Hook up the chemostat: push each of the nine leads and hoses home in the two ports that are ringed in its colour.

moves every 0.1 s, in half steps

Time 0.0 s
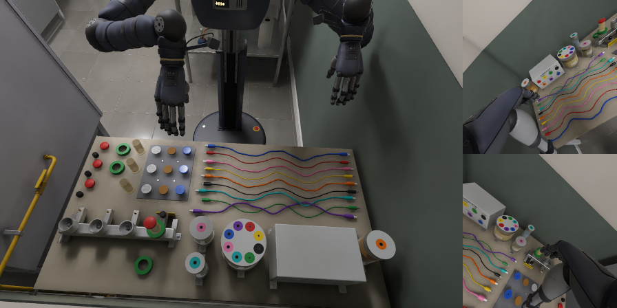C559 R469629365500600500495500400096t515488623i521606624m504606625r487607622l472604602e405611427 L583635399500600500505500600096t515512623i521394624m504394625r487393622l472396602e625636471

hold
R502500501
R505502502501500494500
R515508506504502486500
R526512511508502477500e495512507
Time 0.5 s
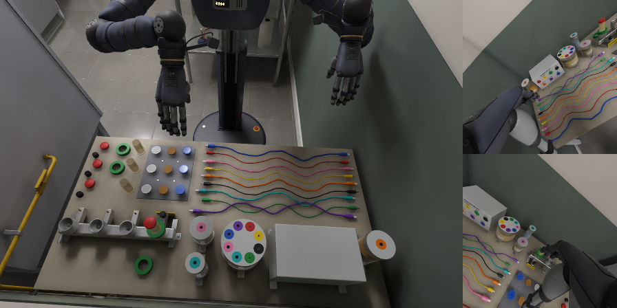C559 R471630365505600501494502400096t515488623i521606624m504606625r487607622l472604602e405612427 L583635399500600500505500600096t515512623i521394624m504394625r487393622l472396602e625636471

R536514518510502467500e491514509
R544514524512506457500e489526515
R553512528518510449500e491530516
R558508532524512441500e492534518
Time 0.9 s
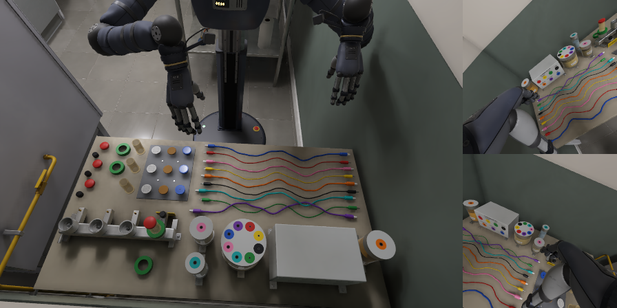C559 R480633370530595508493511401096t515488623i521606624m504606625r487607622l472604602e403616430 L583635399500600500505500600096t515512623i521394624m504394625r487393622l472396602e625636471

R562498538530514432500e487540525
R562486543536518424500e487544529
R558470543545522419500e485544533
R549454543553526414500e484544537
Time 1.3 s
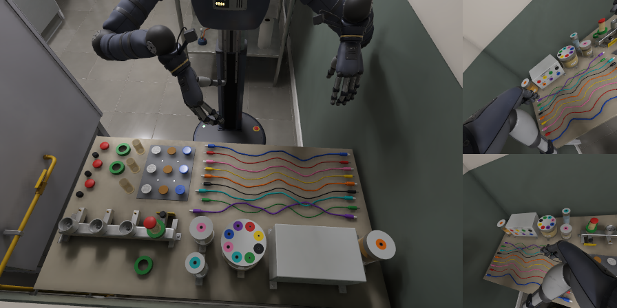C559 R497629380580556523495543410096t515488623i521606624m504606625r487607622l472604602e400625436 L583635399500600500505500600096t515512623i521394624m504394625r487393622l472396602e625636471

R534440537564528410500e483546543
R516428527574528406500e484546546
R495420515582528403500e482546551
R471420502590528400500e482546555
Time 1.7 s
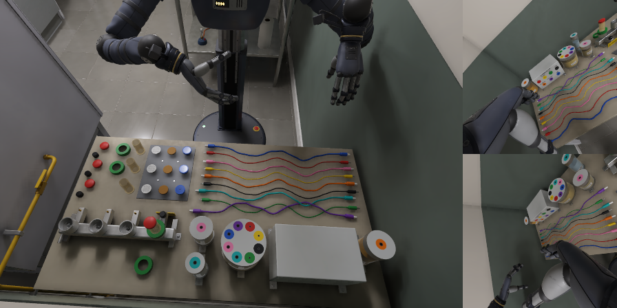C559 R502611385597480512523579443096t515488623i521606624m504606625r487607622l472604602e397635445 L583635399500600500505500600096t515512623i521394624m504394625r487393622l472396602e625636471

R446424489597526399500e482544560
R423436477603522397500e482540564
R403454466605520396500
R387478459608516395500
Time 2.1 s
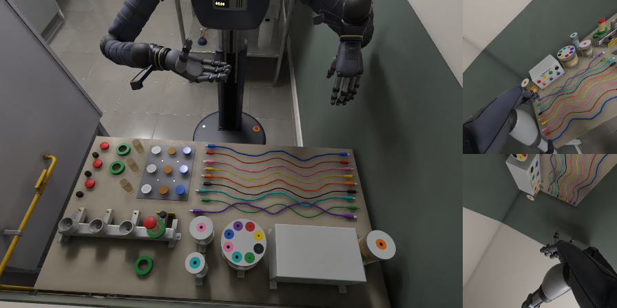C559 R485595379556429458577564493096t515488623i521606624m504606625r487607622l472604602e393643459 L583635399500600500505500600096t515512623i521394624m504394625r487393622l472396602e625636471

R377504457608512390500
R372530459604512389500
R374554468601512390500
R381576478598512388500
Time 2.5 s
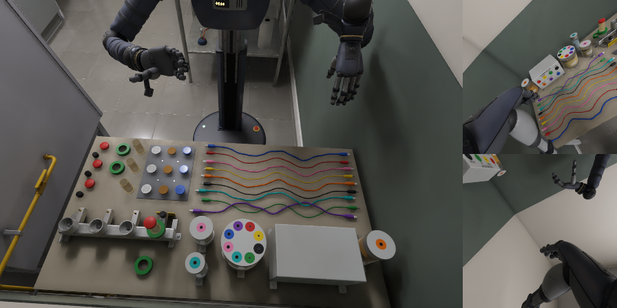C559 R455601368500464407598483506096t515488623i521606624m504606625r487607622l472604602e388647473 L583635399500600500505500600096t515512623i521394624m504394625r487393622l472396602e625636471

R390592491591514389500
R402602505585516391500e491508566
R418608518581520396500e488500562
R432610531574524402500e488496556
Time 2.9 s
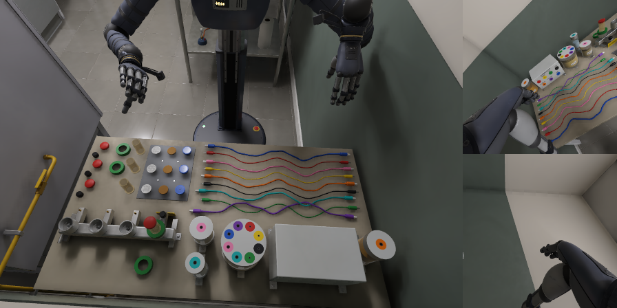C559 R433625369488536408555425464096t515488623i521606624m504606625r487607622l472604602e386648488 L583635399500600500505500600096t515512623i521394624m504394625r487393622l472396602e625636471

R444608543569528408500e489494554
R456600550566530415500e490490548
R467590555562530425500e490488543
R478582560556530433500e491488540
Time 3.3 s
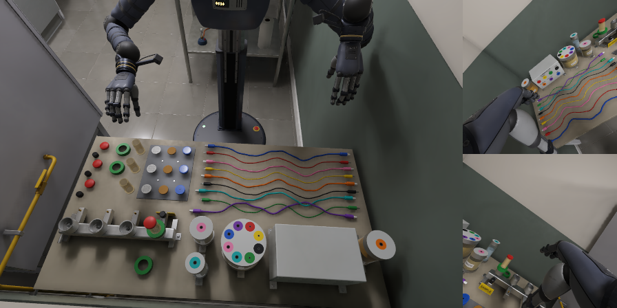C559 R424649380510577437495438422096t515488623i521606624m504606625r487607622l472604602e383646499 L583635399500600500505500600096t515512623i521394624m504394625r487393622l472396602e625636471

R484572561549530443500e491488535
R489560559545530452500e492486529
R491550555540526459500e492486523
R494540548534522467500e493488521
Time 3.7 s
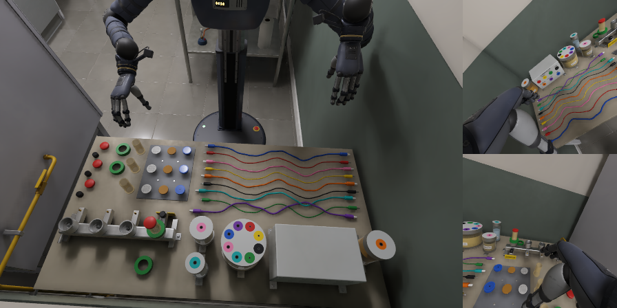C559 R422663394532587461459476412096t515488623i521606624m504606625r487607622l472604602e382643506 L583635399500600500505500600096t515512623i521394624m504394625r487393622l472396602e625636471

R499532541528518475500e494490515
R499522532521516481500e495490511
R498516523516510488500
R499508513510506493500
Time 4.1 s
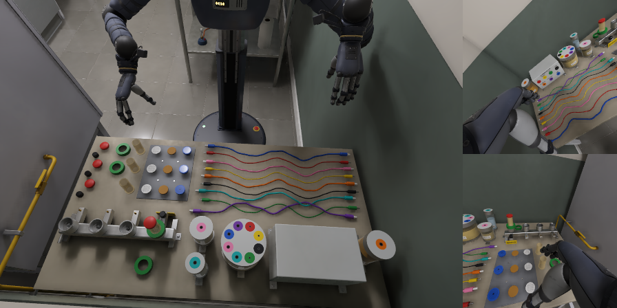C559 R422668401541587471447497415096t515488623i521606624m504606625r487607622l472604602e381642509 L583635399500600500505500600096t515512623i521394624m504394625r487393622l472396602e625636471

R500504504
hold
hold
B501500496
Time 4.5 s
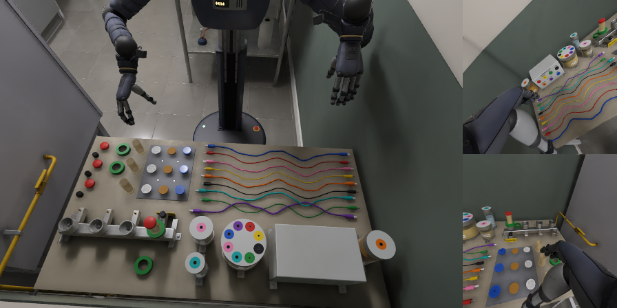C559 R422669402542587473446500416096t515488623i521606624m504606625r487607622l472604602e381642509 L583635399500600500505500600096t515512623i521394624m504394625r487393622l472396602e625636471

B503500486
R500500500 B505500471
R498500499 L496500498 B508500456
R496502500 L494500498 B510499444
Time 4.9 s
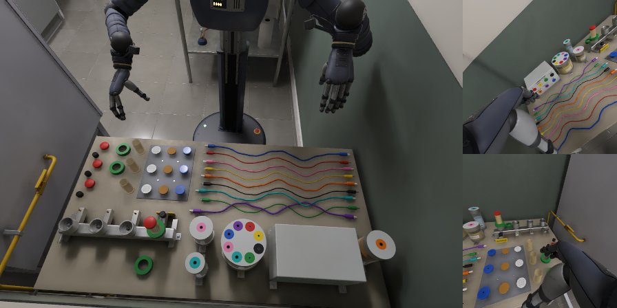C559 R412669408539587469438500422096t515488623i521606624m504606625r487607622l472604602e381642516 L572635389500600500515500599096t515512623i521394624m504394625r487393622l472396602e621636460

R496502501 B512499435
B513499430
L498500500 B513499429
B513499430
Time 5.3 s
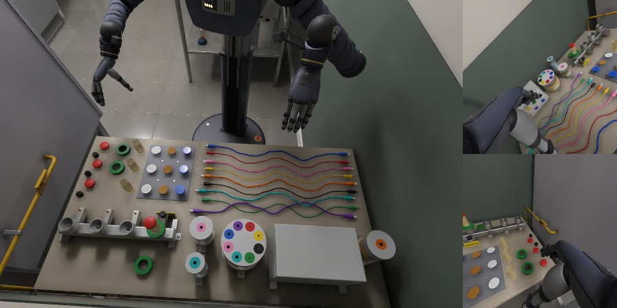C559 R391669424532587461423500437096t515488623i521606624m504606625r487607622l472604602e384641536 L543635372500600500535500594096t515512623i521394624m504394625r487393622l472396602e607636431

B512499435
B511499443
B508499454
L504498502 B506500468
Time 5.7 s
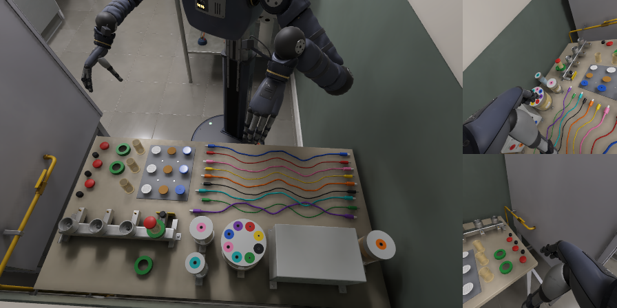C559 R378669439525587457413500450096t515488623i521606624m504606625r487607622l472604602e389641552 L519635363500600500550500587096t515512623i521394624m504394625r487393622l472396602e591636409

B503500483
R504498500
R504498498 L504500500
L504500500
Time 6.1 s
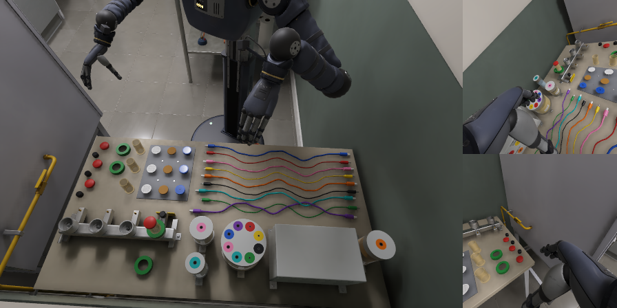C559 R377669441524587456413500451096t515488623i521606624m504606625r487607622l472604602e391642554 L518635362500600500551500586096t515512623i521394624m504394625r487393622l472396602e588636406

hold
hold
hold
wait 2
L500502498
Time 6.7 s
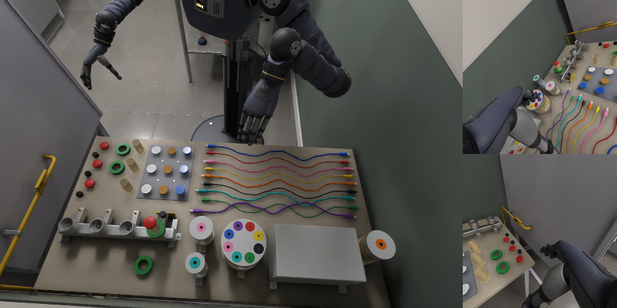C559 R377669441524587456413500451096t515488623i521606624m504606625r487607622l472604602e391642554 L518635362500600500551500586096t515512623i521394624m504394625r487393622l472396602e588636406

L491510493500494504500e500502502
L480528479503486512500e502502506
L470550468505478518500e505504510
L461572459506470522500e505506512
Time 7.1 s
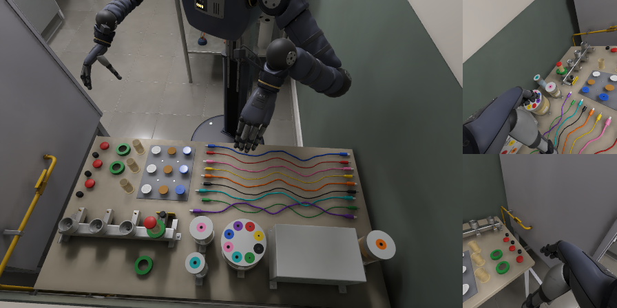C559 R377669441524587456413500451096t515488623i521606624m504606625r487607622l472604602e391642554 L513641358493600502543501590096t515512623i521394624m504394625r487393622l472396602e589637407

L457592457506466526500e507508516
L457610461504464530500e507508520
L460622473504466530500e512510523
L467628488504472528500e512508523
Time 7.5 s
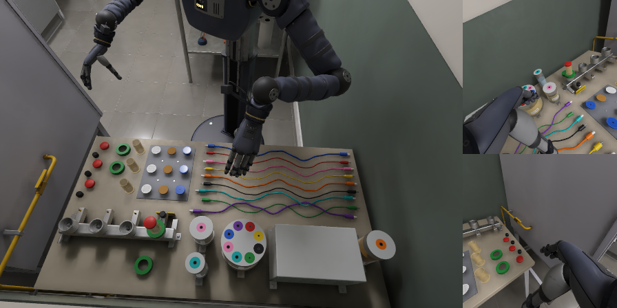C559 R377669441524587456413500451096t515488623i521606624m504606625r487607622l472604602e391642554 L503663350472596502518503598096t515512623i521394624m504394625r487393622l472396602e590639411

L474624504504480526500e512508523
L481614517504486522500e510506521
L488594525505490518500e509504517
L492568525505494514500e507504512
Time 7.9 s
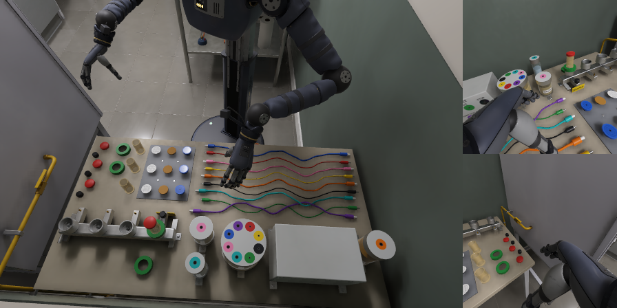C559 R377669441524587456413500451096t515488623i521606624m504606625r487607622l472604602e391642554 L498687352457590502506501600096t515512623i521394624m504394625r487393622l472396602e592640415

L495540518503498508500e505502508
hold
hold
hold
hold
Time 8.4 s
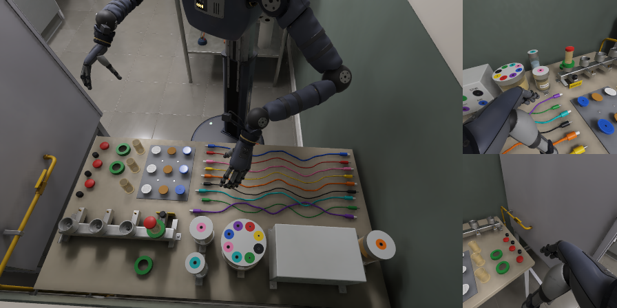C559 R377669441524587456413500451096t515488623i521606624m504606625r487607622l472604602e391642554 L498692355454589502505500600096t515512623i521394624m504394625r487393622l472396602e593640416

Lm500501500
L500500500i498500500m500515500r500508501l500501501
Li496500500m500547485r500538496l502520507
Li495500500m501555465r502563471l505552498
Lm502542453r502554450l507563471
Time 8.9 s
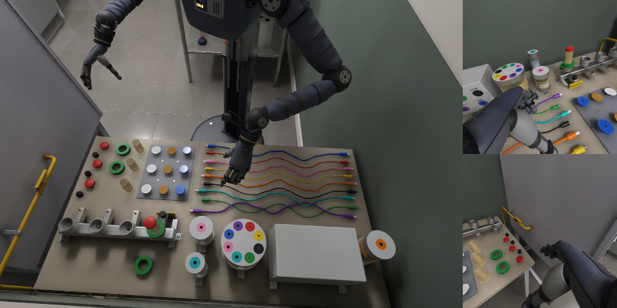C559 R377669441524587456413500451096t515488623i521606624m504606625r487607622l472604602e391642554 L498692355454589502505500600080t515512623i517394624m504438611r487433616l474419609e593640416

Li498500500m502518464r502527451l505542452
Lr501505472
Lm501502494l500500482
hold
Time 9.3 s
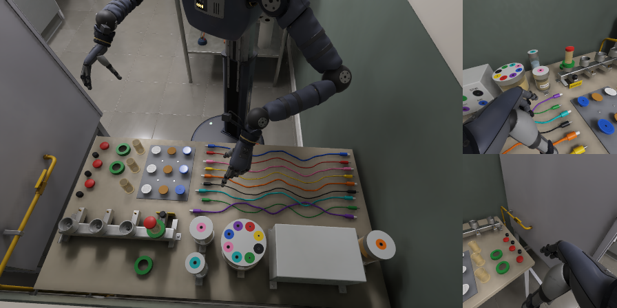C559 R377669441524587456413500451096t515488623i521606624m504606625r487607622l472604602e391642554 L498692355454589502505500600071t515512623i516395624m506456575r490460568l478461562e593640416

L496508498504500502500t500492501i500508501r500500499l501500498
L488522495510500501500t500488501i500511501r500500499
L477538490514500501500t500492501
L469554488520500503500t500494500i500505500
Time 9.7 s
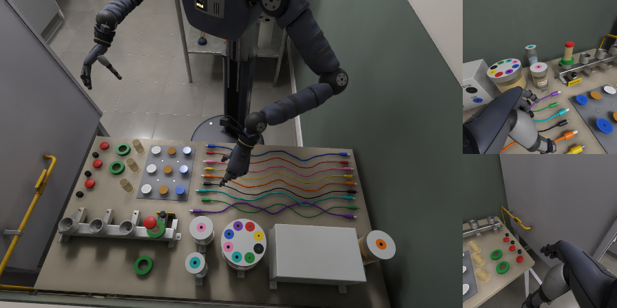C559 R377669441524587456413500451096t515488623i521606624m504606625r487607622l472604602e391642554 L495697354453588508505494600056t515502624i516405625m507457574r490460566l479461560e589643414

L467558488522498502500t500495501i500507501
L469556488520498503500t500486501i500515501m500500497r500500498l500500498
L473546490516500503500t500499500i499500500m499500500r500499500l500500499
L481534491512500501500m500500501r500500501
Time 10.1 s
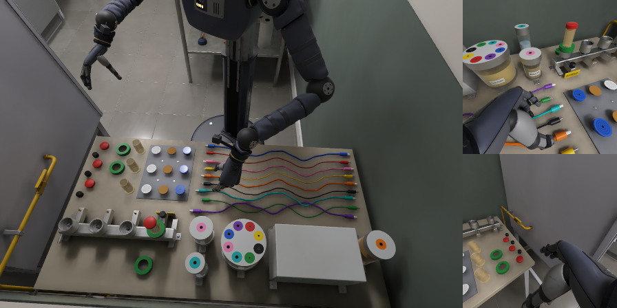C559 R377669441524587456413500451096t515488623i521606624m504606625r487607622l472604602e391642554 L489707352452585520505480598042t515494625i516415626m507457573r490460565l479461559e579648411

L490520495508500501500r500500501l500500501
hold
hold
hold
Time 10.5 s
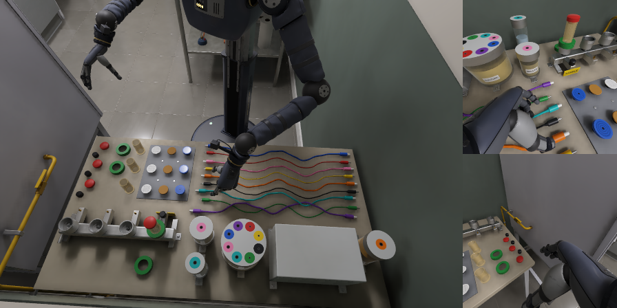C559 R377669441524587456413500451096t515488623i521606624m504606625r487607622l472604602e391642554 L487711351451584524506476597051t515499625i515408625m507457575r490460566l479461560e577649410

L500500500
L496504500
L486516501
L476528504500502500500
L480532503
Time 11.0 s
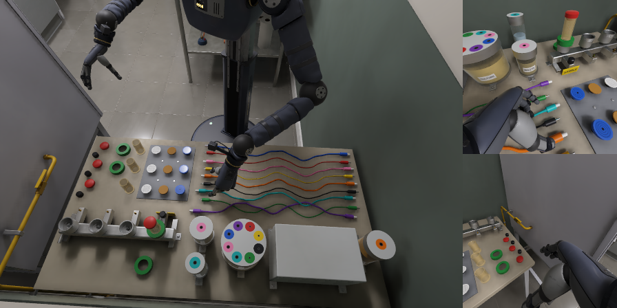C559 R377669441524587456413500451096t515488623i521606624m504606625r487607622l472604602e391642554 L484714352451584524506475597051t515499625i515408625m507457575r490460566l479461560e574651410

L490528501500502500500
L498516496
L499504488
L500498474
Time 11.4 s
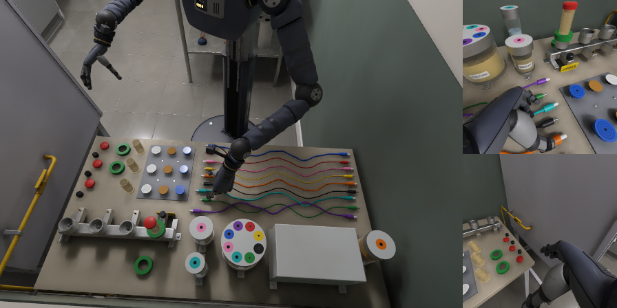C559 R377669441524587456413500451096t515488623i521606624m504606625r487607622l472604602e391642554 L483718351451584525507475597051t515499625i515408625m507457575r490460566l479461560e571653410

L501496464
L500488476
L499480492
L502484502
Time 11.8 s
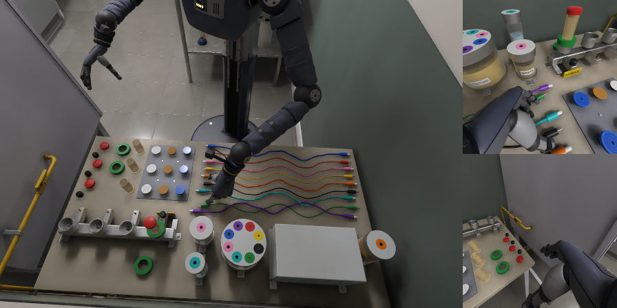C559 R377669441524587456413500451096t515488623i521606624m504606625r487607622l472604602e391642554 L483716346451584525507475597051t515499625i515408625m507457575r490460566l479461560e570651407

hold
hold
hold
L503486510
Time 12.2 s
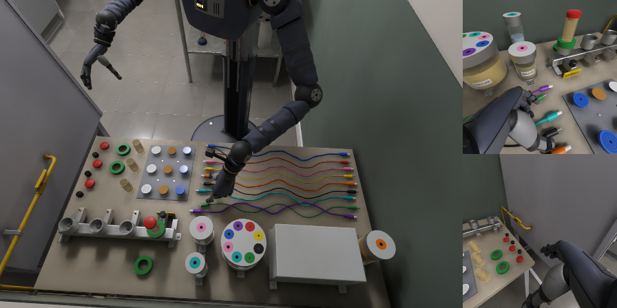C559 R377669441524587456413500451096t515488623i521606624m504606625r487607622l472604602e391642554 L483715346451584525507476597051t515499625i515408625m507457575r490460566l479461560e570651407

L508472525
L513478547500498500500e537492515
L517492561e540496525
L514500557500498500500e532498526
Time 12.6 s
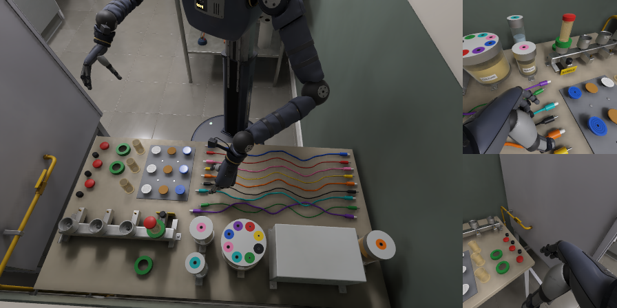C559 R377669441524587456413500451096t515488623i521606624m504606625r487607622l472604602e390642554 L485711355451584524506476597051t515499625i515408625m507457575r490460566l479461560e578650411

L509500539500498500500
L503500520
hold
hold
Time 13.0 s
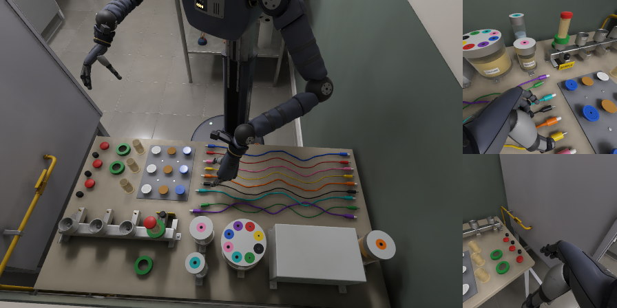C559 R377669441524587456413500451096t515488623i521606624m504606625r487607622l472604602e391642554 L487711361451584524505476597051t515499625i515408625m507457575r490460566l479461560e580650414

L492516501
L484532501500502500500
L486534503
L494526502
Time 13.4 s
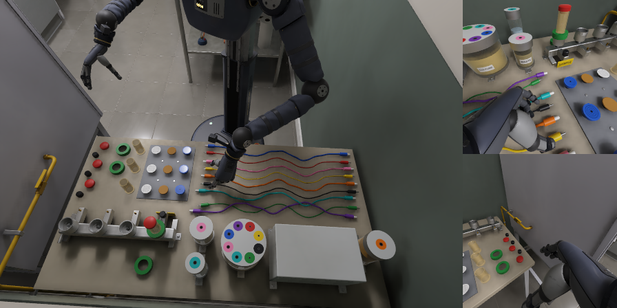C559 R377669441524587456413500451096t515488623i521606624m504606625r487607622l472604602e391642554 L484716361451584524506476597051t515499625i515408625m507457575r490460566l479461560e577652414

L498514506
L501504510
L504498522
L507500536
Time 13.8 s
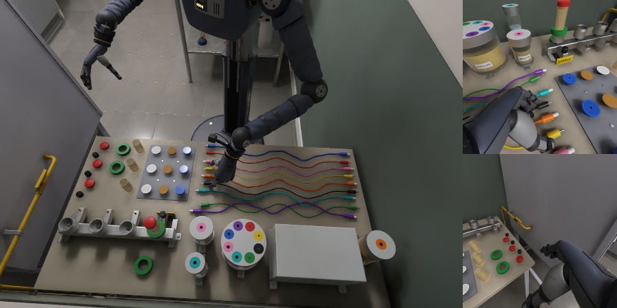C559 R377669441524587456413500451096t515488623i521606624m504606625r487607622l472604602e391642554 L484718363451584524506476597051t515499625i515408625m507457575r490460566l479461560e578653416

L509500539
L509498537
L506488522
L502480506
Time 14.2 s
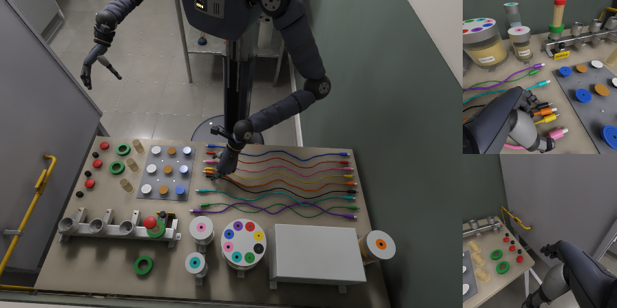C559 R377669441524587456413500451096t515488623i521606624m504606625r487607622l472604602e391642554 L486717371451584524506476597051t515499625i515407625m507457575r490460566l479461560e581653420

L500484500
hold
hold
hold
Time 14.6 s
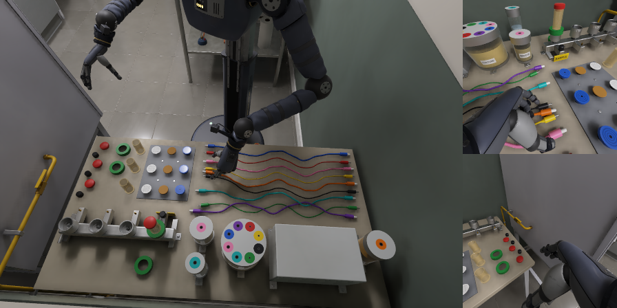C559 R377669441524587456413500451096t515488623i521606624m504606625r487607622l472604602e391642554 L486715371451584524506476597051t515499625i515407625m507457575r490460566l479461560e582653420

L499488488496500500500t500496498i500508493
L498480474492498499500t500491492i500513485
L496492452486496497500t500487483i501511483
L495510438480494495500t501486492i501504501m500500499r500500499l500500499
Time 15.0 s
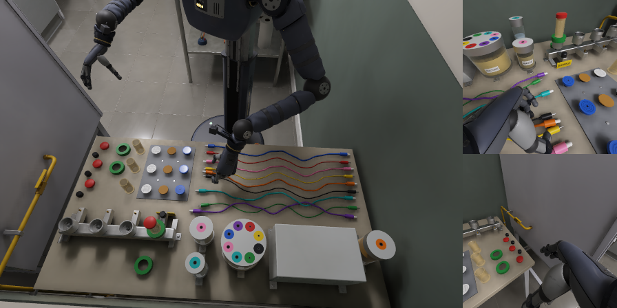C559 R377669441524587456413500451096t515488623i521606624m504606625r487607622l472604602e391642554 L486713363452586516504483599032t516487614i515421610m507457575r490460566l479461560e580653418

L493518434476492496500t499501497i500499498r500500499l501500500
L496518440478492498500t500500496i500501498
L496514452484494497500t500494497i501509494m500500499r500500499l500499499e474514498
L498510466488496499500t499501497i500501496m500500501r500500501l500499500e482508495
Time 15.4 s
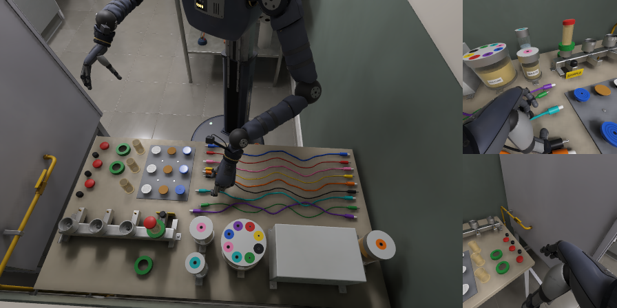C559 R377669441524587456413500451096t515488623i521606624m504606625r487607622l472604602e391642554 L485716351454589503499496600029t516484610i516423610m507457574r490460565l479461559e574657418

L499506484t499498501i500502499m499500500r500499500
L500502496t500503497i500496498m500500501r500500501l500500501
hold
hold
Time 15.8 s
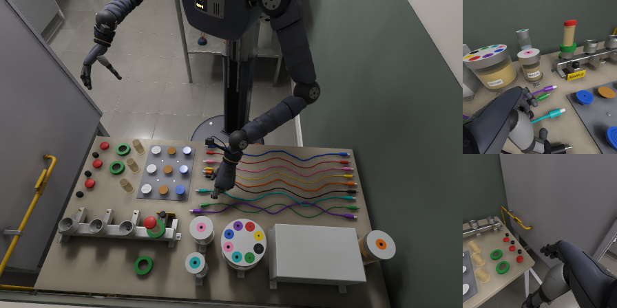C559 R377669441524587456413500451096t515488623i521606624m504606625r487607622l472604602e390642554 L485717349453589500498499600029t516484608i516422607m506457574r490460566l478461560e572658418

L490504499t501497498i501505500
L478508498t501496499i501505500
L470516496
L468522496t500495500i500505500
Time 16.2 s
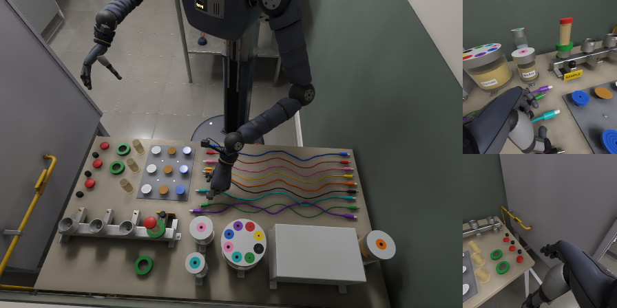C559 R377669441524587456413500451096t515488623i521606624m504606625r487607622l472604602e390642554 L480720348454589500498499600024t516481607i517427607m507457574r490460566l478461560e568660418

L473526494498500500500t500496500i500505500
L481526491i500505500
L492520495i501505500
L498512496t501497500i501505501
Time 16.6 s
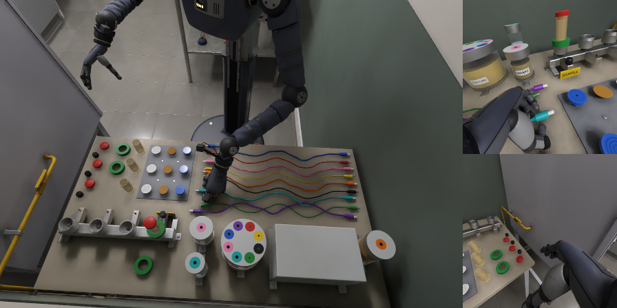C559 R377669441524587456413500451096t515488623i521606624m504606625r487607622l472604602e390642554 L476724347453588499498500600016t516477607i517434608m507457574r490460566l478461560e562662418

Lt501497500i501505501
L500502500t501496500i500505500
Lt500496500i500506500
Lt500496500i500506500
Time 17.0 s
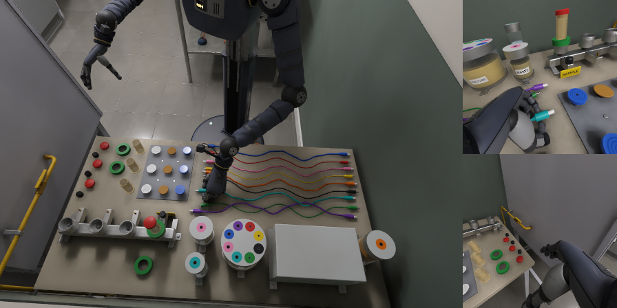C559 R377669441524587456413500451096t515488623i521606624m504606625r487607622l472604602e390642554 L476725347453588499498500600009t517472607i518440608m507457574r490460566l478461560e562662418

Lt500496500i500505500
Lt501496500i501506500
Lt501497498i501505497r500500499
Lt501487493i503513491m500500497r500500497l501500498
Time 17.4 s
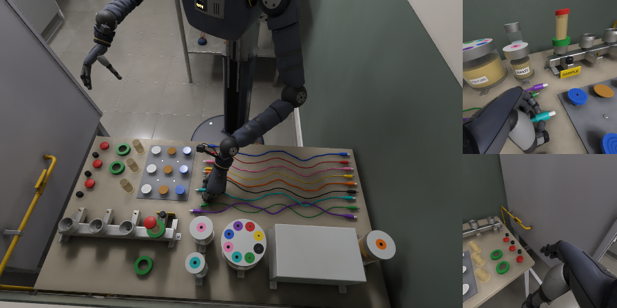C559 R377669441524587456413500451096t515488623i521606624m504606625r487607622l472604602e390642554 L476725347453588499498500600004t518470607i519444608m507457574r490460566l478461560e562662418

Lt503477486i505520483
Lt503476485i505521483m500500497r500500497l501500497
Lt503475485i505523483m500500497r500500497
Lt502478487i505522485m500500497r500500497l501500498
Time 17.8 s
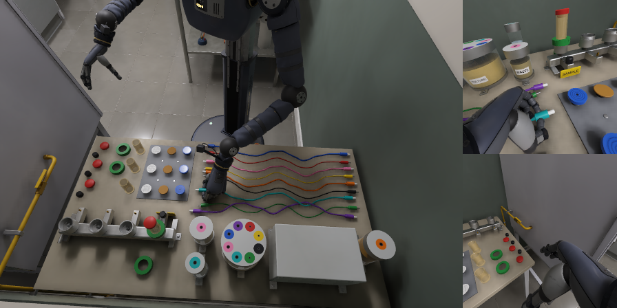C559 R377669441524587456413500451096t515488623i521606624m504606625r487607622l472604602e390642554 L476725347453589499498500600001t518466606i519444607m507457570r490460562l479461556e562662418

L498492500t502483490i504519488m500500497r500500497l500500498
L494472500t501487493i503516491m500500497r500500497l500500498
L490452501496500500500t501489494i503515492m500500497l500500498
L482440503488500499500t501489493m500500497r500499497l500499498
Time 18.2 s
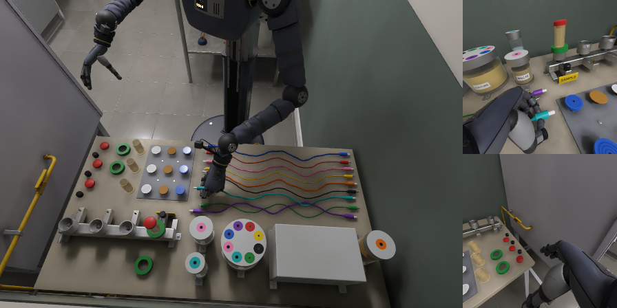C559 R377669441524587456413500451096t515488623i521606624m504606625r487607622l472604602e390642554 L475718347454588497498502600001t517467607i518443608m507456566r490460559l479460554e563662418

L478440506478500500500e499506512
L474452506468500500500i503515491m500500497l500499498
L477468508464502499500t502487492i504516490m500499498r499499499
L478476506462502499500t502484490i504518488
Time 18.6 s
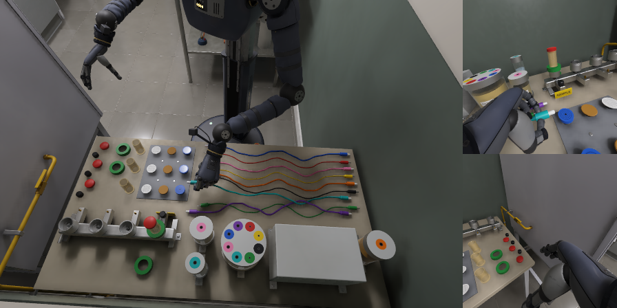C559 R377669441524587456413500451096t515488623i521606624m504606625r487607622l472604602e391642554 L470708347454586477499526597002t518467607i518443608m507456563r490459557l478459552e561665423

L482476501462500497500t502483489i504520487m500499499r500499499l500499499
L486476497464502495500t502480487i505522484r500499499
L493474488465504489500t502479486i505523483r500498499
L505470480471506482500t503479486e501498492
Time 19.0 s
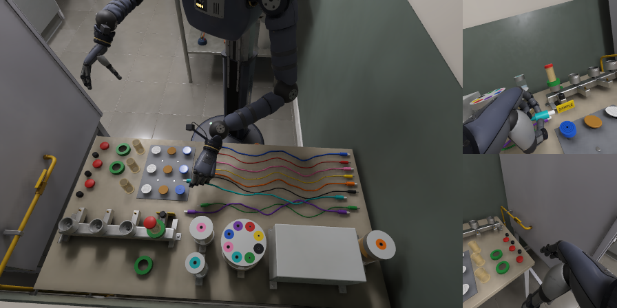C559 R377669441524587456413500451096t515488623i521606624m504606625r487607622l472604602e391642554 L467703346458580458502548588002t517467607i519444608m507455563r490458556l478458551e557669430

L514466469474506476500e514486471
L523464460480508471500e521478456
L529464456486508467500
L531464456487508465500
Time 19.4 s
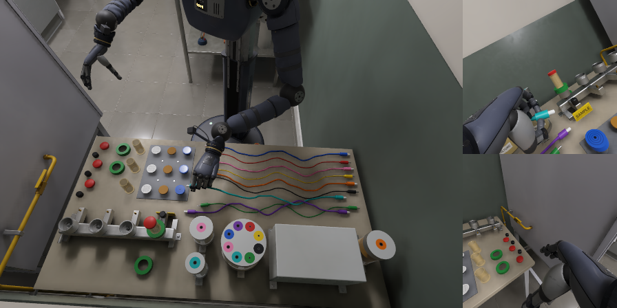C559 R377669441524587456413500451096t515488623i521606624m504606625r487607622l472604602e391642554 L473695336474580447521559578001t518466607i519444608m507455563r490457556l478458551e561664422

L529464458488508467500
L529464460486508467500
L529466458486508467500
L529468458487508465500
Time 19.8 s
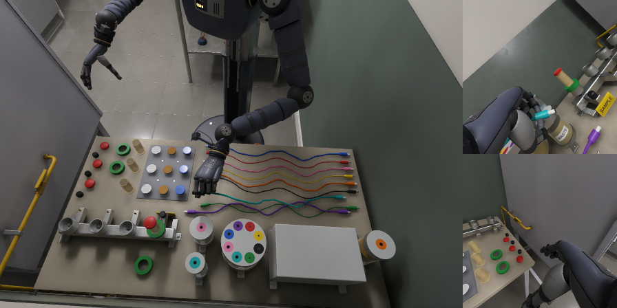C559 R377669441524587456413500451096t515488623i521606624m504606625r487607622l472604602e391642554 L480687327491579439540559570001t518466607i519444608m507455563r490457556l478458551e566657412

L529468458487508465500
L529466460488510467500e521458458
L529468460488510467500e519456460
L531466458488508467500e515460465
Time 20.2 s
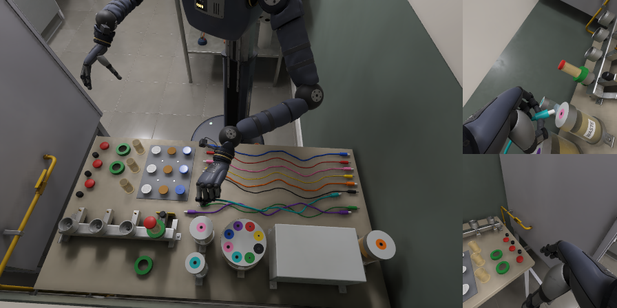C559 R377669441524587456413500451096t515488623i521606624m504606625r487607622l472604602e391642554 L487680317506573432559552561001t518466607i519444608m507455563r490457556l478458551e570649404

L531468456488508467500e512462469
L531470454488508467500e510464471
L531474452488508467500e508464473
L532476449487508465500e506466473
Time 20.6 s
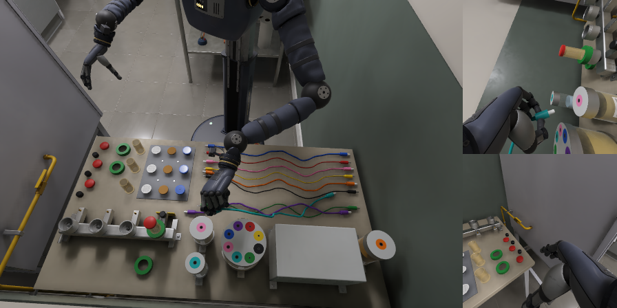C559 R377669441524587456413500451096t515488623i521606624m504606625r487607622l472604602e391642554 L495674307519563425575540553001t518466607i519444608m507455563r490457556l478458551e572641397

L532480447487508465500e502468476
L532486444489506465500e496470476
L532492438489506465500
L533500431491506465500
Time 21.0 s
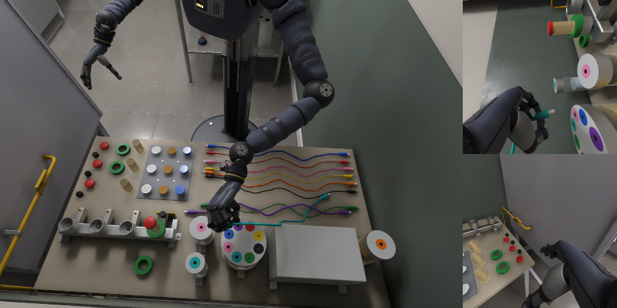C559 R377669441524587456413500451096t515488623i521606624m504606625r487607622l472604602e391642554 L502670293531549419586523546001t518466607i519444608m507455563r490457556l478458551e571635392

L531510432492506467500t502478485i505524482
L529516434494504468500t503476483i506526480
L524524444494504474500t503475481i506526478
L515528465497502484500
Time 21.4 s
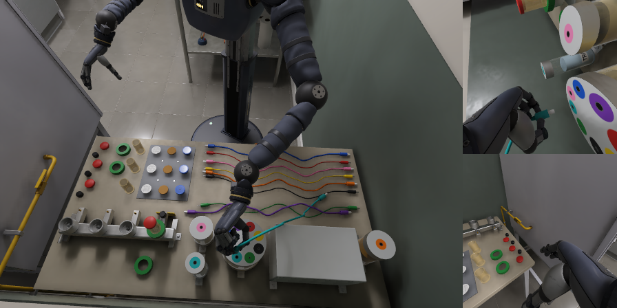C559 R377669441524587456413500451096t515488623i521606624m504606625r487607622l472604602e391642554 L508674280538538415590506543001t518466606i519443608m507455563r490457556l478458551e564633388

L507528483t503475482
L504514494500500498500t503476483i506526479
Lt502480486i505523483m500499499r500499499l500499499
L500500502t501484489i504520486m500499498r500499498l500499498
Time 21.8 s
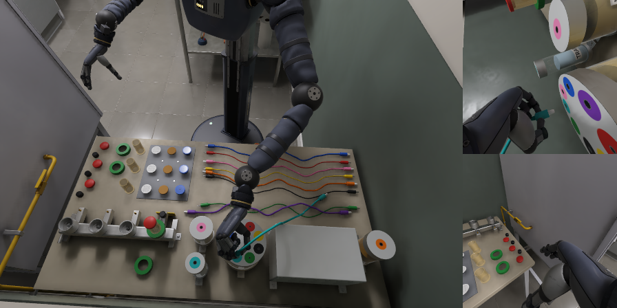C559 R377669441524587456413500451096t515488623i521606624m504606625r487607622l472604602e391642554 L509677278538537415590504543001t518466606i519443608m507455562r490456555l478458550e561634388

Lt501488492i503517490
L500506500t501490493i503515491
L500520500498500502500m500500501r500500501l500501501
L500530502498500504500
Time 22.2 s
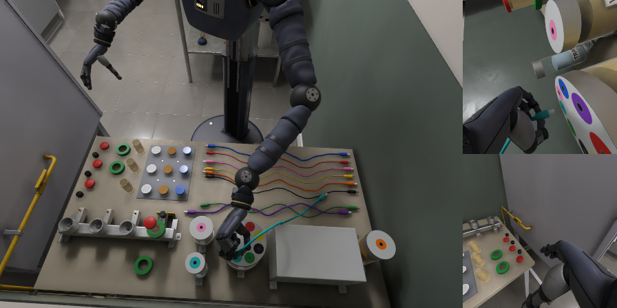C559 R377669441524587456413500451096t515488623i521606624m504606625r487607622l472604602e391642554 L509680279538537415590506543002t518467607i518443608m507454561r490456555l478458550e560636388

L500526502
L500516500
L500510500
L500508500
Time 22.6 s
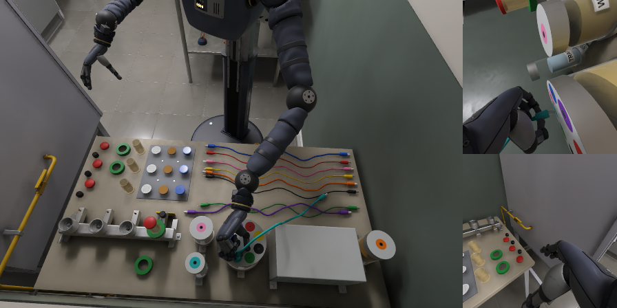C559 R377669441524587456413500451096t515488623i521606624m504606625r487607622l472604602e391642554 L509684279538537415590506543002t518467607i518443608m507454562r490456555l477458550e558638389

L500506500
L500506500
hold
Lt501486492i504517489m500501501r500501500l501500501
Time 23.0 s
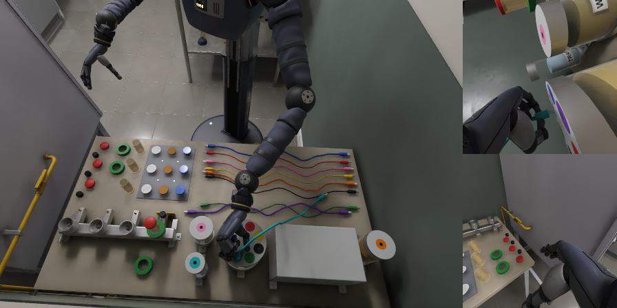C559 R377669441524587456413500451096t515488623i521606624m504606625r487607622l472604602e391642554 L509684279537537415590507543002t518467606i518443608m507454562r490456555l477458550e557639390

L502506500t501483490i504520487
Lt501480488i505522484
Lt503478485i506524481
L502502500t503475482i506527478
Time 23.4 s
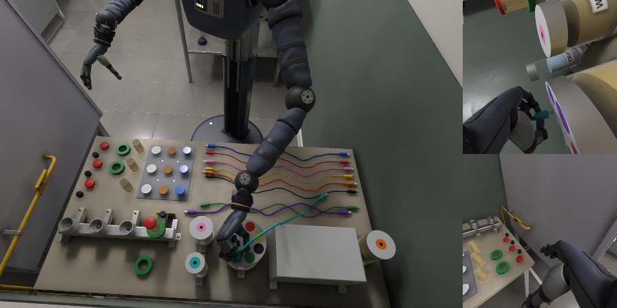C559 R377669441524587456413500451096t515488623i521606624m504606625r487607622l472604602e391642554 L509684279537537415590507543001t517466606i519444608m507455563r490457556l478458551e557639390

L502496500
L500492500t503476483i506526479
L500492496t503480487i505523483m500499499r499499499l500500499
L500496496t502484490i504520486m500499498r499499498l500499498
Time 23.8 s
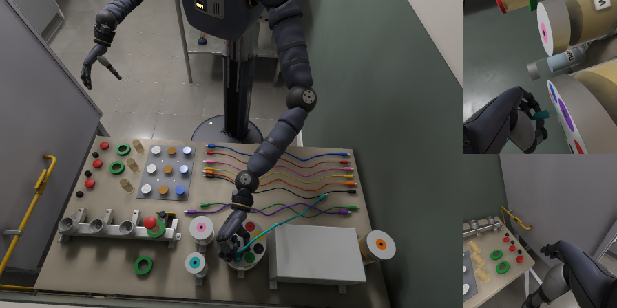C559 R377669441524587456413500451096t515488623i521606624m504606625r487607622l472604602e391642554 L509683278538537415590507543001t517466606i519443608m507455562r490457555l478458551e558638389

L500502498t501488493i503517490
L500506500t501490494i503515491
L500508500m500500501r500500501l500500501
L500506500
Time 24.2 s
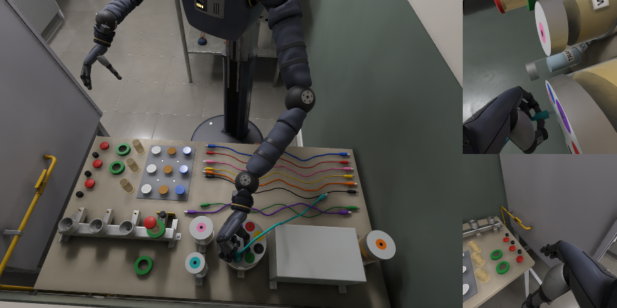C559 R377669441524587456413500451096t515488623i521606624m504606625r487607622l472604602e391642554 L509684278538537415590507543003t517467607i518443608m507454561r490456554l477457550e557639389

Lt501487492i503516490l501501501
Lt502484490i504518488
L500506500t503481488i505521485
Lt503479486i505523483
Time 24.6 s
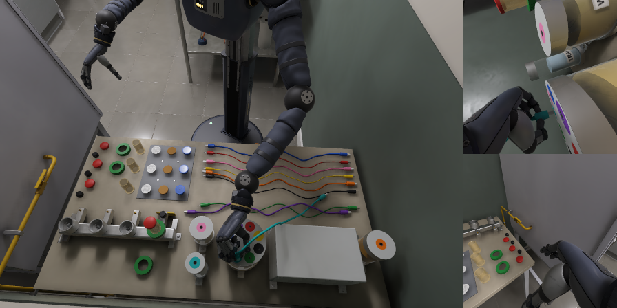C559 R377669441524587456413500451096t515488623i521606624m504606625r487607622l472604602e391642554 L509684278537537415590507543002t517467606i518444608m507454562r490456555l478458550e557639389

Lt504477484i506525481
L500502500t504474482i507526478
L500496500
L500492502
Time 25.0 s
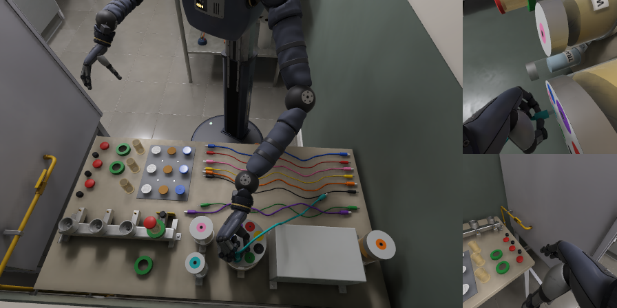C559 R377669441524587456413500451096t515488623i521606624m504606625r487607622l472604602e391642554 L509684278537537415590506543002t517466606i518443608m507454562r490456555l478458550e557639389

L500492504t503478485i506525481
L499498508t503482488i505522485m500500499r500500499l500499499
L498502506t502486491i504518488m500500498r500499498
L500506502t501490493i503515491m500500499r500499499
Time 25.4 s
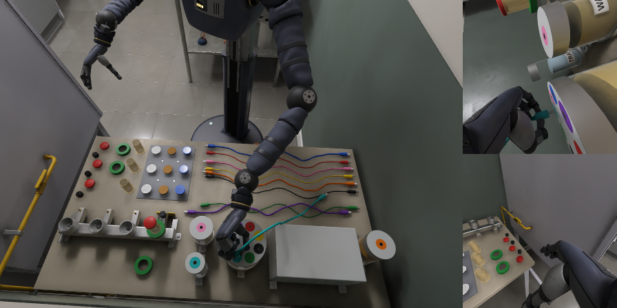C559 R377669441524587456413500451096t515488623i521606624m504606625r487607622l472604602e391642554 L509683279537537415590507543002t518466607i518443608m507454561r490456554l478457550e558639390

L502508500
L502508500t501489493m500500501r500500501l501501501
hold
hold
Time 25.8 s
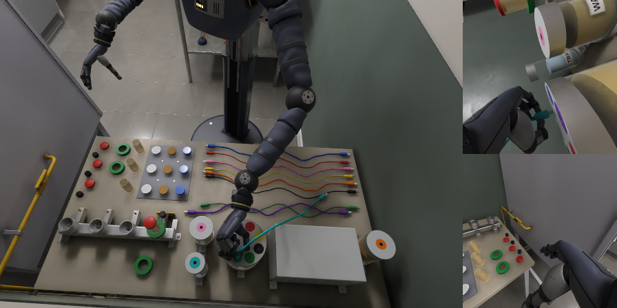C559 R377669441524587456413500451096t515488623i521606624m504606625r487607622l472604602e391642554 L509684279537537415590507543002t518467607i519443608m507454561r490456555l478458550e558639390

Lt501487493i503516490m500501501
Lt501485491i503519488
L500504498502500502500t502482488i505521485r500501501
L502510498502500506500t502480487i505522484
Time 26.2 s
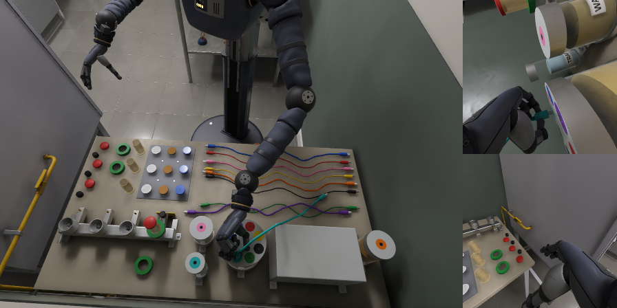C559 R377669441524587456413500451096t515488623i521606624m504606625r487607622l472604602e391642554 L509685279537538415590507543002t517467606i519444608m507455562r490457556l478458550e558639390

L504516498503500510500t503478485i505524481
L504520498501500510500t503476483i506526479e492512507
L504524500499500508500t504475482i506526478e491516509
L504526500496500506500
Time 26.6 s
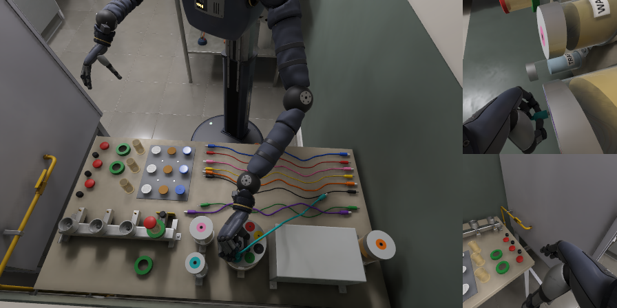C559 R377669441524587456413500451096t515488623i521606624m504606625r487607622l472604602e391642554 L509687279534540415589514543001t516465605i519443608m507455562r490457556l478458550e556641391

L504530500496500506500t505476483
L506536502498500506500
L508538501500502504500
L508530501
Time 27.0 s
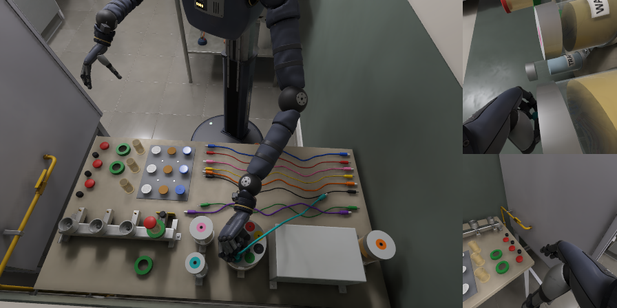C559 R377669442524586456413500451096t515488623i521606624m504606625r487607622l472604602e391642554 L509689279532540414589520542000t514463604i519442607m507455562r490457556l478458550e554645393

L510530505i506528480
L512528505
hold
L508528503
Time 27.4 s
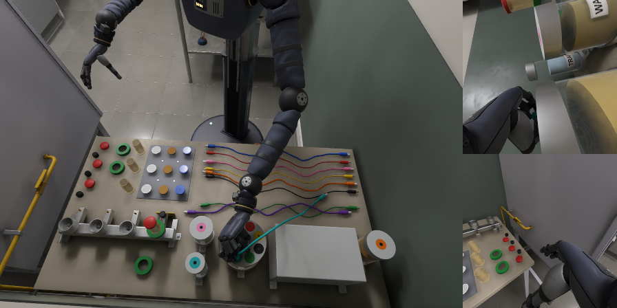C559 R377669442524586456413500451096t515488623i521606624m504606625r487607622l472604602e391642554 L509689279532540414589520542000t513463604i518441607m507455562r490457556l478458550e554645394

L504526502504500494500
L502526500509500481500
L500526500512500477500
L502528500509500483500
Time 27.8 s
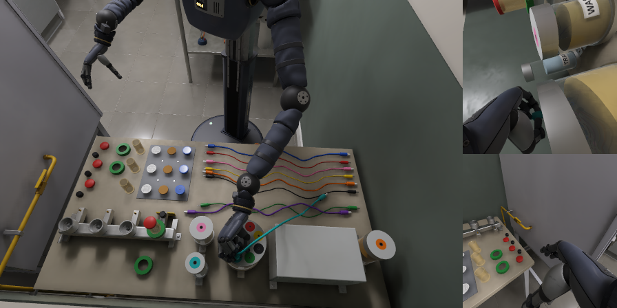C559 R377669442524586456413500451096t515488623i521606624m504606625r487607622l472604602e391642554 L509689279536541416590509543000t514463604i518441607m507455562r490457556l478458550e554642391

hold
hold
L502512500t506480488i506525484
L502500500t502491496i502512495
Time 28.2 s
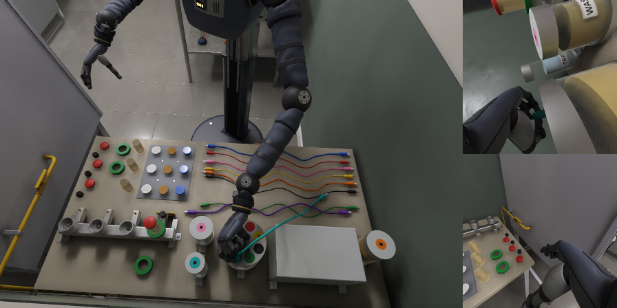C559 R377669441524587456413500451096t515488623i521606624m504606625r487607622l472604602e391642554 L509688279536541416590508543000t515463605i518441607m507455562r490457556l478458550e555641390

L502500500t499500500i500501500
L502500502t499501499i500498500
L495490514t500502499i500497500
L486480531500498502500t500504500i500497499
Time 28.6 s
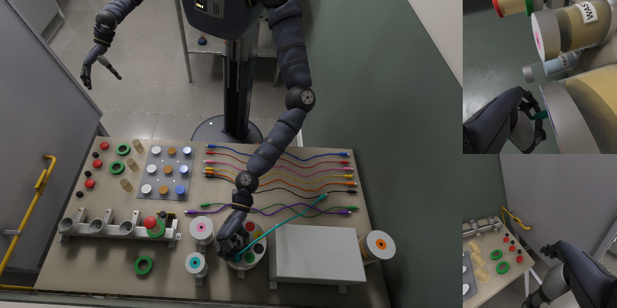C559 R377669441524587456413500451096t515488623i521606624m504606625r487607622l472604602e390642554 L508687281537541417590507543004t514466605i518438608m507455562r490457556l478458550e558640390

L478476552507496510500t500511500i499491498m500501504r500501502l500501503
L475478564511492515500t499517502i498484499m500501506r500502506
L477486564516488521500i498486500m500500506r500501505l501502506
L478492558520486525500t501509501m500500506r500501503l501501503
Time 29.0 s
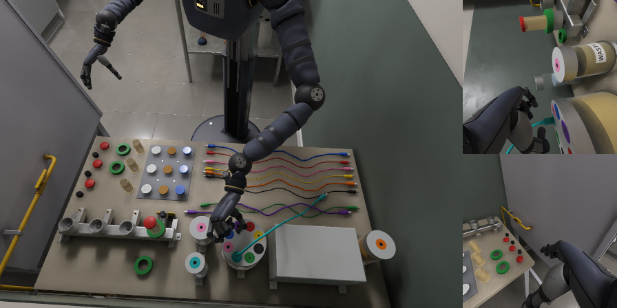C559 R377669441524587456413500451096t515488623i521606624m504606625r487607622l472604602e390642554 L503684294536553423585514550028t513482607i516423607m507456568r490459561l478460555e565639392

L480496554520484527500t502503500m499500506r500500502
L480496554520484527500t502501500r500500502l500500502
L482496553520484527500r500500502
L484494551518484527500m500500501r500500502
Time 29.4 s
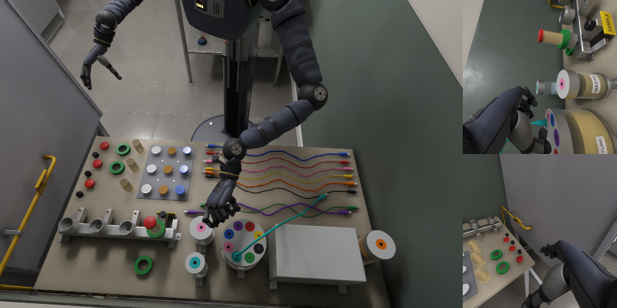C559 R377669441524587456413500451096t515488623i521606624m504606625r487607622l472604602e390642554 L499683306532571437575522562030t516484607i516422607m506456573r490459563l478460557e568640395

L484496551518484527500r500500502l500500502
L481498547520486527500e509504507
L481500545520486527500r500500502
L481502543520484525500r500501501
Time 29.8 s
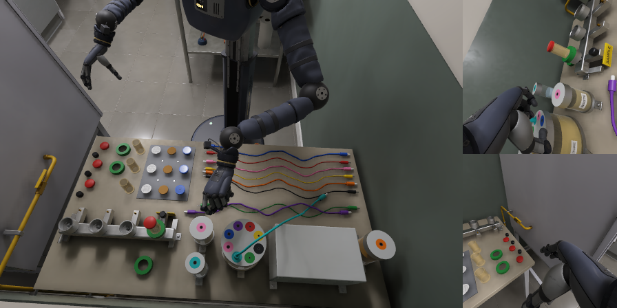C559 R377669441524587456413500451096t515488623i521606624m504606625r487607622l472604602e390642554 L495683317522584451563526574030t516484607i516422607m506456574r490459566l478460559e570641397

L481506540520484527500
L481508536518486527500
L480514534518486527500
L478514528518486527500
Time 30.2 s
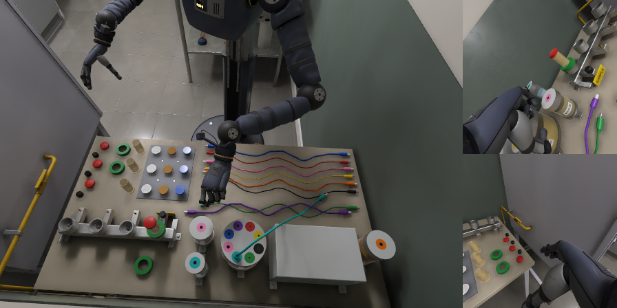C559 R377669441524587456413500451096t515488623i521606624m504606625r487607622l472604602e390642554 L490686326509593466548526584030t516484607i516422607m506456574r490460566l478460559e570645400

L480518524520484527500
L479522520520484527500
L479526516520486527500
L477528510518486527500
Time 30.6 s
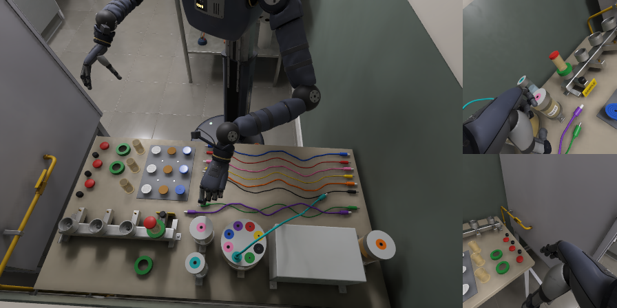C559 R377669441524587456413500451096t515488623i521606624m504606625r487607622l472604602e390642554 L485691330493598480534521592030t516484607i516422607m506456574r490460566l478460559e567649403

L478534504518484527500e483516509
L478536500520484527500
L476536498520486527500
L476540498518486527500
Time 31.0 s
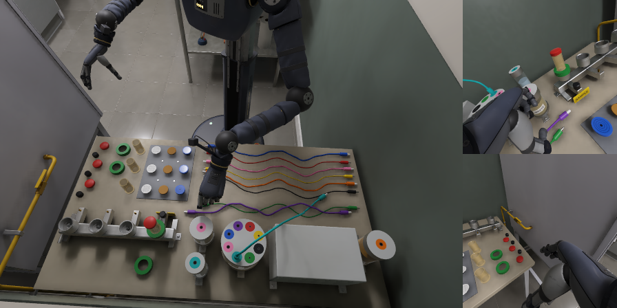C559 R377669441524587456413500451096t515488623i521606624m504606625r487607622l472604602e391642554 L479699331474596493519513597030t516484607i516422607m506456574r490460566l478460559e563653405

L478544496518484527500
L478548496518486527500
L480556497516488523500
L482562499513488519500
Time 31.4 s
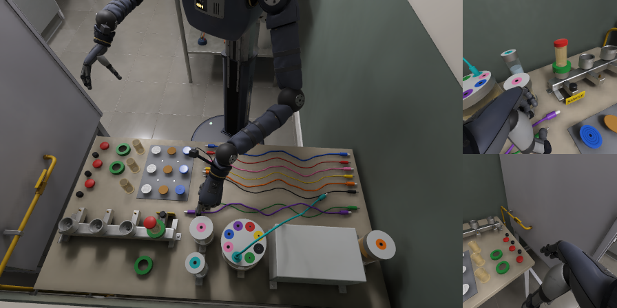C559 R377669441524587456413500451096t515488623i521606624m504606625r487607622l472604602e391642554 L473710330458591501508502600030t516484607i516422607m506456574r490460566l478460559e557657408

L490556499509492511500
L496542498504496506500
L500522500
L500506500
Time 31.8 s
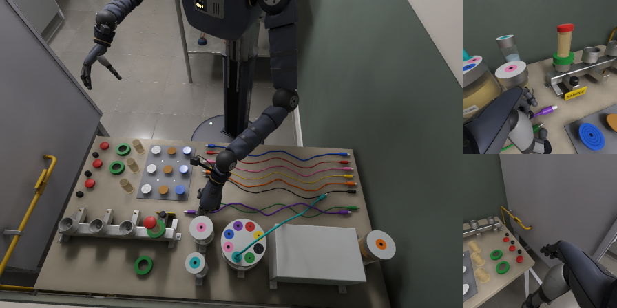C559 R377669441524587456413500451096t515488623i521606624m504606625r487607622l472604602e391642554 L472718330454589503505499600030t516484607i516422607m506456574r490460566l478460559e552659409

hold
hold
L496504496t501495499i501505500
L491508491500498500500
L485514485500496500500
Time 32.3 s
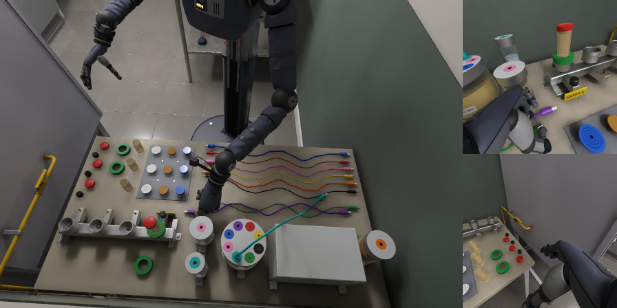C559 R377669441524587456413500451096t515488623i521606624m504606625r487607622l472604602e391642554 L471718329454589503504499600024t516481606i517425607m506456574r490460566l478460559e550659409

L481520483498496500500t500497500i500505500
L483526485500496500500i500505500
L489524487t500498500i500505500
L495518492t501498500i501505500
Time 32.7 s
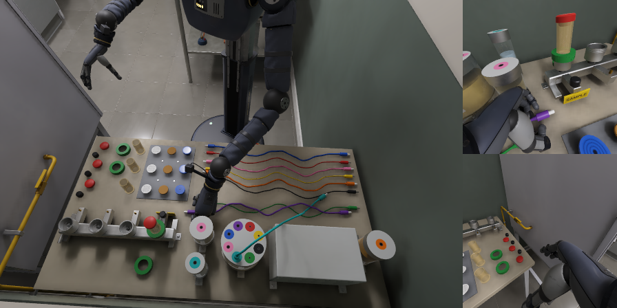C559 R377669441524587456413500451096t515488623i521606624m504606625r487607622l472604602e391642554 L468723326453588502502499600019t516478606i517430607m506456574r490460566l478460559e543659407

L500514496t501497500i501505500
Lt501497500i501505500
Lt500496500i500505500
Lt500496500i500505500
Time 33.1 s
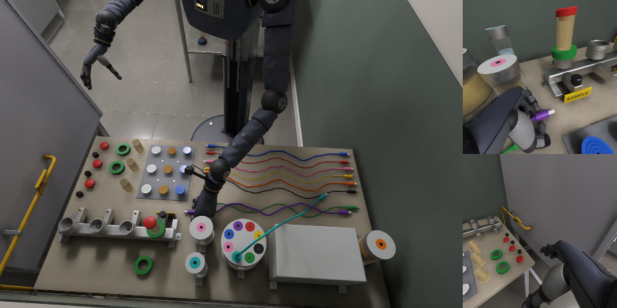C559 R377669441524587456413500451096t515488623i521606624m504606625r487607622l472604602e391642554 L468725325454589501502499600012t517474606i518437608m506456574r490460566l478460559e542659407

Lt500496500i500505500
Lt500496500i500505500
Lt500496500i500505500
Lt500496500i500505500
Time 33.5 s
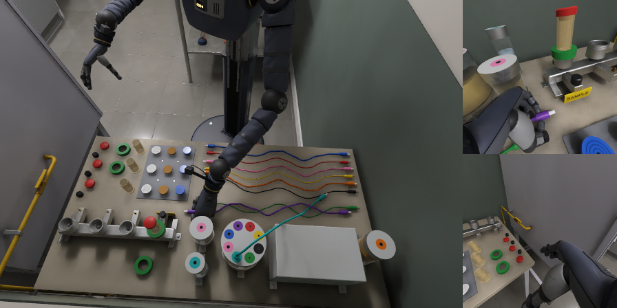C559 R377669441524587456413500451096t515488623i521606624m504606625r487607622l472604602e391642554 L468725325454589501502499600005t517469606i518441608m506456574r490460566l478460559e542659407

Lt501497498i501504497
Lt502487493i503513491m500500498r500499498l501500498
Lt503478487i505520484m500500497r500500497
L500498500t503475485i506524483m500500497l501500497
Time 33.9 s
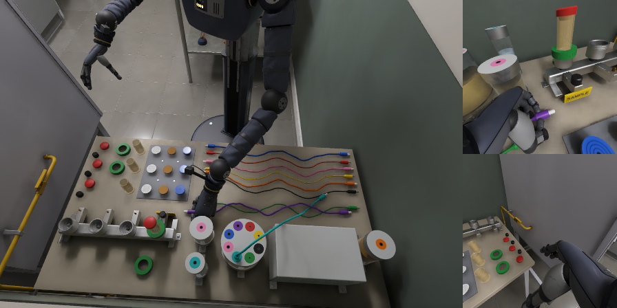C559 R377669441524587456413500451096t515488623i521606624m504606625r487607622l472604602e391642554 L468725325454589501502499600002t518467605i519443607m506456572r490459564l479460558e542659407

L500484500t502479489i504521487m500500497r500500497
L502466502t502484492i504517490m500500497r500500497l501500498
L507454516498502500500t501488494i503513492m500500497r500500497l500500498
L515454535500506500500t501489494i502512493m500500497r500500497l500500498e557500510
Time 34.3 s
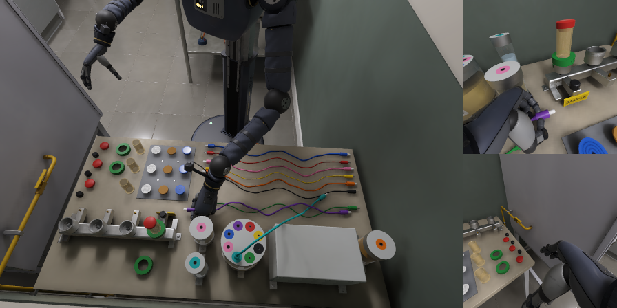C559 R377669441524587456413500451096t515488623i521606624m504606625r487607622l472604602e391642554 L468719327454589501502500600001t518466606i518443608m506456568r490460561l479460555e546659408

L526470558500510500500t501488494i503513492m500500497l500500498
L536488576500514500500t502485492i503516490m500500497r500499497l500499498
L536506578500516500500t502483490i501518487m500500497l500499498
L531516566500514500500t503480488i505520486
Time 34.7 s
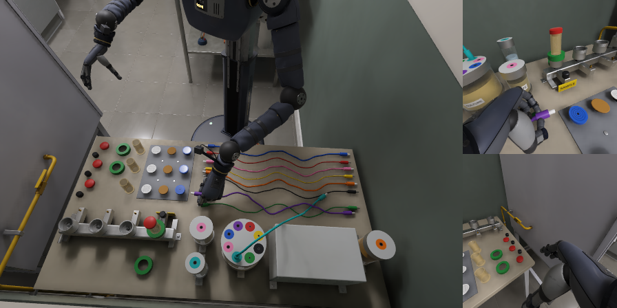C559 R377669441524587456413500451096t515488623i521606624m504606625r487607622l472604602e390642554 L474715339454589504510500600001t518466606i518443608m506456565r490459558l479460553e561660414

L519530545502508502500t503478486i505522484m500499498r499499499l500499499
L510538521502504502500t502482489i504519487r499499498l500499499
L503538508t501486492i503515490m500499498l500499498
L500530502t501490495i503512493r500499498
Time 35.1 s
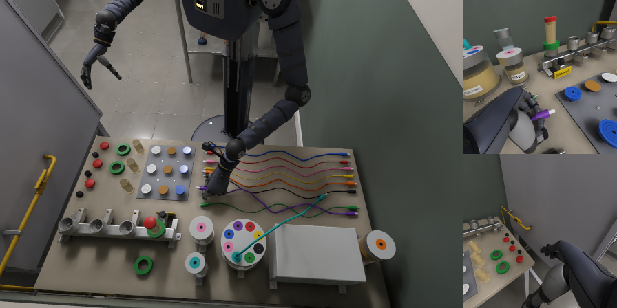C559 R377669441524587456413500451096t515488623i521606624m504606625r487607622l472604602e390642554 L478723347454588507515500599002t518466606i519443608m506455562r490458556l478458551e565661418

L500518500r500498499
hold
hold
hold
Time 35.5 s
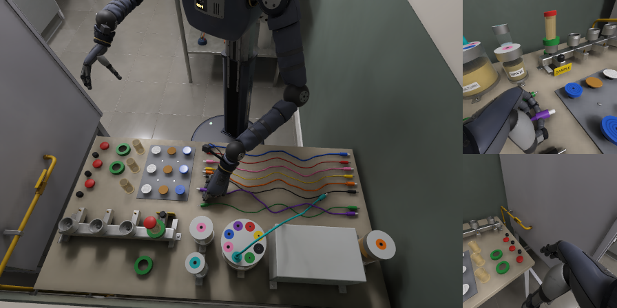C559 R377669441524587456413500451096t515488623i521606624m504606625r487607622l472604602e390642554 L478725348454588508515499599002t518466606i518443608m506455562r490457555l478458550e564662418

Lt500495497i501507496
Lt500499500i500501500
Lt500502500i500499500
Lt500503501i500498500
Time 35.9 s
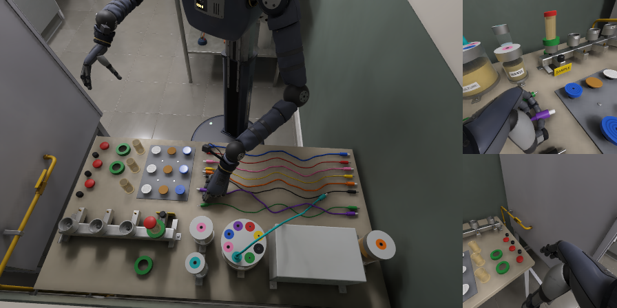C559 R377669441524587456413500451096t515488623i521606624m504606625r487607622l472604602e390642554 L478725347454588508515500599004t518468607i518441609m506455562r490457555l478458550e564662418

Lt500504500i500497499
Lt500508501i499491499m500501503r500502502l500501501
Lt498514500i498484499m500502507r500503504l500501503
Lt496517508i497478508m500502508r500501505l501502506
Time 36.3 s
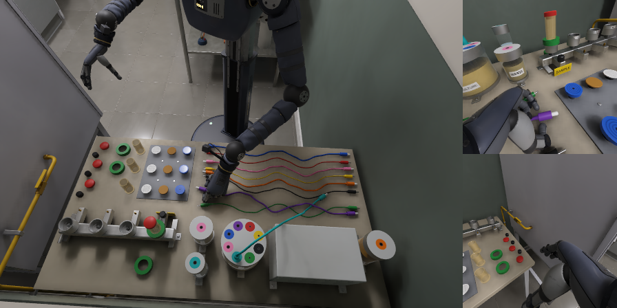C559 R377669441524587456413500451096t515488623i521606624m504606625r487607622l472604602e390642554 L478725347454588508515499599021t517479607i517428608m506457566r490459558l478459552e564662418

Lt498518514i498476517m500501507r500501504l501501504
Lt499518516i499481516m500499506r500501506l501502504
Lt499516510i500483510m500499504r500501505l501502503
L502526504504500496500t500510504i499485503r500500504
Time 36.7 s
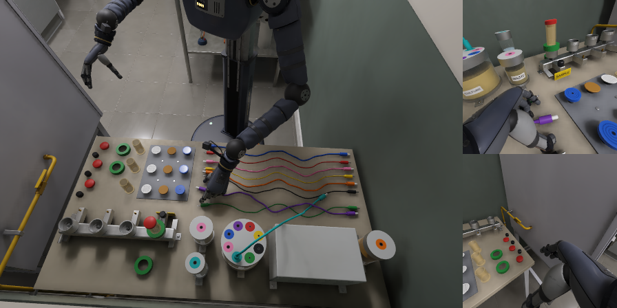C559 R377669442524586456413500451096t515488623i521606624m504606625r487607622l472604602e391642554 L478721347453588506515502599045t520494624i516410626m506457573r490460564l479461557e564661418

Lt497508501m500500501r500500502l500500502
L502528506t495506500
Lt493502500i498499499r500500501l500499502
Lt492501499
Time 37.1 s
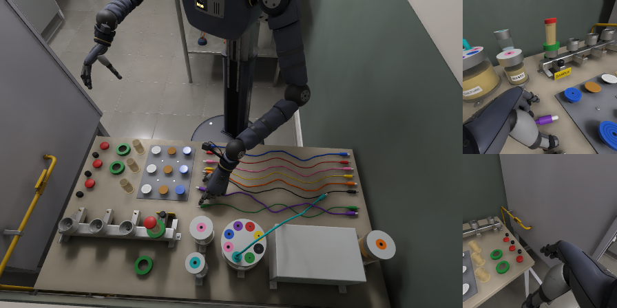C559 R377669441524587456413500451096t515488623i521606624m504606625r487607622l472604602e391642554 L477721347453588507515501599053t523499625i517403627m506457574r490460566l479462559e564661417

L506516506t492500499
L514498503i499503499
L523476512504500498500i498505500
L526454532506498500500i499505500e547482509
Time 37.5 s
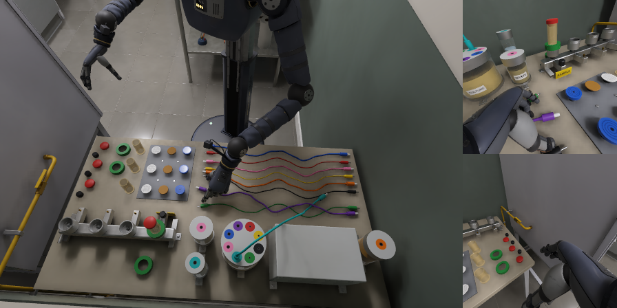C559 R377669440524587456413500451096t515488623i521606624m504606625r487607622l472604602e390642554 L480718349454588509515498599052t515498624i515405625m506457574r490460566l479461560e568660418

L526448558510494501500e552484520
L522462585516492501500i500502500
L517474597518492501500
L515480601520492503500
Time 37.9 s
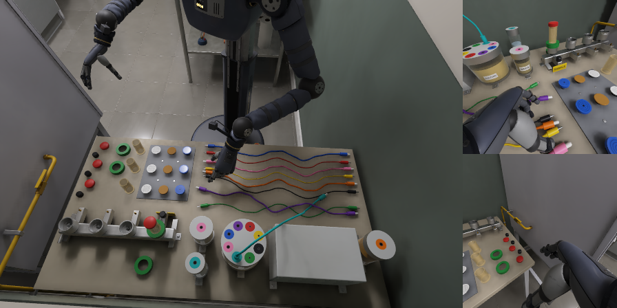C559 R377669441524587456413500451096t515488623i521606624m504606625r487607622l472604602e390642554 L485710368453587515509487599051t515498624i515408625m506457574r490460566l479461560e578658425

L517484597518492503500
L516488587516494501500
L511500567514496501500
L505518540
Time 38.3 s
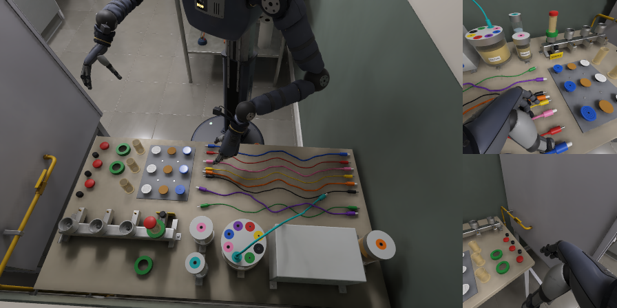C559 R377669441524587456413500451096t515488623i521606624m504606625r487607622l472604602e390642554 L488709385451584523505477597051t515498624i515408625m506457574r490460566l479461560e584658435

L501524518504498500500
Le502498500
hold
L502500498
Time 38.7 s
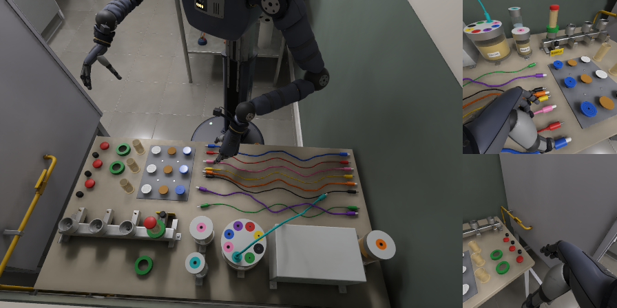C559 R377669441524587456413500451096t515488623i521606624m504606625r487607622l472604602e391642554 L488711386451584523504476597051t515498624i515408625m506457574r490460566l479461560e585658436

hold
L501500508500502500500
L500500522
L501500534500504500500
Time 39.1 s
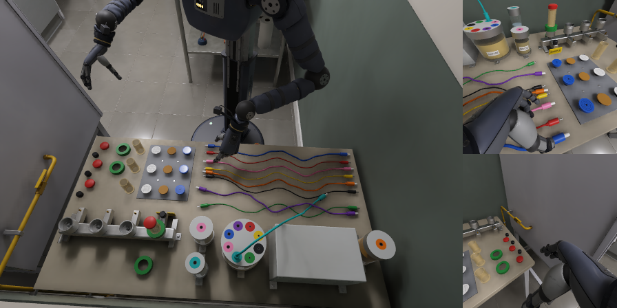C559 R377669441524587456413500451096t515488623i521606624m504606625r487607622l472604602e391642554 L488711389451584524505476597051t515498624i515408625m506457574r490460566l479461560e585658438

L499500542500504500500
L501500540500504500500
L500500532
L499500520500502500500
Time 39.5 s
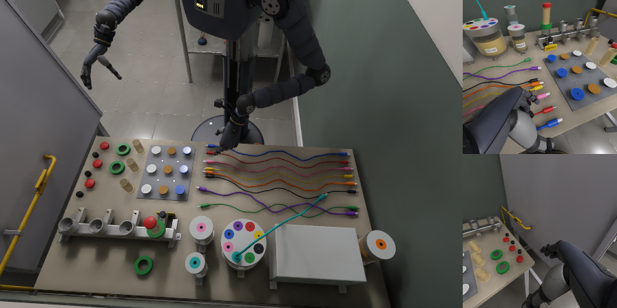C559 R377669441524587456413500451096t515488623i521606624m504606625r487607622l472604602e391642554 L488711397452584525507476597051t515498624i515408625m506457574r490460566l479461560e587657442

hold
hold
hold
L488516501
L476532504
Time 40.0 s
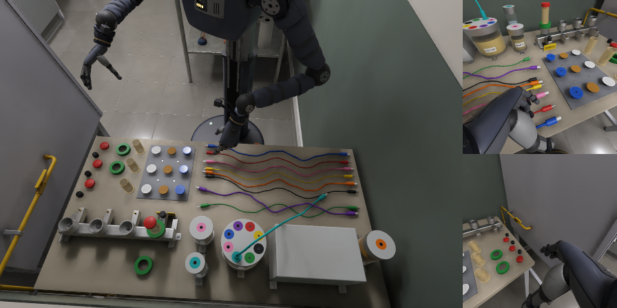C559 R377669441524587456413500451096t515488623i521606624m504606625r487607622l472604602e391642554 L488712397452584525508476597051t515498624i515408625m506457574r490460566l479461560e586658443

L478536504
L488528503
L496514506
L503504510
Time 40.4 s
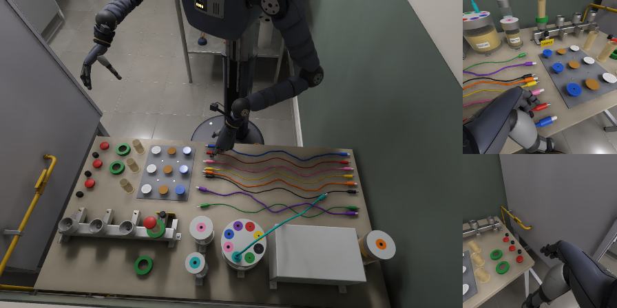C559 R377669441524587456413500451096t515488623i521606624m504606625r487607622l472604602e391642554 L484718398452584525508476597051t515498624i515407625m506457574r490460566l479461560e582661445

L503502520
L504502528
L506502534
L508500531
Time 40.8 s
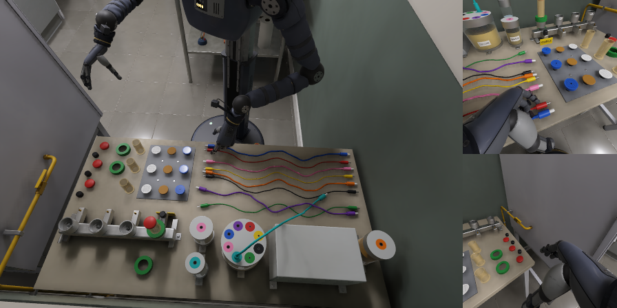C559 R377669441524587456413500451096t515488623i521606624m504606625r487607622l472604602e391642554 L485718403452584525508476597051t515498624i515407625m506457574r490460566l479461560e583661449

L505490520i499502500
L502482506
L500484498i500501500
hold
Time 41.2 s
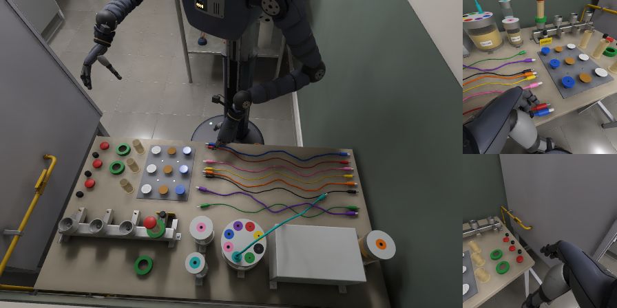C559 R377669441524587456413500451096t515488623i521606624m504606625r487607622l472604602e391642554 L486716406452584525508476597051t515498624i515408625m506457574r490460566l479461560e585660450

Li500499500
hold
L500498498
L501486492
L503476482500498500500e506494477
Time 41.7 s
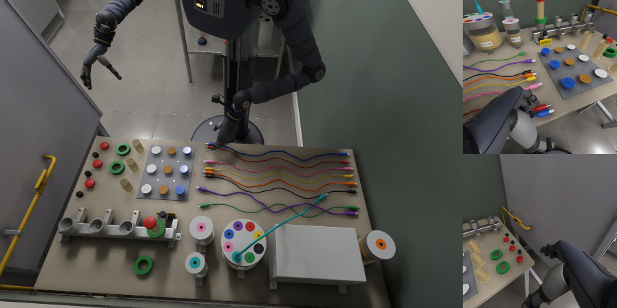C559 R377669441524587456413500451096t515488623i521606624m504606625r487607622l472604602e391642554 L486714405452584525508476597051t515498624i515408625m506457574r490460566l479461560e585660449

L505480460500496500500
L510490439500496500500
L509496433500496500500
L510500439
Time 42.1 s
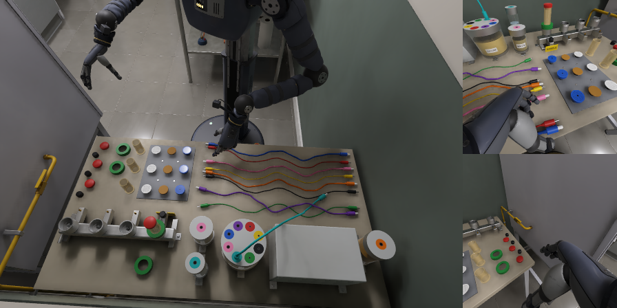C559 R377669441524587456413500451096t515488623i521606624m504606625r487607622l472604602e391642554 L487711393451584524505476597051t515498624i515408625m506457574r490460566l479461560e585659442

L507500455500498500500
L506498469500498500500
L503500484
hold
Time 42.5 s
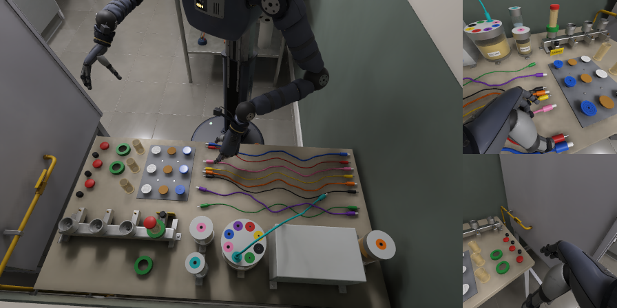C559 R377669441524587456413500451096t515488623i521606624m504606625r487607622l472604602e391642554 L488711386451584523504475597051t515498624i515408625m506457574r490460566l479461560e585658437

hold
hold
L486516501
L476532502500502500500
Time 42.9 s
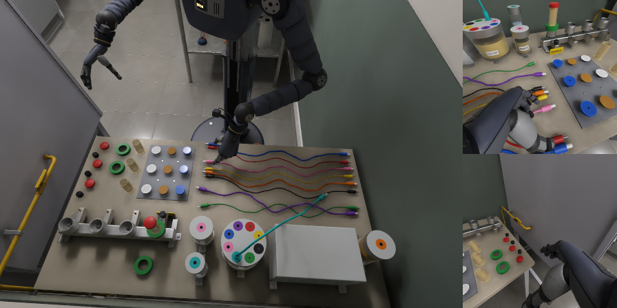C559 R377669441524587456413500451096t515488623i521606624m504606625r487607622l472604602e391642554 L486714386451584523504475597051t515498624i515408625m506457574r490460566l479461560e583659437

L480534501
L490528501
L496516496
L499504490
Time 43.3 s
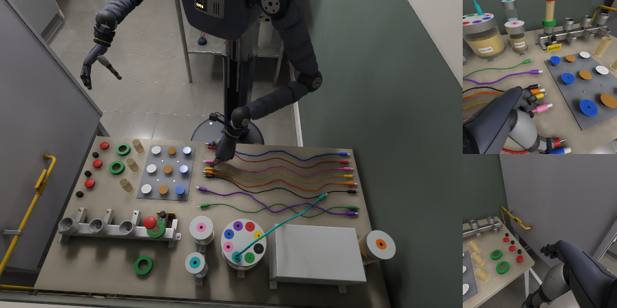C559 R377669441524587456413500451096t515488623i521606624m504606625r487607622l472604602e391642554 L484718386451584523505476597050t515498624i515409626m506457574r490460566l479461560e579662438

L503502482i500499500
L502502472i500498500
L502502468i500497500
L504500470
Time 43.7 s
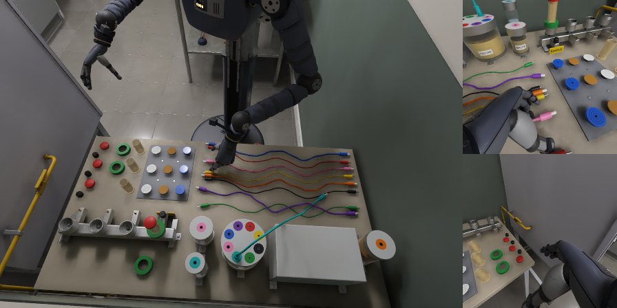C559 R377669441524587456413500451096t515488623i521606624m504606625r487607622l472604602e391642554 L484718380451584523505476597050t515498624i516410626m506457574r490460566l479461560e579661435

L503490482
L502482494i499496499
L500484500i500499499
Li500501500
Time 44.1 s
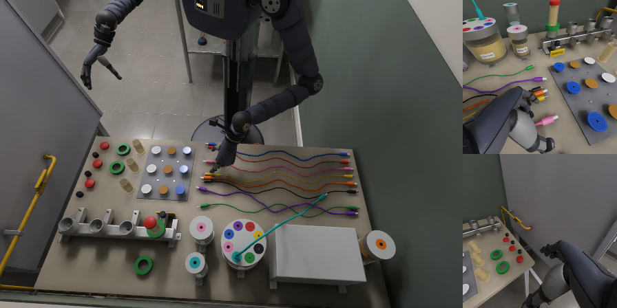C559 R377669441524587456413500451096t515488623i521606624m504606625r487607622l472604602e391642554 L485716379451584524505475597051t515498624i515406625m506457574r490460566l479461560e579660433

hold
hold
L504490502496500500500t501498499i500504498
L508484505490500499500t501492494i500512486
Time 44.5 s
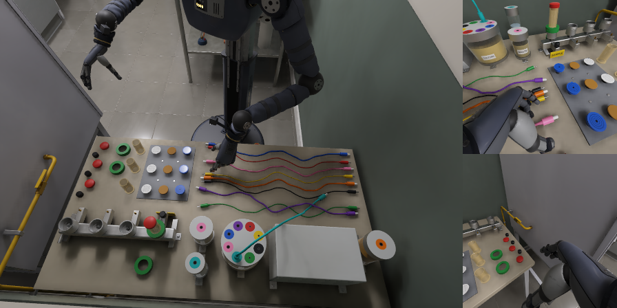C559 R377669441524587456413500451096t515488623i521606624m504606625r487607622l472604602e391642554 L485714379451585522505478597048t515497624i515411624m506457574r490460566l479461560e579660433

L513494511484500497500t501487485i501513482
L517508515478502498500t501487491i500507496
L517514513476502498500t500488495i501508500m500500498r500500498l500500498e515500539
L515514511480500497500t500499494i500500496m500500501r499500500l501500500
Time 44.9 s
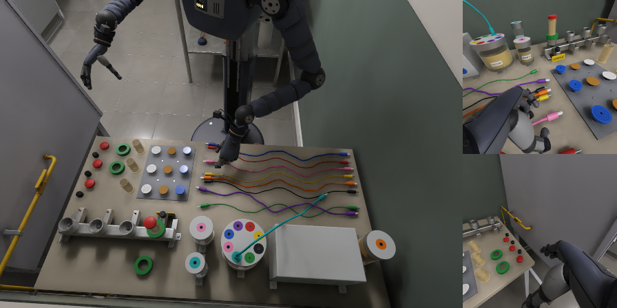C559 R377669441524587456413500451096t515488623i521606624m504606625r487607622l472604602e391642554 L489716381453588508505493600025t516481613i516424615m506457573r490460565l479461559e582660440

L511512509486500499500t500497497i501505495m500500499r500500499l500500499
L509510507490500499500t500490496i501510495m500500497r500499498l500499498
L506506504494500498500t500503501i500499500m500500501r500500501l500500501
Lt500505497i499494498m500500502
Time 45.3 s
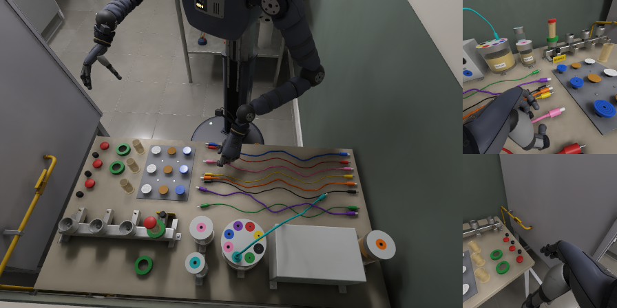C559 R377669441524587456413500451096t515488623i521606624m504606625r487607622l472604602e391642554 L490717382454589503505499600017t516476609i517431609m506457572r490459564l478460558e583661445

Lr500500502l500500501
hold
L498500500t500499499i500503500
L490504499t501495500i501505500l501500500
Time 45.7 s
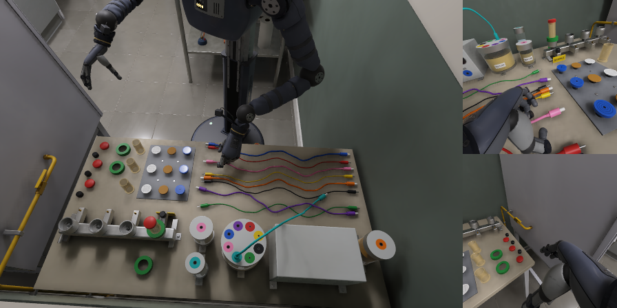C559 R377669441524587456413500451096t515488623i521606624m504606625r487607622l472604602e391642554 L490717382454589503505499600028t516483607i516423608m506457574r490460566l478461559e583661445

L480508497
L472516498t501495500i501505500
L468522496i500505500
L474526496500498500500i500505500
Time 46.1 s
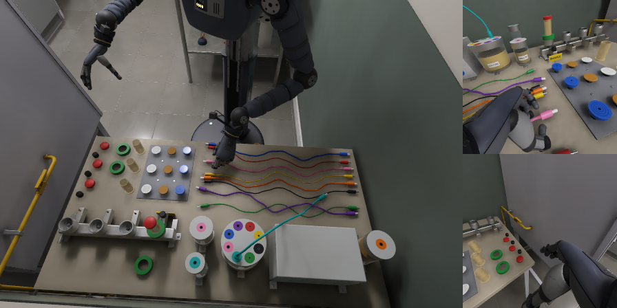C559 R377669441524587456413500451096t515488623i521606624m504606625r487607622l472604602e391642554 L484721381454589503505499600019t517477607i517430608m506457574r490459566l479461559e577664445

L481524493i500505500
L492520495t500497500i501505500
L498514496i501505500
Lt501496500i501505500
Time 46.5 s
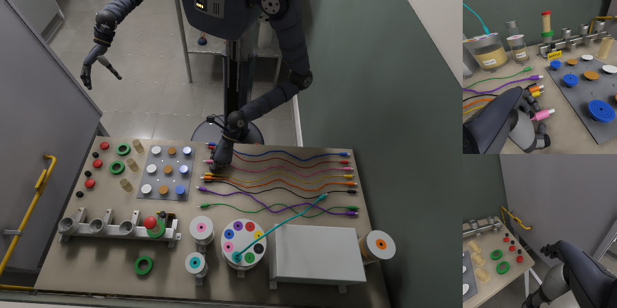C559 R377669441524587456413500451096t515488623i521606624m504606625r487607622l472604602e391642554 L482725380454589502504500600013t517475607i518436608m506457574r490459566l479461559e573666446

Lt500496500i500505500
L500502500t500496500i500505500
Lt500496500i501505500
Lt500496500i500501500
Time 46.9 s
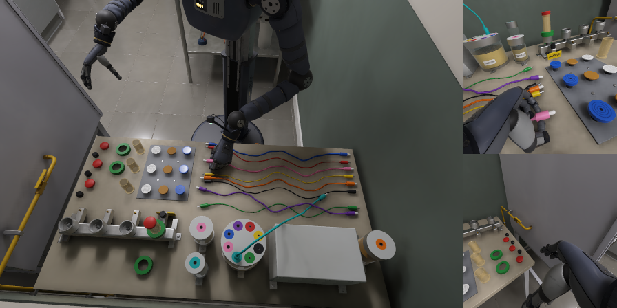C559 R377669441524587456413500451096t515488623i521606624m504606625r487607622l472604602e391642554 L482725380454589502504500600007t518471607i518440608m506457574r490459566l479461559e573666446

Lt500496500
Lt500497498i501505497
Lt501487493i503515492m500500498r500500497l500500498
Lt503479487i505522485m500500497
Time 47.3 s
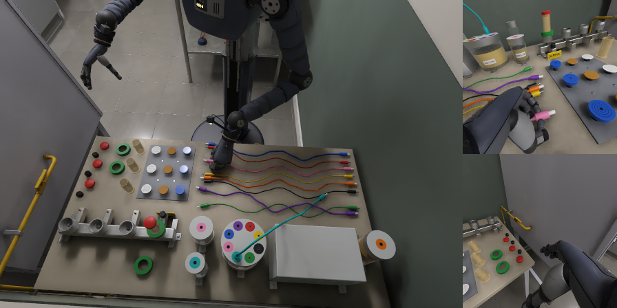C559 R377669441524587456413500451096t515488623i521606624m504606625r487607622l472604602e391642554 L482725380454589502504499600002t518468606i519443607m506457573r490459565l479461558e573666446

Lt502482490i504518489m500500497r500500497l501500497
L500496500t501484492i503515492m500500497r500500497
L496480500t501488494i502513494m500500497r500500497l501499498
L490460501t501488494m500500497r500500497l500500498
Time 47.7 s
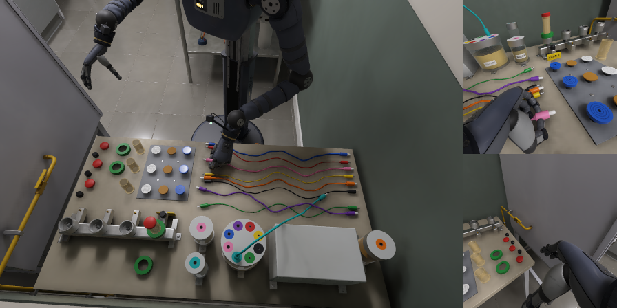C559 R377669441524587456413500451096t515488623i521606624m504606625r487607622l472604602e391642554 L482723380454589502504499600001t517467606i520443608m506457569r490460561l479460555e573666446

L476444502494500500500m500500497r500500497l500500498
L460438503488500501500e480510499
L434450507480500501500m500500497r500499497l500499498
L412466508470500502500
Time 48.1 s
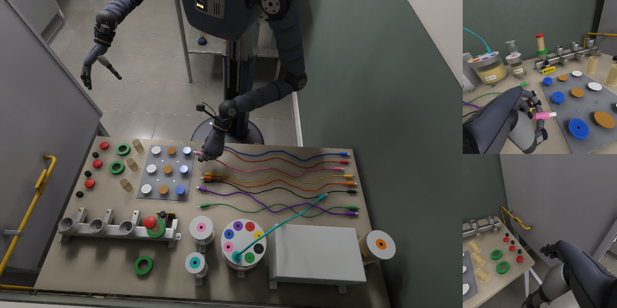C559 R377669441524587456413500451096t515488623i521606624m504606625r487607622l472604602e391642554 L471711381453588492504511599001t517467607i522444608m506457566r490459558l479460553e568669447

L402478509466500500500t503486492i500515491m500500497l500499498
L401482511464500501500m500499498r499499498e416522526
L401482511464500503500t502488493i500513492l500499499e429512493
L404480507464502503500m500499499r500499499l500499499e437506465
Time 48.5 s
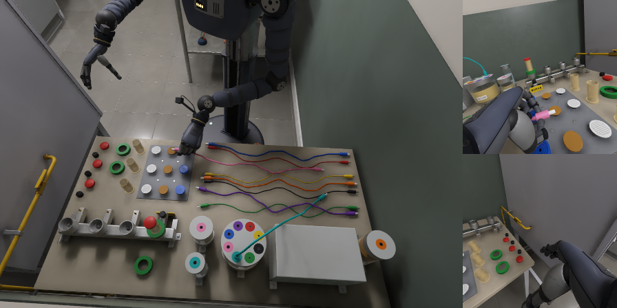C559 R377669441524587456413500451096t515488623i521606624m504606625r487607622l472604602e390642554 L449707382452582470504537593002t518467607i519443608m506456563r490458556l478459551e550674451

L423476494464502497500r500498499e448502454
L450472478467504488500e459498459
L491468457474506480500e489494459
L530466440480508473500e520490450
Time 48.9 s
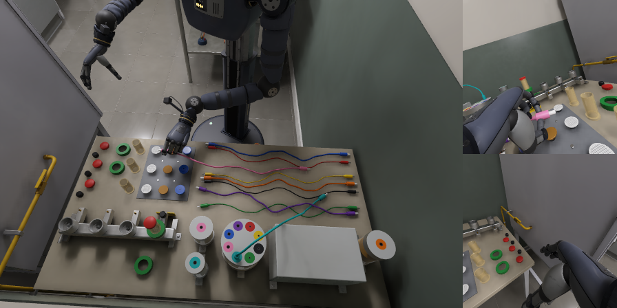C559 R377669441524587456413500451096t515488623i521606624m504606625r487607622l472604602e391642554 L442701375460579453512555582002t518467607i520443608m506455563r490457556l478458551e542673442

L551464430484508469500e535490455
L555464430486508469500
L553466432486508469500
L551466432484506469500
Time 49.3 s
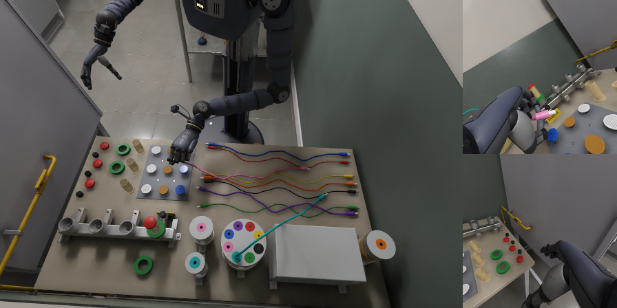C559 R377669441524587456413500451096t515488623i521606624m504606625r487607622l472604602e391642554 L454693359475580446531559574002t518467607i520443608m506455563r490457556l478458551e550670431

L551466432484506467500
L551466432486508467500
L551468432486508469500e537462437
L549468432486508469500
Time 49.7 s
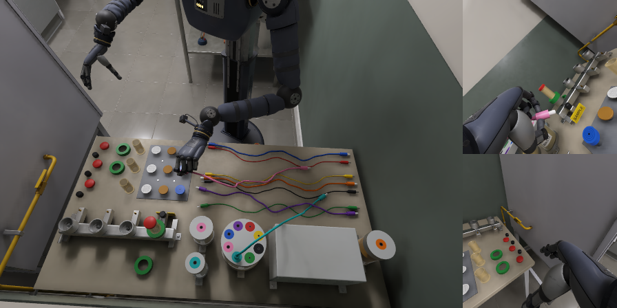C559 R377669441524587456413500451096t515488623i521606624m504606625r487607622l472604602e391642554 L466686344491578438549558565002t518467607i520443608m506455563r490457556l478458551e558664419

L551468434486506467500
L551468434486506467500
L551468434486508469500
L551468432486508469500
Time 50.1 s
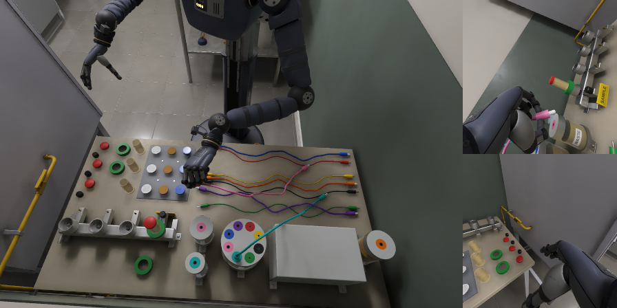C559 R377669441524587456413500451096t515488623i521606624m504606625r487607622l472604602e391642554 L477679330506571430565550556002t518467607i520443608m506455563r490457556l478458551e565655408

L553470430486508469500e531450456
L551472430486508467500e527450460
L549476430486506467500e521454464
L547480428486506467500
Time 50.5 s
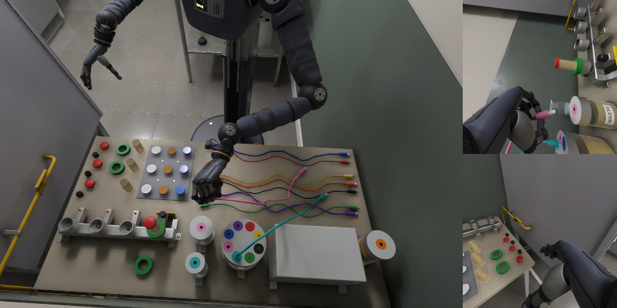C559 R377669441524587456413500451096t515488623i521606624m504606625r487607622l472604602e391642554 L489673314518560422579538548002t518467607i520443608m506455563r490457556l478458551e571645400

L545488427488506467500
L541494427490506467500
L535502427490504467500
L533508427490504467500t501484490i502516490
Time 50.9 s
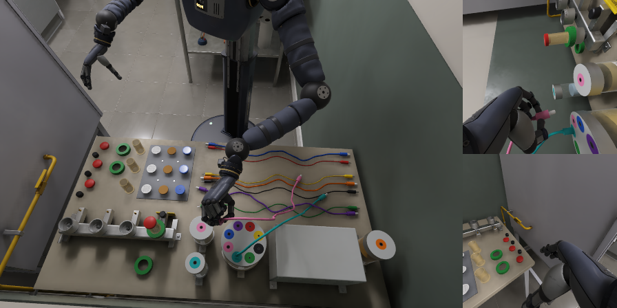C559 R377669441524587456413500451096t515488623i521606624m504606625r487607622l472604602e390642554 L498672297529547416588521542002t518467607i520443608m506455563r490457556l478458551e570638394

L527516434492504469500t501482488i503518488
L524520442494504474500t502479486i504521485
L515526461495502484500t503477484i505523483
L510528477497500492500t503475482i506525481
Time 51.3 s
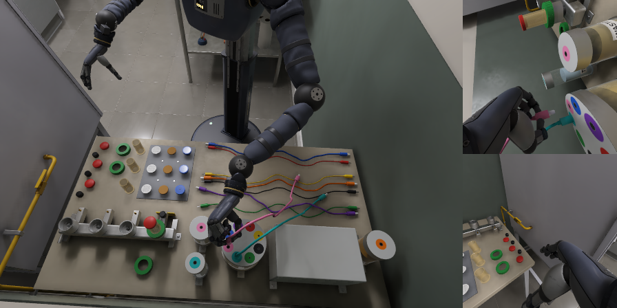C559 R377669441524587456413500451096t515488623i521606624m504606625r487607622l472604602e390642554 L502676286534538414591508540001t517466606i519443608m506455563r490457556l478458551e564637391

L504522494500500496500i506524481
Lt502479486i505521485m500499499r500500499l500500499
Lt502484489i504518488m500499498r500499498l500499498
Lt501488493i503515492l500499499
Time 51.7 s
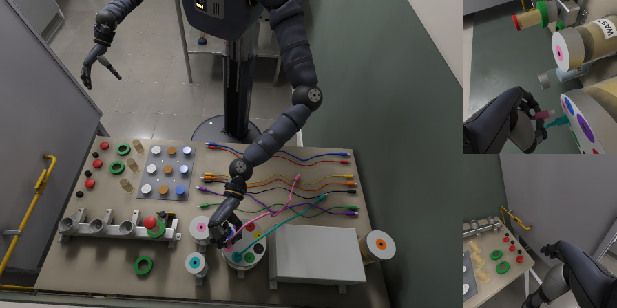C559 R377669441524587456413500451096t515488623i521606624m504606625r487607622l472604602e390642554 L503678286535537414592507540002t517466606i518443608m506454561r490456554l478457549e563638391

Lt501489493i503514492r500499500
Lm500500501r500500501l500501501
hold
L500500500500500502500
L498510500499500508500
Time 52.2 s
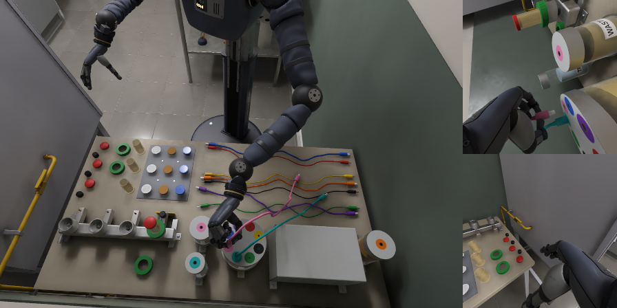C559 R377669441524587456413500451096t515488623i521606624m504606625r487607622l472604602e390642554 L503678286534537414592507540002t517466607i518443608m506454562r490456555l477458550e563638391

L498522500497500512500
L500524502
L502518502
L500512500
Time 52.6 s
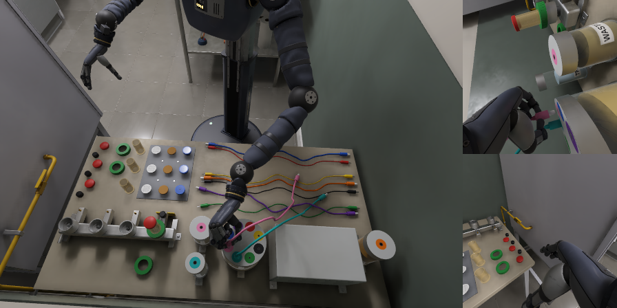C559 R377669441524587456413500451096t515488623i521606624m504606625r487607622l472604602e390642554 L503682286532538413591513540002t517467607i518443608m506454562r490456555l477458550e561642393

L500508500
L500506500
L500508500
hold
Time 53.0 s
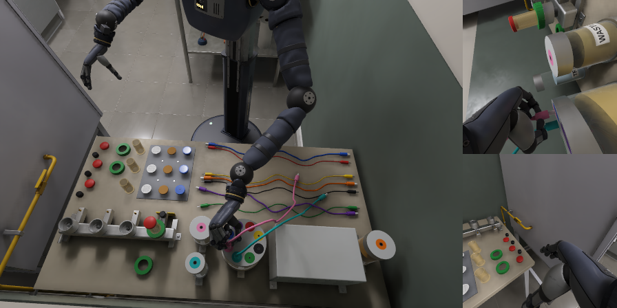C559 R377669441524587456413500451096t515488623i521606624m504606625r487607622l472604602e390642554 L502684286532538413591513540002t516466606i518443608m506454562r490456555l477458550e560643394

Lt500487492i503516490l501500501
Lt501484490i504518488
Lt502481488i505520486
Lt503479486i504522484r500501500
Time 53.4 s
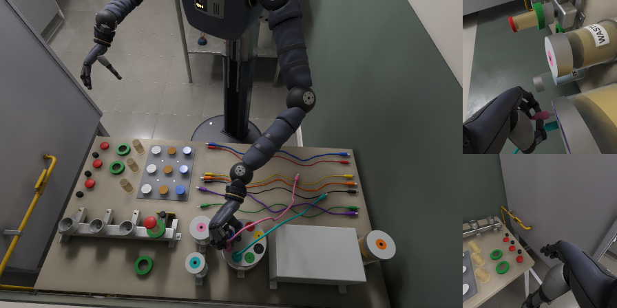C559 R377669441524587456413500451096t515488623i521606624m504606625r487607622l472604602e390642554 L502684286532538413591513539002t515466606i519443608m506454562r490456555l478458551e560643394

Lt504477484i505524482
Lt505474481i506526479
hold
L502498500t505475482
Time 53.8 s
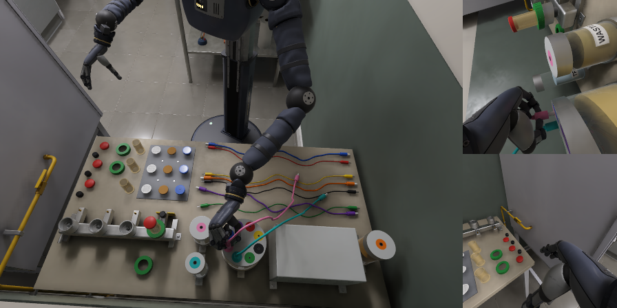C559 R377669441524587456413500451096t515488623i521606624m504606625r487607622l472604602e390642554 L502684286532538413591513540001t515465606i519443608m506454562r490457556l478458551e560643394

L502492500
L500490498t505476482
L496494498t504480485i505523483r499499499l500500499
L496500498t503484489i504520487m500500498r499499498l500499498
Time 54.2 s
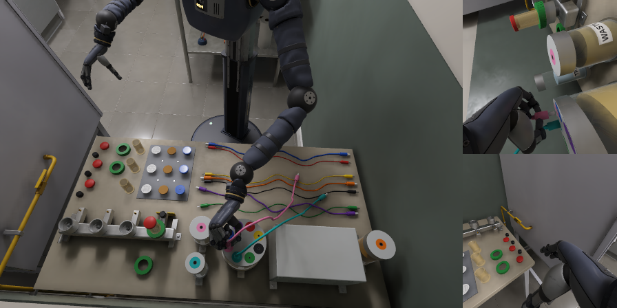C559 R377669441524587456413500451096t515488623i521606624m504606625r487607622l472604602e390642554 L502683286532538413591513540001t515465606i519443608m506454562r490457555l478458551e560643393

L498504500t502488492i503516490
L500506500t502490494i503514492m500500499e498498498
L500508500t502490493m500500501r500500501l500500501e498498500
L502504500e498500500
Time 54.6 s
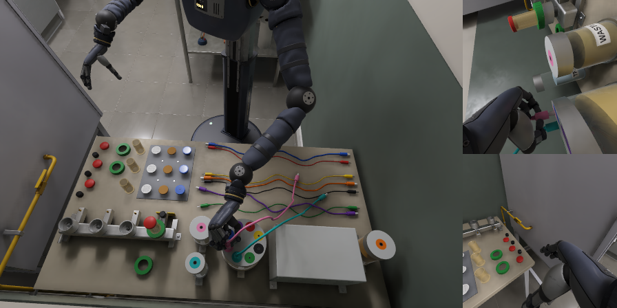C559 R377669441524587456413500451096t515488623i521606624m504606625r487607622l472604602e390642554 L502684285532538413591513539002t515466607i518443608m506454561r490456554l477457549e559643393

L500504500e498502502
Lt502487492i504516490m500501501l501501501e500500502
Lt502484490i504519488
Lt503480487i505521485
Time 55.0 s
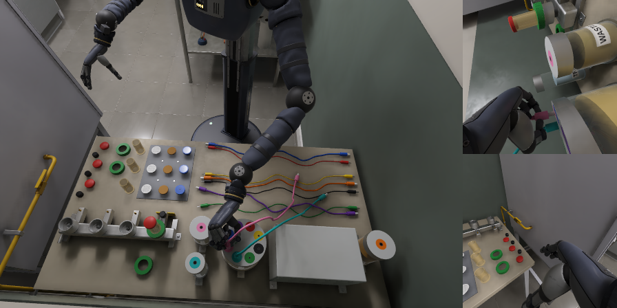C559 R377669441524587456413500451096t515488623i521606624m504606625r487607622l472604602e391642554 L502684286532538413591513539001t515466606i518443608m506455562r490456555l478458551e559643393

Lt504478485i505524483
L502498500t505475482i506526479
L502492500
L502490502t505477484i505524482
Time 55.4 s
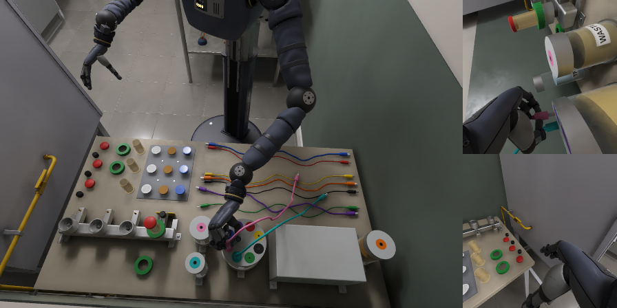C559 R377669441524587456413500451096t515488623i521606624m504606625r487607622l472604602e391642554 L502684285532538413591513540001t514465606i519443607m506455562r490456555l478458551e560642393

L500494504t504481488i504521486m500499499r500500499l500499499
L500500506t503485490i503517489m500499498r500499498
L500502502t503489493i502514492m500499499r500499499
L500506500
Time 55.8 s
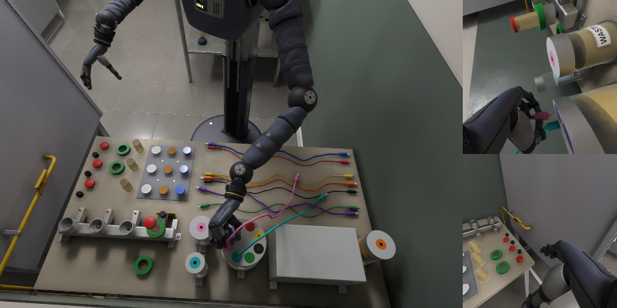C559 R377669441524587456413500451096t515488623i521606624m504606625r487607622l472604602e391642554 L502683286532538413591513540001t514466606i519443608m506454561r490456554l477457550e561642393

L500508500m500500501r500500501
L500506500
Lt503488492m500501501r500501501l501501501
Lt504487492i501515491
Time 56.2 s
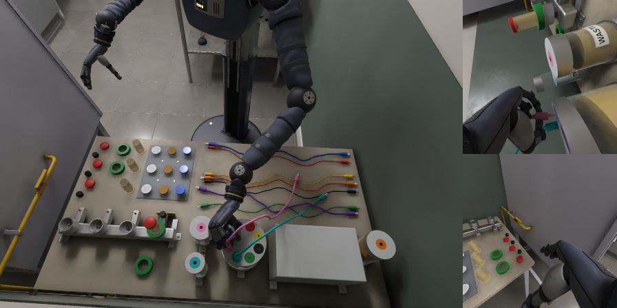C559 R377669441524587456413500451096t515488623i521606624m504606625r487607622l472604602e391642554 L502684286532538413591513540001t514466606i521443608m506454562r490456555l477458550e560643393

L500504500t504484490i502518489
Lt505481487i503521485m500500501
Lt506478485i505523483
Lt507476482i506525480
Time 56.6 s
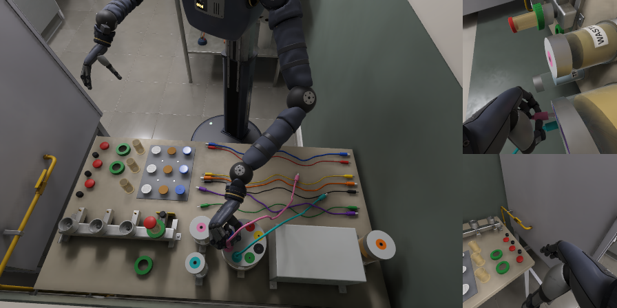C559 R377669441524587456413500451096t515488623i521606624m504606625r487607622l472604602e391642554 L502684286532538413591513540001t514466606i519444608m506455563r490457556l478458551e560643393

Lt507475481
hold
hold
hold
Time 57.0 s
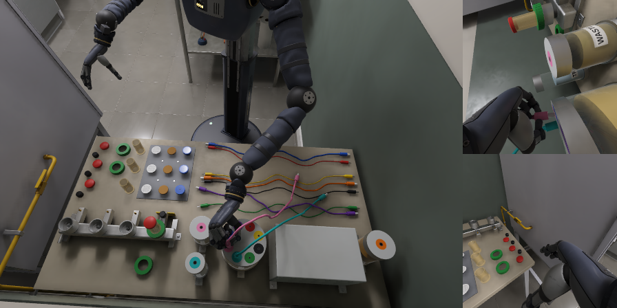C559 R377669441524587456413500451096t515488623i521606624m504606625r487607622l472604602e391642554 L502684286532538413591513540001t514465606i519443607m506455563r490457556l478458551e560643393

hold
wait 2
L500494500
L500488500
L500488500t506477483i505524482
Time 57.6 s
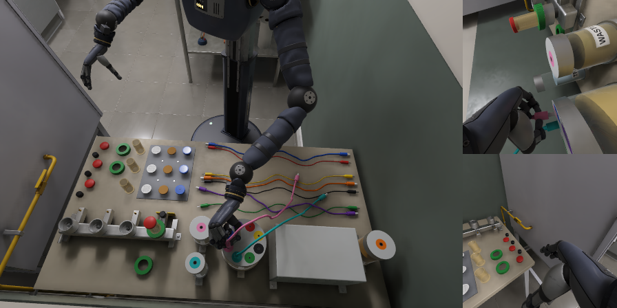C559 R377669441524587456413500451096t515488623i521606624m504606625r487607622l472604602e391642554 L502683286532538413591513540001t514465606i519443608m506455563r490457556l478458551e561642393

Lt506481486i505521485m500500499r500499499l500499499
Lt505484490i504518489m500499498r500499498
Lt504489493i502514492
Lt503489493i503514492
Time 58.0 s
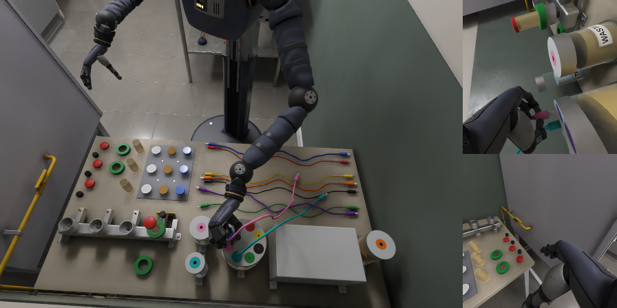C559 R377669441524587456413500451096t515488623i521606624m504606625r487607622l472604602e391642554 L502683286532538413591513540001t516465607i518443608m506454561r490456555l478457550e561642393

Lm500501501r500500501
hold
hold
Ll501501501
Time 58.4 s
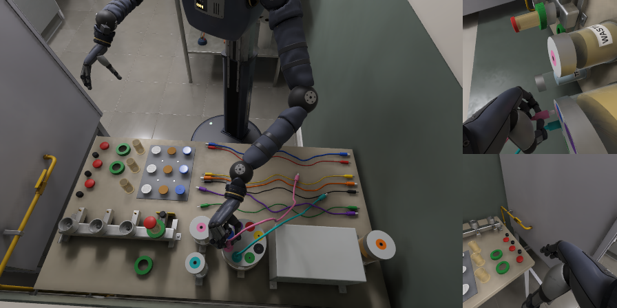C559 R377669441524587456413500451096t515488623i521606624m504606625r487607622l472604602e391642554 L502683286532538413591513540002t517466607i518443608m506455562r490456555l478457550e561642393

hold
hold
L498500498
L498502496
L498504498
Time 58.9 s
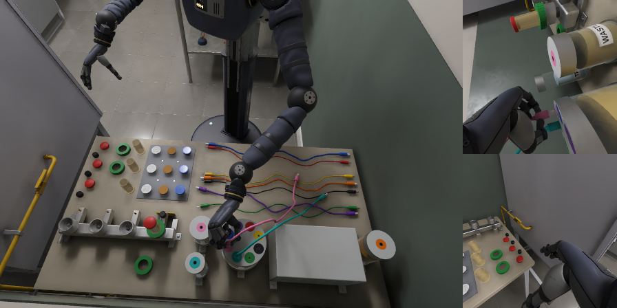C559 R377669441524587456413500451096t515488623i521606624m504606625r487607622l472604602e391642554 L502683286532538413591513540002t517466607i518443608m506455562r490456556l478458550e560642393

L500504500
L500506500
L500508500
hold
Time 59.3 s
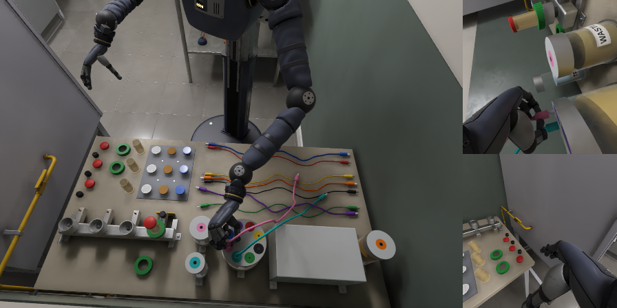C559 R377669441524587456413500451096t515488623i521606624m504606625r487607622l472604602e391642554 L502684286532538413591513540002t516466607i518443608m506455562r490456556l478458550e559643393

hold
Lt502485491i504516490r500501500
Lt502482488i504519487
Lt503480486i505521485
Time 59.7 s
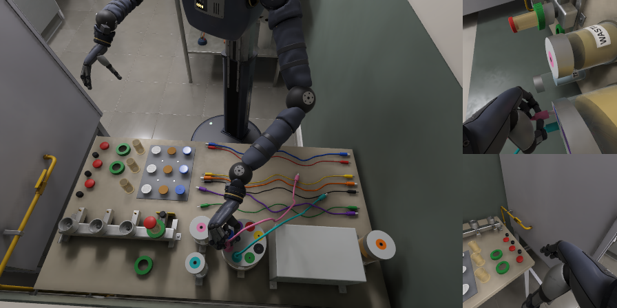C559 R377669441524587456413500451096t515488623i521606624m504606625r487607622l472604602e391642554 L502684286532538413591513539002t516466606i519443608m506455562r490457556l478458550e559643393

Lt503478485i505523483
Lt504476483i506525481
Lt504475481i506526479
Lt504475482
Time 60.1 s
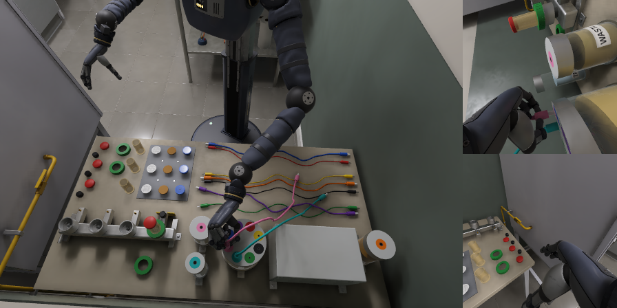C559 R377669441524587456413500451096t515488623i521606624m504606625r487607622l472604602e391642554 L502684286532538413591513540001t515465606i519443608m506455562r490457556l478458550e559643393

hold
L500496500
L502492500
L504492496t505477484i506525481
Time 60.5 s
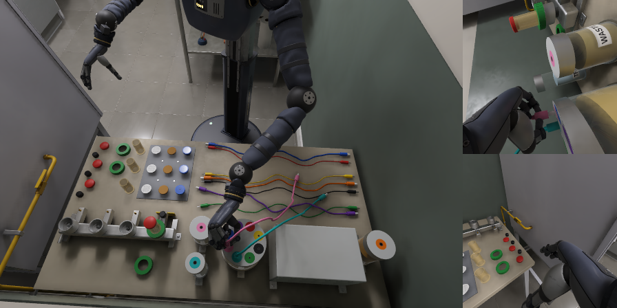C559 R377669441524587456413500451096t515488623i521606624m504606625r487607622l472604602e391642554 L502683286532538413591513540001t515465606i519443608m506455562r490457556l478458550e560642393

L502496494t504481487i505522485m500499499r499499499l500499499
L502500496t503485490i503518488m500499498r499499498
L500502498t502489493i503515491m500499499
L500506500t502490494i503515492r500500499
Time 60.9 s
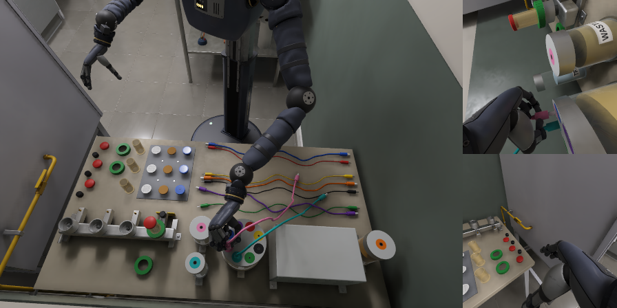C559 R377669441524587456413500451096t515488623i521606624m504606625r487607622l472604602e391642554 L502684285532538413591513540002t515466606i519443608m506454561r489456554l478457549e559642393

L500508500m500501501r500500501l500500501
hold
hold
Lt503485491i504517489m500500501l501501501
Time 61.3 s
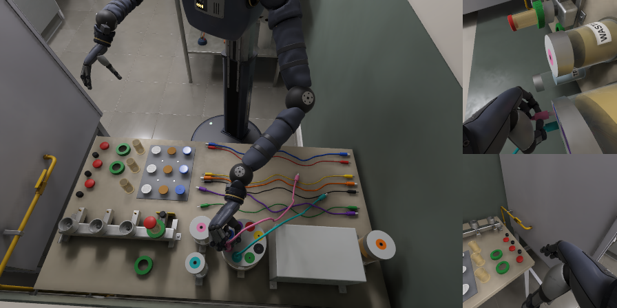C559 R377669441524587456413500451096t515488623i521606624m504606625r487607622l472604602e391642554 L502684285532538413591513540002t515466607i518443608m506455561r490456555l477457550e559643393

Lt503483489i504519487
L500502500t504479486i505522484
L500496500t505477484i506524482
L500492502t505474481i506526479
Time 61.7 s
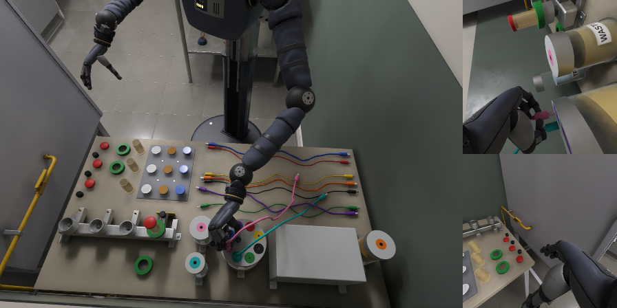C559 R377669441524587456413500451096t515488623i521606624m504606625r487607622l472604602e391642554 L502684285532538413591513540001t515466606i519444608m506455562r490456556l478458551e559643393

L501492508t505476483i506524481
L501496512t504480487i505521485m500500499r500500499l500499499
L501500508t503485491i504518489m500499498r500499498
L500504502t502489493i503514492
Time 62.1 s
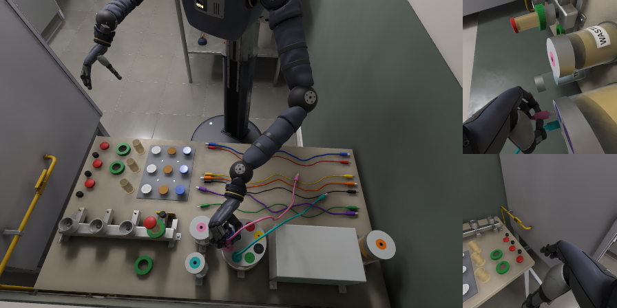C559 R377669441524587456413500451096t515488623i521606624m504606625r487607622l472604602e391642554 L502683287532538413591513540002t515466606i518443608m506454561r490456555l477458550e561643393

L500508500m500499500r500500499
L500508500m500501501r500501501
hold
hold
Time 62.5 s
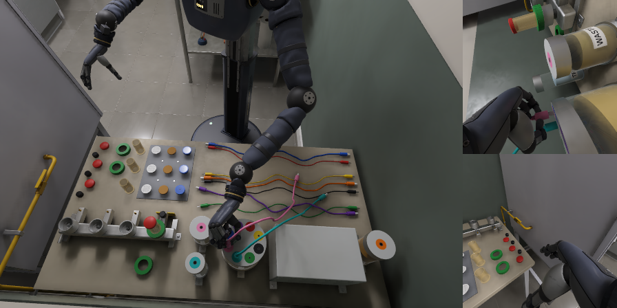C559 R377669441524587456413500451096t515488623i521606624m504606625r487607622l472604602e391642554 L502684287532538413591513539002t515466606i518443608m506455562r490457555l477457550e560643394

L500502502500500502500
L502508500502500506500
L504514498505500510500
L504518498503500510500t502487492i503516490m500500501l501501501
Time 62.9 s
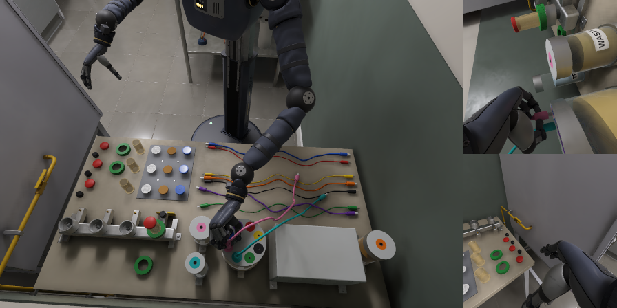C559 R377669441524587456413500451096t515488623i521606624m504606625r487607622l472604602e391642554 L502685286530541414590517540002t515466606i518443608m506455562r490457555l477457550e560644394

L504522500499500508500t503485491i504518488
L504526500496500506500t504482489i505520486
L504528502496502506500t505480487i505522484
L506534502498502506500t506477485i506524482
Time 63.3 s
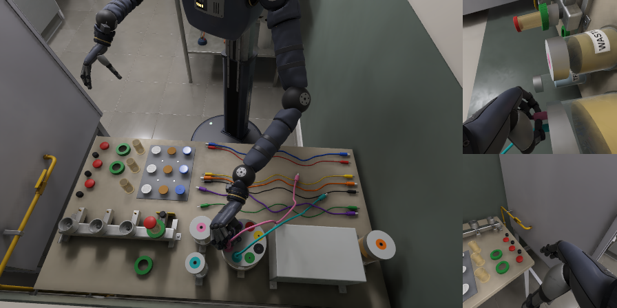C559 R377669441524587456413500451096t515488623i521606624m504606625r487607622l472604602e391642554 L502687286527540412589524538001t513465605i519443607m506455563r490457556l478458551e557648397

L508538501500500504500t507475483i506526479
L510536503502500502500t508475483i506526480
L510530505t509476483
L513528507
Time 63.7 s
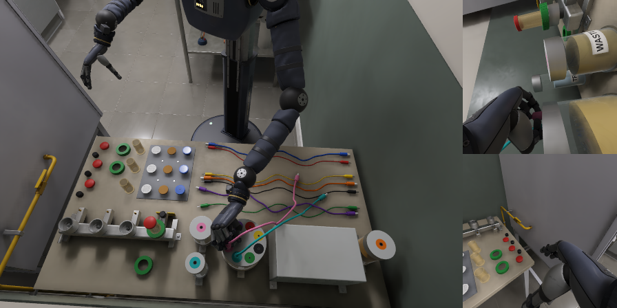C559 R377669441524587456413500451096t515488623i521606624m504606625r487607622l472604602e391642554 L503689286526540412589526538000t512463604i519442607m506455563r490457556l478458551e556650399

hold
Lt509476483i506528479
L506526506504500496500
L502526504507500485500
L500526502510500475500
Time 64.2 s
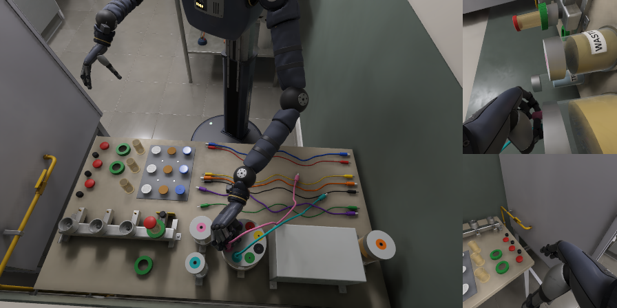C559 R377669441524587456413500451096t515488623i521606624m504606625r487607622l472604602e391642554 L503689286527541413589525539000t511463604i519441607m506455563r490457556l478458551e557649397

L502526502509500479500
hold
hold
hold
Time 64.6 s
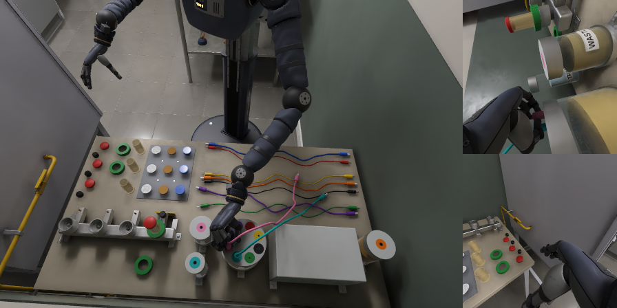C559 R377669441524587456413500451096t515488623i521606624m504606625r487607622l472604602e391642554 L503689286531541414591515540000t512463605i518441607m506455563r490457556l478458551e557646395

L504512502t505487493i503517492
L502502500t499500500i500501500
L502500500t500501500i500499500
L502498502t500502499i500498500
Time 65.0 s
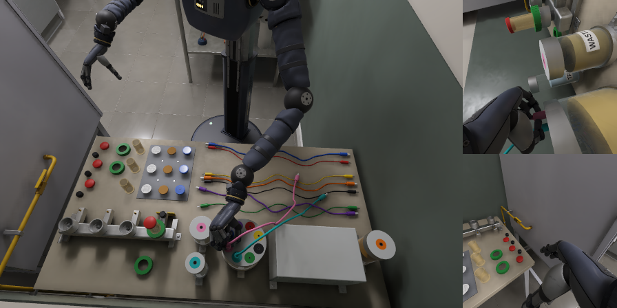C559 R377669441524587456413500451096t515488623i521606624m504606625r487607622l472604602e390642554 L503688286531542415591514540002t512465606i518440608m506455563r490457556l478458551e559645395

L495490516t500503500i500497500
L485480535502500502500t501507500i499493499m500501503r500501502l500501501
L476478560507496508500t502516502i498485499m500501506r500503504l501502505
L470484576513494513500t501516502i498485499r500501505l500501504
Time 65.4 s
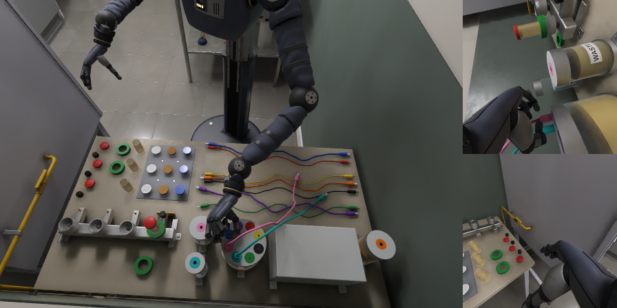C559 R377669441524587456413500451096t515488623i521606624m504606625r487607622l472604602e390642554 L500685293531544416590515541014t513473606i517432608m506456565r490458558l478460552e563644396

L464494585519490519500t501512502m500500506r500501503l501502504e523502512
L462502585522488522500t501505500i499496500m500500506r500500502l501501504e513506513
L464506585524488524500r500500502l501501504
L464504583524488526500t502500499r500500502l500499503
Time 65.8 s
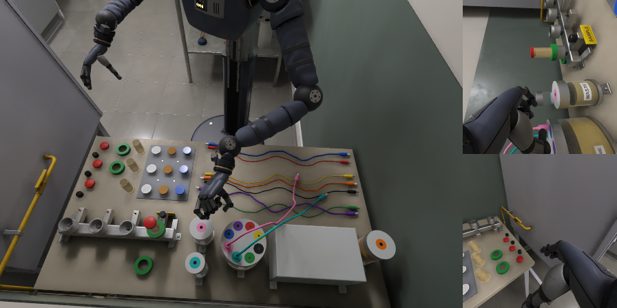C559 R377669441524587456413500451096t515488623i521606624m504606625r487607622l472604602e391642554 L493685310530559425585521549030t514484608i516422607m506456572r490459561l479461557e567645399

L466504585524488526500m500500501r500500502l500500502
L466504585526486524500r500500502l500500501
L466506583526486524500r500500502
L468506583524488526500r500500502
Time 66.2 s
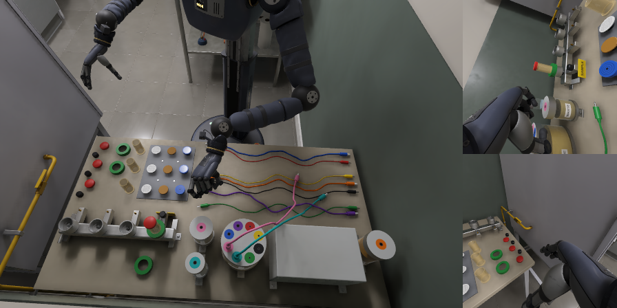C559 R377669441524587456413500451096t515488623i521606624m504606625r487607622l472604602e391642554 L484687331522579442573526563030t516484607i516422607m506456574r490459564l478461559e567651404

L472506586524488526500
L474504586524486524500r500501501e498524528
L476504586524486524500
L478504588524488524500
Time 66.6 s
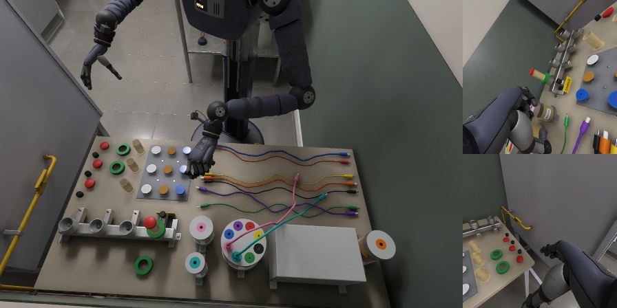C559 R377669441524587456413500451096t515488623i521606624m504606625r487607622l472604602e391642554 L478689351510591459561527574030t516484607i516422607m506456574r490460566l478461559e566656411

L482504588524488526500
L485504589524486526500
L487504589524486526500
L489504589524486524500e506522550
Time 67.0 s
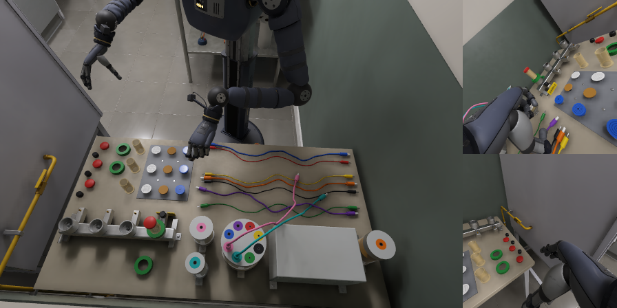C559 R377669441524587456413500451096t515488623i521606624m504606625r487607622l472604602e391642554 L474690371494597476548524584030t516484607i516422607m506456574r490460566l478461559e567662422

L492504589524486524500
L492504589522486526500
L495504591522486526500
L499504590524488526500
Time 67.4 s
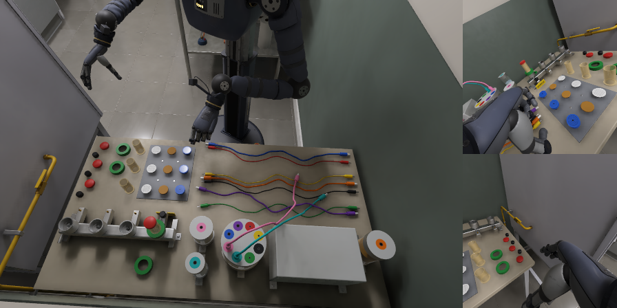C559 R377669441524587456413500451096t515488623i521606624m504606625r487607622l472604602e391642554 L471690391477597491535517592030t516484607i516422607m506456574r490460566l478461559e569666435

L499504590524488524500e521506571
L499504590524486524500e521502573
L498502586522488524500
L500502576518490523500
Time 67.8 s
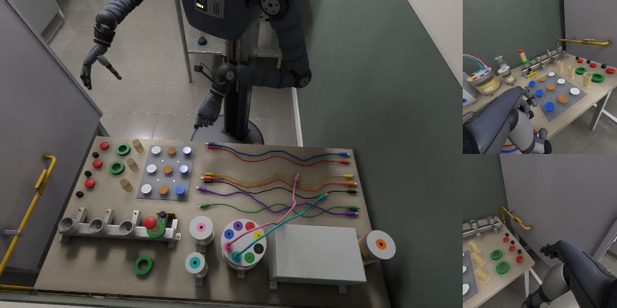C559 R377669441524587456413500451096t515488623i521606624m504606625r487607622l472604602e391642554 L471691411459591505524506597030t516484607i516422607m506456574r490460566l478461559e573667451

L498504558513492515500
L499504540511494509500
L499502520506496506500
L500500506
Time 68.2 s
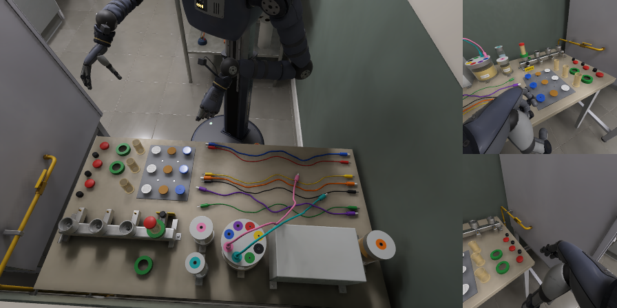C559 R377669441524587456413500451096t515488623i521606624m504606625r487607622l472604602e391642554 L470691421451587509518500598030t516484607i516422607m506456574r490460566l478461559e576665461

hold
hold
hold
B497500506
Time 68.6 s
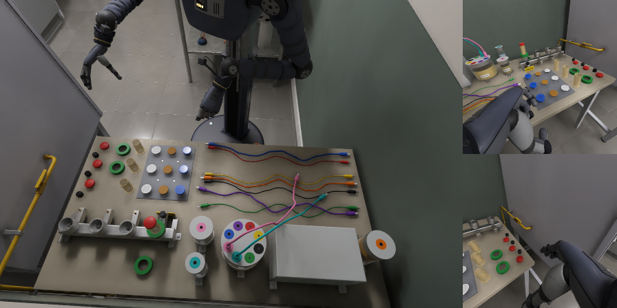C559 R377669441524587456413500451096t515488623i521606624m504606625r487607622l472604602e391642554 L470691421451587509518500598030t516484607i516422607m506456574r490460566l478461559e576665461

B491500516
B484500529
R504498502 B478499540
B472499551
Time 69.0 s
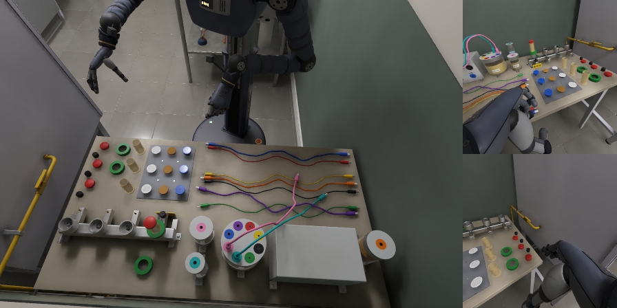C559 R387669436528587459418500443096t515488623i521606624m504606625r487607622l472604602e390642551 L481691425450587505509500600030t516484607i516422607m506456574r490460566l478461559e581665472

R504498500 L504500502 B467498559
L502500500 B463498566
B460497571
B458497575
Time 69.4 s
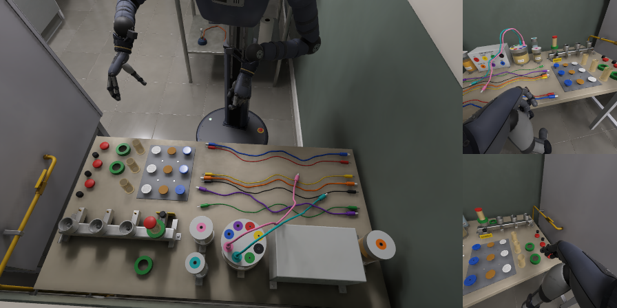C559 R409669429536587466431500428096t515488623i521606624m504606625r487607622l472604602e388642543 L504691437450587495489500599030t516484607i516422607m506456574r490460566l478461559e592665503

B456497578
B456497578
B456496578
B458497575
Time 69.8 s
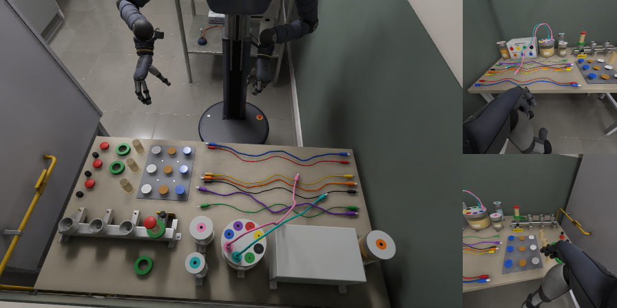C559 R436669427543587475450500413096t515488623i521606624m504606625r487607622l472604602e389642533 L526691458453587483465500594030t516484607i516422607m506456574r490460566l478461559e596665542

L500500500 B460497569
B464497563
L498500499 B468498556
B473498545
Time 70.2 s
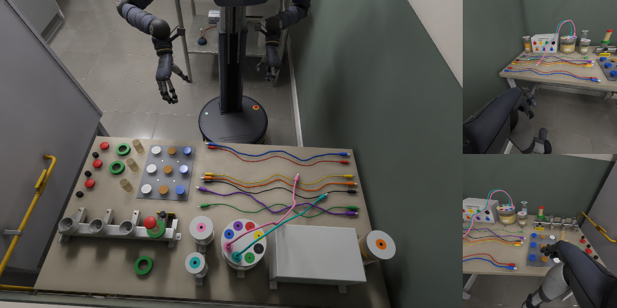C559 R456669431547587483466500406096t515488623i521606624m504606625r487607622l472604602e391642525 L540691478457587474449500586030t516484607i516422607m506456574r490460566l478461559e593665575

B479499536
R497500498 B485499526
B491499515
R498502499 L498500496 B499499508
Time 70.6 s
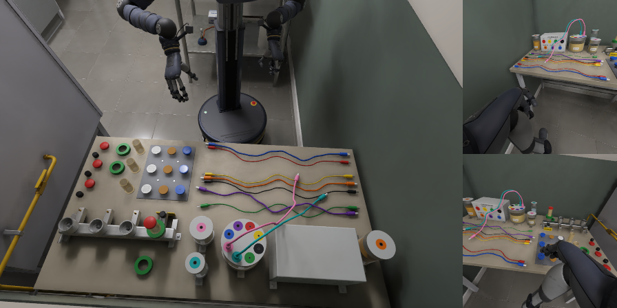C559 R463669433548587486473500404096t515488623i521606624m504606625r487607622l472604602e393642522 L543691485459587472443500582030t516484607i516422607m506456574r490460566l478461559e589665588

R498502499 B509499511
B520500523
R504504493 B531500540
L505504494 B541501552
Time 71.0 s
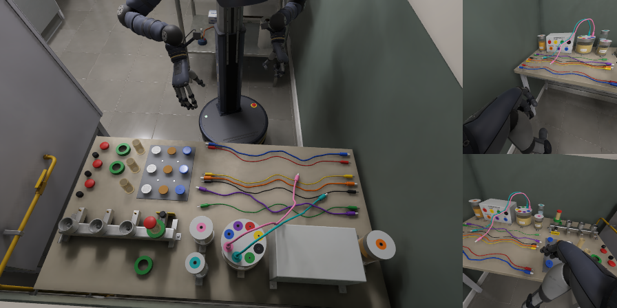C559 R475669421549586490480500402096t515488623i521606624m504606625r487607622l472604602e397642509 L551691478461587469437500578030t516484607i516422607m506456574r490460566l478461559e589665585

R507502493 B549502563
B556503571
B561504576
L503500500 B564505579
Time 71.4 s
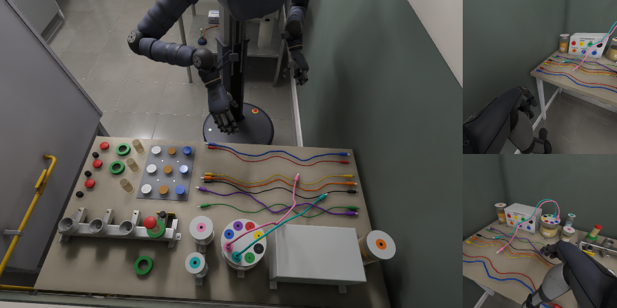C559 R513669393550587500500500400096t515488623i521606624m504606625r487607622l472604602e417642466 L575691465468587462423500564030t516484607i516422607m506456574r490460566l478461559e591665578

R504500499 B565505580
B564505577
B561505572
B555504565
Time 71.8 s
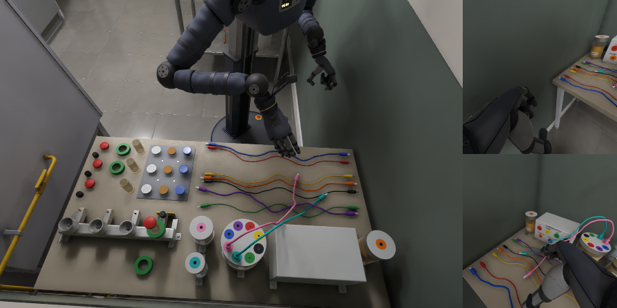C559 R560669373548587512523500403096t515488623i521606624m504606625r487607622l472604602e451642421 L605691457478587456411500545030t516484607i516422607m506456574r490460566l478461559e594665571

B547503555
R495498504 B538503544
L495498504 B528502532
B517502517
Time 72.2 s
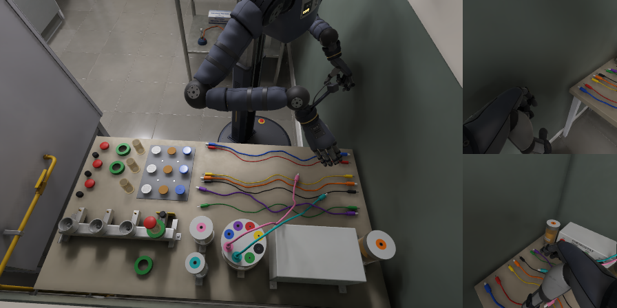C559 R588669366546587517535500406096t515488623i521606624m504606625r487607622l472604602e476642398 L622691456483587453406500533030t516484607i516422607m506456574r490460566l478461559e597665567

R493496504 L494498501
L494498501
hold
hold
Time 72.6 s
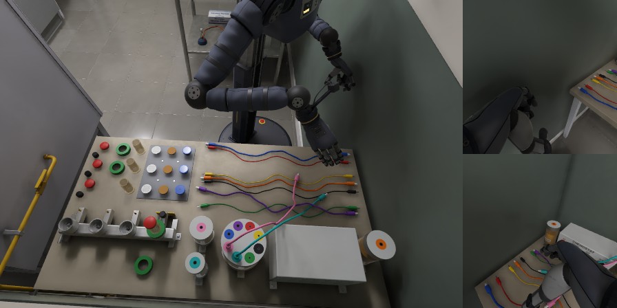C559 R587669367547587517535500406096t515488623i521606624m504606625r487607622l472604602e478642397 L621691455484587453406500533030t516484607i516422607m506456574r490460566l478461559e597665566

hold
R503502497
hold
hold
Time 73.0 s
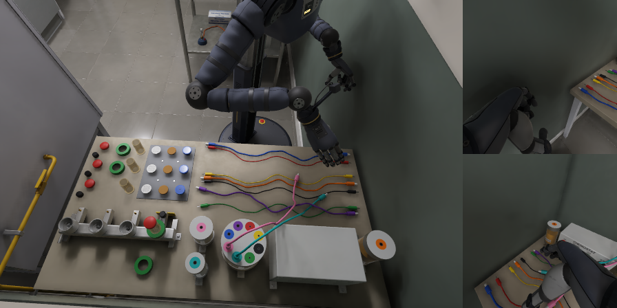C559 R588669366547587517535500406096t515488623i521606624m504606625r487607622l472604602e478642397 L621691455483587453406500533030t516484607i516422607m506456574r490460566l478461559e597665566

hold
hold
B500500500 E497500
E480499
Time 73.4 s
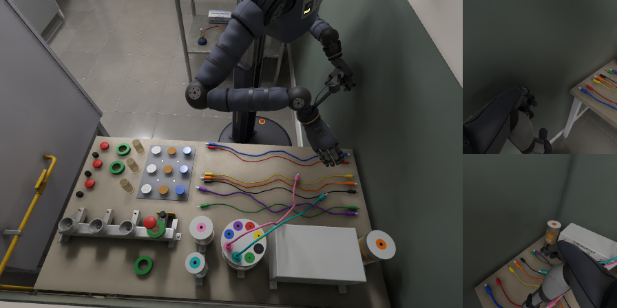C559 R588669366547587517535500406096t515488623i521606624m504606625r487607622l472604602e478642397 L622691455483587453406500533030t516484607i516422607m506456574r490460566l478461559e597665566

E452499
E419498
E389497
E366496
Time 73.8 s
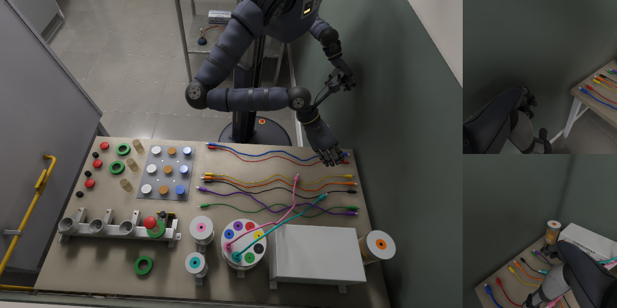C559 R587669366547587517535500406096t515488623i521606624m504606625r487607622l472604602e478642397 L621691455483587453406500533030t516484607i516422607m506456574r490460566l478461559e597665566

E354496
E353496
E365496
E387496
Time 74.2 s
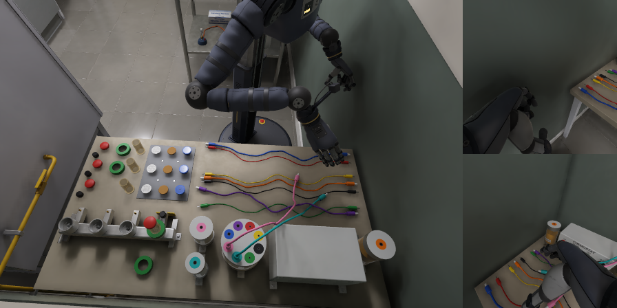C559 R587669366547587517535500406096t515488623i521606624m504606625r487607622l472604602e478642397 L621691455483587453406500533030t516484607i516422607m506456574r490460566l478461559e597665566

E419497
hold
hold
hold
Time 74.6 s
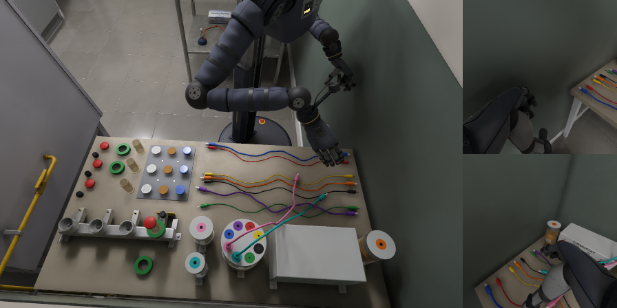C559 R587669366547587517535500406096t515488623i521606624m504606625r487607622l472604602e478642397 L621691455483587453406500533030t516484607i516422607m506456574r490460566l478461559e597665566

hold
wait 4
Ri499500500m500490500r500497501
Ri497500500m500466493r500476499l501488505
Ri495500500m501445471r501442481l505457504
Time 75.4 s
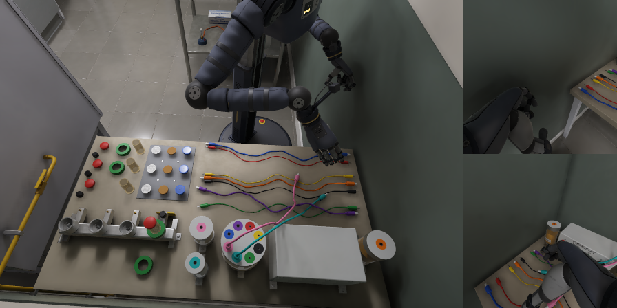C559 R587669366547587517535500406091t515488623i519606624m504583622r487591622l473597606e478642397 L621691455483587453406500533030t516484607i516422607m506456574r490460566l478461559e597665566

Ri495500500m502450457r502440455l507437481
Rm502472461r502461451l505449456
Rm501492479r501488467l503477458
Rm501497492r501499488
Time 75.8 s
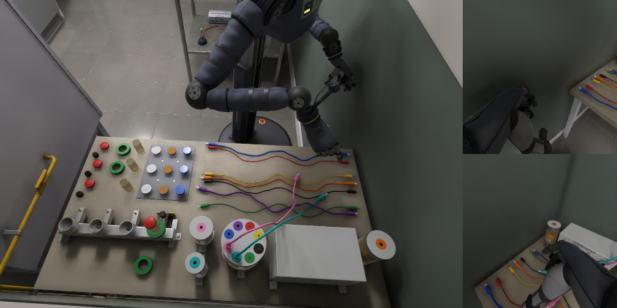C559 R587669366547587517535500406072t515488623i515605624m506544579r489539572l478538566e478642397 L621691455483587453406500533030t516484607i516422607m506456574r490460566l478461559e597665566

Rm500500495r501500497l500502493
Rm500500496r501500498l500501496
Rr500501496l500501496
hold
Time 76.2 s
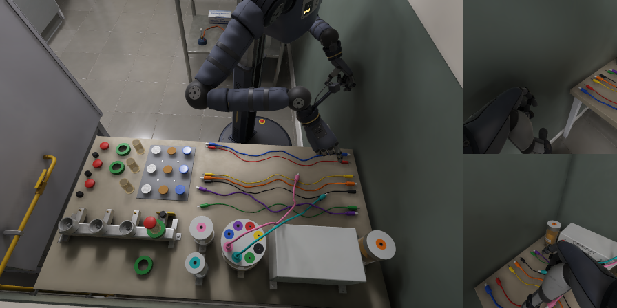C559 R587669366547587517535500406072t515488623i515605624m506543575r490540568l478539560e478642397 L621691455483587453406500533030t516484607i516422607m506456574r490460566l478461559e597665566

hold
Rr500500499
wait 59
R512518486504506501500t500502501i500494502
R525540467508512501500t500510502i500490502
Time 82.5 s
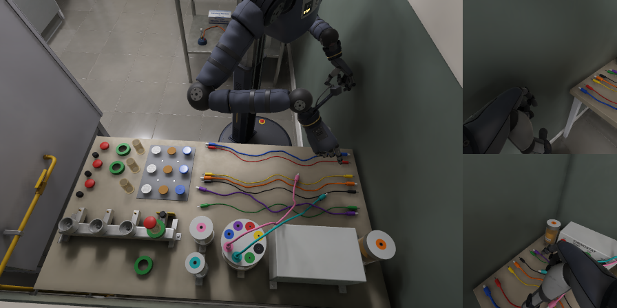C559 R588670365547587517533501406071t515488623i515604624m506543574r490540566l479539559e479643397 L621691455484587453406500533030t516484607i516422607m506456574r490460566l478461559e597665566

R538558451512516502500t500512501
R545570444516520502500t500507501i500495500
R550576441516524502500t500502500i500497500
R550576439514524504500i500497499
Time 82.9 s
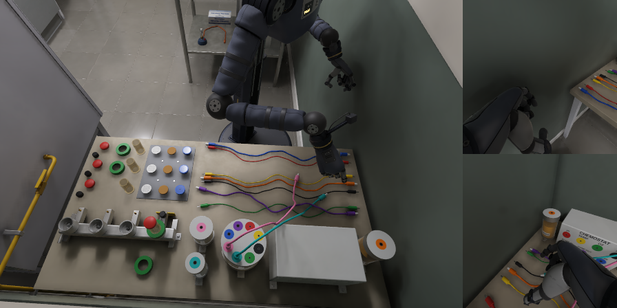C559 R598685354548585520519512403055t515499626i515595626m506543574r490540566l479539559e494653396 L621691455484587453406500533030t516484607i516422607m506456574r490460566l478461559e597665566

R548576441514524504500t500499499i500498500
R545576442514522502500t500502500
R536578453512518502500t500501500i500499500
R526574465508514503500t500509501i500490501m500500499r500500499l500500499
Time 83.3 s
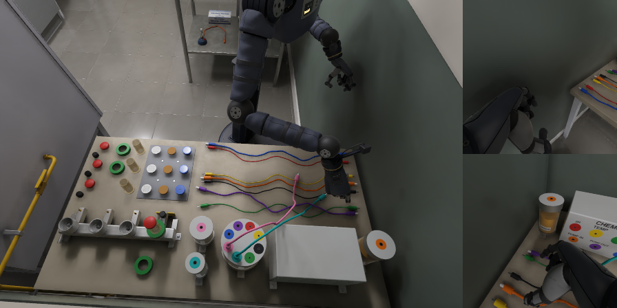C559 R608704341550584522503523403054t515499625i515592625m506543574r490540566l479539559e511659395 L622691455483587453406500533030t516484607i516422607m506456574r490460566l478461559e597665566

R513562482t500501500i499500500m500500499l500499500
R505544493500504500500t500507500i500493500
R498522500t500499499i500505499m500500501
R498506502m500500501r500500501
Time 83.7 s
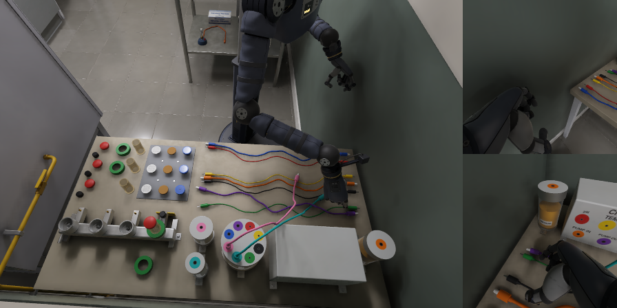C559 R609711339550584521500524403047t515504625i515588625m506543574r490540566l478539559e517661397 L621691455483587453406500533030t516484607i516422607m506456574r490460566l478461559e597665566

R498500500500500500500
R500500500
R502502500
R514516500
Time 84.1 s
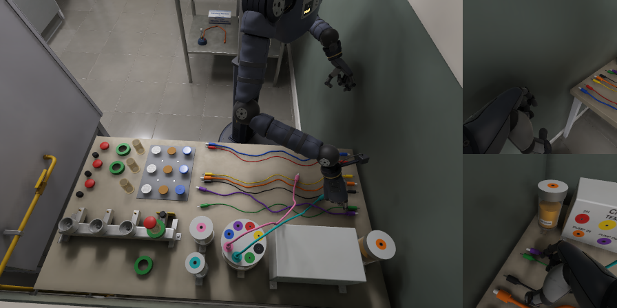C559 R609712339550584521500524403051t515502624i515592625m506543575r490540566l478539559e517661397 L621691455483587453406500533030t516484607i516422607m506456574r490460566l478461559e597665566

R524530500
R522532499
R512526500
R503514496
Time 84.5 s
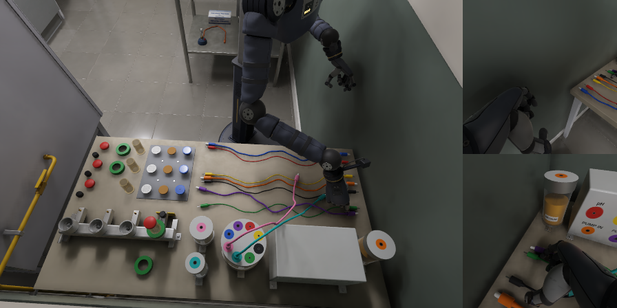C559 R613718339550584521500524403051t515502624i515591625m506543575r490540566l478539559e522662398 L622691455483587453406500533030t516484607i516422607m506456574r490460566l478461559e597665566

R498504488
R496502473
R496502457i500502500e510484473
R494502448
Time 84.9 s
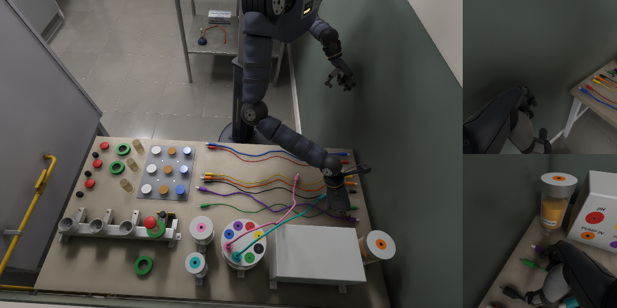C559 R613718332550584521500524403050t515502624i516590625m506543575r490540566l478539559e524660395 L621691456483587453406500533030t516484607i516422607m506456574r490460566l478461559e597666566

R489500452i499503500
R492490472i499504500
R497480493
R500482500i500501500
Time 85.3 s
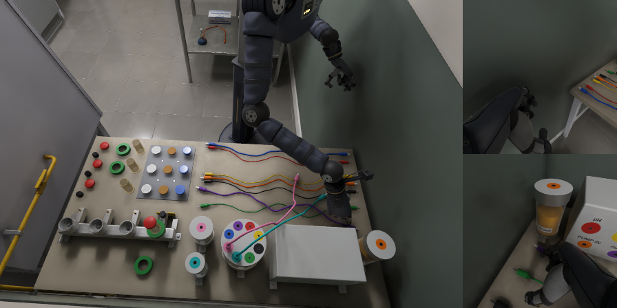C559 R611716327550584521500524403052t515502624i515594625m506543575r490540566l478539559e525658391 L621691455483587453406500533030t516484607i516422607m506456574r490460566l478461559e597666566

Ri500499500
hold
Ri500499500
hold
R500498500t500502500i500496499
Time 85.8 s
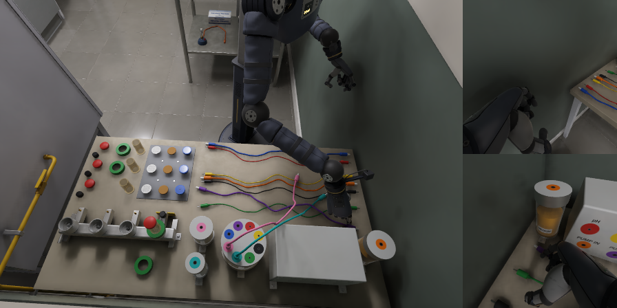C559 R611715327550584521500524403051t515502624i515593625m506543575r490540566l478539559e524658391 L621691455483587453406500533030t516484607i516422607m506456574r490460566l478461559e597666566

R498490498498504502500t500507494i500489487
R497482491493510503500t501512487i501488484
R494490485487516504500t501513488i500492492r500500499
R489502480485520504500t500512496i501492500m500500498r500500498l501501499
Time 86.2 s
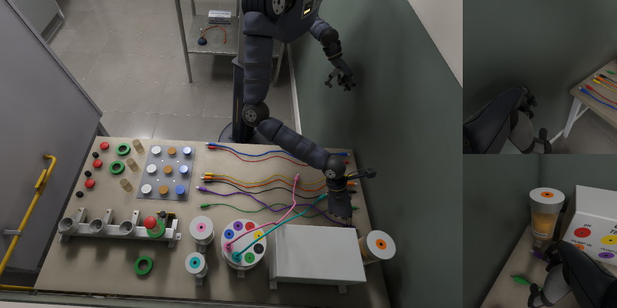C559 R610713325549586511491518402031t516515613i515579613m506543575r490540566l478539559e524658392 L621691455483587453406500533030t516484607i516422607m506456574r490460566l478461559e597666566

R487510478483524505500t499501494i500499496m500500499r499500500l501501500
R489516478481524507500t498498495m500500501r500500501
R491516480483520505500t499497494m500500501r500500501l500500501
R492512485487518504500t500499497
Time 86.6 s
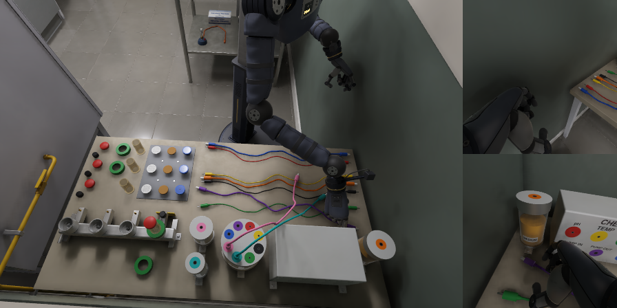C559 R608716319546588493475505403030t515516608i516578608m506543574r490540566l479539560e528661396 L621691455483587453406500533030t516484607i516422607m506456574r490460566l478461559e597666566

R496508487489514504500
R495506491491510503500
R499504496496506501500
hold
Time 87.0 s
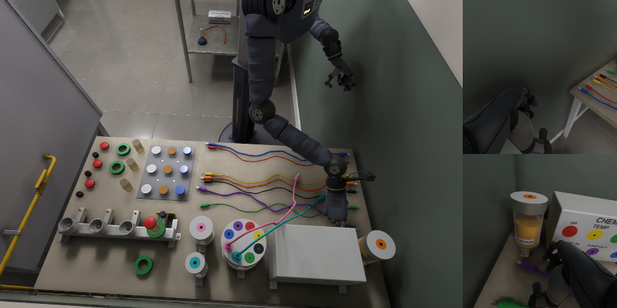C559 R607718317544589486469500405030t515516607i516578608m506544574r490540566l479539560e531662398 L621691455483587453406500533030t516484607i516422607m506456574r490460566l478461559e597666566

hold
hold
R507502495t501505500i501495500
R514508490
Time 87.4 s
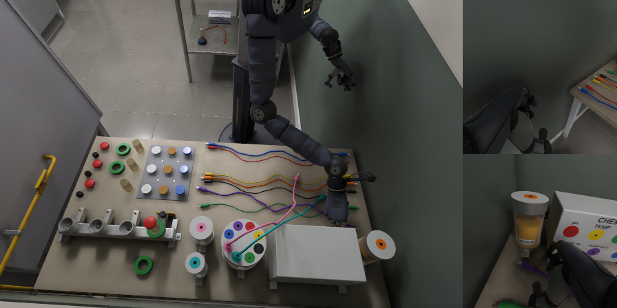C559 R608718317544589486469500405027t516518607i516576608m506544574r490540566l479539560e532662398 L621691455483587453406500533030t516484607i516422607m506456574r490460566l478461559e597666566

R522514487500502500500
R524522486t501503500i501495500
R521524485i500495500
R512524488t500502500i500495500
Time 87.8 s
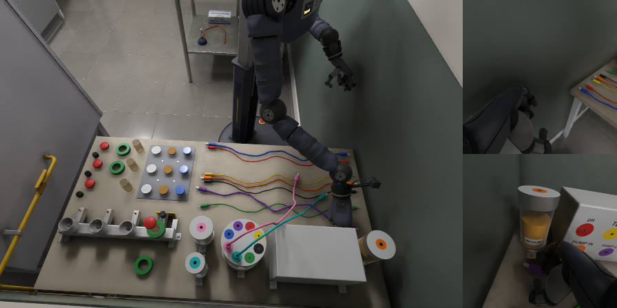C559 R612723313543589485468500405020t517522607i517570608m506544574r490540566l479539560e540660396 L622691455483587453406500533030t516484607i516422607m506456574r490460566l478461559e597666566

R505520493i500495500
R501514496t500503500i501495500
Rt501504500i501495500
Ri501495500
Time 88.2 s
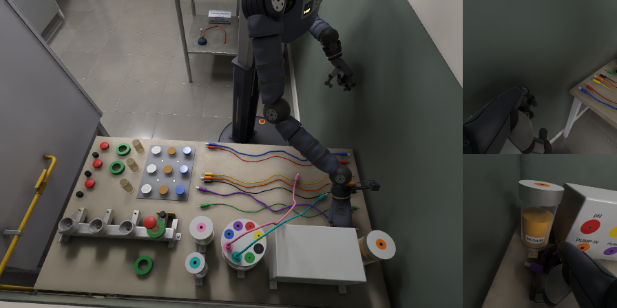C559 R613725313544589485468500405014t517525607i518564608m506543574r490540566l479539560e543659396 L621691455483587453406500533030t516484607i516422607m506456574r490460566l478461559e597666566

Rt500504500i500495500
Rt500504500i500495500
Ri501495500
Rt500504500i501494500
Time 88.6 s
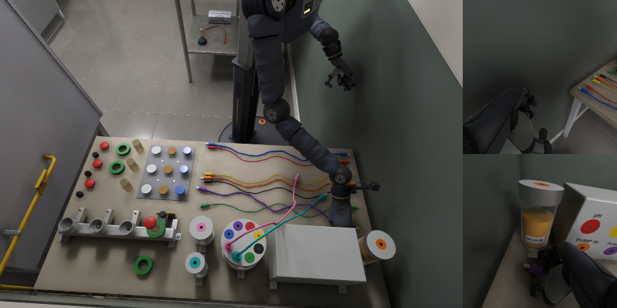C559 R613725313544589485468500405006t518529607i519559608m506543574r490540566l479539560e543659396 L621691455483587453406500533030t516484607i516422607m506456574r490460566l478461559e597666566

Rt500504500i501494500
Rt500504498i500496497
Rt501513493i502487491m500500497r500500497l500500498
Rt502522487i504480484
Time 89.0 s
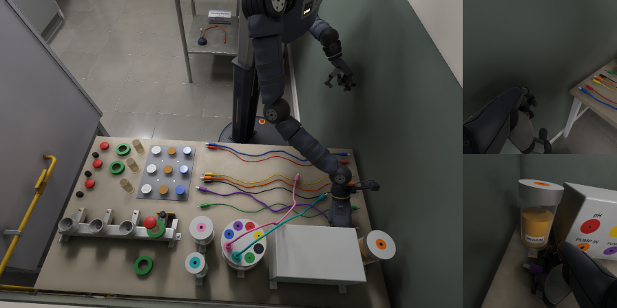C559 R613725313543589485468500405002t518533606i520557608m506544573r490540565l479539559e543659396 L621691455483587453406500533030t516484607i516422607m506456574r490460566l478461559e597666566

Rt502519490i503482488m500500497r500500497l501500497
Rt501513493i501485491m500500497r500500497l501501497
Rt501511494i501487493m500500497r500500497
Ri502487493m500500497r500500497l500500498
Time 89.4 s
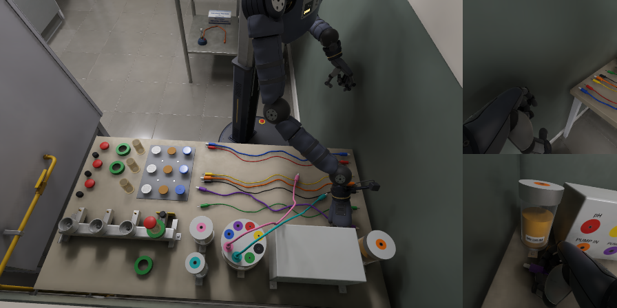C559 R613725313543589485468500405002t518533606i520557608m506544569r490540561l479540555e543659396 L621691455483587453406500533030t516484607i516422607m506456574r490460566l478461559e597666566

Rt501511494m500500497r500500497l500500498
hold
Rm500500497r500501497l500501498
hold
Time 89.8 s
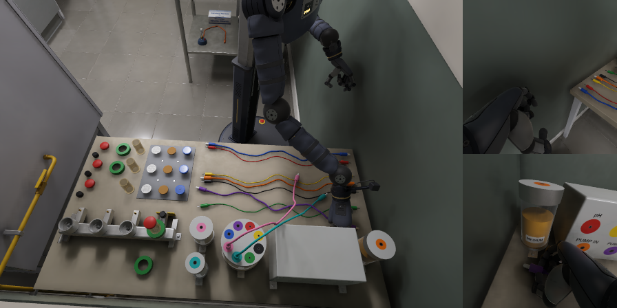C559 R613725313544589485468500405002t518533606i520557608m506544566r490541558l479540553e543659396 L621691455483587453406500533030t516484607i516422607m506456574r490460566l478461559e597666566

R500492500m500500497l500501498
R498472502m500501498r500501499
R495450505
R494438515502496500500e456504495
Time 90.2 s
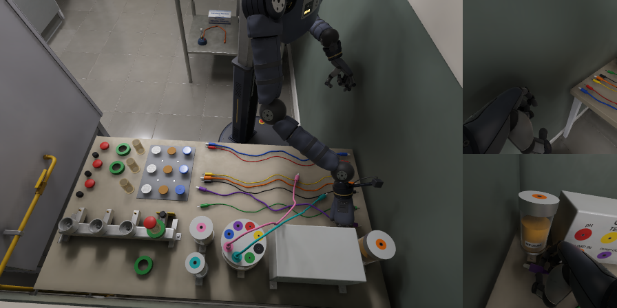C559 R612718314543589485468500405002t518533606i520557609m506544563r490542557l478541552e540660396 L621691455483587453406500533030t516484607i516422607m506456574r490460566l478461559e597666566

R494440527504488499500m500501499r499501499l500501499
R494450542506476499500t501514492i502484490
R496464554508468499500t502516491i503482488r499501499
R497476560510464498500t502519489i503480486
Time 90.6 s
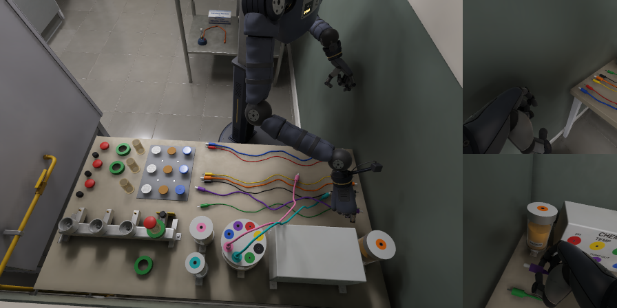C559 R611708324546589498486505401002t518534606i519557608m506545562r490543556l478542551e527661395 L621691455483587453406500533030t516484607i516422607m506456574r490460566l478461559e597666566

R499484562512462498500t503521487i505478484
R499486562512462498500t503523485i506476482
R497488560510462498500t503524484i506476481
R495490560509462497500
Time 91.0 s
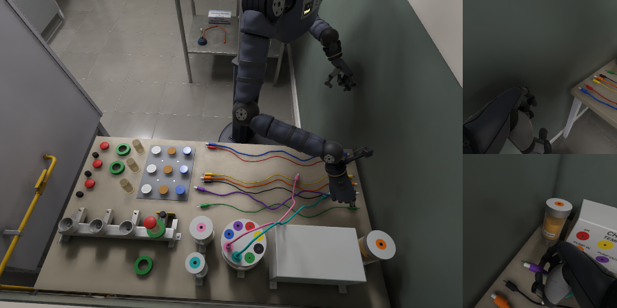C559 R610705338544588518514513402002t518534606i518557608m506545562r489543556l478542551e516659394 L621691455483587453406500533030t516484607i516422607m506456574r490460566l478461559e597666566

R493494560506462499500
R491500557502462498500t502522486i505477483e455478487
R488504555501462496500t503524484i506476481
R484508554499464496500
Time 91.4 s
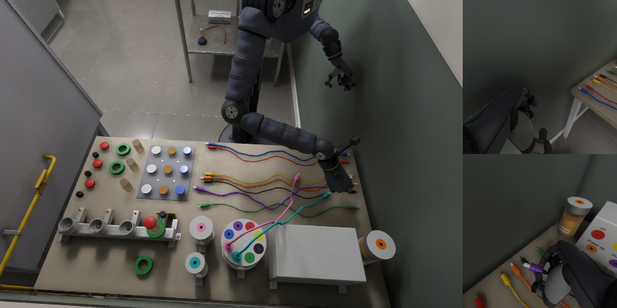C559 R609705350540587529538514408002t518534606i519557608m506545562r489543556l478542551e506655392 L621691455483587453406500533030t516484607i516422607m506456574r490460566l478461559e597665566

R482514554495464495500
R480518550493464495500t502521487i505478484r500501499
R479520547493464495500t501516490i504481488m500500499l500500499
R477522547491464495500t501512493i503485491m500501498r500501498
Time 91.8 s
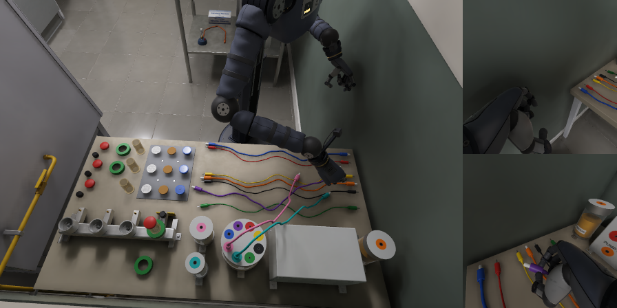C559 R603709362533588535564507424002t518534606i519557609m506545562r490543555l478542550e498651391 L621691455483587453406500533030t516484607i516422607m506456574r490460566l478461559e597665566

R479528545491466495500t501510494i503486492m500500499r500501499
R482536540493470495500
R486542528494478497500
R492544515496488499500m500500501r500500501l501500501
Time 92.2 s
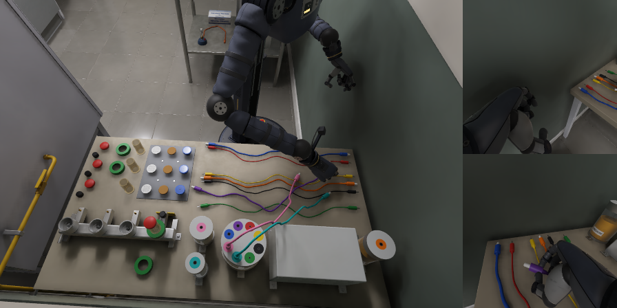C559 R599718370528589536578501437003t518534606i518557609m506545561r490544554l478542550e495648390 L621691455483587453406500533030t516484607i516422607m506456574r490460566l478461559e597665566

R497540508498494500500
R499536504
R500526500
R500514500
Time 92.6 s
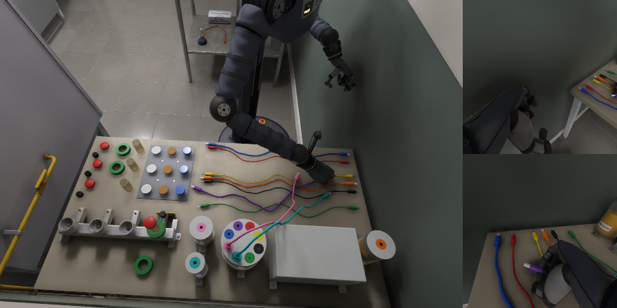C559 R599724370528589536579500439003t518534606i518557609m506546562r490544556l478542551e497650390 L621691455483587453406500533030t516484607i516422607m506456574r490460566l478461559e597665566

hold
hold
hold
Rt500506497i502492496
Rt500501500i500499500
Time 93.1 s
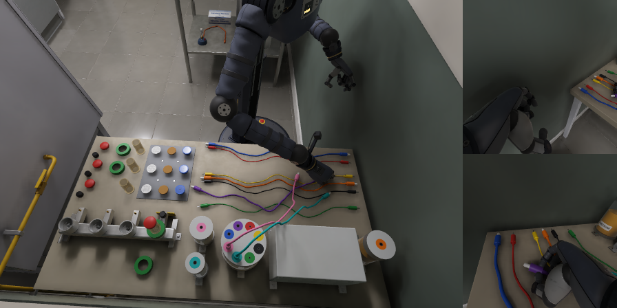C559 R599725370528589536579500438003t518533606i519557609m506546562r490544556l478542551e497650390 L621691455483587453406500533030t516484607i516422607m506456574r490460566l478461559e597665566

Rt500499500i500501500
Rt500497500i499502499
Rt500496500i500503499
Rt500493501i499508499m500499502r500499502l500499501
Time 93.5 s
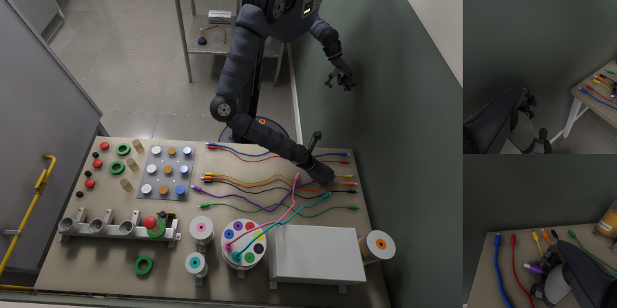C559 R599724370528589536579500438008t518530607i518561609m506546562r490544556l478542551e497650390 L621691455483587453406500533030t516484607i516422607m506456574r490460566l478461559e597665566

Rt498487500i498516499m500499506r500499504l500499503
Rt496483507i497521505r500499505l501498506
Rt497482514i498523516m500500506r500498507l501499504
Rt496482516i499519516m500500506
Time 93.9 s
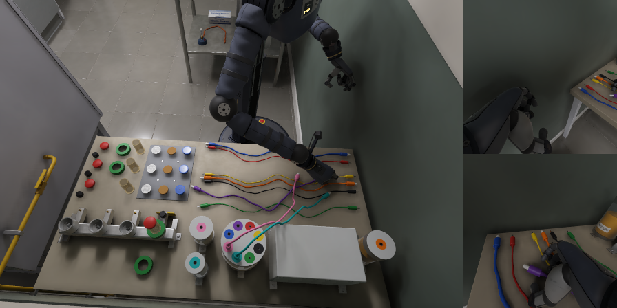C559 R600722369529589536579499438034t517513617i516580619m506544569r490541562l478540556e497650390 L621691456484587453406500533030t516484607i516422607m506456574r490460566l478461559e597665566

Rt500483511i500516511r500500502l501498503
Rt501487504i500514503m500499504r500500502
Rt497488501i500505501l500499503
Rt495492499
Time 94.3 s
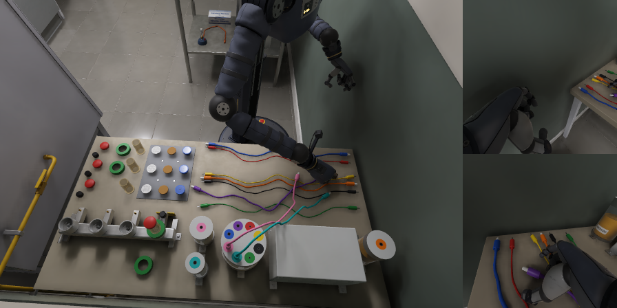C559 R600721369530589536578498438051t522502625i517594627m506543574r490541565l479539559e497649390 L621691456484587453406500533030t516484607i516422607m506456574r490460566l478461559e597665566

Rt493494499i498502500r500499501
Rt492498499i498501499
Ri498500499
Rt493500500i498499499
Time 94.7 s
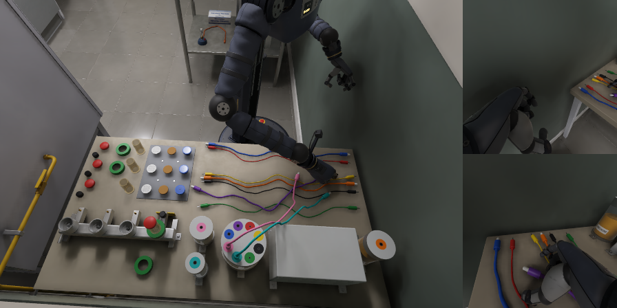C559 R600721370530589536578499438053t522502624i517596626m506543574r490540566l478539559e497649390 L621691456484587453406500533030t516484607i516422607m506456574r490460566l478461559e597665566

R491516505i498497499
R490500500t494514500i499488501m500500499r500500499l501500499
R483480489501502504500t495526498i500473501m500500497r500500497l501500498
R476458474506508503500t498528496i501471500l501500497
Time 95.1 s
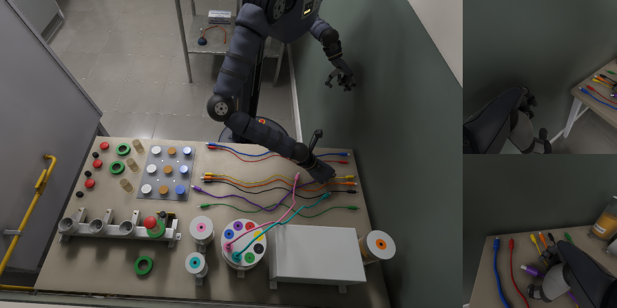C559 R598719368528589537578501437026t516520624i516578627m506543572r490540564l479539558e495648389 L622691455483587453406500533030t516484607i516422607m506456574r490460566l478461559e597666566

R467450463509514505500t498487500i499508499m500500501r500500501l500500501
R461460453513520508500i499519499m500500503
R457472449515526508500l500500502
R456480447517528511500
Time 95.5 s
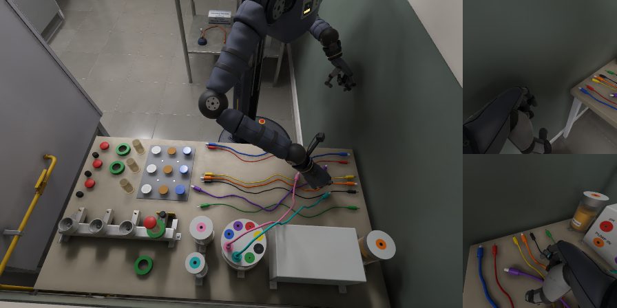C559 R589710358530586541566512426050t514502625i515591626m506543574r490540566l479539559e489640386 L621691455483587453406500533030t516484607i516422607m506456574r490460566l478461559e597665566

R457484451517526511500
R462490456513522508500
R471500465509516507500
R481514479507510505500
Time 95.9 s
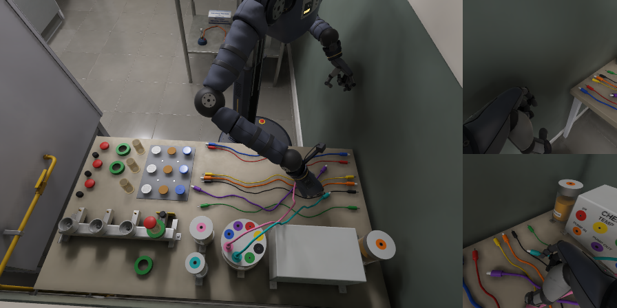C559 R581709350531584544553523419052t515501625i515592625m506543574r490540566l479539559e487636384 L621691455483587453406500533030t516484607i516422607m506456574r490460566l478461559e597665566

R492518489504506503500
hold
R500504500
hold
hold
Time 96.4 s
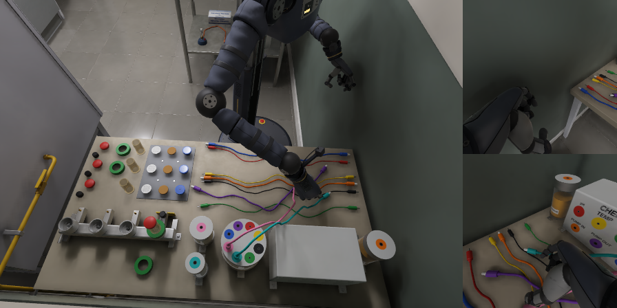C559 R581711349531584544552524418052t515501625i515592625m506543574r490540566l479539559e487637384 L621691455483587453406500533030t516484607i516422607m506456574r490460566l478461559e597665566

R515516510500498500500
R528530518500496500500
R524534514500496500500
R513528506
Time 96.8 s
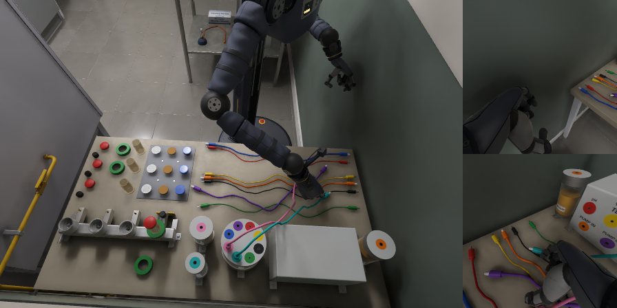C559 R585716351530584545554524419052t515501625i515592625m506543574r490540566l479539559e491642385 L621691455483587453406500533030t516484607i516422607m506456574r490460566l478461559e597665566

R506516499
R505504493
R509504483
R514500476i499504500
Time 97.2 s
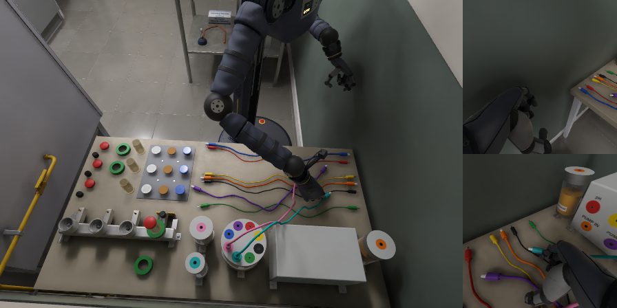C559 R586718350530584545554524419050t515501625i516589626m506543574r490540566l479539559e494643385 L621691456484587453406500533030t516484607i516422607m506456574r490460566l478461559e597665566

R511490481
R503482494i499505500
R498484500
Ri500499500
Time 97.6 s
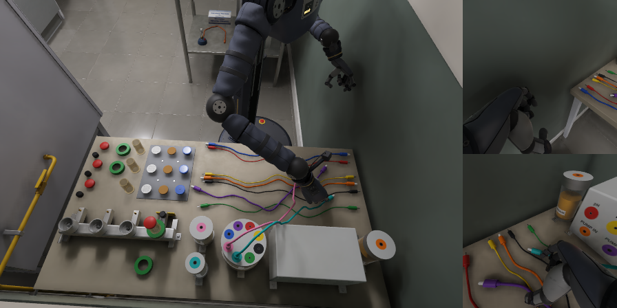C559 R588716347530584545554524419053t514501625i515594626m506543574r490540566l479539559e495643384 L622691455483587453406500533030t516484607i516422607m506456574r490460566l478461559e597665566

hold
hold
R503490492496500499500t500503500i500498500
R506480485488500500500t501506496i500492490
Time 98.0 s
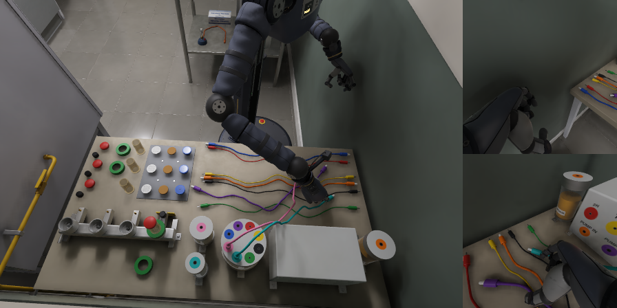C559 R588715347530585544554523419051t514501625i515592626m506543574r490540566l479539559e495642384 L621691455483587453406500533030t516484607i516422607m506456574r490460566l478461559e597665566

R510488475480500501500t501510489i501490487
R513504470471498502500t501512483i501490483
R513514470471498502500t501512493i501496500m500500499
R512514474475500502500t499500497i500499496m500500499
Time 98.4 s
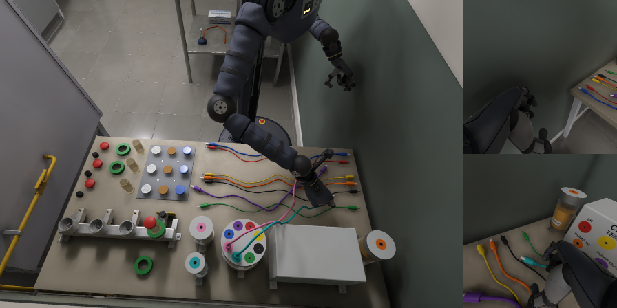C559 R590714341529591530554511417033t516514612i516579611m506543574r490540566l479539559e496644385 L621691455483587453406500533030t516484607i516422607m506456574r490460566l478461559e597665566

R509512479482500501500t499501499i500498499
R506508485486500500500t500509495i501488493m500500498r500500498l500501498
R501504492492500501500t500501496i500500498m500500501r500500501l500500501
Rt501505500i501495498m500500499r500500499l500500499
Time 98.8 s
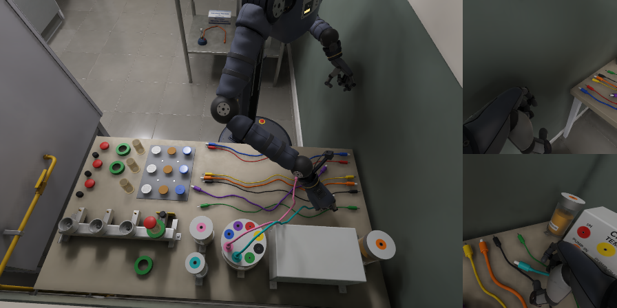C559 R591716336528594518554500416022t516521609i516572609m506543573r490540565l479539558e498646386 L621691455483587453406500533030t516484607i516422607m506456574r490460566l478461559e597665566

Rt500494498i499506499m500500502r500500501l500500501
Rm500500501
R500500502t500494500i499507503
R495496507506502499500t499492510i499512515
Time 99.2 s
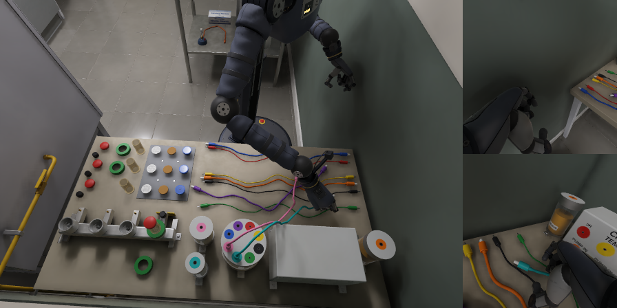C559 R591717336528594518554500416030t516516607i516578608m506543574r490540566l478539559e498646386 L621691455483587453406500533030t516484607i516422607m506456574r490460566l478461559e597665566

R486492512514502498500t499488516i499514517
R477488517522502499500t500489514
R473484520529502498500t501492507e477464480
R475484520527502498500
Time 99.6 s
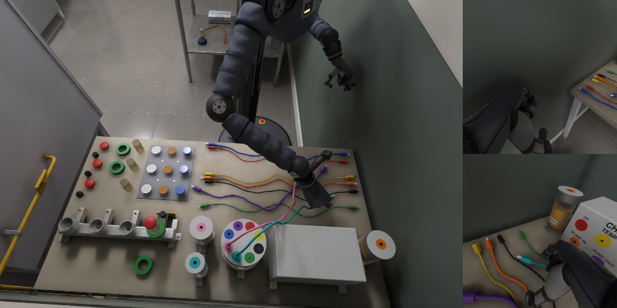C559 R587714341529590532553513416050t516502624i515593625m506543574r490540566l478539559e494641384 L621691455483587453406500533030t516484607i516422607m506456574r490460566l478461559e597665566

R477484517523502497500
R481490515518502499500t500499500
R488492510514500500500t499500500
Rt499500500
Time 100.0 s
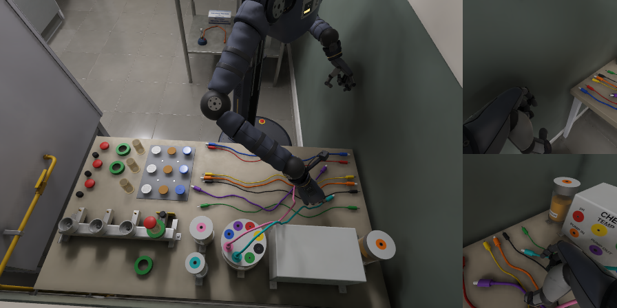C559 R583711344531585544552524418052t516501624i515592625m506543574r490540566l478539559e491638382 L621691455483587453406500533030t516484607i516422607m506456574r490460566l478461559e597665566

hold
hold
R511518508
R520532515
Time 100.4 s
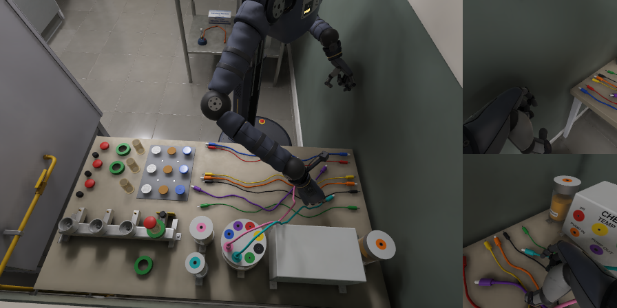C559 R584713345530584544552524418051t515502624i515592625m506543574r490540566l478539559e492639382 L621691455483587453406500533030t516484607i516422607m506456574r490460566l478461559e597665566

R518534513
R507528505
R499516506
R495504509
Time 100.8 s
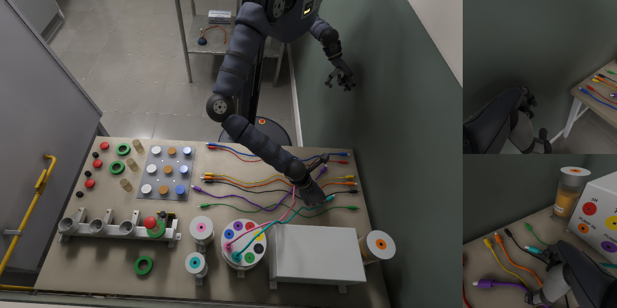C559 R586718347531584544552524418051t515502624i515592625m506543574r490540566l478539559e495642384 L621691455483587453406500533030t516484607i516422607m506456574r490460566l478461559e597665566

R490504515
R488504514
R485504516
R485502516502500500500
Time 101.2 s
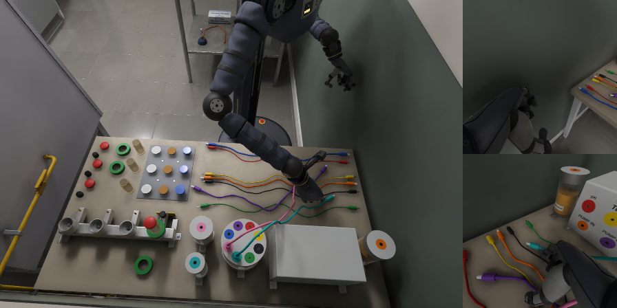C559 R584718349531584544552523418052t515502624i515594625m506543574r490540566l478539559e492641385 L621691455483587453406500533030t516484607i516422607m506456574r490460566l478461559e597665566

R490490511
R497480504i500498500
R500482498i500499500
hold
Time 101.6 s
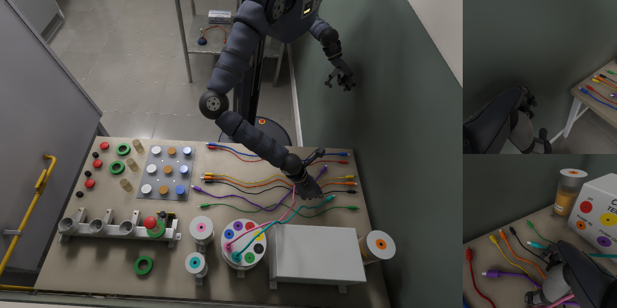C559 R583715350531584544552524418051t515502624i515592625m506543574r490540566l478539559e490639384 L621691455483587453406500533030t516484607i516422607m506456574r490460566l478461559e597665566

hold
hold
R505488493496500499500t500504498i500493492
R511480483490502500500t500509491i500488484
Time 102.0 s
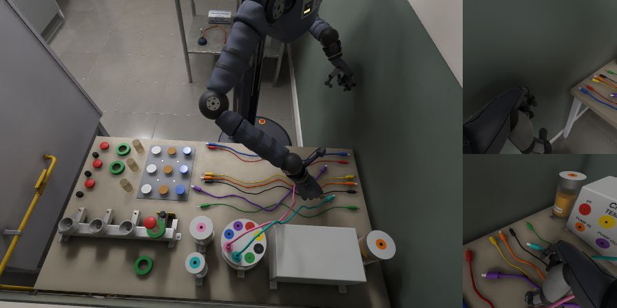C559 R584714349531585543552522418046t515504624i515586622m506543574r490540566l478539559e490639384 L621691455483587453406500533030t516484607i516422607m506456574r490460566l478461559e597665566

R519490470480502499500t501513483i501489483
R526508462474502498500t501513492i500496502m500500499
R528516460474500498500t499499497i500500498m500501500
R524518465476500500500t499500498i500500499m500501500
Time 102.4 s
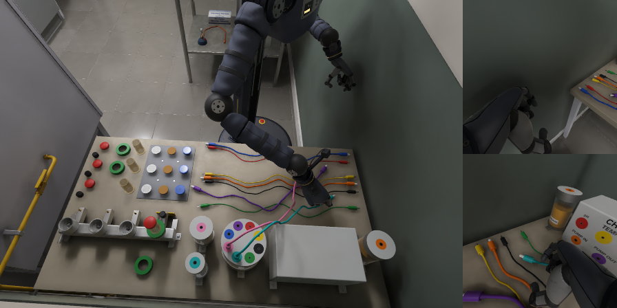C559 R589715341532591527552507415032t516515613i515579613m506544574r490540566l478539559e494643385 L621691455483587453406500533030t516484607i516422607m506456574r490460566l478461559e597665566

R518514472482502499500t500507496i502490492m500500498r500500498l501500499
R513508482488502500500t500500497i501500496m500499500r500500501l501500500
R505504491t500502500i500498499r499500500
R500502498496500499500t500497497i499505499r500500501l500500501
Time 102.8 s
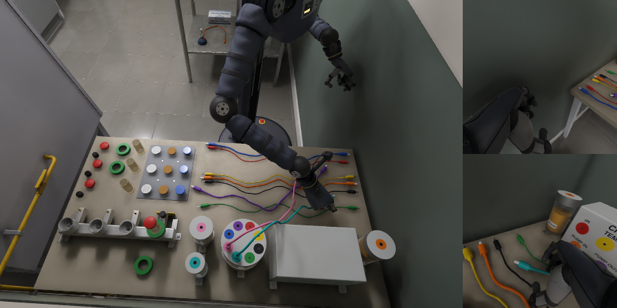C559 R591717337532593520551501414028t516517610i516576608m506543574r490540566l479539559e497646386 L621691455483587453406500533030t516484607i516422607m506456574r490460566l478461559e597665566

R500500500t500499497
hold
hold
hold
R510504503500502502500t501504499i501495500
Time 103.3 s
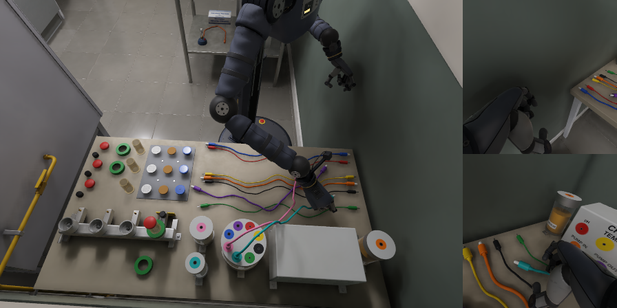C559 R591717337533593519551500414030t516516607i516578607m506543574r490540566l479539560e497647387 L621691455483587453406500533030t516484607i516422607m506456574r490460566l478461559e597665566

R519508507
R529514510500502502500t501505499i501495500
R531522509497502504500t500504500i500495500
R527528506t500503500i500495500
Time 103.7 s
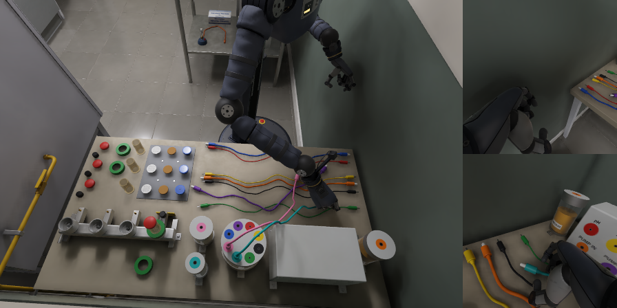C559 R597720339531593518550500413022t517521606i517572607m506543574r490540566l479539560e503651389 L621691455483587453406500533030t516484607i516422607m506456574r490460566l478461559e597665566

R520526501i500495500
R510520500t501502500i501495500
R502514498t501503500i501495500
Rt501503500i501495500
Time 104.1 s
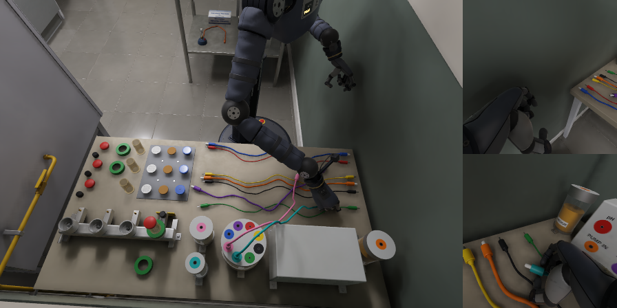C559 R599725339531594518549500413016t517524606i518566608m506543574r490540566l479539560e507653390 L621691455483587453406500533030t516484607i516422607m506456574r490460566l478461559e597665566

Rt500504500i500495500
Rt500504500i500495500
Rt500504500i500495500
R500502500t500504500i501495500
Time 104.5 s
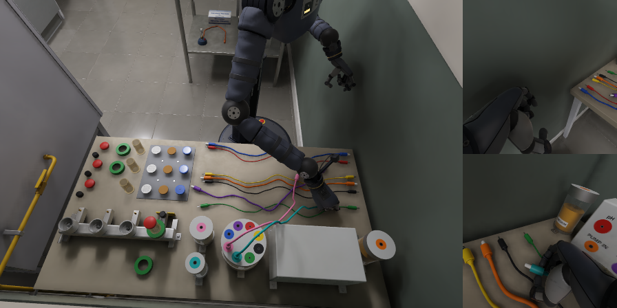C559 R599725339531594517549500413009t518528606i518560608m506543574r490540566l479539560e507653390 L621691455483587453406500533030t516484607i516422607m506456574r490460566l478461559e597665566

Rt500504500i501495500
Rt500504500i501495500
Rt499500500i500499500
Rt501511495i502490494m500500499r500500499l500500499
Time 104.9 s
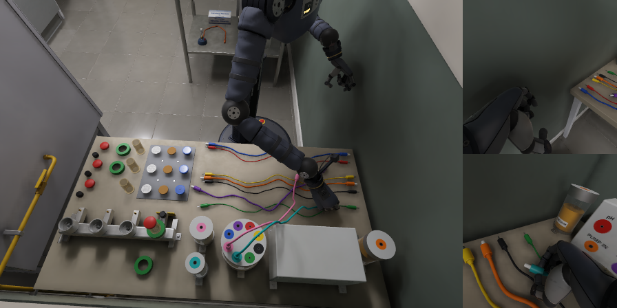C559 R599725339531594517549500413005t518530607i519557609m506543574r490540566l479539560e507653390 L621691455483587453406500533030t516484607i516422607m506456574r490460566l478461559e597665566

Rt502521489i504481487m500500497r500500497l500500497
Rt503527483i505476481l501500497
Rt503526484m500500497r500500497
Rm500500497r500500497l501501498
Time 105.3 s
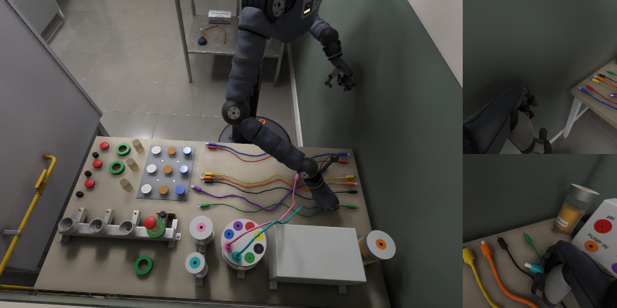C559 R599725339531594517549500413001t518533606i519556607m506543571r490540563l479539557e507653390 L621691455483587453406500533030t516484607i516422607m506456574r490460566l478461559e597665566

Rm500500497l501500498
Rm500500497r500500497l500500498
R498492498t504527482i506474480m500500497r500500497l500500498
R496474497t504527481i506474479m500500497l500500498
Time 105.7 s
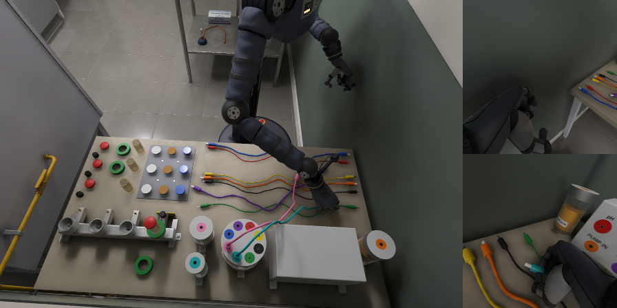C559 R599725339531594517549500413001t518534606i519556608m506543568r490540560l479539555e507653390 L621691455483587453406500533030t516484607i516422607m506456574r490460566l478461559e597665566

R490454500497500504500m500500497r500501497l500501498
R477436507490498511500i507473478l500501498
R462430512483496516500m500501498
R453434517479492521500
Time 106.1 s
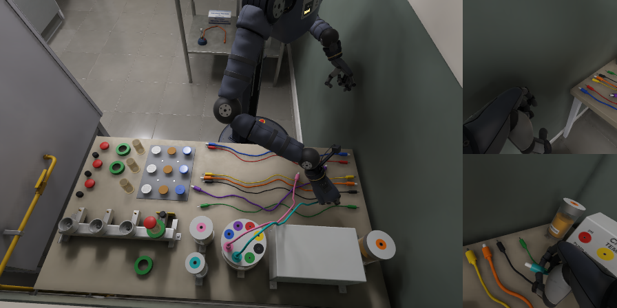C559 R594712339524596511551497414001t518534606i518557608m506543564r491541557l479541552e498649389 L621691455483587453406500533030t516484607i516422607m506456574r490460566l478461559e597665566

R448440520478492525500m500501499r499501499l500501499e447460490
R448442520476492525500e451456488
R448444520476492525500
R446444520476492525500m500501499r500502499
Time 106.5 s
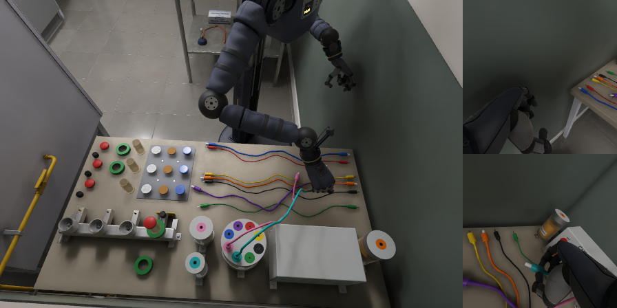C559 R584701343508600496556492417001t518534606i518557608m506544563r490541556l478542551e488640387 L621691455483587453406500533030t516484607i516422607m506456574r490460566l478461559e597665566

R443446518476492525500
R439448513476490527500
R434450506478490527500
R429452501478492527500
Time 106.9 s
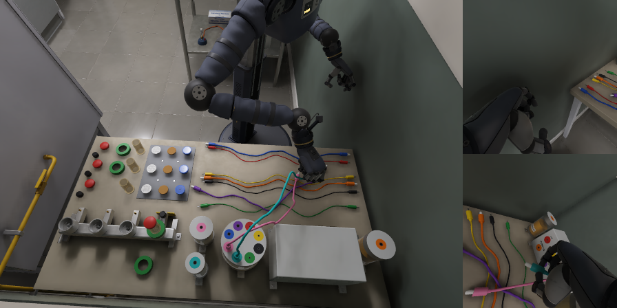C559 R568688345488596476564489424002t518534606i518557608m506545562r490543555l478542551e479628384 L621691455483587453406500533030t516484607i516422607m506456574r490460566l478461559e597665566

R426454495476494525500
R423460490478494523500e481374469
R425466487480492523500e512336449
R432472481483492522500
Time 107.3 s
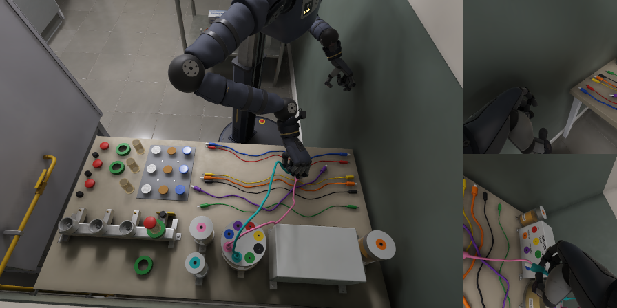C559 R551679343474587459570488430002t518534606i518557608m506545562r490543555l478542551e475600377 L621691455483587453406500533030t516484607i516422607m506456574r490460566l478461559e597665566

R433476476485494520500
R427476473483494520500
R414472467481494521500
R406472463481494521500
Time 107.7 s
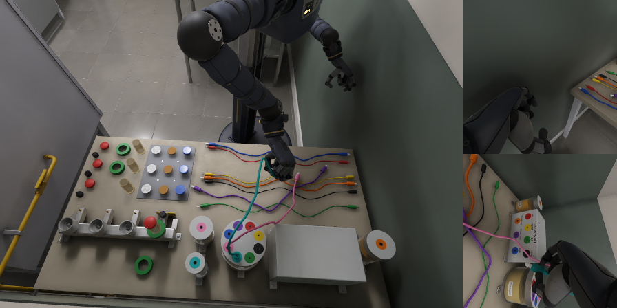C559 R535673336464576446575490435002t518534606i518557608m506545562r490543555l478542551e486572372 L622691455483587453406500533030t516484607i516422607m506456574r490460566l478461559e597665566

R406474463480494523500
R408476464480494523500e521456505
R411476460480494523500e520466503
R414478454481494521500e514478502
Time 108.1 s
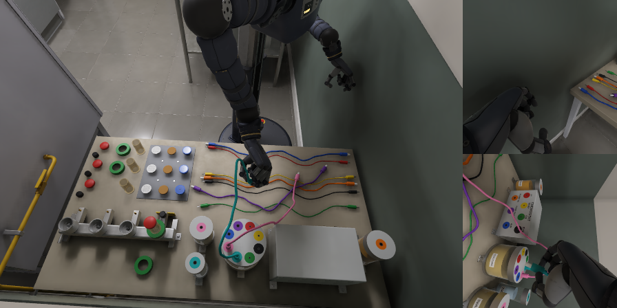C559 R514667328456561434580493440002t518534606i518557608m506545562r490543555l478542551e491562373 L621691455483587453406500533030t516484607i516422607m506456574r490460566l478461559e597665566

R417480449483494520500e508488501
R420482441483496518500e502496500
R425486432485496516500e498506498
R433490425486496512500e494514497
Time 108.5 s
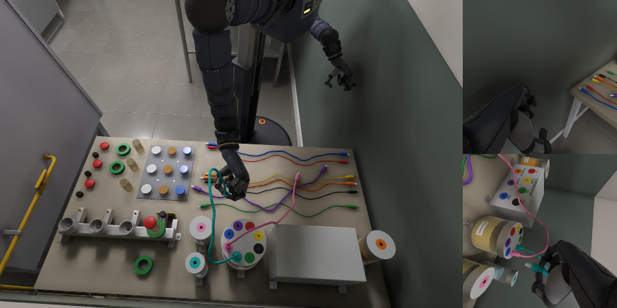C559 R497662314452546426583497444002t518534606i518557608m506545562r490543555l478542551e492561373 L621691455483587453406500533030t516484607i516422607m506456574r490460566l478461559e597665566

R442490416488496510500e490522497
R451494412491498507500e486528496
R455496408491498505500e483538493
R460498407491498505500e481542495
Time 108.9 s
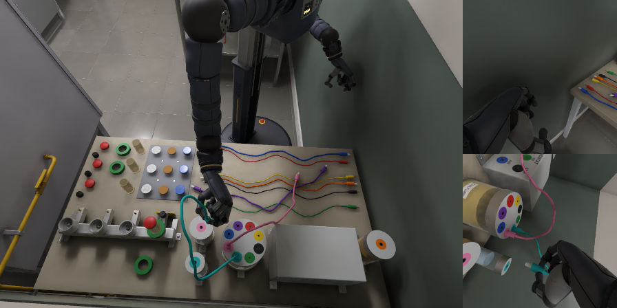C559 R485660295451537421584497447002t518535606i518557608m506545562r490543555l478542551e489566372 L621691455483587453406500533030t516484607i516422607m506456574r490460566l478461559e597665566

R462500405493496503500e476552496
R468510416493496503500
R475526436
R482538459496500501500
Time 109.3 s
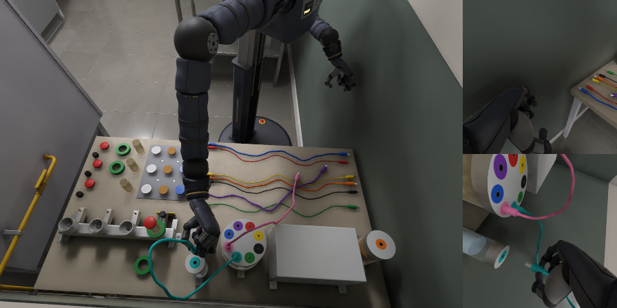C559 R478663277452533419586497448001t518535606i518557608m506545562r490543555l478542551e483580372 L621691455483587453406500533030t516484607i516422607m506456574r490460566l478461559e597665566

R489538478
R497528493
R502512500
hold
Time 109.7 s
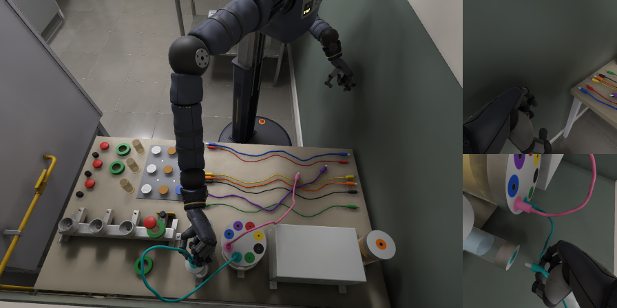C559 R476669274452531418586497448001t518535606i518557608m506545562r490543555l478542551e478589374 L621691455483587453406500533030t516484607i516422607m506456574r490460566l478461559e597665566

hold
hold
R500500500
hold
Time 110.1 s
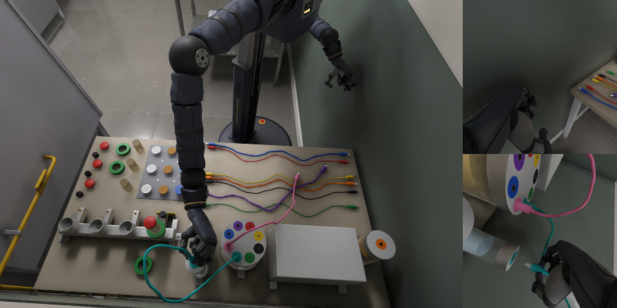C559 R477669274452531418586497448001t518535606i518557608m506545562r490543555l478542551e478589374 L621691455483587453406500533030t516484607i516422607m506456574r490460566l478461559e597665566

hold
hold
hold
hold
R500516500506500501500
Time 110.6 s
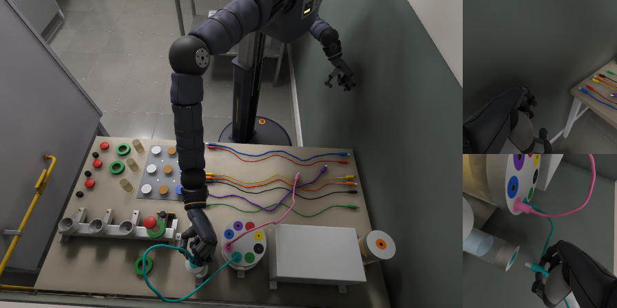C559 R477669274452532418586497448001t518535606i518557608m506545562r490543555l478542551e478589374 L621691455483587453406500533030t516484607i516422607m506456574r490460566l478461559e597665566

R502532498510500503500
R502532498
R500522500
R500512500
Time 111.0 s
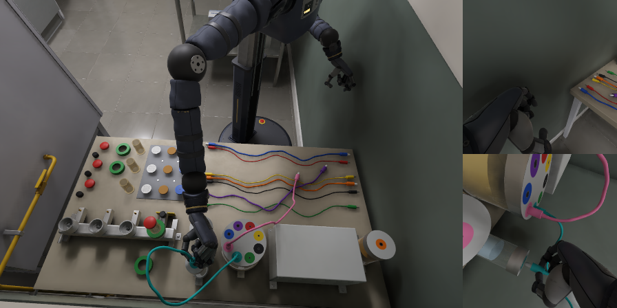C559 R477675274451534420586500448001t518535606i518557608m506545562r490543555l478542551e476596376 L621691455483587453406500533030t516484607i516422607m506456574r490460566l478461559e597665566

R502506500
R502506500
R500506500
R500504500
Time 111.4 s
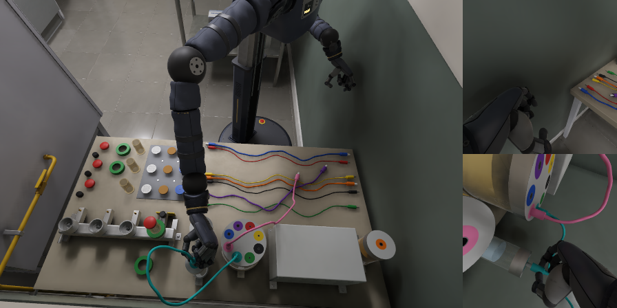C559 R477676274451534419586500448001t518535606i518557608m506545562r490543555l478542551e475598377 L621691455483587453406500533030t516484607i516422607m506456574r490460566l478461559e597665566

hold
hold
R500508502496500497500
R498516502495500495500
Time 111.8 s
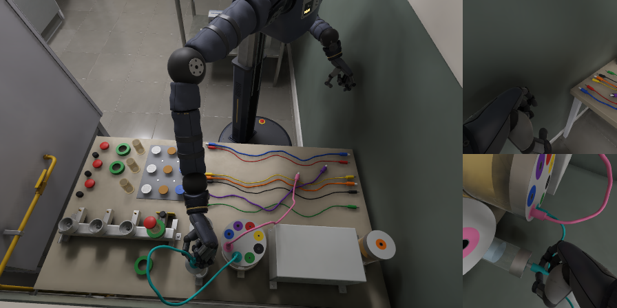C559 R477677274452533419586498448001t517535606i518557608m506545562r490543555l478542551e475599377 L621691456483587453406500533030t516484607i516422607m506456574r490460566l478461559e597665566

R496522501495500493500
R496526501495500493500
R496530501497500493500
R494532501497500493500
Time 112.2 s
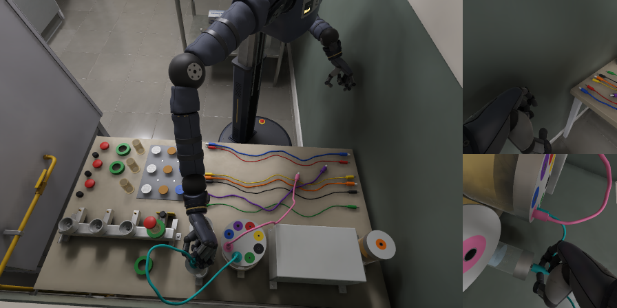C559 R477678274454532417585491449001t516535606i518557608m506545562r490543555l478542551e474605379 L622691456483587453406500533030t516484607i516422607m506456574r490460566l478461559e597665566

R493536503499500494500
R493540503501500496500
R491540503502500498500
R487538506
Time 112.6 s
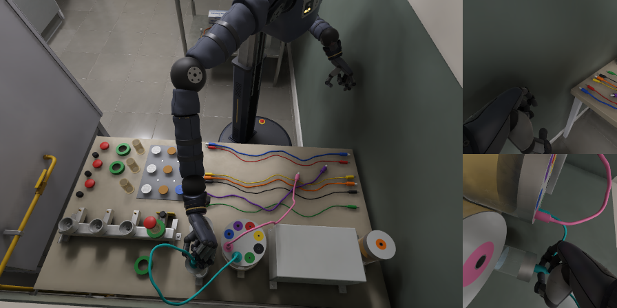C559 R477680274455531417585487449001t514536605i518558608m506545562r490543555l478542551e474610380 L622691456483586453406500533030t516484607i516422607m506456574r490460566l478461559e597665566

R487530504
R487530506
R489530504
R493530503
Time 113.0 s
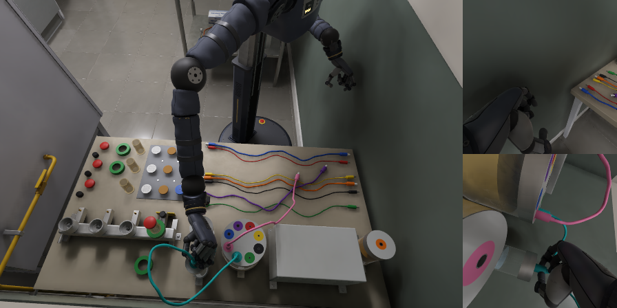C559 R477680274455531416585487449000t514537604i518559608m506545562r490543555l478542551e474610380 L622691456483587453406500533030t516484607i516422607m506456574r490460566l478461559e597665566

R493530503510500512500
R496530501517500521500
R498530500513500518500
hold
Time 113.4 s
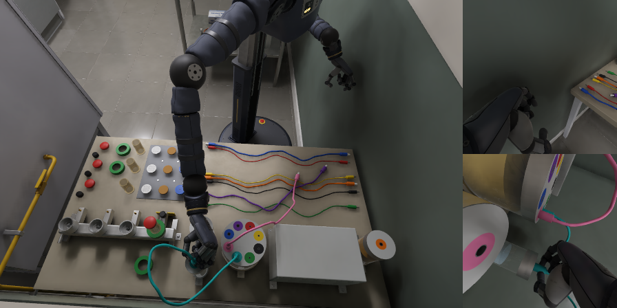C559 R477680274452532418586498448001t515536605i518559607m506545562r490543555l478542551e474607379 L622691456483586453406500533030t516484607i516422607m506456574r490460566l478461559e597665566

R496532501
hold
R496530501t504519488i505477486
R496516501t502507497i502491497
R496502499t500499500i500500501
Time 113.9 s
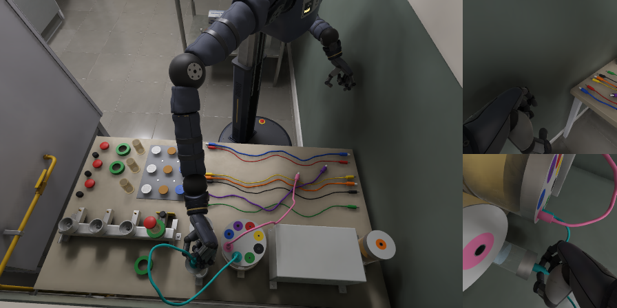C559 R477680274452532419586499449002t516535605i519559608m506545562r490543555l478542551e474606379 L622691456483587453406500533030t516484607i516422607m506456574r490460566l478461559e597665566

R496500497t500498499i500502499
R498500498t499497499i499502499
Rt499496501i499503499
Rt500488501i499512499m500499505r500498504l500499504
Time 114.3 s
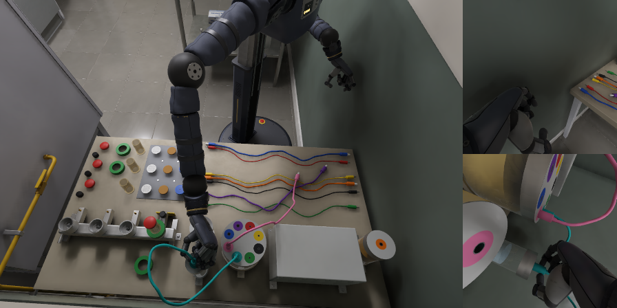C559 R477680274451533419586500449008t515531605i518563607m506545562r490543556l478542551e474603378 L621691455483587453406500533030t516484607i516422607m506456574r490460566l478461559e597666566

Rt499483503i498518500m500498507r500499503l500499503
Rt500486502i498514500m500499508r500498507l501498506
Rt500493501m500499507r500499504l500500503
Rm500500505l500500503
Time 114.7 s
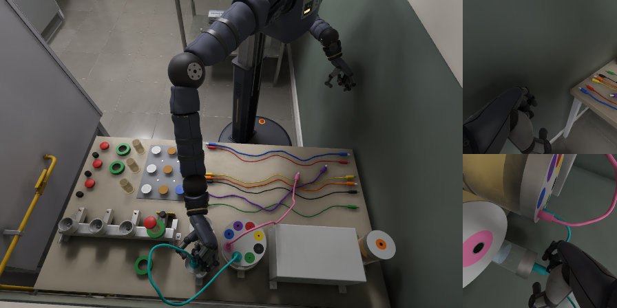C559 R477680274451533419586500449030t515516607i516578607m506543572r490541562l478540556e474603378 L621691455483587453406500533030t516484607i516422607m506456574r490460566l478461559e597666566

Rr500500502l500500502
Rt501500500r500500502e495504505
Rm500500501r500500502e490510511
Rr500500502l501500501e490512511
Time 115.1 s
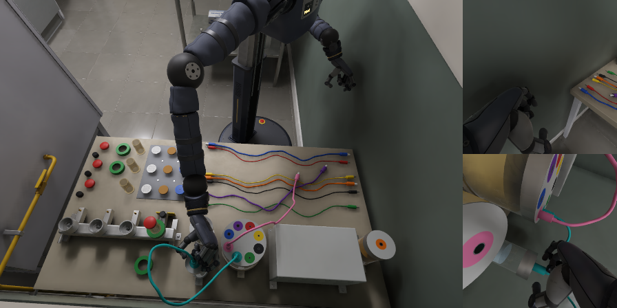C559 R477680274451533419586500449030t516516607i516579607m506543574r490541564l478540558e473604379 L621691455483587453406500533030t516484607i516422607m506456574r490460566l478461559e597666566

Re488514514
Re485520518
Rr500500501l500499501e485524520
Re484528524
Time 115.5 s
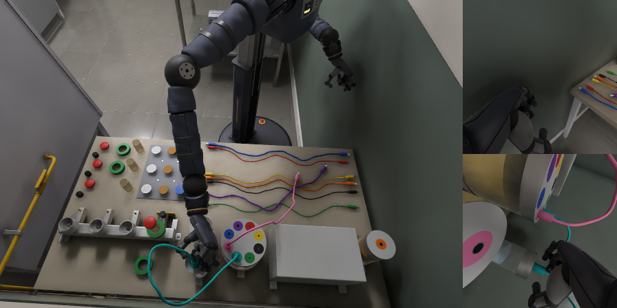C559 R477680274451533419586500449030t516516607i516579607m506543574r490541566l479539559e470608383 L621691455483587453406500533030t516484607i516422607m506456574r490460566l478461559e597665566

Re484536528
Re485540530
Re489542531
R498500500500500500500e495530521
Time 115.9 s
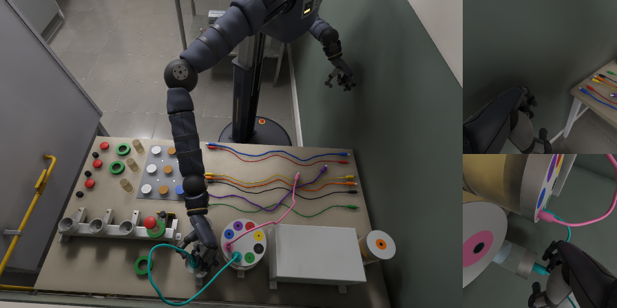C559 R477680274451533419586500448030t516516607i516579607m506543574r490541566l479539560e467616389 L621691455483587453406500533030t516484607i516422607m506456574r490460566l478461559e597665566

Re498512510
Rm499500501
R500500500
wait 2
R507492509
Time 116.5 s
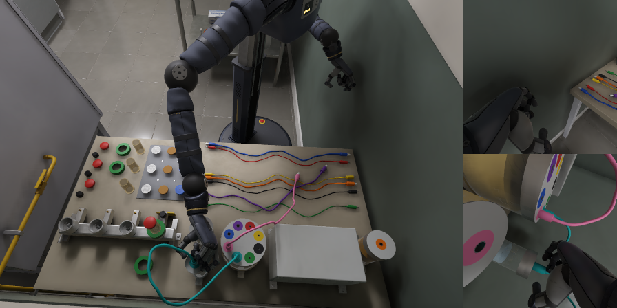C559 R476680274451532419586500448030t516516607i516579607m505543574r490541566l479539560e467618390 L621691455483587453406500533030t516484607i516422607m506456574r490460566l478461559e597665566

R513484522
R520478540502502498500m501500500
R524476554505504495500e465470531
R522478568508506489500e458482552
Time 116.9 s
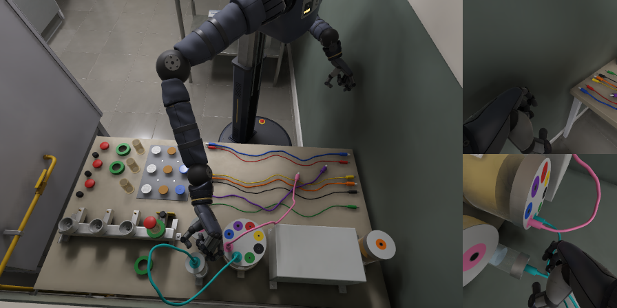C559 R480676282451535420585499447030t516516607i516579607m506543575r490541566l479539560e461611394 L621691455483587453406500533030t516484607i516422607m506456574r490460566l478461559e597665566

R517480575508508485500e458488560
R516482579511508481500e461500569
R518484582513510480500e466518580
R524486583513512480500e473530581
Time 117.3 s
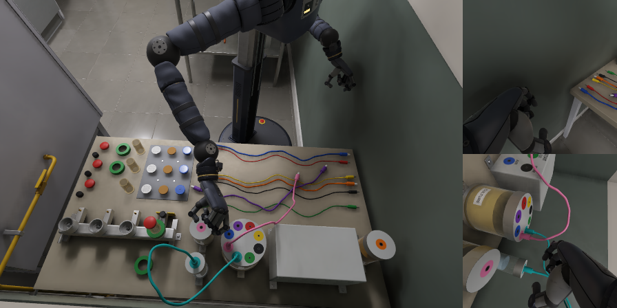C559 R484672299451548427581493442030t516516607i516579607m506543575r490541566l479539560e453612409 L621691455483587453406500533030t516484607i516422607m506456574r490460566l478461559e597665566

R532488582514512478500e481526572
R542492579516512474500e489524559
R553494575518514474500e496532550
R563498566518514472500e508548540
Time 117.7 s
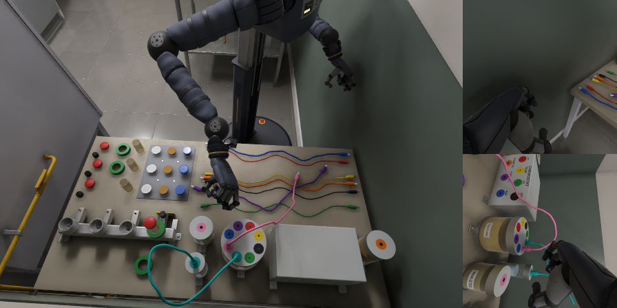C559 R492671315455562436574487434030t516516607i516579607m506543575r490541566l479539560e450618423 L621691455483587453406500533030t516484607i516422607m506456574r490460566l478461559e597665566

R568502559518514472500e519566533
R573504554518514472500e532580527
R575504550518514472500e539582520
R578506548520512473500e534560503
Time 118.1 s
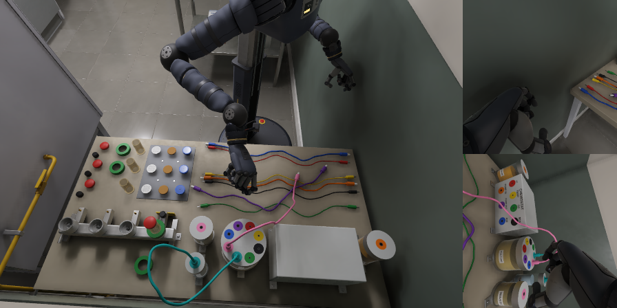C559 R509672330464580452562482424030t516516607i516579607m506543575r490541566l479539560e456634430 L621691455483587453406500533030t516484607i516422607m506456574r490460566l478461559e597665566

R578510548522510473500
R576516544524504473500
R577524540526498474500
R573530536526492476500
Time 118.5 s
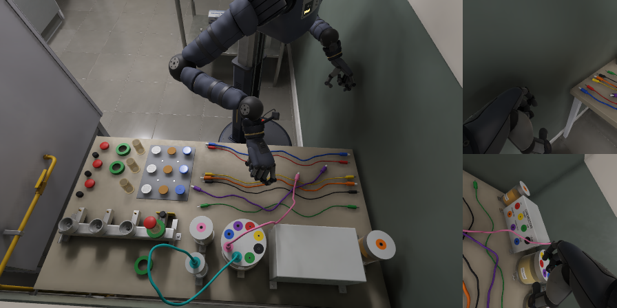C559 R527676340480593469556484418030t516516607i516579607m506543575r490541566l479539560e461641427 L621691455483587453406500533030t516484607i516422607m506456574r490460566l478461559e597666566

R566534530527488480500
R559536525527484482500
R556538519525480484500
R550540516524478486500
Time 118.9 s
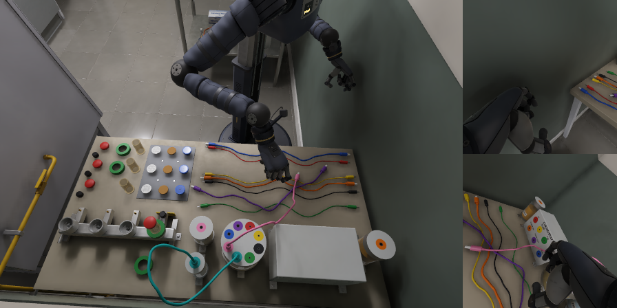C559 R541684347496599486563492423030t516516607i516579607m506543575r490541566l479539560e463641420 L621691455483587453406500533030t516484607i516422607m506456574r490460566l478461559e597666566

R547540511524476486500
R543540509522474485500
R541540508522474487500
R541542508522474489500
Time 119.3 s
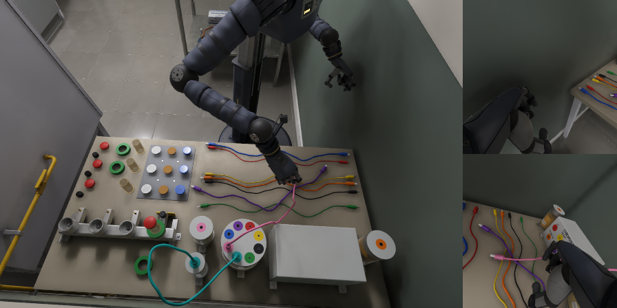C559 R551693350506600504576498435030t516516607i516579607m506543575r490541566l479539560e465637409 L621691455483587453406500533030t516484607i516422607m506456574r490460566l478461559e597666566

R541542508522474487500
R542546506522474487500
R540550506522474489500
R536556505518478489500
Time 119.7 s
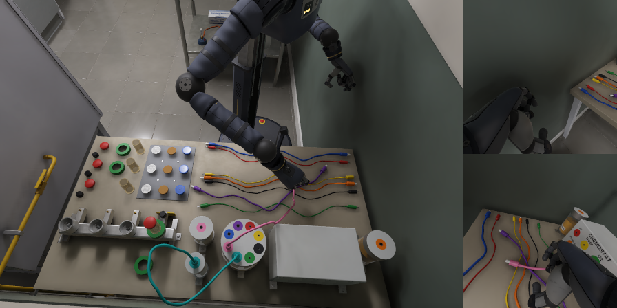C559 R560703352511597522587501452030t516516607i516579607m506543575r490541566l479539560e472637398 L621691455484587453406500533030t516484607i516422607m506456574r490460566l478461559e597666566

R531564507514482490500
R521560507509488495500
R510546503504494499500
R502526502
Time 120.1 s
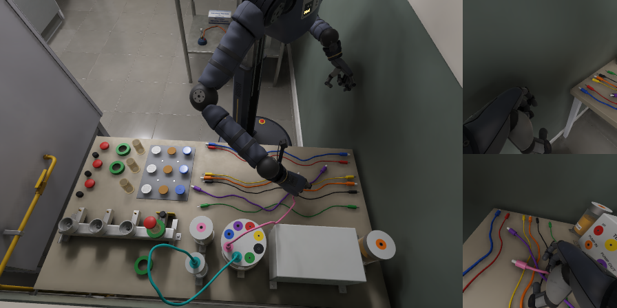C559 R565715353513594531592501460030t516516607i516579607m506543575r490541566l479539560e481646398 L621691455483587453406500533030t516484607i516422607m506456574r490460566l478461559e597666566

hold
hold
hold
R506502511496502501500t500501499i500497500
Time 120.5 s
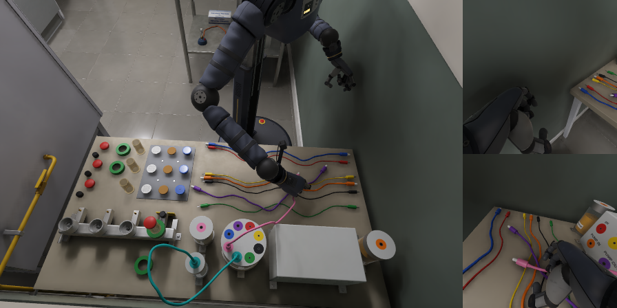C559 R564717353513594531592500460030t516516607i516579607m506543575r490541566l479539560e482646398 L621691455483587453406500533030t516484607i516422607m506456574r490460566l478461559e597666566

R515506522491502503500t500504499i500495500
R519516531489500504500t500505499
R521522534489500504500t501505500i501495500
R520526525491502505500i501495500
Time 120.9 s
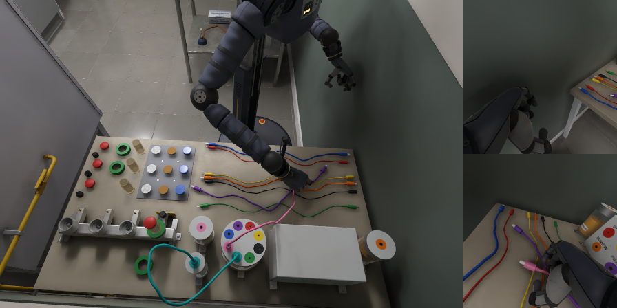C559 R568720359510597524591500460023t516520606i516573607m506543575r490541566l479539560e481648400 L621691455483587453406500533030t516484607i516422607m506456574r490460566l478461559e597666566

R516526515493502503500t501502500i501495500
R509520505496500501500t500502500i500495500
R502514500i500495500
Rt500503500i500495500
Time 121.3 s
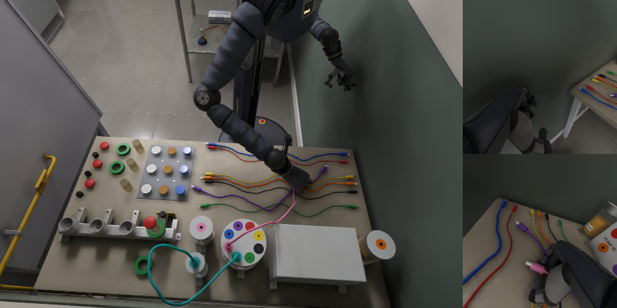C559 R570724360509597521591500459017t517523607i517567608m506543575r490541566l479539560e483650402 L621691455483587453406500533030t516484607i516422607m506456574r490460566l478461559e597666566

Rt500504500i500495500
Rt501504500i501495500
Rt501504500i501495500
Rt501503500i501495500
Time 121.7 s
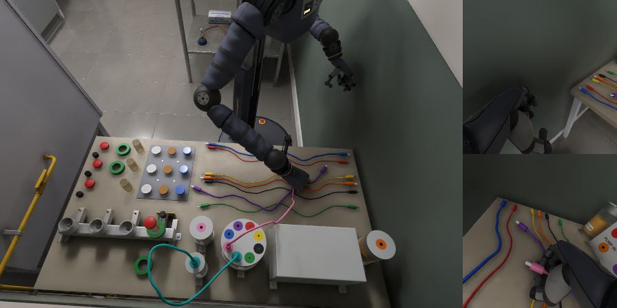C559 R570724360509597521591500459010t517528607i518562608m506543575r490541566l479539560e483650402 L621691455483587453406500533030t516484607i516422607m506456574r490460566l478461559e597666566

Rt500503500i500495500
Rt500504500i500495500
Rt500504500i501495500
Rt500505497i501495497m500500499
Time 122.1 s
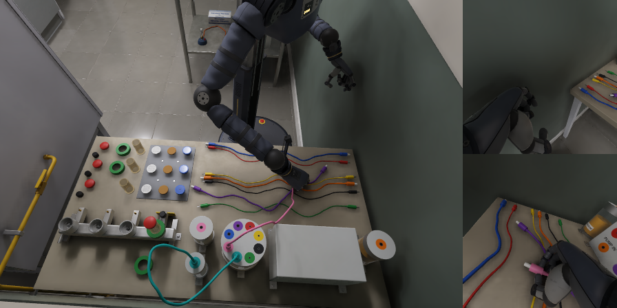C559 R570724360509597521591500459004t518531607i518557609m506543575r490541566l479539560e483650402 L621691455483587453406500533030t516484607i516422607m506456574r490460566l478461559e597666566

Rt501516491i503485490m500500497r500500497l500501498
Rt503525484i505478482l501500497
Rt503525484i505476481m500500497r500500497l501501497
Ri505476482m500500497r500500497l501501497
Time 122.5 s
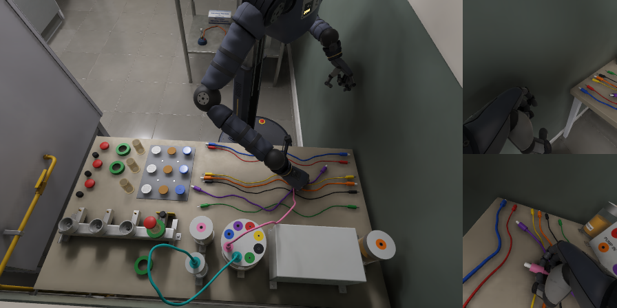C559 R570724360509597521591500459001t517534605i519557607m507543572r490540563l479539557e483650402 L621691455483587453406500533030t516484607i516422607m506456574r490460566l478461559e597666566

Rm500500497r500500497
R500490500t504525483i506474480m500500497r500500497l500500498
R498470498t504526482i506474479m500500497r500500497l500500498
R489450492494502501500m500500497l500500498
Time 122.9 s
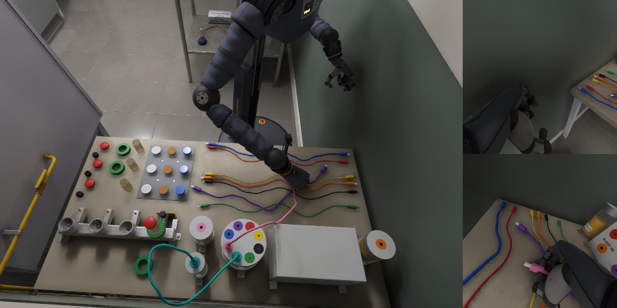C559 R570723360509597521591500459001t517535606i519557608m507543568r490541560l479540555e482649401 L621691455483587453406500533030t516484607i516422607m506456574r490460566l478461559e597666566

R474434486487504506500m500500497r500501497l500501498
R460430482478504511500m500500497l500501498
R450432480471506516500
R444438479469506517500m500501498r499501499l500501499
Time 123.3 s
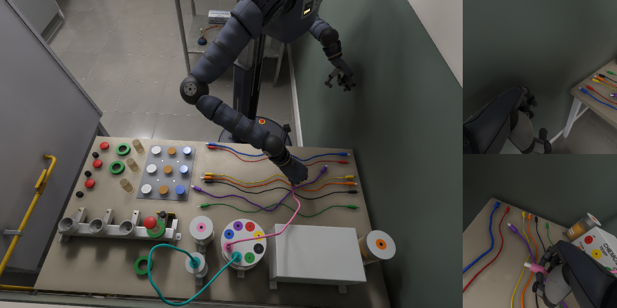C559 R562707356502600505590500456000t517535606i519557608m507544564r490541557l478541552e472639401 L621691455483587453406500533030t516484607i516422607m506456574r490460566l478461559e597666566

R445440477467506517500e461476532
R445440475467508517500
R445442475467510517500
R444446471467510519500
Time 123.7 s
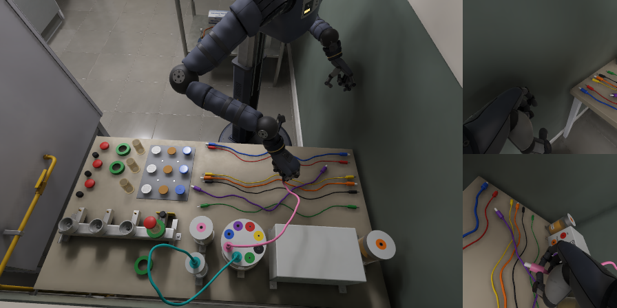C559 R549694350489598481587500451001t517535606i519557608m507544563r490542556l478542551e464635409 L621691455483587453406500533030t516484607i516422607m506456574r490460566l478461559e597665566

R444450469469510519500
R446454467469510519500
R447456465469510519500
R447458464471512520500
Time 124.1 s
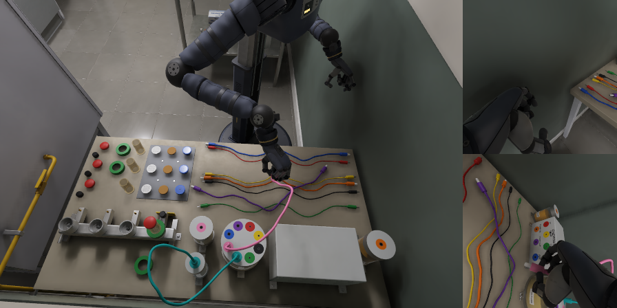C559 R537683342474588460583499444001t517535606i519557608m507545563r490542556l478542551e461635415 L621691455483587453406500533030t516484607i516422607m506456574r490460566l478461559e597665566

R447460462471514520500
R448464458470514522500
R448466456470514522500
R443468453471514520500
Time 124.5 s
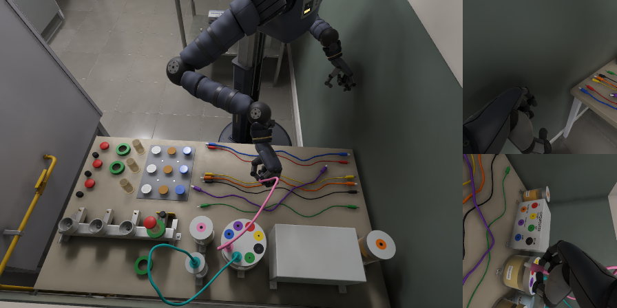C559 R525675332457572446577498436001t517535606i519557608m507545563r490542556l478542551e461637419 L621691455483587453406500533030t516484607i516422607m506456574r490460566l478461559e597665566

R437472450471512520500
R429478449470510522500e496502514
R419484445473508520500
R412492442477504519500
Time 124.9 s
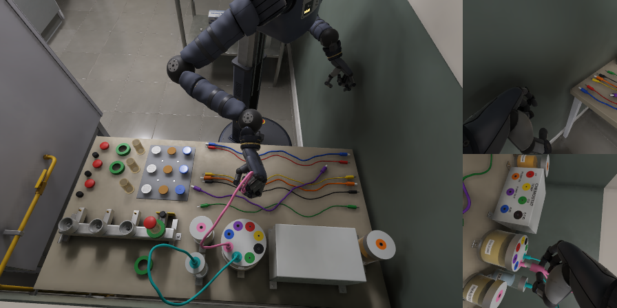C559 R511669322444554437573495432001t517535606i519557608m507545563r490542556l478542551e460637422 L621691455483587453406500533030t516484607i516422607m506456574r490460566l478461559e597665566

R408502443481498515500
R407514447486494514500
R406520451490492511500
R416528457493492509500
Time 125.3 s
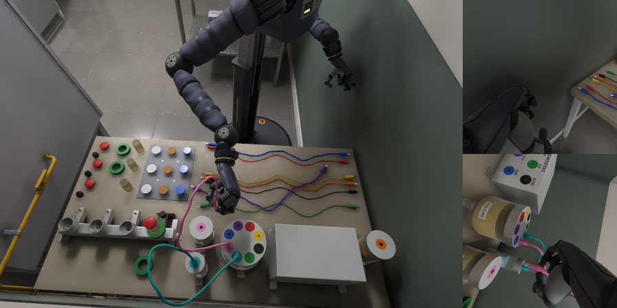C559 R488670308440539430575495434001t517535606i519557608m507545563r490542556l478542551e459636425 L621691455483587453406500533030t516484607i516422607m506456574r490460566l478461559e597665566

R435540464495492507500
R457546475
R480544487498498502500
R493532495
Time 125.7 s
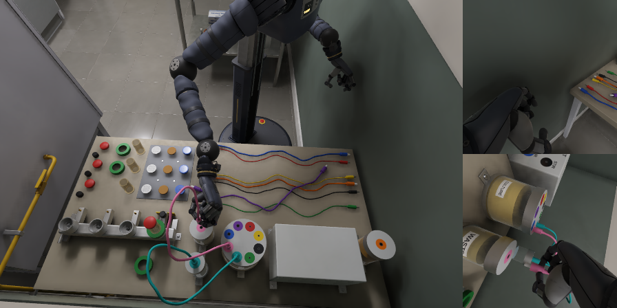C559 R478679302442535426578496437001t517535606i519557608m507545563r490542556l478542551e462642426 L621691455483587453406500533030t516484607i516422607m506456574r490460566l478461559e597665566

hold
R500502500
hold
hold
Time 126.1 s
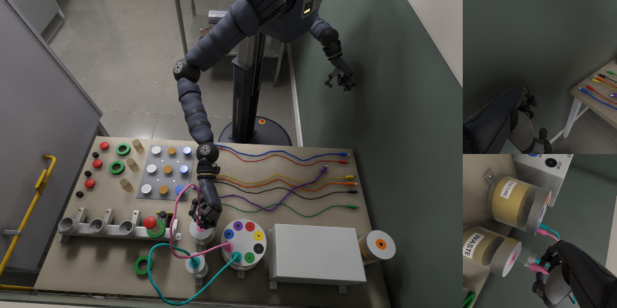C559 R478681302442534426578496437001t517535606i519557608m507545563r490542556l478542551e464644426 L621691455483587453406500533030t516484607i516422607m506456574r490460566l478461559e597665566

hold
hold
R502514500
R502528500
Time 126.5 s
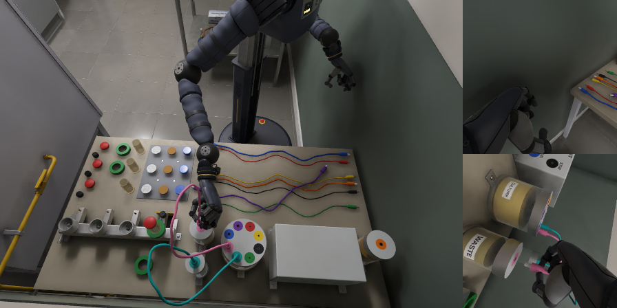C559 R478683302442534426578496437001t517535606i519557608m507545563r490542556l478542551e465645426 L621691455483587453406500533030t516484607i516422607m506456574r490460566l478461559e597665566

R502530500
R502522500
R502514500t504526481i506472478r500501499
R500508500
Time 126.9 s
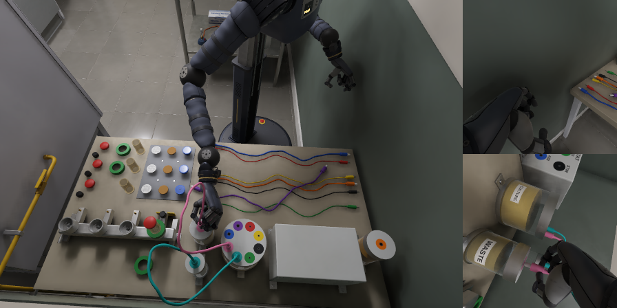C559 R478688302442534426578496437001t517535606i519557608m507545563r490542556l478542551e469649427 L621691455483587453406500533030t516484607i516422607m506456574r490460566l478461559e597665566

R500506500
R500506500
R500504500
hold
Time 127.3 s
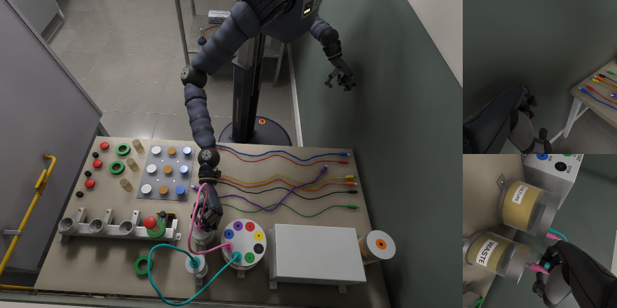C559 R478689302442534426578496437001t517535606i519557608m507545563r490543556l478542551e470650427 L621691455483587453406500533030t516484607i516422607m506456574r490460566l478461559e597665566

hold
hold
hold
hold
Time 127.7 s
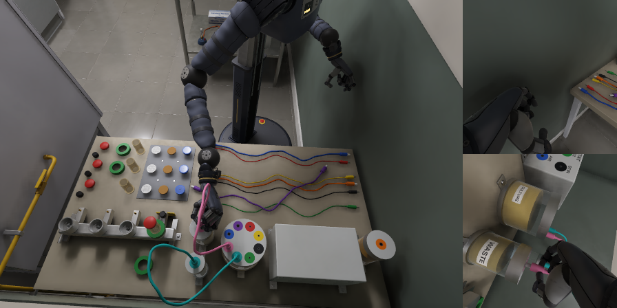C559 R478689302442534426578496437001t517535606i519557608m507545563r490543556l478542551e470650427 L621691455483587453406500533030t516484607i516422607m506456574r490460566l478461559e597665566

hold
hold
R498508502498500498500
R496514501495500493500
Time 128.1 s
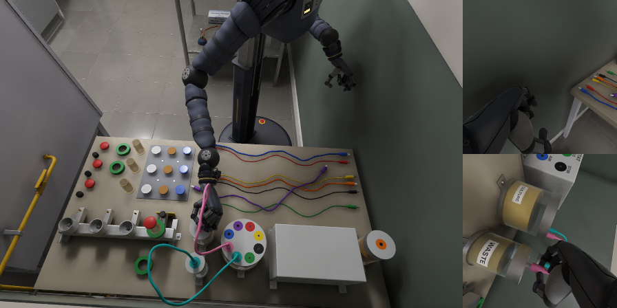C559 R478689302442534426578494437001t516535605i519558608m507545563r490543556l478542551e470651427 L621691455483587453406500533030t516484607i516422607m506456574r490460566l478461559e597665566

R495520503495500493500
R493524503495500493500
R494528501495500493500
R494530501497502493500
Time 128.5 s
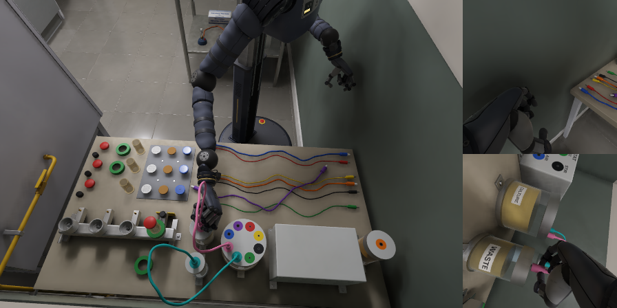C559 R478691302445533424577487438000t515536605i519558608m507545563r490543556l478542551e477657430 L622691456483587453406500533030t516484607i516422607m506456574r490460566l478461559e597665566

R491536503499502496500
R491540503499500496500
R489538504
R489530504
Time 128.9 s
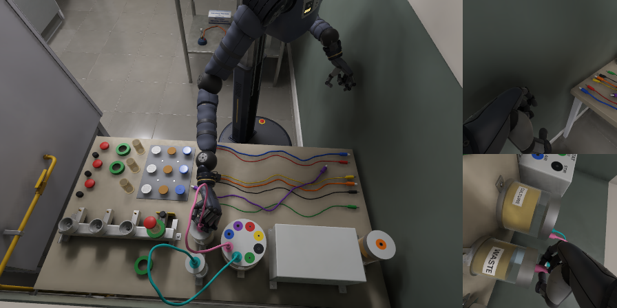C559 R478693302446533423577483439000t513537604i518559608m507545563r490543556l478542551e482661430 L622691456483587453406500533030t516484607i516422607m506456574r490460566l478461559e597665566

R487528508
R487528508
R489528506
R491528505506502503500
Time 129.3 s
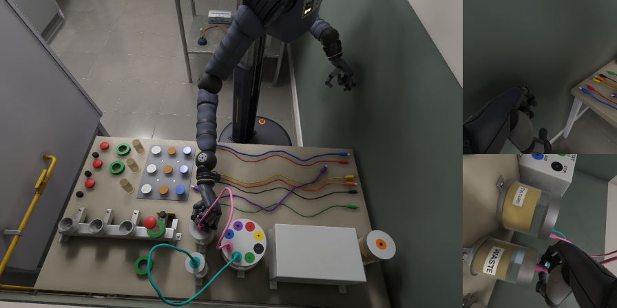C559 R478693302446533423577483439000t513538604i518560608m507545563r490543556l478542551e482661431 L622691456483587453406500533030t516484607i516422607m506456574r490460566l478461559e597665566

R494526501512502512500
R496526499517502519500
R496528501514502514500
hold
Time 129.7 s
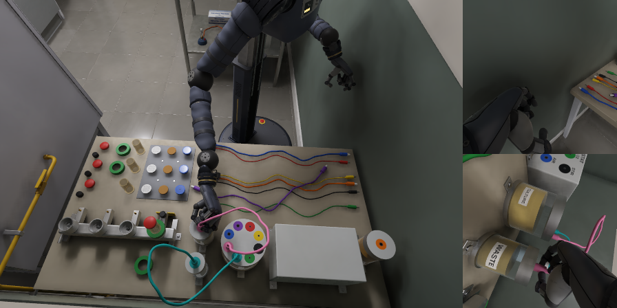C559 R478693302443534425578494438000t514537604i518559608m507545563r490543556l478542551e475655428 L622691456483587453406500533030t516484607i516422607m506456574r490460566l478461559e597665566

hold
hold
hold
hold
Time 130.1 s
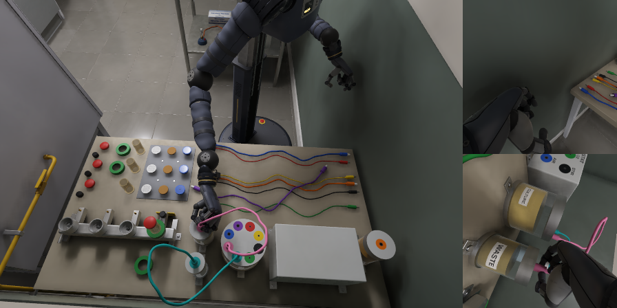C559 R478693302443534425578494438000t513537604i518559608m507545563r490543556l478542551e474655428 L622691456483587453406500533030t516484607i516422607m506456574r490460566l478461559e597665566

hold
hold
R498512500e492492499
R502496498e478482497
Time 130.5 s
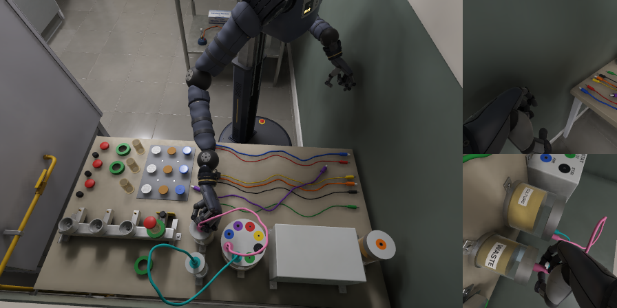C559 R478692302443535426578495437000t515537604i518559608m507545563r490543556l478542551e473653427 L622691456483587453406500533030t516484607i516422607m506456574r490460566l478461559e597665566

R504490499e482484497
R504484499e486486498
R504480499e488486496
R504476501e488486496
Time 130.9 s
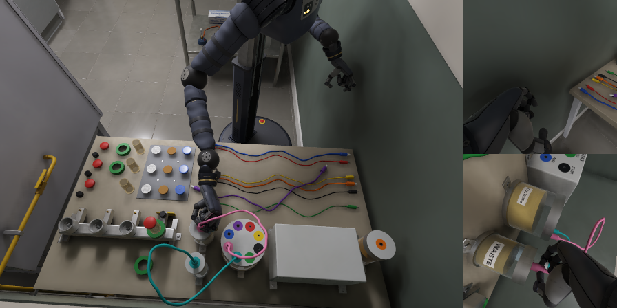C559 R478691302442535427578496437000t517537605i519559608m507545563r490543556l478542551e470651427 L621691455484587453406500533030t516484607i516422607m506456574r490460566l478461559e597666566

R504478501498500502500e490488497
Re494492497
R501498504
hold
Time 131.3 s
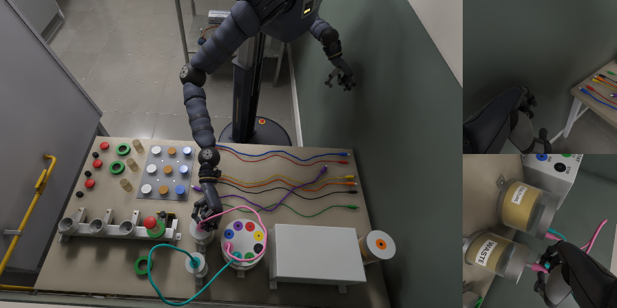C559 R478688302442534426578496437000t515537604i519559609m507545563r490543556l478542551e469649427 L622691456483587453406500533030t516484607i516422607m506456574r490460566l478461559e597665566

hold
hold
R498502502
hold
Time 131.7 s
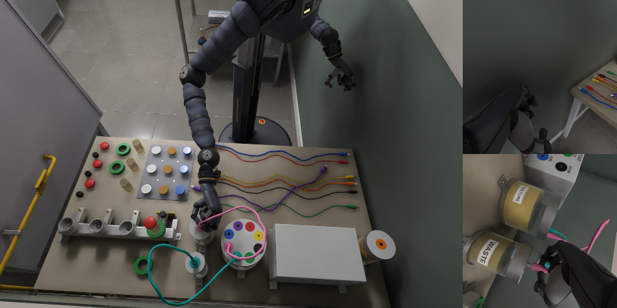C559 R478689302442534426578496437000t515537604i519559609m507545563r490543556l478542551e469649427 L621691455483587453406500533030t516484607i516422607m506456574r490460566l478461559e597665566

hold
hold
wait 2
R500500500
hold
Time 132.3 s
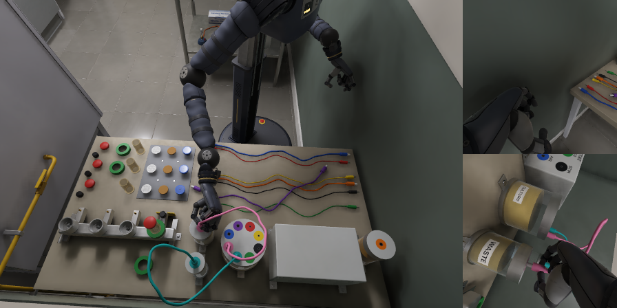C559 R478689302442534426578496437000t515537604i519559609m507545563r490543556l478542551e469649427 L621691455483587453406500533030t516484607i516422607m506456574r490460566l478461559e597665566

hold
R498494502499500496500
R495486503497498493500
R495490503499490494500
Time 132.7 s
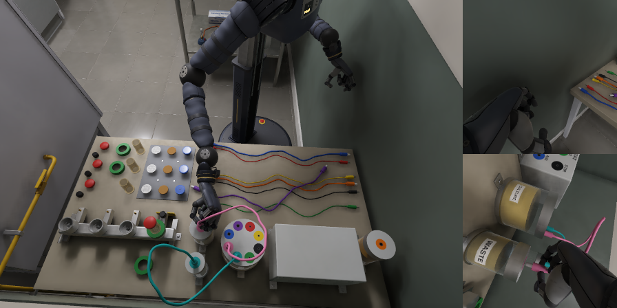C559 R477687302444535425578493438000t515537604i519559609m507545563r490543556l478542551e468649428 L621691455483587453406500533030t516484607i516422607m506456574r490460566l478461559e597665566

R498496502500478498500
R498500500500472500500
R500500500500470500500
R498500500500470500500
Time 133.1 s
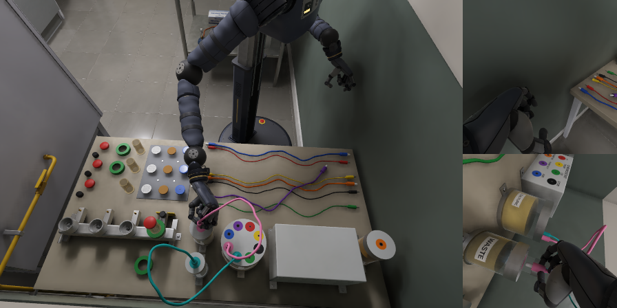C559 R478687302461535415589493456000t515537604i519559609m507545563r490543556l478542551e466646428 L621691455483587453406500533030t516484607i516422607m506456574r490460566l478461559e597665566

R498500500500472500500
R498500500500472500500
R500500500500470500500
R500500500500470498500
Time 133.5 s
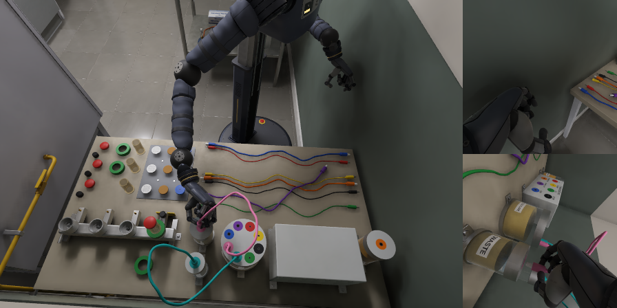C559 R478687302480535409597493476000t515537604i519559609m507545563r490543556l478542551e465645426 L621691455483587453406500533030t516484607i516422607m506456574r490460566l478461559e597665566

R500500500500472498500
R500500498500472500500
R500500498500472500500
R500500500500470500500
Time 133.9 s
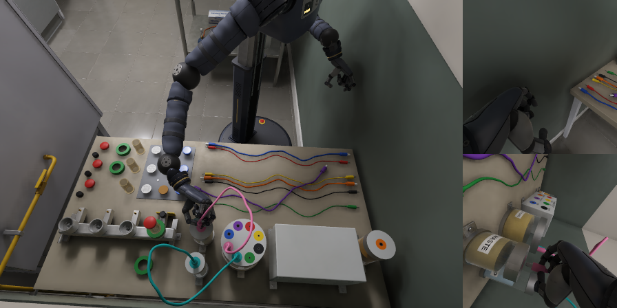C559 R479687302500535406600493498000t515537604i519559609m507545563r490543556l478542551e465642419 L621691455483587453406500533030t516484607i516422607m506456574r490460566l478461559e597665566

R500500500500472500500
R500498500500482500500
hold
hold
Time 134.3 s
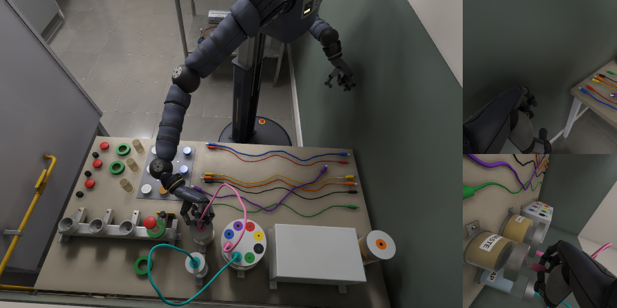C559 R479687302511535407599493509000t515537604i519559609m507545563r490543556l478542551e465640414 L621691455483587453406500533030t516484607i516422607m506456574r490460566l478461559e597665566

hold
R500500500
hold
hold
hold
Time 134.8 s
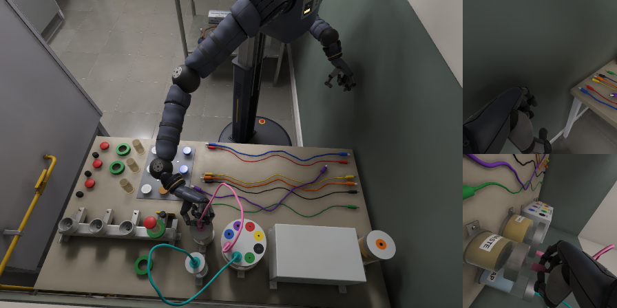C559 R479687302511535407599493508000t515537604i519559609m507545563r490543556l478542551e465640414 L621691455483587453406500533030t516484607i516422607m506456574r490460566l478461559e597665566

R500502500504500499500
R500504502506500499500
R500506502506500499500
R500508500
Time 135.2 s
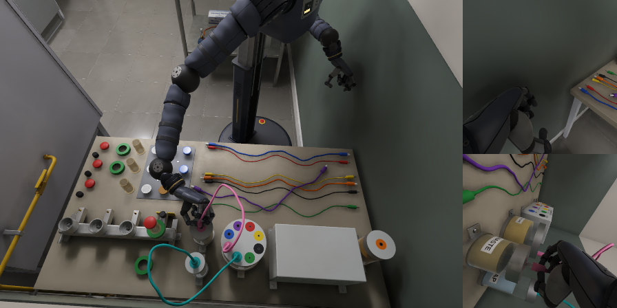C559 R479689302511539408599491508000t515537604i519559609m507545563r490543556l478542551e465639413 L621691455483587453406500533030t516484607i516422607m506456574r490460566l478461559e597665566

R500508500
R500508500
hold
hold
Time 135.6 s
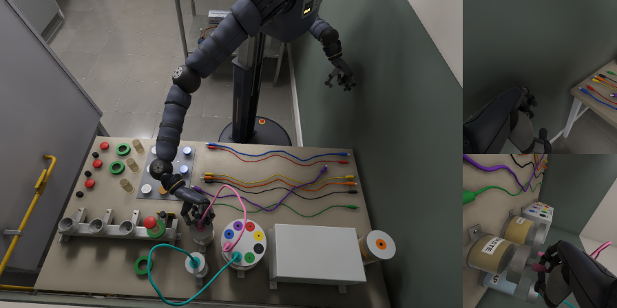C559 R480689302511538408599491508000t514537604i519559609m507545563r490543556l478542551e466640412 L622691456483587453406500533030t516484607i516422607m506456574r490460566l478461559e597665566

hold
hold
hold
hold
hold
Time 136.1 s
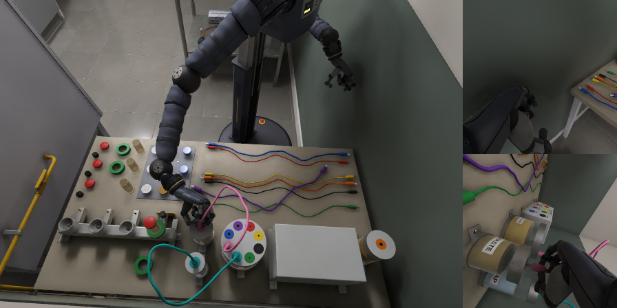C559 R480689302511538408599491508000t514537604i519559609m507545563r490543556l478542551e466640412 L621691456483587453406500533030t516484607i516422607m506456574r490460566l478461559e597665566

R498500500
R500494500
R500494498
R502496498
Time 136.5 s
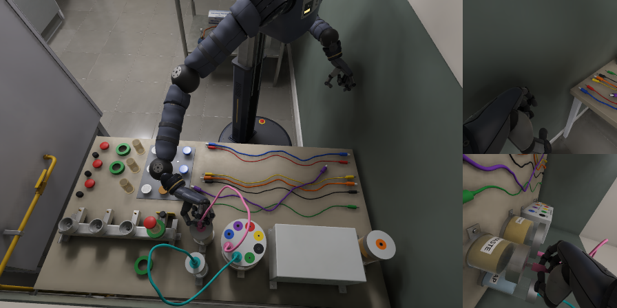C559 R479688301511539408599491508000t515537604i519559609m507545563r490543556l478542551e465639413 L621691455483587453406500533030t516484607i516422607m506456574r490460566l478461559e597665566

R502500498
R502504500
R500506500
R500508500
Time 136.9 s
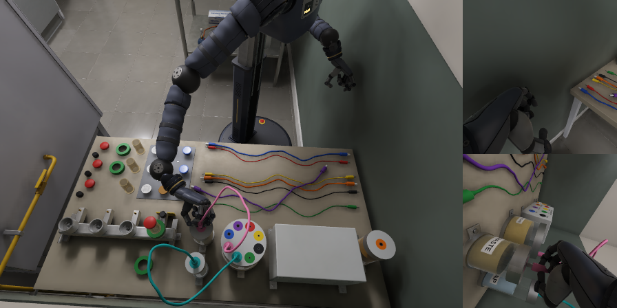C559 R480689301511538408599491508000t515537604i519559609m507545563r490543556l478542551e466640412 L621691455483587453406500533030t516484607i516422607m506456574r490460566l478461559e597665566

R500506500
hold
hold
R498506500500500500500
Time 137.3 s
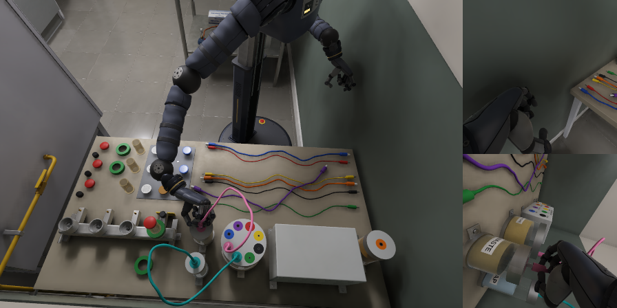C559 R480689301511538408599491508000t514537604i519559609m507545563r490543556l478542551e466640412 L621691456483587453406500533030t516484607i516422607m506456574r490460566l478461559e597665566

hold
hold
hold
R498504500
R498498500
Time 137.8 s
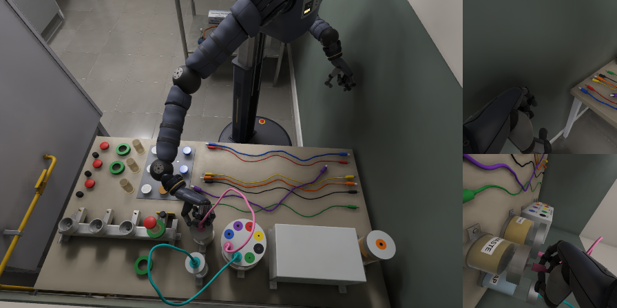C559 R480689301511538408599491508000t514537604i519559609m507545563r490543556l478542551e466640412 L621691456483587453406500533030t516484607i516422607m506456574r490460566l478461559e597665566

R498494502
R497494504
R497496506
R497500506
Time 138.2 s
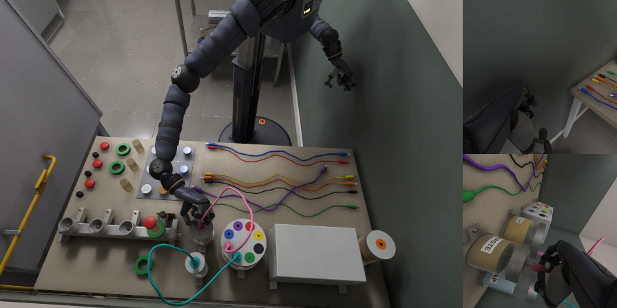C559 R479688302511538408599491508000t515537604i519559609m507545563r490543556l478542551e465639413 L621691455483587453406500533030t516484607i516422607m506456574r490460566l478461559e597665566

R499504504
R500508500
R500508500
R500506500
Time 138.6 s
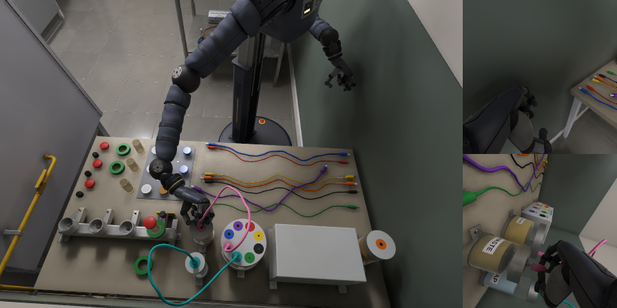C559 R479689302511538408599491508000t514537604i519559608m507545563r490543556l478542551e465640413 L621691455483587453406500533030t516484607i516422607m506456574r490460566l478461559e597665566

hold
hold
hold
hold
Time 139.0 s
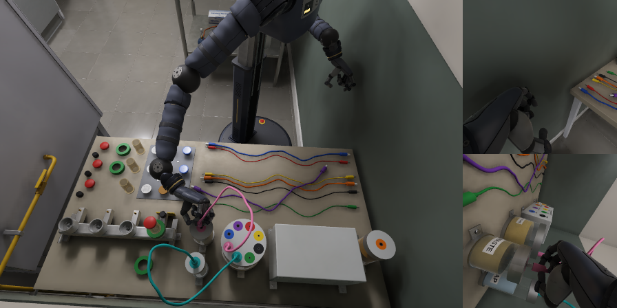C559 R479689302511538408599491508000t514537604i519559608m507545563r490543556l478542551e465640413 L621691456483587453406500533030t516484607i516422607m506456574r490460566l478461559e597665566

hold
hold
R500500500
R500494500
R503494494
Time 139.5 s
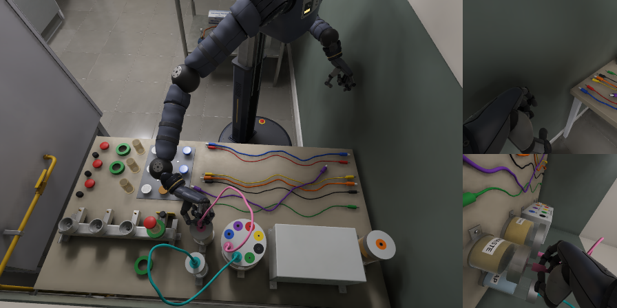C559 R479689302511539408599491508000t515537604i519559609m507545563r490543556l478542551e465639413 L621691455483587453406500533030t516484607i516422607m506456574r490460566l478461559e597665566

R505496491
R505500493
R503504496
R500506500
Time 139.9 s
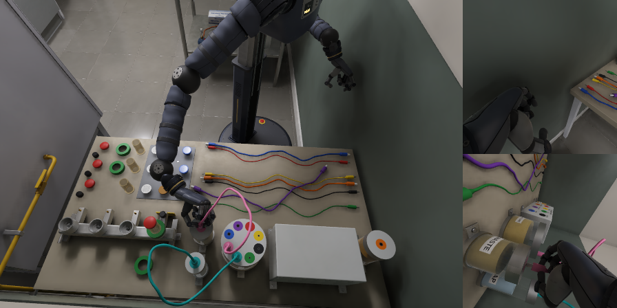C559 R480689301511538408599491508000t515537604i519559609m507545563r490543556l478542551e466640412 L621691455483587453406500533030t516484607i516422607m506456574r490460566l478461559e597665566

R500508500
hold
hold
hold
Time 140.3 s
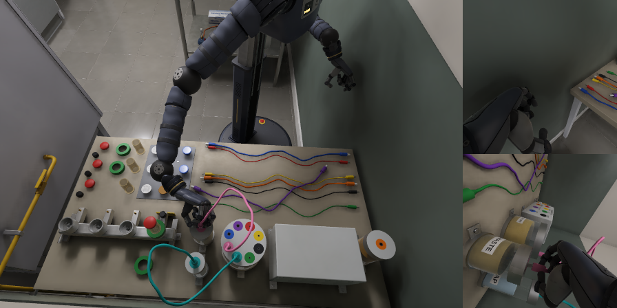C559 R480690301511538408599491508000t515537604i519559609m507545563r490543556l478542551e466640411 L621691455483587453406500533030t516484607i516422607m506456574r490460566l478461559e597665566

hold
hold
hold
hold
R496508501496500497500
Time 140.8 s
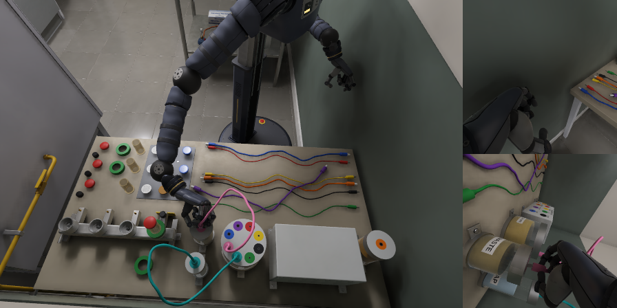C559 R480690301511538408599491508000t515537604i519559609m507545563r490543556l478542551e466640411 L621691455483587453406500533030t516484607i516422607m506456574r490460566l478461559e597665566

R494516501493500493500
R494522501493500491500
R494526499499500492500
R494528497502500490500
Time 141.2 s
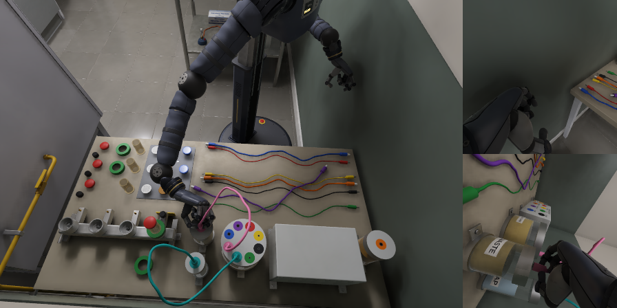C559 R480691301514534407598485509000t514538604i519559608m507545563r490543556l478542551e470643408 L622691456483587453406500533030t516484607i516422607m506456574r490460566l478461559e597665566

R494532499501500492500t507523484
R494538501503502494500
R492542501503502496500
R488540500504500499500
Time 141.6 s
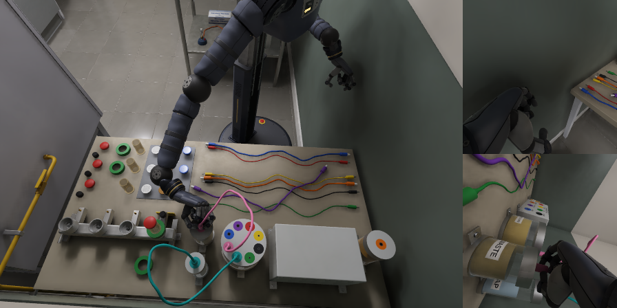C559 R480693300516532407597479509000t510539602i518560609m507545563r490543556l478542551e474644404 L622691456483586453406500533030t516484607i516422607m506456574r490460566l478461559e597665566

R486538500504500501500
R486536502t510521487i507469477
R486534502
hold
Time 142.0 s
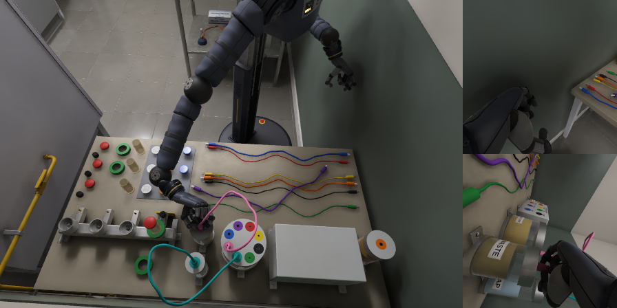C559 R479693300516533407597479510000t510541601i518562609m507545563r490543556l478542551e475643402 L622691456483586453406500533030t516484607i516422607m506456574r490460566l478461559e597665566

R492532501503502505500
R496532501502502516500
R498532502500502526500
R495532503501502520500
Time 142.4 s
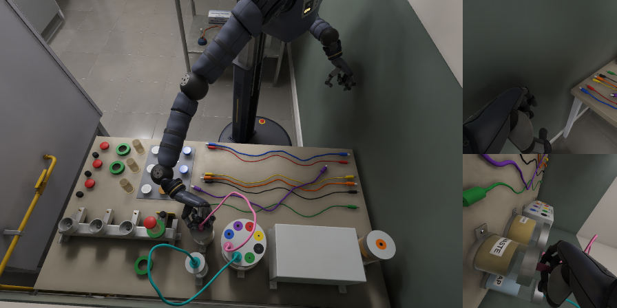C559 R479693300512533407599489509000t510541601i518561609m507545563r490543556l478542551e472643406 L622691456483586453406500533030t516484607i516422607m506456574r490460566l478461559e597665566

hold
hold
hold
hold
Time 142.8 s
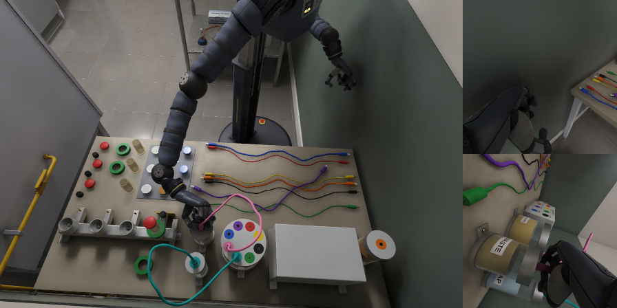C559 R479693300511534407599490509000t510541601i518561609m507545563r490543556l478542551e471643407 L622691456483586453406500533030t516484607i516422607m506456574r490460566l478461559e597665566

hold
hold
hold
hold
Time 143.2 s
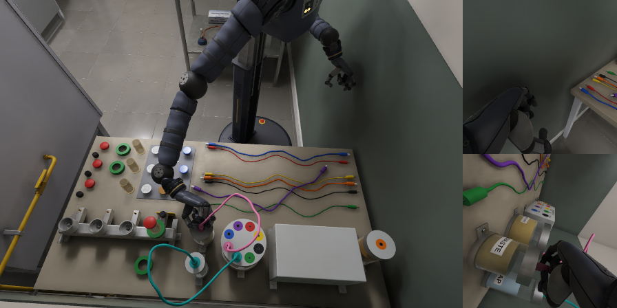C559 R480693300512534407599490509000t510541601i518561609m507545563r490543556l478542551e471643407 L622691456483586453406500533030t516484607i516422607m506456574r490460566l478461559e597665566

hold
hold
R496516501t510517491i507471479r500500501
R498504500t508504499i503485490m500499504r500499504l500500502
R498502500t505490504i500503497m500499509r500498508l501497505
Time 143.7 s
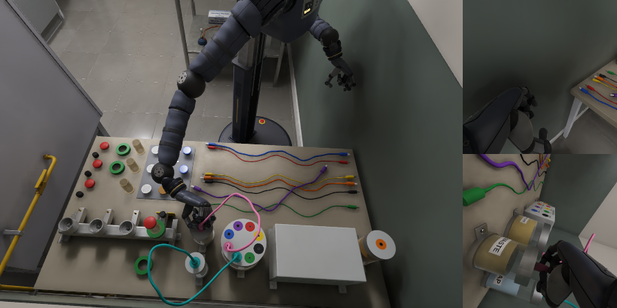C559 R480693300511535407599491508000t512539602i518561609m507544564r490542557l478542552e469642409 L622691456483587453406500533030t516484607i516422607m506456574r490460566l478461559e597665566

Rt505484505i499511499m500500508r500499506l501496506
R498500502507506507500t504483504i499513499m500500506l501498506
R500492502515512510500t502489502i499510500m500500503r500500502
R502488502519516511500t500497500i499503500m499500504r500500502
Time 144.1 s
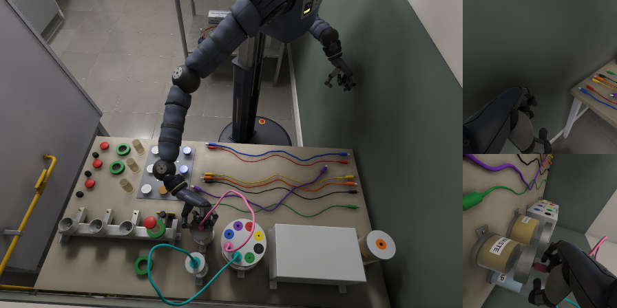C559 R479692301503542409600496502022t517521607i517573607m507543572r490541564l479539559e465640413 L621691455483587453406500533030t516484607i516422607m506456574r490460566l478461559e597665566

R503490505519518511500m499500503
R506492503511524506500i500498501m500500502r500500502
R504496503504530503500i500499500r500499502
R502500502500532500500i500499500
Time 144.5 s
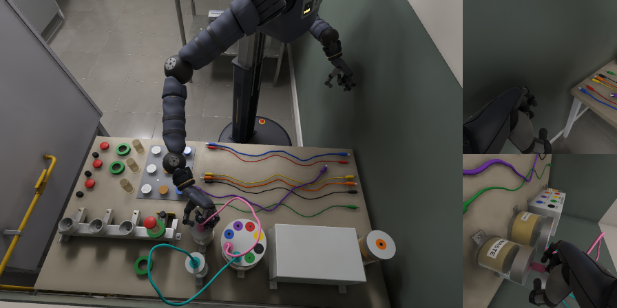C559 R479691302485549414598500482021t517522606i517572608m506543575r490540566l479539559e459634418 L621691455483587453406500533030t516484607i516422607m506456574r490460566l478461559e597665566

R502500500500532500500
R502500500500534500500
R500500500500534500500
R500500500500534500500l500500501
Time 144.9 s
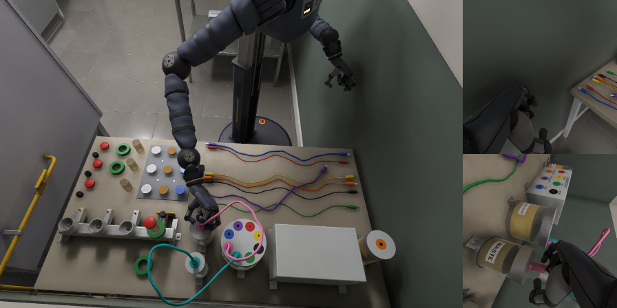C559 R478691302464549420591500459020t517522606i517572608m506543575r490540566l479539559e458633420 L621691455483587453406500533030t516484607i516422607m506456574r490460566l478461559e597665566

R502500500500534500500
R502500498500534500500
R500500498500534500500e500484474
R500500498500534500500
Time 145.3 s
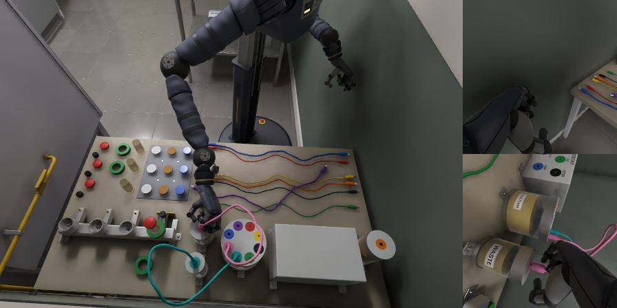C559 R478691303445549432578499437020t516522606i517572608m506543575r490540567l479539560e457630416 L621691455483587453406500533030t516484607i516422607m506456574r490460566l478461559e597665566

R500500498500534500500
R500500498500534500500
R500500498502534500500
R498500498502534500500
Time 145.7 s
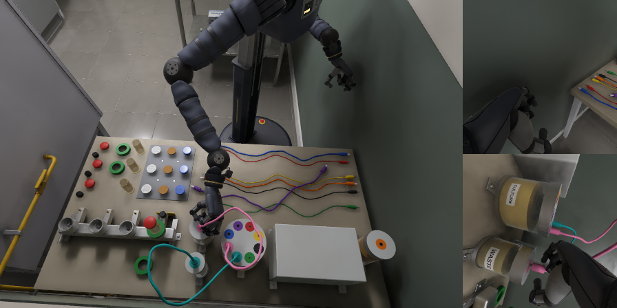C559 R478691303430549448559500420020t516522606i517572608m506543575r490540567l479539560e460632411 L621691455483587453406500533030t516484607i516422607m506456574r490460566l478461559e597666566

R498500498500534500500
R498502498500534500500r500500499
R500502498502534500500
R500500498502534500500l500500499
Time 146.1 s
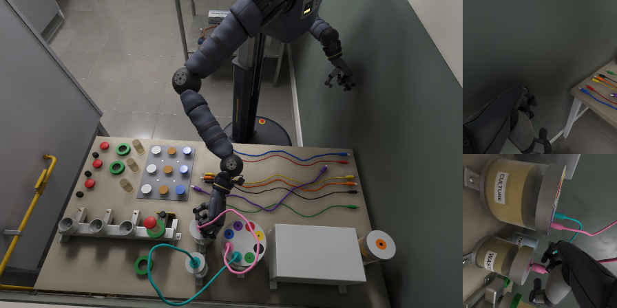C559 R477691303420549465540500408020t516522606i517572608m506543575r490540566l479539560e467637406 L621691455483587453406500533030t516484607i516422607m506456574r490460566l478461559e597666566

R498500498500534500500
R498502500500534500500e539522472
R498502500500534500500
R498500498502534500500
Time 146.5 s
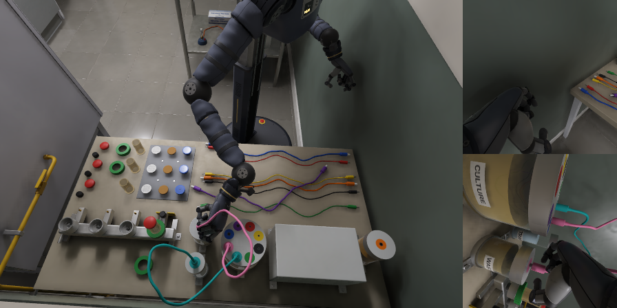C559 R477691304413548489512499401020t516522606i517572608m506543575r490540566l479539559e475643401 L621691455483587453406500533030t516484607i516422607m506456574r490460566l478461559e597665566

R498502498502534500500l501500501
R498502498500534500500
R498500500500532500500r500501501
R498500500500518500500
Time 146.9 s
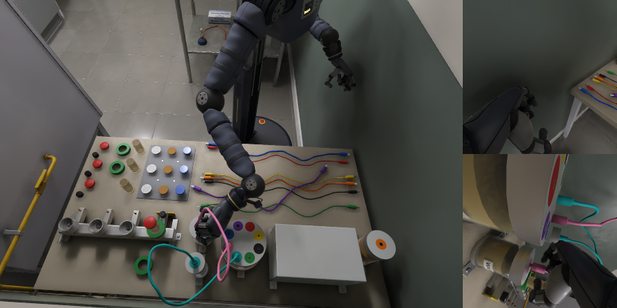C559 R476691305413548508490500400020t516522606i517572608m506543574r490540566l479539560e486647395 L622691455483587453406500533030t516484607i516422607m506456574r490460566l478461559e597665566

R498500500500506500500
Rl500501500
hold
hold
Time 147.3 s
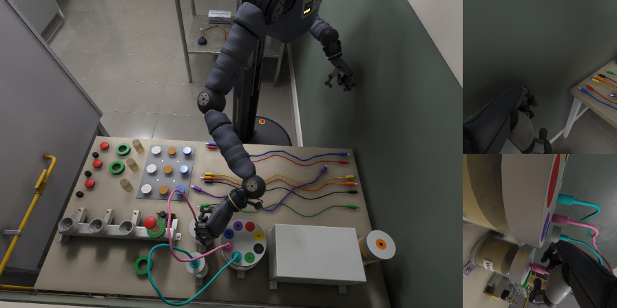C559 R476691305413548511488500401020t516522606i517572608m506543574r490541566l479540560e487647394 L621691455483587453406500533030t516484607i516422607m506456574r490460566l478461559e597665566

hold
R500500500r500499500l500499500
hold
hold
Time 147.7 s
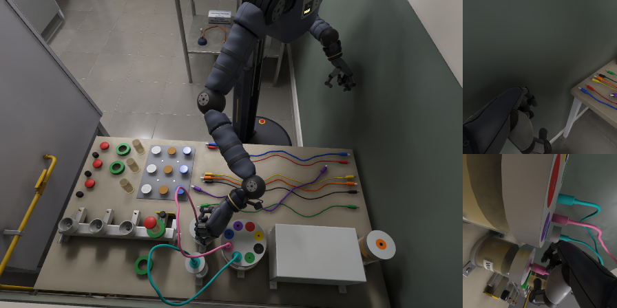C559 R476691305413548511488500401020t516522606i517572608m506543574r490540566l479539560e487647394 L621691455483587453406500533030t516484607i516422607m506456574r490460566l478461559e597665566

hold
hold
hold
hold
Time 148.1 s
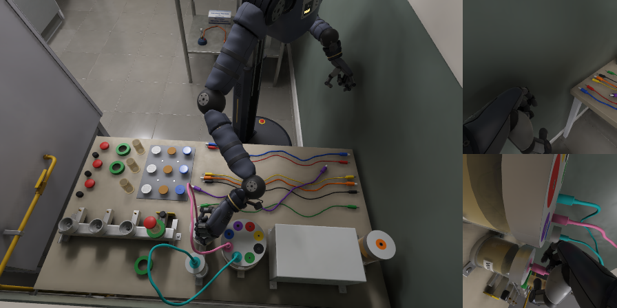C559 R476691305413548511488500401020t516522606i517572608m506543575r490540566l479539560e487647394 L621691455483587453406500533030t516484607i516422607m506456574r490460566l478461559e597665566

hold
hold
hold
hold
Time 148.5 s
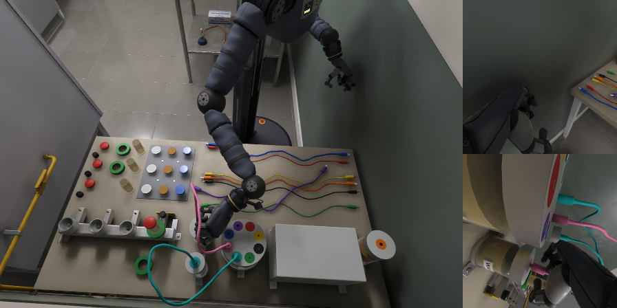C559 R476691305413548511488500401020t516522606i517572608m506543575r490540566l479539560e487647394 L621691455483587453406500533030t516484607i516422607m506456574r490460566l478461559e597665566

Rr500501500
hold
hold
R500496500t501503500i501497500
R500494500t501505500i501495500
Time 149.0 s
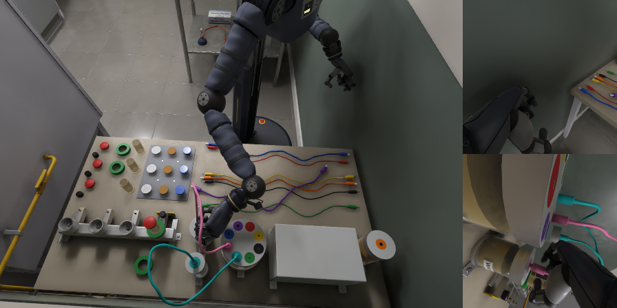C559 R476691305413548511488500401019t517523606i517571608m506543575r490541566l479539560e487647394 L621691455483587453406500533030t516484607i516422607m506456574r490460566l478461559e597665566

R500494500
Ri500495500
Ri500495500
Rt500501500i500495500
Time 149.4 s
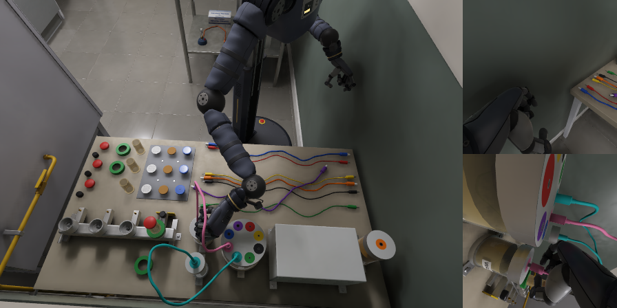C559 R476690305413548510488500401012t517527607i518565608m506543575r490541566l479539560e486647394 L621691455483587453406500533030t516484607i516422607m506456574r490460566l478461559e597665566

Rt500502500i501495500
Rt500504500i501495500
Rt500504500i501495500
Rt500504500i499500500
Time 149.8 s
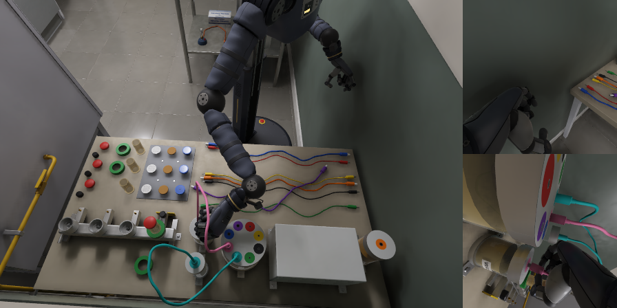C559 R476690305413548510488500401006t517531607i519559608m506543575r490541566l479539560e487647394 L621691455483587453406500533030t516484607i516422607m506456574r490460566l478461559e597665566

Rt500504500i499501500
Rt501504497i501494497m500500499r500500499l500500499
Rt502515491i504483490m500500497r500500497l500501498
Rt504524484i506475482l501500497
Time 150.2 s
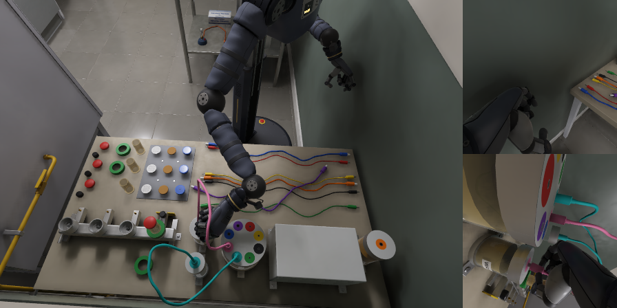C559 R476690305413548510488500401003t518533606i518558607m506543573r490541565l479539559e486647394 L621691455483587453406500533030t516484607i516422607m506456574r490460566l478461559e597665566

R500498500t503527482i506474481m500500497r500500497l501501497
R502498500m500500497r500500497
Rt503526483m500500497l501500498
Ri506474480m500500497r500500497l500500498
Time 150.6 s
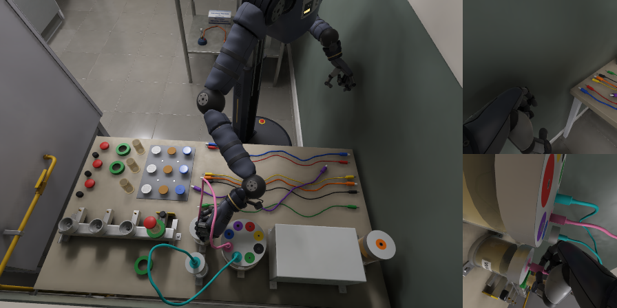C559 R476690305413548511488500401001t518535605i518558608m507543569r490541562l479540556e487647394 L621691455483587453406500533030t516484607i516422607m506456574r490460566l478461559e597665566

Rt504526482m500500497l500500498
hold
R500498500i507473479m500500497r500501497l500501498
hold
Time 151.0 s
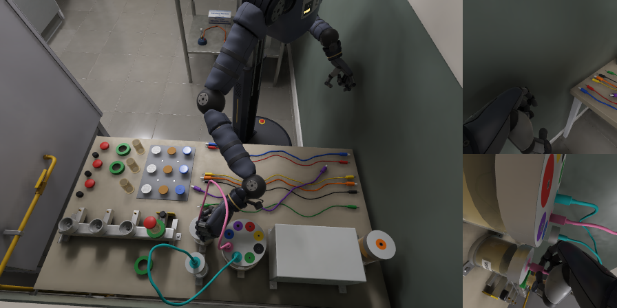C559 R476690305413548511488500401001t518535606i518558608m507543566r490541559l479540553e487647394 L621691455483587453406500533030t516484607i516422607m506456574r490460566l478461559e597665566

hold
Rt504526481m500501498r499501498l500501498
hold
hold
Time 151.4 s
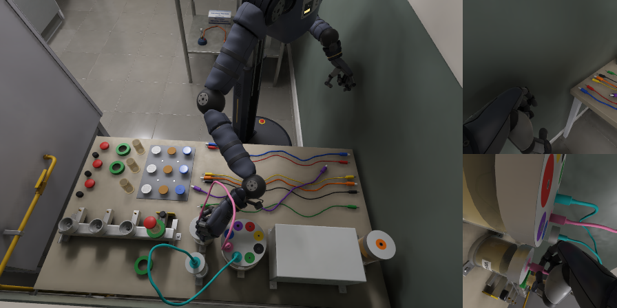C559 R476690305413548511488500401001t518535606i518558608m507544564r490542556l478541551e486647394 L621691455483587453406500533030t516484607i516422607m506456574r490460566l478461559e597665566

hold
hold
hold
R500498500500486500500
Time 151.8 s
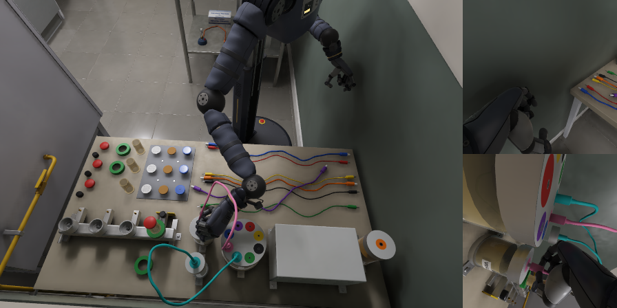C559 R476690305413548510488500401001t518535606i518558608m507544563r490542556l478542551e486647394 L621691455483587453406500533030t516484607i516422607m506456574r490460566l478461559e597665566

R500500500500472500500
R498500500500468498500
R498500500500468498500
R500500500500466500500
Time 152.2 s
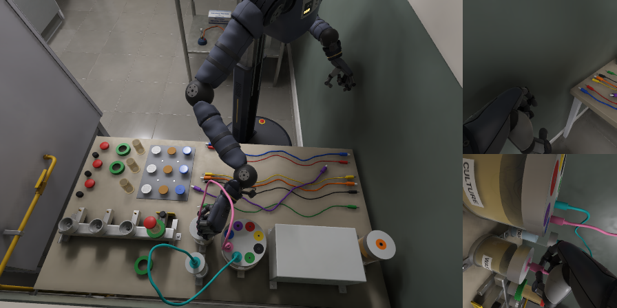C559 R476690304413549488513500401001t518535606i518558608m507544563r490542556l478542551e477643399 L621691455483587453406500533030t516484607i516422607m506456574r490460566l478461559e597665566

R500500500500466500500
R500500500500468500500
R500500500498468500500e460468520
R498500500498468500500
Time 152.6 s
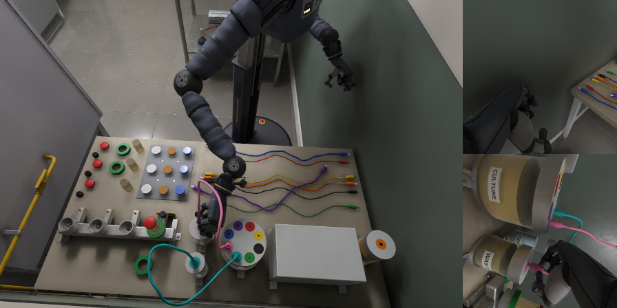C559 R477690303419548467537500407001t518535606i518558608m507544563r490542556l478542551e468638405 L621691455483587453406500533030t516484607i516422607m506456574r490460566l478461559e597665566

R498500500500466500500
R500500500500466498500
R500500500500468500500
R500500500500468500500
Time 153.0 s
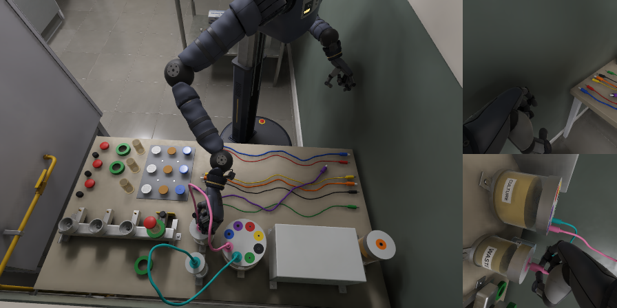C559 R477690303429548448559500419001t518535606i518558608m507544563r490542556l478542551e461632409 L621691455483587453406500533030t516484607i516422607m506456574r490460566l478461559e597665566

R500500500500468500500
R500500500500466500500
R500500500500466500500
R500498500500468498500
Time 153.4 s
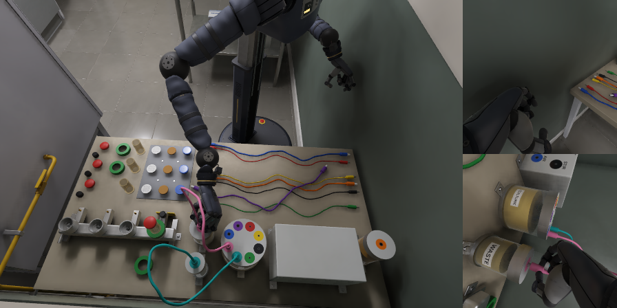C559 R478690302444548432577500437001t518535606i518558608m507544563r490542556l478542551e458628414 L621691455483587453406500533030t516484607i516422607m506456574r490460566l478461559e597665566

R500498500500468498500
R500500500500466500500
R500500500500466500500
R500500500500468500500
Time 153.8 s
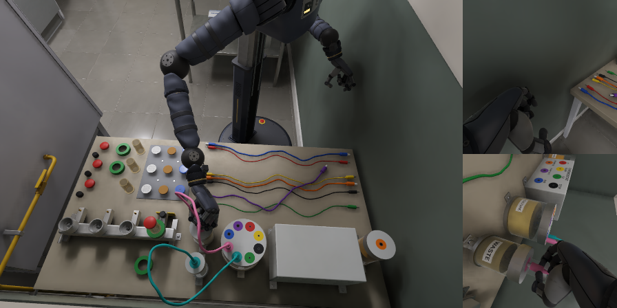C559 R478690302463549421591500457001t519535605i518558608m507544563r490542556l478542551e457630418 L621691455483587453406500533030t516484607i516422607m506456574r490460566l478461559e597665566

R500500500500468500500
R500500500500466500500
R500500502500466500500
R500500502500466500500
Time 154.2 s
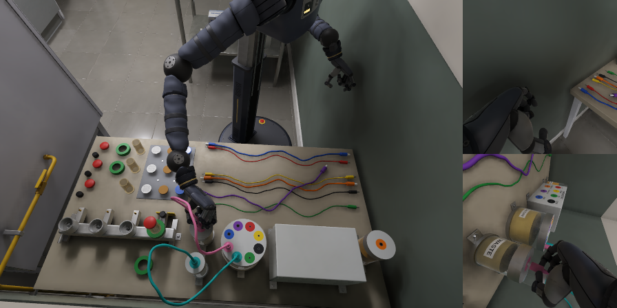C559 R479690301483548414598500481001t519535605i518558608m507544563r490542556l478542551e459634419 L621691455483587453406500533030t516484607i516422607m506456574r490460566l478461559e597665566

R502500500500466498500
R502500500500468498500
R500500500500470500500
R500500500500480500500
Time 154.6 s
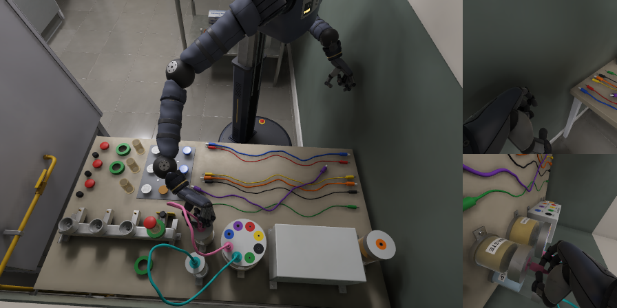C559 R479690301502548412600500502001t519535605i518558608m507544563r490542556l478542551e461635413 L621691455483587453406500533030t516484607i516422607m506456574r490460566l478461559e597665566

hold
R502500502
hold
hold
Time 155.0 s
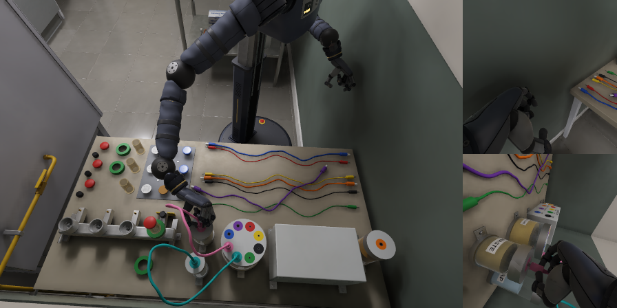C559 R480690301505548412600500505001t519535606i518558608m507544563r490542556l478542551e462634412 L621691455483587453406500533030t516484607i516422607m506456574r490460566l478461559e597665566

R500506500501500496500
R498512500500500490500
R498518502500500490500
R498522502501500492500
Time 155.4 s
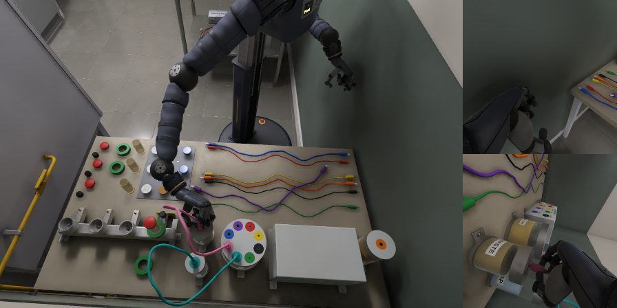C559 R480691301508547412600494505001t517536605i518558608m507544563r490542556l478542551e464637411 L621691456483587453406500533030t516484607i516422607m506456574r490460566l478461559e597665566

R496526499501500492500
R496530499501500492500
R494534499503500494500
R492538499
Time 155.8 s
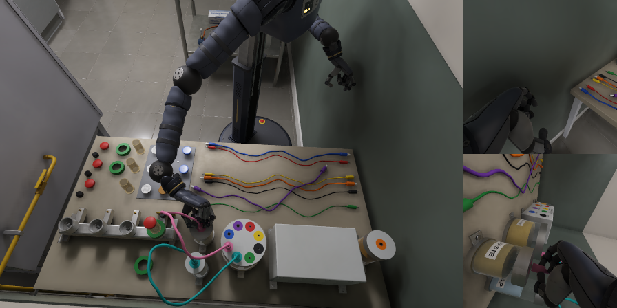C559 R480692301511546412599488506001t515536605i518559608m507544563r490542556l478542551e467638409 L622691456483586453406500533030t516484607i516422607m506456574r490460566l478461559e597665566

R490538498
R488536498502502500500
R486534498
hold
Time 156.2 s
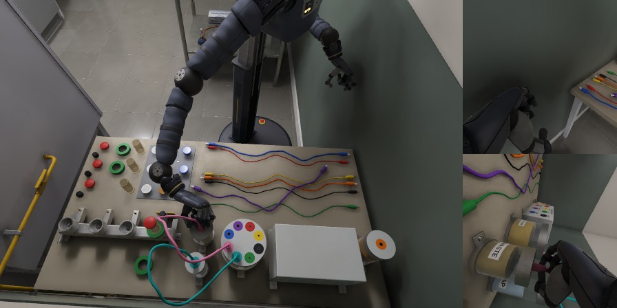C559 R479693301511546412599487506000t514537604i518560607m507544563r490542556l478542551e468639408 L622691456483586453406500533030t516484607i516422607m506456574r490460566l478461559e597665566

Rt507524484i507470479m500501499r500501500
R492528497503502505500
R496528497502502514500
R499528496500500524500
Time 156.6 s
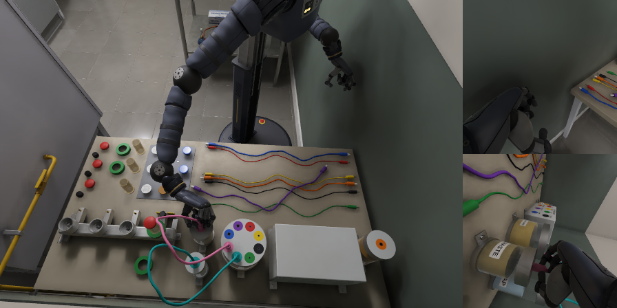C559 R479693301508547412600493505001t514537604i518560607m507545562r490543556l478542551e466639409 L622691456483586453406500533030t516484607i516422607m506456574r490460566l478461559e597665566

R496526497501500520500
R496526497
hold
hold
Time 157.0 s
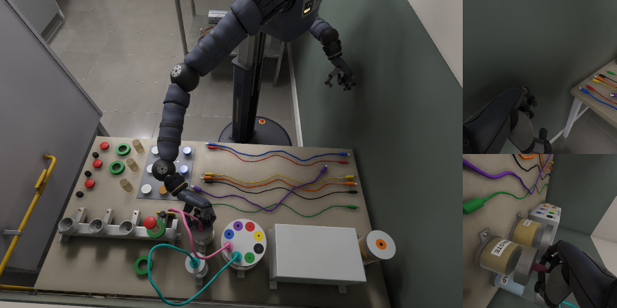C559 R480693301506547412600498506001t514537604i518560607m507545562r490543556l478542551e465637410 L622691456483586453406500533030t516484607i516422607m506456574r490460566l478461559e597665566

hold
hold
hold
hold
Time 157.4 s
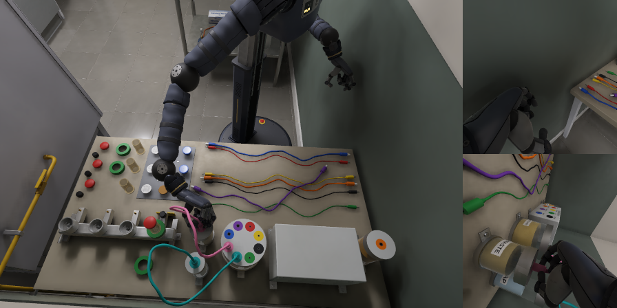C559 R480693301506547412600498506001t514537604i518560607m507545562r490543556l478542551e465637410 L622691456483586453406500533030t516484607i516422607m506456574r490460566l478461559e597665566

hold
hold
hold
hold
hold
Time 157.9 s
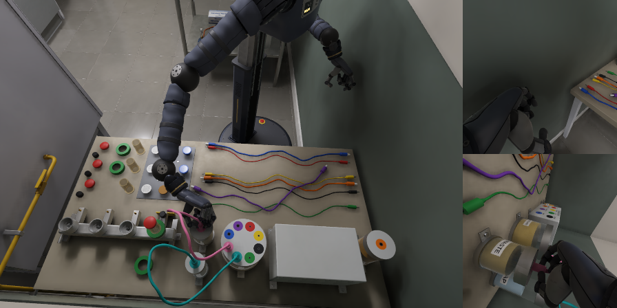C559 R480693301506547412600498506001t514537604i518560607m507545562r490543556l478542551e465637410 L622691456483586453406500533030t516484607i516422607m506456574r490460566l478461559e597665566

R496512497
R498500500t506519490i505476485m500499502r500500501l500500501
R500500498t503504499i501494496m500498506r500497503l501498503
R500500502t500485503i498514500m500500508r500497506l501498505
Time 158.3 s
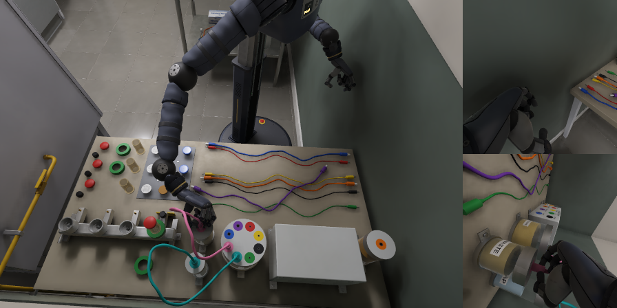C559 R480692301505548412600499506001t516536605i518559608m507544565r490542557l478541552e463636412 L621691455483587453406500533030t516484607i516422607m506456574r490460566l478461559e597665566

R499492518t499481503i498520500m500499509r500499505l501498507
R503482535502502500500t499479501i497521499m500500506r500500504l500499507e477494545
R524476544507508493500t500489500i499510500m500499504r500500502e471488556
R548476546512516486500t501497499i500502500r500500502l500500502
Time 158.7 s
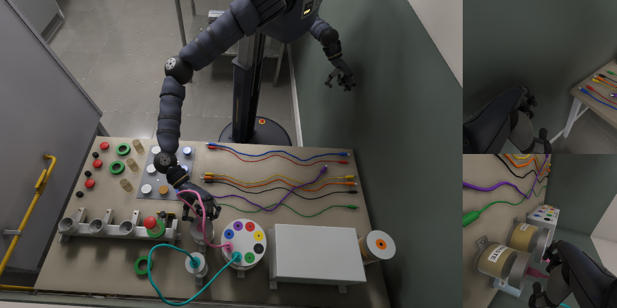C559 R482690308504550413600497503032t515515607i516580607m507544574r490540563l479539560e459634420 L621691455483587453406500533030t516484607i516422607m506456574r490460566l478461559e597666566

R567484537517520480500r500500502
R573494525519522479500i500498500r500500502
R574498517522522477500r500500502
R572498517522522477500
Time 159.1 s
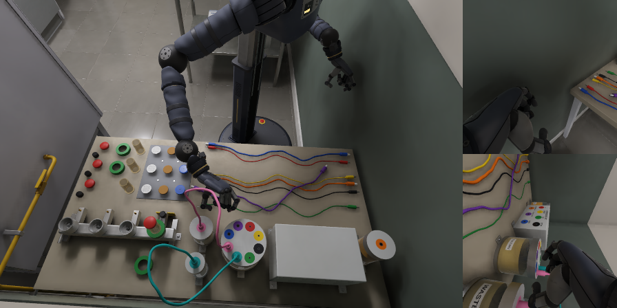C559 R496688314499562421597483485030t516516607i516579607m507543574r490540565l478539560e454629424 L621691455483587453406500533030t516484607i516422607m506456574r490460566l478461559e597666566

R570496519519522479500
R570494519519520479500
R570496519520520477500
R570498517521522479500
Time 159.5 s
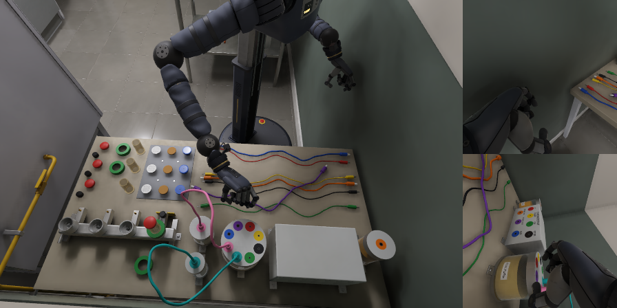C559 R512687319498573432590471466030t516516607i516578607m507543574r490540566l479539560e453623419 L621691455483587453406500533030t516484607i516422607m506456574r490460566l478461559e597666566

R570498517521522479500
R570498517519522479500
R572498517519522479500
R574500517522522477500
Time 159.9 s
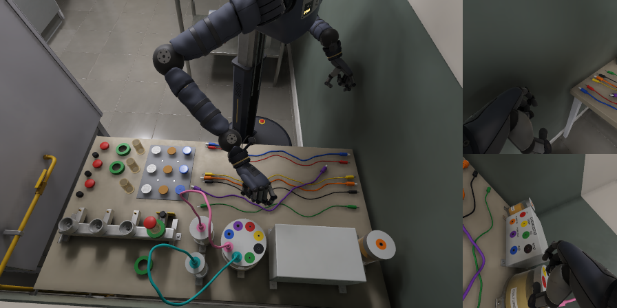C559 R527687323500583444577464447030t516516607i516578607m507543574r490540566l479539560e455621411 L621691455484587453406500533030t516484607i516422607m506456574r490460566l478461559e597666566

R575504515522522477500
R575506514519522479500
R577508512519522479500e534528465
R579510512521522479500e540534466
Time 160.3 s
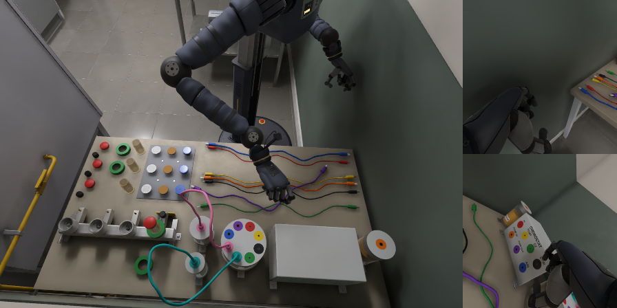C559 R544689327506590458560463429030t516516607i516578607m507543574r490540566l479539560e461626404 L621691455484587453406500533030t516484607i516422607m506456574r490460566l478461559e597665566

R579512512521522479500e545546472
R579516510520522477500e549558483
R580518508520522477500e556566490
R582520508521520479500
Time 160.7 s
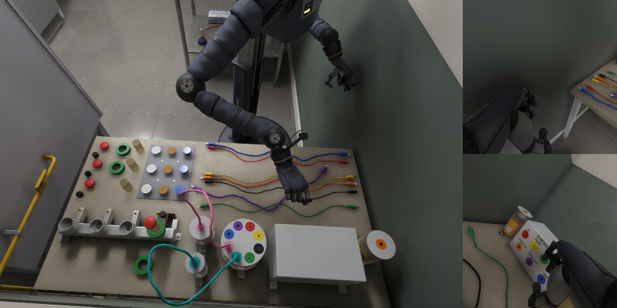C559 R561693329516594470541466415030t516516607i516578607m507543574r490540566l479539560e472638399 L621691455484587453406500533030t516484607i516422607m506456574r490460566l478461559e597666566

R582524506521520479500
R584526505520522477500
R584528505520522477500
R582528505519522479500
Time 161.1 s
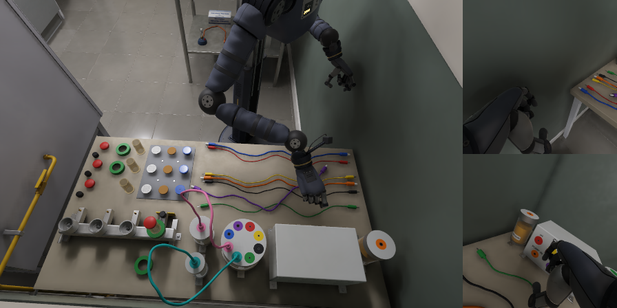C559 R580698331528594482522475405030t516516607i516578607m507543574r490540566l479539560e489654400 L621691455484587453406500533030t516484607i516422607m506456574r490460566l478461559e597666566

R582528505521522479500
R582528505521522479500
R582530505519522479500
R582534507519522479500e589528516
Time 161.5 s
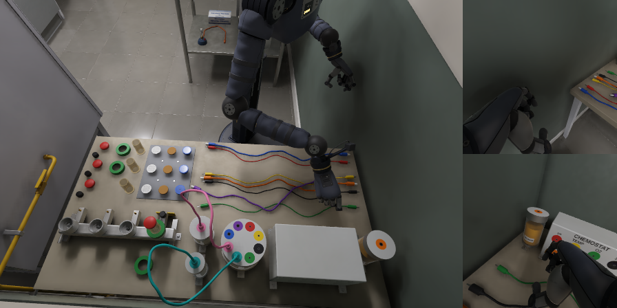C559 R599705332540591491502489401030t516516607i516578607m507543574r490540566l479539560e509664404 L621691455484587453406500533030t516484607i516422607m506456574r490460566l478461559e597666566

R572544505517520480500
R556552503513516484500
R532550503507508491500
R514540502
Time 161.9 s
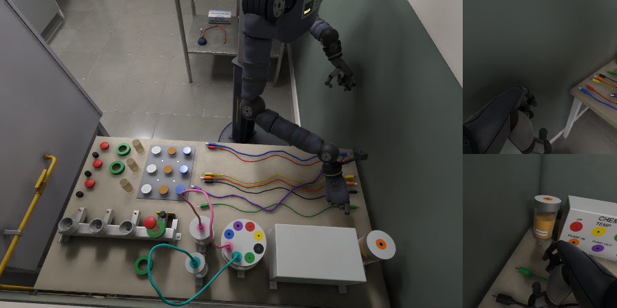C559 R611715333550587495491500400030t516516607i516578607m507543574r490540566l479539560e524667407 L622691455483587453406500533030t516484607i516422607m506456574r490460566l478461559e597665566

R502524500500502500500
hold
R498500500500500500500
hold
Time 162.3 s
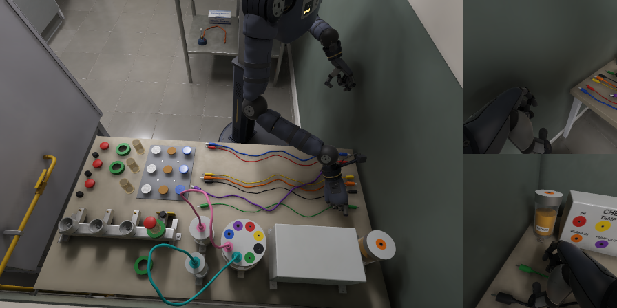C559 R612718333550587495490500401030t516516607i516578607m507543574r490540566l479539560e525667408 L621691455483587453406500533030t516484607i516422607m506456574r490460566l478461559e597665566

hold
R508504499500502500500t500503499i500496500
R519508497t501505499i501495500
R529514494500502500500i501495500
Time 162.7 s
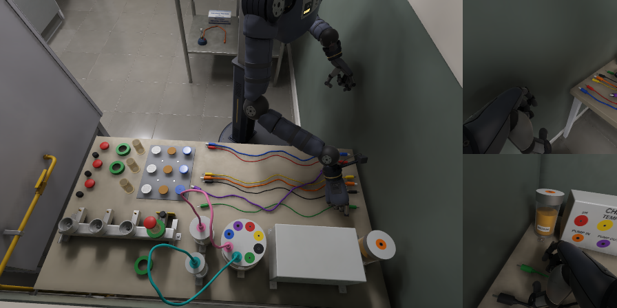C559 R613719333550587495489500401026t516518606i516575607m507543574r490540566l479539560e527667408 L621691455484587453406500533030t516484607i516422607m506456574r490460566l478461559e597665566

R531522493500502500500t501504500i501495500
R528526492500502500500i500495500
R518526491t500502500i500495500
R509520493t500502500i501495500
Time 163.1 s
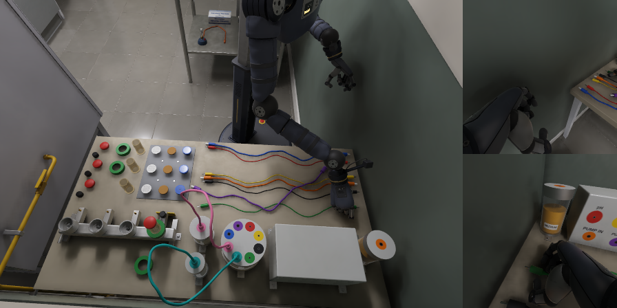C559 R619724331550587494488500401019t517522606i517569607m507543574r490540566l479539560e535667407 L622691455483587453406500533030t516484607i516422607m506456574r490460566l478461559e597665566

R501512496t500503500i501495500
R498506500t500503500i500495500
Rt500504500i500495500
Rt500504500i500496500
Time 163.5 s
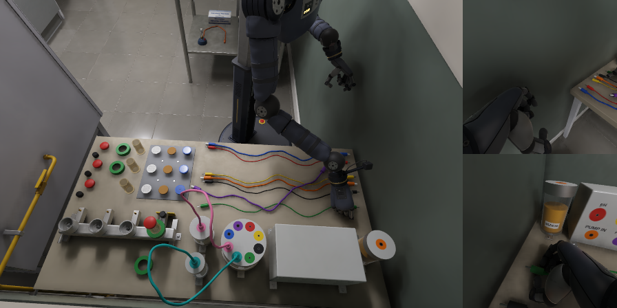C559 R620725331550586494488500401012t518526606i518563607m507543574r490540566l479539560e536666407 L621691456483587453406500533030t516484607i516422607m506456574r490460566l478461559e597665566

Rt500504500i501496500
Rt500504501i501496501
Rt499504501i500496501
Rt499504500i500496500
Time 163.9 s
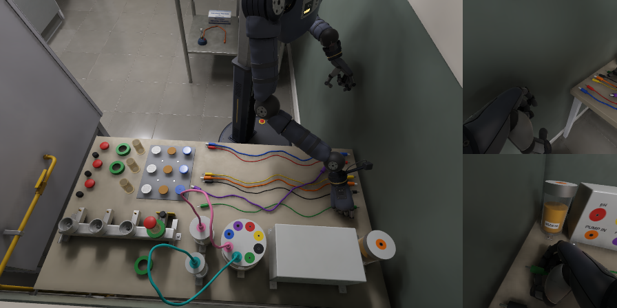C559 R620725331550586494488500401006t518530607i519558608m507543574r490540566l479539560e536666407 L621691456483587453406500533030t516484607i516422607m506456574r490460566l478461559e597665566

Rt499504500i500495500
Rt500504498i501495498l500500499
Rt501514493i503486492m500500497r500500498l501500498
R498502500t503523486i505479484r500500497l501500497
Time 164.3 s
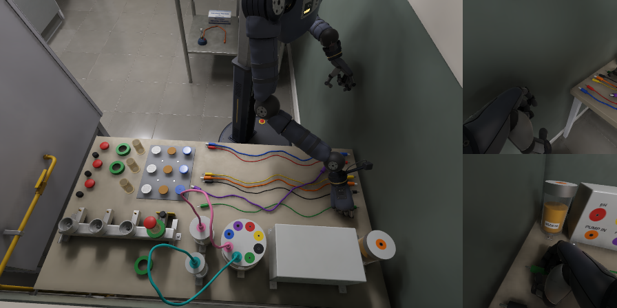C559 R620725331550586494488500401001t518533606i519556607m507543573r490540565l479539559e536666407 L621691455483587453406500533030t516484607i516422607m506456574r490460566l478461559e597665566

R496484501t503528481i506475479m500500497
R492460501496502501500t503526483i506477482m500500497r500500497l501500497
R484438500488502502500t503522486i505479485m500500497r500500497e465504505
R476428500477500503500t502518489i504482488m500500497l501500497
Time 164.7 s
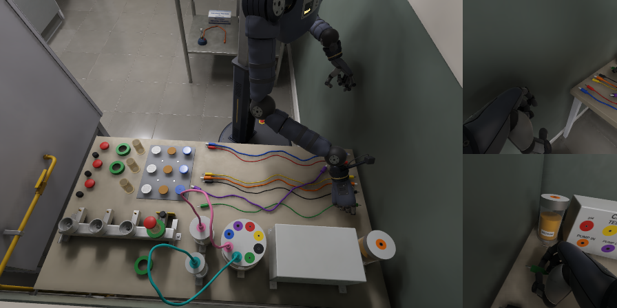C559 R617716330549587488487494401000t518534606i519556608m507543569r490540561l479539555e532667408 L621691455483587453406500533030t516484607i516422607m506456574r490460566l478461559e597665566

R471430502469498503500t501514492i503485491m500500497r500500497
R469438501465500505500t502517489i504483488m500500497l500500498
R467442501463500504500t502520487i504480486m500500497r500501497l500500498
R469444501461500504500t503522485i505478483m500500497l500501498
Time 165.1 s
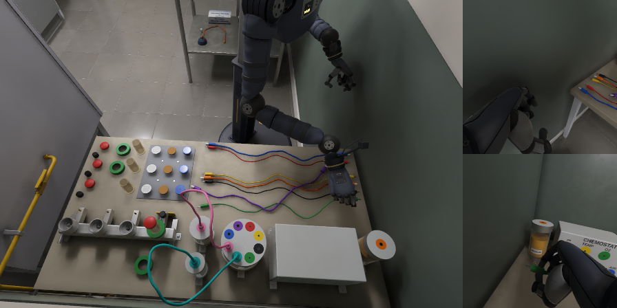C559 R610702330546582466488468406000t518534606i519556608m507543565r490540558l479539553e524669413 L621691455483587453406500533030t516484607i516422607m506456574r490460566l478461559e597665566

R468444499461500504500t503525483i506476481r500501498e464506521
R466444499463500506500t503527480i506474478m500501498l500501499
R460442496464500511500r499501499l500501499
R453442491465498515500m500501499
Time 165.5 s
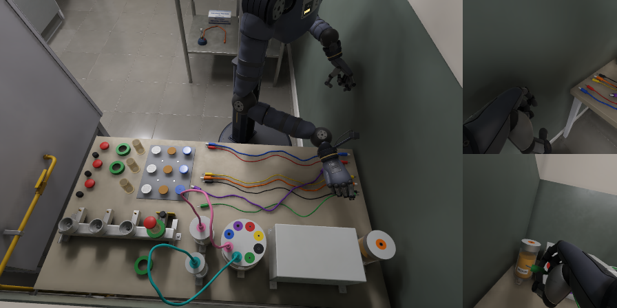C559 R602689329541573445492443419000t518535606i519556608m507544563r490541557l479540551e516670417 L621691455483587453406500533030t516484607i516422607m506456574r490460566l478461559e597666566

R444446481471498520500r499501499l500501500
R439452476478498527500t503525482i506475480r500501499l500501500
R436460470485498532500t502521486i505478484m500501499r500501498l500501499e441470463
R436468468491498535500t502517489i504481487m500501498l500501498e442462455
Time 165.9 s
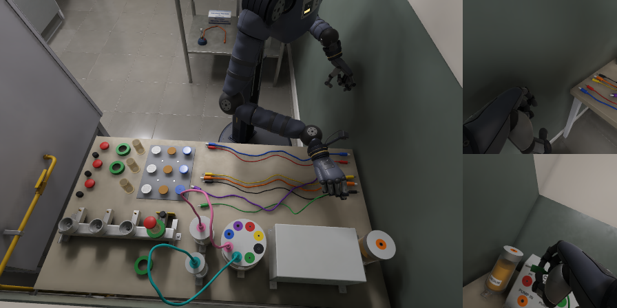C559 R588679323527570434507431428001t518535606i519556608m507545562r490542556l478542551e504666412 L621691455483587453406500533030t516484607i516422607m506456574r490460566l478461559e597666566

R440476467496500538500t501513492i503485490r500501498e448460454
R442482467500500538500t501512493i503486491r500501499e454458455
R442482467502500537500m500500501r500501500l500500501e458456455
R442482467502502537500e460454455
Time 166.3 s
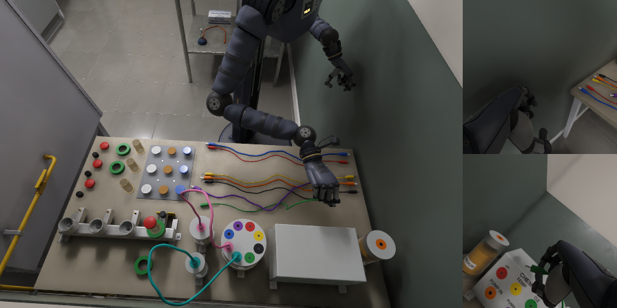C559 R576675316509575434524434429002t518534607i519556608m507546561r490543554l478542549e493657402 L621691455483587453406500533030t516484607i516422607m506456574r490460566l478461559e597665566

R442484467502502539500
R444484467502500539500
R444484467502500539500
R444484469502502537500
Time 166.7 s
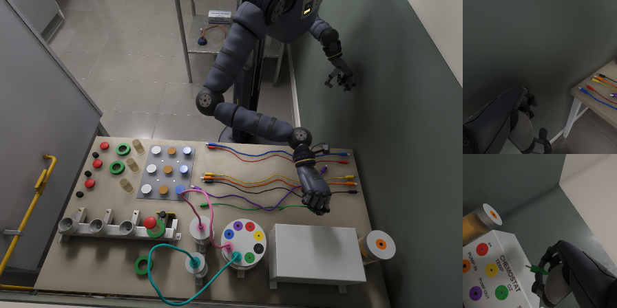C559 R561671308484575435543446427002t518534607i519556608m507546562r490543555l478542550e486646394 L621691455483587453406500533030t516484607i516422607m506456574r490460566l478461559e597666566

R444484469502502537500
R442484467502500539500e475442468
R441484465500500538500e477438468
R440486467500500536500
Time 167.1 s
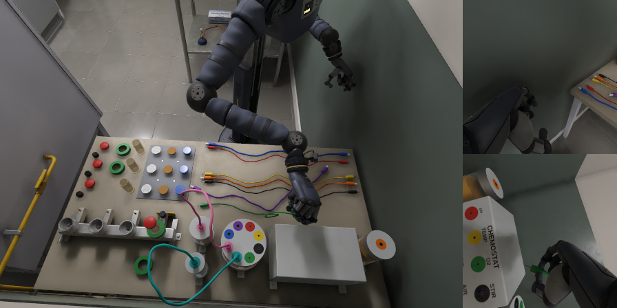C559 R548668301464568436556461427002t518534607i519556608m507546562r490543555l478542550e480634387 L621691455483587453406500533030t516484607i516422607m506456574r490460566l478461559e597665566

R439488464502500537500
R435492460502502539500
R430500455502502539500
R425512448502500537500
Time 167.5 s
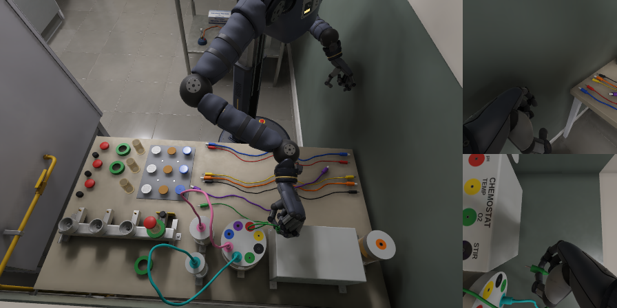C559 R534666293447557437563477426002t518534607i519556608m507546562r490543555l478542550e478624383 L621691455483587453406500533030t516484607i516422607m506456574r490460566l478461559e597665566

R422524441501500533500
R424534442502500529500t501515491i503485490r500500501
R442544455501500522500t502517490i504482488
R464550472500500514500t502520487i504480485
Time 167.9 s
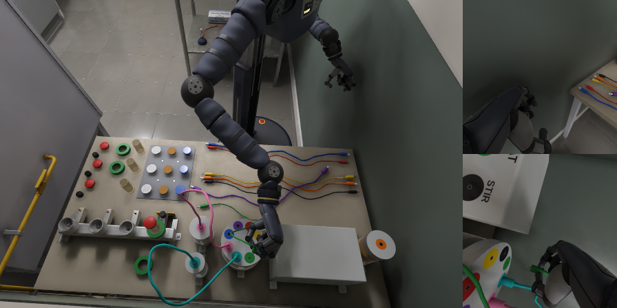C559 R517674281435545438566493426002t518534607i519556608m507546562r490543556l478542551e479623381 L621691455483587453406500533030t516484607i516422607m506456574r490460566l478461559e597665566

R484546487t503523485i505478483
R493536495500500502500t503522485
R498520500t502518489i504482487m500500499r500501499l500500499
Rt501514492i503486491
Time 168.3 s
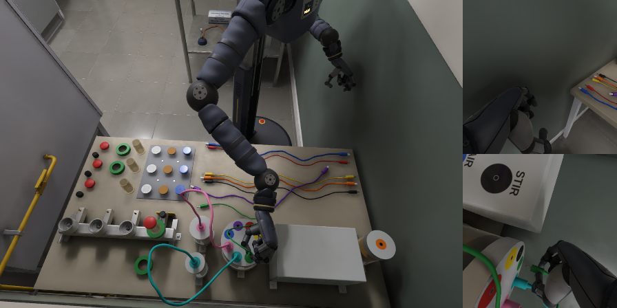C559 R516681279434543438567494426001t518534606i519556608m507546562r490544555l477542550e482629383 L621691455483587453406500533030t516484607i516422607m506456574r490460566l478461559e597665566

R502500500t501513493r500500499l501500500
Rm500500501
hold
hold
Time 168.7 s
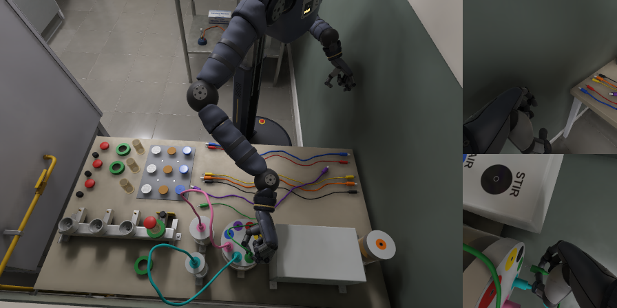C559 R516681279435543438567494426002t518534607i519556608m507546562r490544555l478542550e482629383 L621691455483587453406500533030t516484607i516422607m506456574r490460566l478461559e597665566

hold
hold
hold
hold
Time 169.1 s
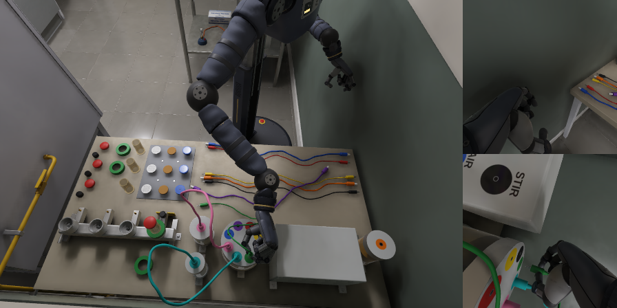C559 R516681279435543438567494426002t518534607i519556608m507546562r490544555l478542550e482629383 L621691455483587453406500533030t516484607i516422607m506456574r490460566l478461559e597665566

hold
hold
R500500500
R500506500
R500514500498500502500
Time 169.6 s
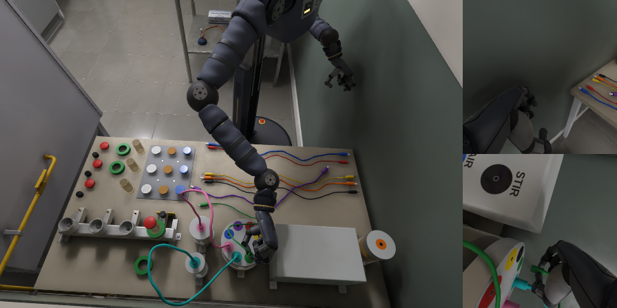C559 R516681279435543438567494426002t518534607i519556608m507546562r490544555l478542550e482630383 L621691455483587453406500533030t516484607i516422607m506456574r490460566l478461559e597665566

R500514500
R500508500
R500506500
R500508500
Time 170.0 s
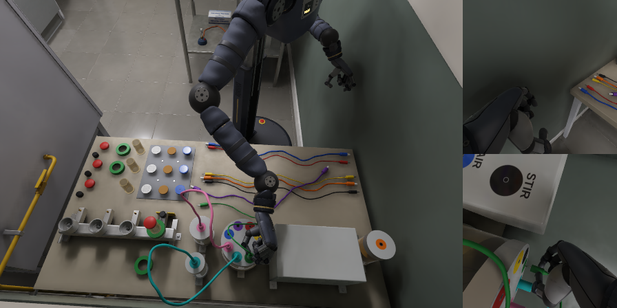C559 R516684279434542438567494426002t518534607i519556608m507546562r490544555l478542550e483632383 L621691455483587453406500533030t516484607i516422607m506456574r490460566l478461559e597665566

hold
hold
R500508502498500500500
R498514502494500497500
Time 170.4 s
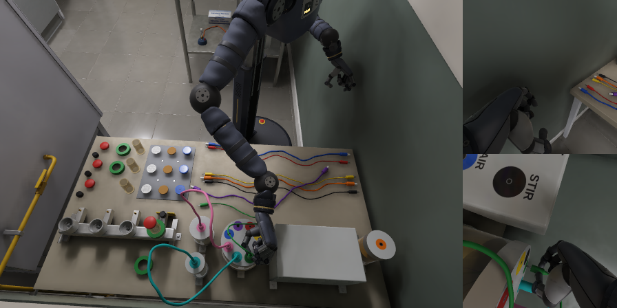C559 R516685279434542437567493426002t518534607i519556608m507546562r490544555l478542550e484633384 L621691455483587453406500533030t516484607i516422607m506456574r490460566l478461559e597665566

R498516502493500495500
R498520502495500495500t502516491i504484489r500500501
R498520500495500495500t502519489i504481487
R498524500495500495500t503521486i505479484
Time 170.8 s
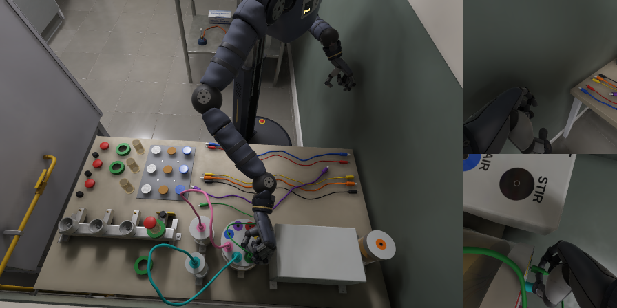C559 R516686279436541435566487426001t517534606i519556608m507546562r490544556l478542550e485636385 L621691456483587453406500533030t516484607i516422607m506456574r490460566l478461559e597665566

R496528501497498495500t504523485i506477482e505514505
R496532501497498495500t505526482i506475479e505512505
R493528503498500498500t506526481i507474477
R493524505502500500500t506526481i507474478
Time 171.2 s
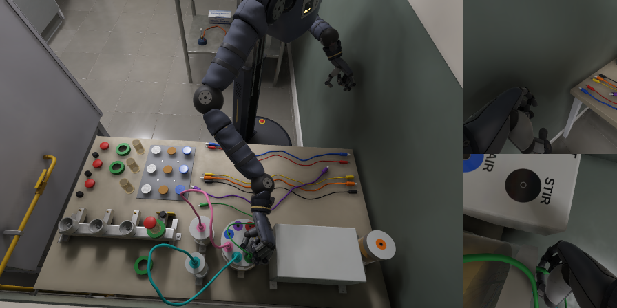C559 R516688279437540433566482427001t515536606i518557609m507546562r490544556l478542550e485637386 L622691456483587453406500533030t516484607i516422607m506456574r490460566l478461559e597665566

R495522503511500508500
R498522500518500515500
R498522500514500512500
hold
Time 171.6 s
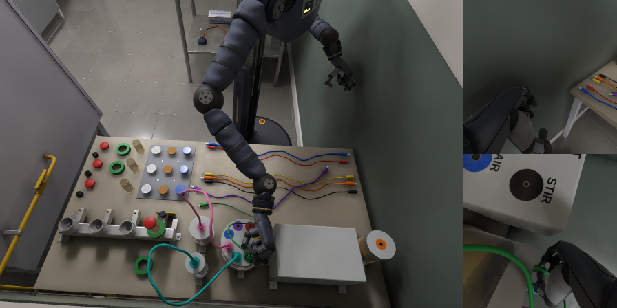C559 R516688279435541436567492426000t515536605i518558608m507546562r490544556l478542550e486635384 L622691456483587453406500533030t516484607i516422607m506456574r490460566l478461559e597665566

hold
R498510500504500501500t504520488i505478485
R500500500t502507496i502491496
R500498500t500499500i500501500
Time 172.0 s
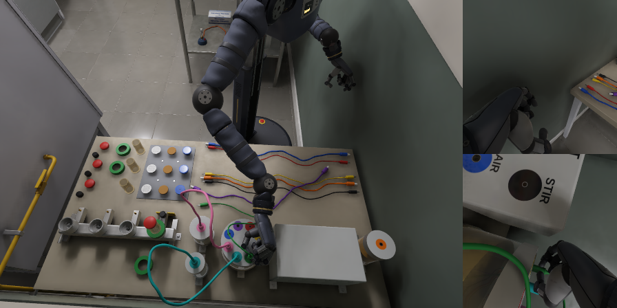C559 R516688279434542437567494426001t516536606i518557608m507546562r490544556l478542550e485634384 L621691456483587453406500533030t516484607i516422607m506456574r490460566l478461559e597665566

R500498502t499498500i499502500
R510490512t499497500i499503500
R527480524500500498500t499496501i499503500
R542476543505502491500t500489500i499511499m500499505r500498503l500498504
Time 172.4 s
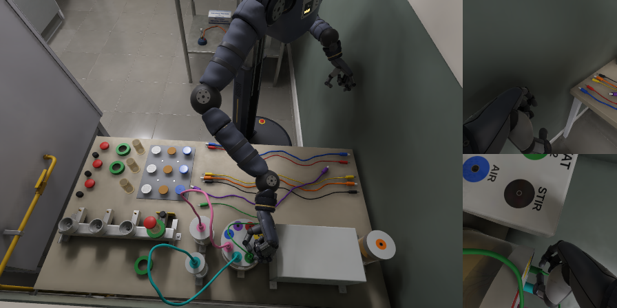C559 R517686281434542437567494426005t515533606i518560609m507546562r490544556l478542550e484633384 L621691455483587453406500533030t516484607i516422607m506456574r490460566l478461559e597665566

R550478556511504481500t500483503i498518499m500499506r500499503l500499503
R550484556516506476500t500487501m500500506r500499505l501498506
R544490553519506470500t499492500m499500506r500499503l500499502e488486500
R541494551519508469500t500497499m499499505r500497504l501498503e486486500
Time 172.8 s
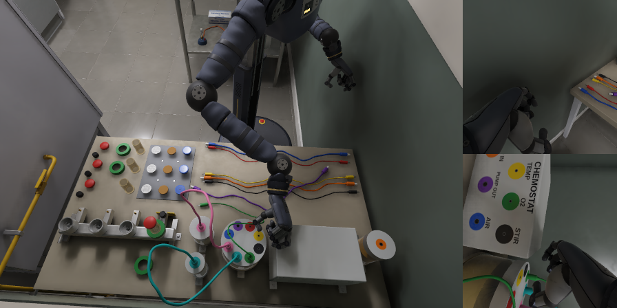C559 R529683294441559445563490423029t515517607i516578608m507545569r490542561l478540556e480631385 L621691455483587453406500533030t516484607i516422607m506456574r490460566l478461559e597665566

R539494550519508469500t501498500m500499504r500498504l501499503e487492504
R539496550521506469500t501499500m500499503
R539494550519506469500
R539494550519506469500r500500502l500500501
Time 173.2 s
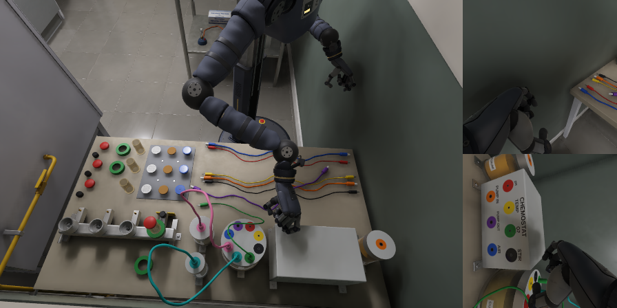C559 R538683306455579457556488418031t516515607i516579608m506543574r490540565l479539558e478630386 L621691455483587453406500533030t516484607i516422607m506456574r490460566l478461559e597665566

R537496548519508469500
R535496546519508469500
R537498548519506469500
R537496548519506469500
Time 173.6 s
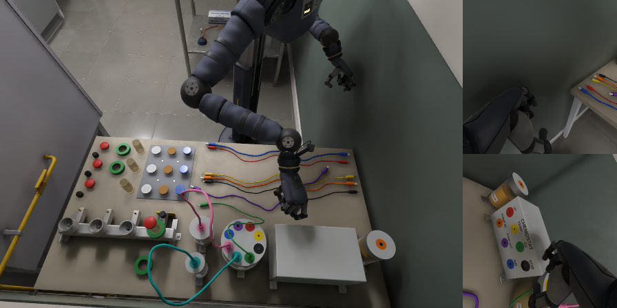C559 R547682317474592471549487414031t516515607i516579608m506543574r490540566l479539559e476632389 L621691455483587453406500533030t516484607i516422607m506456574r490460566l478461559e597665566

R537498550521506469500e494512515
R539500550521504471500e496512516
R540504553521504471500e497520520
R544506553521502469500e498526524
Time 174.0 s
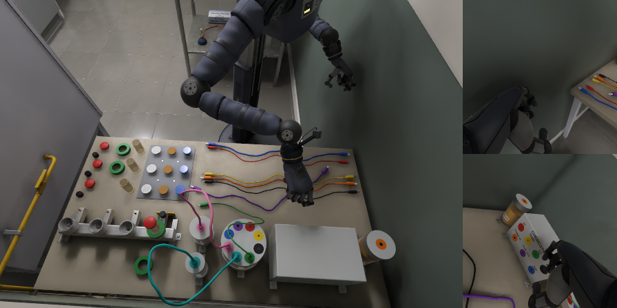C559 R556683328495599487543490410031t516515607i516579608m506543574r490540566l479539559e475635393 L621691455483587453406500533030t516484607i516422607m506456574r490460566l478461559e597665566

R548512556521500469500e500528526
R549518560521496471500
R553524563521492471500
R557534563522488473500
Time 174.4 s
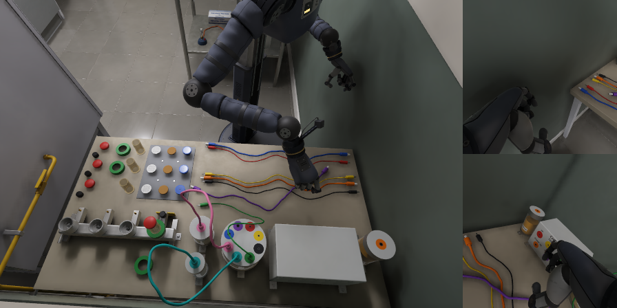C559 R568686342518598503544495410031t516515607i516579608m506543574r490540566l479539559e476642399 L621691455483587453406500533030t516484607i516422607m506456574r490460566l478461559e597665566

R561542562522482477500
R562552558517474480500
R561558554515470484500
R557562551512468486500
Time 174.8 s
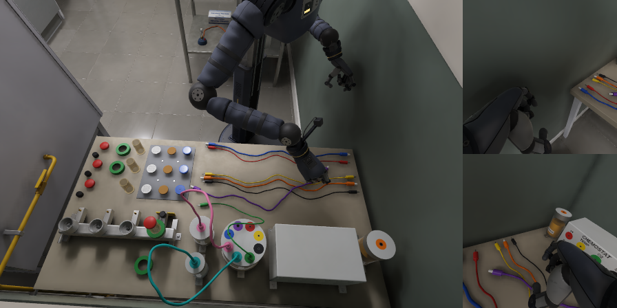C559 R582697356530593521558499419031t516515607i516579608m506543574r490540566l479539559e480646400 L621691455484587453406500533030t516484607i516422607m506456574r490460566l478461559e597665566

R554566547512468488500
R545570537509474491500
R532570527507480493500
R518560517
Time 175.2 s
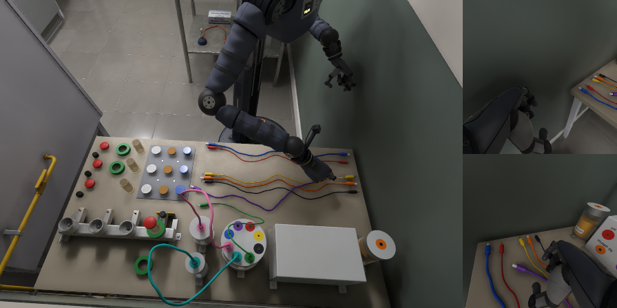C559 R592711365531589534573500432031t516515607i516579608m506543574r490540566l479539559e488650397 L621691455483587453406500533030t516484607i516422607m506456574r490460566l478461559e597665566

R507544507500496498500
R502522502
R500506500
hold
hold
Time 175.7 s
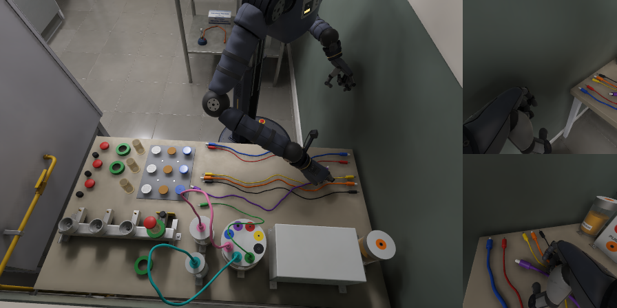C559 R593717366531589534574500433031t516515607i516579608m506543574r490540566l479539559e490652397 L621691455483587453406500533030t516484607i516422607m506456574r490460566l478461559e597665566

R509504507497502504500t501505500i501495500
R518508515495506505500
R525514520495508505500
R527520520495508505500t500504500i500495500
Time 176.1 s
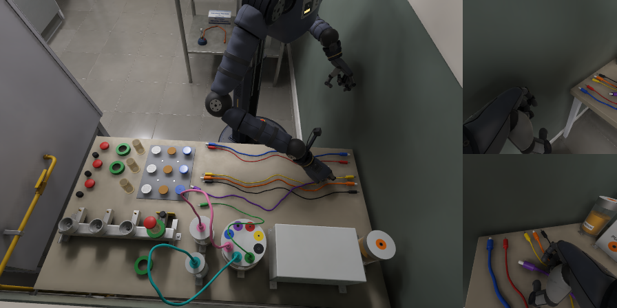C559 R595719367530590532572500431024t516519607i517575608m506543574r490540566l479539559e493656401 L621691455483587453406500533030t516484607i516422607m506456574r490460566l478461559e597665566

R524522514495508503500i500495500
R519524507497506504500t500502499i500495500
R510520502498502502500t501501499i501495500
R504514501t501502500i501495500
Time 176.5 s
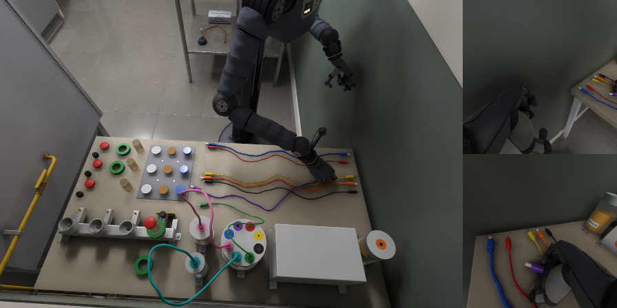C559 R600724370529592528569500428018t517523606i517568608m506543574r490540566l479539559e498661406 L621691455483587453406500533030t516484607i516422607m506456574r490460566l478461559e597665566

R500508500t501503500i501495500
Rt500504500i500495500
Rt500504500i500495500
Rt500504500i500495500
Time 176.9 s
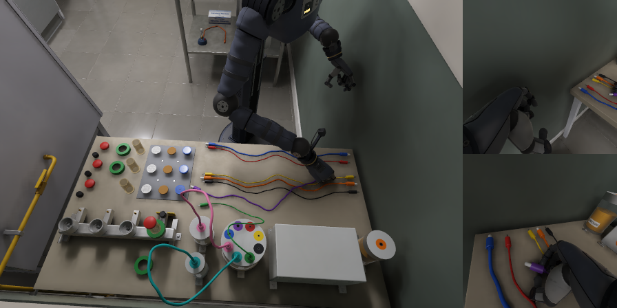C559 R600725370529592528569500428011t517527606i518563608m506543574r490540566l479539559e498661406 L621691455483587453406500533030t516484607i516422607m506456574r490460566l478461559e597665566

Rt500504500i501495500
Rt500504500i501495500
Rt500504500i501494500
Rt500499499i500499499
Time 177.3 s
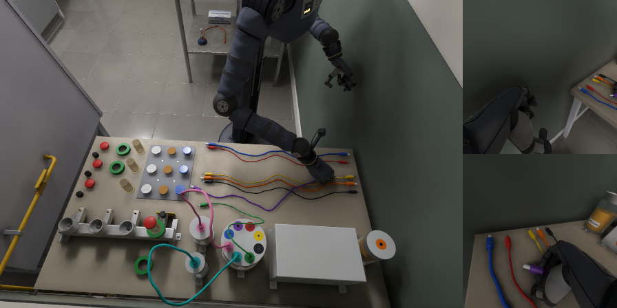C559 R600725370529592528569500428005t517531607i519558609m506543574r490540566l479539559e498661406 L621691455483587453406500533030t516484607i516422607m506456574r490460566l478461559e597665566

Rt501509495i502490493m500500498r500501498l500501499
Rt503519490i504483487m500500497r500500497l500501498
Rt504525486i505478483m500500497l501500497
R500496500t503525484i505476482m500500497r500500497l501500497
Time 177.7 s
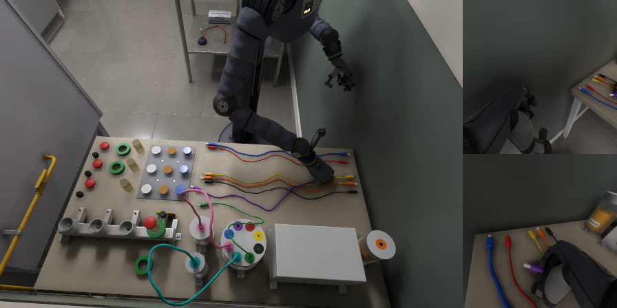C559 R600725370529592528569500428002t518533605i519557607m506543572r490540564l479539557e498661406 L621691455483587453406500533030t516484607i516422607m506456574r490460566l478461559e597665566

R498478498502502500500t503525483m500500497r500500497
R499460496506504501500t503526483i506475481m500500497r500500497l500500498
R503456490514510502500m500500497r500500497l500500498
R510460487522516503500t503525482m500500497l500501498
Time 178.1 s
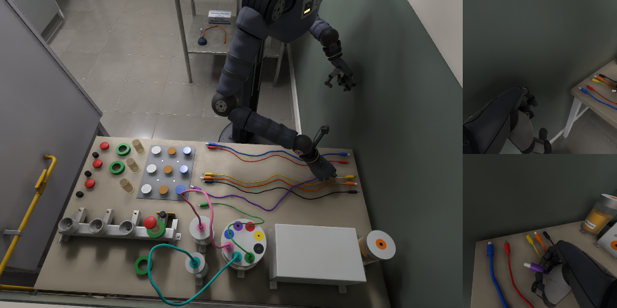C559 R600718369529590531566504425001t518534606i519557608m506543568r491540560l479539554e498660405 L621691455483587453406500533030t516484607i516422607m506456574r490460566l478461559e597665566

R516468486528520504500i506474479m500500497r500500497l500501498
R518476489529522507500
R516482488529522507500m500500497r499501498l500501498
R516486488530524505500
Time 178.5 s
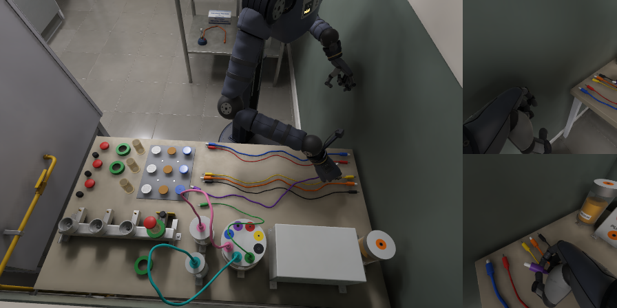C559 R604712367532583545553523419001t519535606i519557608m506543565r490540558l479540552e503661402 L621691455483587453406500533030t516484607i516422607m506456574r490460566l478461559e597665566

R516486488528526504500
R514486486523528506500m500502499r500502499l500501499
R511486483519530507500
R509486483515532506500
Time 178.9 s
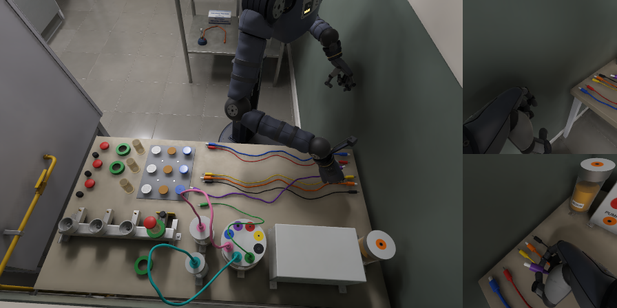C559 R607709364539576552534540415001t519535606i519557608m506545563r490542556l478542551e510662401 L621691455483587453406500533030t516484607i516422607m506456574r490460566l478461559e597665566

R507486481511534508500
R505484481505534509500
R501484480501536508500
R501486480497536510500
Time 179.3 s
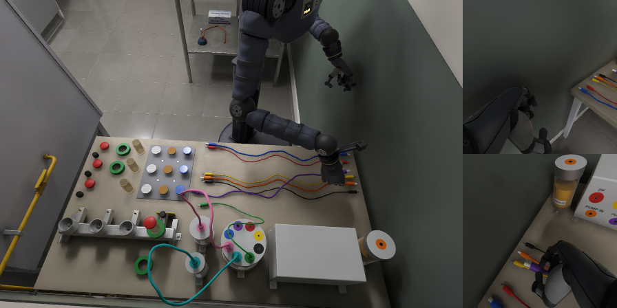C559 R608706360547575546513546412002t519535606i519557608m506545563r490542556l478542551e514664403 L621691455483587453406500533030t516484607i516422607m506456574r490460566l478461559e597665566

R499488480493536509500
R497488479490534511500
R495488479490534511500
R497488479491534509500
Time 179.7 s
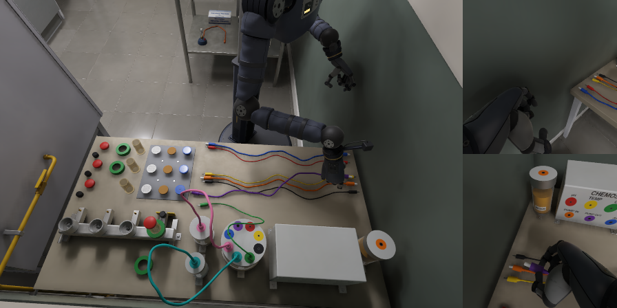C559 R608704354552582526482540410002t519535606i519557608m506545563r490542556l478542551e518666406 L621691455483587453406500533030t516484607i516422607m506456574r490460566l478461559e597665566

R493490479491536509500e523506506
R491490480493536509500e524504504
R491488480493536509500
R491488480493536507500
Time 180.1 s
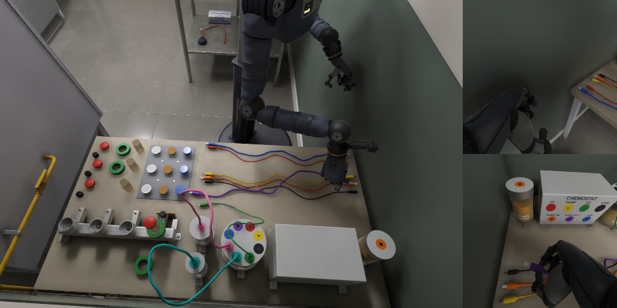C559 R606702349551585510459534415002t519535606i519557608m506545563r490542556l478542551e524667407 L621691455483587453406500533030t516484607i516422607m506456574r490460566l478461559e597665566

R487490480495536507500
R483490479495536505500
R479488479495536503500
R477490480495536503500
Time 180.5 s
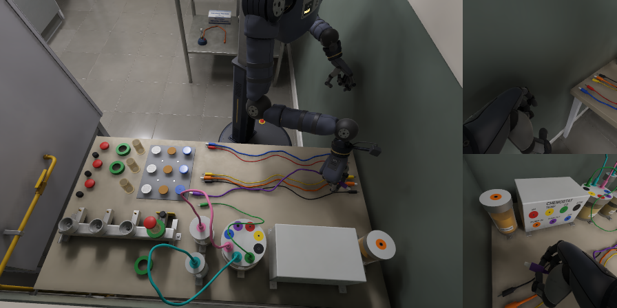C559 R602699344547587490434528430002t519535606i519557608m506545563r490542556l478542551e529668408 L621691455483587453406500533030t516484607i516422607m506456574r490460566l478461559e597665566

R475492480498538502500
R470498481500538498500e514500500
R464504482501536494500
R458506481503536492500
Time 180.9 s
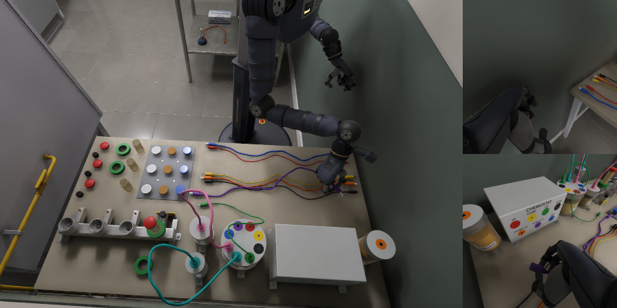C559 R596698339544587477418529451002t519535606i519557608m506545563r490542556l478542551e532668409 L622691455483587453406500533030t516484607i516422607m506456574r490460566l478461559e597666566

R451512486505536491500
R449518488506534489500
R447522490506534487500
R443526487508534485500
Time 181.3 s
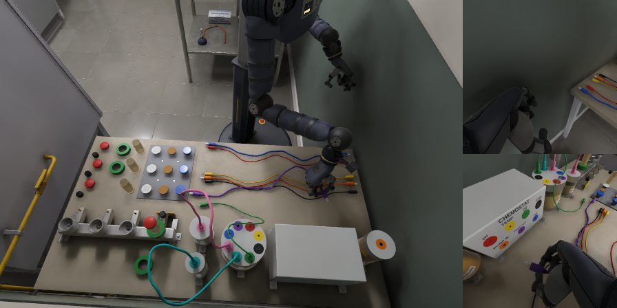C559 R585702336544584469411538475002t519535606i519557608m506545563r490542556l478542551e531669413 L621691455483587453406500533030t516484607i516422607m506456574r490460566l478461559e597666566

R444532481508534487500
R447534474507534493500e497498495
R458540457508532503500e514488472
R471542441506530511500e534478453
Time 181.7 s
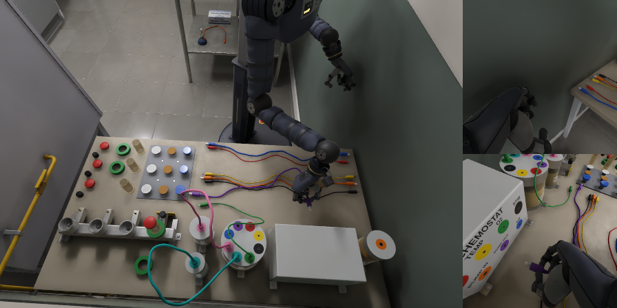C559 R573709329540584463410543500002t519535606i519557608m506545563r490542556l478542551e531669412 L621691455484587453406500533030t516484607i516422607m506456574r490460566l478461559e597665566

R483536437504522511500
R491528440503512509500
R495520453501506504500
R495512465
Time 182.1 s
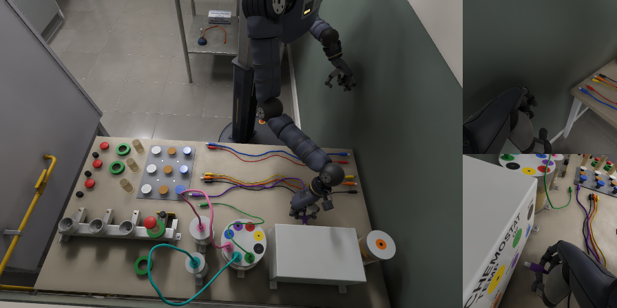C559 R571717317530587461408538512002t519535606i519557608m506545563r490542556l478542551e539663401 L622691455483587453406500533030t516484607i516422607m506456574r490460566l478461559e597665566

R497504481
hold
R502500500
hold
R500500500498498500500
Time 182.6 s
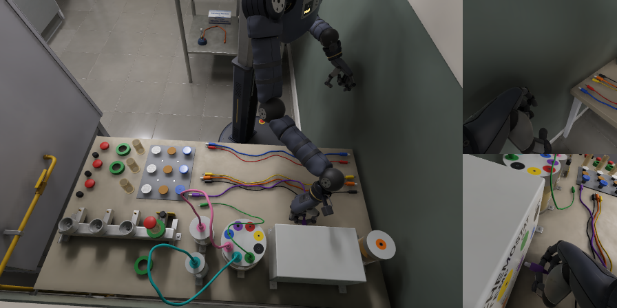C559 R570717314530587461408537512002t519535606i519557608m506545563r490542556l478542551e539662399 L621691455483587453406500533030t516484607i516422607m506456574r490460566l478461559e597665566

R500500498496494499500
R501500496494490501500
R501500494496492501500
R499500494
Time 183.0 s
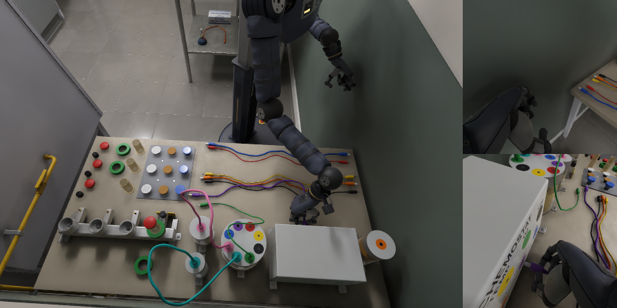C559 R571717313532586460407537506002t519535606i519557608m506545563r490542556l478542551e538662400 L621691455483587453406500533030t516484607i516422607m506456574r490460566l478461559e597665566

R499498492
R499500492
R499500494
hold
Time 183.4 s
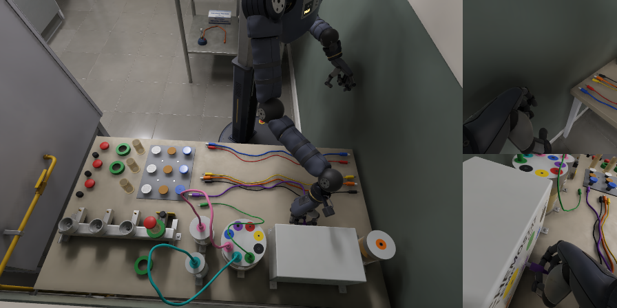C559 R570717312532586460407537506001t519535606i519557608m506545563r490542556l478542551e538662399 L621691455483587453406500533030t516484607i516422607m506456574r490460566l478461559e597665566

hold
hold
R501500492500504500500
R502498486500508500500
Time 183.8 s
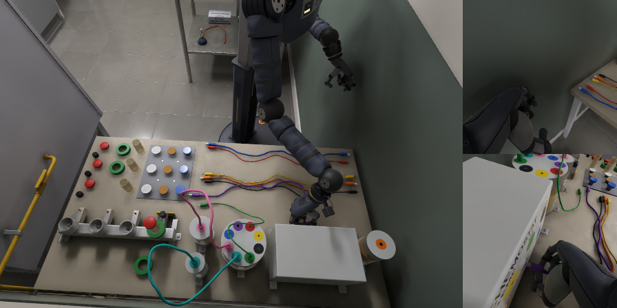C559 R570717311532586460407537507001t518535606i519558608m506545563r490542556l478542551e539661398 L621691455483587453406500533030t516484607i516422607m506456574r490460566l478461559e597665566

R501496480500510500500
R502498476502508498500t503524483i507473478r500501499
R500496472502508498500
R500496472502508500500
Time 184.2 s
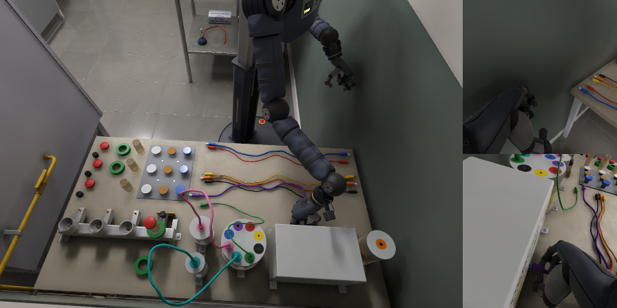C559 R571717309529587459408537514001t517535605i518558607m506545563r490543556l478542550e542658395 L621691456483587453406500533030t516484607i516422607m506456574r490460566l478461559e597665566

R501494466502506500500
R502494462500504498500i506473480
R503494464
R505492468498500500500
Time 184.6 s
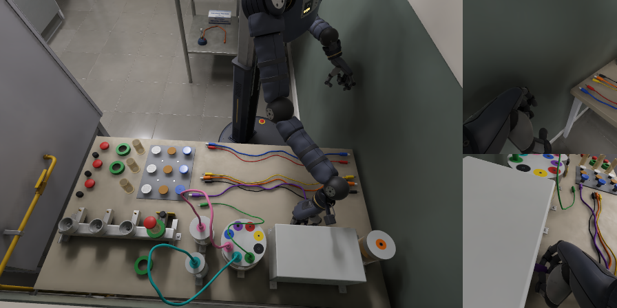C559 R571717308527587460409537518000t513537604i518559607m506545563r490543556l478542550e545656392 L621691456483586453406500533030t516484607i516422607m506456574r490460566l478461559e597665566

R507492469498500500500
R509492471
R505492470
R500494472498496498500
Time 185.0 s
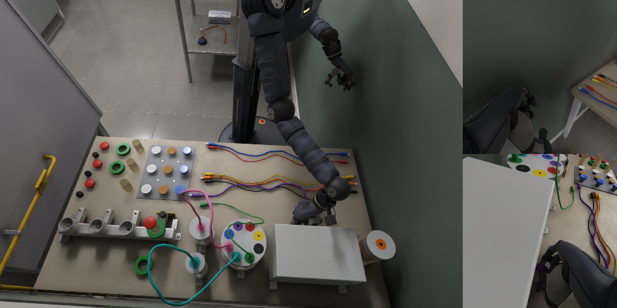C559 R571717308527588460409537519000t513538603i518560607m506545563r490543556l478542550e545655392 L621691456483587453406500533030t516484607i516422607m506456574r490460566l478461559e597665566

R498494471492486499500
R496496471488476500500
R496496471492480499500
R500494472
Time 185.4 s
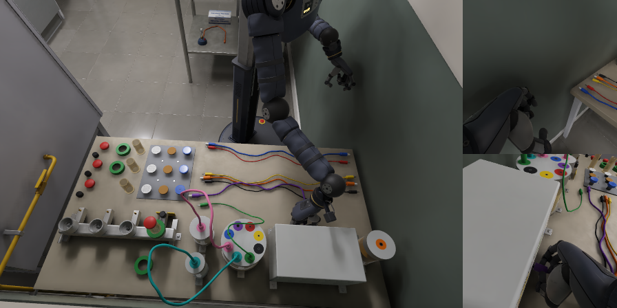C559 R571717308531586459408537508000t513538603i518560607m506545563r490543556l478542550e541658394 L621691456483587453406500533030t516484607i516422607m506456574r490460566l478461559e597665566

hold
R501496478498498500500
hold
hold
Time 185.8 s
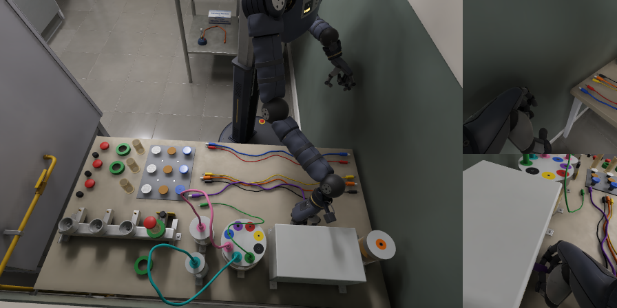C559 R571717307531586459408537507000t513537603i518560607m506545563r490543556l478542550e541658394 L621691456483587453406500533030t516484607i516422607m506456574r490460566l478461559e597665566

R502498488t506517491i505477486
R500500500t502506497i502491496
R500500500t500499500i500500501
R500498500t499498500i500502500
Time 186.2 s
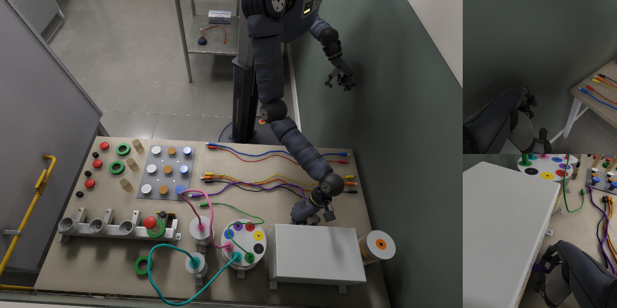C559 R570717307532585458408538506002t514536604i518560608m506545563r490543556l478542550e540659396 L621691455483587453406500533030t516484607i516422607m506456574r490460566l478461559e597665566

R494484511500498500500t499497500i499503499
R492468525500496500500t499496500i499503499
R501460545498486500500t501488501i499511498m500499505r500498504l500498504e465526533
R513460561498476502500t501483504i498518503m500498507l500499503e457528542
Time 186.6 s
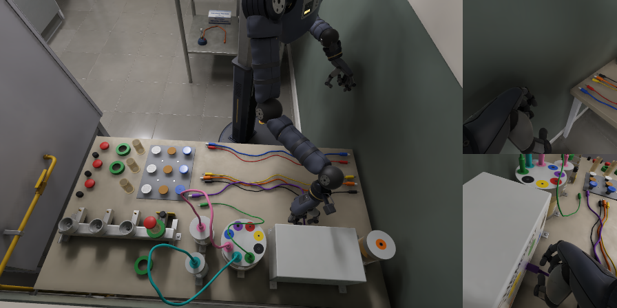C559 R570711312534585459407538502010t513530604i517566608m506545564r490543556l478541551e536663400 L621691455483587453406500533030t516484607i516422607m506456574r490460566l478461559e597665566

R526470567496470501500t500482512i498523515m500498507r500498507l501498506
R536478566496464501500t500481517i498520517m500500506r500500504l500499503
R539484565496462501500t502485515m500500505r500500503l500500502
R539484565496462499500t502489508r500500502l500500502
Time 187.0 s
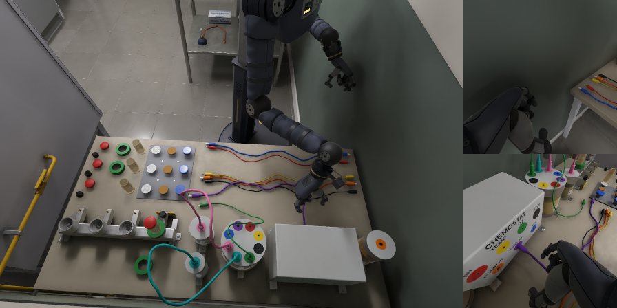C559 R577706327542584466410536477046t514507622i515592624m506544572r490541563l478540556e528668410 L621691455483587453406500533030t516484607i516422607m506456574r490460566l478461559e597665566

R539484565496464499500e467512529
R539484565496464501500t501498501r500500502
R539486565496462501500r500500502l500500502
R540488567496462499500t499499500
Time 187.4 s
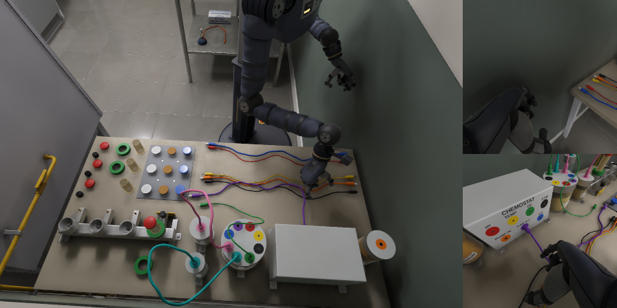C559 R586702342550584477419534452051t516502625i515592625m506543574r490541565l478540558e522670416 L621691455483587453406500533030t516484607i516422607m506456574r490460566l478461559e597666566

R542490569494464499500r500499501l501500501e475504520
R544492569494464499500
R544494569496462501500
R546496572496462501500
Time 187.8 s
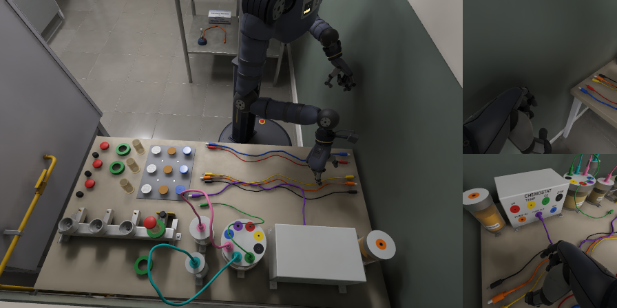C559 R595700358554583488436532430052t515501624i515592625m506543574r490540566l479540559e517671420 L621691455483587453406500533030t516484607i516422607m506456574r490460566l478461559e597666566

R547498574496464499500e486500510
R547502576496464499500
R547504576496462501500
R549506578496462501500
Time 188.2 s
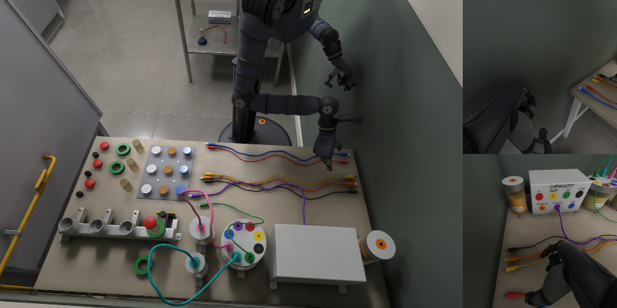C559 R606701374555583500457528414052t515501624i515592625m506543574r490540566l479540559e516672423 L621691455483587453406500533030t516484607i516422607m506456574r490460566l478461559e597665566

R549506578496462499500e501502506
R549510576496464499500e504502503
R544524567496468501500e506502503
R536538556496474501500e505502507
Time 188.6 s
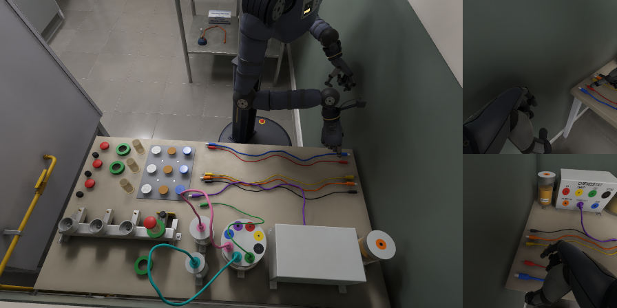C559 R616704391553584512481525405052t515501624i515592625m506543574r490540566l479540559e517672424 L621691455483587453406500533030t516484607i516422607m506456574r490460566l478461559e597665566

R521542534498484500500
R508538515
R501522504500498498500
hold
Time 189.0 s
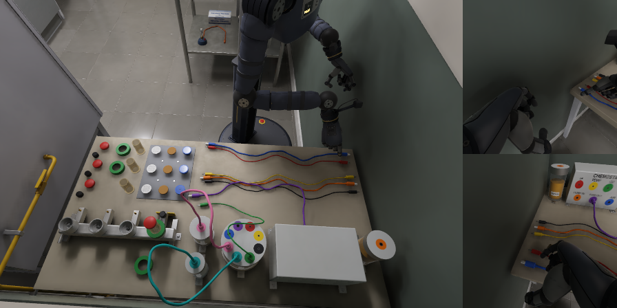C559 R619711396552584515489524404052t515501624i515592625m506543574r490540566l479540559e517672426 L621691455483587453406500533030t516484607i516422607m506456574r490460566l478461559e597665566

hold
hold
R514518498
R527534498500502502500
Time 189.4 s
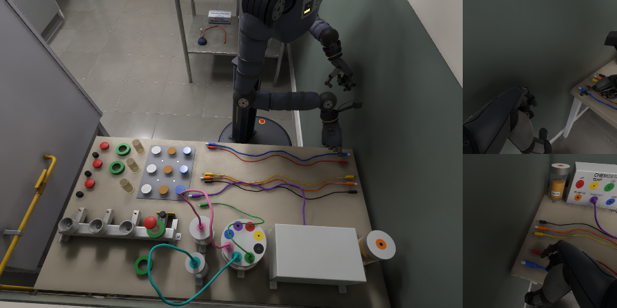C559 R620713396553584515489524404052t515501624i515592625m506543574r490540566l479540559e518673426 L621691455483587453406500533030t516484607i516422607m506456574r490460566l478461559e597665566

R524534500
R512526498500502500500
R503514494
R496504487
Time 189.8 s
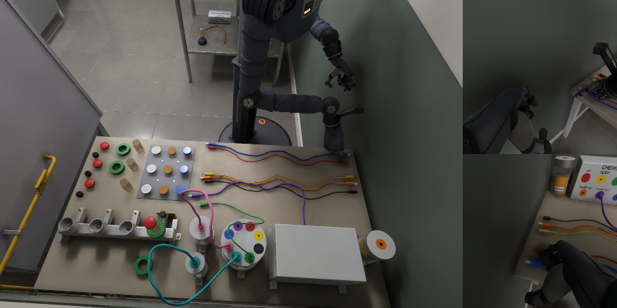C559 R623718396552584514487524404051t515501624i515592625m506543574r490540566l479540559e521673427 L622691455483587453406500533030t516484607i516422607m506456574r490460566l478461559e597665566

R492502472
R492500462i500502500e494494473
R496490475
R499480492
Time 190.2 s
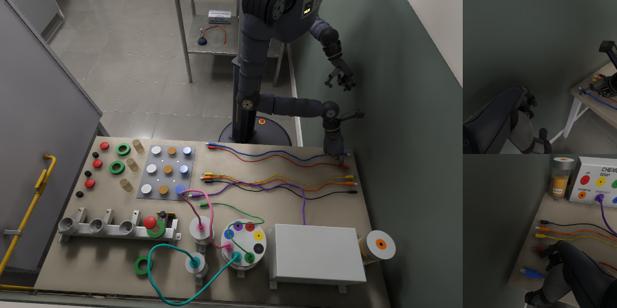C559 R622718390552584514487524404052t515501624i515592625m506543574r490540566l479540559e520672423 L621691455483587453406500533030t516484607i516422607m506456574r490460566l478461559e597665566

R500482502
hold
hold
hold
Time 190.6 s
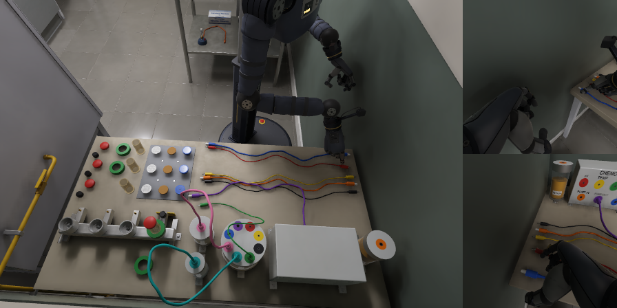C559 R622715390552584514487524404052t515501624i515593625m506543574r490540566l479540559e520672423 L621691456483587453406500533030t516484607i516422607m506456574r490460566l478461559e597665566

hold
hold
R497490504496500501500t501504498i500492492
R495484507491498503500t501509492i500487484
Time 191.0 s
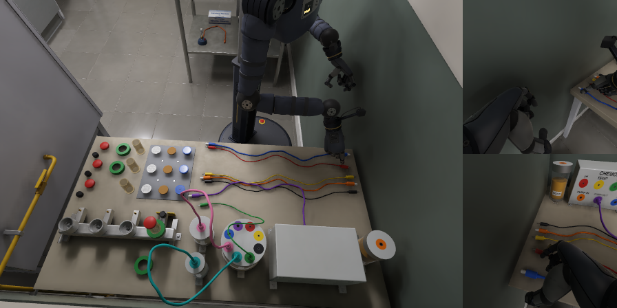C559 R622715390552584514487524404051t515501624i515592625m506543574r490540566l479540559e520672423 L621691455483587453406500533030t516484607i516422607m506456574r490460566l478461559e597665566

R490494511485498504500t501513483i501488483
R486508514479496507500t501511491i500498501
R486514514477496507500t500512495i501492500m500500498r500501498l500500498
R486514512479498505500t499501496i500499497m500500501r499500500l500499500
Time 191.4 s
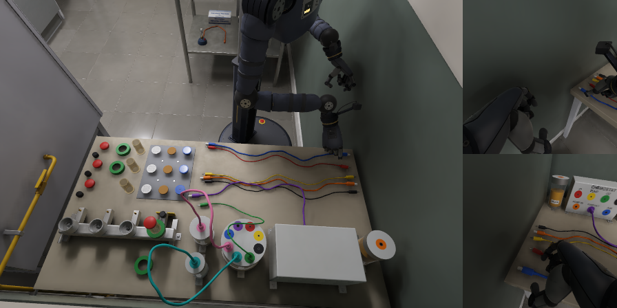C559 R619715392548588502489509401029t516517612i515579615m506543574r490540565l479540559e518673426 L621691455483587453406500533030t516484607i516422607m506456574r490460566l478461559e597665566

R490512511485498504500t499505498i501493494m500500499r500500499l500500499
R493510507490498502500t500511496i501489495m500500497r500500498l500500498
Rt500499499i500500498m500501500r500500501l500500501
Rt500494498i499507499m500500502
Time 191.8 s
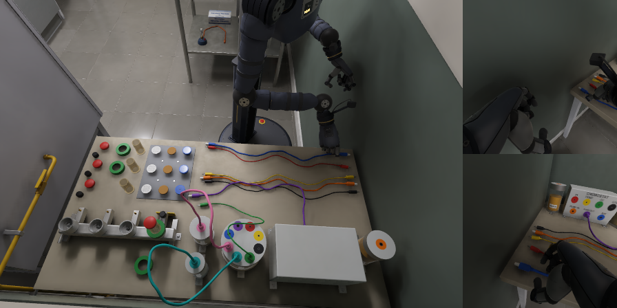C559 R617717393546588495490500400016t516525609i517568608m506544572r490540564l479539557e516673428 L621691455483587453406500533030t516484607i516422607m506456574r490460566l478461559e597665566

Rl500500502
Rt500495499
R502500500t501504499i501495500
R510504500t501507499i500496500
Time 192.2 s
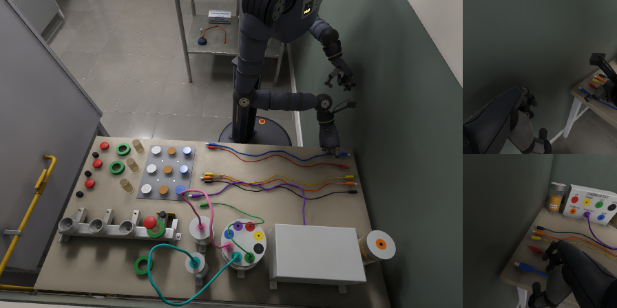C559 R617717393547588496490500400028t516517607i516577608m506543575r490540566l478539559e517673428 L621691455483587453406500533030t516484607i516422607m506456574r490460566l478461559e597665566

R521508497500498502500t501504499i501495500
R527516494t501503500i501495500
R531522493500498500500t500501500e530500486
R528526492i500495500e524496473
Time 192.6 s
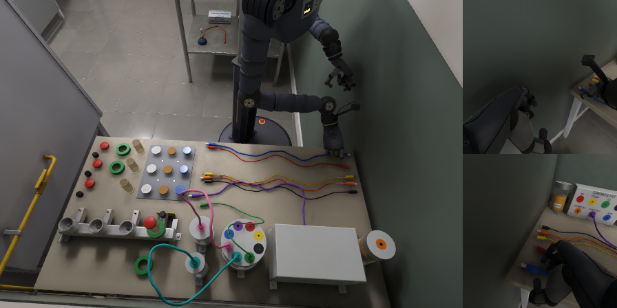C559 R623721392546589496491500400019t517522607i517570608m506543575r490540566l478539559e522673426 L621691455483587453406500533030t516484607i516422607m506456574r490460566l478461559e597665566

R518526489t500501500i500495500e519494469
R507522491t500503500i500495500e509496479
R501514496t501504500i501495500
Rt501504500i501495500
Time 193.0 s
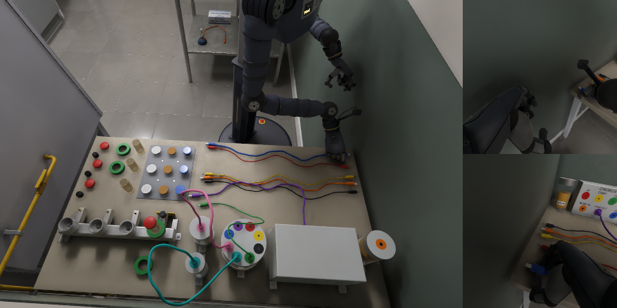C559 R625725391546589496492500400014t517525607i517565608m506543574r490540566l478539559e525672422 L621691455483587453406500533030t516484607i516422607m506456574r490460566l478461559e597666566

Rt501504500i501495500
R500502500t500503500i500495500
Rt500504500i500495500
Rt499504500i500495500
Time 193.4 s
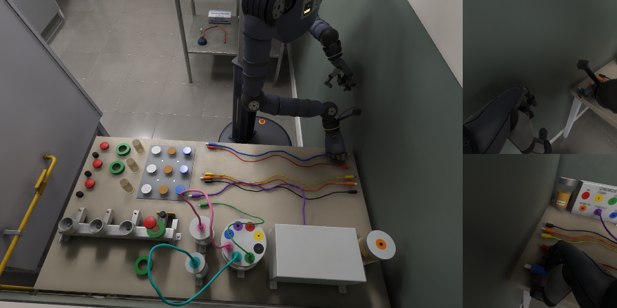C559 R625725391546589496492500400007t518529607i518559608m506543574r490540566l478539559e525672422 L621691455483587453406500533030t516484607i516422607m506456574r490460566l478461559e597666566

R500502500500498500500t500504500i501495500
Rt500504498i501495497
Rt501515492i503485491m500500497r500500498l501500498
R500500500t503525485i505478483r500500497
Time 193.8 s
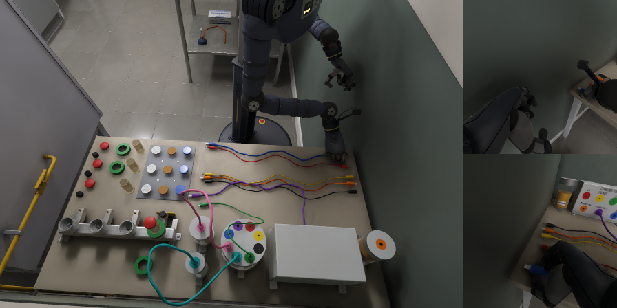C559 R625725391546589496492500400003t518532606i519557608m506543574r490540566l479539559e525672422 L621691455483587453406500533030t516484607i516422607m506456574r490460566l478461559e597666566

R498482500t502523486i504479485m500500497l501500497
R493460495500502500500t502518490i504482489m500500497r500500497
R483444477502508500500t501513493i502486492m500500497r500500497l501500498
R472440459502514500500m500500497r500500497l500500498
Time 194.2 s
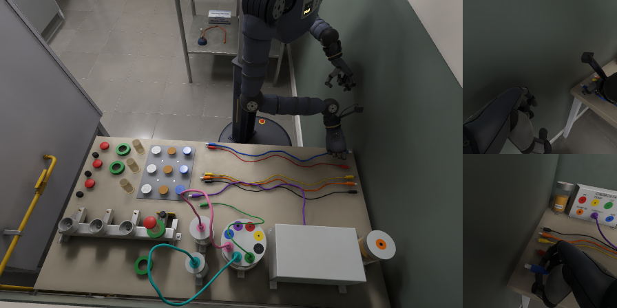C559 R624720390546589496491500400001t518533606i519556608m506543570r490540562l479539556e523672421 L621691455483587453406500533030t516484607i516422607m506456574r490460566l478461559e597666566

R463444440504518503500m500500497r500500497l500500498e486492474
R457448425506522503500e487490468
R454450418506526503500m500500497r500501497l500501498e490490470
R452454420504528501500e494490473
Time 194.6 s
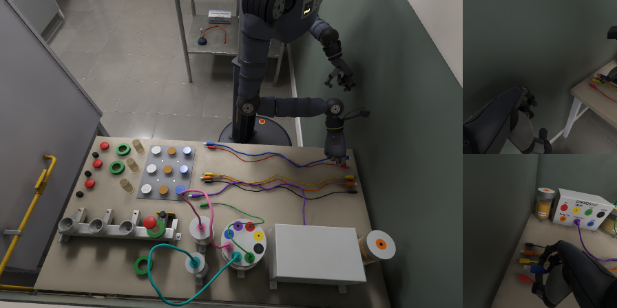C559 R615708376544590492476503403002t517533607i521556608m506543567r490540559l479539554e520670415 L621691455483587453406500533030t516484607i516422607m506456574r490460566l478461559e597666566

R451456424506530499500m500500497l500501498e495490477
R449460425508532499500e499492480
R450466432509534497500m500501498r500501499l500501499e502494484
R451472438507536495500e504496488
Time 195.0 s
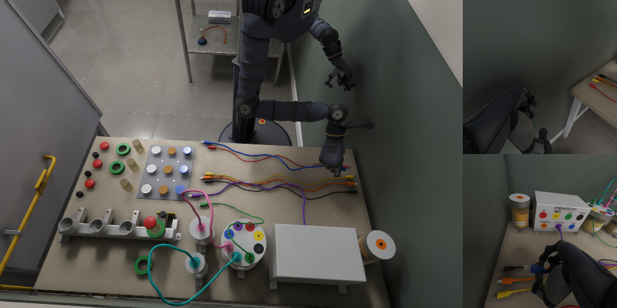C559 R603698357542590487452510413002t517533607i521556608m506544563r490541557l478541552e519668411 L621691455483587453406500533030t516484607i516422607m506456574r490460566l478461559e597665566

R452476446507536495500e505496491
R453480450509534493500t503513492m500501500r499501499l500501499
R454482455509534493500
R454484457507534493500
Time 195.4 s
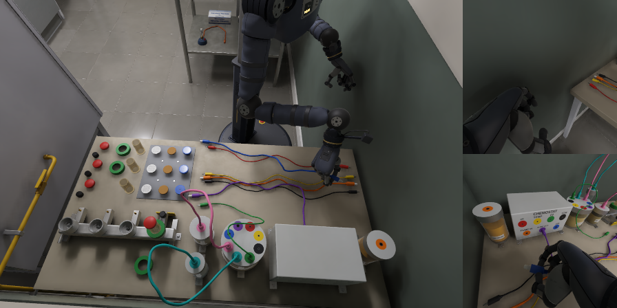C559 R593693346543589481432518429002t518533607i521556608m506545563r490542556l478542551e521668409 L621691455483587453406500533030t516484607i516422607m506456574r490460566l478461559e597665566

R452490458507534493500
R449496462507534491500
R446502467508536489500e496500499
R442508471508536489500e490500500
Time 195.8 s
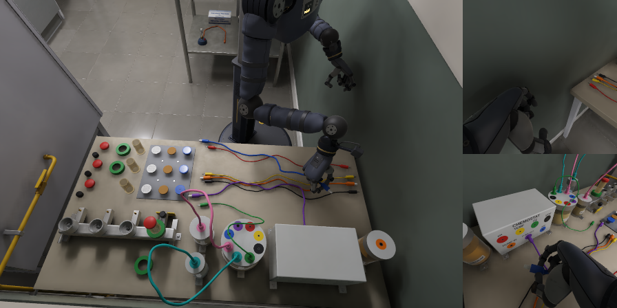C559 R582692337543587475418527450002t518533607i521556608m506545563r490542556l478542551e521668409 L621691455483587453406500533030t516484607i516422607m506456574r490460566l478461559e597665566

R439516474505534491500
R438522480504532488500
R438528484504534488500
R438532484506534489500
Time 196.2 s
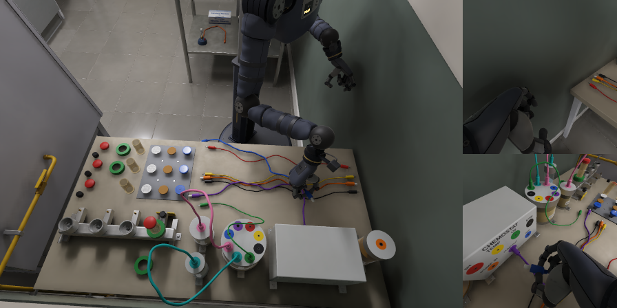C559 R568696332543584467411536474002t518533607i521556608m506545563r490542556l478542551e518669412 L621691455483587453406500533030t516484607i516422607m506456574r490460566l478461559e597665566

R440540483506534489500
R443546479505534491500
R452556470509532493500
R461564462511530496500e516494476
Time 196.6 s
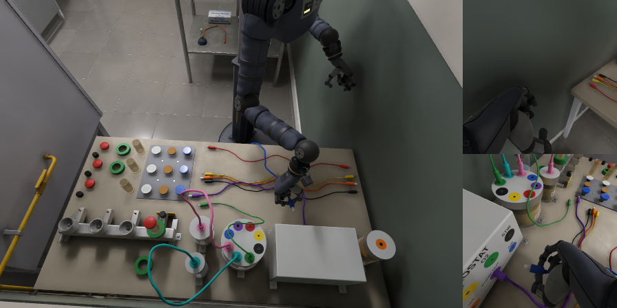C559 R556707327541583461410543498002t518533607i521556608m506545563r490542556l478542551e519669414 L621691455483587453406500533030t516484607i516422607m506456574r490460566l478461559e597665566

R474556456508522499500t503515491i501485490r500501500
R485540453504512501500t504518489i502482488
R495524457502506500500t504520487i503480486
R497514465t503523485i505478484
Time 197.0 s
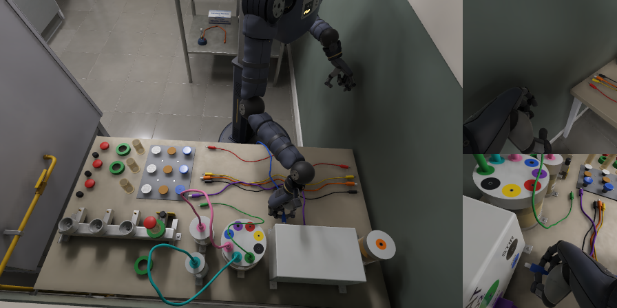C559 R552716317537584461411544511002t520533606i519556608m506545563r490543556l478542551e523667406 L621691455483587453406500533030t516484607i516422607m506456574r490460566l478461559e597666566

R499506482t503525483i506476482
Rt502521487i505479486m500500499r500501499
Rt501517490i504483489m500501498r500501498l500500499
Rt500513493i503486492
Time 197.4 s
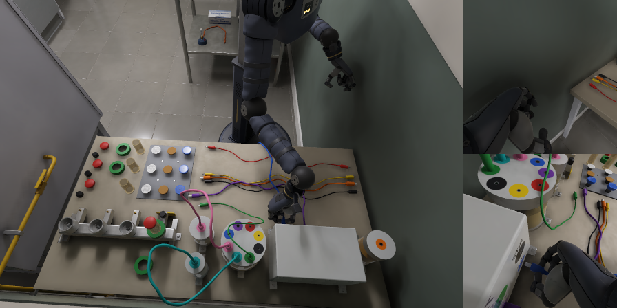C559 R552717315537584461411544511002t520534606i518556608m506545562r490543555l478542550e524666404 L621691455483587453406500533030t516484607i516422607m506456574r490460566l478461559e597666566

R500500500
Rm500499501r500500501
hold
hold
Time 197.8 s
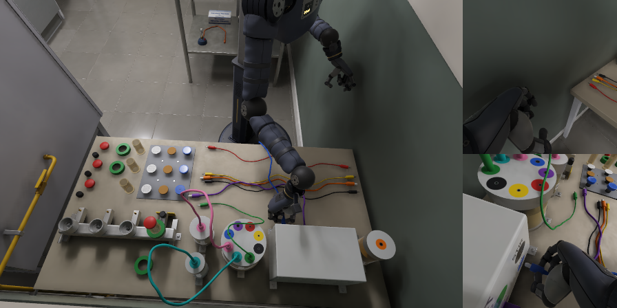C559 R552717315537584461411544511002t520533607i518557608m506545562r490543555l478542550e524666404 L621691455483587453406500533030t516484607i516422607m506456574r490460566l478461559e597666566

hold
hold
hold
hold
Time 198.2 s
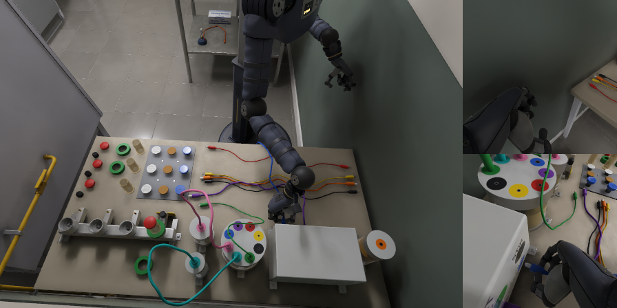C559 R552717315537584461411544511002t520533607i518557608m506545562r490543556l478542550e524666404 L621691455483587453406500533030t516484607i516422607m506456574r490460566l478461559e597666566

hold
hold
hold
hold
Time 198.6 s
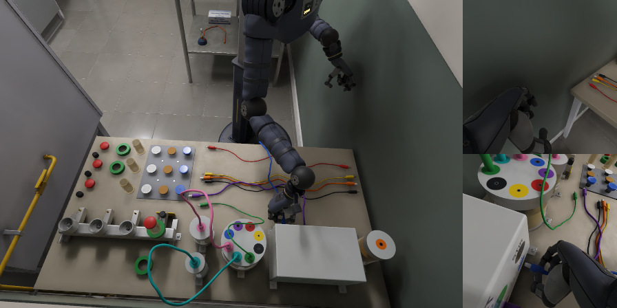C559 R552717315537584461411544511002t520533607i518557608m506545562r490543556l478542550e524666404 L621691455483587453406500533030t516484607i516422607m506456574r490460566l478461559e597666566

hold
hold
hold
hold
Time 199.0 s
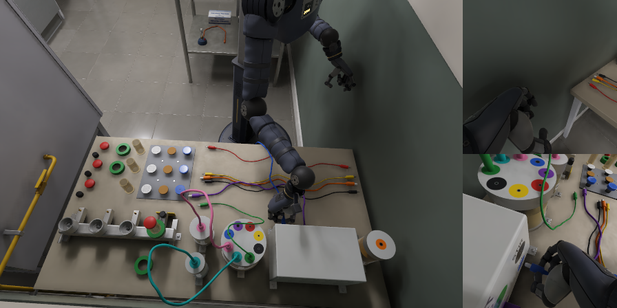C559 R552717315537584461411544511002t520533607i518557608m506545562r490543556l478542550e524666404 L621691455483587453406500533030t516484607i516422607m506456574r490460566l478461559e597666566

hold
hold
hold
hold
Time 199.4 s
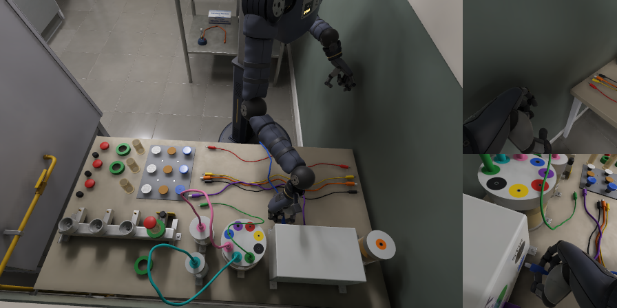C559 R552717315537584461411544511002t520533607i518557608m506545562r490543556l478542550e524666404 L621691455483587453406500533030t516484607i516422607m506456574r490460566l478461559e597666566

hold
Rt500513493l501500501
hold
hold
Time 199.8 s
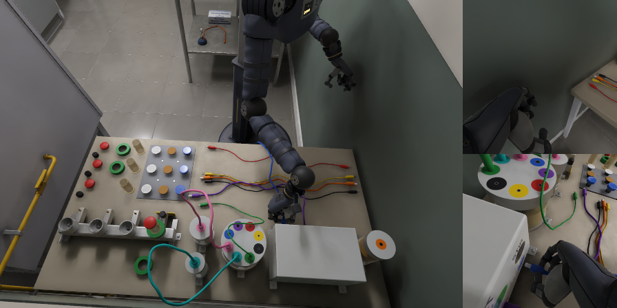C559 R552717315537584461411544511002t519533607i518557608m506545562r490543556l478542550e524666404 L621691455483587453406500533030t516484607i516422607m506456574r490460566l478461559e597666566

hold
R498500498492496501500
R497500495486492500500
R499500496490494500500
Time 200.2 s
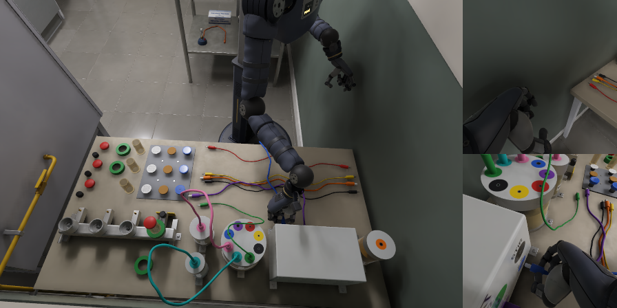C559 R552717314538582457410544506002t519533607i518557608m506545562r490544556l478542551e522667406 L621691455483587453406500533030t516484607i516422607m506456574r490460566l478461559e597666566

R499498494
R499500492
R499500492
hold
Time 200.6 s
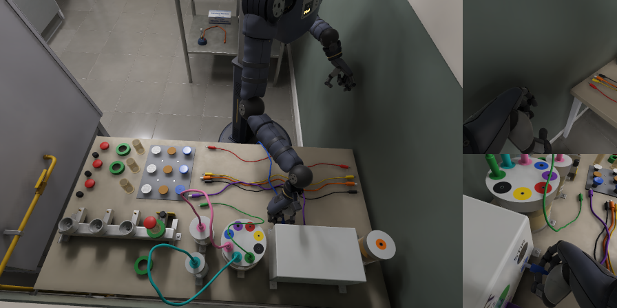C559 R552717313538582456410544504002t519533607i518557608m506545562r490544556l478542551e522666406 L621691455483587453406500533030t516484607i516422607m506456574r490460566l478461559e597666566

hold
R500500500
hold
hold
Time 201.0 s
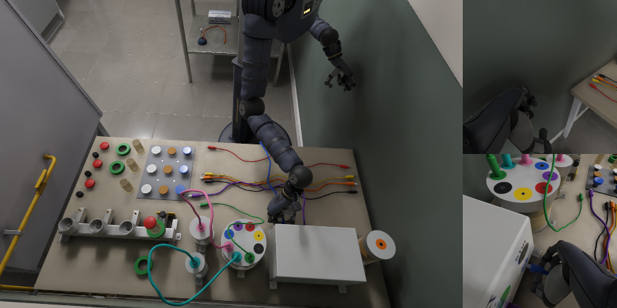C559 R551717313538582456410544504002t519533607i518557608m506545562r490544556l478542551e522666405 L621691455483587453406500533030t516484607i516422607m506456574r490460566l478461559e597666566

hold
hold
hold
hold
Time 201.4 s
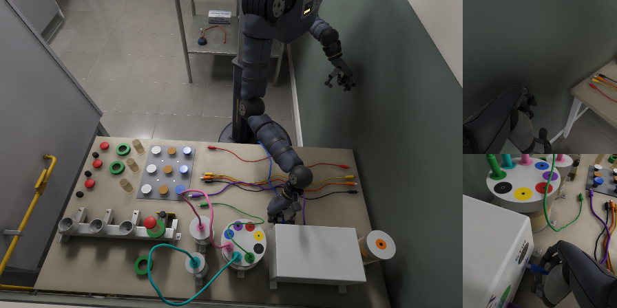C559 R551717312538582456410544504002t519533607i518557608m506545562r490544556l478542551e522666405 L621691455483587453406500533030t516484607i516422607m506456574r490460566l478461559e597666566

hold
Rt499513493i503485491
hold
hold
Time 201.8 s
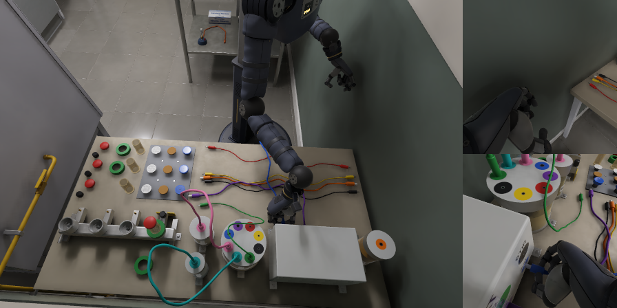C559 R551717312538582456410544504002t517533607i519557608m506545562r490544556l478542551e522666405 L621691455483587453406500533030t516484607i516422607m506456574r490460566l478461559e597666566

hold
hold
hold
hold
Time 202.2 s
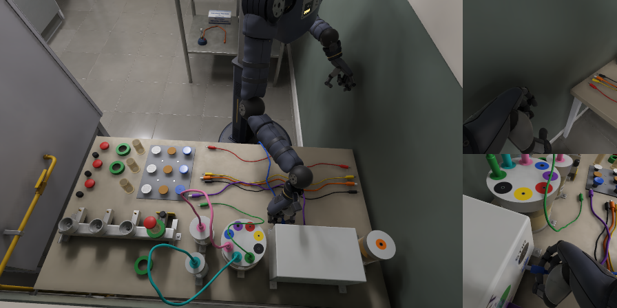C559 R551717312538582456410544504002t516533607i519557608m506545562r490544556l478542551e522666405 L621691455483587453406500533030t516484607i516422607m506456574r490460566l478461559e597666566

hold
hold
hold
hold
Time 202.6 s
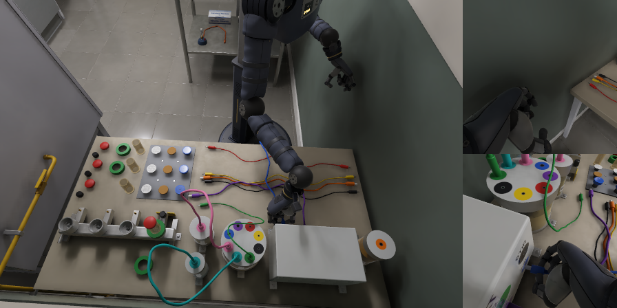C559 R551717312538582456410544504002t516533607i519557608m506545562r490544556l478542551e522666405 L621691455483587453406500533030t516484607i516422607m506456574r490460566l478461559e597666566

hold
hold
hold
Rt503513493
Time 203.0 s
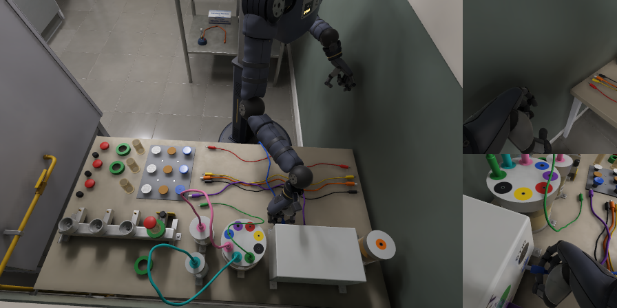C559 R551717312538582456410544504002t516533607i519557608m506545562r490544556l478542551e522666405 L621691455483587453406500533030t516484607i516422607m506456574r490460566l478461559e597666566

hold
hold
hold
hold
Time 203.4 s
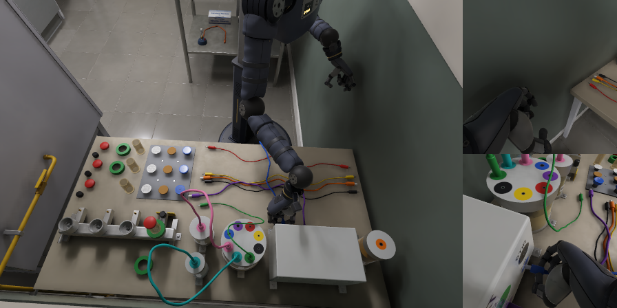C559 R551717312538582456410544504002t517533607i519557608m506545562r490544556l478542551e522666405 L621691455483587453406500533030t516484607i516422607m506456574r490460566l478461559e597666566

R501498492502502500500
R500496486504506499500
R501496480504508499500t503514492i503484490
R502496474504508501500t504517490i503482488
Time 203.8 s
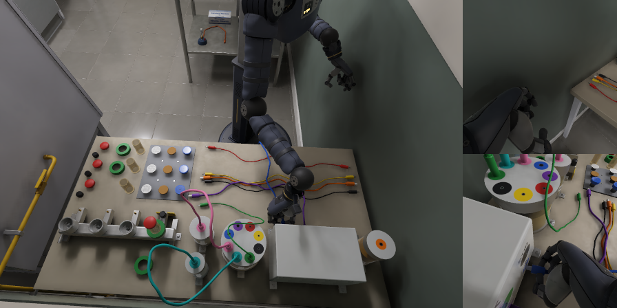C559 R551717312537583457411544509002t515534606i519557608m506545562r490544556l478542551e524665403 L621691456483587453406500533030t516484607i516422607m506456574r490460566l478461559e597666566

R503496468502506500500t505520488i504480486
R503496464502506498500t506522486i505478484
R503496468502506498500t507524484i506475481
R502494472502506500500t508526482i506473478
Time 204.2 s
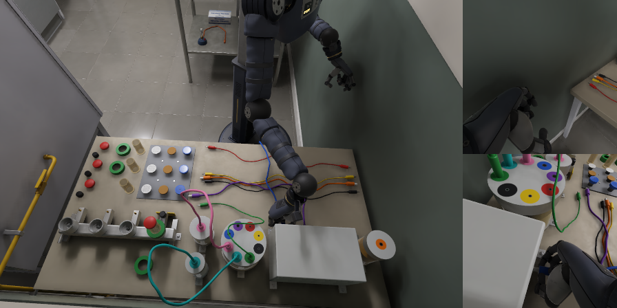C559 R552717308535584458411544514001t513535605i519557608m506545562r490544556l478542551e528663399 L621691456483587453406500533030t516484607i516422607m506456574r490460566l478461559e597666566

R505492479
R507490481t510525484
R509490481t510524484
R509490481
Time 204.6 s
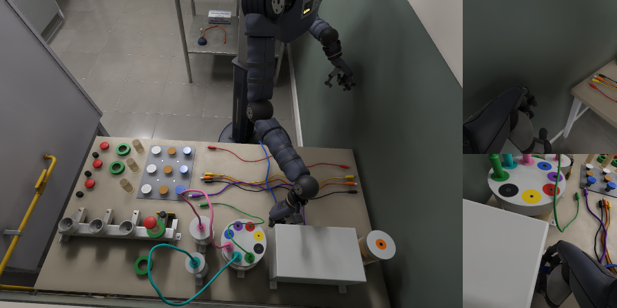C559 R552717307533585458411543517000t511537604i519558608m506545562r490544556l478542551e529662397 L621691456483587453406500533030t516484607i516422607m506456574r490460566l478461559e597666566

hold
R503492480496498499500
R501494480492488499500
R499494482488478500500
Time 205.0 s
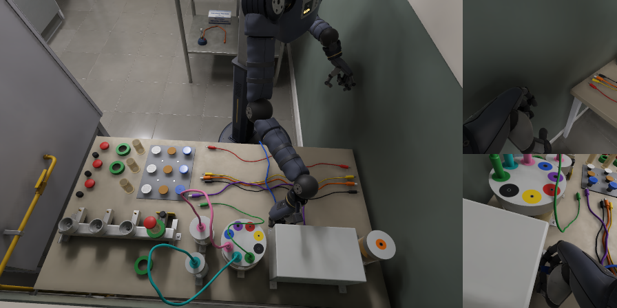C559 R552717307534584458411543515000t511537604i519558608m506545562r490544556l478542551e528663398 L621691456483587453406500533030t516484607i516422607m506456574r490460566l478461559e597666566

R501494482490482500500
hold
hold
hold
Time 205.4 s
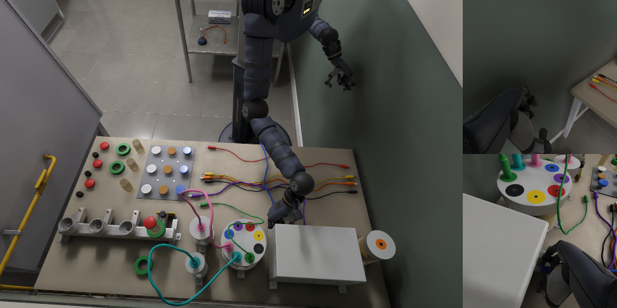C559 R551717307538582457410544505000t511537604i519558608m506545562r490544556l478542551e525664400 L621691456484587453406500533030t516484607i516422607m506456574r490460566l478461559e597666566

hold
hold
hold
hold
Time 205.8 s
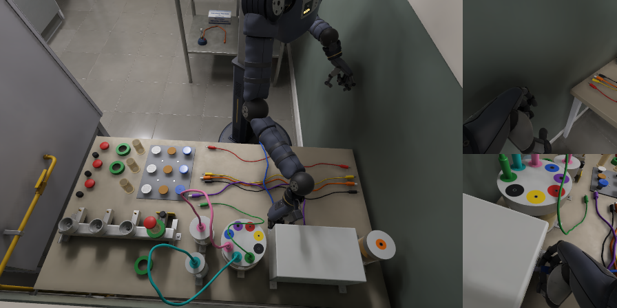C559 R551717307537582457410543505000t511537604i519558608m506545562r490544556l478542551e525664400 L621691456484587453406500533030t516484607i516422607m506456574r490460566l478461559e597666566

hold
hold
hold
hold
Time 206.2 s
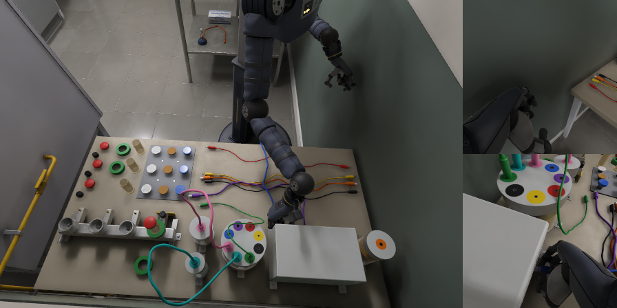C559 R551717307537582457410543505000t511537604i519558608m506545562r490544556l478542551e525664400 L621691456483587453406500533030t516484607i516422607m506456574r490460566l478461559e597666566

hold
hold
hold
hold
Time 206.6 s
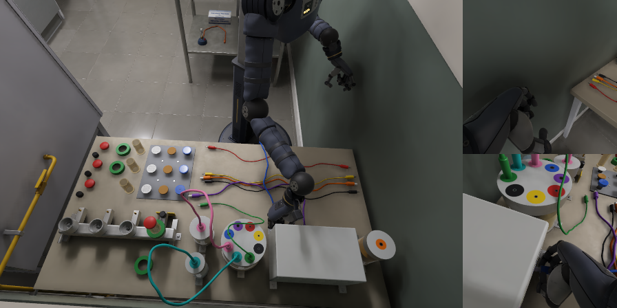C559 R551717307537582457410543505000t511537604i519558608m506545562r490544556l478542551e525664400 L621691456483587453406500533030t516484607i516422607m506456574r490460566l478461559e597666566

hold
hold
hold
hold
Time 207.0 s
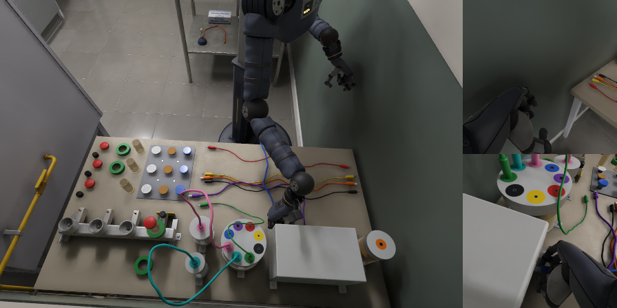C559 R551717307537582457410543505000t511537604i519558608m506545562r490544556l478542551e525664400 L621691456483587453406500533030t516484607i516422607m506456574r490460566l478461559e597666566

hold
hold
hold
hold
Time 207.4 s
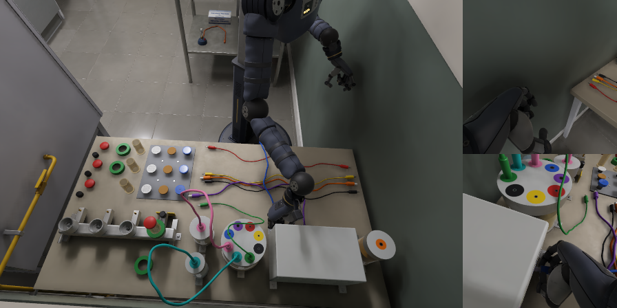C559 R551717307537582457410543505000t511537604i519558608m506545562r490544556l478542551e525664400 L621691456484587453406500533030t516484607i516422607m506456574r490460566l478461559e597666566

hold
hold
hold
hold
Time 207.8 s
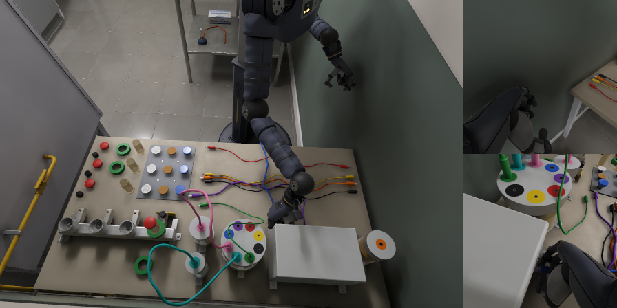C559 R551717307537582457410543505000t511537604i519558608m506545562r490544556l478542551e525664400 L621691456484587453406500533030t516484607i516422607m506456574r490460566l478461559e597666566

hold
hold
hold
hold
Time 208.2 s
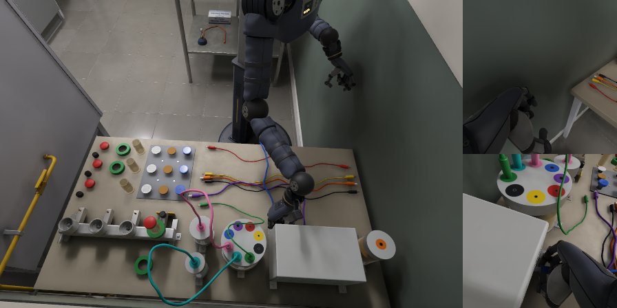C559 R551717307537582457410543505000t511537604i519558608m506545562r490544556l478542551e525664400 L621691456484587453406500533030t516484607i516422607m506456574r490460566l478461559e597666566

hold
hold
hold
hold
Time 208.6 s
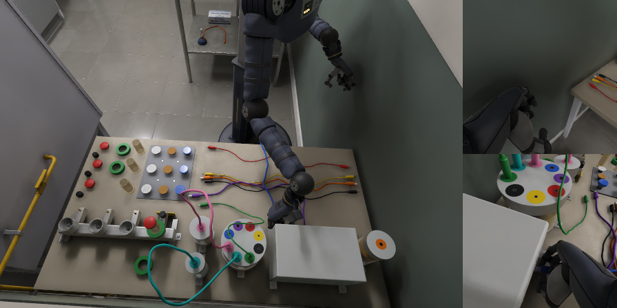C559 R551717307537582457410543505000t511537604i519558608m506545562r490544556l478542551e525664400 L621691456484587453406500533030t516484607i516422607m506456574r490460566l478461559e597666566

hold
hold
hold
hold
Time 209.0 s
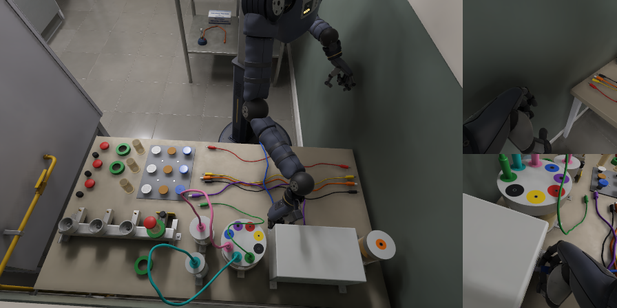C559 R551717307537582457410543505000t511537604i519558608m506545562r490544556l478542551e525664400 L621691456483587453406500533030t516484607i516422607m506456574r490460566l478461559e597666566

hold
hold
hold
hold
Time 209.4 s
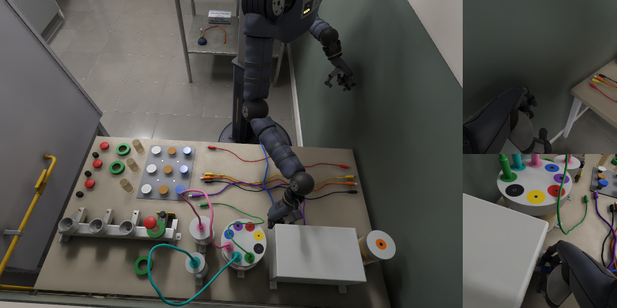C559 R551717307537582457410543505000t511537604i519558608m506545562r490544556l478542551e525664400 L621691456483587453406500533030t516484607i516422607m506456574r490460566l478461559e597666566

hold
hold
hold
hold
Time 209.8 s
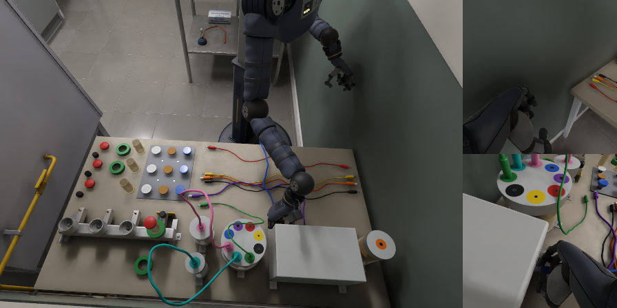C559 R551717307537582457410543505000t511537604i519558608m506545562r490544556l478542551e525664400 L621691456483587453406500533030t516484607i516422607m506456574r490460566l478461559e597666566

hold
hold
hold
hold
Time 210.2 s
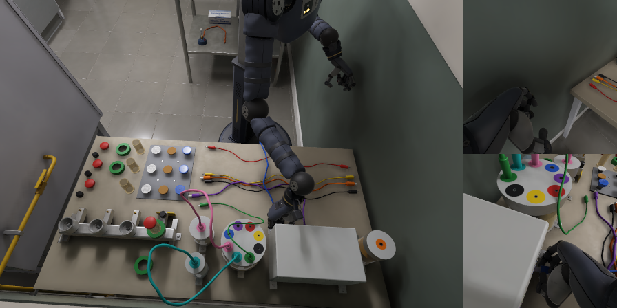C559 R551717307537582457410543505000t511537604i519558608m506545562r490544556l478542551e525664400 L621691456483587453406500533030t516484607i516422607m506456574r490460566l478461559e597666566

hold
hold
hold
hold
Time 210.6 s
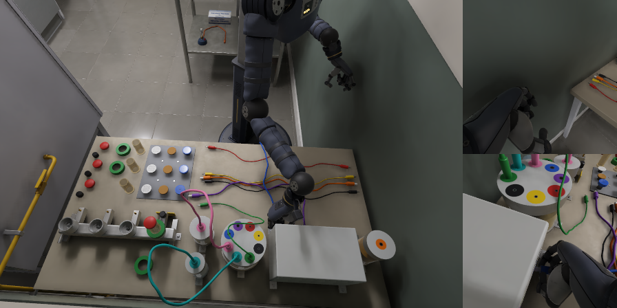C559 R551717307537582457410543505000t511537604i519558608m506545562r490544556l478542551e525664400 L621691456483587453406500533030t516484607i516422607m506456574r490460566l478461559e597666566

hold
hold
R502494488
R501498494t509522485i506472479
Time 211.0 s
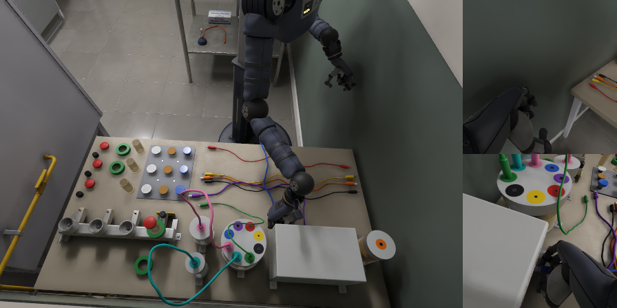C559 R551717307538582457410544505000t511537604i519558608m506545562r490544556l478542551e525664401 L621691456483587453406500533030t516484607i516422607m506456574r490460566l478461559e597666566

R500498500500500500500t509522486i506473480
R501498506t509521487i506474481
R500498512502500500500
R501496518t508519488i505476483
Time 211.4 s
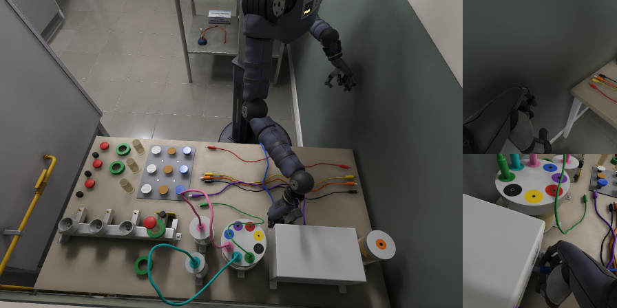C559 R551717309537582457410544505000t512537605i518558609m506545562r490544556l478542551e524665402 L621691455483587453406500533030t516484607i516422607m506456574r490460566l478461559e597666566

R501494520t507515492i504479487m500500499r500500499l500500499
R501496518t506511495i503483491m500501498r500501498e488504512
R500498510t506509496i503486492m500501499r500500499
hold
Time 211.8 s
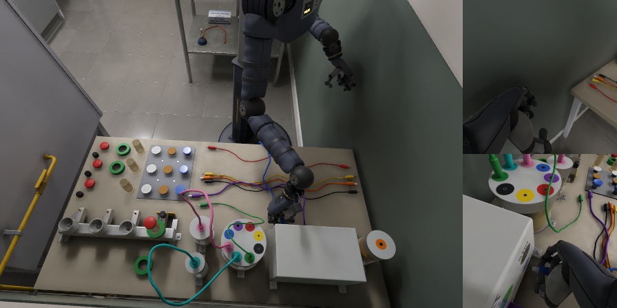C559 R551716312537582457410543505002t514535606i518558610m506546561r490544555l478542550e523666404 L621691455483587453406500533030t516484607i516422607m506456574r490460566l478461559e597665566

Rm500499501l500500501
hold
hold
hold
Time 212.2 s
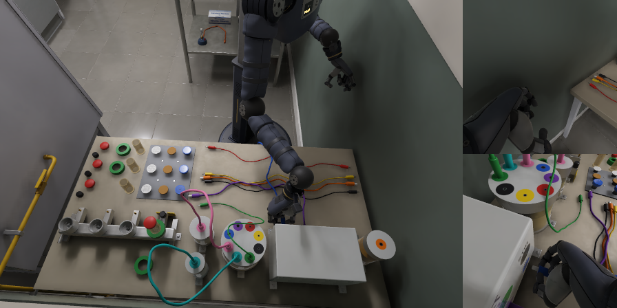C559 R551716312537582457410543505002t516534606i518557610m506545562r490544555l477542550e523666404 L621691455483587453406500533030t516484607i516422607m506456574r490460566l478461559e597665566

hold
hold
hold
hold
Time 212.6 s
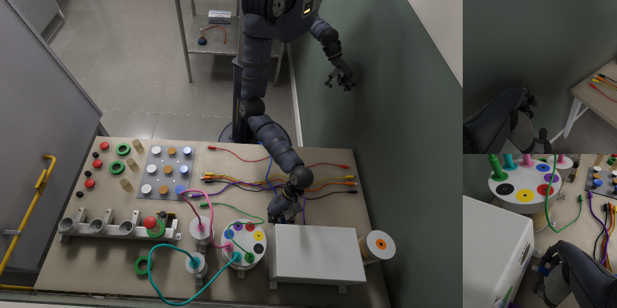C559 R551716312537582457410543505002t516534606i518557610m506545562r490544555l477542550e523666404 L621691455483587453406500533030t516484607i516422607m506456574r490460566l478461559e597665566

hold
hold
hold
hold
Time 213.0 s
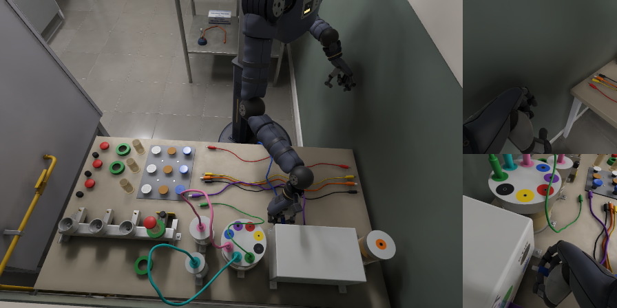C559 R551716312537582457410543505002t516534606i518557610m506545562r490544555l477542550e523666404 L621691455483587453406500533030t516484607i516422607m506456574r490460566l478461559e597665566

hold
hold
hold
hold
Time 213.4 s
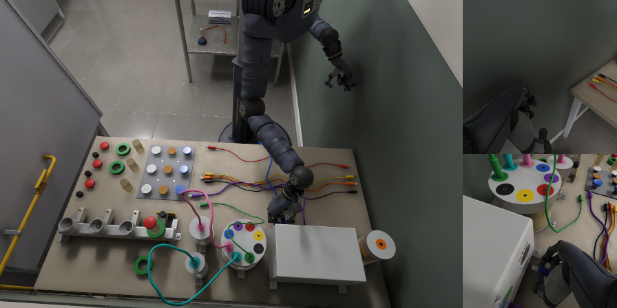C559 R551716312537582457410543505002t516534606i518557610m506545562r490544555l477542550e523666404 L621691455483587453406500533030t516484607i516422607m506456574r490460566l478461559e597665566

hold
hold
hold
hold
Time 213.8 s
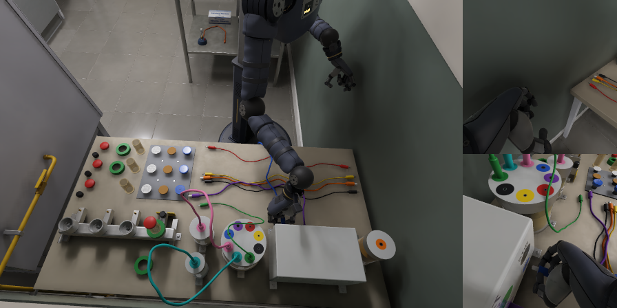C559 R551716312537582457410543505002t516534606i518557610m506545562r490544555l477542550e523666404 L621691455483587453406500533030t516484607i516422607m506456574r490460566l478461559e597665566

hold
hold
R501502504501498508500
R503506507502494516500
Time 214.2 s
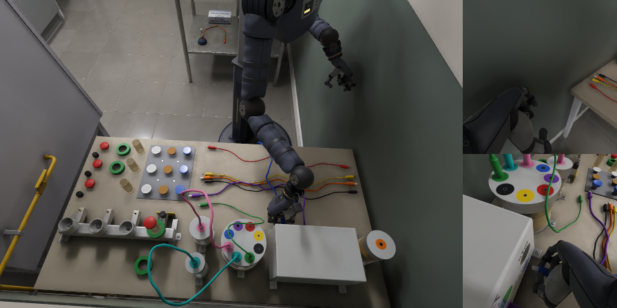C559 R551717312536583458409541505002t516534606i518557610m506545562r490544555l477542550e523666404 L621691455483587453406500533030t516484607i516422607m506456574r490460566l478461559e597665566

R505510509500492524500
R504512511502490529500
R504516513501490531500
R504516511501490533500
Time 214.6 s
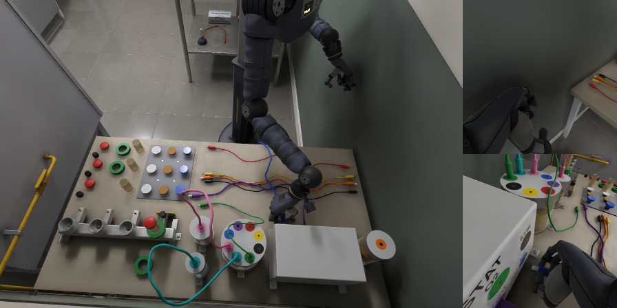C559 R552719314524589460403525499002t516534606i518557610m506545562r490544555l477542550e525665403 L621691455483587453406500533030t516484607i516422607m506456574r490460566l478461559e597665566

R505518509501490531500
R503518507502492527500
R503518505501494518500
R501516504500496512500
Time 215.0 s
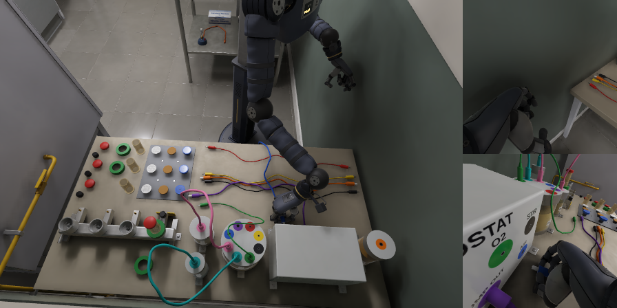C559 R552724316506593462400503492002t516534606i518557610m506545562r490544555l477542550e530664401 L621691455483587453406500533030t516484607i516422607m506456574r490460566l478461559e597665566

hold
R500502500500498502500
hold
hold
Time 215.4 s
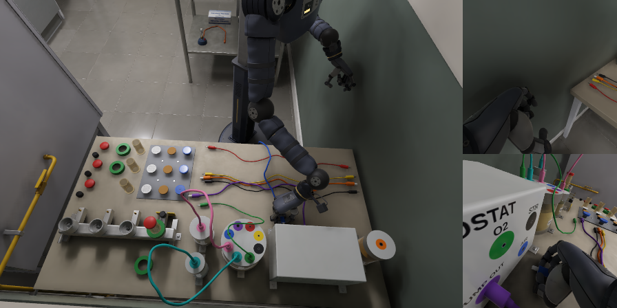C559 R552725316504593462400500491002t516534606i518557610m506545562r490544555l477542550e530664401 L621691455483587453406500533030t516484607i516422607m506456574r490460566l478461559e597665566

Rt502508496i502489494m500500501r500500501
Rt501503499i501496498m500500501r500500501
Rt500499500i500501500m500500499r500500499
Rt500498500i500502500m500500499r500500499
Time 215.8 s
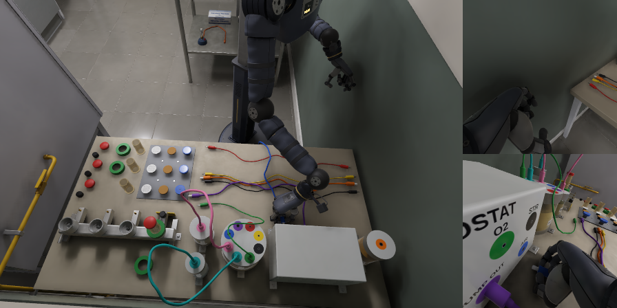C559 R552725316504593462400500491003t516534606i518559610m506545562r490543556l477542551e530664401 L621691455483587453406500533030t516484607i516422607m506456574r490460566l478461559e597665566

Rt500496501i500503500
Rt500495500i500504499
Rt499487499i498514498m500499505r500497503l501498502
Rt499485503i497521497m500499506r500498506l501498506
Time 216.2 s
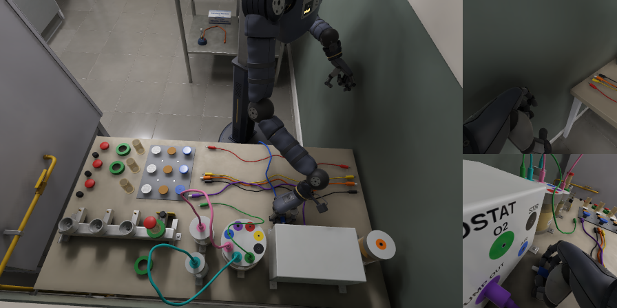C559 R552725316504593462400500491013t516527606i518565609m506544562r490543555l478542551e530664401 L621691455483587453406500533030t516484607i516422607m506456574r490460566l478461559e597665566

Rt500488502i498515498m500499506r500498505l501497505
Rt500494500i499506499m500500506r500499507l501499505
Rt499497499m500500506l501499504
Rm500500506r500500504
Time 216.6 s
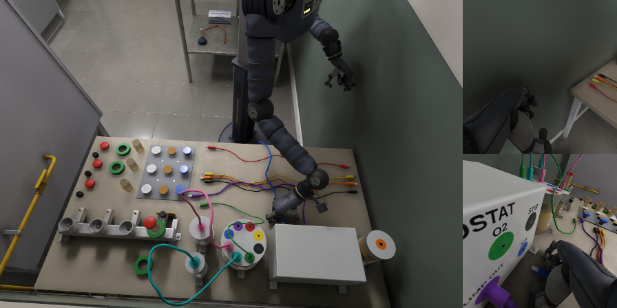C559 R552725316504593462400500491031t516516607i516579607m506544571r490540564l479539558e530664401 L621691455483587453406500533030t516484607i516422607m506456574r490460566l478461559e597665566

Rt500499499r500500502
Rl500500501
Rt501500500
Rm500500502
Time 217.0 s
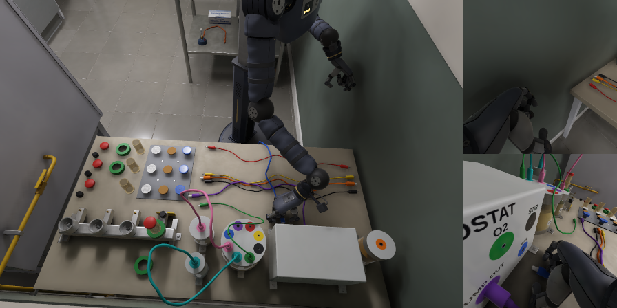C559 R552724316504593462400500491030t515515607i516579607m507543573r490540566l479539559e530664401 L621691456483587453406500533030t516484607i516422607m506456574r490460566l478461559e597665566

R500502502
R499492506
R498482512m499501502
R499476518498500500500
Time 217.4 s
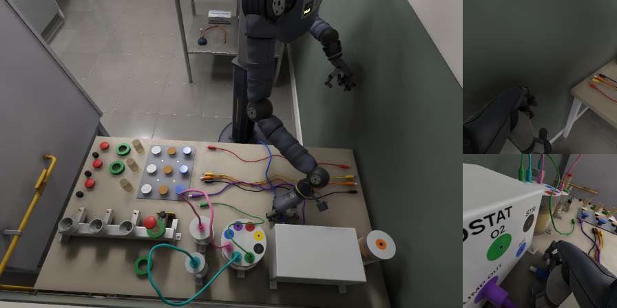C559 R552723318504593462400500491031t516515607i516579607m506543575r490540566l479539560e529665402 L621691455483587453406500533030t516484607i516422607m506456574r490460566l478461559e597665566

R500476526496500499500m500500499
R503480533492498499500
R502486539490496500500
R502492537490496500500e471512530
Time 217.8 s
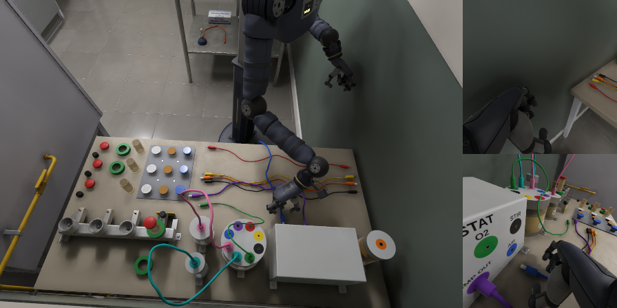C559 R552718324505591458401500489031t516515607i516579607m506543574r490540566l479539560e524668409 L621691455483587453406500533030t516484607i516422607m506456574r490460566l478461559e597665566

R503494531490498498500
R501496518494498499500
hold
hold
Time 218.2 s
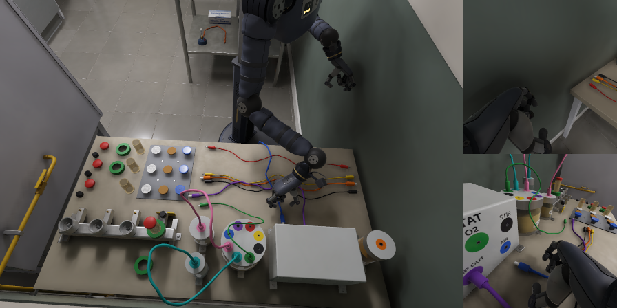C559 R552717329506589454401500488031t516515607i516579607m506543574r490540566l479539560e520669412 L621691455483587453406500533030t516484607i516422607m506456574r490460566l478461559e597665566

hold
hold
R500504490500502500500t500503499i500496500
R501510478500506500500t501505499i501495500
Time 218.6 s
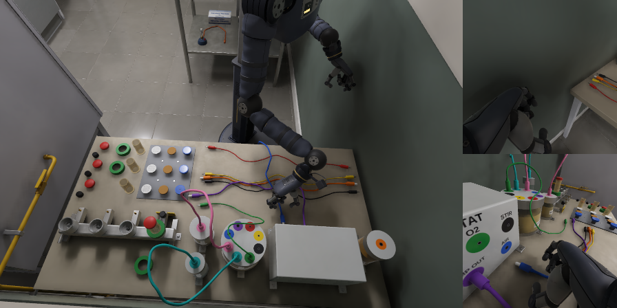C559 R552718327505589454401500489028t516517607i516577607m506543574r490540566l479539560e521669412 L621691455483587453406500533030t516484607i516422607m506456574r490460566l478461559e597665566

R501516470500506500500
R501522468500506500500t501505500i501495500
R498524471500506500500i500495500
R495524481
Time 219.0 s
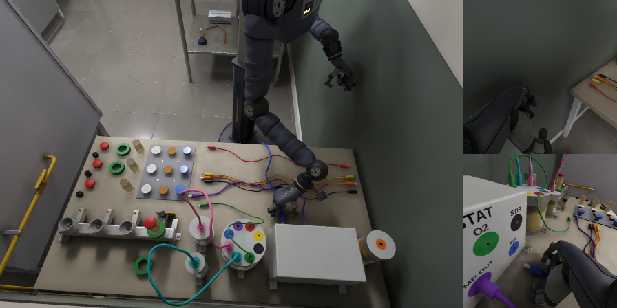C559 R552722321503589454400500493021t517522606i517571607m506543574r490540566l479539560e527667407 L621691455483587453406500533030t516484607i516422607m506456574r490460566l478461559e597665566

R495520491i500496500
R496512497t500501500i501496501
R500506500t500503500i500496501
Rt500504500i500495500
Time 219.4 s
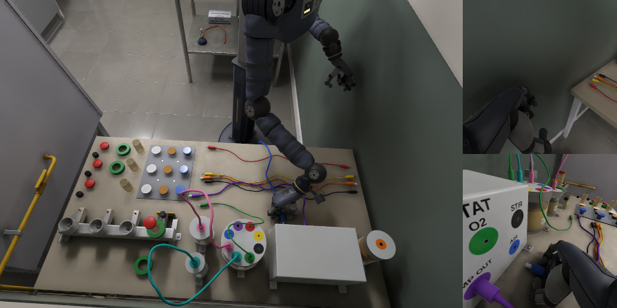C559 R552725320503589454400500493016t517524606i517566608m506543574r490540566l479539560e528667406 L621691456483587453406500533030t516484607i516422607m506456574r490460566l478461559e597665566

Rt500504500i500495500
Rt500504500i501495500
Rt500504500i501495500
Ri501495500
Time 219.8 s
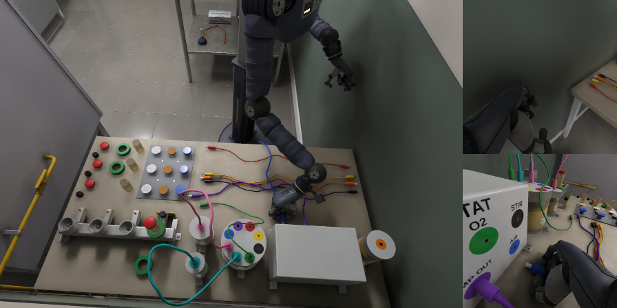C559 R552725320503589454400500493009t518528606i518561608m506543574r490540566l479539560e528667406 L621691455483587453406500533030t516484607i516422607m506456574r490460566l478461559e597665566

Rt500504500i500495500
Rt500504500i500495500
Rt500502500i500499500
Rt501509496i502491495m500500499r500500499l500500499
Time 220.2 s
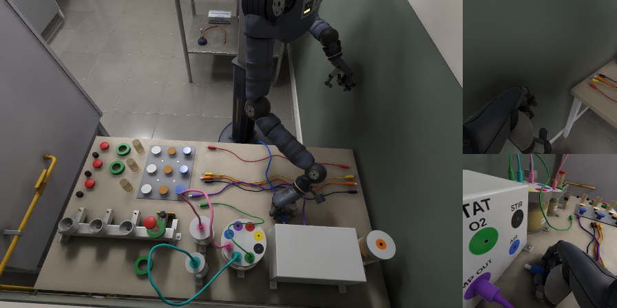C559 R552725320503589454400500493004t518531607i518557608m506543574r490540566l479539560e528667406 L621691456483587453406500533030t516484607i516422607m506456574r490460566l478461559e597665566

R500500500t502519490i504483488m500500497r500500497l501500497
R498488500501502494500t503528482i506474479
R498474498504504486500t503524485i505477483m500500497r500500497l501501497
R497470495506506477500t502520489i504480487m500500497r500500497l501501497
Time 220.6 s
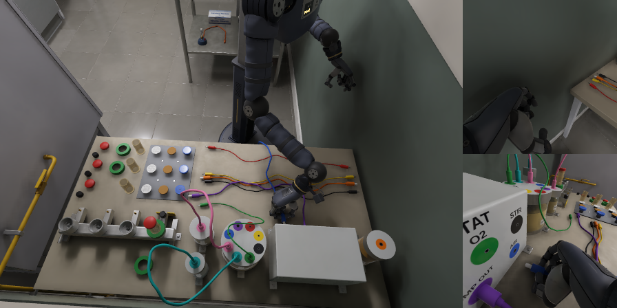C559 R552722320509589455400507495001t518534606i519557608m506543570r490540562l479539556e526667406 L621691455483587453406500533030t516484607i516422607m506456574r490460566l478461559e597665566

R497474493507508471500t501515492i503484491m500500497
R496480489507510467500t501512493i503486492m500500497r500500497l500500498
R498486488507510467500m500500497r500500497l500500498
R498492486507508469500
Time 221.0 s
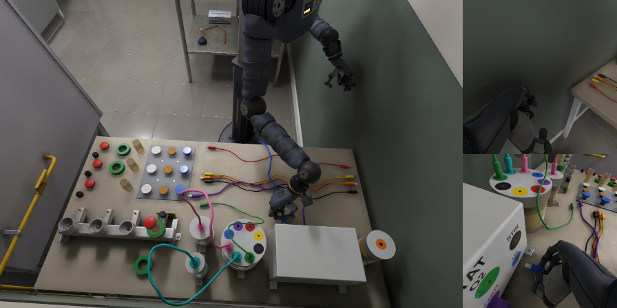C559 R552718318527587459405531503002t518534606i518557608m507544567r491540559l479540553e524667407 L621691455483587453406500533030t516484607i516422607m506456574r490460566l478461559e597665566

R498494486506508473500m500500497r500501498l500501498e491494491
R496494485505506481500e494494487
R498498486504504486500
Rm500501498r499501499l500501499
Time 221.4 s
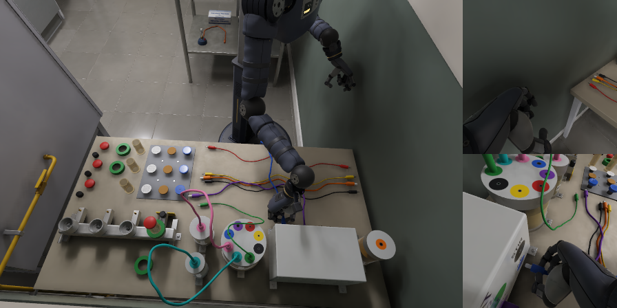C559 R552717315537584460410544508002t518534606i518557608m507544564r491541557l479541552e523666405 L621691455483587453406500533030t516484607i516422607m506456574r490460566l478461559e597665566

R501498496500500498500
hold
Rr500502499
hold
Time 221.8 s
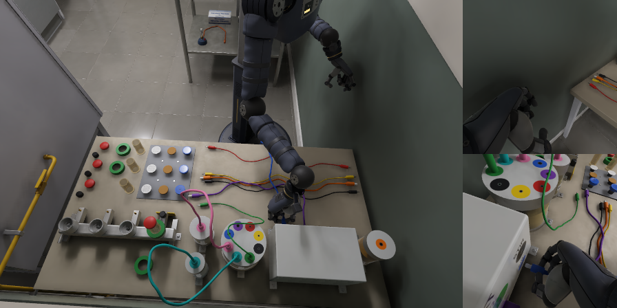C559 R552717315537584460410544508002t518534606i518557608m507545563r490542556l478541551e523666405 L621691455483587453406500533030t516484607i516422607m506456574r490460566l478461559e597665566

hold
hold
hold
hold
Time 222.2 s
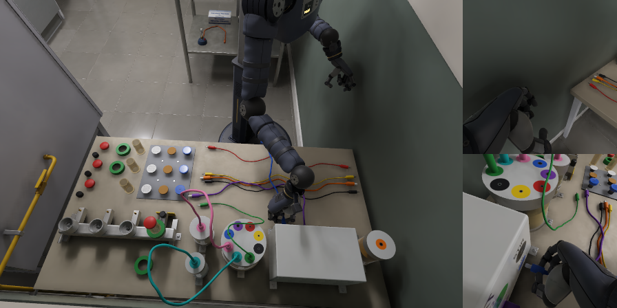C559 R552717314537584460410544508002t518534606i518557608m507545563r490543556l478541551e523666405 L621691455483587453406500533030t516484607i516422607m506456574r490460566l478461559e597665566

hold
hold
hold
hold
R498500498500504500500
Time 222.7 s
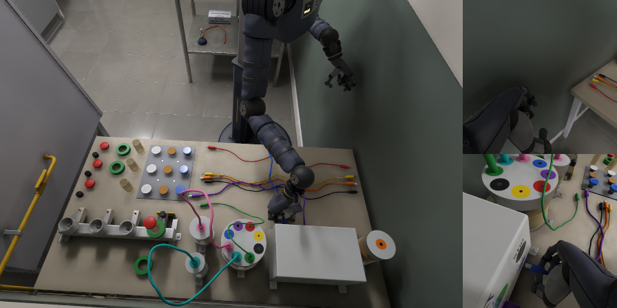C559 R552717314537584460410544508002t518534606i518557608m507545563r490543556l478541551e523666405 L621691455483587453406500533030t516484607i516422607m506456574r490460566l478461559e597665566

R497500493500506500500
R499500492
R499498492
R499498494
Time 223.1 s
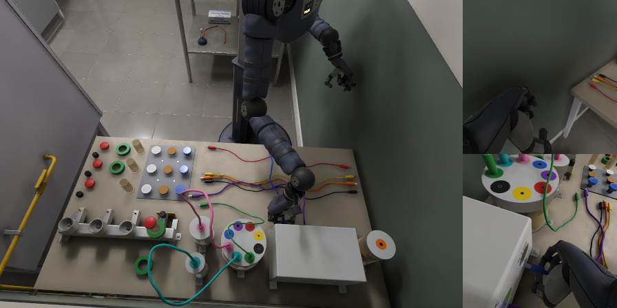C559 R551717313536584459411544510002t518534606i518557608m507545563r490543556l478541551e524665403 L621691455483587453406500533030t516484607i516422607m506456574r490460566l478461559e597665566

R499500494
hold
R501498496
Rt502515491i504483489
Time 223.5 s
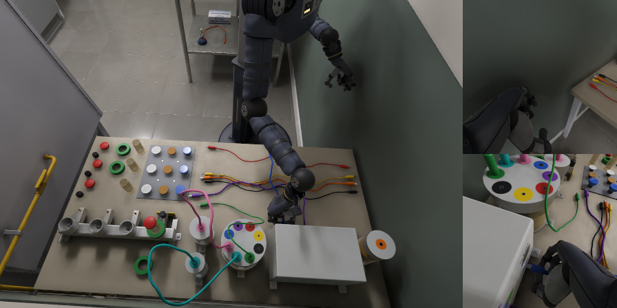C559 R551717312536584459411544510002t518534606i518557608m507545563r490543556l478541551e524665403 L621691456483587453406500533030t516484607i516422607m506456574r490460566l478461559e597665566

R500500498t501514492i503484490m500501500
Rt502518490i504481487
R501500504t503521487i505479484
R501500508t503523485i505476482
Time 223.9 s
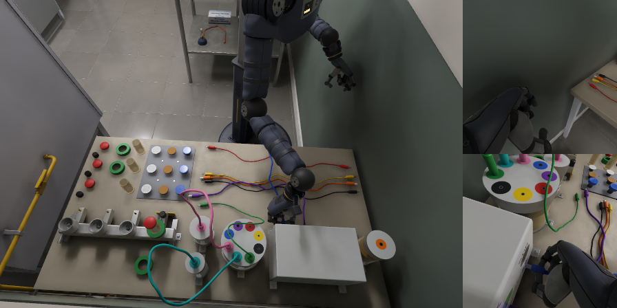C559 R551717313536584459411544510002t518534606i519557608m507545563r490543556l478541551e524665403 L621691455483587453406500533030t516484607i516422607m506456574r490460566l478461559e597665566

R501502508i505477482
R501504504t502519488i504480486m500500498r499501499l500501499
R500504498t502514492i504484490r499501498
R501502496t501512493i503486491m500500499r500501499
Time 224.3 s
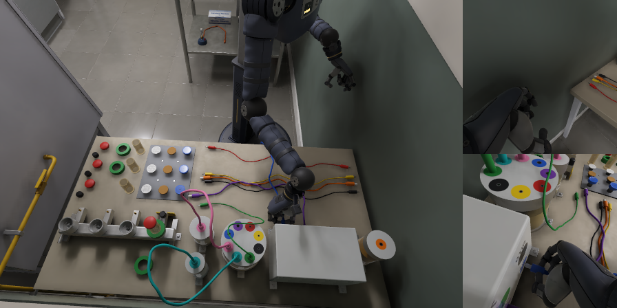C559 R551718313536584459411544510002t518534606i518557608m507545561r489544555l478542550e524665404 L621691455483587453406500533030t516484607i516422607m506456574r490460566l478461559e597665566

R499498492
R499498492
hold
Rt502514492i504484490m500500501r500499501l500499501
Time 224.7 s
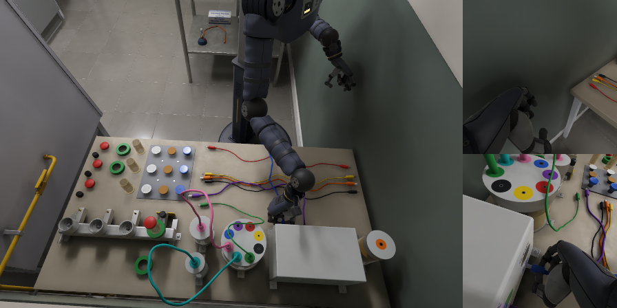C559 R551717312536584459411544510003t518534606i518557608m507546561r490544555l478542550e524665403 L621691455483587453406500533030t516484607i516422607m506456574r490460566l478461559e597665566

Rt502516490i504482488
Rt503519488i505480485
Rt503522486i505477483
Rt504524484i506476481
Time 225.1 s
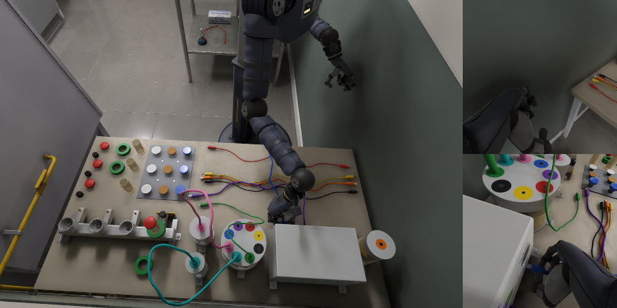C559 R551717312536584459411544510002t518534606i518557608m507546562r490543556l478542551e524665403 L621691455483587453406500533030t516484607i516422607m506456574r490460566l478461559e597665566

Rt504526481i507474478
hold
hold
Rt504526482
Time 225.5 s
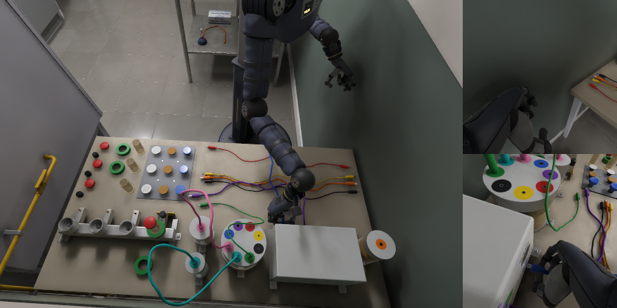C559 R552717312536584459411544510002t518534606i518557608m507546562r490543556l478542551e525665403 L621691455483587453406500533030t516484607i516422607m506456574r490460566l478461559e597665566

hold
hold
hold
hold
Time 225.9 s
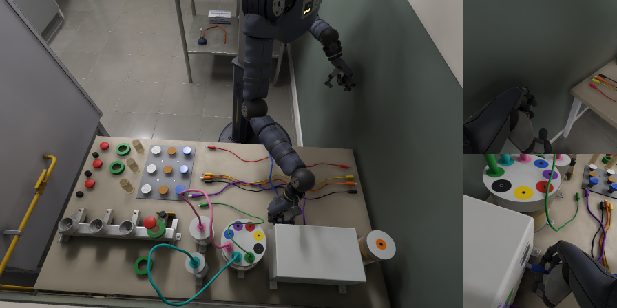C559 R552717312536584459411544510002t518534606i518557608m507546562r490543556l478542551e525665403 L621691455483587453406500533030t516484607i516422607m506456574r490460566l478461559e597665566

hold
hold
hold
hold
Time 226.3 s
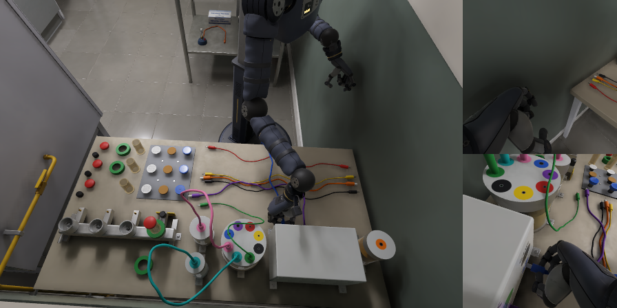C559 R551717312536584459411544510002t518534606i518557608m507546562r490543556l478542551e525665403 L621691455483587453406500533030t516484607i516422607m506456574r490460566l478461559e597665566

hold
hold
hold
hold
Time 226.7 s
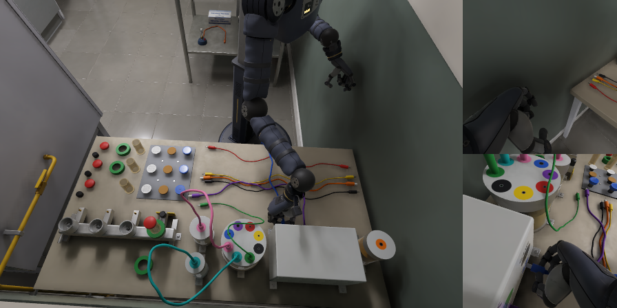C559 R551717312536584459411544510002t518534606i518557608m507546562r490543556l478542551e525665403 L621691455483587453406500533030t516484607i516422607m506456574r490460566l478461559e597665566

hold
hold
hold
hold
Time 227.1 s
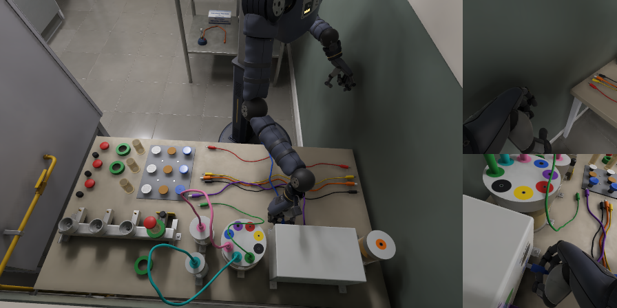C559 R551717312536584459411544510002t518534606i518557608m507546562r490543556l478542551e525665403 L621691455483587453406500533030t516484607i516422607m506456574r490460566l478461559e597665566

hold
hold
hold
R499500504
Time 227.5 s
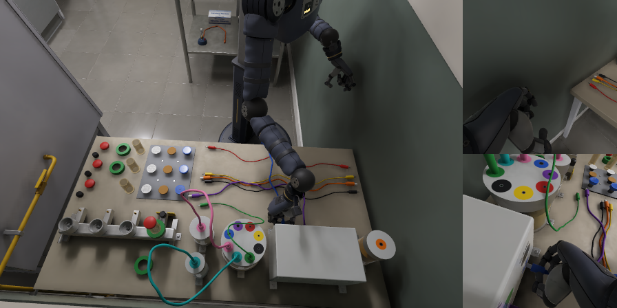C559 R551717312536584459411544510002t518534606i518557608m507546562r490543556l478542551e525665403 L621691455483587453406500533030t516484607i516422607m506456574r490460566l478461559e597665566

R501500508
R501496508t503524483i506474479
R499492504t502520487i505477484m500500499r499501499l500501499
R500494500t502516490i504481487m500501498r499501498
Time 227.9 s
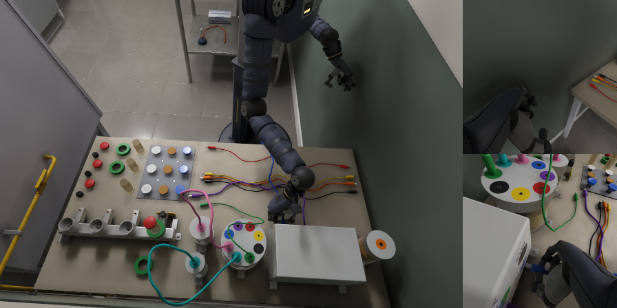C559 R551716314536584459411544510002t518534606i519557608m507546562r490543555l477542550e524665404 L621691455483587453406500533030t516484607i516422607m506456574r490460566l478461559e597665566

R501498496t501512493i503484490
R499500492t501511494i503485491m500499500
R499500492m500499501r500500501
R501500494
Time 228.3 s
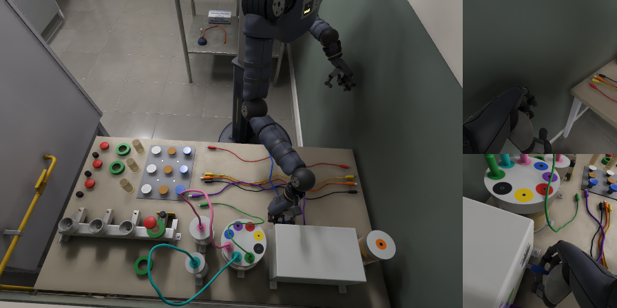C559 R551716312536584459411544510002t518533607i518557608m507545561r489544555l477543550e524665403 L621691455483587453406500533030t516484607i516422607m506456574r490460566l478461559e597665566

hold
hold
hold
hold
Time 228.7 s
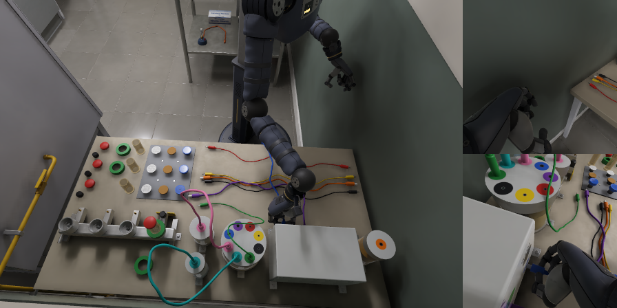C559 R552716312536584459411544510003t518533607i518557608m507545561r490544555l477543550e525665402 L621691455483587453406500533030t516484607i516422607m506456574r490460566l478461559e597665566

Rt501512493m500500501l501499501
hold
hold
hold
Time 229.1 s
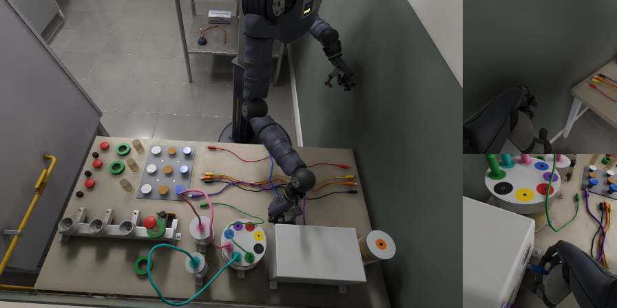C559 R552716312536584459411544510003t518533606i518557608m506545562r490544556l478542551e525665403 L621691455483587453406500533030t516484607i516422607m506456574r490460566l478461559e597665566

hold
hold
hold
hold
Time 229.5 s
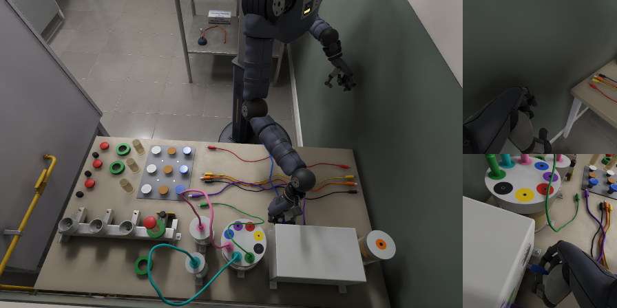C559 R552716312536584459411544510003t518533606i518557608m506545562r490544556l478542551e525665403 L621691455483587453406500533030t516484607i516422607m506456574r490460566l478461559e597665566

hold
hold
hold
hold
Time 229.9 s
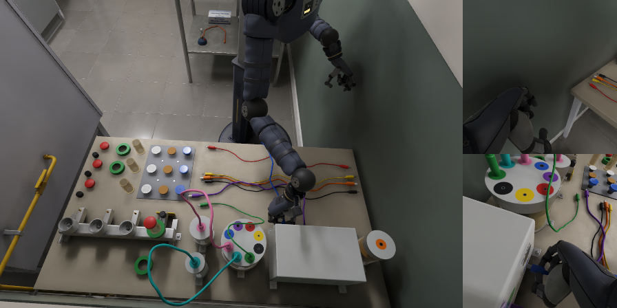C559 R552716312536584459411544510003t518533606i518557608m506545562r490544556l478542551e525665403 L621691455483587453406500533030t516484607i516422607m506456574r490460566l478461559e597665566

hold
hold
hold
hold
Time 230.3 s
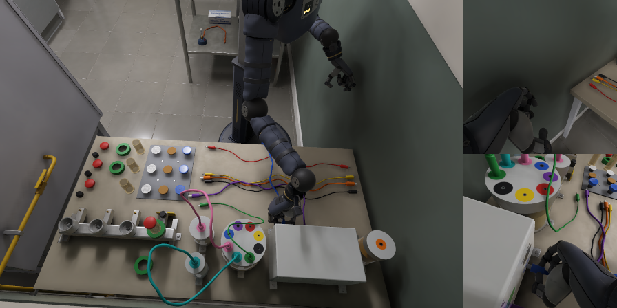C559 R552716312536584459411544510003t518533606i518557608m506545562r490544556l478542551e525665403 L621691455483587453406500533030t516484607i516422607m506456574r490460566l478461559e597665566

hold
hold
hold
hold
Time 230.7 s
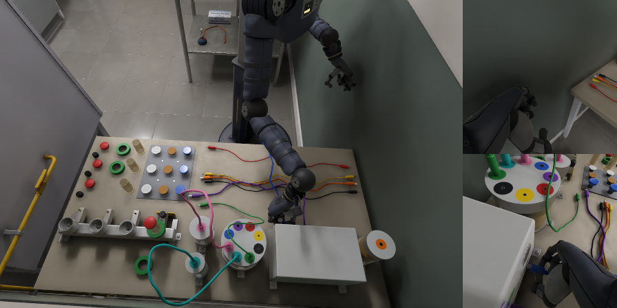C559 R552716312536584459411544510003t518533606i518557608m506545562r490544556l478542551e525665403 L621691455483587453406500533030t516484607i516422607m506456574r490460566l478461559e597665566

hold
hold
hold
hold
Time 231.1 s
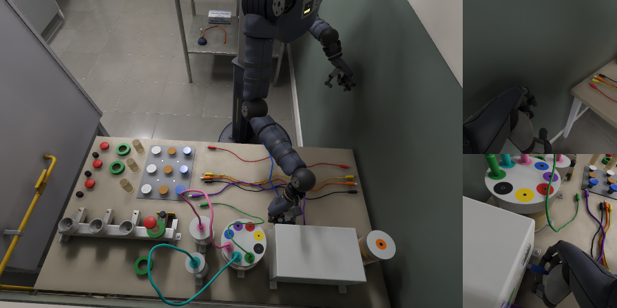C559 R552716312536584459411544510003t518533606i518557608m506545562r490544556l478542551e525665403 L621691455483587453406500533030t516484607i516422607m506456574r490460566l478461559e597665566

R499500494498506500500
R500500486498510500500
R501498482500508500500t502514493i503484490
R502496476502508500500t503516491i504482488
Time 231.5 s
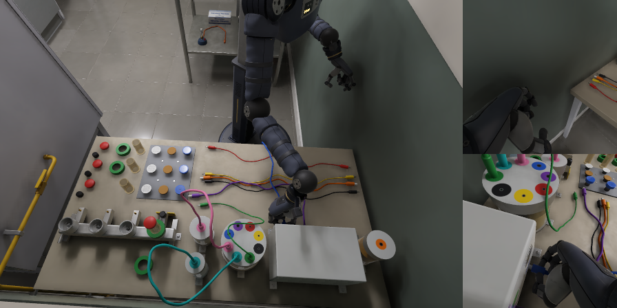C559 R552716310534584457411544515002t517534606i519557608m506545562r490544556l478542551e527664401 L621691456483587453406500533030t516484607i516422607m506456574r490460566l478461559e597665566

R500496472504508501500t504519489i505479485
R500496472504508499500t504521487i505477483
R501496468502506498500t505524484i506476482
R502496464500504500500t506526482i506474479
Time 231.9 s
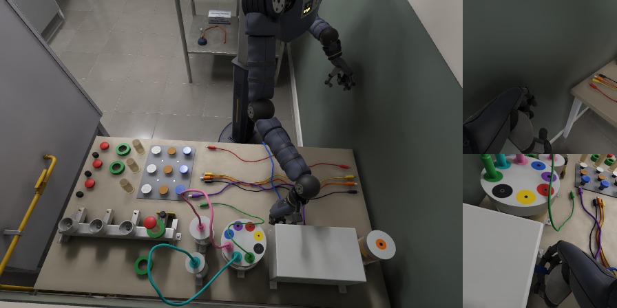C559 R552716309532585459412543522002t514535605i518558608m506545562r490544556l478542551e530662397 L621691456483586453406500533030t516484607i516422607m506456574r490460566l478461559e597665566

R503494464498502500500
R505494466
R507492471
R508490477
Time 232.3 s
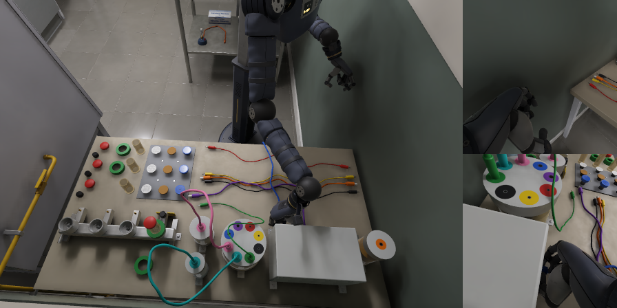C559 R552716307531585458413543523001t512537605i518559608m506545562r490544556l478542551e531661396 L621691456483587453406500533030t516484607i516422607m506456574r490460566l478461559e597665566

R506492477
R502494476
R499494478492488499500
R497496477488478500500
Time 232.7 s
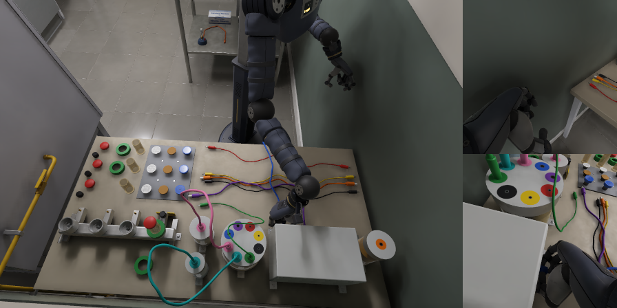C559 R552716307533584458412544517001t512537605i518559608m506545562r490544556l478542551e530661397 L621691456483587453406500533030t516484607i516422607m506456574r490460566l478461559e597665566

R497496477490482500500
hold
R500494476498496500500
hold
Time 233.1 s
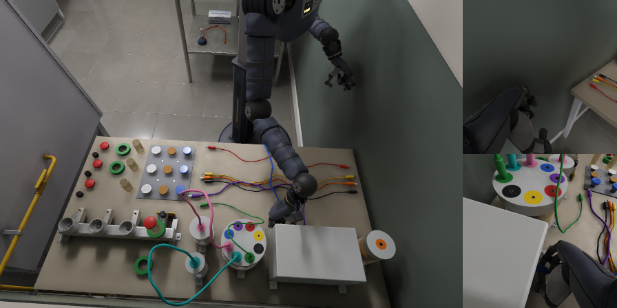C559 R552717307535583457411544512001t513537605i518559608m506545562r490544556l478542551e527663399 L621691456483587453406500533030t516484607i516422607m506456574r490460566l478461559e597665566

hold
hold
hold
R500496488t506518488i505477486
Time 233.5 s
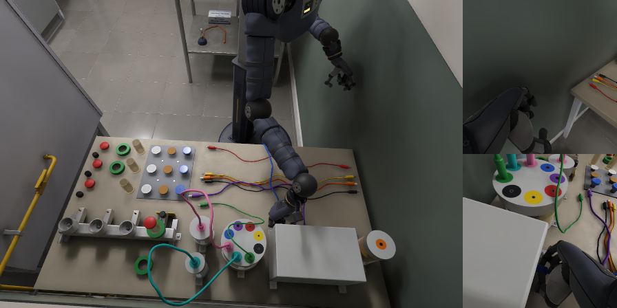C559 R552716307535583457411544512001t513537605i518559608m506545562r490544556l478542551e527663399 L621691456483587453406500533030t516484607i516422607m506456574r490460566l478461559e597665566

R500500500t502507497i501491497
R500500500t499499500i500501500
R498498500t499498499i500502500
R495484509t500497499i500503500
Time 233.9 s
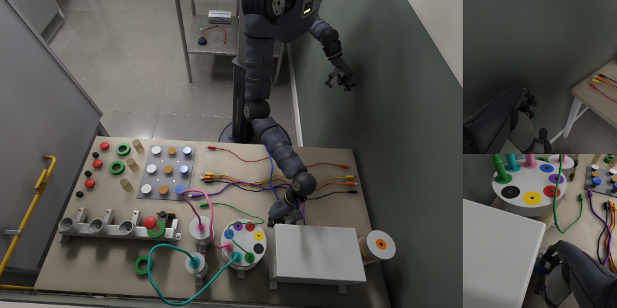C559 R551716308536583457411544511004t513534605i518561608m506545562r490544556l478542551e527663400 L621691455483587453406500533030t516484607i516422607m506456574r490460566l478461559e597665566

R491470521500496500500t500496500i500503500e473508516
R501462535498486500500t501489501i499511499m500499505r500498503l501499504e466512525
R514462541496476501500t500484504i497518502m500498507r501496504l500499503e467514531
R530472541496470501500t500482511i497523514m500499508r500499504l501498506e475512529
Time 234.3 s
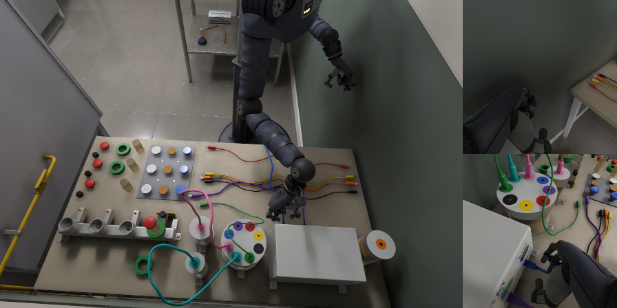C559 R553708315540582460410543498024t513521608i516575610m506544568r490541559l478541554e520666405 L621691455483587453406500533030t516484607i516422607m506456574r490460566l478461559e597665566

R541482535496466501500t501481517i498518517m500499507r500498504l500499503e480510523
R546486531496464501500t503485514m500500505r500500506e481506517
R546486529494464501500t502490507i500505504l500500502
R542486529494466501500t501496502
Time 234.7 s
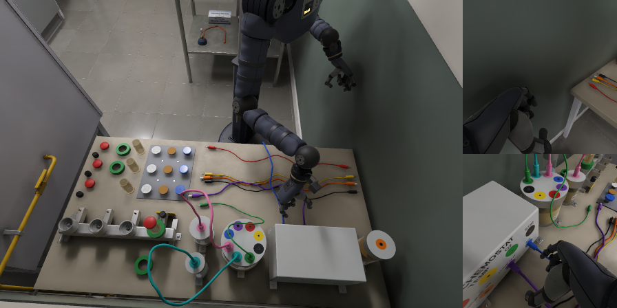C559 R562705322548581467412542476048t515503624i515591625m506543574r490540564l478540557e516667410 L621691455483587453406500533030t516484607i516422607m506456574r490460566l478461559e597665566

R542486531496466501500t501498501i500502500
R544486531496464501500t500499500r500500501l501500502
R546488529494464501500t499499500
R546490531494466501500
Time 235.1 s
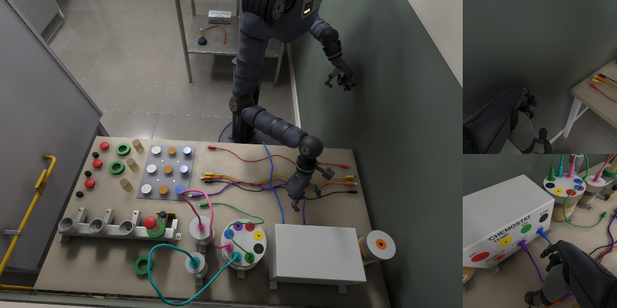C559 R573702330555581479423539450051t515502624i515592625m506544574r490541566l479539559e513668412 L621691455483587453406500533030t516484607i516422607m506456574r490460566l478461559e597665566

R548490532494466501500e486498498
R548492532496464501500e486496496
R548494532496464501500e490496497
R550494532494466501500e494496497
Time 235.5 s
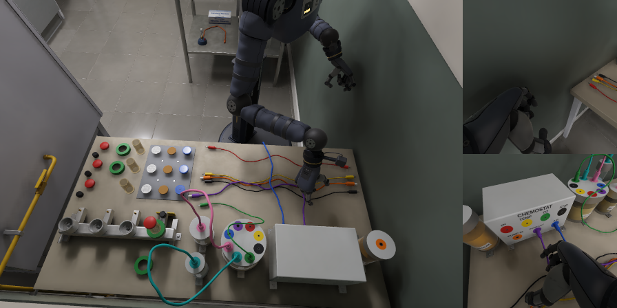C559 R583701337557581491438536430052t515501624i515592625m506544574r490541566l479539559e511667411 L621691455483587453406500533030t516484607i516422607m506456574r490460566l478461559e597665566

R551496534494466501500e497498495
R553498536496464501500e499498494
R553498534496464501500e501498492
R553500534494466501500e505498491
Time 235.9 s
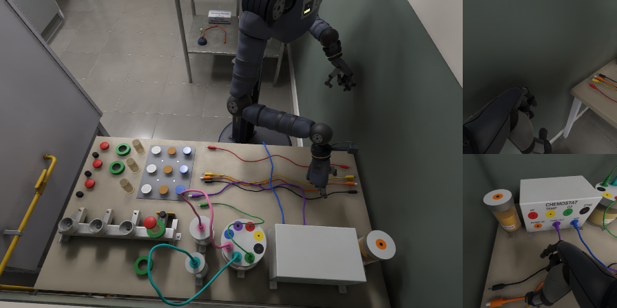C559 R595700345557582502458532415052t515501624i515592625m506544574r490541566l479539559e511667410 L621691455483587453406500533030t516484607i516422607m506456574r490460566l478461559e597665566

R555504535494466501500e507498491
R555504537496464501500
R555504537496464501500
R557508537494466501500
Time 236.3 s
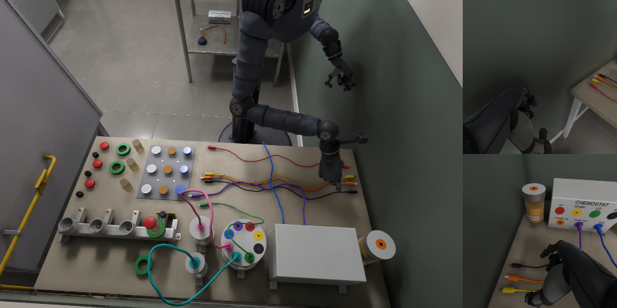C559 R607701354554583514482527406052t515501624i515592625m506544574r490541566l479539559e513666408 L621691455483587453406500533030t516484607i516422607m506456574r490460566l478461559e597665566

R557512537494466501500
R549524534496470501500
R540536526498476500500
R524540516498484500500
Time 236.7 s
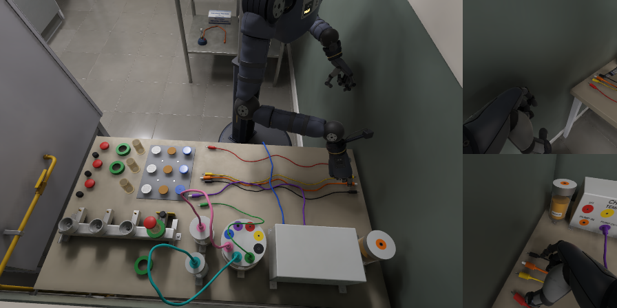C559 R617708361550584522502525403052t515501624i515592625m506544574r490541566l479539559e518667407 L621691455483587453406500533030t516484607i516422607m506456574r490460566l478461559e597665566

R509534507
R502520502
hold
R500500500500500500500
hold
R502502500
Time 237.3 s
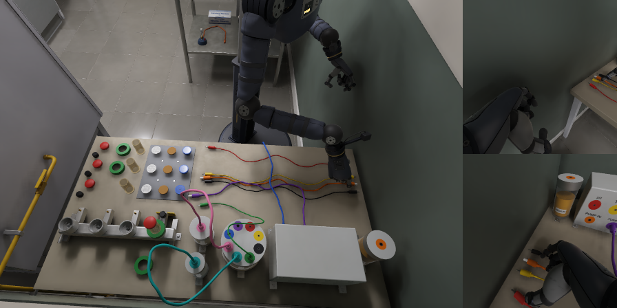C559 R617711361549584523503524403052t515501624i515592625m506544574r490541566l479539559e519667408 L621691455483587453406500533030t516484607i516422607m506456574r490460566l478461559e597665566

R516516502500502500500
R528530504500504500500
R524532502500504500500e525504506
R512528500500504500500e514502502
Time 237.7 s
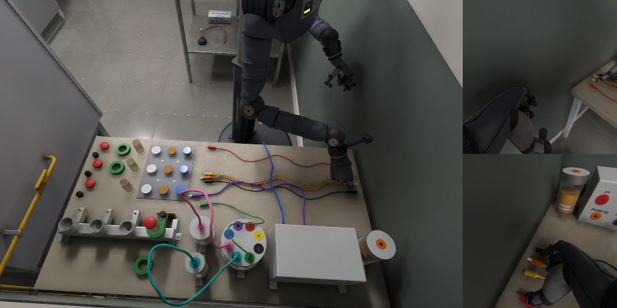C559 R621716362550584522502525403052t515501624i515592625m506544574r490541566l479539559e523668409 L621691455484587453406500533030t516484607i516422607m506456574r490460566l478461559e597666566

R503514496
R500502490
R498502475
R497502465
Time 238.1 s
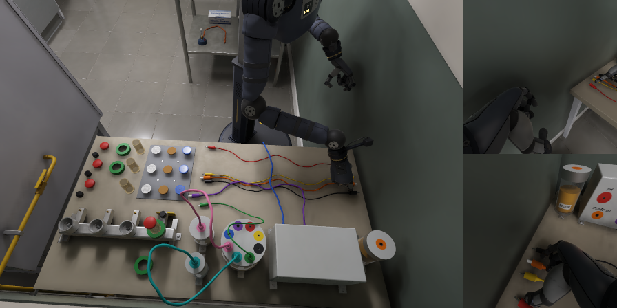C559 R622718359550584521500524403051t515501624i515591625m506544574r490541566l479539559e525668408 L621691456484587453406500533030t516484607i516422607m506456574r490460566l478461559e597666566

R494502461
R494498463i500502500
R495490477
R499480494i500502500
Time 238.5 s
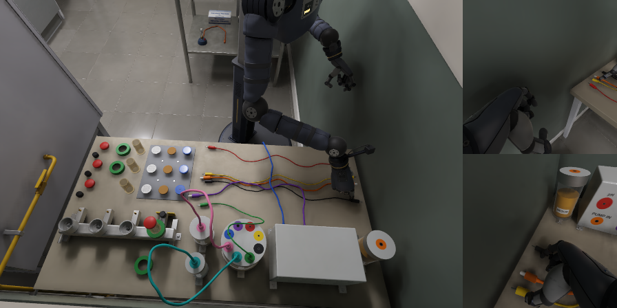C559 R621718352550584521500524403052t515501624i515592625m506544574r490541566l479539559e525666404 L621691455483587453406500533030t516484607i516422607m506456574r490460566l478461559e597666566

R500482500
Ri500499500
Ri500499500
hold
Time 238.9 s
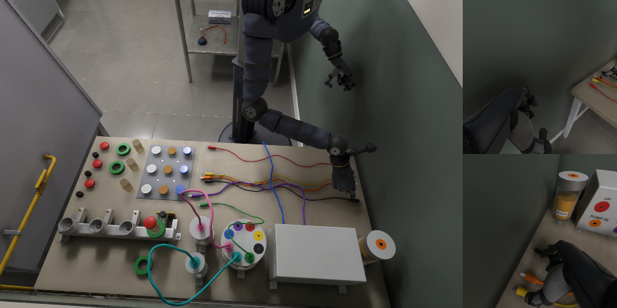C559 R621715352550584521500524403052t515501624i515593625m506544574r490541566l479539559e525666404 L621691455483587453406500533030t516484607i516422607m506456574r490460566l478461559e597666566

R500498498t501502500i500496498
R497490493496504499500t501507495i500488486
R492482487490510500500t501512487i501487483
R487494480483518504500t501513488i500493493
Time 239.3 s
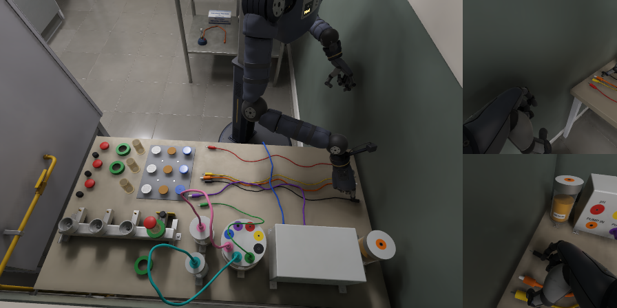C559 R620713350551585517497521402037t516509620i515580614m506544574r490541566l479539559e525666404 L621691455483587453406500533030t516484607i516422607m506456574r490460566l478461559e597666566

R484512473479522503500t500512495i501493501m500500498r500500498l500500499
R484520471477522503500t500501495i500500497m500500501r500499500l500499500
R486518472479520503500t498499495m500500501
R489514480484516502500t500497494r500500501l500500501
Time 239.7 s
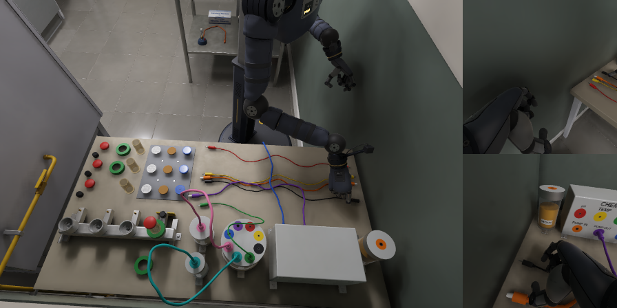C559 R617716343550587495481506402028t516517610i516577609m506543574r490540566l479539559e527668409 L621691455483587453406500533030t516484607i516422607m506456574r490460566l478461559e597666566

R492510487488512500500
R497504493494506501500
hold
hold
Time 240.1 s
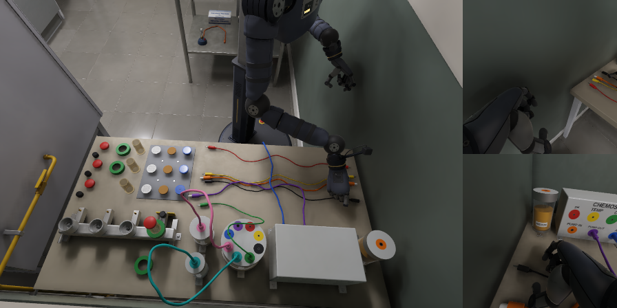C559 R616718341549587488476500403030t516515607i516578608m506544574r490540566l478539560e528669411 L621691455483587453406500533030t516484607i516422607m506456574r490460566l478461559e597666566

hold
R510504498500498500500t501505499i501495499
R523510495500496500500
R531516493500496500500i501495500
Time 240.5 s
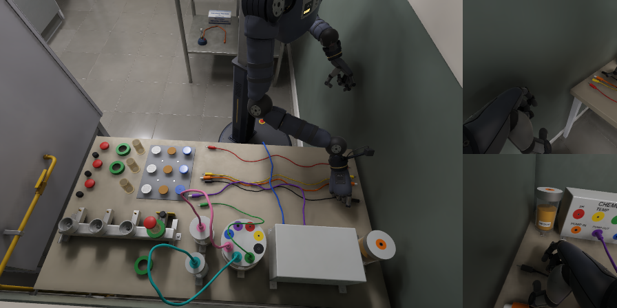C559 R619719340549587489478500403024t517520606i517574607m506544574r490540566l478539560e530669411 L621691455484587453406500533030t516484607i516422607m506456574r490460566l478461559e597666566

R534522491500496500500t500504500i500495501e533490485
R526524488500496500500
R516526488i500495500
R509520493500498500500i501495500
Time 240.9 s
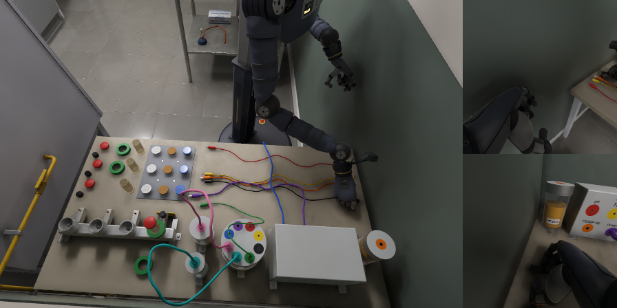C559 R624725338549587490480500402018t516523606i517569608m506544574r490540566l478539560e537667408 L621691455483587453406500533030t516484607i516422607m506456574r490460566l478461559e597665566

R504512499t501501500i501495500
R498506500t501503500i501495500
Rt500504500i500495500
Rt500504500i500495500
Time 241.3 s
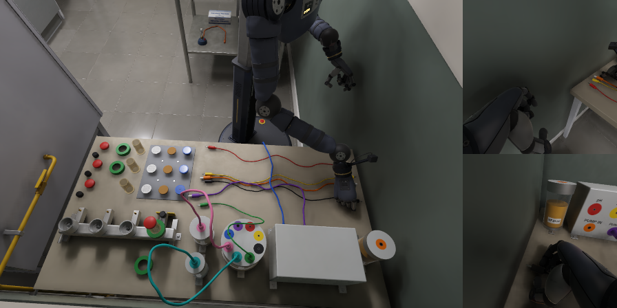C559 R624725338549586490480500402012t518526606i518563608m507544574r490540566l478539560e538667408 L621691456483587453406500533030t516484607i516422607m506456574r490460566l478461559e597665566

Rt500504500i500495500
Rt500504500i501495500
Rt500504500i501495500
Rt500504500i501495500
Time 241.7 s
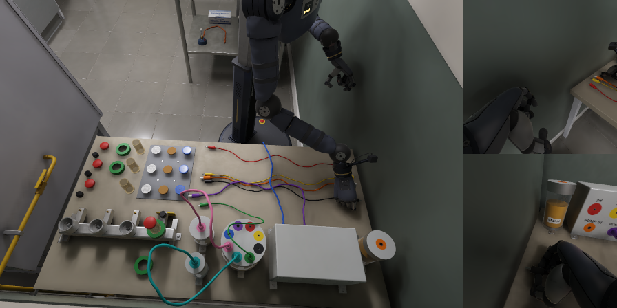C559 R624725338549587490480500402005t518530606i519557608m507544574r490540566l478539560e538667408 L621691456483587453406500533030t516484607i516422607m506456574r490460566l478461559e597665566

Rt500504500i500498500
Rt500505498i501495497m500500499r500500499l500500499
Rt501515492i503486491m500500497r500500497l500500498
R500502500t503524486i505478484l501500497
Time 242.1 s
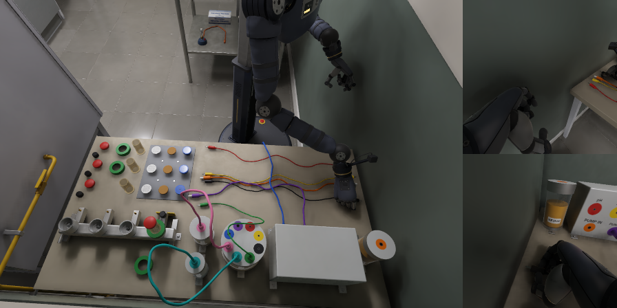C559 R624725338549587490480500402001t518533606i519556607m507544573r490540564l478539558e538667408 L621691455483587453406500533030t516484607i516422607m506456574r490460566l478461559e597665566

R496482501t503527482i506475480m500500497r500500497
R490462500502502498500m500500497r500500497l501501497
R475448492511506494500t502524484i505477483m500500497r500500497
R459444488522510489500t502520488i505480487m500500497r500500497l500500498
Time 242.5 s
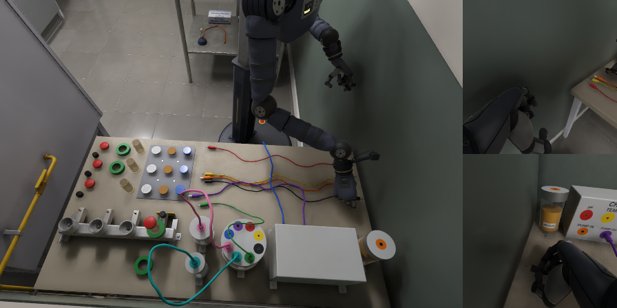C559 R621717337551585493477506403001t519534607i519556608m507544569r490540561l479540555e534667407 L622691455483587453406500533030t516484607i516422607m506456574r490460566l478461559e597665566

R450452484528512486500t501516491i504484490m500500497r500500497l500500498
R448464484531514484500t501514491i503485490m500500497l500500498
R450470484531514484500m500500497r500501497l500501498e461490480
R450472484531514484500t501513492i503486491m500500497l500501498
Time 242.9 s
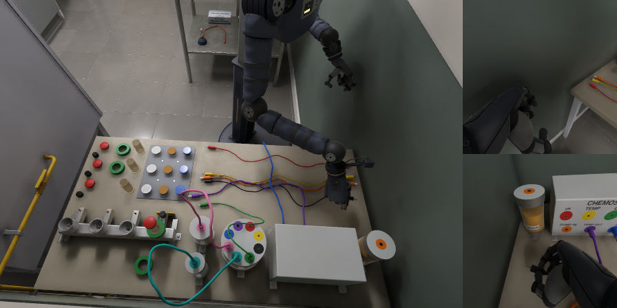C559 R610709334561579506470531410001t519534607i519556608m507544565r490541558l479540553e525666404 L621691455483587453406500533030t516484607i516422607m506456574r490460566l478461559e597665566

R446472484530516486500t501514491i503485490l500501498
R442474485530518486500t500513492i502486491m500501498r499501499
R440476485526522488500i503486491l500501499
R437478486524528489500r500501499
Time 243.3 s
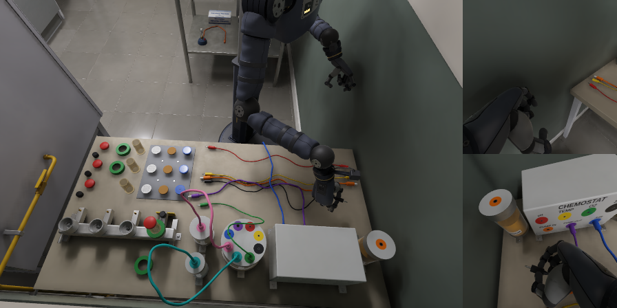C559 R597703331570570512461552424001t518534607i519555608m507545563r490542556l478542551e517664402 L621691455483587453406500533030t516484607i516422607m506456574r490460566l478461559e597665566

R437482488519532493500
R435486488517532495500
R437488490515534496500
R441490491510536500500
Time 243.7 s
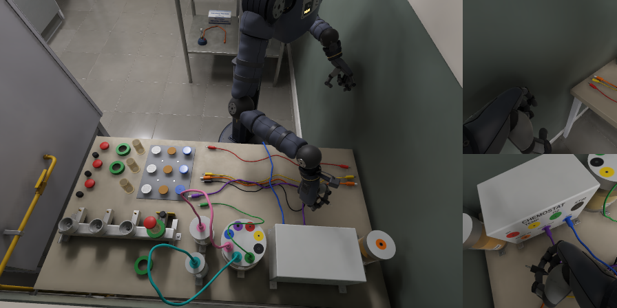C559 R584699329575567502446562443001t518534607i519555608m507545563r490542556l478542551e512665405 L621691455483587453406500533030t516484607i516422607m506456574r490460566l478461559e597665566

R442494493508536501500
R444496493508536503500
R448496496505536505500e490504513
R450498496503536507500
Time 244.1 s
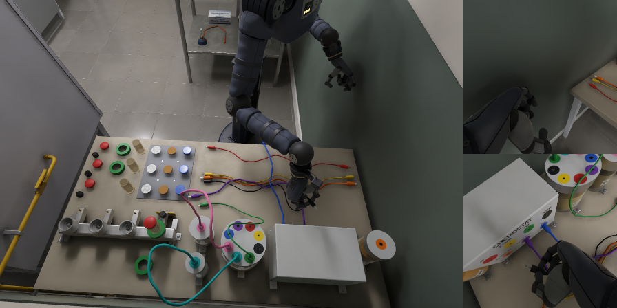C559 R572699327571569485432562462001t518534607i519555608m507545563r490542556l478542551e510666409 L621691455483587453406500533030t516484607i516422607m506456574r490460566l478461559e597665566

R450498494503538507500
R450500494505538507500
R450500494503536507500
R450500494503536507500
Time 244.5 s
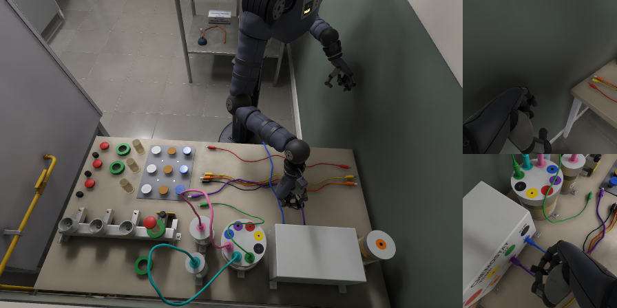C559 R562698325563572470422560482001t518534607i519555608m507545563r490542556l478542551e510667411 L621691455483587453406500533030t516484607i516422607m506456574r490460566l478461559e597665566

R450500494503536507500
R451502488503536507500
R457508475503530505500e506496485
R467510463501522504500e508490473
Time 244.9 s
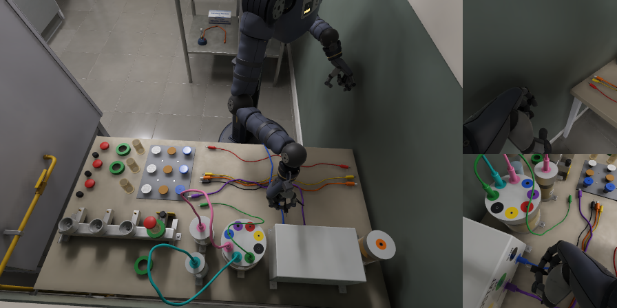C559 R550700320549575456418557506001t518534607i519555608m507545563r490542556l478542551e512667411 L621691455483587453406500533030t516484607i516422607m506456574r490460566l478461559e597665566

R480512458501514504500e510490471
R491512464
R499506480
hold
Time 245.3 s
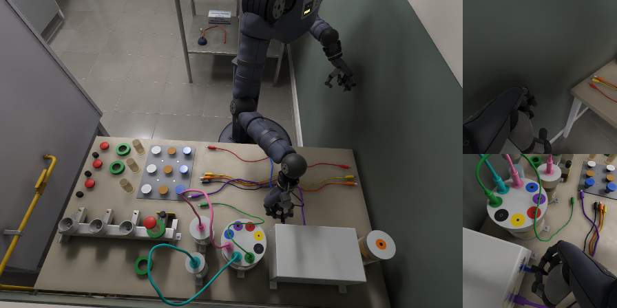C559 R548702314546576454417556510001t518534607i519555608m507545563r490542556l478542551e514665405 L621691455483587453406500533030t516484607i516422607m506456574r490460566l478461559e597666566

hold
hold
R498500500498498500500
R497500495496494499500
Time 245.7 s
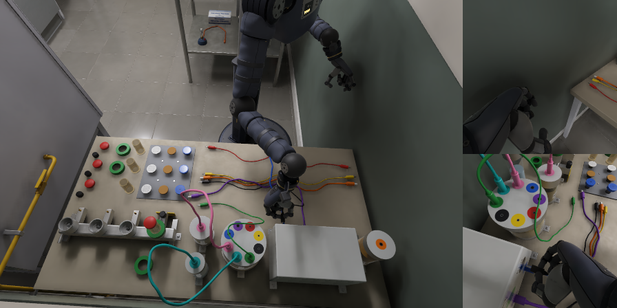C559 R548702314547576454417556508001t518534607i519555608m507545563r490542556l478542551e514665406 L621691455483587453406500533030t516484607i516422607m506456574r490460566l478461559e597666566

R497500495
R499500494
R501500494
R501498492
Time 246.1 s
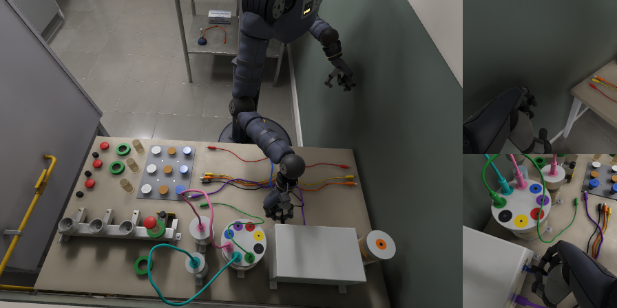C559 R548702313547575454417556506001t518534607i519555608m507545563r490542556l478542551e513665405 L621691455483587453406500533030t516484607i516422607m506456574r490460566l478461559e597666566

hold
hold
hold
R499502494500504500500
R500502488500508500500
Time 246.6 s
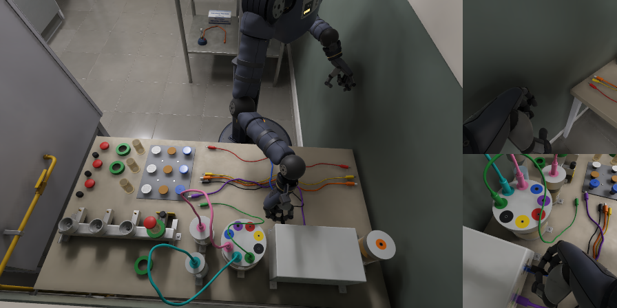C559 R548702312547575454417556507001t518534607i519556608m507545563r490542556l478542551e514665404 L621691455483587453406500533030t516484607i516422607m506456574r490460566l478461559e597666566

R500500484502508500500t502514492i504484489r499501500
R499498482502508500500t502517490i504482487
R497498477504508501500t503519488i505480485
R497500477504506501500t504522485i506478482
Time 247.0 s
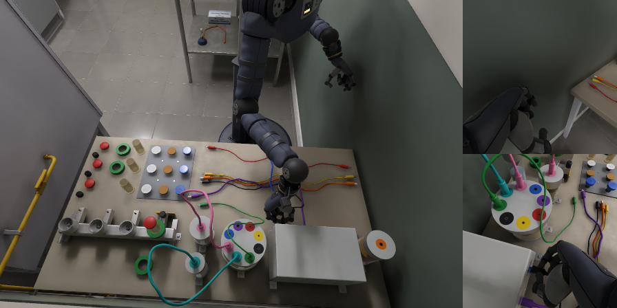C559 R548702310544576453418556513001t516534606i519556608m507545563r490543556l478542551e517664402 L621691456483587453406500533030t516484607i516422607m506456574r490460566l478461559e597666566

R496498473502506498500t505524484i506476480
R496498471t506526482i507474477
R498498471494494501500t506526481i507474478
R499500478490484500500
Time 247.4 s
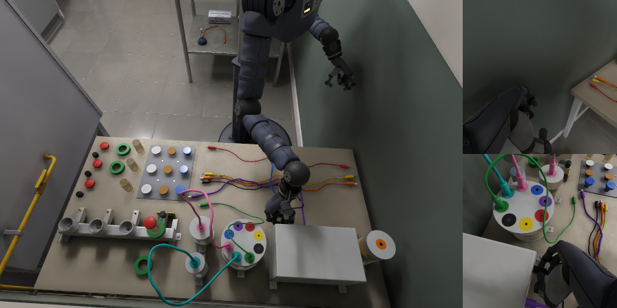C559 R548701308544576453418556514000t515535605i518557609m507545563r490543556l478542551e518663400 L621691456483587453406500533030t516484607i516422607m506456574r490460566l478461559e597666566

R499498482490486500500
hold
hold
R499500492t505520488i505478484
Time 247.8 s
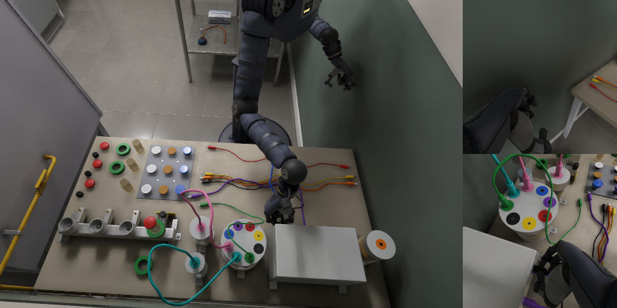C559 R548701308547575453417556507000t515536605i518557609m507545563r490543556l478542551e516664401 L621691456483587453406500533030t516484607i516422607m506456574r490460566l478461559e597666566

R498500500t502507497i502491496
R498500502t500499500i500501500
R498498502t499498500i499502500
R492486511t499497499i499503499
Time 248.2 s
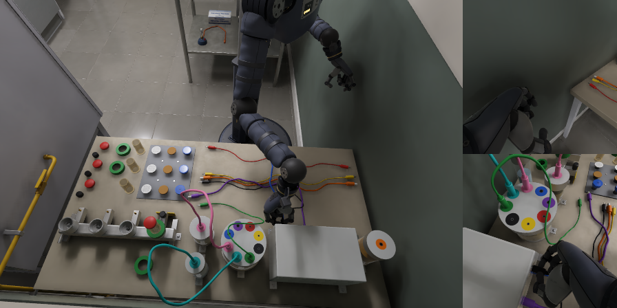C559 R548701308547574452417556506002t516534606i518559609m507545563r490543556l478542551e515664403 L621691455483587453406500533030t516484607i516422607m506456574r490460566l478461559e597666566

R486472522500496500500t499496500i499503499
R500468538498486502500t500489501i499512499m500499505r500499502l500498504e468504521
R519474547495474503500t500484503i498519499m500498507r500498506l500499503e465504527
R535486548493468505500t499482511i497524512m500499509r500499504l501498506e473506528
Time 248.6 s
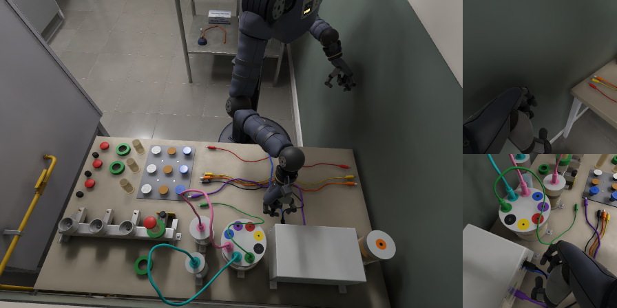C559 R548695316550574456416555497018t515524607i517570608m507543567r490541558l478540553e509665407 L621691455483587453406500533030t516484607i516422607m506456574r490460566l478461559e597665566

R546496541493466505500t500480516i498520517r500499503l501500503e480506523
R551502538493464505500t501485514m499501504r500500502l500500503
R551500538493462505500i501506505l500500502
R550500540493464505500r500500502
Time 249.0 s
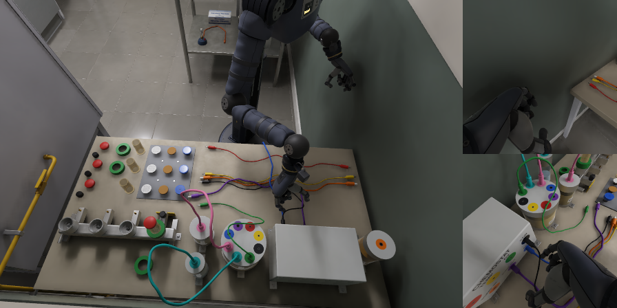C559 R559695325558575466418550472049t515503623i515592625m506544573r490541562l478540557e505666411 L621691455483587453406500533030t516484607i516422607m506456574r490460566l478461559e597665566

R551500538493464505500t501498501i500501501m500500501r500500502
R553500538493464505500t500498501r500500502l501500501e485498506
R553500538493464505500t499498500r500500502e486496502
R552504540493464505500e490498502
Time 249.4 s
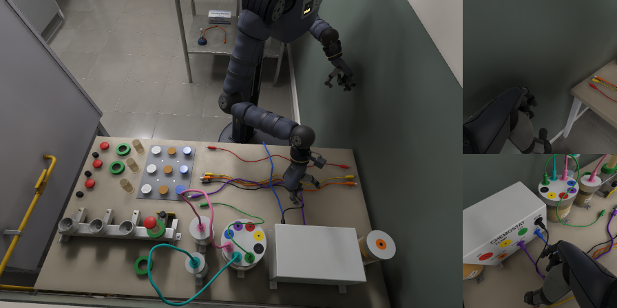C559 R570695334562576479427545448052t516501625i515593626m506544574r490541565l479540559e503666413 L621691455483587453406500533030t516484607i516422607m506456574r490460566l478461559e597665566

R554504541493464505500l500499501e492498501
R556504543493464505500r500499501
R556504543493464505500
R558506543493464505500
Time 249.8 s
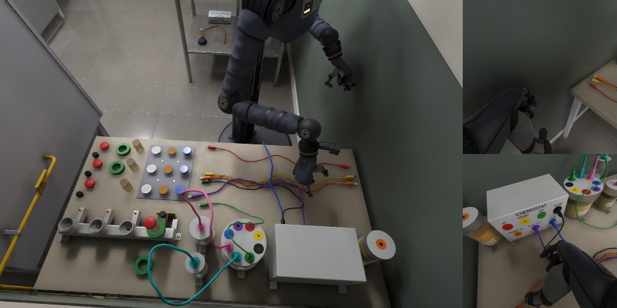C559 R582696344563577491442539428052t515501624i515593626m506544574r490540566l478539560e503666413 L621691455483587453406500533030t516484607i516422607m506456574r490460566l478461559e597665566

R560508544493464505500
R562510546493464503500e508498489
R562512546493464505500
R562512546493464505500
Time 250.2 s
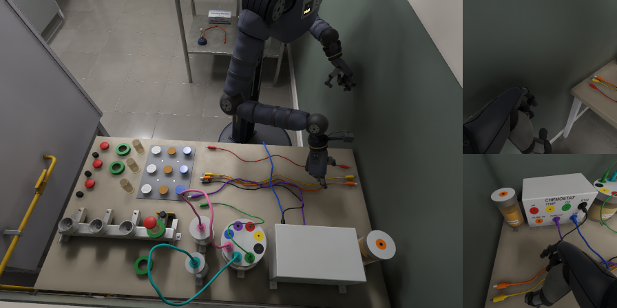C559 R596698354560580504462533413052t515501624i515593626m506544574r490540566l478539560e505666411 L621691455483587453406500533030t516484607i516422607m506456574r490460566l478461559e597665566

R563512548493464505500
R565512548493464505500
R563516548493464505500
R556530543493468503500
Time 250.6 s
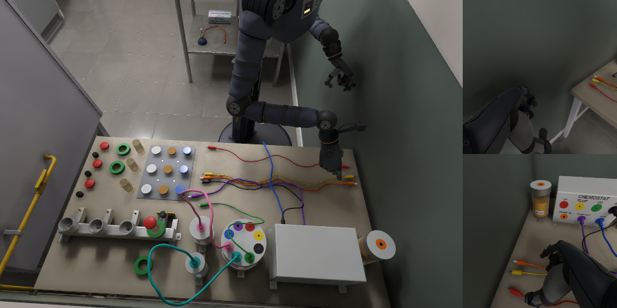C559 R609701365554583515486527405052t515501624i515593626m506544574r490540566l478539560e511666409 L621691455483587453406500533030t516484607i516422607m506456574r490460566l478461559e597665566

R547542536495474503500e521502495
R529544521498484502500
R511538508
R502522502500498500500
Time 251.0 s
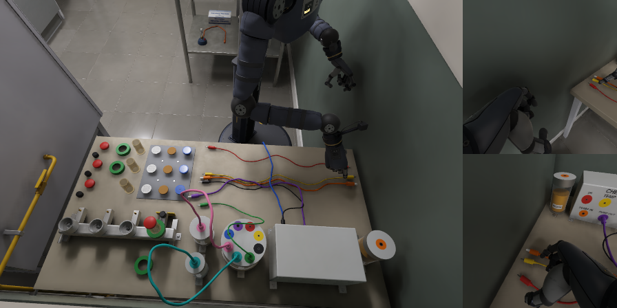C559 R616710370551584520498524403052t515501624i515593626m506544574r490540566l478539560e515667409 L621691455483587453406500533030t516484607i516422607m506456574r490460566l478461559e597665566

hold
hold
hold
R514516500500502500500
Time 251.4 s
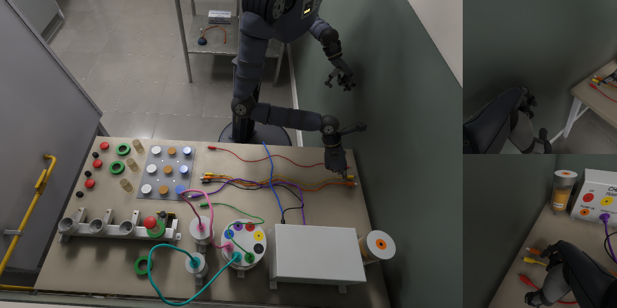C559 R616712370550584520498524403052t515501624i515593626m506544574r490540566l478539560e515667409 L621691455483587453406500533030t516484607i516422607m506456574r490460566l478461559e597665566

R526532500
R522536501500502500500
R510528500
R503514494
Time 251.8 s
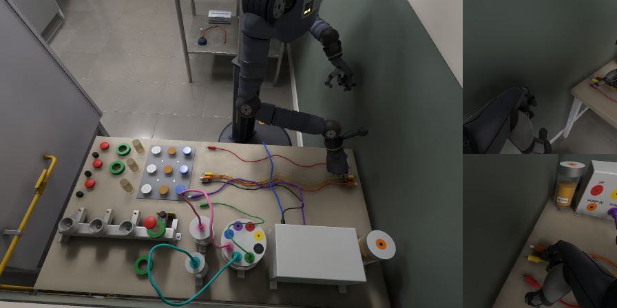C559 R620718370551584520497524403052t515501624i515592626m506544574r490540566l478539560e520669411 L622691455483587453406500533030t516484607i516422607m506456574r490460566l478461559e597665566

R498504488
R496502471i500501499
R495502455
R491502450i499502499
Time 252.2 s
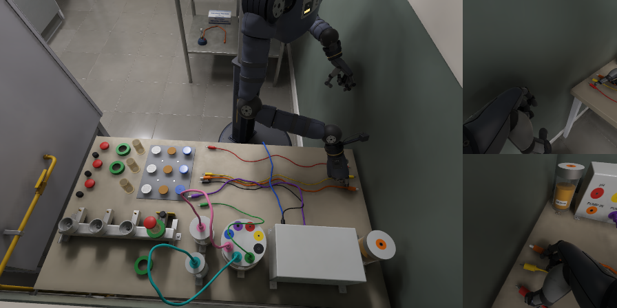C559 R620718363551584519497524403051t515501624i515590625m506544574r490540566l478539560e520668409 L621691455483587453406500533030t516484607i516422607m506456574r490460566l478461559e597665566

R489500454i499503499
R490490472
R495480491i500504500e494494487
R500482500i500501500e495496491
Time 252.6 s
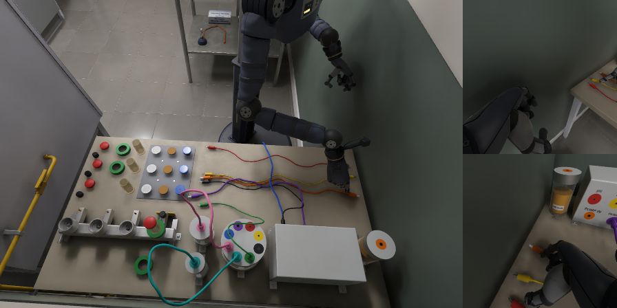C559 R618716358551584520497524403053t515501624i515593625m506544574r490540566l478539560e520666405 L621691455483587453406500533030t516484607i516422607m506456574r490460566l478461559e597665566

Ri500499501e499498496
hold
hold
R498490498498504502500t500503500i500496499
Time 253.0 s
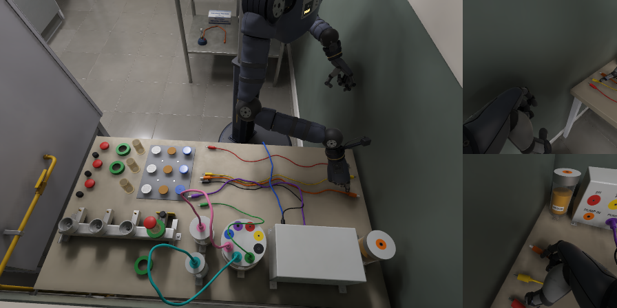C559 R618715358550584519497524403052t515501624i515592626m506544574r490540566l478539560e519666404 L621691455483587453406500533030t516484607i516422607m506456574r490460566l478461559e597666566

R497482491493510503500t501508495i501489487
R494488485487516504500t501512487i501489485
R491500480485520506500t501513488i500492492
R489512478483524505500t500512496i501492501m500500498r500501498l501501498
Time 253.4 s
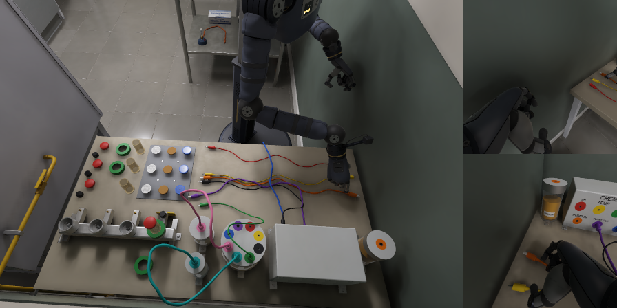C559 R616714354549587505484515402032t516515613i515580614m506544574r490540566l478539560e521667407 L621691455483587453406500533030t516484607i516422607m506456574r490460566l478461559e597666566

R491516476483524505500t499501495i500498495m501500500r500501500l501500500
R491514478483522507500t498499495m500500501
R493510481485518506500t500497494m500500501r500500501
R496510487489514504500i500502498
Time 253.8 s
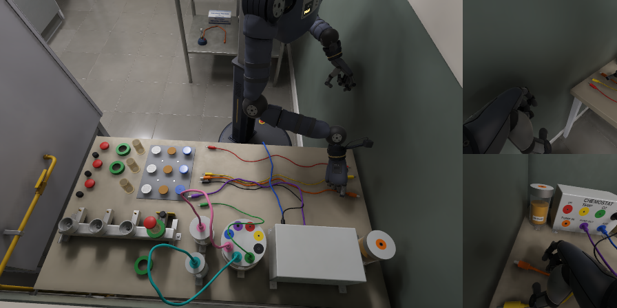C559 R614717349545589488469503405030t515516608i516578608m506544574r490541566l479539560e526669411 L621691455483587453406500533030t516484607i516422607m506456574r490460566l478461559e597666566

R497506491493510503500
R499502496
hold
hold
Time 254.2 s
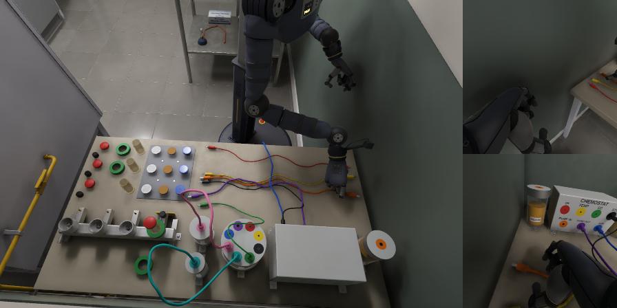C559 R614717348544589485466500406030t516516608i516578607m506544574r490540566l479539560e528669412 L621691455483587453406500533030t516484607i516422607m506456574r490460566l478461559e597666566

R511504496500498500500t501502499i501496500
R522510491500494500500t501504499i501495500
R532516489500492500500
R534522487500494500500t500505499i500495500
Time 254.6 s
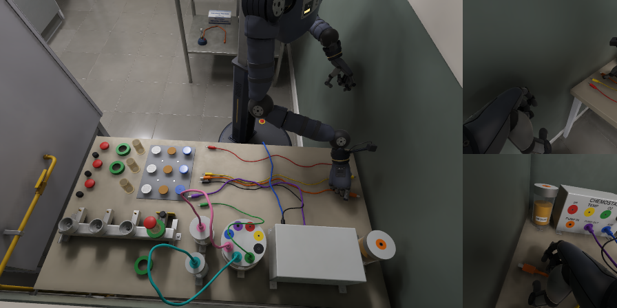C559 R619720346544589486470500405025t517519607i517574607m506544574r490540566l479539560e531668410 L621691455483587453406500533030t516484607i516422607m506456574r490460566l478461559e597666566

R528526488500496500500i500495500
R518526489500496500500t500503500i500495500e520492489
R507518491i501495500e510494489
R501512496t501501500i501495500
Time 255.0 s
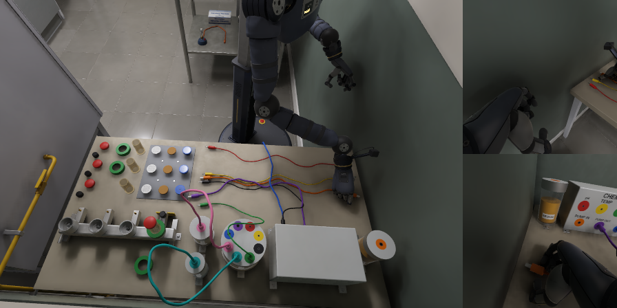C559 R623725344544589487472500404018t516523607i517567608m506544574r490540566l479539560e536667408 L621691455483587453406500533030t516484607i516422607m506456574r490460566l478461559e597665566

R500506500t501503500i501495500
Rt500504500i500495500
Rt500504500i500495500
Rt500504500i500495500
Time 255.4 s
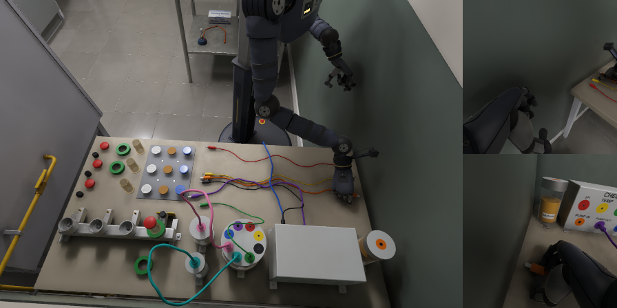C559 R623725344544589487472500404011t517527606i518562608m506544574r490540566l479539560e537667408 L621691455483587453406500533030t516484607i516422607m506456574r490460566l478461559e597665566

Rt500504500i500495500
Rt500504500i500495500
Rt500504500i501495500
Rt500502500i500499500
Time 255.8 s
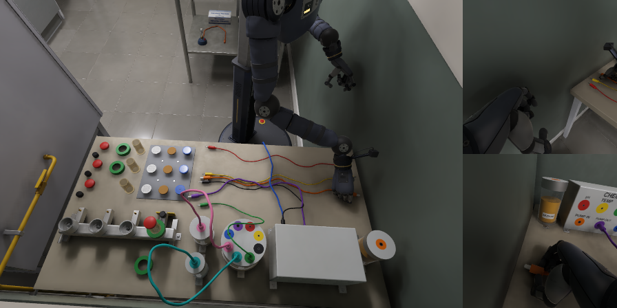C559 R623725344544589487472500404005t517530607i518557608m506544574r490540566l479539560e537667408 L621691455483587453406500533030t516484607i516422607m506456574r490460566l478461559e597665566

Rt501509496i502491495m500500499r500500499l500500499
Rt502518490i504483488m500500497r500500497l500500497
Rt503523487i505479485
Rt502518490i504482489m500500497r500500497l501500497
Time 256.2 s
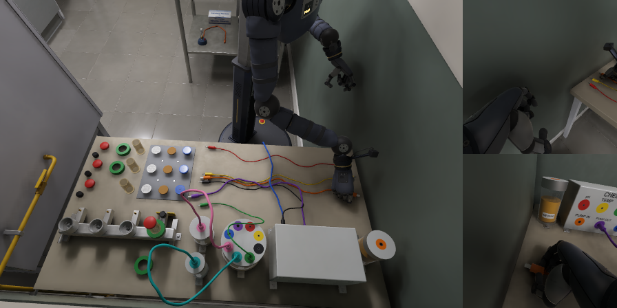C559 R622725344544589487472500404002t518533606i519556607m506544571r490540563l479539557e537667408 L621691455483587453406500533030t516484607i516422607m506456574r490460566l478461559e597666566

R498490500t501513494i503486493m500500497r500500497l501501497
R496472499i503487493m500500497
R491454495500508498500m500500497r500500497l500500498
R484442487503518496500i503486492m500500497r500501497l500500498
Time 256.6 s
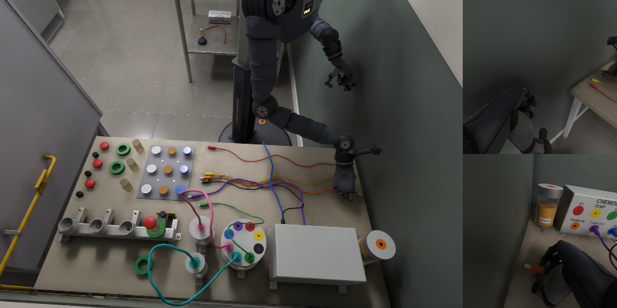C559 R621718343545588486468501405002t518533607i518557608m506544568r490540560l479540554e535667408 L621691455483587453406500533030t516484607i516422607m506456574r490460566l478461559e597666566

R478444483507526495500m500500497l500500498
R477454478509532493500
R477464476509534493500m500500497r500501498l500501498e515496496
R479468477507534493500e517494495
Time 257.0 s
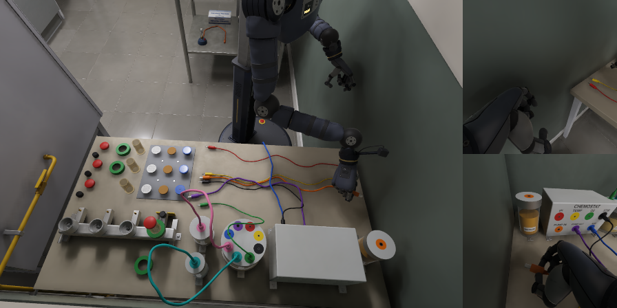C559 R616709338545587481447509416002t518533607i518557608m506544564r490542557l479540552e536667408 L621691455483587453406500533030t516484607i516422607m506456574r490460566l478461559e597665566

R477472478507534493500
R475478480509534493500m500501499r499501499l500501499
R475484480509534493500
R475490480509534493500
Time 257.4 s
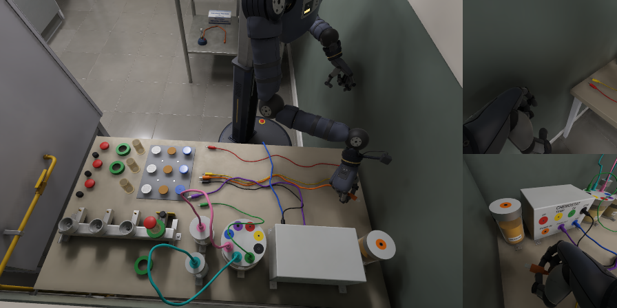C559 R611704334544586475428517433002t518533607i518557608m506545563r490542556l478541551e540666408 L621691455483587453406500533030t516484607i516422607m506456574r490460566l478461559e597665566

R473498480509534493500e514494490
R470504481507534495500e505490481
R469506481507534495500e505490481
R470510483509534493500e510492489
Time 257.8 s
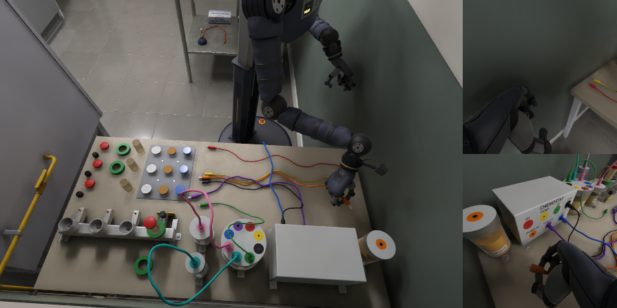C559 R604705329541586469414525454003t518533607i518557608m506545563r489542556l478541551e542664405 L621691455483587453406500533030t516484607i516422607m506456574r490460566l478461559e597665566

R470514483509534493500
R470518485509534493500
R468520485509534493500
R468520485509534493500
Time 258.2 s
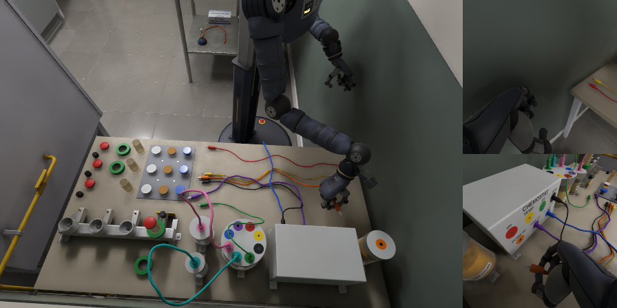C559 R597709326537586465407532480003t518533607i518557608m506545563r489542556l478541551e545663404 L621691455483587453406500533030t516484607i516422607m506456574r490460566l478461559e597665566

R469520481507534493500
R469524477507534493500
R472524469507530495500
R478522460507524497500
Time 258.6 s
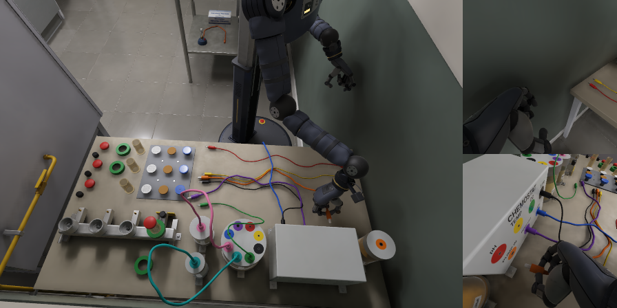C559 R591714320532586461407537504002t518533607i518557608m506545563r489542556l478541551e549660401 L621691455483587453406500533030t516484607i516422607m506456574r490460566l478461559e597665566

R484520459505516497500t502514492i503485491
R492516462t502517490i504483489
R496508475t502520487i504480486
R500502490t503522485i505478484
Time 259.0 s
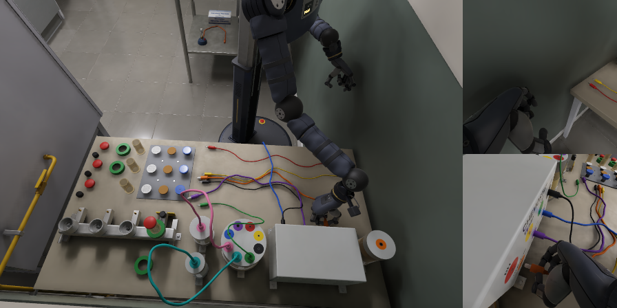C559 R589717313532586461408538509002t518534606i518557608m506545563r489542556l478541551e553655395 L621691455483587453406500533030t516484607i516422607m506456574r490460566l478461559e597665566

Rt503522486r500501499
Rt503517490i504482488m500501499l500501499
Rt502513493i503485492
R498500498496502501500t501512493i503486492
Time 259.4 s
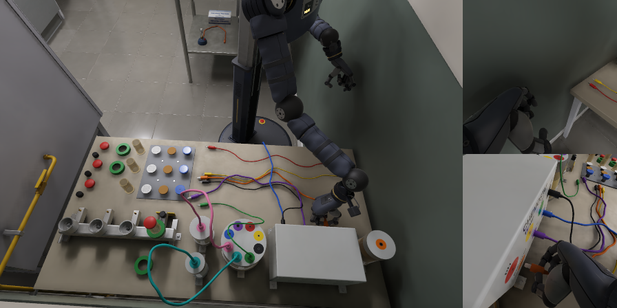C559 R589717313531586460408538509003t518534606i518557608m506546562r490543555l478542550e553655395 L621691455483587453406500533030t516484607i516422607m506456574r490460566l478461559e597665566

R499500496490502500500l500500501
R499500494490502500500
R499500494
R499500494498500500500
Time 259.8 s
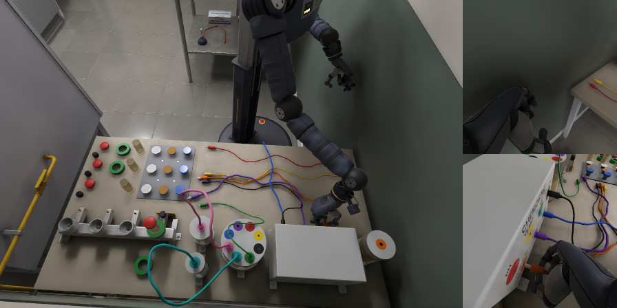C559 R589717311531584455408538508003t518534606i518557608m506546562r490543555l477542551e552655395 L621691455483587453406500533030t516484607i516422607m506456574r490460566l478461559e597665566

R499500492
R499500494
hold
Rt502515491i504483489m500499501
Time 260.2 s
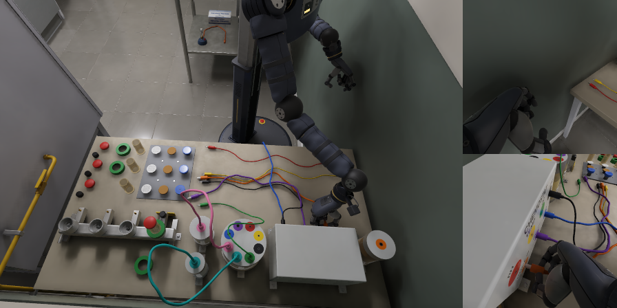C559 R589717311531584455408538508003t517534606i518557608m506546562r490543555l477542551e553655395 L621691455483587453406500533030t516484607i516422607m506456574r490460566l478461559e597665566

Rt503518489i505481487
Rt503520487i505479484
R501498496t504524484i506476481
R501498494t504526481i506474479
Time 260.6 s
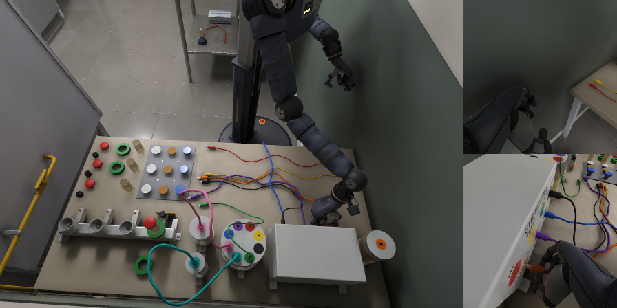C559 R589717310531584455408538508002t517534606i518557608m506545563r490543555l477542551e553655395 L621691455483587453406500533030t516484607i516422607m506456574r490460566l478461559e597665566

R499498492
R500498490
Rt505525482
hold
R500498490
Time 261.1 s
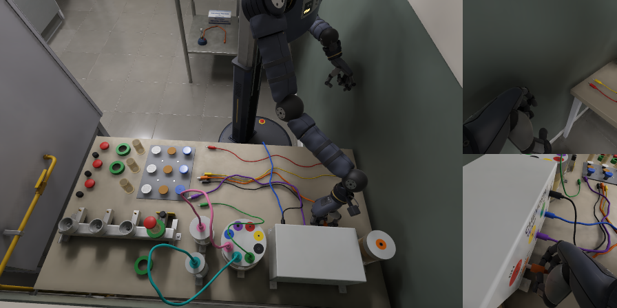C559 R589717310531584455408538508001t517535606i519557608m506545563r490543555l477542551e553654394 L621691456483587453406500533030t516484607i516422607m506456574r490460566l478461559e597665566

hold
hold
R500498500
R499498508
R500500510t504524483i506475480
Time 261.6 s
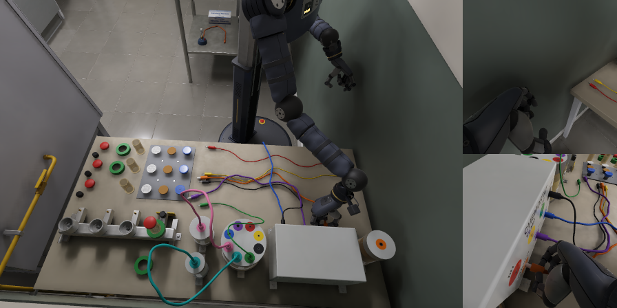C559 R589717311531584455408538507001t518535606i519557608m506545563r490543555l477542551e552655395 L621691455483587453406500533030t516484607i516422607m506456574r490460566l478461559e597665566

R501498508t503520487i505478484m500501499l501500499
R500496502t502516490i504481487m500501498r500501498
R498498498t501512493i503485491
R500500490t501511494r500500499
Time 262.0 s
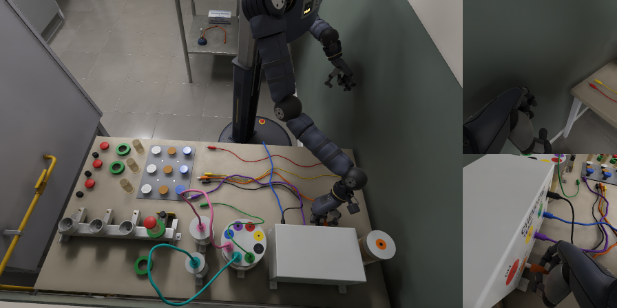C559 R589717311531584455408538507002t518534606i519557608m506546561r490544554l478542550e552656395 L621691455483587453406500533030t516484607i516422607m506456574r490460566l478461559e597665566

R500502488m500500501r500500501l500500501
R499500492
hold
Rt502515491i503483489
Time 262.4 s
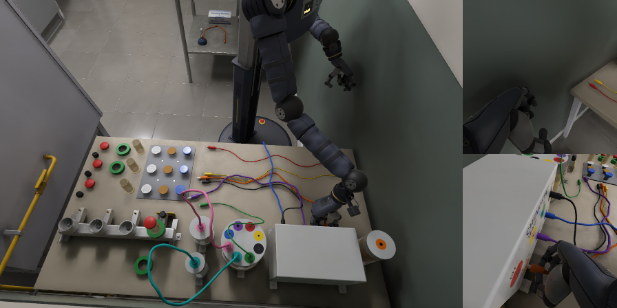C559 R589717310531584455408538508003t518533607i519557608m506546562r490544555l477542550e553654394 L621691455483587453406500533030t516484607i516422607m506456574r490460566l478461559e597665566

Rt503518489i504481487m500499501
Rt503517490i504482488
R503498492498506500500t503519488i504480486
R504498486496510501500t503522486i505478484
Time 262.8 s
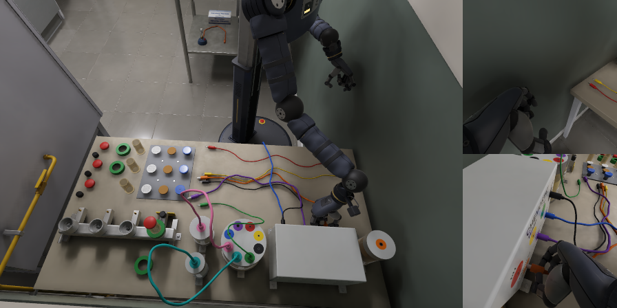C559 R589717310531584455408538508002t518534606i518557608m506545563r490544555l477542550e553654394 L621691455483587453406500533030t516484607i516422607m506456574r490460566l478461559e597665566

R503498482498510500500t504524484i506476481
R501496478502508500500t505526482i507474479r500499500
R502496476502508500500
R502494472502508500500
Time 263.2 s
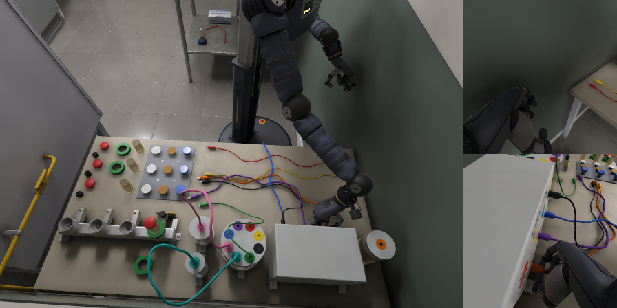C559 R589717308526584453409537516001t517535605i518557608m506545563r490543556l478542550e557649390 L621691456483587453406500533030t516484607i516422607m506456574r490460566l478461559e597665566

R501494468502506498500t505525483
R500492464500504498500
R503492468
R506492475498500500500
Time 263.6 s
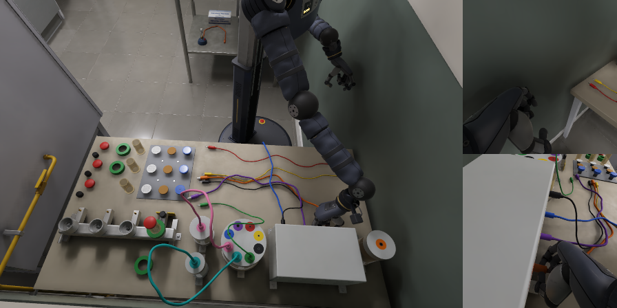C559 R589717306525585454409537520000t514537604i518559608m506545563r490543556l478542550e561643386 L621691456484587453406500533030t516484607i516422607m506456574r490460566l478461559e597665566

R508490475498500500500
hold
hold
R502492476496496499500
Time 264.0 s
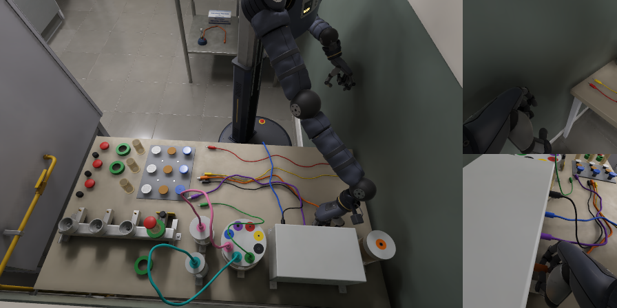C559 R589717305524585454409537521000t513538603i518560608m506545563r490543556l478542550e562641385 L621691456483587453406500533030t516484607i516422607m506456574r490460566l478461559e597665566

R498494475492486499500
R495494477490478500500
R497494477492482501500
hold
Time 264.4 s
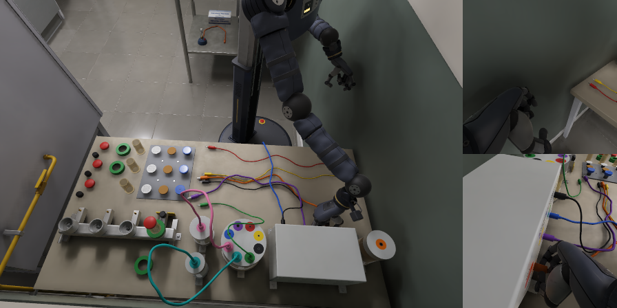C559 R589717305529583453408537509000t514538603i518560608m506545563r490543555l478542550e557649390 L621691456483587453406500533030t516484607i516422607m506456574r490460566l478461559e597665566

hold
R500496488t507522487i506472482
R500500500t506514499i504478494m500500502r500499502l501499501
R500500500t502491516i498505514m500499506r500498506l501498505
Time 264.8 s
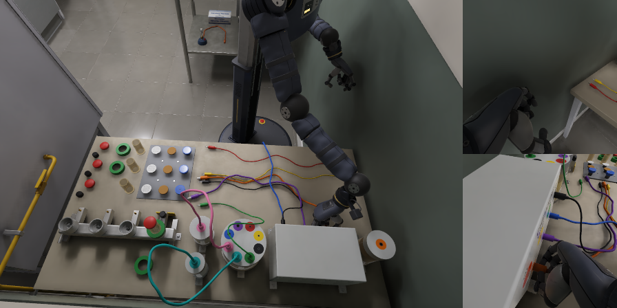C559 R589717306529583452408537508000t515536605i518559609m506545563r490543556l478542551e555651391 L622691456483587453406500533030t516484607i516422607m506456574r490460566l478461559e597665566

R500500500t497472519i497526516m500497509r500497507l501496506
R497490504t499467515i497535512m500499506r500499507l501498507
R493474519502496500500t500472506i499529504m500500506
R494462542500488500500t501487501i500512500r500501503
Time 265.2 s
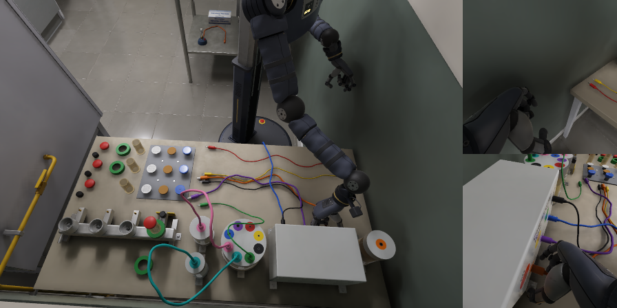C559 R588714308530583453408538507047t514505625i515591626m506543572r490540564l479539558e552655394 L622691455483587453406500533030t516484607i516422607m506456574r490460566l478461559e597665566

R501458557498478502500i500502500r500500502l500500501
R511466562496470501500i500499500l500500501
R521478560496466501500
R526486557498464502500
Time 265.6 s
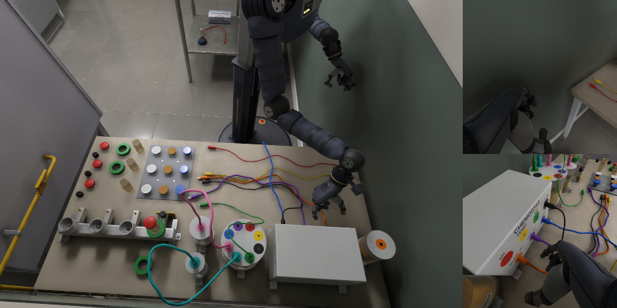C559 R591706320539582457408537487052t515501625i515593625m506543574r490540566l479539560e544664405 L621691456483587453406500533030t516484607i516422607m506456574r490460566l478461559e597665566

R524484554497464504500
R522484556497464504500
R523484558496464501500
R523486558496464501500
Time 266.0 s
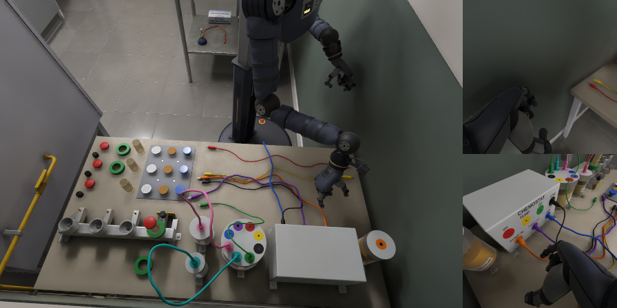C559 R596703333547582467414534462052t515501625i515592625m506543574r490540566l479539560e536668412 L621691455483587453406500533030t516484607i516422607m506456574r490460566l478461559e597665566

R525488559498464502500e465510519
R525490559498466502500e465508515
R525492559496466501500
R527494561496464501500
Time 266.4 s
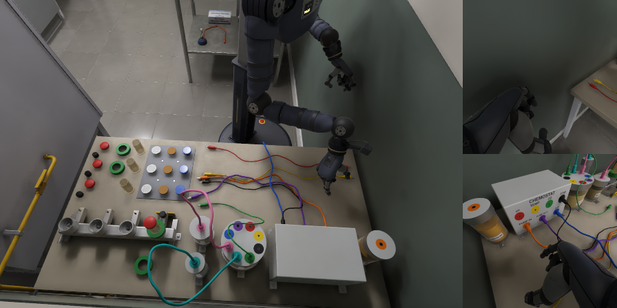C559 R602701346553582478426532440052t515501625i515592625m506543574r490540566l479539560e529670416 L621691455483587453406500533030t516484607i516422607m506456574r490460566l478461559e597665566

R527496563498464502500
R528500565497464504500
R528502565496464501500e474502508
R530504565496464501500e475500504
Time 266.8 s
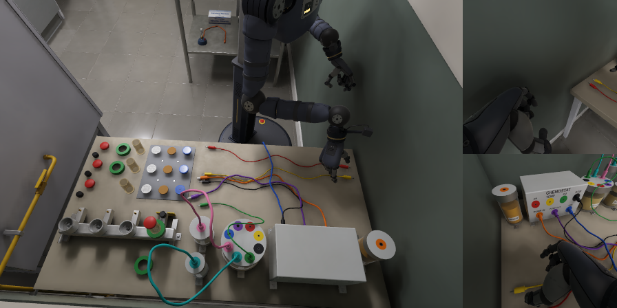C559 R608700361556583491445528422052t515501625i515592625m506543574r490540566l479539560e524671419 L621691455483587453406500533030t516484607i516422607m506456574r490460566l478461559e597665566

R528506565498464502500
R530506567498464502500
R530512567498466502500
R529526559498470502500
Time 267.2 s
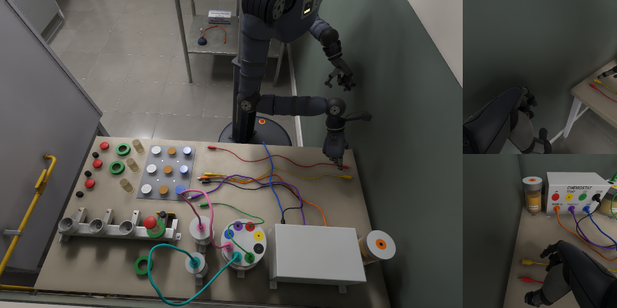C559 R615702376555584504467526409052t515501625i515592625m506543574r490540566l479539560e521672421 L621691455483587453406500533030t516484607i516422607m506456574r490460566l478461559e597665566

R523538548498474502500
R512542530498484500500e492500501
R504536513500494500500
R500522502
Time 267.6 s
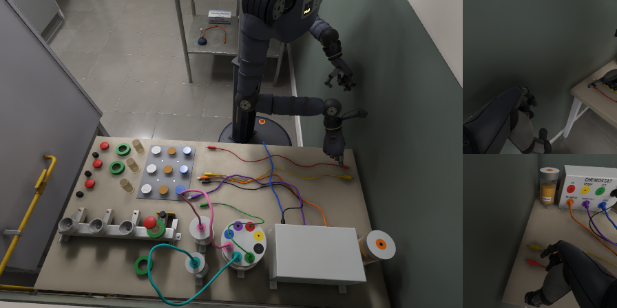C559 R618710383553584509479524405052t515501625i515592625m506543574r490540566l479539560e519672422 L621691455483587453406500533030t516484607i516422607m506456574r490460566l478461559e597666566

hold
hold
hold
hold
R515516496
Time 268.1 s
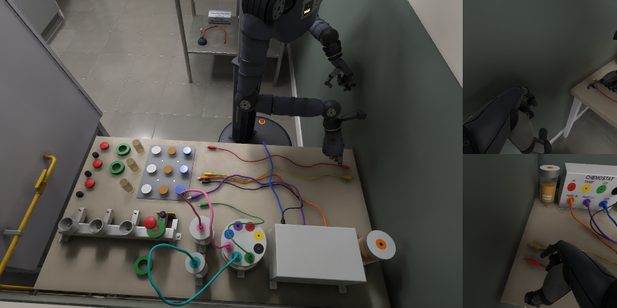C559 R618711383553584510479524405052t515501625i515592625m506543574r490540566l479539560e519672422 L621691455483587453406500533030t516484607i516422607m506456574r490460566l478461559e597665566

R527532494
R523534497
R512526500
R503514505
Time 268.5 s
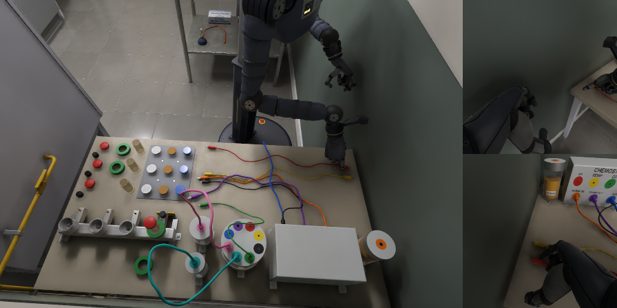C559 R622718383553584510479524405052t515501625i515592625m506543574r490540566l479539560e523672423 L622691455483587453406500533030t516484607i516422607m506456574r490460566l478461559e597666566

R500504512
R504502527
R506500537e497500504
R504490527e495498493
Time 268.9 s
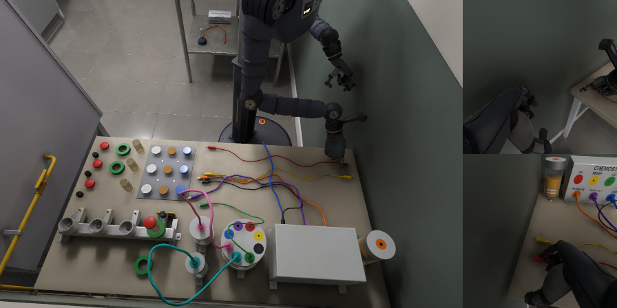C559 R623718387553584509479524405052t515501625i515593625m506543574r490540566l479539560e524673424 L621691455483587453406500533030t516484607i516422607m506456574r490460566l478461559e597665566

R499480508i500498500
R500484500i500499500
hold
hold
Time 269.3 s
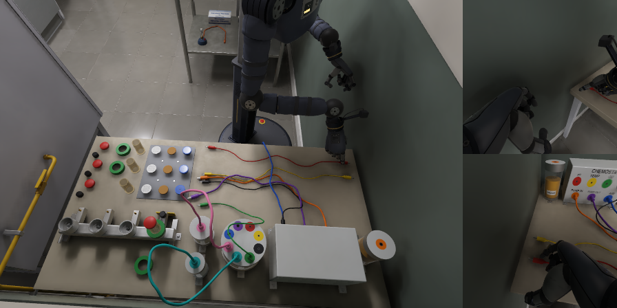C559 R623715388553584509478524405051t515501625i515592625m506543574r490540566l479539560e523672423 L621691455483587453406500533030t516484607i516422607m506456574r490460566l478461559e597665566

hold
hold
R494488487496498499500t500502499i500496497
R488480472492496501500t501507495i501488484
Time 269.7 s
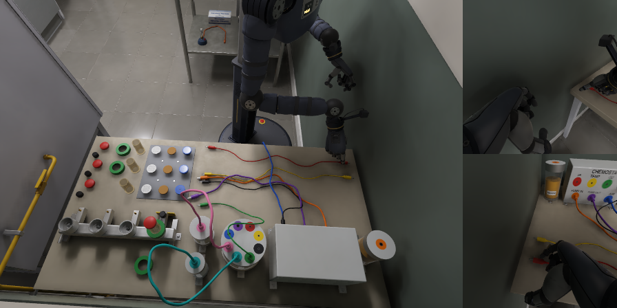C559 R623715388553584509479524405051t515501624i515592625m506543574r490540566l479539560e523672423 L621691455483587453406500533030t516484607i516422607m506456574r490460566l478461559e597665566

R481492451485496504500t501511489i501488483
R476510434479494505500t501513487i500494492
R474518429477494505500t500513495i500494501m500500498r500500498l500500498e475488466
R475518436479494503500t499501494i500500497m500501500r500499500l501500500
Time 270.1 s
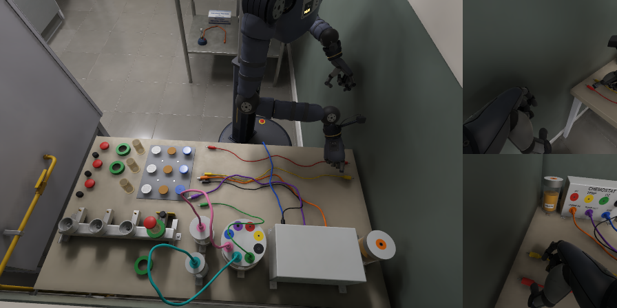C559 R619715376551586501482512402031t516515613i516579611m506543574r490540566l479539560e519670417 L621691455483587453406500533030t516484607i516422607m506456574r490460566l478461559e597665566

R481514451484496502500t499502497i500496497r500500499
R487510466488496502500t500510495i501490495m500500498r500500498l500501498
R493506483t500499500i500500499m500500501r500500501l500500501
Rt501496498i500505499l500500501
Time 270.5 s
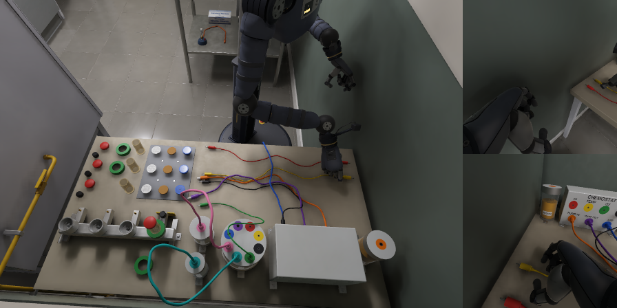C559 R615718366549587493486500401019t515523609i517570608m506544573r490540564l479540558e516669414 L621691455483587453406500533030t516484607i516422607m506456574r490460566l478461559e597665566

R500500500t500493498r500500502
hold
Rt500499499
hold
R506502499t501504499i500495500
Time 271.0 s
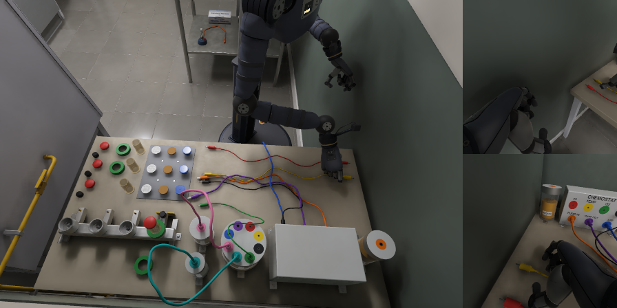C559 R615718366549587493485500401030t516516607i516579608m506544575r490540566l479539560e516669414 L621691455483587453406500533030t516484607i516422607m506456574r490460566l478461559e597665566

R514506498
R523512493i500495500
R530518490t500504500i500495500
R528524490i501495500
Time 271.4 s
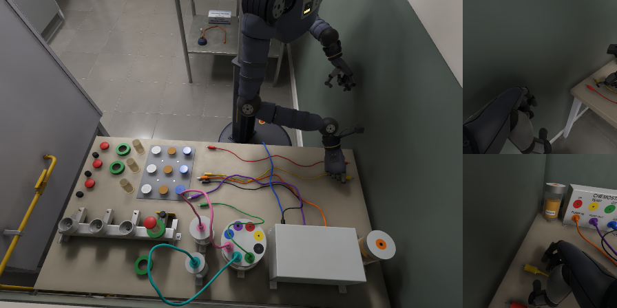C559 R619720365550587493485501401023t517520606i517573608m506544575r490540566l479539560e522670414 L621691455483587453406500533030t516484607i516422607m506456574r490460566l478461559e597665566

R522526489t500503500i500495500
R513524492i501495500
R505516495t501502500i501495500
R498510498500502500500t501503500i501495500
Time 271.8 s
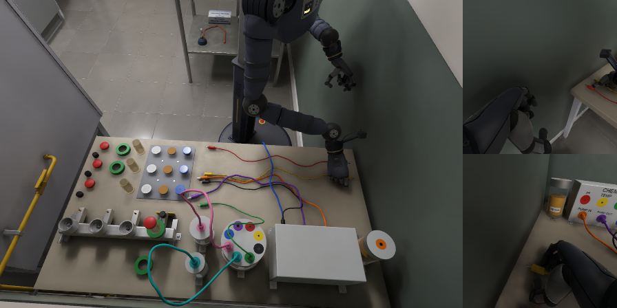C559 R623725363550587493486500401017t517523606i518566608m506544575r490540566l479539560e526670414 L621691455483587453406500533030t516484607i516422607m506456574r490460566l478461559e597665566

Rt500504500i500495500
Rt500504500i500495500
Rt499504500i500495500
Rt500504500i501495500
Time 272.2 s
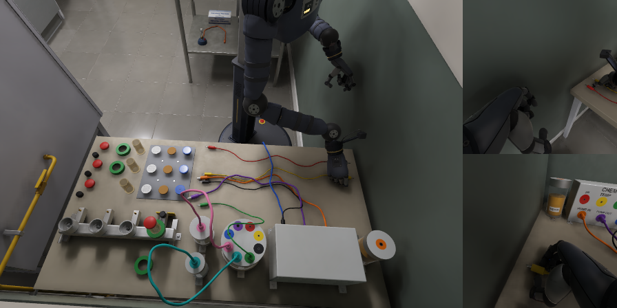C559 R623725363550587493485500401010t518527606i518560608m506544575r490540566l479539560e526670414 L621691455483587453406500533030t516484607i516422607m506456574r490460566l478461559e597665566

Rt500504500i501495500
Rt500504500i501495500
Rt500504500i500498500
Rt500505498i501495498m500500499r500500499l500500499
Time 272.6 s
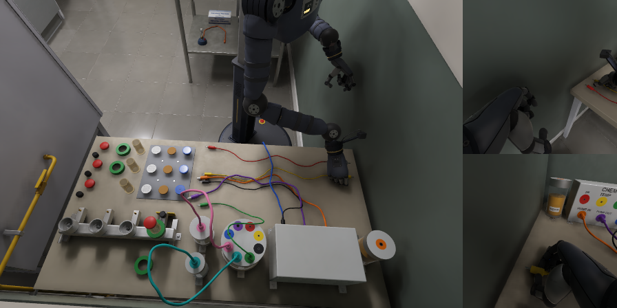C559 R623725363550586493485500401004t518531607i519556608m506544575r490540566l479539560e526670414 L621691456483587453406500533030t516484607i516422607m506456574r490460566l478461559e597665566

Rt501516492i503486491m500500497r500500497l500500498
Rt503524486i505478484l501500497
R498492500t503527482i506475480m500500497r500500497
R496474501t503527481i506475480m500500497r500500497l501501497e487496490
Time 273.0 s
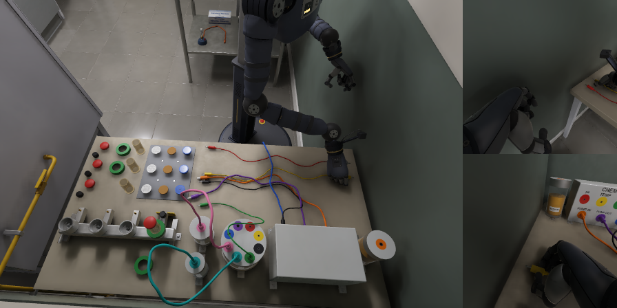C559 R623725363549587493485500401001t519533606i519555607m507544572r490540563l479539557e526670414 L621691455483587453406500533030t516484607i516422607m506456574r490460566l478461559e597665566

R489452492500506498500t503526482i506476481m500500497r500500497
R481440481502516498500t502522486i505479485m500500497r500500497l500500498
R474440472505526497500t501518489i504482488m500500497r500500497l500500498
R473448465507532497500t500514491i503485490m500500497l500500498
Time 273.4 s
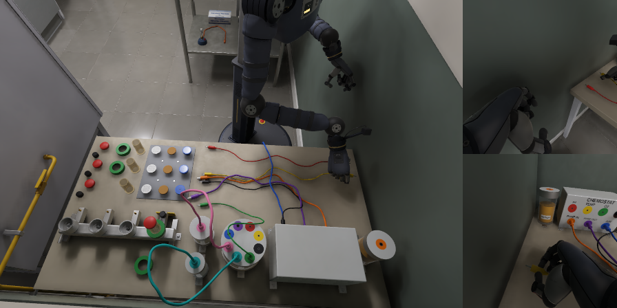C559 R619713359550586489474502403001t519534607i519555608m507544568r490540560l479540554e524669413 L621691455483587453406500533030t516484607i516422607m506456574r490460566l478461559e597665566

R471456463507536497500t501517489i504482488m500500497r500501497l500501498
R474460462505536497500m500500497l500501498e519498497
R472464461505536497500t501513492i503486491m500500497l500501498e519498493
R470464461507536497500r499501499e521498493
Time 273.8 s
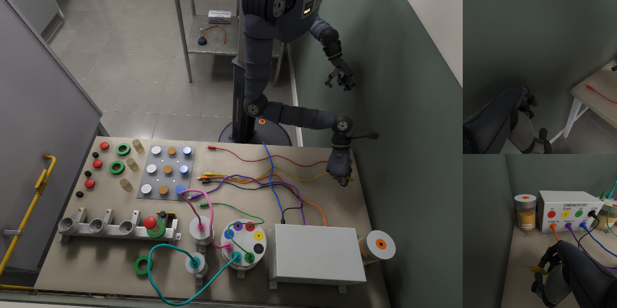C559 R613705352548585480452507412001t519534607i519556608m507544564r490541557l479541552e527669412 L621691455483587453406500533030t516484607i516422607m506456574r490460566l478461559e597665566

R469470465507536497500m500501498l500501499
R469476467505536497500
R467482467505536497500r500502499
R465484466507536497500
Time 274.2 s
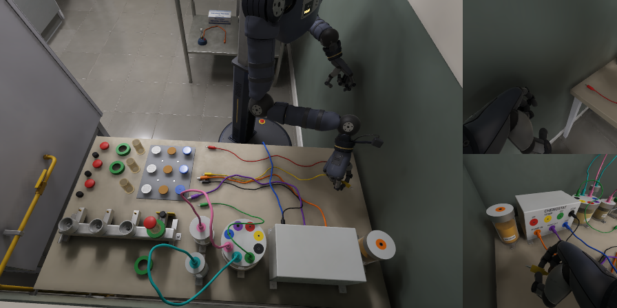C559 R605699342544585471429513431001t519534607i519556608m507545562r490542556l478542551e532669412 L621691455483587453406500533030t516484607i516422607m506456574r490460566l478461559e597666566

R464488468507536497500
R464492470507534497500
R462496470505534497500e516494488
R462498470505536497500e516492486
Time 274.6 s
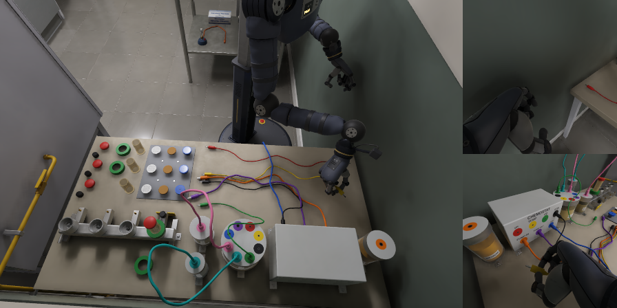C559 R597697335538585464414518453001t519534607i519556608m507545562r490543556l478542551e537668410 L621691455483587453406500533030t516484607i516422607m506456574r490460566l478461559e597666566

R462502472507536497500
R463504474507536497500
R463504474507536497500
R462504472505536497500
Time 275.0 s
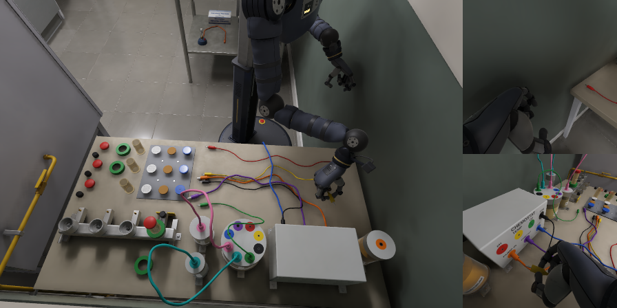C559 R589698329529586459405522479001t519534607i519556608m507545562r490543556l478542551e541666408 L621691455483587453406500533030t516484607i516422607m506456574r490460566l478461559e597666566

R460506470505534497500
R461506466507534497500
R466508460507530497500
R473512453505524497500
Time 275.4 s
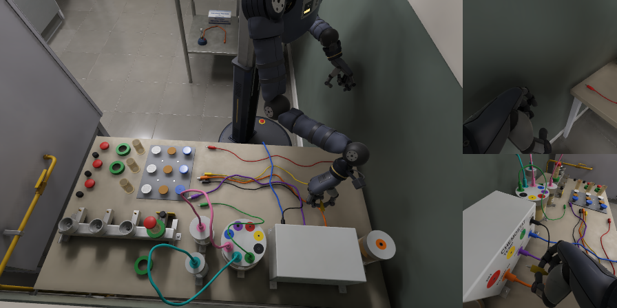C559 R580699322521588456403525504001t519534607i519556608m507545562r490543556l478542551e545663403 L621691455483587453406500533030t516484607i516422607m506456574r490460566l478461559e597665566

R483514453502516498500
R492512460t501514492i504485490
R496508473t501517489i504482487m500500501
Rt501517490i504482488
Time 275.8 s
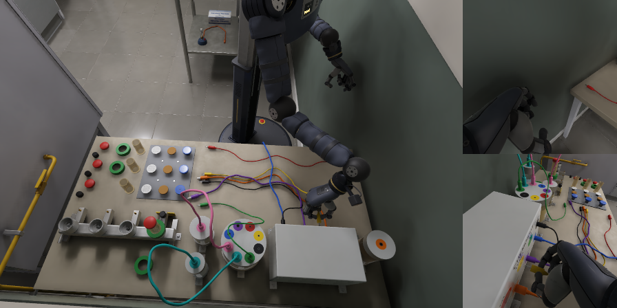C559 R577702313518588456404526511001t519534607i519555608m507545562r490543556l478542551e548658397 L621691455483587453406500533030t516484607i516422607m506456574r490460566l478461559e597665566

Rt500513493i503486491m499500500
hold
hold
R498500498496496499500t501513492m501500500
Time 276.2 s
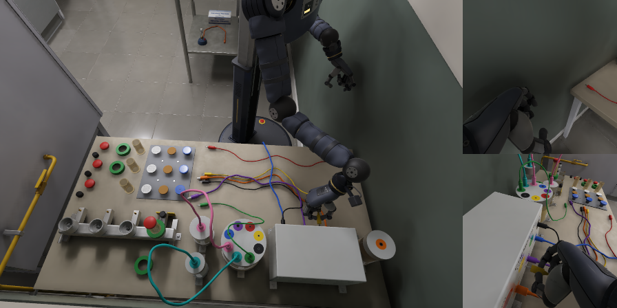C559 R577702313519588456404526511002t518534607i519555608m506545562r490543556l478542551e548658397 L621691455483587453406500533030t516484607i516422607m506456574r490460566l478461559e597665566

R497498493492492501500
R495498493
R497500493498498500500
R499500494
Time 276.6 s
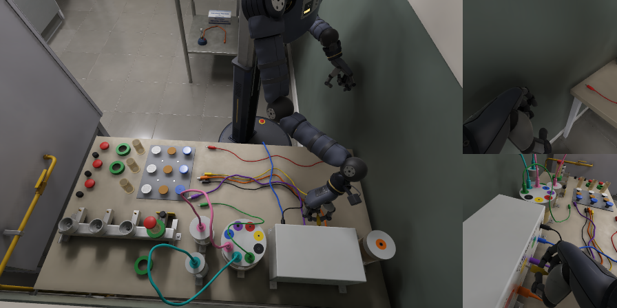C559 R577702311520586453404526506002t518534607i519555608m507545562r490543556l478542551e546659398 L621691455483587453406500533030t516484607i516422607m506456574r490460566l478461559e597665566

R501500492
hold
hold
hold
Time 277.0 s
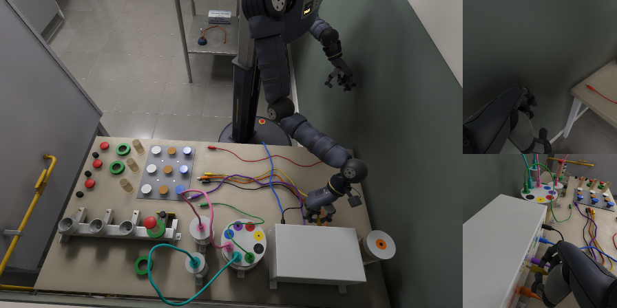C559 R577702310520586453404526506002t518534607i519555608m507545562r490543556l478542551e547659397 L621691455483587453406500533030t516484607i516422607m506456574r490460566l478461559e597666566

hold
R501498494500502500500
R500498488500506500500
R498498484500508500500
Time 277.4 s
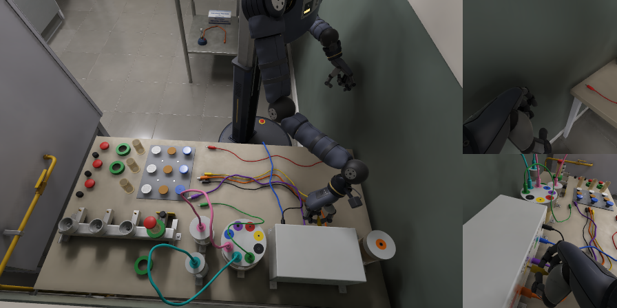C559 R577702310519586453404526508002t518534607i519556608m507545562r490543556l478542551e548658396 L621691456483587453406500533030t516484607i516422607m506456574r490460566l478461559e597666566

R499498482502508500500t502516491i504483489
R499500480502508500500t502519488i504481486
R497498477500508500500t503521487i505479484
R498498475500506500500t504524484i506477481
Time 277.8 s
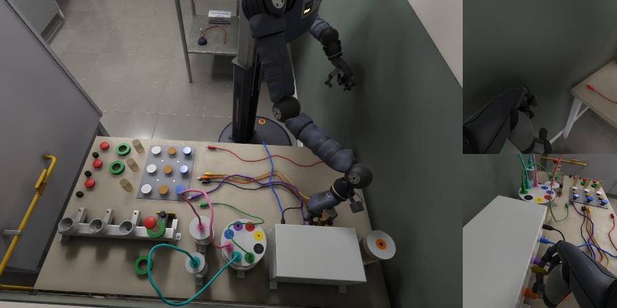C559 R577701307516587453404526514001t516534606i519556608m507545562r490543556l478542551e551655393 L621691456483587453406500533030t516484607i516422607m506456574r490460566l478461559e597665566

R498500473502504500500t505526482i506475478
R499498478498492500500t506527481i507474477
R501498478494480499500t506526481i507474478
R501498480494484499500
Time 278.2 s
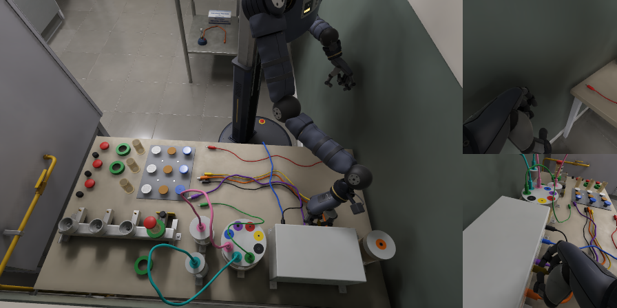C559 R577701306519587454404526509000t516536605i518557608m507545562r490543556l478542551e550655393 L621691456483587453406500533030t516484607i516422607m506456574r490460566l478461559e597666566

hold
hold
hold
R500498490t503514492i504484491e491500495
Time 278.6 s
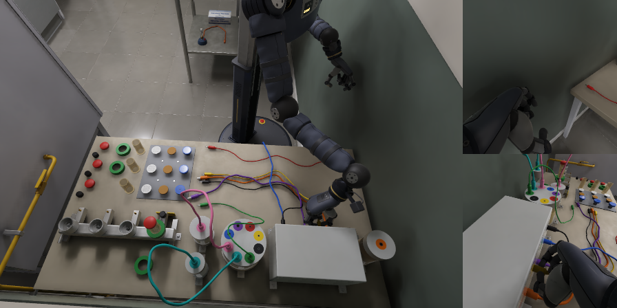C559 R577701306520586453404526507000t516536605i518557608m507545562r490543556l478542551e549655394 L621691456483587453406500533030t516484607i516422607m506456574r490460566l478461559e597666566

R498500500t500499500i500499500e488506502
R498500502t500498500i500501500
R500498502t500497500i500503500
R497486510t500496500i500503499
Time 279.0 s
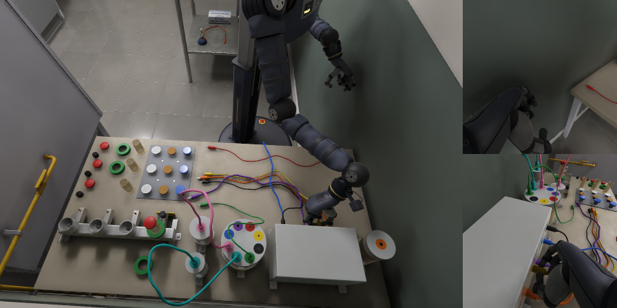C559 R577701307520586452404526506003t516534606i518558609m507545562r490543556l478542551e547657394 L621691455483587453406500533030t516484607i516422607m506456574r490460566l478461559e597665566

R495470521500496500500t500492500i499509499m500499503r500499502l500499501
R502464541498488502500t499486501i498516499m500499506r500497503l501497503
R510470554497478504500t498487501i498517500r500499505l500499504
R519482558495470503500t499490501m499500506r500499503l500499503
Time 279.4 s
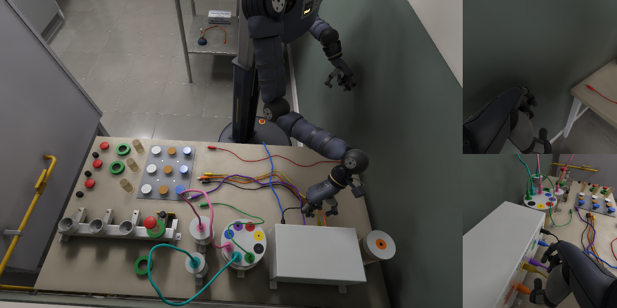C559 R577695315523585454403525497023t515520607i516574608m507544567r490541559l478540553e542662400 L621691455483587453406500533030t516484607i516422607m506456574r490460566l478461559e597665566

R524494552495466503500m499500506r500501505l500499506
R527500551495466505500t501498500r500499505
R529502551495466505500m500500503r500499505e463518529
R529502551495464503500e460516524
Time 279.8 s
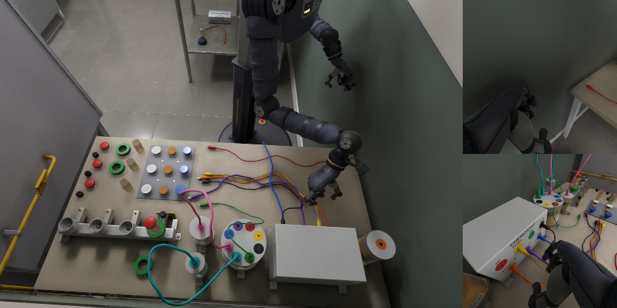C559 R584694326532585457406521472030t516516607i516579608m506544573r490540565l478539559e535667407 L621691455483587453406500533030t516484607i516422607m506456574r490460566l478461559e597665566

R527500551495464503500i500500499e462514524
R527502551495466503500e466512525
R529504551493466503500e466510523
R528506553493466505500e466508521
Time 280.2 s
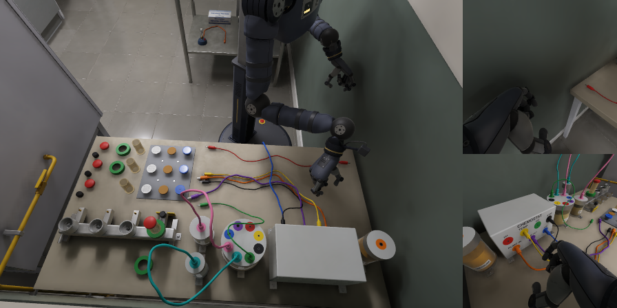C559 R590694338540584463417517448030t516516607i516579607m506544574r490540566l478539559e527669413 L621691455483587453406500533030t516484607i516422607m506456574r490460566l478461559e597665566

R528508555495466505500e469506517
R530510555495466503500
R532512555495466503500
R532514555495464503500
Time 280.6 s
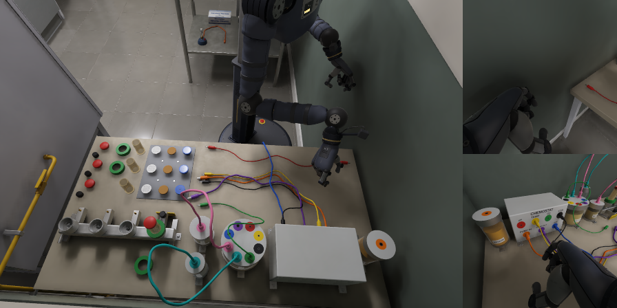C559 R597696350545584471432512428030t516516607i516579607m506544574r490540566l478539559e521671417 L621691455483587453406500533030t516484607i516422607m506456574r490460566l478461559e597666566

R534518558495464503500
R533520560495466503500e475500506
R533522560495466503500e477498503
R533526560495466505500e481498505
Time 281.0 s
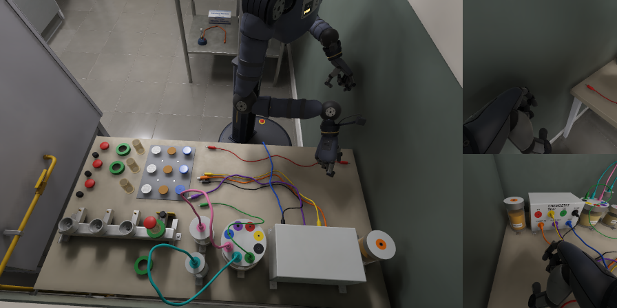C559 R604701363549585480453507412030t516516607i516579607m506544574r490540566l478539559e516671419 L621691455483587453406500533030t516484607i516422607m506456574r490460566l478461559e597666566

R535526562495464505500
R535528562495464503500
R535532560495466503500
R531542551495472503500
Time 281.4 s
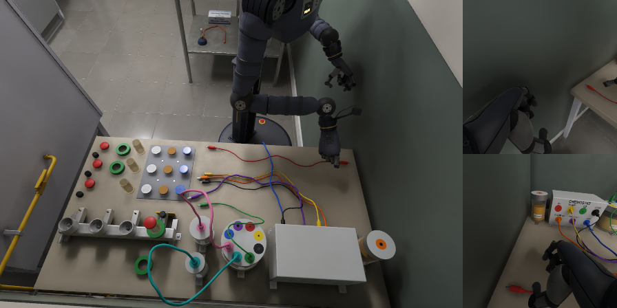C559 R612707377550586490477502403030t516516607i516579607m506544574r490540566l478539559e514671420 L621691455483587453406500533030t516484607i516422607m506456574r490460566l478461559e597665566

R524550540498478502500e498500502
R514548524498486502500e498500500
R505538509500494500500
R502520502
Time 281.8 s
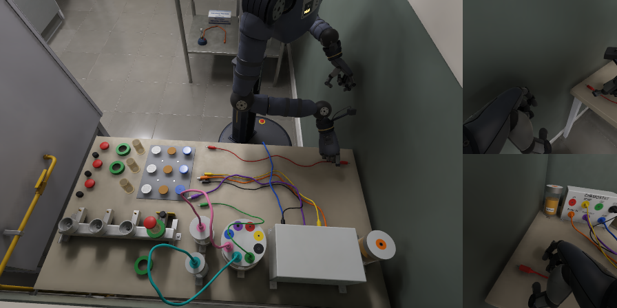C559 R615717383550587494489500401030t516516607i516579607m506544574r490540566l478539559e514671421 L621691455483587453406500533030t516484607i516422607m506456574r490460566l478461559e597665566

hold
hold
hold
hold
R509504497t500503499i500496500
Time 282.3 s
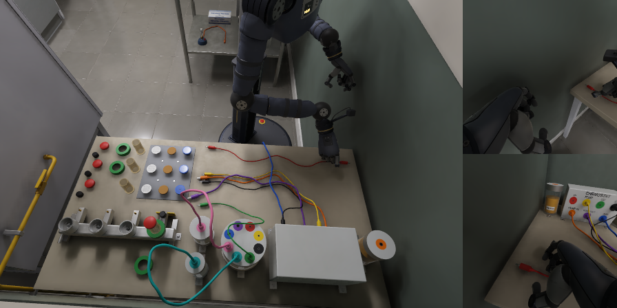C559 R616718383550587495488501401030t516516607i516579607m506544574r490540566l478539559e514671421 L621691455483587453406500533030t516484607i516422607m506456574r490460566l478461559e597665566

R519508497t501505499i501495500
R529516494
R531524493t501504500i501495500
R528526490i500495500
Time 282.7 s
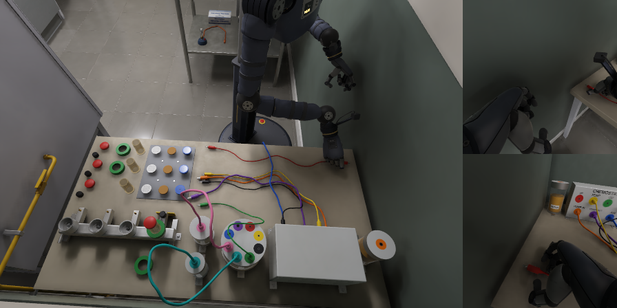C559 R621721382550587495489500401023t517521606i517573607m506544574r490540566l478539559e520672421 L621691455483587453406500533030t516484607i516422607m506456574r490460566l478461559e597665566

R518526491t500502500
R509520493t500502500i500496500
R500514498i500496500
Rt500503500i500496500
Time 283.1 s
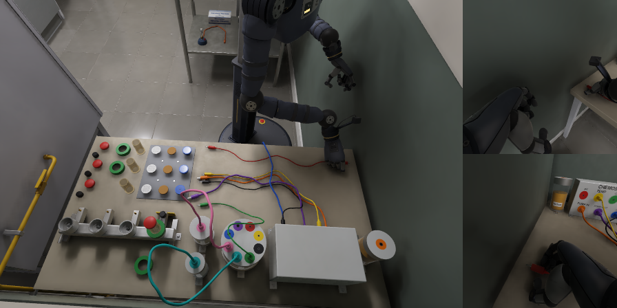C559 R623725380550586495489501401017t517523606i517567607m506544574r490540566l478539559e523672421 L621691455483587453406500533030t516484607i516422607m506456574r490460566l478461559e597665566

R498504500t500504500i500496500
Rt500504500i500496500
Rt500504500i500496500
Ri500496501
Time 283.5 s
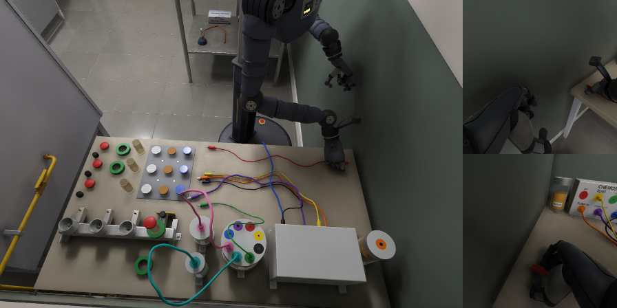C559 R623725380550586495489501401011t518528606i518563607m506544574r490540566l478539559e523672421 L621691455483587453406500533030t516484607i516422607m506456574r490460566l478461559e597665566

Rt500503501i500496501
Rt500503500i501496500
Rt500504500i501495500
Rt500504500i501495500
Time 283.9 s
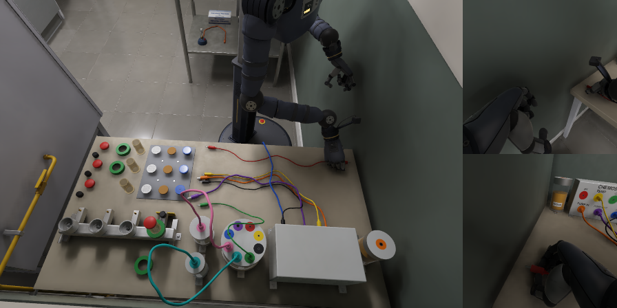C559 R623725380550586495489500401005t518531606i519558608m506544574r490540566l478539559e523672421 L621691455483587453406500533030t516484607i516422607m506456574r490460566l478461559e597665566

Rt499504500i500495500
R498500500t500505498i500495497
R496484499500502500500t502517491i503485490m500500498r500500498l501501498
R493462495500504500500t503525484i505478483m500500497r500500497e491498491
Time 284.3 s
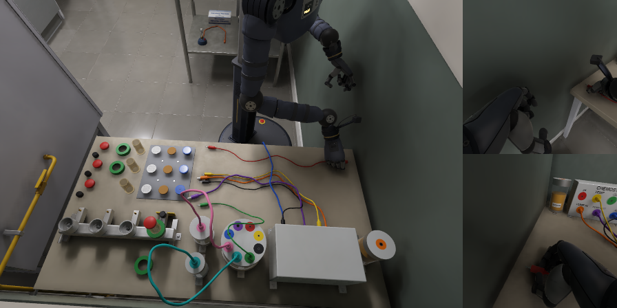C559 R623723380550586494488501401001t518534606i519556607m506544573r490540565l479539558e523672422 L621691455483587453406500533030t516484607i516422607m506456574r490460566l478461559e597665566

R489442482500512498500t502521488i504481488m500500497l501501497e494496489
R485434467502522498500t501516491i503485491m500500497r500500497e503498492
R481438453507530497500t501513493i502487493m500500497r500500497l501500498
R482446447507534497500t502514492i503486492m500500497r500500497l500500498
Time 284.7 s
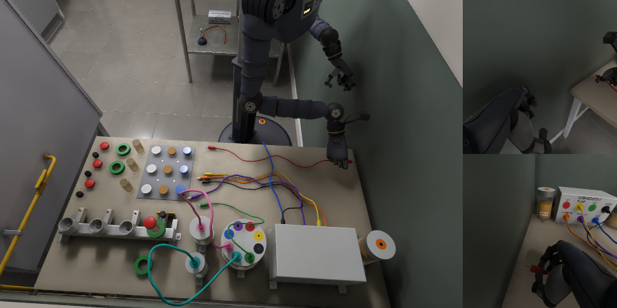C559 R619710372550586488470504405001t518534607i520556608m506544569r490540561l479540556e523672420 L621691455483587453406500533030t516484607i516422607m506456574r490460566l478461559e597665566

R482450445507536497500m500500497r500500497l500500498
R480452444507538497500i502486491m500500497l500500498
R480456444505538497500t501513492i503487492m500500497r500501497l500501498
R480462446505536497500m500500497l500501498e529490472
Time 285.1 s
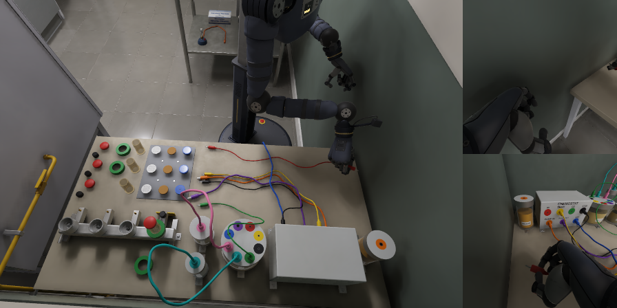C559 R615700360548585478445509417001t518534606i519556608m506544565r490540558l479540553e530671419 L621691455483587453406500533030t516484607i516422607m506456574r490460566l478461559e597665566

R478470448507536497500l500501498e523484457
R478476448507536497500t501513493m500501498r500501499e525486467
R477482452507536497500e533492485
R477486454505538497500e534492489
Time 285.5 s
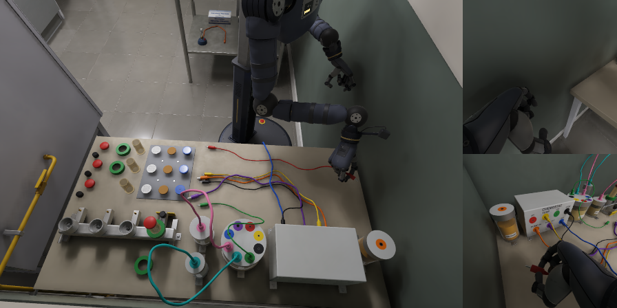C559 R610695348543585470425515435001t518534606i519556608m506545563r490541557l478541551e536669412 L621691455483587453406500533030t516484607i516422607m506456574r490460566l478461559e597665566

R478492456505538497500r499501499l500501499
R476496456507536497500
R476502458507536497500
R476506460507536497500
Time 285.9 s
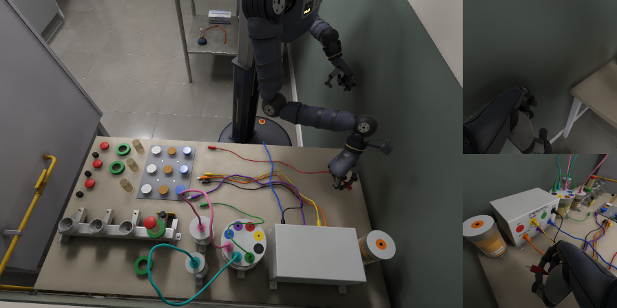C559 R604694339536586463411519459001t518534606i519556608m506545563r490542556l478542551e543666410 L621691455483587453406500533030t516484607i516422607m506456574r490460566l478461559e597665566

R476508460505536497500
R474508460505536497500
R474510462507536497500
R476510460507536495500
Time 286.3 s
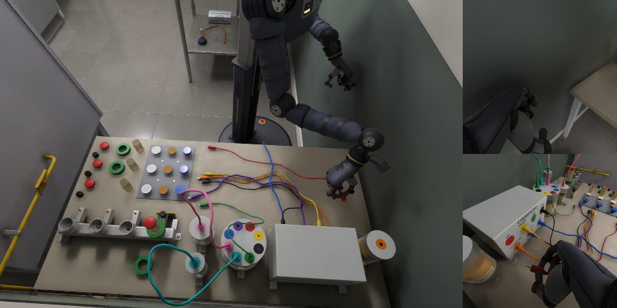C559 R598697330527587458404523485001t518534606i519556608m506545563r490542556l478542551e550663407 L621691455483587453406500533030t516484607i516422607m506456574r490460566l478461559e597665566

R476510456507536497500
R475512452505534497500
R478514448505528497500t501514492i503486491r500501500
R484516445502520498500t501513493i503487492
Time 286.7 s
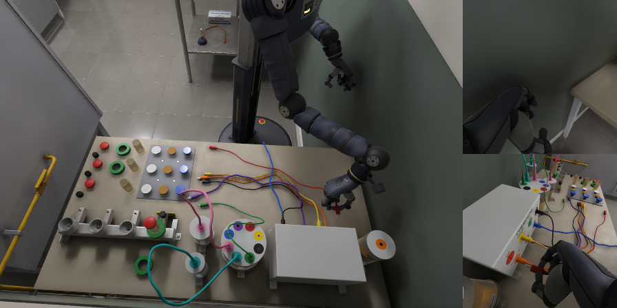C559 R593700319520588456404526509001t518534606i519556608m506545563r490543556l478542551e556657400 L621691455483587453406500533030t516484607i516422607m506456574r490460566l478461559e597665566

R491514452502512500500t501516491i503485490
R495512465t502519489i504482488
R497506481t503521486i505480485
R499500494t502517489i504483488m500500499r500501499
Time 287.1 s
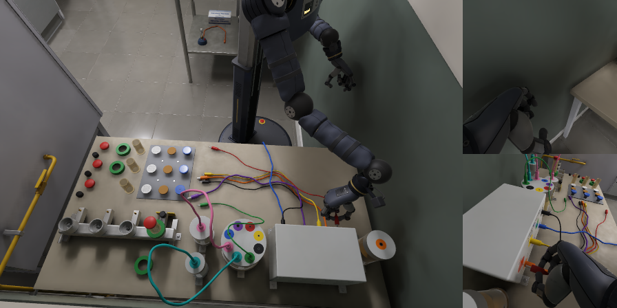C559 R592702312518588456404526512001t518534606i519556608m506545563r490543556l478542550e560651394 L621691455483587453406500533030t516484607i516422607m506456574r490460566l478461559e597665566

Rt501513493i503487492
hold
R500500500498500500500
R499502496494496499500
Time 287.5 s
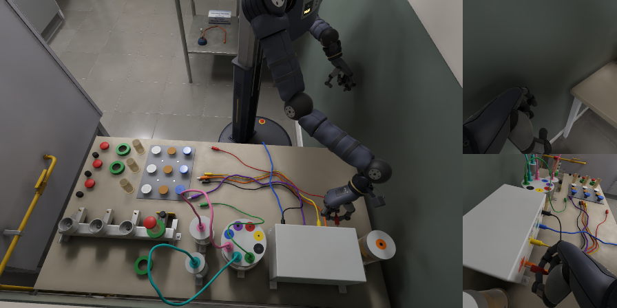C559 R592702312518587455404526512001t518534606i519556608m506545562r490544555l478542550e560651394 L621691455483587453406500533030t516484607i516422607m506456574r490460566l478461559e597665566

R499500494490492500500
R497498491492494501500
R499498494
R499500492
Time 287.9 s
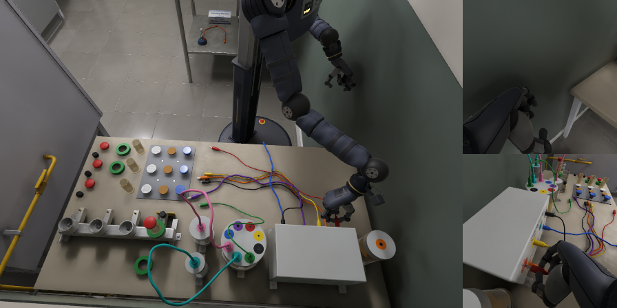C559 R592702310520585452404526507001t518534606i519556608m506545562r490544555l478542550e558652394 L621691455483587453406500533030t516484607i516422607m506456574r490460566l478461559e597665566

R501500492
hold
hold
hold
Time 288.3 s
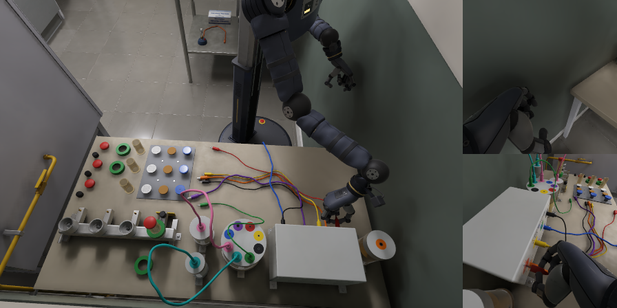C559 R592702310520585452404526507001t518534606i519556608m506545562r490544555l478542550e558651394 L621691455483587453406500533030t516484607i516422607m506456574r490460566l478461559e597665566

R500500498
R501500496500502500500
R502498490500504500500
R500498486500506500500t501514492i503486491m500500501
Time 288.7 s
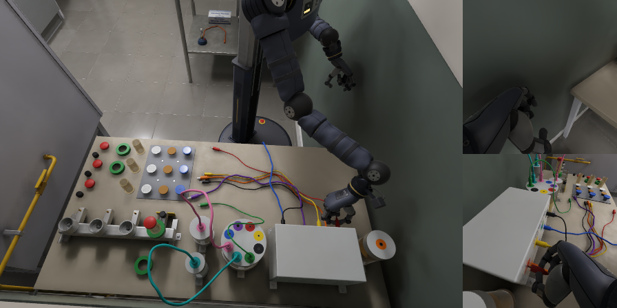C559 R592702309519585452404526509001t518534606i519556608m506545562r490544555l478542550e559650393 L621691455483587453406500533030t516484607i516422607m506456574r490460566l478461559e597665566

R499498482502508500500t501517490i504483488
R499498482502508500500t502520488i505481486
R499498480502508500500t503522486i505479484
R500498476502508498500t505524484i506477481
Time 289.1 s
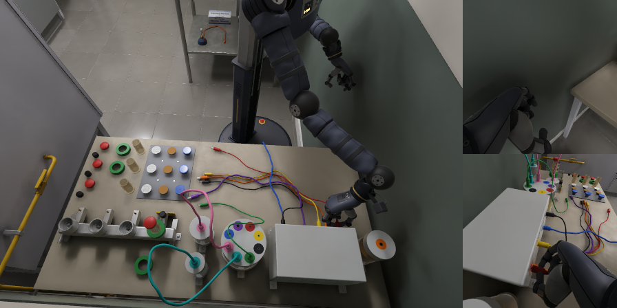C559 R592702306515586452405526515001t516535606i518557608m506545563r490544555l478542550e562645390 L621691456483587453406500533030t516484607i516422607m506456574r490460566l478461559e597665566

R500498474500508498500t505526481i506475478
R500498476498498500500
R500498476494484499500i506474479
R501498478494480499500
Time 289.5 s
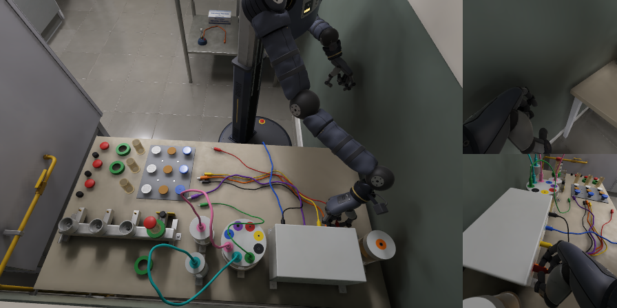C559 R592702306518586452404526510000t514537604i518558608m506545563r490544555l478542550e562645389 L621691456483587453406500533030t516484607i516422607m506456574r490460566l478461559e597665566

hold
hold
hold
R500498490t505519488i505478485
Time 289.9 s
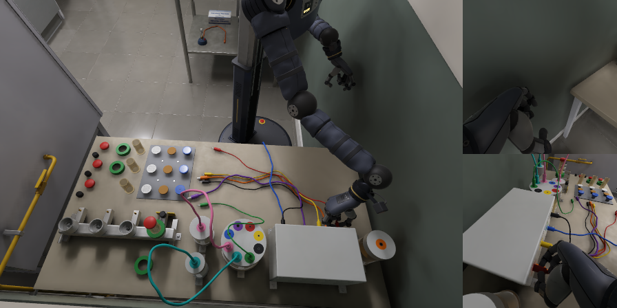C559 R592701306519585452404526508000t515537605i518558608m506545563r490544555l478542550e561646390 L621691456483587453406500533030t516484607i516422607m506456574r490460566l478461559e597665566

R500500500t502507497i502491496
R500500500t500499500i500501500
R500498502t500498500i500502500
R497484510t499496501i499503500e483512504
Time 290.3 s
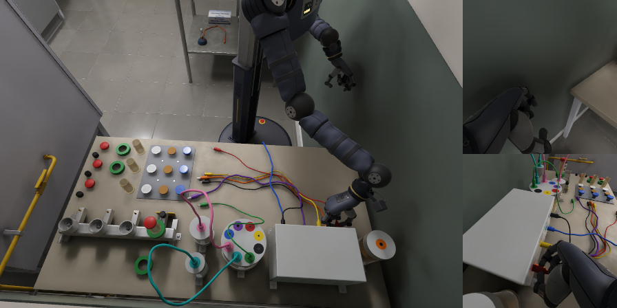C559 R592701306520585451404527508003t515535605i518560609m506545563r490544555l478542550e560648391 L621691455483587453406500533030t516484607i516422607m506456574r490460566l478461559e597665566

R490466523500496502500t499496500i499503500
R488454539498486502500t500489501i499511499m500499505r500498504l500498504
R488450551497474504500t500486501i498517499m500499506r500496505l500499503
R490456553495468505500t500486502m500500506r500499505l501498506
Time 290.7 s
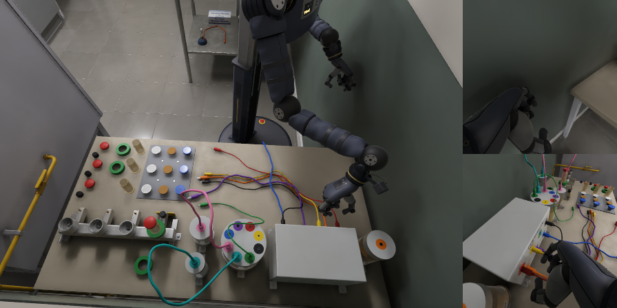C559 R590691315524584452403525494022t515522606i517574608m506544568r490541559l478541553e551657396 L621691455483587453406500533030t516484607i516422607m506456574r490460566l478461559e597666566

R494466550495464505500t501491501m500500506r500499503l501499502
R495472548495462505500m500500505l501498503
R495472546495462505500m500499504r500500502l501499503
R495474546495464505500r500500502
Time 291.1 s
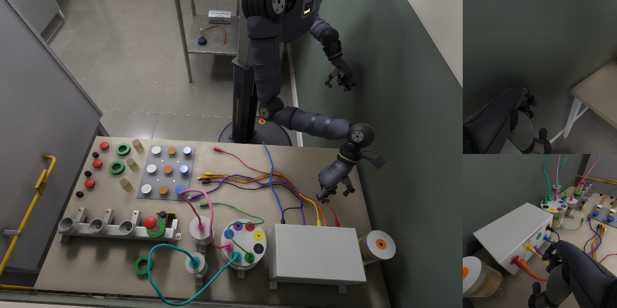C559 R589684325534584457408520467030t516516607i516578608m506543573r490541562l479539557e539664403 L621691455483587453406500533030t516484607i516422607m506456574r490460566l478461559e597666566

R495476546495464505500m500500501r500500502e441514513
R497480546495462503500r500500502l500500501
R497484544495462503500r500500502l500500501
R495486544495462505500
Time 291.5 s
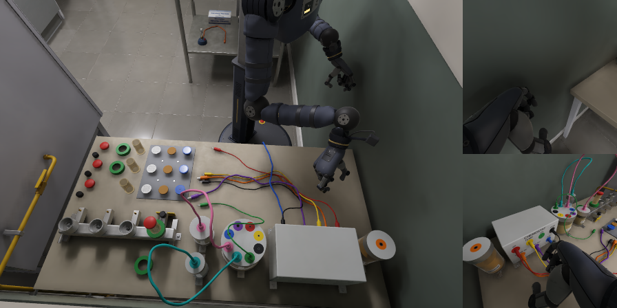C559 R589680336542584465420515441030t516516607i516578608m506544574r490541565l479539559e527667406 L621691455483587453406500533030t516484607i516422607m506456574r490460566l478461559e597665566

R495488544495464505500
R497490546495464503500
R497492546493462503500e438496507
R497496544495462505500e437492504
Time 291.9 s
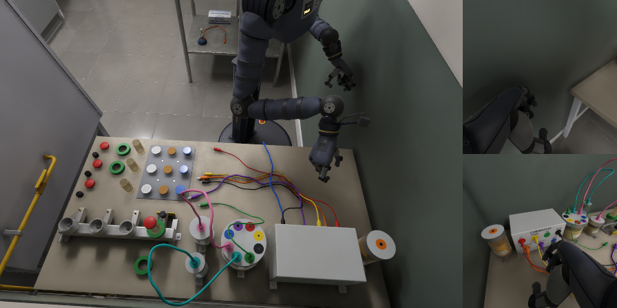C559 R588678346548584474439510421030t516516607i516578608m506544574r490541565l479539559e514667409 L621691455483587453406500533030t516484607i516422607m506456574r490460566l478461559e597666566

R495496544495464505500e441488505
R495498544495464503500e441486505
R497500544495462503500
R497500546495462505500
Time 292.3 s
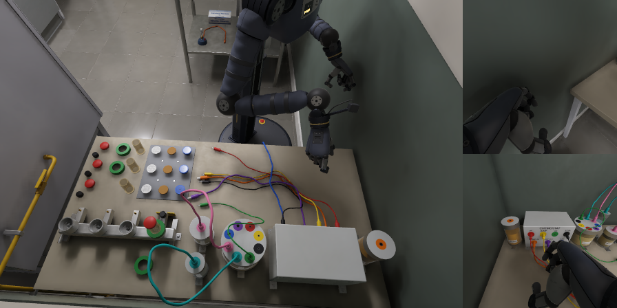C559 R588678356550585485463505407030t516516607i516578608m506544574r490541565l479539559e501664410 L621691455483587453406500533030t516484607i516422607m506456574r490460566l478461559e597666566

R497500544495464505500
R498502542495466503500
R498502536495470503500
R498502528497476504500
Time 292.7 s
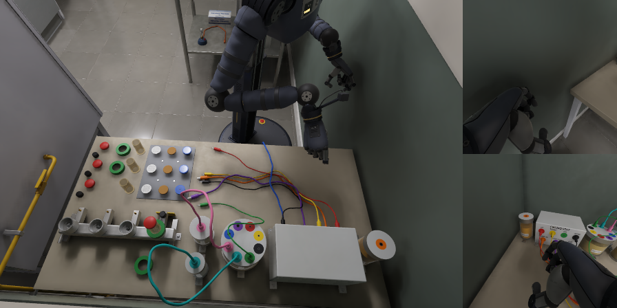C559 R587678365550586494486501401030t516516607i516578608m506544574r490541565l479539559e491660410 L621691455483587453406500533030t516484607i516422607m506456574r490460566l478461559e597666566

R499502520498484502500e475482492
R500500510498492500500
hold
hold
hold
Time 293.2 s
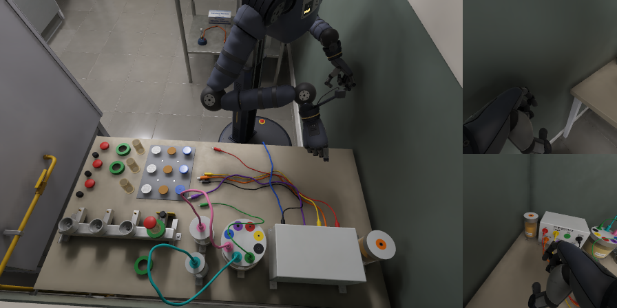C559 R587678367550586496492500400030t516516607i516578608m506544574r490541565l479539559e488657409 L621691455483587453406500533030t516484607i516422607m506456574r490460566l478461559e597665566

B497500494
B491500483
B484500469
R494498503 B478501457
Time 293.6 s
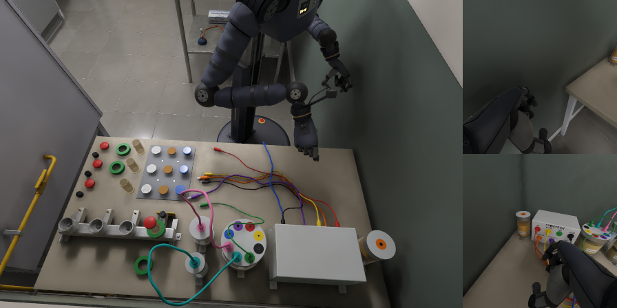C559 R579679367550587493487500401030t516516607i516578608m506544574r490541565l479539559e481657414 L617691454481587454407500537030t516484607i516422607m506456574r490460566l478461559e598665566

R492498503 L494498501 B473501446
B468502438
B464502432
B462503426
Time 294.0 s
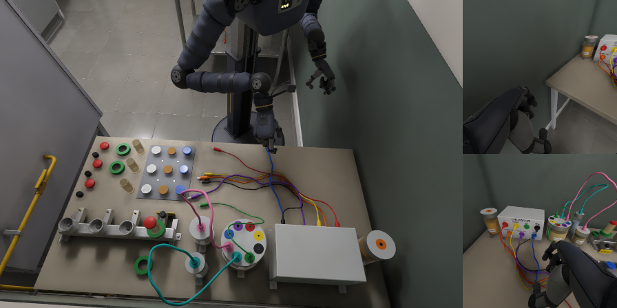C559 R541679375547586483468500405030t516516607i516578608m506544574r490541565l479539559e458657437 L596691452472587459417500555030t516484607i516422607m506456574r490460566l478461559e599666565

R498498502 B460503423
B459503422
B460503424
B461503425
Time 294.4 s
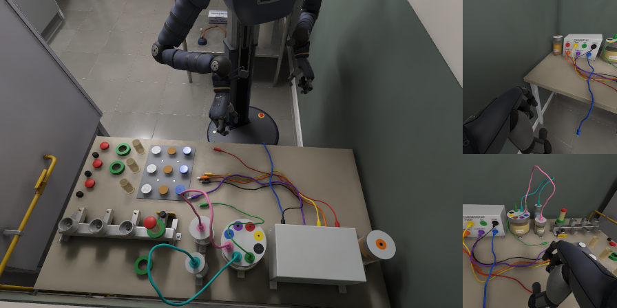C559 R500678393542586473446500416030t516516607i516578608m506544574r490541565l479539559e434657472 L572691455464587466432500573030t516484607i516422607m506456574r490460566l478461559e602666564

L502500499 B463503431
B467502438
B472502447
R504500498 B477502457
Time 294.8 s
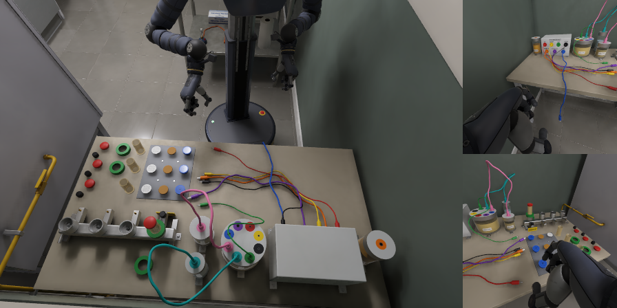C559 R472678414537586465432500427030t516516607i516578608m506544574r490541565l479539559e421657505 L554691461458587473446500584030t516484607i516422607m506456574r490460566l478461559e604666563

B482501468
R504500495 L503500498 B489501480
B495501491
R504502495 L503502498 B501501493
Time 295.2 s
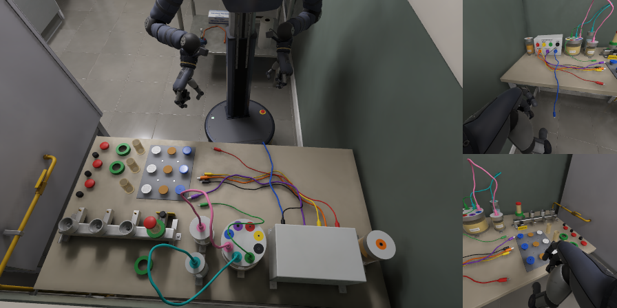C559 R466678420535586463428499431030t516516607i516578608m506544574r490541565l479539559e419657517 L550691464457587475451500587030t516484607i516422607m506456574r490460566l478461559e604666562

B507501485
B512501472
R497502499 L498500497 B516500459
B521500448
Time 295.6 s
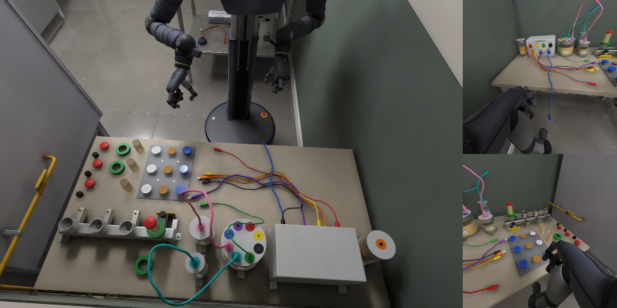C559 R456678420531586461422499437030t516516607i516578608m506544574r490541565l479539559e418657520 L544691456455587479459500591030t516484607i516422607m506456574r490460566l478461559e606665552

B525499439
R499500498 B527499431
B530498425
R497500500 B532498421
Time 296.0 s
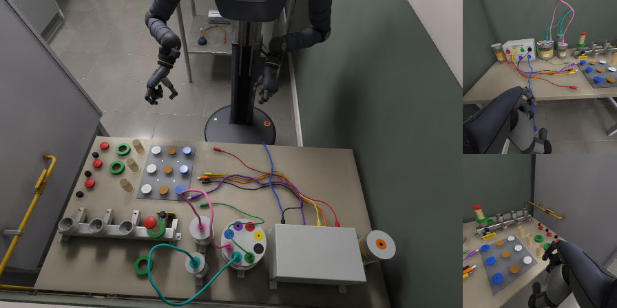C559 R435678423523586455412499453030t516516607i516578608m506544574r490541565l479539559e416657528 L527691441451587489477500597030t516484607i516422607m506456574r490460566l478461559e608666525

L497500500 B533498417
B533497417
R499500502 B533497417
B532497422
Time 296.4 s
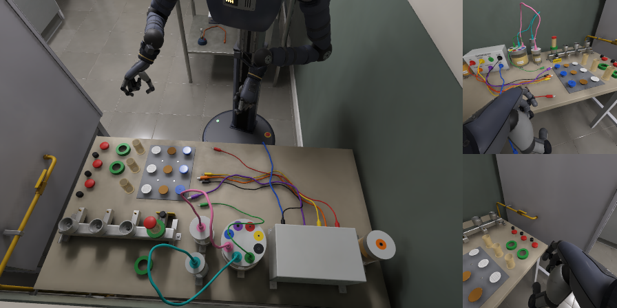C559 R412678431513586452404500473030t516516607i516578608m506544574r490541565l479539559e417657539 L507691430450587499498500600030t516484607i516422607m506456574r490460566l478461559e602666491

B530498428
B527498435
B524498442
R502500501 B520498452
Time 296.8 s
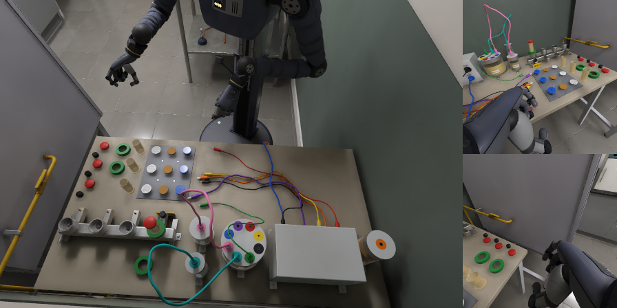C559 R392678445503586450400500494030t516516607i516578608m506544574r490541565l479539559e419657548 L484691423451587510520500598030t516484607i516422607m506456574r490460566l478461559e591666464

B516499464
R502498499 L504500501 B511499476
B506499487
R502498499
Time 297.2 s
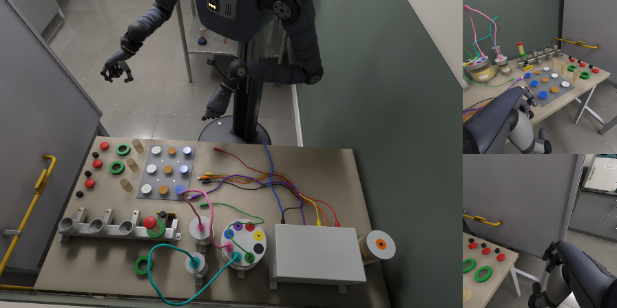C559 R386678449499586450400500501030t516516607i516578608m506544574r490541565l479539559e421657551 L477691421452587513526500597030t516484607i516422607m506456574r490460566l478461559e585666454

hold
L502498500
hold
hold
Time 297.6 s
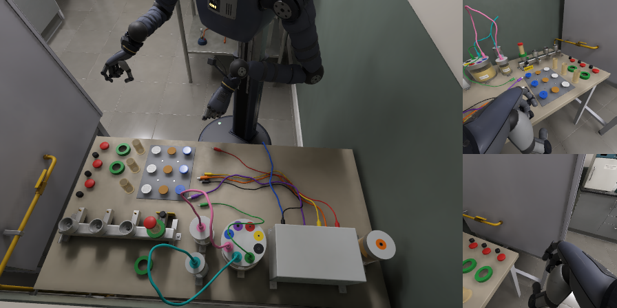C559 R386678449499586450400500501030t516516607i516578608m506544574r490541565l479539559e421658551 L477691421452587513526500597030t516484607i516422607m506456574r490460566l478461559e585665454

hold
hold
hold
B500500500 E506500
E525501
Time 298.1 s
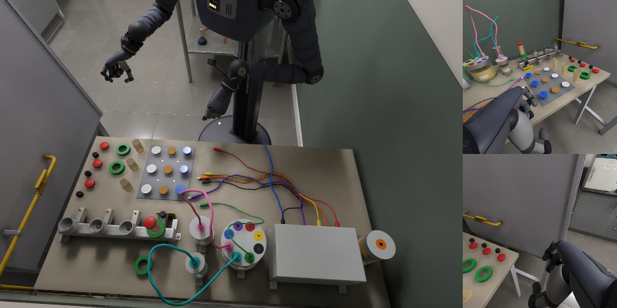C559 R386678449499586450400500501030t516516607i516578608m506544574r490541565l479539559e421658551 L477691421452587513526500597030t516484607i516422607m506456574r490460566l478461559e585665454

E555501
E588501
E618501
E640501
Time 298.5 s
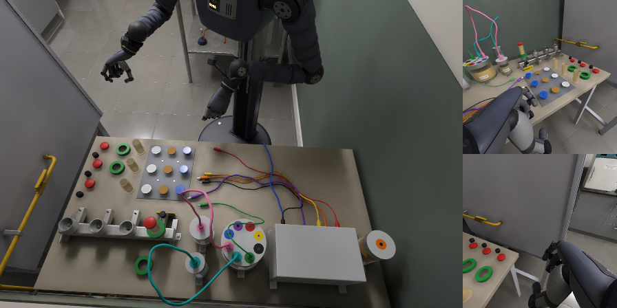C559 R386678449499586450400500501030t516516607i516578608m506544574r490541565l479539559e421658551 L477691421452587513526500597030t516484607i516422607m506456574r490460566l478461559e585665454

E652501
E654501
E645501
E626501
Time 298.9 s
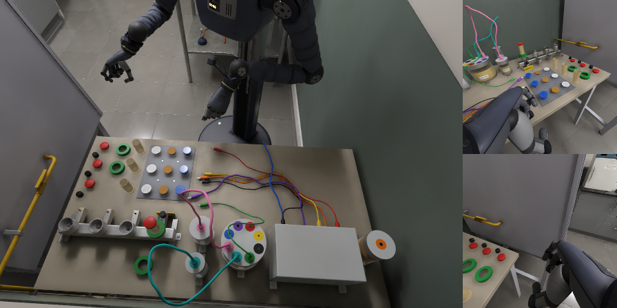C559 R386678449499586450400500501030t516516607i516578608m506544574r490541565l479539559e421658551 L477691421452587513526500597030t516484607i516422607m506456574r490460566l478461559e585665454

E598501
E564501
hold
hold
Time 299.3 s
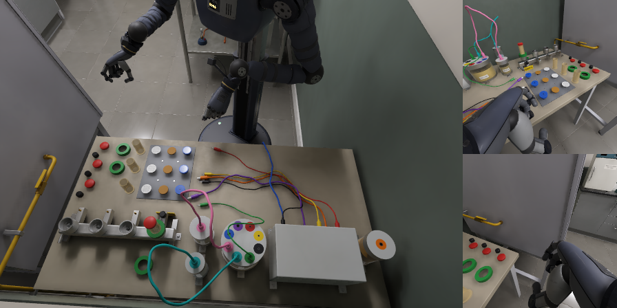C559 R386678449499586450400500501030t516516607i516578608m506544574r490541565l479539559e421658551 L477691421452587513526500597030t516484607i516422607m506456574r490460566l478461559e585665454

hold
hold
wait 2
L500500496t500501501i500499501
L502504474502496500500t499506509i499491513
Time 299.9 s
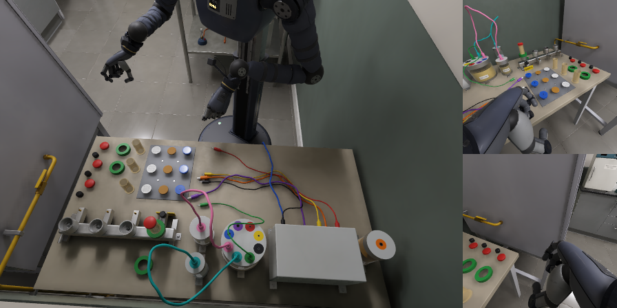C559 R386678449499586450400500501030t516516607i516578608m506544574r490541565l479539559e421658551 L477691420452587513526500597031t516485608i516421608m506456574r490460566l478461559e585665454

L504508446506490500500t499511516i499487518
L507514418508486500500t500512515
L507516400510484500500i501496505
L507516394510482500500t502504503e484504440
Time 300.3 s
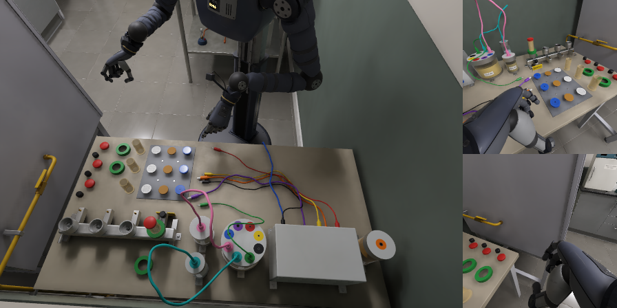C559 R386678449499586450400500501030t516516607i516578608m506544574r490541565l479539559e421658551 L478694402450586513515493599050t516498624i515408625m506456574r490460566l478461559e583667446

L507516392510482498500t501502501
L509516392510482498500t500501500
L509516392510482500500t498501499
L509516394510482500500
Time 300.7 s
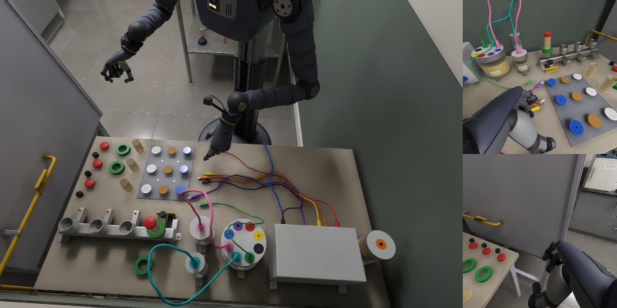C559 R386678449499586450400500501030t516516607i516578608m506544574r490541565l479539559e421658551 L480697382449585514503486599051t516499625i516408625m506456574r490460566l478461559e578667433

L507516394510482500500t499500500
L507516392508480498500
L507518396508482498500e466494448
L507532412508484500500e470492456
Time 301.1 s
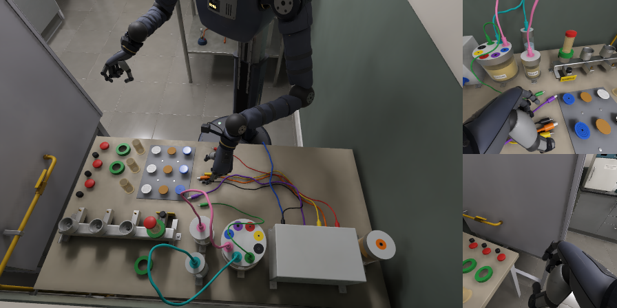C559 R386678449499586450400500501030t516516607i516578608m506544574r490541565l479539559e421658551 L482702356448584513489478597051t515499624i516408625m506456574r490460566l478461559e571666422

L506544432506488500500
L504546462504492500500
L502538484
L500522498
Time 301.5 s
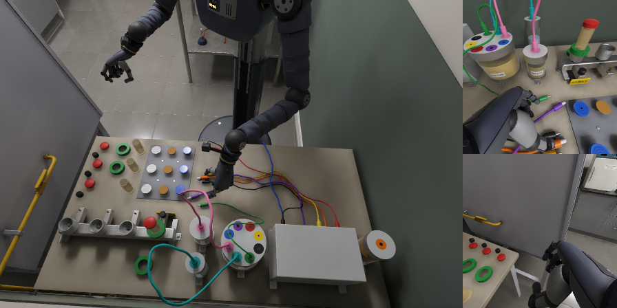C559 R386678449499586450400500501030t516516607i516578608m506544574r490541565l479539559e421657551 L482711348447584513484475596051t515499624i516408625m506456574r490460566l478461559e566666419

hold
hold
L502500500
L498504500
L488516498
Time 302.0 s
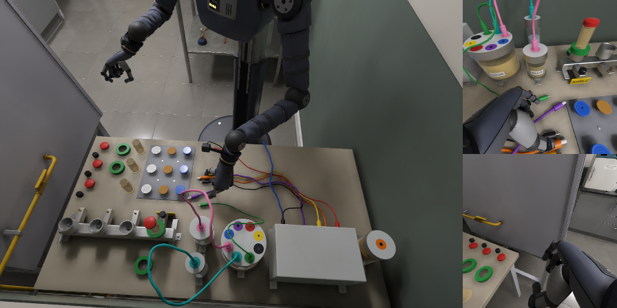C559 R386678449499586450400500501030t516516607i516578608m506544574r490541565l479539559e421657551 L482712348447584513484476596051t515499624i516408625m506456574r490460566l478461559e566666419

L476530496
L480532498
L490528498
L498516494
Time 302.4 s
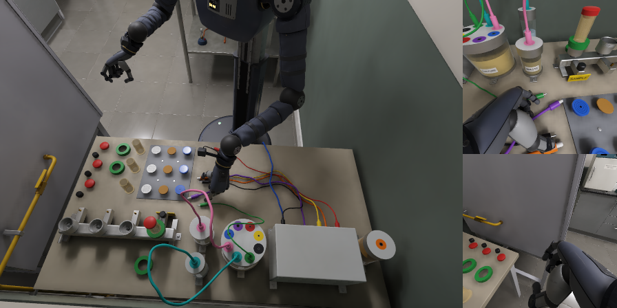C559 R386678449499586450400500501030t516516607i516578608m506544574r490541565l479539559e421657551 L478718348447584513484476596051t515499624i516408625m506456574r490460566l478461559e561667419

L502502488
L508500476i499498500
L508498466
L506488474
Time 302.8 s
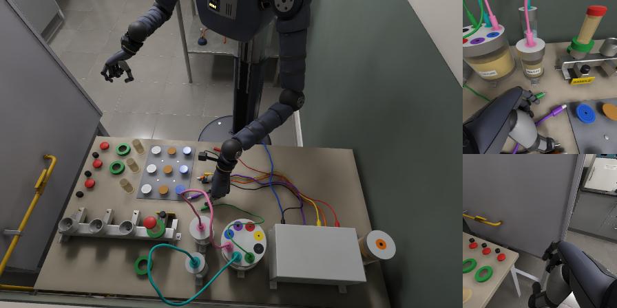C559 R386678449499586450400500501030t516516607i516578608m506544574r490541565l479539559e421657551 L479718343447584512484476596051t515499624i515408625m506456574r490460566l478461559e560666416

L502480492500502500500
L502484500
L500492502
hold
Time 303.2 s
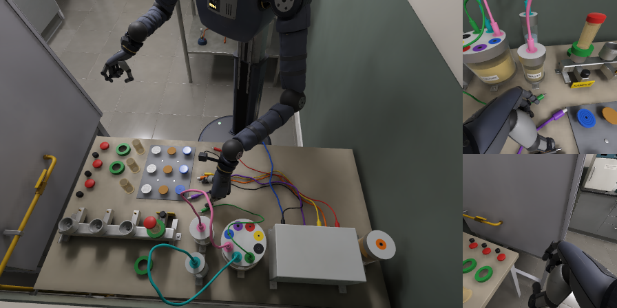C559 R386678449499586450400500501030t516516607i516578608m506544574r490541565l479539559e421657551 L480715342447584513485476596052t515499624i515407625m506456574r490460566l478461559e561666415

hold
L504490494496496498500t500498500i500503499
L510484488490494498500t500493495i500511487
L518494480484490496500t501489488i501513484
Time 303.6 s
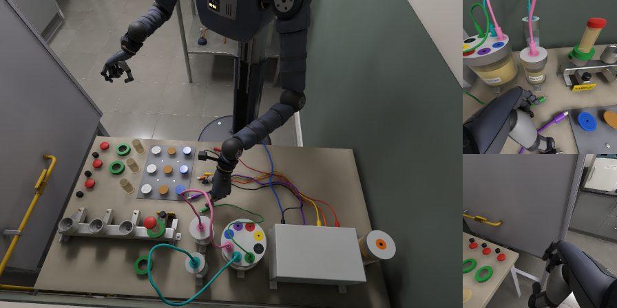C559 R386678449499586450400500501030t516516607i516578608m506544574r490541565l479539559e421657551 L480713341448585509482479596046t515496624i515413623m506456574r490460566l478461559e561666416

L524510472478486494500t501488484
L524518470478486494500t500491496i500504501m500500499r500500499l501500499
L520518474480488496500t499501497i500500497m500500501r500500501l501500500
L516514480484492496500t498500496
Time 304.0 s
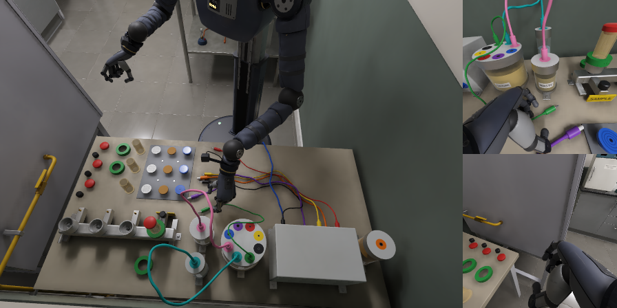C559 R386678449499586450400500501030t516516607i516578608m506544574r490541565l479539559e421657551 L485716334451587491473495596030t515484614i515422613m506456573r490460565l479461559e560668419

L512510488488494498500r500500501
L506506494t501499496
hold
hold
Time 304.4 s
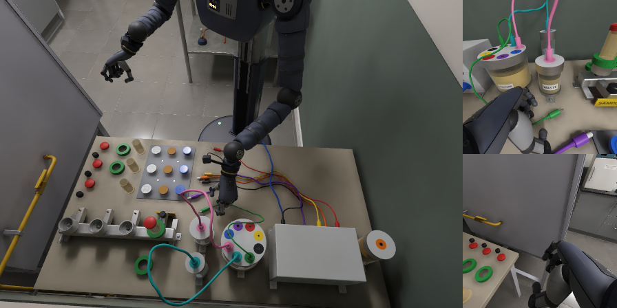C559 R386678449499586450400500501030t516516607i516578608m506544574r490541565l479539559e421657551 L487718332452586485470500595030t516484608i516421608m506456575r490460566l479461559e559668421

hold
L492504496500494500500t501496499i501505500
L482510492500490500500e468502496
L472516488500488498500i500505500e458502492
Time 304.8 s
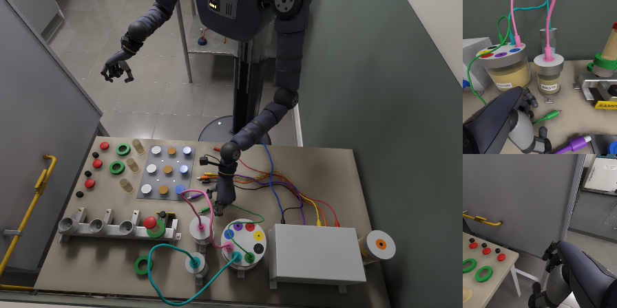C559 R387678449499586450400499501030t516516607i516578608m506544574r490541565l479539559e421657551 L485719331453586483466500594025t517481607i517425608m506456575r490460566l479461559e556669421

L470522484500490498500t500496499i500505500e452500492
L476526486500492500500t500496500i500505500e458498494
L486524488500494500500i501505500
L494518494i500505500
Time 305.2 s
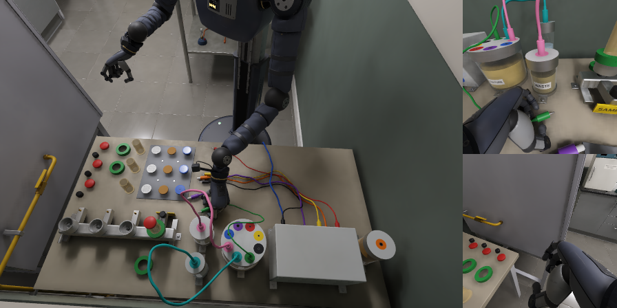C559 R386678449499586450400500501030t516516607i516578608m506544574r490541565l479539559e421657551 L480724328454587480461500592018t517477607i517431608m506456575r490460566l479461559e547668419

L500514496t500499500i500505500
Lt501497500i501505500
Lt500496500i500505500
L500504500t500495500i501505500
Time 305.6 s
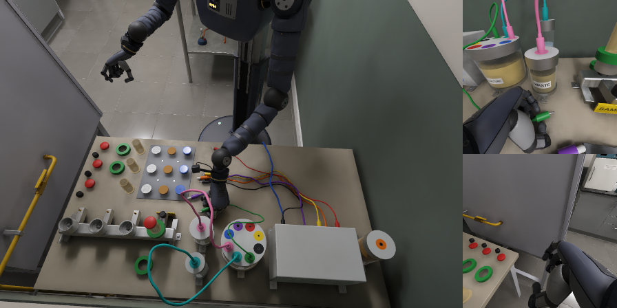C559 R386678449499586450400500501030t516516607i516578608m506544574r490541565l479539559e421657551 L480725327454587480460500592013t518475606i518437608m506456575r490460566l479461559e546668418

Lt500496500i501505500
Lt500496500i501505500
Lt499496500i500505500
Lt499496500i500505500
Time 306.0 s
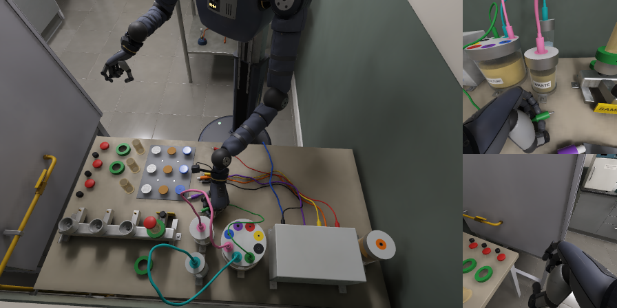C559 R386678449499586450400500501030t516516607i516578608m506544574r490541565l479539559e421657551 L480725327454587480460500592005t518470606i519443608m506456575r490460566l479461559e546668418

Lt499496500i500505500
Lt500497499i501504498m500500499r500500499
Lt501487493i503512492m500500497r500500497l500499498
L502502502t503478486i505520484l500500497
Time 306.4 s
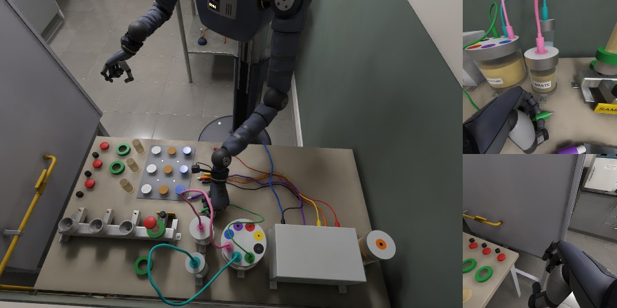C559 R386678449499586450400500501030t516516607i516578608m506544574r490541565l479539559e421657551 L480725327454587480460500592002t518467606i519445608m506456573r490460565l479461559e546668418

L504484502t503474483i506523480m500500497r500500497
L510462504500498500500t503477485i506522482m500500497r500500497l501500497
L526444508500490500500t502479488i505521485m500500497r500500497
L546438514502480500500t501484491i504518489m500500497r500500497l501499498
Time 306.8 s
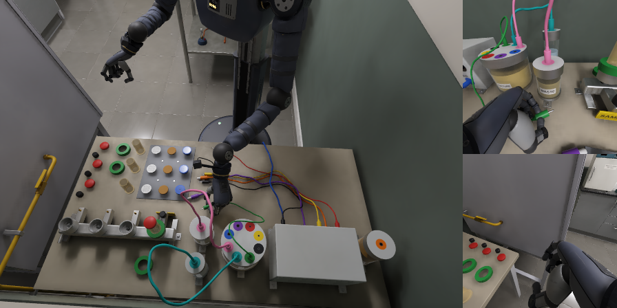C559 R386678449499586450400500501030t516516607i516578608m506544574r490541565l479539559e421657551 L484717329456587478456500590000t518465606i519444608m507456569r490460561l479461555e549669420

L564438520502472500500t500487493i503515491m500500497r500500497l500500498
L576444523502466500500t501484490i504518488m500500497l500500498e532510532
L582448523502464500500t502481488i505520485m500500497r500499497l500500498
L582450521502464500500t503479486i505523483m500500497l500499498
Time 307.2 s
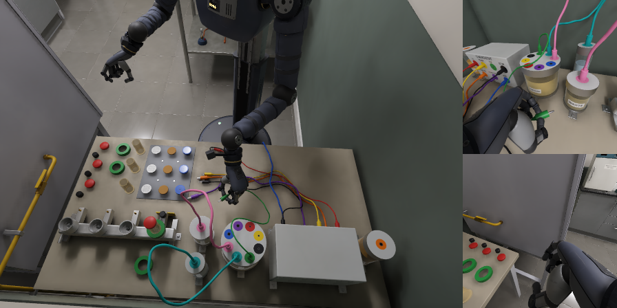C559 R386678449499586450400500501030t516516607i516578608m506544574r490541565l479539559e421658551 L501704333462587469435499576000t518465606i519444608m507456565r490460558l479460552e556671427

L582452521504464498500t503476484i506524481m500500497
L582454519504462498500t504474482i507526478m500499498r499499499l500499499
L584460513504462500500l500499499
L586466505504462500500r500499499e510500506
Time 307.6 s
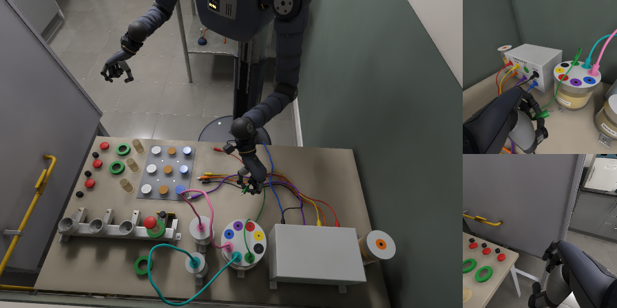C559 R386678449499586450400500501030t516516607i516578608m506544574r490541565l479539559e421658551 L519695336471588462417497555001t518465606i519444608m507455563r490459557l478459551e558672432

L586472497504464498500r500498499e510498496
L590480489502464498500e506496492
L592490481502462498500t503476483i506525479l500499500e504496486
L592498471504462498500t503478486i506523482m500500499e504494476
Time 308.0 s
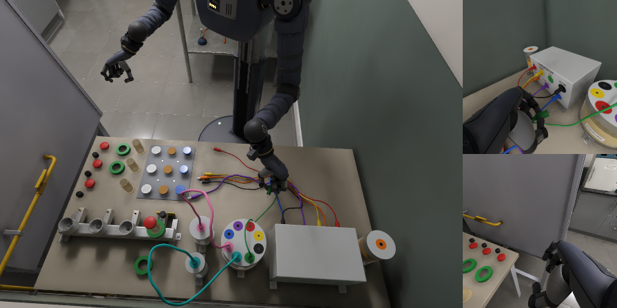C559 R386678449499586450400500501030t516516607i516578608m506544574r490541565l479539559e421657551 L539692334483589458405497530001t518465606i519444608m507455563r490457556l478458551e560671431

L592508463504464500500t502481488i505521485r500499499e502492468
L590514457502466500500t501485491i504518488l500500499e502488464
L582520453502470498500t501487493i504516490
L568524452502474498500t501485491i504518488
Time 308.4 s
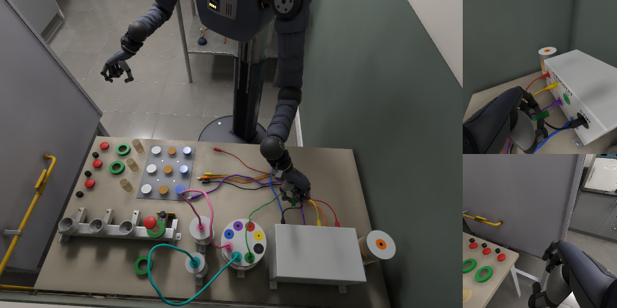C559 R386678449499586450400500501030t516516607i516578608m506544574r490541565l479539559e421657551 L558695324494590457400496507001t518466606i519444608m507455562r490456555l478458550e560669423

L544526454502482500500t502481488i505520485l501500501
L520526458500492500500t502479486i505522483
L504524466t503476484i506524480
L500520474t504474482i507526478
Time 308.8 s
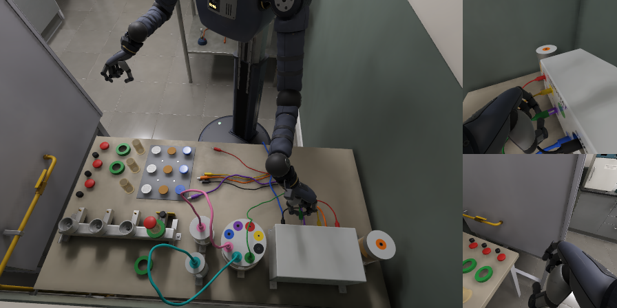C559 R386678449499586450400500501030t516516607i516578608m506544574r490541565l479539559e421657551 L562701315496590457400496501001t518466606i519444608m507455562r490456555l478458551e558666415

L500512484t503476483i506525479
Lt502479487i505522483l500500499
Lt501484490i504519487m500499498r499499498l499499499
Lt501488493i503515490
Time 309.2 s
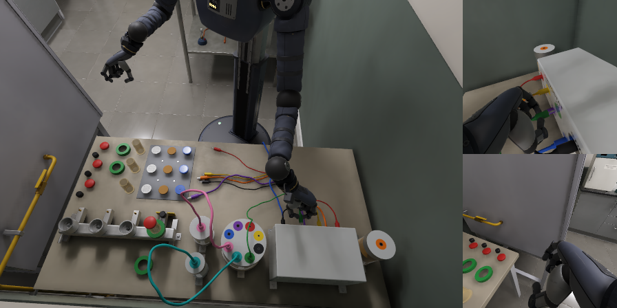C559 R386678449499586450400500501030t516516607i516578608m506544574r490541565l479539559e421657551 L562702314496590457400496501001t518465606i519444608m507454561r490456555l477457550e557665414

Lt501489494i503515491m500499500r499500500
L500500498500504500500m500500501r500500501l501501501
L498500492502510500500
L500500492
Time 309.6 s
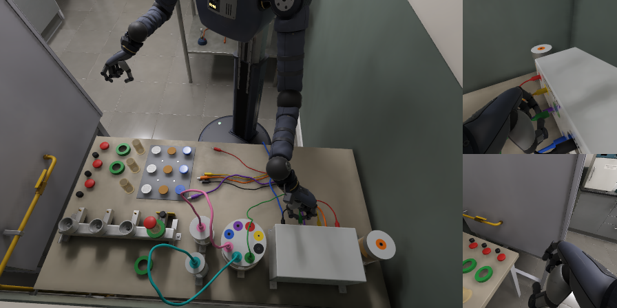C559 R386678449499586450400500501030t516516607i516578608m506544574r490541565l479539559e421657551 L562702313494590458400496505001t518466606i519444608m507454561r490456555l478458550e558665414

L500498492
L500498492
L498500492
hold
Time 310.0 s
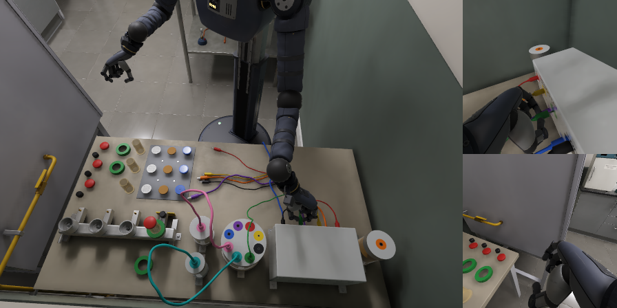C559 R386678449499586450400500501030t516516607i516578608m506544574r490541565l479539559e421657551 L562702312494590458400496505001t518466606i519444608m507454561r490456555l478458551e557665412

hold
Lt501485491i504517488m500501501r500501500
Lt500488493i503515490
hold
L500498496t501485492i504517488
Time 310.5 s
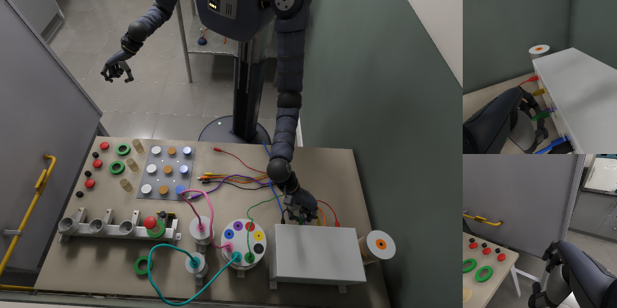C559 R387678449499586450400500501030t516516607i516578608m506544574r490541565l479539559e421657551 L562702312494590458400496505001t518466606i519444608m507455562r490457556l478458551e557664412

L500498494t501483490i504520486
L498498494t502480488i505522483
Lt503477486i506523481
Lt503475483i506525478
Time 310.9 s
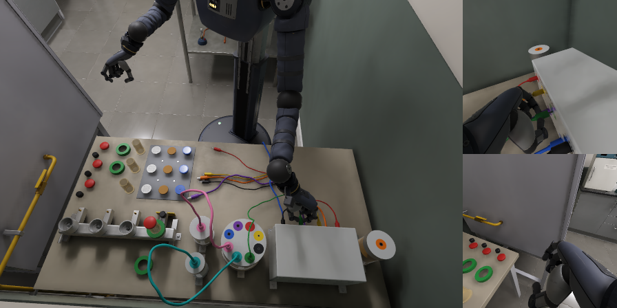C559 R387678449499586450400500501030t516516607i516578608m506544574r490541565l479539559e421657551 L562702311494591458400496505001t518466606i519444608m507455562r490457556l478458551e557664411

Lt504474482i507526477
L500498496
L500498496
L500498494
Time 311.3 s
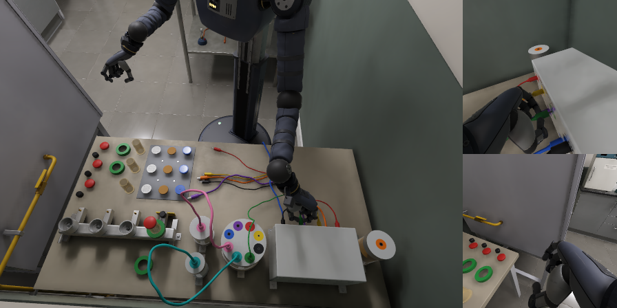C559 R386678449499586450400500501030t516516607i516578608m506544574r490541565l479539559e421657551 L562702311494591458400496505001t518465606i518444608m507455562r490457556l478458551e557664411

L498498488500496500500
L498498482500490498500
L498498480500488498500
L498496478500490500500
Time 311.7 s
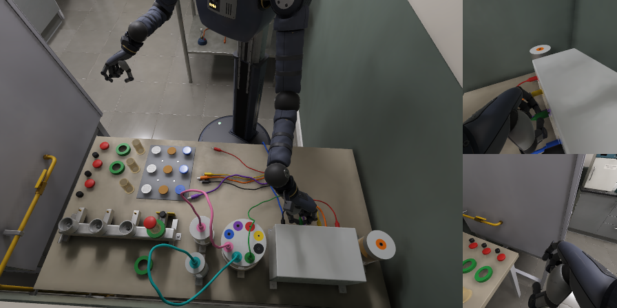C559 R386678449499586450400500501030t516516607i516578608m506544574r490541565l479539559e421657551 L562702309498591458400497499000t517465606i519444608m507455562r490457556l478458551e554663408

L498496474498492500500
L498496472498494500500
L496496476498508500500t506475481i507526478
L496496478498522500500
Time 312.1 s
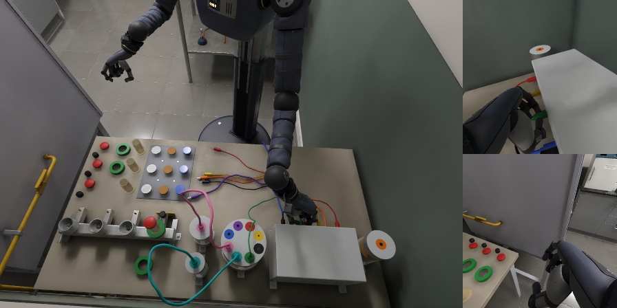C559 R387678449499586449400500501030t516516607i516578608m506544574r490541565l479539559e421657551 L562702308497591458400497500000t515464605i518443608m507455562r490457556l478458551e553661406

L496496478498518500500
hold
R498502496 L494494478
hold
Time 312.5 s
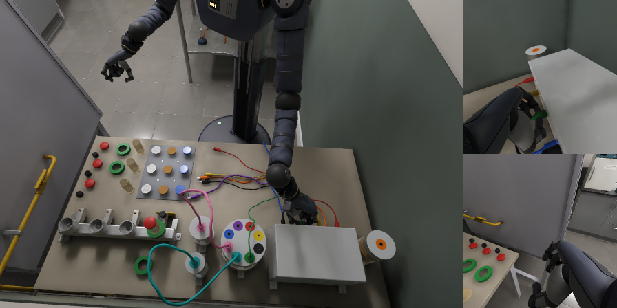C559 R387678449499586449400500501030t516516607i516578608m506544574r490541565l479539559e421657551 L562702308496591458400497504000t516464605i518443608m507455562r490457556l478458551e555662407

R500502494 L496494480t504481488i505522485
L500496490t502493497i502509496
L502498500t500501500i500500501e514504508
L502500502t500502500i500498500
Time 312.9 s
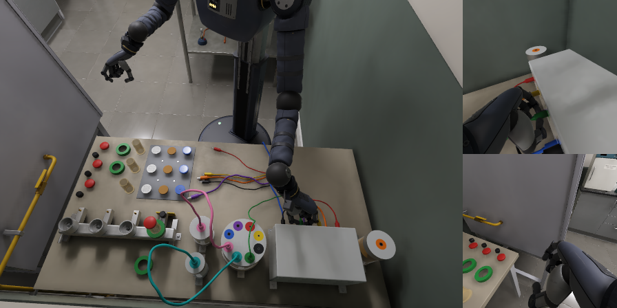C559 R386678449499586450400500501030t516516607i516578608m506544574r490541565l479539559e421657551 L562702308495590457400497505001t516465606i518441609m507455562r490457556l478458551e556663409

L500498500t499504500i499498499
L500480500t500504500i500497499
L500458500t500512501i498488499m500501505r500502504l501502504
R500500500 L502442502t500518504i498480499m500501506r500501504l500501503
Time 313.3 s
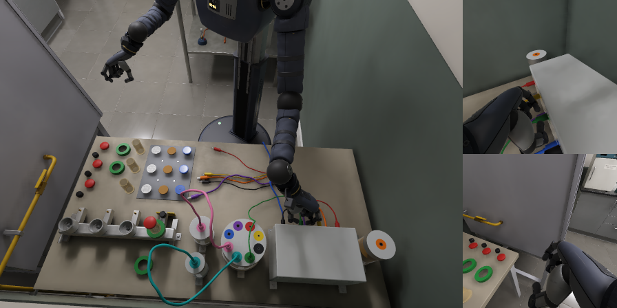C559 R386678449499586450400500501030t516516607i516578608m506544574r490541565l479539559e421658551 L561697308495590458400497505009t516471606i518437608m507456563r490458556l478459551e557663408

L500440506t498518511i497476513m500499507r500502507l501502506
L492460526500506502500t499519516i498479517m500500506
L478486544502514502500t501514513m500500505r500500504l500500502
L458500552502524504500m499501504r500500502l500500502e518522550
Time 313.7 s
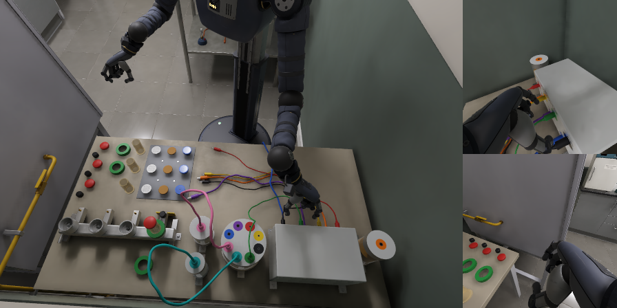C559 R387678449499586450400500501030t516516607i516578608m506544574r490541565l479539559e421658551 L558689315491591459401496512049t515496623i515408624m507456572r490459563l478460557e559664412

L442500550502534506500t501503502r500500502e518520550
L434502548502538506500t501502501m500500501l501501503e516518548
R498500500 L432502546502538506500r500500502l501500501e514516542
L434500546504536506500t499501500l501500501e512512538
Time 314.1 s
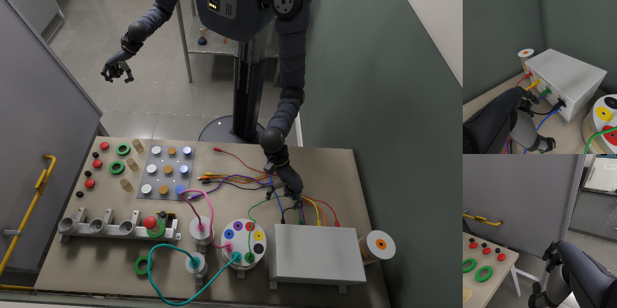C559 R386678449499586450400500501030t516516607i516578608m506544574r490541565l479539559e421658551 L544689325476590465408491539051t516499624i515408625m506456574r490459566l479461559e562668422

L434500546504536506500e512508534
L432504546502538506500
L432506546502538506500
L430506547502538506500
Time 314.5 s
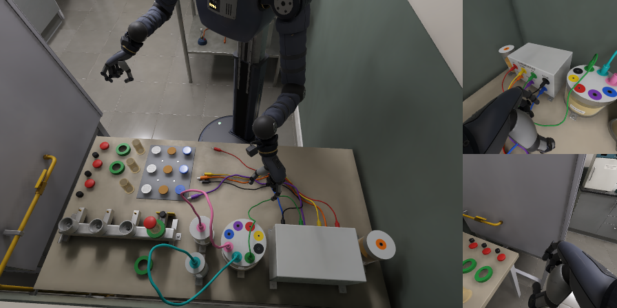C559 R386678449499586450400500501030t516516607i516578608m506544574r490541565l479539559e421657551 L528690336464590475423487562051t515499624i515408625m506456574r490459566l479461559e564670430

L428508549504538508500
L426512549504538508500e510504522
L424516551502536506500e510502518
L422518553502536506500
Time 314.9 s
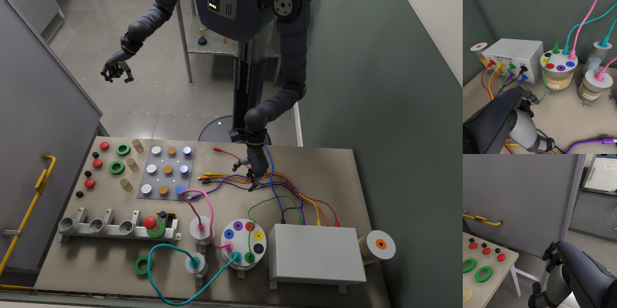C559 R386678449499586450400500501030t516516607i516578608m506544574r490541565l479539559e421658551 L512693347455588488444482581051t515499624i515408625m506456574r490459566l479461559e566671435

L420520553504538508500
L418524553502538506500
L418526555502538506500
L418528555504538506500e496502504
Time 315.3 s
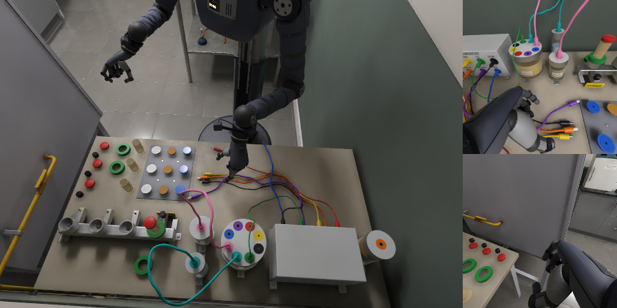C559 R386678449499586450400500501030t516516607i516578608m506544574r490541565l479539559e421658551 L494698360450586504470478593051t515499624i515408625m506456574r490459566l479461559e565672438

L420530553504536506500e494500500
L430540545502530506500e492502502
L444550534502524506500e494502504
L468550522500514504500
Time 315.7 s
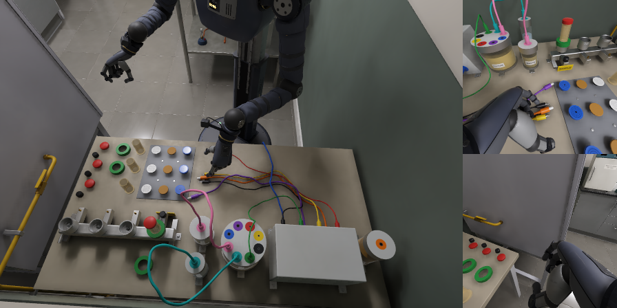C559 R386678449499586450400500501030t516516607i516578608m506544574r490541565l479539559e421658551 L481706369449584515489476596051t515499624i515408625m506456574r490459566l479461559e563672438

L488540508500506502500
L498524502
hold
hold
hold
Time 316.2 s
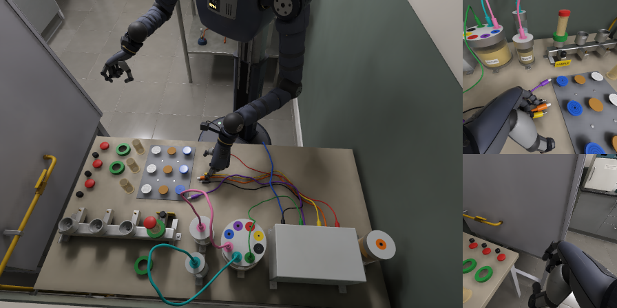C559 R386678449499586450400500501030t516516607i516578608m506544574r490541565l479539559e421657551 L479711370448584517492476597051t515499624i515408625m506456574r490459566l479461559e563672439

L488516498
L476532498
L478534498500498500500
R500500500 L488528500
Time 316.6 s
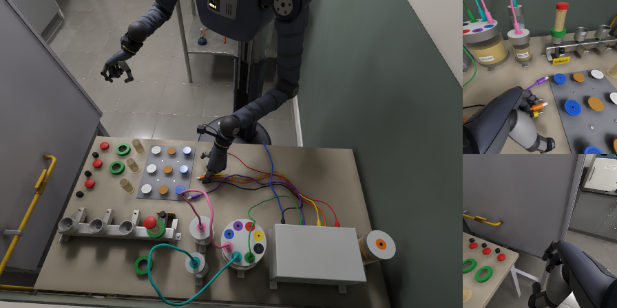C559 R386678449499586450400500501030t516516607i516578608m506544574r490541565l479539559e421657551 L475716369448584517492476597051t515499624i515408625m506456574r490459566l479461559e559673439

L498516506i500500501e504500498
L500504512e516498494
L502502522e522496496
L502502532i500501500e518498510
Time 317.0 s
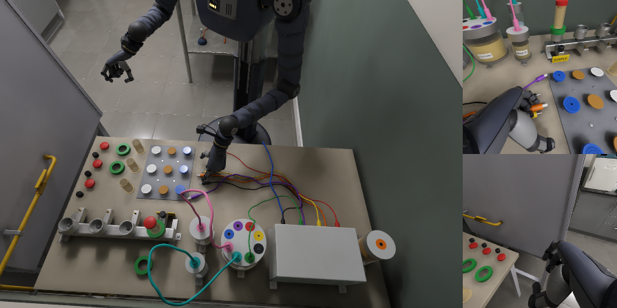C559 R387678449499586450400500501030t516516607i516578608m506544574r490541565l479539559e421658551 L475718372448584516491476597052t515499624i515406626m506456574r490459566l479461559e562673439

L502502538
L504502540i500502500
L506502542
L508500538i499502500
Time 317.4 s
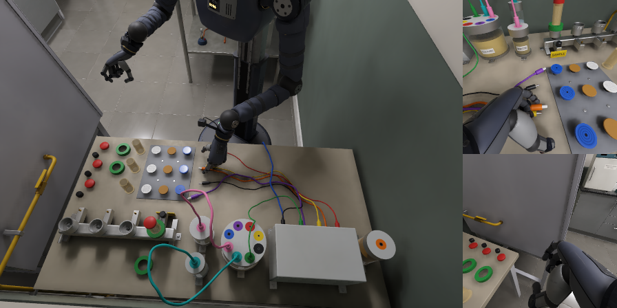C559 R386678449499586450400500501030t516516607i516578608m506544574r490541565l479539559e421658551 L476718380448584516491476597052t515499624i516407625m506456574r490459566l479461559e564673444

L504490522
L500480506
L500484500
Li500499500
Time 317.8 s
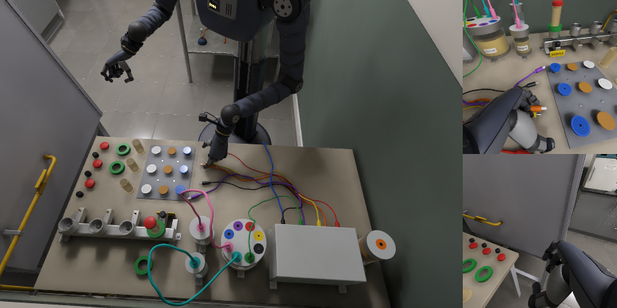C559 R386678449499586450400500501030t516516607i516578608m506544574r490541565l479539559e421658551 L476715383448584516491476597051t515499624i515409625m506456574r490459566l479461559e565673446

hold
hold
L506488488496500500500t500495497i500507492
L514480474490498498500t501490491i501512485
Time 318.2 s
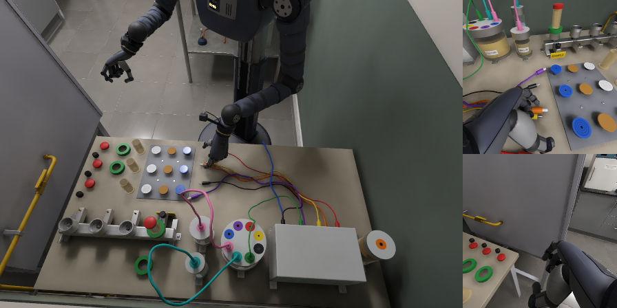C559 R386678449499586450400500501030t516516607i516578608m506544574r490541565l479539559e421658551 L477714381448584514491478597045t515495623i515414622m506456574r490459566l479461559e566672446

L524492454484496498500t501487483i501511483
L532510440480496498500t501487493i500504502m500500499r500500499l500500499
L536518436478496498500t499501497i500500498m500500501r500501500l500501500e518494484
L532518440478496498500t499500499i500502498m500500501l500501500
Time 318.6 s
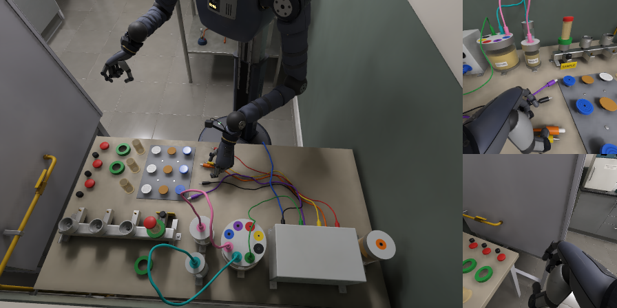C559 R386678449499586450400500501030t516516607i516578608m506544574r490541565l479539559e421658551 L484716368450586500488493599031t516485613i515421614m506456574r490460566l479461559e569672443

L526514452482496498500t500493496i502511491m500500498r500500498l500500499
L518510468488498498500t499501497i500500496m499500500r500499500l500499500
L510504484t500498500i500501500m500500499
Lt500504497i499494500m500500501r500500501
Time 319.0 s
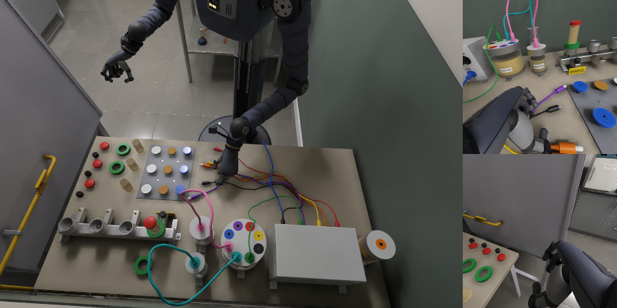C559 R386678449499586450400500501030t516516607i516578608m506544574r490541565l479539559e421658551 L487718362451587494487500599028t515483610i516424609m506456574r490459566l478461559e570671442

L500500500
Li500498499
Lt499504504i499495507
L496492500508500502500t500508512i499488517
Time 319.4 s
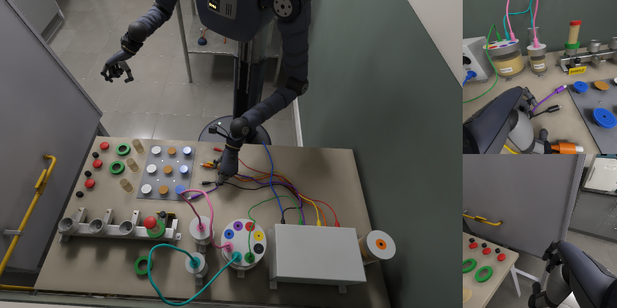C559 R386678449499586450400500501030t516516607i516578608m506544574r490541565l479539559e421658551 L487718362450587494487499599034t515486610i515419613m506456574r490459566l478461559e570671442

L492484500518502502500t497513516i500490515
L490478500524504502500t501510512
L490476502528504504500t503506505i501498502
L490478502524504504500t502502501i500498501
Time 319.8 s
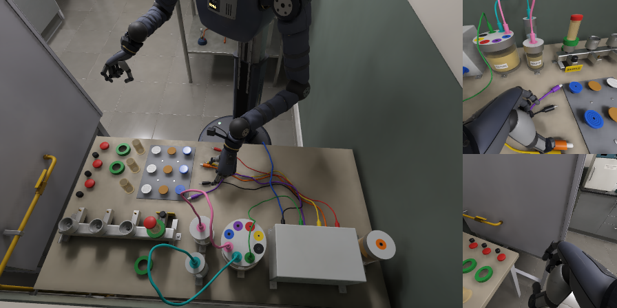C559 R386678449499586450400500501030t516516607i516578608m506544574r490541565l479539559e421658551 L485713363448585511489481598050t517498624i515409625m506456574r490459566l478461559e570670435

L492484500516504502500
hold
L500498500t499500500
Lt499500500
hold
L498502500
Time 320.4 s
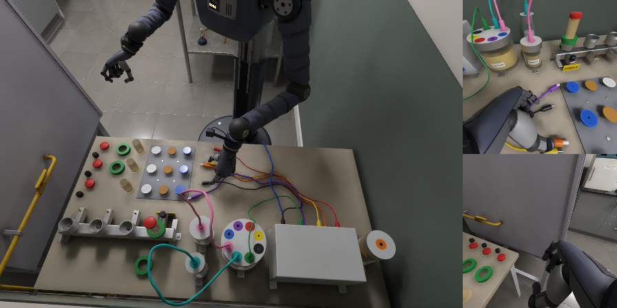C559 R386678449499586450400500501030t516516607i516578608m506544574r490541565l479539559e421658551 L484711363448584516491476597051t515499624i515408625m506456574r490459566l478461559e569669432

L486516498
L476530498
L480534500
L490528500
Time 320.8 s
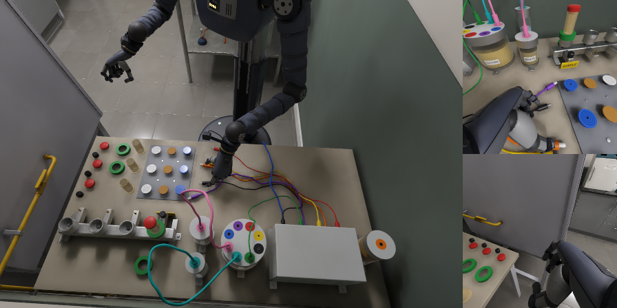C559 R386678449499586450400500501030t516516607i516578608m506544574r490541565l479539559e421658551 L481716363448584516491476597051t515499624i515408625m506456574r490459566l478461559e566670432

L498514504
L498502510
L498500522502500500500
L498498526
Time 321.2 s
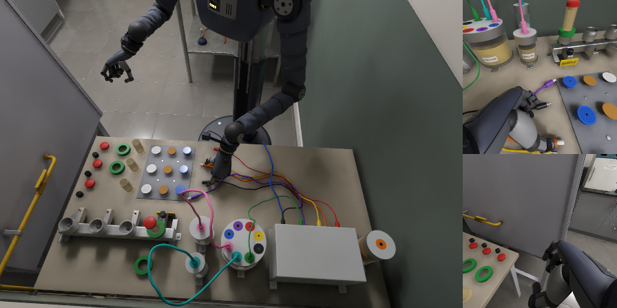C559 R386678449499586450400500501030t516516607i516578608m506544574r490541565l479539559e421658551 L480718365448584516491476597051t515499624i515408625m506456574r490459566l478461559e565671434

L500490518e510500506
L502480506e508498496
L502484498e504498494
L500494498
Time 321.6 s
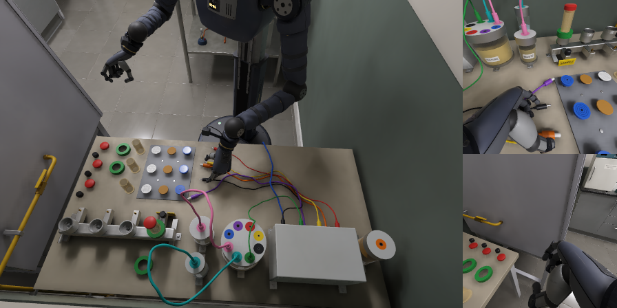C559 R386678449499586450400500501030t516516607i516578608m506544574r490541565l479539559e421658551 L480715367448584516491476597051t515499624i515408625m506456574r490459566l478461559e567671434

hold
hold
L502486508500506500500
L508474516500512500500
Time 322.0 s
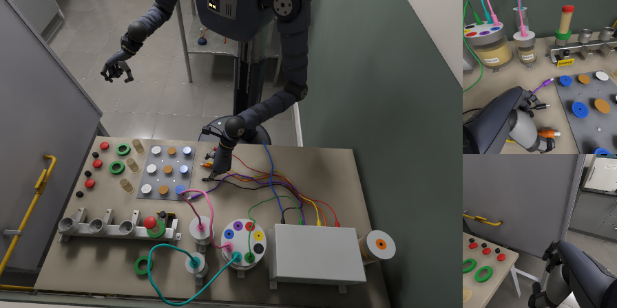C559 R386678449499586450400500501030t516516607i516578608m506544574r490541565l479539559e421658551 L480713368449584517493476597051t515499624i515408625m506456574r490459566l478461559e567671434

L514478528500520500500
L518490538500528500500
L520498542500530500500
L518500536500526500500
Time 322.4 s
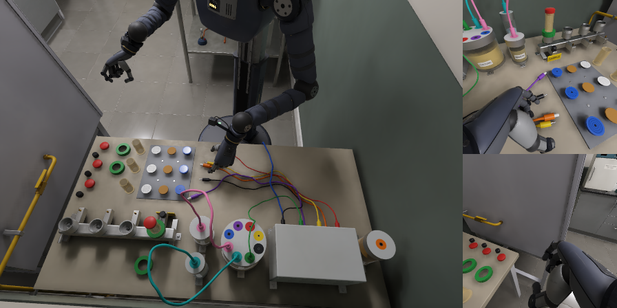C559 R386678449499586450400500501030t516516607i516578608m506544574r490541565l479539559e421658551 L485711376453584527512476596051t515499624i515408625m506456574r490459566l478461559e577667433

L512500526500520500500
L508500518500514500500
L504500510500508500500
L502500504
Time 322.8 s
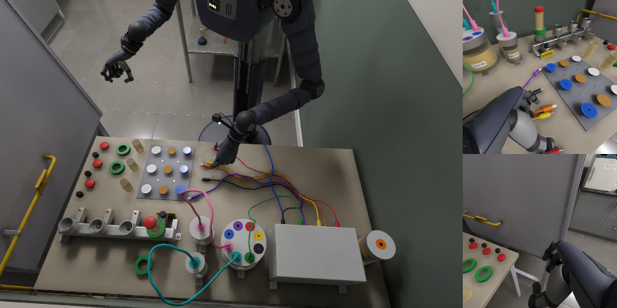C559 R386678449499586450400500501030t516516607i516578608m506544574r490541565l479539559e421658551 L486711380456584531521476595051t515499624i515408625m506456574r490459566l478461559e582665432

hold
hold
L486516502
L476532506
L480534506
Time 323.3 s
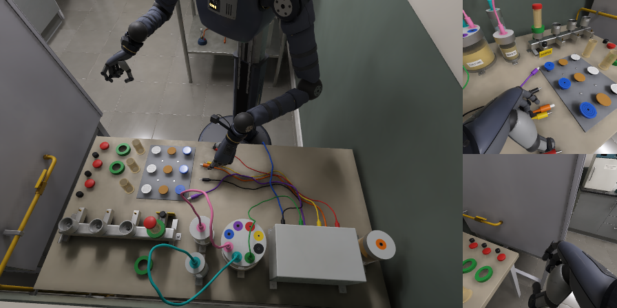C559 R386678449499586450400500501030t516516607i516578608m506544574r490541565l479539559e421658551 L484715381456584531521476595051t515499624i515408625m506456574r490459566l478461559e579666432

L490528504
L498516504
L502502510
L506500520
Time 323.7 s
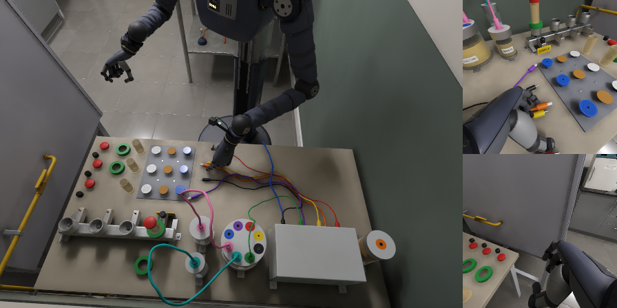C559 R386678449499586450400500501030t516516607i516578608m506544574r490541565l479539559e421658551 L483718382456584531521476595051t515499624i515408625m506456574r490459566l478461559e578667434

L506498526
L504490518
L502480506
L502484498
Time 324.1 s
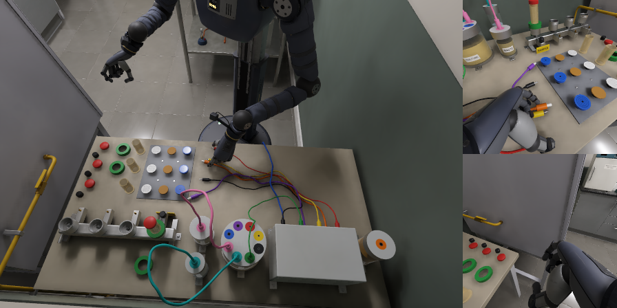C559 R386678449499586450400500501030t516516607i516578608m506544574r490541565l479539559e421658551 L484716385456584530521476595051t515499624i515408625m506456574r490459566l478461559e580667436

L500494498
hold
hold
L502488488496498502500t500498500i500503498
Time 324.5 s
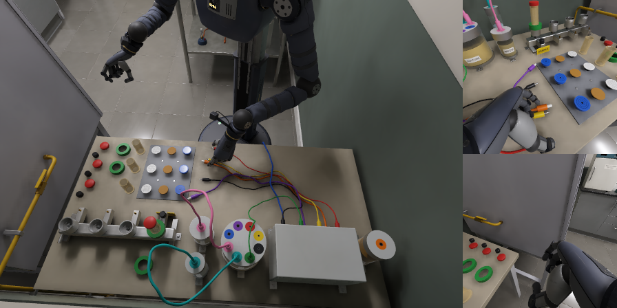C559 R386678449499586450400500501030t516516607i516578608m506544574r490541565l479539559e421658551 L484715385456584531521476595051t515499624i515408625m506456574r490459566l478461559e580667436

L504480470492496502500t501493495i500511486
L510492448486490502500t501488486i501513482e498498490
L511512430480486502500t501487489i500507495
L513520426478486502500t500488495i501507501m500500498r500500498l501500499
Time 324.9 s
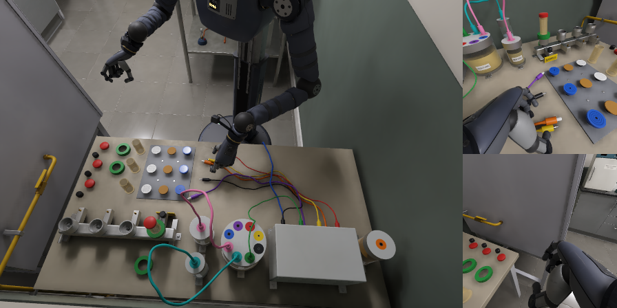C559 R386678449499586450400500501030t516516607i516578608m506544574r490541565l479539559e421658551 L485714374453586519515486598032t516486614i516421611m506456574r490459566l478461559e579667435

L511518432478486502500t499499495i500500497m500500501r500501500l501500500
L508514446482488502500t499497497i500505496m500500499r500500499
L506510462488492502500t500489495i501510495m500500498r500500498l500500498
L504506480494496502500t500502500i500499500m500500501r500500501l500500501
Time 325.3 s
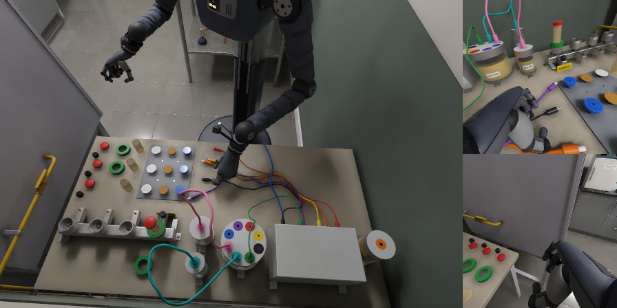C559 R386678449499586450400500501030t516516607i516578608m506544574r490541565l479539559e421658551 L487717362450587504507499600023t515480610i516427610m506456573r490460565l479461559e575668435

Lt501495498i501505496m500500499r500500499l500500499
L500500500t500508498i499492498m500500502r500500502l500500502
hold
L498500500t500504498i501505500
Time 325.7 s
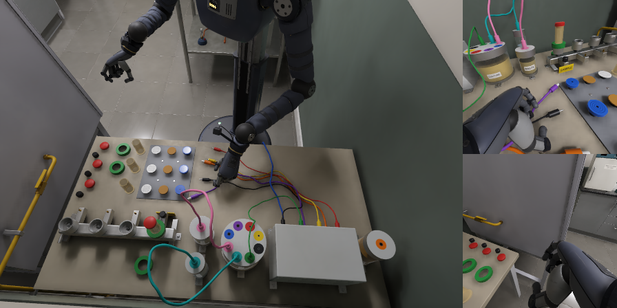C559 R386678449499586450400500501030t516516607i516578608m506544574r490541565l479539559e421658551 L487718361450586503506500600026t516482608i516424608m506456574r490460566l479461559e575669435

L490504500t501495499i501505500
L480508500i501505500
L472514498i501505500
L468522496i500505500
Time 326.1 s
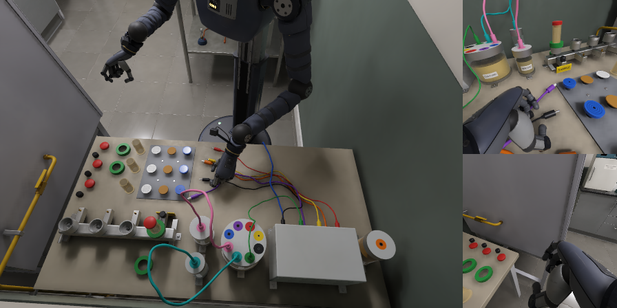C559 R386678449499586450400500501030t516516607i516578608m506544574r490541565l479539559e421658551 L483719361450586503506500600019t517478607i517431608m506456574r490460566l479461560e571670435

L474526496i500505500
L482526494t500497500i500505500
L492520494t501496500i501505500
L496512496498498500500t501495500i501505500
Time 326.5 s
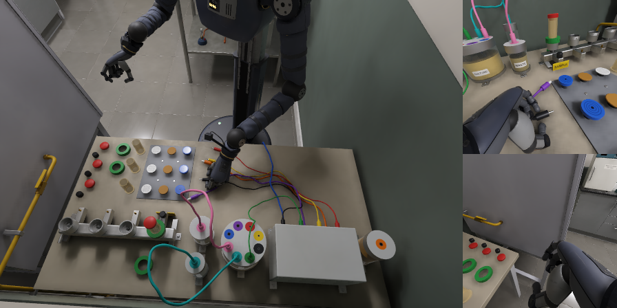C559 R386678449499586450400500501030t516516607i516578608m506544574r490541565l479539559e421658551 L479724359450586503506500600012t517475607i518437608m506456574r490460566l479461560e566671434

L500508500t501496500i501505500
Lt500496500i500505500
Lt500496500i500505500
Lt500496499i500505500
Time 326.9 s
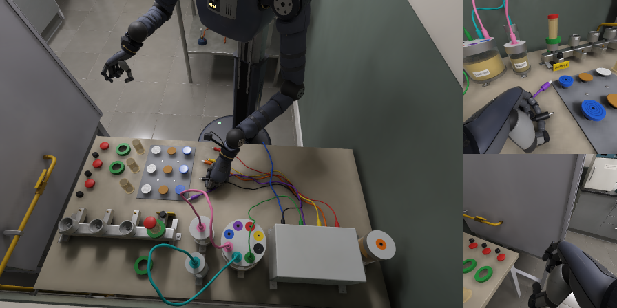C559 R386678449499586450400500501030t516516607i516578608m506544574r490541565l479539559e421658551 L479725359450587501505501600004t518469607i518443608m506456574r490460566l479461560e565671435

Li500501500
Lt501490495i502510494m500500499r500500499l500500499
L500504502t502480489i504519487m500500497r500500497l500500497
L502488508t504473481i507526478l501500497
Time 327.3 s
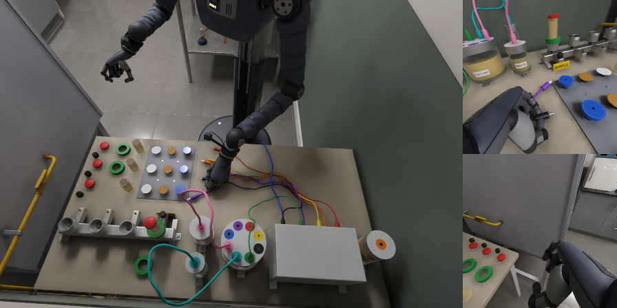C559 R386678449499586450400500501030t516516607i516578608m506544574r490541565l479539559e421658551 L479725359450587501505501600001t518467606i519444608m506456573r490460565l478461559e565671435

L504468516502502502500t504473481m500500497r500500497
L508450534496510502500t504472481i507526478m500500497r500500497l501499498
L516446556490518502500t504473481m500500497r500500497l501500498e564484518
L525454576486524504500m500500497r500500497l500500498
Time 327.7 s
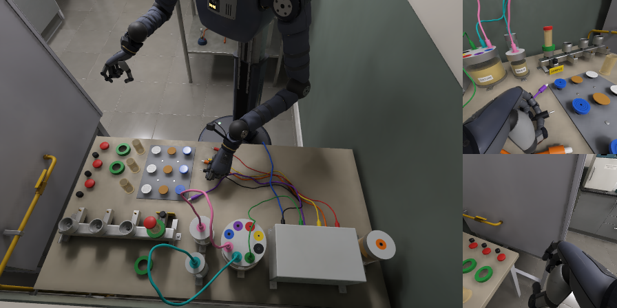C559 R386678449499586450400500501030t516516607i516578608m506544574r490541565l479539559e421658551 L481716366450586502512504599000t518465606i518444609m507456569r490460561l479460556e573670438

L529464584484528506500m500500497r500500497l500500498
L529468584480532504500
L529466576478530502500i507527477m500500497r500499498l500499498
L524464556476526500500
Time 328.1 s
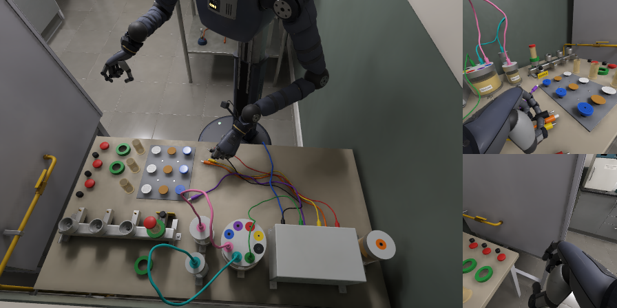C559 R386678449499586450400500501030t516516607i516578608m506544574r490541565l479539559e421658551 L487708384448585501533519593000t518465606i518444609m507456566r490460559l479460553e590663446

L520464532472522496500
L518466512470518494500m500499498r499499498l500499498
L516466498468514492500
L514466486466510490500
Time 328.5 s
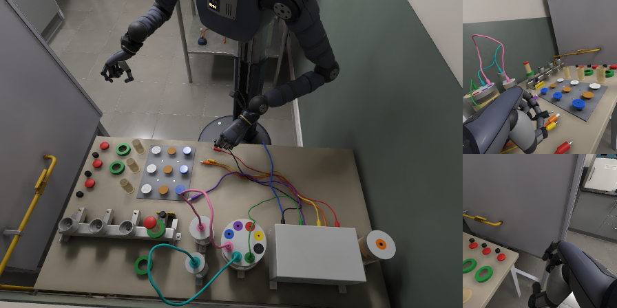C559 R386678449499586450400500501030t516516607i516578608m506544574r490541565l479539559e421658551 L491700387451587489546537581000t518465606i518444609m507455563r490459556l478458551e597658449

L512466480466508490500r500498499
L510468476466508490500
L510468472466506488500
L512468468466506488500
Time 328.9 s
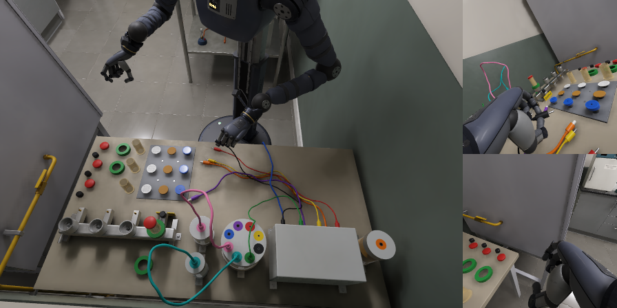C559 R386678449499586450400500501030t516516607i516578608m506544574r490541565l479539559e421658551 L494693381457585469554552566001t518465606i518444609m507455563r490457556l478458551e599657450

L512470466466506486500
L514470460468506484500
L514470454470506482500e512490462
L514472446470506480500e512486450
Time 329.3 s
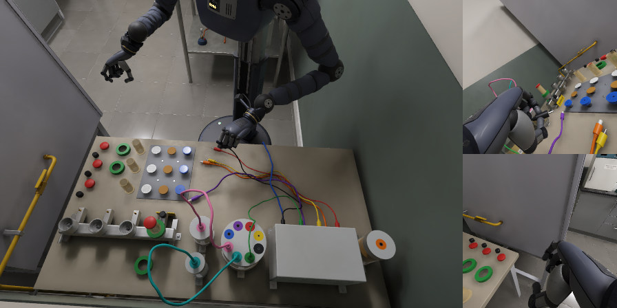C559 R386678449499586450400500501030t516516607i516578608m506544574r490541565l479539559e421658551 L497686372465579451564559550001t518465606i518444609m507455563r490457556l478458551e600656445

L514474438472504478500e510484442
L513476430474502474500e507478430
L513478424476500472500
L513480420480500470500
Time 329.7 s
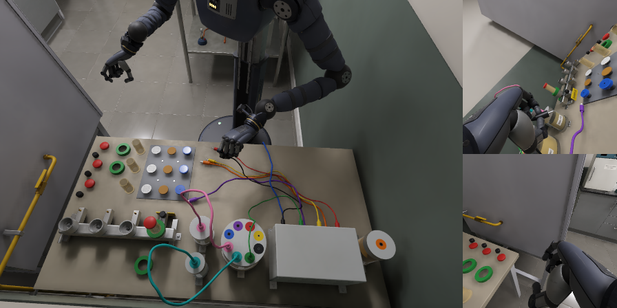C559 R386678449499586450400500501030t516516607i516578608m506544574r490541565l479539559e421657551 L500681357478573436575555537001t518465606i518444609m507455563r490457556l478458551e602651431

L513482418482500468500
L513482416480498468500
L513482416480498470500
L515482418482500470500
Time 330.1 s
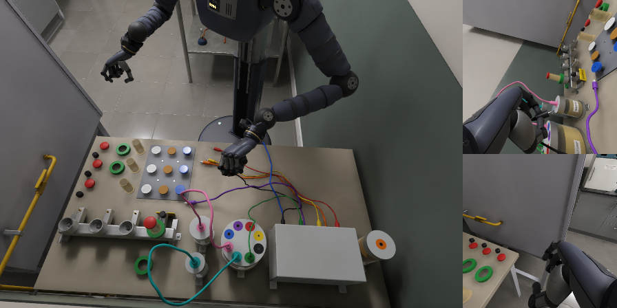C559 R386678449499586450400500501030t516516607i516578608m506544574r490541565l479539559e421657551 L504677338495566425586541530001t518465606i518444609m507455563r490457556l478458551e600644414

L515482418482500468500
L515484416480498468500
L513488414480500470500
L515500418484500472500
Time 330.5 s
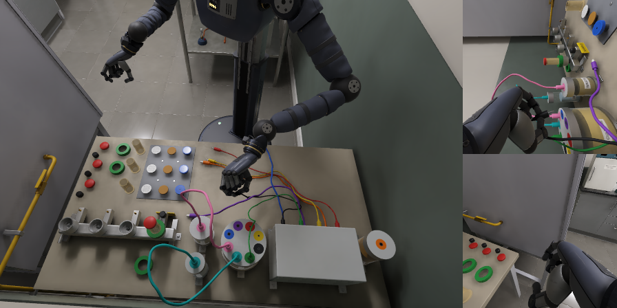C559 R386678449499586450400500501030t516516607i516578608m506544574r490541565l479539559e421657551 L508673319510554417594523526001t518465606i518444609m507455563r490457556l478458551e596639402

L515512426488502474500
L512522438490502480500
L510526448492502484500
L510528460496502488500
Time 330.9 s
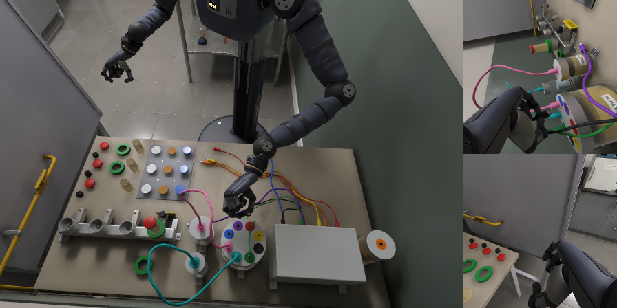C559 R386678449499586450400500501030t516516607i516578608m506544574r490541565l479539559e421657551 L511677305517545412597510524001t518465606i518444609m507455563r490457556l478458551e590639397

L508522470498502492500
L504512484498502494500t504472479i507528476
hold
hold
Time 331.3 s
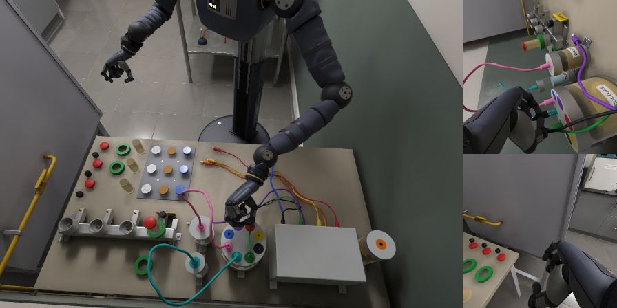C559 R386678449499586450400500501030t516516607i516578608m506544574r490541565l479539559e421657551 L512680300518543412597506523000t518465606i518444609m507455563r490457556l478458551e588640396

L500500502
hold
hold
hold
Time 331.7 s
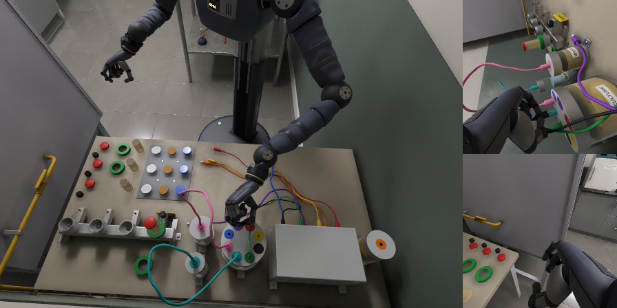C559 R386678449499586450400500501030t516516607i516578608m506544574r490541565l479539559e421657551 L512680300518543412597506523000t518465606i519444609m507455563r490457556l478458551e588640396

hold
hold
hold
hold
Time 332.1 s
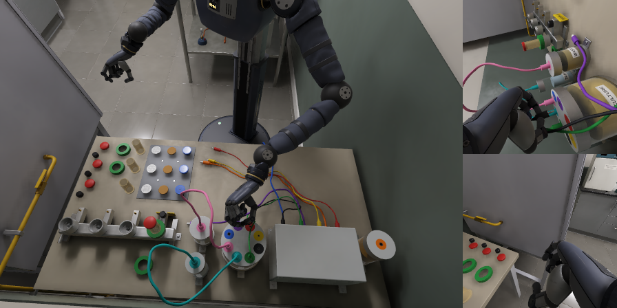C559 R386678449499586450400500501030t516516607i516578608m506544574r490541565l479539559e421657551 L512680300518543412597506523000t518465606i519444609m507455563r490457556l478458551e588640396

hold
hold
hold
hold
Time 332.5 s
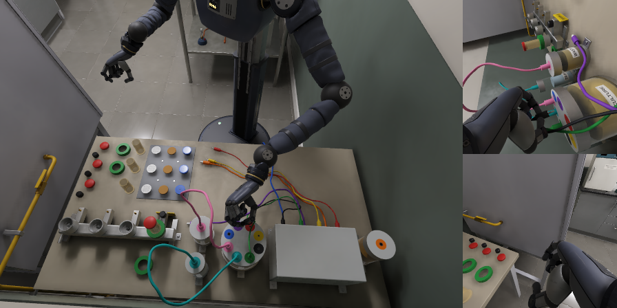C559 R386678449499586450400500501030t516516607i516578608m506544574r490541565l479539559e421657551 L512680300518543412597506523000t518465606i519444609m507455563r490457556l478458551e588640396

hold
hold
hold
hold
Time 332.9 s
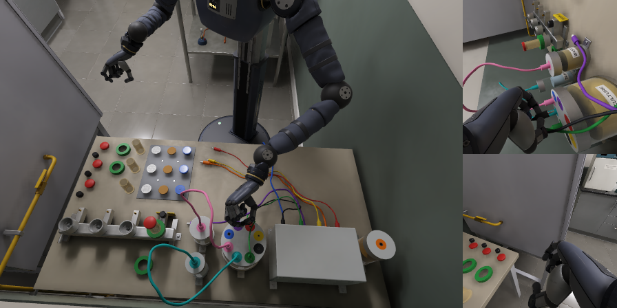C559 R386678449499586450400500501030t516516607i516578608m506544574r490541565l479539559e421657551 L512680300518543412597506523000t518465606i519444609m507455563r490457556l478458551e588640396

hold
hold
hold
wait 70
L508508498500500496500
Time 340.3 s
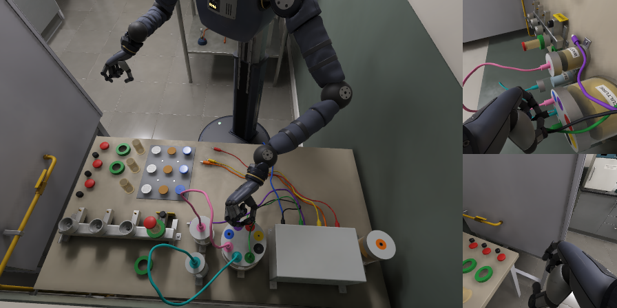C559 R386678449499586450400500501030t516516607i516578608m506544574r490541565l479539559e421657551 L512680300518543412597506523000t518465606i519444609m507455563r490457556l478458551e588640396

L516516494500500490500
L526514492
L534508490500500496500
L538504488
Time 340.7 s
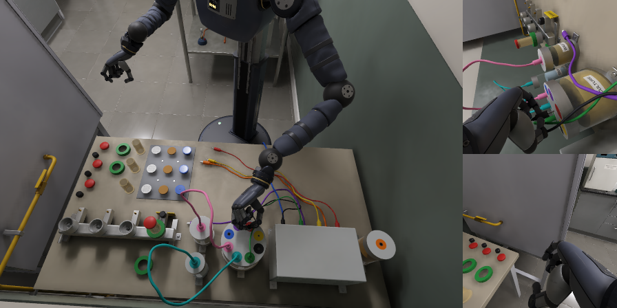C559 R386678449499586450400500501030t516516607i516578608m506544574r490541565l479539559e421657551 L518683298520542412597501523000t518465606i519444609m507455563r490457556l478458551e589638396

L534500486
L526498478
L518498468
L510498462
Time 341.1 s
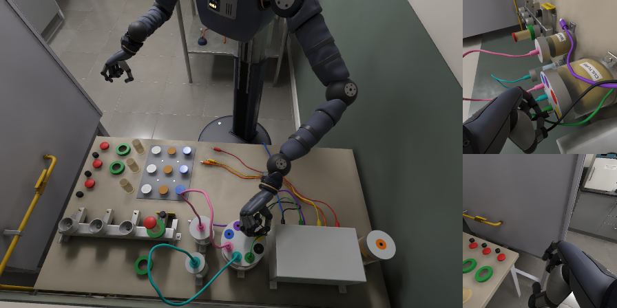C559 R386678449499586450400500501030t516516607i516578608m506544574r490541565l479539559e421657551 L523682294520542412597501523000t518465606i519444609m507455563r490457556l478458551e590636395

L506500462
L506500464
L506498470
L504498482
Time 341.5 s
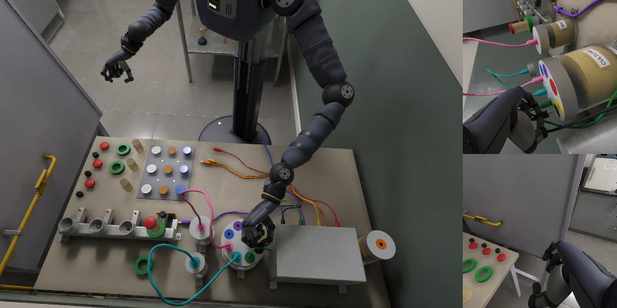C559 R386678449499586450400500501030t516516607i516578608m506544574r490541565l479539559e421657551 L525682286520542412597501523000t518465606i519444609m507455563r490457556l478458551e587635392

hold
hold
hold
hold
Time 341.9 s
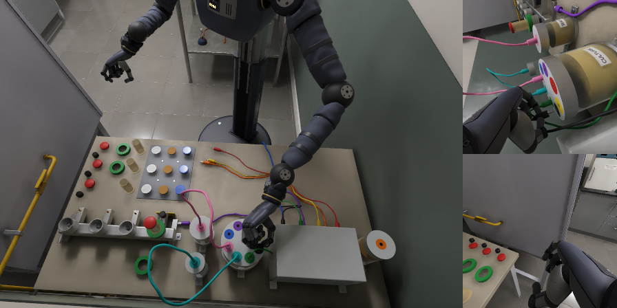C559 R386678449499586450400500501030t516516607i516578608m506544574r490541565l479539559e421657551 L525682285520542412597501523000t518465606i519444609m507455563r490457556l478458551e586635391

hold
hold
hold
hold
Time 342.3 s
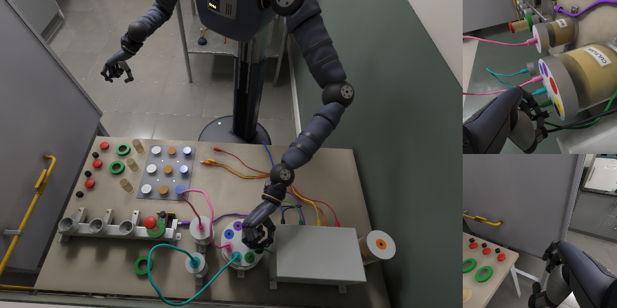C559 R386678449499586450400500501030t516516607i516578608m506544574r490541565l479539559e421657551 L525682285520542412597501523000t518465606i519444609m507455563r490457556l478458551e586635391

hold
hold
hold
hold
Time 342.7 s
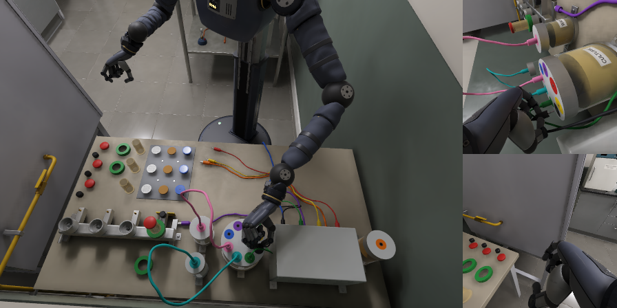C559 R386678449499586450400500501030t516516607i516578608m506544574r490541565l479539559e421657551 L525682285520542412597501523000t518465606i519444609m507455563r490457556l478458551e586635391

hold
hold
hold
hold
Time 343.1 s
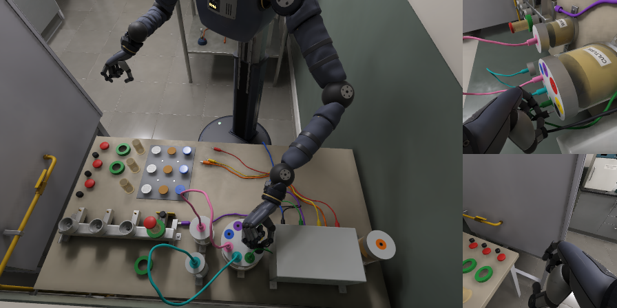C559 R386678449499586450400500501030t516516607i516578608m506544574r490541565l479539559e421657551 L525682285520542412597501523000t518465606i519444609m507455563r490457556l478458551e586635391

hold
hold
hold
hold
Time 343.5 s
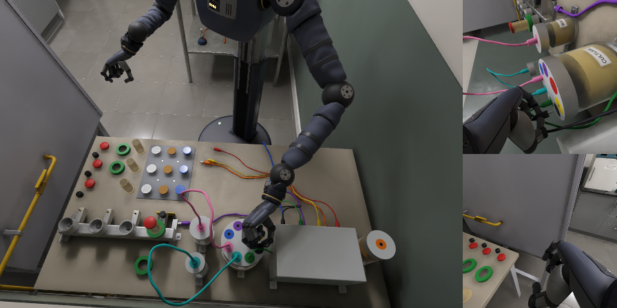C559 R386678449499586450400500501030t516516607i516578608m506544574r490541565l479539559e421657551 L525682285520542412597501523000t518465606i519444609m507455563r490457556l478458551e586635391

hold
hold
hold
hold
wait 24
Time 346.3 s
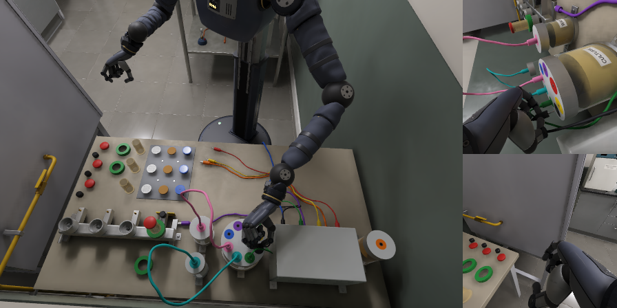C559 R386678449499586450400500501030t516516607i516578608m506544574r490541565l479539559e421657551 L525682285520542412597501523000t518465606i518444609m507455563r490457556l478458551e586635391

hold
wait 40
L498502500496500506500
L500506502494500512500
L502510504
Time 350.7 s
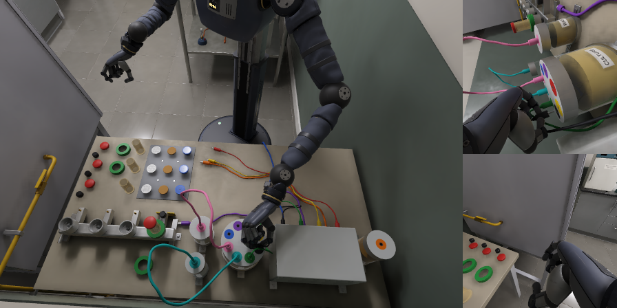C559 R386678449499586450400500501030t516516607i516578608m506544574r490541565l479539559e421657551 L524683286518541411597506522000t518465606i518444609m507455563r490457556l478458551e585639394

L502506500
L500506498
L500508500
L500506502
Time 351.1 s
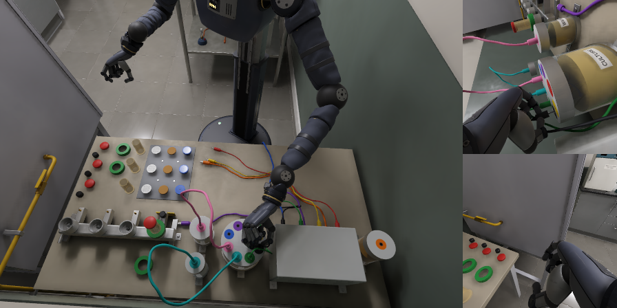C559 R386678449499586450400500501030t516516607i516578608m506544574r490541565l479539559e421657551 L525684285518541410597507522000t518465606i518444609m507455563r490457556l478458551e584641395

hold
hold
L500500500
L500494500
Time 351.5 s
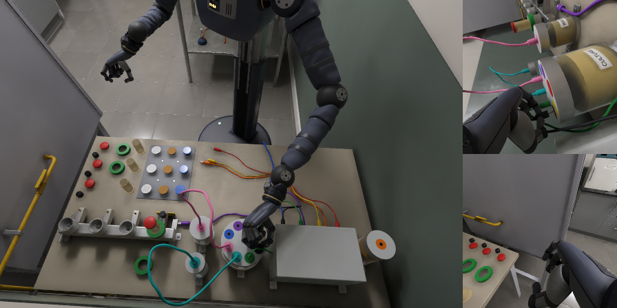C559 R386678449499586450400500501030t516516607i516578608m506544574r490541565l479539559e421657551 L525684286518541410597507523000t518465606i518444609m507455563r490457556l478458551e585641395

L500494498
L500496496
L500500498
L500502498
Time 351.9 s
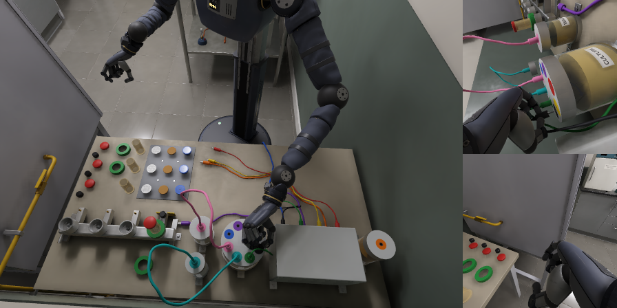C559 R386678449499586450400500501030t516516607i516578608m506544574r490541565l479539559e421657551 L525683285518541411597506523000t518465606i518444609m507455563r490457556l478458551e585640394

L500506500
L500508500
hold
hold
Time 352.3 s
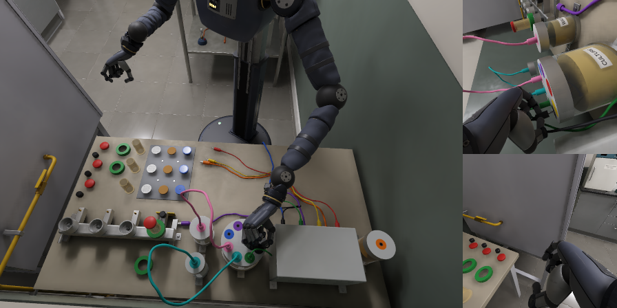C559 R386678449499586450400500501030t516516607i516578608m506544574r490541565l479539559e421657551 L525684285518541410597507523000t518465606i518444609m507455563r490457556l478458551e584641395

L500504500
hold
hold
L498502500
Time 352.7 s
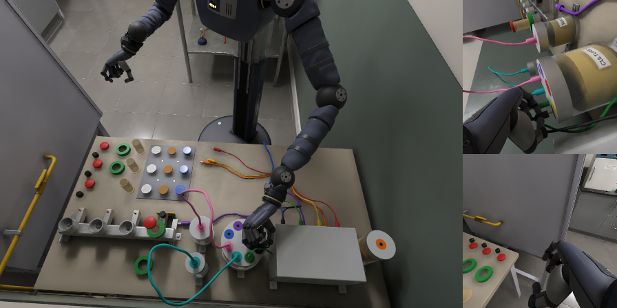C559 R386678449499586450400500501030t516516607i516578608m506544574r490541565l479539559e421657551 L525685285518541411597506523000t518465606i518444609m507455563r490457556l478458551e584641395

L498506500
hold
L500506502
hold
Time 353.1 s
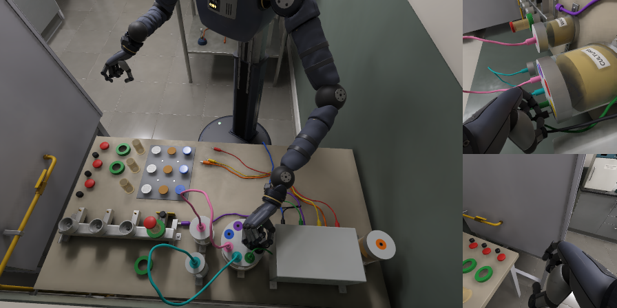C559 R386678449499586450400500501030t516516607i516578608m506544574r490541565l479539559e421657551 L525685285518541410597506522000t517465606i518444609m507455563r490457556l478458551e584642395

hold
hold
L500504500
hold
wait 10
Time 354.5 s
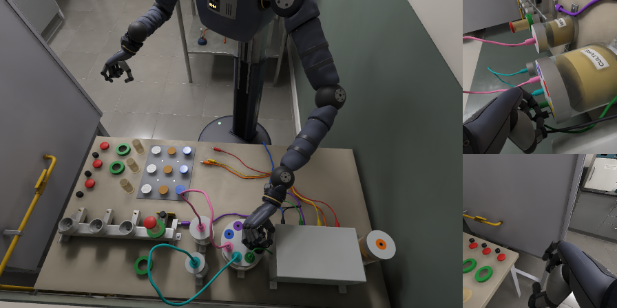C559 R386678449499586450400500501030t516516607i516578608m506544574r490541565l479539559e421657551 L525685285518541410597506522000t517465606i518444609m507455563r490457556l478458551e583642395

hold
hold
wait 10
L498506498498500506500
L500514498496500510500
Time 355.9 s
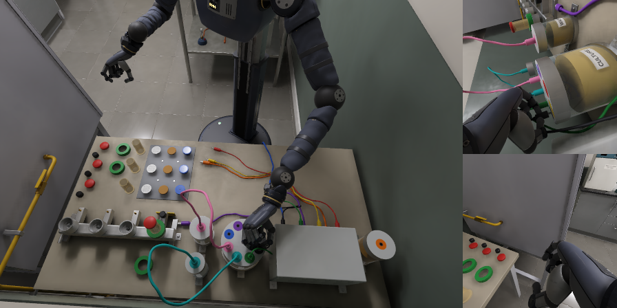C559 R386678449499586450400500501030t516516607i516578608m506544574r490541565l479539559e421657551 L525686285517541410597508523000t517465606i519444609m507455563r490457556l478458551e583643396

L502518500496500510500
L502524500498500508500
L502530498498500508500
L502534498500500508500
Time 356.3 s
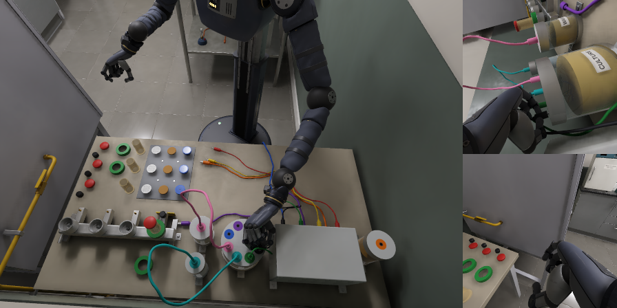C559 R386678449499586449400500501030t516516607i516578608m506544574r490541565l479539559e421657551 L525687285515539409596515522000t516464606i518443609m507455563r490457556l478458551e579650400

L506532498
hold
L502524496504500488500
L500524496506500478500
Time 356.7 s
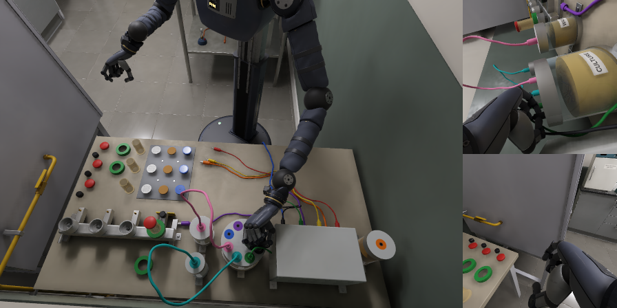C559 R386678450499586449400500501030t516516607i516578608m506544574r490541565l479539559e421657551 L525688285514539409596515522000t514464606i518443609m507455563r490457556l478458551e578650400

L502524496506498482500
L502524496
L502524496502500496500
hold
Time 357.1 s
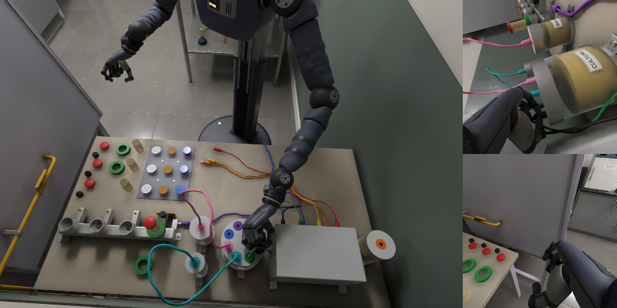C559 R386678449499586449400500501030t516516607i516578608m506544574r490541565l479539559e421657551 L525688285518540410597508523000t515464606i518443609m507455563r490457556l478458551e580646397

L502522496t506474481i507528478
L502510498t505482495i504522492m500501502r500501502l500501501
L500500500t502506514i498494513m500501506r500502506l501502505
L502500500t500527518i496471516m500501510r500502509
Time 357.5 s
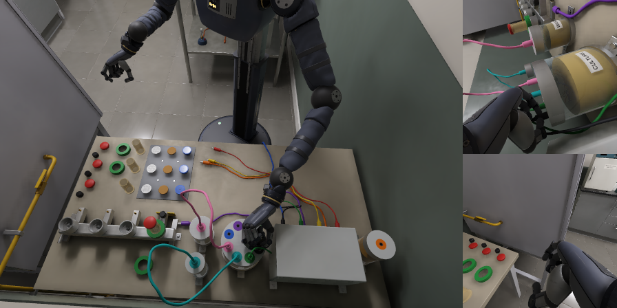C559 R386678449499586450400500501030t516516607i516578608m506544574r490541565l479539559e421657551 L524687286517540410597507522001t516466610i518444613m507456565r490458558l478459552e582645397

L506502496t499531514i497461512l501501507
L498492508500500500500t499536505i499468503
L492480532502498502500t500528499i500474500m500500502r500500502e532482506
L484474552506496506500t500525497i500475498l500500501e544472506
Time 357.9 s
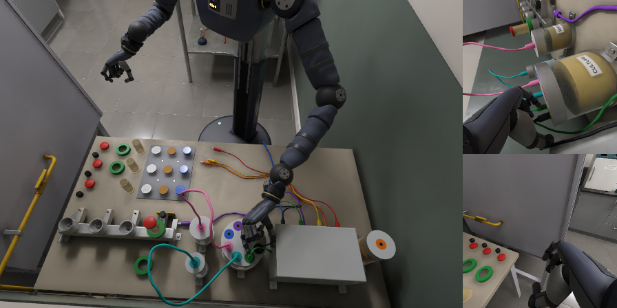C559 R387678449499586450400500501030t516516607i516578608m506544574r490541565l479539559e421657551 L524686289518541410597507523049t515497625i515409626m507456573r490459565l479461559e586643397

L487478570514490508500i500494499e548470508
L489484578522486514500i500504500
L489492580526486516500t501505498
L487494576528484518500t501500500i500504501
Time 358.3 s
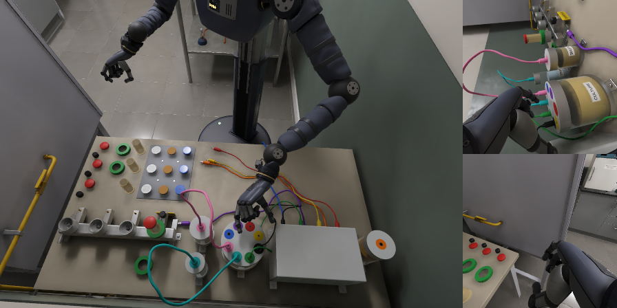C559 R387678449499586450400500501030t516516607i516578608m506544574r490541565l479539559e421658551 L521683305521555419594512532066t515512622i515406625m507457574r490459566l479461559e595637399

L483496572528484518500t500491502
L482496568528484518500t500488502
L484496568528484518500t500489501i500501500
L486494568526484518500
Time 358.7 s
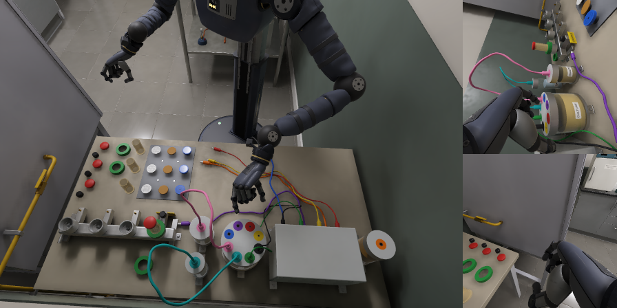C559 R386678449499586450400500501030t516516607i516578608m506544574r490541565l479539559e421658551 L518683319521571433588516544056t515503624i515407625m507457574r490459566l479461559e598635401

L486496568526484518500
L486496568528484516500
L486498568528484516500
L484502568528484518500
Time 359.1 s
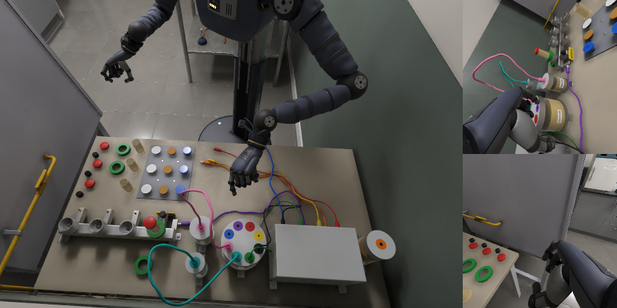C559 R386678449499586450400500501030t516516607i516578608m506544574r490541565l479539559e421658551 L515682335518586451580516558051t515499624i515408625m507457574r490459566l479461559e600635403

L484504566528484518500
L486506566528484518500e504506510
L486508564526484518500e504508514
L486510564526484518500
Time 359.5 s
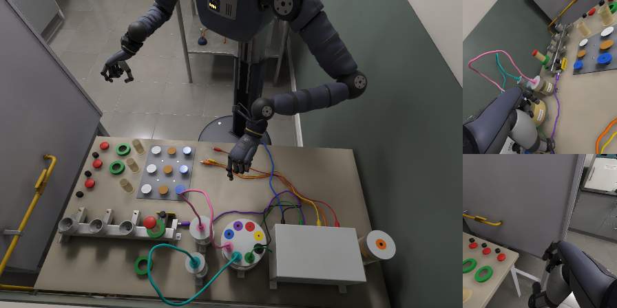C559 R386678449499586450400500501030t516516607i516578608m506544574r490541565l479539559e421658551 L511684352509596474569513572051t515499624i515408625m507457574r490459566l479461559e601637406

L484514564528484518500
L484516562528484518500
L484518560528484516500
L484522560528484518500
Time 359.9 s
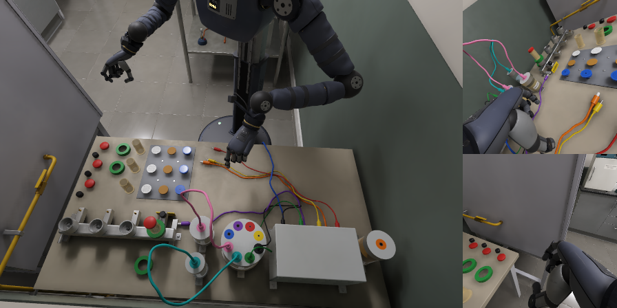C559 R386678449499586450400500501030t516516607i516578608m506544574r490541565l479539559e421658551 L508687365499600493559507580051t515499624i515408625m507457574r490459566l479461559e601642411

L484524560526484518500
L484526558526484518500
L484528556528484518500
L484530556528484518500
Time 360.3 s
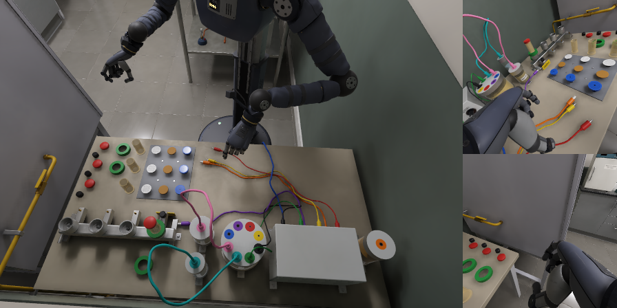C559 R386678449499586450400500501030t516516607i516578608m506544574r490541565l479539559e421658551 L503693380483598514548495588051t515499624i515408625m507457574r490459566l479461559e601647419

L484532556528486518500
L484534556526486518500
L484536556526484518500
L486546552524486516500
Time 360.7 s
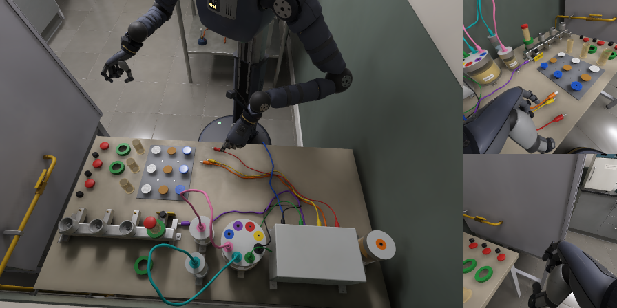C559 R386678449499586450400500501030t516516607i516578608m506544574r490541565l479539559e421658551 L499700393468590531539483591051t515499624i515408625m507457574r490459566l479461559e601652428

L488554542520488512500
L492552526512494506500
L496542510504498502500
L500524502
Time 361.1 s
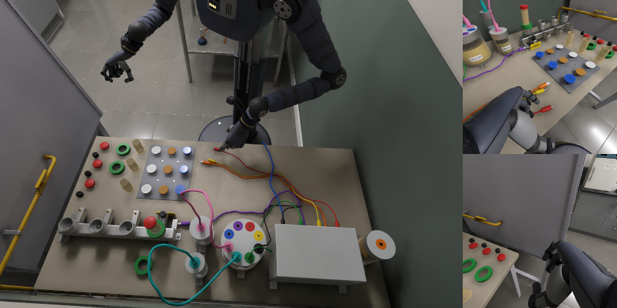C559 R386678449499586450400500501030t516516607i516578608m506544574r490541565l479539559e421658551 L497710400461584537535476591051t515499624i515408625m507457574r490459566l479461559e599655435

hold
hold
hold
L488516504
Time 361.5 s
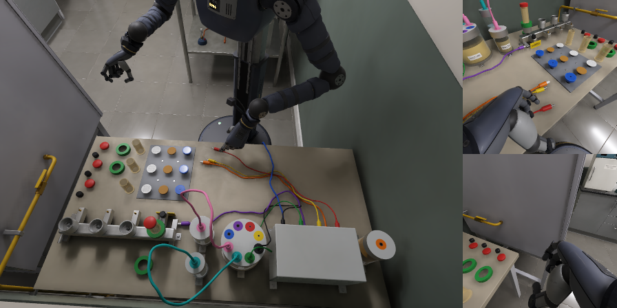C559 R386678449499586450400500501030t516516607i516578608m506544574r490541565l479539559e421658551 L497712400461584537535476591051t515499624i515408625m507457574r490459566l479461559e599655435

L478532508500498500500
L480534508
L490526504e490508504
L500514506
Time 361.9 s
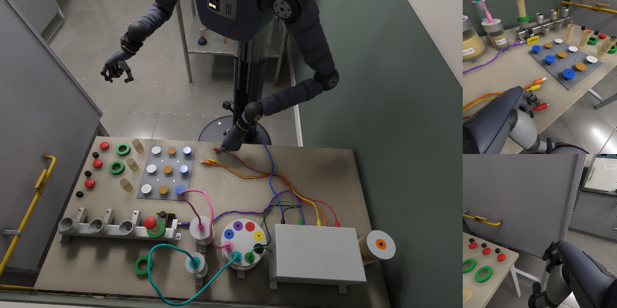C559 R386678449499586450400500501030t516516607i516578608m506544574r490541565l479539559e421657551 L493718401461584537534476591051t515499624i515408625m507457574r490459566l479461559e595659438

L504504508
L510502518
L510498524
L508490518i499501500
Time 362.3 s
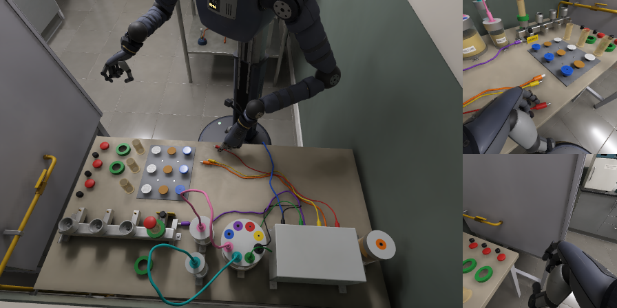C559 R386678449499586450400500501030t516516607i516578608m506544574r490541565l479539559e421657551 L495718405461584537534476591052t515499624i515407625m507457574r490459566l479461559e596658440

L502480506
L500484500
hold
hold
hold
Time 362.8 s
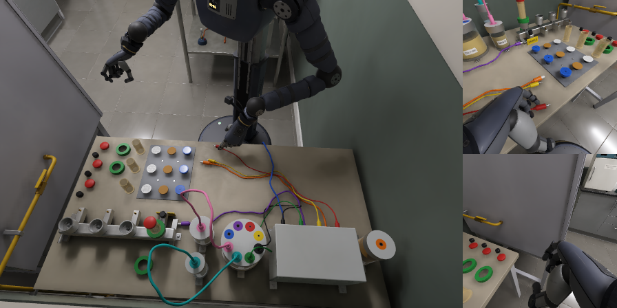C559 R386678449499586450400500501030t516516607i516578608m506544574r490541565l479539559e421657551 L495715405461584537534476591051t515499624i515408625m507457574r490459566l479461559e597657440

L490484488500496500500
L480472472500492500500
L464478454500486502500
L454492444500482500500
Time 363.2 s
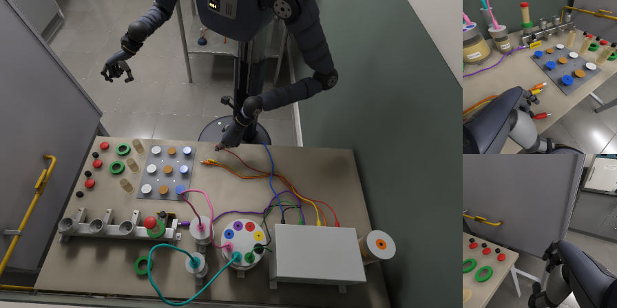C559 R387678449499586450400500501030t516516607i516578608m506544574r490541565l479539559e421657551 L491712400458584535529476593051t515499624i515408625m507457574r490459566l479461559e592660439

L458498450500484500500
L470500464500488500500
L486500482
hold
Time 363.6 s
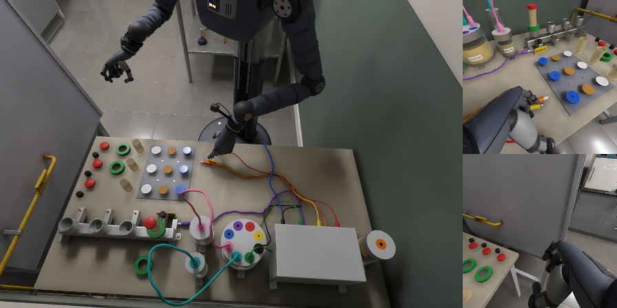C559 R386678449499586450400500501030t516516607i516578608m506544574r490541565l479539559e421657551 L484711392455584531520476595051t515499624i515408625m507457574r490459566l479461559e583665437

hold
L500500500
L498502500
L488516502
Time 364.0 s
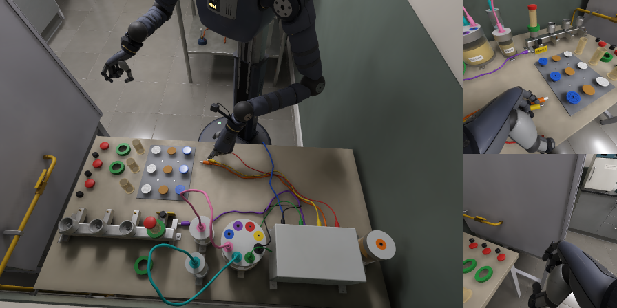C559 R386678449499586450400500501030t516516607i516578608m506544574r490541565l479539559e421657551 L484711391455584531520476595051t515499624i515408625m507457574r490459566l479461559e583665437

L478530506
L480534506
L490528502
L496514494
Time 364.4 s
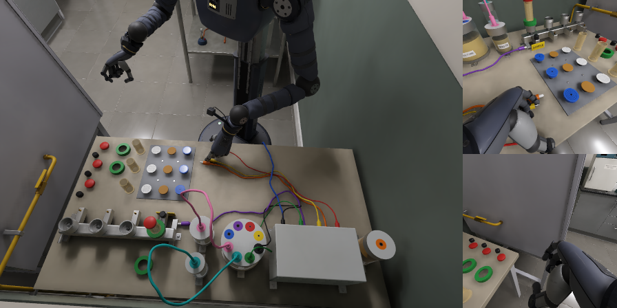C559 R386678449499586450400500501030t516516607i516578608m506544574r490541565l479539559e421657551 L480718392455584531520476595051t515499624i515408625m507457574r490459566l479461559e579667438

L500504488
L498502474
L496500460i500498500
L498500454e494494460
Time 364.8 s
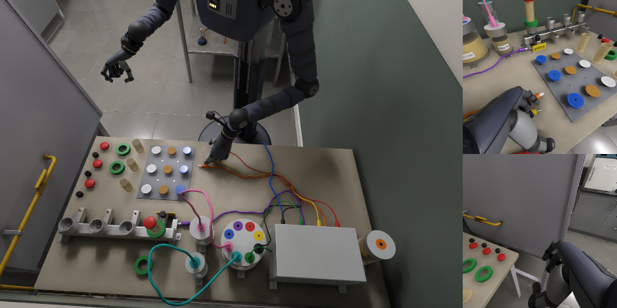C559 R386678449499586450400500501030t516516607i516578608m506544574r490541565l479539559e421657551 L480718387455584531520476595051t515499624i515409625m507457574r490459566l479461559e577667435

L502500456i500497500
L502490474
L502480494
L500482502i499500500
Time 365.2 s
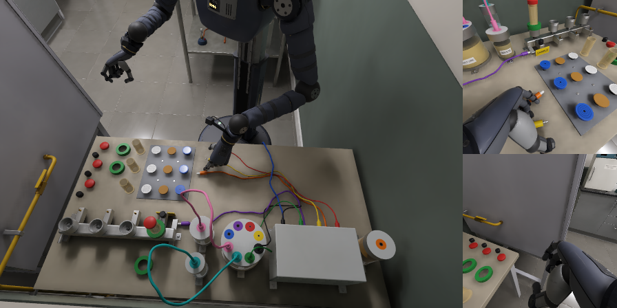C559 R386678449499586450400500501030t516516607i516578608m506544574r490541565l479539559e421657551 L480716381455584531520476595052t515499624i515407625m507457574r490459566l479461559e577666429

Li500501500
hold
hold
L506490500496502502500t500495497i500506495
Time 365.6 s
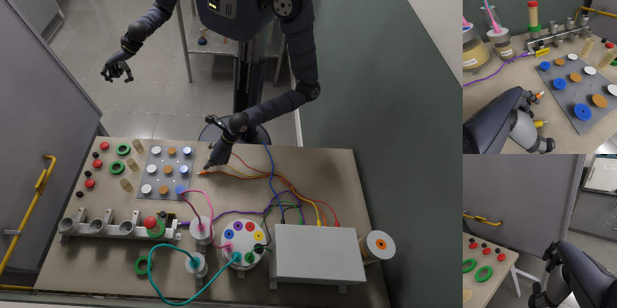C559 R386678449499586450400500501030t516516607i516578608m506544574r490541565l479539559e421657551 L480715381455584531520476595051t515499624i515408625m507457574r490459566l479461559e578666429

L516482500490504502500t501488490i500512486
L530494500484506504500t501487484i501512484
L542510502478508506500t501488495i501506500m500500499
L542518502478508506500t499501497i500500497m500500501
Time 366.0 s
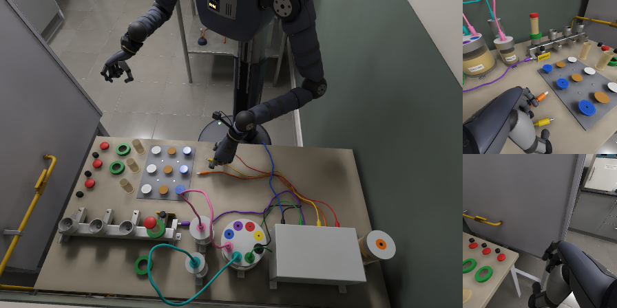C559 R386678449499586450400500501030t516516607i516578608m506544574r490541565l479539559e421657551 L486714381454586523525487596030t517484612i516421613m507457574r490459566l479461559e585664432

L536516502480506504500t499500499i500501499
L528514502484504504500t499492495i501510493m500500499r500500498l500500499
L520510502490504504500t500501497i500500496m499500500r500500501l500500501
L510506500t500499500i500501499r500501500l501500500
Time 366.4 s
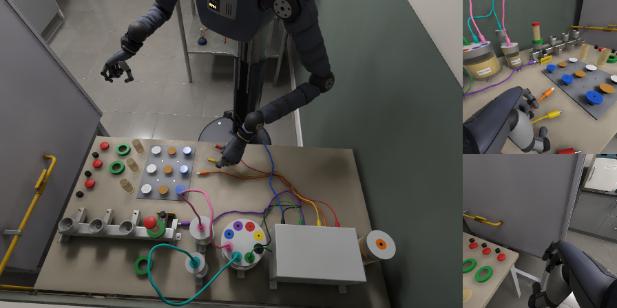C559 R386678449499586450400500501030t516516607i516578608m506544574r490541565l479539559e421657551 L492717381452587515529499596024t515481610i516426611m507457574r490459565l478461559e591661437

L502502500498500500500t500504497i499495498m500500501r500500501l500500501
L500500500
L500500500i500498498
L498500500t500498498i500502499
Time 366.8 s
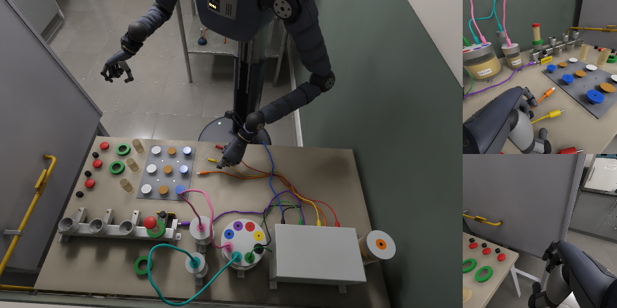C559 R386678449499586450400500501030t516516607i516578608m506544574r490541565l479539559e421657551 L492718381452587514529500596029t516484607i516422608m506457574r490460566l478461560e591661437

L490504502t501496499i501504500
L480510504t501495499i501505500
L472516506500502500500t501495500i501505500
L468522506i500505500
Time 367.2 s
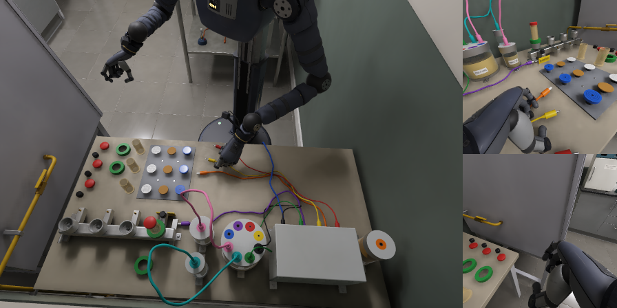C559 R386678449499586450400500501030t516516607i516578608m506544574r490541565l479539559e421657551 L489720382452587515530500596022t516479606i517427608m506457574r490460566l478461560e588663438

L472526502i500505500
L480526500t500499500i500505500
L490520498t500499500i500505500
L496514498t501497500i501505500
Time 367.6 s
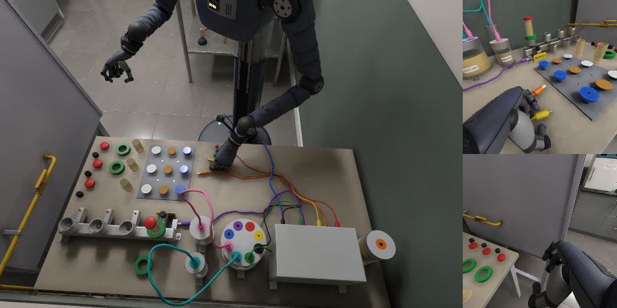C559 R386678449499586450400500501030t516516607i516578608m506544574r490541565l479539559e421657551 L484725382452587515530500595017t517477606i517433608m506457574r490460566l478461560e582666438

L500506498t501496500i501505500
Lt500496500i501505500
Lt499496500i500505500
Lt499496500i500505500
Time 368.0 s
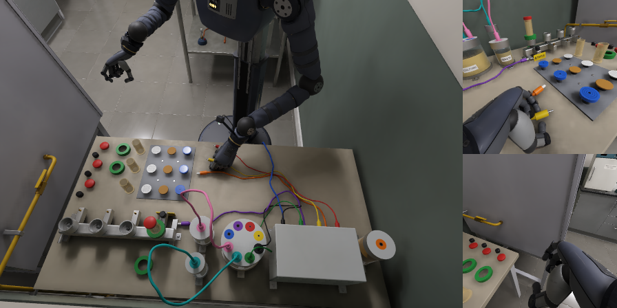C559 R386678449499586450400500501030t516516607i516578608m506544574r490541565l479539559e421657551 L484725382452586515530501595011t518473606i518438608m506457574r490460566l478461560e582666438

Lt499496500i500505500
Lt500496500i501505500
Lt500496500i501505500
Lt499500500i500501500
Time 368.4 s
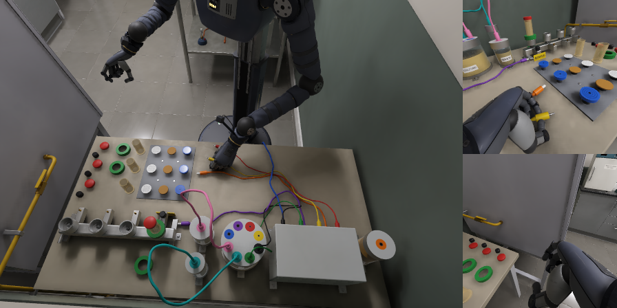C559 R386678449499586450400500501030t516516607i516578608m506544574r490541565l479539559e421657551 L484725382452587515530501595003t518469606i519444608m506457574r490460566l478461560e582666438

Lt501490496i502510495m500500498r500500499l501500498
Lt502480489i504518487m500500497r500500497
L502500500t503472483i505524480m500500497l501500497
L504482498t503472481i505525479m500500497r500500497
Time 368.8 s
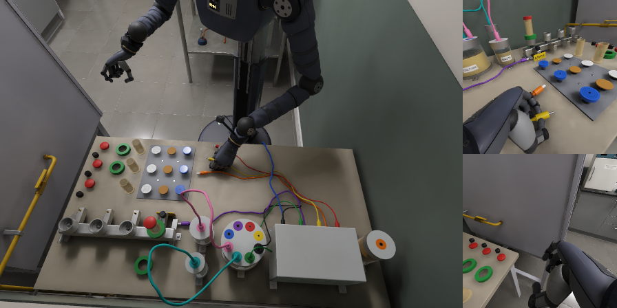C559 R386678449499586450400500501030t516516607i516578608m506544574r490541565l479539559e421657551 L484725382452587515530500595001t519467606i519445608m506457572r490460564l479461558e582666438

L506460496498500500500t503473482i506524481m500500497r500500497l501500497
L510442490488500504500t502478485i505521484m500500497r500500497
L514434486478500508500t501482489i504518488m500500497r500500497l500500498
L514438482470500510500t501486491i504516490m500500497r500500497l500500498
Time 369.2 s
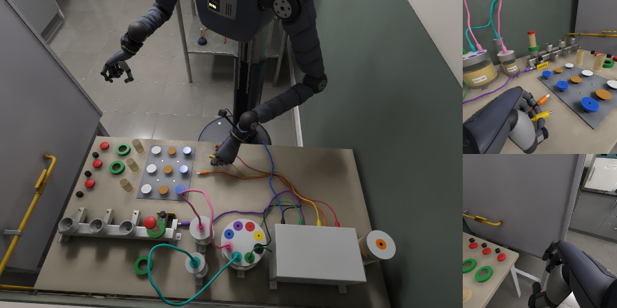C559 R386678449499586450400500501030t516516607i516578608m506544574r490541565l479539559e421657551 L486714380450586507530509595001t518466607i519444608m507456568r490460560l479461555e586664440

L514446478466500510500t501487492i503514491m500500497l500500498
L514450478464500510500t501484490i504517489m500500497r500499497l500499498
L512452476464500510500m500500497l500499498
L514452476464500510500m500499498
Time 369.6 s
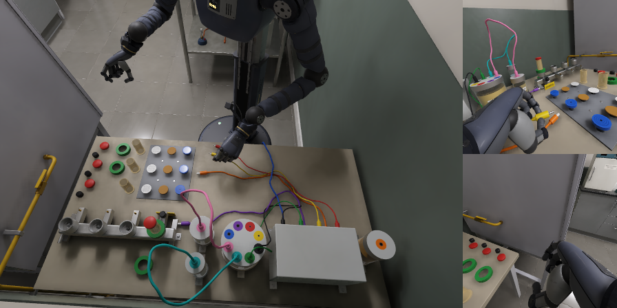C559 R386678449499586450400500501030t516516607i516578608m506544574r490541565l479539559e421657551 L489703374444581485528536589001t518466607i519444608m507456564r491459557l479460552e588664449

L514452474464500510500t501487492i503514491m500499498r499499499l500499499
L518452468464502506500t501486492i503516490m500499499
L520452462464502500500t501483490i504518488r499498499l500499499
L522452454466502492500
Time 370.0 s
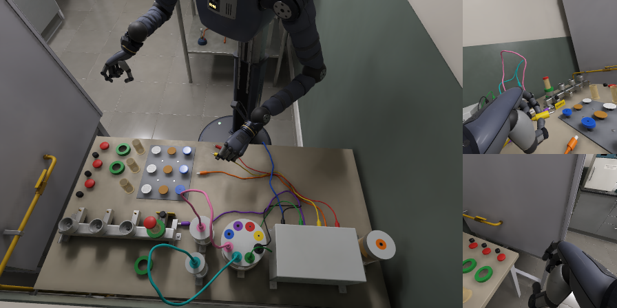C559 R386678449499586450400500501030t516516607i516578608m506544574r490541565l479539559e421657551 L492691366440572465528559576001t518466607i519444608m507455563r490458556l478459551e587664454

L524456450468502486500t501482489
L526460446470504480500t501486492i503514491
L528466446474502474500t501487492
L526470446478502470500
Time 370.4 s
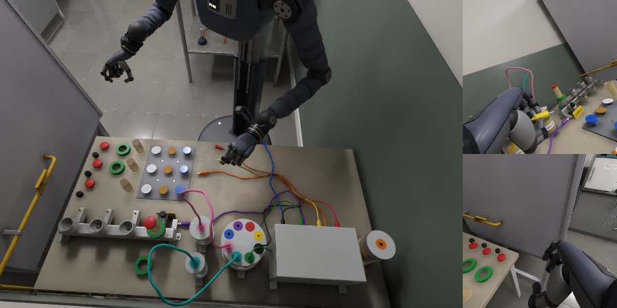C559 R386678449499586450400500501030t516516607i516578608m506544574r490541565l479539559e421657551 L498683354450571451539570560001t518466607i519444608m507455562r490457556l478458551e591662446

L524476448484502468500e537464424
L522478450484500468500e537458422
L522480452484500466500e531456426
L522480452486500466500e525456430
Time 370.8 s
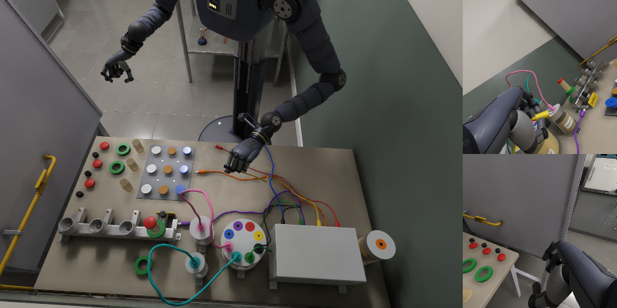C559 R386678449499586450400500501030t516516607i516578608m506544574r490541565l479539559e421658551 L503679344465574443553566552001t518466607i519444608m507455562r490457556l478458551e599654429

L522480452486500466500
L524482452486500466500
L524482452486502466500
L524482450486502466500
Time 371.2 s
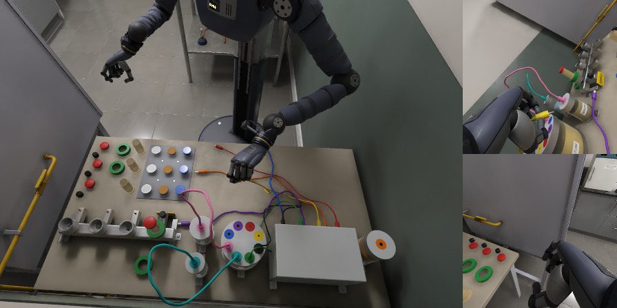C559 R386678449499586450400500501030t516516607i516578608m506544574r490541565l479539559e421658551 L509675333483574435570556545001t518466607i519444608m507455562r490457556l478458551e603643415

L522482450484500466500
L522480450484500466500
L524482450486502466500
L524484450486502468500
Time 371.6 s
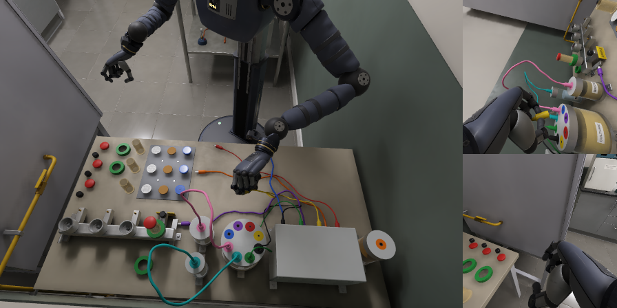C559 R386678449499586450400500501030t516516607i516578608m506544574r490541565l479539559e421658551 L515670320503567425584539538001t518466607i519444608m507455562r490457556l478458551e603634405

L524488448486500468500
L524494444486500466500
L526500438484502466500
L524514434484502468500
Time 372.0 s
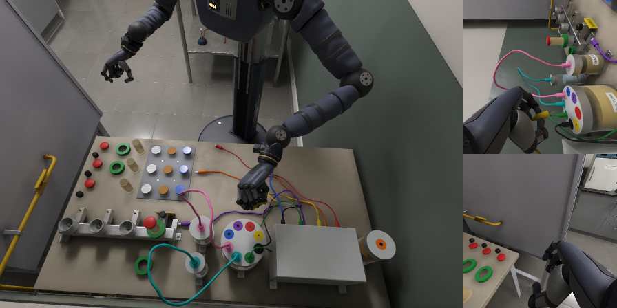C559 R386678449499586450400500501030t516516607i516578608m506544574r490541565l479539559e421658551 L521668308518555418592521534001t518466607i519444608m507455562r490457556l478458551e600630398

L522528436486500470500
L518542448490500476500t501485492i503515490
L512550464494500484500t501483490i504518488
L506548480
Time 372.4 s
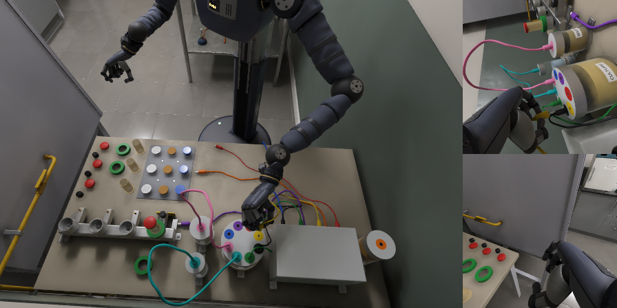C559 R386678449499586450400500501030t516516607i516578608m506544574r490541565l479539559e421658551 L525676296527544414594507533001t518466607i519444608m507455562r490457556l478458551e593635396

L502536492498500498500t501487492i503514491
L502520500
hold
hold
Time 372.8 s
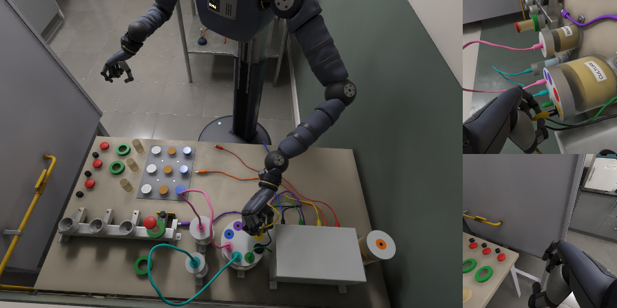C559 R386678449499586450400500501030t516516607i516578608m506544574r490541565l479539559e421658551 L526681295527543414594506533001t518466607i519444608m507455562r490457556l478458551e591638397

hold
L500506498502500498500
L498512498
L498510498
L498508500
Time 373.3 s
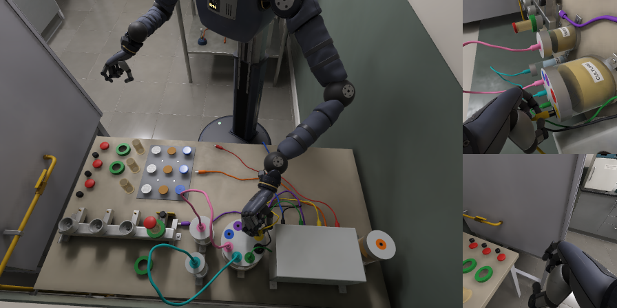C559 R386678449499586450400500501030t516516607i516578608m506544574r490541565l479539559e421658551 L525683294528544414594505533001t518466607i519444608m507455562r490457556l478458551e590639397

L500508500500500498500
L500508502
hold
L500502500
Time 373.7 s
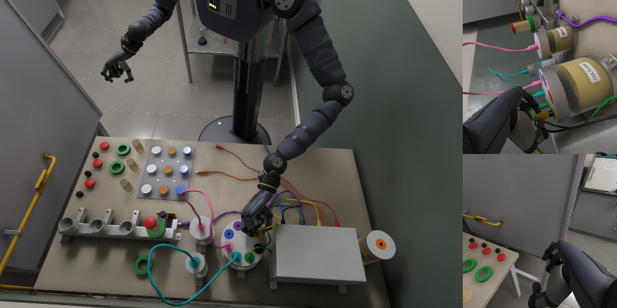C559 R386678449499586450400500501030t516516607i516578608m506544574r490541565l479539559e421658551 L525684295528543414594504533001t518466607i519444608m507455562r490457556l478458551e589640397

hold
hold
hold
L502504500
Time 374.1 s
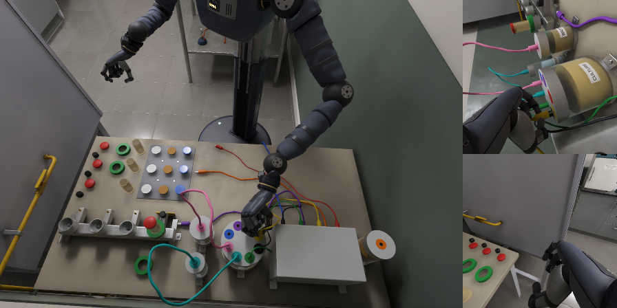C559 R386678449499586450400500501030t516516607i516578608m506544574r490541565l479539559e421658551 L525684295528543414594504533001t518466607i519444608m507455562r490457556l478458551e589640397

L502506500t501487493
Lt502484491i504517489
L500504498t501487493i503514491
hold
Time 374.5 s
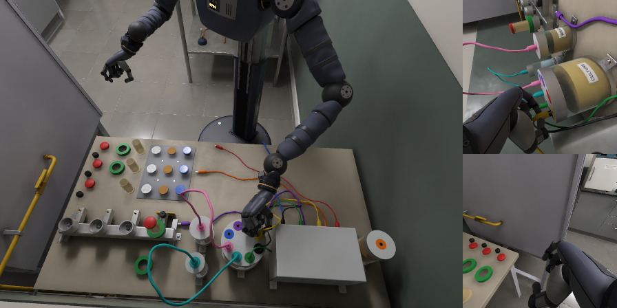C559 R386678449499586450400500501030t516516607i516578608m506544574r490541565l479539559e421658551 L526685295528543414594504533001t518466607i519444608m507455562r490457556l478458551e589640397

Lt501485492i503515490
Lt502482490i504518488
Lt502480487i504520485
L500502500500500502500t503476484i506523482
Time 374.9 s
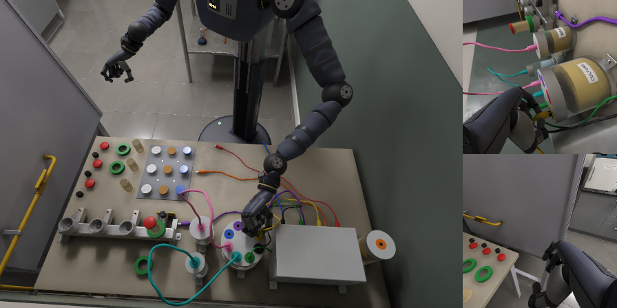C559 R386678449499586450400500501030t516516607i516578608m506544574r490541565l479539559e421658551 L526685295528543414594504533001t518466607i519444608m507455562r490457556l478458551e589640397

L500508498498502506500t503474481i506525479
L500514498496502510500t504473480i507526478
L500520500498500510500
L500520500498500508500
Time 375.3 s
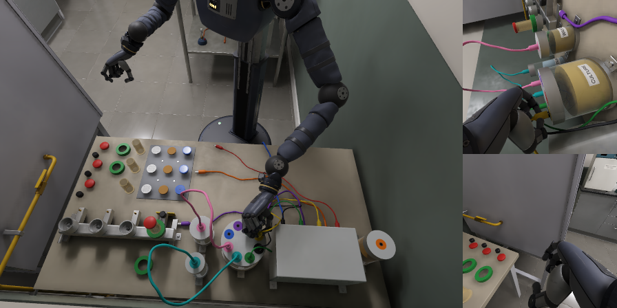C559 R387678449499586450400500501030t516516607i516578608m506544574r490541565l479539559e421658551 L526687294525543413594511532000t517465606i519444608m507455562r490457556l478458551e588644400

L502526502498500508500
L502530502498500508500
L506524502
Le500504504
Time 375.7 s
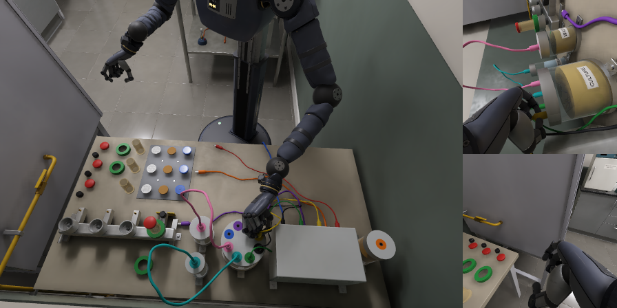C559 R386678449499586450400500501030t516516607i516578608m506544574r490541565l479539559e421658551 L526688294522543412593516532000t515464606i519444608m507455562r490457556l478458551e585649404

L502520500506500488500
L500520500510500478500
L500520500508500482500
hold
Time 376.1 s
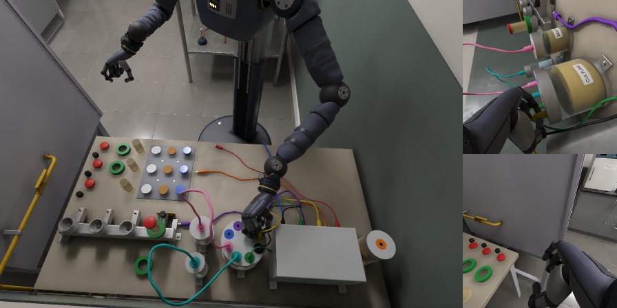C559 R386678449499586450400500501030t516516607i516578608m506544574r490541565l479539559e421658551 L526688294527543414595505532000t516464606i519444608m507455562r490457556l478458551e588642397

hold
L502510500t505480488i505521485
L502500500t502493496i502508496
L502498500t500501500i500499500
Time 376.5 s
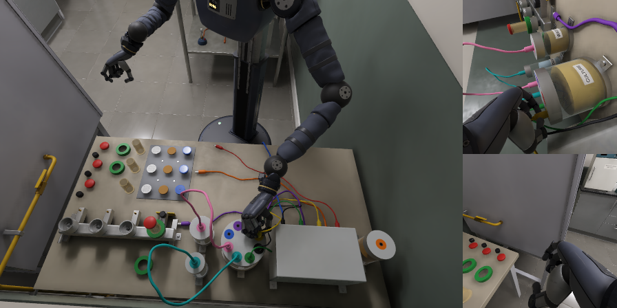C559 R386678449499586450400500501030t516516607i516578608m506544574r490541565l479539559e421658551 L526688294527544414595505532001t517465606i519443608m507455562r490457556l478458551e588641397

L500498504t499502500i500498500
L494490518t499503500i499498500
L488480536502498502500t499504499i499497499
L484476558508496508500t499511501i498488499m500501505r500502504l500501504
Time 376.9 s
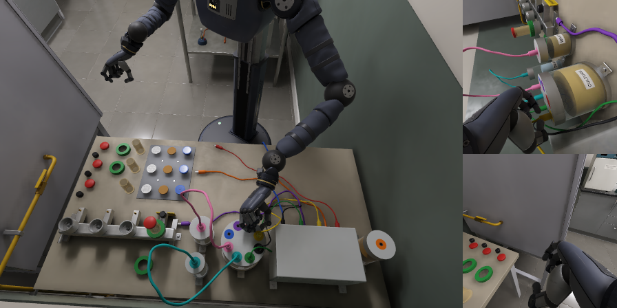C559 R386678449499586450400500501030t516516607i516578608m506544574r490541565l479539559e421658551 L524685300527546415594505533006t516469606i518440608m507455563r490457556l478458551e591639398

L481478574514494512500t498517502i497481500m500501506r500501504l500501503
L481484578520490518500t499513502i498484500m500499507r500502507l501502506
L483492576526488522500t500507500m500500506l500501502
L485494572528488522500t500502499m500500505r500500504l501502503
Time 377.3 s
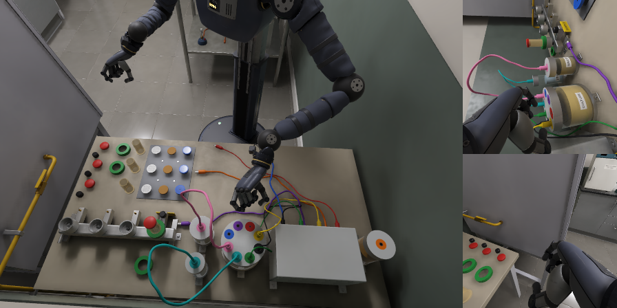C559 R386678449499586450400500501030t516516607i516578608m506544574r490541565l479539559e421658551 L520683317525562426590512541030t515484608i516422608m507456571r490460563l478460556e597636400

L487494572528488522500t500501499m500501504r500500502l501501503
L487494572528488524500t501501500r500500502
L487496572528488524500r500500502
L487498570526488522500
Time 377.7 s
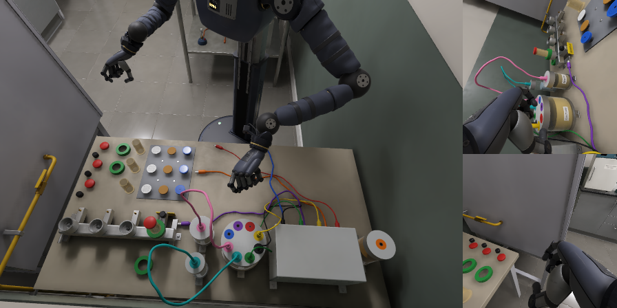C559 R386678449499586450400500501030t516516607i516578608m506544574r490541565l479539559e421658551 L517682331520578441584517551030t516485607i516421607m507456574r490460565l479461559e601633402

L485500570526488522500r500500501l500500501
L485504570528488522500
L485506568528488524500
L487510568528488524500
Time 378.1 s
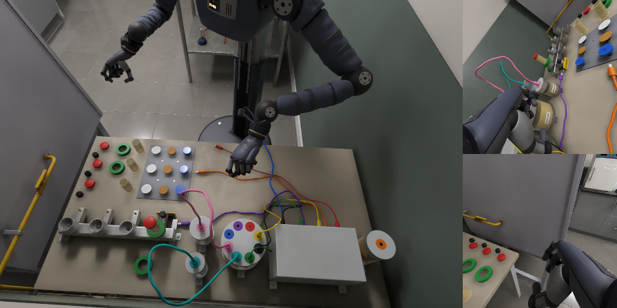C559 R386678449499586450400500501030t516516607i516578608m506544574r490541565l479539559e421658551 L513684349508592462575520563031t516485607i516421607m507456574r490460566l479462560e604633406

L487514568528488522500
L484516566526488522500
L484522566526488524500
L484526564528488524500e508512526
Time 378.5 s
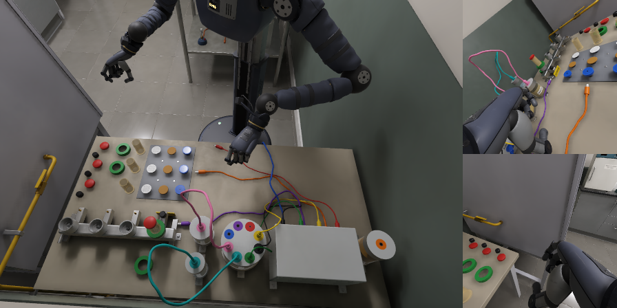C559 R386678449499586450400500501030t516516607i516578608m506544574r490541565l479539559e421658551 L509688365494598482565518574031t516485607i516421607m507456574r490460566l479462560e606636412

L484530562528490522500
L482534560526490522500
L482540560528488524500
L482542560528488524500
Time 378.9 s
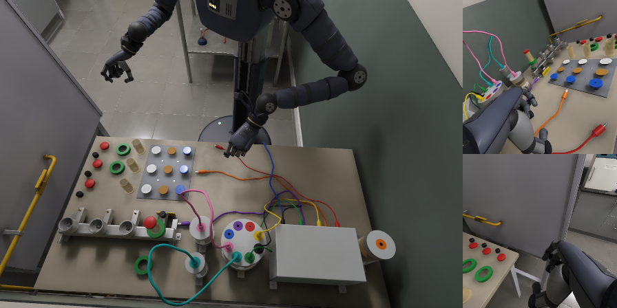C559 R386678449499586450400500501030t516516607i516578608m506544574r490541565l479539559e421658551 L505696379478597501556512582031t516485607i516421607m507456574r490460566l479462560e607641419

L482544560526488522500
L484548558526488522500
L484552558526490522500
L486558552524490520500
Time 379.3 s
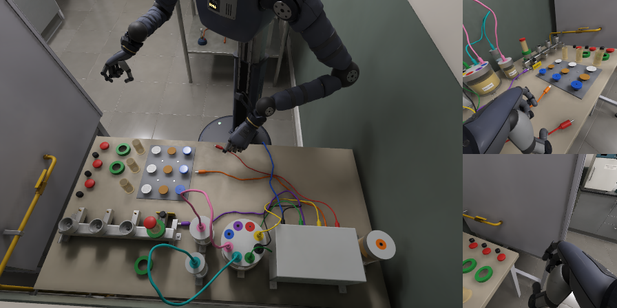C559 R386678449499586450400500501030t516516607i516578608m506544574r490541565l479539559e421658551 L501706392462591517548504588031t516485607i516421607m507456574r490460566l479462560e606647430

L488564542518492516500
L492558524512496510500
L496544510
L500524502
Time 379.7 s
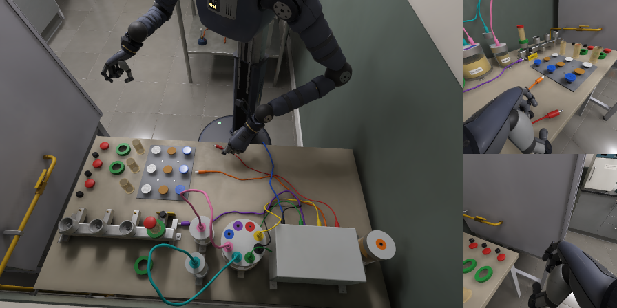C559 R386678449499586450400500501030t516516607i516578608m506544574r490541565l479539559e421658551 L499717397456587523545500589031t516485607i516421607m507456574r490460566l479461560e603652436

hold
hold
hold
L490504502500498500500t500495499i500505500
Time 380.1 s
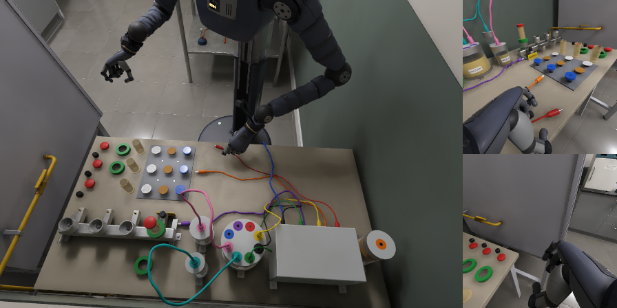C559 R386678449499586450400500501030t516516607i516578608m506544574r490541565l479539559e421658551 L499718397456587522545500589030t516485607i516421607m507456574r490460566l479462560e603652436

L480508506
L474516508i500505500
L472522510t501496500i501505500
L474526506i501505500
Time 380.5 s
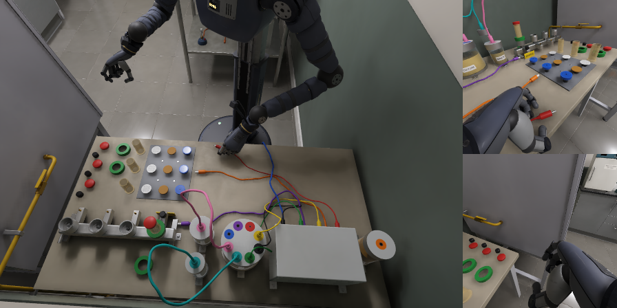C559 R386678449499586450400500501030t516516607i516578608m506544574r490541565l479539559e421658551 L493722399455587522544500590021t517479607i517428608m507456574r490460566l479462560e598657439

L480526500i500505500
L488520498t500498500i500505500
L496512500t500498500i501505500
L500506500t500497500i501505500
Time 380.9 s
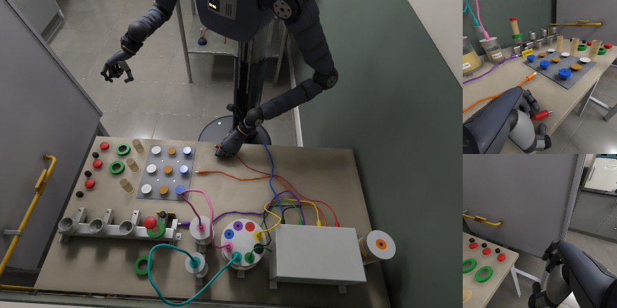C559 R386678449499586450400500501030t516516607i516578608m506544574r490541565l479539559e421658551 L491725399455587522544500590016t518477606i518435608m507456574r490460566l479462560e594659440

Lt500496500i501505500
Lt499496500i500505500
Lt499496500i500505500
Lt499496500i500505500
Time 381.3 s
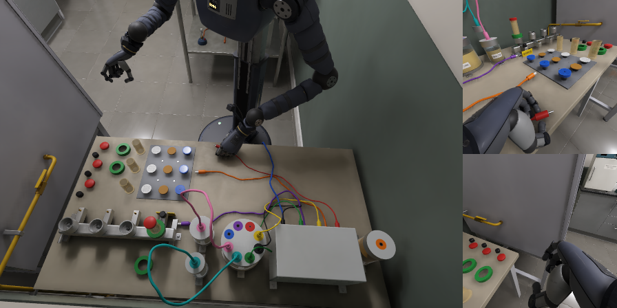C559 R386678449499586450400500501030t516516607i516578608m506544574r490541565l479539559e421658551 L491725399455587522544500590008t518472606i518440607m507456574r490460566l479462560e594660440

Lt500496500i501505500
Lt500496500i501505500
Lt500496500i501504500
Lt500496498i501504498
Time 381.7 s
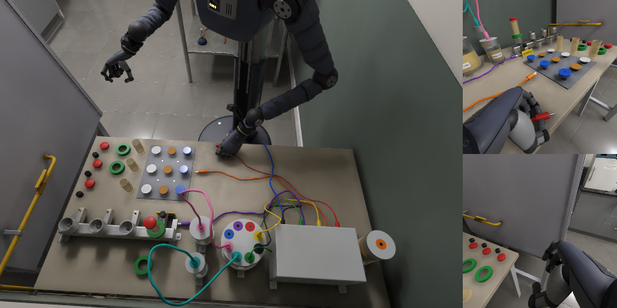C559 R386678449499586450400500501030t516516607i516578608m506544574r490541565l479539559e421658551 L491725399455587522544500590003t518469606i519444608m507456574r490460566l479462560e594660440

Lt501485493i503513492m500500498r500500498l501499498
L502500498t502477486i504521484m500500497r500500497
L504482498t503473482i506525481m500500497l501500497
L504460494498498502500t503474483i506524482m500500497r500500497l501500497
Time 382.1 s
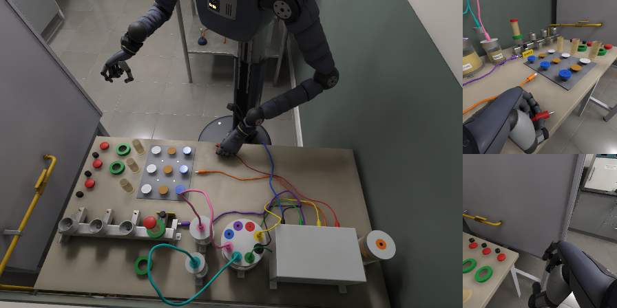C559 R386678449499586450400500501030t516516607i516578608m506544574r490541565l479539559e421658551 L491723398455587522544500590001t519466607i519444608m507456571r490460563l479461557e595659440

L504438486490498506500t502478486i505521485m500500497r500500497e520484504
L506428478480498508500t501482489i504518488m500500497l500500498e522484512
L504428470472498512500t500486492i503515491m500500497r500500497l500500498
L502432466468498514500i503515490m500500497l500500498
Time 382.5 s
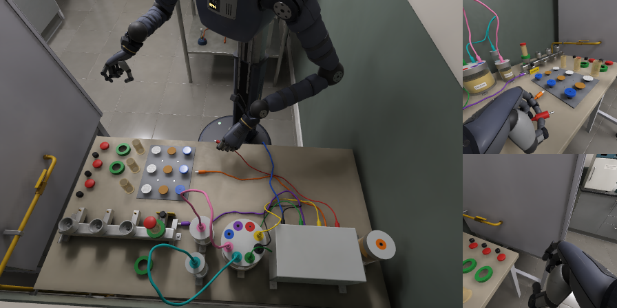C559 R386678449499586450400500501030t516516607i516578608m506544574r490541565l479539559e421657551 L492708392449585507542518589001t519466607i519444608m507456567r490460560l479461554e599656442

L500434464466498514500t501483489i504518488m500500497r500499497l500499498
L500436462464498512500m500500497r500499497l500499498
L502438456464498508500t501486491i503515490m500500497
L506440448464500504500t501484490i503516489m500499498r500499498l500499499
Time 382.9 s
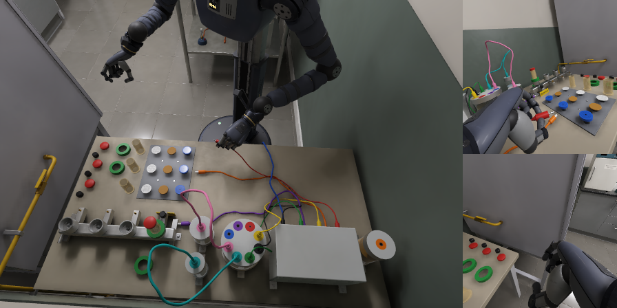C559 R386678449499586450400500501030t516516607i516578608m506544574r490541565l479539559e421657551 L492694382442580485539543581001t518466607i519444608m507456564r490459557l478460552e599657449

L508444442464502496500t502481488i505519487l500499499
L508450438466502488500t502482488i504519487m500499499r500499499
L510458438470502480500t501484490i503516489r500499499l500499499
L512466440474502476500t501487492i503514491
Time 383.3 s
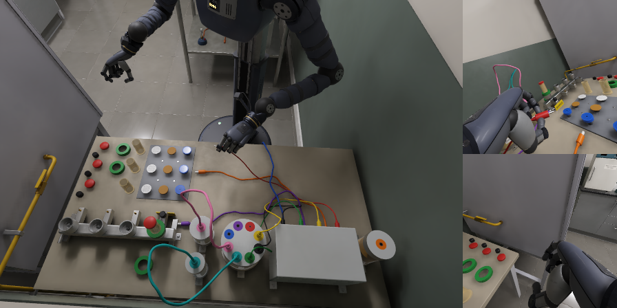C559 R386678449499586450400500501030t516516607i516578608m506544574r490541565l479539559e421658551 L495683368451580466546557568001t519466607i519444608m507455562r490458556l478458551e599656443

L512474442476502472500r499499499
L512478444478502470500
L512480446480502468500e507470426
L512482448480502468500e505468428
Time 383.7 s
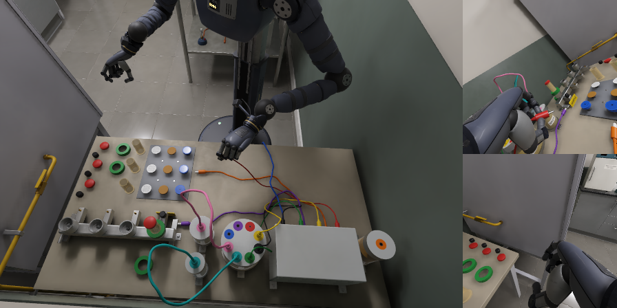C559 R386678449499586450400500501030t516516607i516578608m506544574r490541565l479539559e421657551 L498679356468583454560555558001t519466607i519444608m507455562r490457555l478458550e601651428

L510484448480502468500
L510484448480502470500
L512482450480502470500
L512482450480502468500
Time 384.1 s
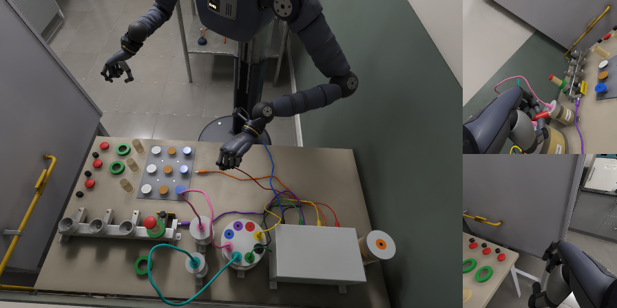C559 R386678449499586450400500501030t516516607i516578608m506544574r490541565l479539559e421658551 L501675344487580441573548549001t519466607i519444608m507455562r489457555l478458550e600645415

L512482448480502468500
L512484448480502470500
L512484446482504470500
L512484446482504468500
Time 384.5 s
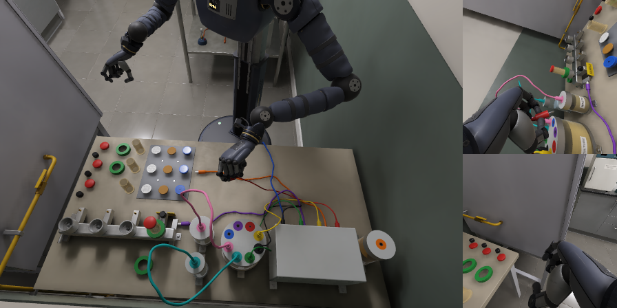C559 R386678449499586450400500501030t516516607i516578608m506544574r490541565l479539559e421658551 L504671332503572430584536541001t519466607i519444608m507455562r489457555l478458550e598640406

L514486444480502468500t501486492i503515490
L516488442480502470500t501487492i503514491
L524492436480502468500
L532500432480502468500
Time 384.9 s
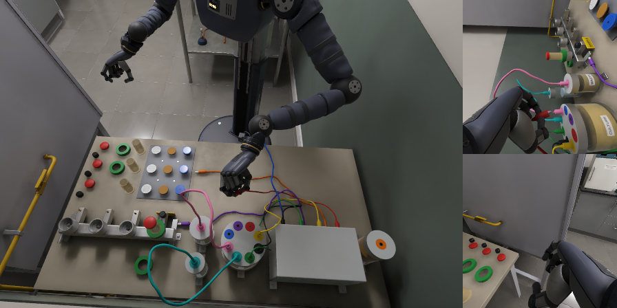C559 R386678449499586450400500501030t516516607i516578608m506544574r490541565l479539559e421658551 L509669318518557420591520535001t519466606i519445608m507455562r489457555l478458550e595637399

L541512426482502470500
L547526426484502472500
L540538442488500480500
L526548462492500488500t501484491i504516489
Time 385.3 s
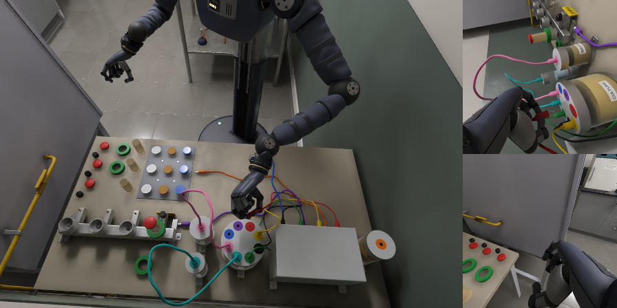C559 R386678449499586450400500501030t516516607i516578608m506544574r490541565l479539559e421658551 L518675304526545415594508533001t519466606i519445608m507455562r489457555l478458550e593636397

L514544480t501481489i504519487
L506536494t500485492i503515490
L502520500500500500500t500487493i503514491
hold
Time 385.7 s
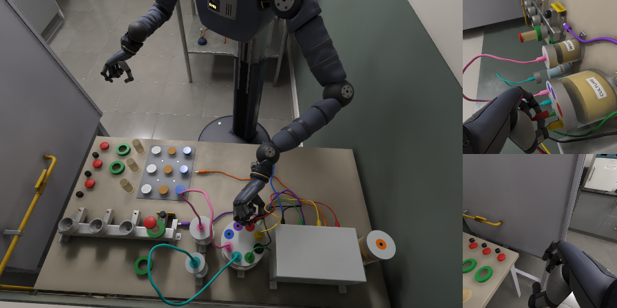C559 R386678449499586450400500501030t516516607i516578608m506544574r490541565l479539559e421658551 L519681302527543414594506533001t519466607i519444608m507455562r489457555l478458550e590641399

hold
hold
hold
hold
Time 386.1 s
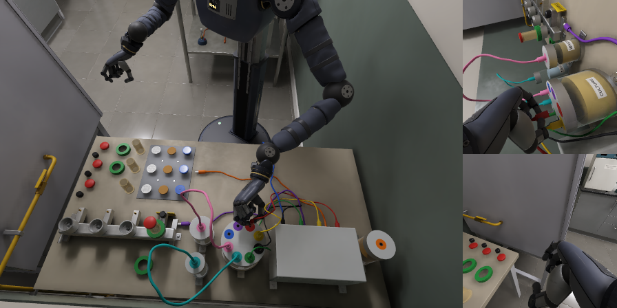C559 R386678449499586450400500501030t516516607i516578608m506544574r490541565l479539559e421658551 L519681302527543414594506533001t519466607i519445608m507455562r489457555l478458550e590641399

L498508498500500496500
L496514496500500492500
L496514498
L498508500e498496496
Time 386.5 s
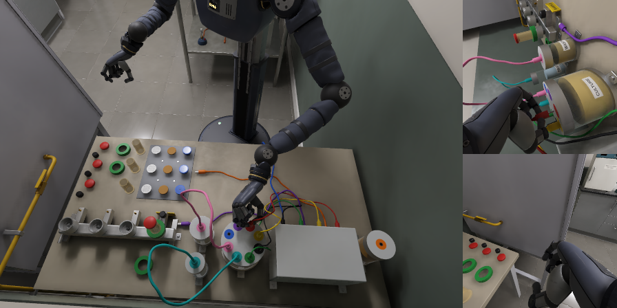C559 R386678449499586450400500501030t516516607i516578608m506544574r490541565l479539559e421658551 L519683301528542414594503533001t519466607i519445608m507455562r489457555l478458550e589641398

L500508502e500496496
L502506500e498500500
L500506500e498504502
Le500502500
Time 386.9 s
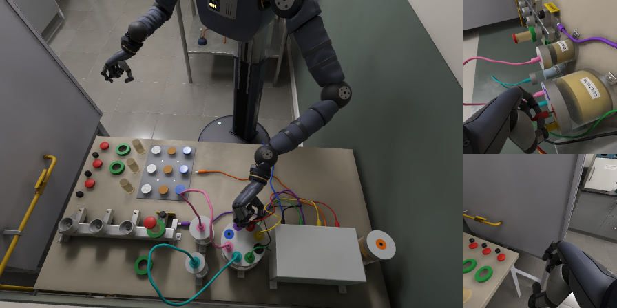C559 R386678449499586450400500501030t516516607i516578608m506544574r490541565l479539559e421657551 L519684301528542414594503533001t518466607i519444608m507455562r489457555l478458550e589641398

hold
Lt502484491i504516489
Lt501487492i503514491
Lt501487493
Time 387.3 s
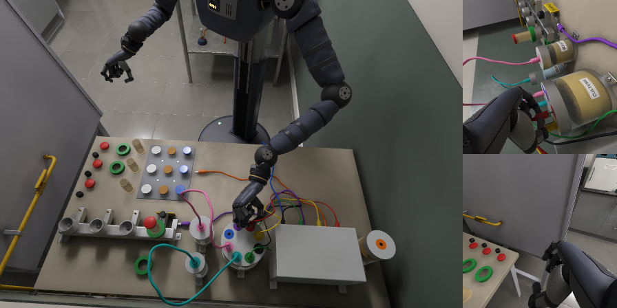C559 R386678449499586450400500501030t516516607i516578608m506544574r490541565l479539559e421658551 L519685301528542414594503533001t518466607i519445608m507455562r489457555l478458550e589641398

hold
L500502500
L500508500498500504500
L502514500498500506500
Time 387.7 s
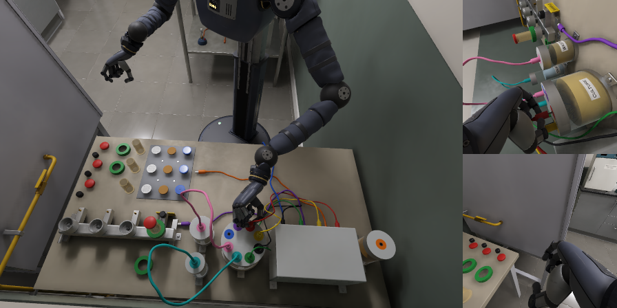C559 R386678449499586450400500501030t516516607i516578608m506544574r490541565l479539559e421658551 L519685301527542414594505533001t518466607i519445608m507455562r489457555l478458550e588642398

L502518500498500508500t502485491i503515490
L502518498498500508500t503483489i504517488
L502522500498500506500t503480487i504519486
L502524500498500506500t504478485i505522484
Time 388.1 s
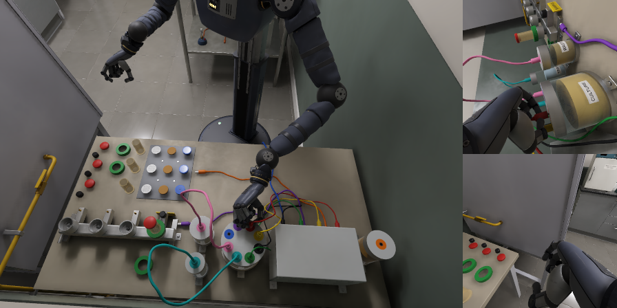C559 R386678449499586450400500501030t516516607i516578608m506544574r490541565l479539559e421658551 L519687301525542413594511532001t517466606i519445608m507455562r489457555l478458550e587646401

L502528500498500506500t505475483i506523482
L506526500498500506500t505473481i506525480
L508524502
L506522500504500494500
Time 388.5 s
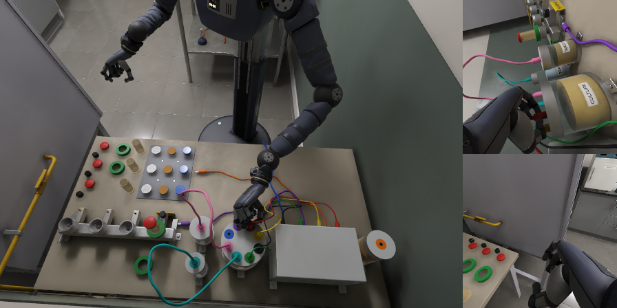C559 R386678449499586450400500501030t516516607i516578608m506544574r490541565l479539559e421658551 L519688301524541412594515532000t515465606i519444608m507455562r489457555l478458550e586649404

L502522500508500480500
L502522498510500478500
L502522500
hold
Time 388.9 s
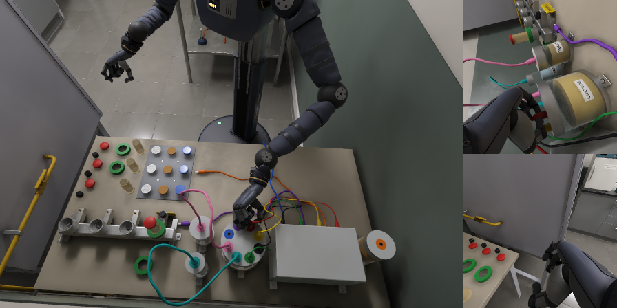C559 R386678449499586450400500501030t516516607i516578608m506544574r490541565l479539559e421658551 L519688301528542414595504532000t516465606i519444608m507455562r489457555l478458550e587644399

hold
L502510500t503486492i503515491
L502500500t500500501i500501500
L502500500t500501500i500499500
L500498502t499503500i499498500
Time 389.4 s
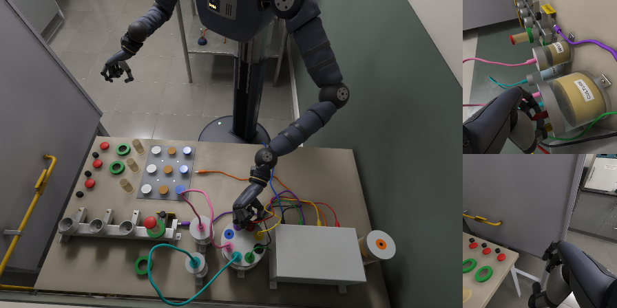C559 R386678449499586450400500501030t516516607i516578608m506544574r490541565l479539559e421658551 L519688302528543414595504532002t517466607i518443608m507455562r489457555l478458550e588643399

L496490518t500503499i500497500
L488482538t499507500i499492499m500501503r500501502l500501501
L484480564t499514500i498483499m500502507r500502506l501502505
L485484584502502500500t499515502i498482499m500501509r500501504l501501504
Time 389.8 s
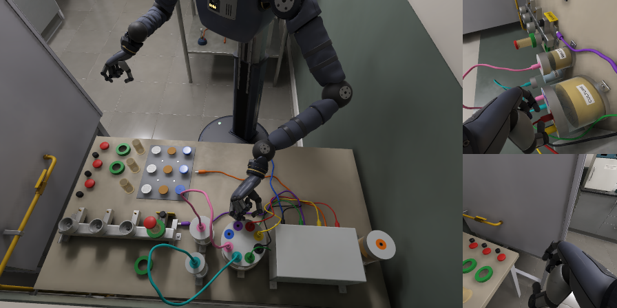C559 R386678449499586450400500501030t516516607i516578608m506544574r490541565l479539559e421658551 L517685309528543414595503532014t516474607i517434608m507456565r490458558l478459552e591642401

L487492598504504500500r501502504l501501506
L491500604506506500500t500505500i499495500m499500505r500501505
L491506608506506502500l500501504
L495508608504506502500r500499503e530496532
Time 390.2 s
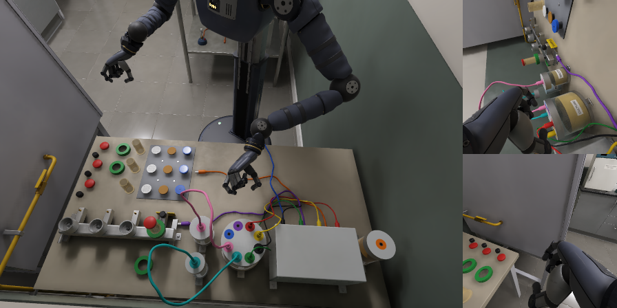C559 R386678449499586450400500501030t516516607i516578608m506544574r490541565l479539559e421658551 L514685332524546415596503528030t516485607i516421607m506457573r490460564l478460558e599641407

L501512608504506502500r500500502e530494532
L507516608506506502500l501500501
L513522606506506502500
L521526604506506504500
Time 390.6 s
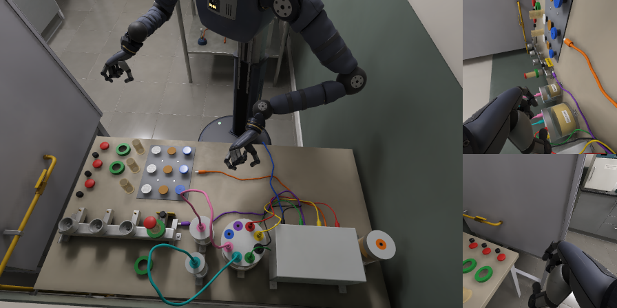C559 R386678449499586450400500501030t516516607i516578608m506544574r490541565l479539559e421658551 L516688355519550415597503524030t516485607i516421608m506457574r490460566l479461559e605640415

L527530602506506504500
L531532600506506504500
L533534598506506504500e530480540
L535536598506508504500
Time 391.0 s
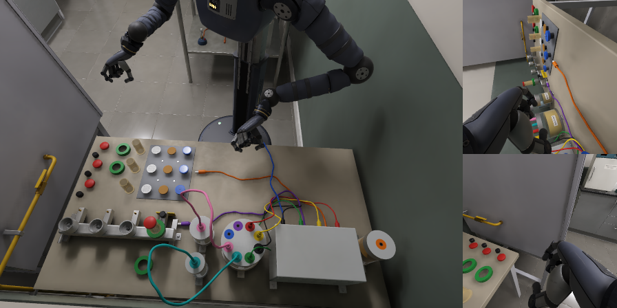C559 R386678449499586450400500501030t516516607i516578608m506544574r490541565l479539559e421658551 L522695377513554417598506520030t516485607i516421608m506457574r490460566l479461560e613636425

L535540596506508504500
L535544594508508504500
L535548588508506504500
L535558582506508504500
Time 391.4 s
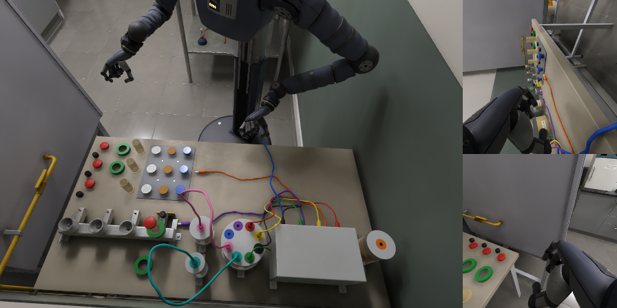C559 R386678449499586450400500501030t516516607i516578608m506544574r490541565l479539559e421657551 L529704398507559419599508514030t516485607i516421608m506457574r490460566l479461560e618633434

L533566574506508502500e502506528
L530574568508508500500
L528580556508508500500
L528586548508508500500
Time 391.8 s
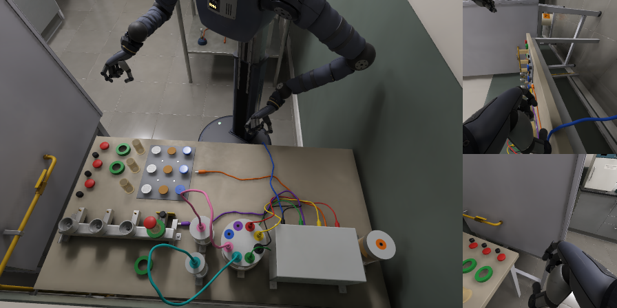C559 R386678449499586450400500501030t516516607i516578608m506544574r490541565l479539559e421657551 L536720413501563422599509508030t516485607i516421608m506457574r490460566l479461560e617636440

L524590540508508500500
L522592532508508498500
L520594524508508498500
L518594522508508498500
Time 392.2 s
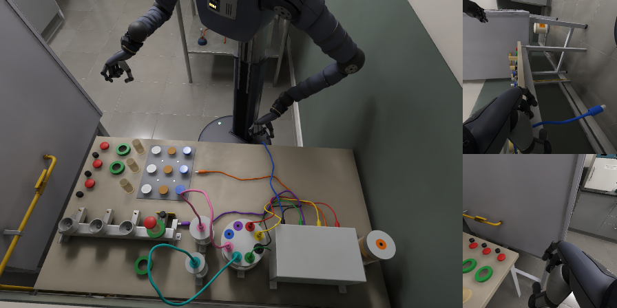C559 R386678449499586450400500501030t516516607i516578608m506544574r490541565l479539559e421657551 L540740420497567426600508503030t516485607i516421608m506457574r490460566l479461560e612644443

L518590520508508498500
L518582518506508498500
L514564514504506498500
L508544510504504498500
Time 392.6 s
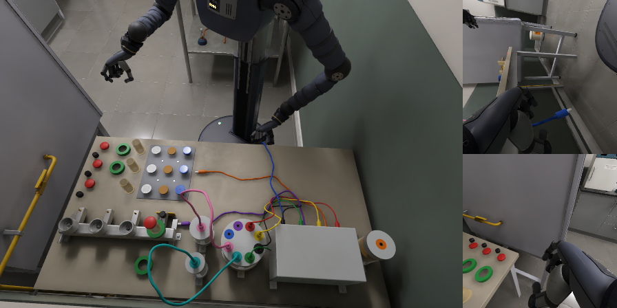C559 R386678449499586450400500501030t516516607i516578608m506544574r490541565l479539559e421657551 L544757424494569428600507498030t516485607i516421608m506457574r490460566l479461560e604652444

L504524506
hold
hold
hold
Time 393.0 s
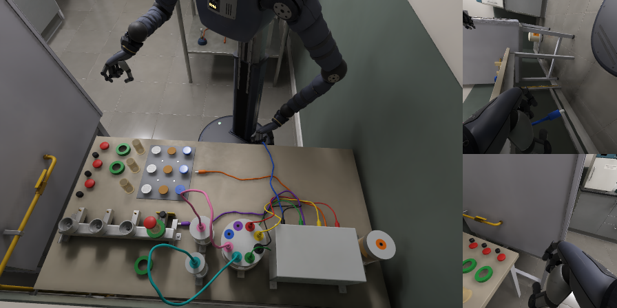C559 R386678449499586450400500501030t516516607i516578608m506544574r490541565l479539559e421657551 L544761425493571429600506497030t516485607i516421608m506457574r490460566l479461560e602654444

L502510498500498502500t501497499i501504500
L500522496500498506500t501495499i501505500
L496530492498498508500i501505500
L496534486498498508500t500495500i500505500
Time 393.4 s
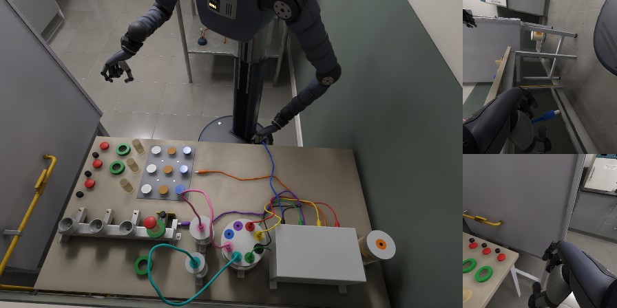C559 R386678449499586450400500501030t516516607i516578608m506544574r490541565l479539559e421657551 L544766424491570429599511498023t516480606i517426608m506457574r490460566l479461560e598658444

L494530484500498506500t500497500i500505500
L492522480500498504500i500505500
L494514484t501498500i501505500
L496506488i501505500
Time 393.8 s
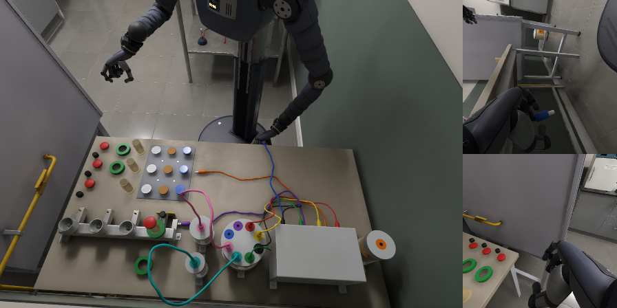C559 R386678449499586450400500501030t516516607i516578608m506544574r490541565l479539559e421657551 L543770420490569429599513499017t517477606i517433608m506457574r490460566l479461560e591662444

L500502494t501497500i501505500
Lt500496500i500505500
Lt500496500i500505500
Lt500496500i500505500
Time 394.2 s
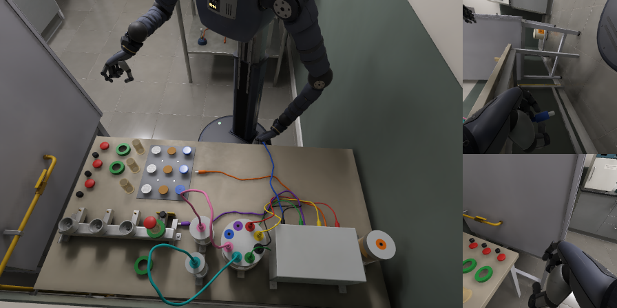C559 R386678449499586450400500501030t516516607i516578608m506544574r490541565l479539559e421657551 L542770420490569429599513499010t517473606i518438608m506457573r490460566l479461560e591662443

Lt500496500i500505500m500499501
Lt500496500i500505500
Lt500496500i500505500
Lt500499500i500501500
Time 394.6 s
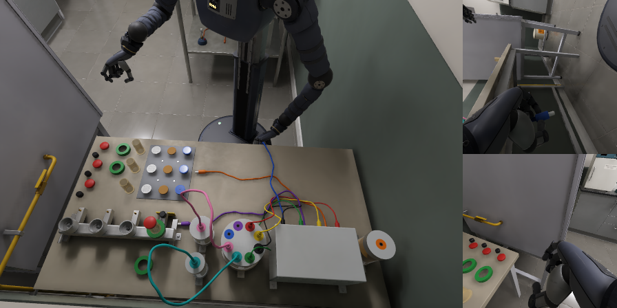C559 R386678449499586450400500501030t516516607i516578608m506544574r490541565l479539559e421657551 L542770420490569429599513499004t517469607i518442609m506456574r490460566l479461560e591662443

Lt501491495i502509494m500500499r500500499l500500499
Lt502482489i504517487m500500497r500500497l500500497
Lt504476485i506523482
Lt503477486m500500497r500500497
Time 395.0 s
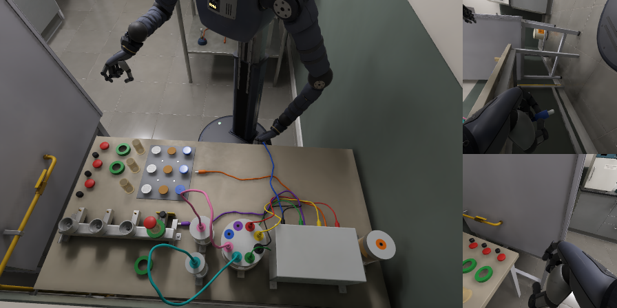C559 R386678449499586450400500501030t516516607i516578608m506544574r490541565l479539559e421657551 L542770420490569429599513499002t518467606i518443607m506456571r490460563l479461557e591662443

Lt503478487i505523485m500500497r500500497l501499498
Lt501482490i504519488m500500497l501499498
Lt500486492i503516490m500500497r500500497l501499498
Lt500490494i503513492m500500497r500499497l500500498
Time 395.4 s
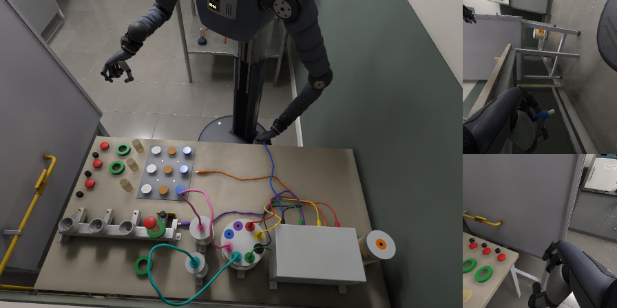C559 R386678449499586450400500501030t516516607i516578608m506544574r490541565l479539559e421657551 L543770420490569429599513499001t518466607i519443609m506456568r490460560l479460555e591662443

Lm500500497l500500498
Lm500500497r500499497l500500498
hold
Lm500499498r500499498l500499498
L500494500t501488493i503514491m500499498
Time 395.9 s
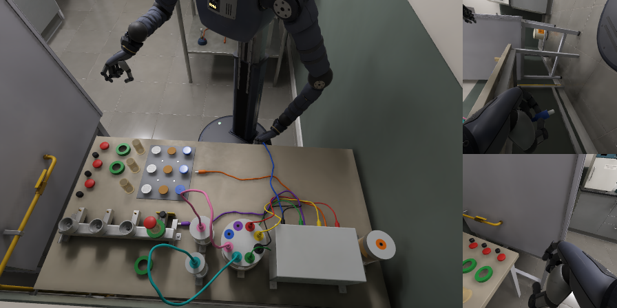C559 R386678449499586450400500501030t516516607i516578608m506544574r490541565l479539559e421657551 L542770420490569429599513499002t518467607i518443609m506456564r490459557l478459552e591662443

L500474500r500499499
L500450500r499498499
L494426500498498500500
L490410500i503515490
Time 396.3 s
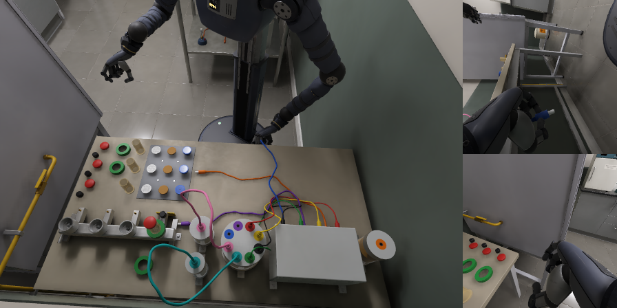C559 R386678449499586450400500501030t516516607i516578608m506544574r490541565l479539559e421657551 L542758420491569428599513500002t518467607i519443609m506455563r490457556l478459551e600655442

L484398500496498498500t501485491i503517488
L480394502496498498500t501482488i504520485
L478392502496496500500t502479486i505522483
L476392498496496500500t502476484i505524480
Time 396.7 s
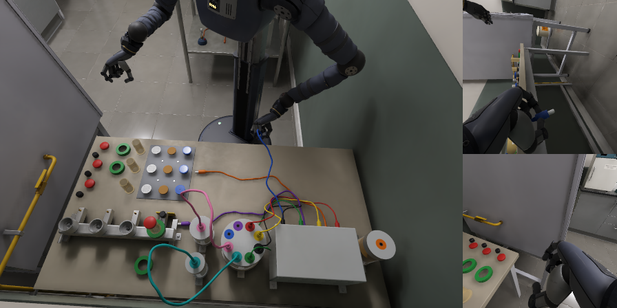C559 R386678449499586450400500501030t516516607i516578608m506544574r490541565l479539559e421657551 L538735420494568427599511502002t518466606i519443609m506455563r490457556l478459551e612643440

L474394492494496498500t503474482i506526478
L470396482494494498500t503474481i506526477
L464402470492492498500
L460410458492492496500
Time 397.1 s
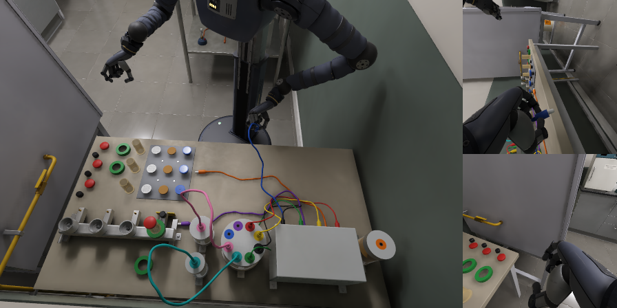C559 R386678449499586450400500501030t516516607i516578608m506544574r490541565l479539559e421657551 L531713415499564423599509506001t518466606i519443609m506455563r490457556l478459551e618634438

L456420444492492496500
L452428432490492496500
L449440424490492496500
L447450418490490496500
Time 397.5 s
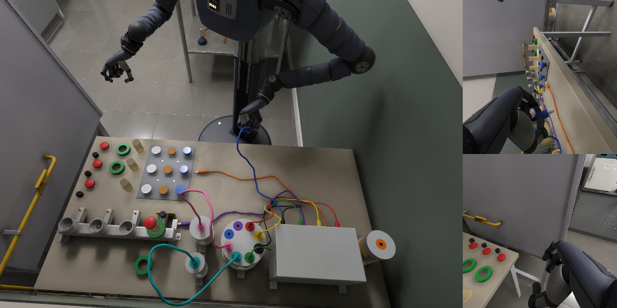C559 R386678449499586450400500501030t516516607i516578608m506544574r490541565l479539559e421657551 L521698400506559420599506512001t518465606i519442609m506455563r490457556l478459551e616636435

L447456414490490496500
L447460412490490496500
L447462410490490494500e450546462
L449464410490490494500e444544456
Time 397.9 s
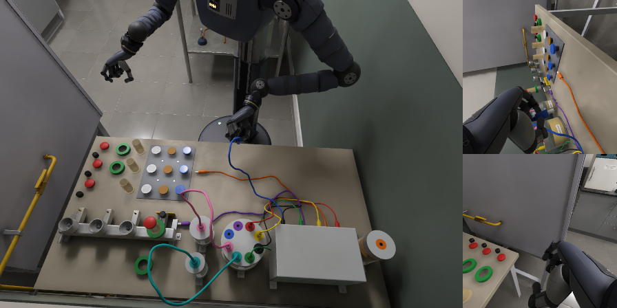C559 R386678449499586450400499501030t516516607i516578608m506544574r490541565l479539559e421657551 L510689380515553416598504519001t518465606i519442609m506455563r490457556l478459551e607646429

L453464408492490496500e444538454
L457462406492490496500e444530454
L461462404492492496500e446522452
L469464402492492496500e450512450
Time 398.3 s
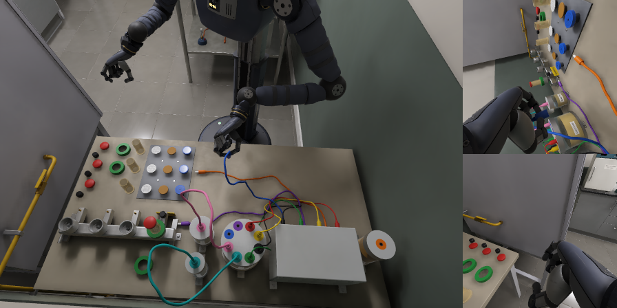C559 R386678449499586450400500501030t516516607i516578608m506544574r490541565l479539559e421657551 L501681360522547415596502526001t518465606i519442609m506455563r490457556l478459551e594653419

L475466400492492496500e454506450
L481466398492492496500e458498450
L487468398492494498500
L495468398492494498500
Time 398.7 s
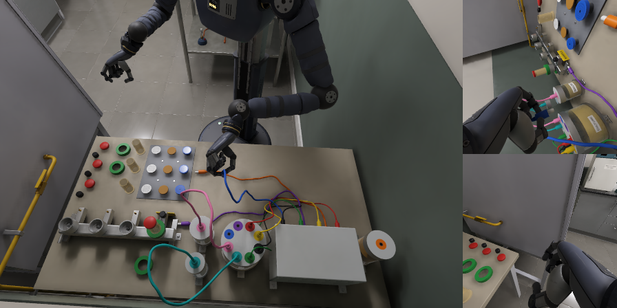C559 R386678449499586450400500501030t516516607i516578608m506544574r490541565l479539559e421657551 L498674337529541414595501532001t518465606i519442609m506455563r490457556l478459551e585653408

L501470396494494496500
L505470396494494496500
L507470394494494498500t503476482i507527476
L507474396494494498500
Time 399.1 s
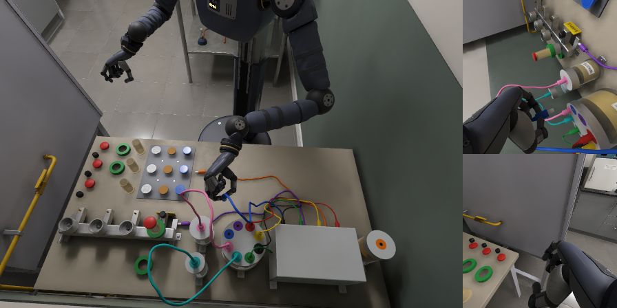C559 R386678449499586450400500501030t516516607i516578608m506544574r490541565l479539559e421658551 L499667314534537414593500537001t518465606i518442609m506455563r490457556l478459551e578649399

L511484398494494498500
L517502408494494496500
L518528434494496498500
L514548462496498498500
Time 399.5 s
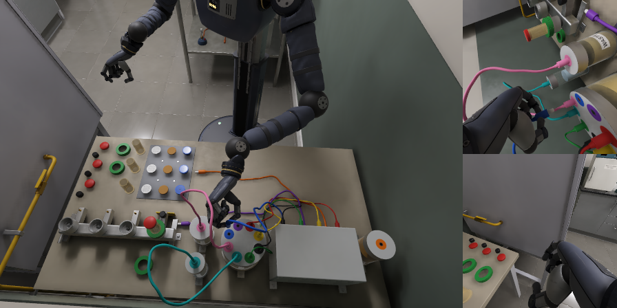C559 R386678449499586450400500501030t516516607i516578608m506544574r490541565l479539559e421657551 L502670297538533414591500541001t519465606i518443609m506455563r490457556l478459551e571648394

L508548484
L502536496
L500518500
hold
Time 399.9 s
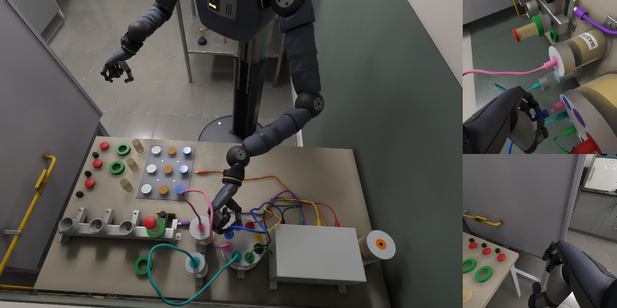C559 R386678449499586450400500501030t516516607i516578608m506544574r490541565l479539559e421658551 L503676295539532414591499541001t518465606i518443609m506455563r490457556l478459551e569650395

hold
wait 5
L500520502
L498538504502500498500
L498536504e492506504
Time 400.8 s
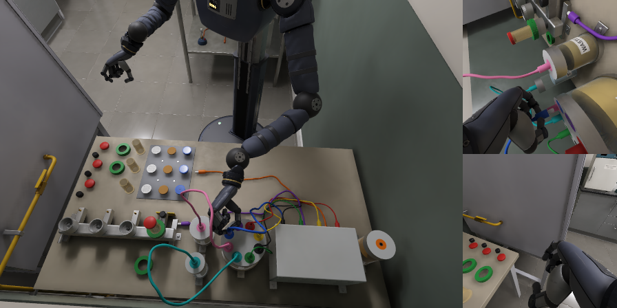C559 R386678449499586450400500501030t516516607i516578608m506544574r490541565l479539559e421658551 L503681296539533414591498541001t518465606i518443609m506455563r490457556l478459551e568652396

L500520500t502476483
L502512500
L500508500
L500506500
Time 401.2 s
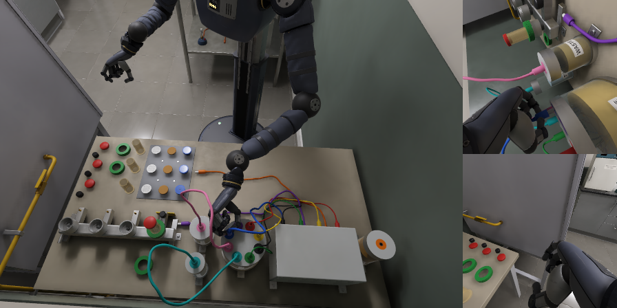C559 R386678449499586450400500501030t516516607i516578608m506544574r490541565l479539559e421657551 L503684296539533414591498541001t518465606i518443609m506455563r490457556l478459551e567652397

L500506500
L500506500
hold
hold
hold
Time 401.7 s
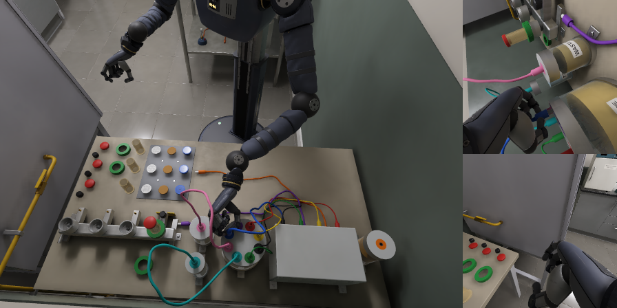C559 R386678449499586450400500501030t516516607i516578608m506544574r490541565l479539559e421657551 L503684296539533414591498541001t518465606i518443609m506455563r490457556l478459551e566652397

hold
hold
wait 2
L502508498502500506500
L504514498506500510500
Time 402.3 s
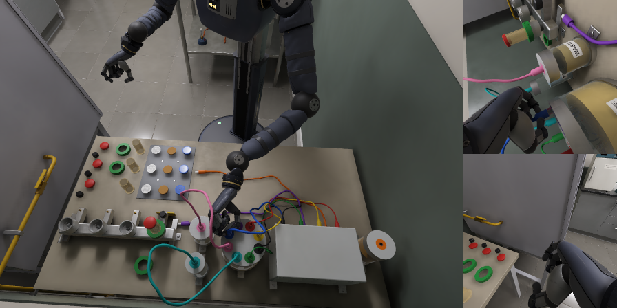C559 R386678449499586450400500501030t516516607i516578608m506544574r490541565l479539559e421657551 L503685296538534414591500541001t518465606i518443609m506455563r490457556l478459551e567652397

L506520498504500510500
L506524498500500510500
L506526498498500508500
L506532500498500506500t502476484i507528475
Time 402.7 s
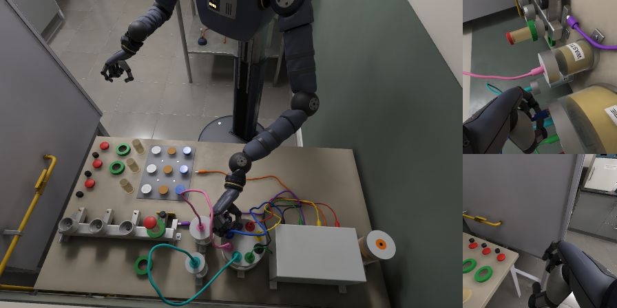C559 R386678449499586450400500501030t516516607i516578608m506544574r490541565l479539559e421657551 L503686296535537414591506540001t517465606i518442609m506455563r490457556l478459551e566654399

L506536498498500506500
L506540498500500504500t505475482i507527477
L510536498500498502500
L512530498
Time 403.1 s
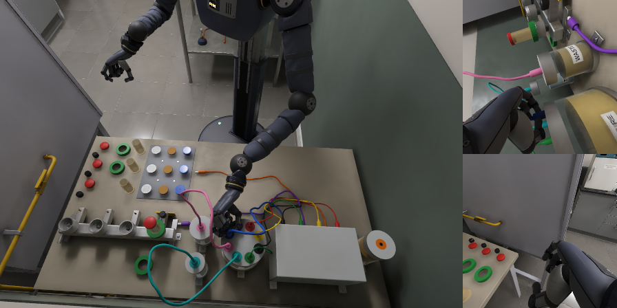C559 R386678450499586449400500501030t516516607i516578608m506544574r490541565l479539559e421657551 L503688296534536413591511540001t514464605i518441609m506455563r490457556l478459551e565656401

L514530500
L514530500
hold
L508528498504500496500
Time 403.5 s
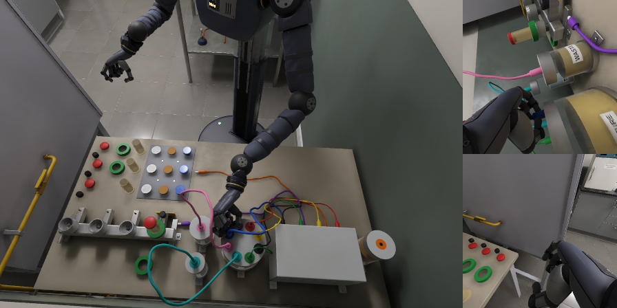C559 R386678449499586449400500501030t516516607i516578608m506544574r490541565l479539559e421657551 L503689296534536413591512540000t514463604i518440608m506455563r490457556l478459551e566656402

L504528496508500486500
L502528494512498476500
L504530496512498482500
L506530496
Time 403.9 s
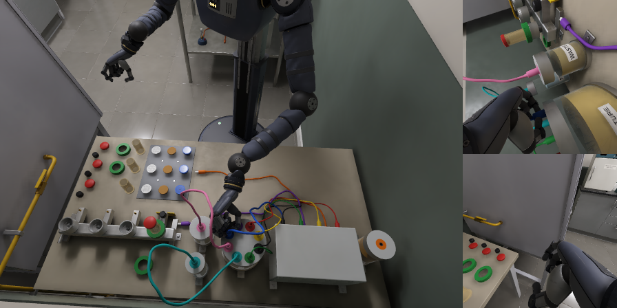C559 R386678450499586449400500501030t516516607i516578608m506544574r490541565l479539559e421657551 L503688296538536415591501541001t515463604i518440608m506455563r490457556l478459551e565653398

L506530496504500496500
hold
L506528496t505482489i505523485
L504514498t502494497i502509496
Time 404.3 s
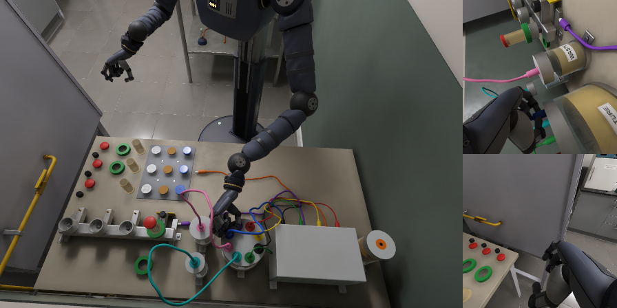C559 R386678450499586449400500501030t516516607i516578608m506544574r490541565l479539559e421657551 L503688296537536415592500540001t515463604i518440608m506455563r490457556l478459551e565653398

L502502500t500501500i500499500
L502500500t500502500i500498500
L500498504t499503501i499497500
L494490518t499504501i499496500
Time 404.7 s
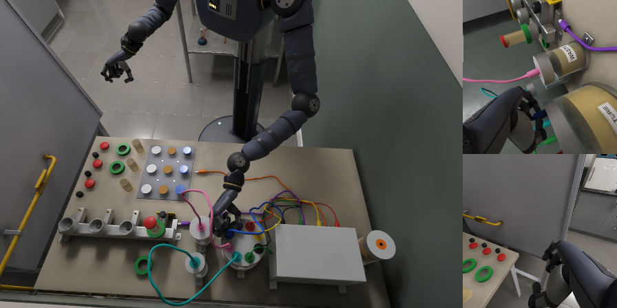C559 R386678449499586450400500501030t516516607i516578608m506544574r490541565l479539559e421658551 L503688297538537415591499541005t515466605i518437608m506455563r490457556l478459551e567653398

L486484534500498502500t500513501i499488499m500501505r500502504l500500503
L482482548504492510500i499490499m500502507r500501504l500501503
L482484554508486520500t501508500m500501509r500502507l501502506
L488490548510482526500t502503500i500499500m500500506r500500504l500501503
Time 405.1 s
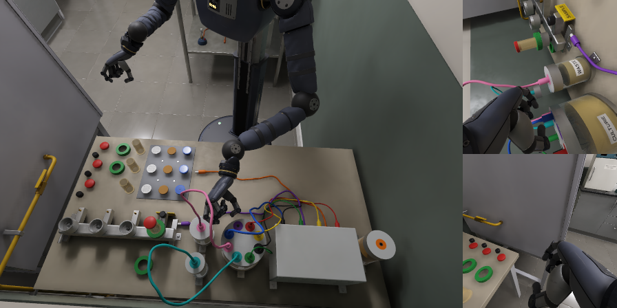C559 R386678449499586450400500501030t516516607i516578608m506544574r490541565l479539559e421657551 L500684307540545420588506547021t515478606i517427607m506457571r490459561l478460556e568655401

L494496540510480528500m500499504r500500504l500500503e494520522
L496500532510480530500r500500502l500500502e494518522
L496500530510480530500r500500502
L498500530510480528500m500500501r500500502
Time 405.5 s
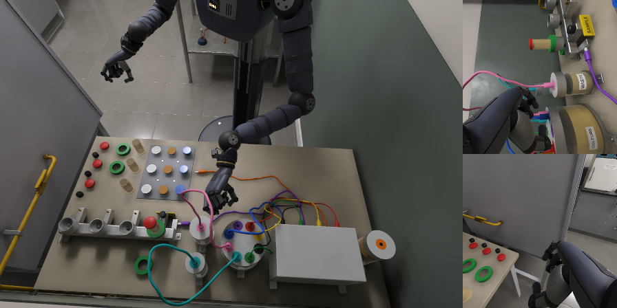C559 R386678449499586450400500501030t516516607i516578608m506544574r490541565l479539559e421658551 L499685315539560430577520560022t517479606i517427608m506456573r490459564l478460558e566660406

L498500530510480528500l501500501
L498502530510480530500r500501501
L498502530510480530500t500500501r500501501
L500502528510480528500l500501501
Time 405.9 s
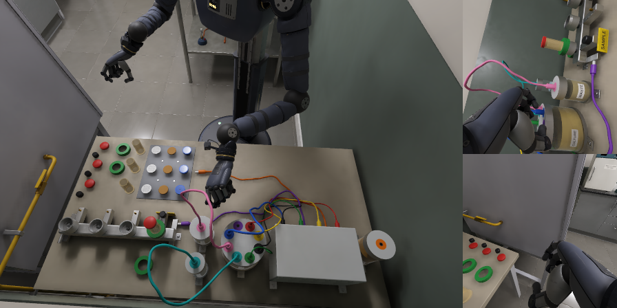C559 R386678449499586450400500501030t516516607i516578608m506544574r490541565l479539559e421658551 L498686322534573441561530573022t517479606i517427608m506456574r490460566l479460559e564664413

L500504524510480528500
L500506522510482530500
L502508522510482530500
L504510520510480528500
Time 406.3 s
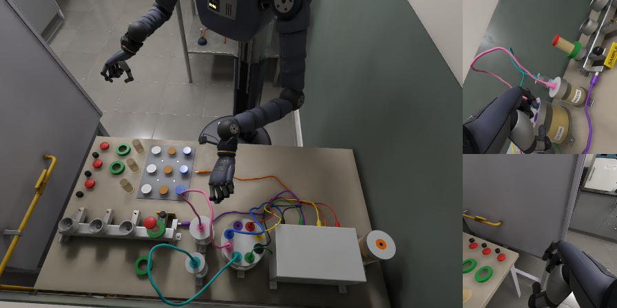C559 R386678449499586450400500501030t516516607i516578608m506544574r490541565l479539559e421658551 L498688327524584451543536583022t517479607i517427608m506456574r490460566l478461560e561667419

L504510518510480528500
L504512514512480528500
L504516512512480528500
L504516510510480530500e490508522
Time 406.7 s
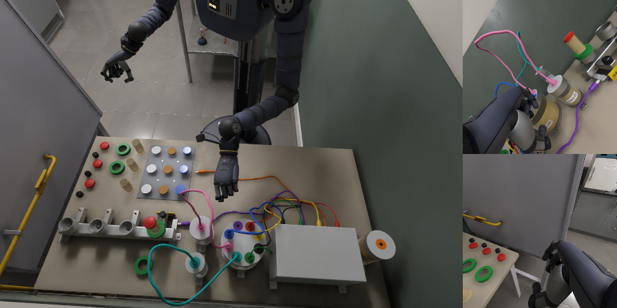C559 R386678449499586450400500501030t516516607i516578608m506544574r490541565l479539559e421658551 L499690330514591460524536590022t517479607i517427608m506456574r490460566l478461560e557670425

L506518510510480530500
L506518506510482528500
L508520504510482528500
L508524502510480530500
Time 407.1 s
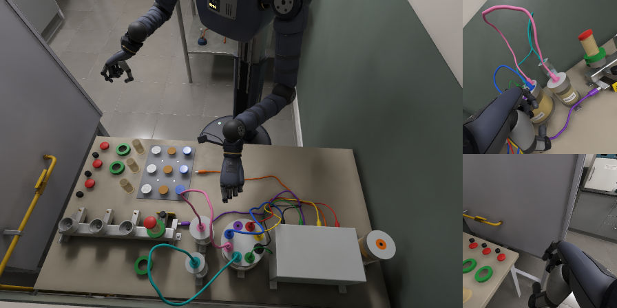C559 R386678449499586450400500501030t516516607i516578608m506544574r490541565l479539559e421658551 L500695332496595469501531595022t517479607i517427608m506456574r490460566l478461560e555671429

L508526502510480530500e500502510
L508524500510480528500e512498500
L510524498510480528500e508500502
L510528496510480530500e508500502
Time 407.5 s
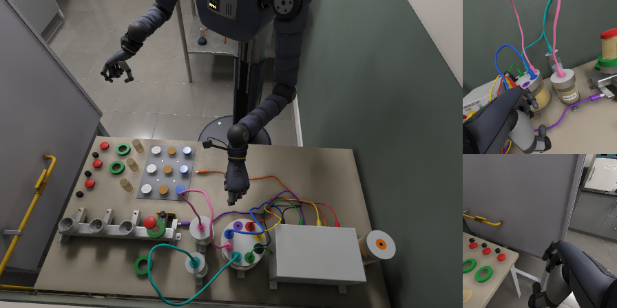C559 R386678449499586450400500501030t516516607i516578608m506544574r490541565l479539559e421657551 L501701332479595475480521596022t517479607i517427608m506456574r490460566l478461560e556672431

L508532498510482530500e512500500
L510534496510482528500e506500504
L510538496510482528500e496502510
L506544492510482528500e500500502
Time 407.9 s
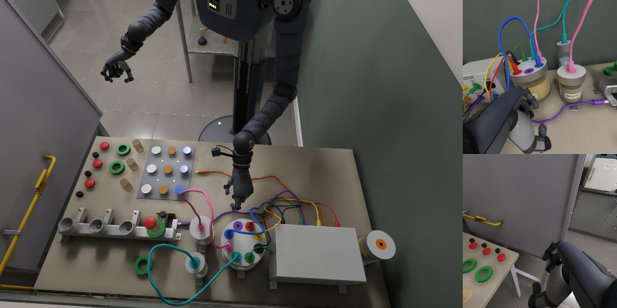C559 R386678449499586450400500501030t516516607i516578608m506544574r490541565l479539559e421657551 L502707331464591478466509594022t517479607i517427608m506456574r490460566l478461560e557672432

L506548490508484524500e506498492
L504544488506490514500e504498490
L502538490502496506500
L502522494500498502500
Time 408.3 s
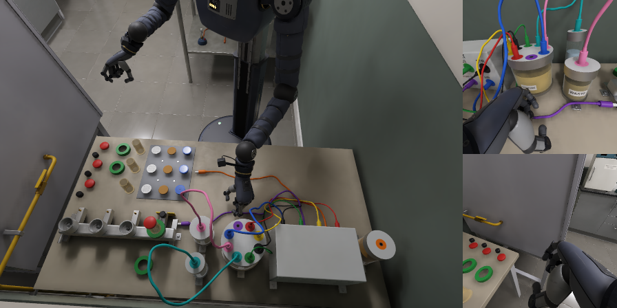C559 R386678449499586450400500501030t516516607i516578608m506544574r490541565l479539559e421658551 L502717329455587479458500591022t517479607i517427608m506456574r490460566l478461560e557672430

hold
hold
L490504496t500496500i500504500
L482508490t500495499i500505500
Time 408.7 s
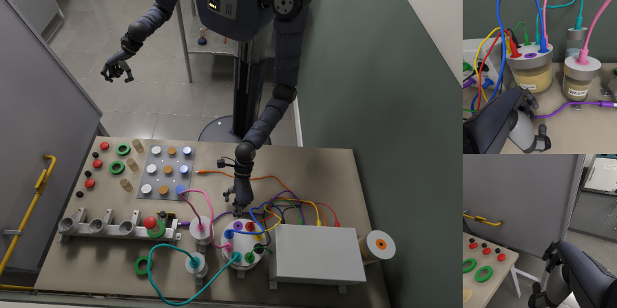C559 R387678449499586450400500501030t516516607i516578608m506544574r490541565l479539559e421658551 L501718328455587479457500590019t517477607i517429608m506456574r490460566l478461560e556672430

L476516484i500505500
L474522482i501505500e484492472
L478526484t501498500i501505500e496490468
L490526486i501505500
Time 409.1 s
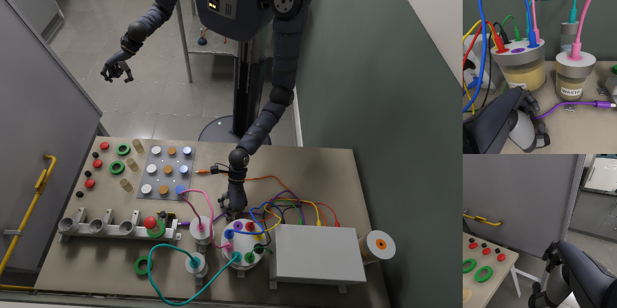C559 R386678449499586450400500501030t516516607i516578608m506544574r490541565l479539559e421657551 L496723325455587479457500591012t517473606i518436608m506456574r490460566l478461560e553670425

L496520490t500497500i500505500
L500512496t500497500i500505500
L500506500t500496500i500505500
Lt500496500i500505500
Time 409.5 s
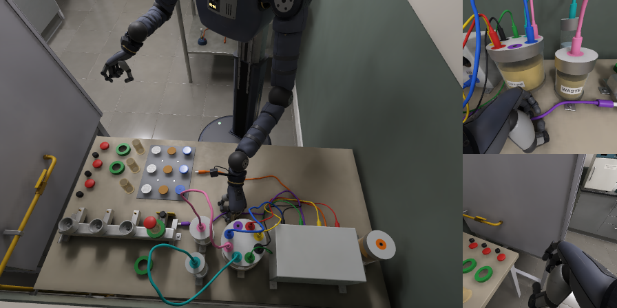C559 R386678449499586450400500501030t516516607i516578608m506544574r490541565l479539559e421658551 L496725324455587478457501590005t517469606i518441608m506456574r490460566l478461560e551670423

L500504500t500496500i501505500
Lt500497500i501505500
Lt500497500i501505500
Lt500497500i500505499
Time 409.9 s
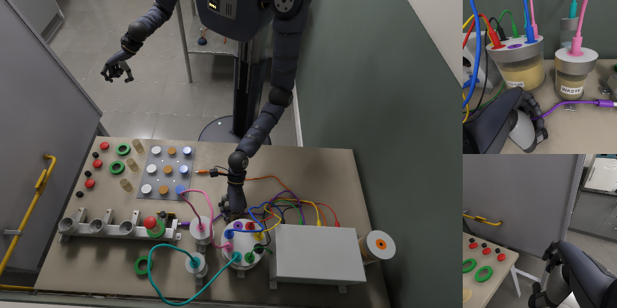C559 R386678449499586450400500501030t516516607i516578608m506544574r490541565l479539559e421658551 L496725324455587478457501590000t517465606i519447608m506456574r490460566l478461560e551670423

Lt500496500i500505499
Lt500496500i501505498
Lt500496500
Lt500500499i500502499
L500502500t501496498i501505497m500500499r500500499l501499499
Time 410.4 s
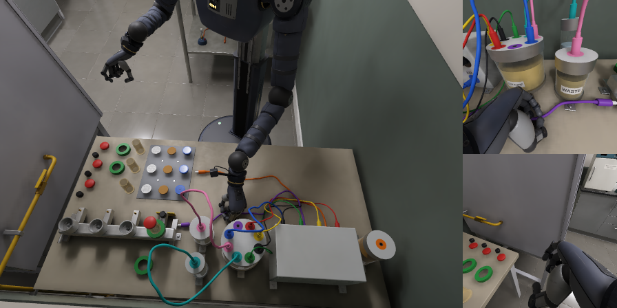C559 R386678449499586450400500501030t516516607i516578608m506544574r490541565l479539559e421658551 L496725324455587478457501590000t517464607i519448609m506456574r490460566l478461560e551670423

L506488502t501492495i501509494m500500497r500500497l501500497
L514470506t501490495i502510493
L522458512500506502500t500493496i500507495m500500497r500500497l501500497
L530460522500512500500t499495498i498505497m500500497r500500497l501499497
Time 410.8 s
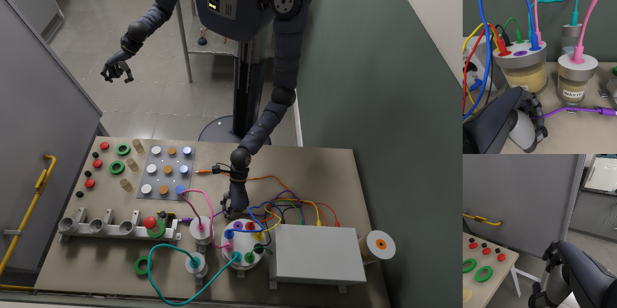C559 R386678449499586450400500501030t516516607i516578608m506544574r490541565l479539559e421658551 L499720325455587479459500591000t518464606i520449608m506456571r490460563l479461557e556670425

L536474538500520500500m500500497
L538488552500530500500m500500497r500500497l500500498
L532498560500534500500i501506496m500500497r500499497l500500498e600476515
L524506562500534502500t501494497m500500497l500500498
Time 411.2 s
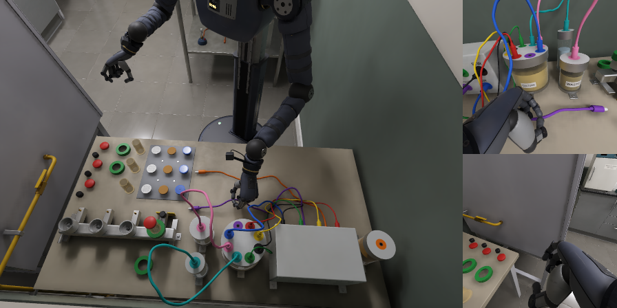C559 R386678449499586450400500501030t516516607i516578608m506544574r490541565l479539559e421658551 L506716336452587488477501597000t517464606i519449609m506456567r490460560l479460554e574667429

L516520558502528502500t501493496i502508495m500500497r500499498l500499498
L510530548502522500500t501492496m500500497r500499498
L506534530500514500500m500499498l500499499
L504534514t500495498i501505497m500499498l500499499
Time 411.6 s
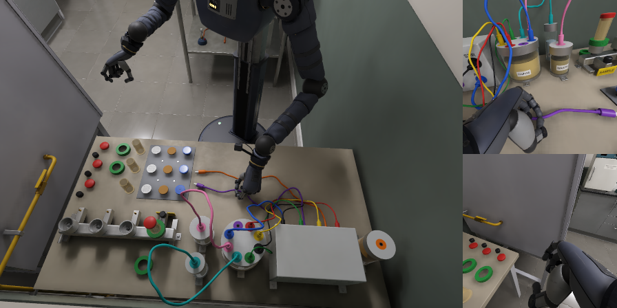C559 R386678449499586450400500501030t516516607i516578608m506544574r490541565l479539559e421658551 L509722346450587497494500600000t517464606i519449608m506456564r490459557l478459552e584664431

L500522504500502500500m500499499r500499499
Lt501495498
Lm500500501
hold
hold
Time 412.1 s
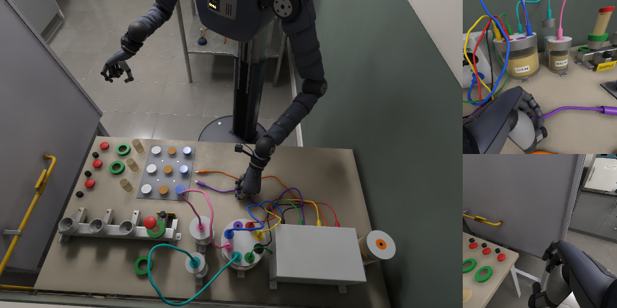C559 R386678449499586450400500501030t516516607i516578608m506544574r490541565l479539559e421658551 L509725347450587497495500600000t517464607i519449609m506455563r490458556l478459551e584664431

Lt500501500i500497499m500500502r500500502l500501501
Lt499512502i498483500m500502504r500501506l501502506
Lt498517500i497474499m500501506r500501505l501502507
Lt498517501i497477499
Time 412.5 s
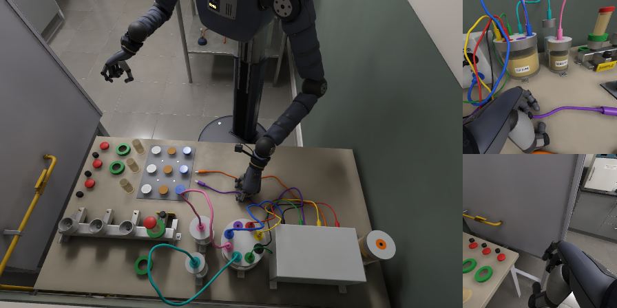C559 R386678449499586450400500501030t516516607i516578608m506544574r490541565l479539559e421658551 L509724347450587497494500600018t516477608i517429608m506457568r490459561l479461557e584664431

Lt499512501m500500506r499500503l500500504
Lt499505500m500500505r499501504l500500502
Li500499500r499500505
Lr500500505
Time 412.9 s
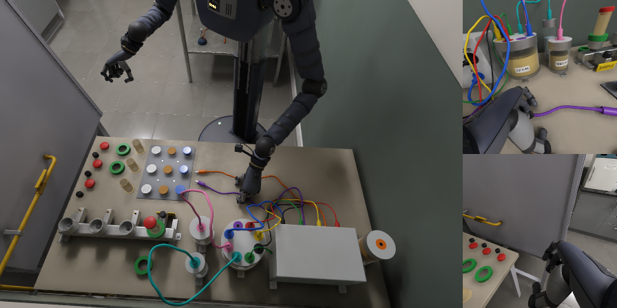C559 R386678449499586450400500501030t516516607i516578608m506544574r490541565l479539559e421658551 L509724347450587497494500600030t515484608i516421607m506457574r489460566l479461560e584664431

Lt501501499r500500505
L500498500
L498482500
L496466500
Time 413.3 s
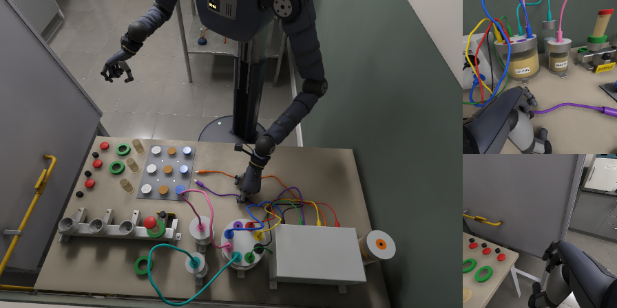C559 R386678449499586450400500501030t516516607i516578608m506544574r490541565l479539559e421658551 L508722347450587497494500600030t516484607i516421607m506456574r490460570l479461560e584664431

L488454500500506500500r500500499
L476454504500516500500r500500498
L460470508500526498500
L450488510500534498500r500500498
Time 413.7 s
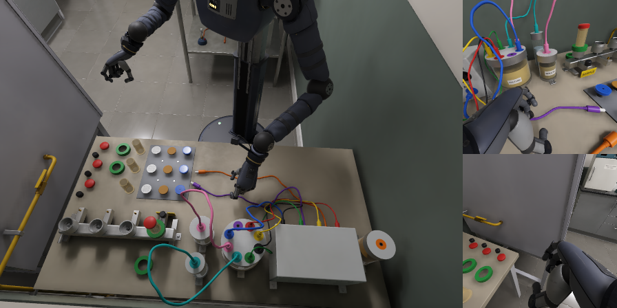C559 R386678449499586450400500501030t516516607i516578608m506544574r490541565l479539559e421658551 L502714348451587504508500600030t516484607i516421607m506456574r490460568l479461560e587661426

L446500510500536498500r500500498
L446504510500538496500
L444508512500536496500
L444508510500530498500
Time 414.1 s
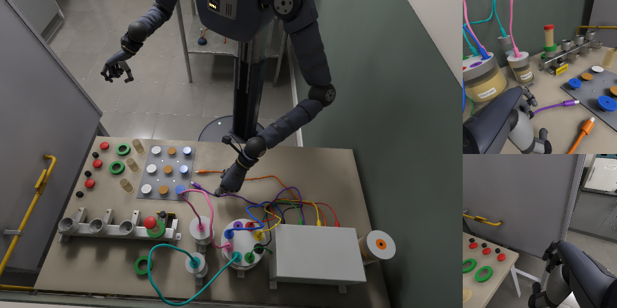C559 R386678449499586450400500501030t516516607i516578608m506544574r490541565l479539559e421658551 L490716351456589516535500594030t516484607i516421607m506456574r490460567l479461559e585656413

L450510508500520500500
L460510504500510500500
L476508504
hold
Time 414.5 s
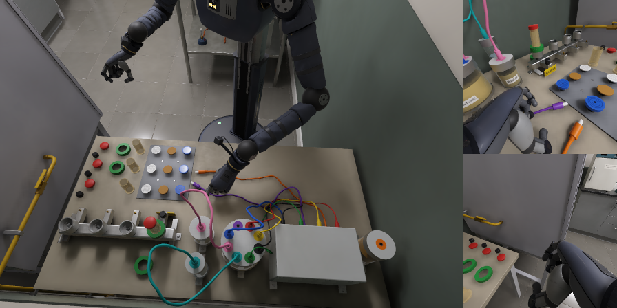C559 R386678449499586450400500501030t516516607i516578608m506544574r490541565l479539559e421658551 L483718352458589519541500591030t516484607i516421607m506456574r490460566l479461559e579657409

hold
hold
L484502498500504500500t500495499i500505500
L468508498500510500500
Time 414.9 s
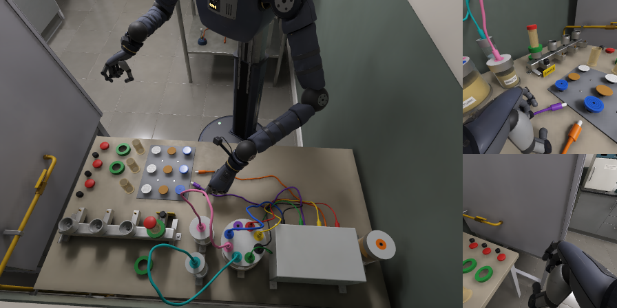C559 R387678449499586450400499501030t516516607i516578608m506544574r490541565l479539559e421658551 L481718352458589520543500590027t516482607i516424607m506456574r490460566l479461559e578657409

L456514498498512500500i501505500e466498474
L456520498498512500500t501496500i501505500e460500478
L462524498500508500500i501505500e460504484
L472524498500506500500i500505500
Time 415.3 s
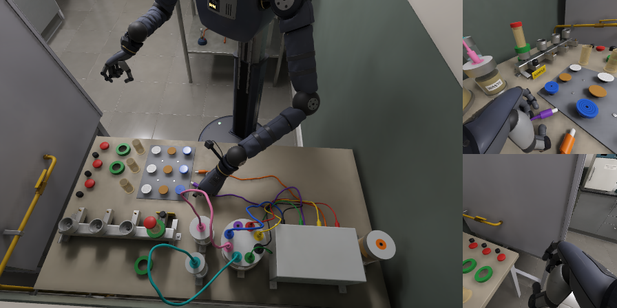C559 R386678449499586450400500501030t516516607i516578608m506544574r490541565l479539559e421657551 L473722352460589523549500587020t517478606i517429607m506456574r490460566l479461559e570657404

L484518498i500505500
L494514498t500497500i500505500
Lt500497500i500505500
Lt500496500i500505500
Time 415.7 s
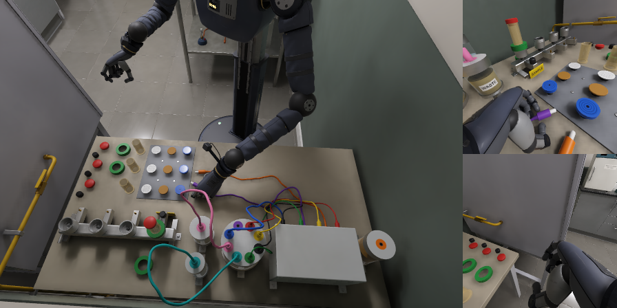C559 R386678449499586450400500501030t516516607i516578608m506544574r490541565l479539559e421658551 L471725352460589523551500586013t517475606i518436608m506456574r490460566l479461559e566658403

Lt501496500i501505500
Lt501496500i501505500
Lt501496500i501505500
Lt500496500i500505500
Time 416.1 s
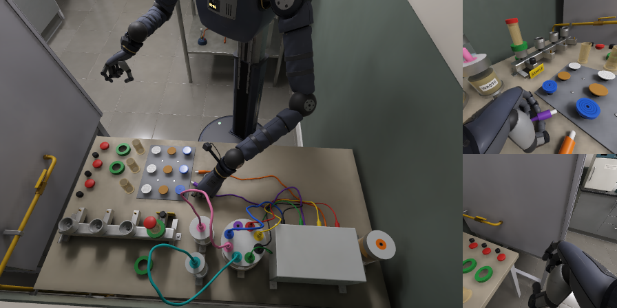C559 R386678449499586450400500501030t516516607i516578608m506544574r490541565l479539559e421658551 L471725352460589523551501586006t518470607i519441608m506456574r490460566l479461559e566658403

Lt500496500i500505500
Lt500496498i501504498r500500499
Lt501486492i503513491m500500497r500500497l500500498
Lt503478486i505520484l501500497
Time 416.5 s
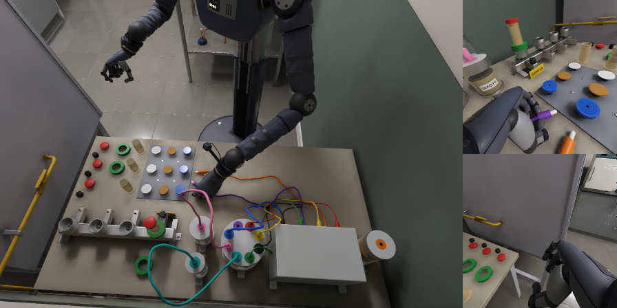C559 R386678449499586450400500501030t516516607i516578608m506544574r490541565l479539559e421658551 L471725352460589523551500586002t518467606i519443607m507456572r490460565l478461558e566658403

Lt503477485i505522483m500500497r500500497
L500496500t503476485i506522483m500500497r500500497l501499497
L502480498t503476484i506523482m500500497r500500497
L504458496498500502500i506524481m500500497r500500497l500500498
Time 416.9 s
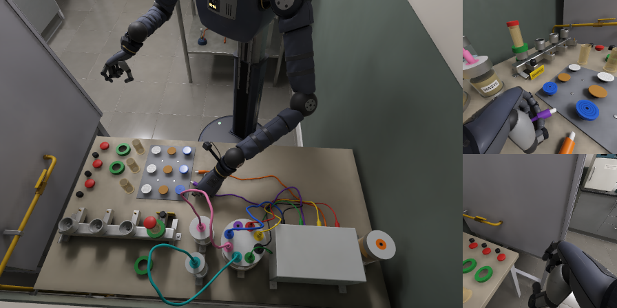C559 R386678449499586450400500501030t516516607i516578608m506544574r490541565l479539559e421658551 L471722351460589523551501586001t519466606i518443608m507456569r490460561l479460555e567657403

L506438492490498506500m500500497r500499497l500500498
L508426488482496512500m500500497l500499498
L510426486476496518500t502477483m500500497r500499497l500499498
L508430482472496520500
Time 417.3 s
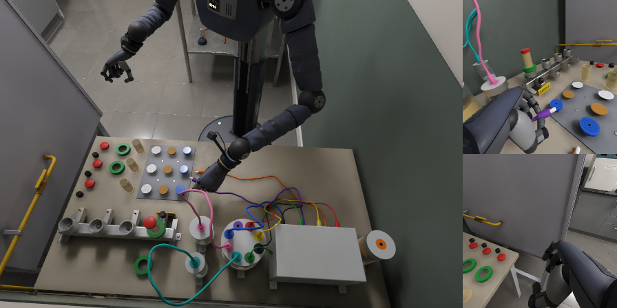C559 R386678449499586450400500501030t516516607i516578608m506544574r490541565l479539559e421658551 L473707348451587509547518586001t519466606i518442608m507456565r490459558l478459553e574656406

L508434482470496520500i506524480m500499498r500499498l500499498
L510434480468496518500
L514434478466498510500
L518436476464500500500m500499499r500499499
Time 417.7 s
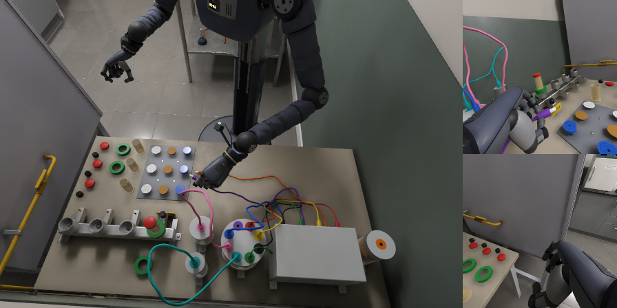C559 R386678449499586450400500501030t516516607i516578608m506544574r490541565l479539559e421658551 L475692343443581487543543579001t519466606i518442608m507455564r490459557l478458551e579658412

L522444474466502492500
L524452474468502484500
L526460476470502478500
L526468480472502474500
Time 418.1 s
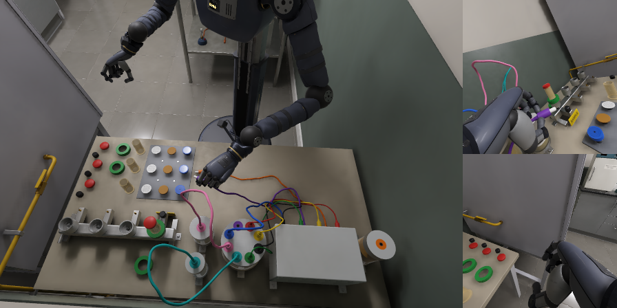C559 R386678449499586450400500501030t516516607i516578608m506544574r490541565l479539559e421658551 L481682336453582469551555567002t519466606i518442608m507454563r490458556l478458551e582657412

L524472482476504472500
L524474482476504472500
L524478482478502470500
L522480482478502470500
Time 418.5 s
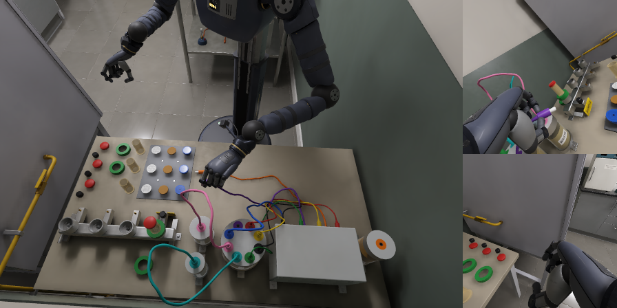C559 R386678449499586450400500501030t516516607i516578608m506544574r490541565l479539559e421658551 L487677332470584455564553556002t519466606i518442608m507454563r490458556l478458551e586653408

L522480482478502470500
L522482484480502470500
L524482484480502470500
L524482484478502468500
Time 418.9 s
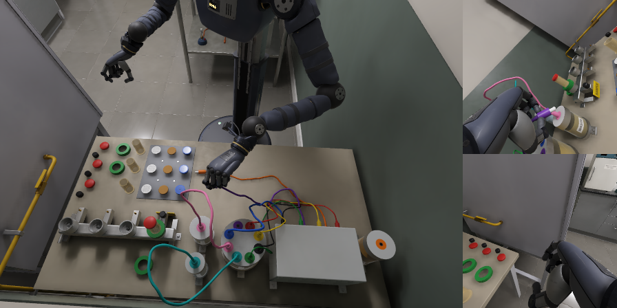C559 R386678449499586450400500501030t516516607i516578608m506544574r490541565l479539559e421658551 L492673328486581443574547548002t519466606i518442608m507454563r490458556l478458551e588648404

L522482484478502468500
L522482482478504470500
L524482482480504470500
L526482480478502470500
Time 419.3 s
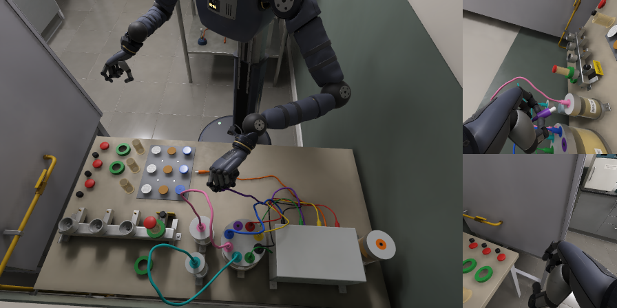C559 R386678449499586450400500501030t516516607i516578608m506544574r490541565l479539559e421658551 L497669324502572431585535539002t519466606i518442608m507454563r490458556l478458551e590644401

L524486478478502470500t500478484i506525479r500499500
L526488474480502468500
L526492468480500468500
L526498460478500470500
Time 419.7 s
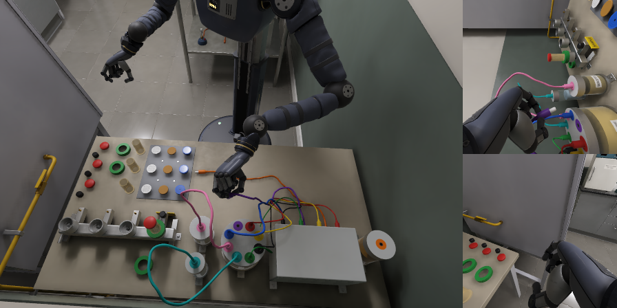C559 R386678449499586450400500501030t516516607i516578608m506544574r490541565l479539559e421658551 L504666316518556419592519534002t519465606i518442608m507454563r490457556l478458551e590640398

L526510446480500470500
L526520436482498470500
L520538444486498478500
L512548460490500486500
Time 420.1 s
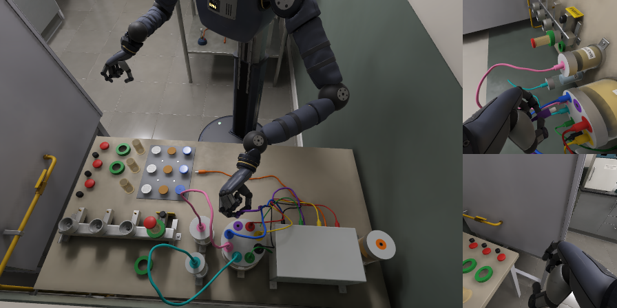C559 R386678449499586450400500501030t516516607i516578608m506544574r490541565l479539559e421658551 L509670305527542413594506533002t519465606i518442608m507454563r490457556l478458551e586641396

L506546478
L502536492
L502520498500500500500
hold
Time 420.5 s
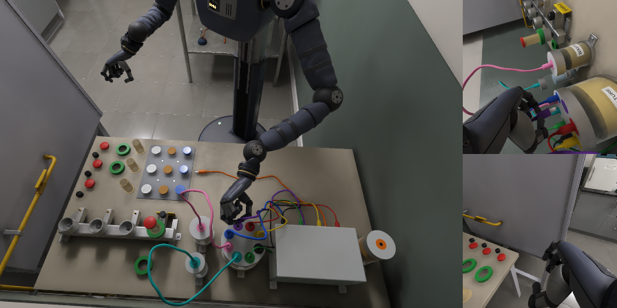C559 R386678449499586450400500501030t516516607i516578608m506544574r490541565l479539559e421658551 L510678302528539412594504533002t519465606i519442608m507454563r490457556l478458551e583645397

L500500500
hold
L500502502500500498500
L498506502502500490500
L496514502506500484500
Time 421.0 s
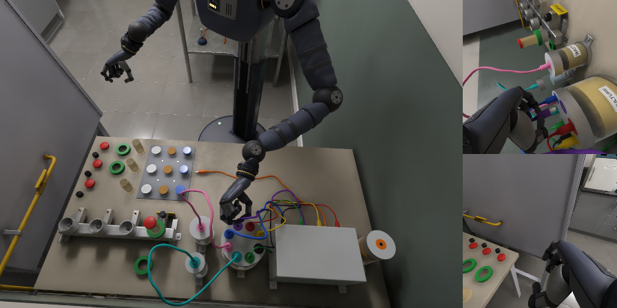C559 R386678449499586450400500501030t516516607i516578608m506544574r490541565l479539559e421658551 L510679302530539413595499533002t519465606i519442608m507454563r490457556l478458551e583645397

L498516500504500488500
L500516500e496498496
L500512502
L502508500
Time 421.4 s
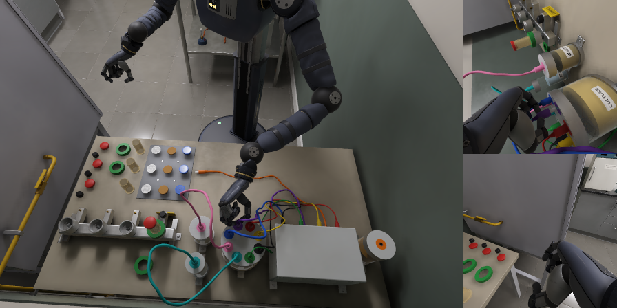C559 R386678449499586450400500501030t516516607i516578608m506544574r490541565l479539559e421658551 L510682302532539413594496532002t519465606i519442608m507454563r490457556l478458551e581644396

L502508502
L500508500
hold
hold
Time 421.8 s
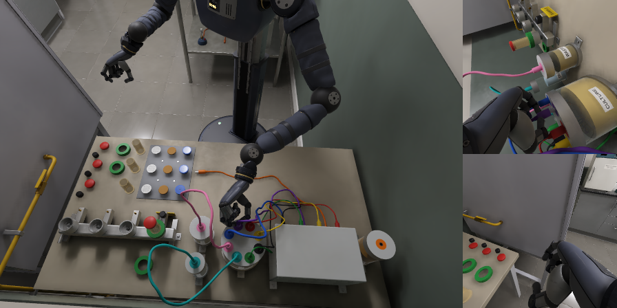C559 R386678449499586450400500501030t516516607i516578608m506544574r490541565l479539559e421658551 L510683302532539413594496533002t518465606i519442608m507454563r490457556l478458551e581645396

hold
L502508500502500504500
L504514500502500508500
L504520502500500508500
L504524500498500508500
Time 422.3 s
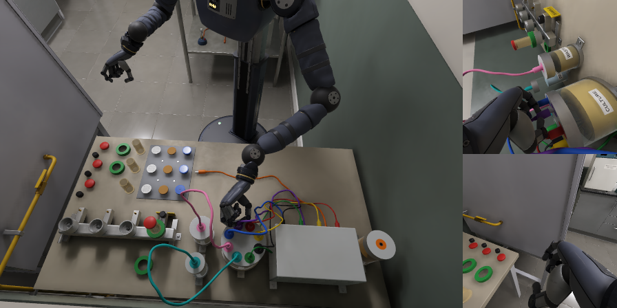C559 R386678449499586450400500501030t516516607i516578608m506544574r490541565l479539559e421657551 L510684302530540413595500532002t518465606i518442608m507454563r490457556l478458551e581646397

L504530500498500508500
L504530500500500508500
L506534500500500506500
L506538500500500504500t504479486i506526478
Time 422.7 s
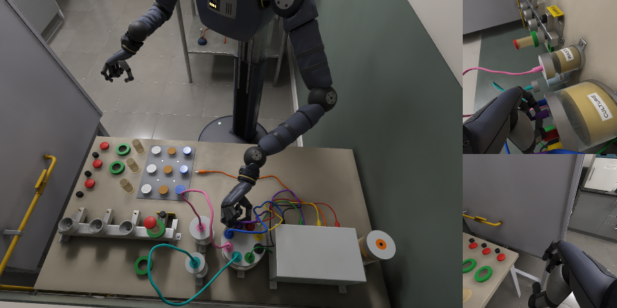C559 R386678449499586449400500501030t516516607i516578608m506544574r490541565l479539559e421657551 L510686302527540412594507532001t514464605i518441608m507454563r490457556l478458551e580649400

L508536502t506478484i506525480
L510534502
L512532502
hold
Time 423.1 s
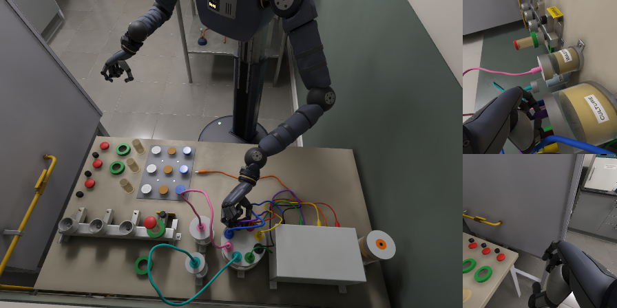C559 R386678449499586450400500501030t516516607i516578608m506544574r490541565l479539559e421658551 L510688302526540412594508532001t513463604i518440608m507454563r490457556l478458551e580650402

Lt508477484i507529478
L506524498502498496500
L502524496506498486500
L500524496510500476500
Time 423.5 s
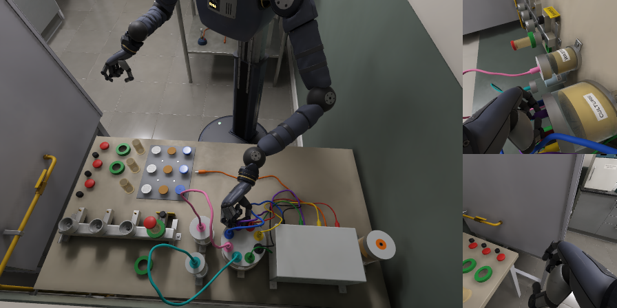C559 R386678449499586449400500501030t516516607i516578608m506544574r490541565l479539559e421658551 L510688302529540413595502532001t514463604i518440608m507454563r490457556l478458551e580650400

L502526496510500480500
hold
hold
hold
L504512498t507476485i507528479
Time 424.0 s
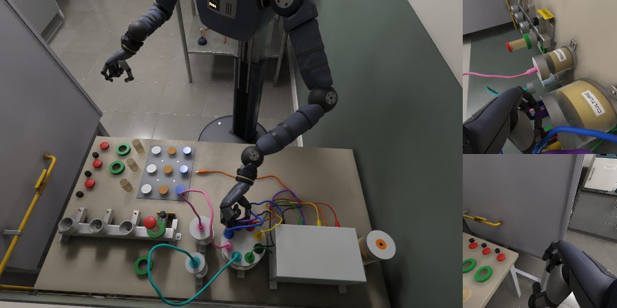C559 R386678449499586449400500501030t516516607i516578608m506544574r490541565l479539559e421658551 L510688302531540414595497532001t514463604i518440608m507454563r490457556l478458551e580647397

L502500500t506484492i505520487m500501502r500501502l500501501
L502498500t502504501i500499497m500502507r500503504l500501503
L502498504500500498500t500516503i498483499m500501507r500502508l501503506
L496490518t499519503i498479499m500502508r500501507l501502507
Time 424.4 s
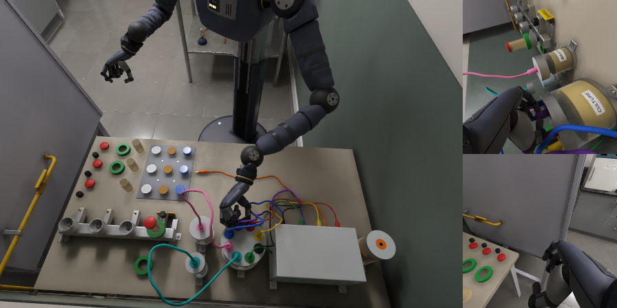C559 R386678449499586450400500501030t516516607i516578608m506544574r490541565l479539559e421658551 L510687303531541414594496533006t516468606i518437607m507456569r490460560l478460554e581646397

L488480534500498502500t499517502i498482500m500500506
L482478548506492510500t500508499i499493500
L480480556512488518500t500503499i500499500r500500502l500500501e508504510
L480486554516484522500t501500499
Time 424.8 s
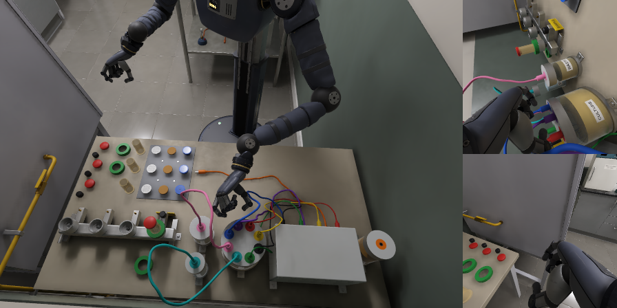C559 R386678449499586450400500501030t516516607i516578608m506544574r490541565l479539559e421658551 L507684311532545417593499536031t515484607i516420607m507457574r490460565l479461559e583647399

L484490546516482526500i500501500
L484494540516482526500
L486496538516482526500
L486496538516480526500
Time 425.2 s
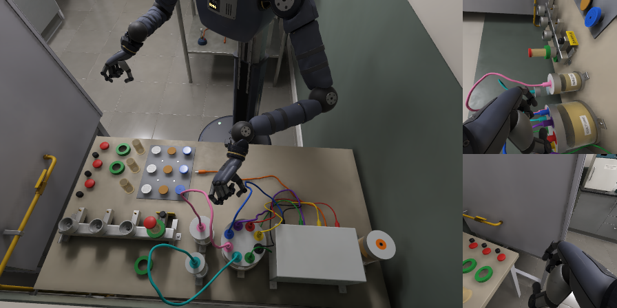C559 R386678449499586450400500501030t516516607i516578608m506544574r490541565l479539559e421658551 L503682322532563429586513550030t516484607i516421607m507456574r490460566l479461559e581650402

L486496538516480526500
L486496538516482526500
L486498538518482526500
L488500538518480526500
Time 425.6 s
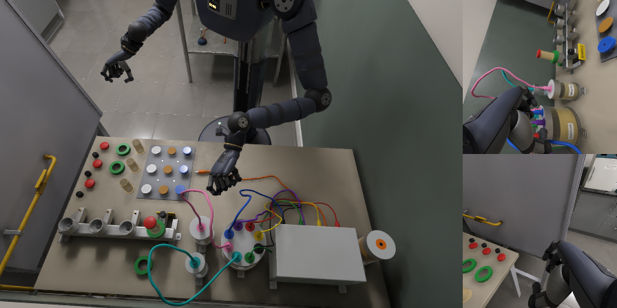C559 R386678449499586450400500501030t516516607i516578608m506544574r490541565l479539559e421658551 L501682330528575440576521562030t516484607i516421607m507456574r490460566l479461559e579655407

L488502538516480526500
L486504536516482526500
L486506536516482526500
L488510536516482526500e488520526
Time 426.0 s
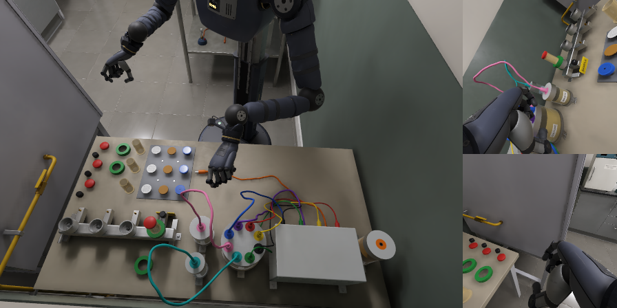C559 R386678449499586450400500501030t516516607i516578608m506544574r490541565l479539559e421658551 L497683340518588456560526576030t516484607i516421607m507456574r490460566l479461559e575660413

L488510536516482526500e488518528
L486514536516482528500e486520534
L486518536516480526500
L486522536516482526500
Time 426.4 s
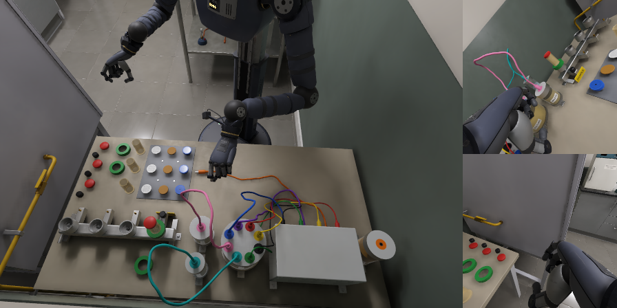C559 R386678449499586450400500501030t516516607i516578608m506544574r490541565l479539559e421657551 L494687348505595469543526587030t516484607i516421607m507456574r490460566l479461559e572665420

L486522534516482526500
L486528534518482526500
L486530534516482526500
L486534532516482526500
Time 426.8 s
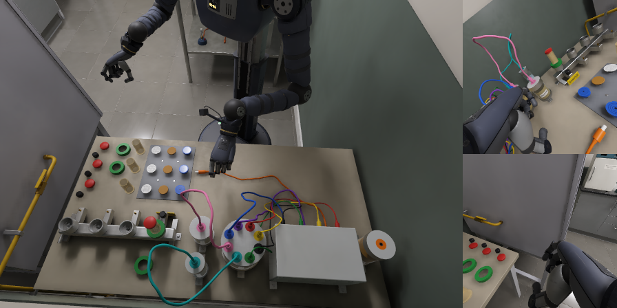C559 R386678449499586450400500501030t516516607i516578608m506544574r490541565l479539559e421657551 L490692356489598481525521594030t516484607i516421607m507456574r490460566l479461559e569669430

L486536532516480526500
L486538532516480526500
L486538532516482528500
L486542532516482528500e492508546
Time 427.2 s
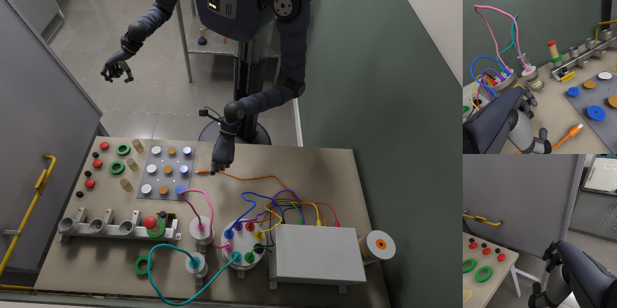C559 R386678449499586450400500501030t516516607i516578608m506544574r490541565l479539559e421657551 L486700363471595490508513599030t516484607i516421607m507456574r490460566l479461559e566672441

L486548532516482526500e500504532
L486554530514484522500e508500522
L488560524512488518500e504500522
L494556516508492512500e504498512
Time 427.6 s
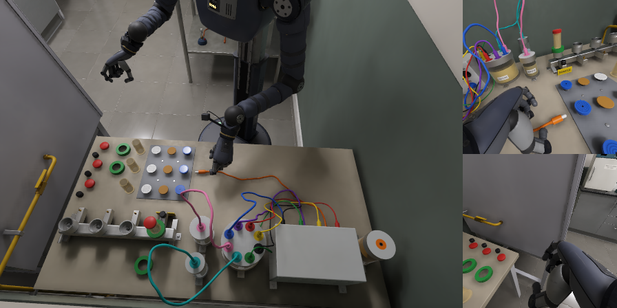C559 R386678449499586450400500501030t516516607i516578608m506544574r490541565l479539559e421658551 L483712370456590496495502600030t516484607i516421607m507456574r490460566l479461559e566672447

L498542506504496506500e504498502
L500522502
L500506500
hold
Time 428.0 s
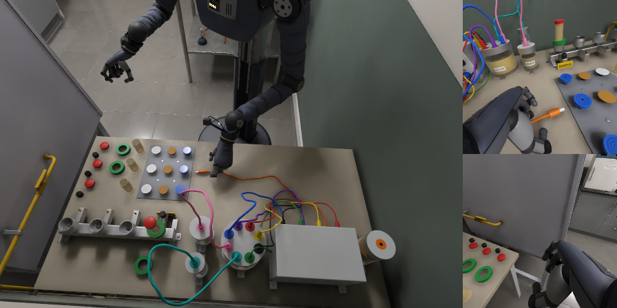C559 R386678449499586450400500501030t516516607i516578608m506544574r490541565l479539559e421657551 L483717371454589497493500600030t516484607i516421607m507456574r490460566l479461559e567672448

hold
hold
L490504498t500497499i500505500e496502492
L480510496t501495499i501505500e490502482
L472516494e486502476
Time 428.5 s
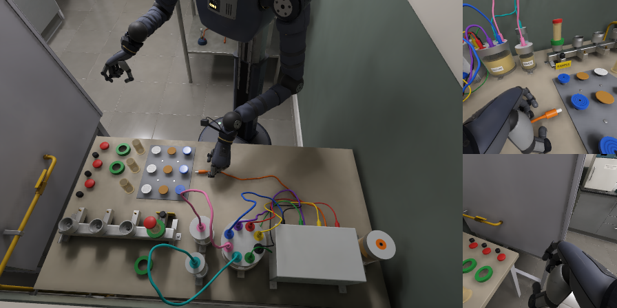C559 R386678449499586450400500501030t516516607i516578608m506544574r490541565l479539559e421658551 L480719370454589497493500600024t516481606i516425607m507456574r490460566l479461559e566673446

L472522492t501496500i501505500e480502480
L476524492i500505500e478504486
L482524492e486502484
L492520494t500498500i500505500e494500486
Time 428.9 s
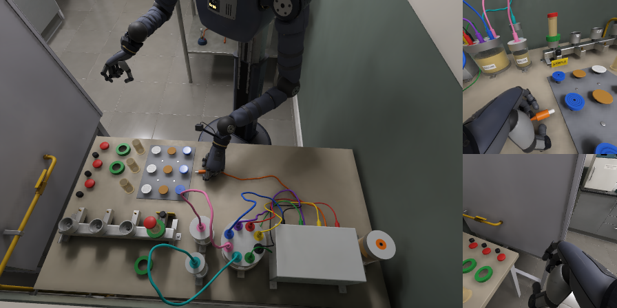C559 R386678449499586450400500501030t516516607i516578608m506544574r490541565l479539559e421658551 L475724369454589497493500600019t517478606i517431607m507456574r490460566l479461559e562673442

L498514496i501504500e498498492
Lt500497500i500505500
L500502500t500497500i500504500
Lt500496500i500504500
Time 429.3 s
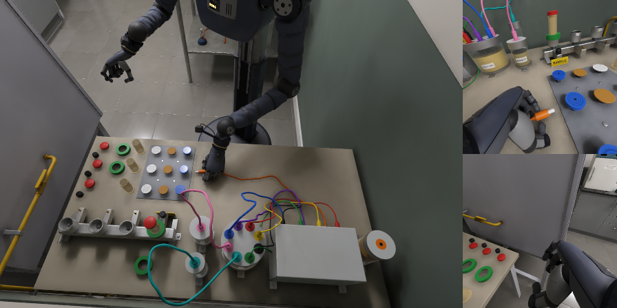C559 R386678449499586450400500501030t516516607i516578608m506544574r490541565l479539559e421657551 L475725368454589497493500600013t517474606i518436607m507456574r490460566l479461559e561673441

Lt501496500i501505500
Lt501496500
Lt500496500i500505500
Lt500497500i500505500
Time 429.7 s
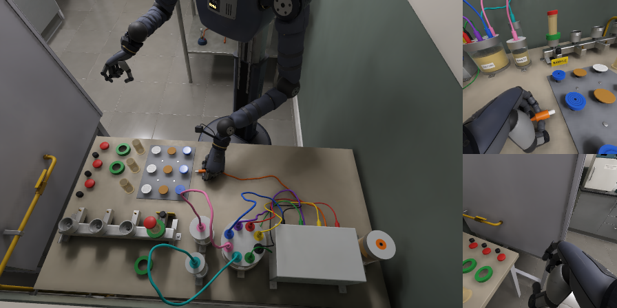C559 R386678449499586450400500501030t516516607i516578608m506544574r490541565l479539559e421657551 L475725368454589497493500600006t518470606i518441608m507456574r490460566l479461559e561673441

Lt500497500i500500501
Lt500496498i501505498r500500499
Lt502485492i503514491m500500497r500500497l500499498
L502498500t503476486i505523484l501500497
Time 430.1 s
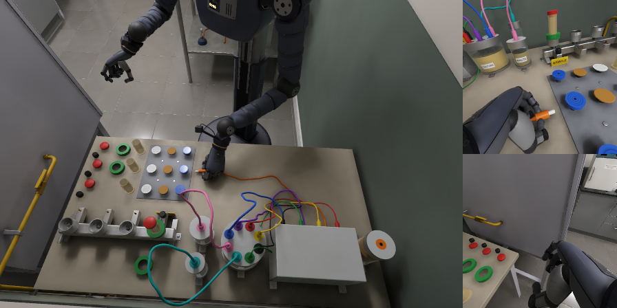C559 R386678449499586450400500501030t516516607i516578608m506544574r490541565l479539559e421658551 L475725368454589497493500600002t518467606i519443607m507456573r490460565l478461558e561673441

L504480500t503474484i505524483m500500497r500500497l501499497
L508460502500500498500t502479488i504520487m500500497r500500497l501499497
L522444508498502490500t502483491i503516490m500500497
L536436514496502480500t502487493i502512493m500500497r500500497l500500498
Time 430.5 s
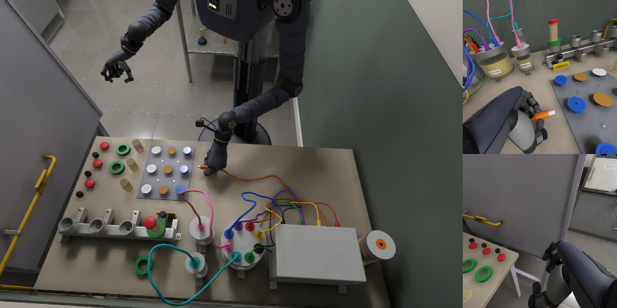C559 R386678449499586450400500501030t516516607i516578608m506544574r490541565l479539559e421658551 L479716369459591496494502600001t517466606i519443607m507456569r490460561l479460555e564672441

L546438520494504472500t503486492i503514492m500500497r500500497l500500498
L552446524492506466500t503483490i503516490m500500497l500500498
L556450524492506464500t503480488i503519487m500500497r500499497l500499498e530490488
L556452522494506464500t503478485i505521485m500500497l500499498
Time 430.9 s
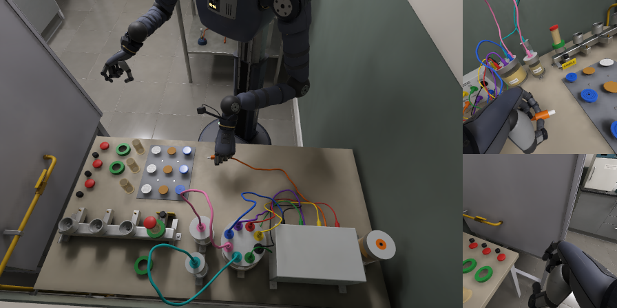C559 R386678449499586450400500501030t516516607i516578608m506544574r490541565l479539559e421657551 L491704374482598492499508600001t517466606i519443607m507456565r491459558l479459552e570671440

L560456514496508464500t504475483i506523483
L564460508498508464500t505473481i506525480m500499498r499499499l500499499
L566464502498510464500r499499499
L568468495500510464500
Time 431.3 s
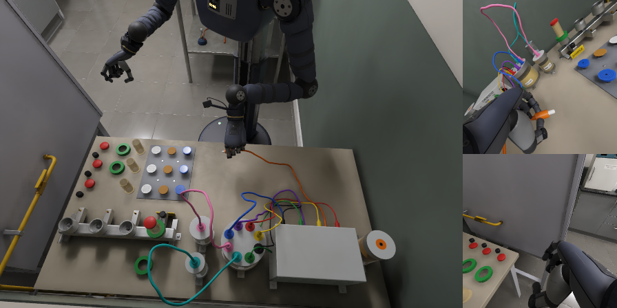C559 R386678449499586450400500501030t516516607i516578608m506544574r490541565l479539559e421657551 L506696375507599490508510599001t517465606i519443607m507455563r490458557l478458551e577668436

L572470487502510464500t504476483i506524482r500499499
L574472481502512464500t503479486i505521485m500499499l500500499e540472460
L574478477504512464500t503481487i504520486r500499499e544468458
L574480473504512466500t502485491i503517490m500499498r500499499l500499499
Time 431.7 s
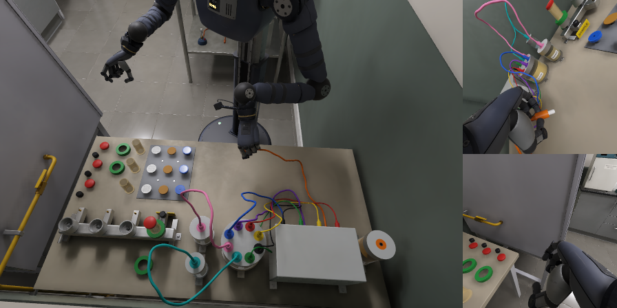C559 R386678449499586450400500501030t516516607i516578608m506544574r490541565l479539559e421658551 L520691372529595490517505598001t517466606i519443607m507454562r490457556l478458550e586662428

L574480473504512466500t502489493i503513492m500500499
L576480473506512464500
L580480469504512464500m500501501l500501501
L582480463504510466500
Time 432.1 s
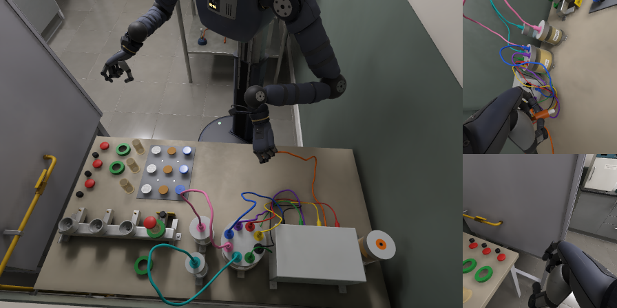C559 R386678449499586450400500501030t516516607i516578608m506544574r490541565l479539559e421658551 L538686366552585489527496596002t518466606i518443608m507455561r490457555l478457550e595653422

L584480457502510468500e552440472
L586480453500510468500
L586478447498510470500
L582478443498508474500
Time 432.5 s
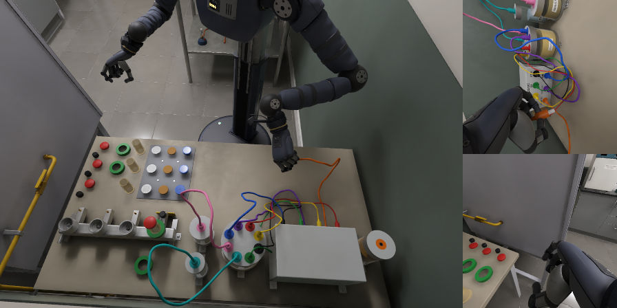C559 R386678449499586450400500501030t516516607i516578608m506544574r490541565l479539559e421658551 L560681354571569484532489594002t518466606i518443607m507455562r490457555l478458551e606640416

L578478439496506478500
L576478435494506482500
L574478431492504484500e528438486
L571478427490502486500
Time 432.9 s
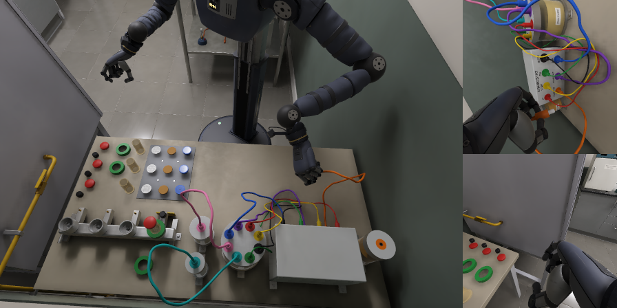C559 R386678449499586450400500501030t516516607i516578608m506544574r490541565l479539559e421657551 L576675339579558479534488593002t518466606i518443607m507455562r490457555l478458551e613627413

L569480425490502488500
L567480424488502492500t501485491i504516490l501500500
L563480422488502494500t501482490i504518488
L563480422488502494500t502480488i505521486
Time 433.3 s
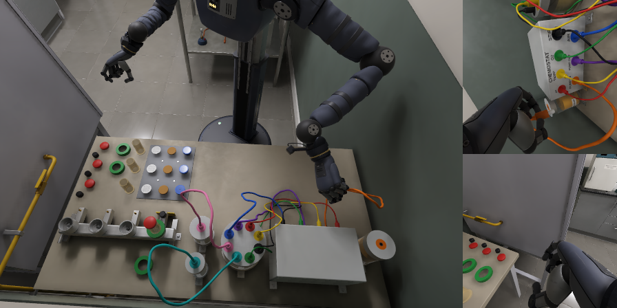C559 R386678449499586450400500501030t516516607i516578608m506544574r490541565l479539559e421657551 L589672324582552474534493594002t517466606i518443607m507455562r490457555l478458551e615619411

L563480420486502494500t503477485i505523483e498486486
L563480420486502492500t504475483i506524481e494492484
L563482420488502492500t504474482i506525480e490500484
L561486422488502494500e486510484
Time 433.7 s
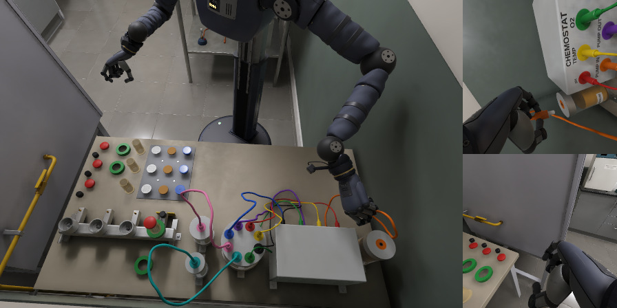C559 R386678449499586450400500501030t516516607i516578608m506544574r490541565l479539559e421657551 L605667304584544469535501594001t516465606i519443607m507455562r490457555l478458551e614618407

L555498430490502496500
L550510440492502496500
L542522452494502498500
L532532464
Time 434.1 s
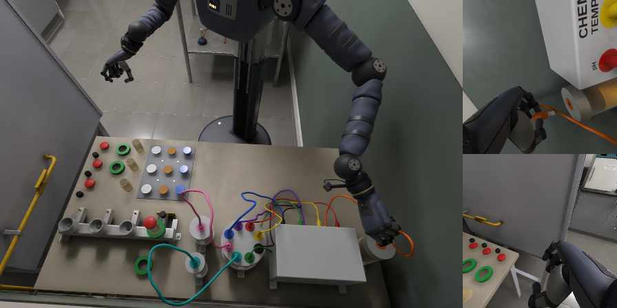C559 R386678449499586450400500501030t516516607i516578608m506544574r490541565l479539559e421658551 L616669292585541466535505593001t515465606i519443607m507455562r490457555l478458551e609624404

L520534476
L512528484
L506516492t506476483i506524481
Lt505480487i505521485m500499499l500499499
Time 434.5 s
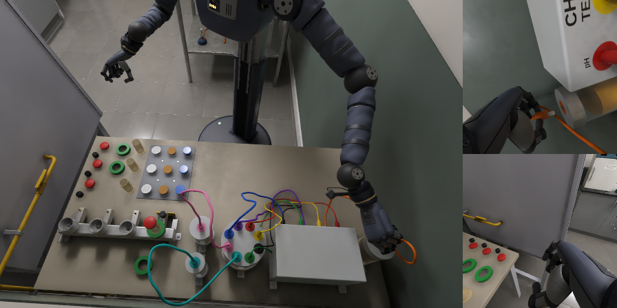C559 R386678449499586450400500501030t516516607i516578608m506544574r490541565l479539559e421658551 L618674289585541466536505593001t515465606i519443607m507455562r490457555l478458551e604629402

Lt504484490i504518489m500499498r499499498
Lt503488493i503514492r499499499
Lt503489493m499500500
Lm500500501r500500501l500501501
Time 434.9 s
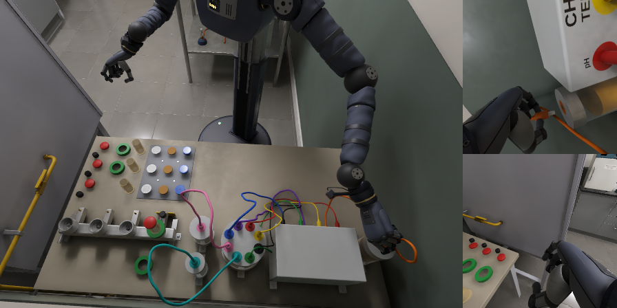C559 R386678449499586450400500501030t516516607i516578608m506544574r490541565l479539559e421658551 L618674289585541465536505593002t516466606i518443608m506454561r489456554l478457550e604629402

hold
hold
L500508500490500502500
L498516500482500504500
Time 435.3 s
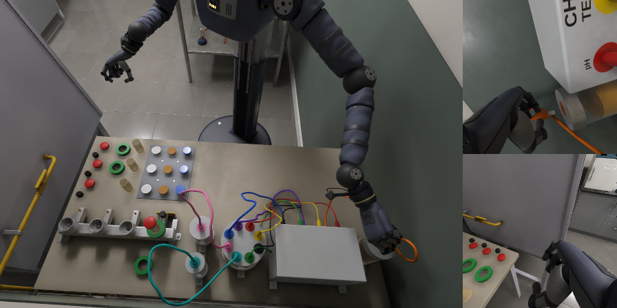C559 R386678449499586450400500501030t516516607i516578608m506544574r490541565l479539559e421658551 L618675289584540463536510593002t516466606i518443608m507454561r490456555l477458550e604630403

L498522502t502486492m500501501l501500500
L500518500496500500500t502488493i503513492
L498512500498500500500
L500508500
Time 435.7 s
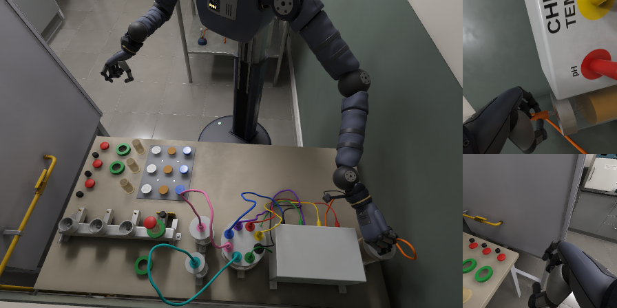C559 R386678449499586450400500501030t516516607i516578608m506544574r490541565l479539559e421658551 L618678289584539462536513592002t516466606i518443608m507455562r490456555l478458550e602634404

L500506500
L500506500
L500504500
hold
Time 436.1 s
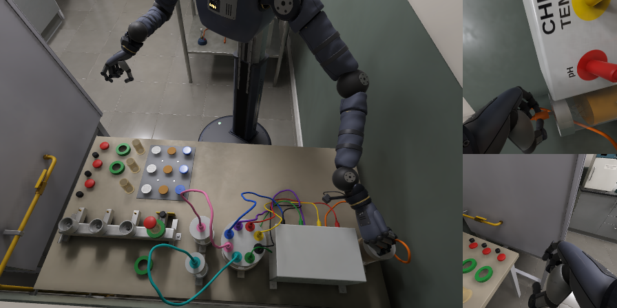C559 R386678449499586450400500501030t516516607i516578608m506544574r490541565l479539559e421658551 L618680289584539462536514592002t516466606i518443608m507455562r490456555l478458550e601635403

hold
hold
L500508502498500502500
L502516502494500504500
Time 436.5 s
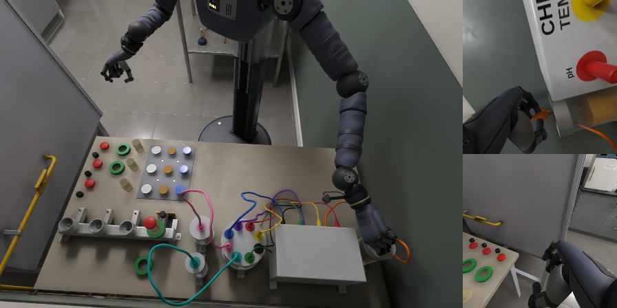C559 R386678449499586450400500501030t516516607i516578608m506544574r490541565l479539559e421658551 L618680289584539462535515592002t516466606i518443607m507455562r490456555l478458550e601635404

L502520504492500504500t503487492i503515491r500501500
L502524504492500502500t504484491i504517489
L504528502492500502500t504481489i504520487
L504530504494500504500t505479487i505522485
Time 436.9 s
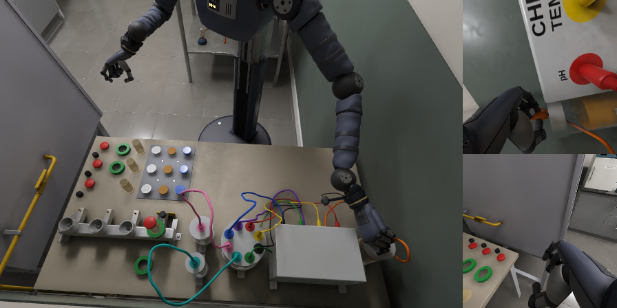C559 R386678449499586450400500501030t516516607i516578608m506544574r490541565l479539559e421658551 L618682289583538459535523591001t514465605i519443607m507455562r490457556l478458550e599638405

L502536504496500504500t506477485i505524483
L504540504496500502500t507475483i506526480
L504540506i506525481
L504534510
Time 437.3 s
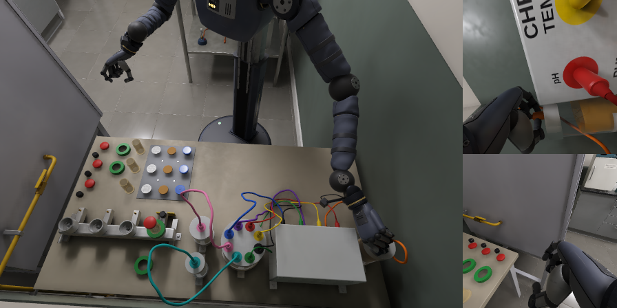C559 R386679449499586450400500501030t516516607i516578608m506544574r490541565l479539559e421658551 L618683289582538458534527590000t512464605i518442607m507455562r490457556l478458550e597641405

L504530512t509475483i506527481
L506528512
L504528510
L502528506506500500500
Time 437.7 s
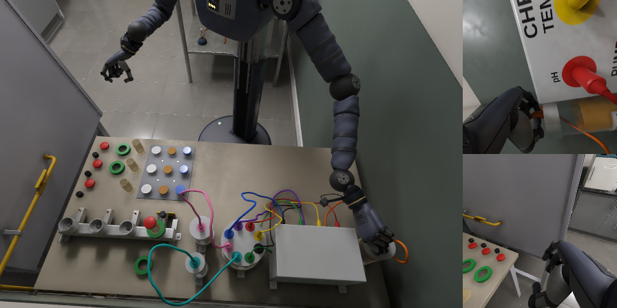C559 R386679449499586450400500501030t516516607i516578608m506544574r490541565l479539559e421658551 L619684289582538458534526590000t512462605i518440607m507455562r490457556l478458550e598640405

L500528502516502496500
L500528500524502490500
L500528500520500492500
hold
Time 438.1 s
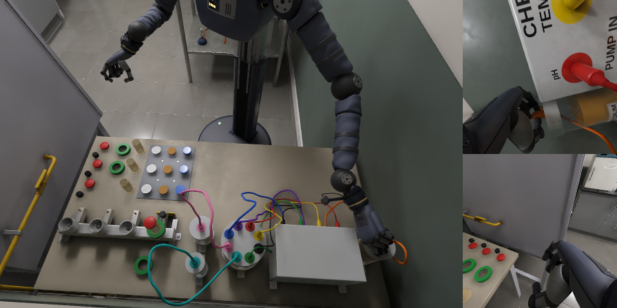C559 R386678449499586449400500501030t516516607i516578608m506544574r490541565l479539559e421658551 L619684289584539462535515592000t513462605i518440607m507455562r490457555l478458550e598638403

hold
hold
L502514502t508479486i506526483m500500501r500500501l500500501
L502500502t504494496i502510494m500501505r500501504
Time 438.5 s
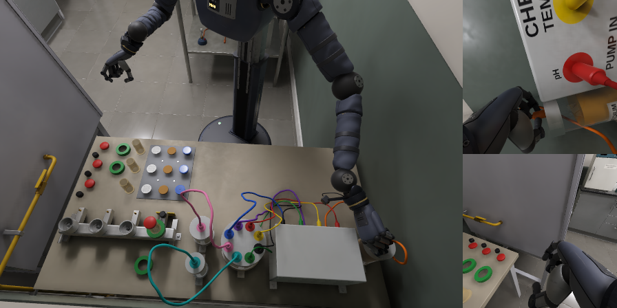C559 R386678449499586450400500501030t516516607i516578608m506544574r490541565l479539559e421658551 L619683289584540462535515592000t514463605i518441608m507455563r490457556l478458551e598638404

L502500502t503513502i499489499m500501506r500502508l501502505
L500498504t502520502i498481500m500502508r500502505l501503508
L486490510t500520502i497479500m499501507
L470476514t499513501i498488501m499500506r500500502
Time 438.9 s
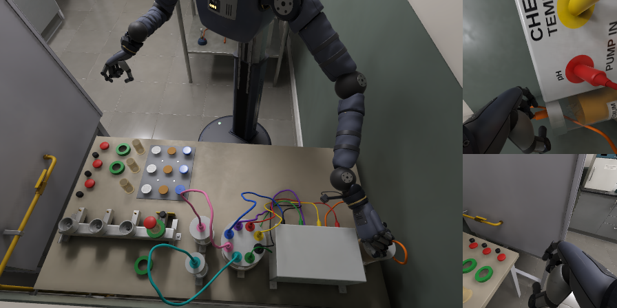C559 R386678449499586450400500501030t516516607i516578608m506544574r490541565l479539559e421658551 L617682290584540462535514593027t515483607i516422607m506457572r490459562l478461558e600637404

L456468522t500505500i499497500r500500502
L448464534t501501500r500500502e528478516
L446464548r500500502e534472520
L444464560i500501500r500500502
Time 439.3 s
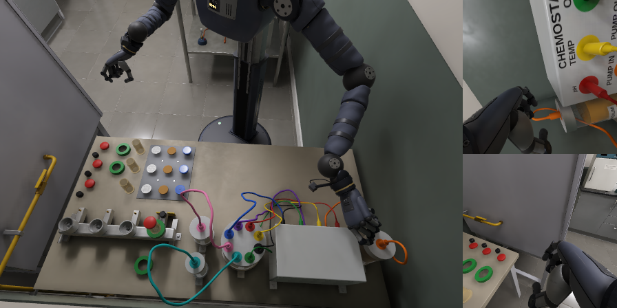C559 R386678449499586450400500501030t516516607i516578608m506544574r490541565l479539559e421657551 L606674299584539462536513592031t516485607i516421607m506457574r490459565l478461559e606633408

L444464566
L444464566
L444464564
L444466566
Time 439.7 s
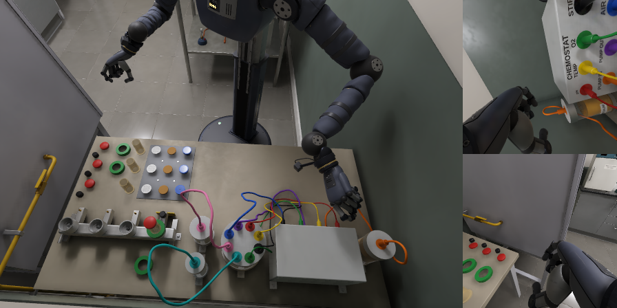C559 R386678449499586450400500501030t516516607i516578608m506544574r490541565l479539559e421658551 L593666313584539462536514592030t516485607i516422607m506457574r490459566l478461559e612629413

L444466566
L444466566e506496508
L448466560
L454472554
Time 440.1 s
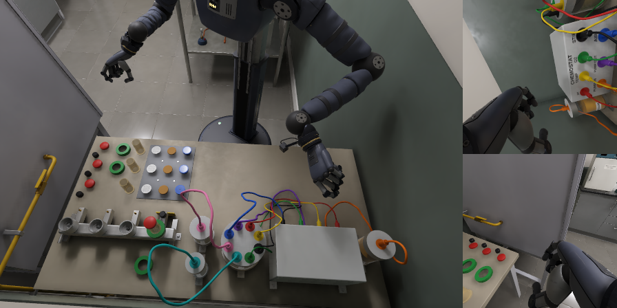C559 R386678449499586450400500501030t516516607i516578608m506544574r490541565l479539559e421657551 L582659327584539462536513592030t516485607i516422607m506457574r490459566l478461559e614628415

L464478542
L476484528
L488492514
hold
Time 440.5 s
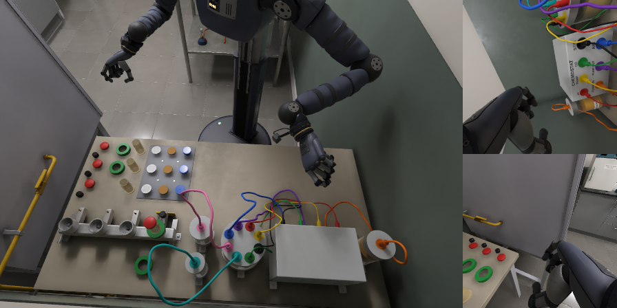C559 R386678449499586450400500501030t516516607i516578608m506544574r490541565l479539559e421657551 L577656332584539462536513592030t516485607i516422607m506457574r490459566l478461559e613630416

hold
hold
hold
hold
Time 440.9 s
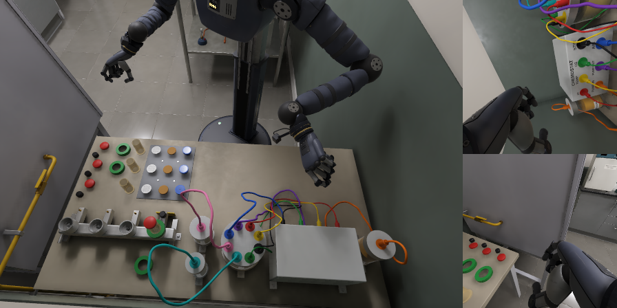C559 R386678449499586450400500501030t516516607i516578608m506544574r490541565l479539559e421657551 L577656332584539462535513593030t516485607i516422607m506457574r490459566l478461559e613630416

hold
hold
hold
hold
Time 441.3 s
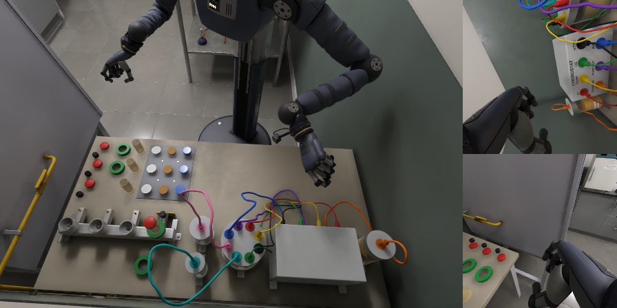C559 R386678449499586450400500501030t516516607i516578608m506544574r490541565l479539559e421657551 L577657332584539462535513593030t516485607i516422607m506457574r490459566l478461559e613630416

done
